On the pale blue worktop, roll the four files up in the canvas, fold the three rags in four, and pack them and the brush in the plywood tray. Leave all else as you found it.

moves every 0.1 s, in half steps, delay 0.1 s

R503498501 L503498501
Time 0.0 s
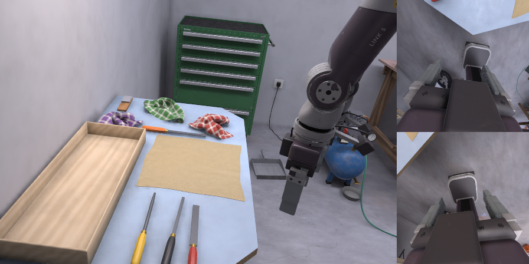C528 R594617444501600500548500588094e616493442 L556596377499600500549500587094e587478369

B502499502
B508495506
B517489512
B525484517
B532480522
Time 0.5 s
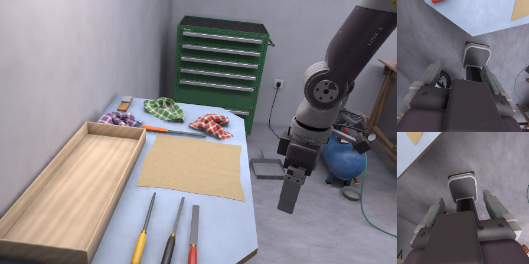C528 R589616448501600501545499589094e611493448 L553596380499600501546500589094e584478373

B539476527
B545472532
B550469536
B553467538
B556466539
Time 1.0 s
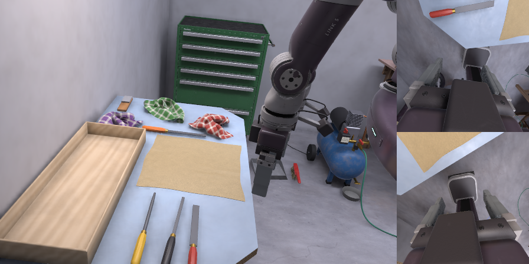C528 R567617464501600500534499594094e589493466 L540596392499600500534500594094e571478389

B557466540
B558466541
B556466540
B553467538
B549470535
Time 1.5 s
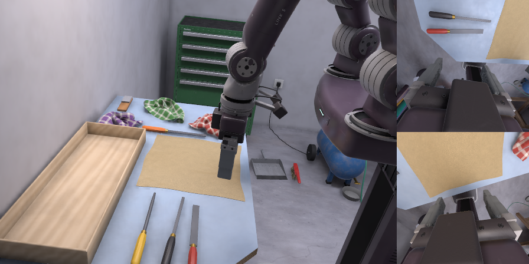C528 R537617479501600500519500598094e559493484 L521596404500600500519500598094e553478405

B545472532
B540475528
B533479523
B525484518
B517490512
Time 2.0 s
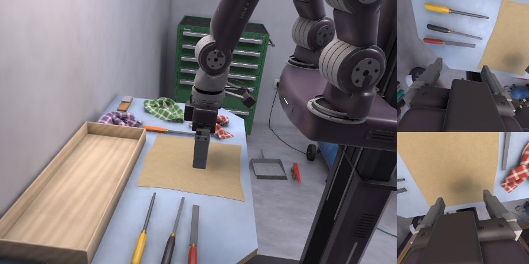C528 R517617486501600500509500600094e538493493 L508596410500600500510500600094e541477414

B509495507
hold
hold
hold
hold
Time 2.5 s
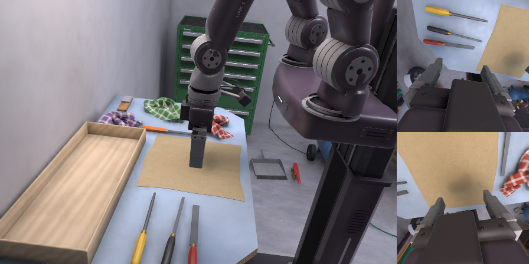C528 R515617486501600501508499600094e535493494 L508596410499600500508500600094e539478415

hold
R494502509 L496504498500492500500
R490504517500500500493 L493512493500482500494
R483506524 L486518487500474500500
R476508529500500500491 L483524485500470500495
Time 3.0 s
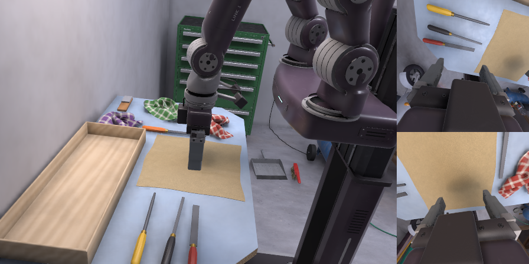C528 R512618489501600500508500600087e533494496 L505599408500600500496500600088e536480413

R471510532 L480526485498466501500
R471510532501500502495 L480524485498466501496
R473510531 L481524484500466500500
R476510531500500500496 L481524484500466500496
R476510531 L481524484498466501500
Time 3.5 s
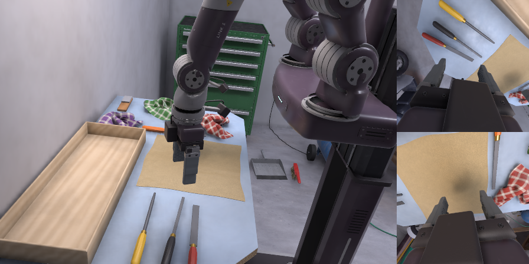C528 R504621498501600500508500600074e528498503 L499606404500600500464500593075e529487410

R473510531499500503496 L480524485498466501496
R473510531 L481526486498466501500
R473508531501500502495 L483526485500466500496
R474508533 L481524484501466502500
R474510533500500500496 L481524484499468503496
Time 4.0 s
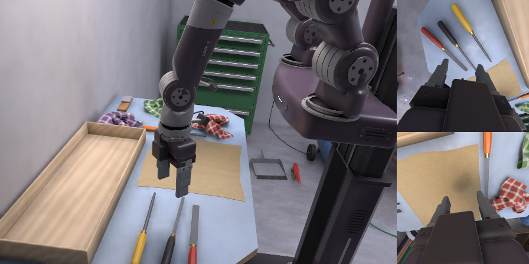C528 R496624506501600500508500600065e524502509 L493614399500600500436500577067e523495406

R474510530 L481524484498466501500
R473510531501500502496 L480524485500466500496
R474510533 L480524485500466500500
R474510533500500500495 L480526485498466501496
R473508531 L481524484498468501500
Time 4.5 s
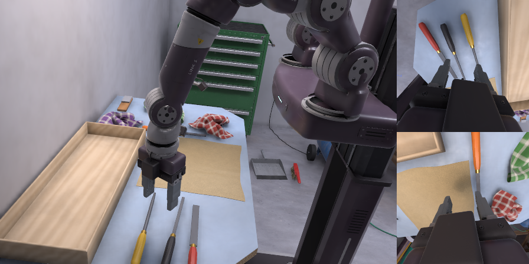C528 R488627515501600500507500600052e520508515 L487621395500600500414500552055e518503403

R473508531499500503496 L481524484498468501496
R473510531 L481524484498466501500
R473510531501500502496 L481524484500466500496
R473510531 L480526485500466500500
R476510529 L481524486499468503500
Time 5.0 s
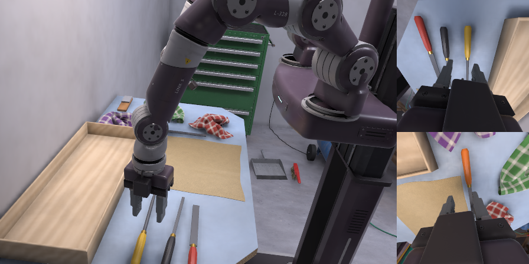C528 R480631523500600500508500600044e517514521 L481629390501600500402501521047e514512400

R481506525 L485518489499474503500
R488502518 L492510491498482501500
R496502508 L498504497500492500500
R499500503500500500497 L500500500500498500497
L503498501500500500497
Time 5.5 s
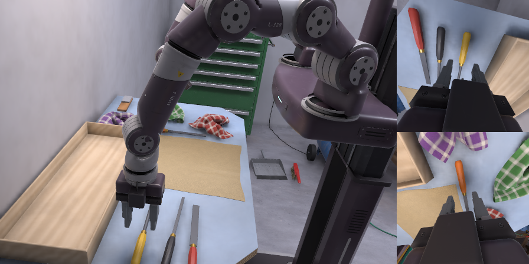C528 R477632527500600500507500600041e516516523 L478632388501600500400501507044e513516399

hold
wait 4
R503496501 L503496501
L504496502
hold
R503498501
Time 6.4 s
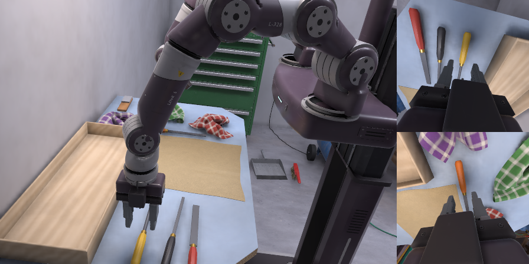C528 R477632527500600500508500600041e516516523 L478632388501600500400501507044e513516399

hold
R499502503 L501500497
R485514503 L501512484
R471526503 L501526473
R469540504 L501540473
R476550504500500500496 L500550478498500501497
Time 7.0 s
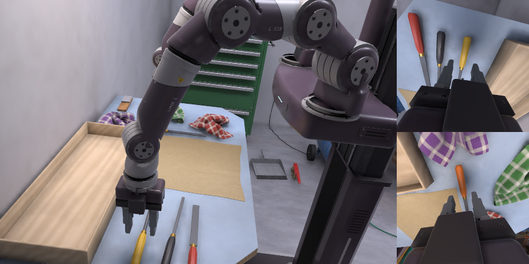C528 R473636528501600500508500600041e514524524 L478636384501600500400501507044e512522395

R488550504 L502550489
R498544501499500503496 L503542498499500503497
R503532501 L504532502
R503520501 L504520502
R501510502 L503508501500500500500
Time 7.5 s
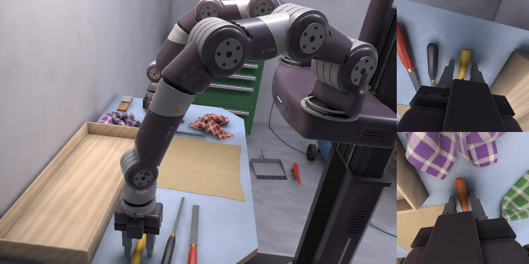C528 R470648528500600500508500600036e512535524 L478648382500600500400500507039e511531394

hold
hold
hold
R502498499
R502498499500500500464 L503506501501500497461
hold
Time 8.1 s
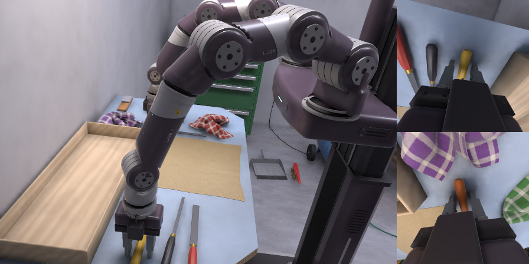C528 R470649528500600500508500600034e512536524 L477648382499600500400499507023e511532394

hold
hold
hold
hold
R503474501 L507480503
R504452499 L507456503
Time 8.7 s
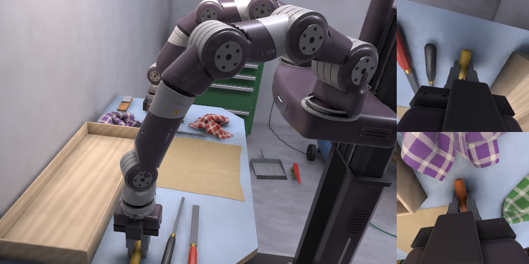C528 R470647528500600500508500600020e512534524 L478647382500600500400500507020e511530394

R506450498500506500500 L502444503500506500500
R511462498500516500500 L503450508500514500500
R511478495500524500500 L501464512500522500500
R513488491499530498500 L502478513500530500500
R515492487499532498500 L503484515500532500500
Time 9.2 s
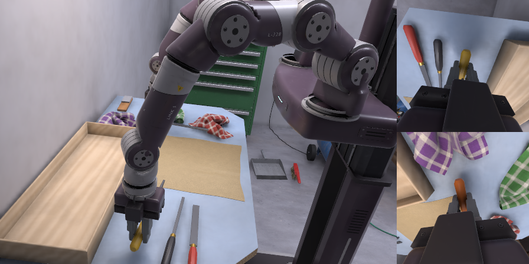C528 R472639527500600500524500597020e514525523 L478636384500600500403500523020e513520396

R520494484500534500500 L504484517500530500500
R522494480500534500500 L504486519500530500500
R524494479500532500500 L505488521502530499500
R526494477500532500500 L504488524503530501500
R526496475499532498500 L505488525501530502500
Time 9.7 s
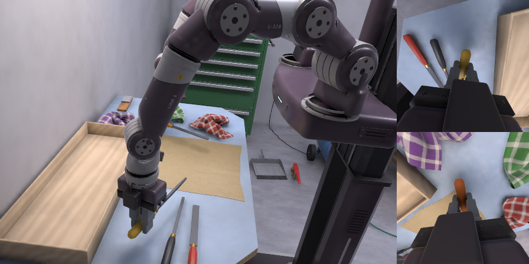C528 R478638521500600500554500584020e515520519 L479633389500600500414500551020e513517399

R527496472497532499500 L505490528500532500500
R530496472498532501500 L505490528500532500500
R530494472500534500500 L506492530500530500500
R530496472499534498500 L507492532500530500500
R528498471499532498500 L507492532502530499500
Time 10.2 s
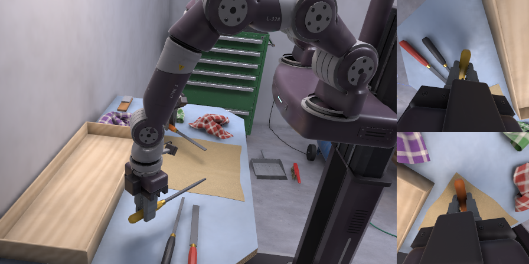C528 R485637513500600500578500563020e517517514 L480631397500600500433500574020e513514405

R527496472500532500500 L505494533502530499500
R528496474500532500500 L505494533500530500500
R526498475500534500500 L505494533500532500500
R526498477500534500500 L507496534500532500500
R522498480498532501500 L507498534500530500500
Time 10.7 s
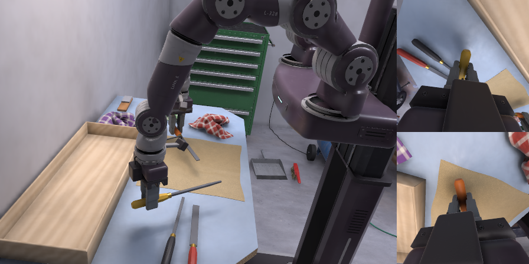C528 R492637505500600501594500535020e519514508 L481630406500600499458501591020e513512411

R521498481497530499500 L505498533502530499500
R520498484499528498500 L507496534502532499500
R519502485500524500500 L508496536501532502500
R519506485500522500500 L508498536501532502500
R520510486500520500500 L507498539500532500500
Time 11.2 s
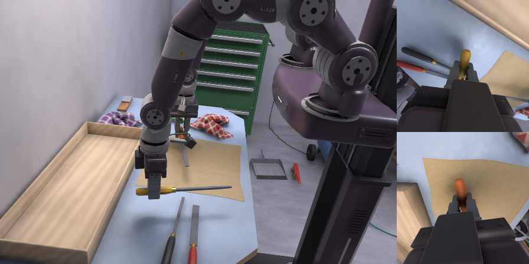C528 R497638500500600500600500510020e520514504 L482630415500600500488500599020e513511417

R515514487498518501500 L508498540500532500500
R513518491498520501500 L510498542502534499500
R508520494500518500500 L508496543502532499500
R505524497500512500500 L507496546500532500500
R503528501 L509498545500532500500
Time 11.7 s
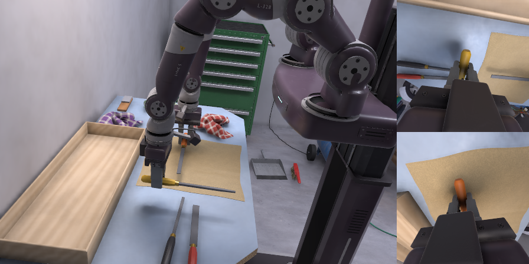C528 R499643498500600500600500493020e519519502 L484630427500600500519500598020e513510425

R504526502 L508498536500524500500
R503520501 L504498527500516500500
L502498513
R502500499
L503496501
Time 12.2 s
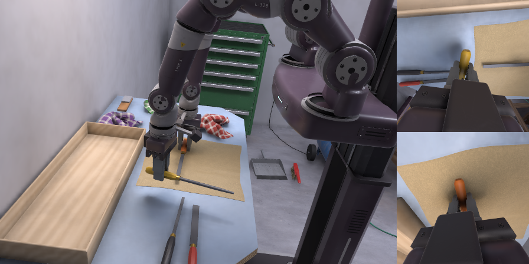C528 R500648498500600500600500493020e518523501 L485630433500600500532500595020e513510430

hold
R501498502500500500510 L503498501500502500500
hold
hold
hold
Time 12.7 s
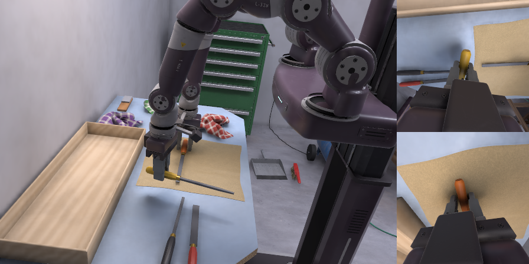C528 R500648498500600500600500493030e518523502 L485630433500600500533500594020e513510430

hold
hold
R503474501 L503498508500504500500
R502450503500498500503 L502500518500510500500
R503442508500492500500 L504500527500518500500
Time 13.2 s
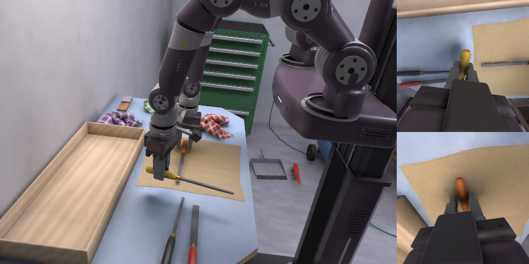C528 R500643498500600500600500494033e520518502 L485631435500600500536500593020e513511431

R503444515500484500500 L505502533500524500500
R504454527500476500500 L505502535501528502500
R504464538500470500503 L504502538501530502500
R504470548502466499500 L504502538500530500500
R503474557502466499500 L504502538500530500500
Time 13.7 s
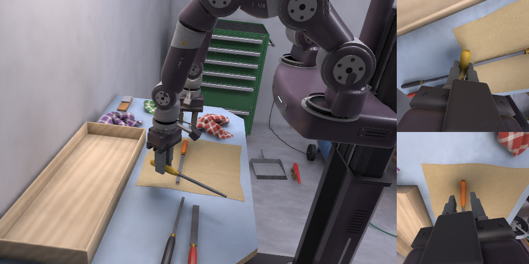C528 R500631507500600500598500518036e523507509 L486632445500600500560500580020e514512438

R501478562500466500500 L506504540502528499500
R503480564500466500503 L506504540502528499500
R503482564502466499500 L507502542500530500500
R503482561503466501500 L507504542500530500500
R504484558503466501500 L507504542500528500500
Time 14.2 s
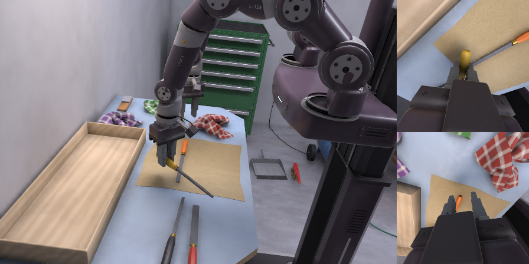C528 R500626524500600500587500549039e525502522 L487633456500600500580500560020e515514446

R504484551502468499500 L505504543501528502500
R502484545500466500500 L503506544501526502500
R500484542500466500503 L505506545500524500500
R500486542502466499500 L505506545502524499500
R500486542503466501500 L507506546502524499500
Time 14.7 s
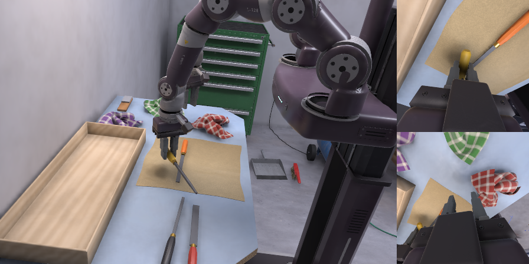C528 R500622537500600499567500574042e528500531 L488636469500600500592500539020e517518454

R500486539501468502500 L506506547500522500500
R501486536500466500500 L506508547500522500500
R499486534502466499500 L505510550501524502500
R498488536502466499500 L505510550501524502500
R498490536501466502503 L505508550502524499500
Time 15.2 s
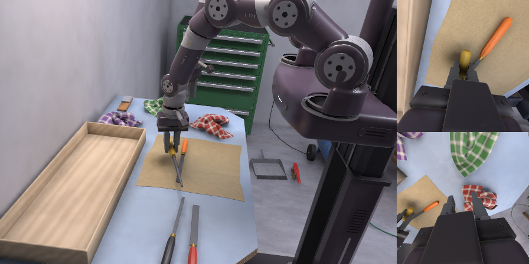C528 R500619548500600499540500592042e530499537 L489638483500600499599500517020e520523463

R500490532501466502500 L506508551502524499500
R499490530502468499500 L506510551501522502500
R498492528502468499500 L504510551501522502500
R498494521500474500500 L504508541500518500500
R497496514501484502500 L504504527500512500500
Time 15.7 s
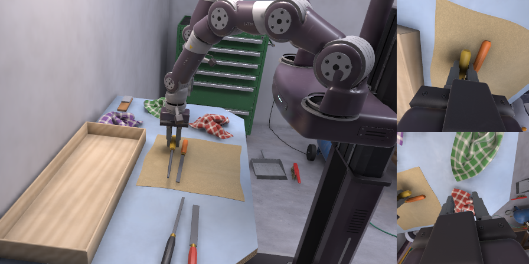C528 R499617557500600499511501599045e531499542 L490642497500600499600500496020e523530470

R501496504503492501500 L504502512503506501500
hold
R502498496500500500500 L501496497500500500500
R502498499
L502498499
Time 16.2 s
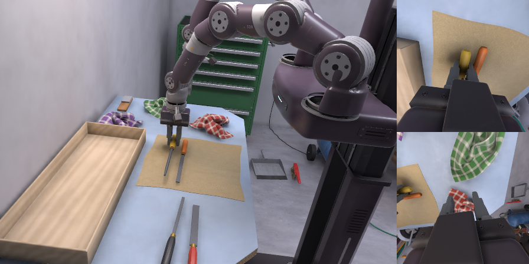C528 R499617558500600500507500600045e531499542 L491642499500600500600500493020e523531471

hold
hold
R502498496
R501498494 L501498494
hold
hold
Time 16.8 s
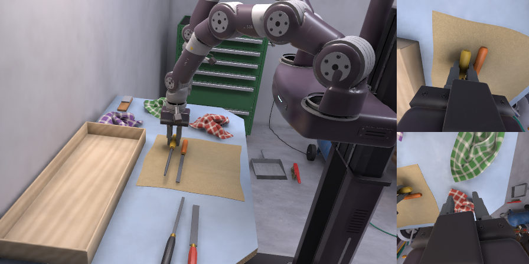C528 R498617557500600500507500600045e531499542 L490642499500600500600500493020e523531471

hold
R503496498 L502502499
L503508498
L503514498
L503516498
L503514498
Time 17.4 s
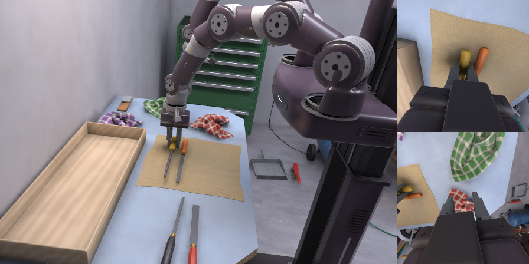C528 R499617557500600500507500600045e531499542 L491645498500600500600500493020e523534471

L503508498
hold
L502500499
hold
hold
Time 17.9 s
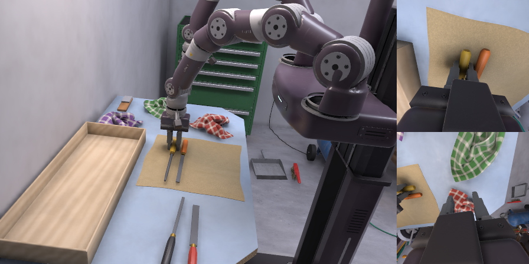C528 R499617557500600500507500600045e531499542 L491647499500600500600500493020e523535471

L501498497500500500510
L501498497500500500505
hold
L503498498
hold
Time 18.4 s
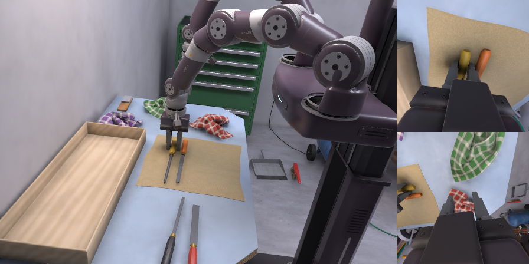C528 R499617557500600500507500600045e531499542 L491647498500600500600500493025e523535471

hold
hold
L501474497
L501452497500500500503
L502452492
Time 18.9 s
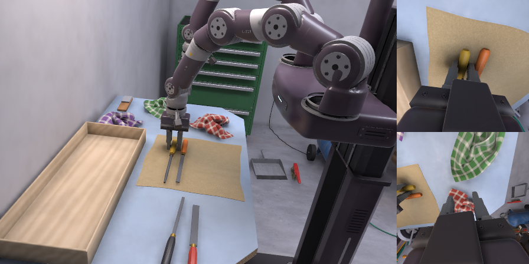C528 R498617557500600500507500600045e531499542 L491643498500600500600500493025e523530471

L503462483500500500503
L503472469500502500500
L501480456
L502484440
L504486429
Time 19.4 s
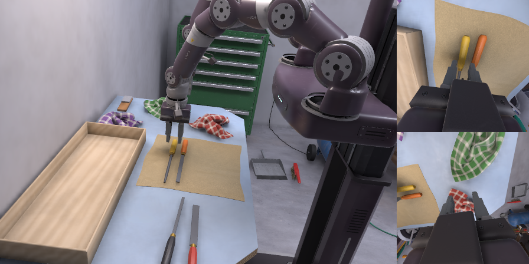C528 R499617557500600500507500600045e531499542 L491635490500600500600500492029e522521465

L505486416500502500500
L507488408500502500504
L507490401
L506492396
L507492393
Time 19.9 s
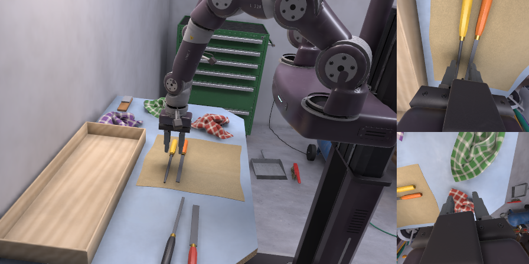C528 R499617557500600500507500600045e531499542 L492633466500600501600500491033e518513450

L507492393499502498500
L506496396
L507498401498502501503
L506498406498502501500
L505498412498502501504
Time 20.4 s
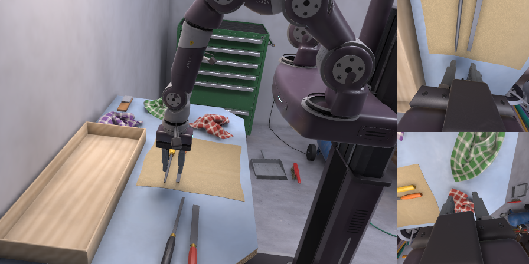C528 R499617557500600500507500600045e531499542 L493632438500600501599500490033e515509431

L504500415
L505502416499502498505
L505504416
L504506417498502501500
L504508417498502501500
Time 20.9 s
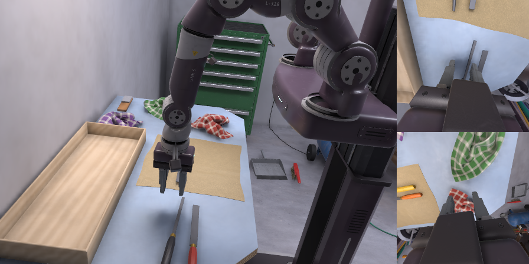C528 R499617557500600500507500600045e531499542 L494632415500600501599500488038e515510414

L504508417
L504510417500502500500
L504512417498502501503
L504512417498502501500
L504514422
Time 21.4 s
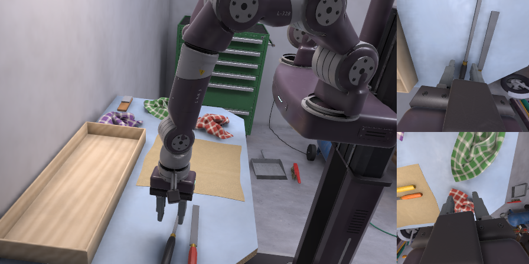C528 R499617557500600500507500600045e531499542 L495635392500600501599500486041e517514397

L503512437
L502508457
L500502478
L501500494
hold
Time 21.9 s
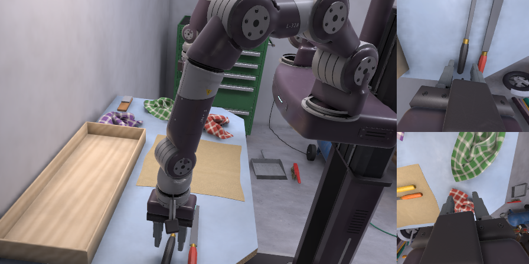C528 R499617557500600500507500600045e531499542 L495638380500600500599500486041e519517390

L501498502500502500500
hold
L502498499
L502500499
L501508502
L499518503
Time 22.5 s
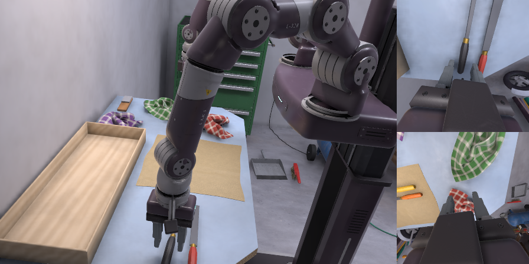C528 R499617557500600500507500600045e531499542 L495638380500600500599500485041e518518390

L501530504
L501536504
L502530503
L502520503
L501510502
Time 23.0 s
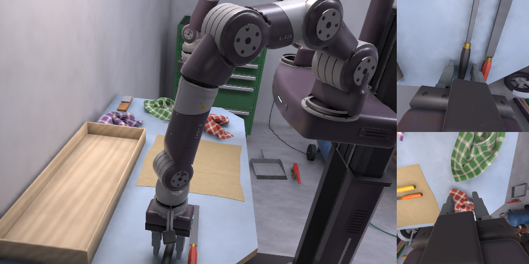C528 R498617557500600500507500600045e531499542 L494646381500600500599500485041e516525390

hold
hold
hold
L503498501
L504498502
hold
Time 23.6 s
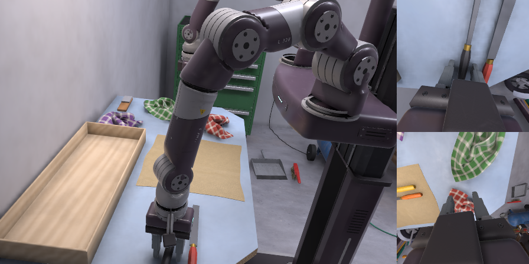C528 R499617557500600500507500600045e531499542 L495647381500600500599500485041e516525390

hold
hold
L501498502500500500460
hold
hold
hold
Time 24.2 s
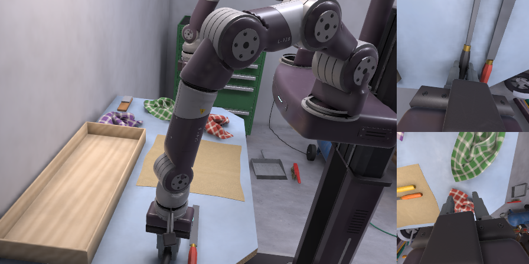C528 R499617557500600500507500600045e531499542 L495647381500600500599500485020e516525390

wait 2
L502474503
L501452509
L499454520500498500500
L497466531
Re502502499 L496476547500498500500e487476533
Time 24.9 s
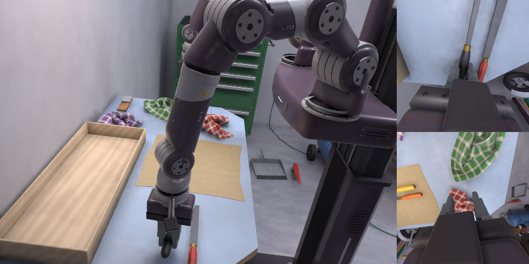C528 R499617557500600500507500600045e531499542 L494639385500600500599500486020e517517394

L494482562500496500500
L497488577
L498490589500498500500
L498490596502496499500
L497490602
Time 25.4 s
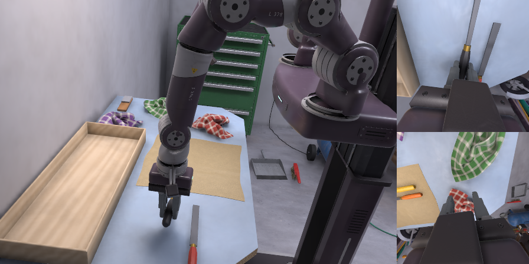C528 R499617557500600500507500600045e532499542 L493636407500600499599500489020e513513410

L497492604503498501500
L498494606501496502500
L498496603
L499498598502498499500
L500502599502498499500
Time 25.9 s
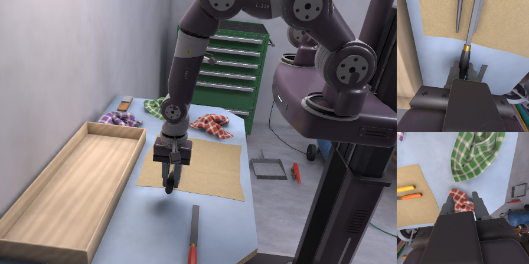C528 R499617557500600500507500600045e532499542 L492635436500600499600500492020e513512432

L502506598
L503514595
L501524587
L501528558
L501526526
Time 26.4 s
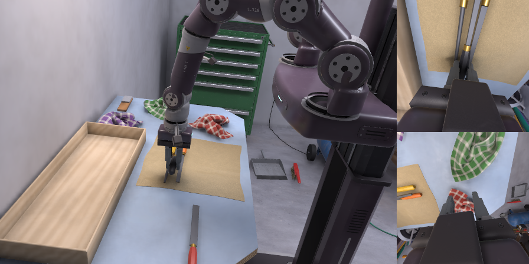C528 R499617557500600500507500600045e532499542 L493640459500600499600499492020e515518449

L503520508
L503512501501498502500
L502506499
hold
hold
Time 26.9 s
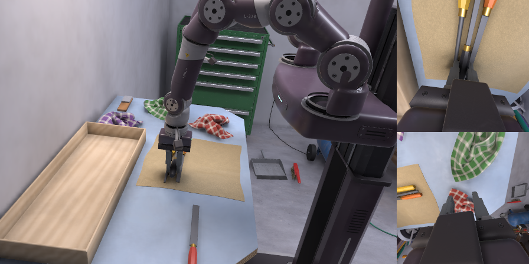C528 R499617557500600500507500600045e532499542 L493643460500600500600500493020e515522450

hold
hold
L499498496
hold
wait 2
L502498499500500500510
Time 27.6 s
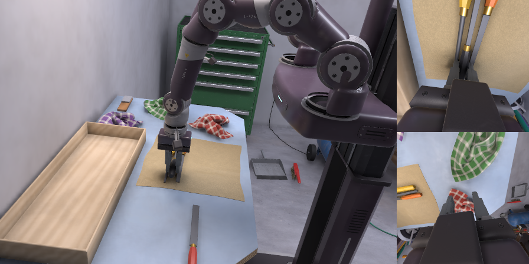C528 R499617557500600500507500600045e532499542 L492643460500600500600500493020e515522450

L502498499500500500508
hold
hold
hold
hold
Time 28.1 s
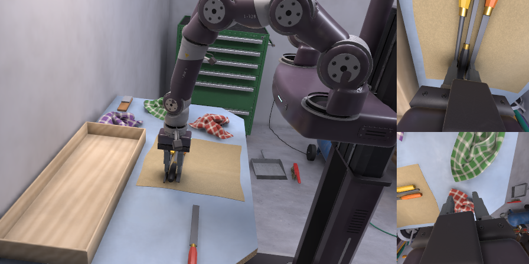C528 R499617557500600500507500600045e532499542 L492643460500600500600500493028e515522450

L501476494
L502456489500500500503
L504460478
L505476465500500500503
L509484446
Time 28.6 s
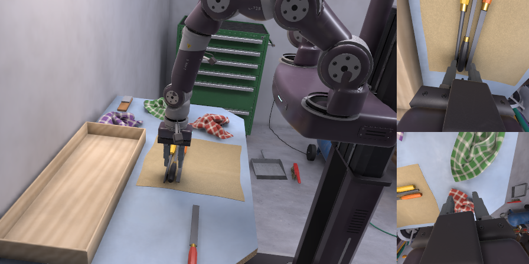C528 R499617557500600500507500600045e532499542 L493636456500600500600500493032e516514446

L513488430
L518490417
L520492406500500500503
L522492398
L524492394
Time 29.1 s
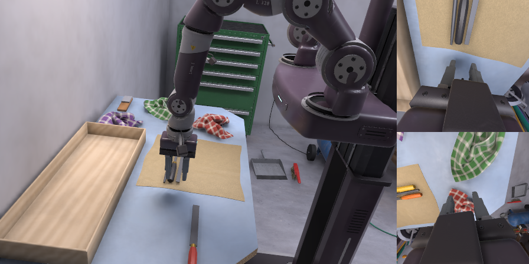C528 R499617557500600500507500600045e532499542 L497633432500600500600500493035e515510429

L526496393
L524498394500498500503
L522498398
L521498403
L524504401
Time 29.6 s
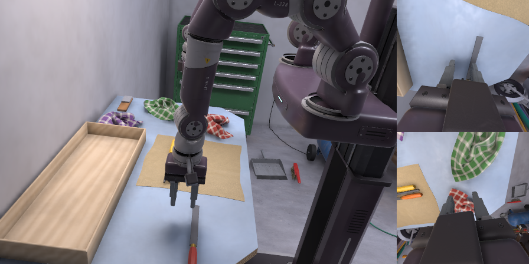C528 R499617557500600500507500600045e532499542 L502633404500600501600501494038e517508406

L525510395
L524516394
L522520402499500498504
L518524424
L513528452
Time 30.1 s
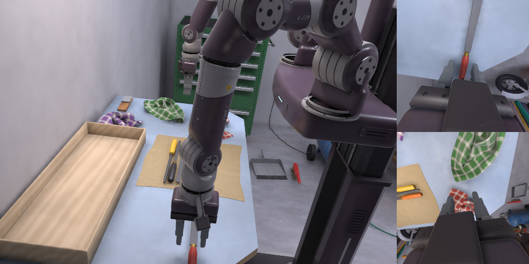C528 R499616557500600500507500600045e532499542 L508638378500600501600500494042e523514386

R501500502 L506534477
L503538493
L503534501498500501500
L503524501
L500510500
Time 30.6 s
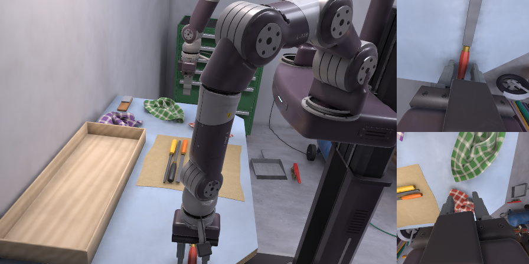C528 R498617557500600500507500600045e531499542 L508647375500600500600500494042e522523383

L503502501
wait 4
L501498502
hold
L501498502
hold
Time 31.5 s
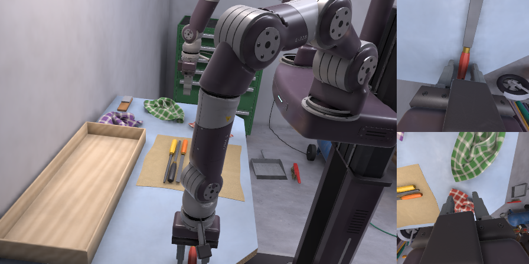C528 R498617557500600500507500600045e531499542 L508647375500600500600500494042e522523383

hold
L503498501500500500460
L503498501500500500460
L501498502500500500466
hold
hold
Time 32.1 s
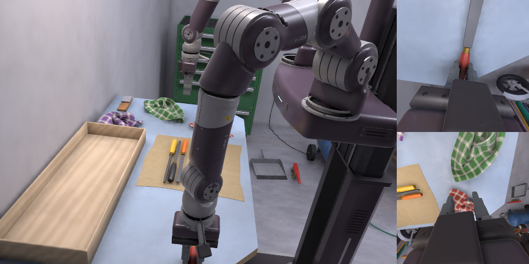C528 R498617557500600500507500600045e531499542 L508647375500600500600500494020e522523383

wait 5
L499474503
L497452507
L497454517
L493464529
L491474543
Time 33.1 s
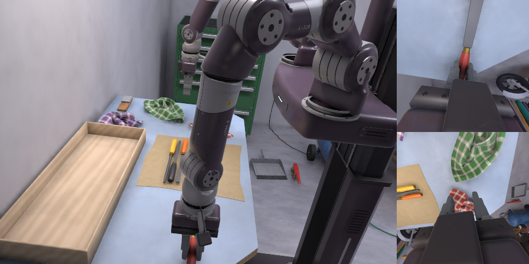C528 R499617557500600500507500600045e531499542 L508639378500600500600500494020e522514387

L488482557
L487486570
L487488580
L486490590
L486490597500502500500
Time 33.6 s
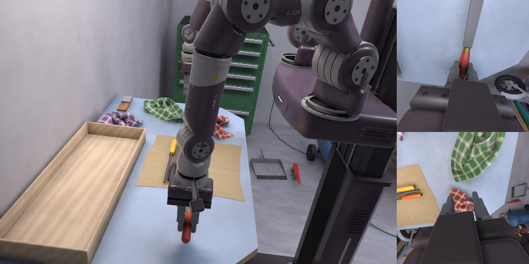C528 R498617557500600500507500600045e531499542 L504635396500600500600500494020e518510403

L484492601
L485494602
L488494606
L488496603
L490498599
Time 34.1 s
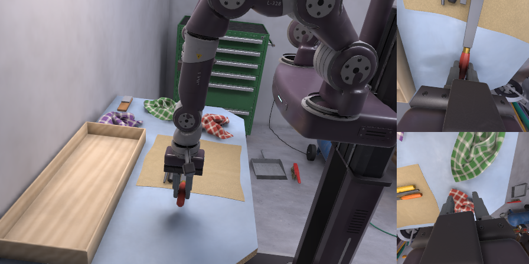C528 R498617557500600500507500600045e531499542 L500634424500600499600500493020e516509426

L493498595
L494502597
L494508601
L497514594
L500520580
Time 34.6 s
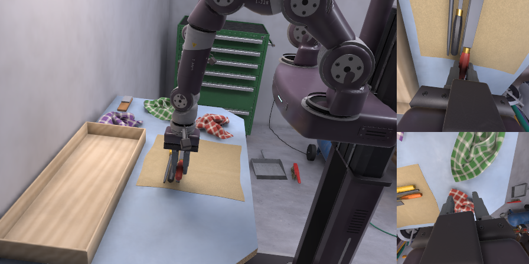C528 R499617557500600500507500600045e531499542 L498635451500600499600500493020e518513446

L500524549
L501524519
L501520502
L501514497
L502506499
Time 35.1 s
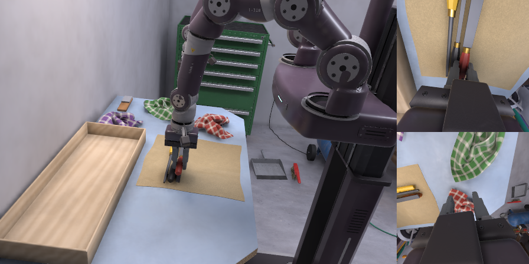C528 R498617557500600500507500600045e531499542 L497641461500600500600500493020e517519451

hold
hold
hold
hold
hold
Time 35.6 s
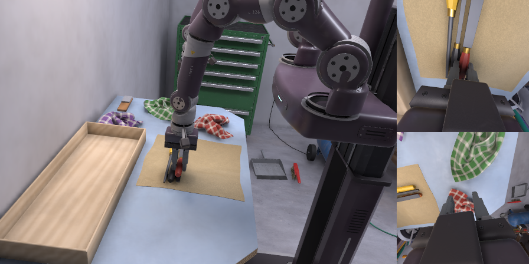C528 R498617557500600500507500600045e531499542 L497642461500600500600500493020e517519451

L502498496
hold
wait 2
L502500499500500500510
L502500499500500500508
L501498497
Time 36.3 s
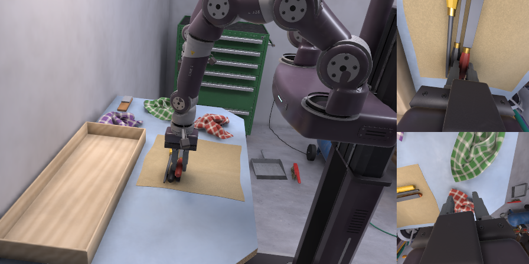C528 R499617557500600500507500600045e531499542 L497642460500600500600500493029e517519451

hold
L502498499
hold
hold
hold
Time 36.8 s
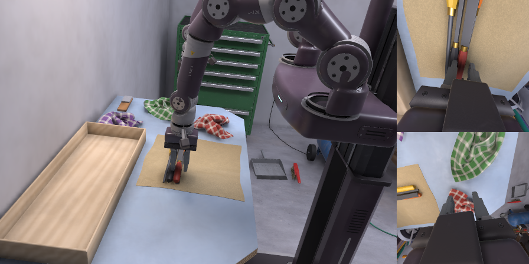C528 R499617557500600500507500600045e531499542 L497642460500600500600500493028e517519451

R499500491500492500500 L502492499
R498502482500482500497 L501484497
R495504475500474500500 L501478497
R491506470500470500500 L501476497
R489508466500468500500 L501476497
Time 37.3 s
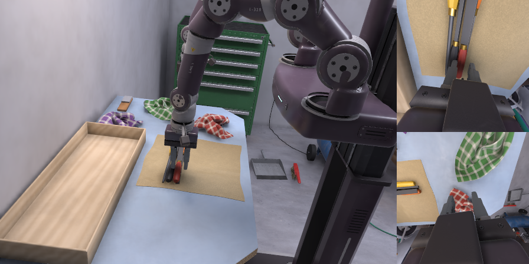C528 R497618553500600500492500600042e530500539 L497638460500600500600500493028e518516450

R489508464501466502500 L501480497
R489508464501466502500 L499486498
R488510462500466500497 L499490498
R488510462500466500500 L496494498
R486508461498466501500 L492498498
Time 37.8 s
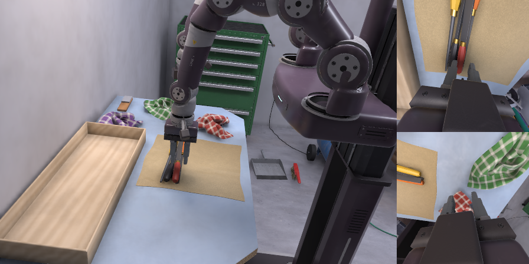C528 R493621544501600500460500592039e526503533 L497635460500600500600500493028e519513450

R484510460498466501500 L488500496
R485512457500468500500 L485500496
R485510457500468500500 L482500495
R484510455500466500496 L479498495
R484512455500466500500 L477498494
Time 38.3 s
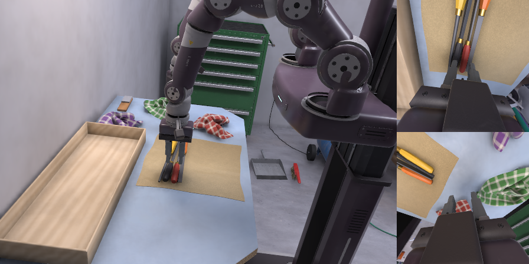C528 R489624532501600500433500574039e522506526 L492635459500600500600500493028e517514448

R482514456499466503500 L475500495
R485516457498466501500 L475500495
R485516457500468500500 L471498496
R484518455500468500500 L473500497
R485520457498466501497 L475502495
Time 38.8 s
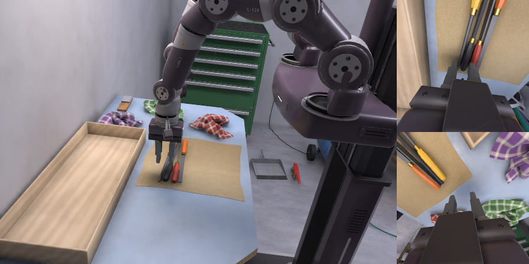C528 R484629520501600500413500549035e519512518 L484635458500600500600500493028e514517446

R486526459499466503500 L475506495
R486532459499466503497 L474512498
R486538459500466500500 L474522498
R487542460500468500500 L472526498501500502503
R491536470498476501500 L479522498
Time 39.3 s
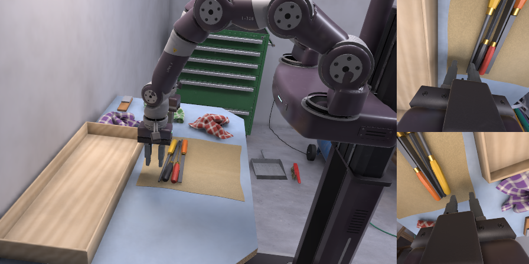C528 R479639509501600501402501518031e516523510 L476639458501600500600499493028e511525445

R495524479498484501500 L486516500
R499510491499492503500 L494508499
hold
R502498499500500500500
hold
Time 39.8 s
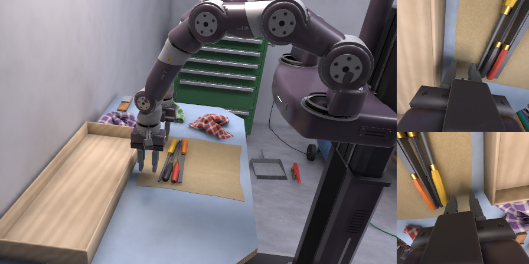C528 R478643505500600500400500507031e515526508 L473642458500600500600500493031e510528445

hold
R503498501
hold
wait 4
R501498502 L501498502
hold
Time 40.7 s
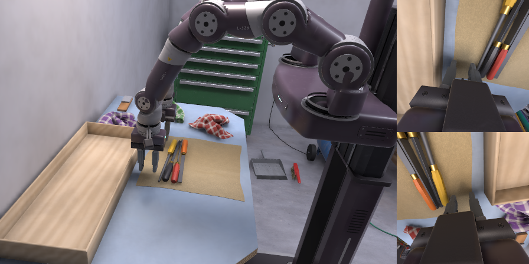C528 R478643505500600500400500507031e515526508 L473642458500600500600500493031e510528445

hold
L503498501
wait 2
R503504501 L502504499
R503512501 L502512499
R503520501 L503518501
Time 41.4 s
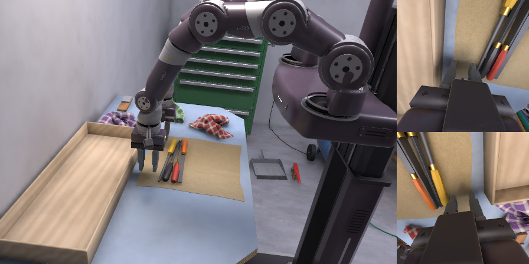C528 R478644505500600500400500507031e515528508 L473643458500600500600500493031e510529445

R504524499 L503520501
R504518499 L504518499
R504512499 L502512499
hold
hold
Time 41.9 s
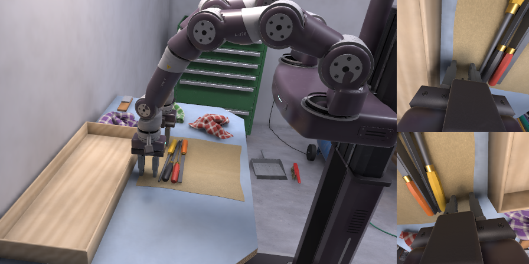C528 R478649505500600500400500507031e514531508 L473647458500600500600500493031e510533445

R502504499 L502504499
L503504501499500498497
hold
hold
R504504499500500500492 L506504498500502500495
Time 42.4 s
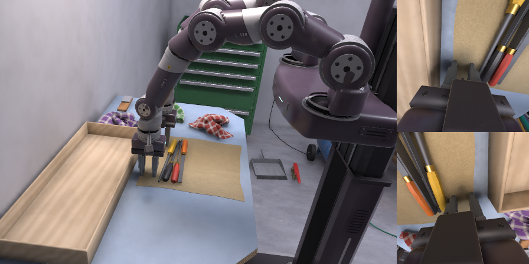C528 R478649505500600500400500507031e514531508 L473647458500600500600500494028e510533446

R507504500500500500490 L508504497500502500490
R509504499500500500494 L511504498
R510504500500500500490 L511504498499500498493
R510504500 L511504498
R510504500499500498495 L512504499499500498494
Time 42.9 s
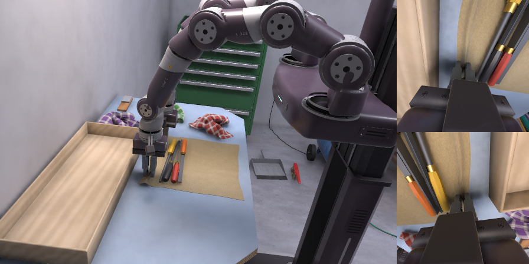C528 R479649505499600500400499507011e515531508 L474647458499600500600501493011e510532446

R512504499501500497495 L512504499501500497494
R512504499 L512504499
R510504500
hold
hold
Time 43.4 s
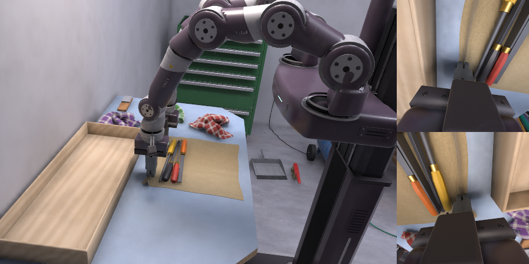C528 R480649505500600500400500507003e515530508 L476647458500600500600500493002e510532446

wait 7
R506502501 L506502498500500500500
R507494500500500500500 L506494498
R507486500 L506486498499500503500
R507474500501500504500 L507474500
R509466499 L510466500501500504500
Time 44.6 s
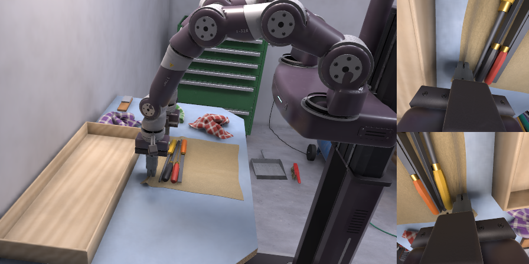C528 R481647505499600500400499507003e516527508 L476646458499600500600501493002e511528446

R512466499500500507500 L512464499500500507500
R513468498501500509500 L513466498500500510500
R517468500501500512500 L518468498501500512500
R519470499502500513500 L519470499501500512500
R520474498501500512500 L519476499501500512500
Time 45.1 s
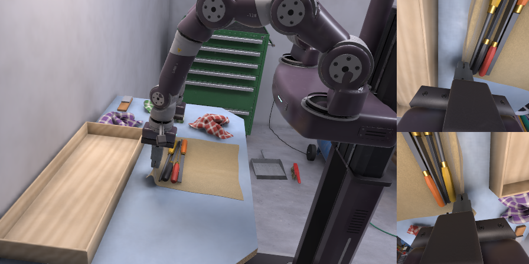C528 R484638505490599501401490507003e520516507 L480637457490599501599510493002e515517446

R521482495500500510500 L518482498501500512500
R521486495498500508500e515484497 L516484499500500510500
R521488495500500510500e522488497 L519484499501500512500e513496501
R520488498502500513500 L519486499500500514500
R525488497501500516500 L524486500501500516500
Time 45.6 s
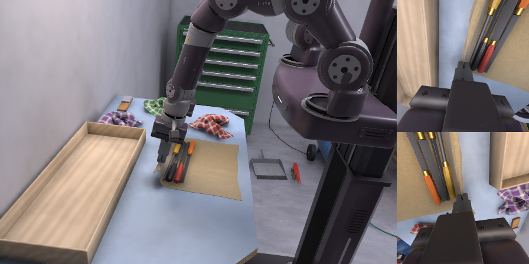C528 R489634504480598501402480507003e529513507 L484632457479598502597521493002e523513446

R533488499501500519500 L530484498501500519500
R537492501502500518500 L534488496501500519500
R532496500502500513500e563514503 L528494495500500514500e549514483
R522500500500500507500 L519500496500500510500
R512504499499500503500e512502499 L509502499e531514488
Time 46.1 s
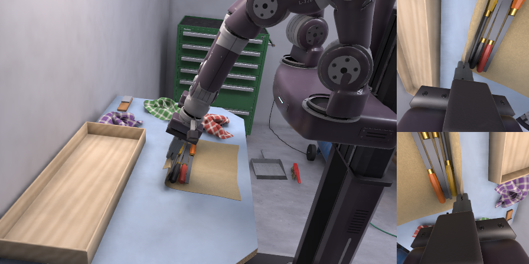C528 R495631504464593503407464507003e549516508 L491629457463593503593537493002e542516441

Re499500498
hold
hold
hold
hold
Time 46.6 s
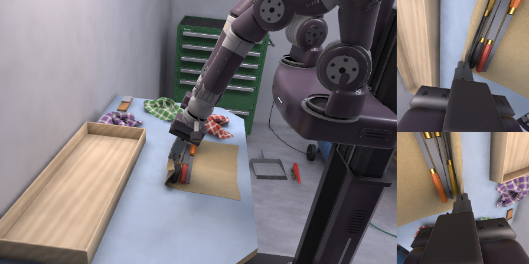C528 R496631504463593503407463507003e549516508 L491630457463593502592538493002e545517440

hold
hold
L502498499
hold
hold
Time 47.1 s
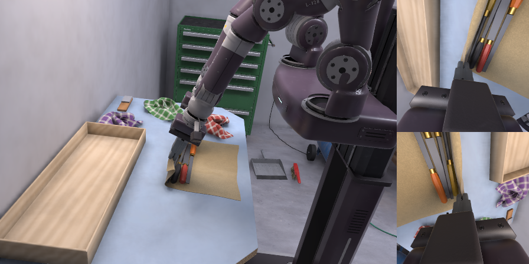C528 R496631504463593503407463507003e549516508 L491630457463593502592538493002e544517440

Re492496498
R503498501
Re483492497 Le502500499
R504500502502500499500
Re477490494 Le502500499
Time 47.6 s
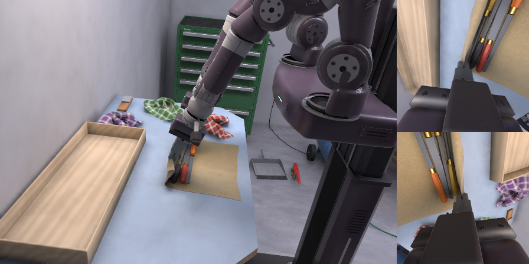C528 R496631504463593502407463507003e546514508 L491629457463593502592537493002e545517440

R503498501e474490494 Le503502498
Re469486494
R504498502501500502500e471490493 L503498498
R508500502501500504500 L508500497501500504500
R514504500501502509500 L515504497500500507500
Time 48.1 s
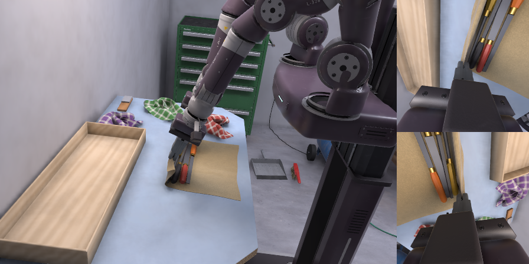C528 R496631504462592503408462506003e540512506 L491630456462593502592538493002e545517440

R522504500502500511500 L520504498501500512500
R523506501502500513500 L522504500500500514500
R523508501502500513500 L520506501502500513500
R523512501503500515500e506518491 L522510500503500515500e501506504
R520514501501500516500e496520488 L522514497501500516500e499512516
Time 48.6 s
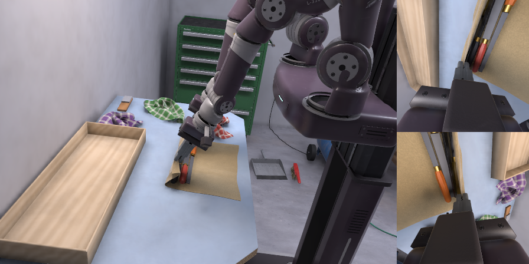C528 R501633503452588503413452506003e544516504 L496632456452588503588548493002e546517442

R521516502501502516500e493524486 L520516498501500516500e498518518
R521518502502500513500e488528482 L520518498500498514500e498524518
R520520501502500513500e488534482 L520520498500498514500e498528521
R517520500502500513500e490538482 L518520498500500514500e496530522
R518522502502500513500 L518520498500500514500
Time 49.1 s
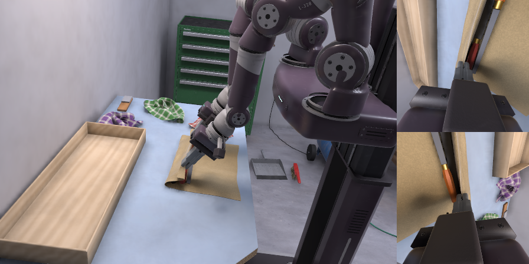C528 R506639503441580504420440506003e541524500 L502637456440580504580560495002e545524448

R516518501502500511500 L515518497500500510500
R513512501501500509500 L512514496500500507500e490522517
R508508502 L508508497
R504504502501502502500
R502500503
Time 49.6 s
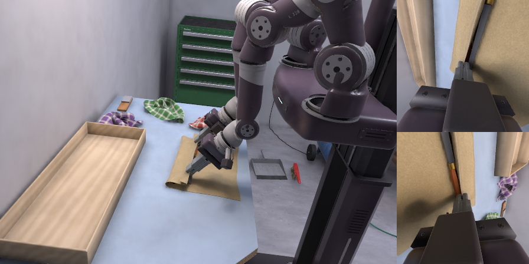C528 R509643503435576504425435505003e542530498 L504641456435576505576565495002e545529451

hold
hold
hold
hold
hold
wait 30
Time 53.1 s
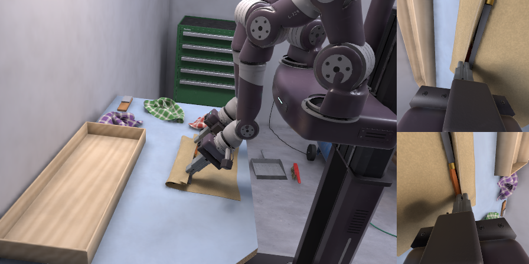C528 R509643503435575504425434506003e542530498 L504641456435576505576565495002e545529451

hold
R508498502501500494511 L508498497501500497511
R517496500500500490518 L515498497499500491518e495486503
R526490499499500481500 L523490499498500482500
R530482498499500474514 L529482500498498472514
R523476499497500468500 L520476498497498468500
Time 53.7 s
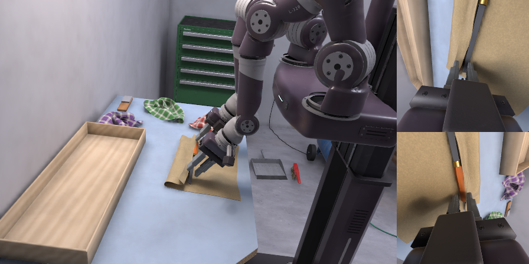C528 R513641503445584504417445506035e542523499 L509639455445584504583555494034e544522451

R506472498496500466518 L504472499497500468518
R487472499498500465500 L487472502498500465500
R476474500498500465516 L475476503498500465516
R470480502498500465500 L470482502498500465500
R471488500497500468500 L470490502497500468500
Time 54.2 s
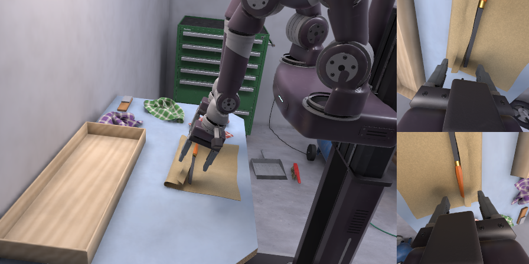C528 R510634503475597502404475507069e537510504 L505633456474597502596526493068e534510447

R482494498496500481500 L481496501499500481500
Le489498498
hold
hold
hold
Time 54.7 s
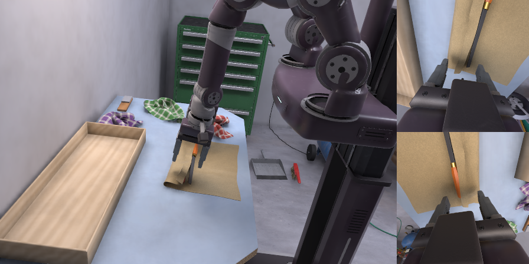C528 R508634503483599501402483507069e532509505 L503632456483598501598518493068e528509448

hold
L498500501
hold
L503498501500500500500
hold
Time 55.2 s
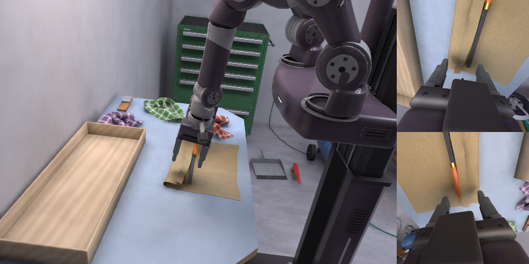C528 R507634503483599501402483507069e532509505 L503632456483598501598517493068e527509448

hold
hold
L502498499
hold
R502498499500500500513 L502498499500500500514
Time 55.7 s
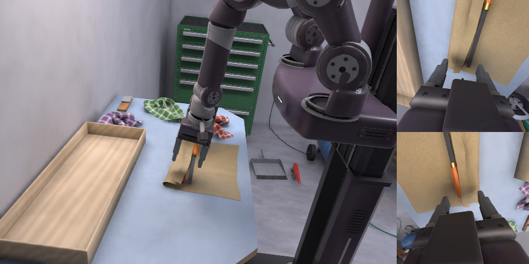C528 R507634503483599501402483507069e532509505 L503632456483598501598517493068e527509448

R494500499501500494500 L497500499499500496500
R488502501499500488500 L490504500499500488500
R483502500498500487500 L483506500499500484500
R482502498498500487500 L484506501500500486500e538530471
R492504498499500491500 L489502502500500490500e561532465
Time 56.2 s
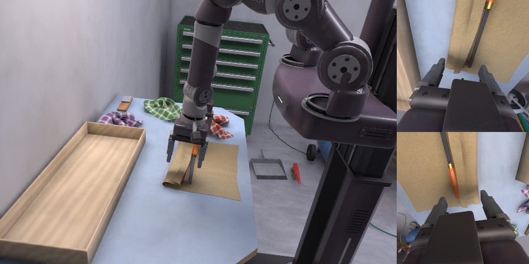C528 R504635503493600500400493507082e521509505 L500633456492600500599508493082e517509450

R499500498 Le570532464
Le567532463
R499496498 Le567534463
Le567534463
R497500499498500501500 Le567534463
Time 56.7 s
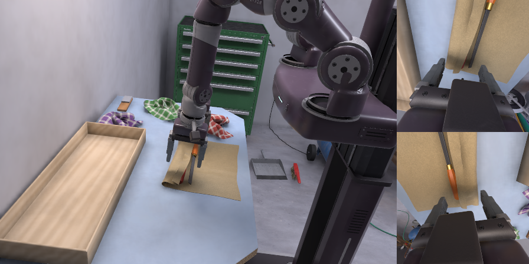C528 R503635503494600500400494507082e519509504 L500633456491600500599509493082e517508450

Le567534463
R502498499 L496502501e567532463
R500498500 Le567534463
R500498500501500502500 Le567534463
Le567534463
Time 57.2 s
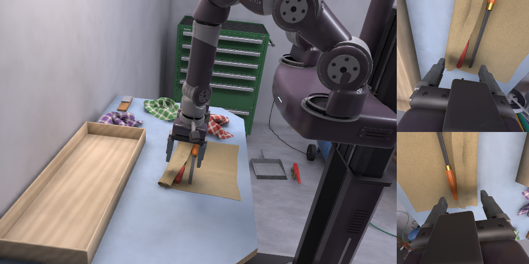C528 R503635503493600500400493507082e520509505 L500633456491600500599509493082e517508450

R500498500 Le567534463
Le567534463
R501500502501500502500e509504503 Le567534463
Re514504503 Le567534463
R501498502e517504503 Le567534463
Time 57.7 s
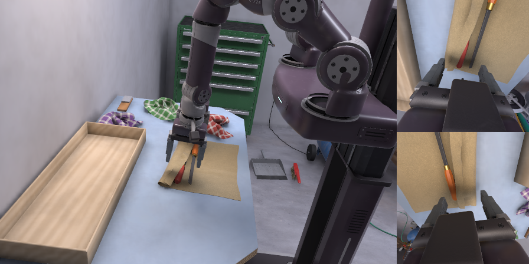C528 R502635503492600500401492507082e520509505 L500633456491600500599509493082e517508450

R495500503502500496506e507506503 L490506500499500488505e562538462
R488504504502500492500 L484510501500500483500
R491506501502500489500e487512502 L482508502496500481500e544544469
Re508514502 L490518500496500483500e563552469
Re520508501 Le582546468
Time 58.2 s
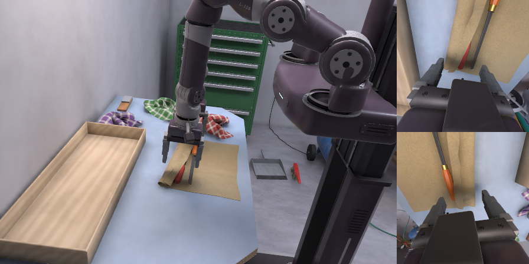C528 R500637504496600499400496507088e515510506 L498635456496600502600504493087e512510449

R502494499e519504499 L497496502e587538467
Re519506499 Le585540468
Re517508500 Le585540468
Re517508500 Le585540468
Re517508500 Le585540468
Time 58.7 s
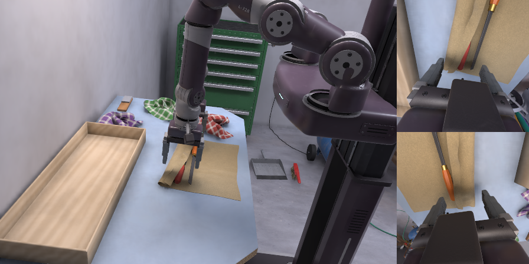C528 R500636504495600499400496507088e516510506 L498634456496600503600505493087e512510449

Re517506500 L496500501e585540468
Re517506500 Le585540468
Re517508500 Le503506508
Re517508500 Le499504506
R503502498496500498500 L501500502506500501503
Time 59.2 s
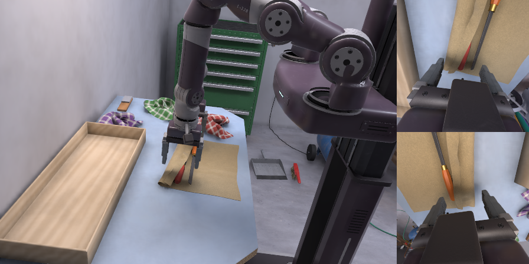C528 R500636504496600499400496507088e515510505 L497634456496600503600504493087e511510450

R505506494490500492500 L506504505513500501500
R505508489481500494504 L510510508520500501500
R503514486473500499500 L510516510527500501500
R501518484470500502500 L507518510530500501503
R499520488475500503500 L503520508524500500500
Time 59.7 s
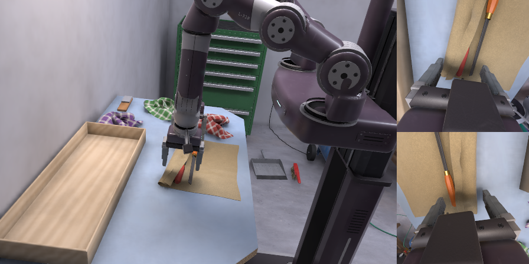C528 R501640501499598481400501507092e519516513 L498638459497598521600505494093e510514443

R500524493482502502500 L503526505519500499500
R501526497487502502500 L504528502514500500500
R502524499491500501500 L503524501509500499500
R503518498494500502500 L503516501504500499500
R503510498 L503510501503500501500
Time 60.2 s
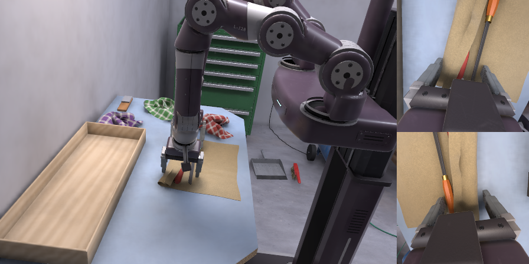C528 R501647500498595470400500507092e519524517 L498645459498595533600504494093e507522438

R502502499498500501500
hold
hold
hold
R500500500500500500493 L500500500500500500493
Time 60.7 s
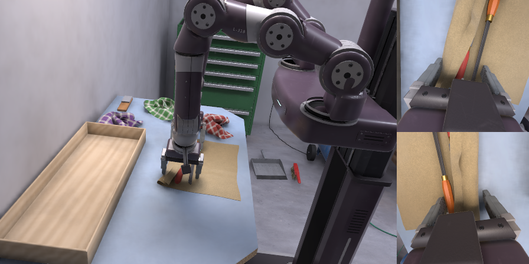C528 R501648500498595469400500507092e519525517 L499645459498594533600504494093e507523438

R500500500500500500486 L497500499499500498486
R497498499 L497500499
R497498499500500500493 L497498499499500498492
R498498501 L496498501
R498498501500500500493 L496500501499500498493
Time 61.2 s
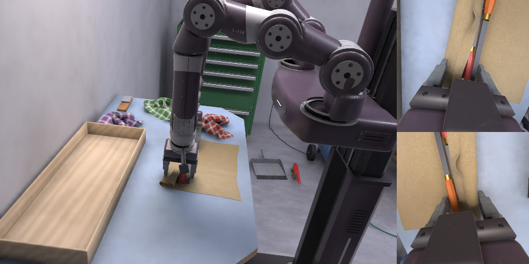C528 R500648500498595469400500507071e519525518 L497646460499595532600503494071e506523438

R497498499 L497500499
R497500499500500500493 L497498499499500498491
L496498501
R497498499500500500493 L497500499499500498493
R496498501 L497500499
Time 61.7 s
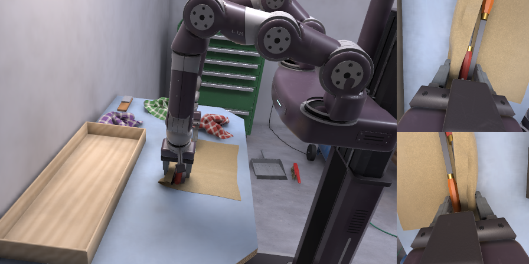C528 R498648500498595469400501507050e518525518 L496646460501595531600501493050e506524438

L496498501499500498500
R500498500
hold
hold
R502498499501500502460 L502500499500500500460
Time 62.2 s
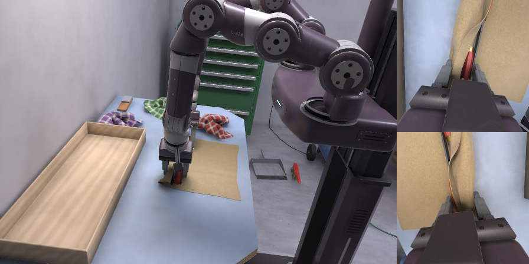C528 R498648500498595469400501507050e518525518 L495646460502595531600500493050e506524438

R502498499501500502460 L502500499500500500460
R504500499500500500460 L502498499500500500462
R509502499499498498490
R507502500499498498490
R507504500500498500490
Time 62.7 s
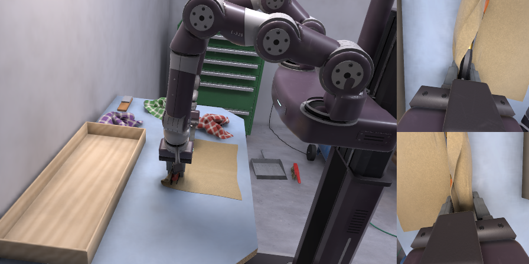C528 R497647500497595469400500508048e518525518 L495646460503595531600500492027e506524438

hold
hold
hold
R507502500501498497500
hold
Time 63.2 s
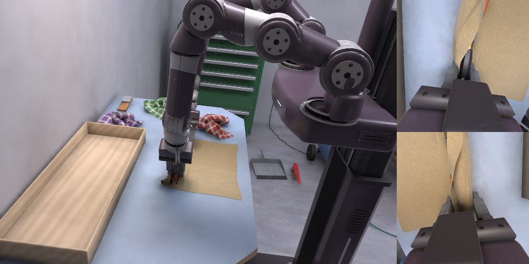C528 R497647500497595469400500508048e518525518 L495646460503595531600500492027e506524438

hold
hold
hold
hold
hold
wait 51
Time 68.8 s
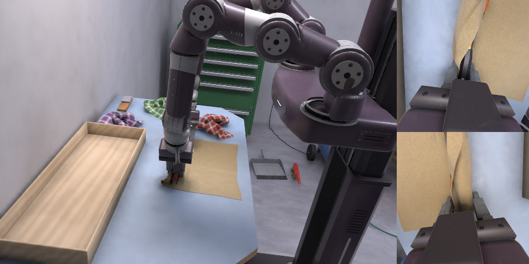C528 R497647500498595469400500508048e518525518 L495646460503595531600500492027e506524438

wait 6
R506500498500498507500 L501496502501498509500
R504496499501498516500 L501494502501498516500
R503492498501498523500 L502490503503498522500
R503490498502498530500 L502488503503498529500
R502488499501500533500 L501488502503498532500
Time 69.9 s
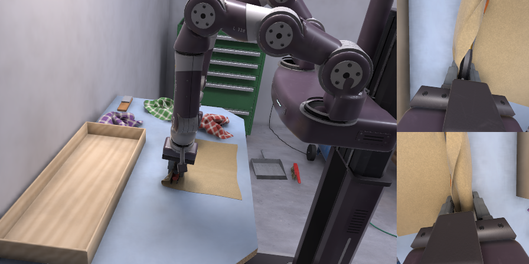C528 R497646501483594471402484507047e527525517 L495645460487594532598516493026e508523439

R502488499501500533500 L500488500503498532500
R501490497501500533500 L498490501504498531500
R499490498501500533500e558516496 L498492501504498531500
R499490498502500535500e527510496 L498492501503498532500
R498490501502502535500e507508495 L498492501503498532500
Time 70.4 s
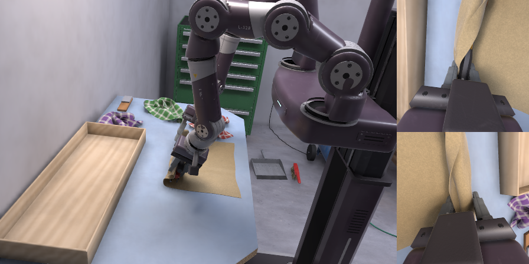C528 R498644500456585472411456506047e544528516 L495643460460585534589545493026e510526442

R498490504503502532500e501512497 L498492501504498531500
R499490503503502532500e496518498 L501492502504498531500
R499490503503502532500 L502492499503498532500
R499490503503502532500 L502492499503498532500
R499492503503502532500 L503494498504500531500
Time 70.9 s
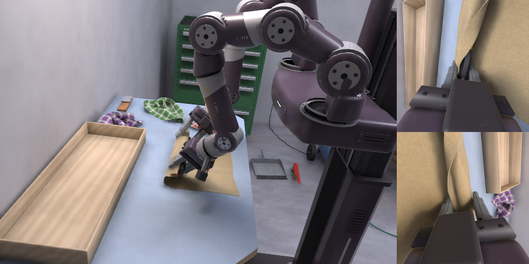C528 R497642500433569473427431504047e544533515 L494641460436568535572570495026e511537446

R499492503501502533500 L501494497502500530500
R499492503501502533500 L501494497502498530500
R501492504503502532500 L502496496503498529500
R502494503501502526500 L503496498503498525500
R502496503500502517500e486530497 L505496497501498516500e509522506
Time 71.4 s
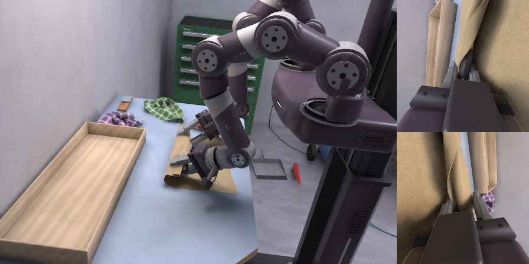C528 R497641500416549474449414503047e543544515 L493640460420547537550587497026e514551448

R502496503500502510500 L504498495500500507500
L502500496
L502500496500498500500
hold
hold
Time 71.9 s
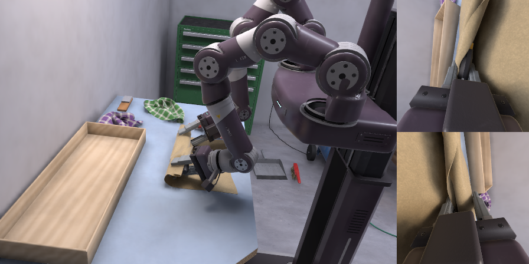C528 R497641500415545474453412503047e541546515 L494640460418544537546589497026e515553448

hold
hold
L499496496500498500506
L498492497500498500518
L498490497
L497490499
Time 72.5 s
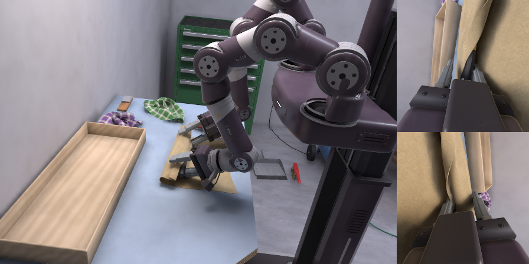C528 R497641501414545475453412503046e541546515 L493639460418544537546589497044e515552448

hold
hold
hold
L516492499499500496503e495490506
L530484498499500488509e494480512
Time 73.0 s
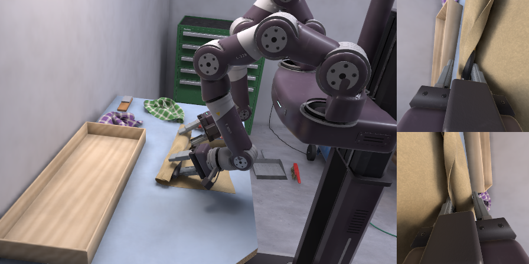C528 R497641500414545475453412503046e541546515 L494638460419546537548588497048e514551449

L539480497499500484500
L539478497499500481505
L526482499500500476500
L510488500498500470505
L503494501497500468500
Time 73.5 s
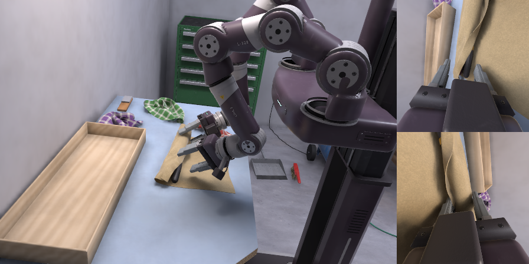C528 R497641501414545475453412503046e541546515 L502633459430562536565575496063e513537450

L500494500499500467505
L497494499498500465500
L497494499498502465506
L497496499499500467500
L497498499497500468500
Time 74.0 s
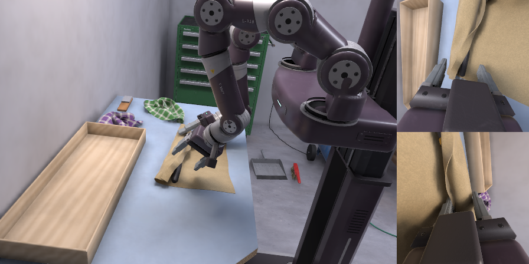C528 R497641500414545475453412503046e541546515 L501632459454582535586551495074e512519444

L496500501496500466500
L496502501498500465505
L494502502499502467500
L493504500499502467503
L492506498497500468500
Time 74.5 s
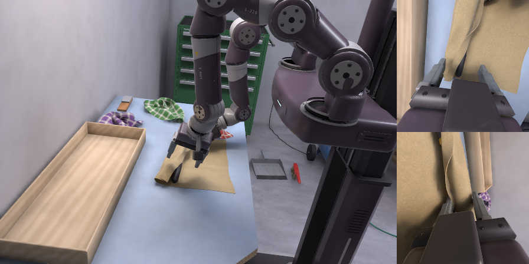C528 R497641500414545475453412503046e541546515 L499633460482593533598521493082e512512439

L492506498496500469500
L493504500497500475500
L494504499499500481500
L499502498499500488500
hold
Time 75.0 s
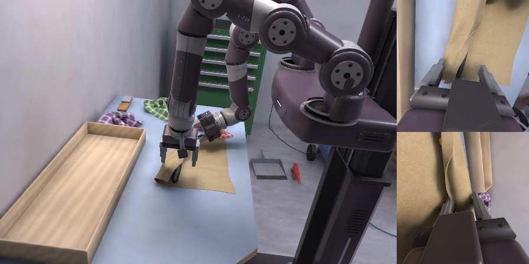C528 R497641500414545475453412503046e541546515 L496635460502595531600500493082e509513438

hold
hold
L492498498
L476498497500500500496
L465500495
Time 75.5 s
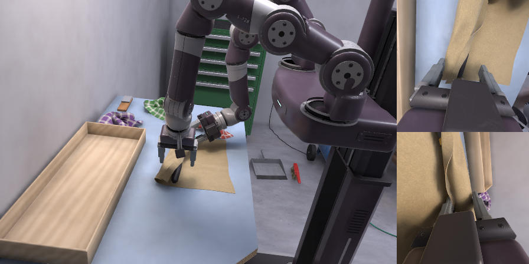C528 R497641500414545475453412503046e541546515 L494635459502595531600500493078e509514437

L455502495
L452500494501500502497
L454502493501500502495
R502498499500500500490 L457508493
L464516493498500501500
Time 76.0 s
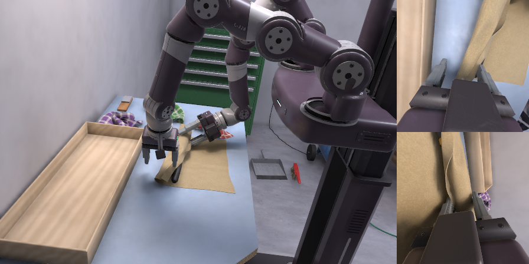C528 R497641500415546475452412503045e541546515 L481636458502595531600500493073e507519434

L478518496
L494516499
R501496502499502503500 L503514501
R503498501498502501465 L501508502
R502498499500500500500
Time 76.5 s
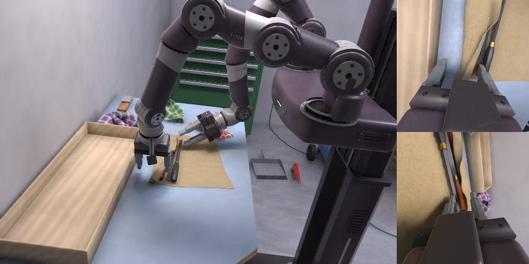C528 R497641500414545475453412504006e541546515 L478640458502595531600500493073e505524434

hold
hold
hold
hold
hold
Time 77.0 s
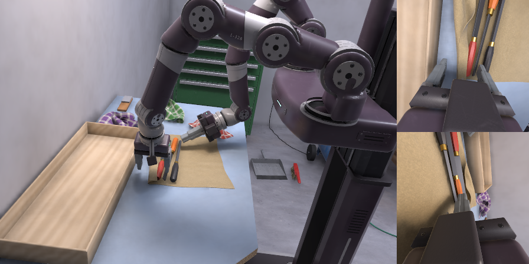C528 R496641500414545475453412503000e541546514 L478641458502595531600500493073e505524434

R508494502500500493510 L506492498
R515488504500502483512e482462502 L512486496498500501496e500494500
R521482505499502474500e473444504 L519478496497500499500e501490502
R523482506498502470508e477434506 L524476496497500499497e502486503
R523486509499502467500 L528480495496500501500
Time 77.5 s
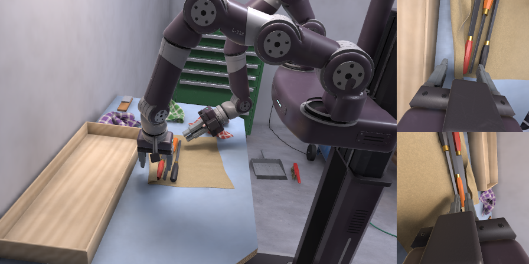C528 R500637502423560476438422504020e537534515 L481637457502596529600500493066e507519434

R521492510499502464507 L531486496
R520498511501502466500 L535492495496500501500
R518502512501502466507 L540496492496500501496
R519506514501502466500 L546500493497500499500
R516506513502502464507 L550502492496500501500
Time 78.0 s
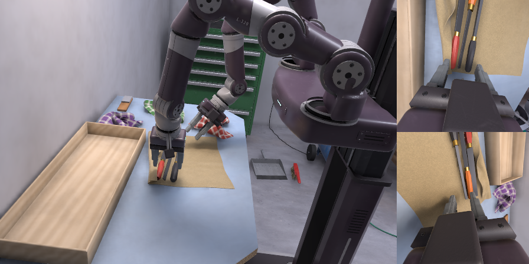C528 R506637505446581478416446506034e536521518 L491635455501597526600500493062e509514436

R516504513502502464500 L553502493496500501500
R516504513501502466507 L553502493494500499496
R515504511501502466500 L549504493
R512504511502502464505 L544506494496502501500
R511512509499500464500 L537514494
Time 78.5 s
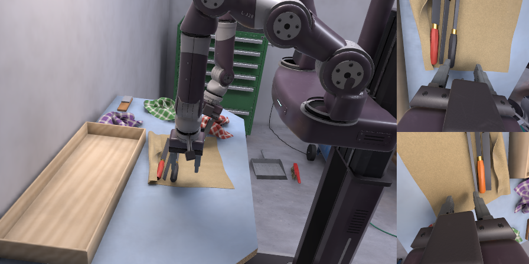C528 R509639509475595480403476507053e531515520 L504637453501598521600501493058e511512438

R508520509498500465503 L532522497
R507526507498500470500 L522528500
R507528503499500477500 L512530499500500500497
R504526499499500488500 L507528500
R502522499 L504524499
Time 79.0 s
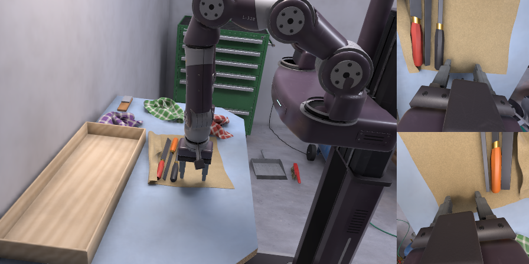C528 R511646511499598480400500507056e517520522 L508644453501598521600500492055e511520439

R502516499 L504518499
R502512499 L503512498
L502504499
hold
hold
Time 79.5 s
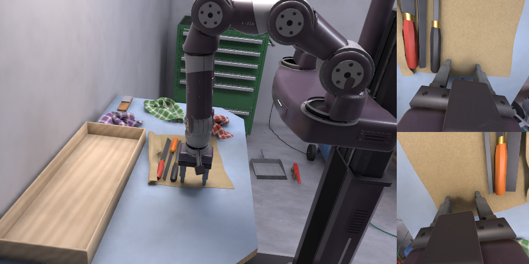C528 R511649511498598480400500507056e516523522 L509647453501598521600501492055e510522439

R508502497500502500500 L503504498500502500500
R515502494500506500500 L505504497500504500500
R523502491500508500500 L508504494500506500500
R529502490500510500500 L512504492500510500500
R534502489500510500500 L513504491499510498500
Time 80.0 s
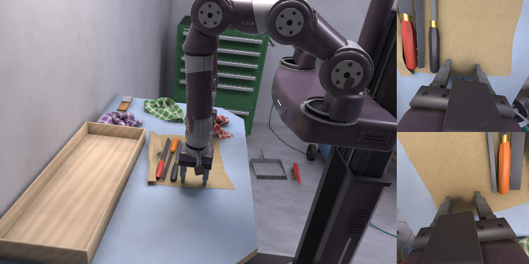C528 R515649509497598480401500513056e519522521 L509647452502598521599501488055e510522439

R534502489500510500500 L513504491499510498500
R532502490500510500500 L513504491500510500500
R531504488500510500500 L513504491502510499500
R531502488500510500500 L513504491502510499500
R532502490500510500500 L512504489499510498500
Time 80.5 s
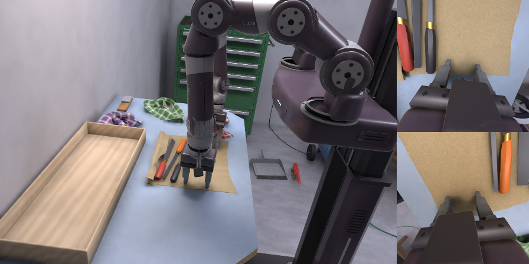C528 R523649507495598480402500522056e524522518 L512647450504598521598501478055e510522437

R526502492500508500500 L512504492499508498500
R520504494500506500500 L511504495500506500500
hold
hold
hold
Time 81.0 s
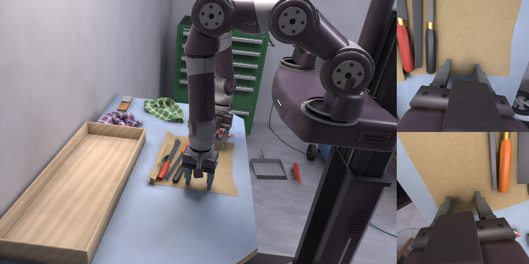C528 R526649505495598481404500526056e526523517 L513647449505598520597501474055e510522436

R503484498 L503484498
R501466497498498501500 L500466500
R489456498498494501500 L490456507500494500500
R477456494500490500500 L481456511500488500500
R453462488500484500500 L466462518500484500500
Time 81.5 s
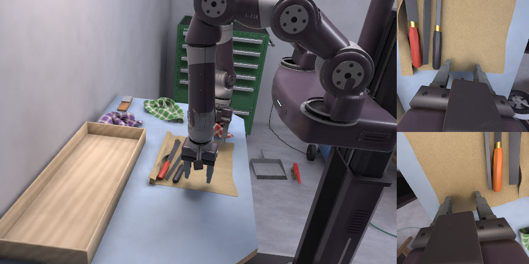C528 R524640505495598480402500522056e526514516 L511639450504598520598501478055e511514437

R435470484499482498500 L453472523500482500500
R428480484499482498500 L447482525500482500500
R427488485499482498497 L446488527500484500497
R427492489 L448492526500490500497
R429496493 L450496522500496500495
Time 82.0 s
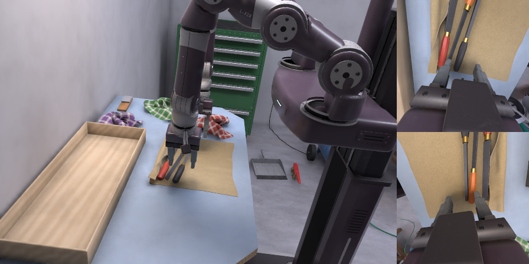C528 R504636501499598480400501507053e517510513 L496634457501598521600500492052e511511440

R429496496 L450498520
R430496497500500500497 L452500518
R446498499 L461500514
R464498501 L474498511
R482498502501500502500 L487498506
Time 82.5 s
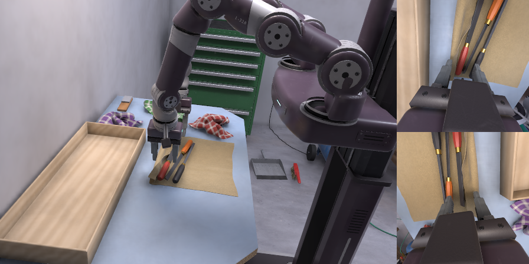C528 R488636500499598479400501507050e514514513 L485634462502598520600500493050e510514442

R496498501
R502498499
hold
R500500500 L500500500500500500497
R493504500 L492504510
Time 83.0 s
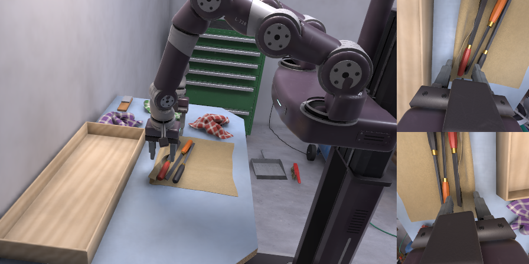C528 R487636501498598480400500507050e514514513 L484634462502598521600500493049e510515442

R483510500500500500495 L481510522500500500496
R476518500 L474518533
R473522499 L472522534
R483522500 L481522522
R494520499 L492520510
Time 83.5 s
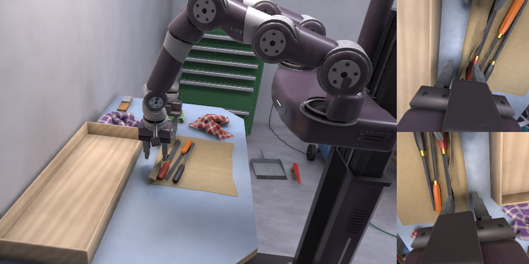C528 R481641501499598479400500507045e512521513 L477639469502598520600499493045e508523446

R500520500 L501520504
R502520499 L503520501
R502520499 L502520499
R502518499 L502520499
R500512500 L502516499
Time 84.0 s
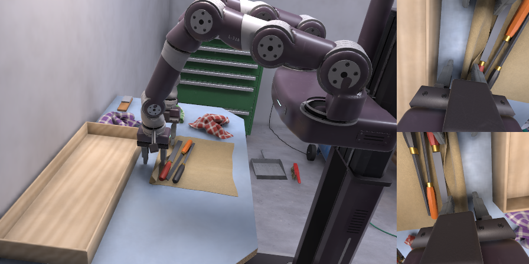C528 R480647500499598479400500507045e511526513 L477645470502598520600500493045e507528447

R503508501 L502508499
L502502499
R502500499
L503498501
hold
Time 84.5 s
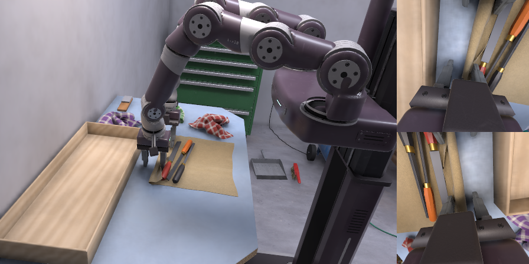C528 R480648500498598479400500507045e511528513 L477646470502598521600500493045e507530447

hold
R504498499500500500492 L506498498500500500492
R507498500 L511498498
R509498499500500500492 L512498499501500502492
R509500499500500500492 L512500499
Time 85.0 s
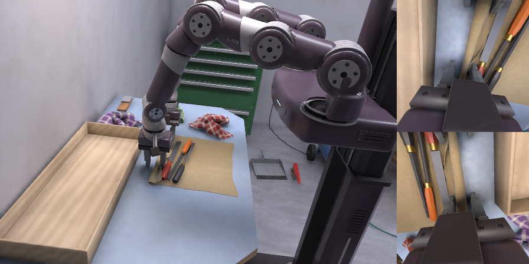C528 R481648500499598479400500507032e511527513 L478646470501598521600500493029e507529447

R509500499500500500492 L513500498500500500492
R507500500 L512498499
L507498500500500500492
R504500499500500500497
L502498499500500500497
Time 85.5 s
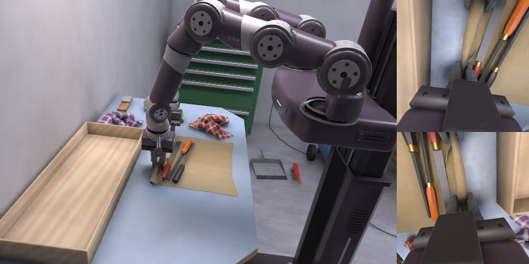C528 R482648500498598479400500508024e511527513 L480646470501598521600500493014e507528447

R504500499500498500492 L502498499500500500494
hold
R506500501500498500492
hold
L499498498500498500495
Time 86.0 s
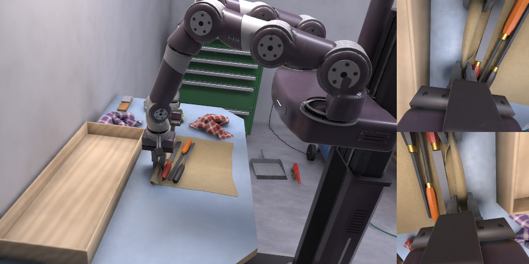C528 R482648500498598479400499508023e511527513 L481646470502598521600500492013e507528447

hold
hold
R504490499499498503500 L497488499500498507500
R506478498500498507500 L497476499500498510500
R508466497500498510500 L500466500501498512492
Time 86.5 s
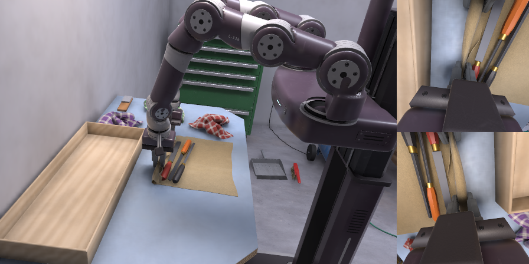C528 R482646500495598480400496508023e511524513 L481644470499598521600502492012e508526448

R509462496499498513500 L503462501503498515500
R509466496500498514500 L503464501501498516500
R509472496500498514500 L504470502501498516500
R512476496499498516500 L507474503503498515500
R515478497499498516500 L511478502503498515500
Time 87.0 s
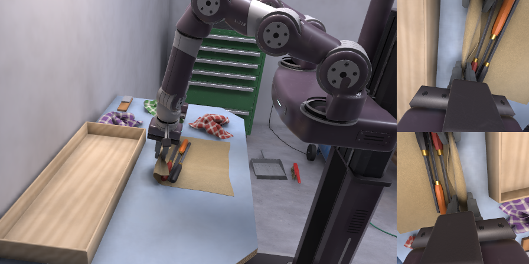C528 R483638500483597480402484508023e515515512 L482636470486597522598516492011e511516448

R518480498500498514500 L516480501503498515500
R519482496502498513500 L517480500502498513500
R522482497501500516500e541490496 L520480501503500515500e511482509
R529480497500500522500 L526480502502500520500
R532484497501500526500 L529482500504498527500
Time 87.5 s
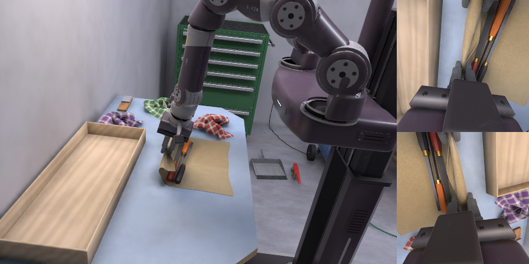C528 R489633500469593481405470507023e525511512 L487632469473593523595530492011e517511450

R532490497502500528500 L529488500503498529500
R530496498504500527500 L528496498502498528500
R529500500505500528500 L525500497503498529500
R529502500503500529500 L525502497503498529500
R529504500502500528500 L527504496503498529500
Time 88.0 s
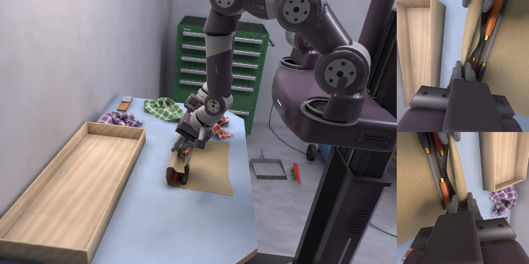C528 R497632499445582483416446506023e532516509 L495631469449583525584554494011e521515456

R529506500502500528500 L528506495502498530500
R529510500503500529500 L528510495502498530500
R527514501503500529500 L527514496503498529500
R526518502503500529500 L525520495502500528500
R523520501503500525500 L523520494501500526500e500590556
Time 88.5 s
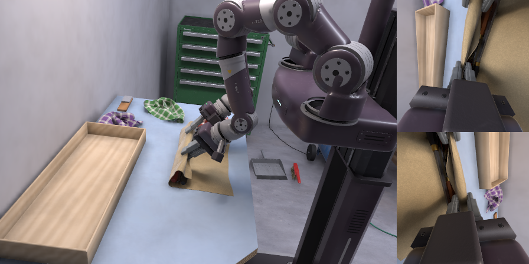C528 R504636498426565484434425505023e534531505 L502635469429565526566575495011e527532466

R518516502502502518500e504536492 L518518495502498520500e474596571
R512510504502502513500 L511512495502498513500
R508504502 L510504493
hold
hold
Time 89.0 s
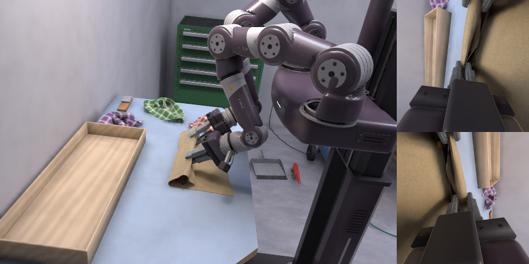C528 R506639498419557484442419505023e536539503 L504637469423557527558581496011e524546476

hold
hold
hold
hold
Le504498492
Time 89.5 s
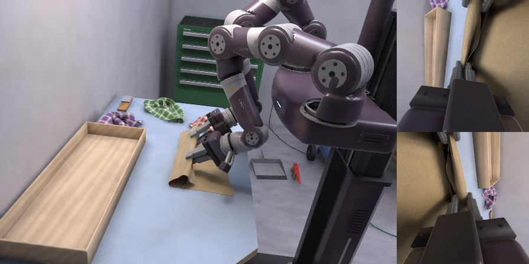C528 R506639498419557484442419504023e536539503 L504637469423557527558581496011e524546476

Le509494489
hold
hold
Le519488482
hold
hold
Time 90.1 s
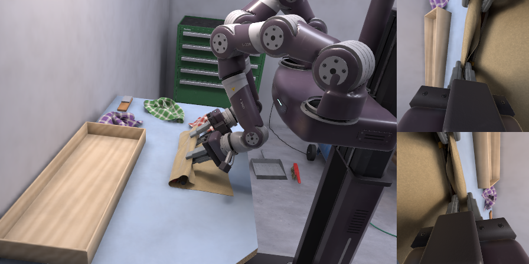C528 R506639498419557484442419504023e536539503 L504637469422557527558581496011e526545475

R507500503 L507502495
R502498499500500500500 L502498499500500500500
hold
hold
hold
hold
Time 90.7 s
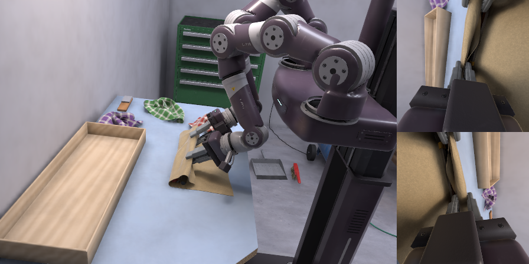C528 R506639498419557484442419504023e536539503 L504637469423557527558581495011e526545475

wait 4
Le507496493
Le519490485
hold
hold
hold
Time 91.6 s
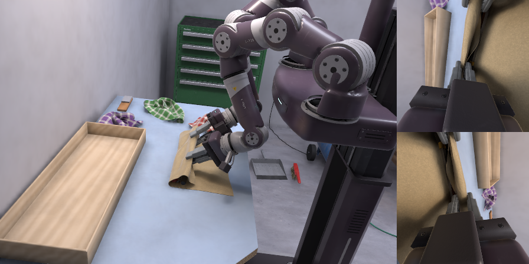C528 R506639498419557484442419504023e536539503 L504637469423557527558581496011e527544473

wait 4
L502496499
Le575458429
Le641442369
Le635456375
Le604468404
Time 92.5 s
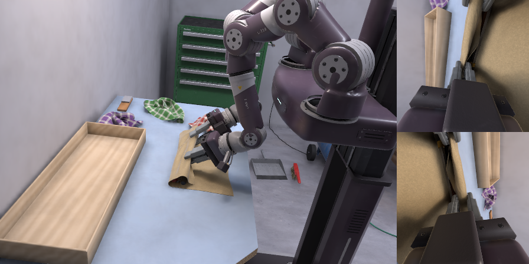C528 R506639499419557485442419505023e536540503 L503638469422557527558581496011e539538462

hold
hold
hold
hold
hold
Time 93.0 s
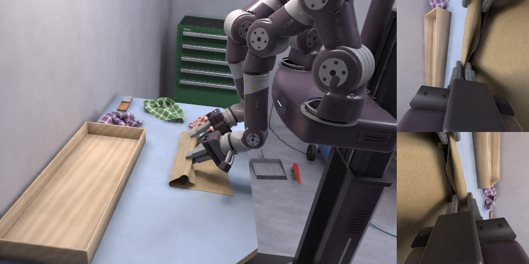C528 R506639498419557484442419505023e536539503 L504637469423557527559581495011e547536455

hold
hold
hold
hold
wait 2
Le486502512
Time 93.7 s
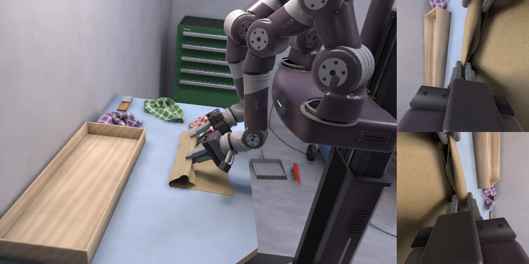C528 R506639498419557484442419505023e536539503 L504637468423557527558581495011e547536455

R503500501
R506502501 L506500498e490506514
R513504501501500502500 L512504496501500502500e494512516
R518506502 L518508495e503516515
R521510502 L523510494501498502500
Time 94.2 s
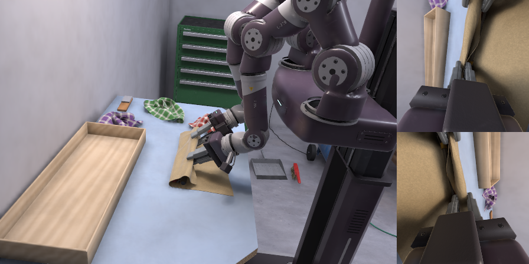C528 R508640498419556484442418505023e536541502 L506638468422557527558581496011e544538459

R519512504503502501500 L522512492499498503500
R517516503 L517516493
R512514504 L513516494
R509512503 L510512493
Le496510508
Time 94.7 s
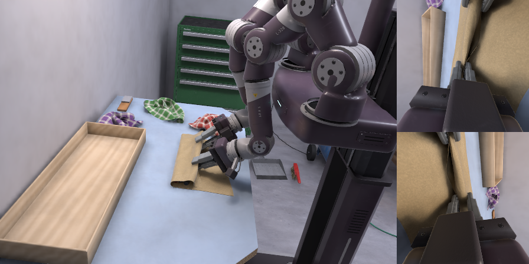C528 R512644498419556484443418504023e538546500 L509642468422556527557582496011e547543461

hold
hold
hold
L503498493500498500508
R501496504501502502510 L501496494500498500510
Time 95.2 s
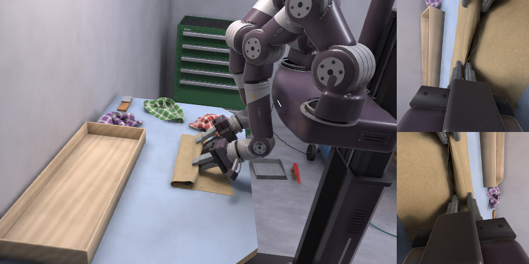C528 R512644498419556484442418504023e538546500 L510642468422556527557582496012e546544462

R499494503501500502507 L499494496500500500507
R500494500 L499496498500500500500
L500498500
R500498500
hold
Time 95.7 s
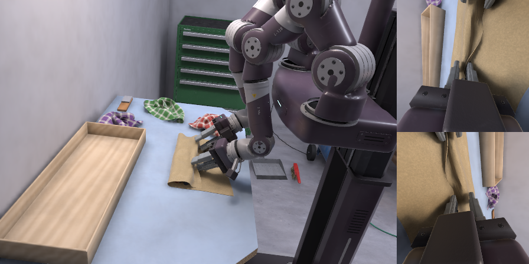C528 R511643498419556485443418504030e537546501 L509642468422556527557582496019e546543462

hold
hold
hold
R515494497501500497503 L504496499500500500504
R525492497501500494500
R519494499 L504498499
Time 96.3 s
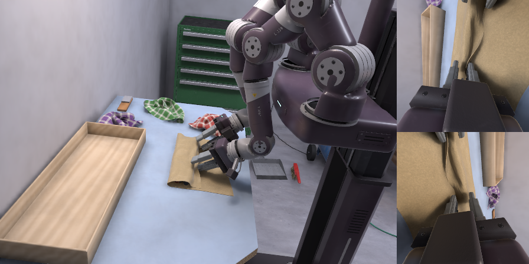C528 R514643498420558485441419504033e538545499 L510642468422556527557582496023e546543462

hold
R502498499
hold
hold
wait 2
Le490504510
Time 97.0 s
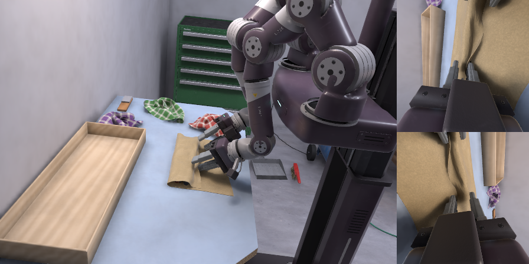C528 R515642498420558485441419504033e538544499 L510642468422556527557582496023e546543462

Le484506516
R504500499499500496500 L504500499499500496500
R509500499499502491500 L511500498499500491500
R513500498498502487500 L518500498500500486503
R518498498498500480500 L522498497500500478500
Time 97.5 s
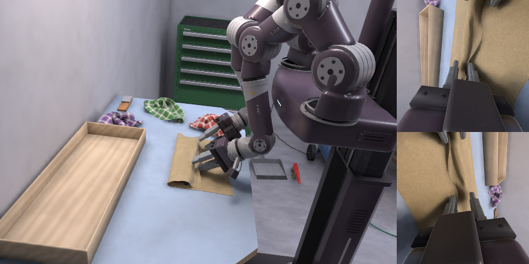C528 R516643498423562485437422505033e538542499 L511642467424560526561579496023e544541464

R519498499499500477503 L522496497497500475500
R517496500497500475500 L521494495496500473500
R512494499497500475505 L518492495498500472508
R509492499497500475500 L514490495499500474500
R508490497497500475507 L513486494499500474509
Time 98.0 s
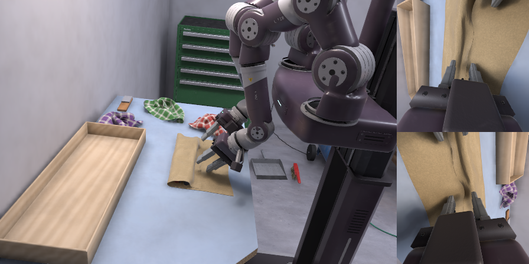C528 R520642498438577484421438506041e535530502 L516641466441577525578562494034e540528461

R506484498499500474500 L510480490499500474500
R507480500498500472508 L508478490499500474510
R507482500496500473500 L508480490498500472500
R500486500497500475511 L500484490498500472512
R488486501497500475500 L489486491499500474500
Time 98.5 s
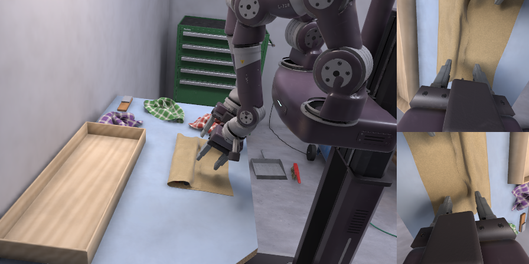C528 R521638498459589482409460507067e534516507 L519636464462590524591540494064e535515452

R477488499498500472511 L476488490499500474512
R466490499498500472500 L464490491499500474500
R462492502496500473508 L460494491497500475509
R462496502497500475500 L460496491497500475500
R465500502499498477506 L461500493499500477506
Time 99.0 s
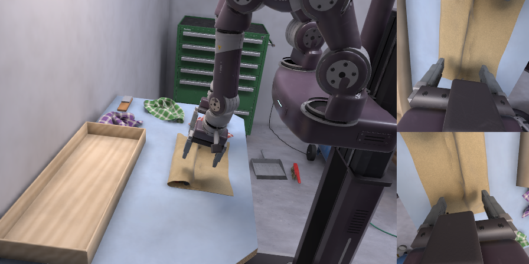C528 R513635499483596480402484508086e527510511 L510633461486596522598516493086e523509445

R464502501498498480500 L462504494499500481500
R467504498498500482500 L464504498500500486500
R476504500498500487500 L473504499499500488500
R487502502498500494500 L484502499
R496498501
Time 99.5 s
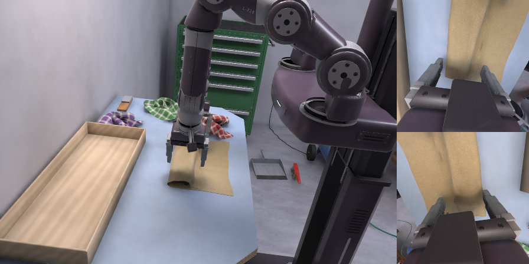C528 R504637500499598479400500507092e516511512 L501635460501598521600500493092e512511443

hold
hold
hold
hold
R496510498 L498510504
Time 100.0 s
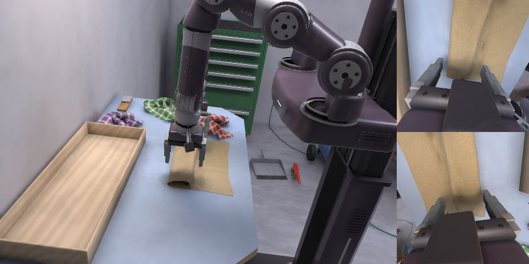C528 R504636500499598479400500508092e516511512 L501635460501598521600500493092e512511443

R492520496 L496522505
R492528496 L498530504
R495534496 L498532501
R496532498 L501532502500500500500
R499526498 L503528501
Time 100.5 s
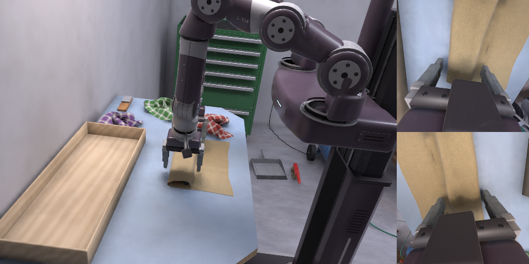C528 R502644499499598479400500507092e513519512 L499642461501598521600500493092e510519445

R503518501 L503518501
R503512501 L502510499
hold
R502500499 L502500499
hold
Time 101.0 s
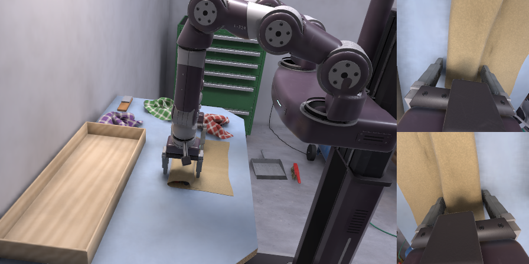C528 R501648499499598479400500507092e513522512 L499646461501598521600500493092e509522445

L503500501
hold
R503498501500500500494 L503498501500500500494
R500498500 L500498500
R497500499500500500491 L497500499500500500492
R497500499 L494500499
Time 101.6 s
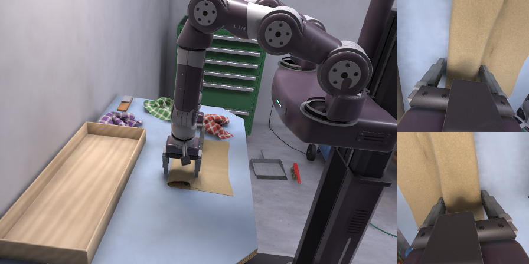C528 R501648499499598479400500507077e513522512 L499646461502598521600500493078e509523445

R496498501500500500490 L494498499500500500491
R496498501500500500490 L497498499
R497498499500500500492 L496498501500500500492
R497498499 L496498501
R496500501501500502492 L496500501500500500490
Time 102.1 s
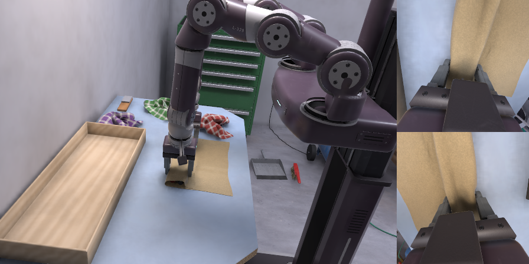C528 R499648499499598479400501507059e512523512 L497646461502598521600500493061e508523445

R496500501 L494500499501500502490
R494498502500502500490 L497500499501500502490
R493498500500502500490 L496500501498500501490
R493500500500502500490 L494502499
R496500501
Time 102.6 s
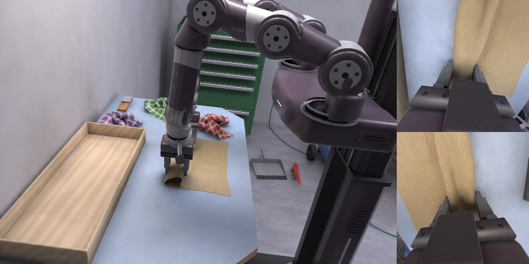C528 R497648499499598479400500507058e512523512 L495646461501598521600500493046e508523444

hold
L502504499500502500507
L502504499500502500490
hold
L504504499498500501490
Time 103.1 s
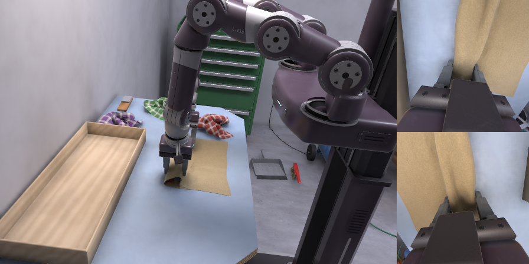C528 R497648499499598479400500508058e512523512 L494646461501598521600500493043e508523444

L507506500499502498490
R503502501500498500490 L506506498499502498490
R503502501500498500490 L506508498499502498490
R503504501500500500490 L507510500497502499490
L504512499498502501490
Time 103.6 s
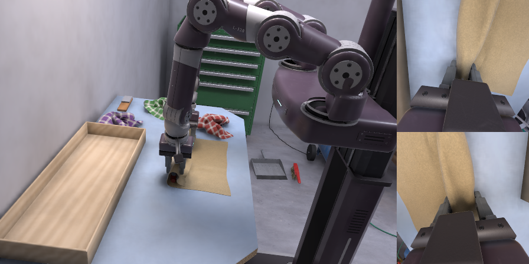C528 R497648499498598479400499507049e512523512 L494644461501598521600500493027e508522444

R504502499499500498490 L504514499498500501490
R504500499501500497490 L504516499499500498490
R504500499502502499490 L504514499499500498490
R502498499500500500490 L507510500
R504498499500500500490
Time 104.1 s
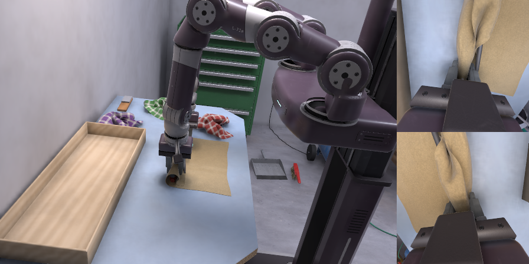C528 R497648499499598479400500507031e512523512 L494645461501598521600500493026e508522444

R502498499500502500490
R500498500500502500490
R500498500500504500490
R500498500500504500490
hold
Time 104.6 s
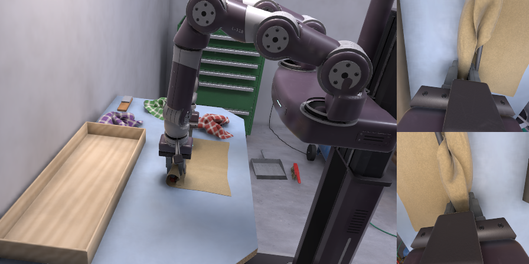C528 R497648499500598479400501505029e512523512 L494646461501598521600500493026e508523444

hold
hold
hold
hold
hold
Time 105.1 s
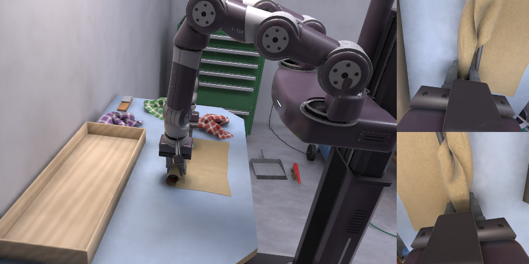C528 R497648499500598479400501504029e512523512 L494646461502598521600500493026e508523444

hold
hold
hold
hold
hold
hold
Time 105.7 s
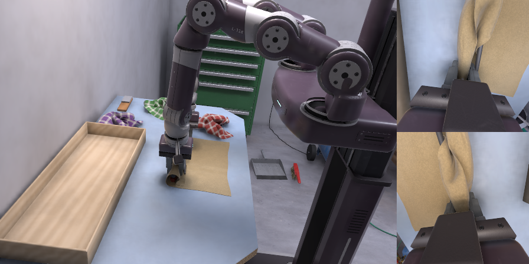C528 R497648499500598479400501504029e512523512 L494646461502598521600500493026e508523444

hold
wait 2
L504502499
L502500499500500500510
L500500500500500500507
L500500500
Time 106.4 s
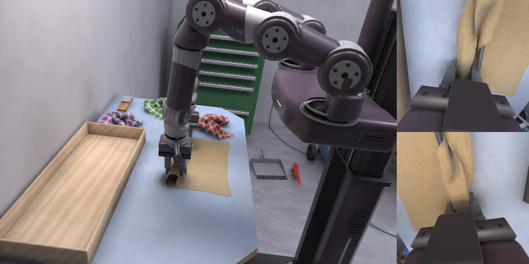C528 R498648499500598479400501504029e512523512 L494646461502598521600500493032e508523444

L503498501
hold
hold
hold
hold
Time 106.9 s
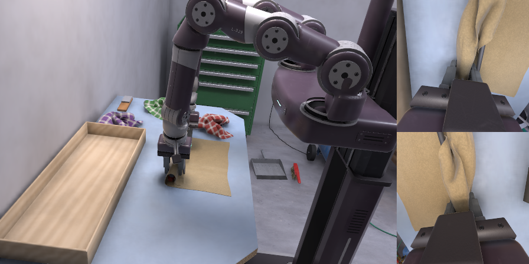C528 R498648499500598479400501505029e512523512 L493646461501598521600500493032e508523444

L507490500
L507480500
L507472500
L507466500
L506462498
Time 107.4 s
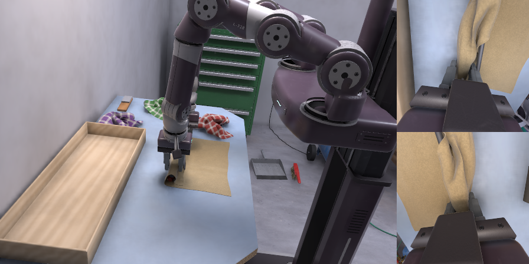C528 R498648499500598479400501505029e512523512 L493640461501598520600500493032e509517444

L509462496
L510464490
L511466488
L511472488
L510480490
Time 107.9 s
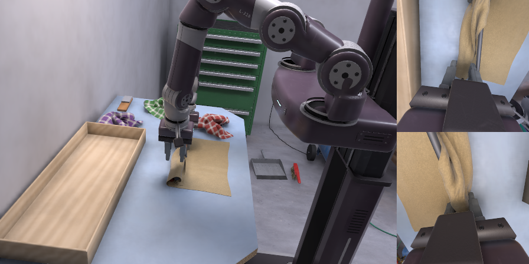C528 R497648499499598479400500505029e512523512 L494631459501598521600501493032e512509441

L510490493
hold
hold
hold
hold
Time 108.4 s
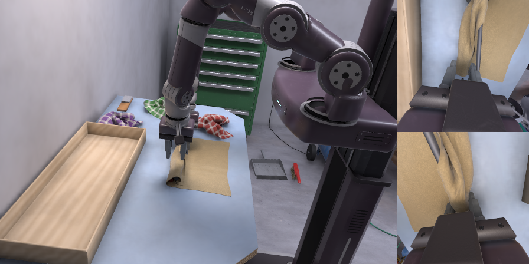C528 R497648499499598479400500505029e512523512 L494630459501598521600500493032e512508441

L512504499
L514508500
L514512500
R500498500500508500500 L516516501
L516514501
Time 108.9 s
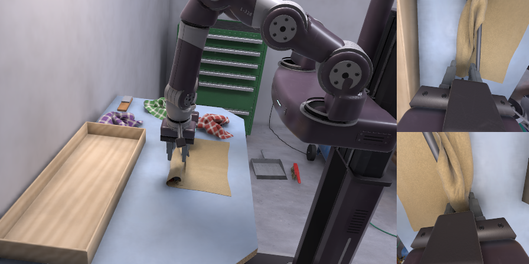C528 R497648499499598479400500504030e512523512 L496632459501598521600500493032e512510441

L514510503
hold
hold
hold
R503496498500508500510 L508502502
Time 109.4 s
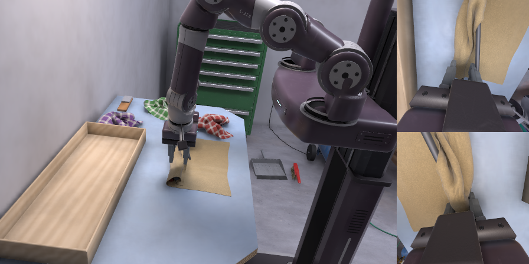C528 R497648499499598479400500504030e512523512 L496633459501598520600500493032e511511442

R506496498500508500509 L510502500
R508498497 L510500500
R511500498499504498507 L507498500
R510500500
R510498500500502500507 L504500499
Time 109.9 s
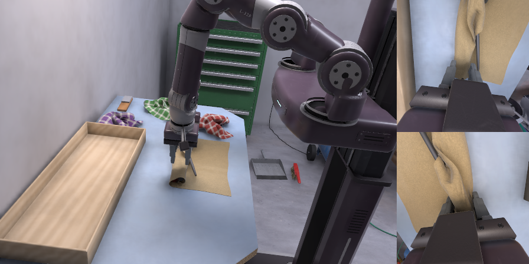C528 R499648499499598479400500507047e512523512 L498634459502598521600500493033e512511442

R509498499 L507500500
R509498499500500500507 L507500500
R509498499 L506500498
R509500499 L504500499
L504500499
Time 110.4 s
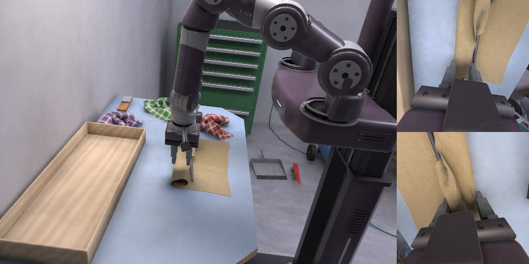C528 R500648499499598479400500508060e512523512 L499634459502598521600500493033e512511442

hold
R503498501
hold
L503500501500500500514
L503508501
L503518501500500500529
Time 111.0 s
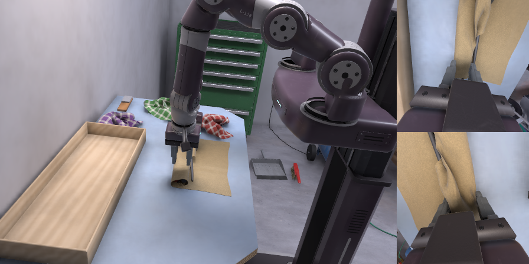C528 R500648499499598479400500508060e513522512 L499635459502598521600500493046e511512443

L504526502
L504528502
L503524501
L502520499501500502497
L502516499
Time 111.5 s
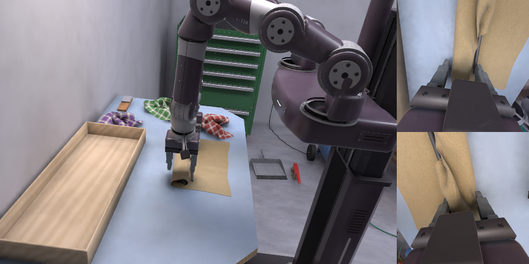C528 R500648499499598479400500508060e513522512 L499642460502598521600500493059e509519443

L500512500500500500491
L496508501
L493506500501500502495
L493506500
L496510501500500500496
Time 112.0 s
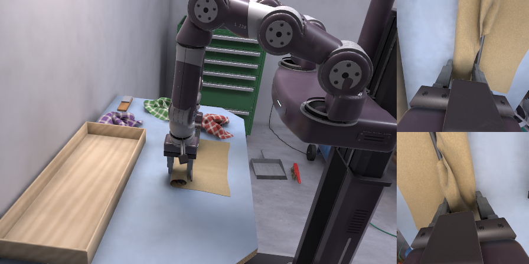C528 R500648499499598479400500508060e512523512 L498644460501598521600500493048e508521443

L497512499
L497512499498498501490
L494512499498498501490
L493512500500500500490
L493500500500500500486
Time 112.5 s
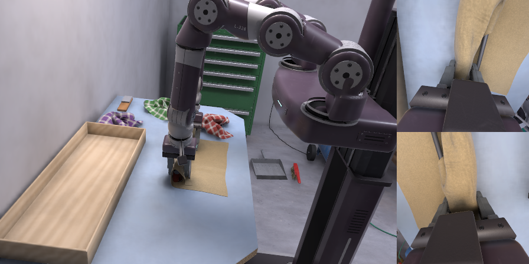C528 R500648499499598479400500508060e513523512 L496646460501598521600500493034e508523443

L497496499
hold
hold
L503498501500500500490
L503498501500500500490
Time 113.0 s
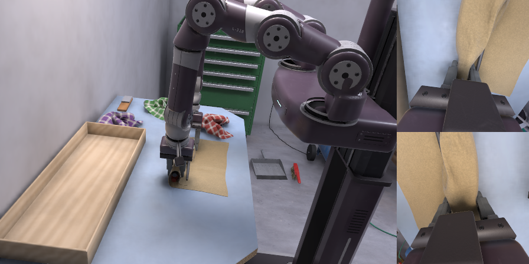C528 R500648499499598479400500508060e513522512 L495646460502598521600500493027e508523443

L502498499500500500490
hold
hold
L503492501498500504500
L503486501496500508500
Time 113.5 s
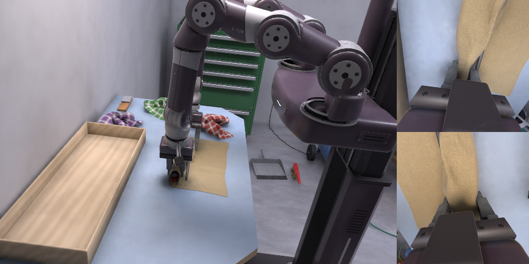C528 R500648499499598479400500508060e513522512 L495646460501598521600500493027e508522444

L501478502492500510500
L503474501489500512500
Re498502501 L504472499489498515500e527474518
L506472501490496514500
L508474502490494514500
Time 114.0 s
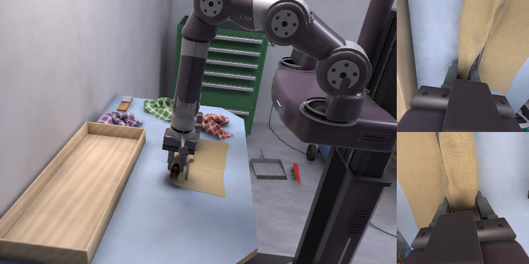C528 R500648499499598479400500508060e512522512 L495640460490599512599511494027e515516448

L511476502491494516500
L519480499493492515500
L520486498493490515500
Re498502501 L522494500495490513500e579524484
Re497502502 L522496500498488511500e553516493
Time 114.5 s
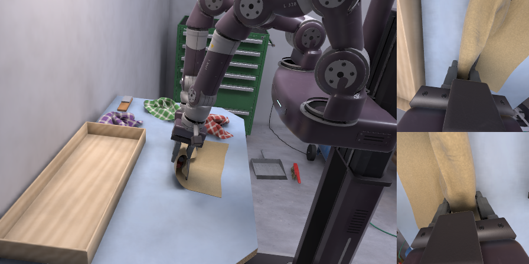C528 R501648499499598479400500508060e512523512 L498635461475597504597525499027e541519444

L523498499500486510500e537506497
L526498499500486510500e523500506
L524498500501488509500e516498509
L520496501500492507500e508496509
Re501500502 L513498498499494503500e501496509
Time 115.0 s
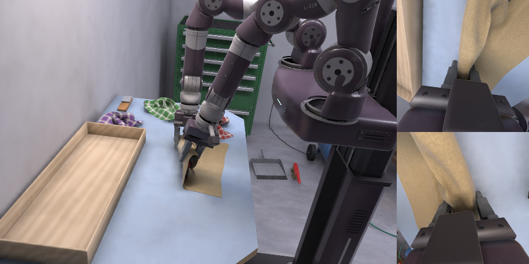C528 R500648499499598479400500508060e512522512 L503635461467594500594533510027e548519445

L506498498e498498504
Le498500501
hold
L503498501501500502500
hold
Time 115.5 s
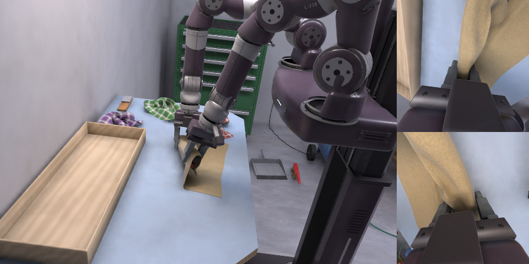C528 R500648499499598479400500508060e512522512 L504635461466594499593534511027e548519445

L502496499
hold
L502500499
L503506501502500499500
L503512501503500498500
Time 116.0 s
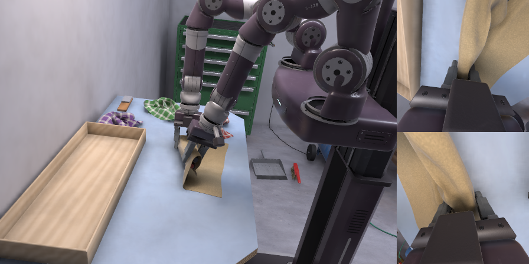C528 R500648499499598479400500508060e512523512 L504636461466594500593534511027e548519445

L504516499502500496500
L504518499504502495500
L504520499504502495500
L503518498504502495500
L503512498504502495500
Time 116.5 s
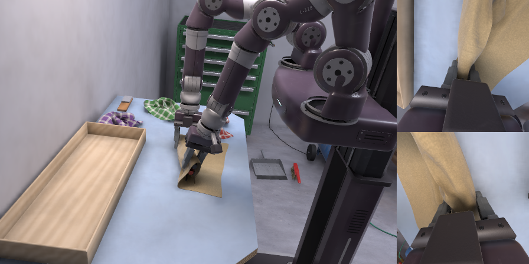C528 R501648499499598479400501508060e512523512 L505642461470595504595529512027e545524444

L504506499502504496500
L503502501
L504500499500502500500
hold
L504498499
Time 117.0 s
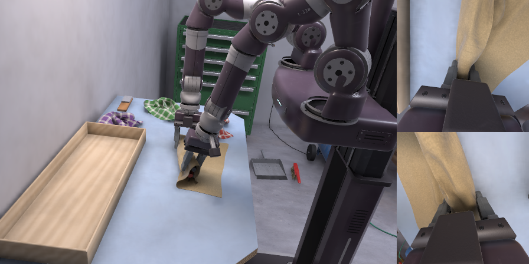C528 R501648499499598479400501508060e512522512 L505643461471596505595528513027e545524444

L503498501499502498510
L503500501501502497509
L503502498502502496505
L502506499504504492500
L500508500508506490500
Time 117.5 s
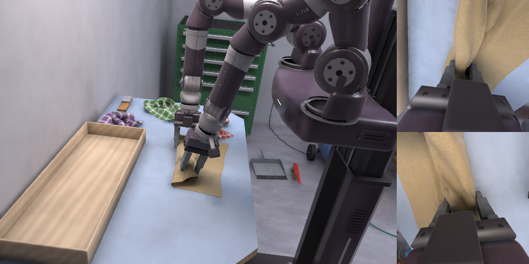C528 R500648499499598479400500508060e512523512 L505644461475597508596524512037e542524444

L499508498506504488500
L501512497508504487500
L499514498508508487500
L496516498505508487500
L494518499505510487500
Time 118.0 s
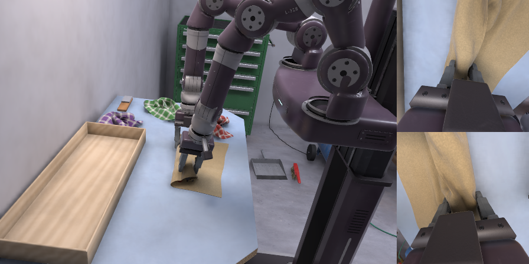C528 R501648499499598479400500508061e512523512 L503643461484598514599515507037e533522443

L493520497505510487500
L492522498504510485500
L489524498504510485500
L490526500506510484500
L487518499505510487500
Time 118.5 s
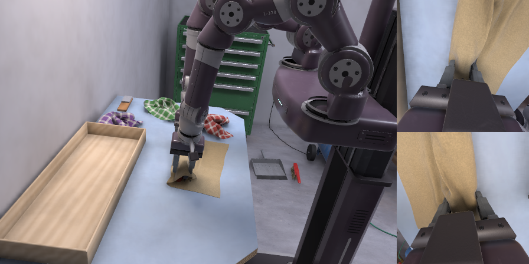C528 R500648499499598479400500508060e512523512 L499646461496598519600505498038e519523443

L486502497504510492500
L493500497504506495500
L497500499
L497500499500502500500
hold
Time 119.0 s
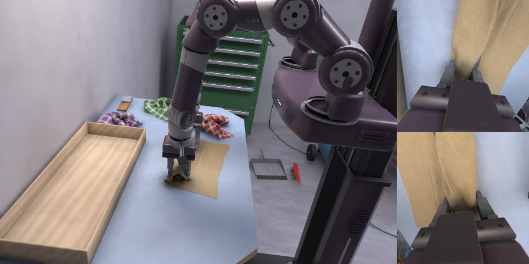C528 R501648499499598479400500508060e512522512 L496646460501598521600500493038e514524442

hold
L502500499500500500500
L502500499500500500490
L502500499500500500490
L503500501500500500490
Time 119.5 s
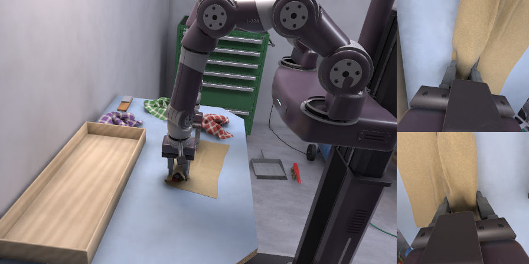C528 R500648499499598479400500508060e512522512 L496646460501598521600500493029e514524442

L503500501500500500490
L504500499500502500490
L503500501500502500490
L503502501500502500490
hold
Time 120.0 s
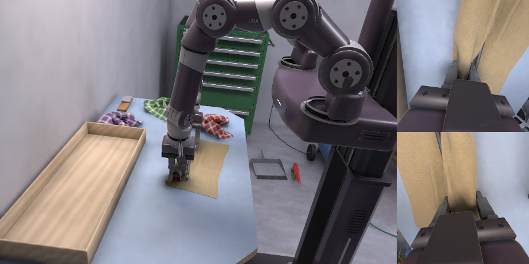C528 R501648499499598479400501508060e512522512 L496646460502598521600500494026e513524442

hold
hold
L504500495498502501500
L505498489498502504500
L504496485498502504500
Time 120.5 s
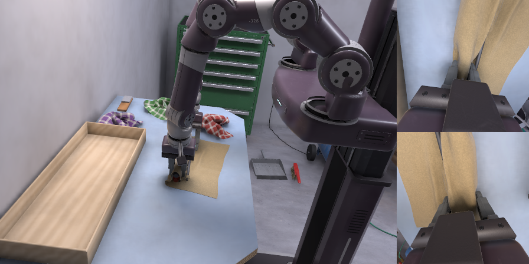C528 R501648499499598479400501508060e512522512 L496646459500598521600501494026e514523441

L505492479496502505500
L505488479496502505500
L506486481496502505500
L506486488496502508500
L505484494494500509500
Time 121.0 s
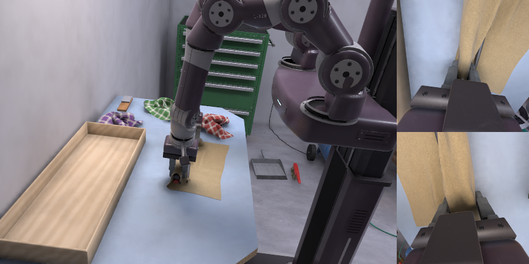C528 R501648499499598479400501508060e512522512 L496643455495598517600506495026e518521439

L505482497494500509500
L504480499494500509500
L502478499494498509500
L502476499494498509500
L503480501496498508500
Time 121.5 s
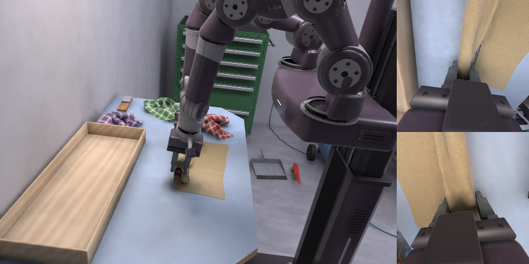C528 R500648499499598479400500508060e512522512 L497638454486598511599515496026e525516441

L503482501496498505500
hold
hold
L502498499
hold
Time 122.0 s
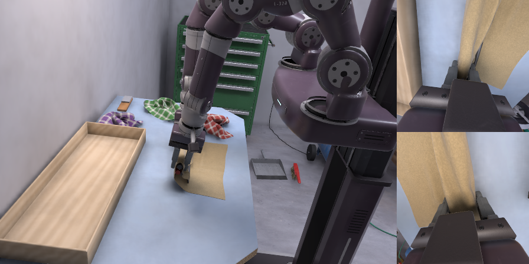C528 R500648499499598479400500508060e512522512 L497636454483598509598517496026e527515441

R503498501500500500496
L506496501501498502500
R502500499501500502497 L510496500501496504500
R500500500 L512496499501494504500
R500498500500500500497 L513498501499496503500
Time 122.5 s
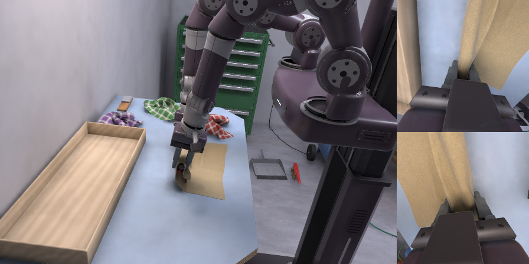C528 R500648499498598479400500507053e512522511 L498636454481598509598519499026e531515441

R500498500 L513498501498496504500
R497498499500500500495 L513496501498494504500
R497498499 L513498501499496503500
R497498499500502500492 L514498500499496503500
R496498501 L516498501499494503500
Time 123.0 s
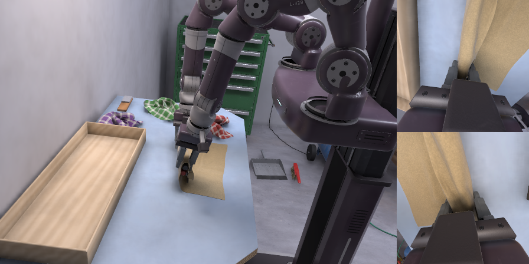C528 R500648499499598479400501506043e512523512 L501636455477597507597522502026e537516441

R497500499 L511496502498494504500
L507498500
R500498500 L504498499
hold
hold
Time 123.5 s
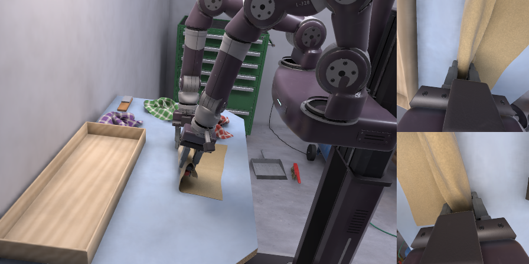C528 R499648499499598479400501507043e512523512 L503636455476597506597524505025e540516441

L503498501500500500500
hold
hold
hold
L500502500502502499500
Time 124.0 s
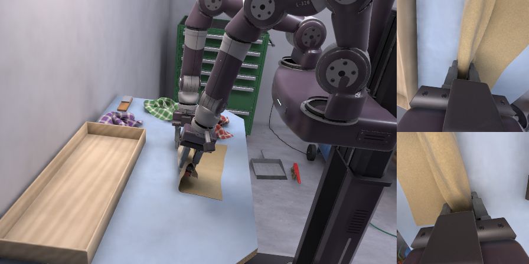C528 R499648499499598479400501507043e512523512 L503636455476597506597524505025e540516441

L498508501503504498500
L498514501505504497500
L498516501504504495500
L498508501502504496500
hold
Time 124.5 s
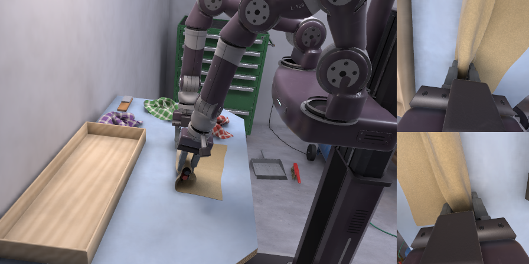C528 R499648499499598479400501507043e512523512 L501639456479597510598520503023e536519440

hold
hold
L502496499500500500492
hold
hold
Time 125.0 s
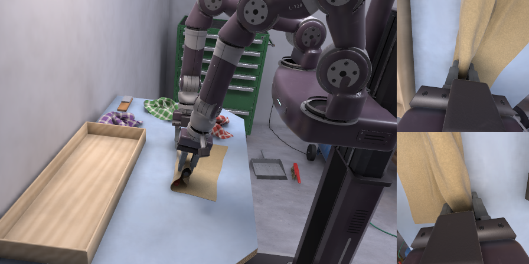C528 R499648499499598479400501507043e512523512 L501639455480597510598520502023e536519440

hold
L503498501
hold
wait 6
Le492500503
Le489498502
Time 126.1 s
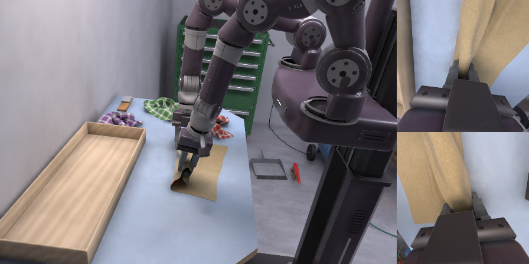C528 R499648499499598479400501507043e512523512 L501639456480597510598520502023e536519441

Le488498504
Le485498506
Le477494509
Le500502500
Re500504500 L506500501502500503500e472492512
L511500502503502505500e476492511
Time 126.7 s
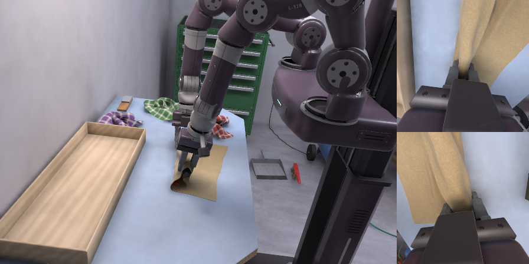C528 R499648499499598479400501507043e512523512 L502639456481598511598519502023e535518441

L510504500504502512500e485498510
L508506494504502519500e496504508
L506508491500502522500
L508508494500502514500
L508510502503504508500
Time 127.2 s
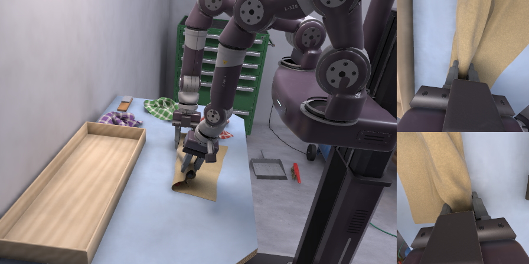C528 R499648499499598479400501507043e512523512 L504641456469594514595531503023e535520442

L507512503503504505500
L506512501502504503500
L504510499501506504500
hold
L506500501500502500500
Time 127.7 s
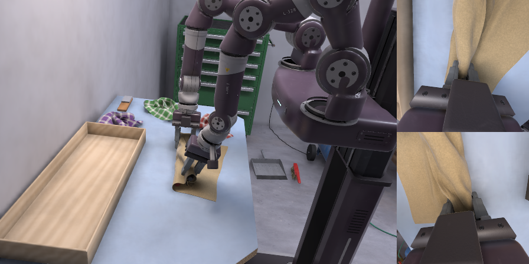C528 R499648499499598479400501507043e512523512 L504644457465592517594535502023e534523442

hold
hold
L503498501500504500510
L504500499501504497504
L506500498501504494509
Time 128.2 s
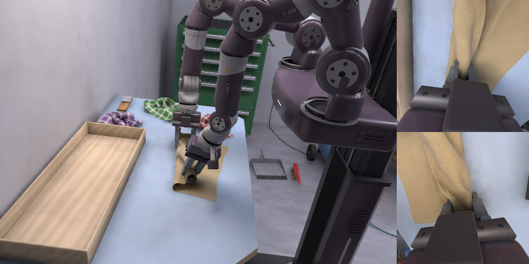C528 R499648499499598479400500507043e512523512 L505644457466593517594534502027e534523442

L504498499501504494500
L504498499501504494504
L504498499503502493500
L503496501503502493500
L504498499
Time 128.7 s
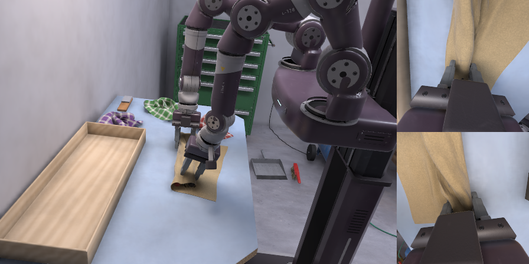C528 R499648499499598479400501507043e512523512 L505644456472594519596528500036e532522441

hold
hold
hold
L502490503499500496500
L504482502502502492504
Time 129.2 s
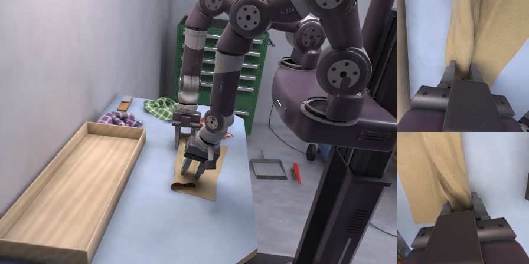C528 R499648499499598479400501507043e512523512 L506643457474595519596526500036e532521441

L506476501503506486500
L505472504503506483504
L501474504500504483500
L495478503499504481504
L485480506499504481500
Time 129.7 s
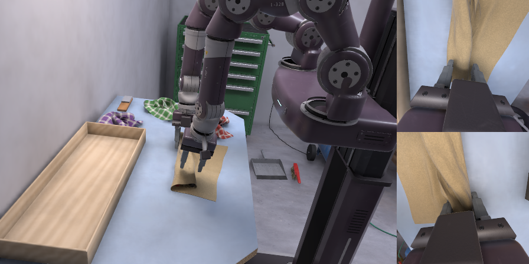C528 R499648499499598479400500507043e512523512 L506637458490597521599512495048e522513442

L478482508500504483500
L478486508501504487500
L483490504500502490500
hold
L497496502
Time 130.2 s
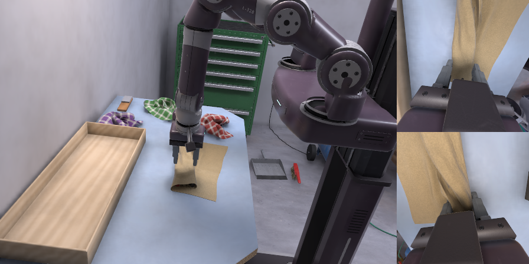C528 R499648499499598479400501507043e512523512 L501634459502598521600499493048e512510443

hold
hold
hold
hold
L506508498500500500515
L508518497500500500532
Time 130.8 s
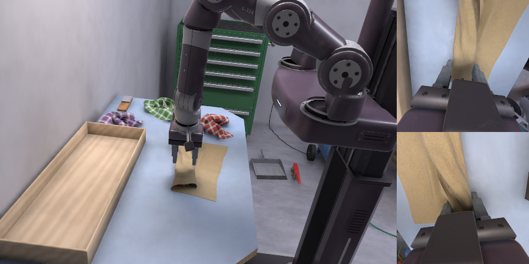C528 R499648499499598479400501507043e512523512 L501634459502598521600500493048e512511443

L508524497
L508528497
L505528497
L503526498
L503526498
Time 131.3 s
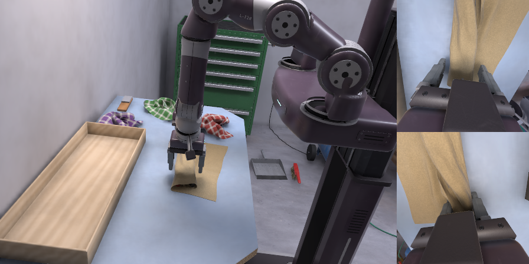C528 R499648499499598479400501507042e512523512 L502641458502598521600499493080e510518443

L502522499
L502514499
L504510499
hold
hold
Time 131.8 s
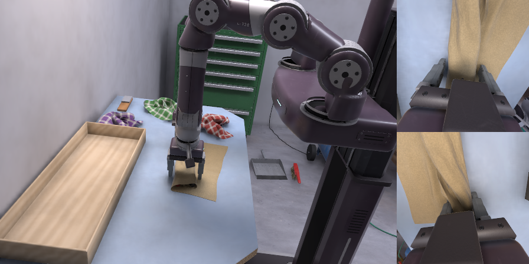C528 R499648499499598479400501507042e512523512 L502646458502598521600500493080e510522443

hold
R503498501500500500497 L500498500500500500495
R503498501500500500508 L497498499
L494498499
R504500499501500502506 L494500499500500500495
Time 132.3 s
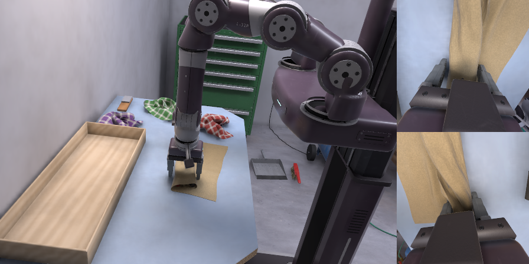C528 R499648499499598479400501507042e512523512 L501646458502598521600499493075e509522443

L496500501
R502498499498500501507 L496498501499500503495
L496498501
L496498501500500500495
R503498501500500500497 L496498501
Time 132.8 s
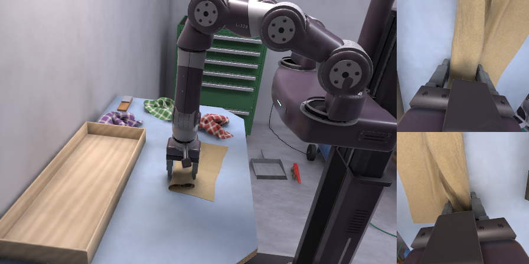C528 R499648499498598479400500507038e512523512 L499646458501598521600500493060e509522443

R503498501501500502496 L494500499500500500495
hold
R502500499500500500503 L502498499500500500495
hold
R503498501500500500495 L503498501500500500495
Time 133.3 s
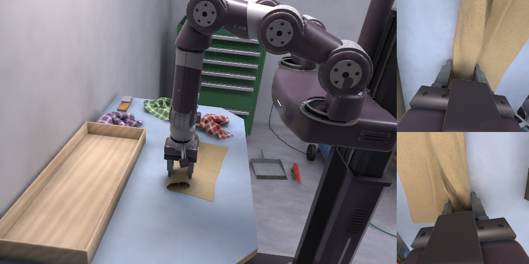C528 R499648499498598479400500507037e512523512 L498646458502598520600500493051e508522443

hold
L504500499500500500495
hold
L504500499500500500495
hold
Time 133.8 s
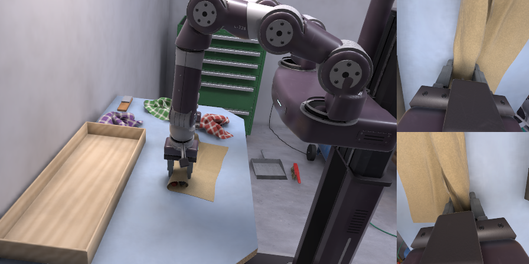C528 R499648499498598479400500507035e512522512 L498646458501598520600500493047e508522443

hold
R501498497498500508495 L503496501502502506500
R499496498500500517500 L503494501502502513500
R497494499501502523500e511496495 L501492502502500520500e512496499
R496492501502502528505 L501488502502500528500
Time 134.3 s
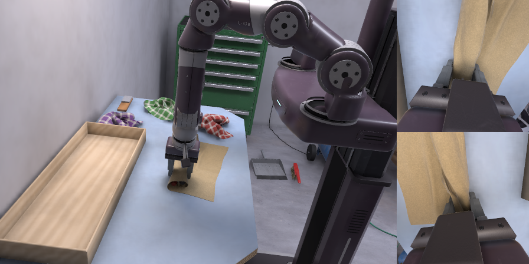C528 R499647499489597479401491507033e514522511 L498646459493597522599509494047e511522443

R495492503503502529500 L498488501500502529500
R495492503504502531505 L500490500502502528500
R495490503504502531500 L500490500502500528500
R495490503504502531500 L499490498502500528500
R498492504502502530500 L497492499500500529500
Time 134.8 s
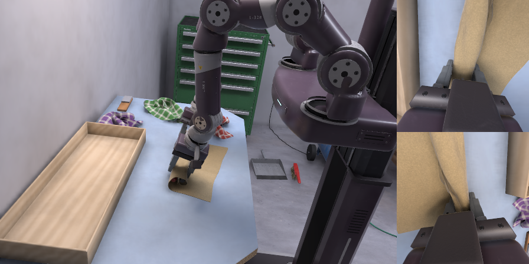C528 R498646499464592482407465506032e518523509 L497643459466591524593536494047e516522444

R498492504502502530500 L497492499499500527500
R497490502502502530500 L499490498501500526500
R498490501502502530500 L499490498502500528500
R498492501502502530500 L498492497502500528500
R498492501502502530500 L496494498502500528500
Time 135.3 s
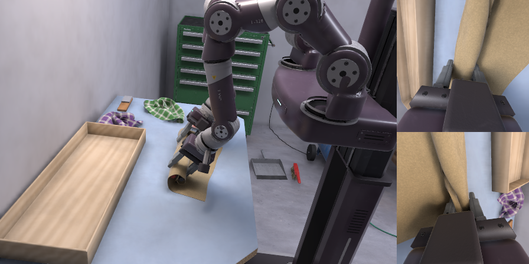C528 R497644499441579483420440505031e519531507 L495641459443579525580560494047e519529447

R498494501500502529500 L497494499502498528500
R500494500500500529500 L497494499502498528500
R500492500502500530500 L496492501502500528500
R500492500500502529500 L497492499502500528500
R502494499499502523500 L499492498503500522500
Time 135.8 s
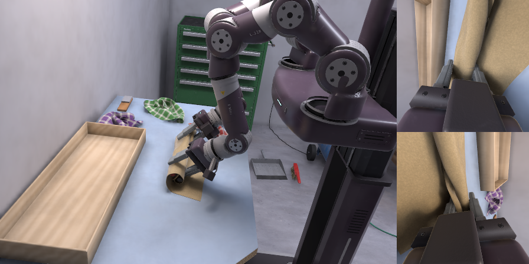C528 R496643499422561485438421504030e521542504 L494640459425560526561579495047e522540451

R504496499500500517500 L500494500501500516500
L500496500e579492470
hold
hold
hold
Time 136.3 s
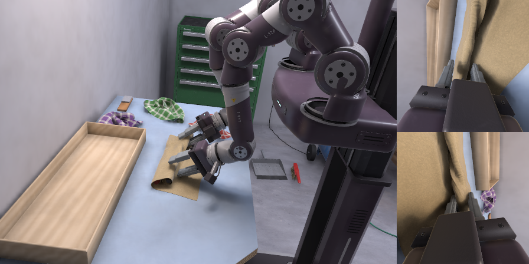C528 R497642499417554485444417504028e522546504 L494639459420554527555583496042e532541447

hold
L500500500500500500500
hold
hold
hold
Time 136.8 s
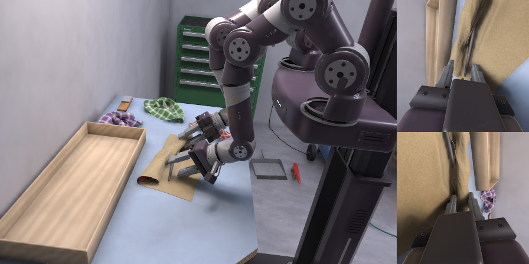C528 R497643499418555485444417504028e522546504 L493640459420554527555583496042e532541447

hold
hold
hold
hold
hold
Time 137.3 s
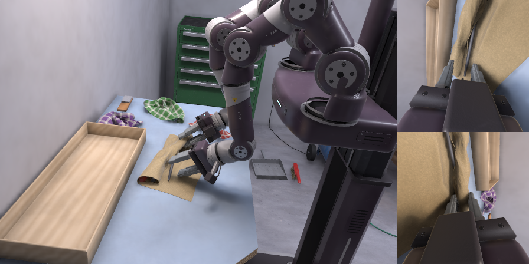C528 R497643499418555485444417504028e522546504 L493640459421555527556583496042e532541447

R502500499501500494495 L512494499499500496500
R502502499499500488500 L520492498500500490500
R503502501498500480495 L526490499499500484500
R503502501497500475500 L526488499498500480503
R504502499499500477500 L517486500499500477500
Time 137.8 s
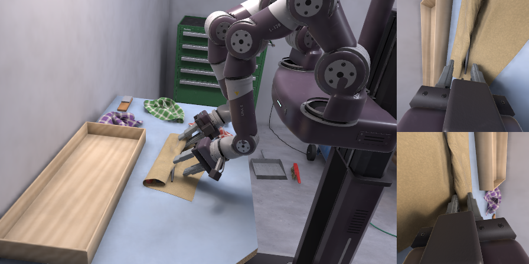C528 R497643499426565484434425505024e520539505 L498638458427564526565576495043e533534447

R504504499500500478500 L509488499499500477504
R502504499500500478500 L503486498497500475500
R504504499498500480500 L502484499498500472500
R504502499498498480500 L499484498499500474500
R504502499500498478500 L499486498499500474504
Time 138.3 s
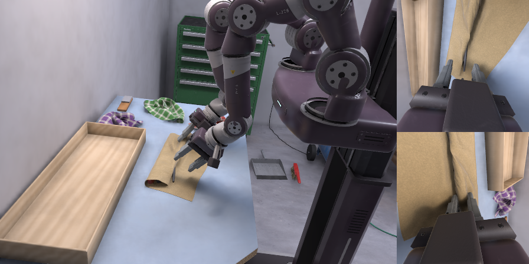C528 R497644499440578483420440506024e519531507 L499634458445579525581558494047e531520444

R504502499501500480500 L499488498498500472500
R504502499499500481500 L497490499498500472503
R504502499498498480500 L494494499499500474500
R503502498499498477500 L494498499499500474503
R505504497497498475500 L489498498499500474500
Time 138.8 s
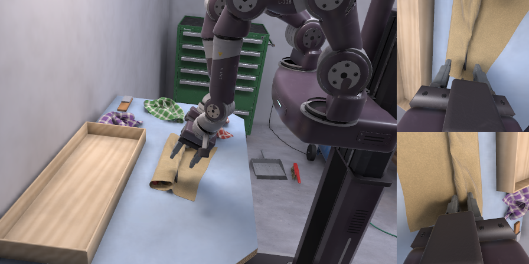C528 R498645499457588482410457507024e518525509 L498632458467591524593535493057e527512440

R503504498497498475500 L483498500497500475504
R503502498499500477500 L477498499497500475500
R503504498500500478500 L476500500499500477503
R503504498498498480500 L474500501500500478500
R503502498498498482500 L475498503500500483500
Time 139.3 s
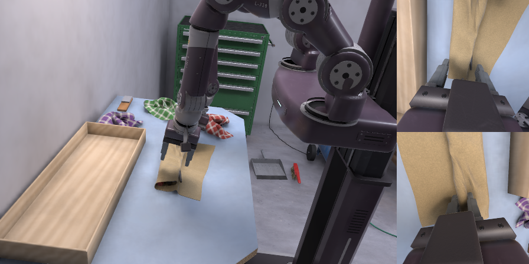C528 R499646499477595481403478507024e517522511 L492632458489597522599513493064e513510440

R502502499499500484500 L478498503500500486500
R503502498498500487500 L480496502501500487500
R503502498499500488500 L482496498499500488500
R504502499499500491500 L486498497497500492500
L493498497
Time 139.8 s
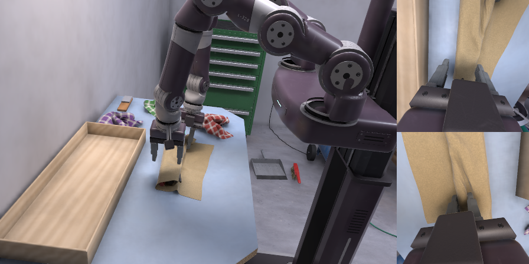C528 R499647499488597480401489507024e514522511 L487632458501598521600500493064e510512439

hold
hold
hold
hold
R502500499502500499500 L517498500500500500495
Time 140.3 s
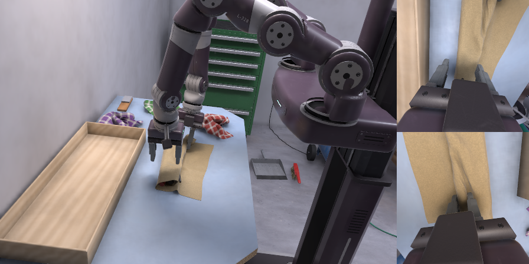C528 R499647499488597479401490508024e514522512 L486632457501598520600500493064e510512439

R502500499501500497500 L534500501
R503500501499498496500 L547502502
R503500501499498496500 L557506502502500499495
R503500501501500497500 L564514502
R502502499 L562520501500500500495
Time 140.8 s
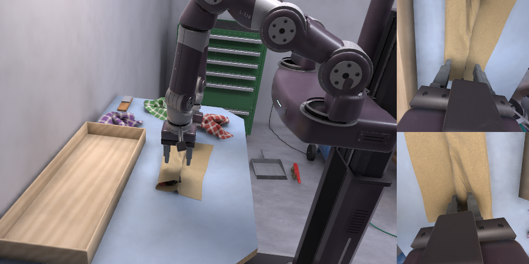C528 R498647499491597479401493507024e513522512 L499634458502598521600500493054e511511441

L553524500
R502502499 L542528500500500500495
R502504499 L523530501
R502506499 L509530499500500500495
R502506499 L503530498
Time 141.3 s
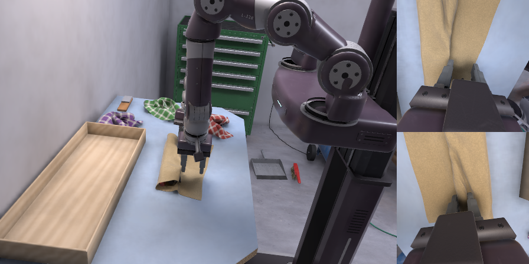C528 R499648499491598480401493507024e513522511 L508642458502598521600500493039e511518444

R502506499 L504528499500500500495
R503506501 L503520501
R503506501 L500514500500500500495
hold
L502504499500500500495
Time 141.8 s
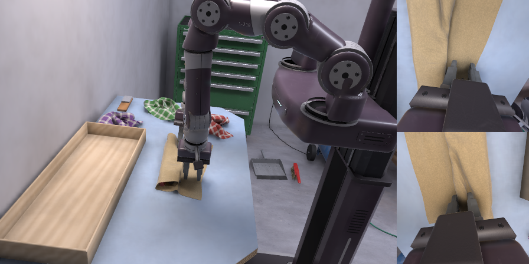C528 R499648499491597479401492507024e513523512 L508647458502598521600500493029e510523444

Le486504507
L503504501500500500497
hold
hold
R510506500 L510504500
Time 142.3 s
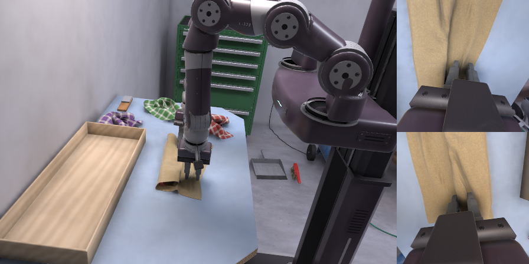C528 R499648499491597479401492507024e513523512 L508647458502598521600500493022e510522444

R517506500 L519504499
R526504499 L530504498
R533504499 L539504497500500500503
R536504499 L542504498
R536504499502500499500 L540504499
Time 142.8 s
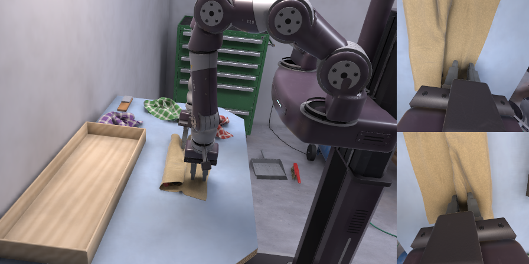C528 R504648499491597479401492507024e515522511 L515647458501598521600501493024e513522445

R536504499 L539504497499500498497
R536504499 L539504497
R536504499 L540504499502500499500
R536504499 L542504498
R538504498 L542504498
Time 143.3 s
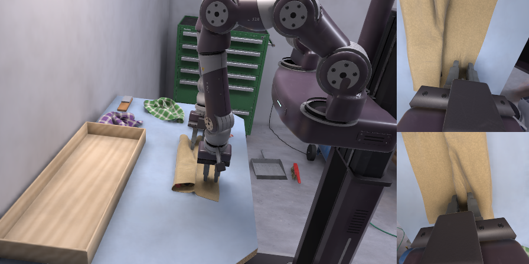C528 R513648499491597479401493507024e517522511 L524647457501598521600500493021e516523447

R535504498 L539504497
R528504498 L532504497500500500503
R519504499 L523504499
R513504501 L514502500
hold
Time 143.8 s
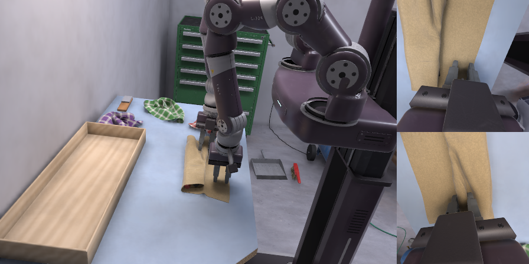C528 R518648498492597479401493507024e518523510 L531647457501598521600501493024e518524449

L504504499499500498497
hold
hold
hold
R504502499 L504490499
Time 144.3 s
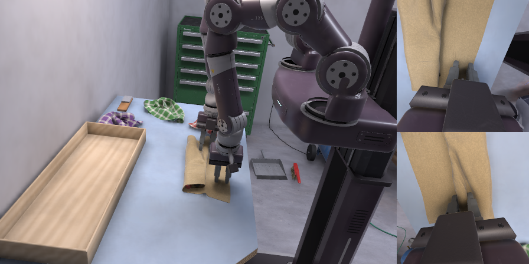C528 R518648498492597479400493507024e518523510 L531647457501598520600500493022e519524450

R504500499 L504474499502500499503
R504498499 L500462500
R503496501 L494456499501500502504
R503494501 L482456495
R502494499 L465462492500500500503
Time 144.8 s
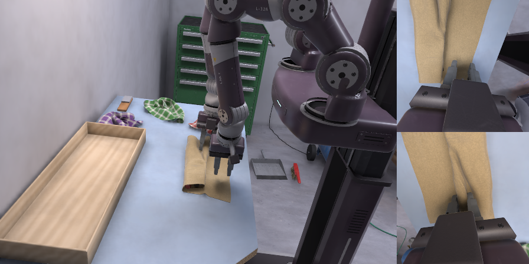C528 R519648498492597479400493507024e518522510 L529638456501598521600500493029e520513447

R502496499 L456476489
L455490487
L462498490
L474500494
L489498498
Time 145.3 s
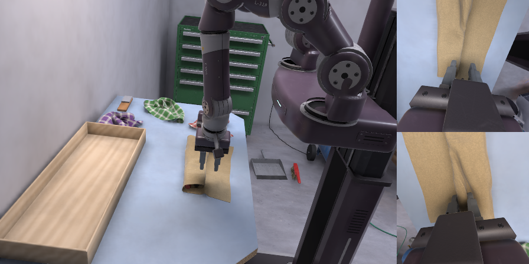C528 R519647498492598479400493507024e518522510 L518634454502598521600500493032e517510441

L498498501500500500503
hold
hold
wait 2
L499504496501500509500
L495510493501500516500
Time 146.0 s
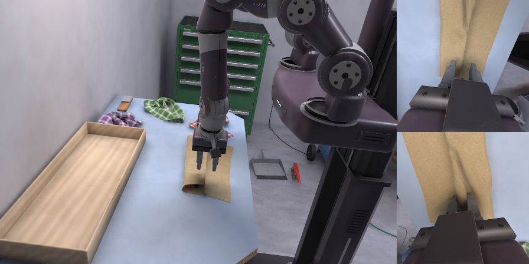C528 R519647498492598479400493507024e518522510 L518634454501598521600501493035e517510441

L494516492503500525500
L493518490502500530500
L494518492500500529500
L495516496501500523500
L497516499501500519500
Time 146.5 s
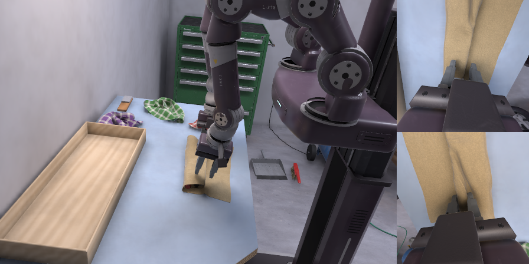C528 R519647498492598479400493507024e518522510 L516639452478595523597524493035e521518440

L500514500500500514500
L502510499500500510500
L504506499500498507500
hold
hold
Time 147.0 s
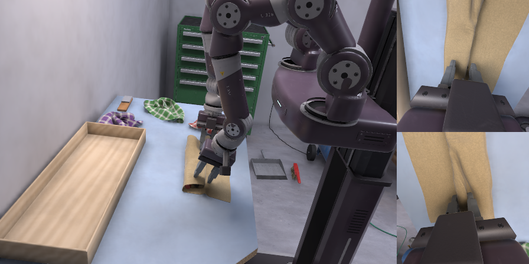C528 R519647498492598479400493507024e518522510 L515643452468592523594534493035e521523442

hold
L500498500500500500491
hold
hold
hold
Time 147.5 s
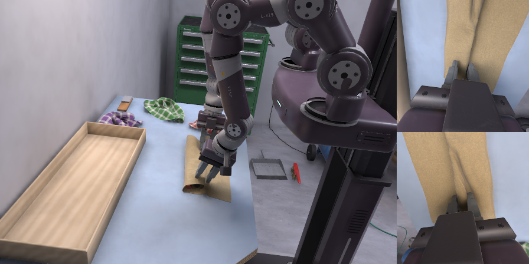C528 R519647498492598479400493507024e518522510 L515642452468592523594534494026e521522442

L503500501500500500492
L503498501
L502496499500500500493
hold
hold
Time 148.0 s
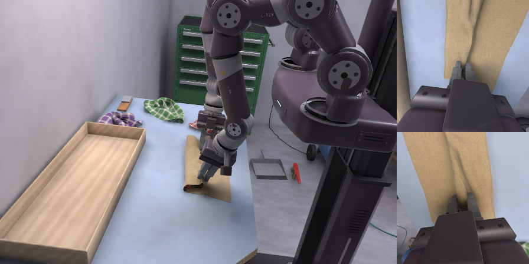C528 R519647498492598479400493507024e518522510 L515642452468592523594534493012e521522442

L500498500500500500495
hold
L500500500500500500497
hold
hold
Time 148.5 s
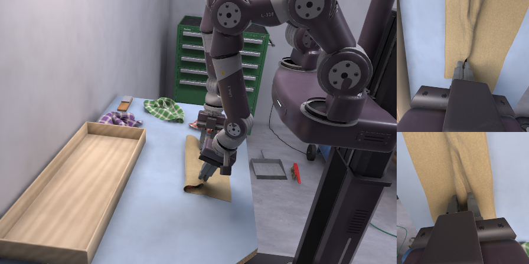C528 R519647498492598479401493507024e518521510 L515642452469592523594534493005e521522442

hold
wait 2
L501492502
L499484503
L497476502
L494472502
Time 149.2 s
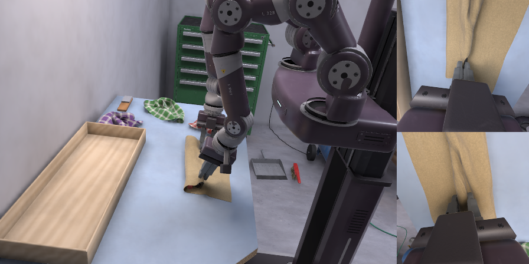C528 R518647498492598479401493508024e518521510 L515640452469592523594534492005e522519442

L492472503
L489474502
L485476503
R503500501 L482478502501500502497
L477478501
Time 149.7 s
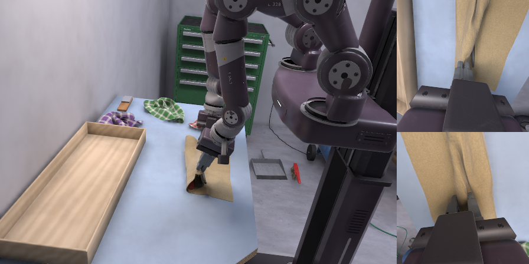C528 R518647498492597479401493508025e518521510 L512633453469592523594534493004e524512441

L472482502
L477486501
L483490500
L489492498
hold
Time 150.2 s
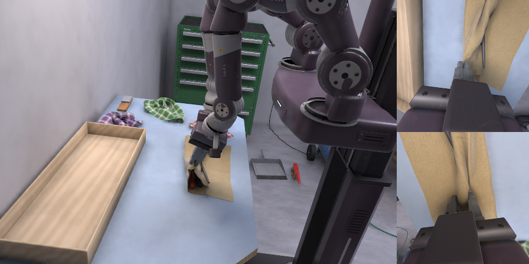C528 R518647498491597479401493509027e518521510 L507630453469592524594533493004e524509439

hold
hold
R506502501502496499490 L498492501
L501486502
L502482503
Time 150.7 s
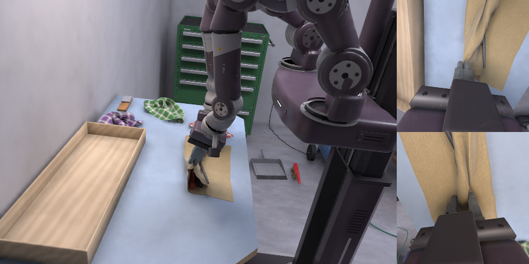C528 R518647498491597479401493510026e518521510 L507629454469592523594533493004e525507440

R507502500 L505480504
L507482503
L507486503500498500500
R502502499 L512490504500498493500
R496502501 L517490503499500488500
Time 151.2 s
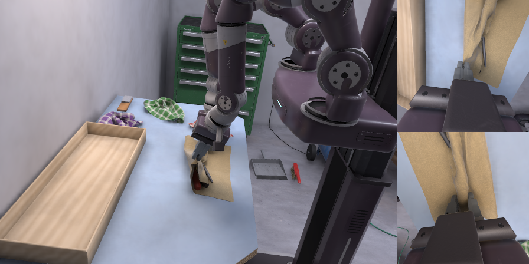C528 R518647498492597479401494510025e518521510 L510626454471593523595532493004e527503441

R487502499501492502490 L519494504500500486500
R483502500501494502500 L521496502500500483500
R483500500 L517496500500500486500
R487500499 L514498500499500491500
R492500498 L512500499
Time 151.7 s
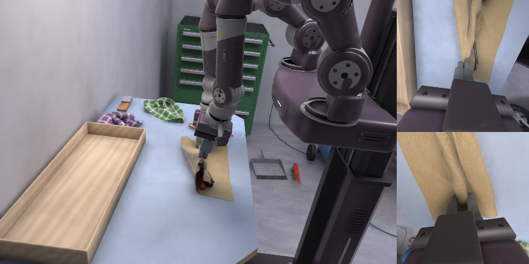C528 R514647499492598480400493506023e517521510 L514624454483596522598519493003e527500441

hold
hold
hold
L502504499501500494500
L497508499502500492500
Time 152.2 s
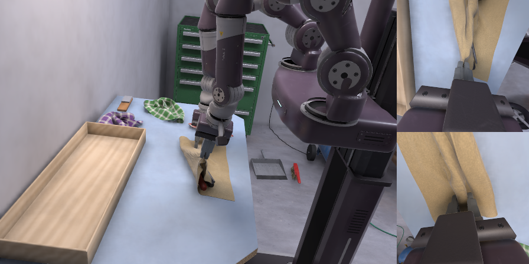C528 R514647499492598480400493505023e517521510 L515625454485596521598517493003e526501441

L494512502500500490500
L491516501499500488500
L491518501501500487500
L491518501501500487500
L489518502501500487500
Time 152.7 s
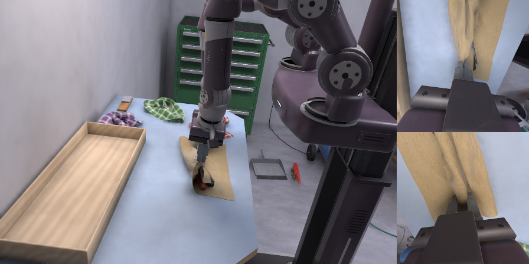C528 R514647499492598481400493507023e517521510 L513628454496598521600506492003e518504440

L491518504501498487500
L491518504501498487500
L491520504501500484500
L491520504501500484500
L489518502501500484500
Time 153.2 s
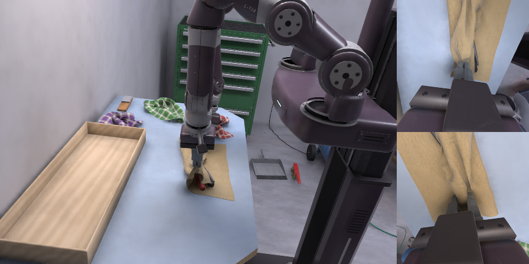C528 R513647499492598481401493508023e517521510 L510634455510597520599491492003e511510440

L489518502500498483500
L493518497498498482500
L498514497498500487500
L499508498499500491500
L502504499
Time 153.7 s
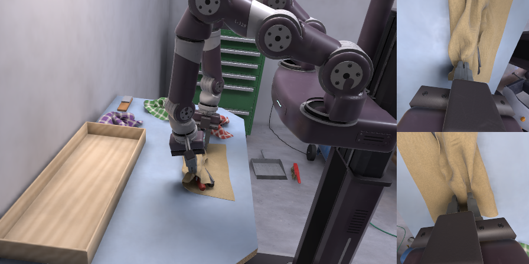C528 R514647499492598480400493507023e517521510 L508638455524595519597477493002e508517439

hold
hold
hold
L500500500500500500510
L500500500499500503514
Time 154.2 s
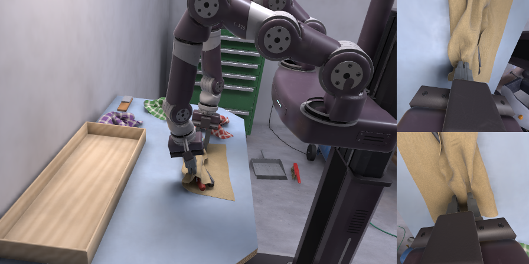C528 R514647499492598480400493507023e517521510 L508639454525595519597476493010e508517439

L500500500501500504500
L502498499501500504500
hold
hold
hold
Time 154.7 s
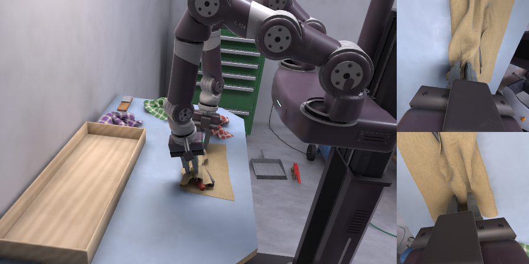C528 R514647499492598480400493507023e517521510 L507639454522596519597479493016e508517439

L500492500501500504503
L500484500500500507505
L501476502500500510500
L503474501501500512504
L502476499501500512500
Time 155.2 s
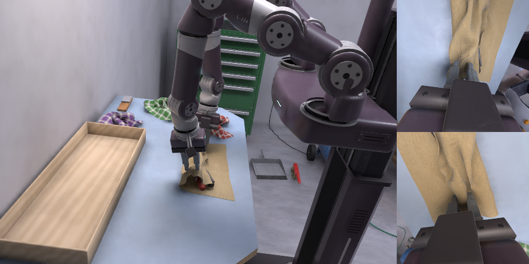C528 R514647499492598480401493507023e517521510 L507634455515597520599486493025e510511439

L503480498502500511504
L511484498502502511500
L517488496500500510503
L524490493500500510500
L526492492501500509500
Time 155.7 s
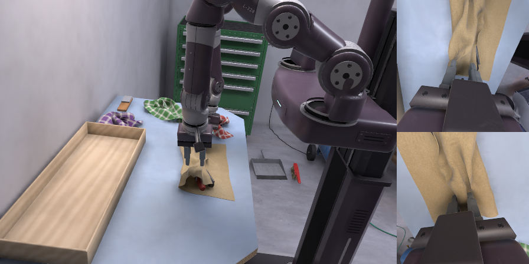C528 R513647499492598480400493507023e517521510 L510630454506598520600496493032e513506439

L524494493500500507500
L518498495499500506500
L511500498
L504498499501500502503
hold
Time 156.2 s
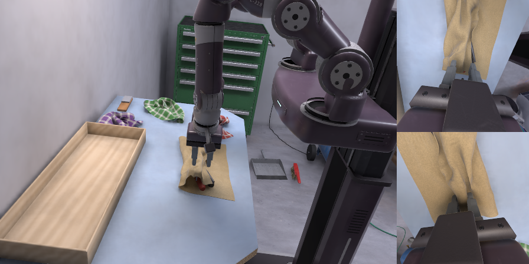C528 R513647499492598480401493507023e517521510 L514630452501598521600500493035e515505439

hold
hold
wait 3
R503498501500500500510
R503498501500500500508
hold
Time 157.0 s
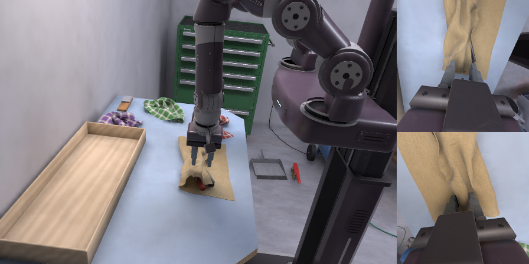C528 R514647499492598480400493507031e517521510 L514630452501598521600500493035e515505439

hold
hold
hold
R502486499499500498500 L509500499500500500497
R503472501 L516502499500500500496
R506464501499500496500 L523504499
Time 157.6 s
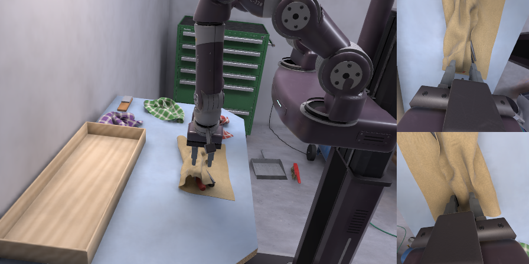C528 R513645499492598480400494507031e518518510 L515630452502598521600500493031e515505439

R508462502 L530506498
R514472503502500496500 L535508498496500501500
R521482505505500494497 L535508498493500500497
R537490508508500494500 L537510497493502500500
R547494509509500496500 L537512497491502501500
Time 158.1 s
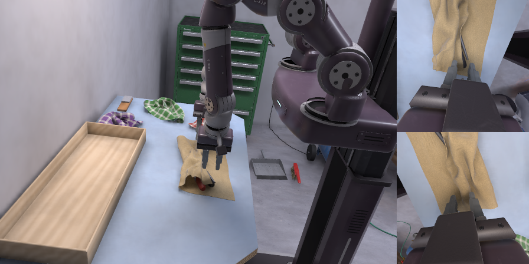C528 R517638500496598482400498507028e521511510 L523632452501598518600500493028e518508443

R550498509509500496500 L532512497491500501500
R547502509508500497500 L530516498
R542510508 L526520499497500499500
R535518505 L520522498
R527520503 L516520499
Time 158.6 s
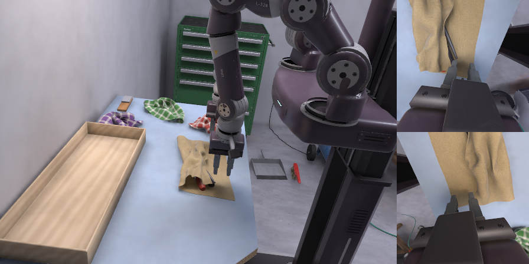C528 R529639502499599488400500507028e524513508 L530637451501599512600500493028e519514448

R518516505 L512516499
R511508502
R504502499
hold
hold
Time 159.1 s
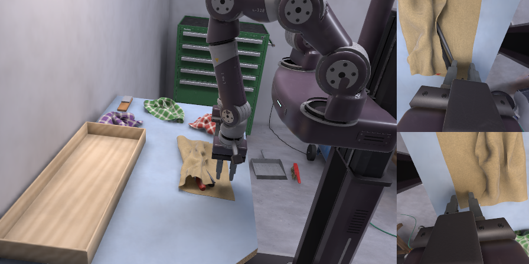C528 R533642502499599488400500507028e523516508 L532640451501599512600500492028e519516449

R499504498504500499500 L504506492496500501500
R496512498510500500500 L504514485491500501500
R497520499514500500500 L505520482487500502500
R500522500516500499500 L506522484484500501500
R502520499 L505520489
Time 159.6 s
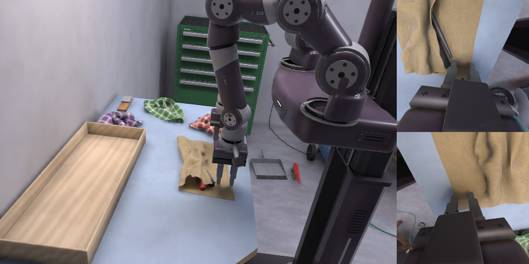C528 R532646502500600497400500507028e524519502 L533645448500600503600500493028e519520452

R502518499 L502518496
R502514499 L502514499
R503508501 L503508501
R503504501 L503502501
hold
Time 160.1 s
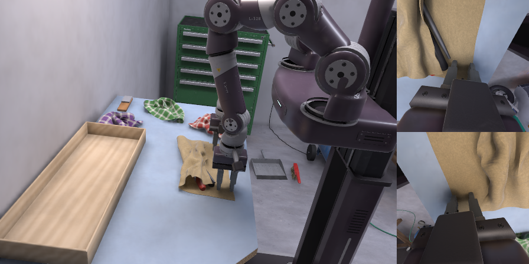C528 R532649502500600498400500507028e524522501 L533648447500600502600500493028e519524453

hold
hold
hold
R500502500500500500493 L500502500500500500493
hold
hold
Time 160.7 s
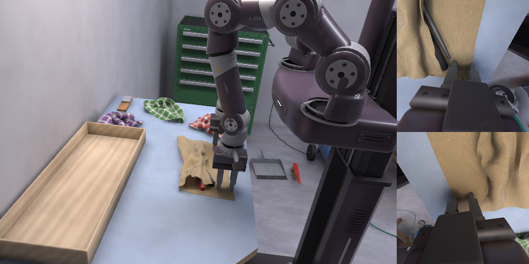C528 R532649502501600498400501507021e523522501 L533648447500600502600500493021e519524453

hold
hold
hold
R500504500
hold
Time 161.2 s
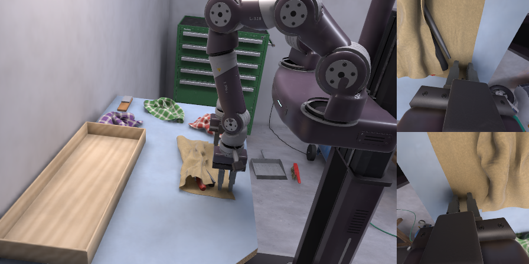C528 R532649502501600498400501507021e523522501 L533648447500600502600500493021e519524453

R500504500498500501495 L500502500500500500495
R500504500498500501496
hold
R500502500 L500502500
hold
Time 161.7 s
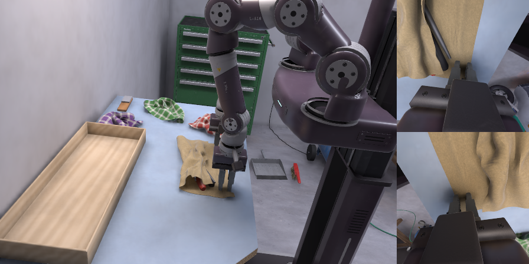C528 R532649502500600498400501507017e523522501 L533648447500600501600500493016e519524453

R500502500501500502494 L500502500500500500495
hold
R497502499 L500502500
hold
R500502500500498500494 L500502500500500500494
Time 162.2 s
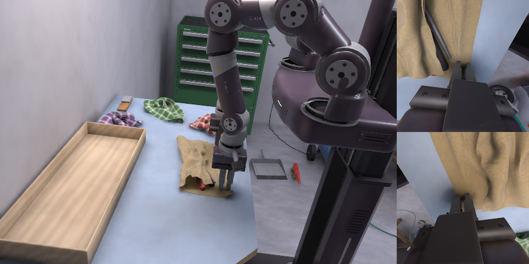C528 R531649502500600499400500508011e524522501 L532648447500600501600500493011e519524453

R500502500500498500494 L500502500500500500494
L500502500
hold
hold
hold
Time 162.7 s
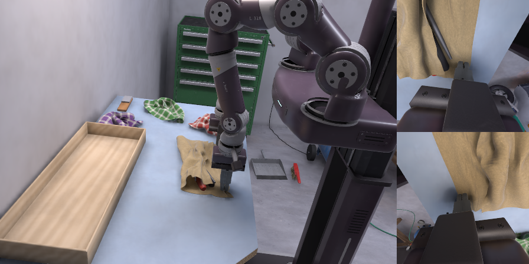C528 R531649502500600499400500507001e523522501 L532648447500600501600500493002e519523453

R500504500
hold
hold
hold
R498494501498500501500 L499494498503500501500
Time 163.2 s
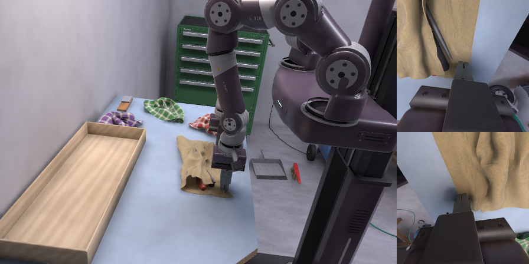C528 R531649502500600499400500507001e523522501 L532648447500600501600500493002e519523453

R496486501496500501500 L497486499
R496476501494500502500 L496476501504500499500
R497468499494500502500 L494468502507500500500
R494466499493500500500 L491464501507500500500
R493468500493502500500 L490466500504500499500
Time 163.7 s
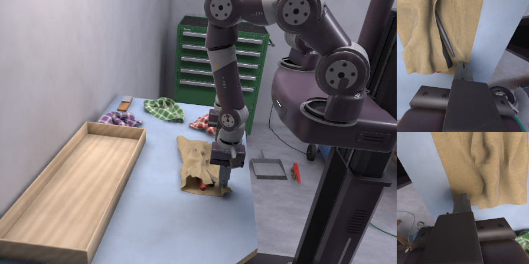C528 R530644502499600494400500507000e524516505 L531642448500600506600500493002e519516448

R493468500494500499500 L488468501504500499500
R493468500496500501500 L488468504504500499500
R493468500496500501500 L489468502504500499500
R492470498 L487470502
R490470500497500499500 L486470500503500501500
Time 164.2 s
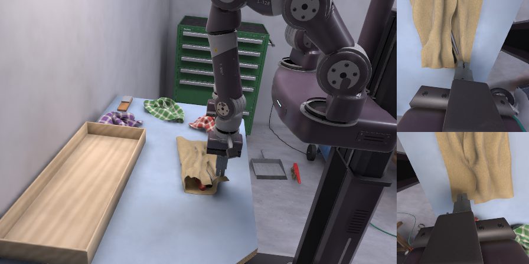C528 R527635502499599490400500507000e525507508 L527633448501599510600500493002e520507444

R491470501496500501500 L486470500504500499500
R491470501496500501500 L484470501504500499500
R490472500497500499500 L485472503
R493478500497500499500 L488478504503500501500
R496486501 L491484501
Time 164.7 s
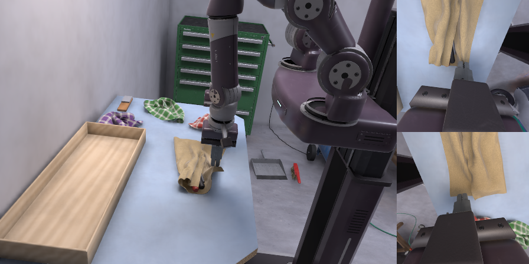C528 R524627503499599487400500507000e526500511 L522625449501599513600500493002e521499441

hold
L500498500
hold
hold
R509518496504500499509 L506506501
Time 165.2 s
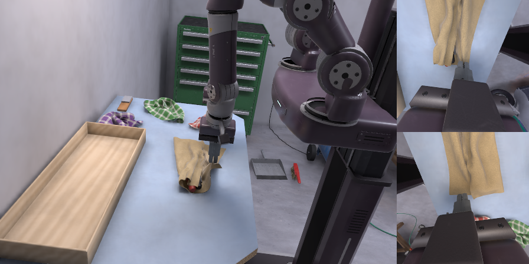C528 R523626503499599486400500507000e526499511 L521624449501599514600500493002e521499440

R519542492509500499526 L508512502
R526558492514500500500 L508518502
R527564493517500500507 L511522502
R519562496514500500500 L511524502
R513554501510500500500 L511522502
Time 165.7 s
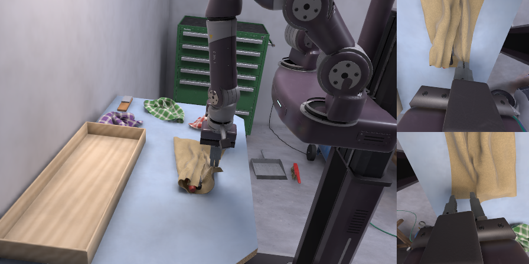C528 R528640501500600497400500507034e528514502 L523629449501599514600500493002e519504442

R507538503506500501500 L508516502
R503522501 L506510501
hold
hold
hold
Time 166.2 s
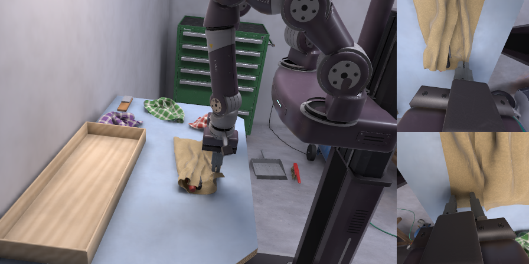C528 R529647501500600500400500507034e527520500 L524632450501599514600500493002e519507443

R501508502
R500516500
R502512499
hold
hold
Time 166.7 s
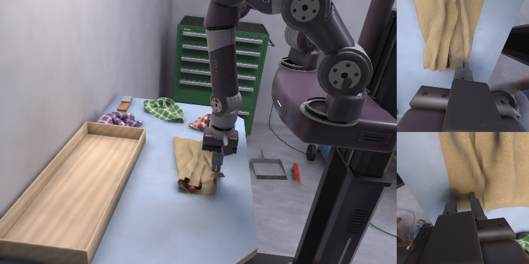C528 R529649501500600500400500507033e527522500 L525632450501599514600500493002e519507443

hold
R501504502500500500494
hold
R502504499
hold
hold
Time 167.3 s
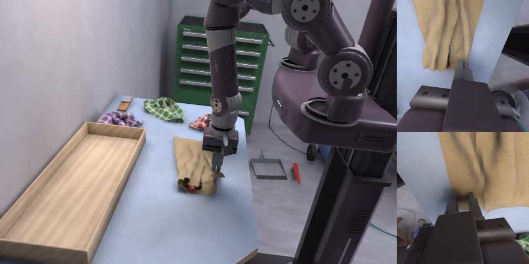C528 R529649501501600500400501507027e526522500 L525632449501599514600500493002e519507443

R500504500499500503495
hold
hold
R503504501500500500495
hold
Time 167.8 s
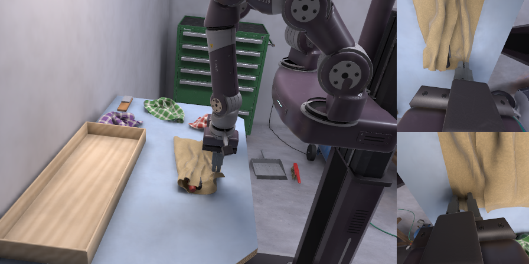C528 R529649501500600500400500507018e526522500 L525632449501599514600500493002e519507443

hold
hold
R500504500501500502495
hold
hold
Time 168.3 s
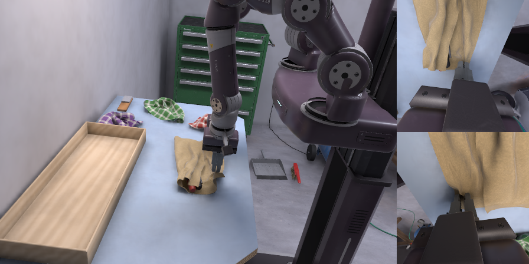C528 R529649501500600500400500507013e527522499 L525632449501599514600500493002e519507443

hold
R501504502498502501496
hold
R503504501500500500495
hold
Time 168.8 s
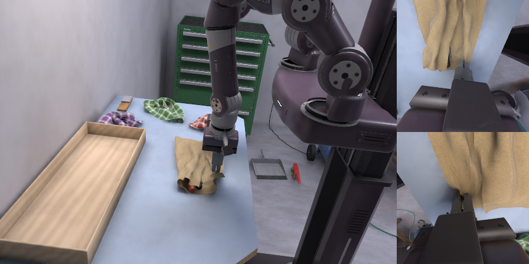C528 R529649501500600500400500507002e526522500 L525632449501599514600500493002e519507443

R503504501
hold
hold
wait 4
R498492501498500501500 L500498500
R496480501496500501500 L499496498
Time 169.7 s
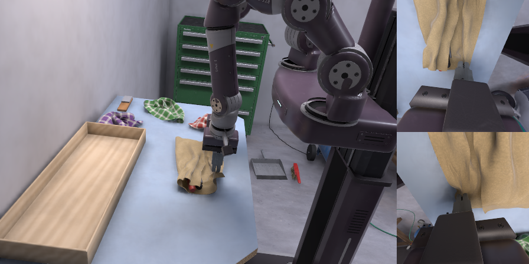C528 R529649501500600500400500507002e527521500 L524632449501599514600500493002e519507443

R491464501493500500500 L496492498
R488452501491500501500 L495488496
R489450502491500501500 L492486496
R489450502493500500500 L491484497
R489450502493500500500 L491480497
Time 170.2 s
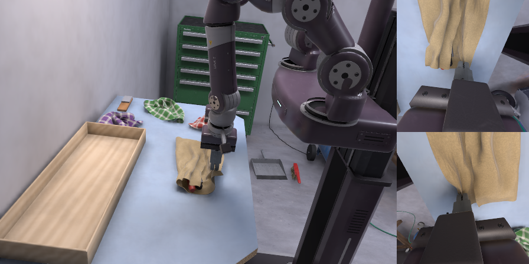C528 R526638501499600493400500507002e527509506 L522630449501599514600500493002e519504441

R492450503493500500500 L491476497
R492450503493500500500 L491472497
R492450503493500500500 L492468498
R495460503494500499500 L492474498
R499474503 L496482498
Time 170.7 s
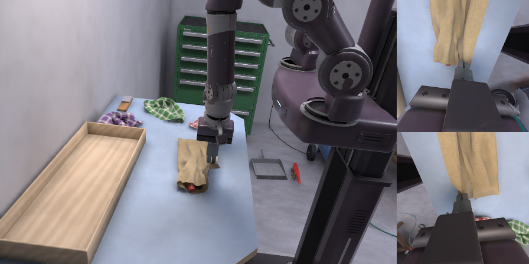C528 R523625502499599487400500507002e527497510 L520622448501599514600500493002e521497439

R501488502 L499490498
hold
hold
hold
hold
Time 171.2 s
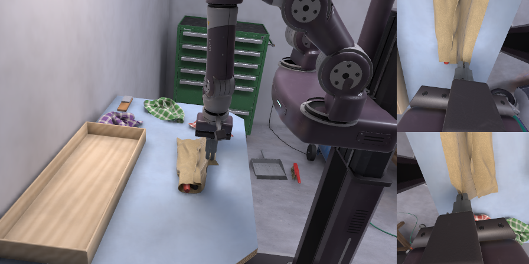C528 R522623503499599487400500507002e527496511 L519621448501599514600500493002e521495438

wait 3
R503494501 L503494501
R503492501 L503490501
R503490501 L502486499
R503488501 L502484499
R503486501 L502484499
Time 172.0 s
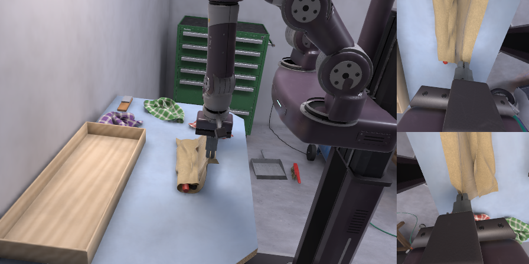C528 R522621503499599487400500507002e528494511 L519619448501599514600500493002e522493438

R503486501 L502484499
R504486499 L502484499
R504488499 L500484500
R503490501499500498500 L500488500
L502492499
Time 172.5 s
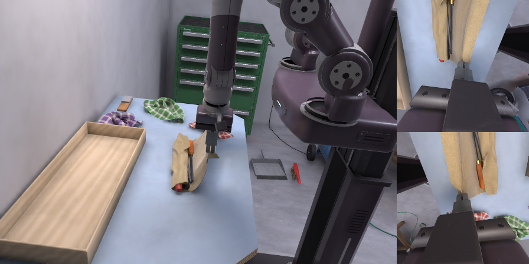C528 R522617503499599487400500507002e530491511 L518614448501599514600500493002e525489437

R503498501
L503498501
hold
hold
hold
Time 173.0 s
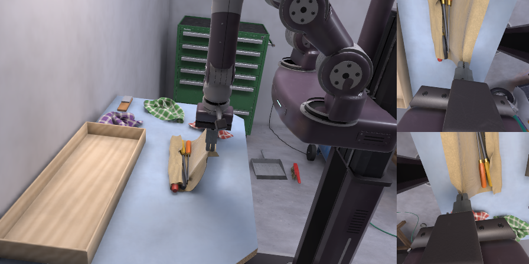C528 R522617503500599486400501507002e529490511 L518614448501599514600500493002e525489437

hold
hold
hold
R516506499499500496500 L516508499499500496500
R528518498498500489500 L532520497499500488500
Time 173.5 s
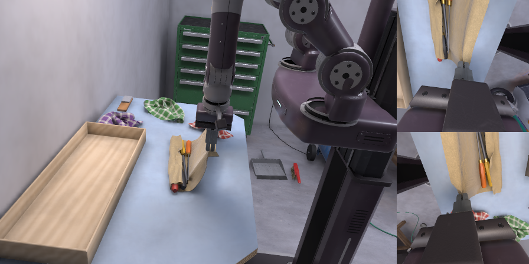C528 R523617503500599486400501507002e529491511 L519614448501599514600500493002e524489438

R537530497499500484500 L544532497499500484500
R542536498498500480500 L549540498498500480500
R544542497500500478500 L551548496500500478500
R541546496498500480500 L548552496499500481500
R537546497498500480500 L544552497499500481500
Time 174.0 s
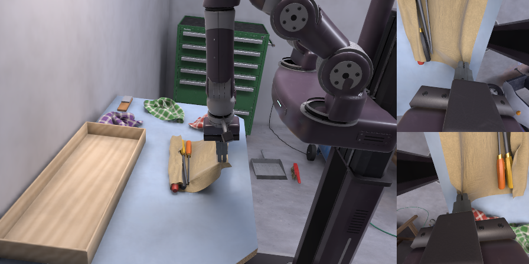C528 R533628502517597485402518507002e520503511 L531625447519597513598482493002e515502440

R536548499499500481500 L539552497499500481500
R532552500500500486500 L534554496499500484500
R528550498499500488500 L529552497498500487500
R527534496500500490500 L525534497499500491500
R525514497500500493500 L522516497500500493500
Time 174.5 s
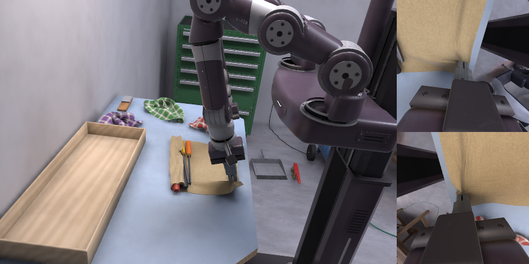C528 R541642502532594484406533506002e513519510 L539640446534593511594467493002e508519442

R526504499499500496500 L520506498
R526502499 L519502499501500497500
R526502499501500497500 L520500501
R525502497499500496500 L519500499499500498500
R526500499e497508499 L518500498501500497500e507506500
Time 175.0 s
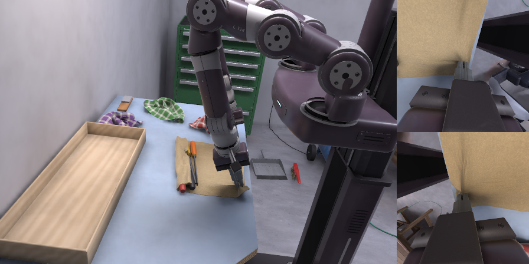C528 R547643501535592484407537507002e513522509 L544641446537592511593464493002e508522443

R526500499499500498500 L519500499499500496500
R526500499501500497500 L519500499
R526500499501500497500 L518500498501500497500
R526500499501500497500 L516500499501500497500
R525500497499500496500 L514500500501500497500
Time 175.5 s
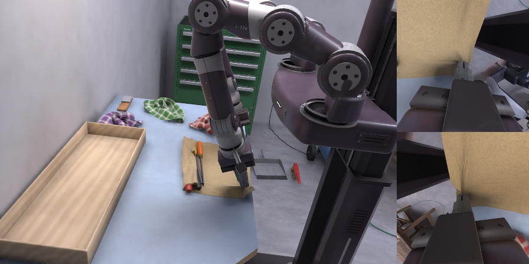C528 R553644501538591483408539507002e512524508 L548642446540591511592461493002e509523443

R520498498 L510498500
R514498500 L507498500499500498500
R510498500
L504500499
R504500499
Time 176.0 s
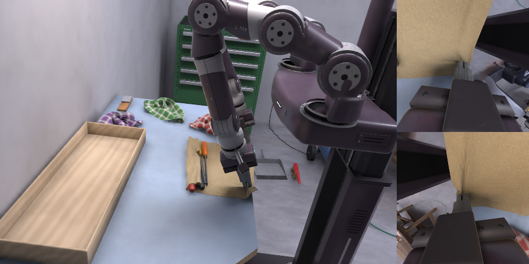C528 R557643501539590483409541506002e512525508 L549642446541591511591459493002e509524444

hold
hold
hold
R496484501501500502500 L497486499501500502500
R487466502501500504500 L488470501501500504500
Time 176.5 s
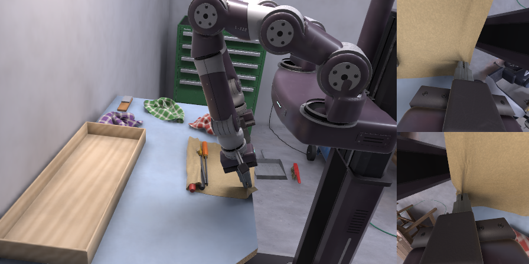C528 R556642501539591483409540507002e513523508 L549641446541591511591460493002e509522444

R481452504500500507500 L478458500500500507500
R473446504500500510500 L473452499500500510500
R466444504501500512500 L467450501500500514500
R462444504502500513500 L462450502501500516500
R456446503501500516500 L456452503501500516500
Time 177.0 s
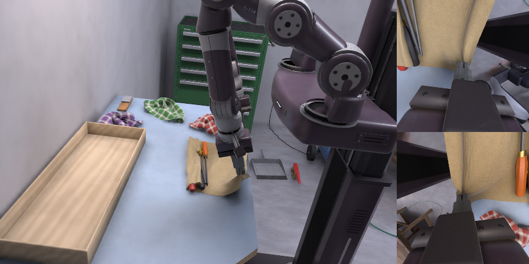C528 R547627502529594484405530507002e520504510 L540628446530595512595471493002e515505441

R452454504501500516500 L453458503501500516500
R446464506502500513500 L449466504500500514500
R440472505501500512500 L445474504501500512500
R434480507501500509500 L439482503500500510500
R430486507501500509500 L435488504501500509500
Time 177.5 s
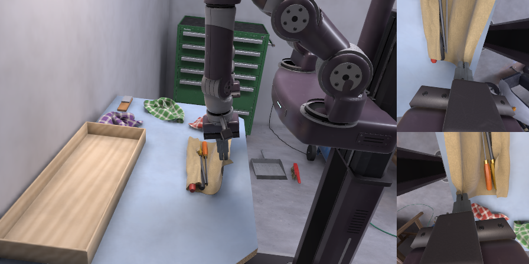C528 R530618503517597485402518507002e528492512 L525619447518598512598483493002e520495438

R430494507 L436496505502500506500
R430504504 L437504504
R430514504501500502500 L436514503499500503500
R433520505 L439520503
R445522504 L451524502500500500500
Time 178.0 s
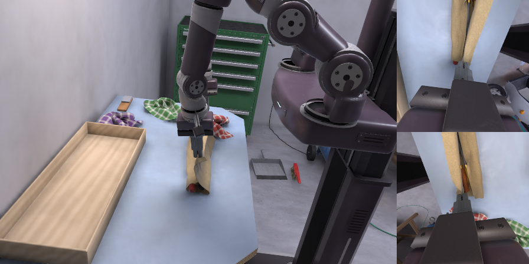C528 R510620504514598485401515507002e524497514 L507622449515598513599486493002e517499436

R456524503500500500500 L462524502499500498500
R463526503501500497500 L470524502498500497500
R466526504499500496500 L472526502499500496500
R472530502499500496500 L477528501501500494500
R478530500499500496500 L484528501499500496500
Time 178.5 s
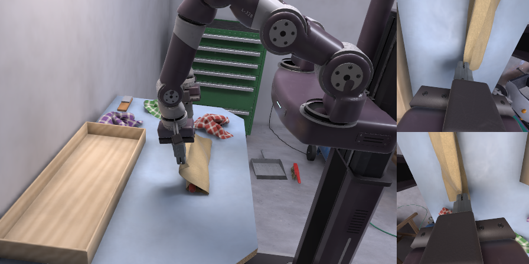C528 R500628505518597485402519507002e518508515 L498629449520597513598481492002e511510436

R486526500501500497500 L491522501
R494516502501500497500 L497514499499500498500
R500506500 L502506499
hold
hold
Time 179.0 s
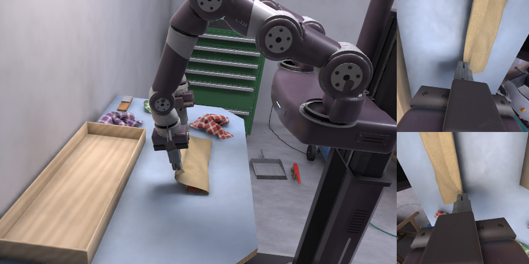C528 R497633505520597485403522507002e515513515 L496633449522597512597479493002e509514437

hold
R496502501499500503500 L496502501501500502500
R489506502499500506500 L490504500
R482510502500500507500 L487504499501500504500
R480510502501500509500 L486506500
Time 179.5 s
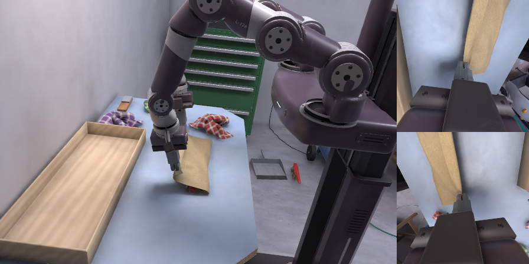C528 R495634506517597484402518507002e515514515 L494634449520597513598481492002e509515436

R484508501501500509500 L487506499499500503500
R489506502502500506500 L492502498499498503500
L497500499
hold
hold
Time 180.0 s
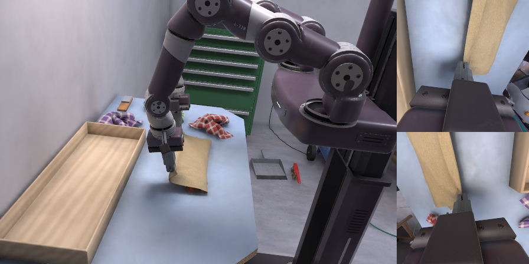C528 R492636506513598485401514507002e514516515 L492635449519597513598482493002e508516436

R502498499500500500514 L502498499501502502514
hold
L503498501500500500500
hold
R501498502500500500514 L502498499498500501514
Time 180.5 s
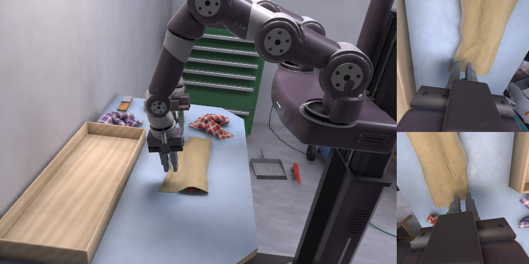C528 R492636506513598485401514507016e514516515 L492635449518597513598482493016e508516436

R497494502499500503500 L497496499499500503500
R491490501499500506515 L491490501501500504515
R490480500501500509500 L488480501500500510500
R490472500501500512515 L488470501501500516515
R492470498500500514500 L491468501502500518500
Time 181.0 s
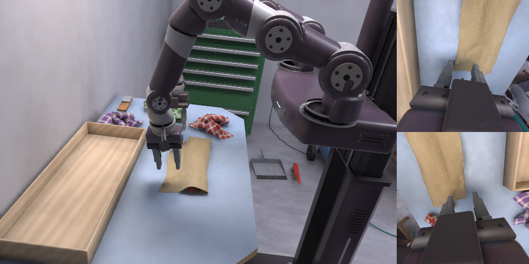C528 R489632506507599485401508507060e516512515 L489631450511599513599490493060e510512436

R497474499502500513500 L496472501501500516500
R500484500 L497484499501500512500
L500494500
hold
hold
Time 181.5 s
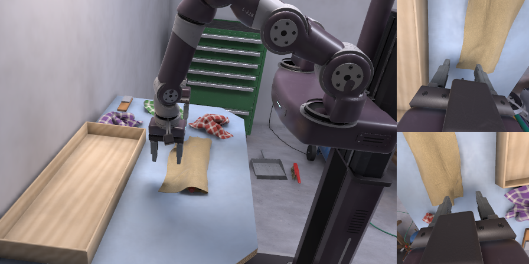C528 R488628506501599486400502507060e518508515 L488627450502599514600499493060e512507436

R523500491501500502509 L523500494498500501509
R547504480501500502527 L545504488498500501527
R561512472502500503500 L560508485498500501500
R566520469504500502507 L566516483497500502507
R557528473504500502500 L561524482497500502500
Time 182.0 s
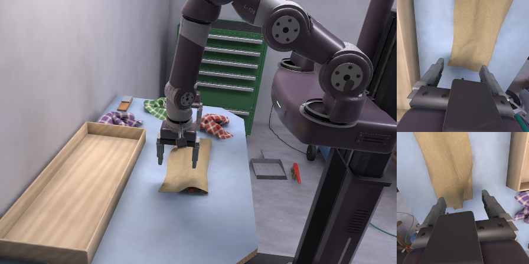C528 R500631501500599488400501507094e519506509 L499630447501599512600500493094e513506436

R546536478501500502500 L554534483496500501500
R535540483 L540540487
R524542489499500503500 L533544495
R514540495 L524542496
R509534499 L513536498
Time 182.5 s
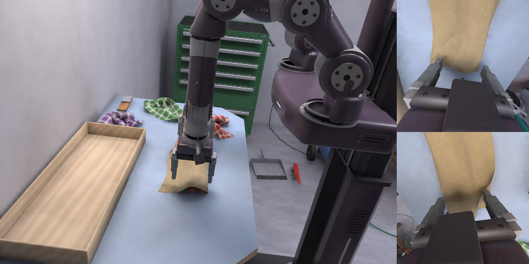C528 R508642497499599490400500507094e518516504 L508641444501599510600500493094e516516436

R506524501 L506524498
R503516501e497512502 L504516499e508518497
hold
R504500499
L503498501
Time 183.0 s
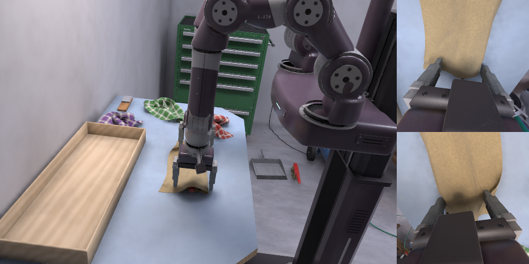C528 R509646497500599489400500507094e518520504 L509645444501599510600500493094e517520435

hold
hold
hold
R510498493 L504498499
R517498486 L504500499
R515504490 L504506499
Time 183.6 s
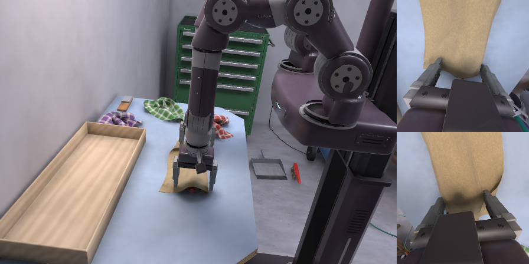C528 R510646495500599489400501507094e519520503 L509645444501599510600500493094e518520435

R508514497 L504512499
R504512499 L503508501
L503502501
hold
hold
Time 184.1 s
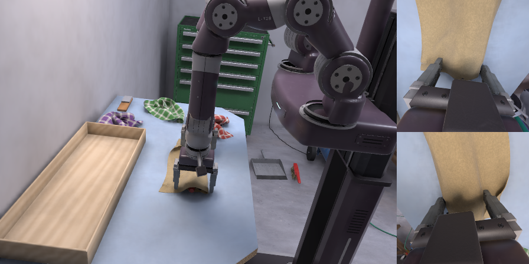C528 R511649495500599489400501507094e519522502 L509647444501599510600500493094e518522435

R503498501500500500493 L503498501500500500493
hold
R503500501500500500495 L501498502500500500497
hold
hold
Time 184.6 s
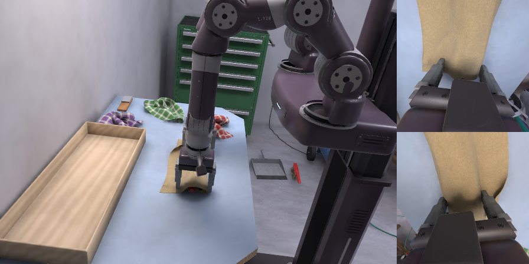C528 R511649495500599489400501507084e519522502 L509647444501599510600500493084e517522436

L503500498
hold
hold
L501498502
hold
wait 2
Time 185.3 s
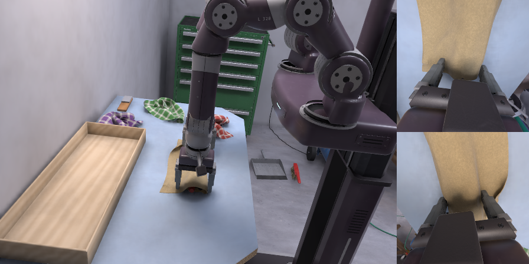C528 R511649495500599489400501507084e519522502 L509647444501599510600500493084e517522436

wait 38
R503498501500500500493 L502498499500500500493
hold
R503500501500500500496 L503498501500500500497
hold
hold
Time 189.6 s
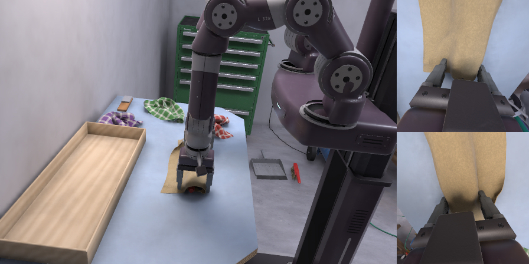C528 R511649495500599489400501507074e519522502 L509647444501599510600500493074e517522436

hold
R503498501500500500493 L503500501500500500493
hold
R503500501500500500497 L502498499501500502497
L502498499
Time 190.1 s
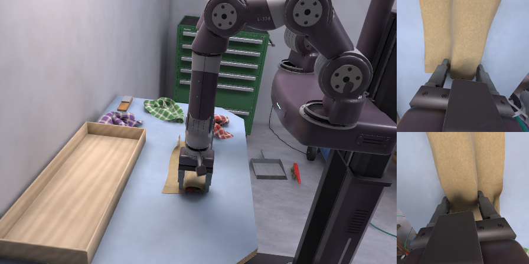C528 R511649495500599489400501507064e519522502 L509647444501599510600500493064e518522435

R502498499
hold
hold
hold
R503498501500500500493 L503498501500500500493
hold
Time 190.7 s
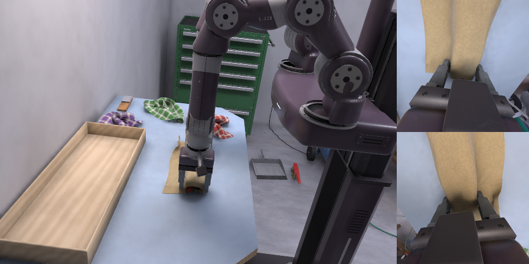C528 R511649494500599489400501507064e519522502 L509647444501599511600500493064e518522435

R501500502501500502493 L503500501500500500497
hold
hold
R500500500
hold
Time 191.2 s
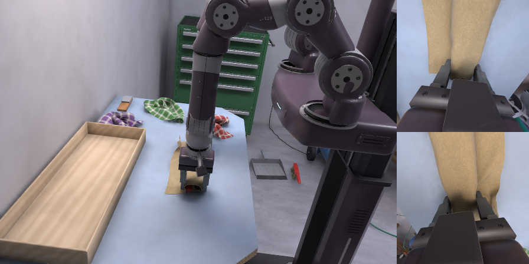C528 R511648495500599490400501505059e519521502 L509647444500599511600500493054e518522435

L503498501499500498493
R500500500498504501500
L504500499500502500493
hold
hold
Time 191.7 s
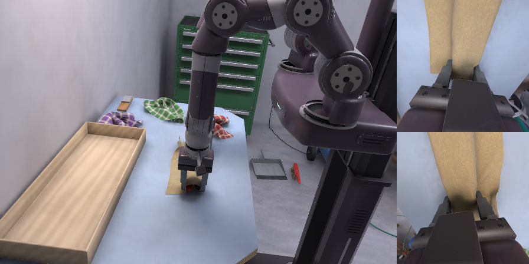C528 R511648495500599489400500505059e520521502 L509647444501599511600500493049e518522435

L506500501
hold
hold
hold
hold
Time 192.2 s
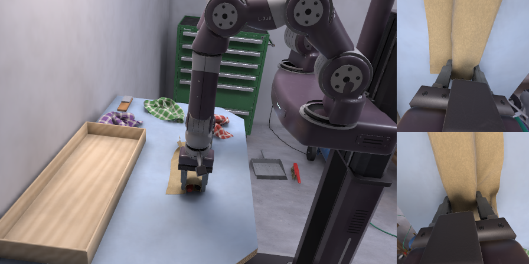C528 R511648495500599489400500505059e520521502 L509647444501599510600500493049e518522435

hold
hold
hold
hold
hold
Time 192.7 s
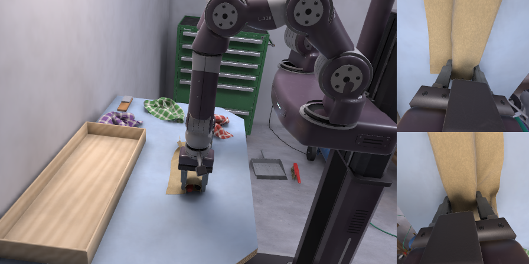C528 R512648495500599489400500505059e520521502 L509647444501599510600500493049e518522435

hold
hold
hold
hold
hold
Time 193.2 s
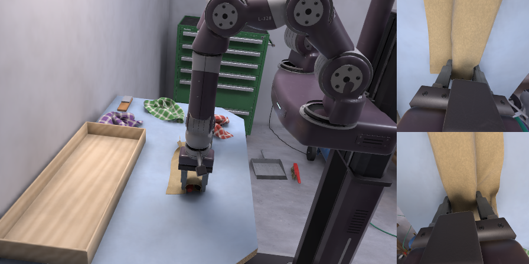C528 R512648495500599489400501505059e520521502 L509647444501599510600500493048e518522435

hold
hold
R498498501 L503496501
R498494501 L503492501
R499486498 L503488501
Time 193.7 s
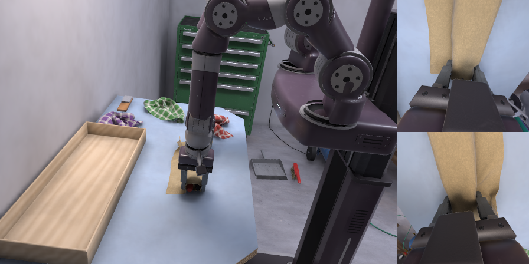C528 R511648495500599489400501505059e520521502 L509646444501599510600500493048e517521435

R499478498 L500480500
R497472499499504496500 L500474500501502497500
R500470500499504491500 L500470500500500493500
R506472501499502488493 L497470502500500490493
R503468501499500488500 L497470502500500490500
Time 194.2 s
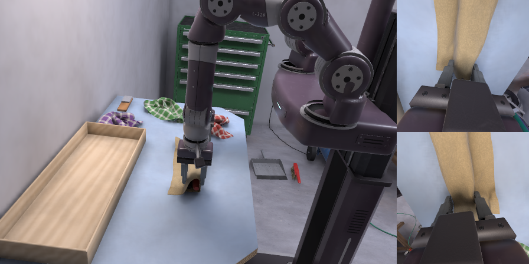C528 R511641494504599489400505507049e517514502 L508639444505599510600495493035e512514436

R504464502499500488493 L497464502500500490493
R505458504501500487500 L497458502499500488500
R505468504502500492493 L499470498497500492493
L502488496
R502500499500500500493 L500498500500500500493
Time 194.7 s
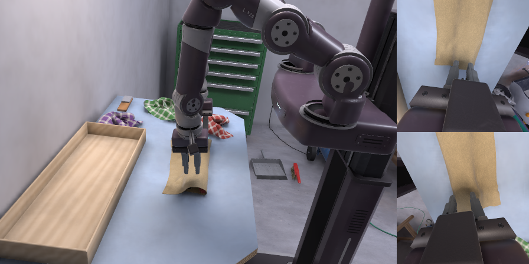C528 R510633495511599488401512507035e519508504 L507632444512599509599488493021e512508436

R500500500 L501500502
R503500501500500500493 L503498501500500500495
R503498501 L503498501
R503498501500500500493 L503498501500500500497
hold
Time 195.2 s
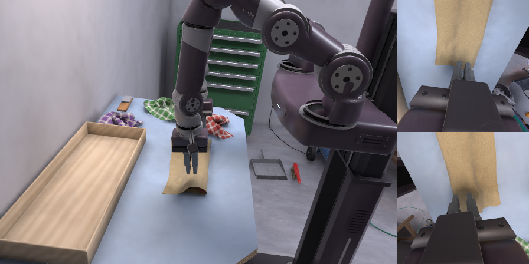C528 R510633495511599488401512507014e519508504 L507632444513599509599488493001e512508436

R502500499500500500495 L503500501500500500497
hold
R503498501500500500497
R503498501
hold
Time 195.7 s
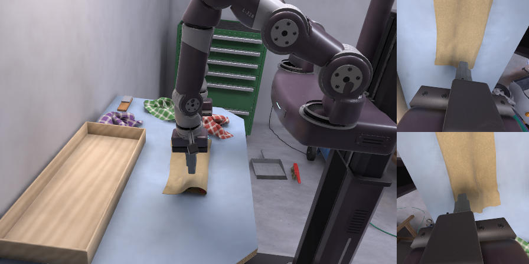C528 R510633494512599489401512507000e519508504 L507632444513599509599488493000e512508436

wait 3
R502500503502500503515 L504498502499500503514
R502500506502500506540 L505500504499500506540
R501502504502500511531 L506502508498500511500
R499502506504500512531 L507502507496500512539
R497504507505500514500 L508500504496500512500
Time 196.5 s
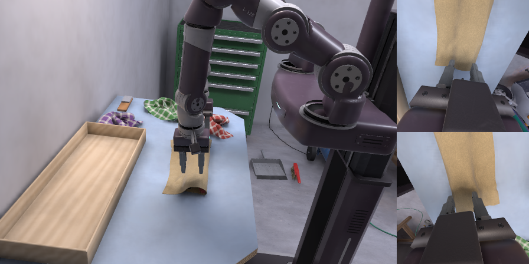C528 R510634495506599490401507507058e519508503 L508632445507599508600493493054e513507438

R500508510506500513516 L512504504495500511515
R502514511 L517512503497500509500
R504518509502498506507 L517520503499500506506
R505526507 L517530503
R505536504 L513536501
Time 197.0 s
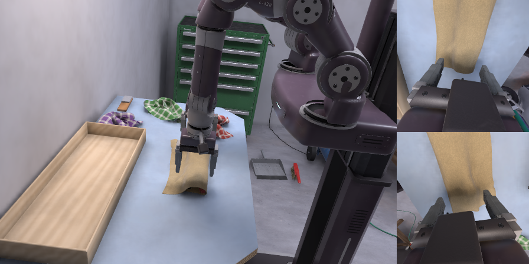C528 R509638498499600495400499507094e521512503 L510636447500600506600501493088e520512440

R504540502 L509540499
R503538501 L504538499
R503530501 L504530499
R503522501 L504522499
R503512501 L503512501
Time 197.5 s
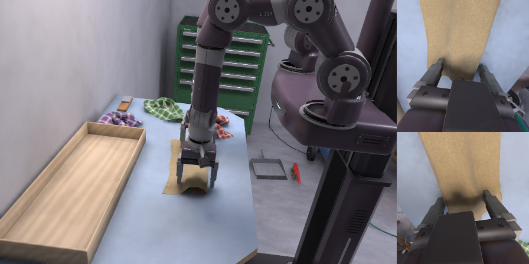C528 R510648498500600495400500507094e520521503 L511646447500600505600500493088e520521440

R503506501 L503506501
hold
hold
hold
hold
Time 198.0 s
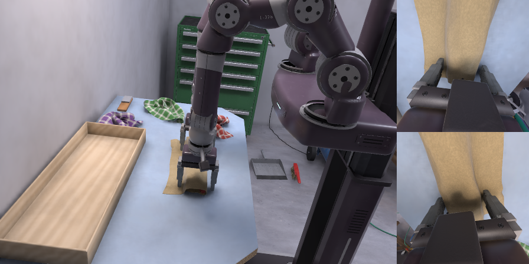C528 R510649498499600495400500507094e521522503 L511647447500600505600500493088e520522440

hold
hold
R503500501
hold
hold
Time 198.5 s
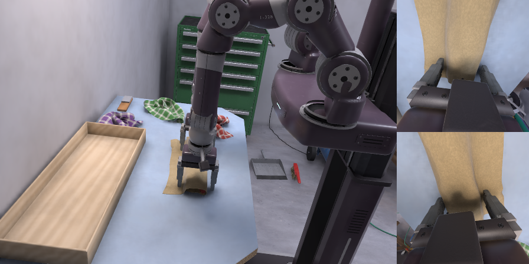C528 R510649498499600495400500507094e521522503 L511647447500600505600500493088e520522440

R503502501500502500490 L500498500500500500460
R503500501500502500490 L500498500500500500460
R503500501500500500490 L503500501500500500460
R503500501499500498490 L504500499500500500490
R504500499499500498490 L503498501500500500490
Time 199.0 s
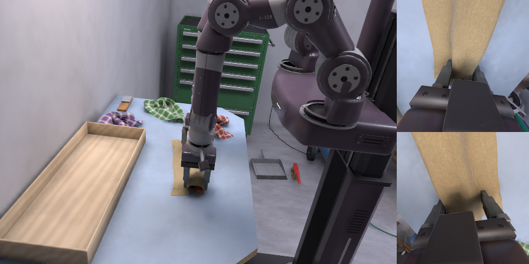C528 R510649498499600495400500507074e520522503 L511647447500600506600500493049e520522440

R504500499500500500490 L500498500500500500490
R503500501500500500490 L503500501500502500490
R503502501500500500490 L504500499500502500490
R503500501500500500490 L503500501500500500490
R503500501500500500490 L503500501500500500490
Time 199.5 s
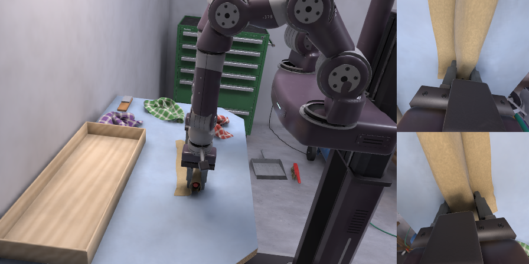C528 R510649498499600495400500507053e521522503 L511647447500600506600500493029e520522440

R503502501500500500490 L502500499500500500490
R500502500500500500490 L503502498499500498490
R500500500500502500490 L504502499499500498490
R501502502500504500490
hold
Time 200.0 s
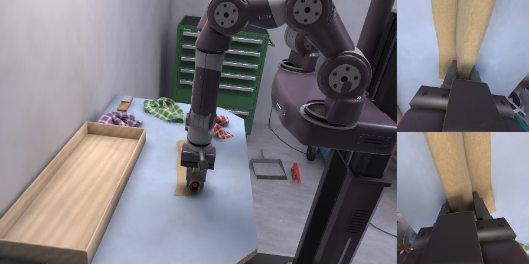C528 R510649498499600494400500505047e521522503 L510647447500600506600500493028e519522440

L506502498
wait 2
R500500500 L506500498
R500498500 L506498498
R500496500 L506498498
R500494500 L506498498
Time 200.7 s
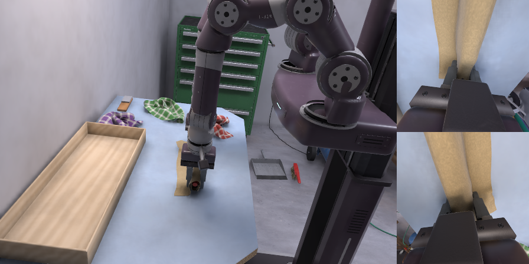C528 R510649498500600494400500505046e521522503 L510646447500600505600500493028e520521440

R498494501500504500490 L506498498
R498496501500504500490 L504496499
R500494500501504502490 L504494499
R500490500501504502490 L504492499
R500490500 L506490501
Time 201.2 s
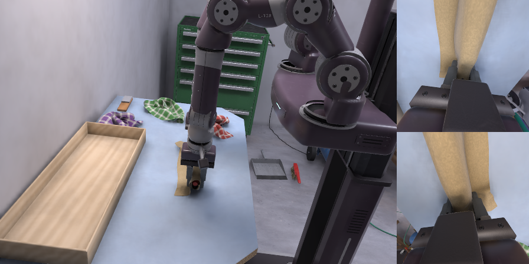C528 R510648498500600494400500505042e521520503 L510646447500600505600500493028e519520441

R501492502500504500490 L504492499
R503492501500504500490 L503492501
R500490500500502500490 L503490501
R500494500500500500490
R503496501500500500490
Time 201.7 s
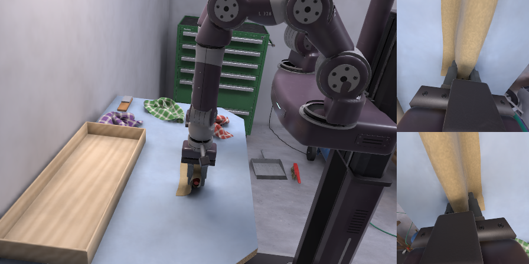C528 R510645498500600494400500506027e520519503 L511644447501600505600500494027e519518441

R503498501500502500490 L503496501
hold
hold
R503498501501500502500
hold
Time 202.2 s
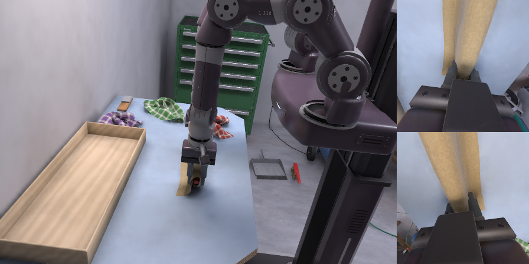C528 R510646499500600494400500507027e521519503 L510643447501600505600500494027e519518441

hold
hold
hold
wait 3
R502490499501500497500 L500492500502504499500
R502482499498500494500 L498484501502504496500
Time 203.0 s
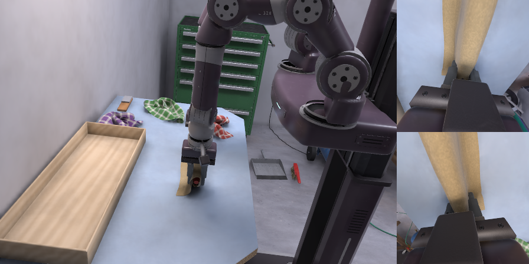C528 R510645499499600495400500507027e520518503 L511643447501600505600500494027e519517441

R499478498496500491500 L496478501502502492500
R504476499496500488500 L497476502502502489500
R512476499496500488500 L496476505505502489500
R511474502498500487500 L497472502503500491500
R512472504499500488500 L499470498502500489500
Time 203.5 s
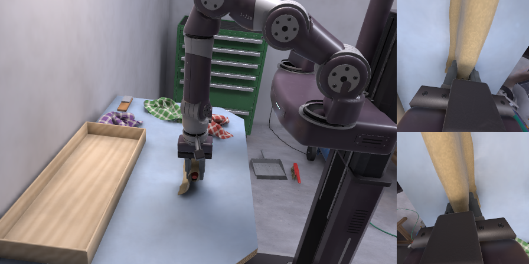C528 R510639498508599491401508507027e517512505 L509638447510599507599491493027e511512440

R508470504499500488500 L496470498500500490500
R504476502500500490500 L496476498500500493500
R502484503500500493500 L497482499501500494500
R503490501
L500494500
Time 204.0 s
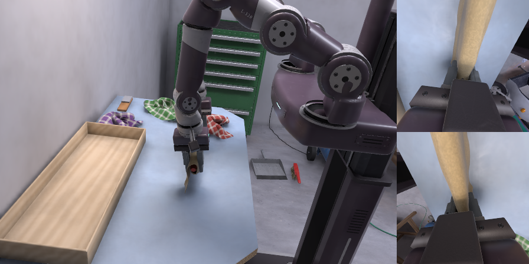C528 R511634499516598490402517507027e518509506 L509632447517598507598483493027e513508439

hold
hold
hold
hold
R498504501499500498500 L494502502501500497500
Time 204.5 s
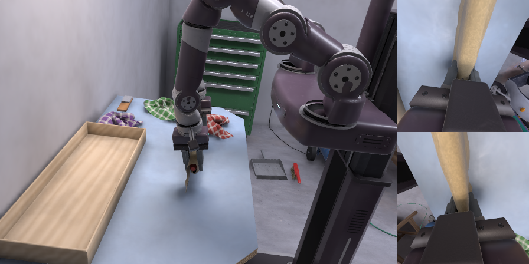C528 R511634499516598490402517507027e518509506 L509632447517598507598483493027e513508439

R493510500 L487508502
R484514501499500496500 L478514500499500496500
R477516501 L471518500499498496500
R472518502 L468520503502498499500
R471518503501500504500 L468518503501498504500
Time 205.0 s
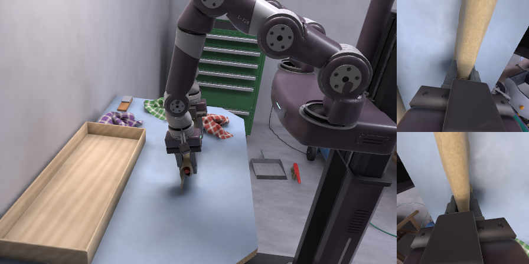C528 R506638499520598490402520507027e515515507 L503636447521597507598479492027e509515438

R468518503 L465516502500496507500
R465516502500500507500 L465516502500496507500
R463518503501500512500 L463516503501498509500
R462518502500500514500 L462518502502498513500
R467516501500500514500 L465516502500496514500
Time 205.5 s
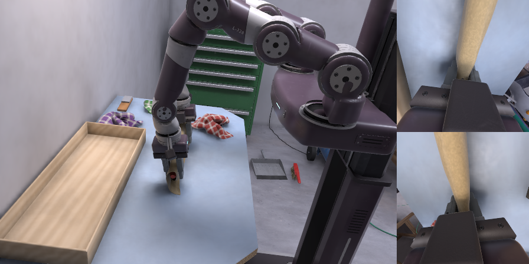C528 R496643500513599490401514507027e513521508 L493641448515599508599486492027e507521438

R470514502502500513500 L470512502502496513500
R475512503502500513500 L474510501502498513500
R480508502500500514500 L478510500501498512500
R487508502501500512500 L486506500500498510500
R491508501500500507500 L491504501500498507500
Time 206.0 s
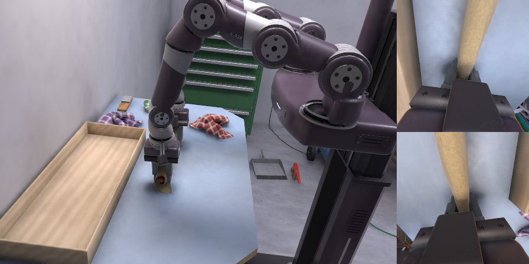C528 R488646500502600491400502507027e512523508 L485645448503600509600498493027e506524438

hold
R497508499499500503500
hold
L500502500
R500506500
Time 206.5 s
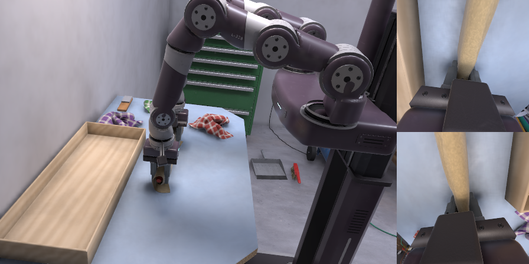C528 R488646500500600491400500507027e512524508 L484645449500600509600500493027e506524438

hold
R500508500500500500510 L501502502500500500510
R500508500500500500506 L503502501500500500506
L503502501
R503498501499500503497 L502498499500498500497
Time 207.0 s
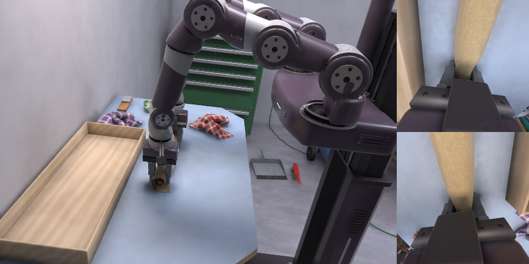C528 R487648500500600491400501507034e512525508 L484646449501600509600500492033e506524438

L504496499500500500490
L504496499500500500500
L503500501500500500506
hold
hold
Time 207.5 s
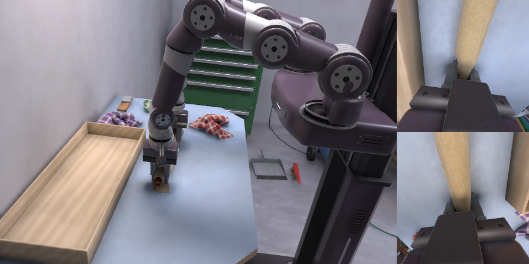C528 R487648500499600491400500507032e512524508 L484646449501600509600500493032e506524438

hold
R503498501500500500500
hold
hold
R494498499 L493498500
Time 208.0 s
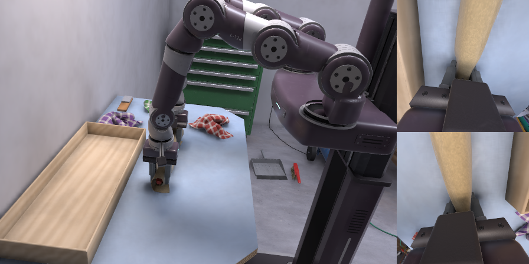C528 R487648500499600491400500507032e512524508 L484646449501600509600500493032e506524438

R486498500499500503500 L486498500499500503500
R481498501 L482498502
R481500501 L482498502499500503500
R482500502501500502500 L481500501
R482498502501500504500 L481500501502500503500
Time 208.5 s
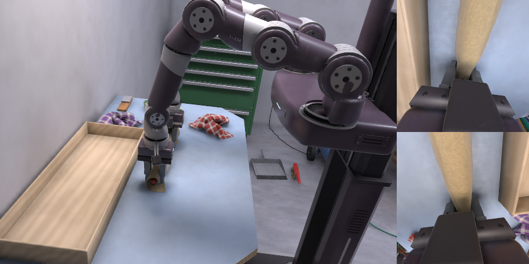C528 R482648501498600491400498507032e512526508 L479646449499600508600502493032e506525438

R481498501 L483498500
R484498501 L484498501499500503500
R491498501 L491498501
hold
hold
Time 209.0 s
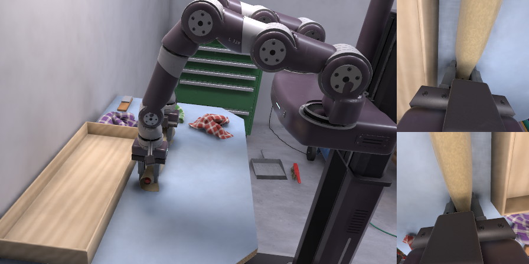C528 R479648501496600491400497507032e512527508 L475646449497600509600503493032e506526437

hold
hold
R503498501501500502510 L503498501500500500509
R504498499501500502520 L504498499500500500518
R506498498 L506498501
R506496498498500501510 L507496500501500502511
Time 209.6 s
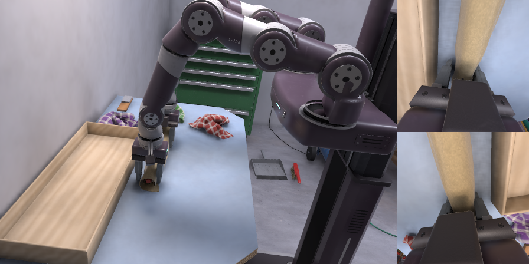C528 R479648501496600492400496507052e512527508 L475646449497600509600503493051e506526438

R506496501 L507496500
R507496500497500502508 L506496498502500503508
R506494498496500505500 L506494501503500505500
R504490499496500505505 L506490501505500504504
R503482498496498508500 L506482501506500505500
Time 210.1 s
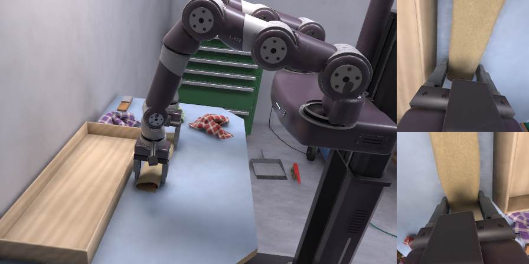C528 R480647500493599490400494507075e512524509 L477645449495599511600506493074e506524437

R503474498495498511504 L503474501506500508504
R503466501494500512500 L503466498507500510500
R503460501494500512500 L503460498507500510500
R503452498494498512500 L504454499507502510500
R505446497493498515500 L507446500508502512500
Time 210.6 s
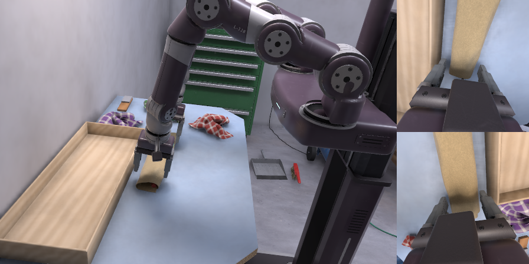C528 R480638501484598485401485507079e515515511 L477636449487598517599515493077e509514434

R507438500494500516500 L509436499507502514500
R508436502495500513500 L509436499506502513500
R507458500 L510460500505500507500
R504488499499498503500 L506488501
hold
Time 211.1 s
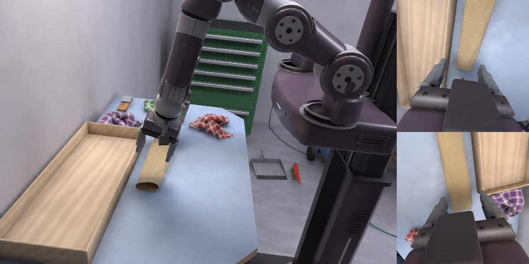C528 R482624501475595481403476507079e520504513 L478622449478595522597524493077e514503432

R502502499500500500500
hold
hold
L504498499
hold
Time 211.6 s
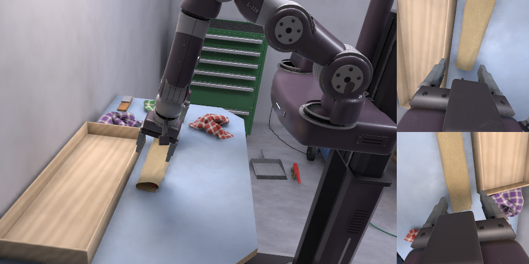C528 R482625500475595481403476507079e520504513 L478623449478595523597524493077e514503432

hold
L504500499
hold
hold
hold
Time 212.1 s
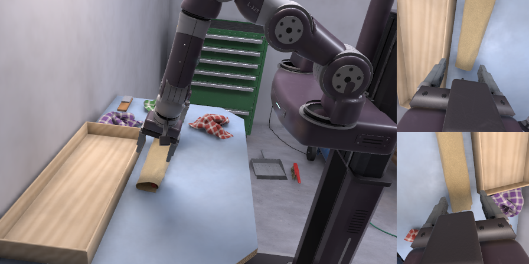C528 R482625500475595481403476507079e520504513 L478623449478595523597524493077e514503432

B500496500
B500486500
B500471500
B500457500
B500448500
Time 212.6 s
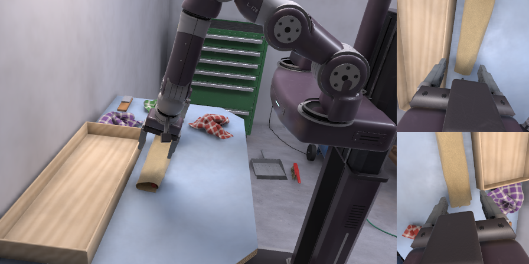C528 R483625511475595481403476507079e521504524 L479623459478595523597524494077e515503444

B500444499
B500446499
B500452500
B500462500
B500475500
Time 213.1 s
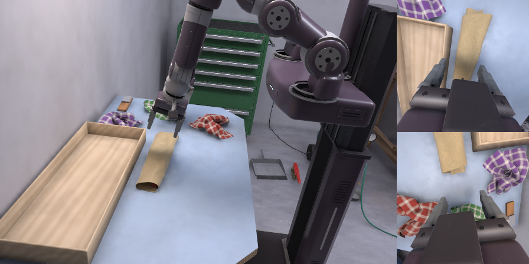C528 R485625540475595481403476507079e523504552 L481623489478595522597524493077e517504471

B500490500
hold
hold
R506498501500496500497 L509498503499492498500 B500499500
R509498513497492499500 L517496515498482497496
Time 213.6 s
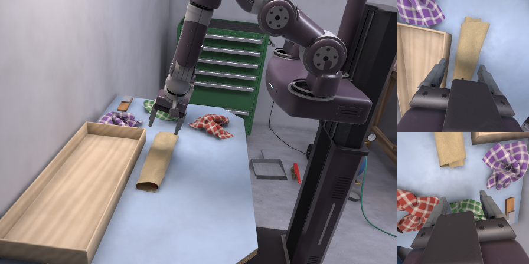C528 R485625542475595481403476506076e524504555 L482623490478595522597523496077e517503474

R512498518496486501500 L525494519498474494500
R514500517496484501496 L531494517499468491500
R514498513497484499500 L533496513499464491500
R514498510498482501500 L533498513499464491496
R514498513498482501500 L533498516497466492500
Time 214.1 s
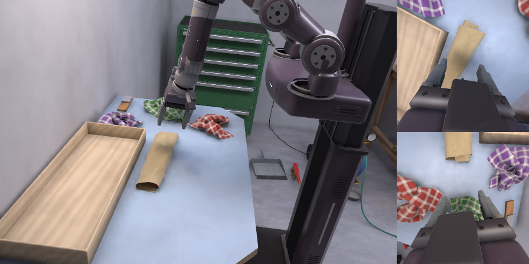C528 R488624546478594474403475492072e524504560 L489622495480597514595516525069e521500481

R515498514497482499495 L532500519497466492497
R515498514496482501500 L534500518499466491500
R515498514496484501500 L533500516499466491500
R515498514497484499500e500502510 L533500516497466492500e519502524
R515498514497482499495e500502510 L534500518497466492495e526504521
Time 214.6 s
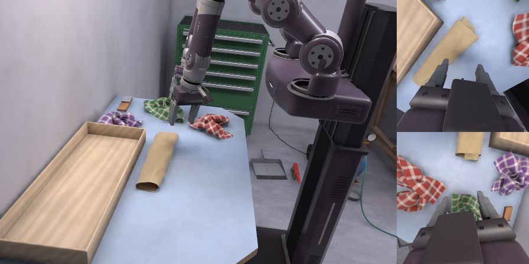C528 R491624551483593469406475477067e524504566 L497621500484599506583510555066e525499489

R517498515497482499500 L536500517499464491500e521504520
R516500516496482501500 L536502517499464491500e515502521
R513500515496484501500 L534502518499466491500e512502521
R515498514495484503496 L534502518500466493496
R515498514495484506500 L532500519501464494500
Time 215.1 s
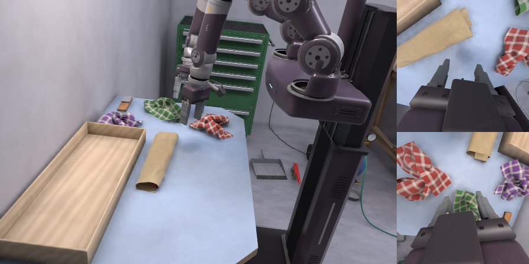C528 R495624555488592462412473462058e525505572 L505622506491600501560505580057e530499494

R514498517493486507500 L531500520501464497500
R514500517493488507500 L531502520501464497500
R514502517493488507496 L529504521502464496496
R514502517491486508500 L529504521502464496500
R514500520491486508500 L529506521501466497500
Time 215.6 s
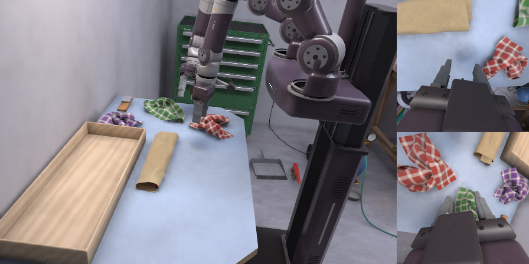C528 R498625560487588454419464453054e526507580 L513622512494600499529503596053e534500499

R515502519493488507500 L529506521502466499500
R517504517493488507496 L529506521503464498496
R516504516493486507500 L528506522502464496500
R515504514493486507500 L528506522502464496500
R514504513491488508500 L526506521502464499500
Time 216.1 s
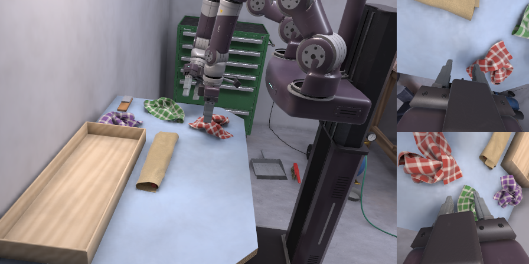C528 R502626566488584446429455446050e527511589 L520624518497600499495501600049e538502505

R514504510491488508496 L525508519502464499496
R515504507494486509500 L525508519502464496500
R514504503494486509500 L524508517502464496497
R513506501494488509500 L523506516502466499500
R510506500496490512496 L523508516502464499500
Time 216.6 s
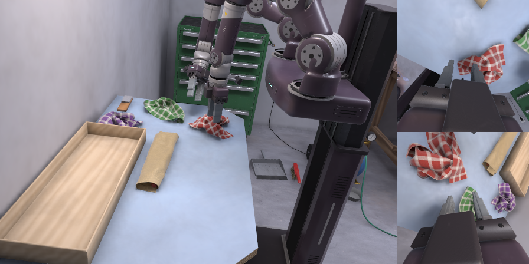C528 R506628568488578439440446441046e528515595 L527627524500600499461501592042e541504510

R510506500496490515500 L521510517500464500500
R512506499496492515500 L521510517500464500496
R512506499496492515500 L521510517501464502500
R511506498496490515497 L519512516501464502500
R511508498497490514500 L519512514500466500500
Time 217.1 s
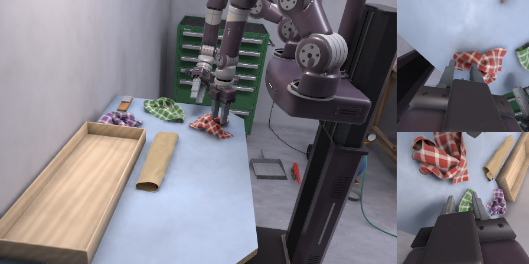C528 R509631568484574435454436439039e529519599 L532630529500600499432500573038e544507515

R511508498497492514500 L519514514500464500495
R511508498495490513500 L519514514500464500500
R511510498495490513496 L517514515503464501500
R512510499496490515500 L516516513501464502500
R511510498496490515500 L516516513500464500495
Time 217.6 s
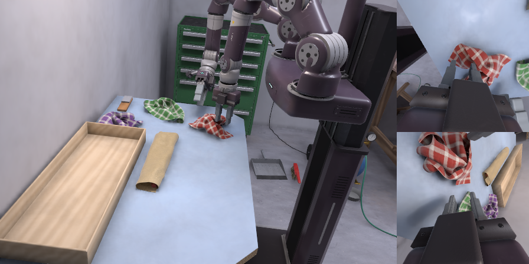C528 R511634568481569430469428438035e530525603 L537635533500600499411500545033e546511519

R511510498497492514500 L516516513500464500500
R511510498497492514500 L515518511500466500500
R508508497498492511500 L513514508501474502500
R505506497497494507497 L509508506501482502500
R505502497498498504500 L506504501502490499500
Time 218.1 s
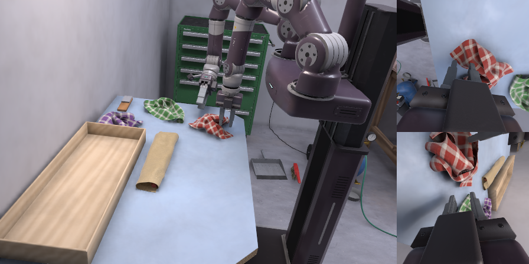C528 R513637568479564426482424438032e531530606 L540639537500600499402500519028e549515523

L503500498
hold
hold
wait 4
R499496496 L499498496
hold
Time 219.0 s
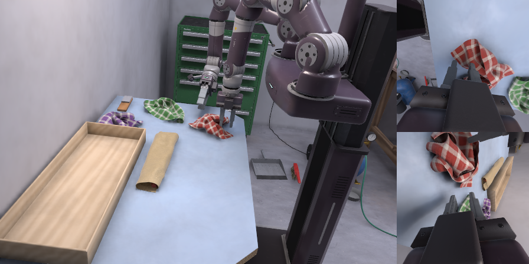C528 R513637568479564426483423438032e531530606 L540639537501600500402501518028e548515522

hold
hold
R500508493500494500500 L507506493500498500500
R498520487500486500497 L510512486500494500496
R498526480500478500500 L510518483500492500500
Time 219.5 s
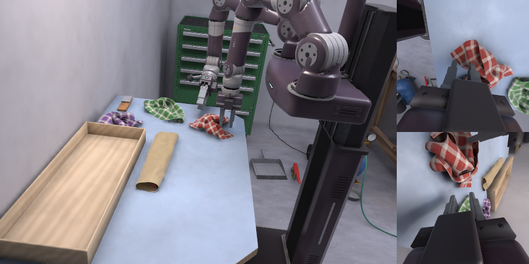C528 R513638567481564425485423438032e529533605 L541640536501600500401501516028e548516523

R497526475501476502500 L510522483501492502500
R498518472501480502500 L509522489501494502500
R500510471500488500500 L507518493500496500500
R501504470 L505516497
R502502467 L503514498
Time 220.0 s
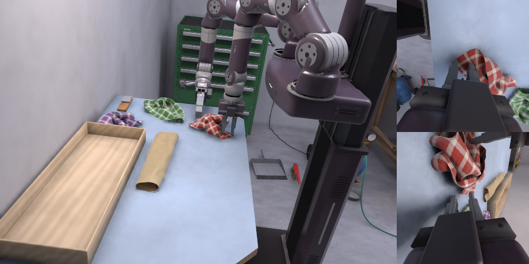C528 R512644560494564423495423436029e524538598 L542646533500600500401500511024e547521524

R501502473 L501510497
R499500481 L501504497500500500497
R500498490 L502502499500500500490
L502502499500500500505
L501502497500500500509
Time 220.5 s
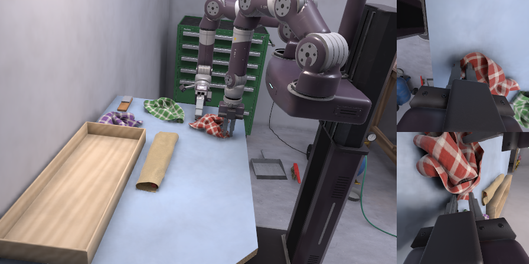C528 R512644555494564423495423436029e522538595 L542648533500600500401500510014e547522524

hold
hold
hold
hold
R502498499502500499493 L503502498500500500493
hold
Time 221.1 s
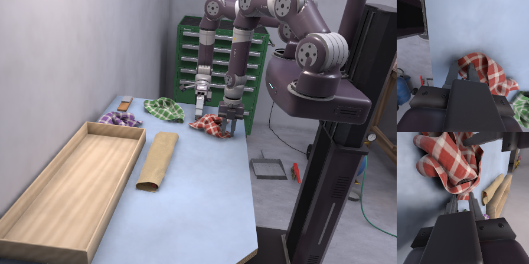C528 R512644555494564423495423436022e522538595 L542648533500600500401500510017e547522524

hold
hold
R501498497501500502493 L502502496500500500495
hold
hold
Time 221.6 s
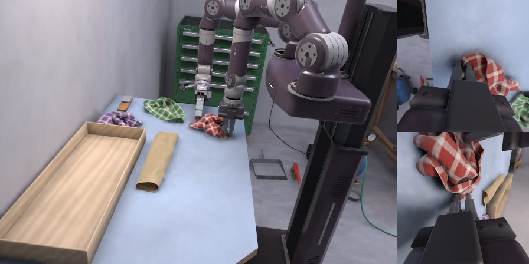C528 R511644555494565424495424436015e522538595 L542648533500600500401500510012e547522524

hold
R502498499500500500494 L503502498500502500496
hold
L501502497
hold
hold
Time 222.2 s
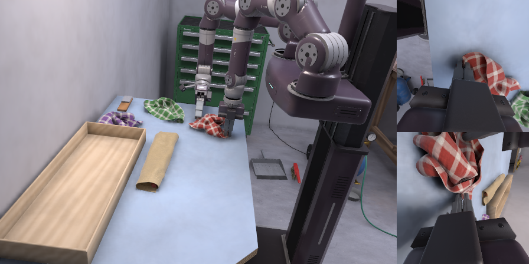C528 R512644555494565424495424436007e522538595 L542648533500600500401500511006e547522524

hold
R501498497500500500495 L502502499500500500495
hold
hold
hold
hold
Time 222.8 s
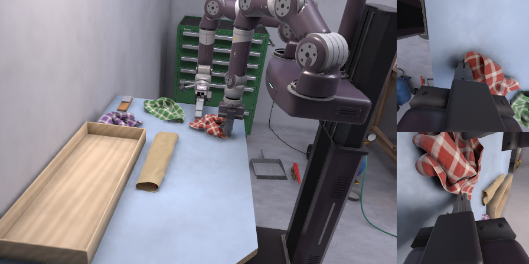C528 R511644555494564424495424436002e522538595 L542648533500600500401500511002e547522524

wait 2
R504484499502502496500 L501486497500508500500
R507468500504506492500 L498470494500518500500
R509454499506510488500 L497452492500528500500
R511444498509514484500 L495440489500534500500
R509440499510514483500 L493436486500536500500
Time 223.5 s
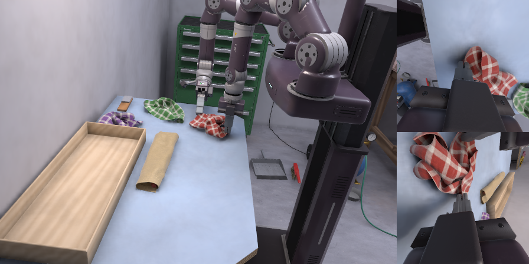C528 R513637555494568427486427433002e524526593 L541640532500600500404500527002e548513521

R509442499510514483500 L493438483499536498500e500444478
R507446500510514483500 L493442483497536499500
R504452499509516484500 L490446482500538500500
R504452495508518483500 L489450476500538500500
R500450490506520484500 L488448472500536500500
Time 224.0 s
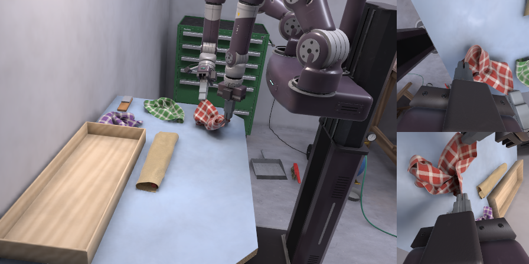C528 R514622555494575435465437431002e527508588 L539624528500600500419500559002e548499513

R501452484506520484500 L486448466500536500500
R502452482505520482500 L484450463500536500500
R501454477505520482500e527454462 L482452459497536499500
R499456474506520484500 L480452458497538499500
R500456471506518484500 L482454452500538500500
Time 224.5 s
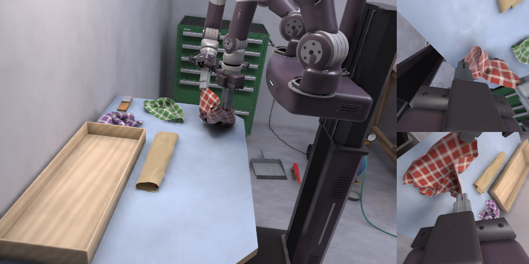C528 R513609551493580441442448437002e534494579 L534610518500600500444500583002e550487499

R500456468506520484500 L480454450500536500500
R501460466506520484500 L478458447498536501500
R501462466506520484500 L477460445498538501500
R501464466506520484500 L479460444497538499500
R501466466506520484500 L477462445499536498500
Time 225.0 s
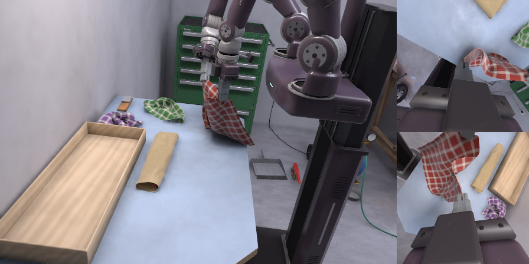C528 R512597542494584447424462447002e542483567 L528599504500600501477499597002e553478485

R499468464506520484500 L478466443500536500500
R498470462506520484500 L476468444501536502500
R499472460505522487500 L478470443501538502500
R498474458506522488500 L476470441502538503500
R497474453506520488500 L474470438504536502500
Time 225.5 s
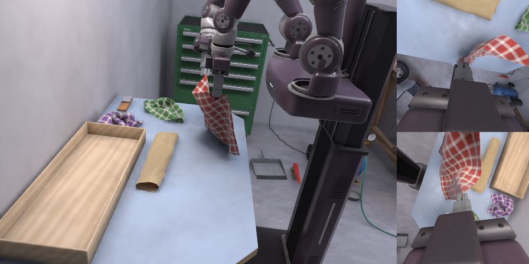C528 R511589532495588453411475463002e549477558 L521590489499600503512498599002e556473473

R498474451505520489500 L475472435504536502500
R497476446505522489500 L475474432502536503500
R496478442506522488500 L474474430502536503500
R495478440506520488500 L473476426504536502500
R496478437505520489500 L472476424504536502500
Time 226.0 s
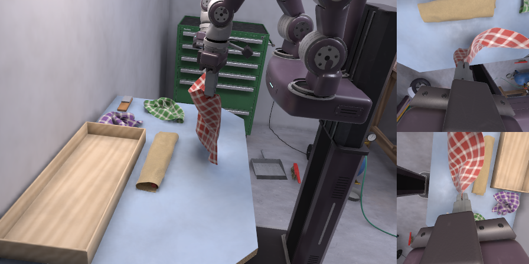C528 R510583516496591459403486480002e554475548 L514582470499600508545494589002e558472464

R495480433505522489500 L471478423504538502500
R495482433505522489500 L473480422504536502500
R494482431505522489500 L472482420505536504500
R493484430506522491500 L473484422502536503500
R495488443504516492500 L479488437501528502500
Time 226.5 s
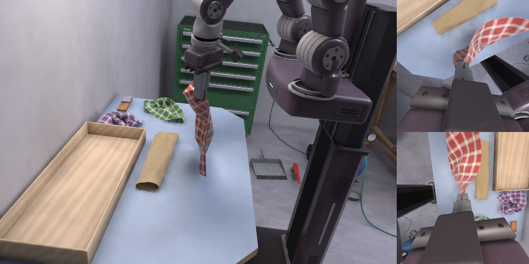C528 R507578497497593465400496500002e555476538 L506577449500599514573491568002e554473454

R498492462503512493500 L485492454501518502500
R500496483 L492496478501510502500
L499496496
hold
L502498503
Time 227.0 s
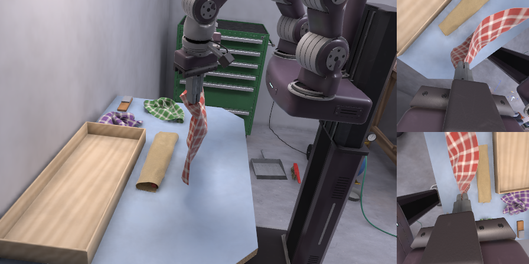C528 R506577489498594466400500507002e554477536 L503575440501599515581491558002e552475451

hold
hold
R502498503
R503498505 L502498506
hold
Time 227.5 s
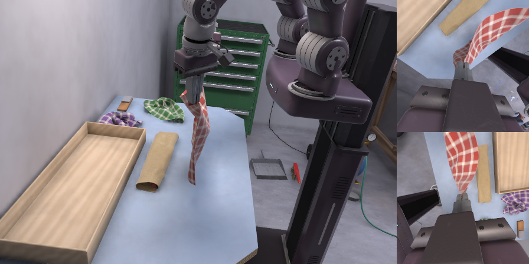C528 R506577489498594466400500507002e554477536 L503575441501599515581491558002e552475451

hold
hold
hold
hold
hold
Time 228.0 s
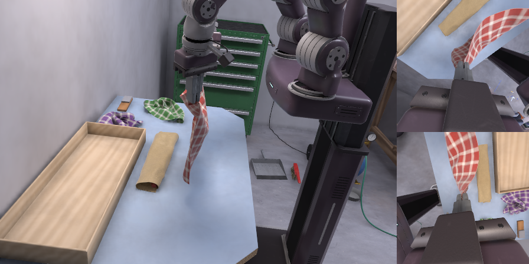C528 R507577489498594466400500507002e554477536 L503575441501599515581491558002e552475451

R502498503
hold
hold
hold
hold
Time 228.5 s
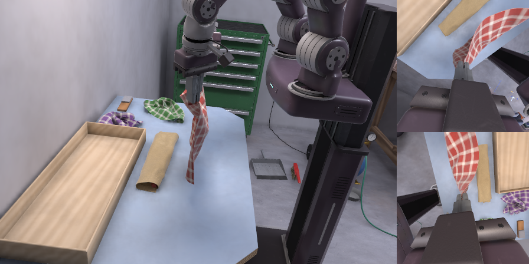C528 R507577490498594466400500507002e554477536 L503575441501599515581491558002e552475451

hold
hold
hold
hold
hold
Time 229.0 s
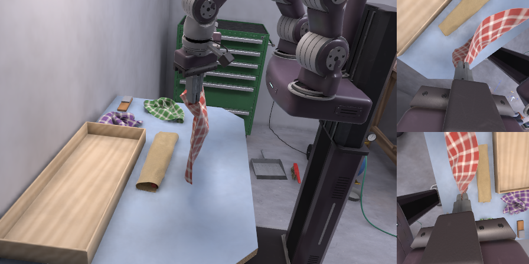C528 R507577490498594466400500507002e554477536 L503575441501599515581491558002e552475451

hold
hold
hold
hold
hold
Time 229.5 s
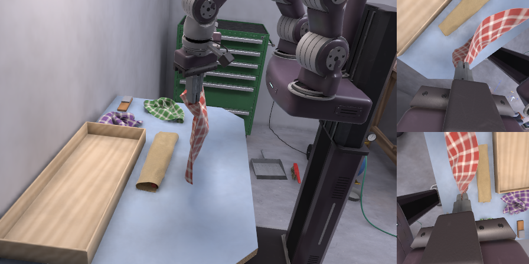C528 R507577490498594466400500507002e554477536 L503575441501599515581491558002e552475451

hold
hold
R487500514499502506500 L487500495498500504500
R473502524498500511500 L470502489498500508500
R468508527497500517500 L465508488502500513500
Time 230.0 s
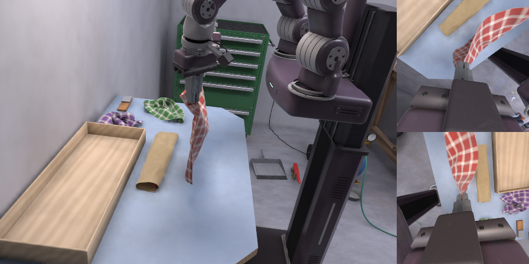C528 R504577491495594466400497507002e554477537 L501576440499599514581493558002e550476450

R472516526496500519500 L470514489501500516500
R492524517496500512500 L493524493
R515532507 L515532497498502501500
R530538501501502497500 L529538500499500496500
R536540499500500493500 L537542501500500493500
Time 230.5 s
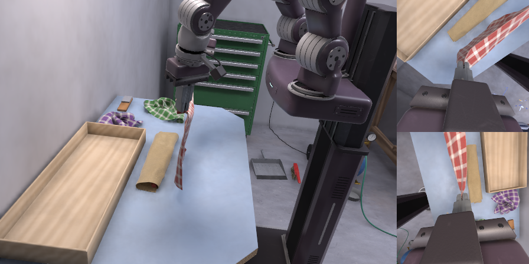C528 R502584495486592464401488507002e551479537 L497583438493599515582498558002e547479447

R538540498499500491500 L539538500498500494500
R538536498499500491500 L539536500498500494500
R542534500499500491500 L539534500500500493500
R543532499498500489500 L543534499499500491500
R542532498498500489500 L543532499499502491500
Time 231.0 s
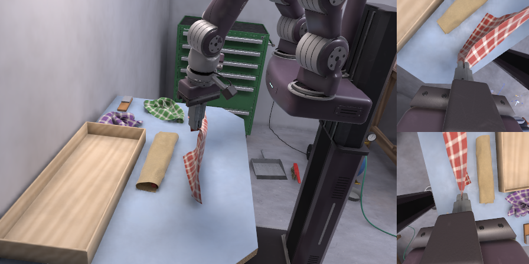C528 R512595495494593464400496507002e548482533 L508594437499599515581492558002e545482445

R540532499499500491500 L543532499499502491500
R542532500499500491500 L543532499500500493500e485512486
R542532498499500491500 L542532500500500493500e484512484
R542534498499502491500 L540534499497500492500
R542534500499502491500 L540534499497500492500
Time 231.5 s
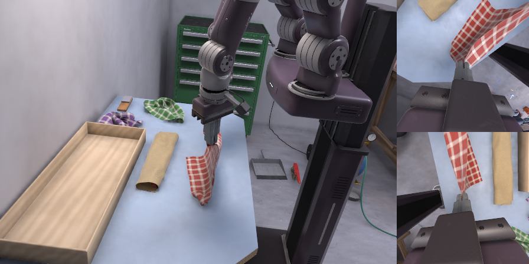C528 R523605494503593463400506507002e545487529 L519604436507599514580486558002e541486441

R539532500499500491500 L542534500499500491500
R539532500499500491500 L542534500499500491500
R540534499499500491500 L540534499499500491500
R540534499499500491500 L540532499499500491500
R539534500499500491500 L542532500499500491500
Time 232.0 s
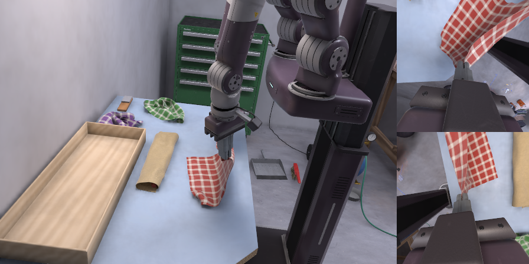C528 R534615493511592462401514507002e541495524 L529614435515598513579480558002e537492436

R539532500499500491500 L540532499500502493500
R532524500 L532524500500502493500
R522516500499500496500 L523516501
R511508502 L511508502499500498500
L504500502
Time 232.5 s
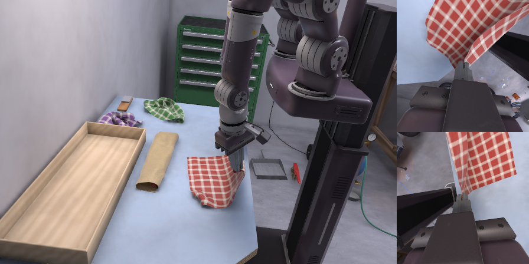C528 R542622492517591462402521507002e539501520 L538621435521597513578476558002e535497433

hold
hold
hold
R493500500499498498500 L497500499500498500500
R480502499 L490504500
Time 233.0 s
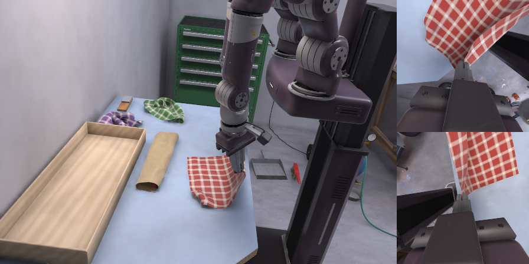C528 R541622492517591462402521506002e539501520 L537621435521597513577475559002e535498433

R467506498499496496500 L480508499499496503500
R459510497500494493500 L477510499499494503500
R456512496500494493500 L476512497499494503500
R458512495499496496500 L477512499501494504500
R461514496499494496500 L476514500501494504500
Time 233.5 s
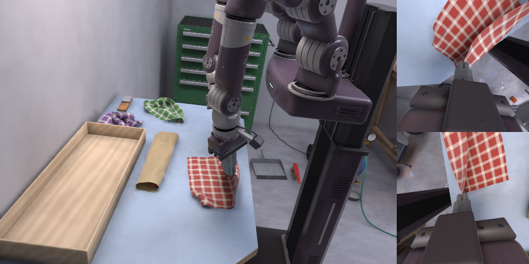C528 R529625491524590462404526502002e532506523 L530624434518597514575477562002e532501432

R462516497501494494500 L476516500499494503500
R463518496501494494500 L474520498499496503500
R463520496500494493500 L476522500499494503500
R465524495500494493500 L477524499499494503500
R465528495499494496500 L477526499501494504500
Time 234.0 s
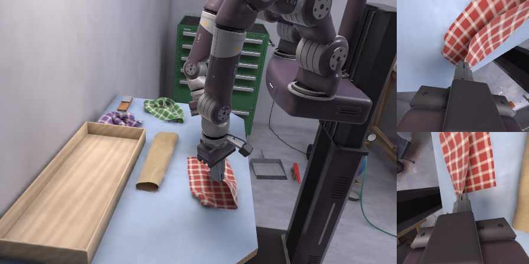C528 R518631489532588464406533496002e526517523 L523631433515598515572479566002e528507432

R467530494499496496500 L476530500501494504500
R468530493500496493500 L476530500499494503500
R477526494501496494500 L481524501499496503500
R486518497499496498500 L488516501499496503500
R494508499 L496506501
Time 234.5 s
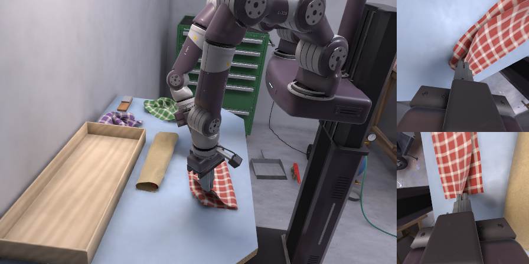C528 R511639488538586466408537492002e522530523 L517638433513598516569480570002e524515431

R501500502500500500500
hold
hold
R498502501499500498500 L500504500
R494508499499500496500 L497510499498500501500
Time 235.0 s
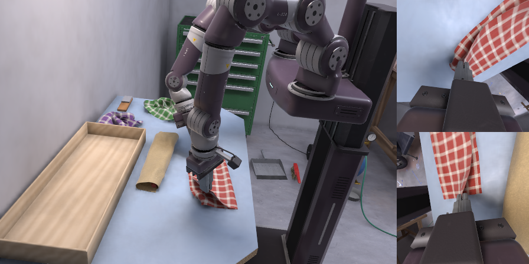C528 R510640488538586466408538492002e522531524 L517639433512598516569480570002e524516431

R490514500501500494500 L494514499499500503500
R487518499499500496500 L492518496499500503500
R487518499499500496500 L492520496499500503500
R487518499501500494500 L493518497499500503500
R490514500 L496514498499500503500
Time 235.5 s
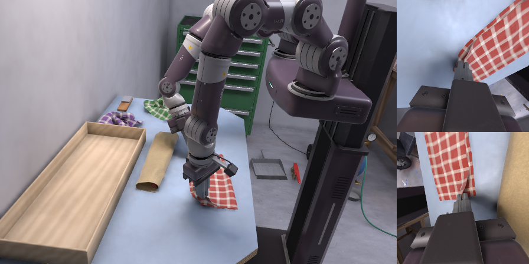C528 R507645487543584467410543492002e520541524 L514644431510598515569482570002e523521430

R496508501499500498500 L497510499499500503500
R501502502499500498500
R501500502
hold
hold
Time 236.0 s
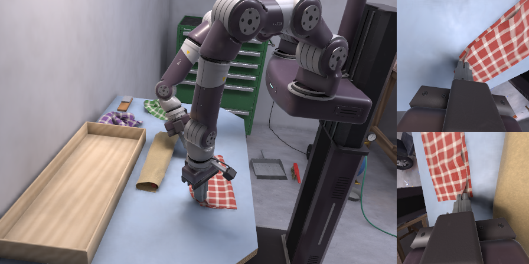C528 R506646487544583466410544492002e520544525 L514646431509598515570483570002e522522429

R503498501500500500514 L500498500500500500520
hold
hold
hold
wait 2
R493496505 L501494502
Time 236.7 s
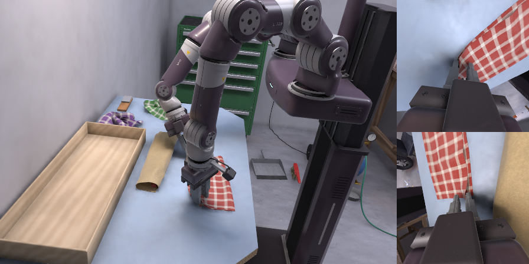C528 R506646487544583466411544492016e520544524 L513646431509598515570483570022e522522429

R486490507500500500503 L501490502500500500503
R482484510 L501482502
R483478514501500502500 L503472501
R490470521501498509500 L503466501499504503500
R498466526504498517506 L501462502500508507503
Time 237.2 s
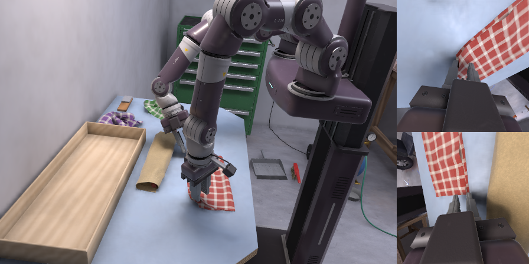C528 R501643489543584467410543492019e519540527 L513641431509598515570483569025e524517430

R503458532508498522500 L505454504500512510500
R507450539510496525503 L506446505500514510500
R513440547509496528500 L507440507500514510500
R518434551508496526500 L510436508500512510500
R519444545508496519500 L510446508500510507500
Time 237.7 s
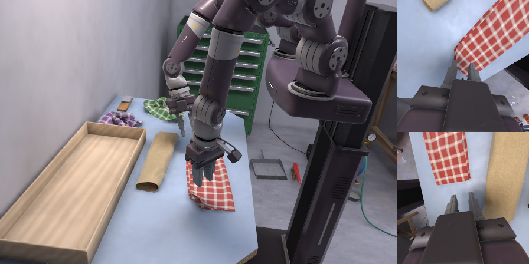C528 R502629499523594474403522492028e525513530 L514627432501599514579491561028e532503433

R515460533506498513500 L506462505502508506503
R510478518505498507500 L505480504
R503492505501498502503
R503500501500500500500
hold
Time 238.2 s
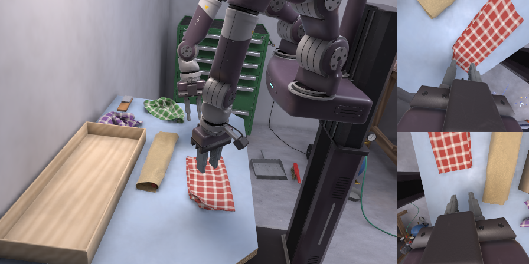C528 R505622505516596477401514491031e528506531 L516620433498599514582493557031e536498435

hold
hold
R501498502 L501498502
L501500502500502500500
L505504497502508503500
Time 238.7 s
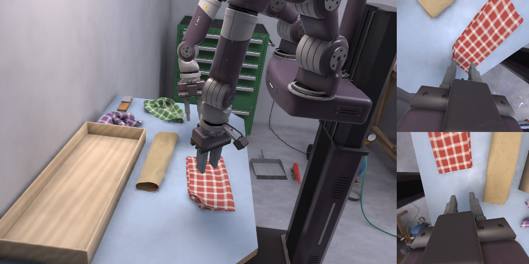C528 R505622505516596477401514491031e528506531 L516620433499599515582493557031e535498435

L508510490506514505497
L511518485512522506500
L513526484516528509500
L511528485514532510500
L514528488514532510500
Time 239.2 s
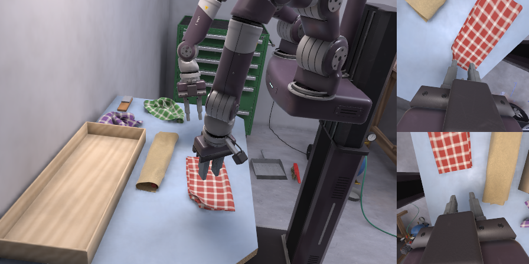C528 R505622505515596477401514492031e528506531 L518626429497597525592493539028e538506426

L513528491514530510500
L513530494514530510500
L513530498516532509500
L512530499514530510500
L508532502510520508500
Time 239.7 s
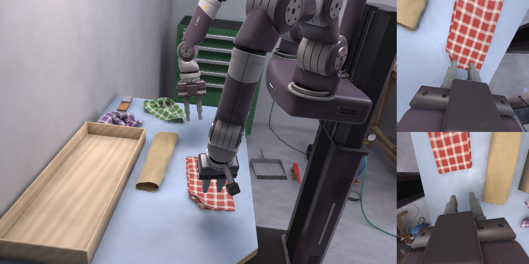C528 R505622505515596477401514492031e528506531 L520635427499592539600498509028e538518418

L509534503505510504500
L509534506
L507534507
L506526505
L505518504
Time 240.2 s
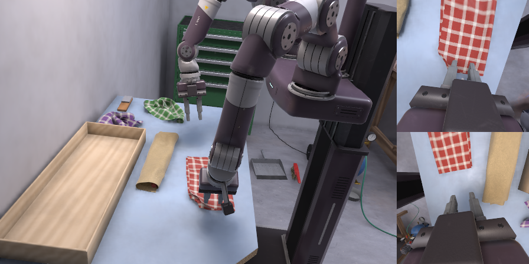C528 R505622505515596477401514492031e528506531 L522644427499590543600500501028e537527416

L502508503
L502502503500500500497
L502500503500500500496
hold
L501500502499500498503
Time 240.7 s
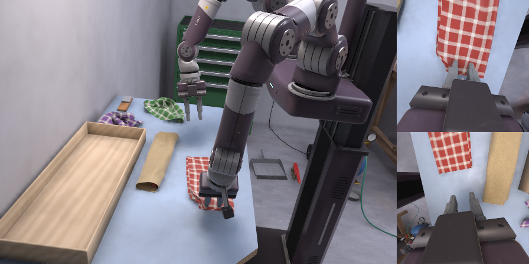C528 R505622505516596477401514492031e528506531 L522646427499590543600500501024e537528416

hold
hold
hold
L504502502
L502504503500500500491
L502504503500500500490
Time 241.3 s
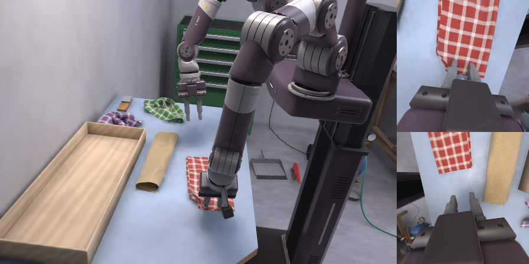C528 R505622505516596477401514492031e528506531 L522646427499591542600500501023e537528416

hold
hold
L504504502500500500494
hold
L502504503500500500494
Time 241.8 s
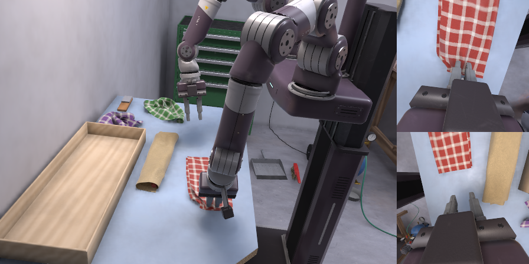C528 R505622505516596477401514492031e528506531 L522646427499590543600500501013e537528415

hold
hold
hold
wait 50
L503496505494498499500
L503484508490498500500
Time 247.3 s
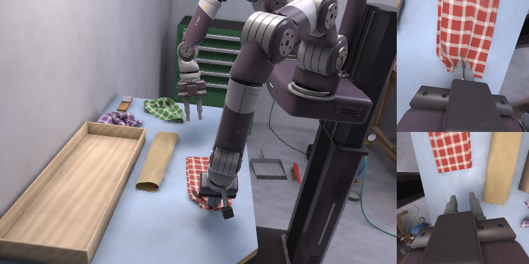C528 R505622505516596477401514492031e528506531 L522646427499591541600500502004e537528416

Re500500500 L502470511486500500495e492458520
L504460509483500500500
L504456509480500499500
L502458511480500499500
L501468509486502500500
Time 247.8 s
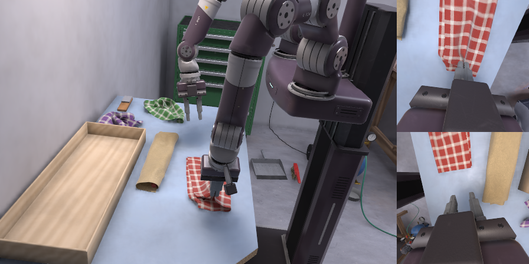C528 R505622505516596477401514492031e528506531 L523636430499597525600500502002e536514425

L502478506490502500500
L502488503
hold
hold
hold
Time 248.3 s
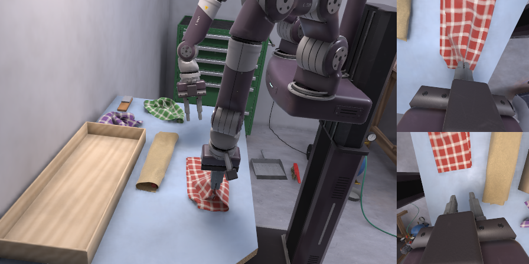C528 R505622505516596477401514492031e528506531 L523633430500598521600500501002e536510427

L502494503494494499500
L499492503489486498500
L497488502483480500500
L494482502479478498500
L494480499479476498500
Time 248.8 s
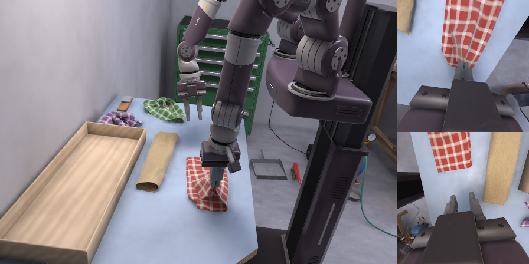C528 R505622505516596477401514492031e528506531 L522631430499600509599500515002e534506432

L496478498480476502500
L493476497485478513500
L493474497489482520500
L497476499494486519500
L497482499496490515500
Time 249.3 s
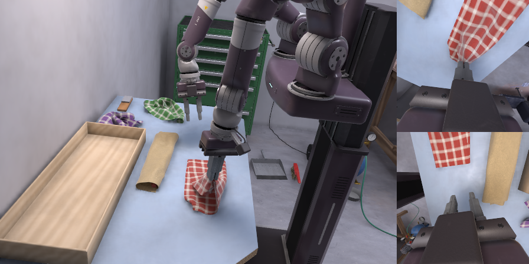C528 R505622505516596477401514491031e528506531 L520625429487599495593514533002e544502441

L497490499498494508500
L500496500
hold
hold
hold
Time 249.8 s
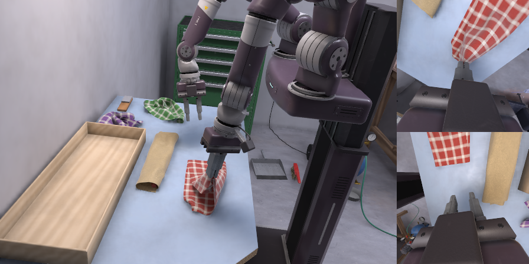C528 R505622505516596477401514492031e528506531 L519624429484599494592517535002e548502443

hold
hold
L504498502
hold
hold
hold
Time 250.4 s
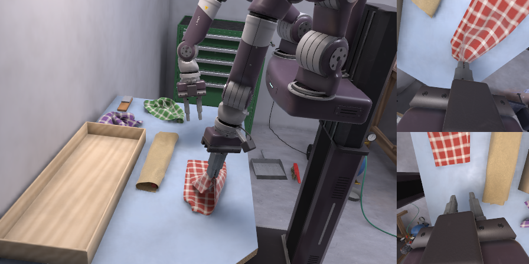C528 R505622505516596477401514492031e528506531 L519624429484598494592517535002e549502443

R502498499 L501498502
R497498492498504501500
R492498481495510503500
R487500470492514506500
R483500461488520508500
R477498455488526511500
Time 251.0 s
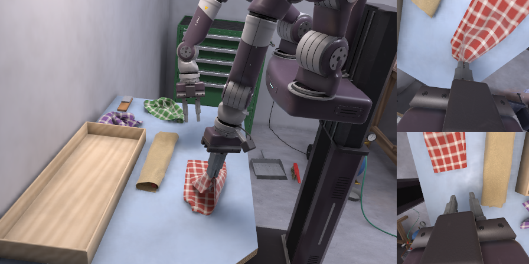C528 R502622499511595472401511499031e528506529 L519624429484599494592517535002e548502443

R470496453488532511500
R463496453486536512500
R458498456489540512500
R458500463492546513500
R461502471494550512500
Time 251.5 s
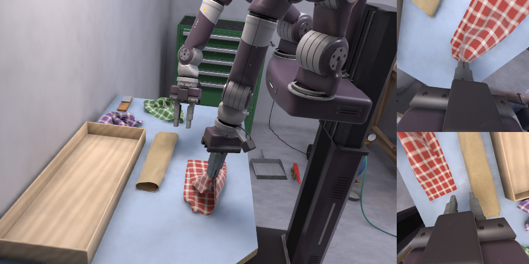C528 R492622487490592462405502532031e530508524 L519624429484599494592517535002e548502443

R466504482498552508500
R474506494501554504500
R487510502503554501500
R501516509505554494500
R516518513508552490500
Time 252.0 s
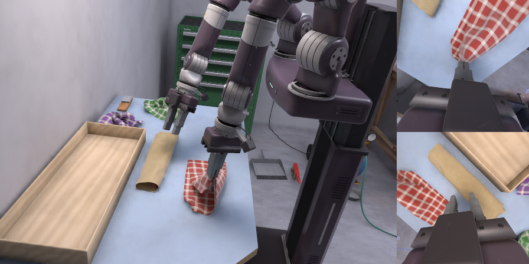C528 R486625484470591473432499574031e533511518 L519624429484599494592517535002e548502443

R531520513509550484500
R543522509508546480500
R553522507507542478500
R560520502505538475500
R562516499503534476500
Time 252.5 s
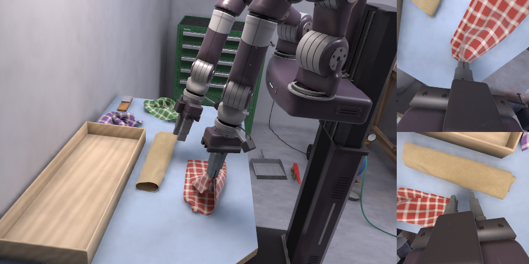C528 R497631486478597492471501596031e536513511 L519624429484599494592517535002e548502443

R560512492501530477500
R555510489500526478500
R546508490498520482500
R538504491498516487500
R527500493498510489500
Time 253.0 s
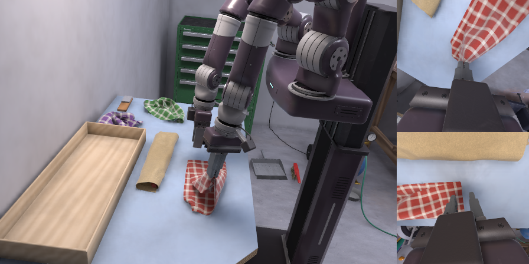C528 R512634483496600495495504600031e538515507 L519624429484599494592517535002e548502443

R514500495498506494500
hold
R501498502
hold
hold
R503522498
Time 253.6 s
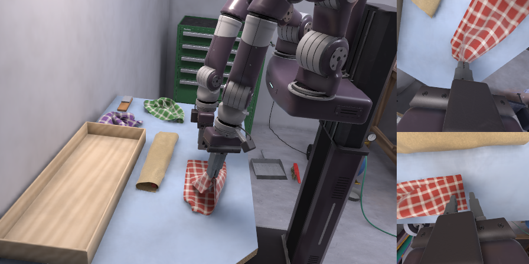C528 R514635482500600495499505600031e538515507 L519624429484599494592517535002e548502443

R504546495500500500505
R504554495
R504550495
R504540499
R504524502
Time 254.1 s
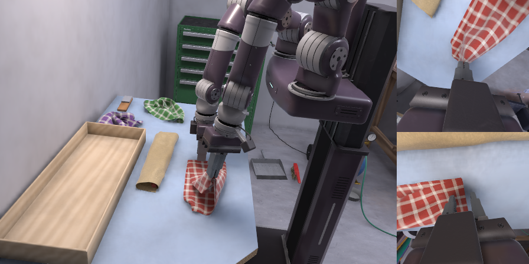C528 R515647480500600495500505600036e536527504 L519624429484599494592517535002e548502443

R503512501
hold
hold
hold
R503496498498500501503
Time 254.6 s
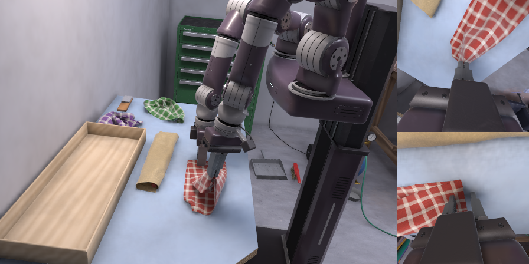C528 R515649481500600495500505600036e536528504 L519624429484598494592517535002e548502443

R505490497498500501504
R508492490
R508496487
R506504491
R503510498
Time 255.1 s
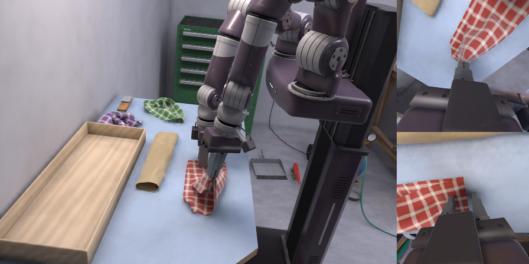C528 R516648478500600495499505600040e538528502 L519624429484598494592517535002e548502443

R501508502
hold
hold
R502506499500500500493
R501506494500500500486
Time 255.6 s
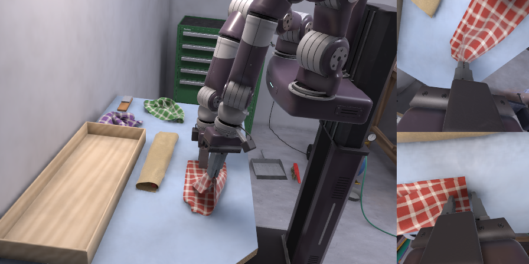C528 R516649478500600495500505600040e538529502 L519624429484598494592517535002e548502443

R502504492
R503504493498500501492
R503504493
R501504494500500500493
R501504494
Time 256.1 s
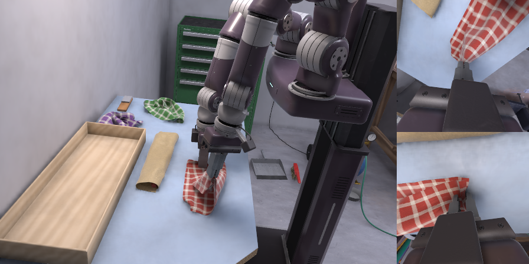C528 R516649475500600495499505600011e538529501 L519624429484598494592517535002e548502443

R503506493500500500496
R503504493
R502506496
hold
R503506501
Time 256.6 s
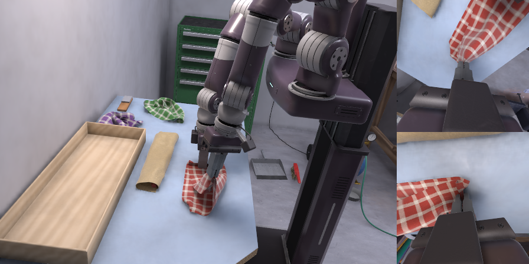C528 R516649474500600495499505600007e539530501 L519624429484598494592517535002e548502443

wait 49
R502502503
R502500503
R501496502
R503492501
R503484501
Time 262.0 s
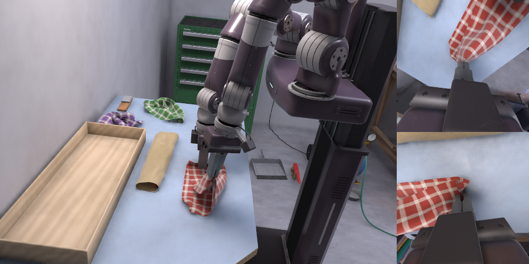C528 R516648473500600495499505600006e539529501 L519624429484599494592517535002e548502443

R502478499
R502474496
R501470494
R501466494
R502468496
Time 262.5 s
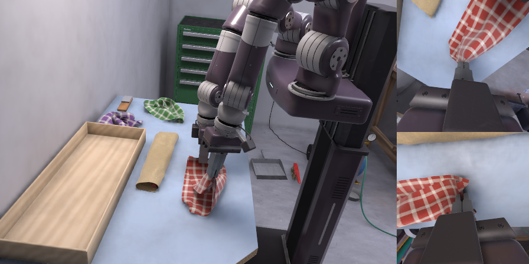C528 R516641472500600495500505600006e540523501 L519624429484599494592517535002e548502443

R502478499
R503492501
hold
hold
R500496500 L503498501500500500513
R502490499 L502498499500500500529
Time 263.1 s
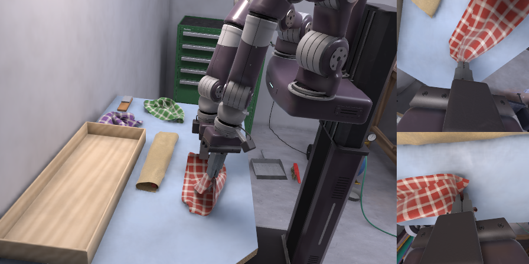C528 R516639471500600495499505600006e541521501 L519624429484599494592517535002e548502443

R501478497496500501500 L502498496502500499500
R502468496490500500500 L502496492503502498503
R501456494486502500500 L503492486505504494500
R502442492481502501500 L504490481509504492500
R502430492480502499500 L502488472510504490500
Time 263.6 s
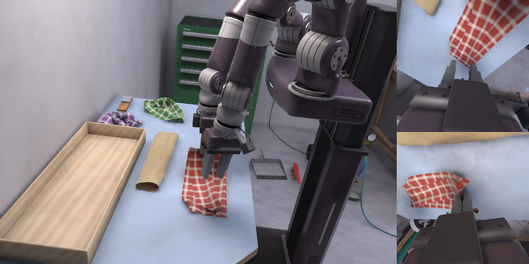C528 R516630470500599486500514599006e542512505 L519623426487599498593513534034e544500437

R502424492480502499500 L503486469510504490505
R502424489480502499500 L503484466510504490500
R502422489480502499500 L502484464509504492500
R504426488481502501500 L504486463507504493500
R504430488483502500500 L503488466508502494500
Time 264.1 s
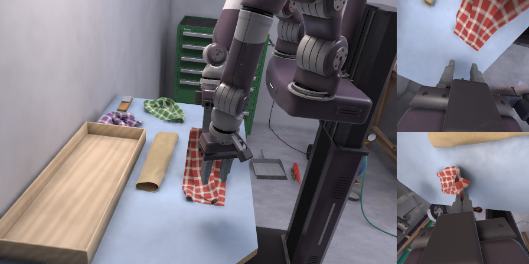C528 R515609466499594467502533594006e546496514 L520619417496600508595501531039e541498426

R501432484483502500500 L502490464511502498500
R500434483484504501500 L501490463511502498500
R500434483486504500500 L502490460511502498500
R501434480484502499500 L500490458511502498500
R500434478483502500500 L502492457511502498500
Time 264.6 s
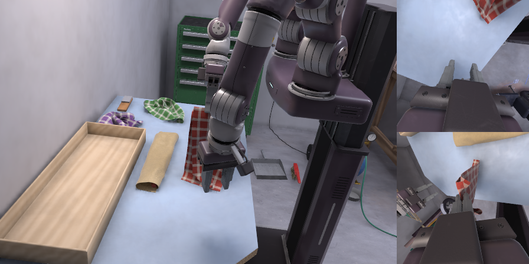C528 R515591461497588453505547588006e552487520 L520617406500598519596495529039e544501418

R501436480484502501500 L503492459509502499500
R500448483488502501500 L502492467507502500500
R502464489490502500500 L501494477504502499500
R502482496 L502498489
hold
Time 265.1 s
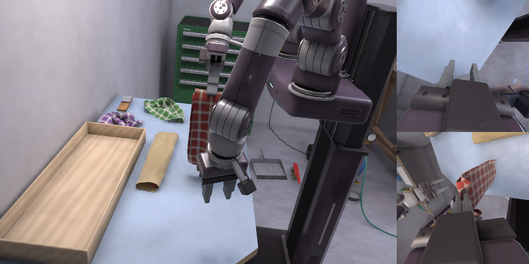C528 R515577456496582443506557582006e555482524 L520615396502597526596491526039e545505413

L501498502500500500500
hold
hold
hold
hold
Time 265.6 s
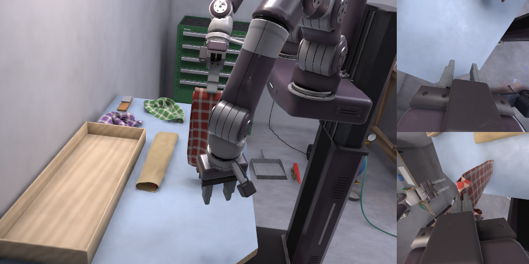C528 R515577456496582443506557582006e555482524 L520615396502597526596491526039e545505413

hold
L499498503
hold
hold
hold
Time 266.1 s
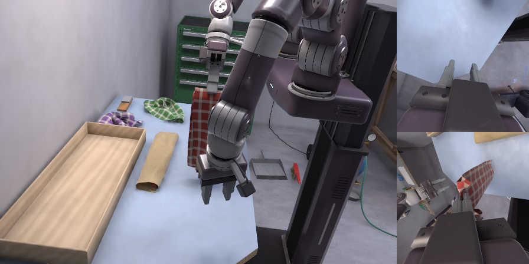C528 R515577456496582443506557582006e555482524 L519615396502597526596491526039e545505413

hold
hold
hold
hold
hold
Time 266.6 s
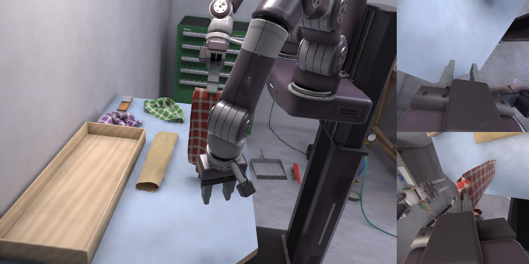C528 R515577456496582443506557582006e555482524 L519615396502597526596491526039e545505413

hold
hold
hold
hold
hold
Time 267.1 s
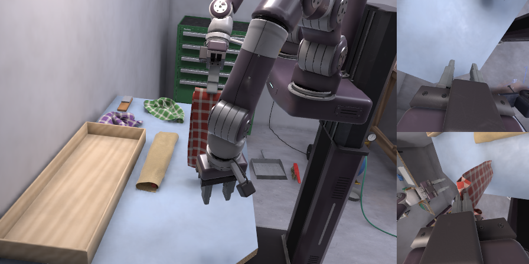C528 R515577456496582443506557582006e555482524 L519615396502597526596491526039e545505413

hold
hold
hold
hold
hold
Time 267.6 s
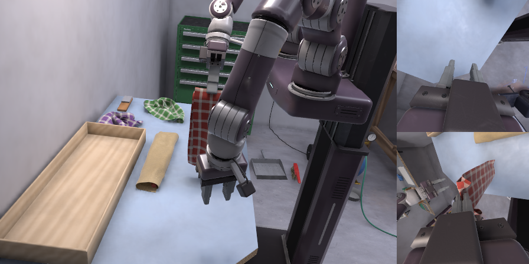C528 R515577456496582443506557582006e555482524 L519615396502597526596491526039e545505413

hold
hold
hold
hold
hold
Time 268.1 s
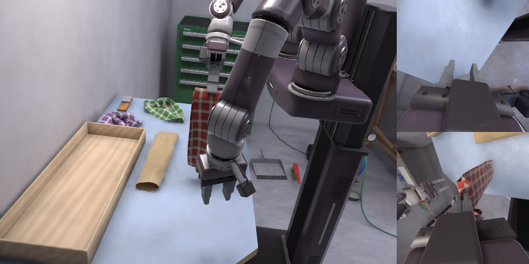C528 R515577456496582443506557582006e555482524 L519615396502597526596491526039e545505413

hold
hold
L502498503500500500510
L501502516504502502500
L498506533509504503516
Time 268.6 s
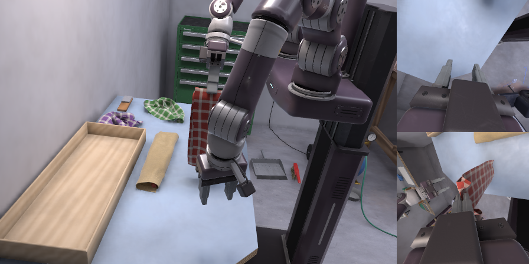C528 R515577456496582443506557582006e555482524 L519616397501596527596491526049e544505413

L497510548516506506500
L496514561519508506517
L495516567520510508500
L497516566518510509507
L497512553515508507500
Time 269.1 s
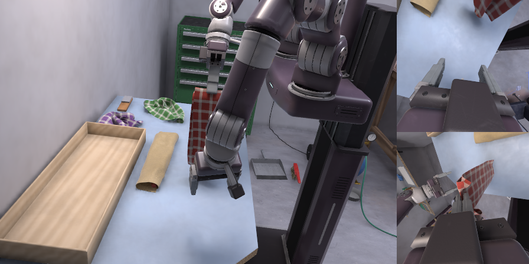C528 R515577456496582443506557582006e555482524 L517620413499590543598494516089e542509414

L499506534511504505500
L501502519507502503500
hold
L501498502
hold
R504492502
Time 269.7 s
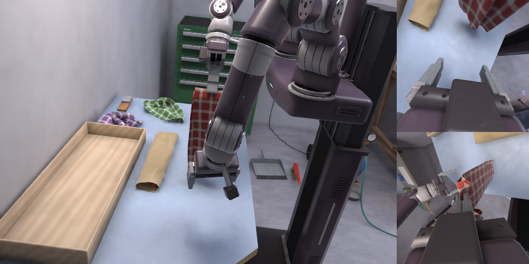C528 R515577456496582443506557582006e555482524 L517621418498588548599495514089e541511414

R514464510
R527434518
R533420523
R532424522
R522454514
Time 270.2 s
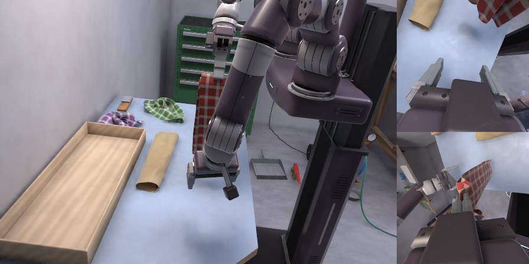C528 R520563459496582443506558582006e565473532 L517621418498588548599495514089e541511414

R499498506
R442578504
R399640509
R425608511
R478530500
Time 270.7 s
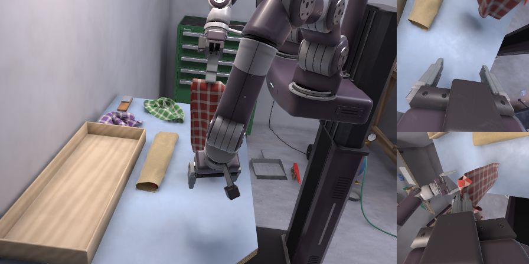C528 R508579461497582443506557582006e550485525 L517622417498588547599495514089e541511414

R533442463
R563400440
R550466502
R521550576
R501554572
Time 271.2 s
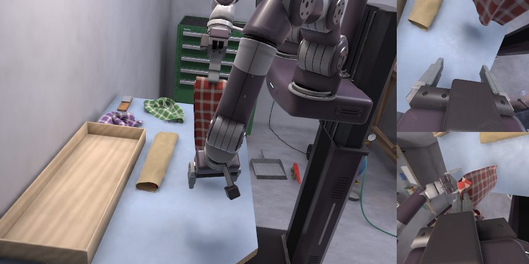C528 R516572458496582443506557582006e557479528 L518621417498588548599495514089e541511414

R498522528
R500504483
R504498456
R502498457
R499498474
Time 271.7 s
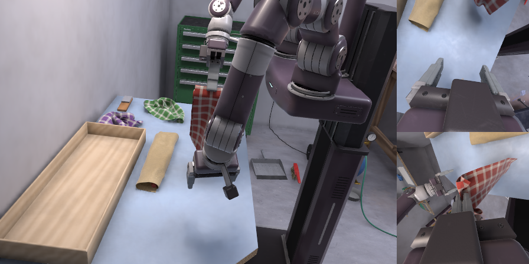C528 R515577458496582443506557582006e555482524 L517621417498588547599495514089e541511414

R499496491
hold
hold
hold
hold
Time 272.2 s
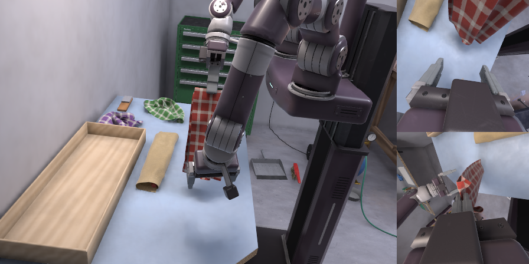C528 R515577456496582443506557582006e555482524 L517621418498588547599495514089e541511414

hold
hold
hold
hold
hold
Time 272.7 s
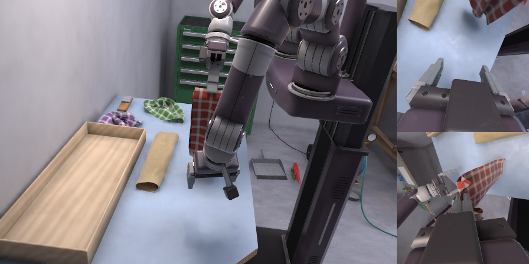C528 R515577456496582443506557582006e555482524 L517621418498588547599495514089e541511414

hold
hold
hold
hold
hold
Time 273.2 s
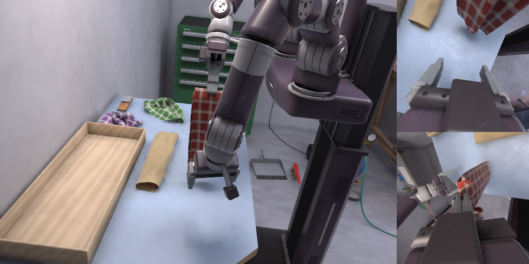C528 R515577456496582443506557582006e555482524 L517621418498588547599495514089e541511414

hold
hold
hold
hold
hold
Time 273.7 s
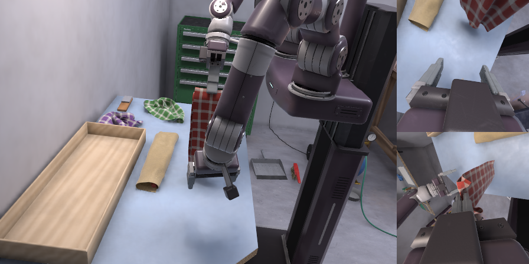C528 R515577456496582443506557582006e555482524 L517621418498588547599495514089e541511414

hold
hold
hold
hold
hold
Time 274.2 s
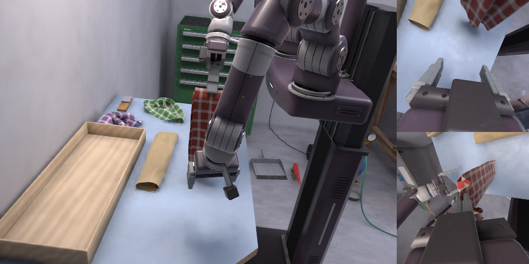C528 R515577456496582443506557582006e555482524 L517621418498588547599495514089e541511414

hold
hold
hold
hold
hold
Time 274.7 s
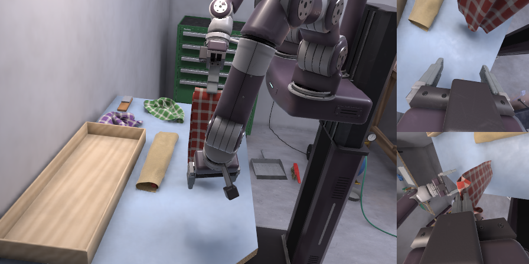C528 R515577456496582443506557582006e555482524 L517621418498588547599495514089e541511414

hold
hold
hold
hold
hold
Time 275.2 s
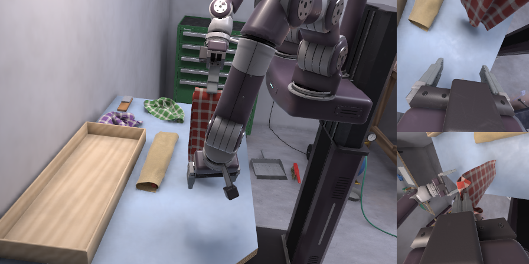C528 R515577456496582443506557582006e555482524 L517621418498588547599495514089e541511414

hold
hold
hold
hold
hold
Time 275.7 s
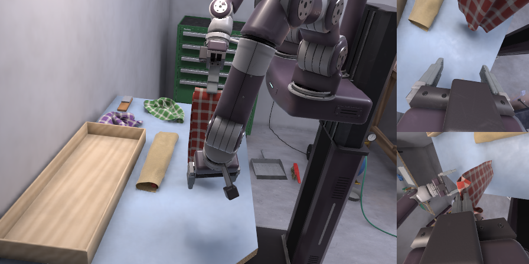C528 R515577456496582443506557582006e555482524 L517621418498588547599495514089e541511414

hold
hold
hold
hold
hold
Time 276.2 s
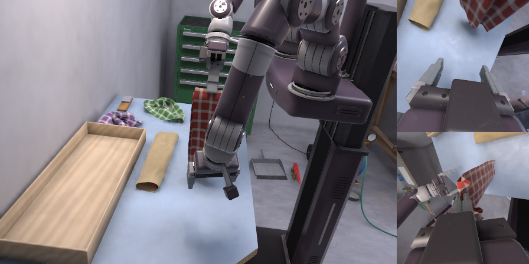C528 R515577456496582443506557582006e555482524 L517621418498588547599495514089e541511414

hold
hold
R502498503501500502500
R503498505503496508500
R506498508506490513500
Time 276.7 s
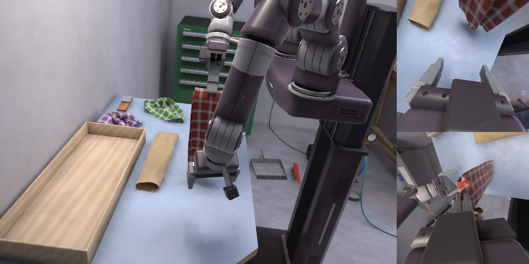C528 R515577456495582443505557582006e556482524 L517621418498588547599495514089e541511414

R507498510511484519500
R508498512513480525500
R508498512514480527500
R506498513515480526500
R506498513515478526500
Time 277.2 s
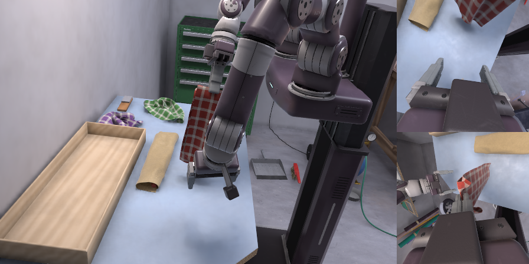C528 R516577458486586451480546587006e560479524 L517621418498588547599495514089e541511414

R506498513514478527500
R507498510514480527500
R507498510514480527500
R506498508514478527500
R506498508514478524500
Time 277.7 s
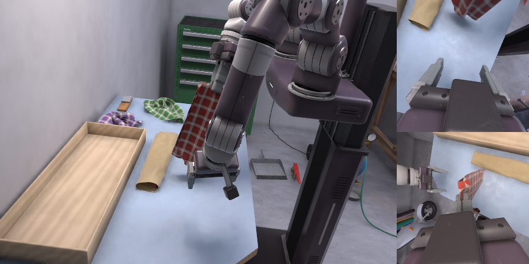C528 R517577461473587459453525585006e565477523 L517621418498588547599495514089e541511414

R506498505514480524500
R506498505514480524500
R506498505515478521500
R506498505518478519500
R506498505523478516500
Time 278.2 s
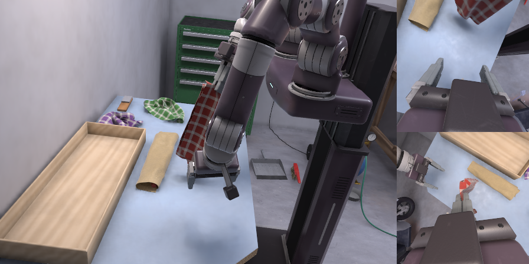C528 R518577462461585465434501575006e568477522 L517621418498588547599495514089e541511414

R503498505526480513500
R503500505528480510500
R505500507528478510500
R506500508528478510500
R505498507527478508500
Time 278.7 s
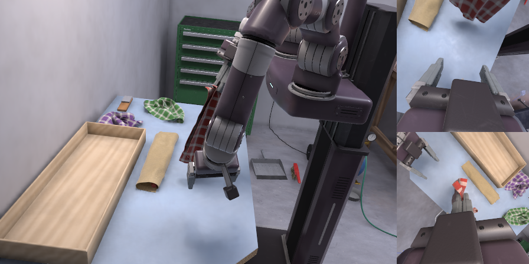C528 R518577463457588479422475557006e570478519 L517621417498588547599495514089e541511414

R503498505527478508500
R503500505528478510500
R503498505527478511500
R503498505527478511500
R503498508528478510500
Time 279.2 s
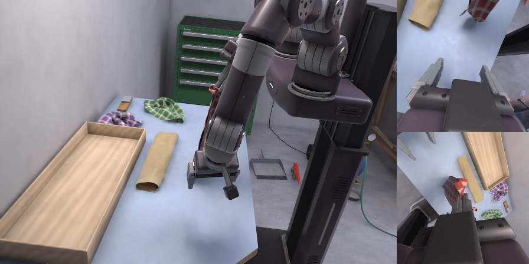C528 R519577464453588493415457530006e571481514 L517621417498588547599495514089e541511414

R503498505527480508500
R502498503522482507500
R501498504516488506500
R502498503508494504500
R502498503
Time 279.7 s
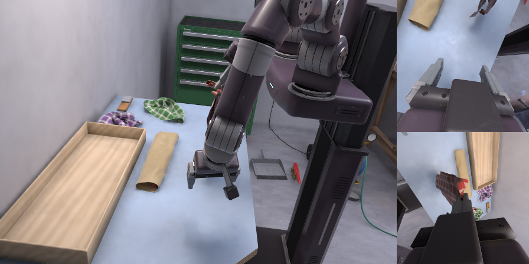C528 R519577464448585504415447507005e572483511 L517621417498588547599495514089e541511414

hold
R502498503500500500500
hold
hold
hold
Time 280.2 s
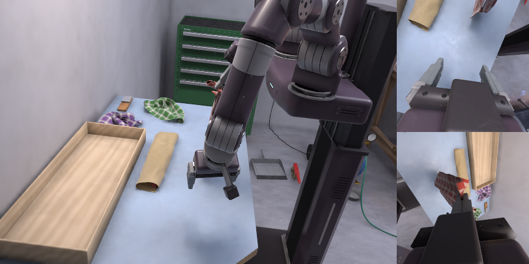C528 R519577465447585504415447506005e572482511 L517621418498588547599495514089e541511414

hold
hold
hold
hold
hold
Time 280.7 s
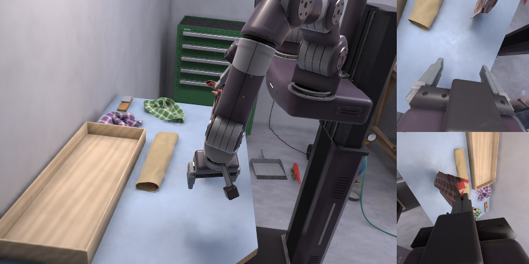C528 R519577465447585504415447506005e572482511 L517621418498588547599495514089e541511414

hold
hold
hold
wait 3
R499498503
R490498510498498501500
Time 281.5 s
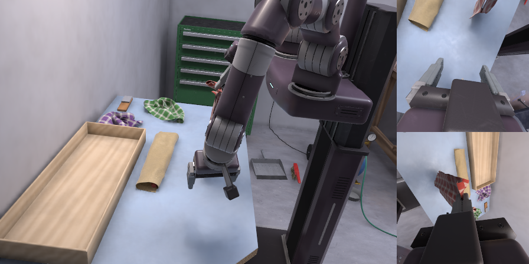C528 R519577465447585504415447506005e572482511 L517621418498588547599495514089e541511414

R476498519497498502500
R465500527494496502500
R457500532492496503500
R457502532493496505500
R460502527493496505500
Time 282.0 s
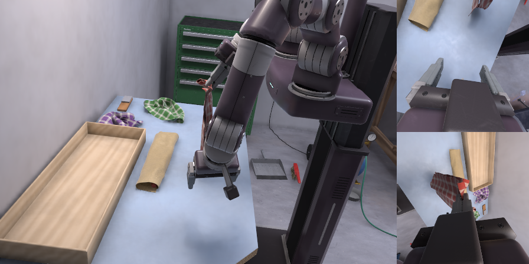C528 R510577471446584498416446506005e567481516 L517621418498588547599495514089e541511414

R463502521495496503500
R464504518495496503500
R464506515494496502500
R466510514
R472514509496498501500
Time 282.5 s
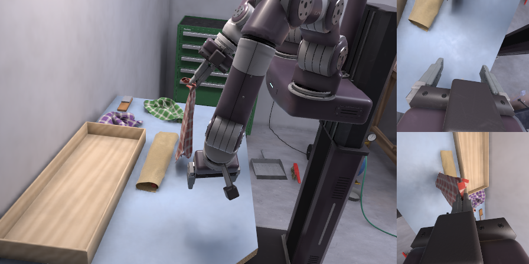C528 R499579475444583492417444506005e561482519 L517621417498588547599495514089e541511414

R482516505
R498520504498500497500
R511524502499500491500
R521528502500500490500
R527532501499500488500
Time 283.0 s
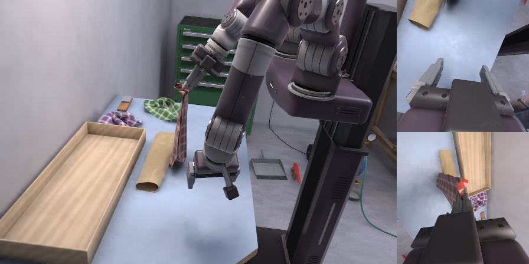C528 R496585476448585490415448506005e558485517 L517621417498588547599495514089e541511414

R530534498498500487500
R532534500498500487500
R536534499500500486500
R539536500500500483500
R543538499500500483500
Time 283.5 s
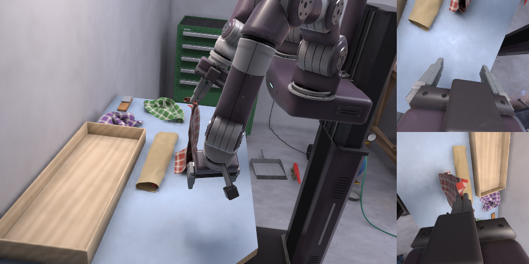C528 R505595476459591490409460507005e556488514 L517621418498588547599495514089e541511414

R546538500500500483500
R549538500502502482500
R550536499500502483500
R550536499500500483495
R546536500500500483500
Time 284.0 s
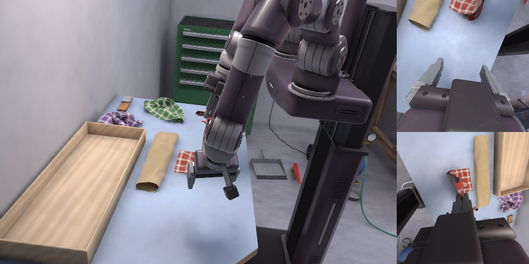C528 R518606475475596491403476507005e556492510 L517621417498588547599495514089e541511414

R543536499499500481500
R543536499501500480500
R546536500502500482500
R546536500502500482500
R546534500499500481500
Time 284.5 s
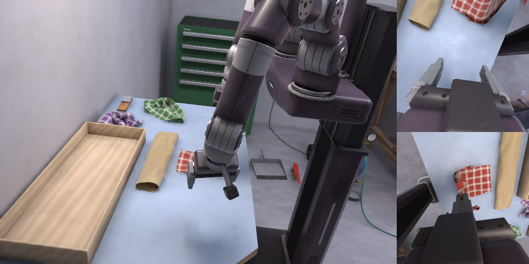C528 R530617474493599492400493507004e554499505 L517621418498588547599495514089e541511414

R543532499499500481500
R534526501500500486500
R524516500500500490500
R514508503
R506502501
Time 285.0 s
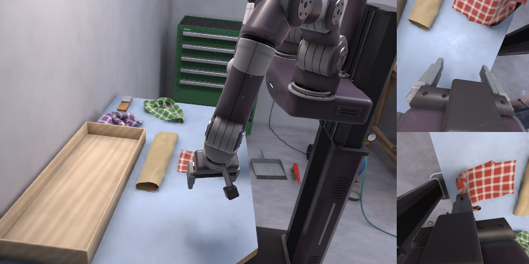C528 R539624473506600493400507507004e553504502 L517621418498588547599495514089e541511414

hold
hold
hold
L491500523495496496496
L479502546488490494487
L469502568484486491500
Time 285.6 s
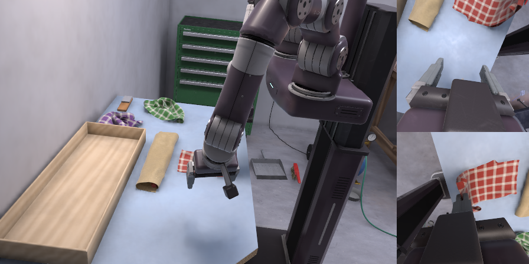C528 R539625473506600493400507507004e553504502 L515622421499589545598493516076e538509418

L462504579480482489492
Re498502501 L462508579479480488500e451486570
L466512574479480488492
L472514568479480488500
L475514563479480490494
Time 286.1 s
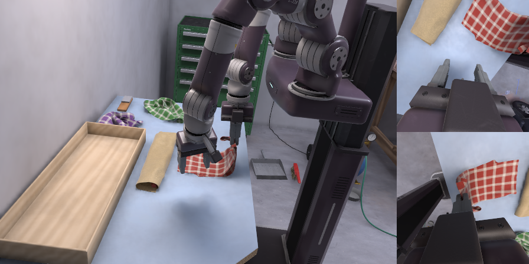C528 R539625473506600493400507507004e553504502 L505625441503596527593487535060e526506438

L479518561482480495500
L481524557484480499495
L484530550486482500500
L486536546486482500495
L488542542487480499500
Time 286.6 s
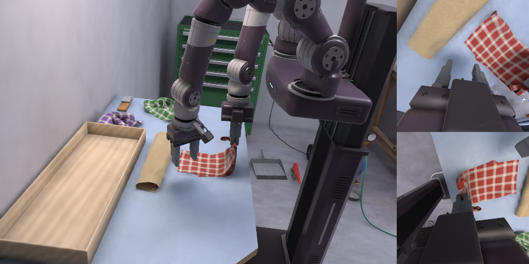C528 R539625473506600493400507507004e553504502 L500632456503599512584491553044e517511454

L490544538488480501500
L496536529489484502500
L498524518493490500500
L501512509496496501500
L502502503498498501497
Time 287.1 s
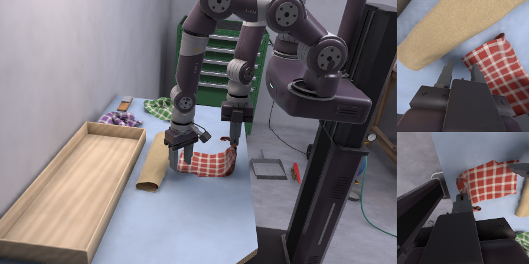C528 R539625473506600493400507507004e553504502 L497642464503600503576496565044e512518463

hold
hold
hold
hold
L499510503
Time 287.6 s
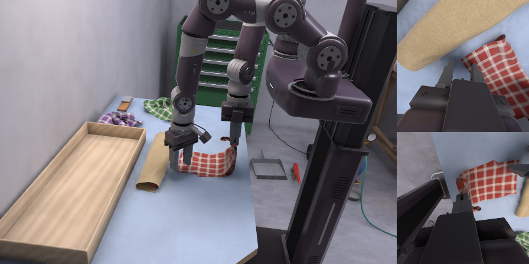C528 R539625473506600493400507507004e553504502 L498642464502600502575497566041e512518463

L501522504
L501524504
L501522504
L501512504
hold
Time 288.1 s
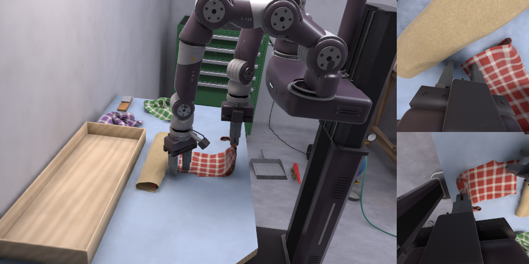C528 R539625473506600493400507507004e553504502 L497648465503600502575496566041e511523463

hold
R501498502
L501502502500500500491
L505502504
L508502509498500501482
L511502509
L508502509501500502484
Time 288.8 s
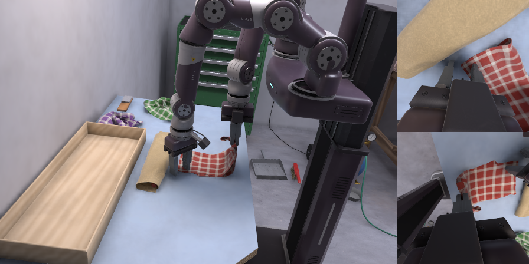C528 R539625473506600493400507507004e553504502 L498648466503600502575496565023e511523464

L508502509
L510502508498500501493
L511502509498500501493
L510502508500500500495
L509502506
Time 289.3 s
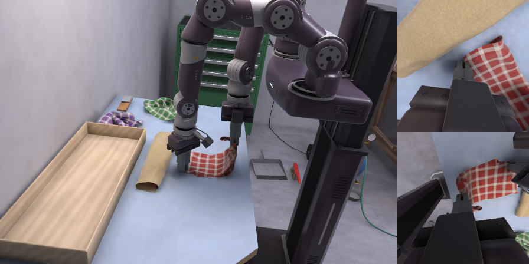C528 R539625473506600493400507507004e553504502 L500647468502600502575497566002e512523466

hold
hold
hold
L503498501
L503494501
L502486503
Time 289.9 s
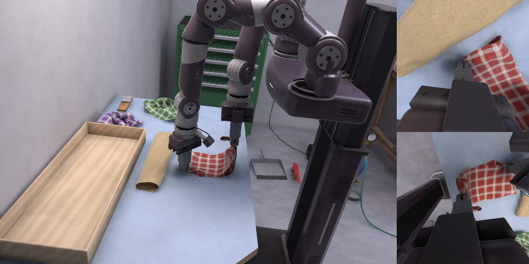C528 R539625473506600493400507507004e553504502 L501647468503600503575496565002e512522466

L502476503
L503466505
L506456508
L506448513
L506450513
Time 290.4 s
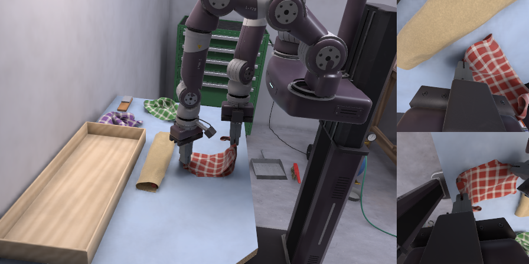C528 R539625473506600493400507507004e553504502 L501637470502600502575497566002e515513467

L506470508
L503490505
L501498502
hold
hold
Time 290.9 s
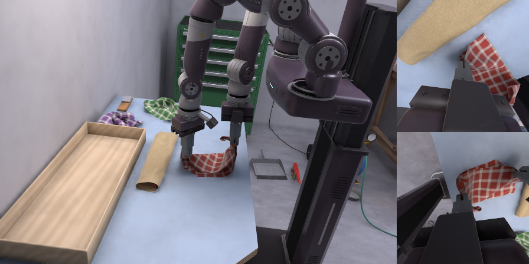C528 R539625473506600493400507507004e553504502 L502634470503600503575496565002e516509468

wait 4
L501498502
hold
hold
L503492505
L505484511
L508476519
L509470523
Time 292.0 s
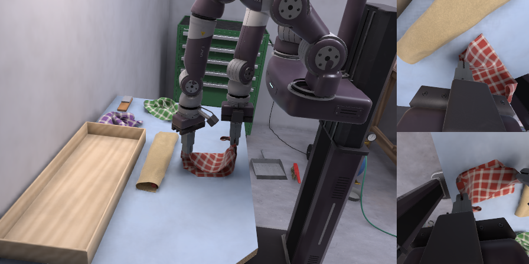C528 R539625473506600493400507507004e553504502 L503631473502600502575497566002e518507469

L508468526
L508466526
L510472522
L507478517
L502488511
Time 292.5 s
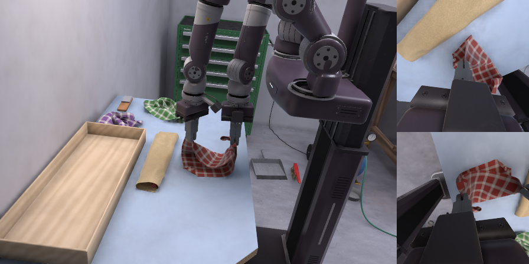C528 R539625473506600493400507507004e553504502 L505623478502600502575497566002e522500474

L502494503
hold
hold
hold
L508512494504500495500
L511526485511498488500
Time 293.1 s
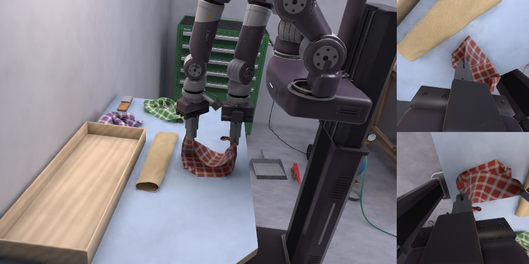C528 R539625473506600493400507507004e553504502 L505623478503600503576496565002e522501473

L514536478517496483500
L519542478522498480500
L520542479523498477500
L519540485521496478500
L516538491516496481500
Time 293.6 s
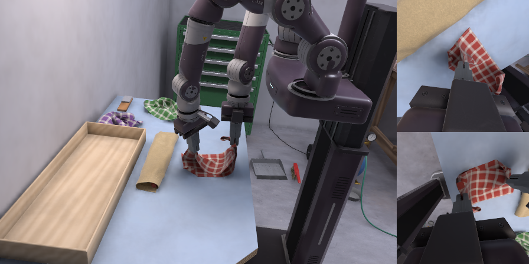C528 R539625473506600493400507507004e553504502 L509634472522595521571469564002e514515459

L513534494511498488500
L509532496
L508530497502500499500
L506522498
L504514499
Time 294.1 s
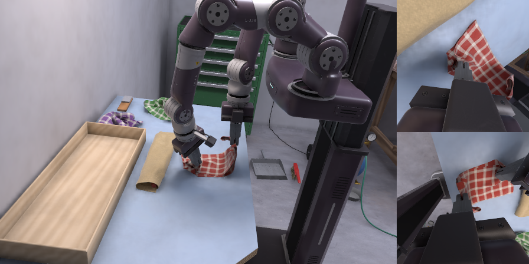C528 R539625473506600493400507507004e553504502 L511644471529591529567459562002e511525455

L501506502
L501500502
hold
hold
L499498498
L494498495
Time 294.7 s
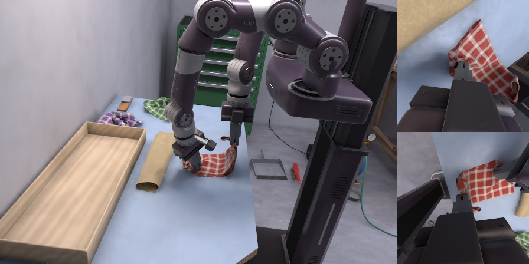C528 R539625473506600493400507507004e553504502 L511645470529591528567459562002e511526455

L492498491
L488498489
L486500487
L488500489
L486500490
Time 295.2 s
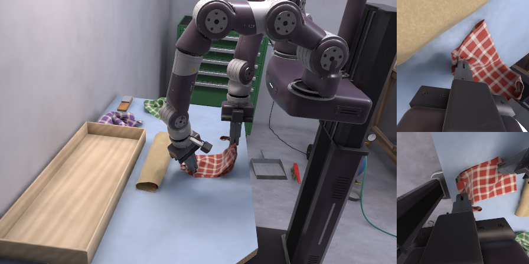C528 R539625473506600493400507507004e553504502 L507645467529591529567459562002e511528453

L486500490
L488500489
L488500489
L486500490
L486500490
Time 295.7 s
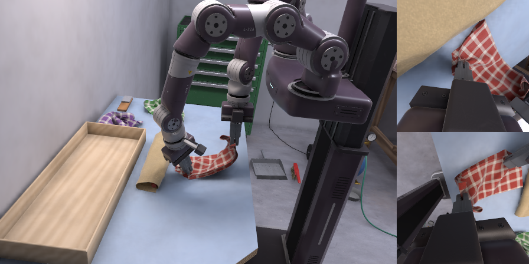C528 R539625473506600493400507507004e553504502 L503646464529591529567459562002e510529451

L486500490
L486500490
L490498492
L494498495
hold
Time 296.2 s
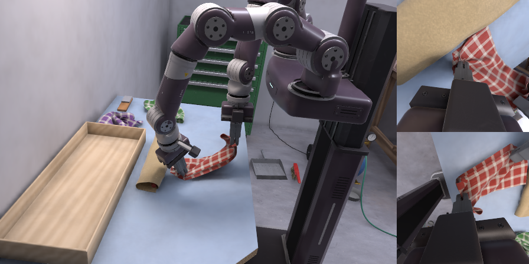C528 R539625473506600493400507507004e553504502 L499646461529591528567459562002e510531449

hold
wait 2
R505496504
R508494504
R512490504
R515488504
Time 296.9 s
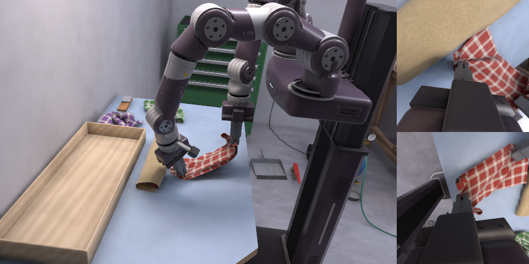C528 R540624474506600493400506507004e554503502 L499646461529591528567459562002e510531449

R515488507
R515488507
R513488505
R513488505 L501498502
R515490504
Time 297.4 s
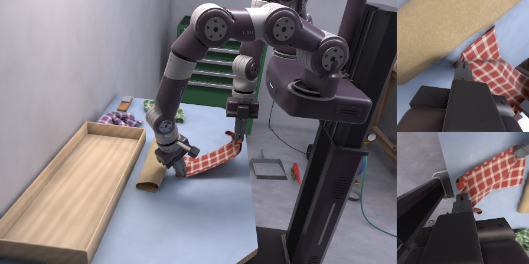C528 R543621475506600493400507507004e556500503 L499646461529591528567459562002e510531449

R515490504
R512490504
R508492504
hold
hold
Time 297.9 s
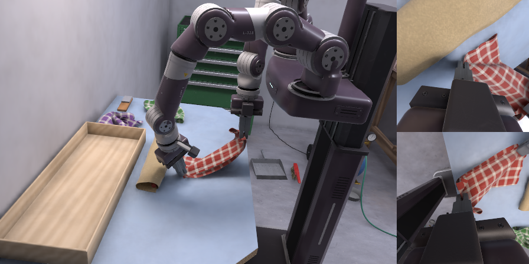C528 R546619475506600493400507507004e558498504 L499646461529591528567459562002e510531449

hold
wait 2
R498502497 L501496502
R493506490 L500496500
R487510485 L500494500
R486512483 L499494498
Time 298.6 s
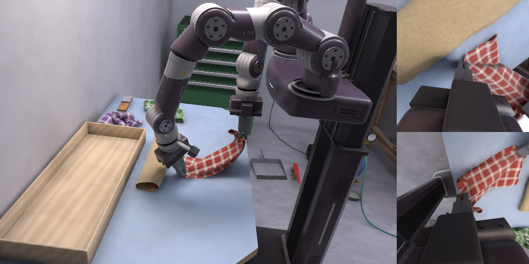C528 R544620474506600493400507507004e557500502 L499645461529591528567459562002e510530449

R488510486
R492506491 L502496499
R498504497
hold
hold
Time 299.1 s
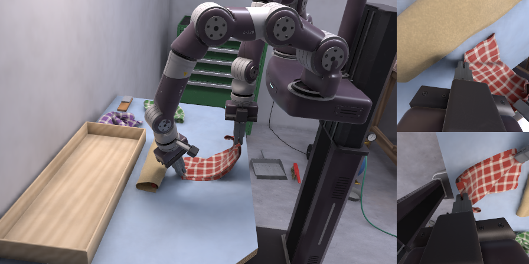C528 R541623471506600493400507507004e556503501 L499645460529591528567459562002e510530449

hold
hold
L501498502500500500514
L500496500
hold
hold
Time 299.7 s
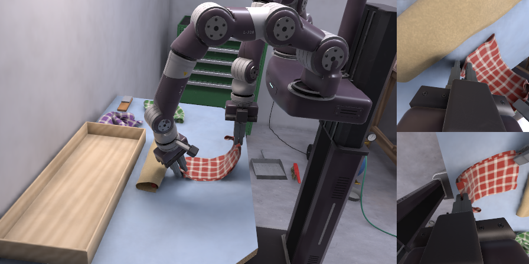C528 R542623471506600493400507507004e556503501 L498644460529591528567459562016e510530449

hold
L497496499
L493494493
L493492486
L492488481499502503500
L492486478498510508500
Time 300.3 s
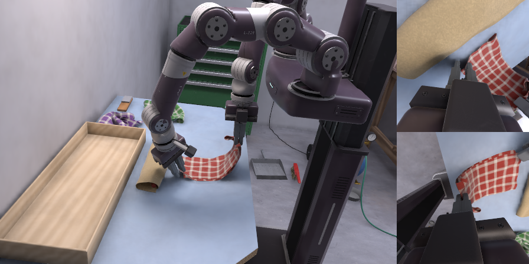C528 R542623471506600493400507507004e556503501 L496643457529592528568460562016e511530447

L497484475497520514500
L501480473498524518500
L501474473496526519500
L502470472496526519500
R501498502 L505468468496526519500
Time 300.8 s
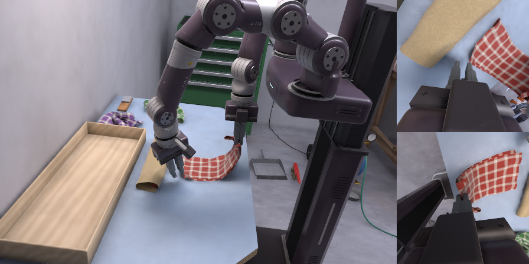C528 R542623471506600493400507507004e556503501 L496637449518596521585474546016e514521444

L506466467496526519500
L509464467498526518500
L508468473497520514500
L509478482498512508500
L507488493498506504500
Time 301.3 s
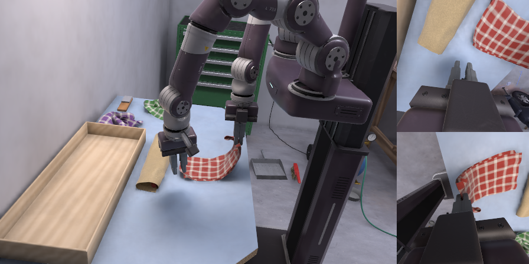C528 R542623471506600493400507507004e556503501 L497629441507598517595488528016e520511440

L502494499498502501500
hold
hold
R490492500499498498500 L503496493500502500500
R473484497498494497500 L501494484
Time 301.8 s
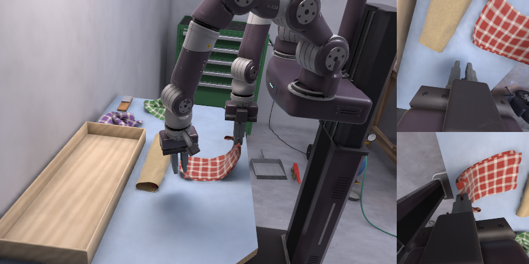C528 R540622470507599492400507506004e555503502 L498629440507598516596489526016e521510440

R459482494498492497500 L499494477501502502500
R449484494498490497500 L499494474501504502500
R443492495497492495500 L500494476501506502500
R443500498497496495500 L501494477499506503500
R442504496496498498500 L501496480499506503500
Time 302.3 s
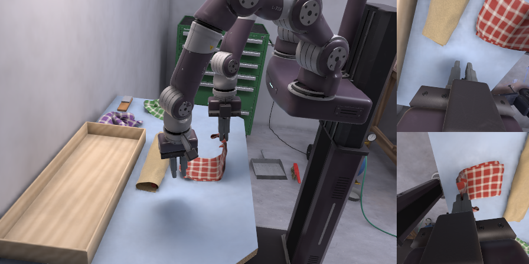C528 R526620469512599491401512499004e547506505 L497628433506598517597490522016e522510435

R442508496496500498500 L500496483501506502500
R443514498496500498500 L501496484501506502500
R446516499496500498500 L501496484499506503500
R450516498 L500496486499506503500
R454518500497500499500 L499496488499506503500
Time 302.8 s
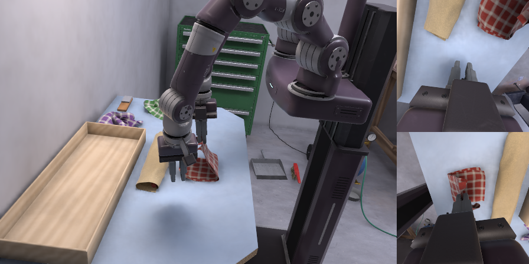C528 R510624468515598488401515498004e538516507 L496627428505598517598492516016e523511432

R457522501496500501500 L502496489501506502500
R458526500496502501500 L503496491501504502500
R461530500497502499500 L502496492499504503500
R466532499497500499500 L500496493499506503500
R476526500497500499500 L502496496
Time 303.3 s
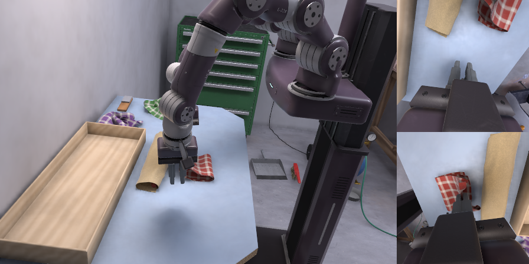C528 R499632468516598486401516499004e531530509 L496627425504598517599494511016e524511431

R486518500 L503496498500502500500
R494508502
hold
hold
hold
hold
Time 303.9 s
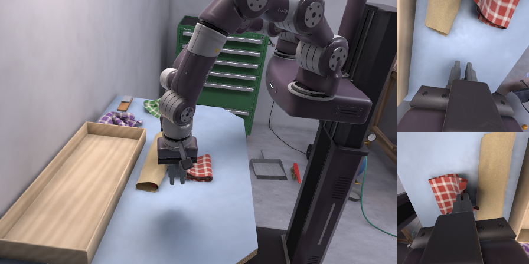C528 R496634468516598485401516499004e530533509 L496627424504598517599494510016e524511430

R506502501
R510508500502502499500
R516514501503504498500
R518516502503506498500
R516518501503506498500
R511520502504504499500
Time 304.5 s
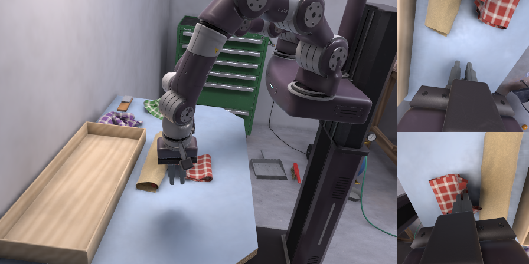C528 R499638468517598487401517502004e531536508 L496627424504598517599494510016e524511430

R508520502503504501500
R508520502504504502500
R506520501506502501500
R504518502506502501500
R504514502
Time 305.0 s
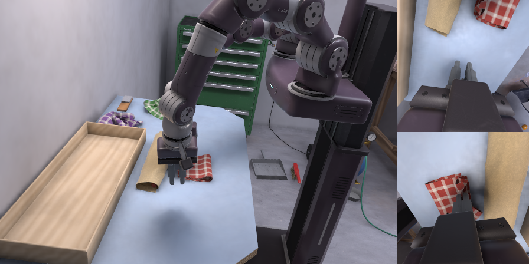C528 R501644468516598491402516506004e532541506 L496627424504598517599494510016e524511430

R504510502
hold
hold
hold
R504486502501500502500
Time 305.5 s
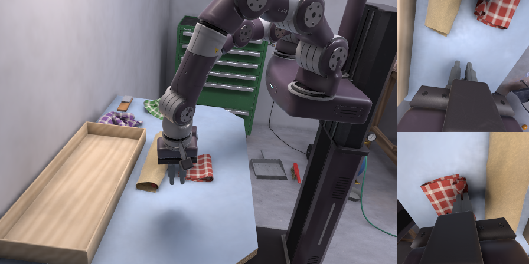C528 R501646468515598492401516507004e532543506 L496627424504598517599494510016e524511430

R507472503501502504500
R512460504499502506500
R517450503497500507500
R522446504499500506500
R532446505502500503500
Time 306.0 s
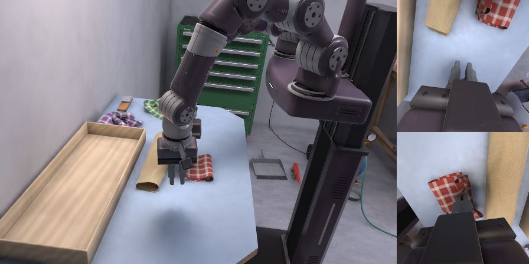C528 R503637468510599490401510507004e535528506 L496627424504598517599494510016e524511430

R541448503502500503500
R547454502
R549470500503500501500
R544492501503500498500
R531516503502498492500
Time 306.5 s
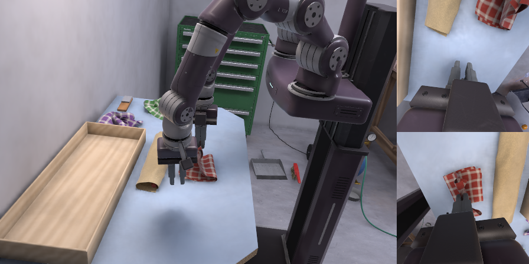C528 R514626468507599492401508508004e542515504 L496627424504598517599494510016e524511430

R513532501499500488500
R493540500498500487500
R480540502498500487500
R475534503498500489500
R476528500
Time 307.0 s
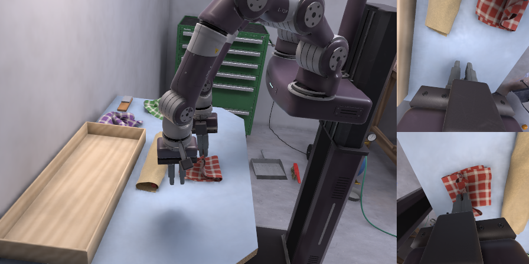C528 R514636468519598492402519507004e536528504 L496627424504598517599494510016e524511430

R476524500499500498500
R474522501
R474520501
R477516501499502503500
R478514500
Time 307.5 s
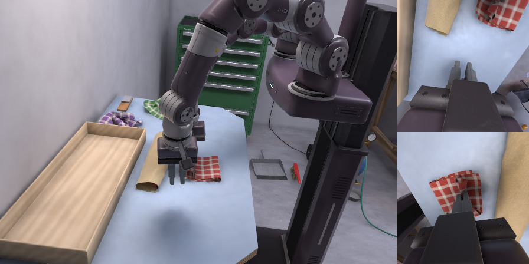C528 R506642468520598492402521507004e533538505 L496627424504598517599494510016e524511430

R481512501499500506500
R484508501
R491504501499500503500
R497502502
R501500502
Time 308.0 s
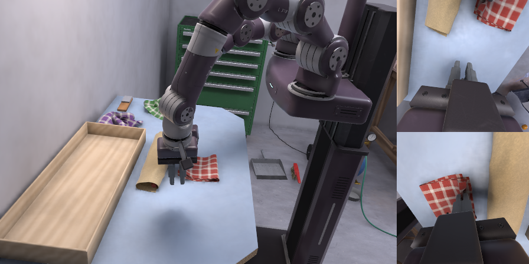C528 R502645467517598492402518507004e532543506 L496627424504598517599494510016e524511430

hold
hold
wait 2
R504496502
hold
hold
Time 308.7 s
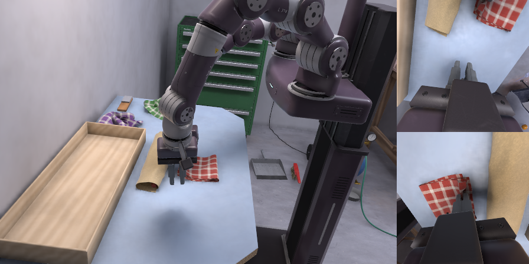C528 R502645467517598492402518507004e532542506 L496627424504598517599494510016e524511430

hold
R498498501500500500510
R495498503500500500520
R492498503
R492500503
R489500502
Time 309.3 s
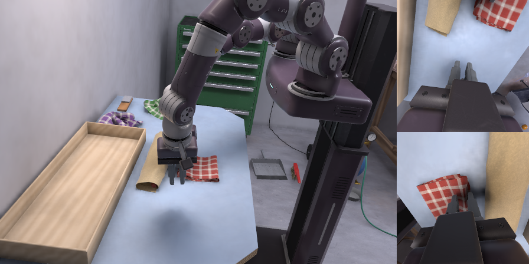C528 R500645468517598492402518507024e531544507 L496627424504598517599494510016e524511430

R489498502
R488496504
R488494504500500500503
hold
R499498503
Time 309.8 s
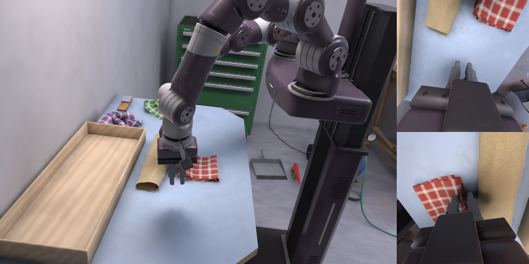C528 R497645468517598492402518507027e531547508 L496627424504598517599494510016e524511430

hold
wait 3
R501486502501500504500
R499474503500500507500
R500464507500500510500
R502456513501500512500
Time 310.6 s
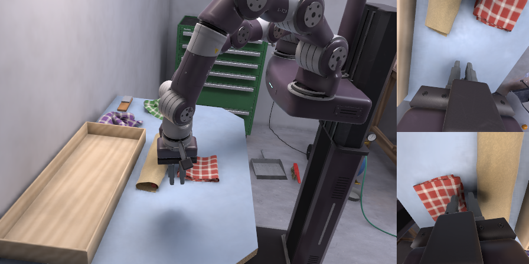C528 R496642468514599492401514507027e531539507 L496627424504598517599494510016e524511430

R505452521501500512500
R510452529502500511500
R517450539502500511500
R522452546501500509500
R520462542500500507500
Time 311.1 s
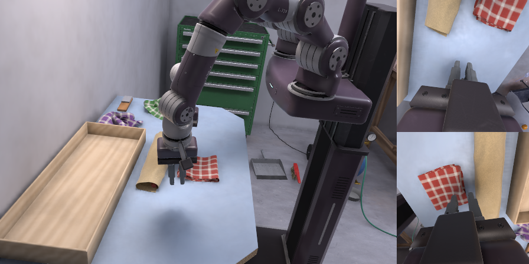C528 R498629475503600492400503507027e534518510 L496627424505598517599494510016e524511430

R516474530502500506500
R510486518
hold
hold
hold
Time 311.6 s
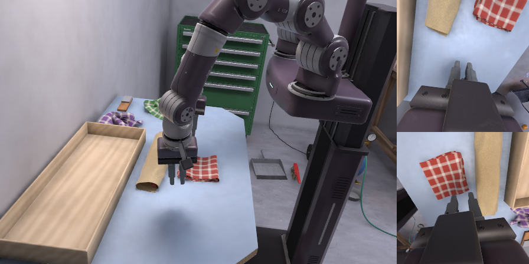C528 R501624481499600493400500507027e536512512 L496627424504598517599494510016e524511430

R491494523500498500500 L494492516498500501503
R481492547500496500503 L484484533497498502505
R470490569502494499500 L475480551496496501500
R463492584503492501500 L470478562496496501503
R460492586503492501500 L468478566495496503500
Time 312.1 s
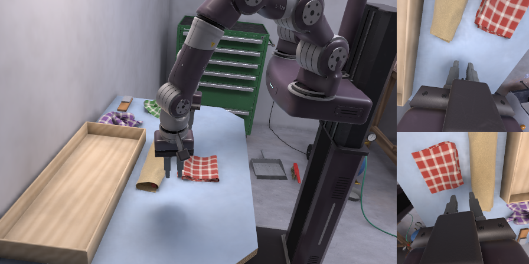C528 R495623492500600494400500504030e531510520 L492624432504599515599495512024e522507438

R459492584503492501504 L469480568495496503503
R459494582503492501500 L470484569494496502500
R460496579504492502500 L467486572494496502503
R460498576504492502500 L467490572496496501500
R459500574503494501503 L468494573497496502500
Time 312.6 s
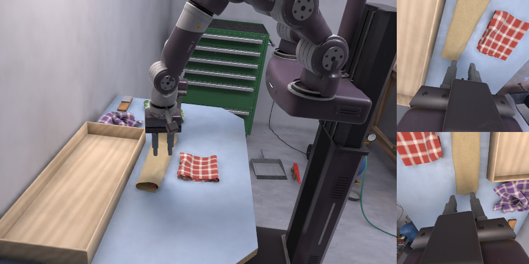C528 R484622514500600496400500496034e525511534 L482620451501600509599497516030e519505454

R458500570501494502500 L466496574495496503500
R459504567502492503500 L466498577495496503505
R459510567503492505500 L468500580495494503500
R459514564503494505500 L468502580497494502500
R460518562502494503500 L466504582497494502500
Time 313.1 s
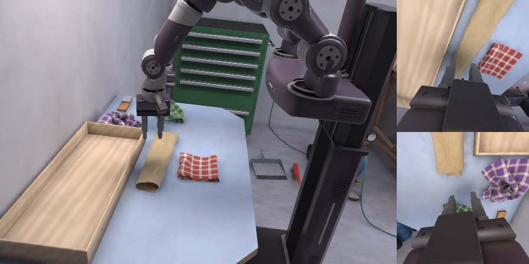C528 R472624533499600497401499489037e519516545 L473619472499600504598500521035e516509469

R459522560502492503503 L465506583496494505504
R459526557502492503500 L466508584496494505500
R461528553502494503500 L467510583497494502500
R470522540502496503500 L477510565497496502500
R481516525502496503500 L485508545498498504500
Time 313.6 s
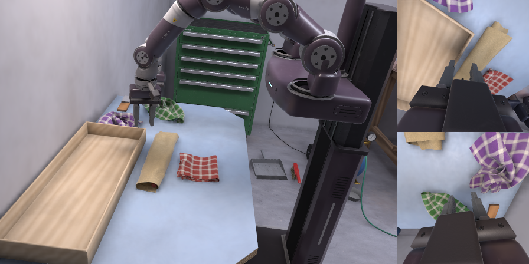C528 R460631549497600499402497483040e515528553 L463622495497600499596503526039e514518483

R491506511 L493502522
hold
L502498499
hold
hold
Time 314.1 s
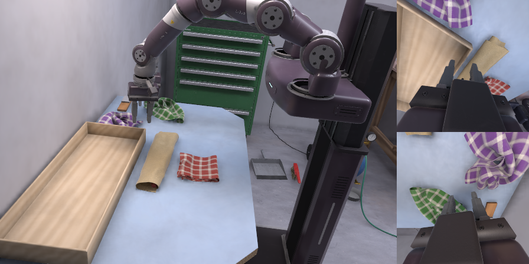C528 R458632552496600499402496481040e514530554 L462623500495600499596505527039e513520485

hold
R501498497 L503498498
L502498496
hold
hold
hold
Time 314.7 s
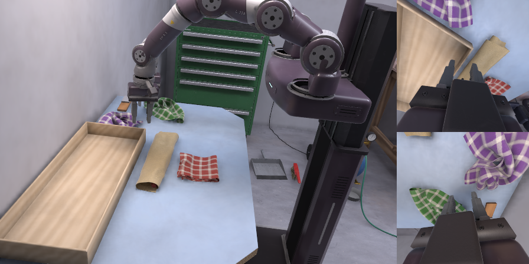C528 R458632551496600499402496481040e514530554 L461623499495600499596505527039e513520485

R500512493500506500500
R497524485500514500497
R494532480500522500500
R492538478499526503500
R493538483499522503500
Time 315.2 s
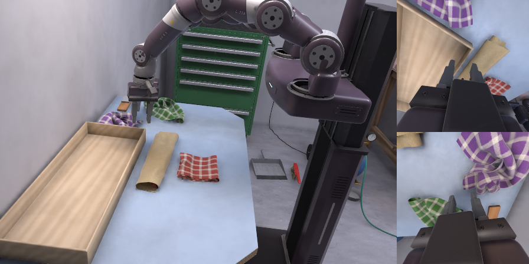C528 R456640547496600500400496496037e513538551 L461623499495600499596505527039e513520485

R498534489500516500500
R498530494
R499526496
R494516499
R490510500
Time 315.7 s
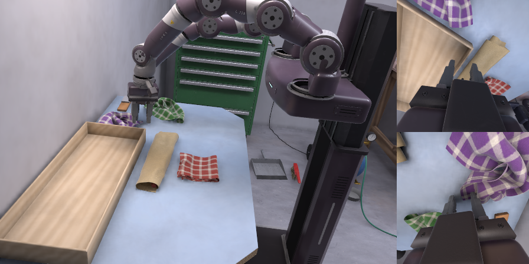C528 R455648546496600501400496503037e513549550 L461623499495600499596505527039e513520485

R493506500
R498504501
R500502500
R503502501
hold
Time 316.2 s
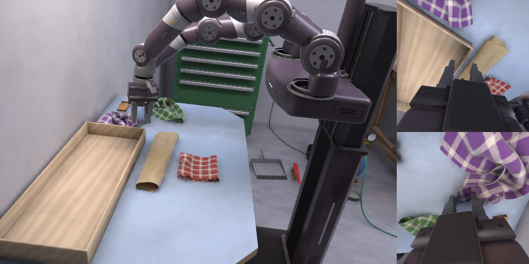C528 R453649546496600501400496503037e514553550 L462623499495600499596505527039e513520485

hold
R498502501499502503491
R496502501499502503483
R488502501499500506500
R491502501501498504490
R491502501502500506490
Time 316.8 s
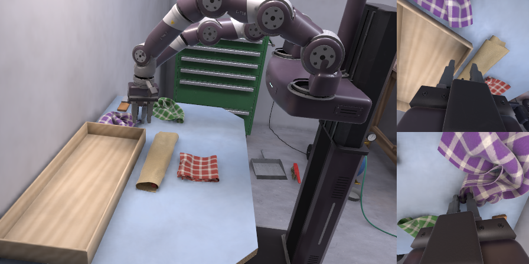C528 R452649546494600500400494504010e514554551 L462623499495600499596505527039e513520485

R493502500500500507495
R493502500500500507494
R493502500500500507500
R498502501
hold
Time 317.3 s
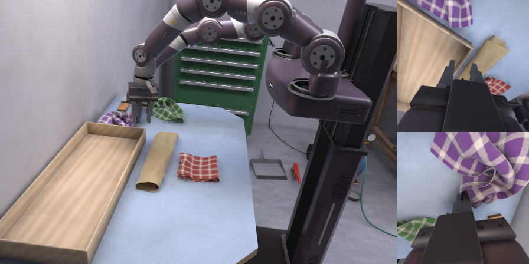C528 R450649546489599501401489504003e514553551 L461623499495600499596505527039e513520485

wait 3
R503500501
R504496502
R506490501499500503500
R508484502495500503500
R513482501488498504500
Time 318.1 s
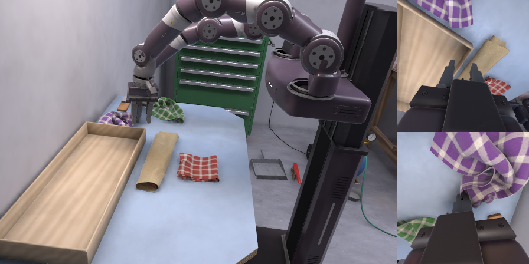C528 R450648546488599500401488504003e513548551 L461623499495600499596505527039e513520485

R513482505479496505500
R514482510477496506500
R515482514479498505500
R514486513482498502500
R510490508487498502500
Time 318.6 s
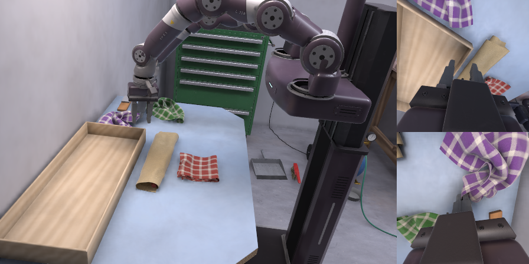C528 R453644548484597481401484504003e513539559 L461623499495600499596505527039e513520485

R506492505
hold
hold
hold
R503498498
R509498496 B503499500
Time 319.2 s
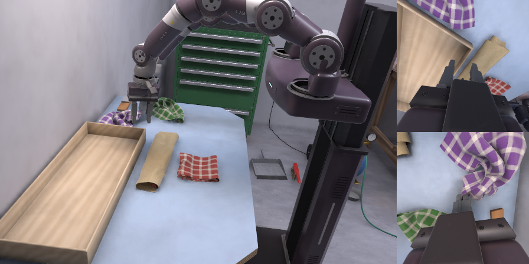C528 R454643549484596477401484504003e514538560 L461623499495600499596505527039e513520485

R514498495 B506498500
R514500493 B508497500
R519500489 B510496500
R525498490 B512495500
R526496489 B513495500
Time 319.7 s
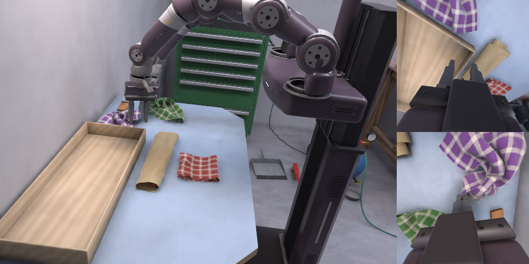C528 R454643549483596477401484504003e510535561 L457623501495600499596505527039e509520487

R528498488 B513495500
R526498489 B513495500
R525498490 B512496500
R522498490 B510496500
R518498490 B508497500
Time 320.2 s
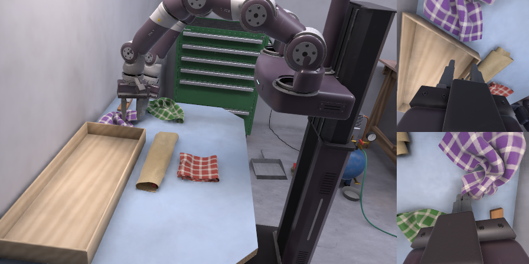C528 R453643549483596477401484504003e504531563 L451623504495600499596505527039e502520490

R514498495 B505498500
R508496497 B503499500
hold
hold
L503498501
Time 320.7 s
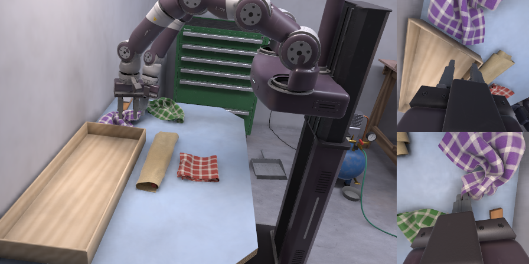C528 R453643549483596477401484504003e503530563 L449623505495600499596505527039e501520491

L506498508500508500500
L509500516500516500500
L511502524500524500500
L513506530500528500500
L513508530500530500500
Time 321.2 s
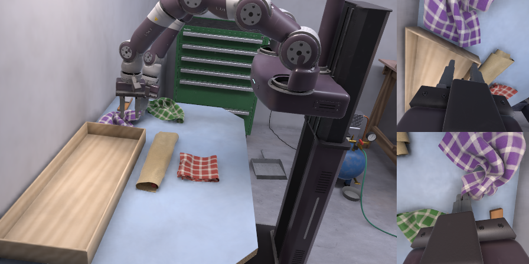C528 R453643549483596477401484504003e503530563 L451623509495600499599505513039e502520494

L515512529500530500500
L514516527500526500500
L513520525500520500500
L513530523
L511538519
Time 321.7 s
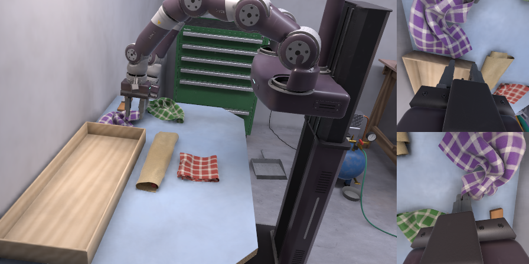C528 R453643549483596477401484504003e503530563 L454628517495600500599504490039e502524498

L509536516
L507526510
L505512504
hold
L502498499502502499500
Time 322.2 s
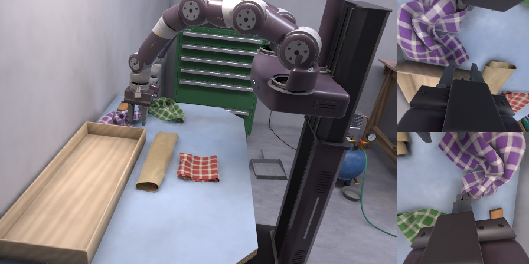C528 R453643549483596477401484504003e503530563 L455636520495600500599504490039e502529500

hold
hold
L503510501499498503500
L506522501499494503500
L507530503500492500500
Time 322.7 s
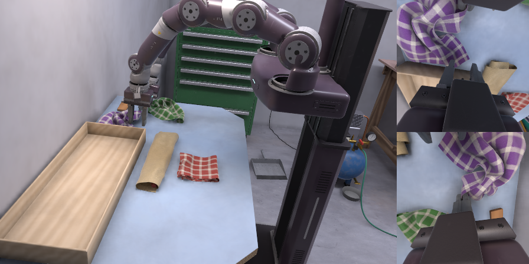C528 R453643549483596477401484504003e503530563 L455638520495600500599505490039e502531501

L507532503500492500500
L506530501500494500500
L506524501500496500500
L503518501
L503514501
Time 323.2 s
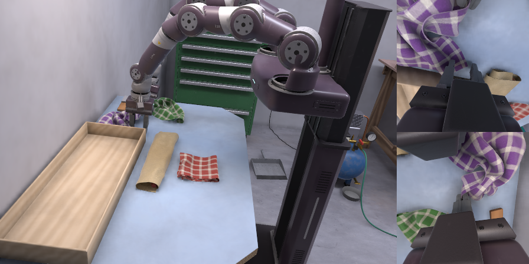C528 R453643549483596477401484504003e503530563 L456646521496600500600504496039e501538502

L502508499
hold
L502500499
hold
hold
L497500499500500500492
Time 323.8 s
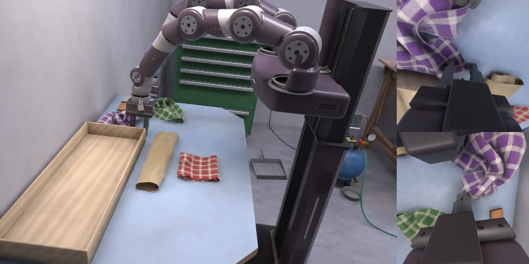C528 R453643549483596477401484504003e503530563 L456647521496600500600504496039e501540502

L494500499501500502483
L492500498
L492500498499500503490
L492500498
L493500500499500503494
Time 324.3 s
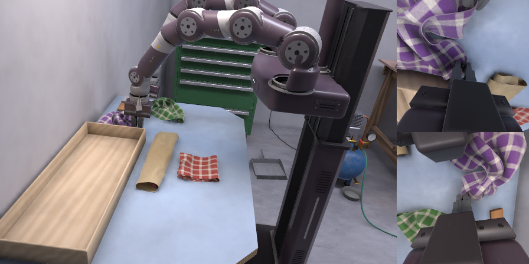C528 R453643549483596477401484504003e503530563 L454647521494600500600506496012e501541501

L492502498499500503494
L492502498
hold
hold
L502502499
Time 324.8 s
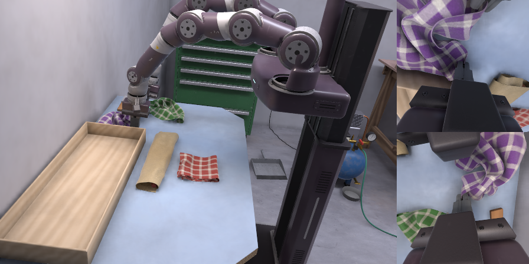C528 R453643549483596477401484504003e503530563 L452647521493600500600507496003e500542501

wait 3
R502496499 L502496499504502502500
R503494501500502500500 L502488499505502504500
R504490502500504500500 L503476498505504504500
R507482503499506498500 L506464498508506504500
R508470502 L507452495511504505500
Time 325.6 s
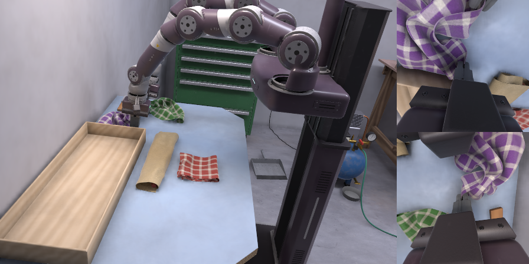C528 R453642549483596477401484506003e503528563 L452644521491599504599509494003e501535500

R508460502 L505444494511502505500
R512446504 L508436490512502504500
R513434505 L508428487512502504500
R516426506499500503500 L511422485511502502500
R517422508501500504500 L515420483509502503500
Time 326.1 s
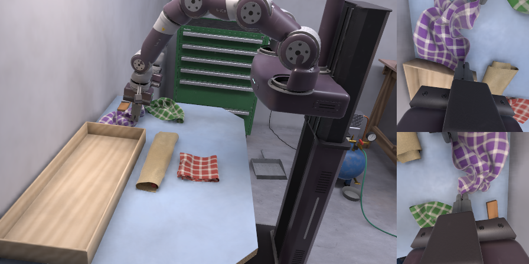C528 R456628551483596477402484507003e508514564 L453627519486598515599515493003e504517494

R520416508501500504500 L518416480511502505500
R525412507501500504500 L521412481509502503500
R527410508 L522410480508502504500
R529412507499500503500 L526414482508502504500
R532416505 L529418482507502500500
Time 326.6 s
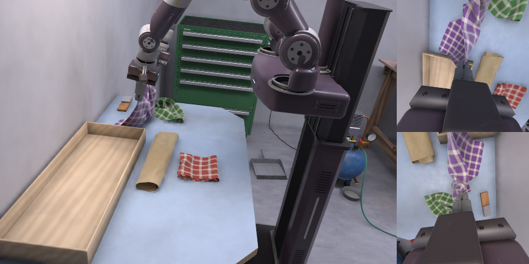C528 R462604553478595477402480507003e521493565 L459604513482595524598521493003e515496486

R538420503501498497500 L535420483507500495500
R543422502 L540420484505500497500
R546424503499500496500 L545422484505502497500
R552424501 L551422482505502497500
R553428500 L552428484504502495500
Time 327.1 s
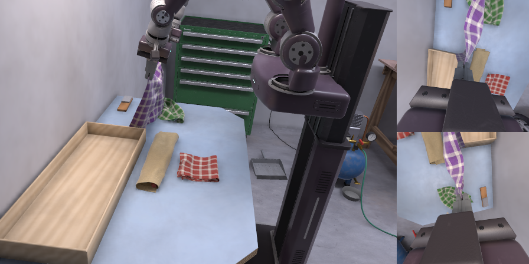C528 R473583554480595477402481507003e537478565 L469582509483594530598520493003e530481479

R543444499501500497500 L544442489504502495500
R532464500 L530462494
R514482500 L513482498501500497500
R503494501499498498500 L504494499
R500498500
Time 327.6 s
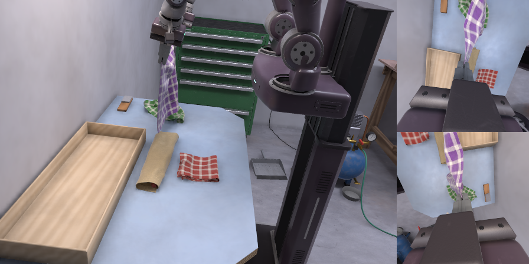C528 R481572554481596477402482507003e546473565 L478571506485594532598518493003e538475477

hold
hold
hold
hold
R503498501 L503498501
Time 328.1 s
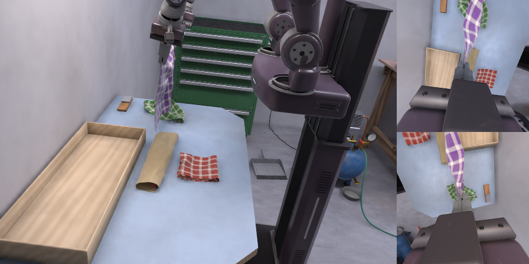C528 R481572554481595477402482507003e546473565 L478571506485594532598518493003e538475477

hold
hold
hold
hold
hold
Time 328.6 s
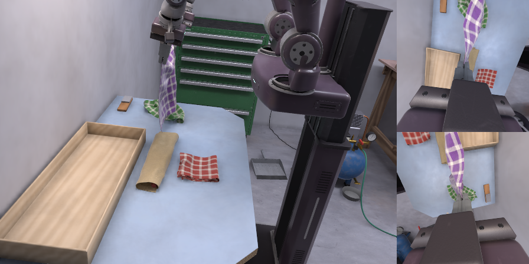C528 R481572554481595477402482507003e546473565 L478571506486594532598518493003e539475477

R514500503502500496500 L514498495501500497500
R528504505503502493500 L527500493501500494500
R539510504504502492500 L538504488499500491500
R546516507508500490500 L544508487499500488500
R543520507506500488500 L543510488499500488500
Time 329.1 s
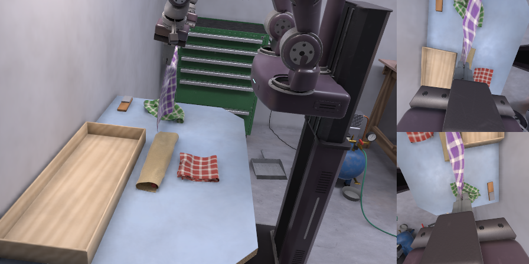C528 R487573555486597480401487507003e549472565 L484572505490594532599512493003e541474476

R538522506506500488500 L536512489499500488500
R534524503505500489500 L532518493499500491500
R529526504503500491500 L530524494500500493500
R527530503504500492500 L527528493500500493500
R524534503503500493500 L523530494498500494500
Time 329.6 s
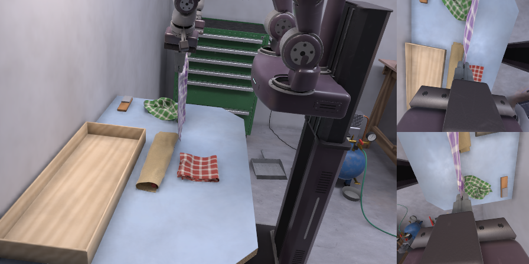C528 R496581557496599485400497507003e546473564 L493578502499595531600504493003e540475475

R518528502502500496500 L518528498499500496500
R511520502502500496500 L512520499499500496500
L504508499
hold
hold
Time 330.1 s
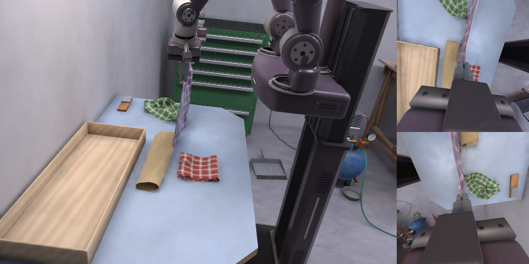C528 R499587557500599486400500507003e544475564 L495583502502595531600500493003e538477476

hold
hold
hold
hold
hold
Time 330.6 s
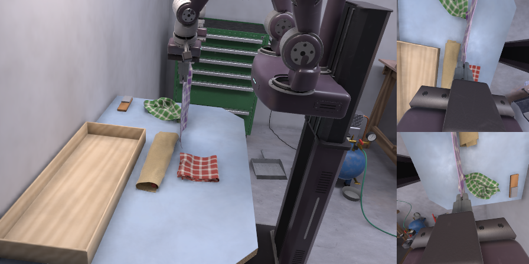C528 R499586557499599486400500507003e544475564 L495583502502595531600500493003e538477476

hold
hold
hold
hold
hold
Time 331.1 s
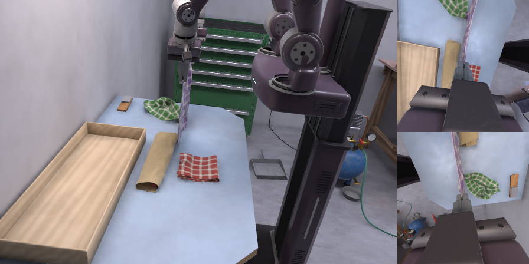C528 R499586557499599486400500507003e544475564 L495583502502595531600500493003e538477476

hold
hold
hold
hold
hold
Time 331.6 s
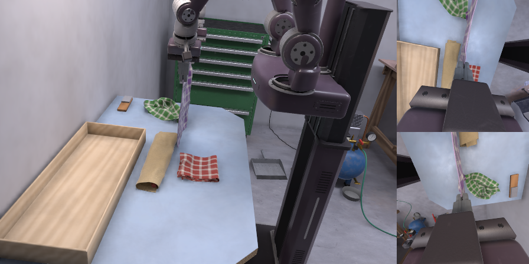C528 R499586557499599486400500507003e544475564 L495583502502595531600500493003e538477476

hold
hold
hold
hold
hold
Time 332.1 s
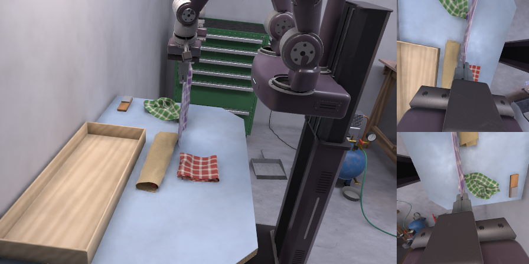C528 R499586557499599486400500507003e544475564 L495583502502595531600500493003e538477476

hold
R510504500 L511504498
R517510500 L517510496
R527512501 L527514496
R536514499501500497500 L535516495501500497500
R545514498500500493500 L545514495500500493500
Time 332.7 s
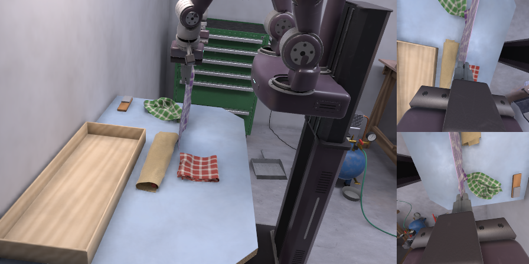C528 R503589557500599486400500507003e544475564 L499586501503595531600500493003e539477476

R551512496499500491500 L553512495499500491500e504496499
R555512496499500491500 L555512496499500491500e504496499
R557516497499500488500 L557514497499500488500e503500501
R554522497501500487500 L554520497499500488500e497506502
R551526496500500486500 L551526496498500487500e487512502
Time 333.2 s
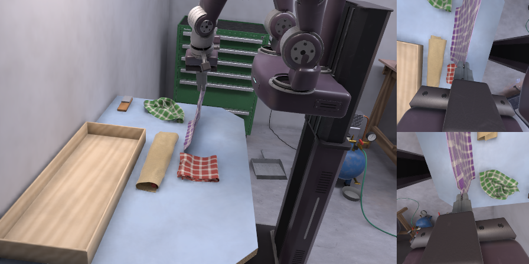C528 R518594556509599485401510507003e544475564 L514591500511595530599490493003e540477476

R548534496499500484500 L548534496499502484500e476518507
R547540497499500484500 L545542495499502484500e464526508
R543542499500500486500e457528501 L544544497500500486500
R542544498500500486500e451532500 L542542498500498486500
R542544498498500487500e451538500 L541544496500500486500
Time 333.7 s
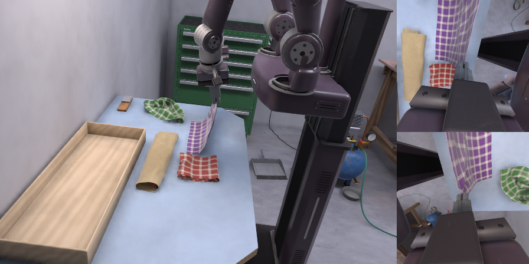C528 R530604555523596485403524507003e534483564 L526602499525592529597476493003e531484478

R538542498499500488500e456542499 L539544497498500487500
R533544499500500490500 L535544498499500491500
R526542499500500493500 L528544498500500493500
R519532499499500496500 L518534498499500496500
R512522499501500497500 L513522498
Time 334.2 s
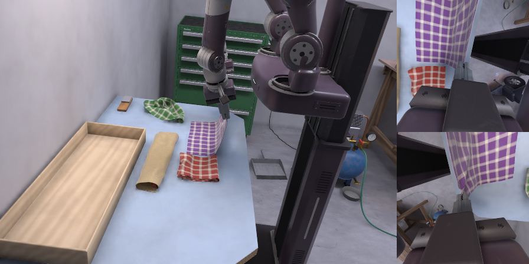C528 R538617554532593484406534506003e524494564 L534614498534590529594466493003e523495480

R507512500 L509510499500500500500
hold
hold
L500498500
hold
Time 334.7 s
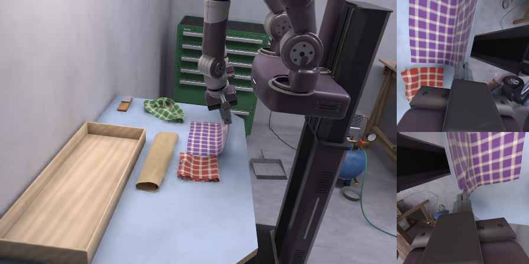C528 R539619554533593484406534507003e523496564 L536616498534589529594466493003e522497480

hold
L500500500
R500500500 L498500501
hold
hold
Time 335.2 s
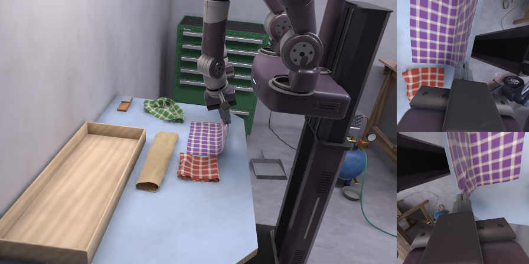C528 R539619554533593484406534507003e523496564 L535616498534589528594466493003e522497480

hold
R494508499499500498500 L496510498501500497500
R487518499499500496500 L488520496499500496500
R477528499500500493500 L479530498498500494500
R472532498500500493500 L474536498500500493500
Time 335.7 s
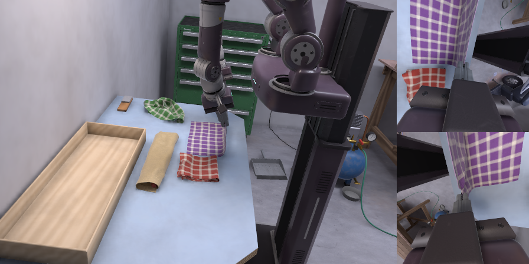C528 R536623554536592484407537506003e518501564 L532621498537588528593463493003e517502480

R471534496500500493500 L473538497500500493500
R472534495500500493500 L472536495500500493500
R473532497498500494500 L473534497500500493500
R473530497498500494500 L473532497498500494500
R472528498499500496500 L473530497498500494500
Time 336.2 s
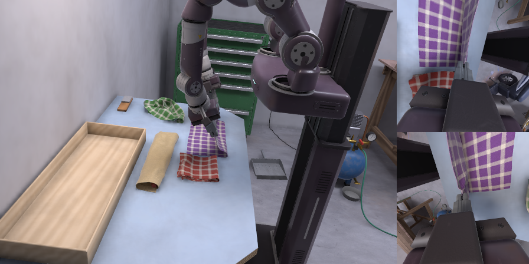C528 R528633553543589483411545506003e511512563 L524631497544585528589456493003e507514479

R472528498499500496500 L472528498498500494500
R472526498499500496500 L472528498499498496500
R472524498499502496500 L472526498501498497500
R472522498499502496500 L473522497501500497500
R473520497 L474520498
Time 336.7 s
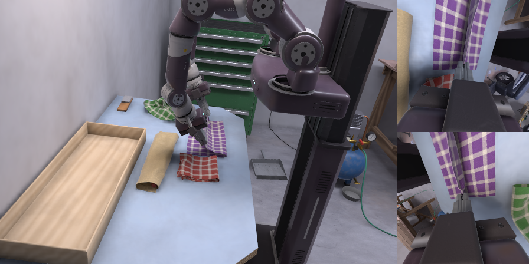C528 R519640553548586482413549506003e506522563 L515638497549583528587451493003e502524478

R474516498 L476518500499500498500
R476514500500500500500 L477516499
R480512499 L477512499
R480510499 L481510501
R486508500 L487508502
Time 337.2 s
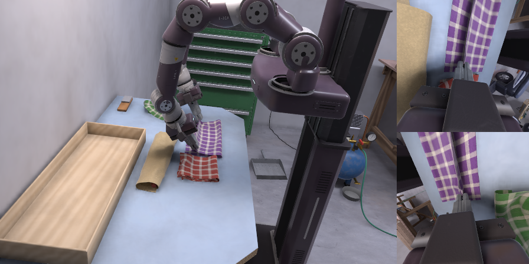C528 R513644553548586482414550506003e504528563 L509643497550582527586450494003e500530478

R491504501 L491504501
L497500499
R500498500
hold
hold
R502498499500500500510 L502498499500500500510
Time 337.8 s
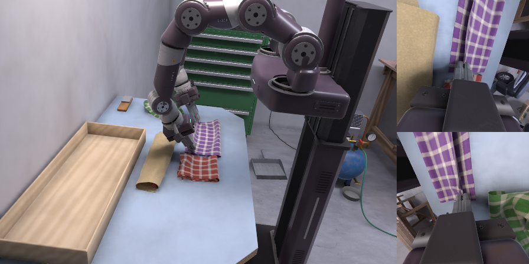C528 R511645553548586482414550506003e504529563 L507643497550582527586450494003e499531478

R500498500500500500511 L500496500500500500511
R498496501 L498496501
R496496501 L496496501
R490496500 L490496500
R483494500 L483494500
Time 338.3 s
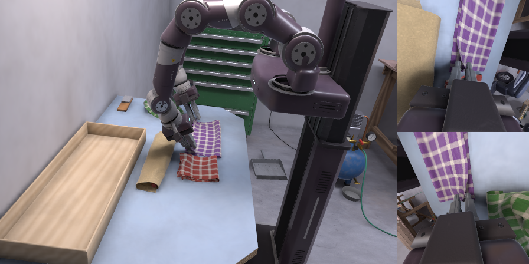C528 R510645553548586482414550506014e504529563 L506643497550582527586450494014e499531478

R477488501 L477488501
R475484503 L475484503
R487488502 L487490502
L498496501
hold
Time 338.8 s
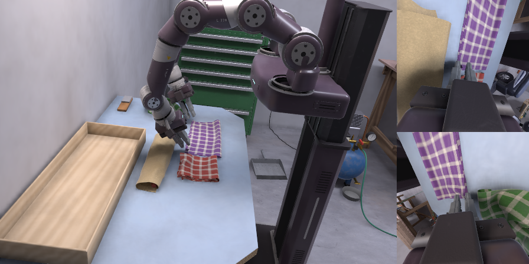C528 R505642553548586483414550506014e504528563 L501640497550582527586450494014e499530478

hold
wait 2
R501488502501504504500 L499488498498500504500
R502476503504512509500 L498476497497502509500
R505466507506518515500 L495466493496504515500
R506464508508522519500 L496462491494504516500
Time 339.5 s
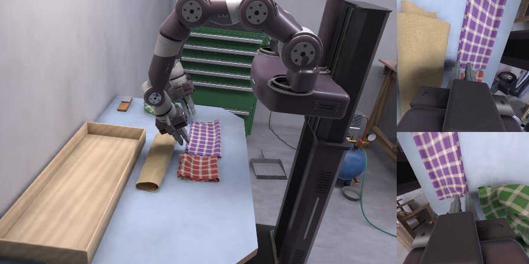C528 R505638554541589481411544515014e506521564 L500636496544586525589456493014e501524478

R507470507510526518500 L496464491494502516500
R508480504509526513504 L495468489495502513503
R509486503510528508500 L497472485495502511500
R511488502512530504505 L499476481497502509504
R514490503512530504500 L501478480497502509500
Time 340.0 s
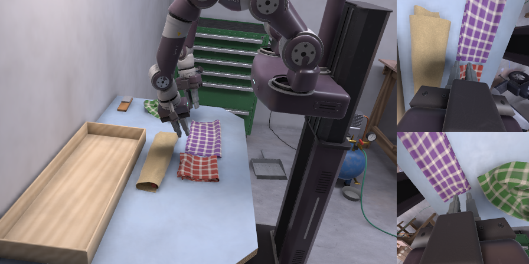C528 R507633555525595482415531542021e511510565 L499628493534592520594467493019e505512477

R516492501512530504503 L500478478497502509500
R517492503512530504500 L500480476497502509500
R517492503512530504503 L500482476498500511504
R516494501512530504500 L500482476498500511500
R516496501511528502503 L502482474497502509500
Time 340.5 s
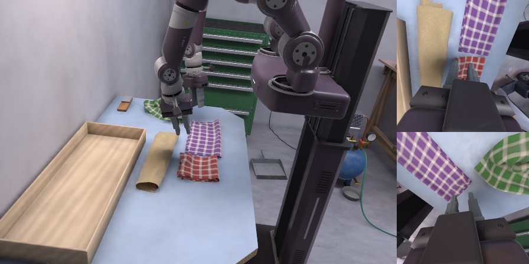C528 R511631556517598487430521568027e514506563 L498623486524595518597477493023e510505473

R516496501511528502500 L500484476498502508500
R518498502512530504500 L500486478498500508504
R516500501509532503500 L501488480497500509500
R516500501507532503505 L501488480497500509503
R517502500505532504500 L500488483496502508500
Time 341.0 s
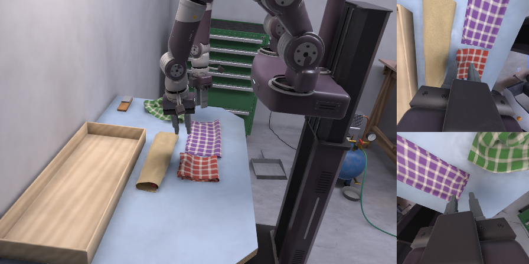C528 R514631556512599492453513587035e516504561 L498620480516597516599485493030e514500470

R516506499503532505503 L500488483496502508503
R514508500502532503500 L500488483497500509500
R514508500502532503500 L502488482497500509503
R514510500502532506500 L500490483497500509500
R516512499502530506505 L501490484496500508500
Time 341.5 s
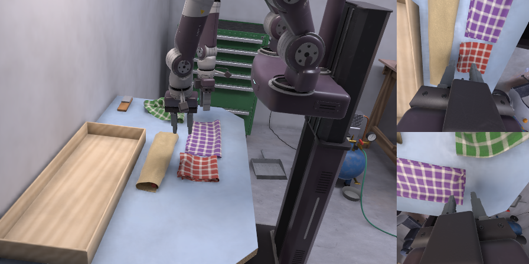C528 R518633555505600492482509598038e525507561 L498617475507599513600493493036e518496468

R516514499502532503500 L501490484496500508500
R514514500502532503500 L500494486497500509504
R512510499502524503500 L500496490
R509508499502516503500 L503496493498500504500
R504504499501508502500
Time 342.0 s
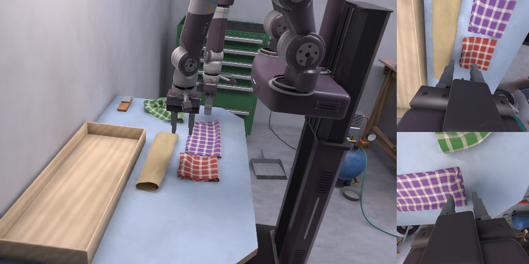C528 R521637555500600493506507600043e532511560 L497615471501599510600499493040e520494466

L502498499
hold
hold
R502508499
R498518497498498501500
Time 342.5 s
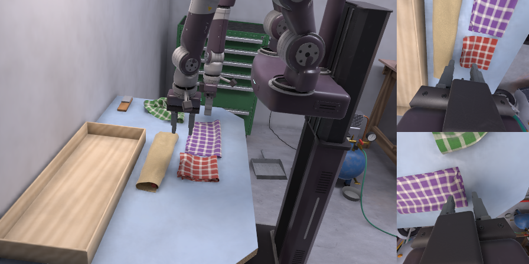C528 R520638555500600493507507600043e532512560 L497615471501599510600500493040e520494466

R495524493497496499500
R495528493
R495528496498496501500
R498522497
R502518499
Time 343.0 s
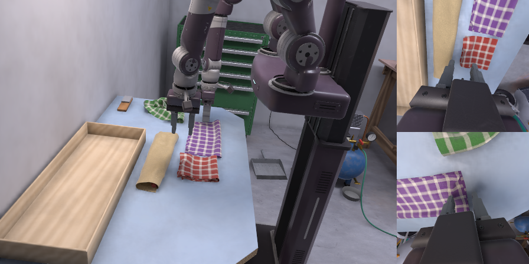C528 R519645553500600492504508600043e531519559 L497615471501599510600500493040e520494466

R502516499
R502512499
R502510499
hold
R501502502
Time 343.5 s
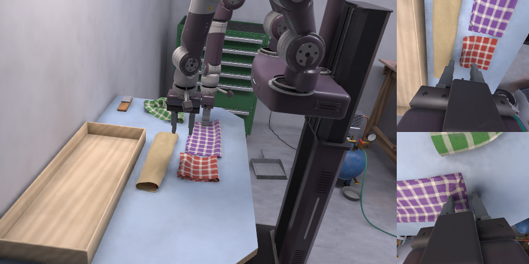C528 R519649553500600492504508600043e531523559 L497615471501599510600500493040e520494466

hold
hold
hold
R502500496497500499491
R502500492497500499481
R501502487496500501500
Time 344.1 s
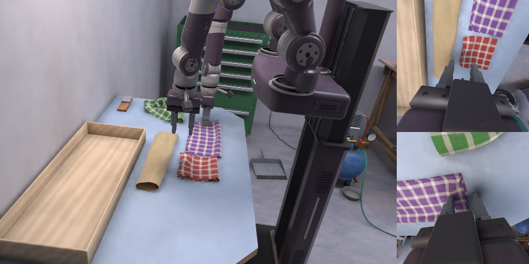C528 R519649552500600491504509600026e531523559 L497615471501599510600500493040e520494466

R501500487496500501490
R501500487493500500500
R501500487493500500493
R502500489493500500493
R502504489e496506501
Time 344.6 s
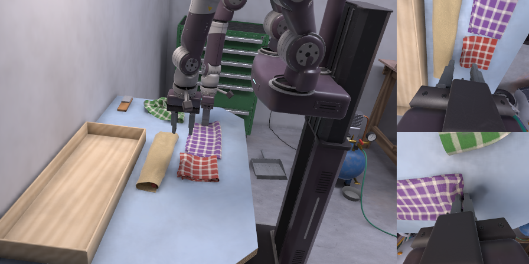C528 R519648549500599486504514599007e533523559 L497615471501599510600500493040e520494466

Re493504497
hold
hold
hold
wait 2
R503498501 L501498494
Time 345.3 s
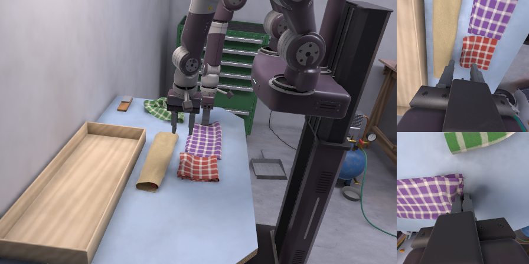C528 R519649548499599485504515599008e532523558 L497615471501599510600500493040e520494466

R503490501 L500498486
R503480498506502501500 L499498474
R504468495508502502495 L501498463
R501458487509502499500 L500498451501500502500
R498452480509500499500 L499500445
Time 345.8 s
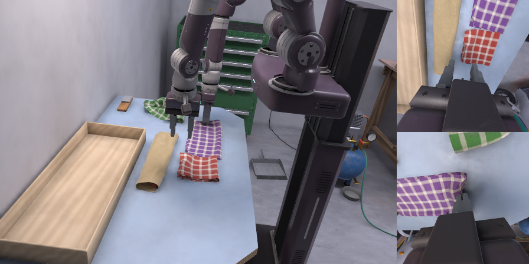C528 R519642547499599490505510599003e532516555 L497615463501599511600500493040e521494460

R499452474512500499500 L497500443
R498452470512500499500 L499500445
R498452465512500499500 L499498445
R498456462511500498500 L500498447
R500468468509500499500 L500498458
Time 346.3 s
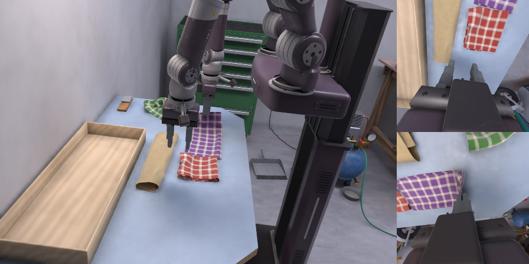C528 R518629537500600501506499600003e526502541 L496615447500599511600500493040e522495450

R501480477507500500500 L500500471
R499484481504500499500 L501498477
R499486481504500499500 L501498480
R500488483507500500500 L501498480
R503490483506500498500 L501498480
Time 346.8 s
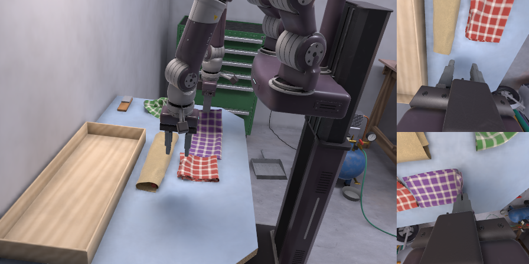C528 R517625531500600507506493600003e524498531 L495615440500599511600500493040e522496446

R504490481505500497500e512496482 L501498480
R501490477505500497500 L501500480
R507486478505500497500 L502498482
R504486478504500499500 L500494478
R501492477504500499500 L500498478
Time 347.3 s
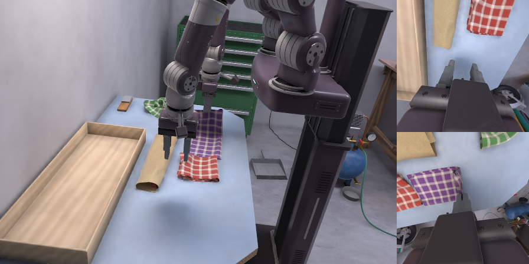C528 R517622525501599512505488599003e528496526 L495615434500599511600500493040e523497442

R501494480504500499500 L500498483
L503500493
R503498501
hold
hold
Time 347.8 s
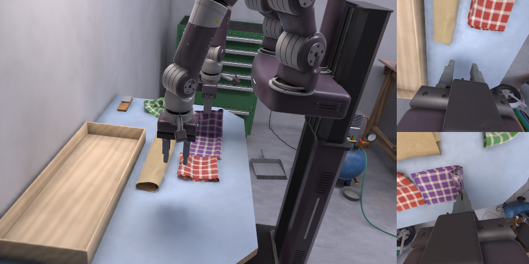C528 R517621522501599514505486599003e530496524 L494615431500599511600500493040e523498441

hold
hold
R501500502
R501500504
L502496503
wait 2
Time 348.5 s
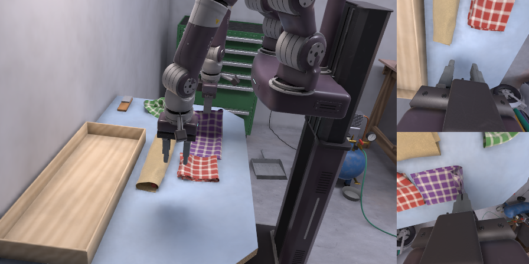C528 R517622523501599514505486599003e529496524 L495615431500599510600500493040e523498441

R501504487504500499500
R497510475507502500500
R496516466510502500500
R497522461512502499500
R497528461510502500500
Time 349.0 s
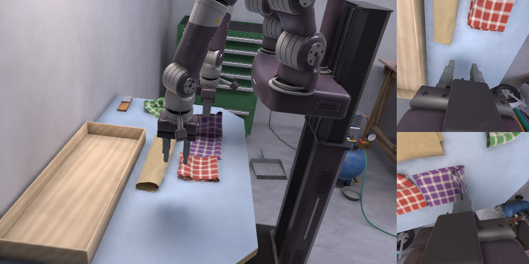C528 R516625516502598520506480598003e530502517 L495615431500599510600500493040e523498441

R499532464510500500500
R500534468510500500500
R500534471507500500500
R499532474506500501500
R499530474506500501500
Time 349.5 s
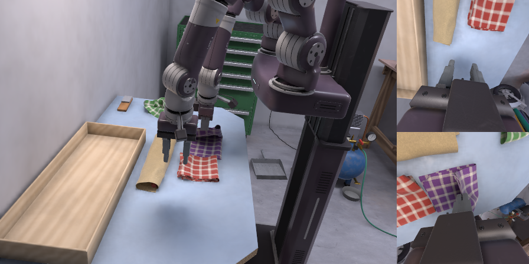C528 R515634507502596529507471595003e531515508 L495615431500599510600500493040e523498441

R499528474504500499500
R500524476504498499500
R499520477
R499518477503500501500
R500516478
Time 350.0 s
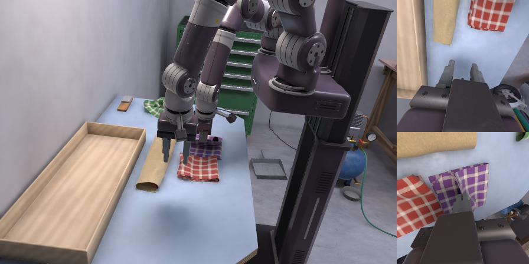C528 R515641500503594534506466594003e532525503 L495615431500599510600500493040e523498441

R502512482
R503508486
R502504492
hold
hold
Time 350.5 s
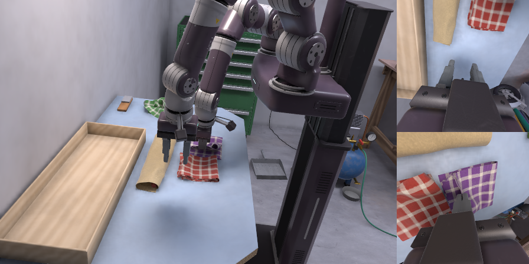C528 R514644495503594534507466594003e533528501 L495615431500599511600500493040e523498441

hold
R502500496502500503500
R503500491502500506500
R504500488504500509500
R505502487505500511500
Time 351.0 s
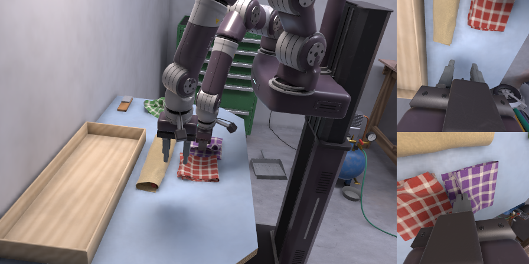C528 R515644493499593536508464593003e535529499 L495615431500599511600500493040e523498441

R505502487504500509500
R504500492502500506500
R503498498
hold
R501498502
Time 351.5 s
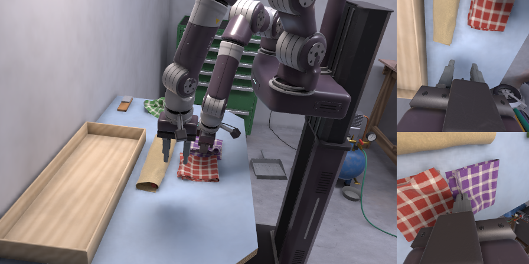C528 R515645491495592538510463592003e538531497 L495615431500599511600500493040e523498441

hold
R501498502500500500511
hold
hold
R502496499
R502494496
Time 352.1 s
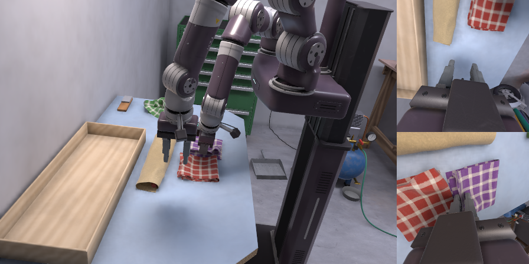C528 R515645491495592538510463592014e537531497 L495615431500599511600500493040e523498441

R500490490
R501488484500500500503
R501484480
R500482478
R501486487
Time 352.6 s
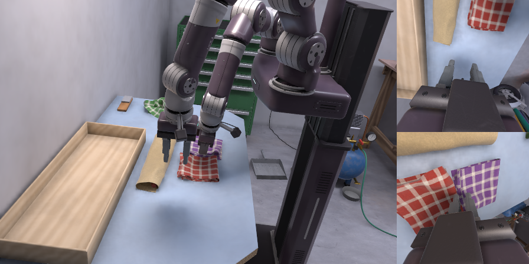C528 R515641486495592538510463592017e539530497 L495615431500599511600500493040e523498441

hold
hold
hold
R501486502496500501500
R499474503491500501500
R497464507488500501500
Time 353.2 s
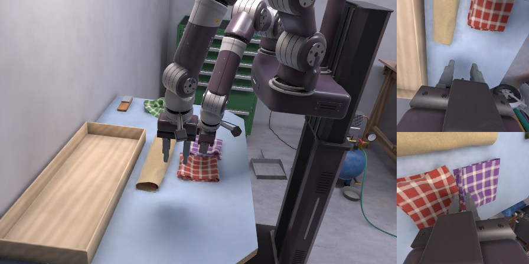C528 R515639485494593536510465593017e539526498 L495615431500599511600500493040e523498441

R495458511486498500505
R491456518484492499500
R490458531482484495509
R488462547481482494500
R488468557483482492503
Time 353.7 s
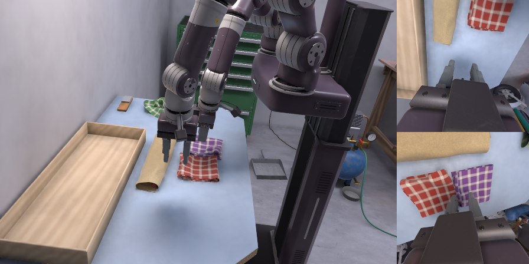C528 R512628490494598520501480598027e536509507 L495615431500599511600500493040e523498441

R489476551487484495500
R493484539491490497500
R499490523
R502496506500498500500
R503498501
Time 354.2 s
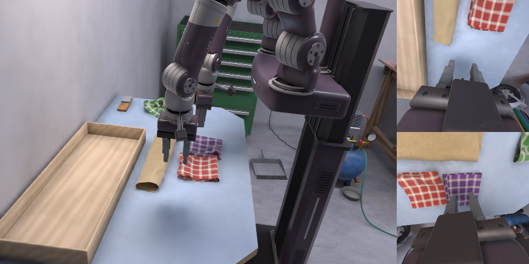C528 R509623501496599511490489599030e533502515 L495615431500599511600500493040e523498441

hold
hold
R497500502
R484500501498496504500
R466500499496490508500
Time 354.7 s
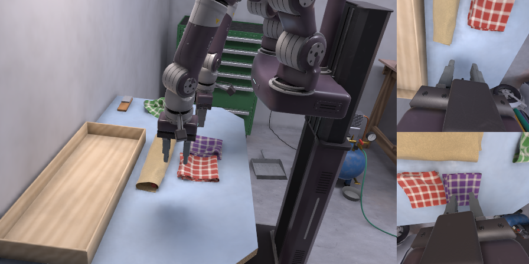C528 R509623501495599511489489599030e532502515 L495615431500599511600500493040e523498441

R446500499495486513500
R428500498492482517500
R416498497489476520500
R404494498487472523500
R397490498488468525500
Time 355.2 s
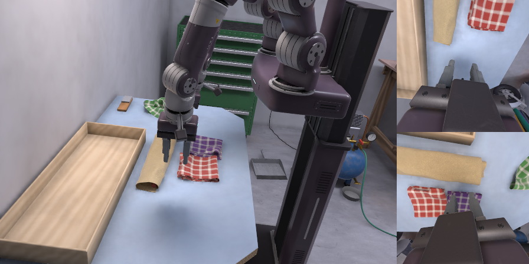C528 R490623500480598501473493596030e526505520 L495615431500599511600500493040e523498441

R392488499488464525500
R392486502488458525500
R398484507490454524500
R409484516490452521500
R420486528494450519500
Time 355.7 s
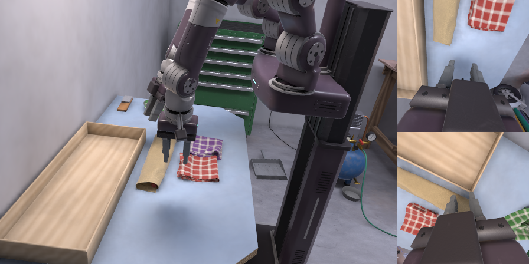C528 R462621501463591480440493580030e516509531 L494615431500599511600500493040e523498441

R433490541497448514500
R448496555503448508500
R465504573508450504500
R481512588513452501500
R493516602519456496500
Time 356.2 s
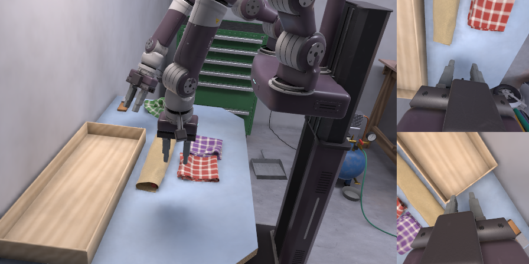C528 R448621516470589465410486542030e507515548 L494615431500599511600500493040e523498441

R502518615523460494500
R512520623525464490500
R516520625526468489500
R517516627528474488500
R518512618528478488500
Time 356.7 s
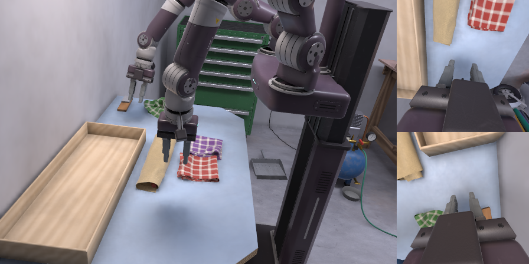C528 R449626549488597479401489506030e504519564 L495615431500599511600500493040e523498441

R519508606526482489500
R518506590522486490500
R516502572517490493500
R511500551513494494500
R505498525
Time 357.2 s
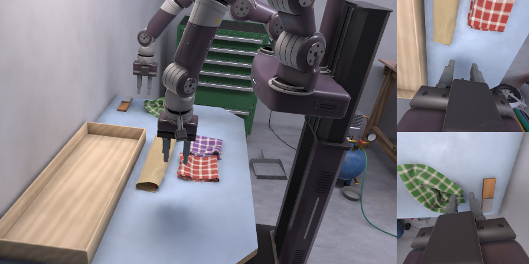C528 R454628575499600497400499491030e504522572 L495615432500599510600500493040e523498441

hold
R503498501503500501500
hold
hold
hold
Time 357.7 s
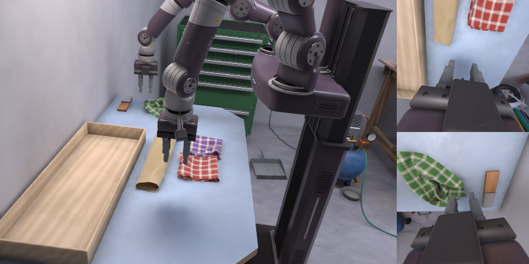C528 R454628577500600500401500490030e504522572 L495615431500599510600500493040e523498441

hold
R502498499
R502498496 B500498500
R501498494 B500497500
R503500493 B500495500
R502500489 B500494500
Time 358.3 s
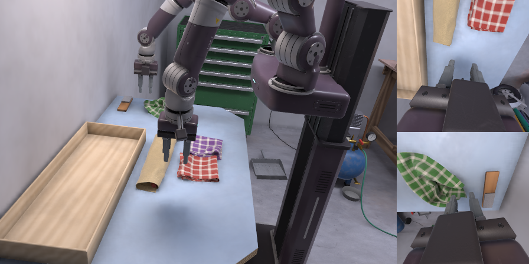C528 R454628577500600500400500490030e504522572 L495615433500599511600500493040e523498442

R500498486 B500492500
R500498483 B500491500
R502498482 B500490500
R501498480 B500489500
R500498478 B500487500
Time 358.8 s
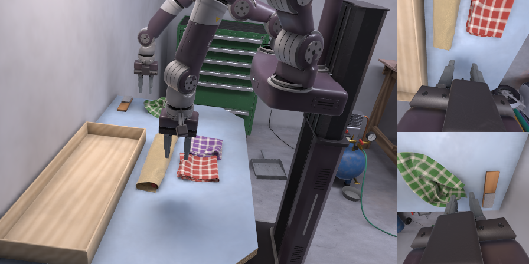C528 R454628577500600501400500490030e504522574 L495615438500599511600500493040e524498447

R500500476 B500486500
R500500476 B500486500
R500498471 B500486501
R500496468 B500485501
R500498468 B500484500
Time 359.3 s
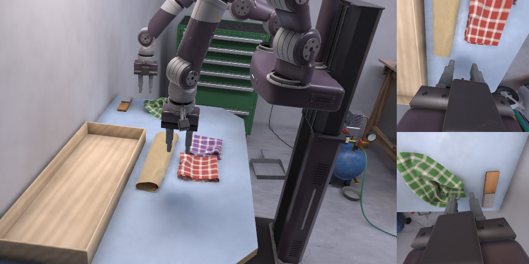C528 R454628576500600501401500490030e504522577 L496615446500599510600500493040e524498455

R500498471 B500484500
R500498471 B500483500
R498498470 B500483500
R500498471 B500484500
R501498470 B500485500
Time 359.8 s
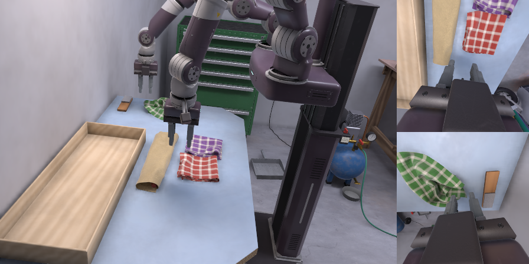C528 R454628577500600501401500490030e505523581 L496615455500599510600500493040e525498464

R501498470 B500485500
R501498473 B500485500
R499500474 B500486500
R499500477 B500487500
R501498477 B500488500
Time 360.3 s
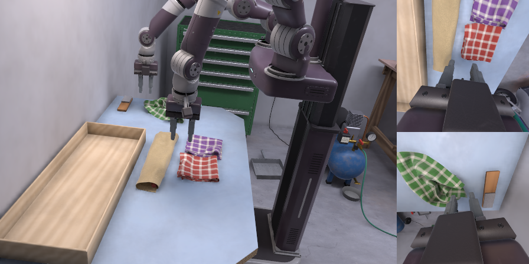C528 R454629577500600501401500490030e506524584 L497615463500599510600500493040e526498472

R502496479 B500489501
R500498483 B500490501
R501498484 B500491500
R501498487 B500493500
R500498490 B500494500
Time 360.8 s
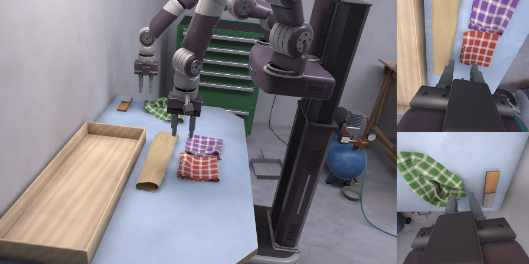C528 R454628577500600501401500490030e506525586 L498615468500599510600500493040e526498477

R500498493 B500496500
R502498496 B500497500
hold
hold
hold
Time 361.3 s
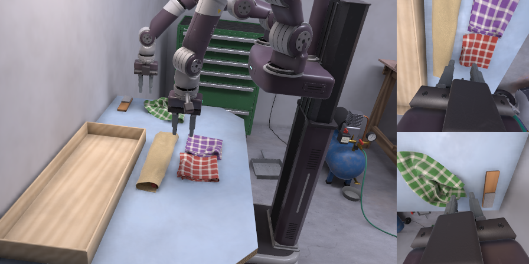C528 R454628577500600501401500490030e506526587 L498615469500599510600500493040e526498479

R502500503500498500500 L491498518
R499502506500496500497 L479498536498500501500
R497504509500496500500 L467498554496500501500
R498504511498494501500 L460500569
R498504511498494501500 L458500573497500499500
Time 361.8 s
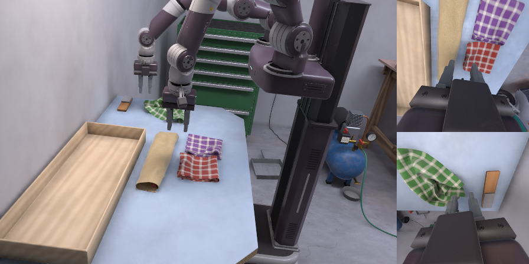C528 R453629578500600500401500486027e506527588 L491616480501600508600500493040e522498487

R498504511500494500496 L455500572
R500506510500494500500 L455500572497500502500
R500508510500494500500 L458502573497500502500
R500508510500494500500 L458502573498500501500
R500508510500494500500 L458502573498500501500
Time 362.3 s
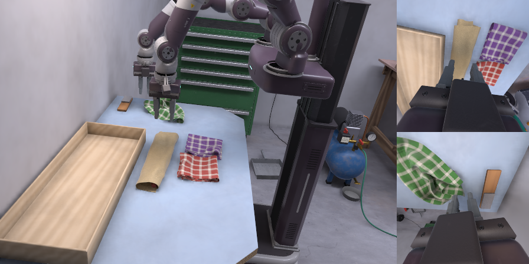C528 R452632581500600500402500480023e505529589 L479616500501600505600500493040e515501501

R500508510500494500500 L459504574497500502500
R501508509500494500496 L459504574497500502500
R501510509499496503500 L458506573498500501500
R498510508499496503500 L459506572498500501500
R500510507500496500500 L461508573497500502500
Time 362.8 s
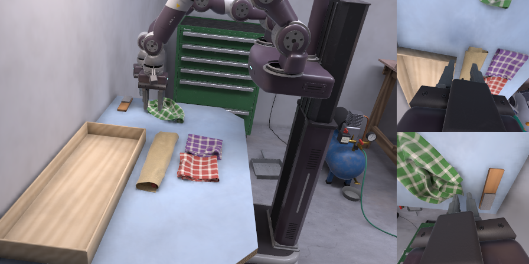C528 R451635583500600500403500476019e505532590 L467618520501600502600499493040e510507514

R501512509500496500500 L461508570497500502500
R500510507500496500500 L471506556
R502506503 L480504538
L491502518
R503498501
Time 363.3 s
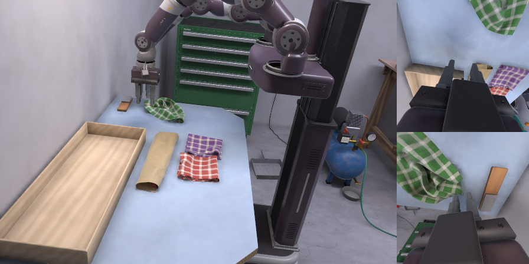C528 R451637585500600500404500473019e504534591 L460620533500600500600500493040e507514522

L503498501500500500500
hold
hold
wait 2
L502496499
R504496499
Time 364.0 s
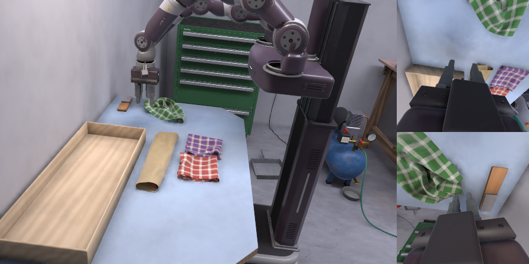C528 R451637585500600500404500473019e504534591 L460620533500600500600500493040e507514523

L503498498
hold
hold
hold
R501506502500496500500
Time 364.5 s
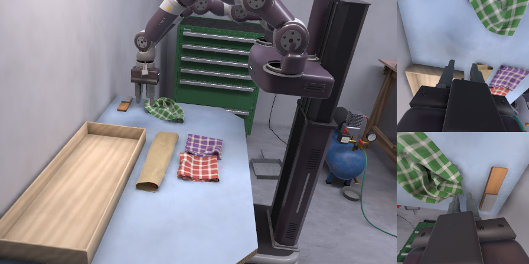C528 R451637584500600500404500473019e504534591 L460620533500600500600500493040e507514522

R500514507500492500500
R498520508500488500500
R498522508501486502500
R502524506501490502500
R503524501500494500500
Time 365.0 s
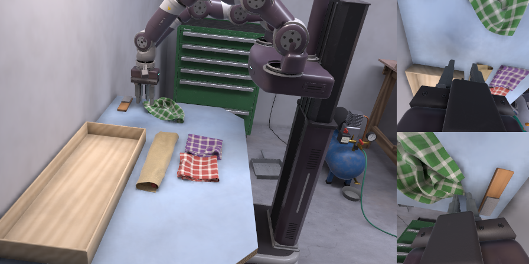C528 R451643586500600500407500464019e503539592 L460620533500600500600500493040e507514522

R503522498
R503518498
R505512494
R506506491498500501497
R506502491498500501509
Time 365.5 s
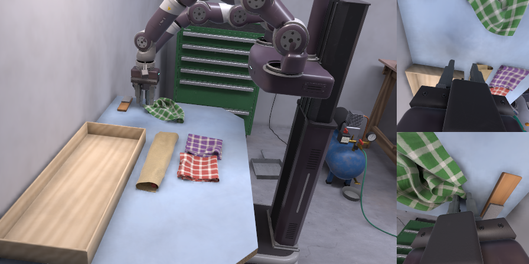C528 R451648585500600500407500463017e503544591 L460620533500600500600500493040e507514522

R507498493
hold
hold
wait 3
R499494506496504501500
R496490512491506501503
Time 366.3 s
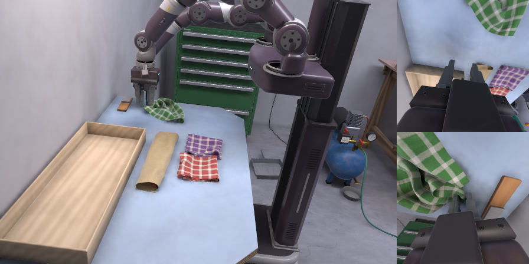C528 R452648584500600499407500463018e503543592 L460620533500600500600500493040e507514522

R497488517485508503500
R498488518481512504500
R500486517474512501500
R500486514470510502500
R502488513470508502500
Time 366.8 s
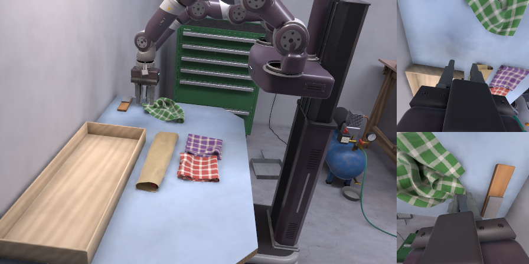C528 R451645588497598480404492473021e503540602 L460620533500600500600500493040e507514522

R502488511470508502500
R501488509468510503500
R501488509470510502500
R502490506474506501500
R502494503482504502500
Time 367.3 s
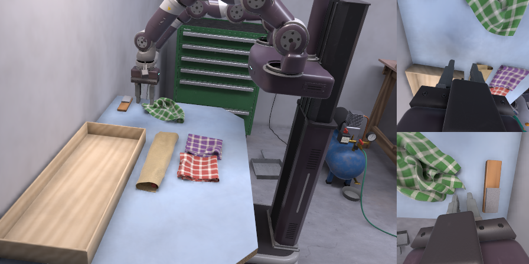C528 R450642591493588453403484484021e504542612 L460620533500600500600500493040e507514522

hold
R503498498497502499500 L502498499
hold
hold
R503492505502500499503 L497500524
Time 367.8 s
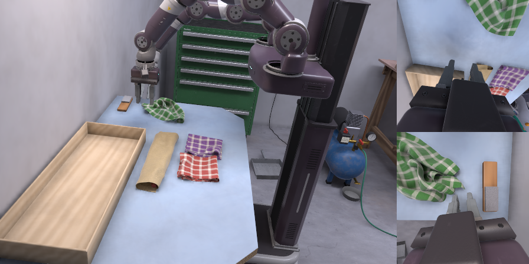C528 R450642591492585448402483487021e504543614 L460620533500600500600500493040e507514522

R505488511504502499505 L494502551
R506484515506502498500 L489504573
R510482518506504498503 L489510586
R512480521506504498500 L489516586
R514478520506504498503 L490518577
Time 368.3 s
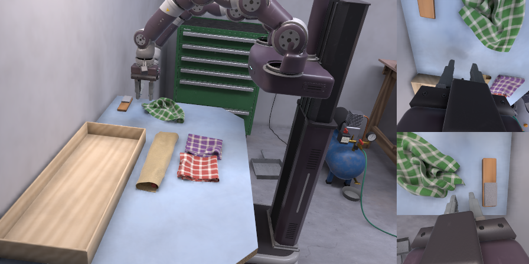C528 R452639595491587452402484489029e504536615 L457622551501600500600499493040e506522534

R512476518508506497500 L493522568501500502500
R515476519509506496500 L494528562
R518476519508508494500 L497534556
R520478518507508495504 L498540547
R518482512508506497500 L499536534
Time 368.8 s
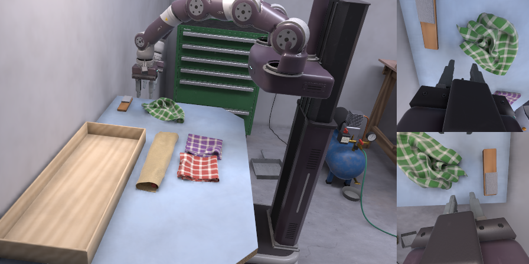C528 R455632601491591459401488494036e506526616 L455630569501600499600499493040e506537543

R513486508506504498500 L499526520
L501512509
R504496499
hold
hold
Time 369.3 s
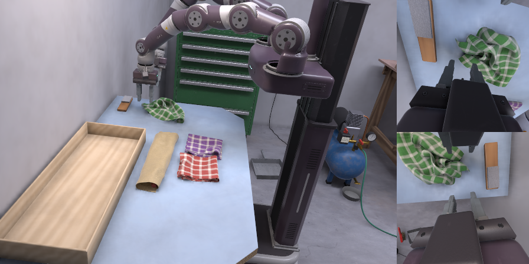C528 R457631602491592462401489496036e507524616 L455635573500600500600500493040e506542545

R502498499500502500500
hold
R502498499500500500500 L502498496
hold
hold
hold
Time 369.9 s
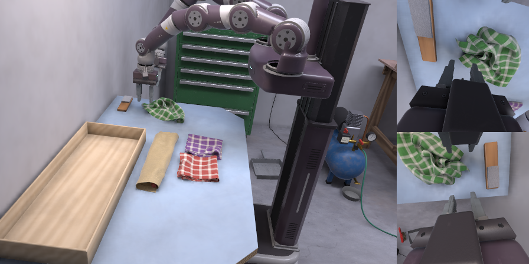C528 R457631603491592462401489497036e507524616 L455635573500600500600500493040e506541545

L501506497500498500500
L499516496502494499500
L498526494503492498500
L498530494505492497500
L499526496503494498500
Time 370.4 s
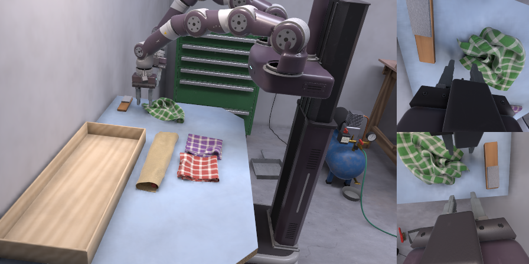C528 R457631603491592462401489497036e507524616 L454641572502600502600498498040e505548543

L501520497503496501500
L502518499503498501500
L503516498
L503512498
L503510498
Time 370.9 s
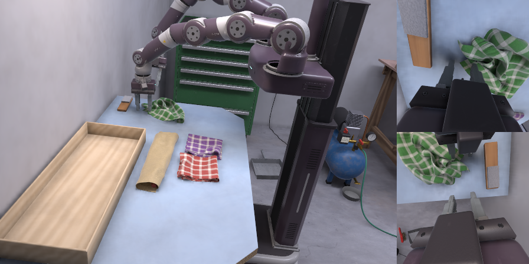C528 R457631603491592462401489497036e507524616 L453646572503600503600497499040e505554543

L502506499
L503502498
hold
hold
L508502497500500500491
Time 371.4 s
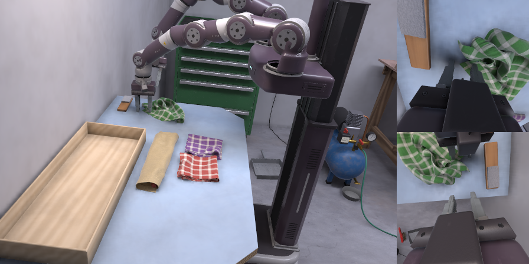C528 R457631603491592462401489497036e507524616 L453647572503600503600497499040e505555543

L513500498500500500482
L513500498499500498500
L513502498501500497490
L513502498
L513502498500500500494
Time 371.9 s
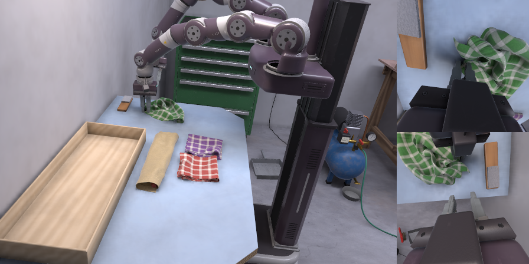C528 R457631603491592462401489497036e507524616 L456647572504600504600496499012e505553543

L515502497499500498494
L513502498501500497495
L511502498
L508502497
hold
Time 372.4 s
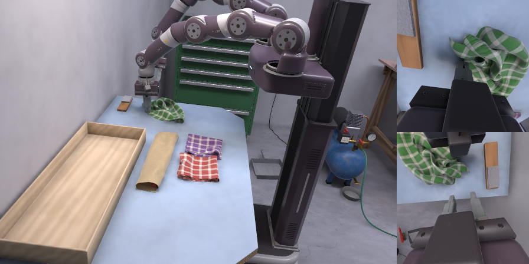C528 R457631603491592462401489497036e507524616 L458647572505600503600495500002e506551543

hold
L503498498501500502500
L503494498
L502484496503502505500
L501474494505504507500
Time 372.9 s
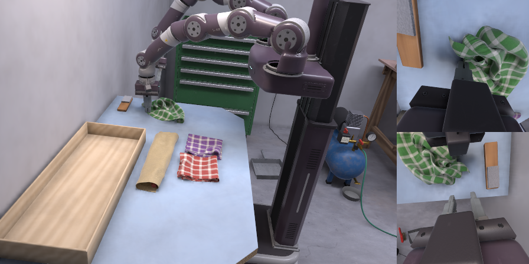C528 R457631603491592462401490497036e507524616 L458646572503600505600497499002e506548543

L502464489506506505500
L505456482508506504500
L504450478511506505500
L505446475511506505500
L507446471508504504500
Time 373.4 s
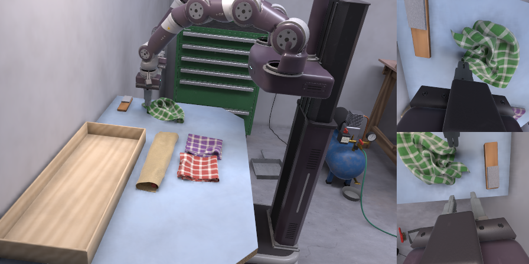C528 R457631603491592462401490497036e507524616 L458634567498599513600503494002e506531538

L507448471507502503500
L506450469508502502500
L508450465509502503500
L508448463509500503500
L508450463508500502500
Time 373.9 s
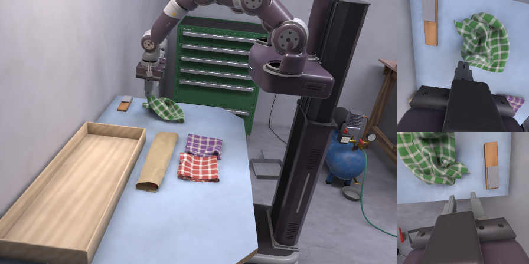C528 R457631603491592462401490497036e507524616 L460620558494598521599507493002e509515530

L507460468506502501500
L504472478504502502500
R502498499 L504486488
hold
hold
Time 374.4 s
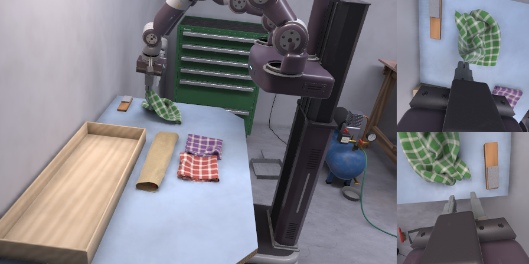C528 R457631602491592462401489497036e507524616 L461614553493597524599509492002e511509525

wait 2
L502496499
hold
L502498499
hold
L497492499502500503500
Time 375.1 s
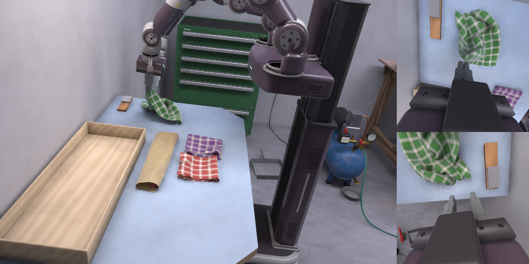C528 R457631602491592462401489497036e507524616 L461614553493597524599509492002e511509525

L488482501502500506500
L478470500502500511500
L472458502503500515500
L470454502504500517500
L467454501504500517500
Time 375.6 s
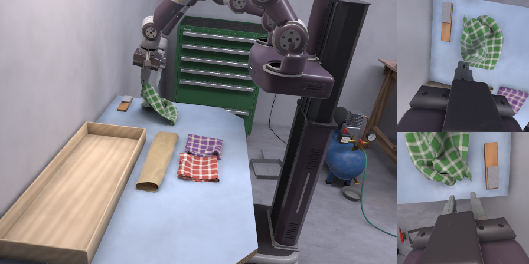C528 R457631602491592462401489497036e507524616 L454605554483595527598519493002e513505524

L471460500503502515500
L481470501502502511500
L490482500503500508500
L497492499
hold
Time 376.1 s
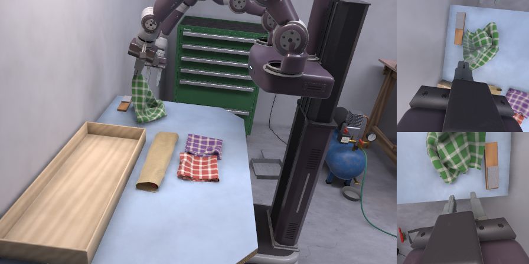C528 R457631602491592462401489497036e507524616 L449599554475592529596528493002e515502523

hold
L502498499
hold
hold
hold
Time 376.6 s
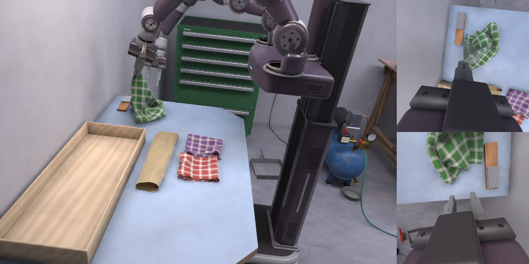C528 R457631602491592462401489497036e507524616 L449599554475592529596528493002e515502523

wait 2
R507496500 L508486497502500499500
R513494501497502499503 L515470494503500498500
R520494501494506499500 L524458493505502497500
R526492499493506497500 L529452492505502497500
R529492500493506497500 L532450493505502497500
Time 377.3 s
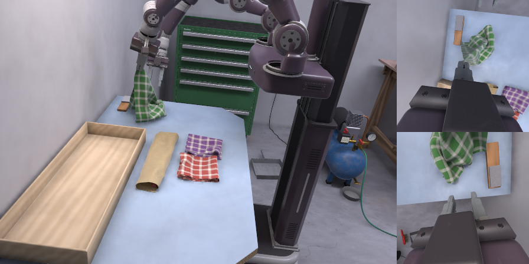C528 R461630603491591459400490500039e508521617 L453591553477592532596526493002e519496521

R529492497494506499500 L535452495507502495500
R531492496493504497500 L539454497505502494500
R533494495493502497503 L542458498506502491500
R533494492492502498500 L545460498506502491500
R535492491491502497500 L548462499506502491500
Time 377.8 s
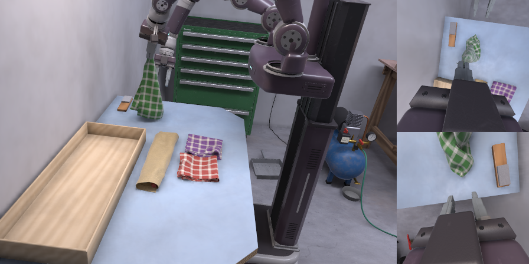C528 R469628601491588453400492505042e510517620 L464579552483591538597521493002e528487518

R536494489491502497500 L550464499505502489500
R535494488492502498500 L552466501503502491500
R531494488493502497500 L544474501503502493500
R522494490496502498503 L532484500504500495500
R513498494 L517492500502500496500
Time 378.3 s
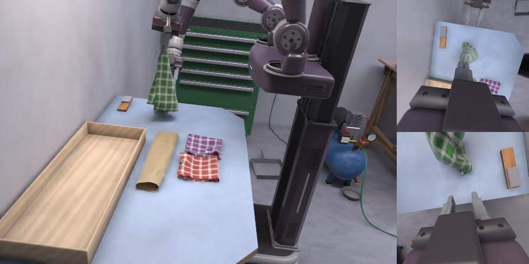C528 R477627599491585448400495508044e512515621 L476572552489590541599515493002e537480516

hold
hold
L502498499
hold
hold
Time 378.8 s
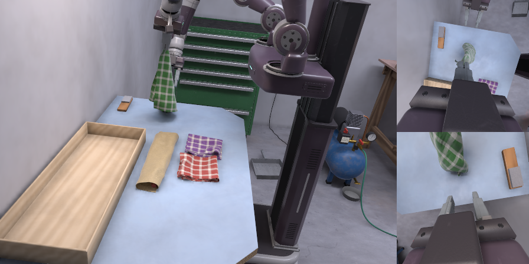C528 R477627598492585448400495508045e512515621 L476571552490591541599514493002e537480516

hold
hold
hold
hold
hold
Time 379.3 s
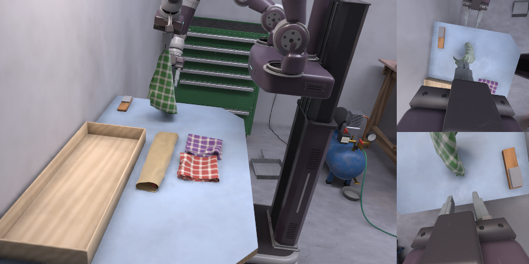C528 R477627598492585448400495508045e512515621 L476571552490591541599514493002e537480516

hold
hold
hold
hold
hold
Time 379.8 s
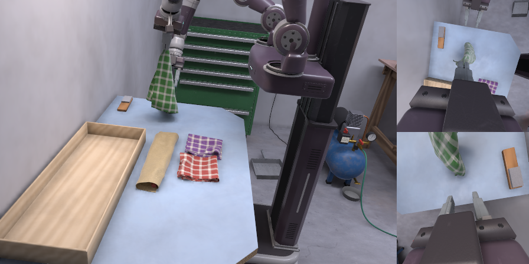C528 R477627598492585448400495508045e512515621 L476571552490591541599514493002e537480516

hold
hold
hold
hold
hold
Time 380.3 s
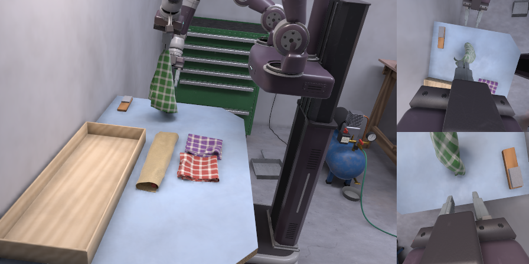C528 R477627598492585448400495508045e512515621 L476571552490591541599514493002e537480516

hold
hold
hold
hold
hold
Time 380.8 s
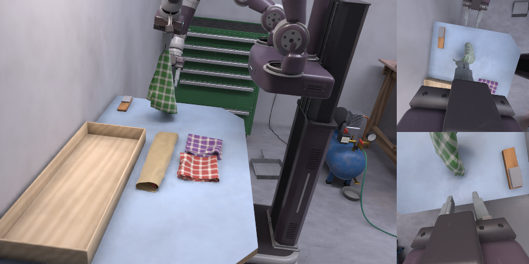C528 R477627598492585448400495508045e512515621 L476571552490591541599514493002e537480516

hold
hold
hold
hold
hold
hold
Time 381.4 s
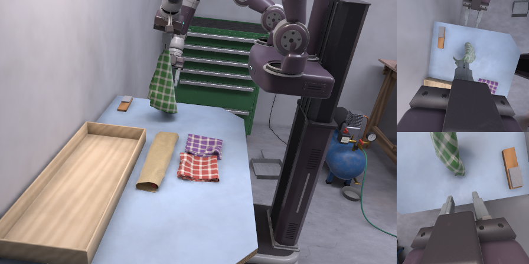C528 R477627598492585448400495508045e512515621 L476571552490591541599514493002e537480516

hold
hold
hold
hold
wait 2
R504494499 L504494499497506502500
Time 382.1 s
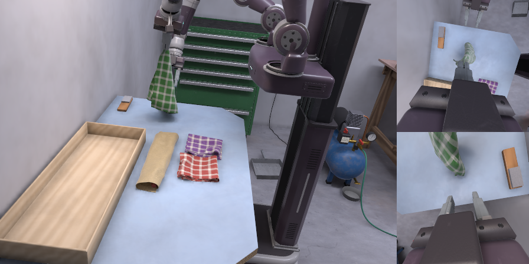C528 R477627598492585448400495508045e512515621 L476571552490591541599514493002e537480516

R506492501 L508488497493514507500
R508490502 L511482495488522511500
R511488502497500499500 L512480496485526510500
R509488503 L512480496484526511500
R508488502 L512480496485526513500
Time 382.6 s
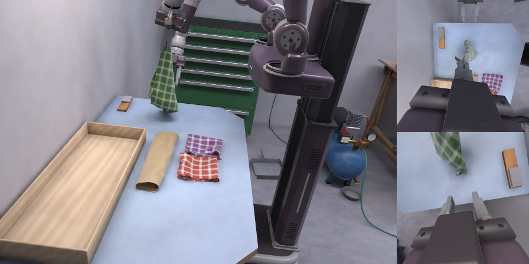C528 R479625599492584447400495508045e513513622 L478568551489593534595520474002e541478517

R510488500499500498500 L512482496485528513500
R510488500 L512484496485528513500
R510490500 L511488495486528512500
R509490499499498498500 L511492495485528510500
R509490499 L512492496486528507500
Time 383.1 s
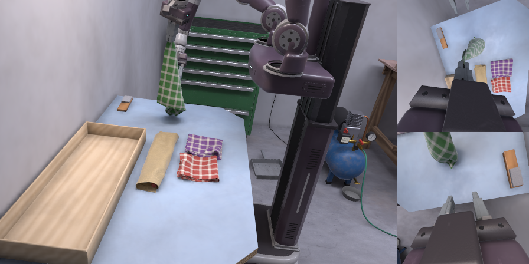C528 R481622599493584446400496508045e514510622 L481564550485596524582525448002e546475518

R509490499499500498497 L512494499487530506500
R511490498 L512496496488532504500
R511490498 L512496496488532504500
R508490497499500498500 L512496496489530505500
R508490497 L512496496489530505500
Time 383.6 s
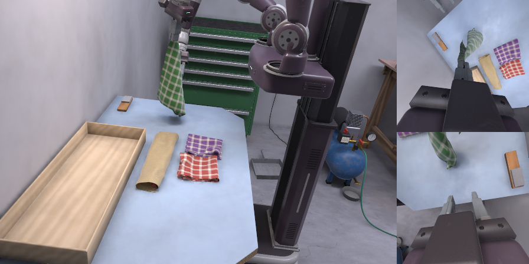C528 R483620599494584445400497507042e515508622 L483563550486598516561521424002e548474519

R511490498497500499500 L511496498488532504500
R511490498 L511496498488532504500
R509492496 L511496498488530504500
R509492496499500498500 L512496496488530504500
R509490496 L511496495489532505500
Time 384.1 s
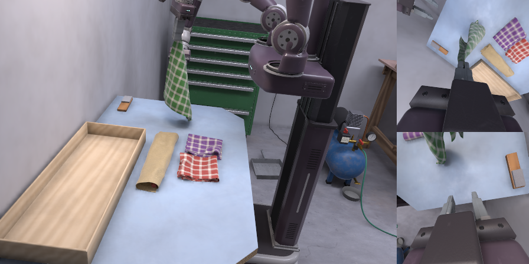C528 R485618599494583444400498507042e516506623 L486562549486599508535513407002e550474520

R509490496499500498497 L509496496489532505500
R509492496499500498497 L509498496489530502500
R508494497 L511498498489530502500
R507494495 L508498497491524504500
L506498498494516502500
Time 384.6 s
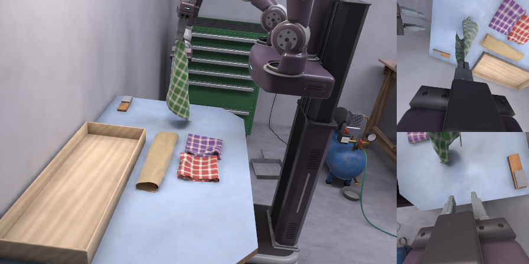C528 R487616598495582443400500508039e517505622 L488562549483599503506504400002e552473520

R505496497
L502498499498502501500
R502498499
hold
hold
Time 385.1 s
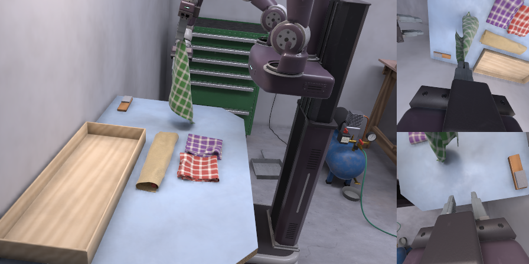C528 R487615598496582443400500508039e518504622 L488562549483598501501501400002e552473520

hold
hold
hold
hold
hold
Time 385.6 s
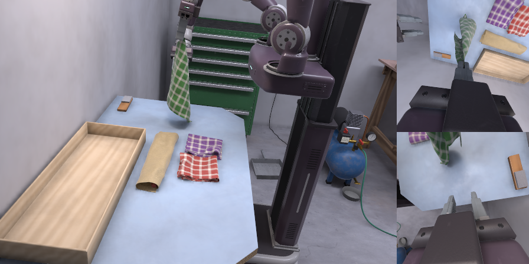C528 R487615598495582443400500508039e517504622 L488562549483598501501501400002e552473520

hold
hold
hold
hold
hold
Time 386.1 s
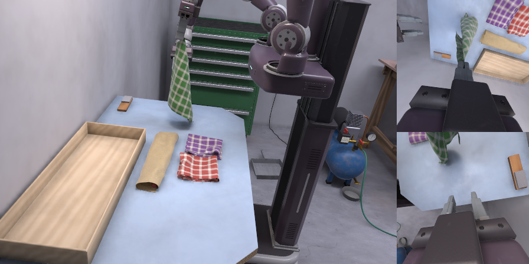C528 R487615598496582443400500508039e517504622 L488562549483598501501501400002e552473520

hold
hold
hold
hold
hold
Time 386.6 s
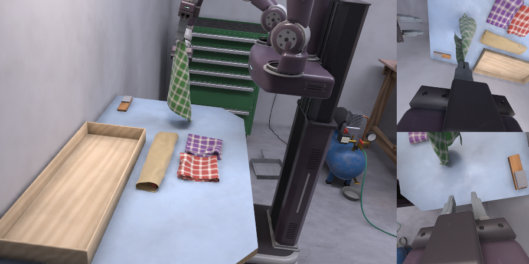C528 R487615598496582443400500508039e517504622 L488562549483598501501501400002e552473520

hold
hold
hold
hold
hold
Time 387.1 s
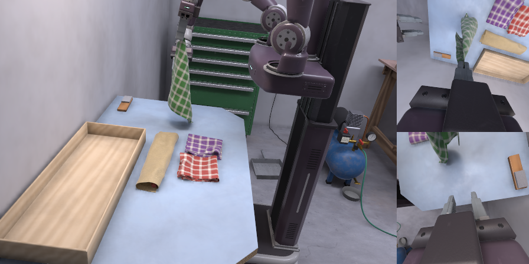C528 R487615598495582443400500508039e518504622 L488562549483598501501501400002e552473520

hold
hold
hold
hold
hold
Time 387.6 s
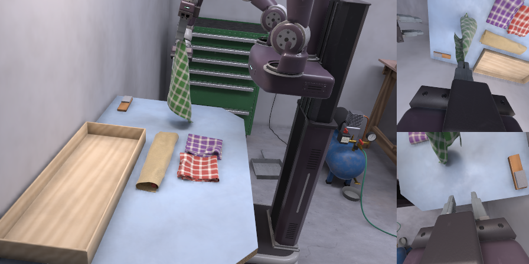C528 R487615598496582443400500508039e517504622 L488562549483598501501501400002e552473520

hold
hold
hold
hold
hold
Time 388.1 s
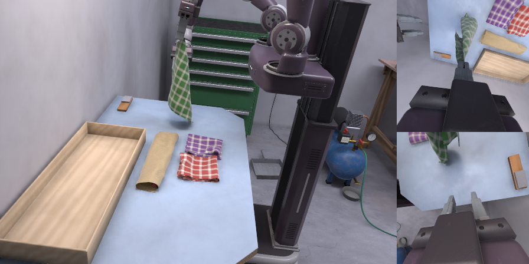C528 R487615598496582443400500508039e517504622 L488562549483598501501501400002e552473520

hold
hold
hold
hold
hold
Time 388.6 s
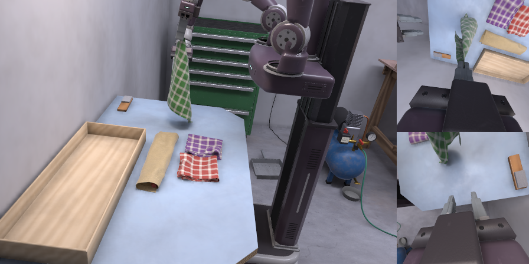C528 R487615598496582443400500508039e517504622 L488562549483598501501501400002e552473520

hold
hold
hold
hold
R505498487496502498500
R510498472492506496500
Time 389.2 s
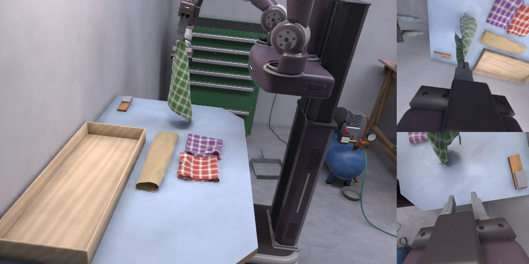C528 R487615597496582442400501508039e517505622 L488562549483598501501501400002e552473520

R512496458490512492500
R515494448489514491500
R517496444487514492500
R519496446487514492497
R516496445487514492500
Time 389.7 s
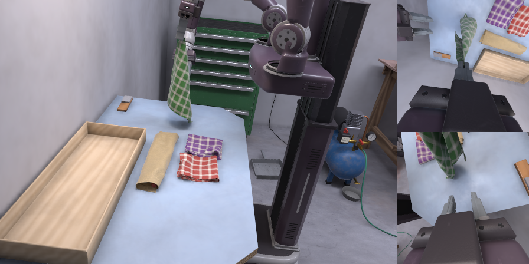C528 R491615583494575434403510520036e516505617 L488562549483598501501501400002e552473520

R515496448487514492500e486506480 Le498502501
R513496459488512494500
R510496472492508496500
R507498485
hold
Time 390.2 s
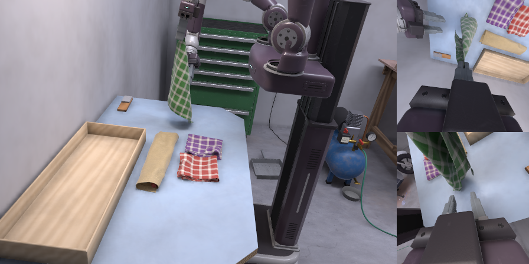C528 R493614573492570429405517528036e514506612 L488562549483598501501501400002e552473520

hold
R499500491500500500497
R495502479500500500494
R494504470
R496506466500500500497
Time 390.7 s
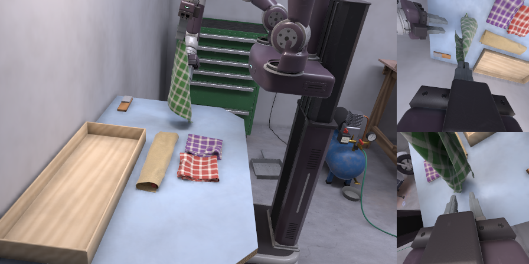C528 R492615570492570429405517527030e513507609 L488562549483598501501501400002e552473520

R495506465
R493504468
R495502472
R496502473
R496504476
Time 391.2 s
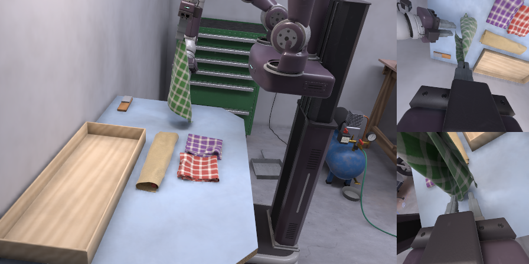C528 R490617561492570429405517527027e512509602 L488562549483598501501501400002e552473520

R497504478
R499502484
R500500490
hold
R502498499
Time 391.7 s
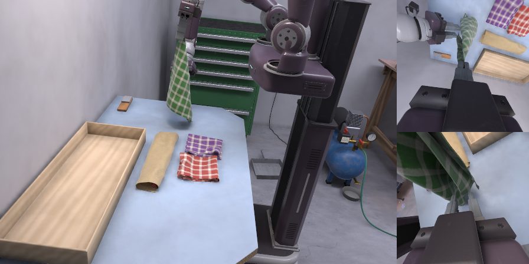C528 R489618557492570429405517527027e512510599 L488562549483598501501501400002e552473520

hold
hold
hold
hold
hold
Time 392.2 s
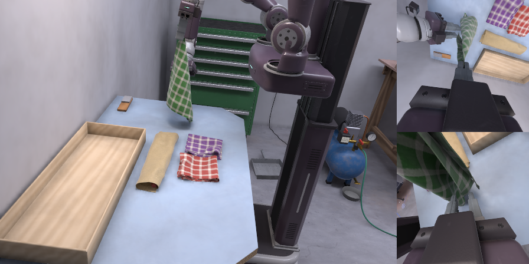C528 R489618557492570429405517527027e512510599 L488562549483598501501501400002e552473520

hold
hold
hold
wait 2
R501500497500500500497
R498502497
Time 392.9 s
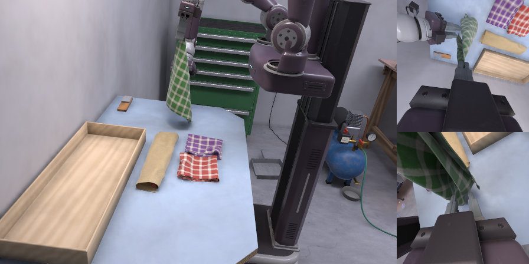C528 R489618557492570429405517527027e512510599 L488562549483598501501501400002e552473520

R497502495
R497504495
R498504494500500500497
R499502496
hold
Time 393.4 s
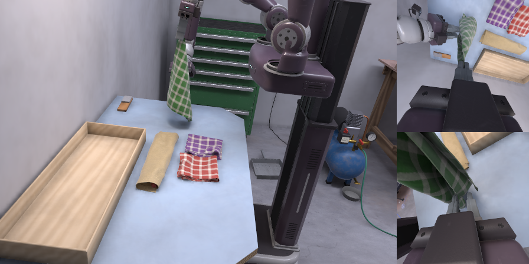C528 R488619556492570429405518527021e511511598 L488562549483598501501501400002e552473520

hold
hold
R503498501500500500479
hold
hold
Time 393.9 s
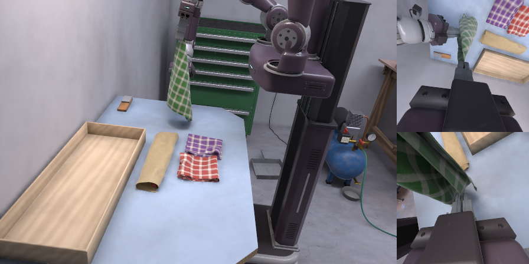C528 R488619556492570429405518527002e511511598 L488562549483598501501501400002e552473520

hold
hold
hold
hold
hold
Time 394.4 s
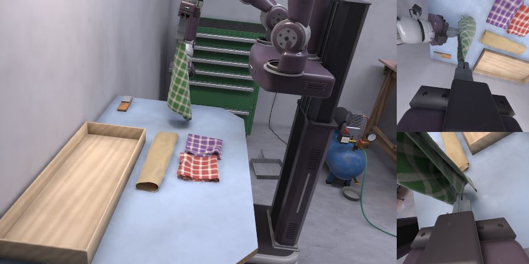C528 R488619556493570429405518527002e511511598 L488562549483598501501501400002e552473520

hold
R501498502
R502496511503500501500 L502500499503492501500
R504490519508498502500 L501500497504484499500
R508484529513494501500 L499500496507478500500
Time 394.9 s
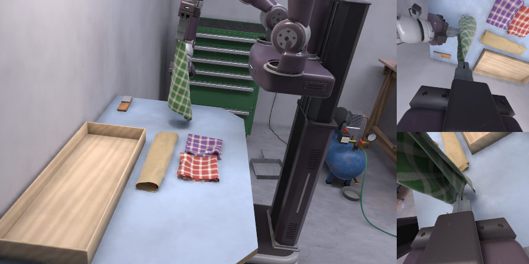C528 R488618557492571430405517527002e512510599 L488562548483598502506503400002e552473520

R508480536514492500500 L497502495510472500500
R506480540517494500500 L495504493511468498500
R503478537517494500500 L495504493509468496500
R502474535517492500500 L495502493509468496500
R502474535520492501500 L497504492509468496500
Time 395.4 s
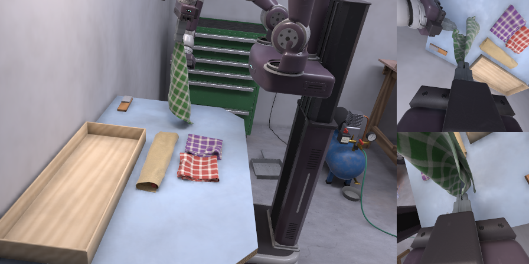C528 R489613567496580440404513524002e516500602 L486563547484599506533511406002e550474519

R499472534520494501500 L497504492509470496500
R498470533520494501500 L497504492511470495500
R499470530520494501500 L497504492511468495500
R499470530520494501500 L496504491511468495500
R498468528520494501500 L496506491511470495500
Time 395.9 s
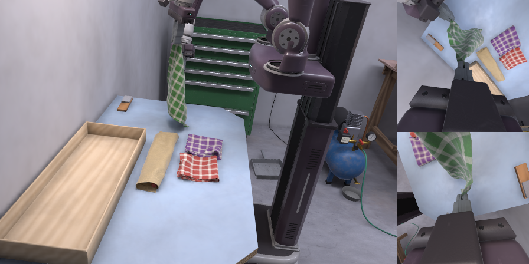C528 R489606577499590456402508520002e523491602 L485565545487598511560517422002e548475518

R497466527521494502500 L494506492510470493500
R497466527521494502500 L495508493510470493500
R495466528521494502500 L497510492510470493500
R495464528523494501500 L496512491509468492500
R497462524524494503500 L496514491509468492500
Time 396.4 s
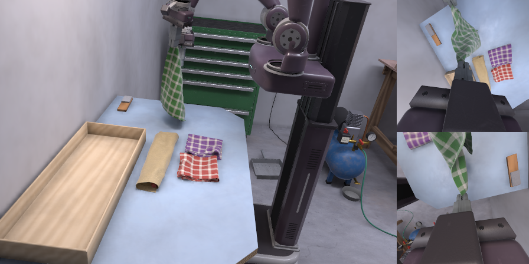C528 R488597585499597475401503515002e530483600 L483568543489598517581519444002e545476516

R495462521522494504500 L496514491510470493500
R494460516521494502500 L497514492512470492500
R495460511524494503500 L497514492510470490500
R495458506524496503500 L497514492511472488500
R493456505524496503500 L496514491511472488500
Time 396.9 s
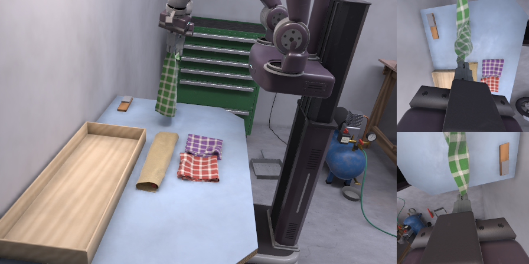C528 R486586590497600497401497510002e537478596 L481572541492597524595515472002e540478515

R493458505524496503500 L497516492512472489500
R496466505519498504500 L498512494509478492500
R498476504514498503500 L499508496505486494500
R499486503 L502502499503492498500
hold
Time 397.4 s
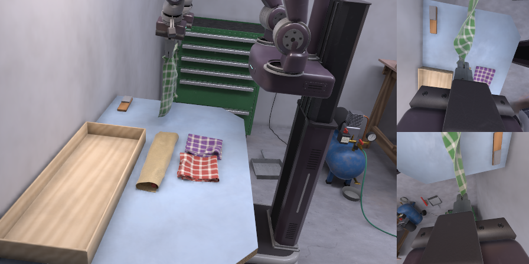C528 R484577591494599514400493507002e540476593 L480576539495595531599507492002e537480513

L503498501500500500500
hold
hold
R502498499501500502500
L501498502
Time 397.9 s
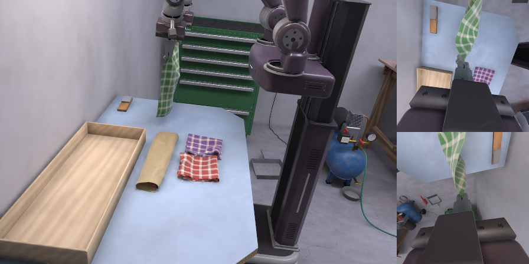C528 R484577591494599514400493507002e541476593 L480576539495595531599507493002e537480513

L502498503
hold
hold
hold
hold
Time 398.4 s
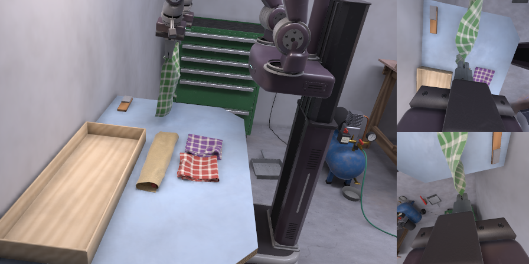C528 R484577591494599515401493507002e541476593 L480576539495595531599507493002e537480513

hold
hold
hold
hold
hold
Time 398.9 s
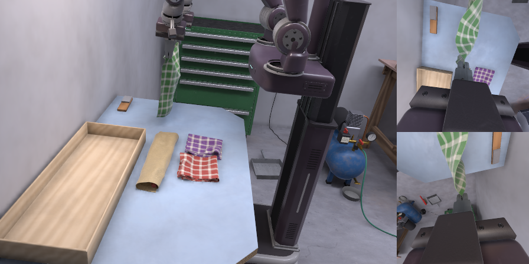C528 R484577591494599515401493507002e541476593 L480576539495595531599507493002e537480513

hold
hold
hold
hold
hold
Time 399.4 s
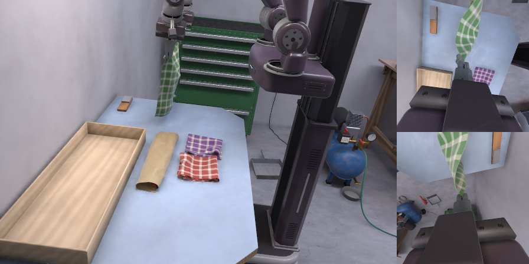C528 R484577591494599515401493507002e541476593 L480576539495595531599507493002e537480513

hold
hold
hold
hold
hold
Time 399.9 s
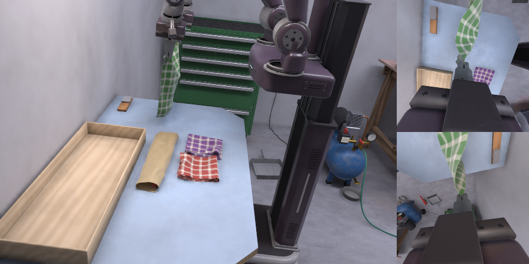C528 R484577591494599515401493507002e541476593 L480576539495595531599507493002e537480513

hold
hold
hold
hold
hold
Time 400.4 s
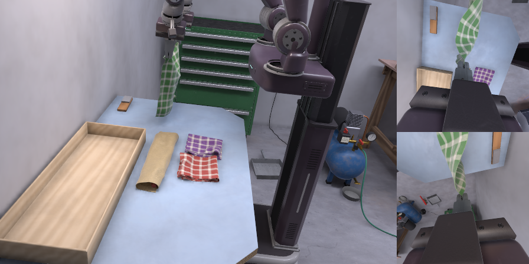C528 R484577591494599515401493507002e541476593 L480576539495595531599507493002e537480513

hold
hold
hold
hold
hold
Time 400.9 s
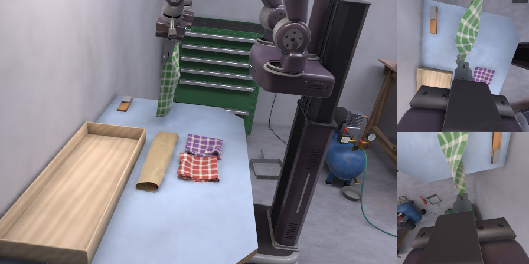C528 R484577591494599515401493507002e541476593 L480576539495595531599507493002e537480513

hold
R502504503 L502502499
R505508507502500499500 L502508496502500499500
R504512509503500498500 L503512493503500498500
R502514511503500498500 L502514492503500498500
R503512508503500498500 L502512492503500498500
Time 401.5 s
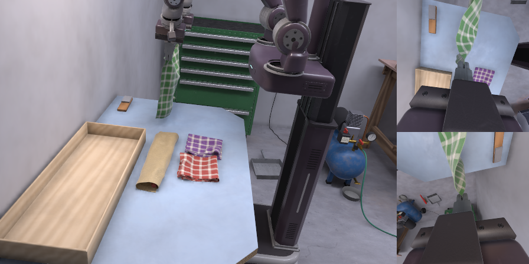C528 R484580593495599516400494507002e539477593 L480578538497594533600506493002e535482512

R503508505 L501508494
hold
hold
R501498502
L503498501
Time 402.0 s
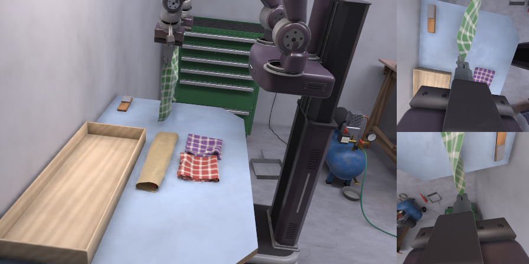C528 R484581594496598517400495507002e538478593 L480580537497594534600506493002e534482512

hold
hold
hold
R502506503502500499500 L501506497502500499500
R501514504 L499514496501500497500
R503520505501500497500 L504520495499498496500
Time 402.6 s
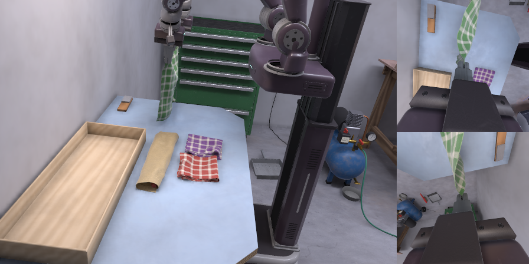C528 R484582594497598518400495507002e536479593 L480581537498594534600505492002e533484512

R509520503499500496500 L511522498499498496500
R524518500498500494500 L525518497499500496500
R539516500498500494500 L539514497500500493500
R549512498500500493500e503500501 L549512498499500491500e502492499
R555510496500500490500e511498498 L554512497499500491500
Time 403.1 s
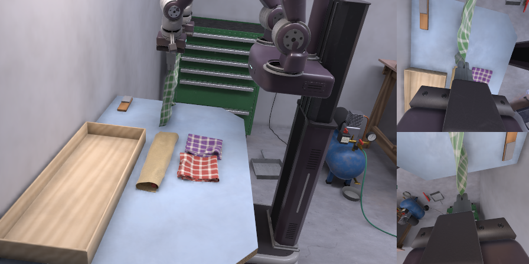C528 R490588594502598517400500507002e536479593 L485586536503594534600499493002e533484511

R558512496499500488500 L558512496500500490500
R560514495498500489500 L561514497499500488500
R558518496499500488500 L558516496499500488500
R557522497499500488500 L558522496500500486500
R554532497500500486500 L554532497499500484500
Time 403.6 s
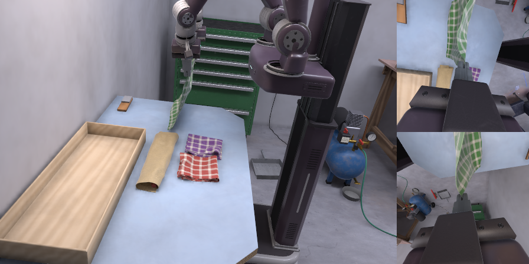C528 R505592593512598517401511507002e538479592 L501591535512593533599490493002e535483511

R549542498499500484500 L549542498499500484500
R547546497498500482500 L548546496499500484500
R547546497499500484500 L548546496499500484500
R545544498498500487500 L545546498500500486500
R542544498498500487500 L542546498498500487500
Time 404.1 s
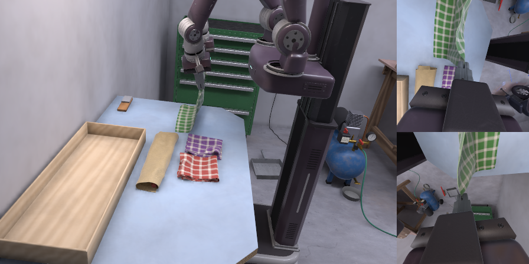C528 R518605592526595516404525507002e530487589 L514603534526591533596474493002e529491512

R538546498499500488500 L537548497499500488500
R528546498499500491500 L529546500499500491500
R519536499 L519536499499500496500
R513524501499500498500 L513524498499500498500
R508512502 L509512499
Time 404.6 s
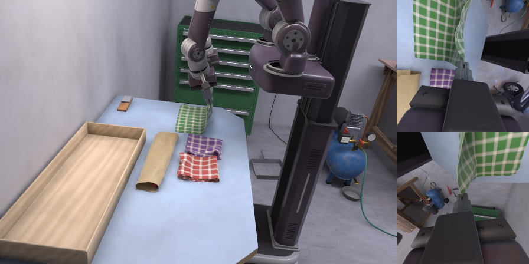C528 R526617592534593515406533507002e522496587 L521615533534588532594466493002e522499512

L504502502500500500500
L503498501
hold
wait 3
R500500500
hold
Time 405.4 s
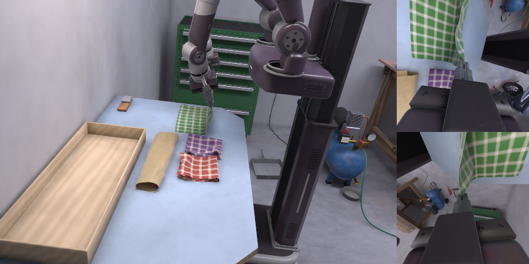C528 R526618592534593515406534507002e522496587 L522616533534588532594466493002e522500512

hold
hold
R496508501501500497500 L496508501501500497500
R487520502499500496500 L491520501
R477530501499500496500 L484530501499500496500
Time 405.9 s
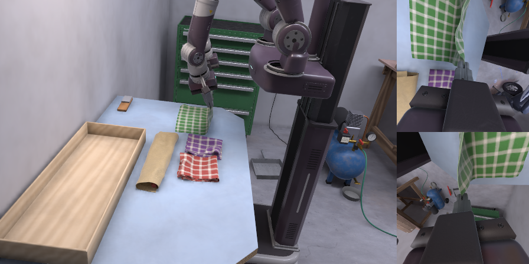C528 R525620592536592515407535507002e520499587 L521618533536588532593465493002e520502512

R471536500499500496500 L478536500498500494500
R470538502499500496500 L477538501499500496500
R470536502499500496500 L477536501499500496500
R471534500499500496500 L474534501
R471532500 L474534501501500497500
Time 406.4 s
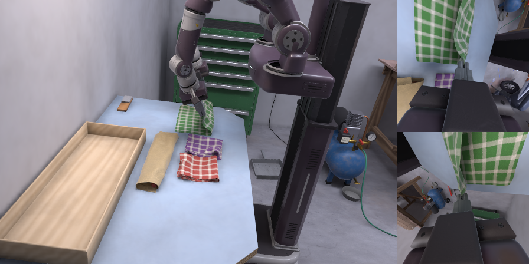C528 R516630592541590514409541507002e512512587 L513629534540586531591460493002e512514513

R472530502501500497500 L472532502
R472530502 L471530500499500498500
R471528500499500498500 L471526500499500498500
R471524500 L472524502499498498500
R472522502499500498500 L474522501
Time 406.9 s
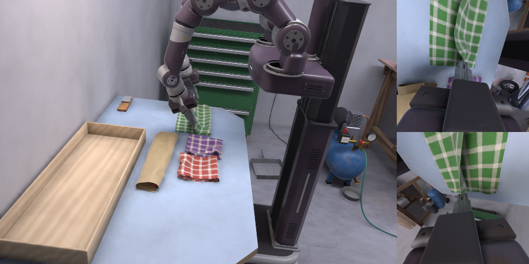C528 R507639592544589514410543507002e508522588 L505637534543585531590457493002e506525513

R472522502 L474522501500500500500
R474518501 L475518503
R477516501 L477514501500500500500
R480512502 L480512502
R481510501 L481510501
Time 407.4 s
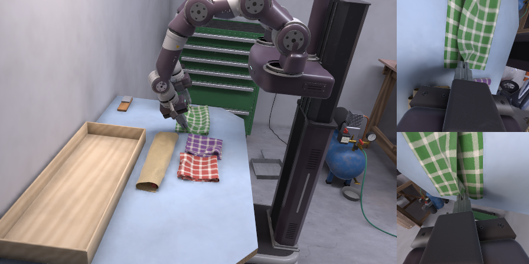C528 R500644593544589514410544507002e506530589 L498642534543585531590456493002e503533513

R487506502 L487506502
R491502501 L491504501
hold
L500498500
hold
hold
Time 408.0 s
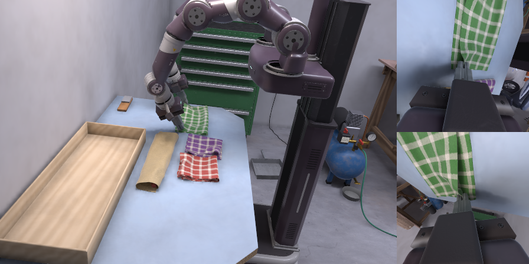C528 R498645593544589514410543507002e505532589 L495643534543585531590457493002e503535513

hold
R499500503 L502498499
R498500504 L499500498
R499500506 L497500495
R497500507 L498500494
R497500507 L499500496
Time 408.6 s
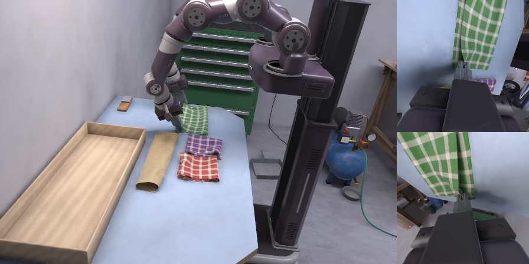C528 R497645594544589514410544507002e505533590 L494644533543585531590457493002e502535512

L499500498
hold
hold
hold
R501498502500500500511 L502498499500500500511
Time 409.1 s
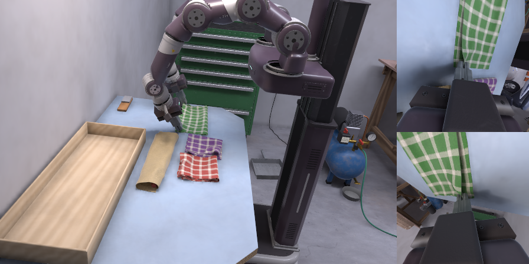C528 R497645594544589514410543507002e505533591 L494644533543585531590457493002e502536512

L500496500
R500498500 L498496501500500500512
R497496499 L498496501
R496496501501500504500 L497496499501500504500
R491494501501500509500 L488494501500500510500
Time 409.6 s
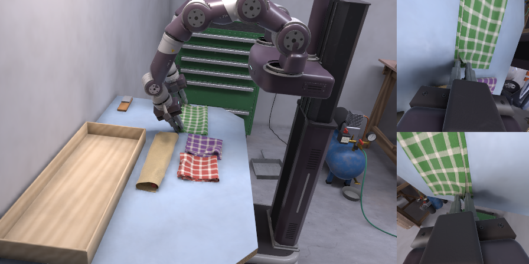C528 R495645595543589514410542507013e505533591 L493643533542585531590458493014e502535512

R484490501501500512500 L484492501501500512500
R477486501501500516500 L478486503501500516500
R475482503501500516500 L475482503501500516500
R487486502501500512500 L484486501500500510500
hold
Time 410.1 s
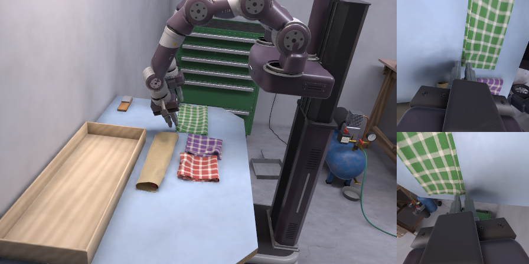C528 R490642595532594515405531507013e506527591 L487641533532589532595469493014e504530512

R500498500
hold
L503496501
R504488502498506501500 L502486499498500504500
R505476504496514505500 L501472497495502506500
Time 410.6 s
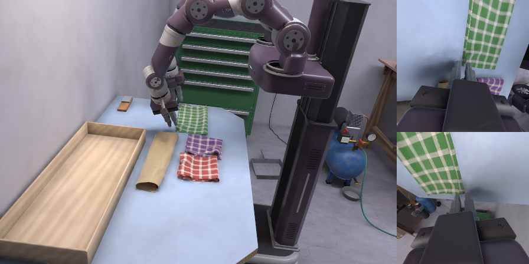C528 R490641595531594514405530509013e506526591 L487639533531590531595470493014e504528512

R508466504494522509500 L501460494490504507500
R508462504494528509503 L500454493488502508500
R509470503497530509500 L499458488490500510500
R511480502498532508503 L499466484490498507503
R511486502502532506500 L499472481493494505500
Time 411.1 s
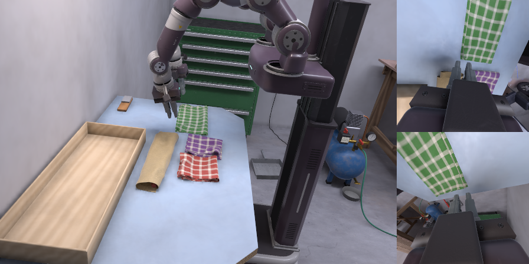C528 R492633596525597503408523532019e509515596 L487629531524595522597477495017e508516514

R511488502503532505503 L500474476495490503500
R516490501503532505500 L503478469495488503500
R516492501505530507500 L505480465495490503504
R516492501505530507500 L506480462493490505500
R517494500503532505505 L506482459493490505500
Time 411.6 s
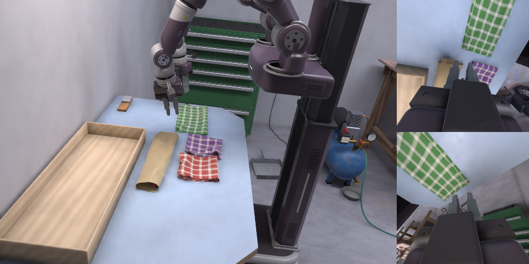C528 R495631596520598500421516559022e511510597 L487623522518596520598481506021e512509509

R517494500505532504500 L506484459495488503500
R517496500505532504503 L505484458495488503504
R517496500505532507500 L505484458493490505500
R517498500505530507503 L505486458493490505503
R514498500503530505500 L506488459495486503500
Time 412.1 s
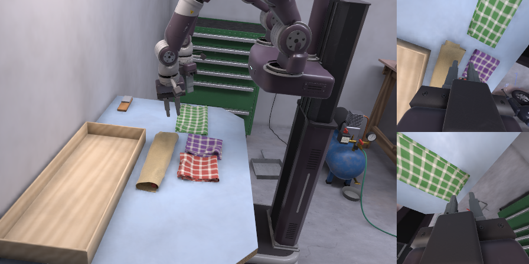C528 R499631596514599499442509581033e513507597 L488619510512598517597485518028e516504503

R514500500501532504500 L504488461495482503503
R516502499499532503500 L503488462494480502500
R516504499499532503505 L503488462494480502500
R514506500499532503500 L503488459492480503500
R516508501499532503500 L505488458492480503505
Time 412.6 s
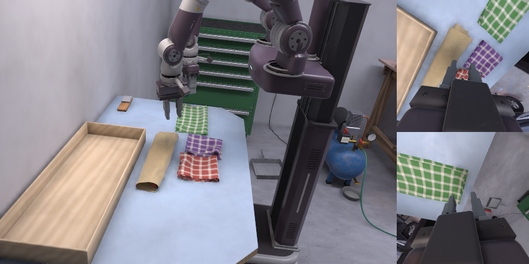C528 R503632595511599496469507595038e514507599 L488616499506599513593489536031e519500497

R514510500499532503500 L503490459494480502500
R515512497501532502505 L502490457494480502503
R515512497502532503500 L502492457494478502500
R514512500501532504500 L503494459494480502500
R513512501499524503500 L503494466494484502500
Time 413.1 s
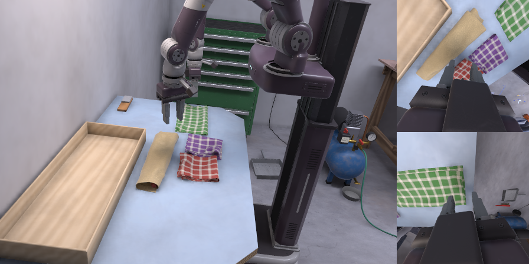C528 R506636595506600494500506600043e515509599 L489614487502600509584493554039e522498491

R511508502500516500500 L503494476496490501500
R507504500500508500500 L502496489497494499500
R503500501
hold
hold
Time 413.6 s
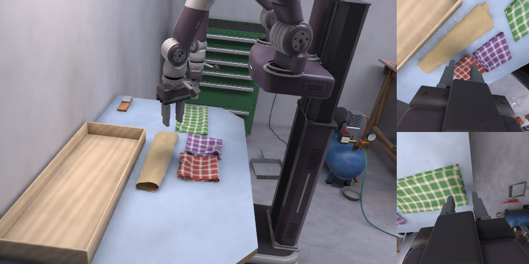C528 R508637595505600493507507600043e516510599 L489614483502600507581494559039e522498490

R501508497499500503500
R498518494499498503500
R498526494501496504500
R500530493501496504500
R498528494499498506500
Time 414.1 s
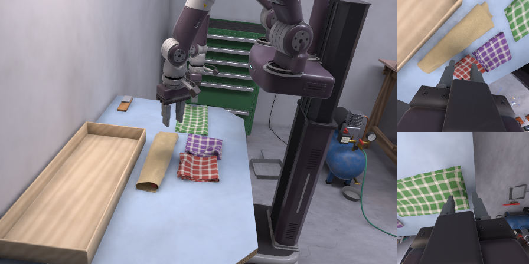C528 R507642593503600493505507600043e518516597 L489614483502600507581494559039e522498490

R498524497499498506500
R502518499501498504500
R502514499
R500512500
R500510500
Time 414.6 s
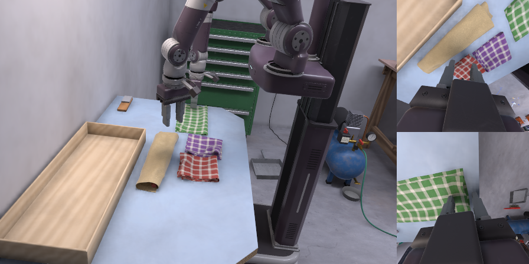C528 R506648592500600493504507600043e520522597 L489614483502600507581495559039e522498490

R503506501
R503502501
hold
hold
hold
R502500496500500500491
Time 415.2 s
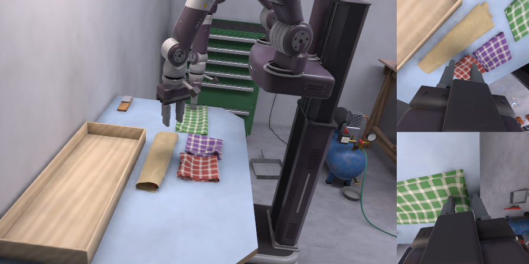C528 R506649592500600493504507600043e520523597 L489614483502600507581494559039e522498490

R502500492498500501481
R502500489497500499500
R500498490497500499490
R502500489496500501500
R502500489496500501493
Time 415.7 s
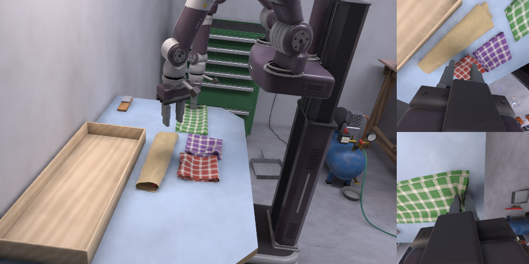C528 R506649589500600491504509600014e521523596 L489614483502600507581494559039e522498490

R503498491496500501493
R500500490496500501500
R501500494496500501500
hold
hold
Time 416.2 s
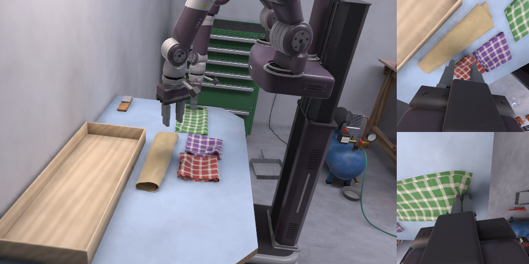C528 R506649587500599488504512599006e523524596 L489614483502600507581494559039e522498490

hold
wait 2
R501494502502500499500
R500486500503500498500
R501476497504500495500
R502464492505500494500
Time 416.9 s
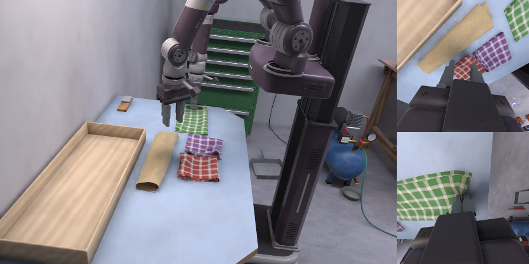C528 R506647587501599490504510599006e520520594 L489614483502600507581495559039e522498490

R500454483507500493500
R500448476507500493500
R501446466508500494500
R503448459508498494500
R503454454511498495500
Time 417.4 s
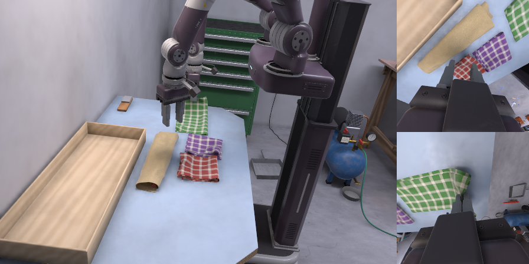C528 R506634580507600497504503600006e515506584 L489614483502600507581495559039e522498490

R500458451513500498500
R501466448514500500500
R501474446514500500500
R500482454512500499500
R501490470507500500500
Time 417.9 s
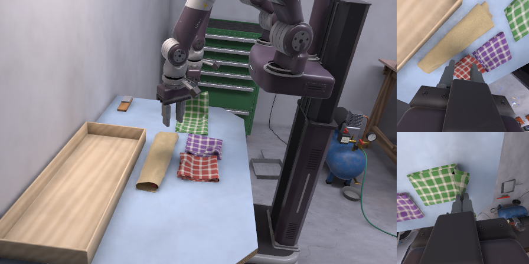C528 R505624566508599511503489599006e523502570 L489614483502600507581494559039e522498490

R503496486
R502498499500500500500 L502498503
R501498502
hold
hold
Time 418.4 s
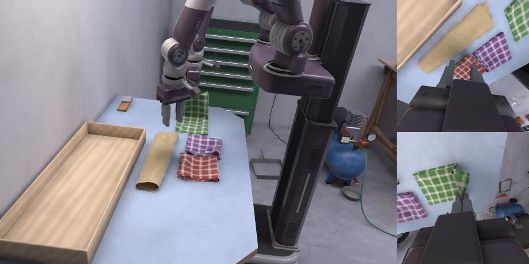C528 R505623564508599514503486599006e524502568 L489614483502600507581494559039e522498490

R503508491504500502500
R502518479507500503500
R501526470508502504500
R501532466511502505500
R502536464509500506500
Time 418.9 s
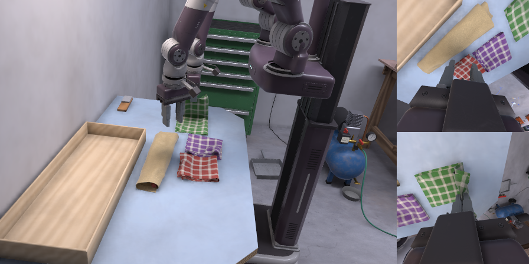C528 R505628558506598519504481598006e524508560 L489614483502600507581494559039e522498490

R502536467506500505500
R501534470506500505500
R502530472506500505500
R502528472503500505500
R501526473502500503500
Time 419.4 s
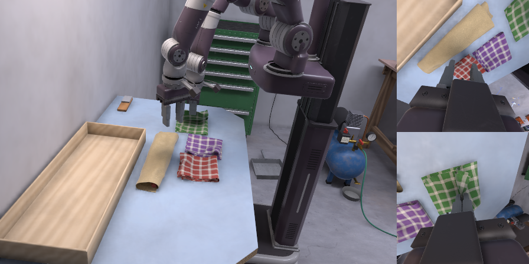C528 R505638549502596527506473596006e526519551 L489614483502600507581495559039e522498490

R500522476501500504500
R501518477501500504500
R502516479501500504500
R504512481
R501508484499500503500
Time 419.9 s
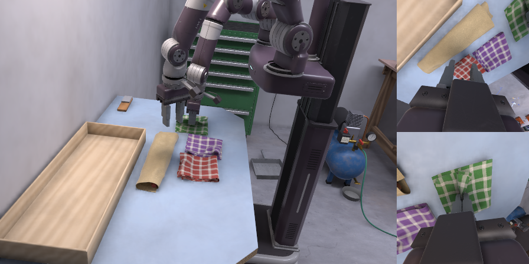C528 R505644542498596528507472596006e528526546 L489614483502600507581494559039e522498490

R500504490
hold
hold
hold
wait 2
R502498503
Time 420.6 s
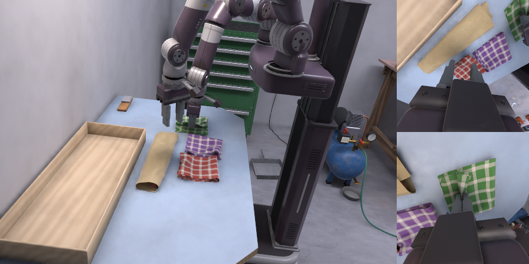C528 R505645540498596528507472596006e529527546 L489614483502600507581494559039e522498490

hold
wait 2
R503500501
R503500498503500501500
R504500495
R504502495504500499500
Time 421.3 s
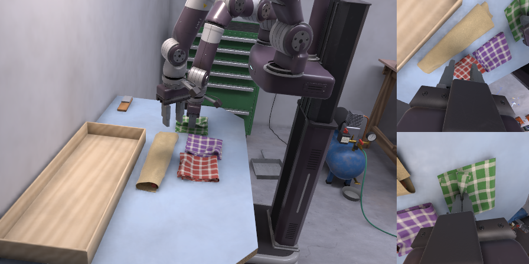C528 R505645540497596529507471595006e529528545 L489614483502600507581494559039e522498490

R502502496
R502500496503500501500
hold
hold
hold
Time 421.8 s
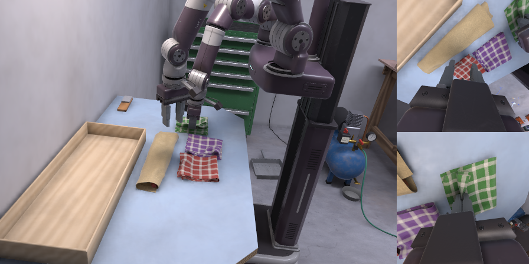C528 R505646538498595532507469595006e530529544 L489614483502600507581494559039e522498490

R501496502500500500512
R502494499500500500520
R501494497
R502492496
R503488493
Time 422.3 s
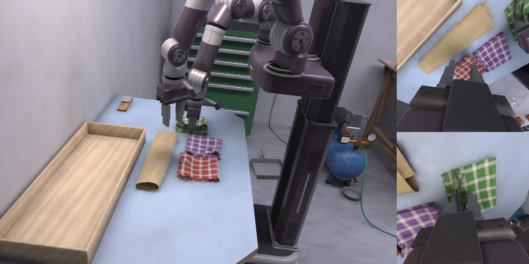C528 R505645537498595532507469595026e530529544 L489614483502600507581494559039e522498490

R502482492
R500476490
R502472492500500500503
R502480496
hold
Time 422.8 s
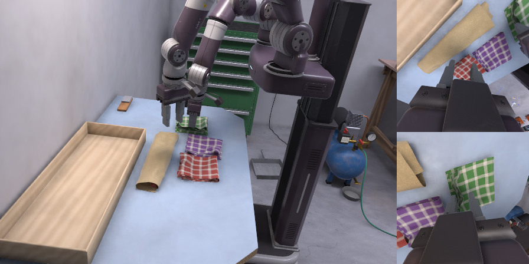C528 R505639535498595532507469595029e531525544 L489614483502600507581494559039e522498490

hold
hold
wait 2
R503490508494498499500
R502480513488498496500
R502472520482498495500
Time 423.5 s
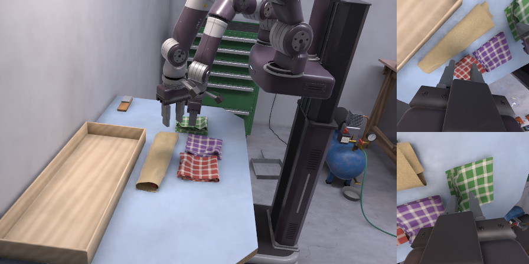C528 R505637536499596527505473596029e531521546 L489614483502600507581494559039e522498490

R504466524481496496500
R504470519483496497500
R502480513488498496500
R501490509
hold
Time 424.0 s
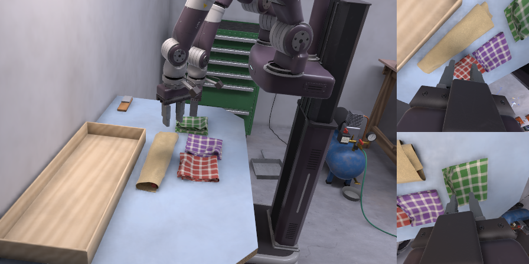C528 R505631540501599514502486599029e529512553 L489614483502600507581494559039e522498490

R503498501500500500500
R503498501
R502500503498500501496
R503510508496500501500
R504522509491502501493
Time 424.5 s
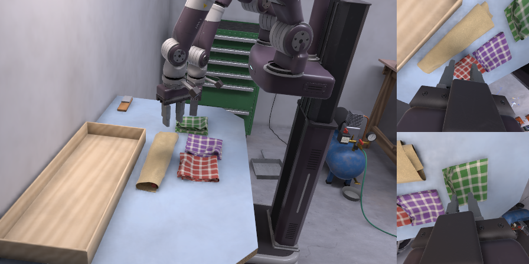C528 R506632541501599513502487599025e528512553 L489614483502600507581494559039e522498490

R504532512486502500500
R502538513484504501495
R501536512482504502500
R500530507484502501500
R501526504491502501500
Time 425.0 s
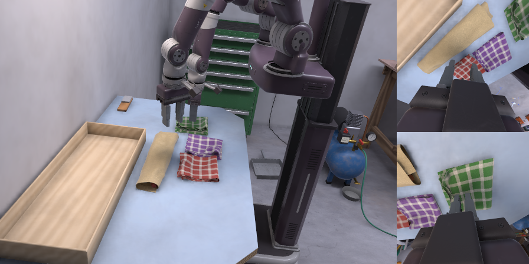C528 R506642543501600498505502600013e523518557 L489614483502600507581494559039e522498490

R501522502
R501520502
R501516502
R501510502
R503506501
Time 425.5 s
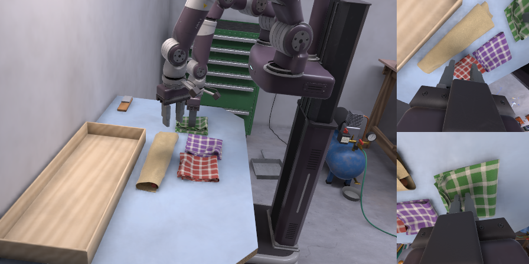C528 R506648543501600497506503600013e521523556 L489614483502600507581494559039e522498490

hold
hold
hold
R502498499500500500509
R501498494500500500518
R502498492
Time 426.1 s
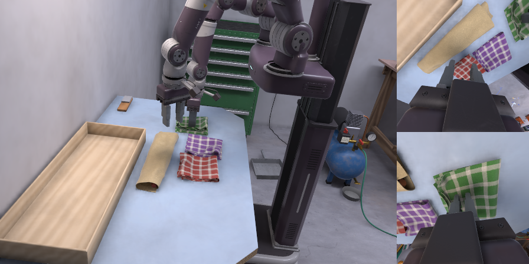C528 R506648542501600497506503600031e521523556 L489614483502600507581494559039e522498490

R500498490498500501509
R500498490
R502498492500500500507
R502498492
R501498494
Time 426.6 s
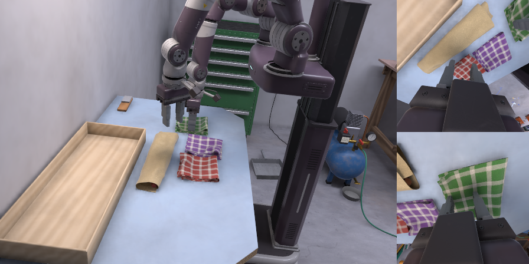C528 R506648539500600497506503600047e522524554 L489614483502600507581494559039e522498490

hold
hold
hold
R503494501
R503486501
R501478502
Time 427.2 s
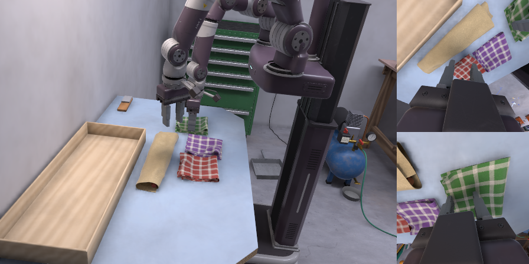C528 R506647539501600497506503600047e523522554 L489614483502600507581494559039e522498490

R501472502500498500504
R499468506501490502500
R496464515501482502506
R489462530503476501500
R482458541503474501504
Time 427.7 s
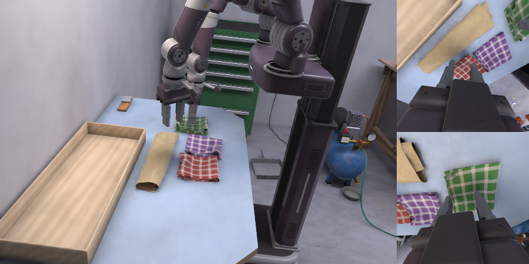C528 R504638542500600498493502600055e524514557 L489614483502600507581494559039e522498490

R475454551503474501500
R472454558504476499500
R476462553503482501500
R483472539503486501500
R492486520
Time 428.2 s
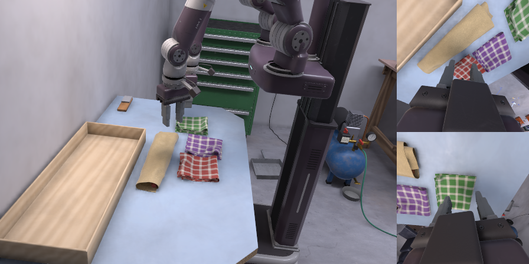C528 R497627555500600500473500596059e522505568 L489614483502600507581494559039e522498490

R498494508
hold
hold
R493494522498492501503 L502498511498496501500
R485488545498482504504 L504498519497490502503
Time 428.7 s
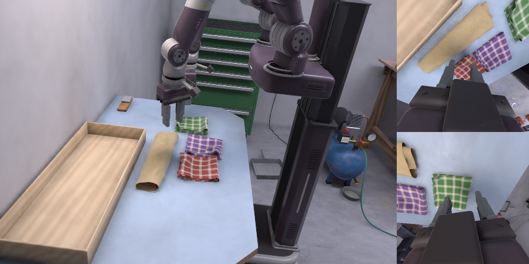C528 R496626557500600500470500595062e521504570 L489614484501600507580495560039e522498490

R477482565499476506500 L507498532496486501500
R468480578499470506500 L511500541494482499500
R466480582499466506500 L513502547494480499500
R466482577498466508504 L511502551494480502500
R467486572498466508500 L513502554494480502500
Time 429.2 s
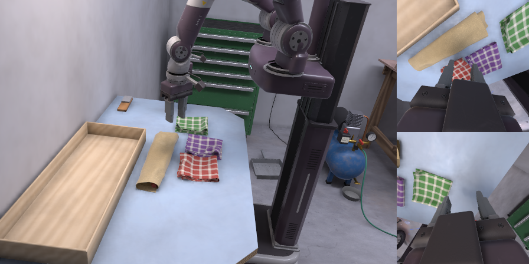C528 R487622577495600497445500583067e518500586 L491615495500600502569499573042e522496499

R468488566500466507500 L516502559496478501500
R468492563501468509500 L518504565496476501500
R468494563501468512503 L519506574496476501500
R470496562501468512500 L522510582498476501500
R472496558500468510500 L525512585498474501503
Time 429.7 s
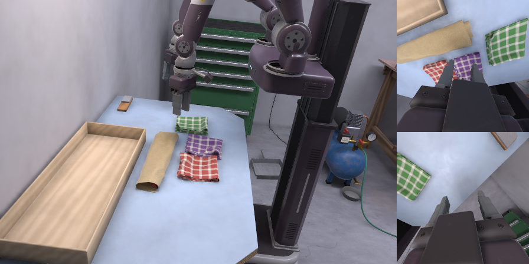C528 R478620595488599493422495562070e517500600 L496617514499600497551503586042e523496513

R472496551500466510500 L526516587497474499500
R470496545501466512503 L524516588498476501500
R467496537501468512500 L523520586498476501500
R467498530502470511500 L521522583498476501500
R467500525505472511500 L518528580497476502500
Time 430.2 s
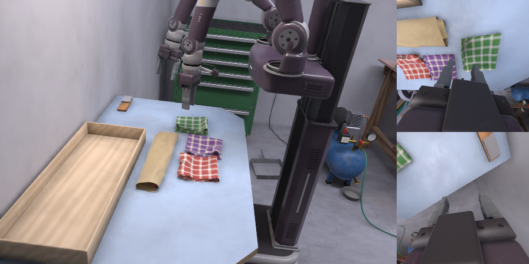C528 R469619606481597487407487535073e516503609 L502622538500600493529506595045e525501531

R467502523508472512503 L517532578497476502500
R465502519509472513500 L516538576497478502500
R464502515508474512500 L516542572498480501500
R471502508506480508500 L513534557499484503500
R480500502503486508500 L507524539499488503500
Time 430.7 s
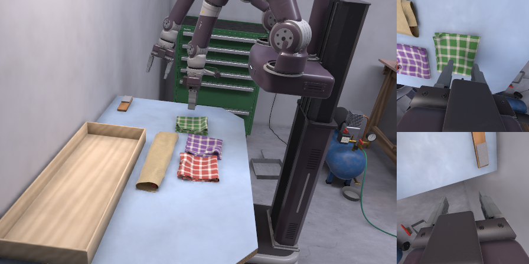C528 R459621612475596488403476510076e514507612 L506632558499599489510511599045e528512546

L505512518
L503502505502498499500
hold
hold
R502498499
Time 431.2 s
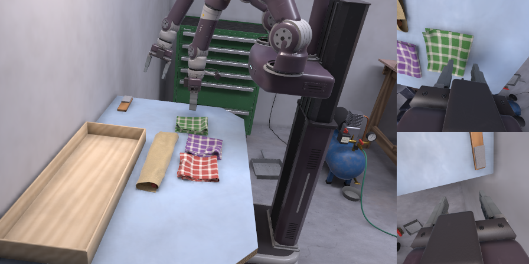C528 R458621611473596488404474507076e513508612 L506634560500599489507511599045e528514548

hold
L501500497
hold
L501498497
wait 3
L504510499
L507522500500500500497
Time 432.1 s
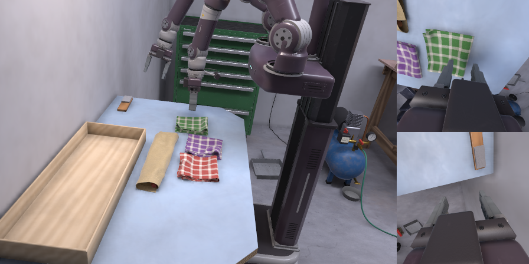C528 R458620612473596488404474507076e513508612 L506635560500599489507511599045e527515548

L506530501
L507532503
L506530501
L503524501501500502500
L502520499
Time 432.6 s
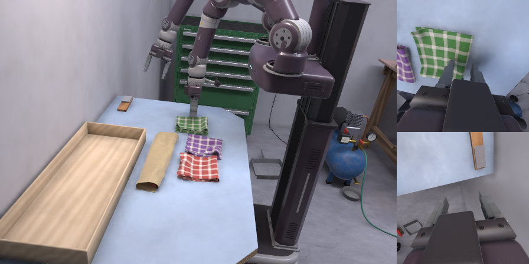C528 R458620612473596488404474507076e513508612 L507643561500599489507511599042e526522550

L502518499
L502514496
L502510496
L502504499
L502502499
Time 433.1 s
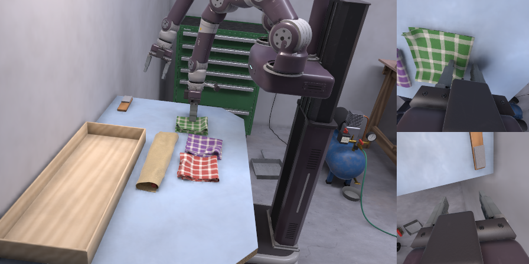C528 R458620612473596488404474507076e513508612 L507647561499599489507511599042e525526551

L502500499
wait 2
L501498494500500500491
L500498490500500500482
L501498487498500501500
L502500489496500501490
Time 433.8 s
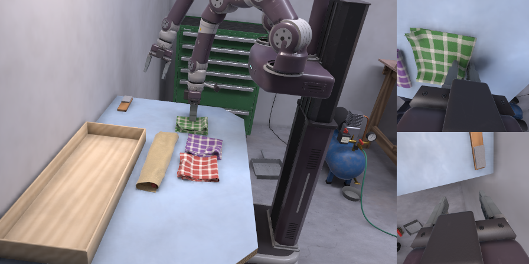C528 R458621612473596488404474507076e513508612 L507647560499599489507511599024e525525550

L502500489496500501500
L501500487496500501493
L501500487496500501493
L503502486496500501500
L502502489497500499500
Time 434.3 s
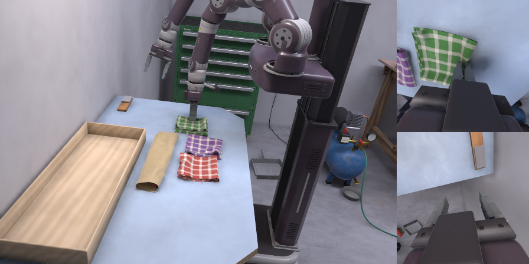C528 R458620612473596488404474507076e513508612 L507647557499599485507515599008e525526550

hold
hold
hold
L503496498
L503488498
L502478496503500501500
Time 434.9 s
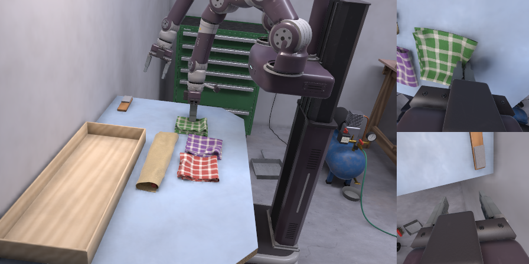C528 R458621612473596488404474507076e513508612 L507646556499599484507516598007e525525550

L502468496504500499500
L502458492504500499500
L498450487504500499500
L496440481504500499500
L495434472504500499500
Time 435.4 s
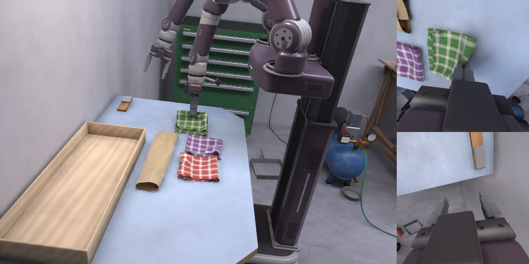C528 R458620612473596488404474507076e513508612 L506635554499599488507512599006e527512544

R501498497503500501500 L492434467506500501500
R494500495 L488432462506500501500
R484502487504500502500 L478432457506500501500
R476504483 L467434452506500501500
R472504478504502502500 L461442447504500502500
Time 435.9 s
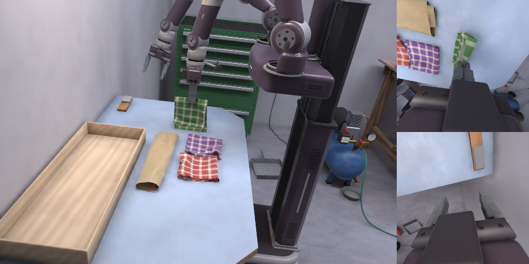C528 R455621610473596490404473507076e512510610 L502617544498600494508506600006e530496531

R473506475504502502497 L456452443505500504500
R474506472504500502500 L448462439503500505500
R473506468504500502500 L444468436501500504500
R475506467503500501500 L437472434501498504500
R475506464504500499500 L432476430501498504500
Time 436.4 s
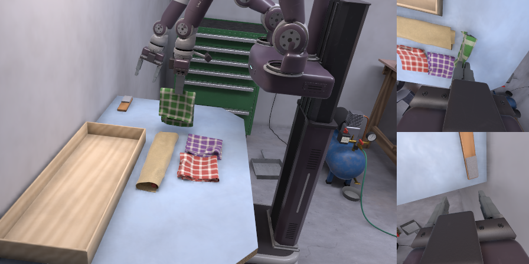C528 R448624603472596494404473507073e509515604 L488606528494600499507502600006e528491518

R475506464506500501500 L431480428501500504500
R477508463 L431484428501500504500
R479508466503500501500 L435490431502500506500
R482508471504500499500 L440494430
R486508473 L445498431501500504500
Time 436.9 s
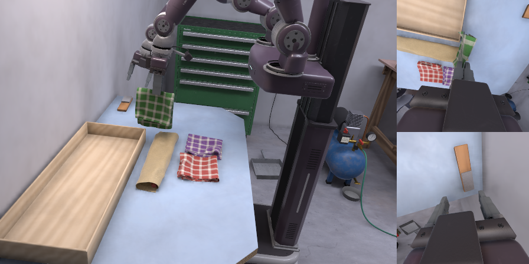C528 R441626593473596498404473505073e506522596 L469601509491600501507500600006e521495507

R485508474501500502500 L448500431
R486508476501500502500 L451500432498500504500
R487508477501500502497 L453502432
R490508478501500502497 L455504434499500503500
R492510478502500499500 L457506435499500503500
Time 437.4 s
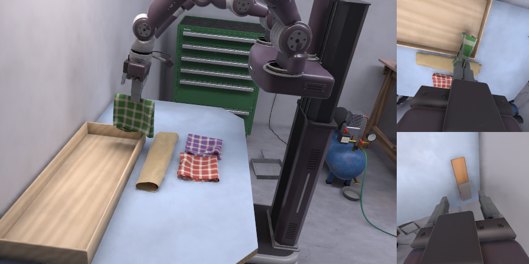C528 R436629586472596500404472505070e505528592 L455602490489599501508500600006e514502496

R491510480 L459510433498500504500
R493510483501500502500 L460512435
R496508488 L470510450499500503500
R497504492 L483508468
R502502496500502500500 L493504483
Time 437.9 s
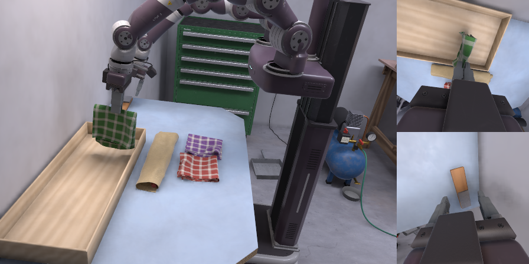C528 R434632581472596502404472505070e505534589 L444604474487599502508499600006e509512488

hold
R502498503500500500500
hold
hold
hold
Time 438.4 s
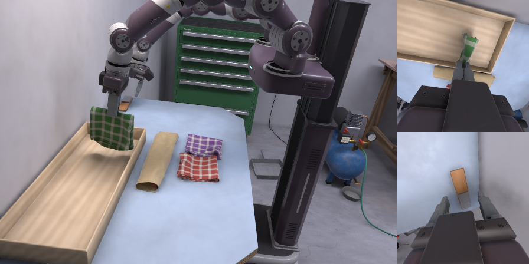C528 R434632581472596502404472505070e505534589 L444605472487599501508500600006e509513488

L502496503
L503496505
L503496505
hold
hold
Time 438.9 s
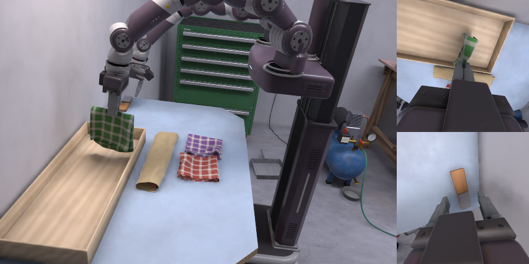C528 R434632581472596502404472505070e505534589 L444605473486599501508500600006e509513488

hold
hold
hold
hold
hold
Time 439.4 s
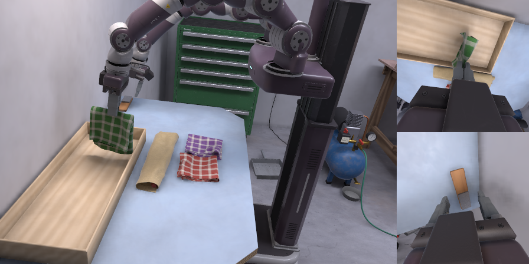C528 R434632581472596502404472505070e505534589 L444605473487599501508500600006e509513488

hold
hold
hold
hold
hold
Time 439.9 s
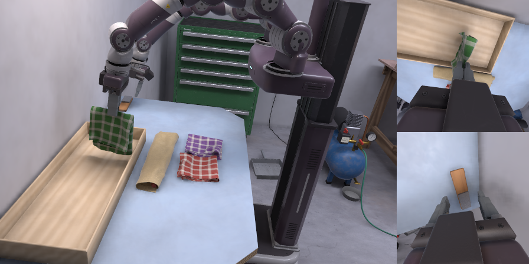C528 R434632581472596502404472505070e505534589 L444605473487599501508500600006e509513488

hold
hold
hold
hold
hold
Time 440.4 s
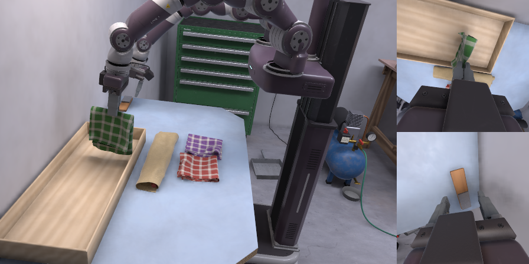C528 R434632581472596502404472505070e505534589 L444605473487599501508500600006e509513488

L500504486492498503500
L496514469485498503500
L493524458478496503500
R503498501 L494528453472496505500
L497532456470496506500
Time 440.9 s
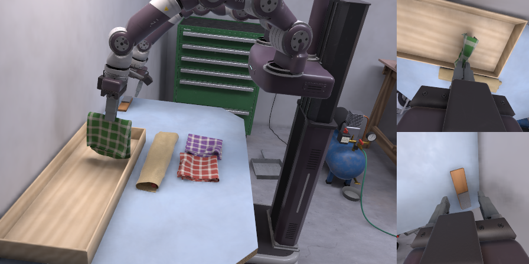C528 R434632581472596502404472505070e505534589 L442609465485598488505513599006e507516488

L500534468472496505500
L502528489479496505500
L504522509485498503500
L505516528
L505512543494500499500
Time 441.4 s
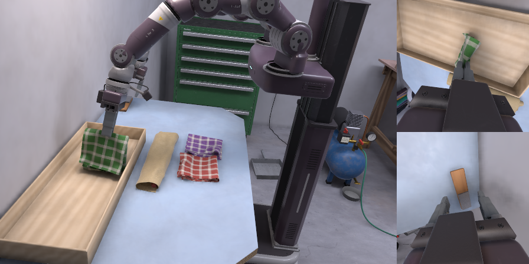C528 R434632581472596502404472505070e505534588 L442617461482594470502531595006e506522492

L505512550
L505514553497500499500
L506516551499500498500
L506520551502500496500
L505522550504500495500
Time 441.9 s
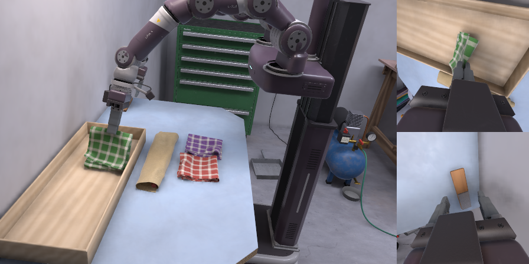C528 R434632581472596502404472505070e505534588 L443622475484593467502533594006e504524500

L505524550504500495500
L506526547505500497500
L506528544505500497500
L505530543508502497500
L507534539509502496500
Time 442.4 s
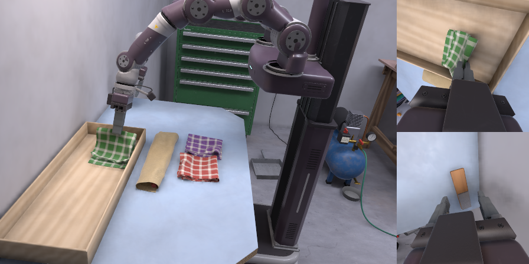C528 R434632581472596502404472505070e505534588 L443630488488595471504529596006e502530506

L505532533509500496500
L505530528509502496500
L504528524509502496500
L504524519509500499500
L504520512507500500500
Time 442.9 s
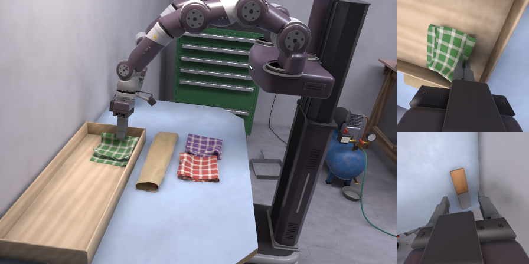C528 R434632581472596502404472505070e505534588 L444639496492598480506521598006e500537507

L503512508506500498500
hold
hold
hold
hold
L502502503506500501500
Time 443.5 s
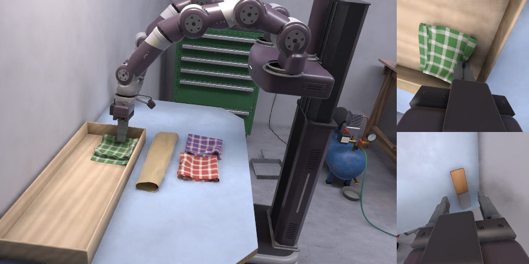C528 R434632581472596502404472505070e505534588 L444642497492598483506517598006e500539507

L503508505512502499512
L502506506512502499500
L503500508510500500508
L503496508507500500500
L504496509504500499500
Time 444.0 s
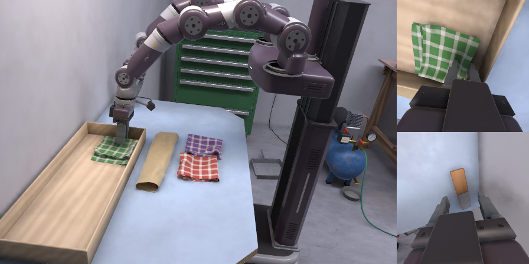C528 R434632581472596502404472505070e505534588 L444643498493599492506509599026e500539504

L502492511504500499500
L502486511506500501500
L502474506506500501500
L503468501504500499500
L503478501
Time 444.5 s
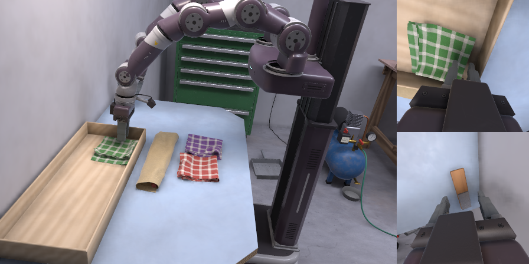C528 R434632581472596502404472505070e505534588 L444639500493600496507504600026e500535504

hold
hold
hold
L504482495
L506464488501500502500
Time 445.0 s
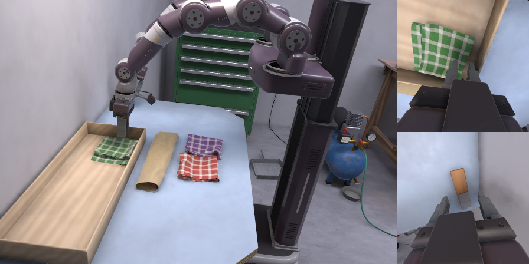C528 R434632581472596502404472505070e505534588 L444636500493600497507504600026e501533504

L512450482503500501500
L511438478503500501500
L512434475503500501500
L512438475503500501500
L509450482503500501500
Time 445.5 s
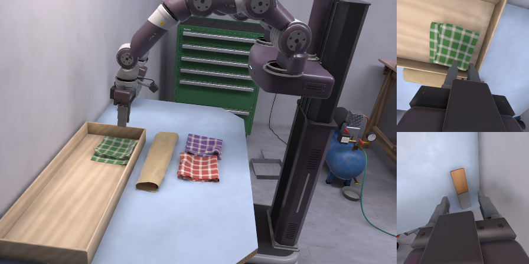C528 R434632581472596502404472505070e505534588 L447621493492600500507501600026e505520499

L506464488
L504480495
hold
L503498501
hold
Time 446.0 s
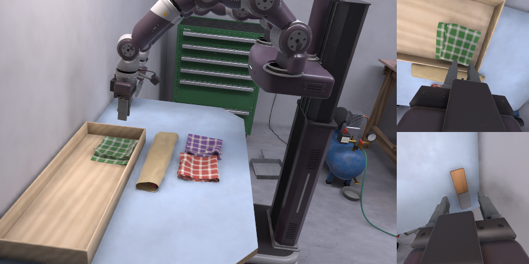C528 R434632581472596502404472505070e505534588 L448616492492600500507500600026e506516498

hold
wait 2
R508498502 L507498500 B502500500
R514498500 L513498501 B505500500
R517498500 L517498500 B508500500
R522500500 L520498501 B510500500
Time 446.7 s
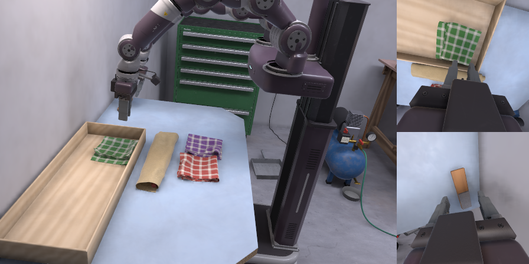C528 R434632581472596502404472505070e503532588 L448616492491600500507500600026e505515498

R524498500 L524498500 B512500500
R529498500 L529498500 B513500500
R530496498 L530496498 B514500500
R533498499 L532496500 B515500500
R532498500 L532496500 B515500500
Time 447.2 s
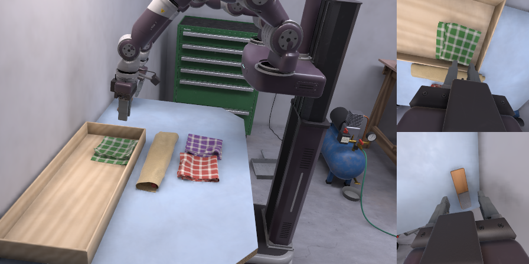C528 R434632581472596502404472505070e497526588 L448616491491600500507500600026e501510498

R530498501 L529498500 B514500500
R529498500 L529498500 B513500500
R528496498 L529498500 B512500500
R523498499 L522496500 B510500500
R519498499 L517498500 B508500500
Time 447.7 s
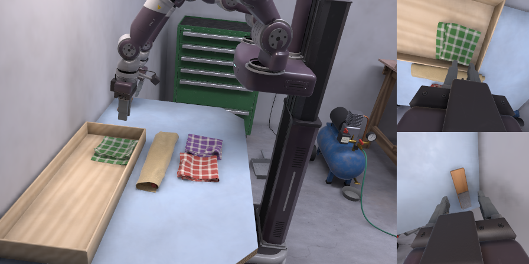C528 R434632581472596502404472505070e492521588 L448616492491600500507500600026e497507498

R514498500 L514498500 B506500500
R510498500
hold
L504498502
hold
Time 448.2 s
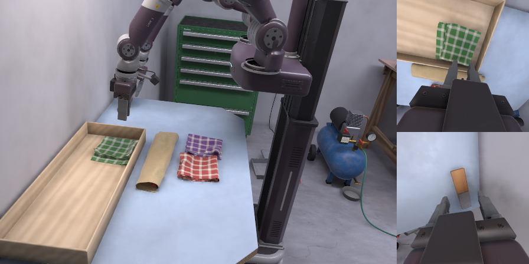C528 R434632581472596502404472505070e491520588 L448616491492600500507500600026e496506498

L501498502
hold
hold
hold
hold
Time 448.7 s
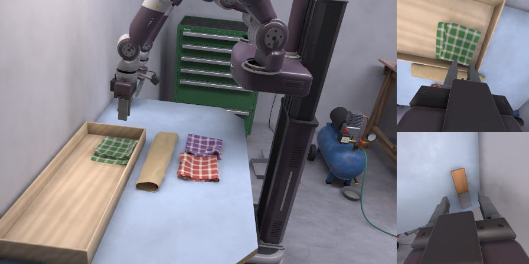C528 R434632581472596502404472505070e491520588 L448617492492600500507500600026e496506498

R502500503499500498500 L512498506500508500503
R501502504501500497500 L522496514499518498509
R499506506499500496500 L534496521498526497500
R499506506498498494497 L540496523499530496514
R500506507500498493500 L543496524499534496500
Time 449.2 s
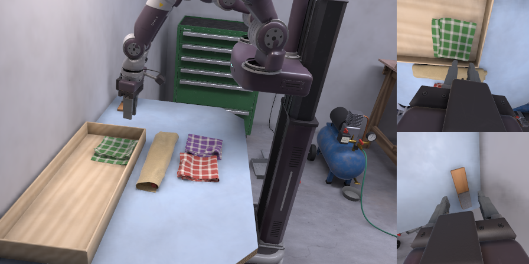C528 R434634582476597502403476505068e490522589 L454616495494600501525501597028e499503500

R497506507501500494500 L544496525498534497518
R498508508501500494500 L544496525499534496500
R500506507498498494500 L541496525499534496506
R499506506498498494500 L543496524499534496500
R499508506500500493500 L543496524499534496506
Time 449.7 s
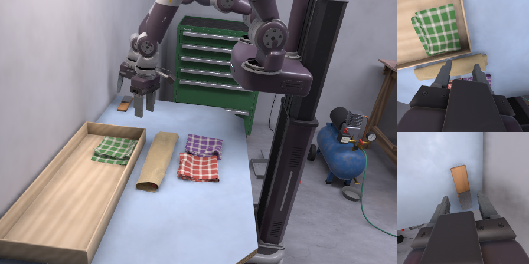C528 R433636583482598501402482504067e489526590 L466616502497600501555501583052e503499504

R499508506500500493497 L544496525499534496500
R499506506499500496500 L543496524498532497500
R499504506499500496500 L532496519499524498500
R499502506 L523496513501516497500
L512498506501510497500
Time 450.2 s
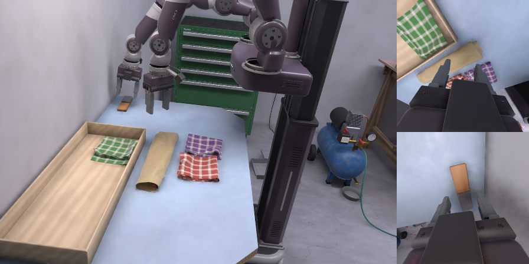C528 R432638585487599501401487504064e487530591 L475615507500600500575500566058e506496507

L504498502500504500503
hold
L503498501
hold
hold
R498508501501498497500
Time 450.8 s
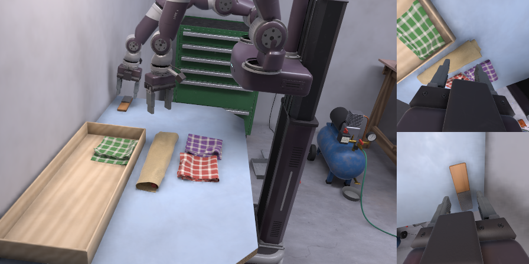C528 R432638585487599501401487504064e487530591 L476615507500600500576500565061e506496508

R497516502499498496495
R497522502498500494500
R496526501500500493496
R497524502501498494500
R501520502
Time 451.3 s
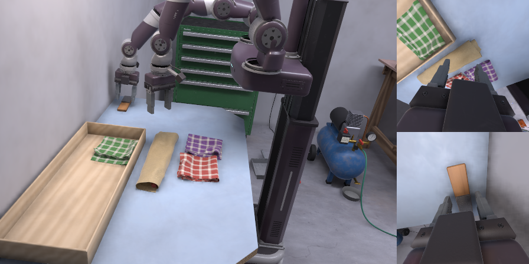C528 R430644585493600501400493503058e486540592 L476615507500600500576500565061e506496508

R501518502499500498500
R502516499
R500510500
R503506501
hold
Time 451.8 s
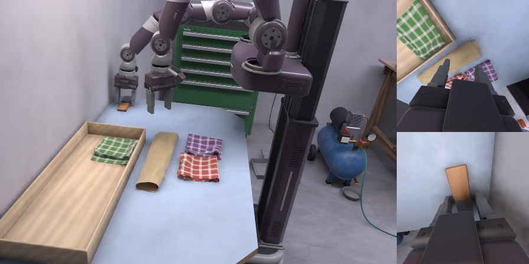C528 R430649585494600500400494503058e486545592 L476615507500600500576500565061e506496508

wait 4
R502498499
hold
hold
hold
R501498502500500500493
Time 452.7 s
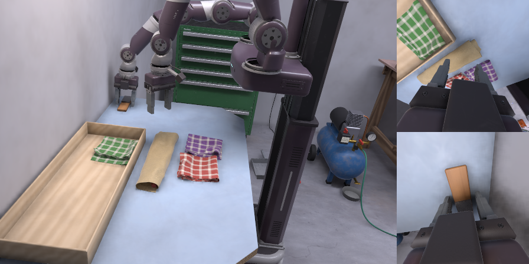C528 R430649585494600500400494503058e486545592 L476615507500600500576500565061e506496508

hold
R503498501500500500493
hold
R503498501501500502493
hold
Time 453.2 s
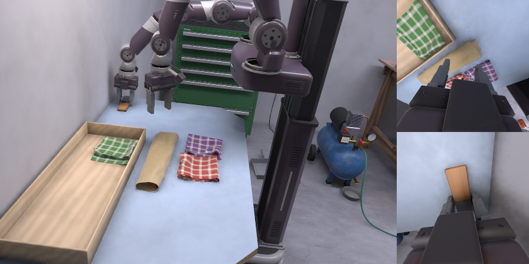C528 R430649585494600501400494503040e486545592 L476615507500600500576500565061e506496508

R503498501498500501493
hold
hold
hold
R503496501500500500500
R503490501
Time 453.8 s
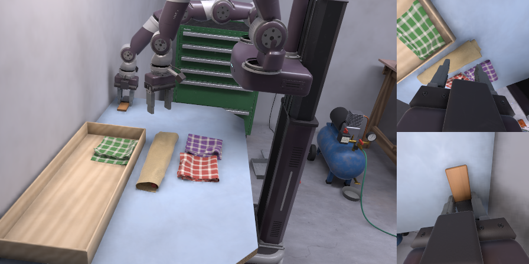C528 R430649585494600501400494503039e486545592 L476615507500600500576500565061e506496508

R501480502
R504470502
R508458504499502503500
R513446508501502504500
R517430515501502504500
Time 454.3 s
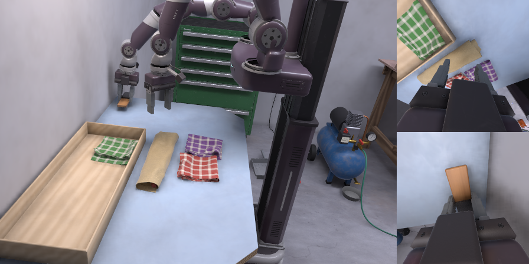C528 R431641585492600500400492504039e487534592 L476615507500600500576500565061e506496508

R521422517501502504500
R520432515501502504500
R516448513499502503500
R510472508
hold
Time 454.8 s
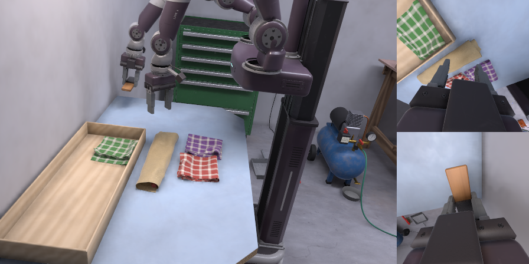C528 R435624589487599500401487505039e491517594 L476615507500600500576500565061e506496508

hold
hold
hold
B500504500
B500512500
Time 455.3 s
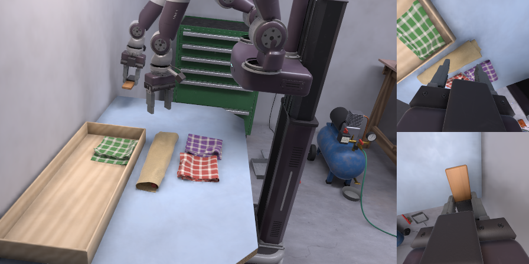C528 R435624589488599500401488505039e491517594 L476615507500600500576500565061e506496507

B500521500
B500530499
B500538499
B500545499
B500550499
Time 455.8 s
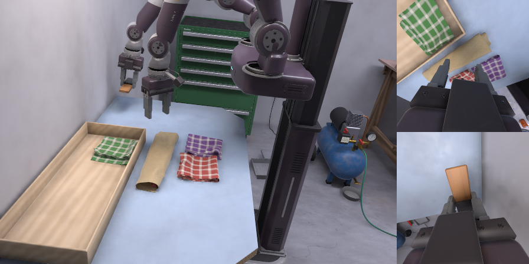C528 R434624574488599500401488505039e490517576 L474615492500600500576500565061e505496489

B500556499
B500560499
B500564499
B500567499
B500568499
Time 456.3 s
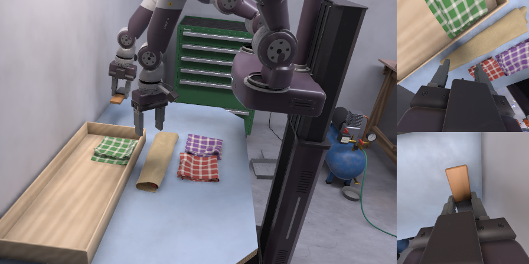C528 R432624542488599500401488506039e487517543 L472615460500600500576500565061e502496456

B500569499
B500568499
B500566499
B500564499
B500560499
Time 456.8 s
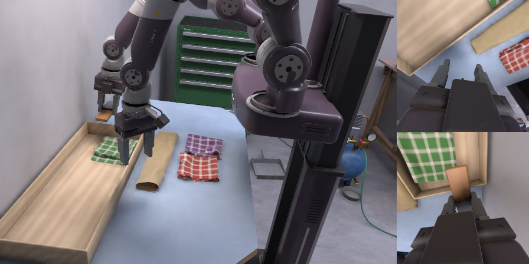C528 R429624505488599501401488506039e484517506 L468615422500600500577500564061e499496419

B500554499
B500548499
B500541499
B500534499
B500526500
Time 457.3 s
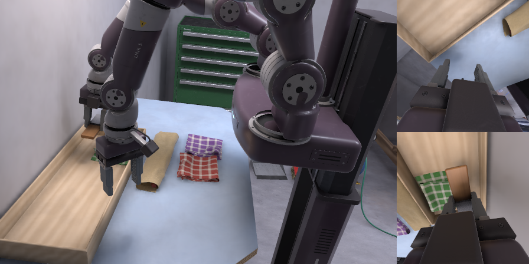C528 R427624478488599501401488507039e482517481 L466615396500600500577500564061e496496394

B500518500
B500510500
hold
hold
hold
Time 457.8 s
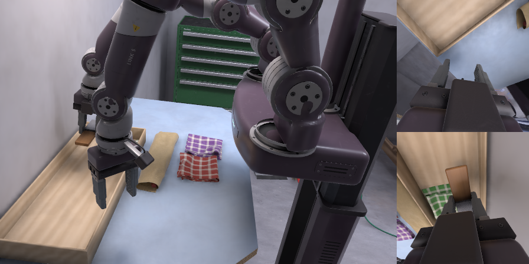C528 R426624471488599501401488507039e482517476 L465615389500600500577500564061e496496389

hold
hold
hold
hold
hold
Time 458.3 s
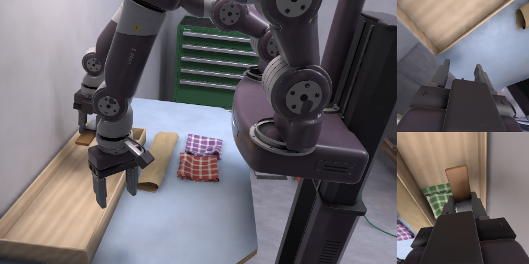C528 R426624471488599501401488507039e482517476 L465615389500600500577500564061e496496389

R502500513 L505498514500506500503
R500502524499500503500 L507500524500514500507
R499502537 L511500536500520500500
R500502546502502503500 L513500544500526500505
R500504549502502503500 L514500549500528500500
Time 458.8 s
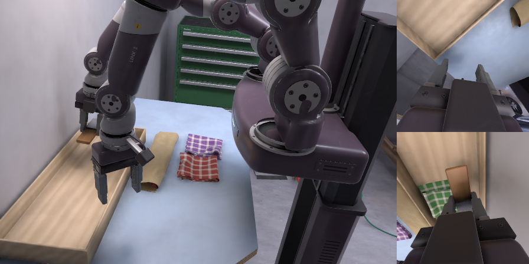C528 R425625478487599501401487507039e481517480 L467615395500600500584500554073e497496394

R498504547501500504500 L514502549500526500505
R498506547501500504500 L513502547503526501500
R498506547 L513502544503526501500
R500504539501502502500 L512500535500522500500
R500500524 L510500525500514500500
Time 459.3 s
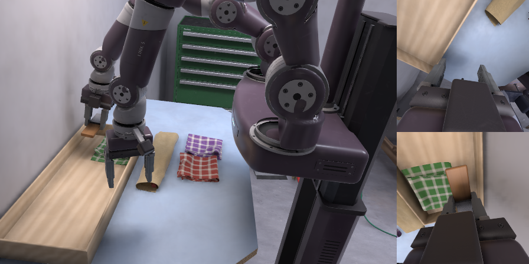C528 R425627491484599501402484507039e481518488 L470616408500600500595500531078e498496402

R501498512501500502500 L506500513502506499500
L502500503502502499503
hold
hold
hold
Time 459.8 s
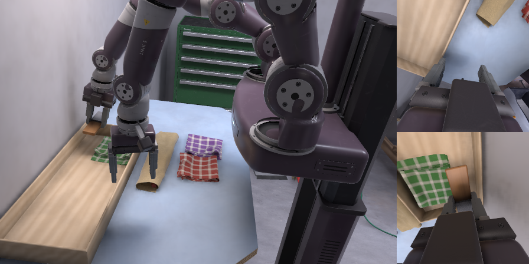C528 R424627493483599502402483508039e481518489 L471617410500600500596500527081e498496403

hold
hold
L502498499
L502498496
hold
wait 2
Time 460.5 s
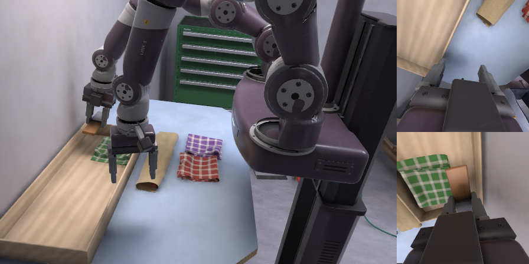C528 R424627493483599502402483508039e481518489 L471616410500600500596500527081e498496403

R498506497
R492518491
R486526490
R485530489500500500500
R489530491
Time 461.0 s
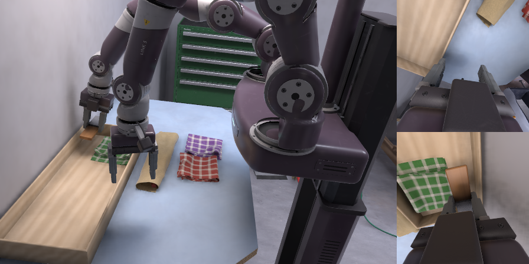C528 R421633491484599502402484508039e479525487 L471616410500600500596500527081e498496403

R493528497
R496524501498500501500
R497524499
R497524499
R499522498
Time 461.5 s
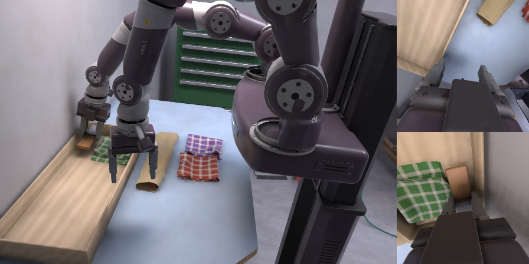C528 R420641490484599501402484508039e477533487 L471616410500600500596500527081e498496403

R500520500
R500516500
R502512499
R502508499
hold
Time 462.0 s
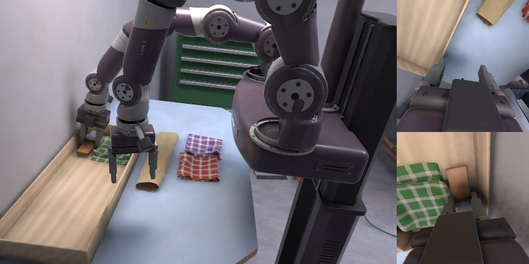C528 R419646490484599501402484508039e477538487 L471616410500600500596500527081e498496403

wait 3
R502500499
R502502499
R503502501
hold
hold
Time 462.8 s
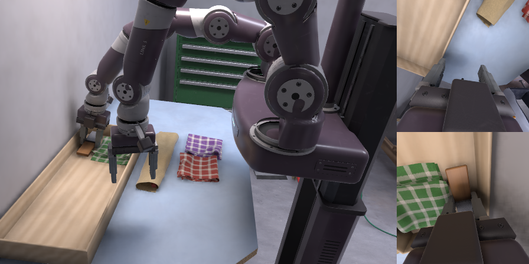C528 R419646490483599501402483508039e477538487 L471616410500600500596500527081e498496403

R502504499500500500510
R502504499500500500508
hold
R503504501
hold
hold
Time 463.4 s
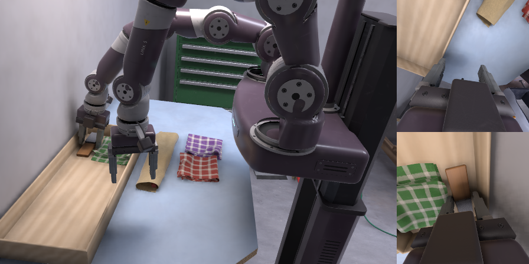C528 R419646490484599501402484508047e477539487 L471616410500600500596500527081e498496403

R506492501
R506478501 L501498502500502500500
R506460501 L502498506500504500500
R511448498500500500503 L504500509500504500500
R516444499 L505500514501506502500
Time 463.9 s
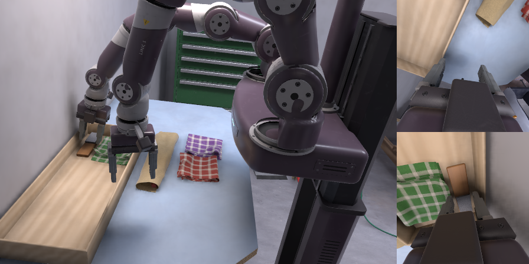C528 R420639490483599501402483508050e478531487 L471617411501600500597499525081e498496403

R524442500501500497507 L506500523501508502500
R545438505498500494500 L506504540501512502500
R566440511496500491508 L509506555503514501500
R581458515496500491500 L510508561503514501500
R588478515496500491510 L511508558503514501504
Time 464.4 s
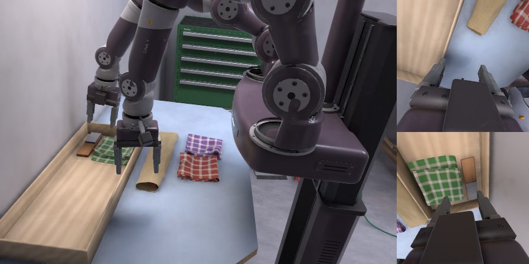C528 R434624492488599499401488508065e484512489 L472618423500600501599500514081e499498411

R597492518498500489500 L510510556503514501500
R601498520498500489509 L510514554503514501503
R603500519497500492500 L508516550503514501500
R599500517497500492503 L508516548503514501500
R591506515497500492500 L508518543504512499500
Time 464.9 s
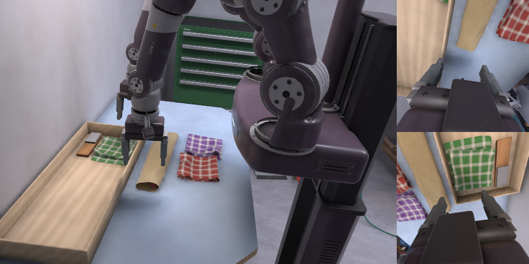C528 R460623497495600496400495508087e492502495 L474622438500600503600500500088e499503420

R582516514498498494503 L508522536504508499503
R574528509501500494500 L507526532503508501500
R568536507501500494500 L506528530503508501500
R552532505 L505524521503506501500
R536524502501500497500 L505516514
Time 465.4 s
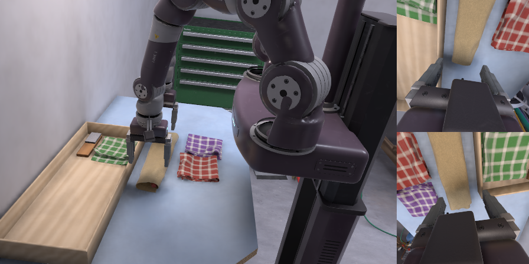C528 R478631500499600494400499508090e495505499 L476630447501600505600500493091e498510426

R520512501 L503508505
hold
hold
hold
hold
hold
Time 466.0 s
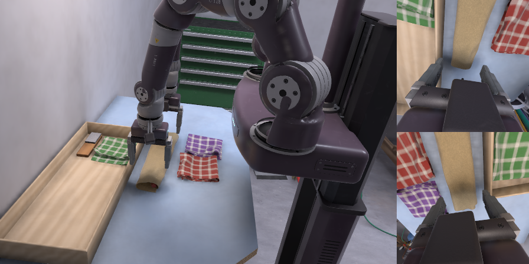C528 R480632500500600495400500508090e495506499 L476631447501600505600500493091e498511427

R502500496
R501500494
hold
R502498499
L502498499
hold
R502512499 L502512499
R502540499 L502540499
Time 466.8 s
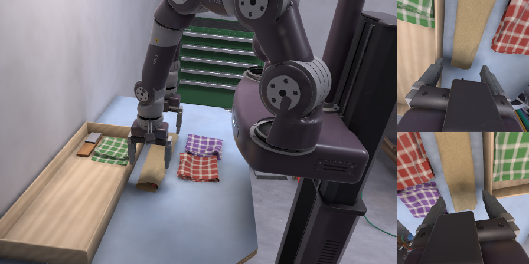C528 R480633500499600495400500508090e495508499 L476631447500600505600500493091e498512427

R502558499 L502558499
R502562499 L502562499
R502550499500500500500 L503552498
R502532499 L503534498
R502514499 L502516499
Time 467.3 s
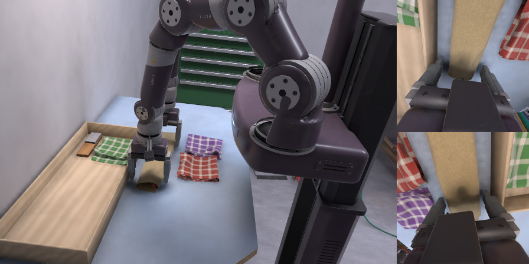C528 R480648500500600494400501508090e493522499 L476646447501600505600499493091e494524430

R502504499 L502506499
hold
hold
hold
R502498499500500500460 L502498499500500500460
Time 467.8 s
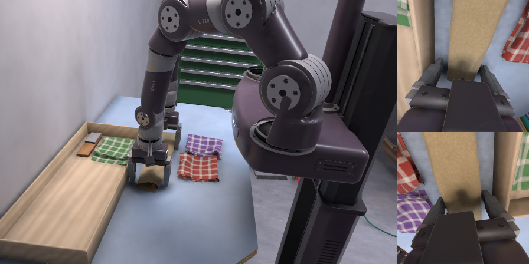C528 R480649500500600494400500508090e493523499 L476647448501600505600500493091e494525430

R502498499500500500460 L502498499500502500460
R502498499500500500460 L502498499500502500460
R501500497500500500490 L502498499501500502490
R501500497500500500490 L502500499501500502490
R502498499501500502490 L502500499500500500490
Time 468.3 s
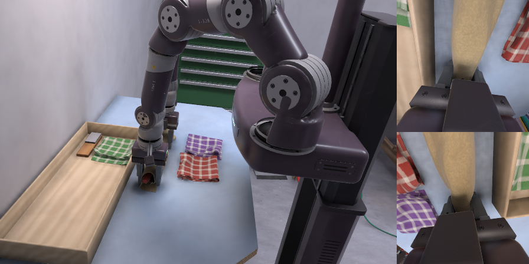C528 R480649500500600494400501508039e493523499 L476647448500600505600500492032e494525430

R502498499501500502490 L502498499500500500490
R503498498500498500490 L502498499500500500490
R503500498500498500490 L502500499500500500490
R503500498500498500490 L499498498500500500490
L499498498501500502490
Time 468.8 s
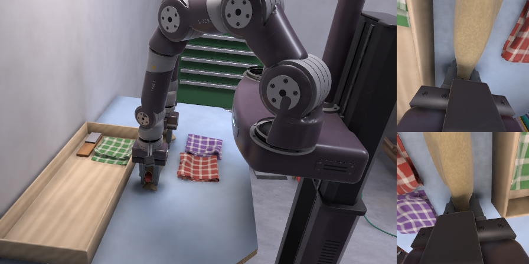C528 R480649500499600495400500510031e493523499 L476647448501600505600500492028e494525430

hold
hold
L502498499500498500500
hold
hold
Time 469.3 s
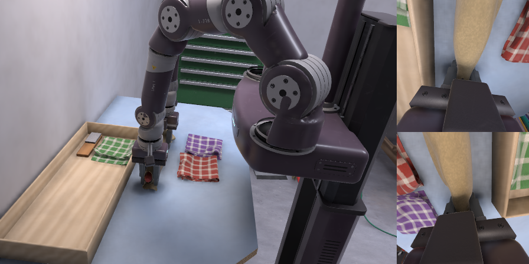C528 R480649500499600495400500510031e493523499 L476647448501600505600500492028e494525430

hold
R503496498 L499498498
L499496498
R503494498 L499492498
R506490498 L500492500
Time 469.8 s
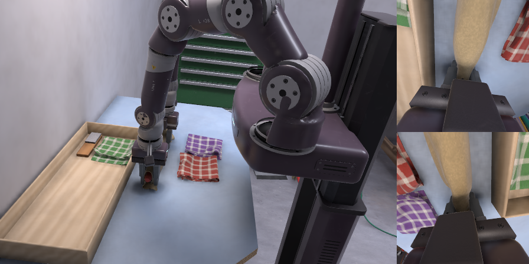C528 R480649500499600495400500509031e494522499 L476647448501600505600500492028e494525430

R506490498 L500490500
R503490498 L499488498
R503488498 L499488498
R503488498 L499488498
R503488498 L500488500
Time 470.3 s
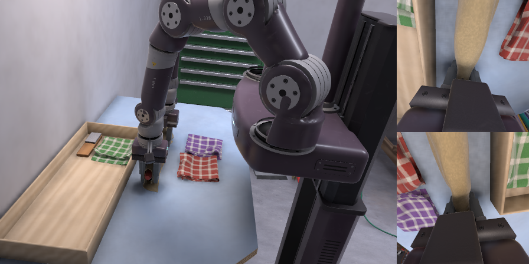C528 R480646500499600495400500509031e494520499 L476645448501600505600500492028e495523430

R505488497 L500490500
L499492498
hold
hold
hold
R504492499 L500492500
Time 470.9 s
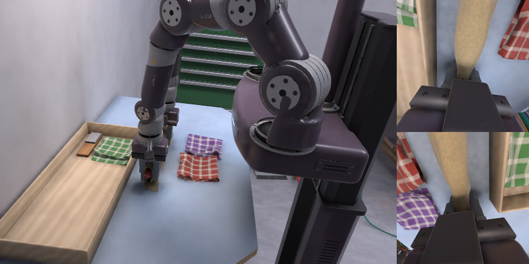C528 R480645500499600495400500509031e494519499 L476644447501600505600500492028e495522429

R504486499 L500486500
R503478498 L499478498
R505472497 L499472498
R505468497 L499466498
R501462497501500502490 L502462499
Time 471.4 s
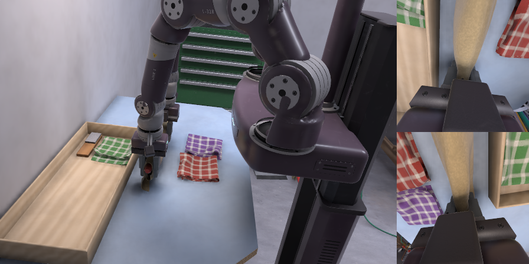C528 R480640500500600495400500508028e494514499 L476638448500600505600500492028e496517429

R501456494500500500490 L499458496
R500454493500500500490 L498454494
R498454489 L496452491
R495454486 L496454488
R494456480 L494456480
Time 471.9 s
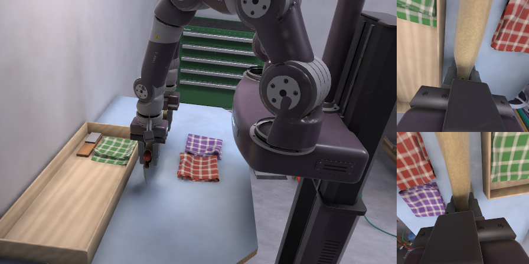C528 R479628498500600495400500508027e496502497 L475626446500600505600500492028e499507425

R492460471499500503500 L490458471
R488462457 L486460459501500502500
R484462445 L483464446
R481470440498500501500 L481472440499498503500
R477480438 L478480440
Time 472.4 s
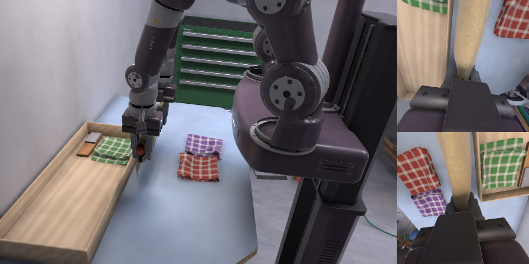C528 R475618486499600495400499508027e498494487 L471617434499600506600501491028e500499415

R474488438499500503500 L475488439
R470492438 L471492437499498503500
R466494436499500503500 L466494436
R462494434498500504500 L462496434499498503500
R461494432498500504500 L461496432501498504500
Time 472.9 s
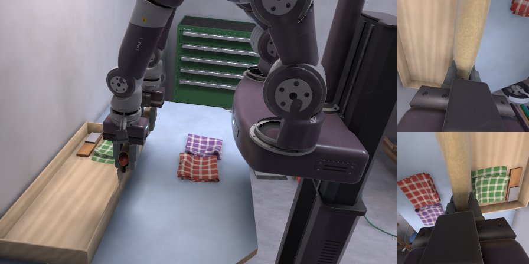C528 R466617469497600496400497508027e496495475 L462615417498600505600503491028e496498404

R459496433 L459496433
R459496436499500503500 L460498438499498503500
R461498440498500504500 L461498440499498503500
R463502446498500504500 L461502444501498504500
R462508448498500504500 L462508448501498504500
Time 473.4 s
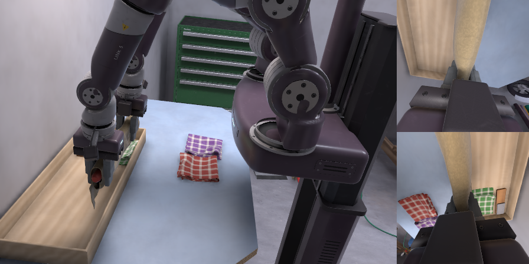C528 R455617452494600496400495508027e494500465 L451615400495600506599506492028e491500393

R462514451499500506500 L462514451499498506500
R461516454 L464518454
R471514464 L472514466499498503500
R481510476498500504500 L482508478
R492504491 L493502490499498503500
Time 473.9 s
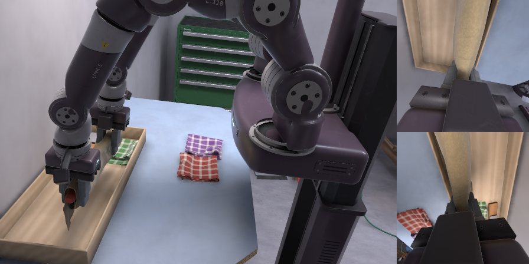C528 R446621441492600496401492508027e491508458 L441620389493600506599508492028e487507387

hold
hold
hold
hold
hold
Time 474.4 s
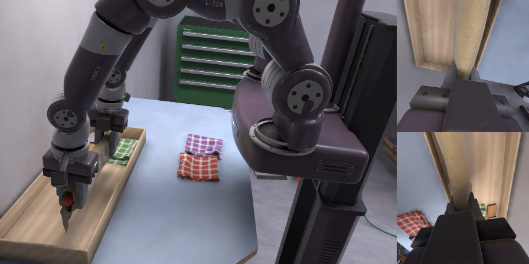C528 R445622440491599495401491508027e491508458 L441620388492600506599509492028e486507387

hold
R503496505 L502496503
hold
hold
L501496502
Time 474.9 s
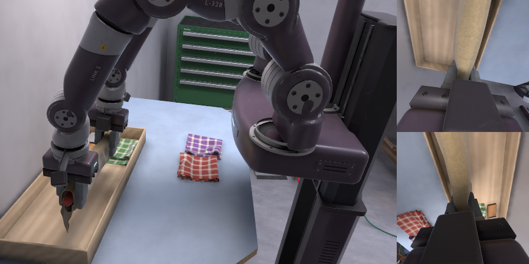C528 R445621441491599495401491508027e491508459 L441620388492600506599509492028e486507387

R503498501
hold
hold
hold
R501510502 L501510502
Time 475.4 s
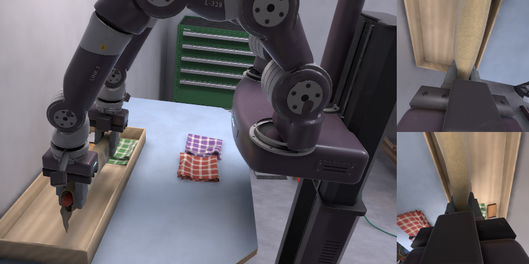C528 R445622441491599495401491508027e490508458 L441620388492600506599509492028e486507387

R499524503 L499526503
R497536502 L495536503
R491542501 L492540503501498502500
R485540503 L485538503
R478532503499500503500 L478532503
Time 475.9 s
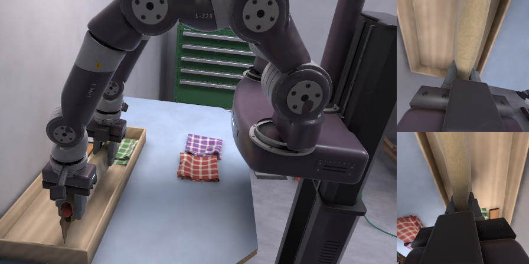C528 R443632441491600495401492508027e487518458 L439630389492600506599509492028e482516387

R469526504 L469526504501498504500
R462522504501500504500 L465524505
R462520504 L462522504
R462520504 L462520504502498503500
R462518504499500503500 L463516503
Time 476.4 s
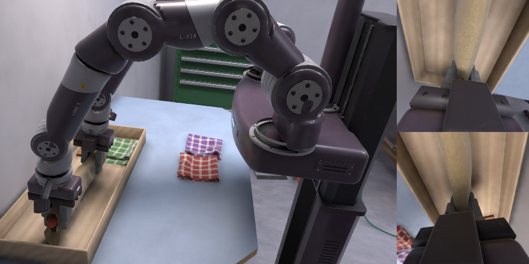C528 R432639442490599496401490508027e483529459 L428638390490599506599510492028e477526387

R463516503501500504500 L466516504501498504500
R468512503 L469512504
R471510503 L471510503
R471508503 L473508504
R475508503 L476506504
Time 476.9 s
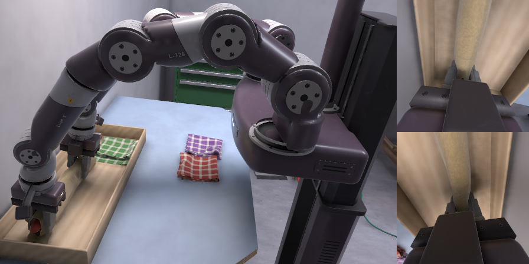C528 R423644443488599496401489508027e480540460 L419642390489599507599512493027e474535387

R482504502498500501500 L482502502
R489504502498500501500 L489502502
hold
R499502503
hold
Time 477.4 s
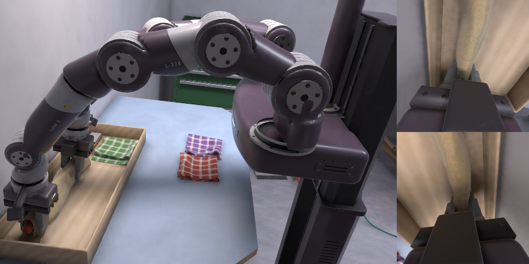C528 R420644443488599496401488507028e480544461 L416643391488599507599512493027e473538388

R502502503
R502504503500502500510 L501498502500502500510
R502504503500502500504 L501498502500502500503
L503498501500500500505
R503496501 L503496501
R503498501501500502509 L503496501500500500505
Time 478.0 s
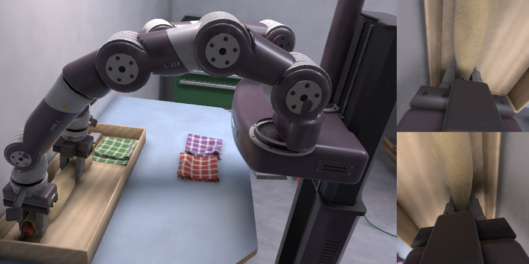C528 R420645443488599496401488508032e480544461 L416643391488599507599512492035e473538387

hold
R503498501500500500505 L501498502500500500505
hold
R502498503498500501507 L503498501498500501507
hold
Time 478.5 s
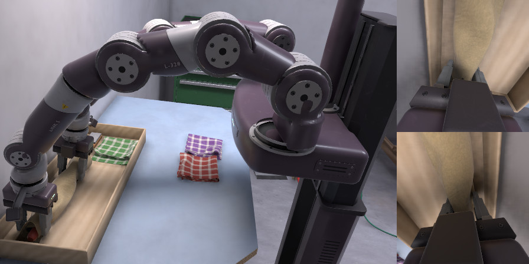C528 R420645443488599496401488508053e480544461 L416643391488599507599512492053e473538388

R503496501500500500507 L504498502500500500507
hold
R501498502500500500507 L501498502500500500507
hold
R504498502500500500506 L503496501500500500506
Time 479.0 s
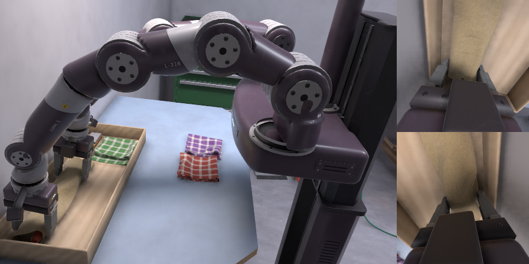C528 R420645443488599496401488508067e480544461 L416643391488599507599512492067e473538388

L503496501
hold
hold
R501498502
R501498502500500500504 L503498501500500500504
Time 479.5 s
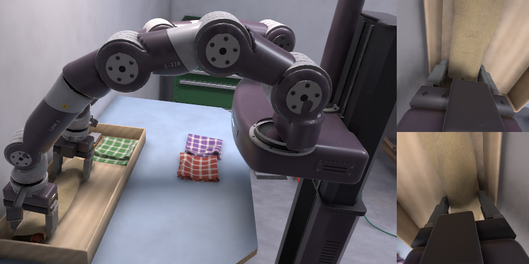C528 R420645443488599496401488508073e480544461 L416643391488599507599512492073e473538388

R504494502 L504496502
R507490500 L506490501
R510482500 L508480502
R511472502 L510470500499500498500
R509454503499500498500 L508456502
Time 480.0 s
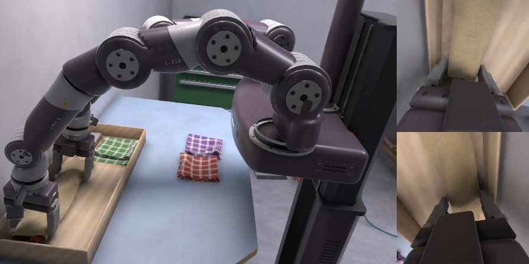C528 R421642443488599496401488508077e480539461 L417640391488599507599512492077e473534388

R509444503499500498503 L507444503499500498503
R507448503501500497500 L505446504
R505460504 L505458504
R504478502 L504478502501500497500
hold
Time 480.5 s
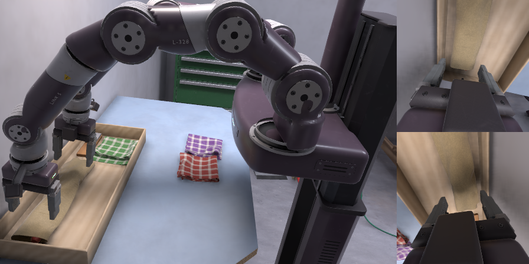C528 R422630443489599496401489508080e481529461 L418628391489599506599511492080e475525388

hold
R501498502
hold
hold
hold
R517494515500500500496 L517492517500500500496
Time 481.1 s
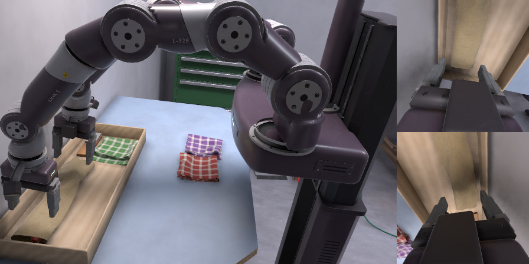C528 R422630443489599496401490508080e481529461 L418628391490599506599510492080e475525388

R533488531499500498491 L532486536499500498491
R549480544501500497500 L549480556498500497500
R561480553501500494495 L559478568498500497495
R564482558501500494500 L563482571499500496500
R564484558501500494495 L564484572498500494495
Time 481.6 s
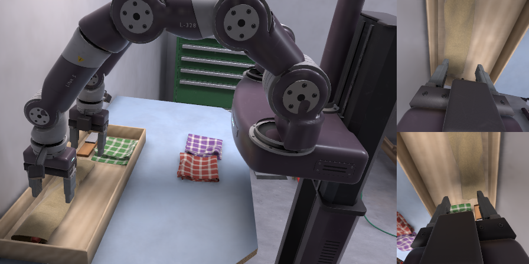C528 R433627453492600496401492508066e484516467 L429625404492600505599508492066e480515397

R563488556501500494500 L564488572498500494500
R563492556503500493496 L564492572500500493496
R564496558503500493500 L564496572500500493500
R562498559502500492497 L562498572498500494497
R562502559 L564502572498500494500
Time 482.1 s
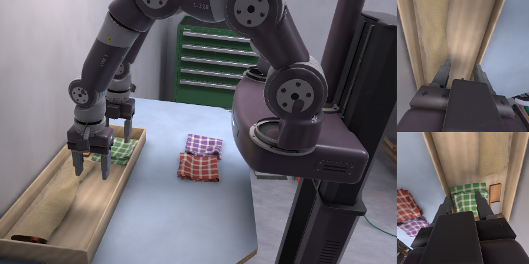C528 R450625469497600497400497508054e488506476 L447623423497600503600503492054e487510410

R562504559501500494496 L565504574500500493496
R564504558502500492500 L564504575500500493500
R563506556502500492497 L563506573500500493497
R563508556503500493500 L564508572500500493500
R565508555501500494497 L568508570500500493497
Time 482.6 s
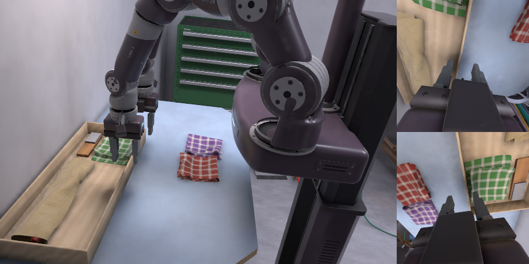C528 R467626485503600497400503508047e491503487 L464624444503600502600497492047e495510424

R567508551501500494500 L570510566
R567510548503500493500 L570512563499500496500
R569514544 L571516558498500494500
R573518542502500496500 L575520555500500493500
R575524538502500496500 L578524553
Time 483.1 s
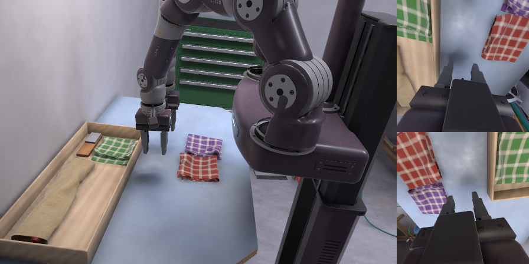C528 R486630499507600497401508508044e494504499 L483628461508600500599493492044e504512437

R573526532502500496500 L576526547499500496500
R559522522502500496500 L559522537
R541514513e536518509 L543514524
R521506505e511508505 L524506510
Re501502502
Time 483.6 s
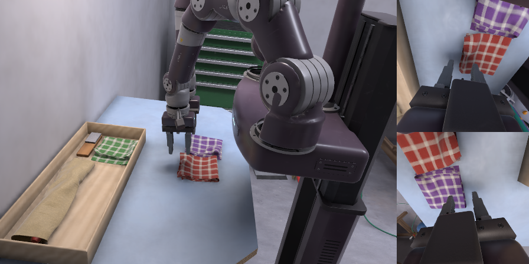C528 R502636506510599499401510508044e501509505 L499634471510600499599490493044e511516445

R500498500
hold
hold
hold
R501498497
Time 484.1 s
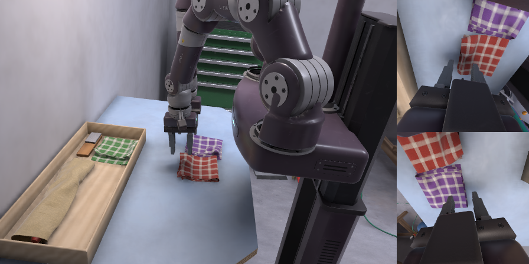C528 R502636507510599499401510508044e501509505 L499634471510599499599490492044e511516445

R499496496 L502500496
hold
R502498496
hold
hold
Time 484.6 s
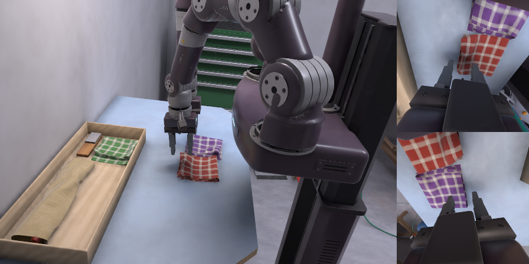C528 R501636506510599499401510508044e501509504 L499634471510599500599490492044e511516444

R504512499 L503512498
R508528497 L504528499
R511536498 L507538500
R511538498 L507540500500500500500
R508534497 L506534498
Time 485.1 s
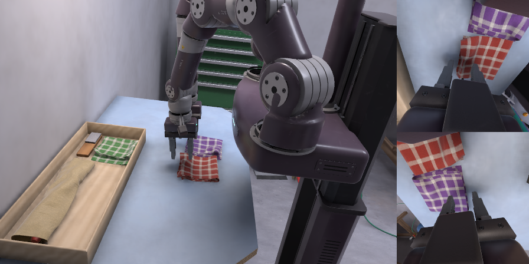C528 R503642506511599499401511508044e502517504 L500641471510599499599490493044e510523447

R503524498500500500500 L503524498
R501516497 L501518497
R499512498 L501514497
R502508499 L502508499
hold
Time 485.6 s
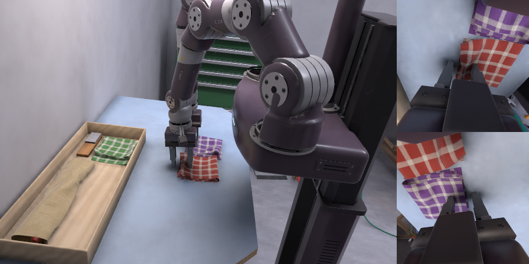C528 R503649506511599499401511508044e502522505 L500647471511599499599489493044e509528448

hold
R506500498499500498497 L506500498501500497497
R511502498499500496500 L509500499
R512502496499500496497 L511500498501500497497
R513502498499500496500 L511500498499500496500
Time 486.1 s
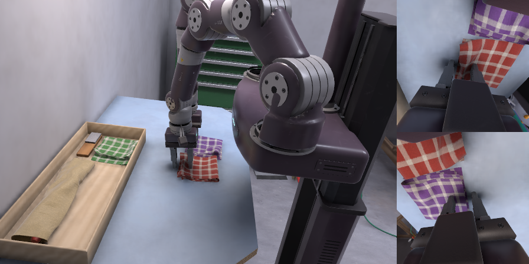C528 R504649506511599499401512508039e501522505 L501647471511599499599489493038e509528448

R515502497501500494497 L511500498499502496497
R518502498501502494500 L511500498499502496500
R517502496498502494497 L513500498499500496497
R519502496498500494500 L512502499
R513502498499500496497 L506500498501500497497
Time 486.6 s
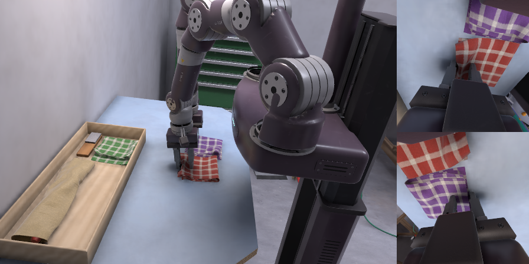C528 R505649506514599499401514508034e501522505 L503647471515599499599485493032e510528448

hold
R508502497501500497497 L504500499499500498497
hold
R506502498499500498497 L502500499500502500497
hold
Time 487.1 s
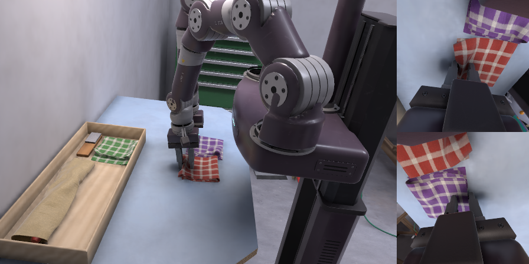C528 R506649506515599499401515508026e501522505 L504647471516599499599484493023e510528448

R506502498499502498497 L502500499500500500497
hold
R504502499501500497497 L502500499500500500497
hold
R503502498500500500497 L502500499500500500497
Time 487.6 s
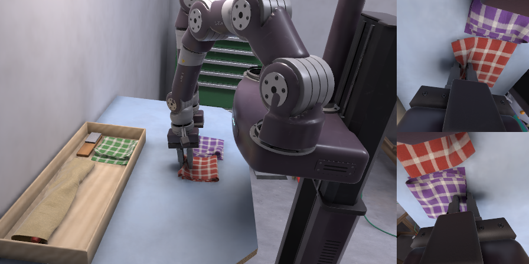C528 R507649506516599499402516508021e500522505 L504647471516599498598484492018e510528448

hold
R503500498500500500497 L502500499501500502497
hold
R503502498500500500497
hold
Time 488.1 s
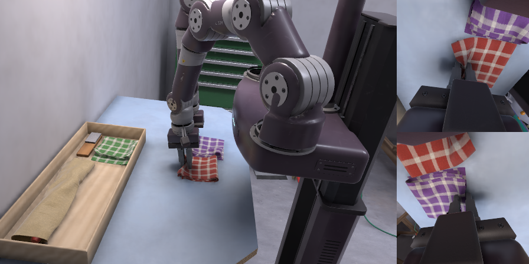C528 R507649506515599499401515508015e501522505 L503647471515599499599485492013e510528448

hold
R503502498500500500496 L502500499500500500497
R506502498 L505500497500500500506
R508502497499500503497 L508500497500500500506
R508502497
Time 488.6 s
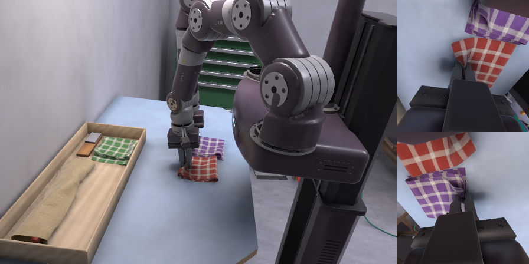C528 R507649506515599499401515508013e502522505 L504647471515599499599485492007e510528448

R506502498501500502497 L503500498500500500506
L502500499
R502504496500500500497 L502500499500500500506
hold
hold
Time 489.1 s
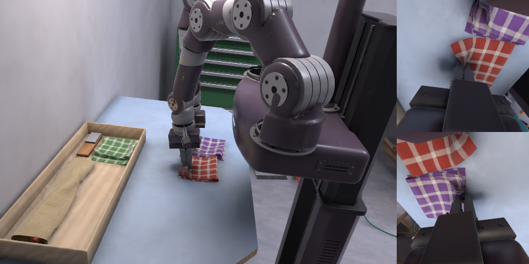C528 R508648506514599499401514508011e503522505 L504647471516599499598484492006e510528448

R503502498 L502496499
R503498498 L502494499
R503492498499500498500 L502490499
R503486498501500497497 L503484498
R503480498 L503478498
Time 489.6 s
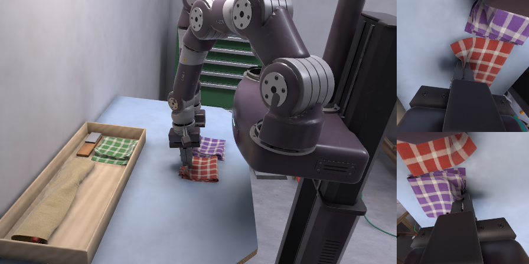C528 R508647506515599499402515508007e502520505 L504646471515599499599485492006e510526448

R503474498 L505474497
R504470499 L503470498
R506468501500500500497 L502468496
R503472501 L502472496
R502480499 L503480498
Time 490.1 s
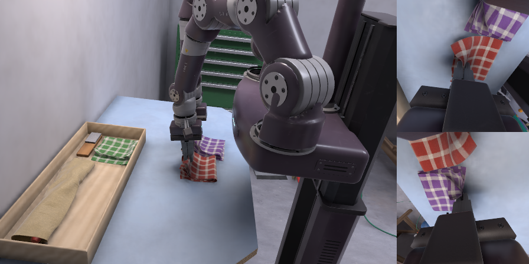C528 R509640506515599499402515508004e503513505 L505638471515599499599485492006e512519446

R503490498500500500506 L503488498
hold
R502498499
hold
hold
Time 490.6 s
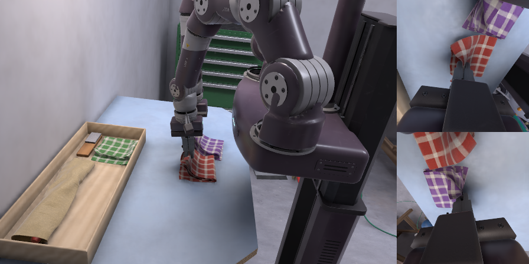C528 R509638506516599499402516508004e503511505 L505636471516599499598484492006e512518446

hold
L499512498501500502500
L494526499
L493534500501500504500
L494534499500500507500
L496528498501500509500
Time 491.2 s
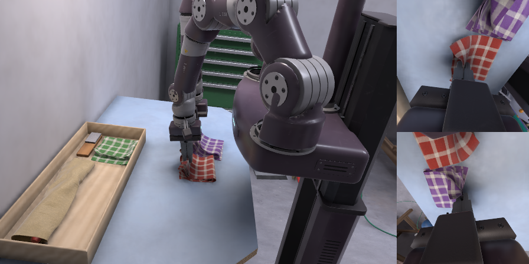C528 R509638506515599499402515508004e503511505 L504642471513599499599486492006e511524447

L497522499501500509500
L499514498503500508500
L499506498502500506500
hold
hold
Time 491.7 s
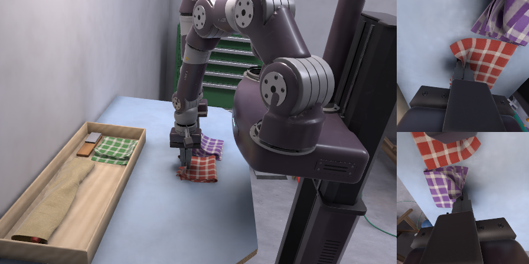C528 R509638506515599499402516508004e503511505 L503647471507600500599493492006e512526449

L496498498499500503510
L492498498501500504521
L490500500501500504500
L489500498501500504512
L487498499
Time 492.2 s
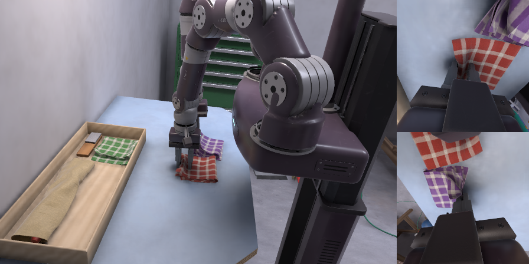C528 R509638506515599499402516508004e503511505 L501647471505600500600495492038e511526448

L489498498
L493500497499500496500
L499502498500500490500
L502502499499500488500
L502502499499500488500
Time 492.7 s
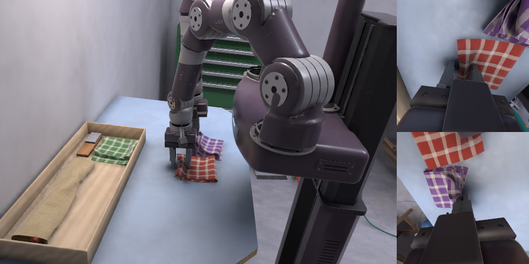C528 R509638506515599499402515508004e503511505 L499647471509600499599491492039e509528448

hold
hold
hold
L506504498499500503496
L509504499501500504500
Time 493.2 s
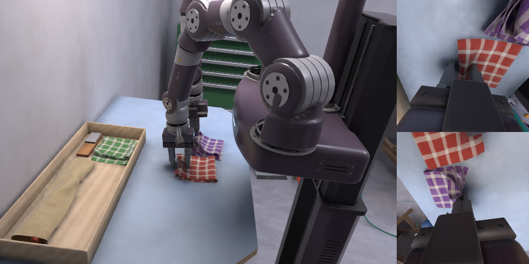C528 R509638506515599499402515508004e503512505 L499647471512599499599488492038e508528447

L511504498501500502496
L511504498499500498500
L511504498499500496496
L512504496
L512504496498502494496
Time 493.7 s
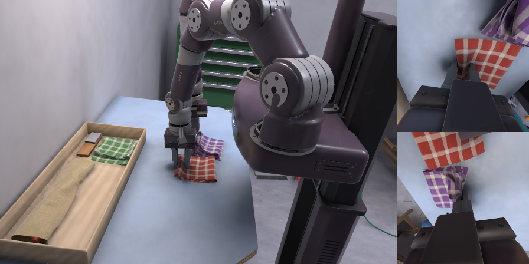C528 R509638506515599499402515508004e503511505 L500647471511599500599489493027e509528448

L515504497
L512504496500500493496
L511504498
L509504499499500496496
hold
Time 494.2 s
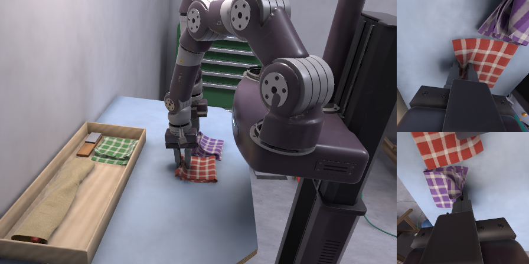C528 R509638506515599499402516508004e503511505 L501647471515599499599485493017e509528447

L506504498499502498496
hold
L503504498502500499497
hold
hold
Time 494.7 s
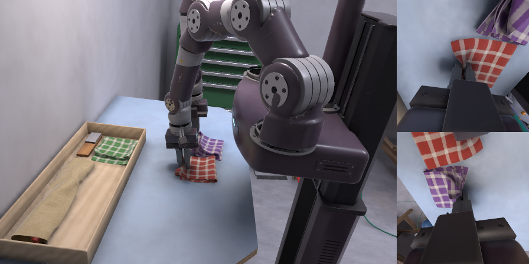C528 R509638506515599499402516508004e503511505 L502647471515599499599485493012e509528447

hold
L508502497499500498497
L511502498500500500497
L508502497500500500497
hold
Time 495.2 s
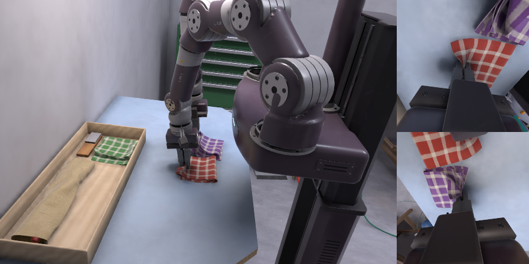C528 R509638506515599499402516508004e503512505 L503647471516599499598484492006e509528448

hold
hold
L502498496
L502492496
L503486498
L504480499
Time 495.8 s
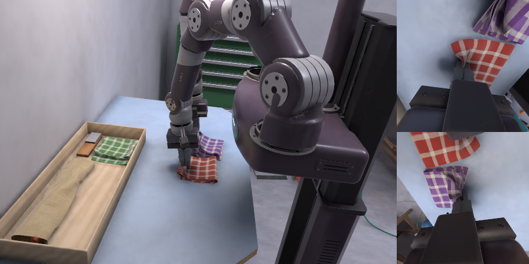C528 R509638506515599499402516508004e503511505 L503646471516599499598484493005e509527447

L504474499
L504468499
L506464498
L506468498
L503478498
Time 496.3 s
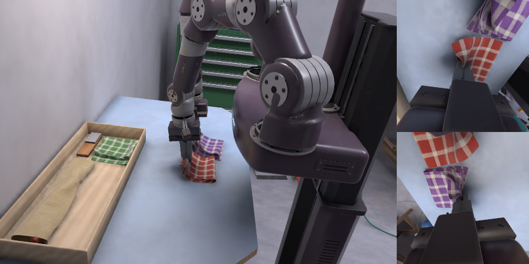C528 R509638506516599499402516508004e503511505 L504638471516599499598484493005e511519446

L502488499
hold
hold
hold
R502488499 L502488496
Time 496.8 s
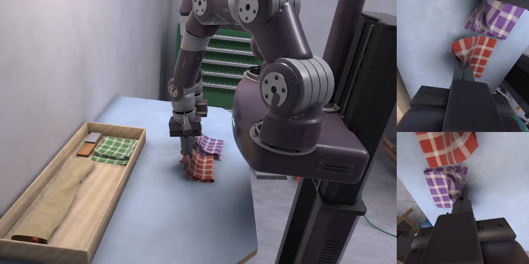C528 R509638506515599499402516508004e503511505 L504636471516599499598484493005e511518445

R502476499 L502476496499500503500
R501464497 L499464496
R502456496499500503500e515458497 L499456496
R499452496 L498450494501500502500
R498448497501500502500 L497448492499500503500
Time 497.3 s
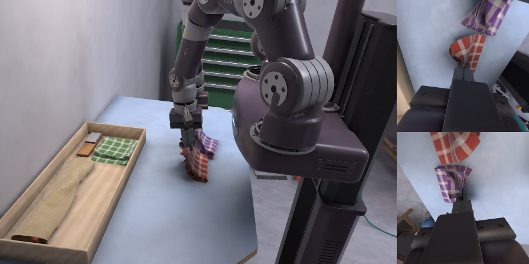C528 R508628506514599499401514508004e506501504 L504626470514599499599486492005e513509442

R492446496501500502500 L492444488499500503500
R485442493499500503500 L487442485501500504500
R482444491499500503500 L484444480
R479448490499500503500 L481446476499500503500
R473454485501500504500 L476452473498500504500
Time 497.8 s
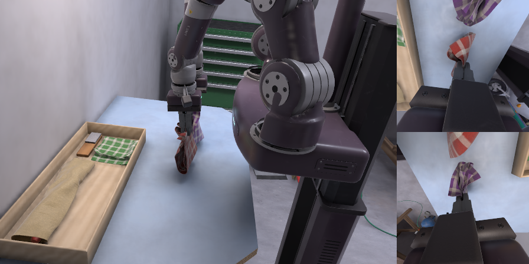C528 R504613504511599499401511508004e509487500 L500611466511599500599489492005e515497434

R468460478 L471460469498500504500
R462466470499500503500 L463464464501500504500
R457470466501500504500 L457468462501500504500
R462478470 L462478466
R472486478 L473488475
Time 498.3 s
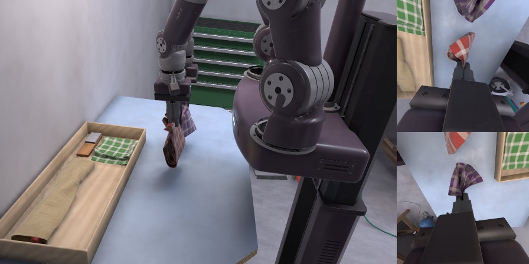C528 R493604497508600500401508508004e512481492 L490602457508600500599492492005e513491426

R486492487498500501500 L488494486499500503500
hold
hold
hold
L502498499
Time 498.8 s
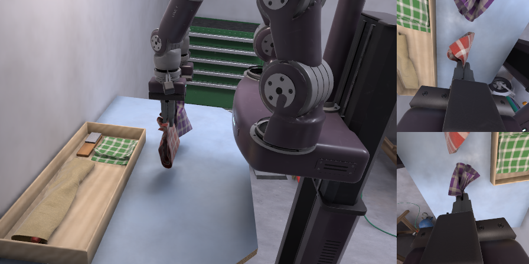C528 R491603496507600499401507508004e512481491 L488602455507600500599493492005e513490425

hold
hold
hold
hold
hold
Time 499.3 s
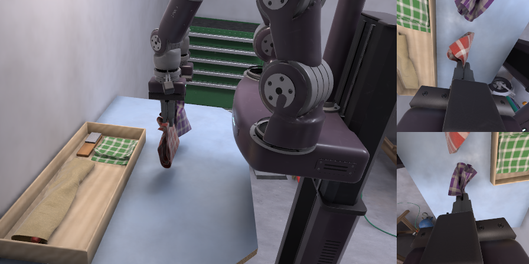C528 R491603496507600499401507508004e512481491 L488602455507600500599493492005e513490425

hold
hold
hold
hold
hold
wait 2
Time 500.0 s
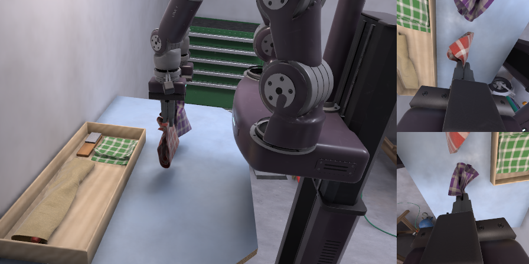C528 R491603496507600499401507508004e512481491 L488602455507600500599493492005e513490425

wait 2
R489496488 L490498485
R476494475501500502500 L480498470
R463490460 L469498456
R453488450 L460496445499500503500
R449490448498500501500 L456496440
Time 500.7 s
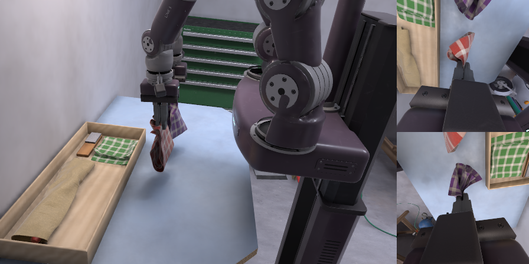C528 R483602488507600500401507508004e510482486 L481601447507600500599493492005e509490420

R450492449498500504500 L459498443
R452492448 L460498445
R451492446 L459498443499500503500
R451496446 L458498442
R450498445 L458498442
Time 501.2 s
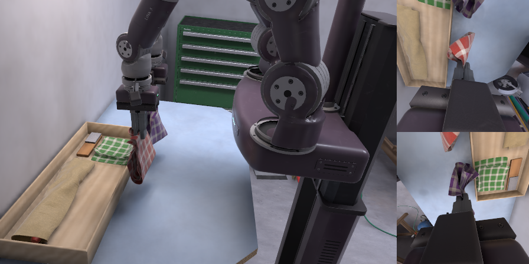C528 R469600474506600500400506508004e505485478 L469601431506600500600494492005e503490412

R448498441 L456498440
R448498441499500503500 L456498440498500504500
R450498442 L458500442
R453498442498500504500 L460500442499500503500
R453500445 L463500446
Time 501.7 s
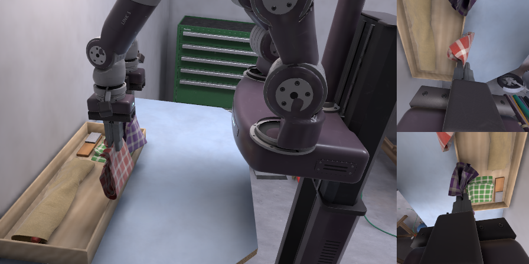C528 R455600458505600500400505508004e499492469 L457601415505600500600495492005e497492403

R454500451 L463500450
R459500458 L465502456
R462504463 L469506463
R468514471 L474514472
R475524478 L480522478
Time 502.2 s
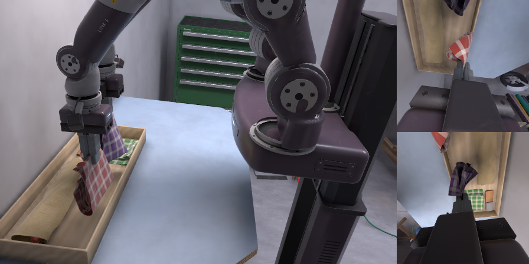C528 R443602446504600500400504508004e493501463 L447604403504600500600496492005e491496397

R486530487 L489530488
R496532498 L498536497
R501536502 L501540502499500503500
R502540503 L504542502
R501534502 L504536502
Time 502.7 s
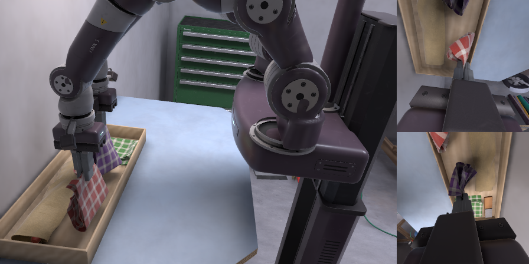C528 R441612445504600500400504508004e489509461 L445614402504600500600496492005e486504397

R501524502 L501526502
R504512502 L501514502
hold
hold
hold
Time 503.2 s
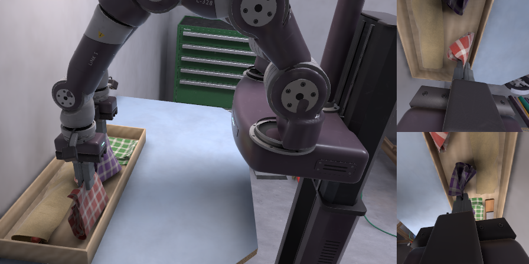C528 R441616445504600500400504508004e488511461 L445618402503600500600497492005e485507397

hold
L503498501
hold
R501498502
hold
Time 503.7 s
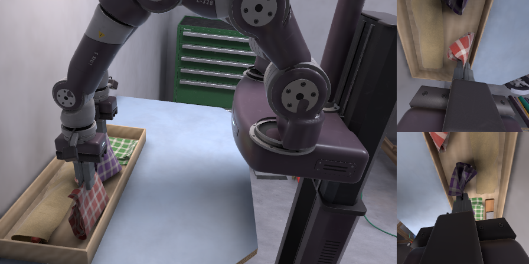C528 R441616445504600500400504508004e488511461 L445618402503600500600497492005e485507397

hold
hold
hold
hold
R501506502 L498502501
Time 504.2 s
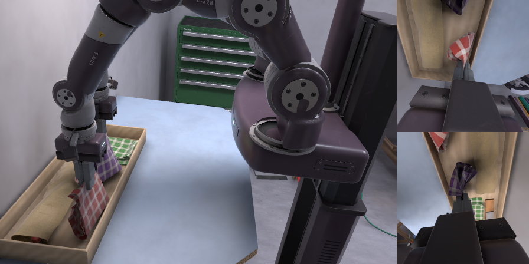C528 R441616445504600500400504508004e488511461 L445618402503600500600497492005e485507397

R498514501 L491508501
R494522502499500498500 L487516502501500497500
R491528501 L482520502
R489528502 L482522502
R489526502502500499500 L480520502500500500500
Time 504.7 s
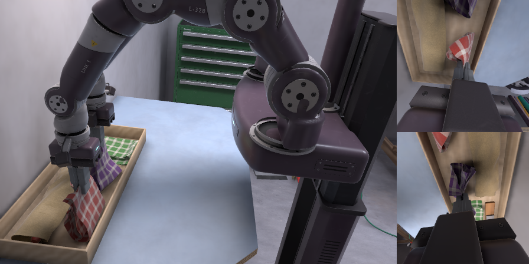C528 R438623445505600499400505508004e485518461 L441623402505600500600495492005e481513397

R489526502501500497500 L480520502499500498500
R489526502 L480522502
R489524502 L480522502
R489524502499500498500 L481520504500500500500
R487522502 L482520502
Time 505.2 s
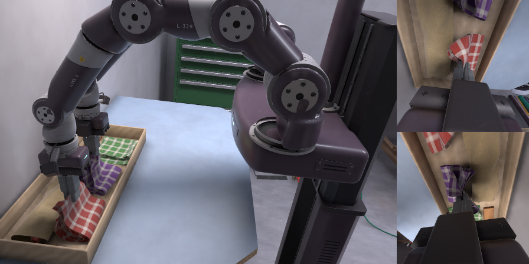C528 R435630446508600499401508508004e482527461 L434630403507600500599493492005e477522397

R487522502 L482520502499500498500
R489520502500500500500 L484520501
R491520501 L487518502500500500500
R491518501500500500500 L491514501
R494516502 L494512502
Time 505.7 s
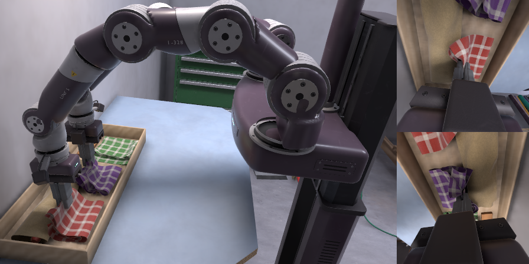C528 R431636446508600499401508508004e480536462 L430635403508600499599492492005e474529398

R497512502 L497508502500498500500
R498508501500500500500 L498504501
L500500500500500500500
hold
R503498501
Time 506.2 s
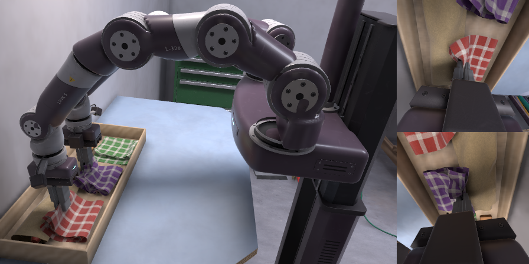C528 R430638446509600499401509508004e480540462 L429637403509600499599491492005e473532398

hold
hold
hold
L502498503
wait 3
R498498501499500503510 L498498501499500503510
R494498502499500503519 L494498502501500504517
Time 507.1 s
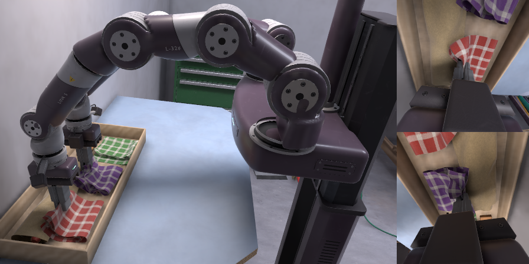C528 R430638446508600499401508508004e480540462 L429637403508600499599492492005e473532398

R492498503501500504500 L492496503501500504500
R492496503501500504511 L491496501501500504511
R491494501500500507500 L489494502499500506500
R489496502500500507504 L488494501500500507504
R488496501500500507500 L487496502500500507500
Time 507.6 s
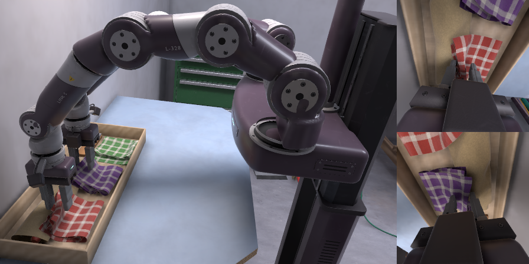C528 R427638446504600500400504508038e480540462 L426636404504600500600496492037e473531398

R487496502500500507500 L488496501500500507500
L494496502
hold
hold
hold
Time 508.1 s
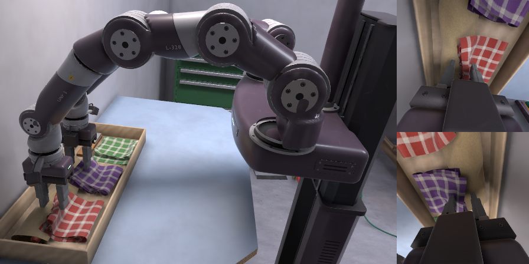C528 R425638446500600500400500508038e480540462 L423636404500600500600500492037e473531398

R503490501 L497498499501500502500
R503480501 L492498496
R504470502501500502500 L490500492499500503500
R506462501499500503504 L488500494501500504500
R508458502499500503500 L487498495501500504500
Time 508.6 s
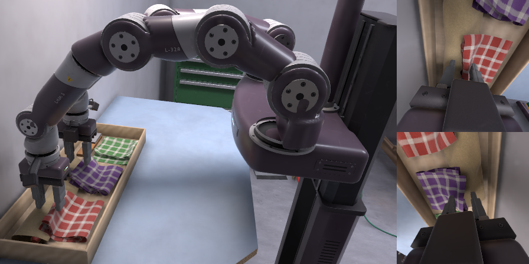C528 R425632446499600500400499508042e481533462 L421636403498600500600502492037e473532397

R513454505501500502505 L487498495499500506500
R521452510501500502500 L488498496499500506500
R527452515501500502503 L489498498501500504500
R527458515 L492498498501500504500
R522470511500500500500 L494498499
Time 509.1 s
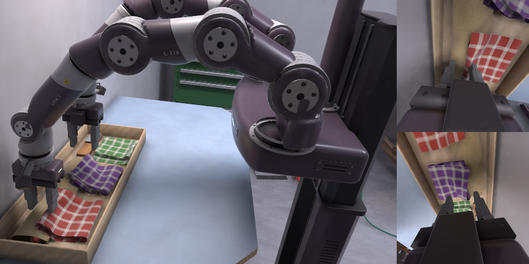C528 R430620449496600500400496508050e484518463 L417636401494600501600506492037e472534396

R513484508
hold
hold
hold
R505496514500500500505 L501488502501500502503
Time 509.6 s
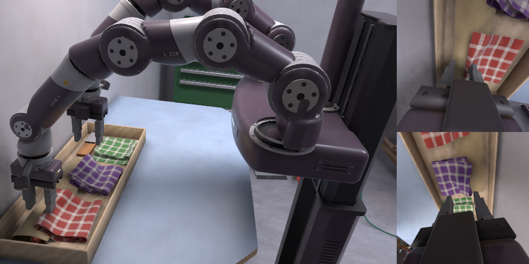C528 R431618450497600500400497508050e485515464 L416636401494600501599506492037e472534396

R509496528500500500514 L504476502501500502507
R514496541 L507466503
R518496551500500500508 L508462504499500498513
R519496552 L513460505
R520498550500500500508 L520462508499500498514
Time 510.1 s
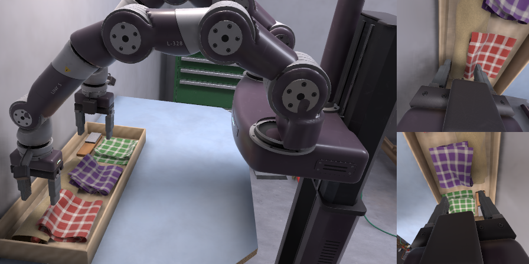C528 R435618461497600500400497508072e486511470 L418628402493600501599507492057e474526396

R520498550 L531462513
R521498548500500500508 L541464518501500497514
R525498546 L550464524499500496500
R524500542503500501504 L555466527499500496506
R518500534 L549474522
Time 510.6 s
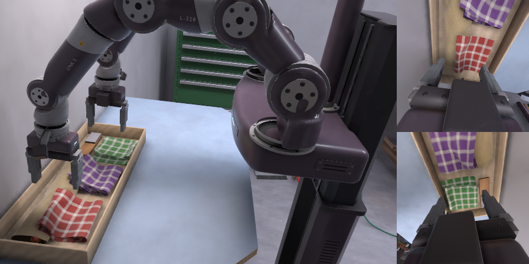C528 R440618474497600500400497508092e488507477 L429619407495600500600505492091e480513399

R512500521500500500500 L537482516
R508500512 L520492508501500497500
L507496503
R502498499
hold
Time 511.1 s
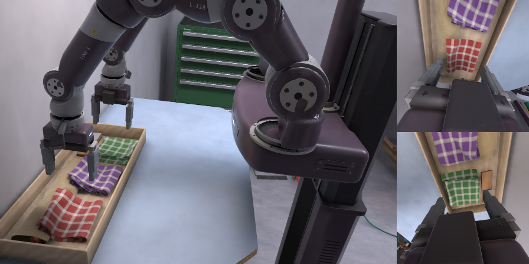C528 R442618477497600500400497508092e488506479 L434616409497600500600503492091e483509401

hold
hold
R498504480500500500496 L505508497500500500495
R493510458 L509518492
R491516441500500500496 L510528486500500500495
R490522432499500498500 L511536485499500498500
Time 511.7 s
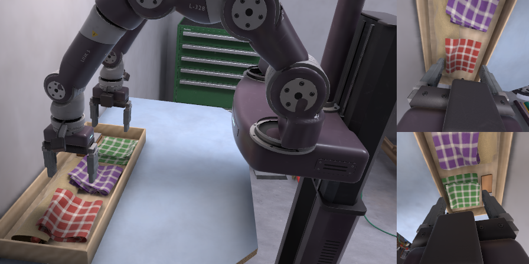C528 R441620471497600500400497508085e487509474 L435619408497600500600503492081e482511400

R489526435499500498496 L513538486499500498495
R491530441 L509538489
R493532451499500498496 L509538492500500500495
R494536460 L509540492501500497500
R495542465500500500496 L507542493501500497495
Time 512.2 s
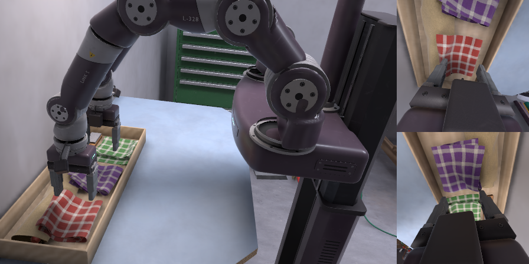C528 R438628454499600500400499508077e484520465 L437630405498600500600502492071e479519399

R495548467499500498500 L508546494
R497546478499500498496 L507540495500500500495
R500542486 L506532498
R501534494498500501496 L503522501500500500495
R502526499 L503516501
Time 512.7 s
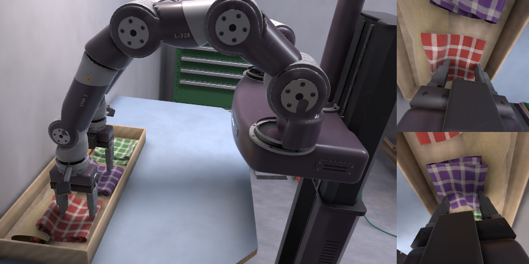C528 R436641447501600500400500508065e482532461 L438642403500600500600500492056e476528398

R504524502500500500496 L503512501500500500495
R505530504 L499510503
R507532503499500496496 L498508501500500500495
R507532503
R499520503499500496496 L497502499500500500495
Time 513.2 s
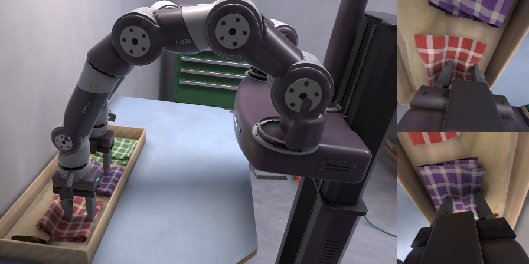C528 R437646447499600500400499508056e481537461 L438645403500600500600500492046e476531398

hold
R508498502501500497496 L506496501498500501495
hold
R504500502500500500496 L501498502500500500495
hold
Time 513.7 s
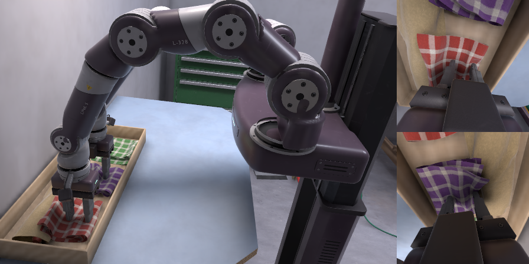C528 R436646447500600500400500508044e481537461 L438645403500600500600500492031e476530398

R501498502500500500496 L500498500500500500495
hold
R504500502500500500496 L503498501500500500495
hold
R504498502500500500496 L501498502500500500495
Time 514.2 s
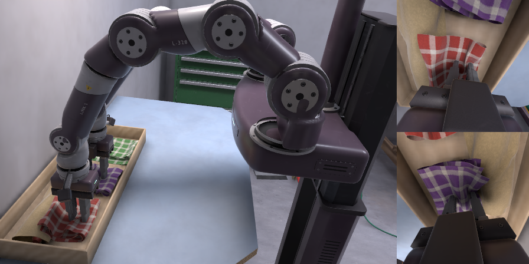C528 R436646447500600500400500508037e481537461 L438645403500600500600500492021e476530398

hold
R501500502499500498496 L501498502500500500495
hold
R501498502500500500496 L503498501501500502497
hold
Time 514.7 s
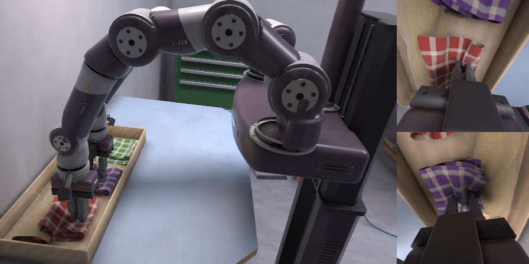C528 R436646447501600500400501508026e481537461 L438645404500600500600500492008e476530398

R503500501501498502496 L502498499498500501497
hold
R502500503500500500496 L501498502500500500506
hold
R503500501500500500496
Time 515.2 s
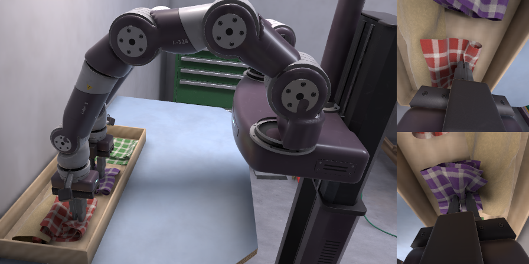C528 R436646448500600500400500508019e481537461 L438645403500600500600500492007e476530398

L501500502500500500497
R501500502500500500496
L503498501500500500506
R504502502500500500496
hold
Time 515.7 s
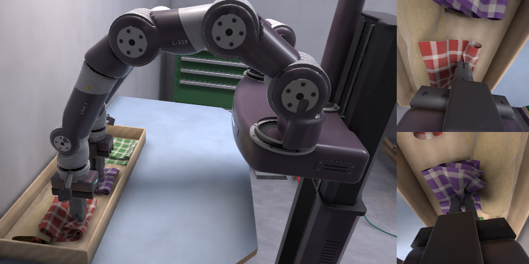C528 R436646447500600500400500508013e481537461 L438645403500600500600500492006e476530398

L501498502500500500497
hold
R501502502500500500497 L501498502500500500506
R501502502500500500497
R504502502500500500497 L502498499500500500497
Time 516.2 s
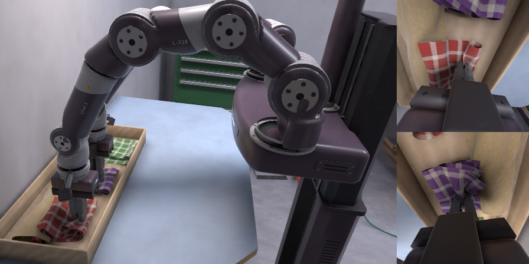C528 R436646447500600500400500508013e481537461 L438645404500600500600500492006e476530398

R504502502500500500497
R501502502500500500497 L501498502500500500506
R501502502500500500497
R504502502500500500497
R504502502500500500497 L500500500500500500497
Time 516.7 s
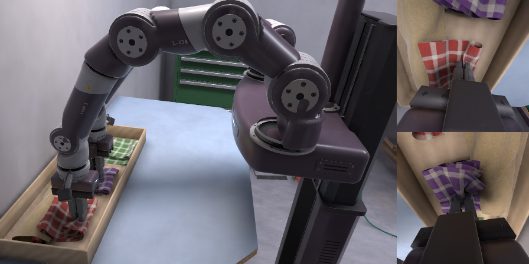C528 R436646447500600500400501508013e481537461 L438645404500600500600500492006e476530398

R502502503500500500497
R502502503500500500497 L503498501498500501506
hold
L501498502500500500497
hold
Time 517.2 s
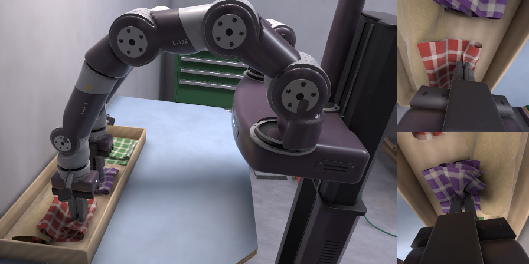C528 R436646447501600500400501508013e481537461 L438645403500600500600500492006e476530398

R503502501501500502503 L502498499500500500508
L503498501
R504502502500500500505 L501498502500500500513
R507502503
R508500502500500500506 L503498501500500500507
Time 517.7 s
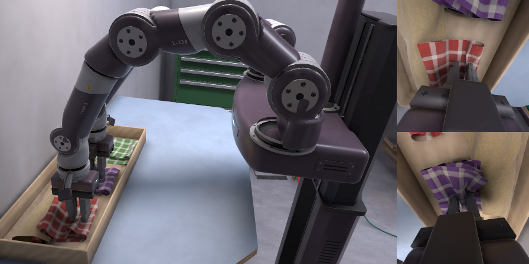C528 R436647447500600500400500508021e481537461 L438645403500600500600500492020e476530398

R510500500
R511500502500500500506 L503498501500500500507
R511500502
R510500500500500500505 L503498501500500500506
R510498500
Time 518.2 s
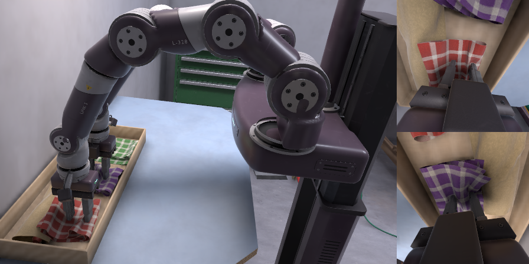C528 R438647447500600500400500508038e482535461 L438645403500600500600500492040e476530398

R508498502500500500504 L504498502501500502505
R508500502 L506498501
R508500502
hold
hold
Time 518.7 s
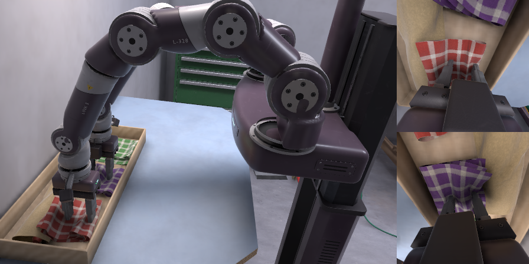C528 R440647447500600500400500508043e482534460 L439645403500600501600500492045e476530398

L503502501
R506500501500500500505 L503504501
L506502501
R507500500 L510498500
L512498499
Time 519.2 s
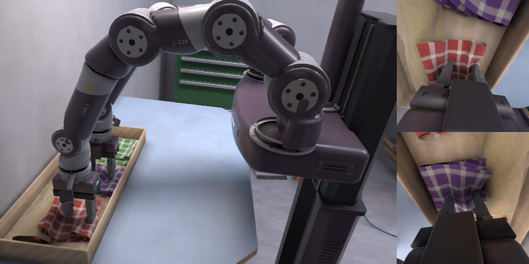C528 R440647447500600500400500508047e482534460 L439645403500600501600500492045e476530398

L510500500
hold
hold
L503498501
hold
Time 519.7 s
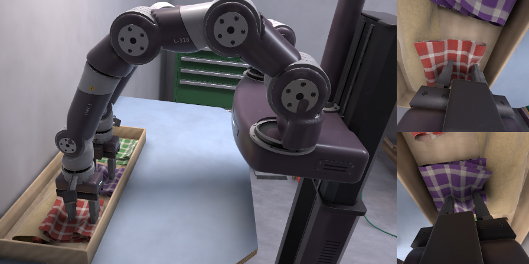C528 R440647447500600500400500508047e482534460 L441645403500600501600500492045e477529398

hold
hold
L498500501498500501508
L496500501
L497498502500500500504
L498498501
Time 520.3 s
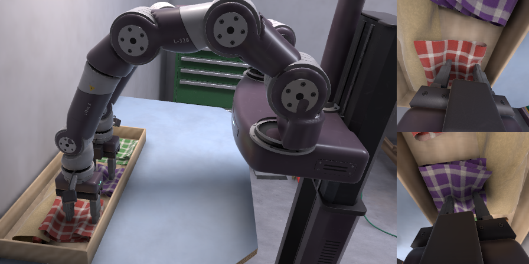C528 R440647447500600500400500508047e482534460 L440645403500600500600500492057e476530398

L497500499
hold
hold
L501498502
hold
hold
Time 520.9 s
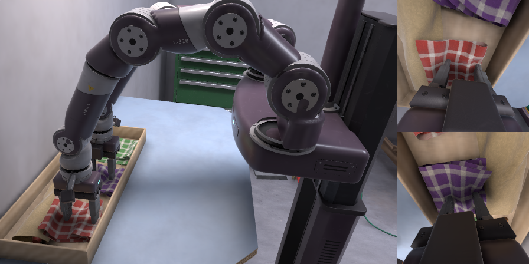C528 R440647447500600500400500508047e482534460 L439645403500600500600500492057e476530398

R504496502 L501494502
R504490502 L501486502
R503478501 L500478500
R503468501500500500506 L500468500
R503460505 L501462502
R504454512500500500506 L500456507
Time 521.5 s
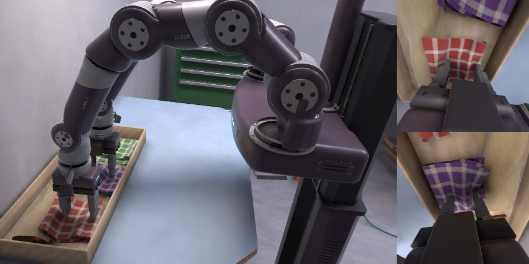C528 R441642447500600500400500508054e483528461 L439640403500600500600500492057e478524398

R503448522 L501452512
R502444528 L499448513
R503450525 L499454513
R504464519 L500466510
R504480512 L501484504
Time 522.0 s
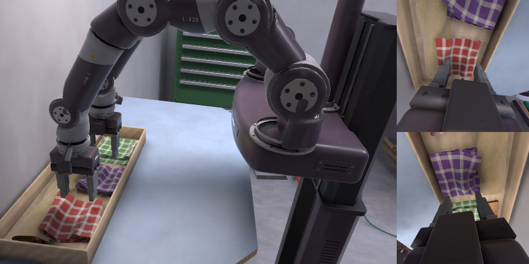C528 R441628453500600500400500508058e485517465 L438627406499600500600501492057e481515400

R502494503502500499503
hold
L503498501
R503498501
hold
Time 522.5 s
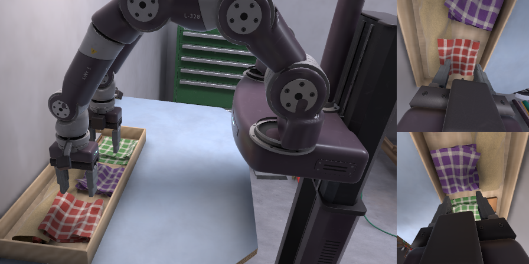C528 R441627454500600500400500508061e486516465 L438627406500600500600500492057e481515400

hold
hold
R501496509 L501498504500492500500
R502494518 L498498508500484500500
R504494527 L499498513502476499500
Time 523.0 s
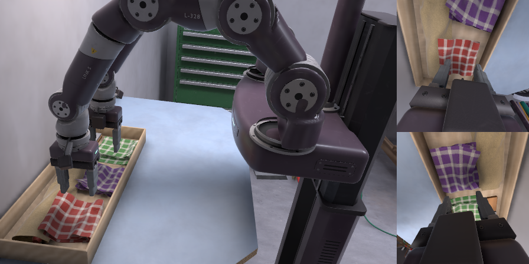C528 R441627456500600500400500508061e486515466 L438626407500600500600500498057e481515400

R504494531 L500498517502468499497
R505494535 L498498518502466499500
R505492535 L497498517502466499500
R505492535 L499498516502466499500
R505492535 L500498517502466499500
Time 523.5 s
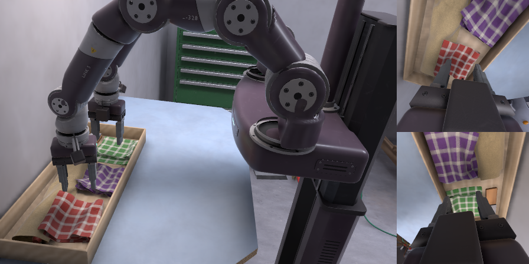C528 R442625465500600500400500508061e486513472 L437626412501600502595498530054e480516402

R503492537 L498498518502466499500
R502494535 L498498518502468499500
R505494535 L498498518503468501500
R506494537 L497498517503466501497
R506494537 L499498516502466499500
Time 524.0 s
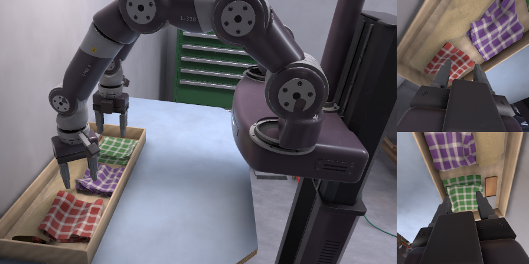C528 R443624475500600500400500508061e486511478 L436626417501600504581497559053e480517404

R503496537 L500498517502466499500
R503496537 L498500518502466499500
R504496538 L498500518502468499500
R506496537 L500502517502468499500
R507496539 L500504517501466497500
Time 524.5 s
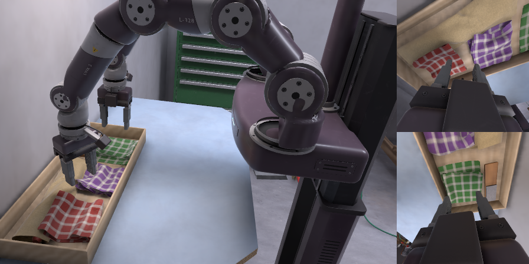C528 R443623485500600500400500508061e486510485 L435627422501600506558495581051e479518407

R506494540 L498504518501466497497
R504494538 L498506518502466499500
R504496538 L500508517502466499500
R506496540 L498508518502468499500
R504496541 L498508518502468499500
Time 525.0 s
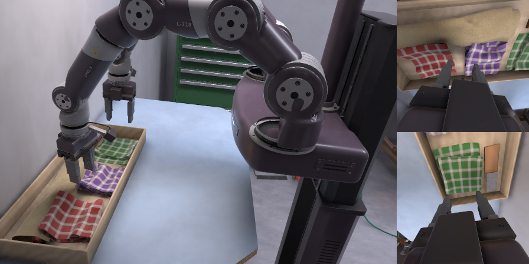C528 R444622497500600500400500508061e487509492 L434629427501600507528493596048e479521409

R504496538 L500508517502468499500
R504498531 L499508513502474499500
R503498522 L501506509502482499500
L501500504
hold
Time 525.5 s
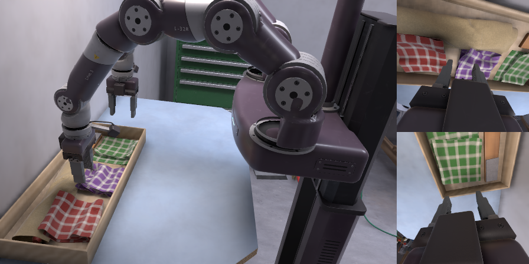C528 R445622504500600500400500508061e488509496 L434631430501600508508492599048e478524411

R502498499 L503498498500500500500
hold
L502498499
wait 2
R503498498
L502498496
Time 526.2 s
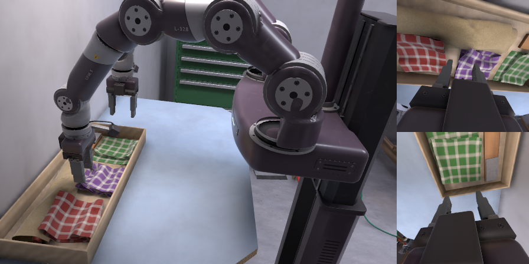C528 R445622504500600500400500508061e488509496 L434631430501600508508492599048e478524411

hold
hold
hold
L503510501
L503524501
L506534501
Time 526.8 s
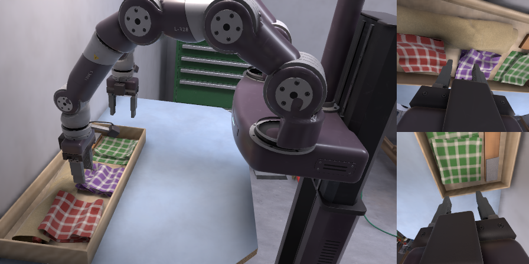C528 R445622504500600500400500508061e488509496 L434633430501600508508492599048e478526411

L506538501
L506534501
L504528499
L503522498
L503518498
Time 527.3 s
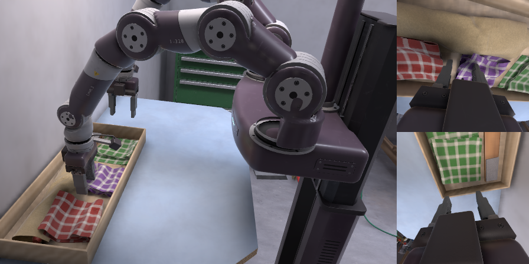C528 R445622504500600500400500508061e488509496 L434642430501600508508492599048e476533412

L502514499
L503512501
L503506501
L502504499
hold
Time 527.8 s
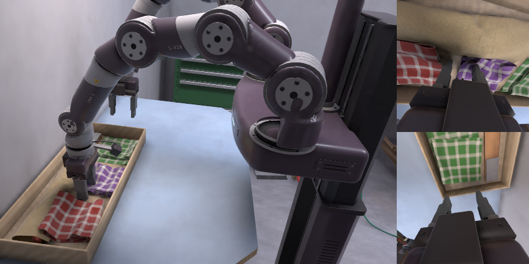C528 R445622504500600500400500508061e488509496 L434645431501600509508491599048e476536412

hold
hold
L504502502500500500492
L503504505502500499485
L505504507502500499500
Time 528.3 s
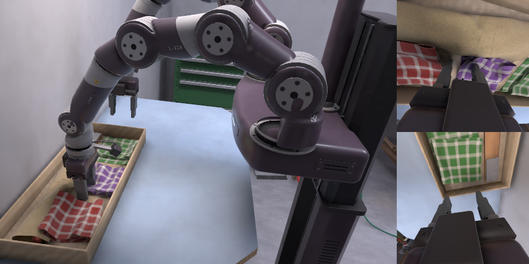C528 R445622504500600500400500508061e488509496 L434645431501600509508491599033e476536412

L505504507503500501492
L505504507503500501500
L505506507504500499492
L505506507504500499500
L505506507504498499494
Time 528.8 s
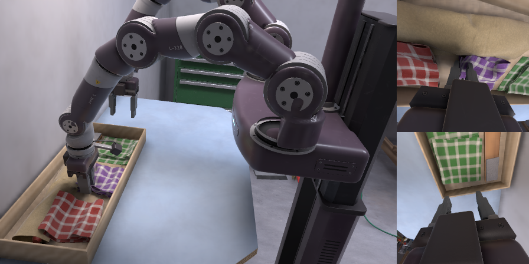C528 R445622504500600500400500508061e488509496 L434645433501599513508487599018e476536412

L505506507504500499500
L505506507504500499500
hold
hold
R502498499
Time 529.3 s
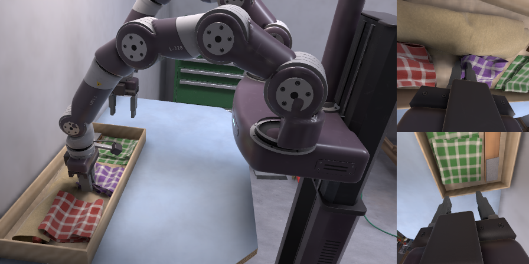C528 R445622504500600500400500508061e488509496 L435645435501599516508484598013e476536411

hold
L503506501500500500495
L505506504
L506506505499500498497
hold
L504508499499500498497
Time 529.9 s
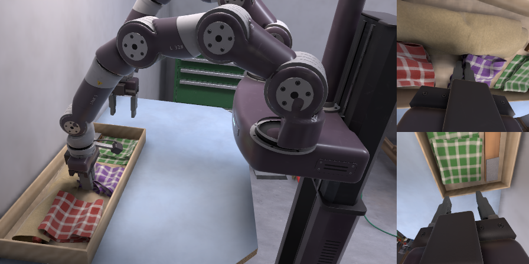C528 R445622504500600500400500508061e488509496 L435645436501599516508484598007e476536412

L504508499
hold
hold
L504506499500500500497
L504502499500500500504
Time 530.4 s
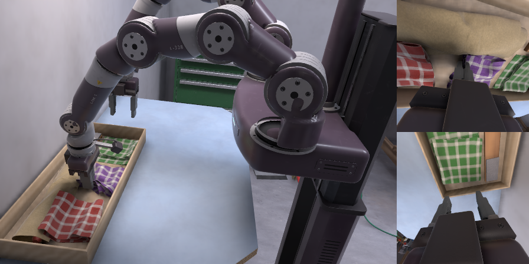C528 R445622504500600500400500508061e488509496 L435645436500599517508483598004e476535412

L504496499
L504486502
L503476505499500498500
L505468507
L503460508
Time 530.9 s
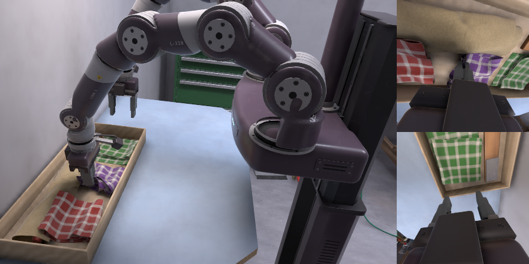C528 R445622504500600500400500508061e488509496 L435640437501599516508484598004e477531413

L502458511
L502464511
L503474508
L502484503
hold
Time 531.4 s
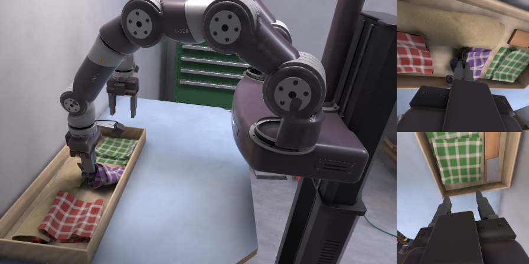C528 R445622504500600500400500508061e488509496 L435632439501599516507484598004e479525414

hold
hold
L502490503498500501500
L504480509
L503470515497500499500
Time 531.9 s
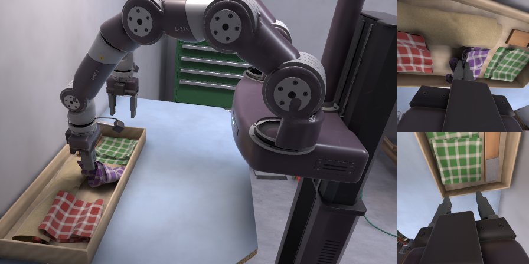C528 R445622504500600500400500508061e488509496 L436630440501599515508485599004e480523414

L502464518497500499500
L504462519497500499500
L505462521497500499500
L503460522
L505462521497500499500
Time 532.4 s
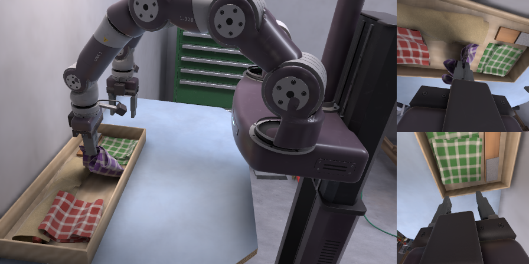C528 R445622504500600500400500508061e488509496 L436620446501599512507487599004e482517418

L505462521496500501500
L503462522
L504462524497500499500
L505464521
L504472517498500501500
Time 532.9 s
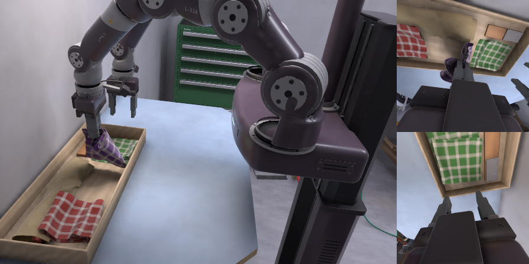C528 R445622504500600500400500508061e488509496 L437610452501600509507491599004e486512421

L505480511
L503490505
hold
L502498499
hold
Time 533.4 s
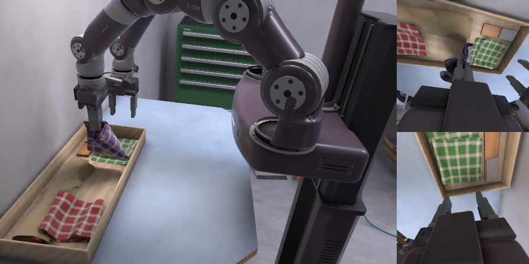C528 R445622504500600500400500508061e488509496 L437608454501600509508491599004e486511422

hold
hold
hold
hold
hold
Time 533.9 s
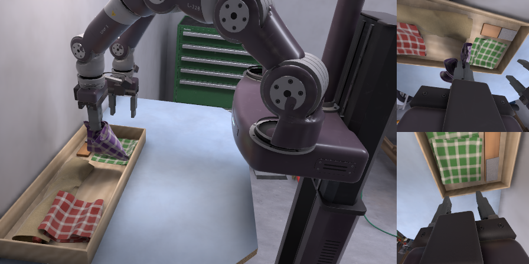C528 R445622504500600500400500508061e488509496 L437608454501600509508491599004e486511422

hold
hold
hold
L502500499
L500506500506500498500
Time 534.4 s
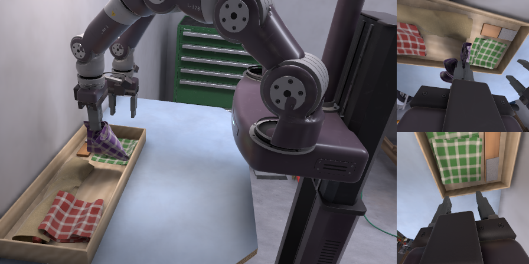C528 R445622504500600500400500508061e488509496 L437608454501600509508491599004e486511422

L496514505513500498500
L495524506523500499500
L493528505528500498500
L496528501526500499500
L498528497524500500500
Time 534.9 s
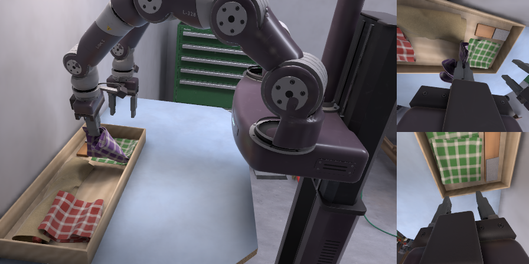C528 R445622504500600500400500508061e488509496 L435615456503596528507472596004e483516418

L499524491524500500500
L500522486523500499500
L500520483520500498500
L500520483519498499500
L501520480519498499500
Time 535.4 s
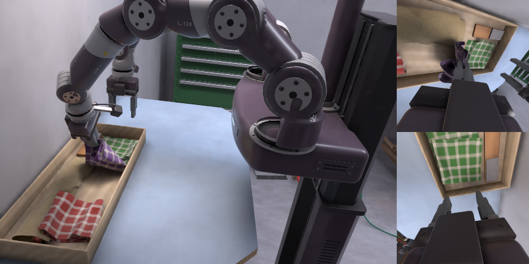C528 R445622504500600500400500508061e488509496 L435621452504588546507453588004e479523410

L500516478519500499500
L500514478517500500500
L501516477516500499500
L502516479513500498500
L501516480512500499500
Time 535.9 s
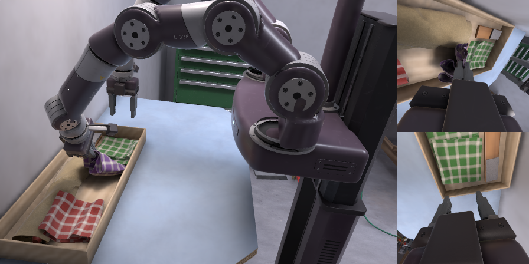C528 R445622504500600500400500508061e488509496 L434626447505580560506440580004e477530403

L499518481512500499500
L500516483512500499500
L503512486510500500500
L502506492
L502502496
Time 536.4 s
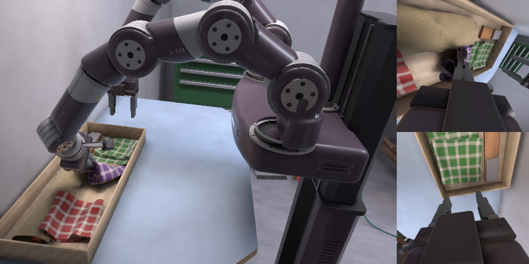C528 R445622504500600500400500508061e488509496 L433631443505575566506433574004e475536398

hold
hold
hold
L500500500
L496506501498500501500
L491510501497500502500
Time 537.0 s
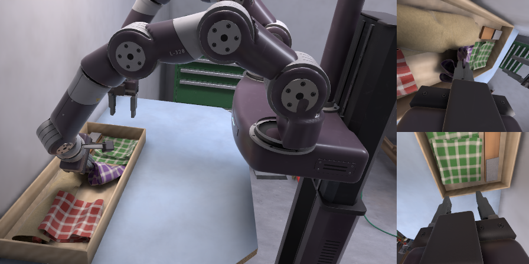C528 R445622504500600500400500508061e488509496 L433631443505575566506434575004e475537398

L489510502495500503500
L486510500493500505500
L481510501493498507500
L478508500493498507500
L477506499492500506500
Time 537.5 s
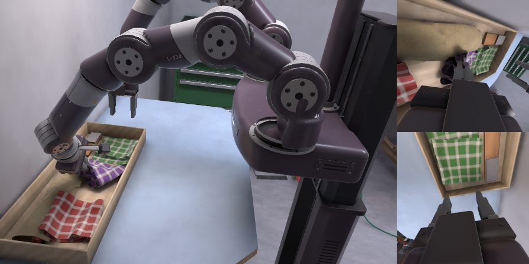C528 R445622504500600500400500508061e488509496 L428634443502579562508438578004e474540400

L476506497493500505500
L478504496493500505500
L484502494493500505500
L489500495
L496498498498500501500
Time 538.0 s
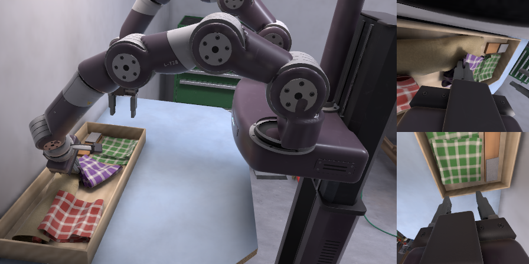C528 R445622504500600500400500508061e488509496 L422636442499582557511444582004e473543401

hold
L502498499
hold
L502498499497498499500
L502498499491498501500
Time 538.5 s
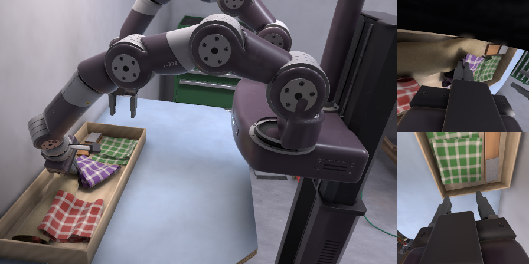C528 R445622504500600500400500508061e488509496 L422636442499583556510444582004e473542401

L503498498484500501500
L505498497476500500500
L504498495468498500500
L507498495466498499500
L505498497466498499500
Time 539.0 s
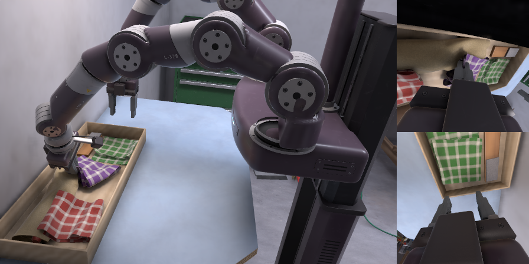C528 R445622504500600500400500508061e488509496 L422636441498593538509463592004e474537408

L507498495464498501500
L508500494465498502500
L508500494474500501500
L505498494481500501500
L502498496490500500500
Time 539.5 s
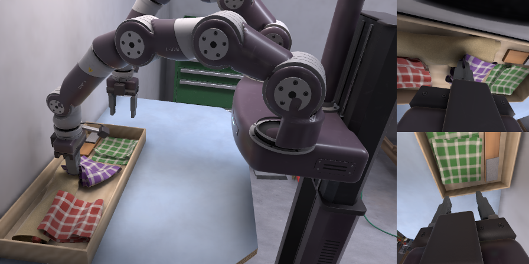C528 R445622504500600500400500508061e488509496 L424637441497599510508490599004e476536416

hold
hold
hold
L504498499507500500500
L506498498516500499500
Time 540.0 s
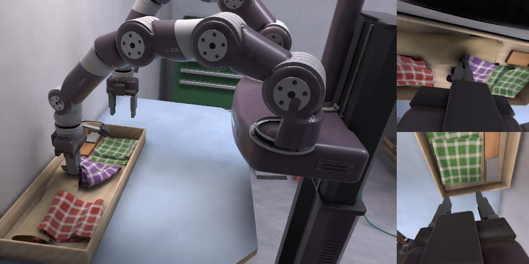C528 R445622504500600500400500508061e488509496 L424637440497600508508492599004e475536416

L508498497526500499500
L508498497532502497500
L509500496535502498500
L509500496535500498500
L512502496535500498500
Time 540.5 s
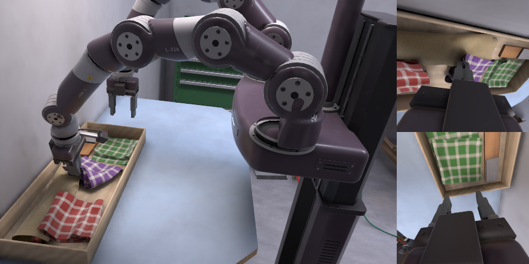C528 R445622504500600500400500508061e488509496 L425637440499594534509466594004e474536406

L512502496534500496500
L512500496528502498500
L511500498519502499500
L507500500509500499500
hold
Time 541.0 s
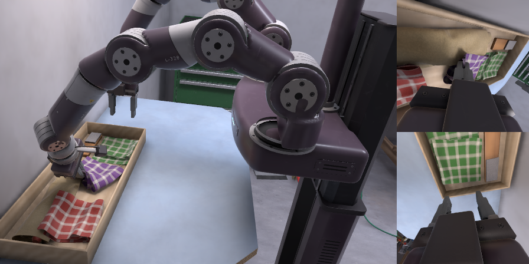C528 R445622504500600500400500508061e488509496 L428638439502583555508445583004e474540400

hold
hold
hold
L499494498
L496490501
L494486502
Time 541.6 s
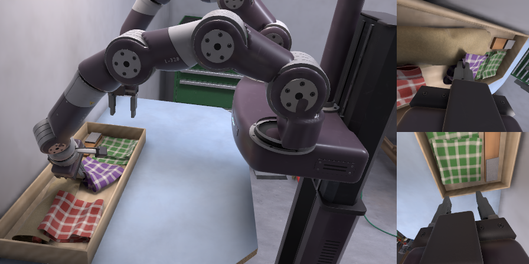C528 R445622504500600500400500508061e488509496 L427637439502583556508444583004e473540400

L498482504
L501478504
L508476504
L516476506499500498500
L523480506498500497500
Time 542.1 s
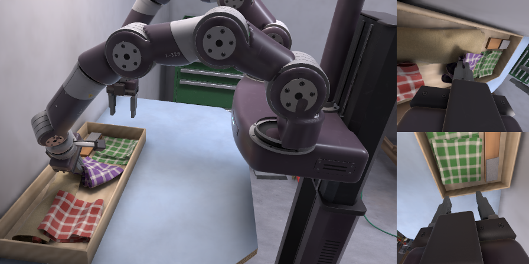C528 R445622504500600500400500508061e488509496 L427632440502583555508445583004e474534401

L528488502
L528494498
L529498497499500498500
L534498496
L535498495501500497500
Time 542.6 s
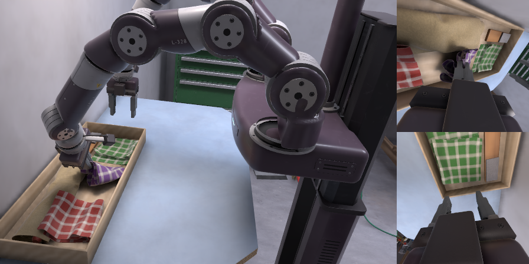C528 R445622504500600500400500508061e488509496 L435630441503584554507446584004e477529401

L537498494
L533498495
L522496497
L513498498
hold
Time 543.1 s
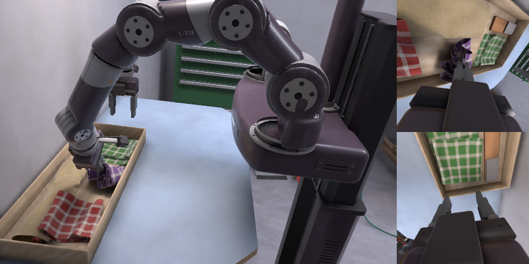C528 R445622504500600500400500508061e488509496 L442630440504584554506446584004e479526401

hold
hold
L499500498
L497506499
L494510499
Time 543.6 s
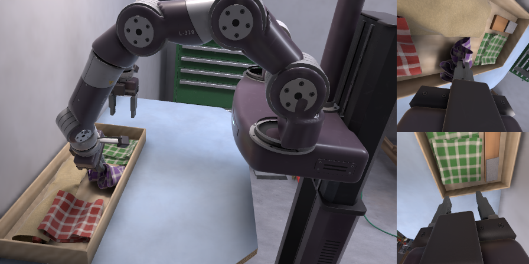C528 R445622504500600500400500508061e488509496 L442631440504584554506446584004e479527401

L492514498
L489514498500500500500
L487516499
L486516500
L484514499
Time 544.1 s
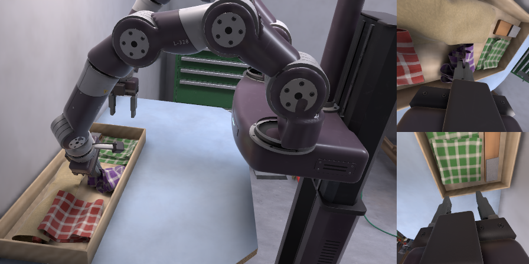C528 R445622504500600500400500508061e488509496 L438636439505584554506446584004e476533401

L486514497
L486514497498500501500
L486514497
L486512497498500501500
L489508498
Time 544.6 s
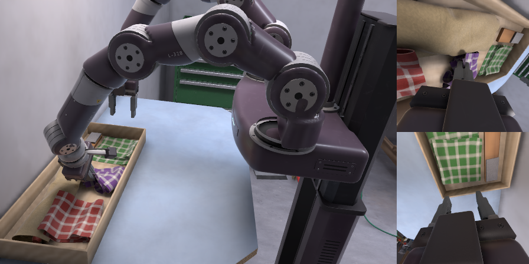C528 R445622504500600500400500508061e488509496 L434640439505585553507447584004e475539400

L494506499
hold
hold
L502498499
hold
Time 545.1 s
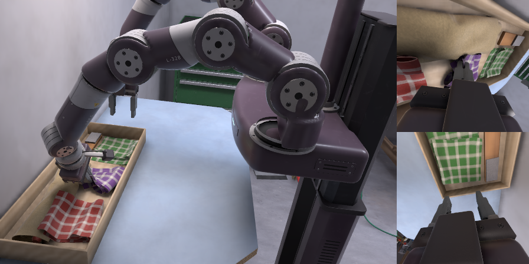C528 R445622504500600500400500508061e488509496 L432641439504585553507447584004e474540400

hold
L501494497
L500490493
L499488488
L500488486
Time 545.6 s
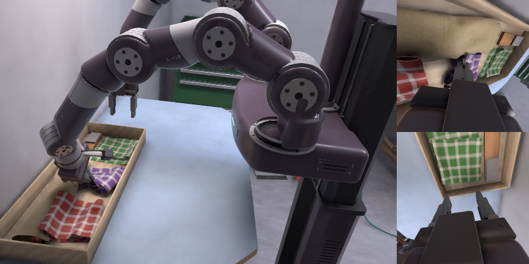C528 R445622504500600500400500508061e488509496 L432640438504585553507447584004e474539400

L501492484
L501496484497500499500
L500500483
L502500482498500501500
L503502486498500501500
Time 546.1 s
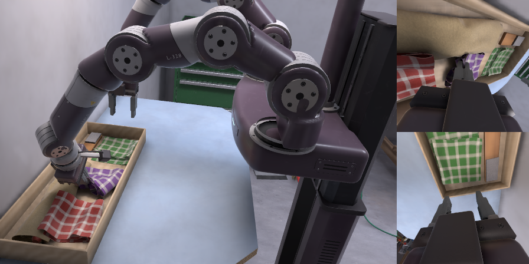C528 R445622504500600500400500508061e488509496 L432639433504585552507448585004e474538397

L502500489
hold
hold
hold
hold
L502502499
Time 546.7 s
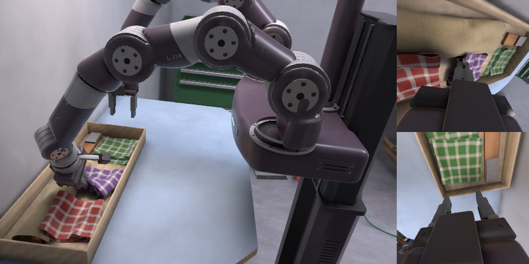C528 R445622504500600500400500508061e488509496 L432639432504586551507448585004e474538397

L502506499
L502508499
L502510499
L502510499
L502506499
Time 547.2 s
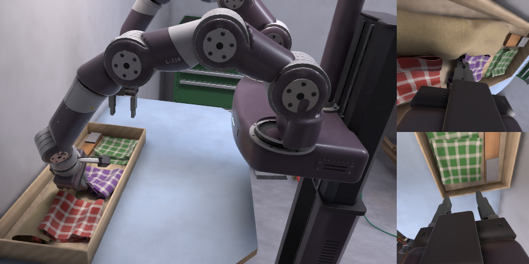C528 R445622504500600500400500508061e488509496 L432642431504586551507448585004e474540396

hold
hold
hold
L502498499500500500510
L502498499500500500507
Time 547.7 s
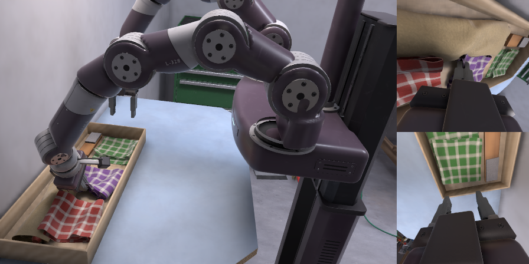C528 R445622504500600500400500508061e488509496 L432642431504586551507449585009e474541396

hold
hold
hold
hold
L503498501500500500507
hold
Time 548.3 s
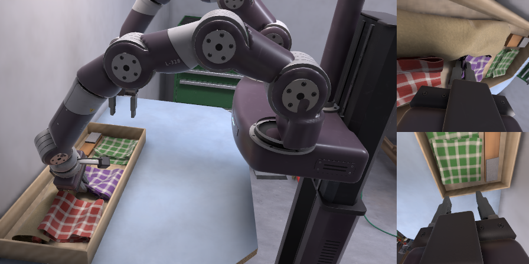C528 R445622504500600500400500508061e488509496 L432642431504586551507449585018e474541396

hold
hold
hold
hold
L501498497491500501507
L501496494484500501519
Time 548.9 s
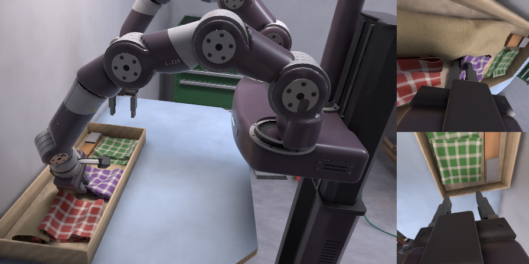C528 R445622504500600500400500508061e488509496 L431643431504587549507451587025e474540397

L503492493477500501500
L502490492471500503510
L500488490472500502500
L502484492477500501505
L504476492
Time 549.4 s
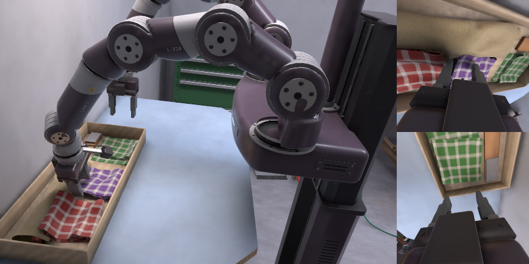C528 R445622504500600500400500508061e488509496 L432640429502596528507472596052e475533404

L505468494498500501508
L506464491504500499500
L505460489507500500514
L507460485513500498500
L509462482518500498506
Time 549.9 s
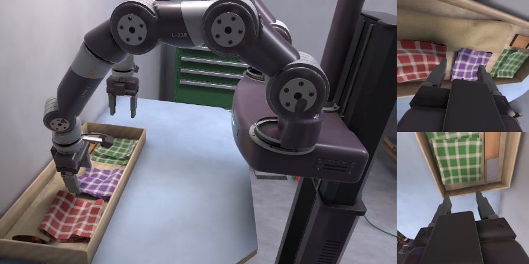C528 R445622504500600500400500508061e488509496 L433630426502595532507468594074e476524400

L508468483516502499500
L507478485512500499500
L507488493506500498500
hold
hold
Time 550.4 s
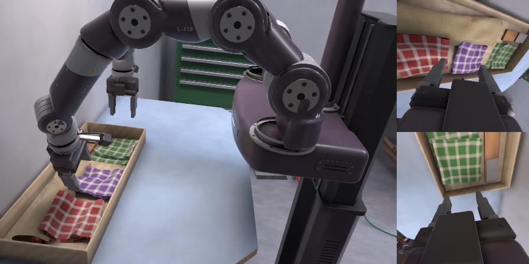C528 R445622504500600500400500508061e488509496 L434626423503591541507459591080e477521395

hold
R499508484
R496520466 L502498499
R494530453
R493536447
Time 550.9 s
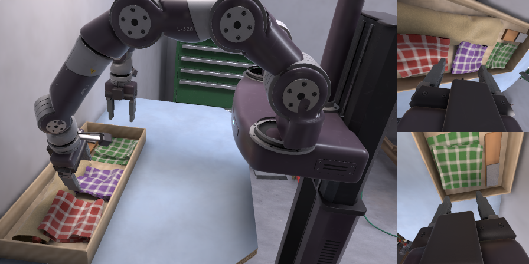C528 R444626498500600500400500508061e486513492 L434626423503591540507459591080e477521395

R494538449
R494534456
R497534463
R497534468
R498532472
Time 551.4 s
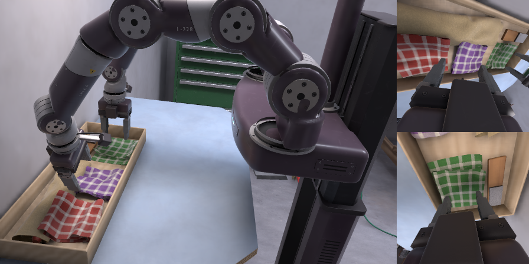C528 R442637486501600500400501508061e482522485 L434626423503591540507459591080e477521395

R498528480
R500526486
R502522492
R501518497
R502516499
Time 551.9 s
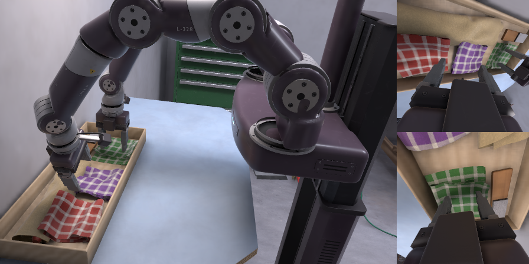C528 R441644482500600500400500508061e480528482 L434626423503591540507459591080e477521395

R500510500
R501504502
R503500501
hold
hold
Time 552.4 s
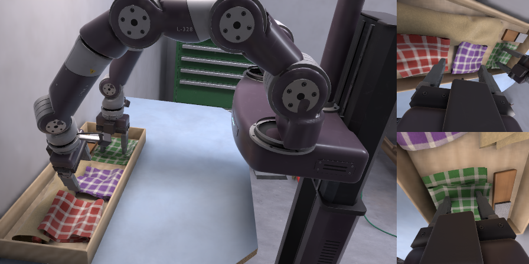C528 R441646482500600500400500508061e480530482 L434626423503591540507459591080e477521395

hold
R502500499
hold
R501500494
R502498492500500500497
R500498490500500500496
R502498489
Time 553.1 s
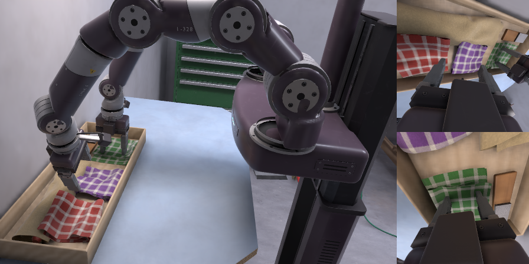C528 R441646481500600500400500508057e480530481 L434626423503591540507459591080e477521395

R502498489500500500503
R502498492
hold
R502498499
hold
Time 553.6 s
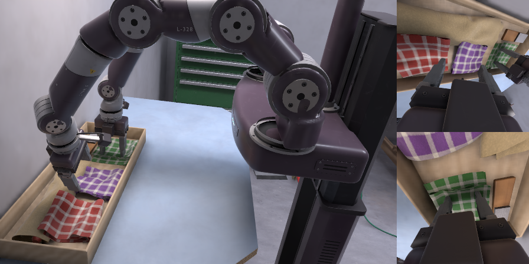C528 R441646479500600500400500508058e480530480 L434626423503591540507459591080e477521395

hold
hold
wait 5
R503500498499500503500
R503500493
R502498492
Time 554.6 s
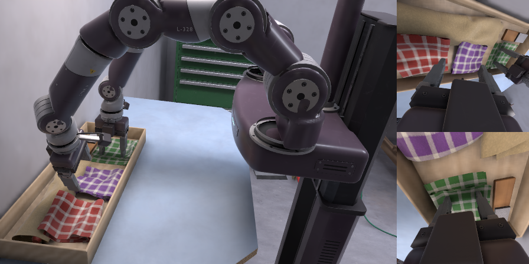C528 R441647478499600500400499508060e480530480 L434626423503591540507459591080e477521395

R502498492
R502498492
R502498492
R501498494
hold
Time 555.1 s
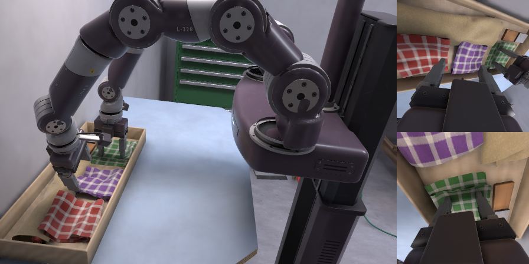C528 R441646476499600500400499508060e480530478 L434626423503591540507459591080e477521395

hold
R503496501
R503490501
R502482499
R503474501501500502513
R503464505
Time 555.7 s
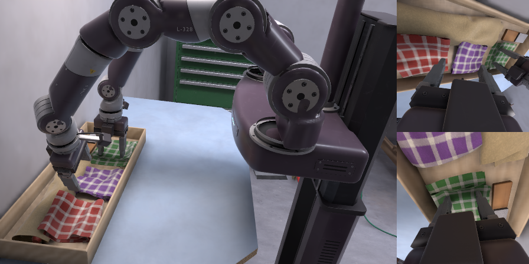C528 R441644476499600500400499508060e481527478 L434626423503591540507459591080e477521395

R506452508500500500523
R506438513
R507432517500500500506
R507440517
R506454513
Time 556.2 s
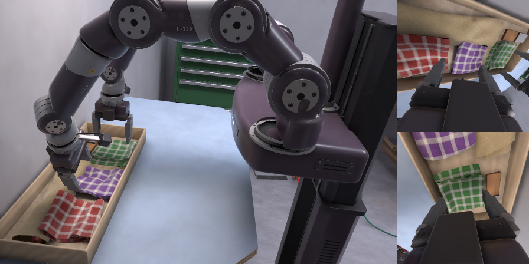C528 R442629479498600500400498508091e485513481 L434626423504591540507459591080e477521395

R502476506
R501492502
hold
hold
R511482505 L509482492496500501503
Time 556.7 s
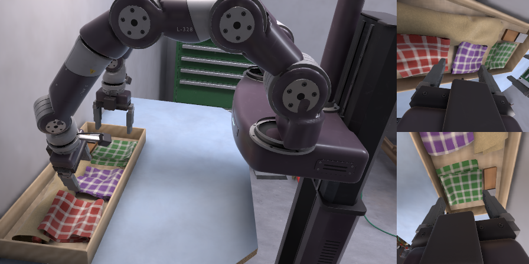C528 R442625480498600500400498508091e486511481 L434626423503591540507459591080e477521395

R520464511 L516464481491500501509
R531448517499500498500 L525448473487500502500
R539442522499500498504 L533440467481500501505
R543446527501500497500 L540442463481500501500
R548454530 L543450461481500501500
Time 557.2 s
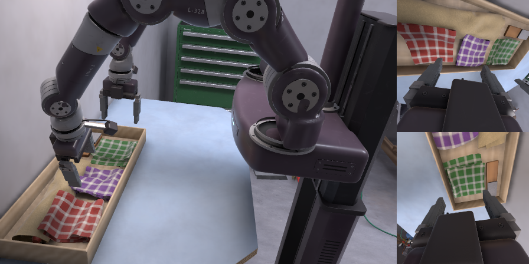C528 R449613484499600500400499508094e494499485 L440614417502595530507470595094e485506395

R550462534501500497500 L547458458483500500500
R555468537499500496500 L554462458486502500500
R560470541 L561466455487502499500
R564472543501500497500 L566470455487500499500
R569478547 L572474453486500500500
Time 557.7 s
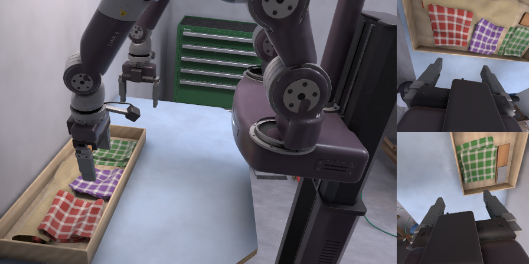C528 R464604494501600499400501508094e504488491 L454604405500599516508484598094e497491392

R567484548501500497500 L573480455487500499500
R557490541 L562486462489500498500
R539496529502500496500 L544492472492500498500
R520498515 L521498485
L508500494
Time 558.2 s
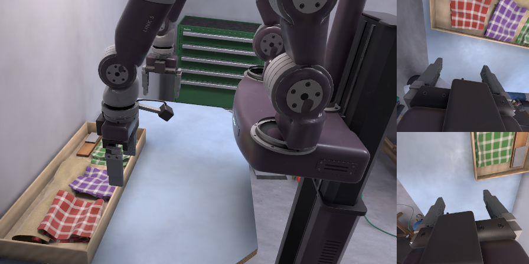C528 R478601505503600500400503508094e511483496 L469600395500600507508493599094e506485390

hold
hold
hold
hold
hold
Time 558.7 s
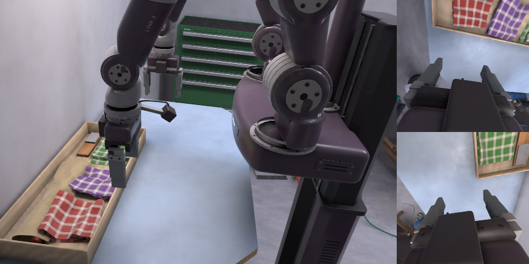C528 R478601505504600500400504508094e511483496 L469600395500600507508493599094e506485390

hold
hold
hold
hold
hold
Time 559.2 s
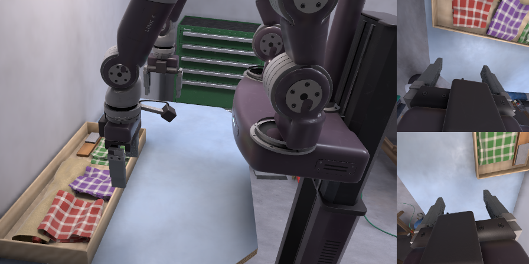C528 R478601505504600500400504508094e511483496 L469600395500600507508493599094e506485390

hold
hold
hold
hold
hold
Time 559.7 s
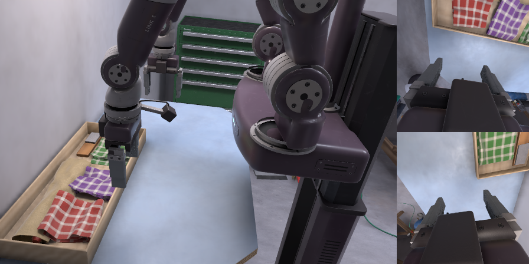C528 R478601505504600500400504508094e511483496 L469600395500600507508493599094e506485390

done
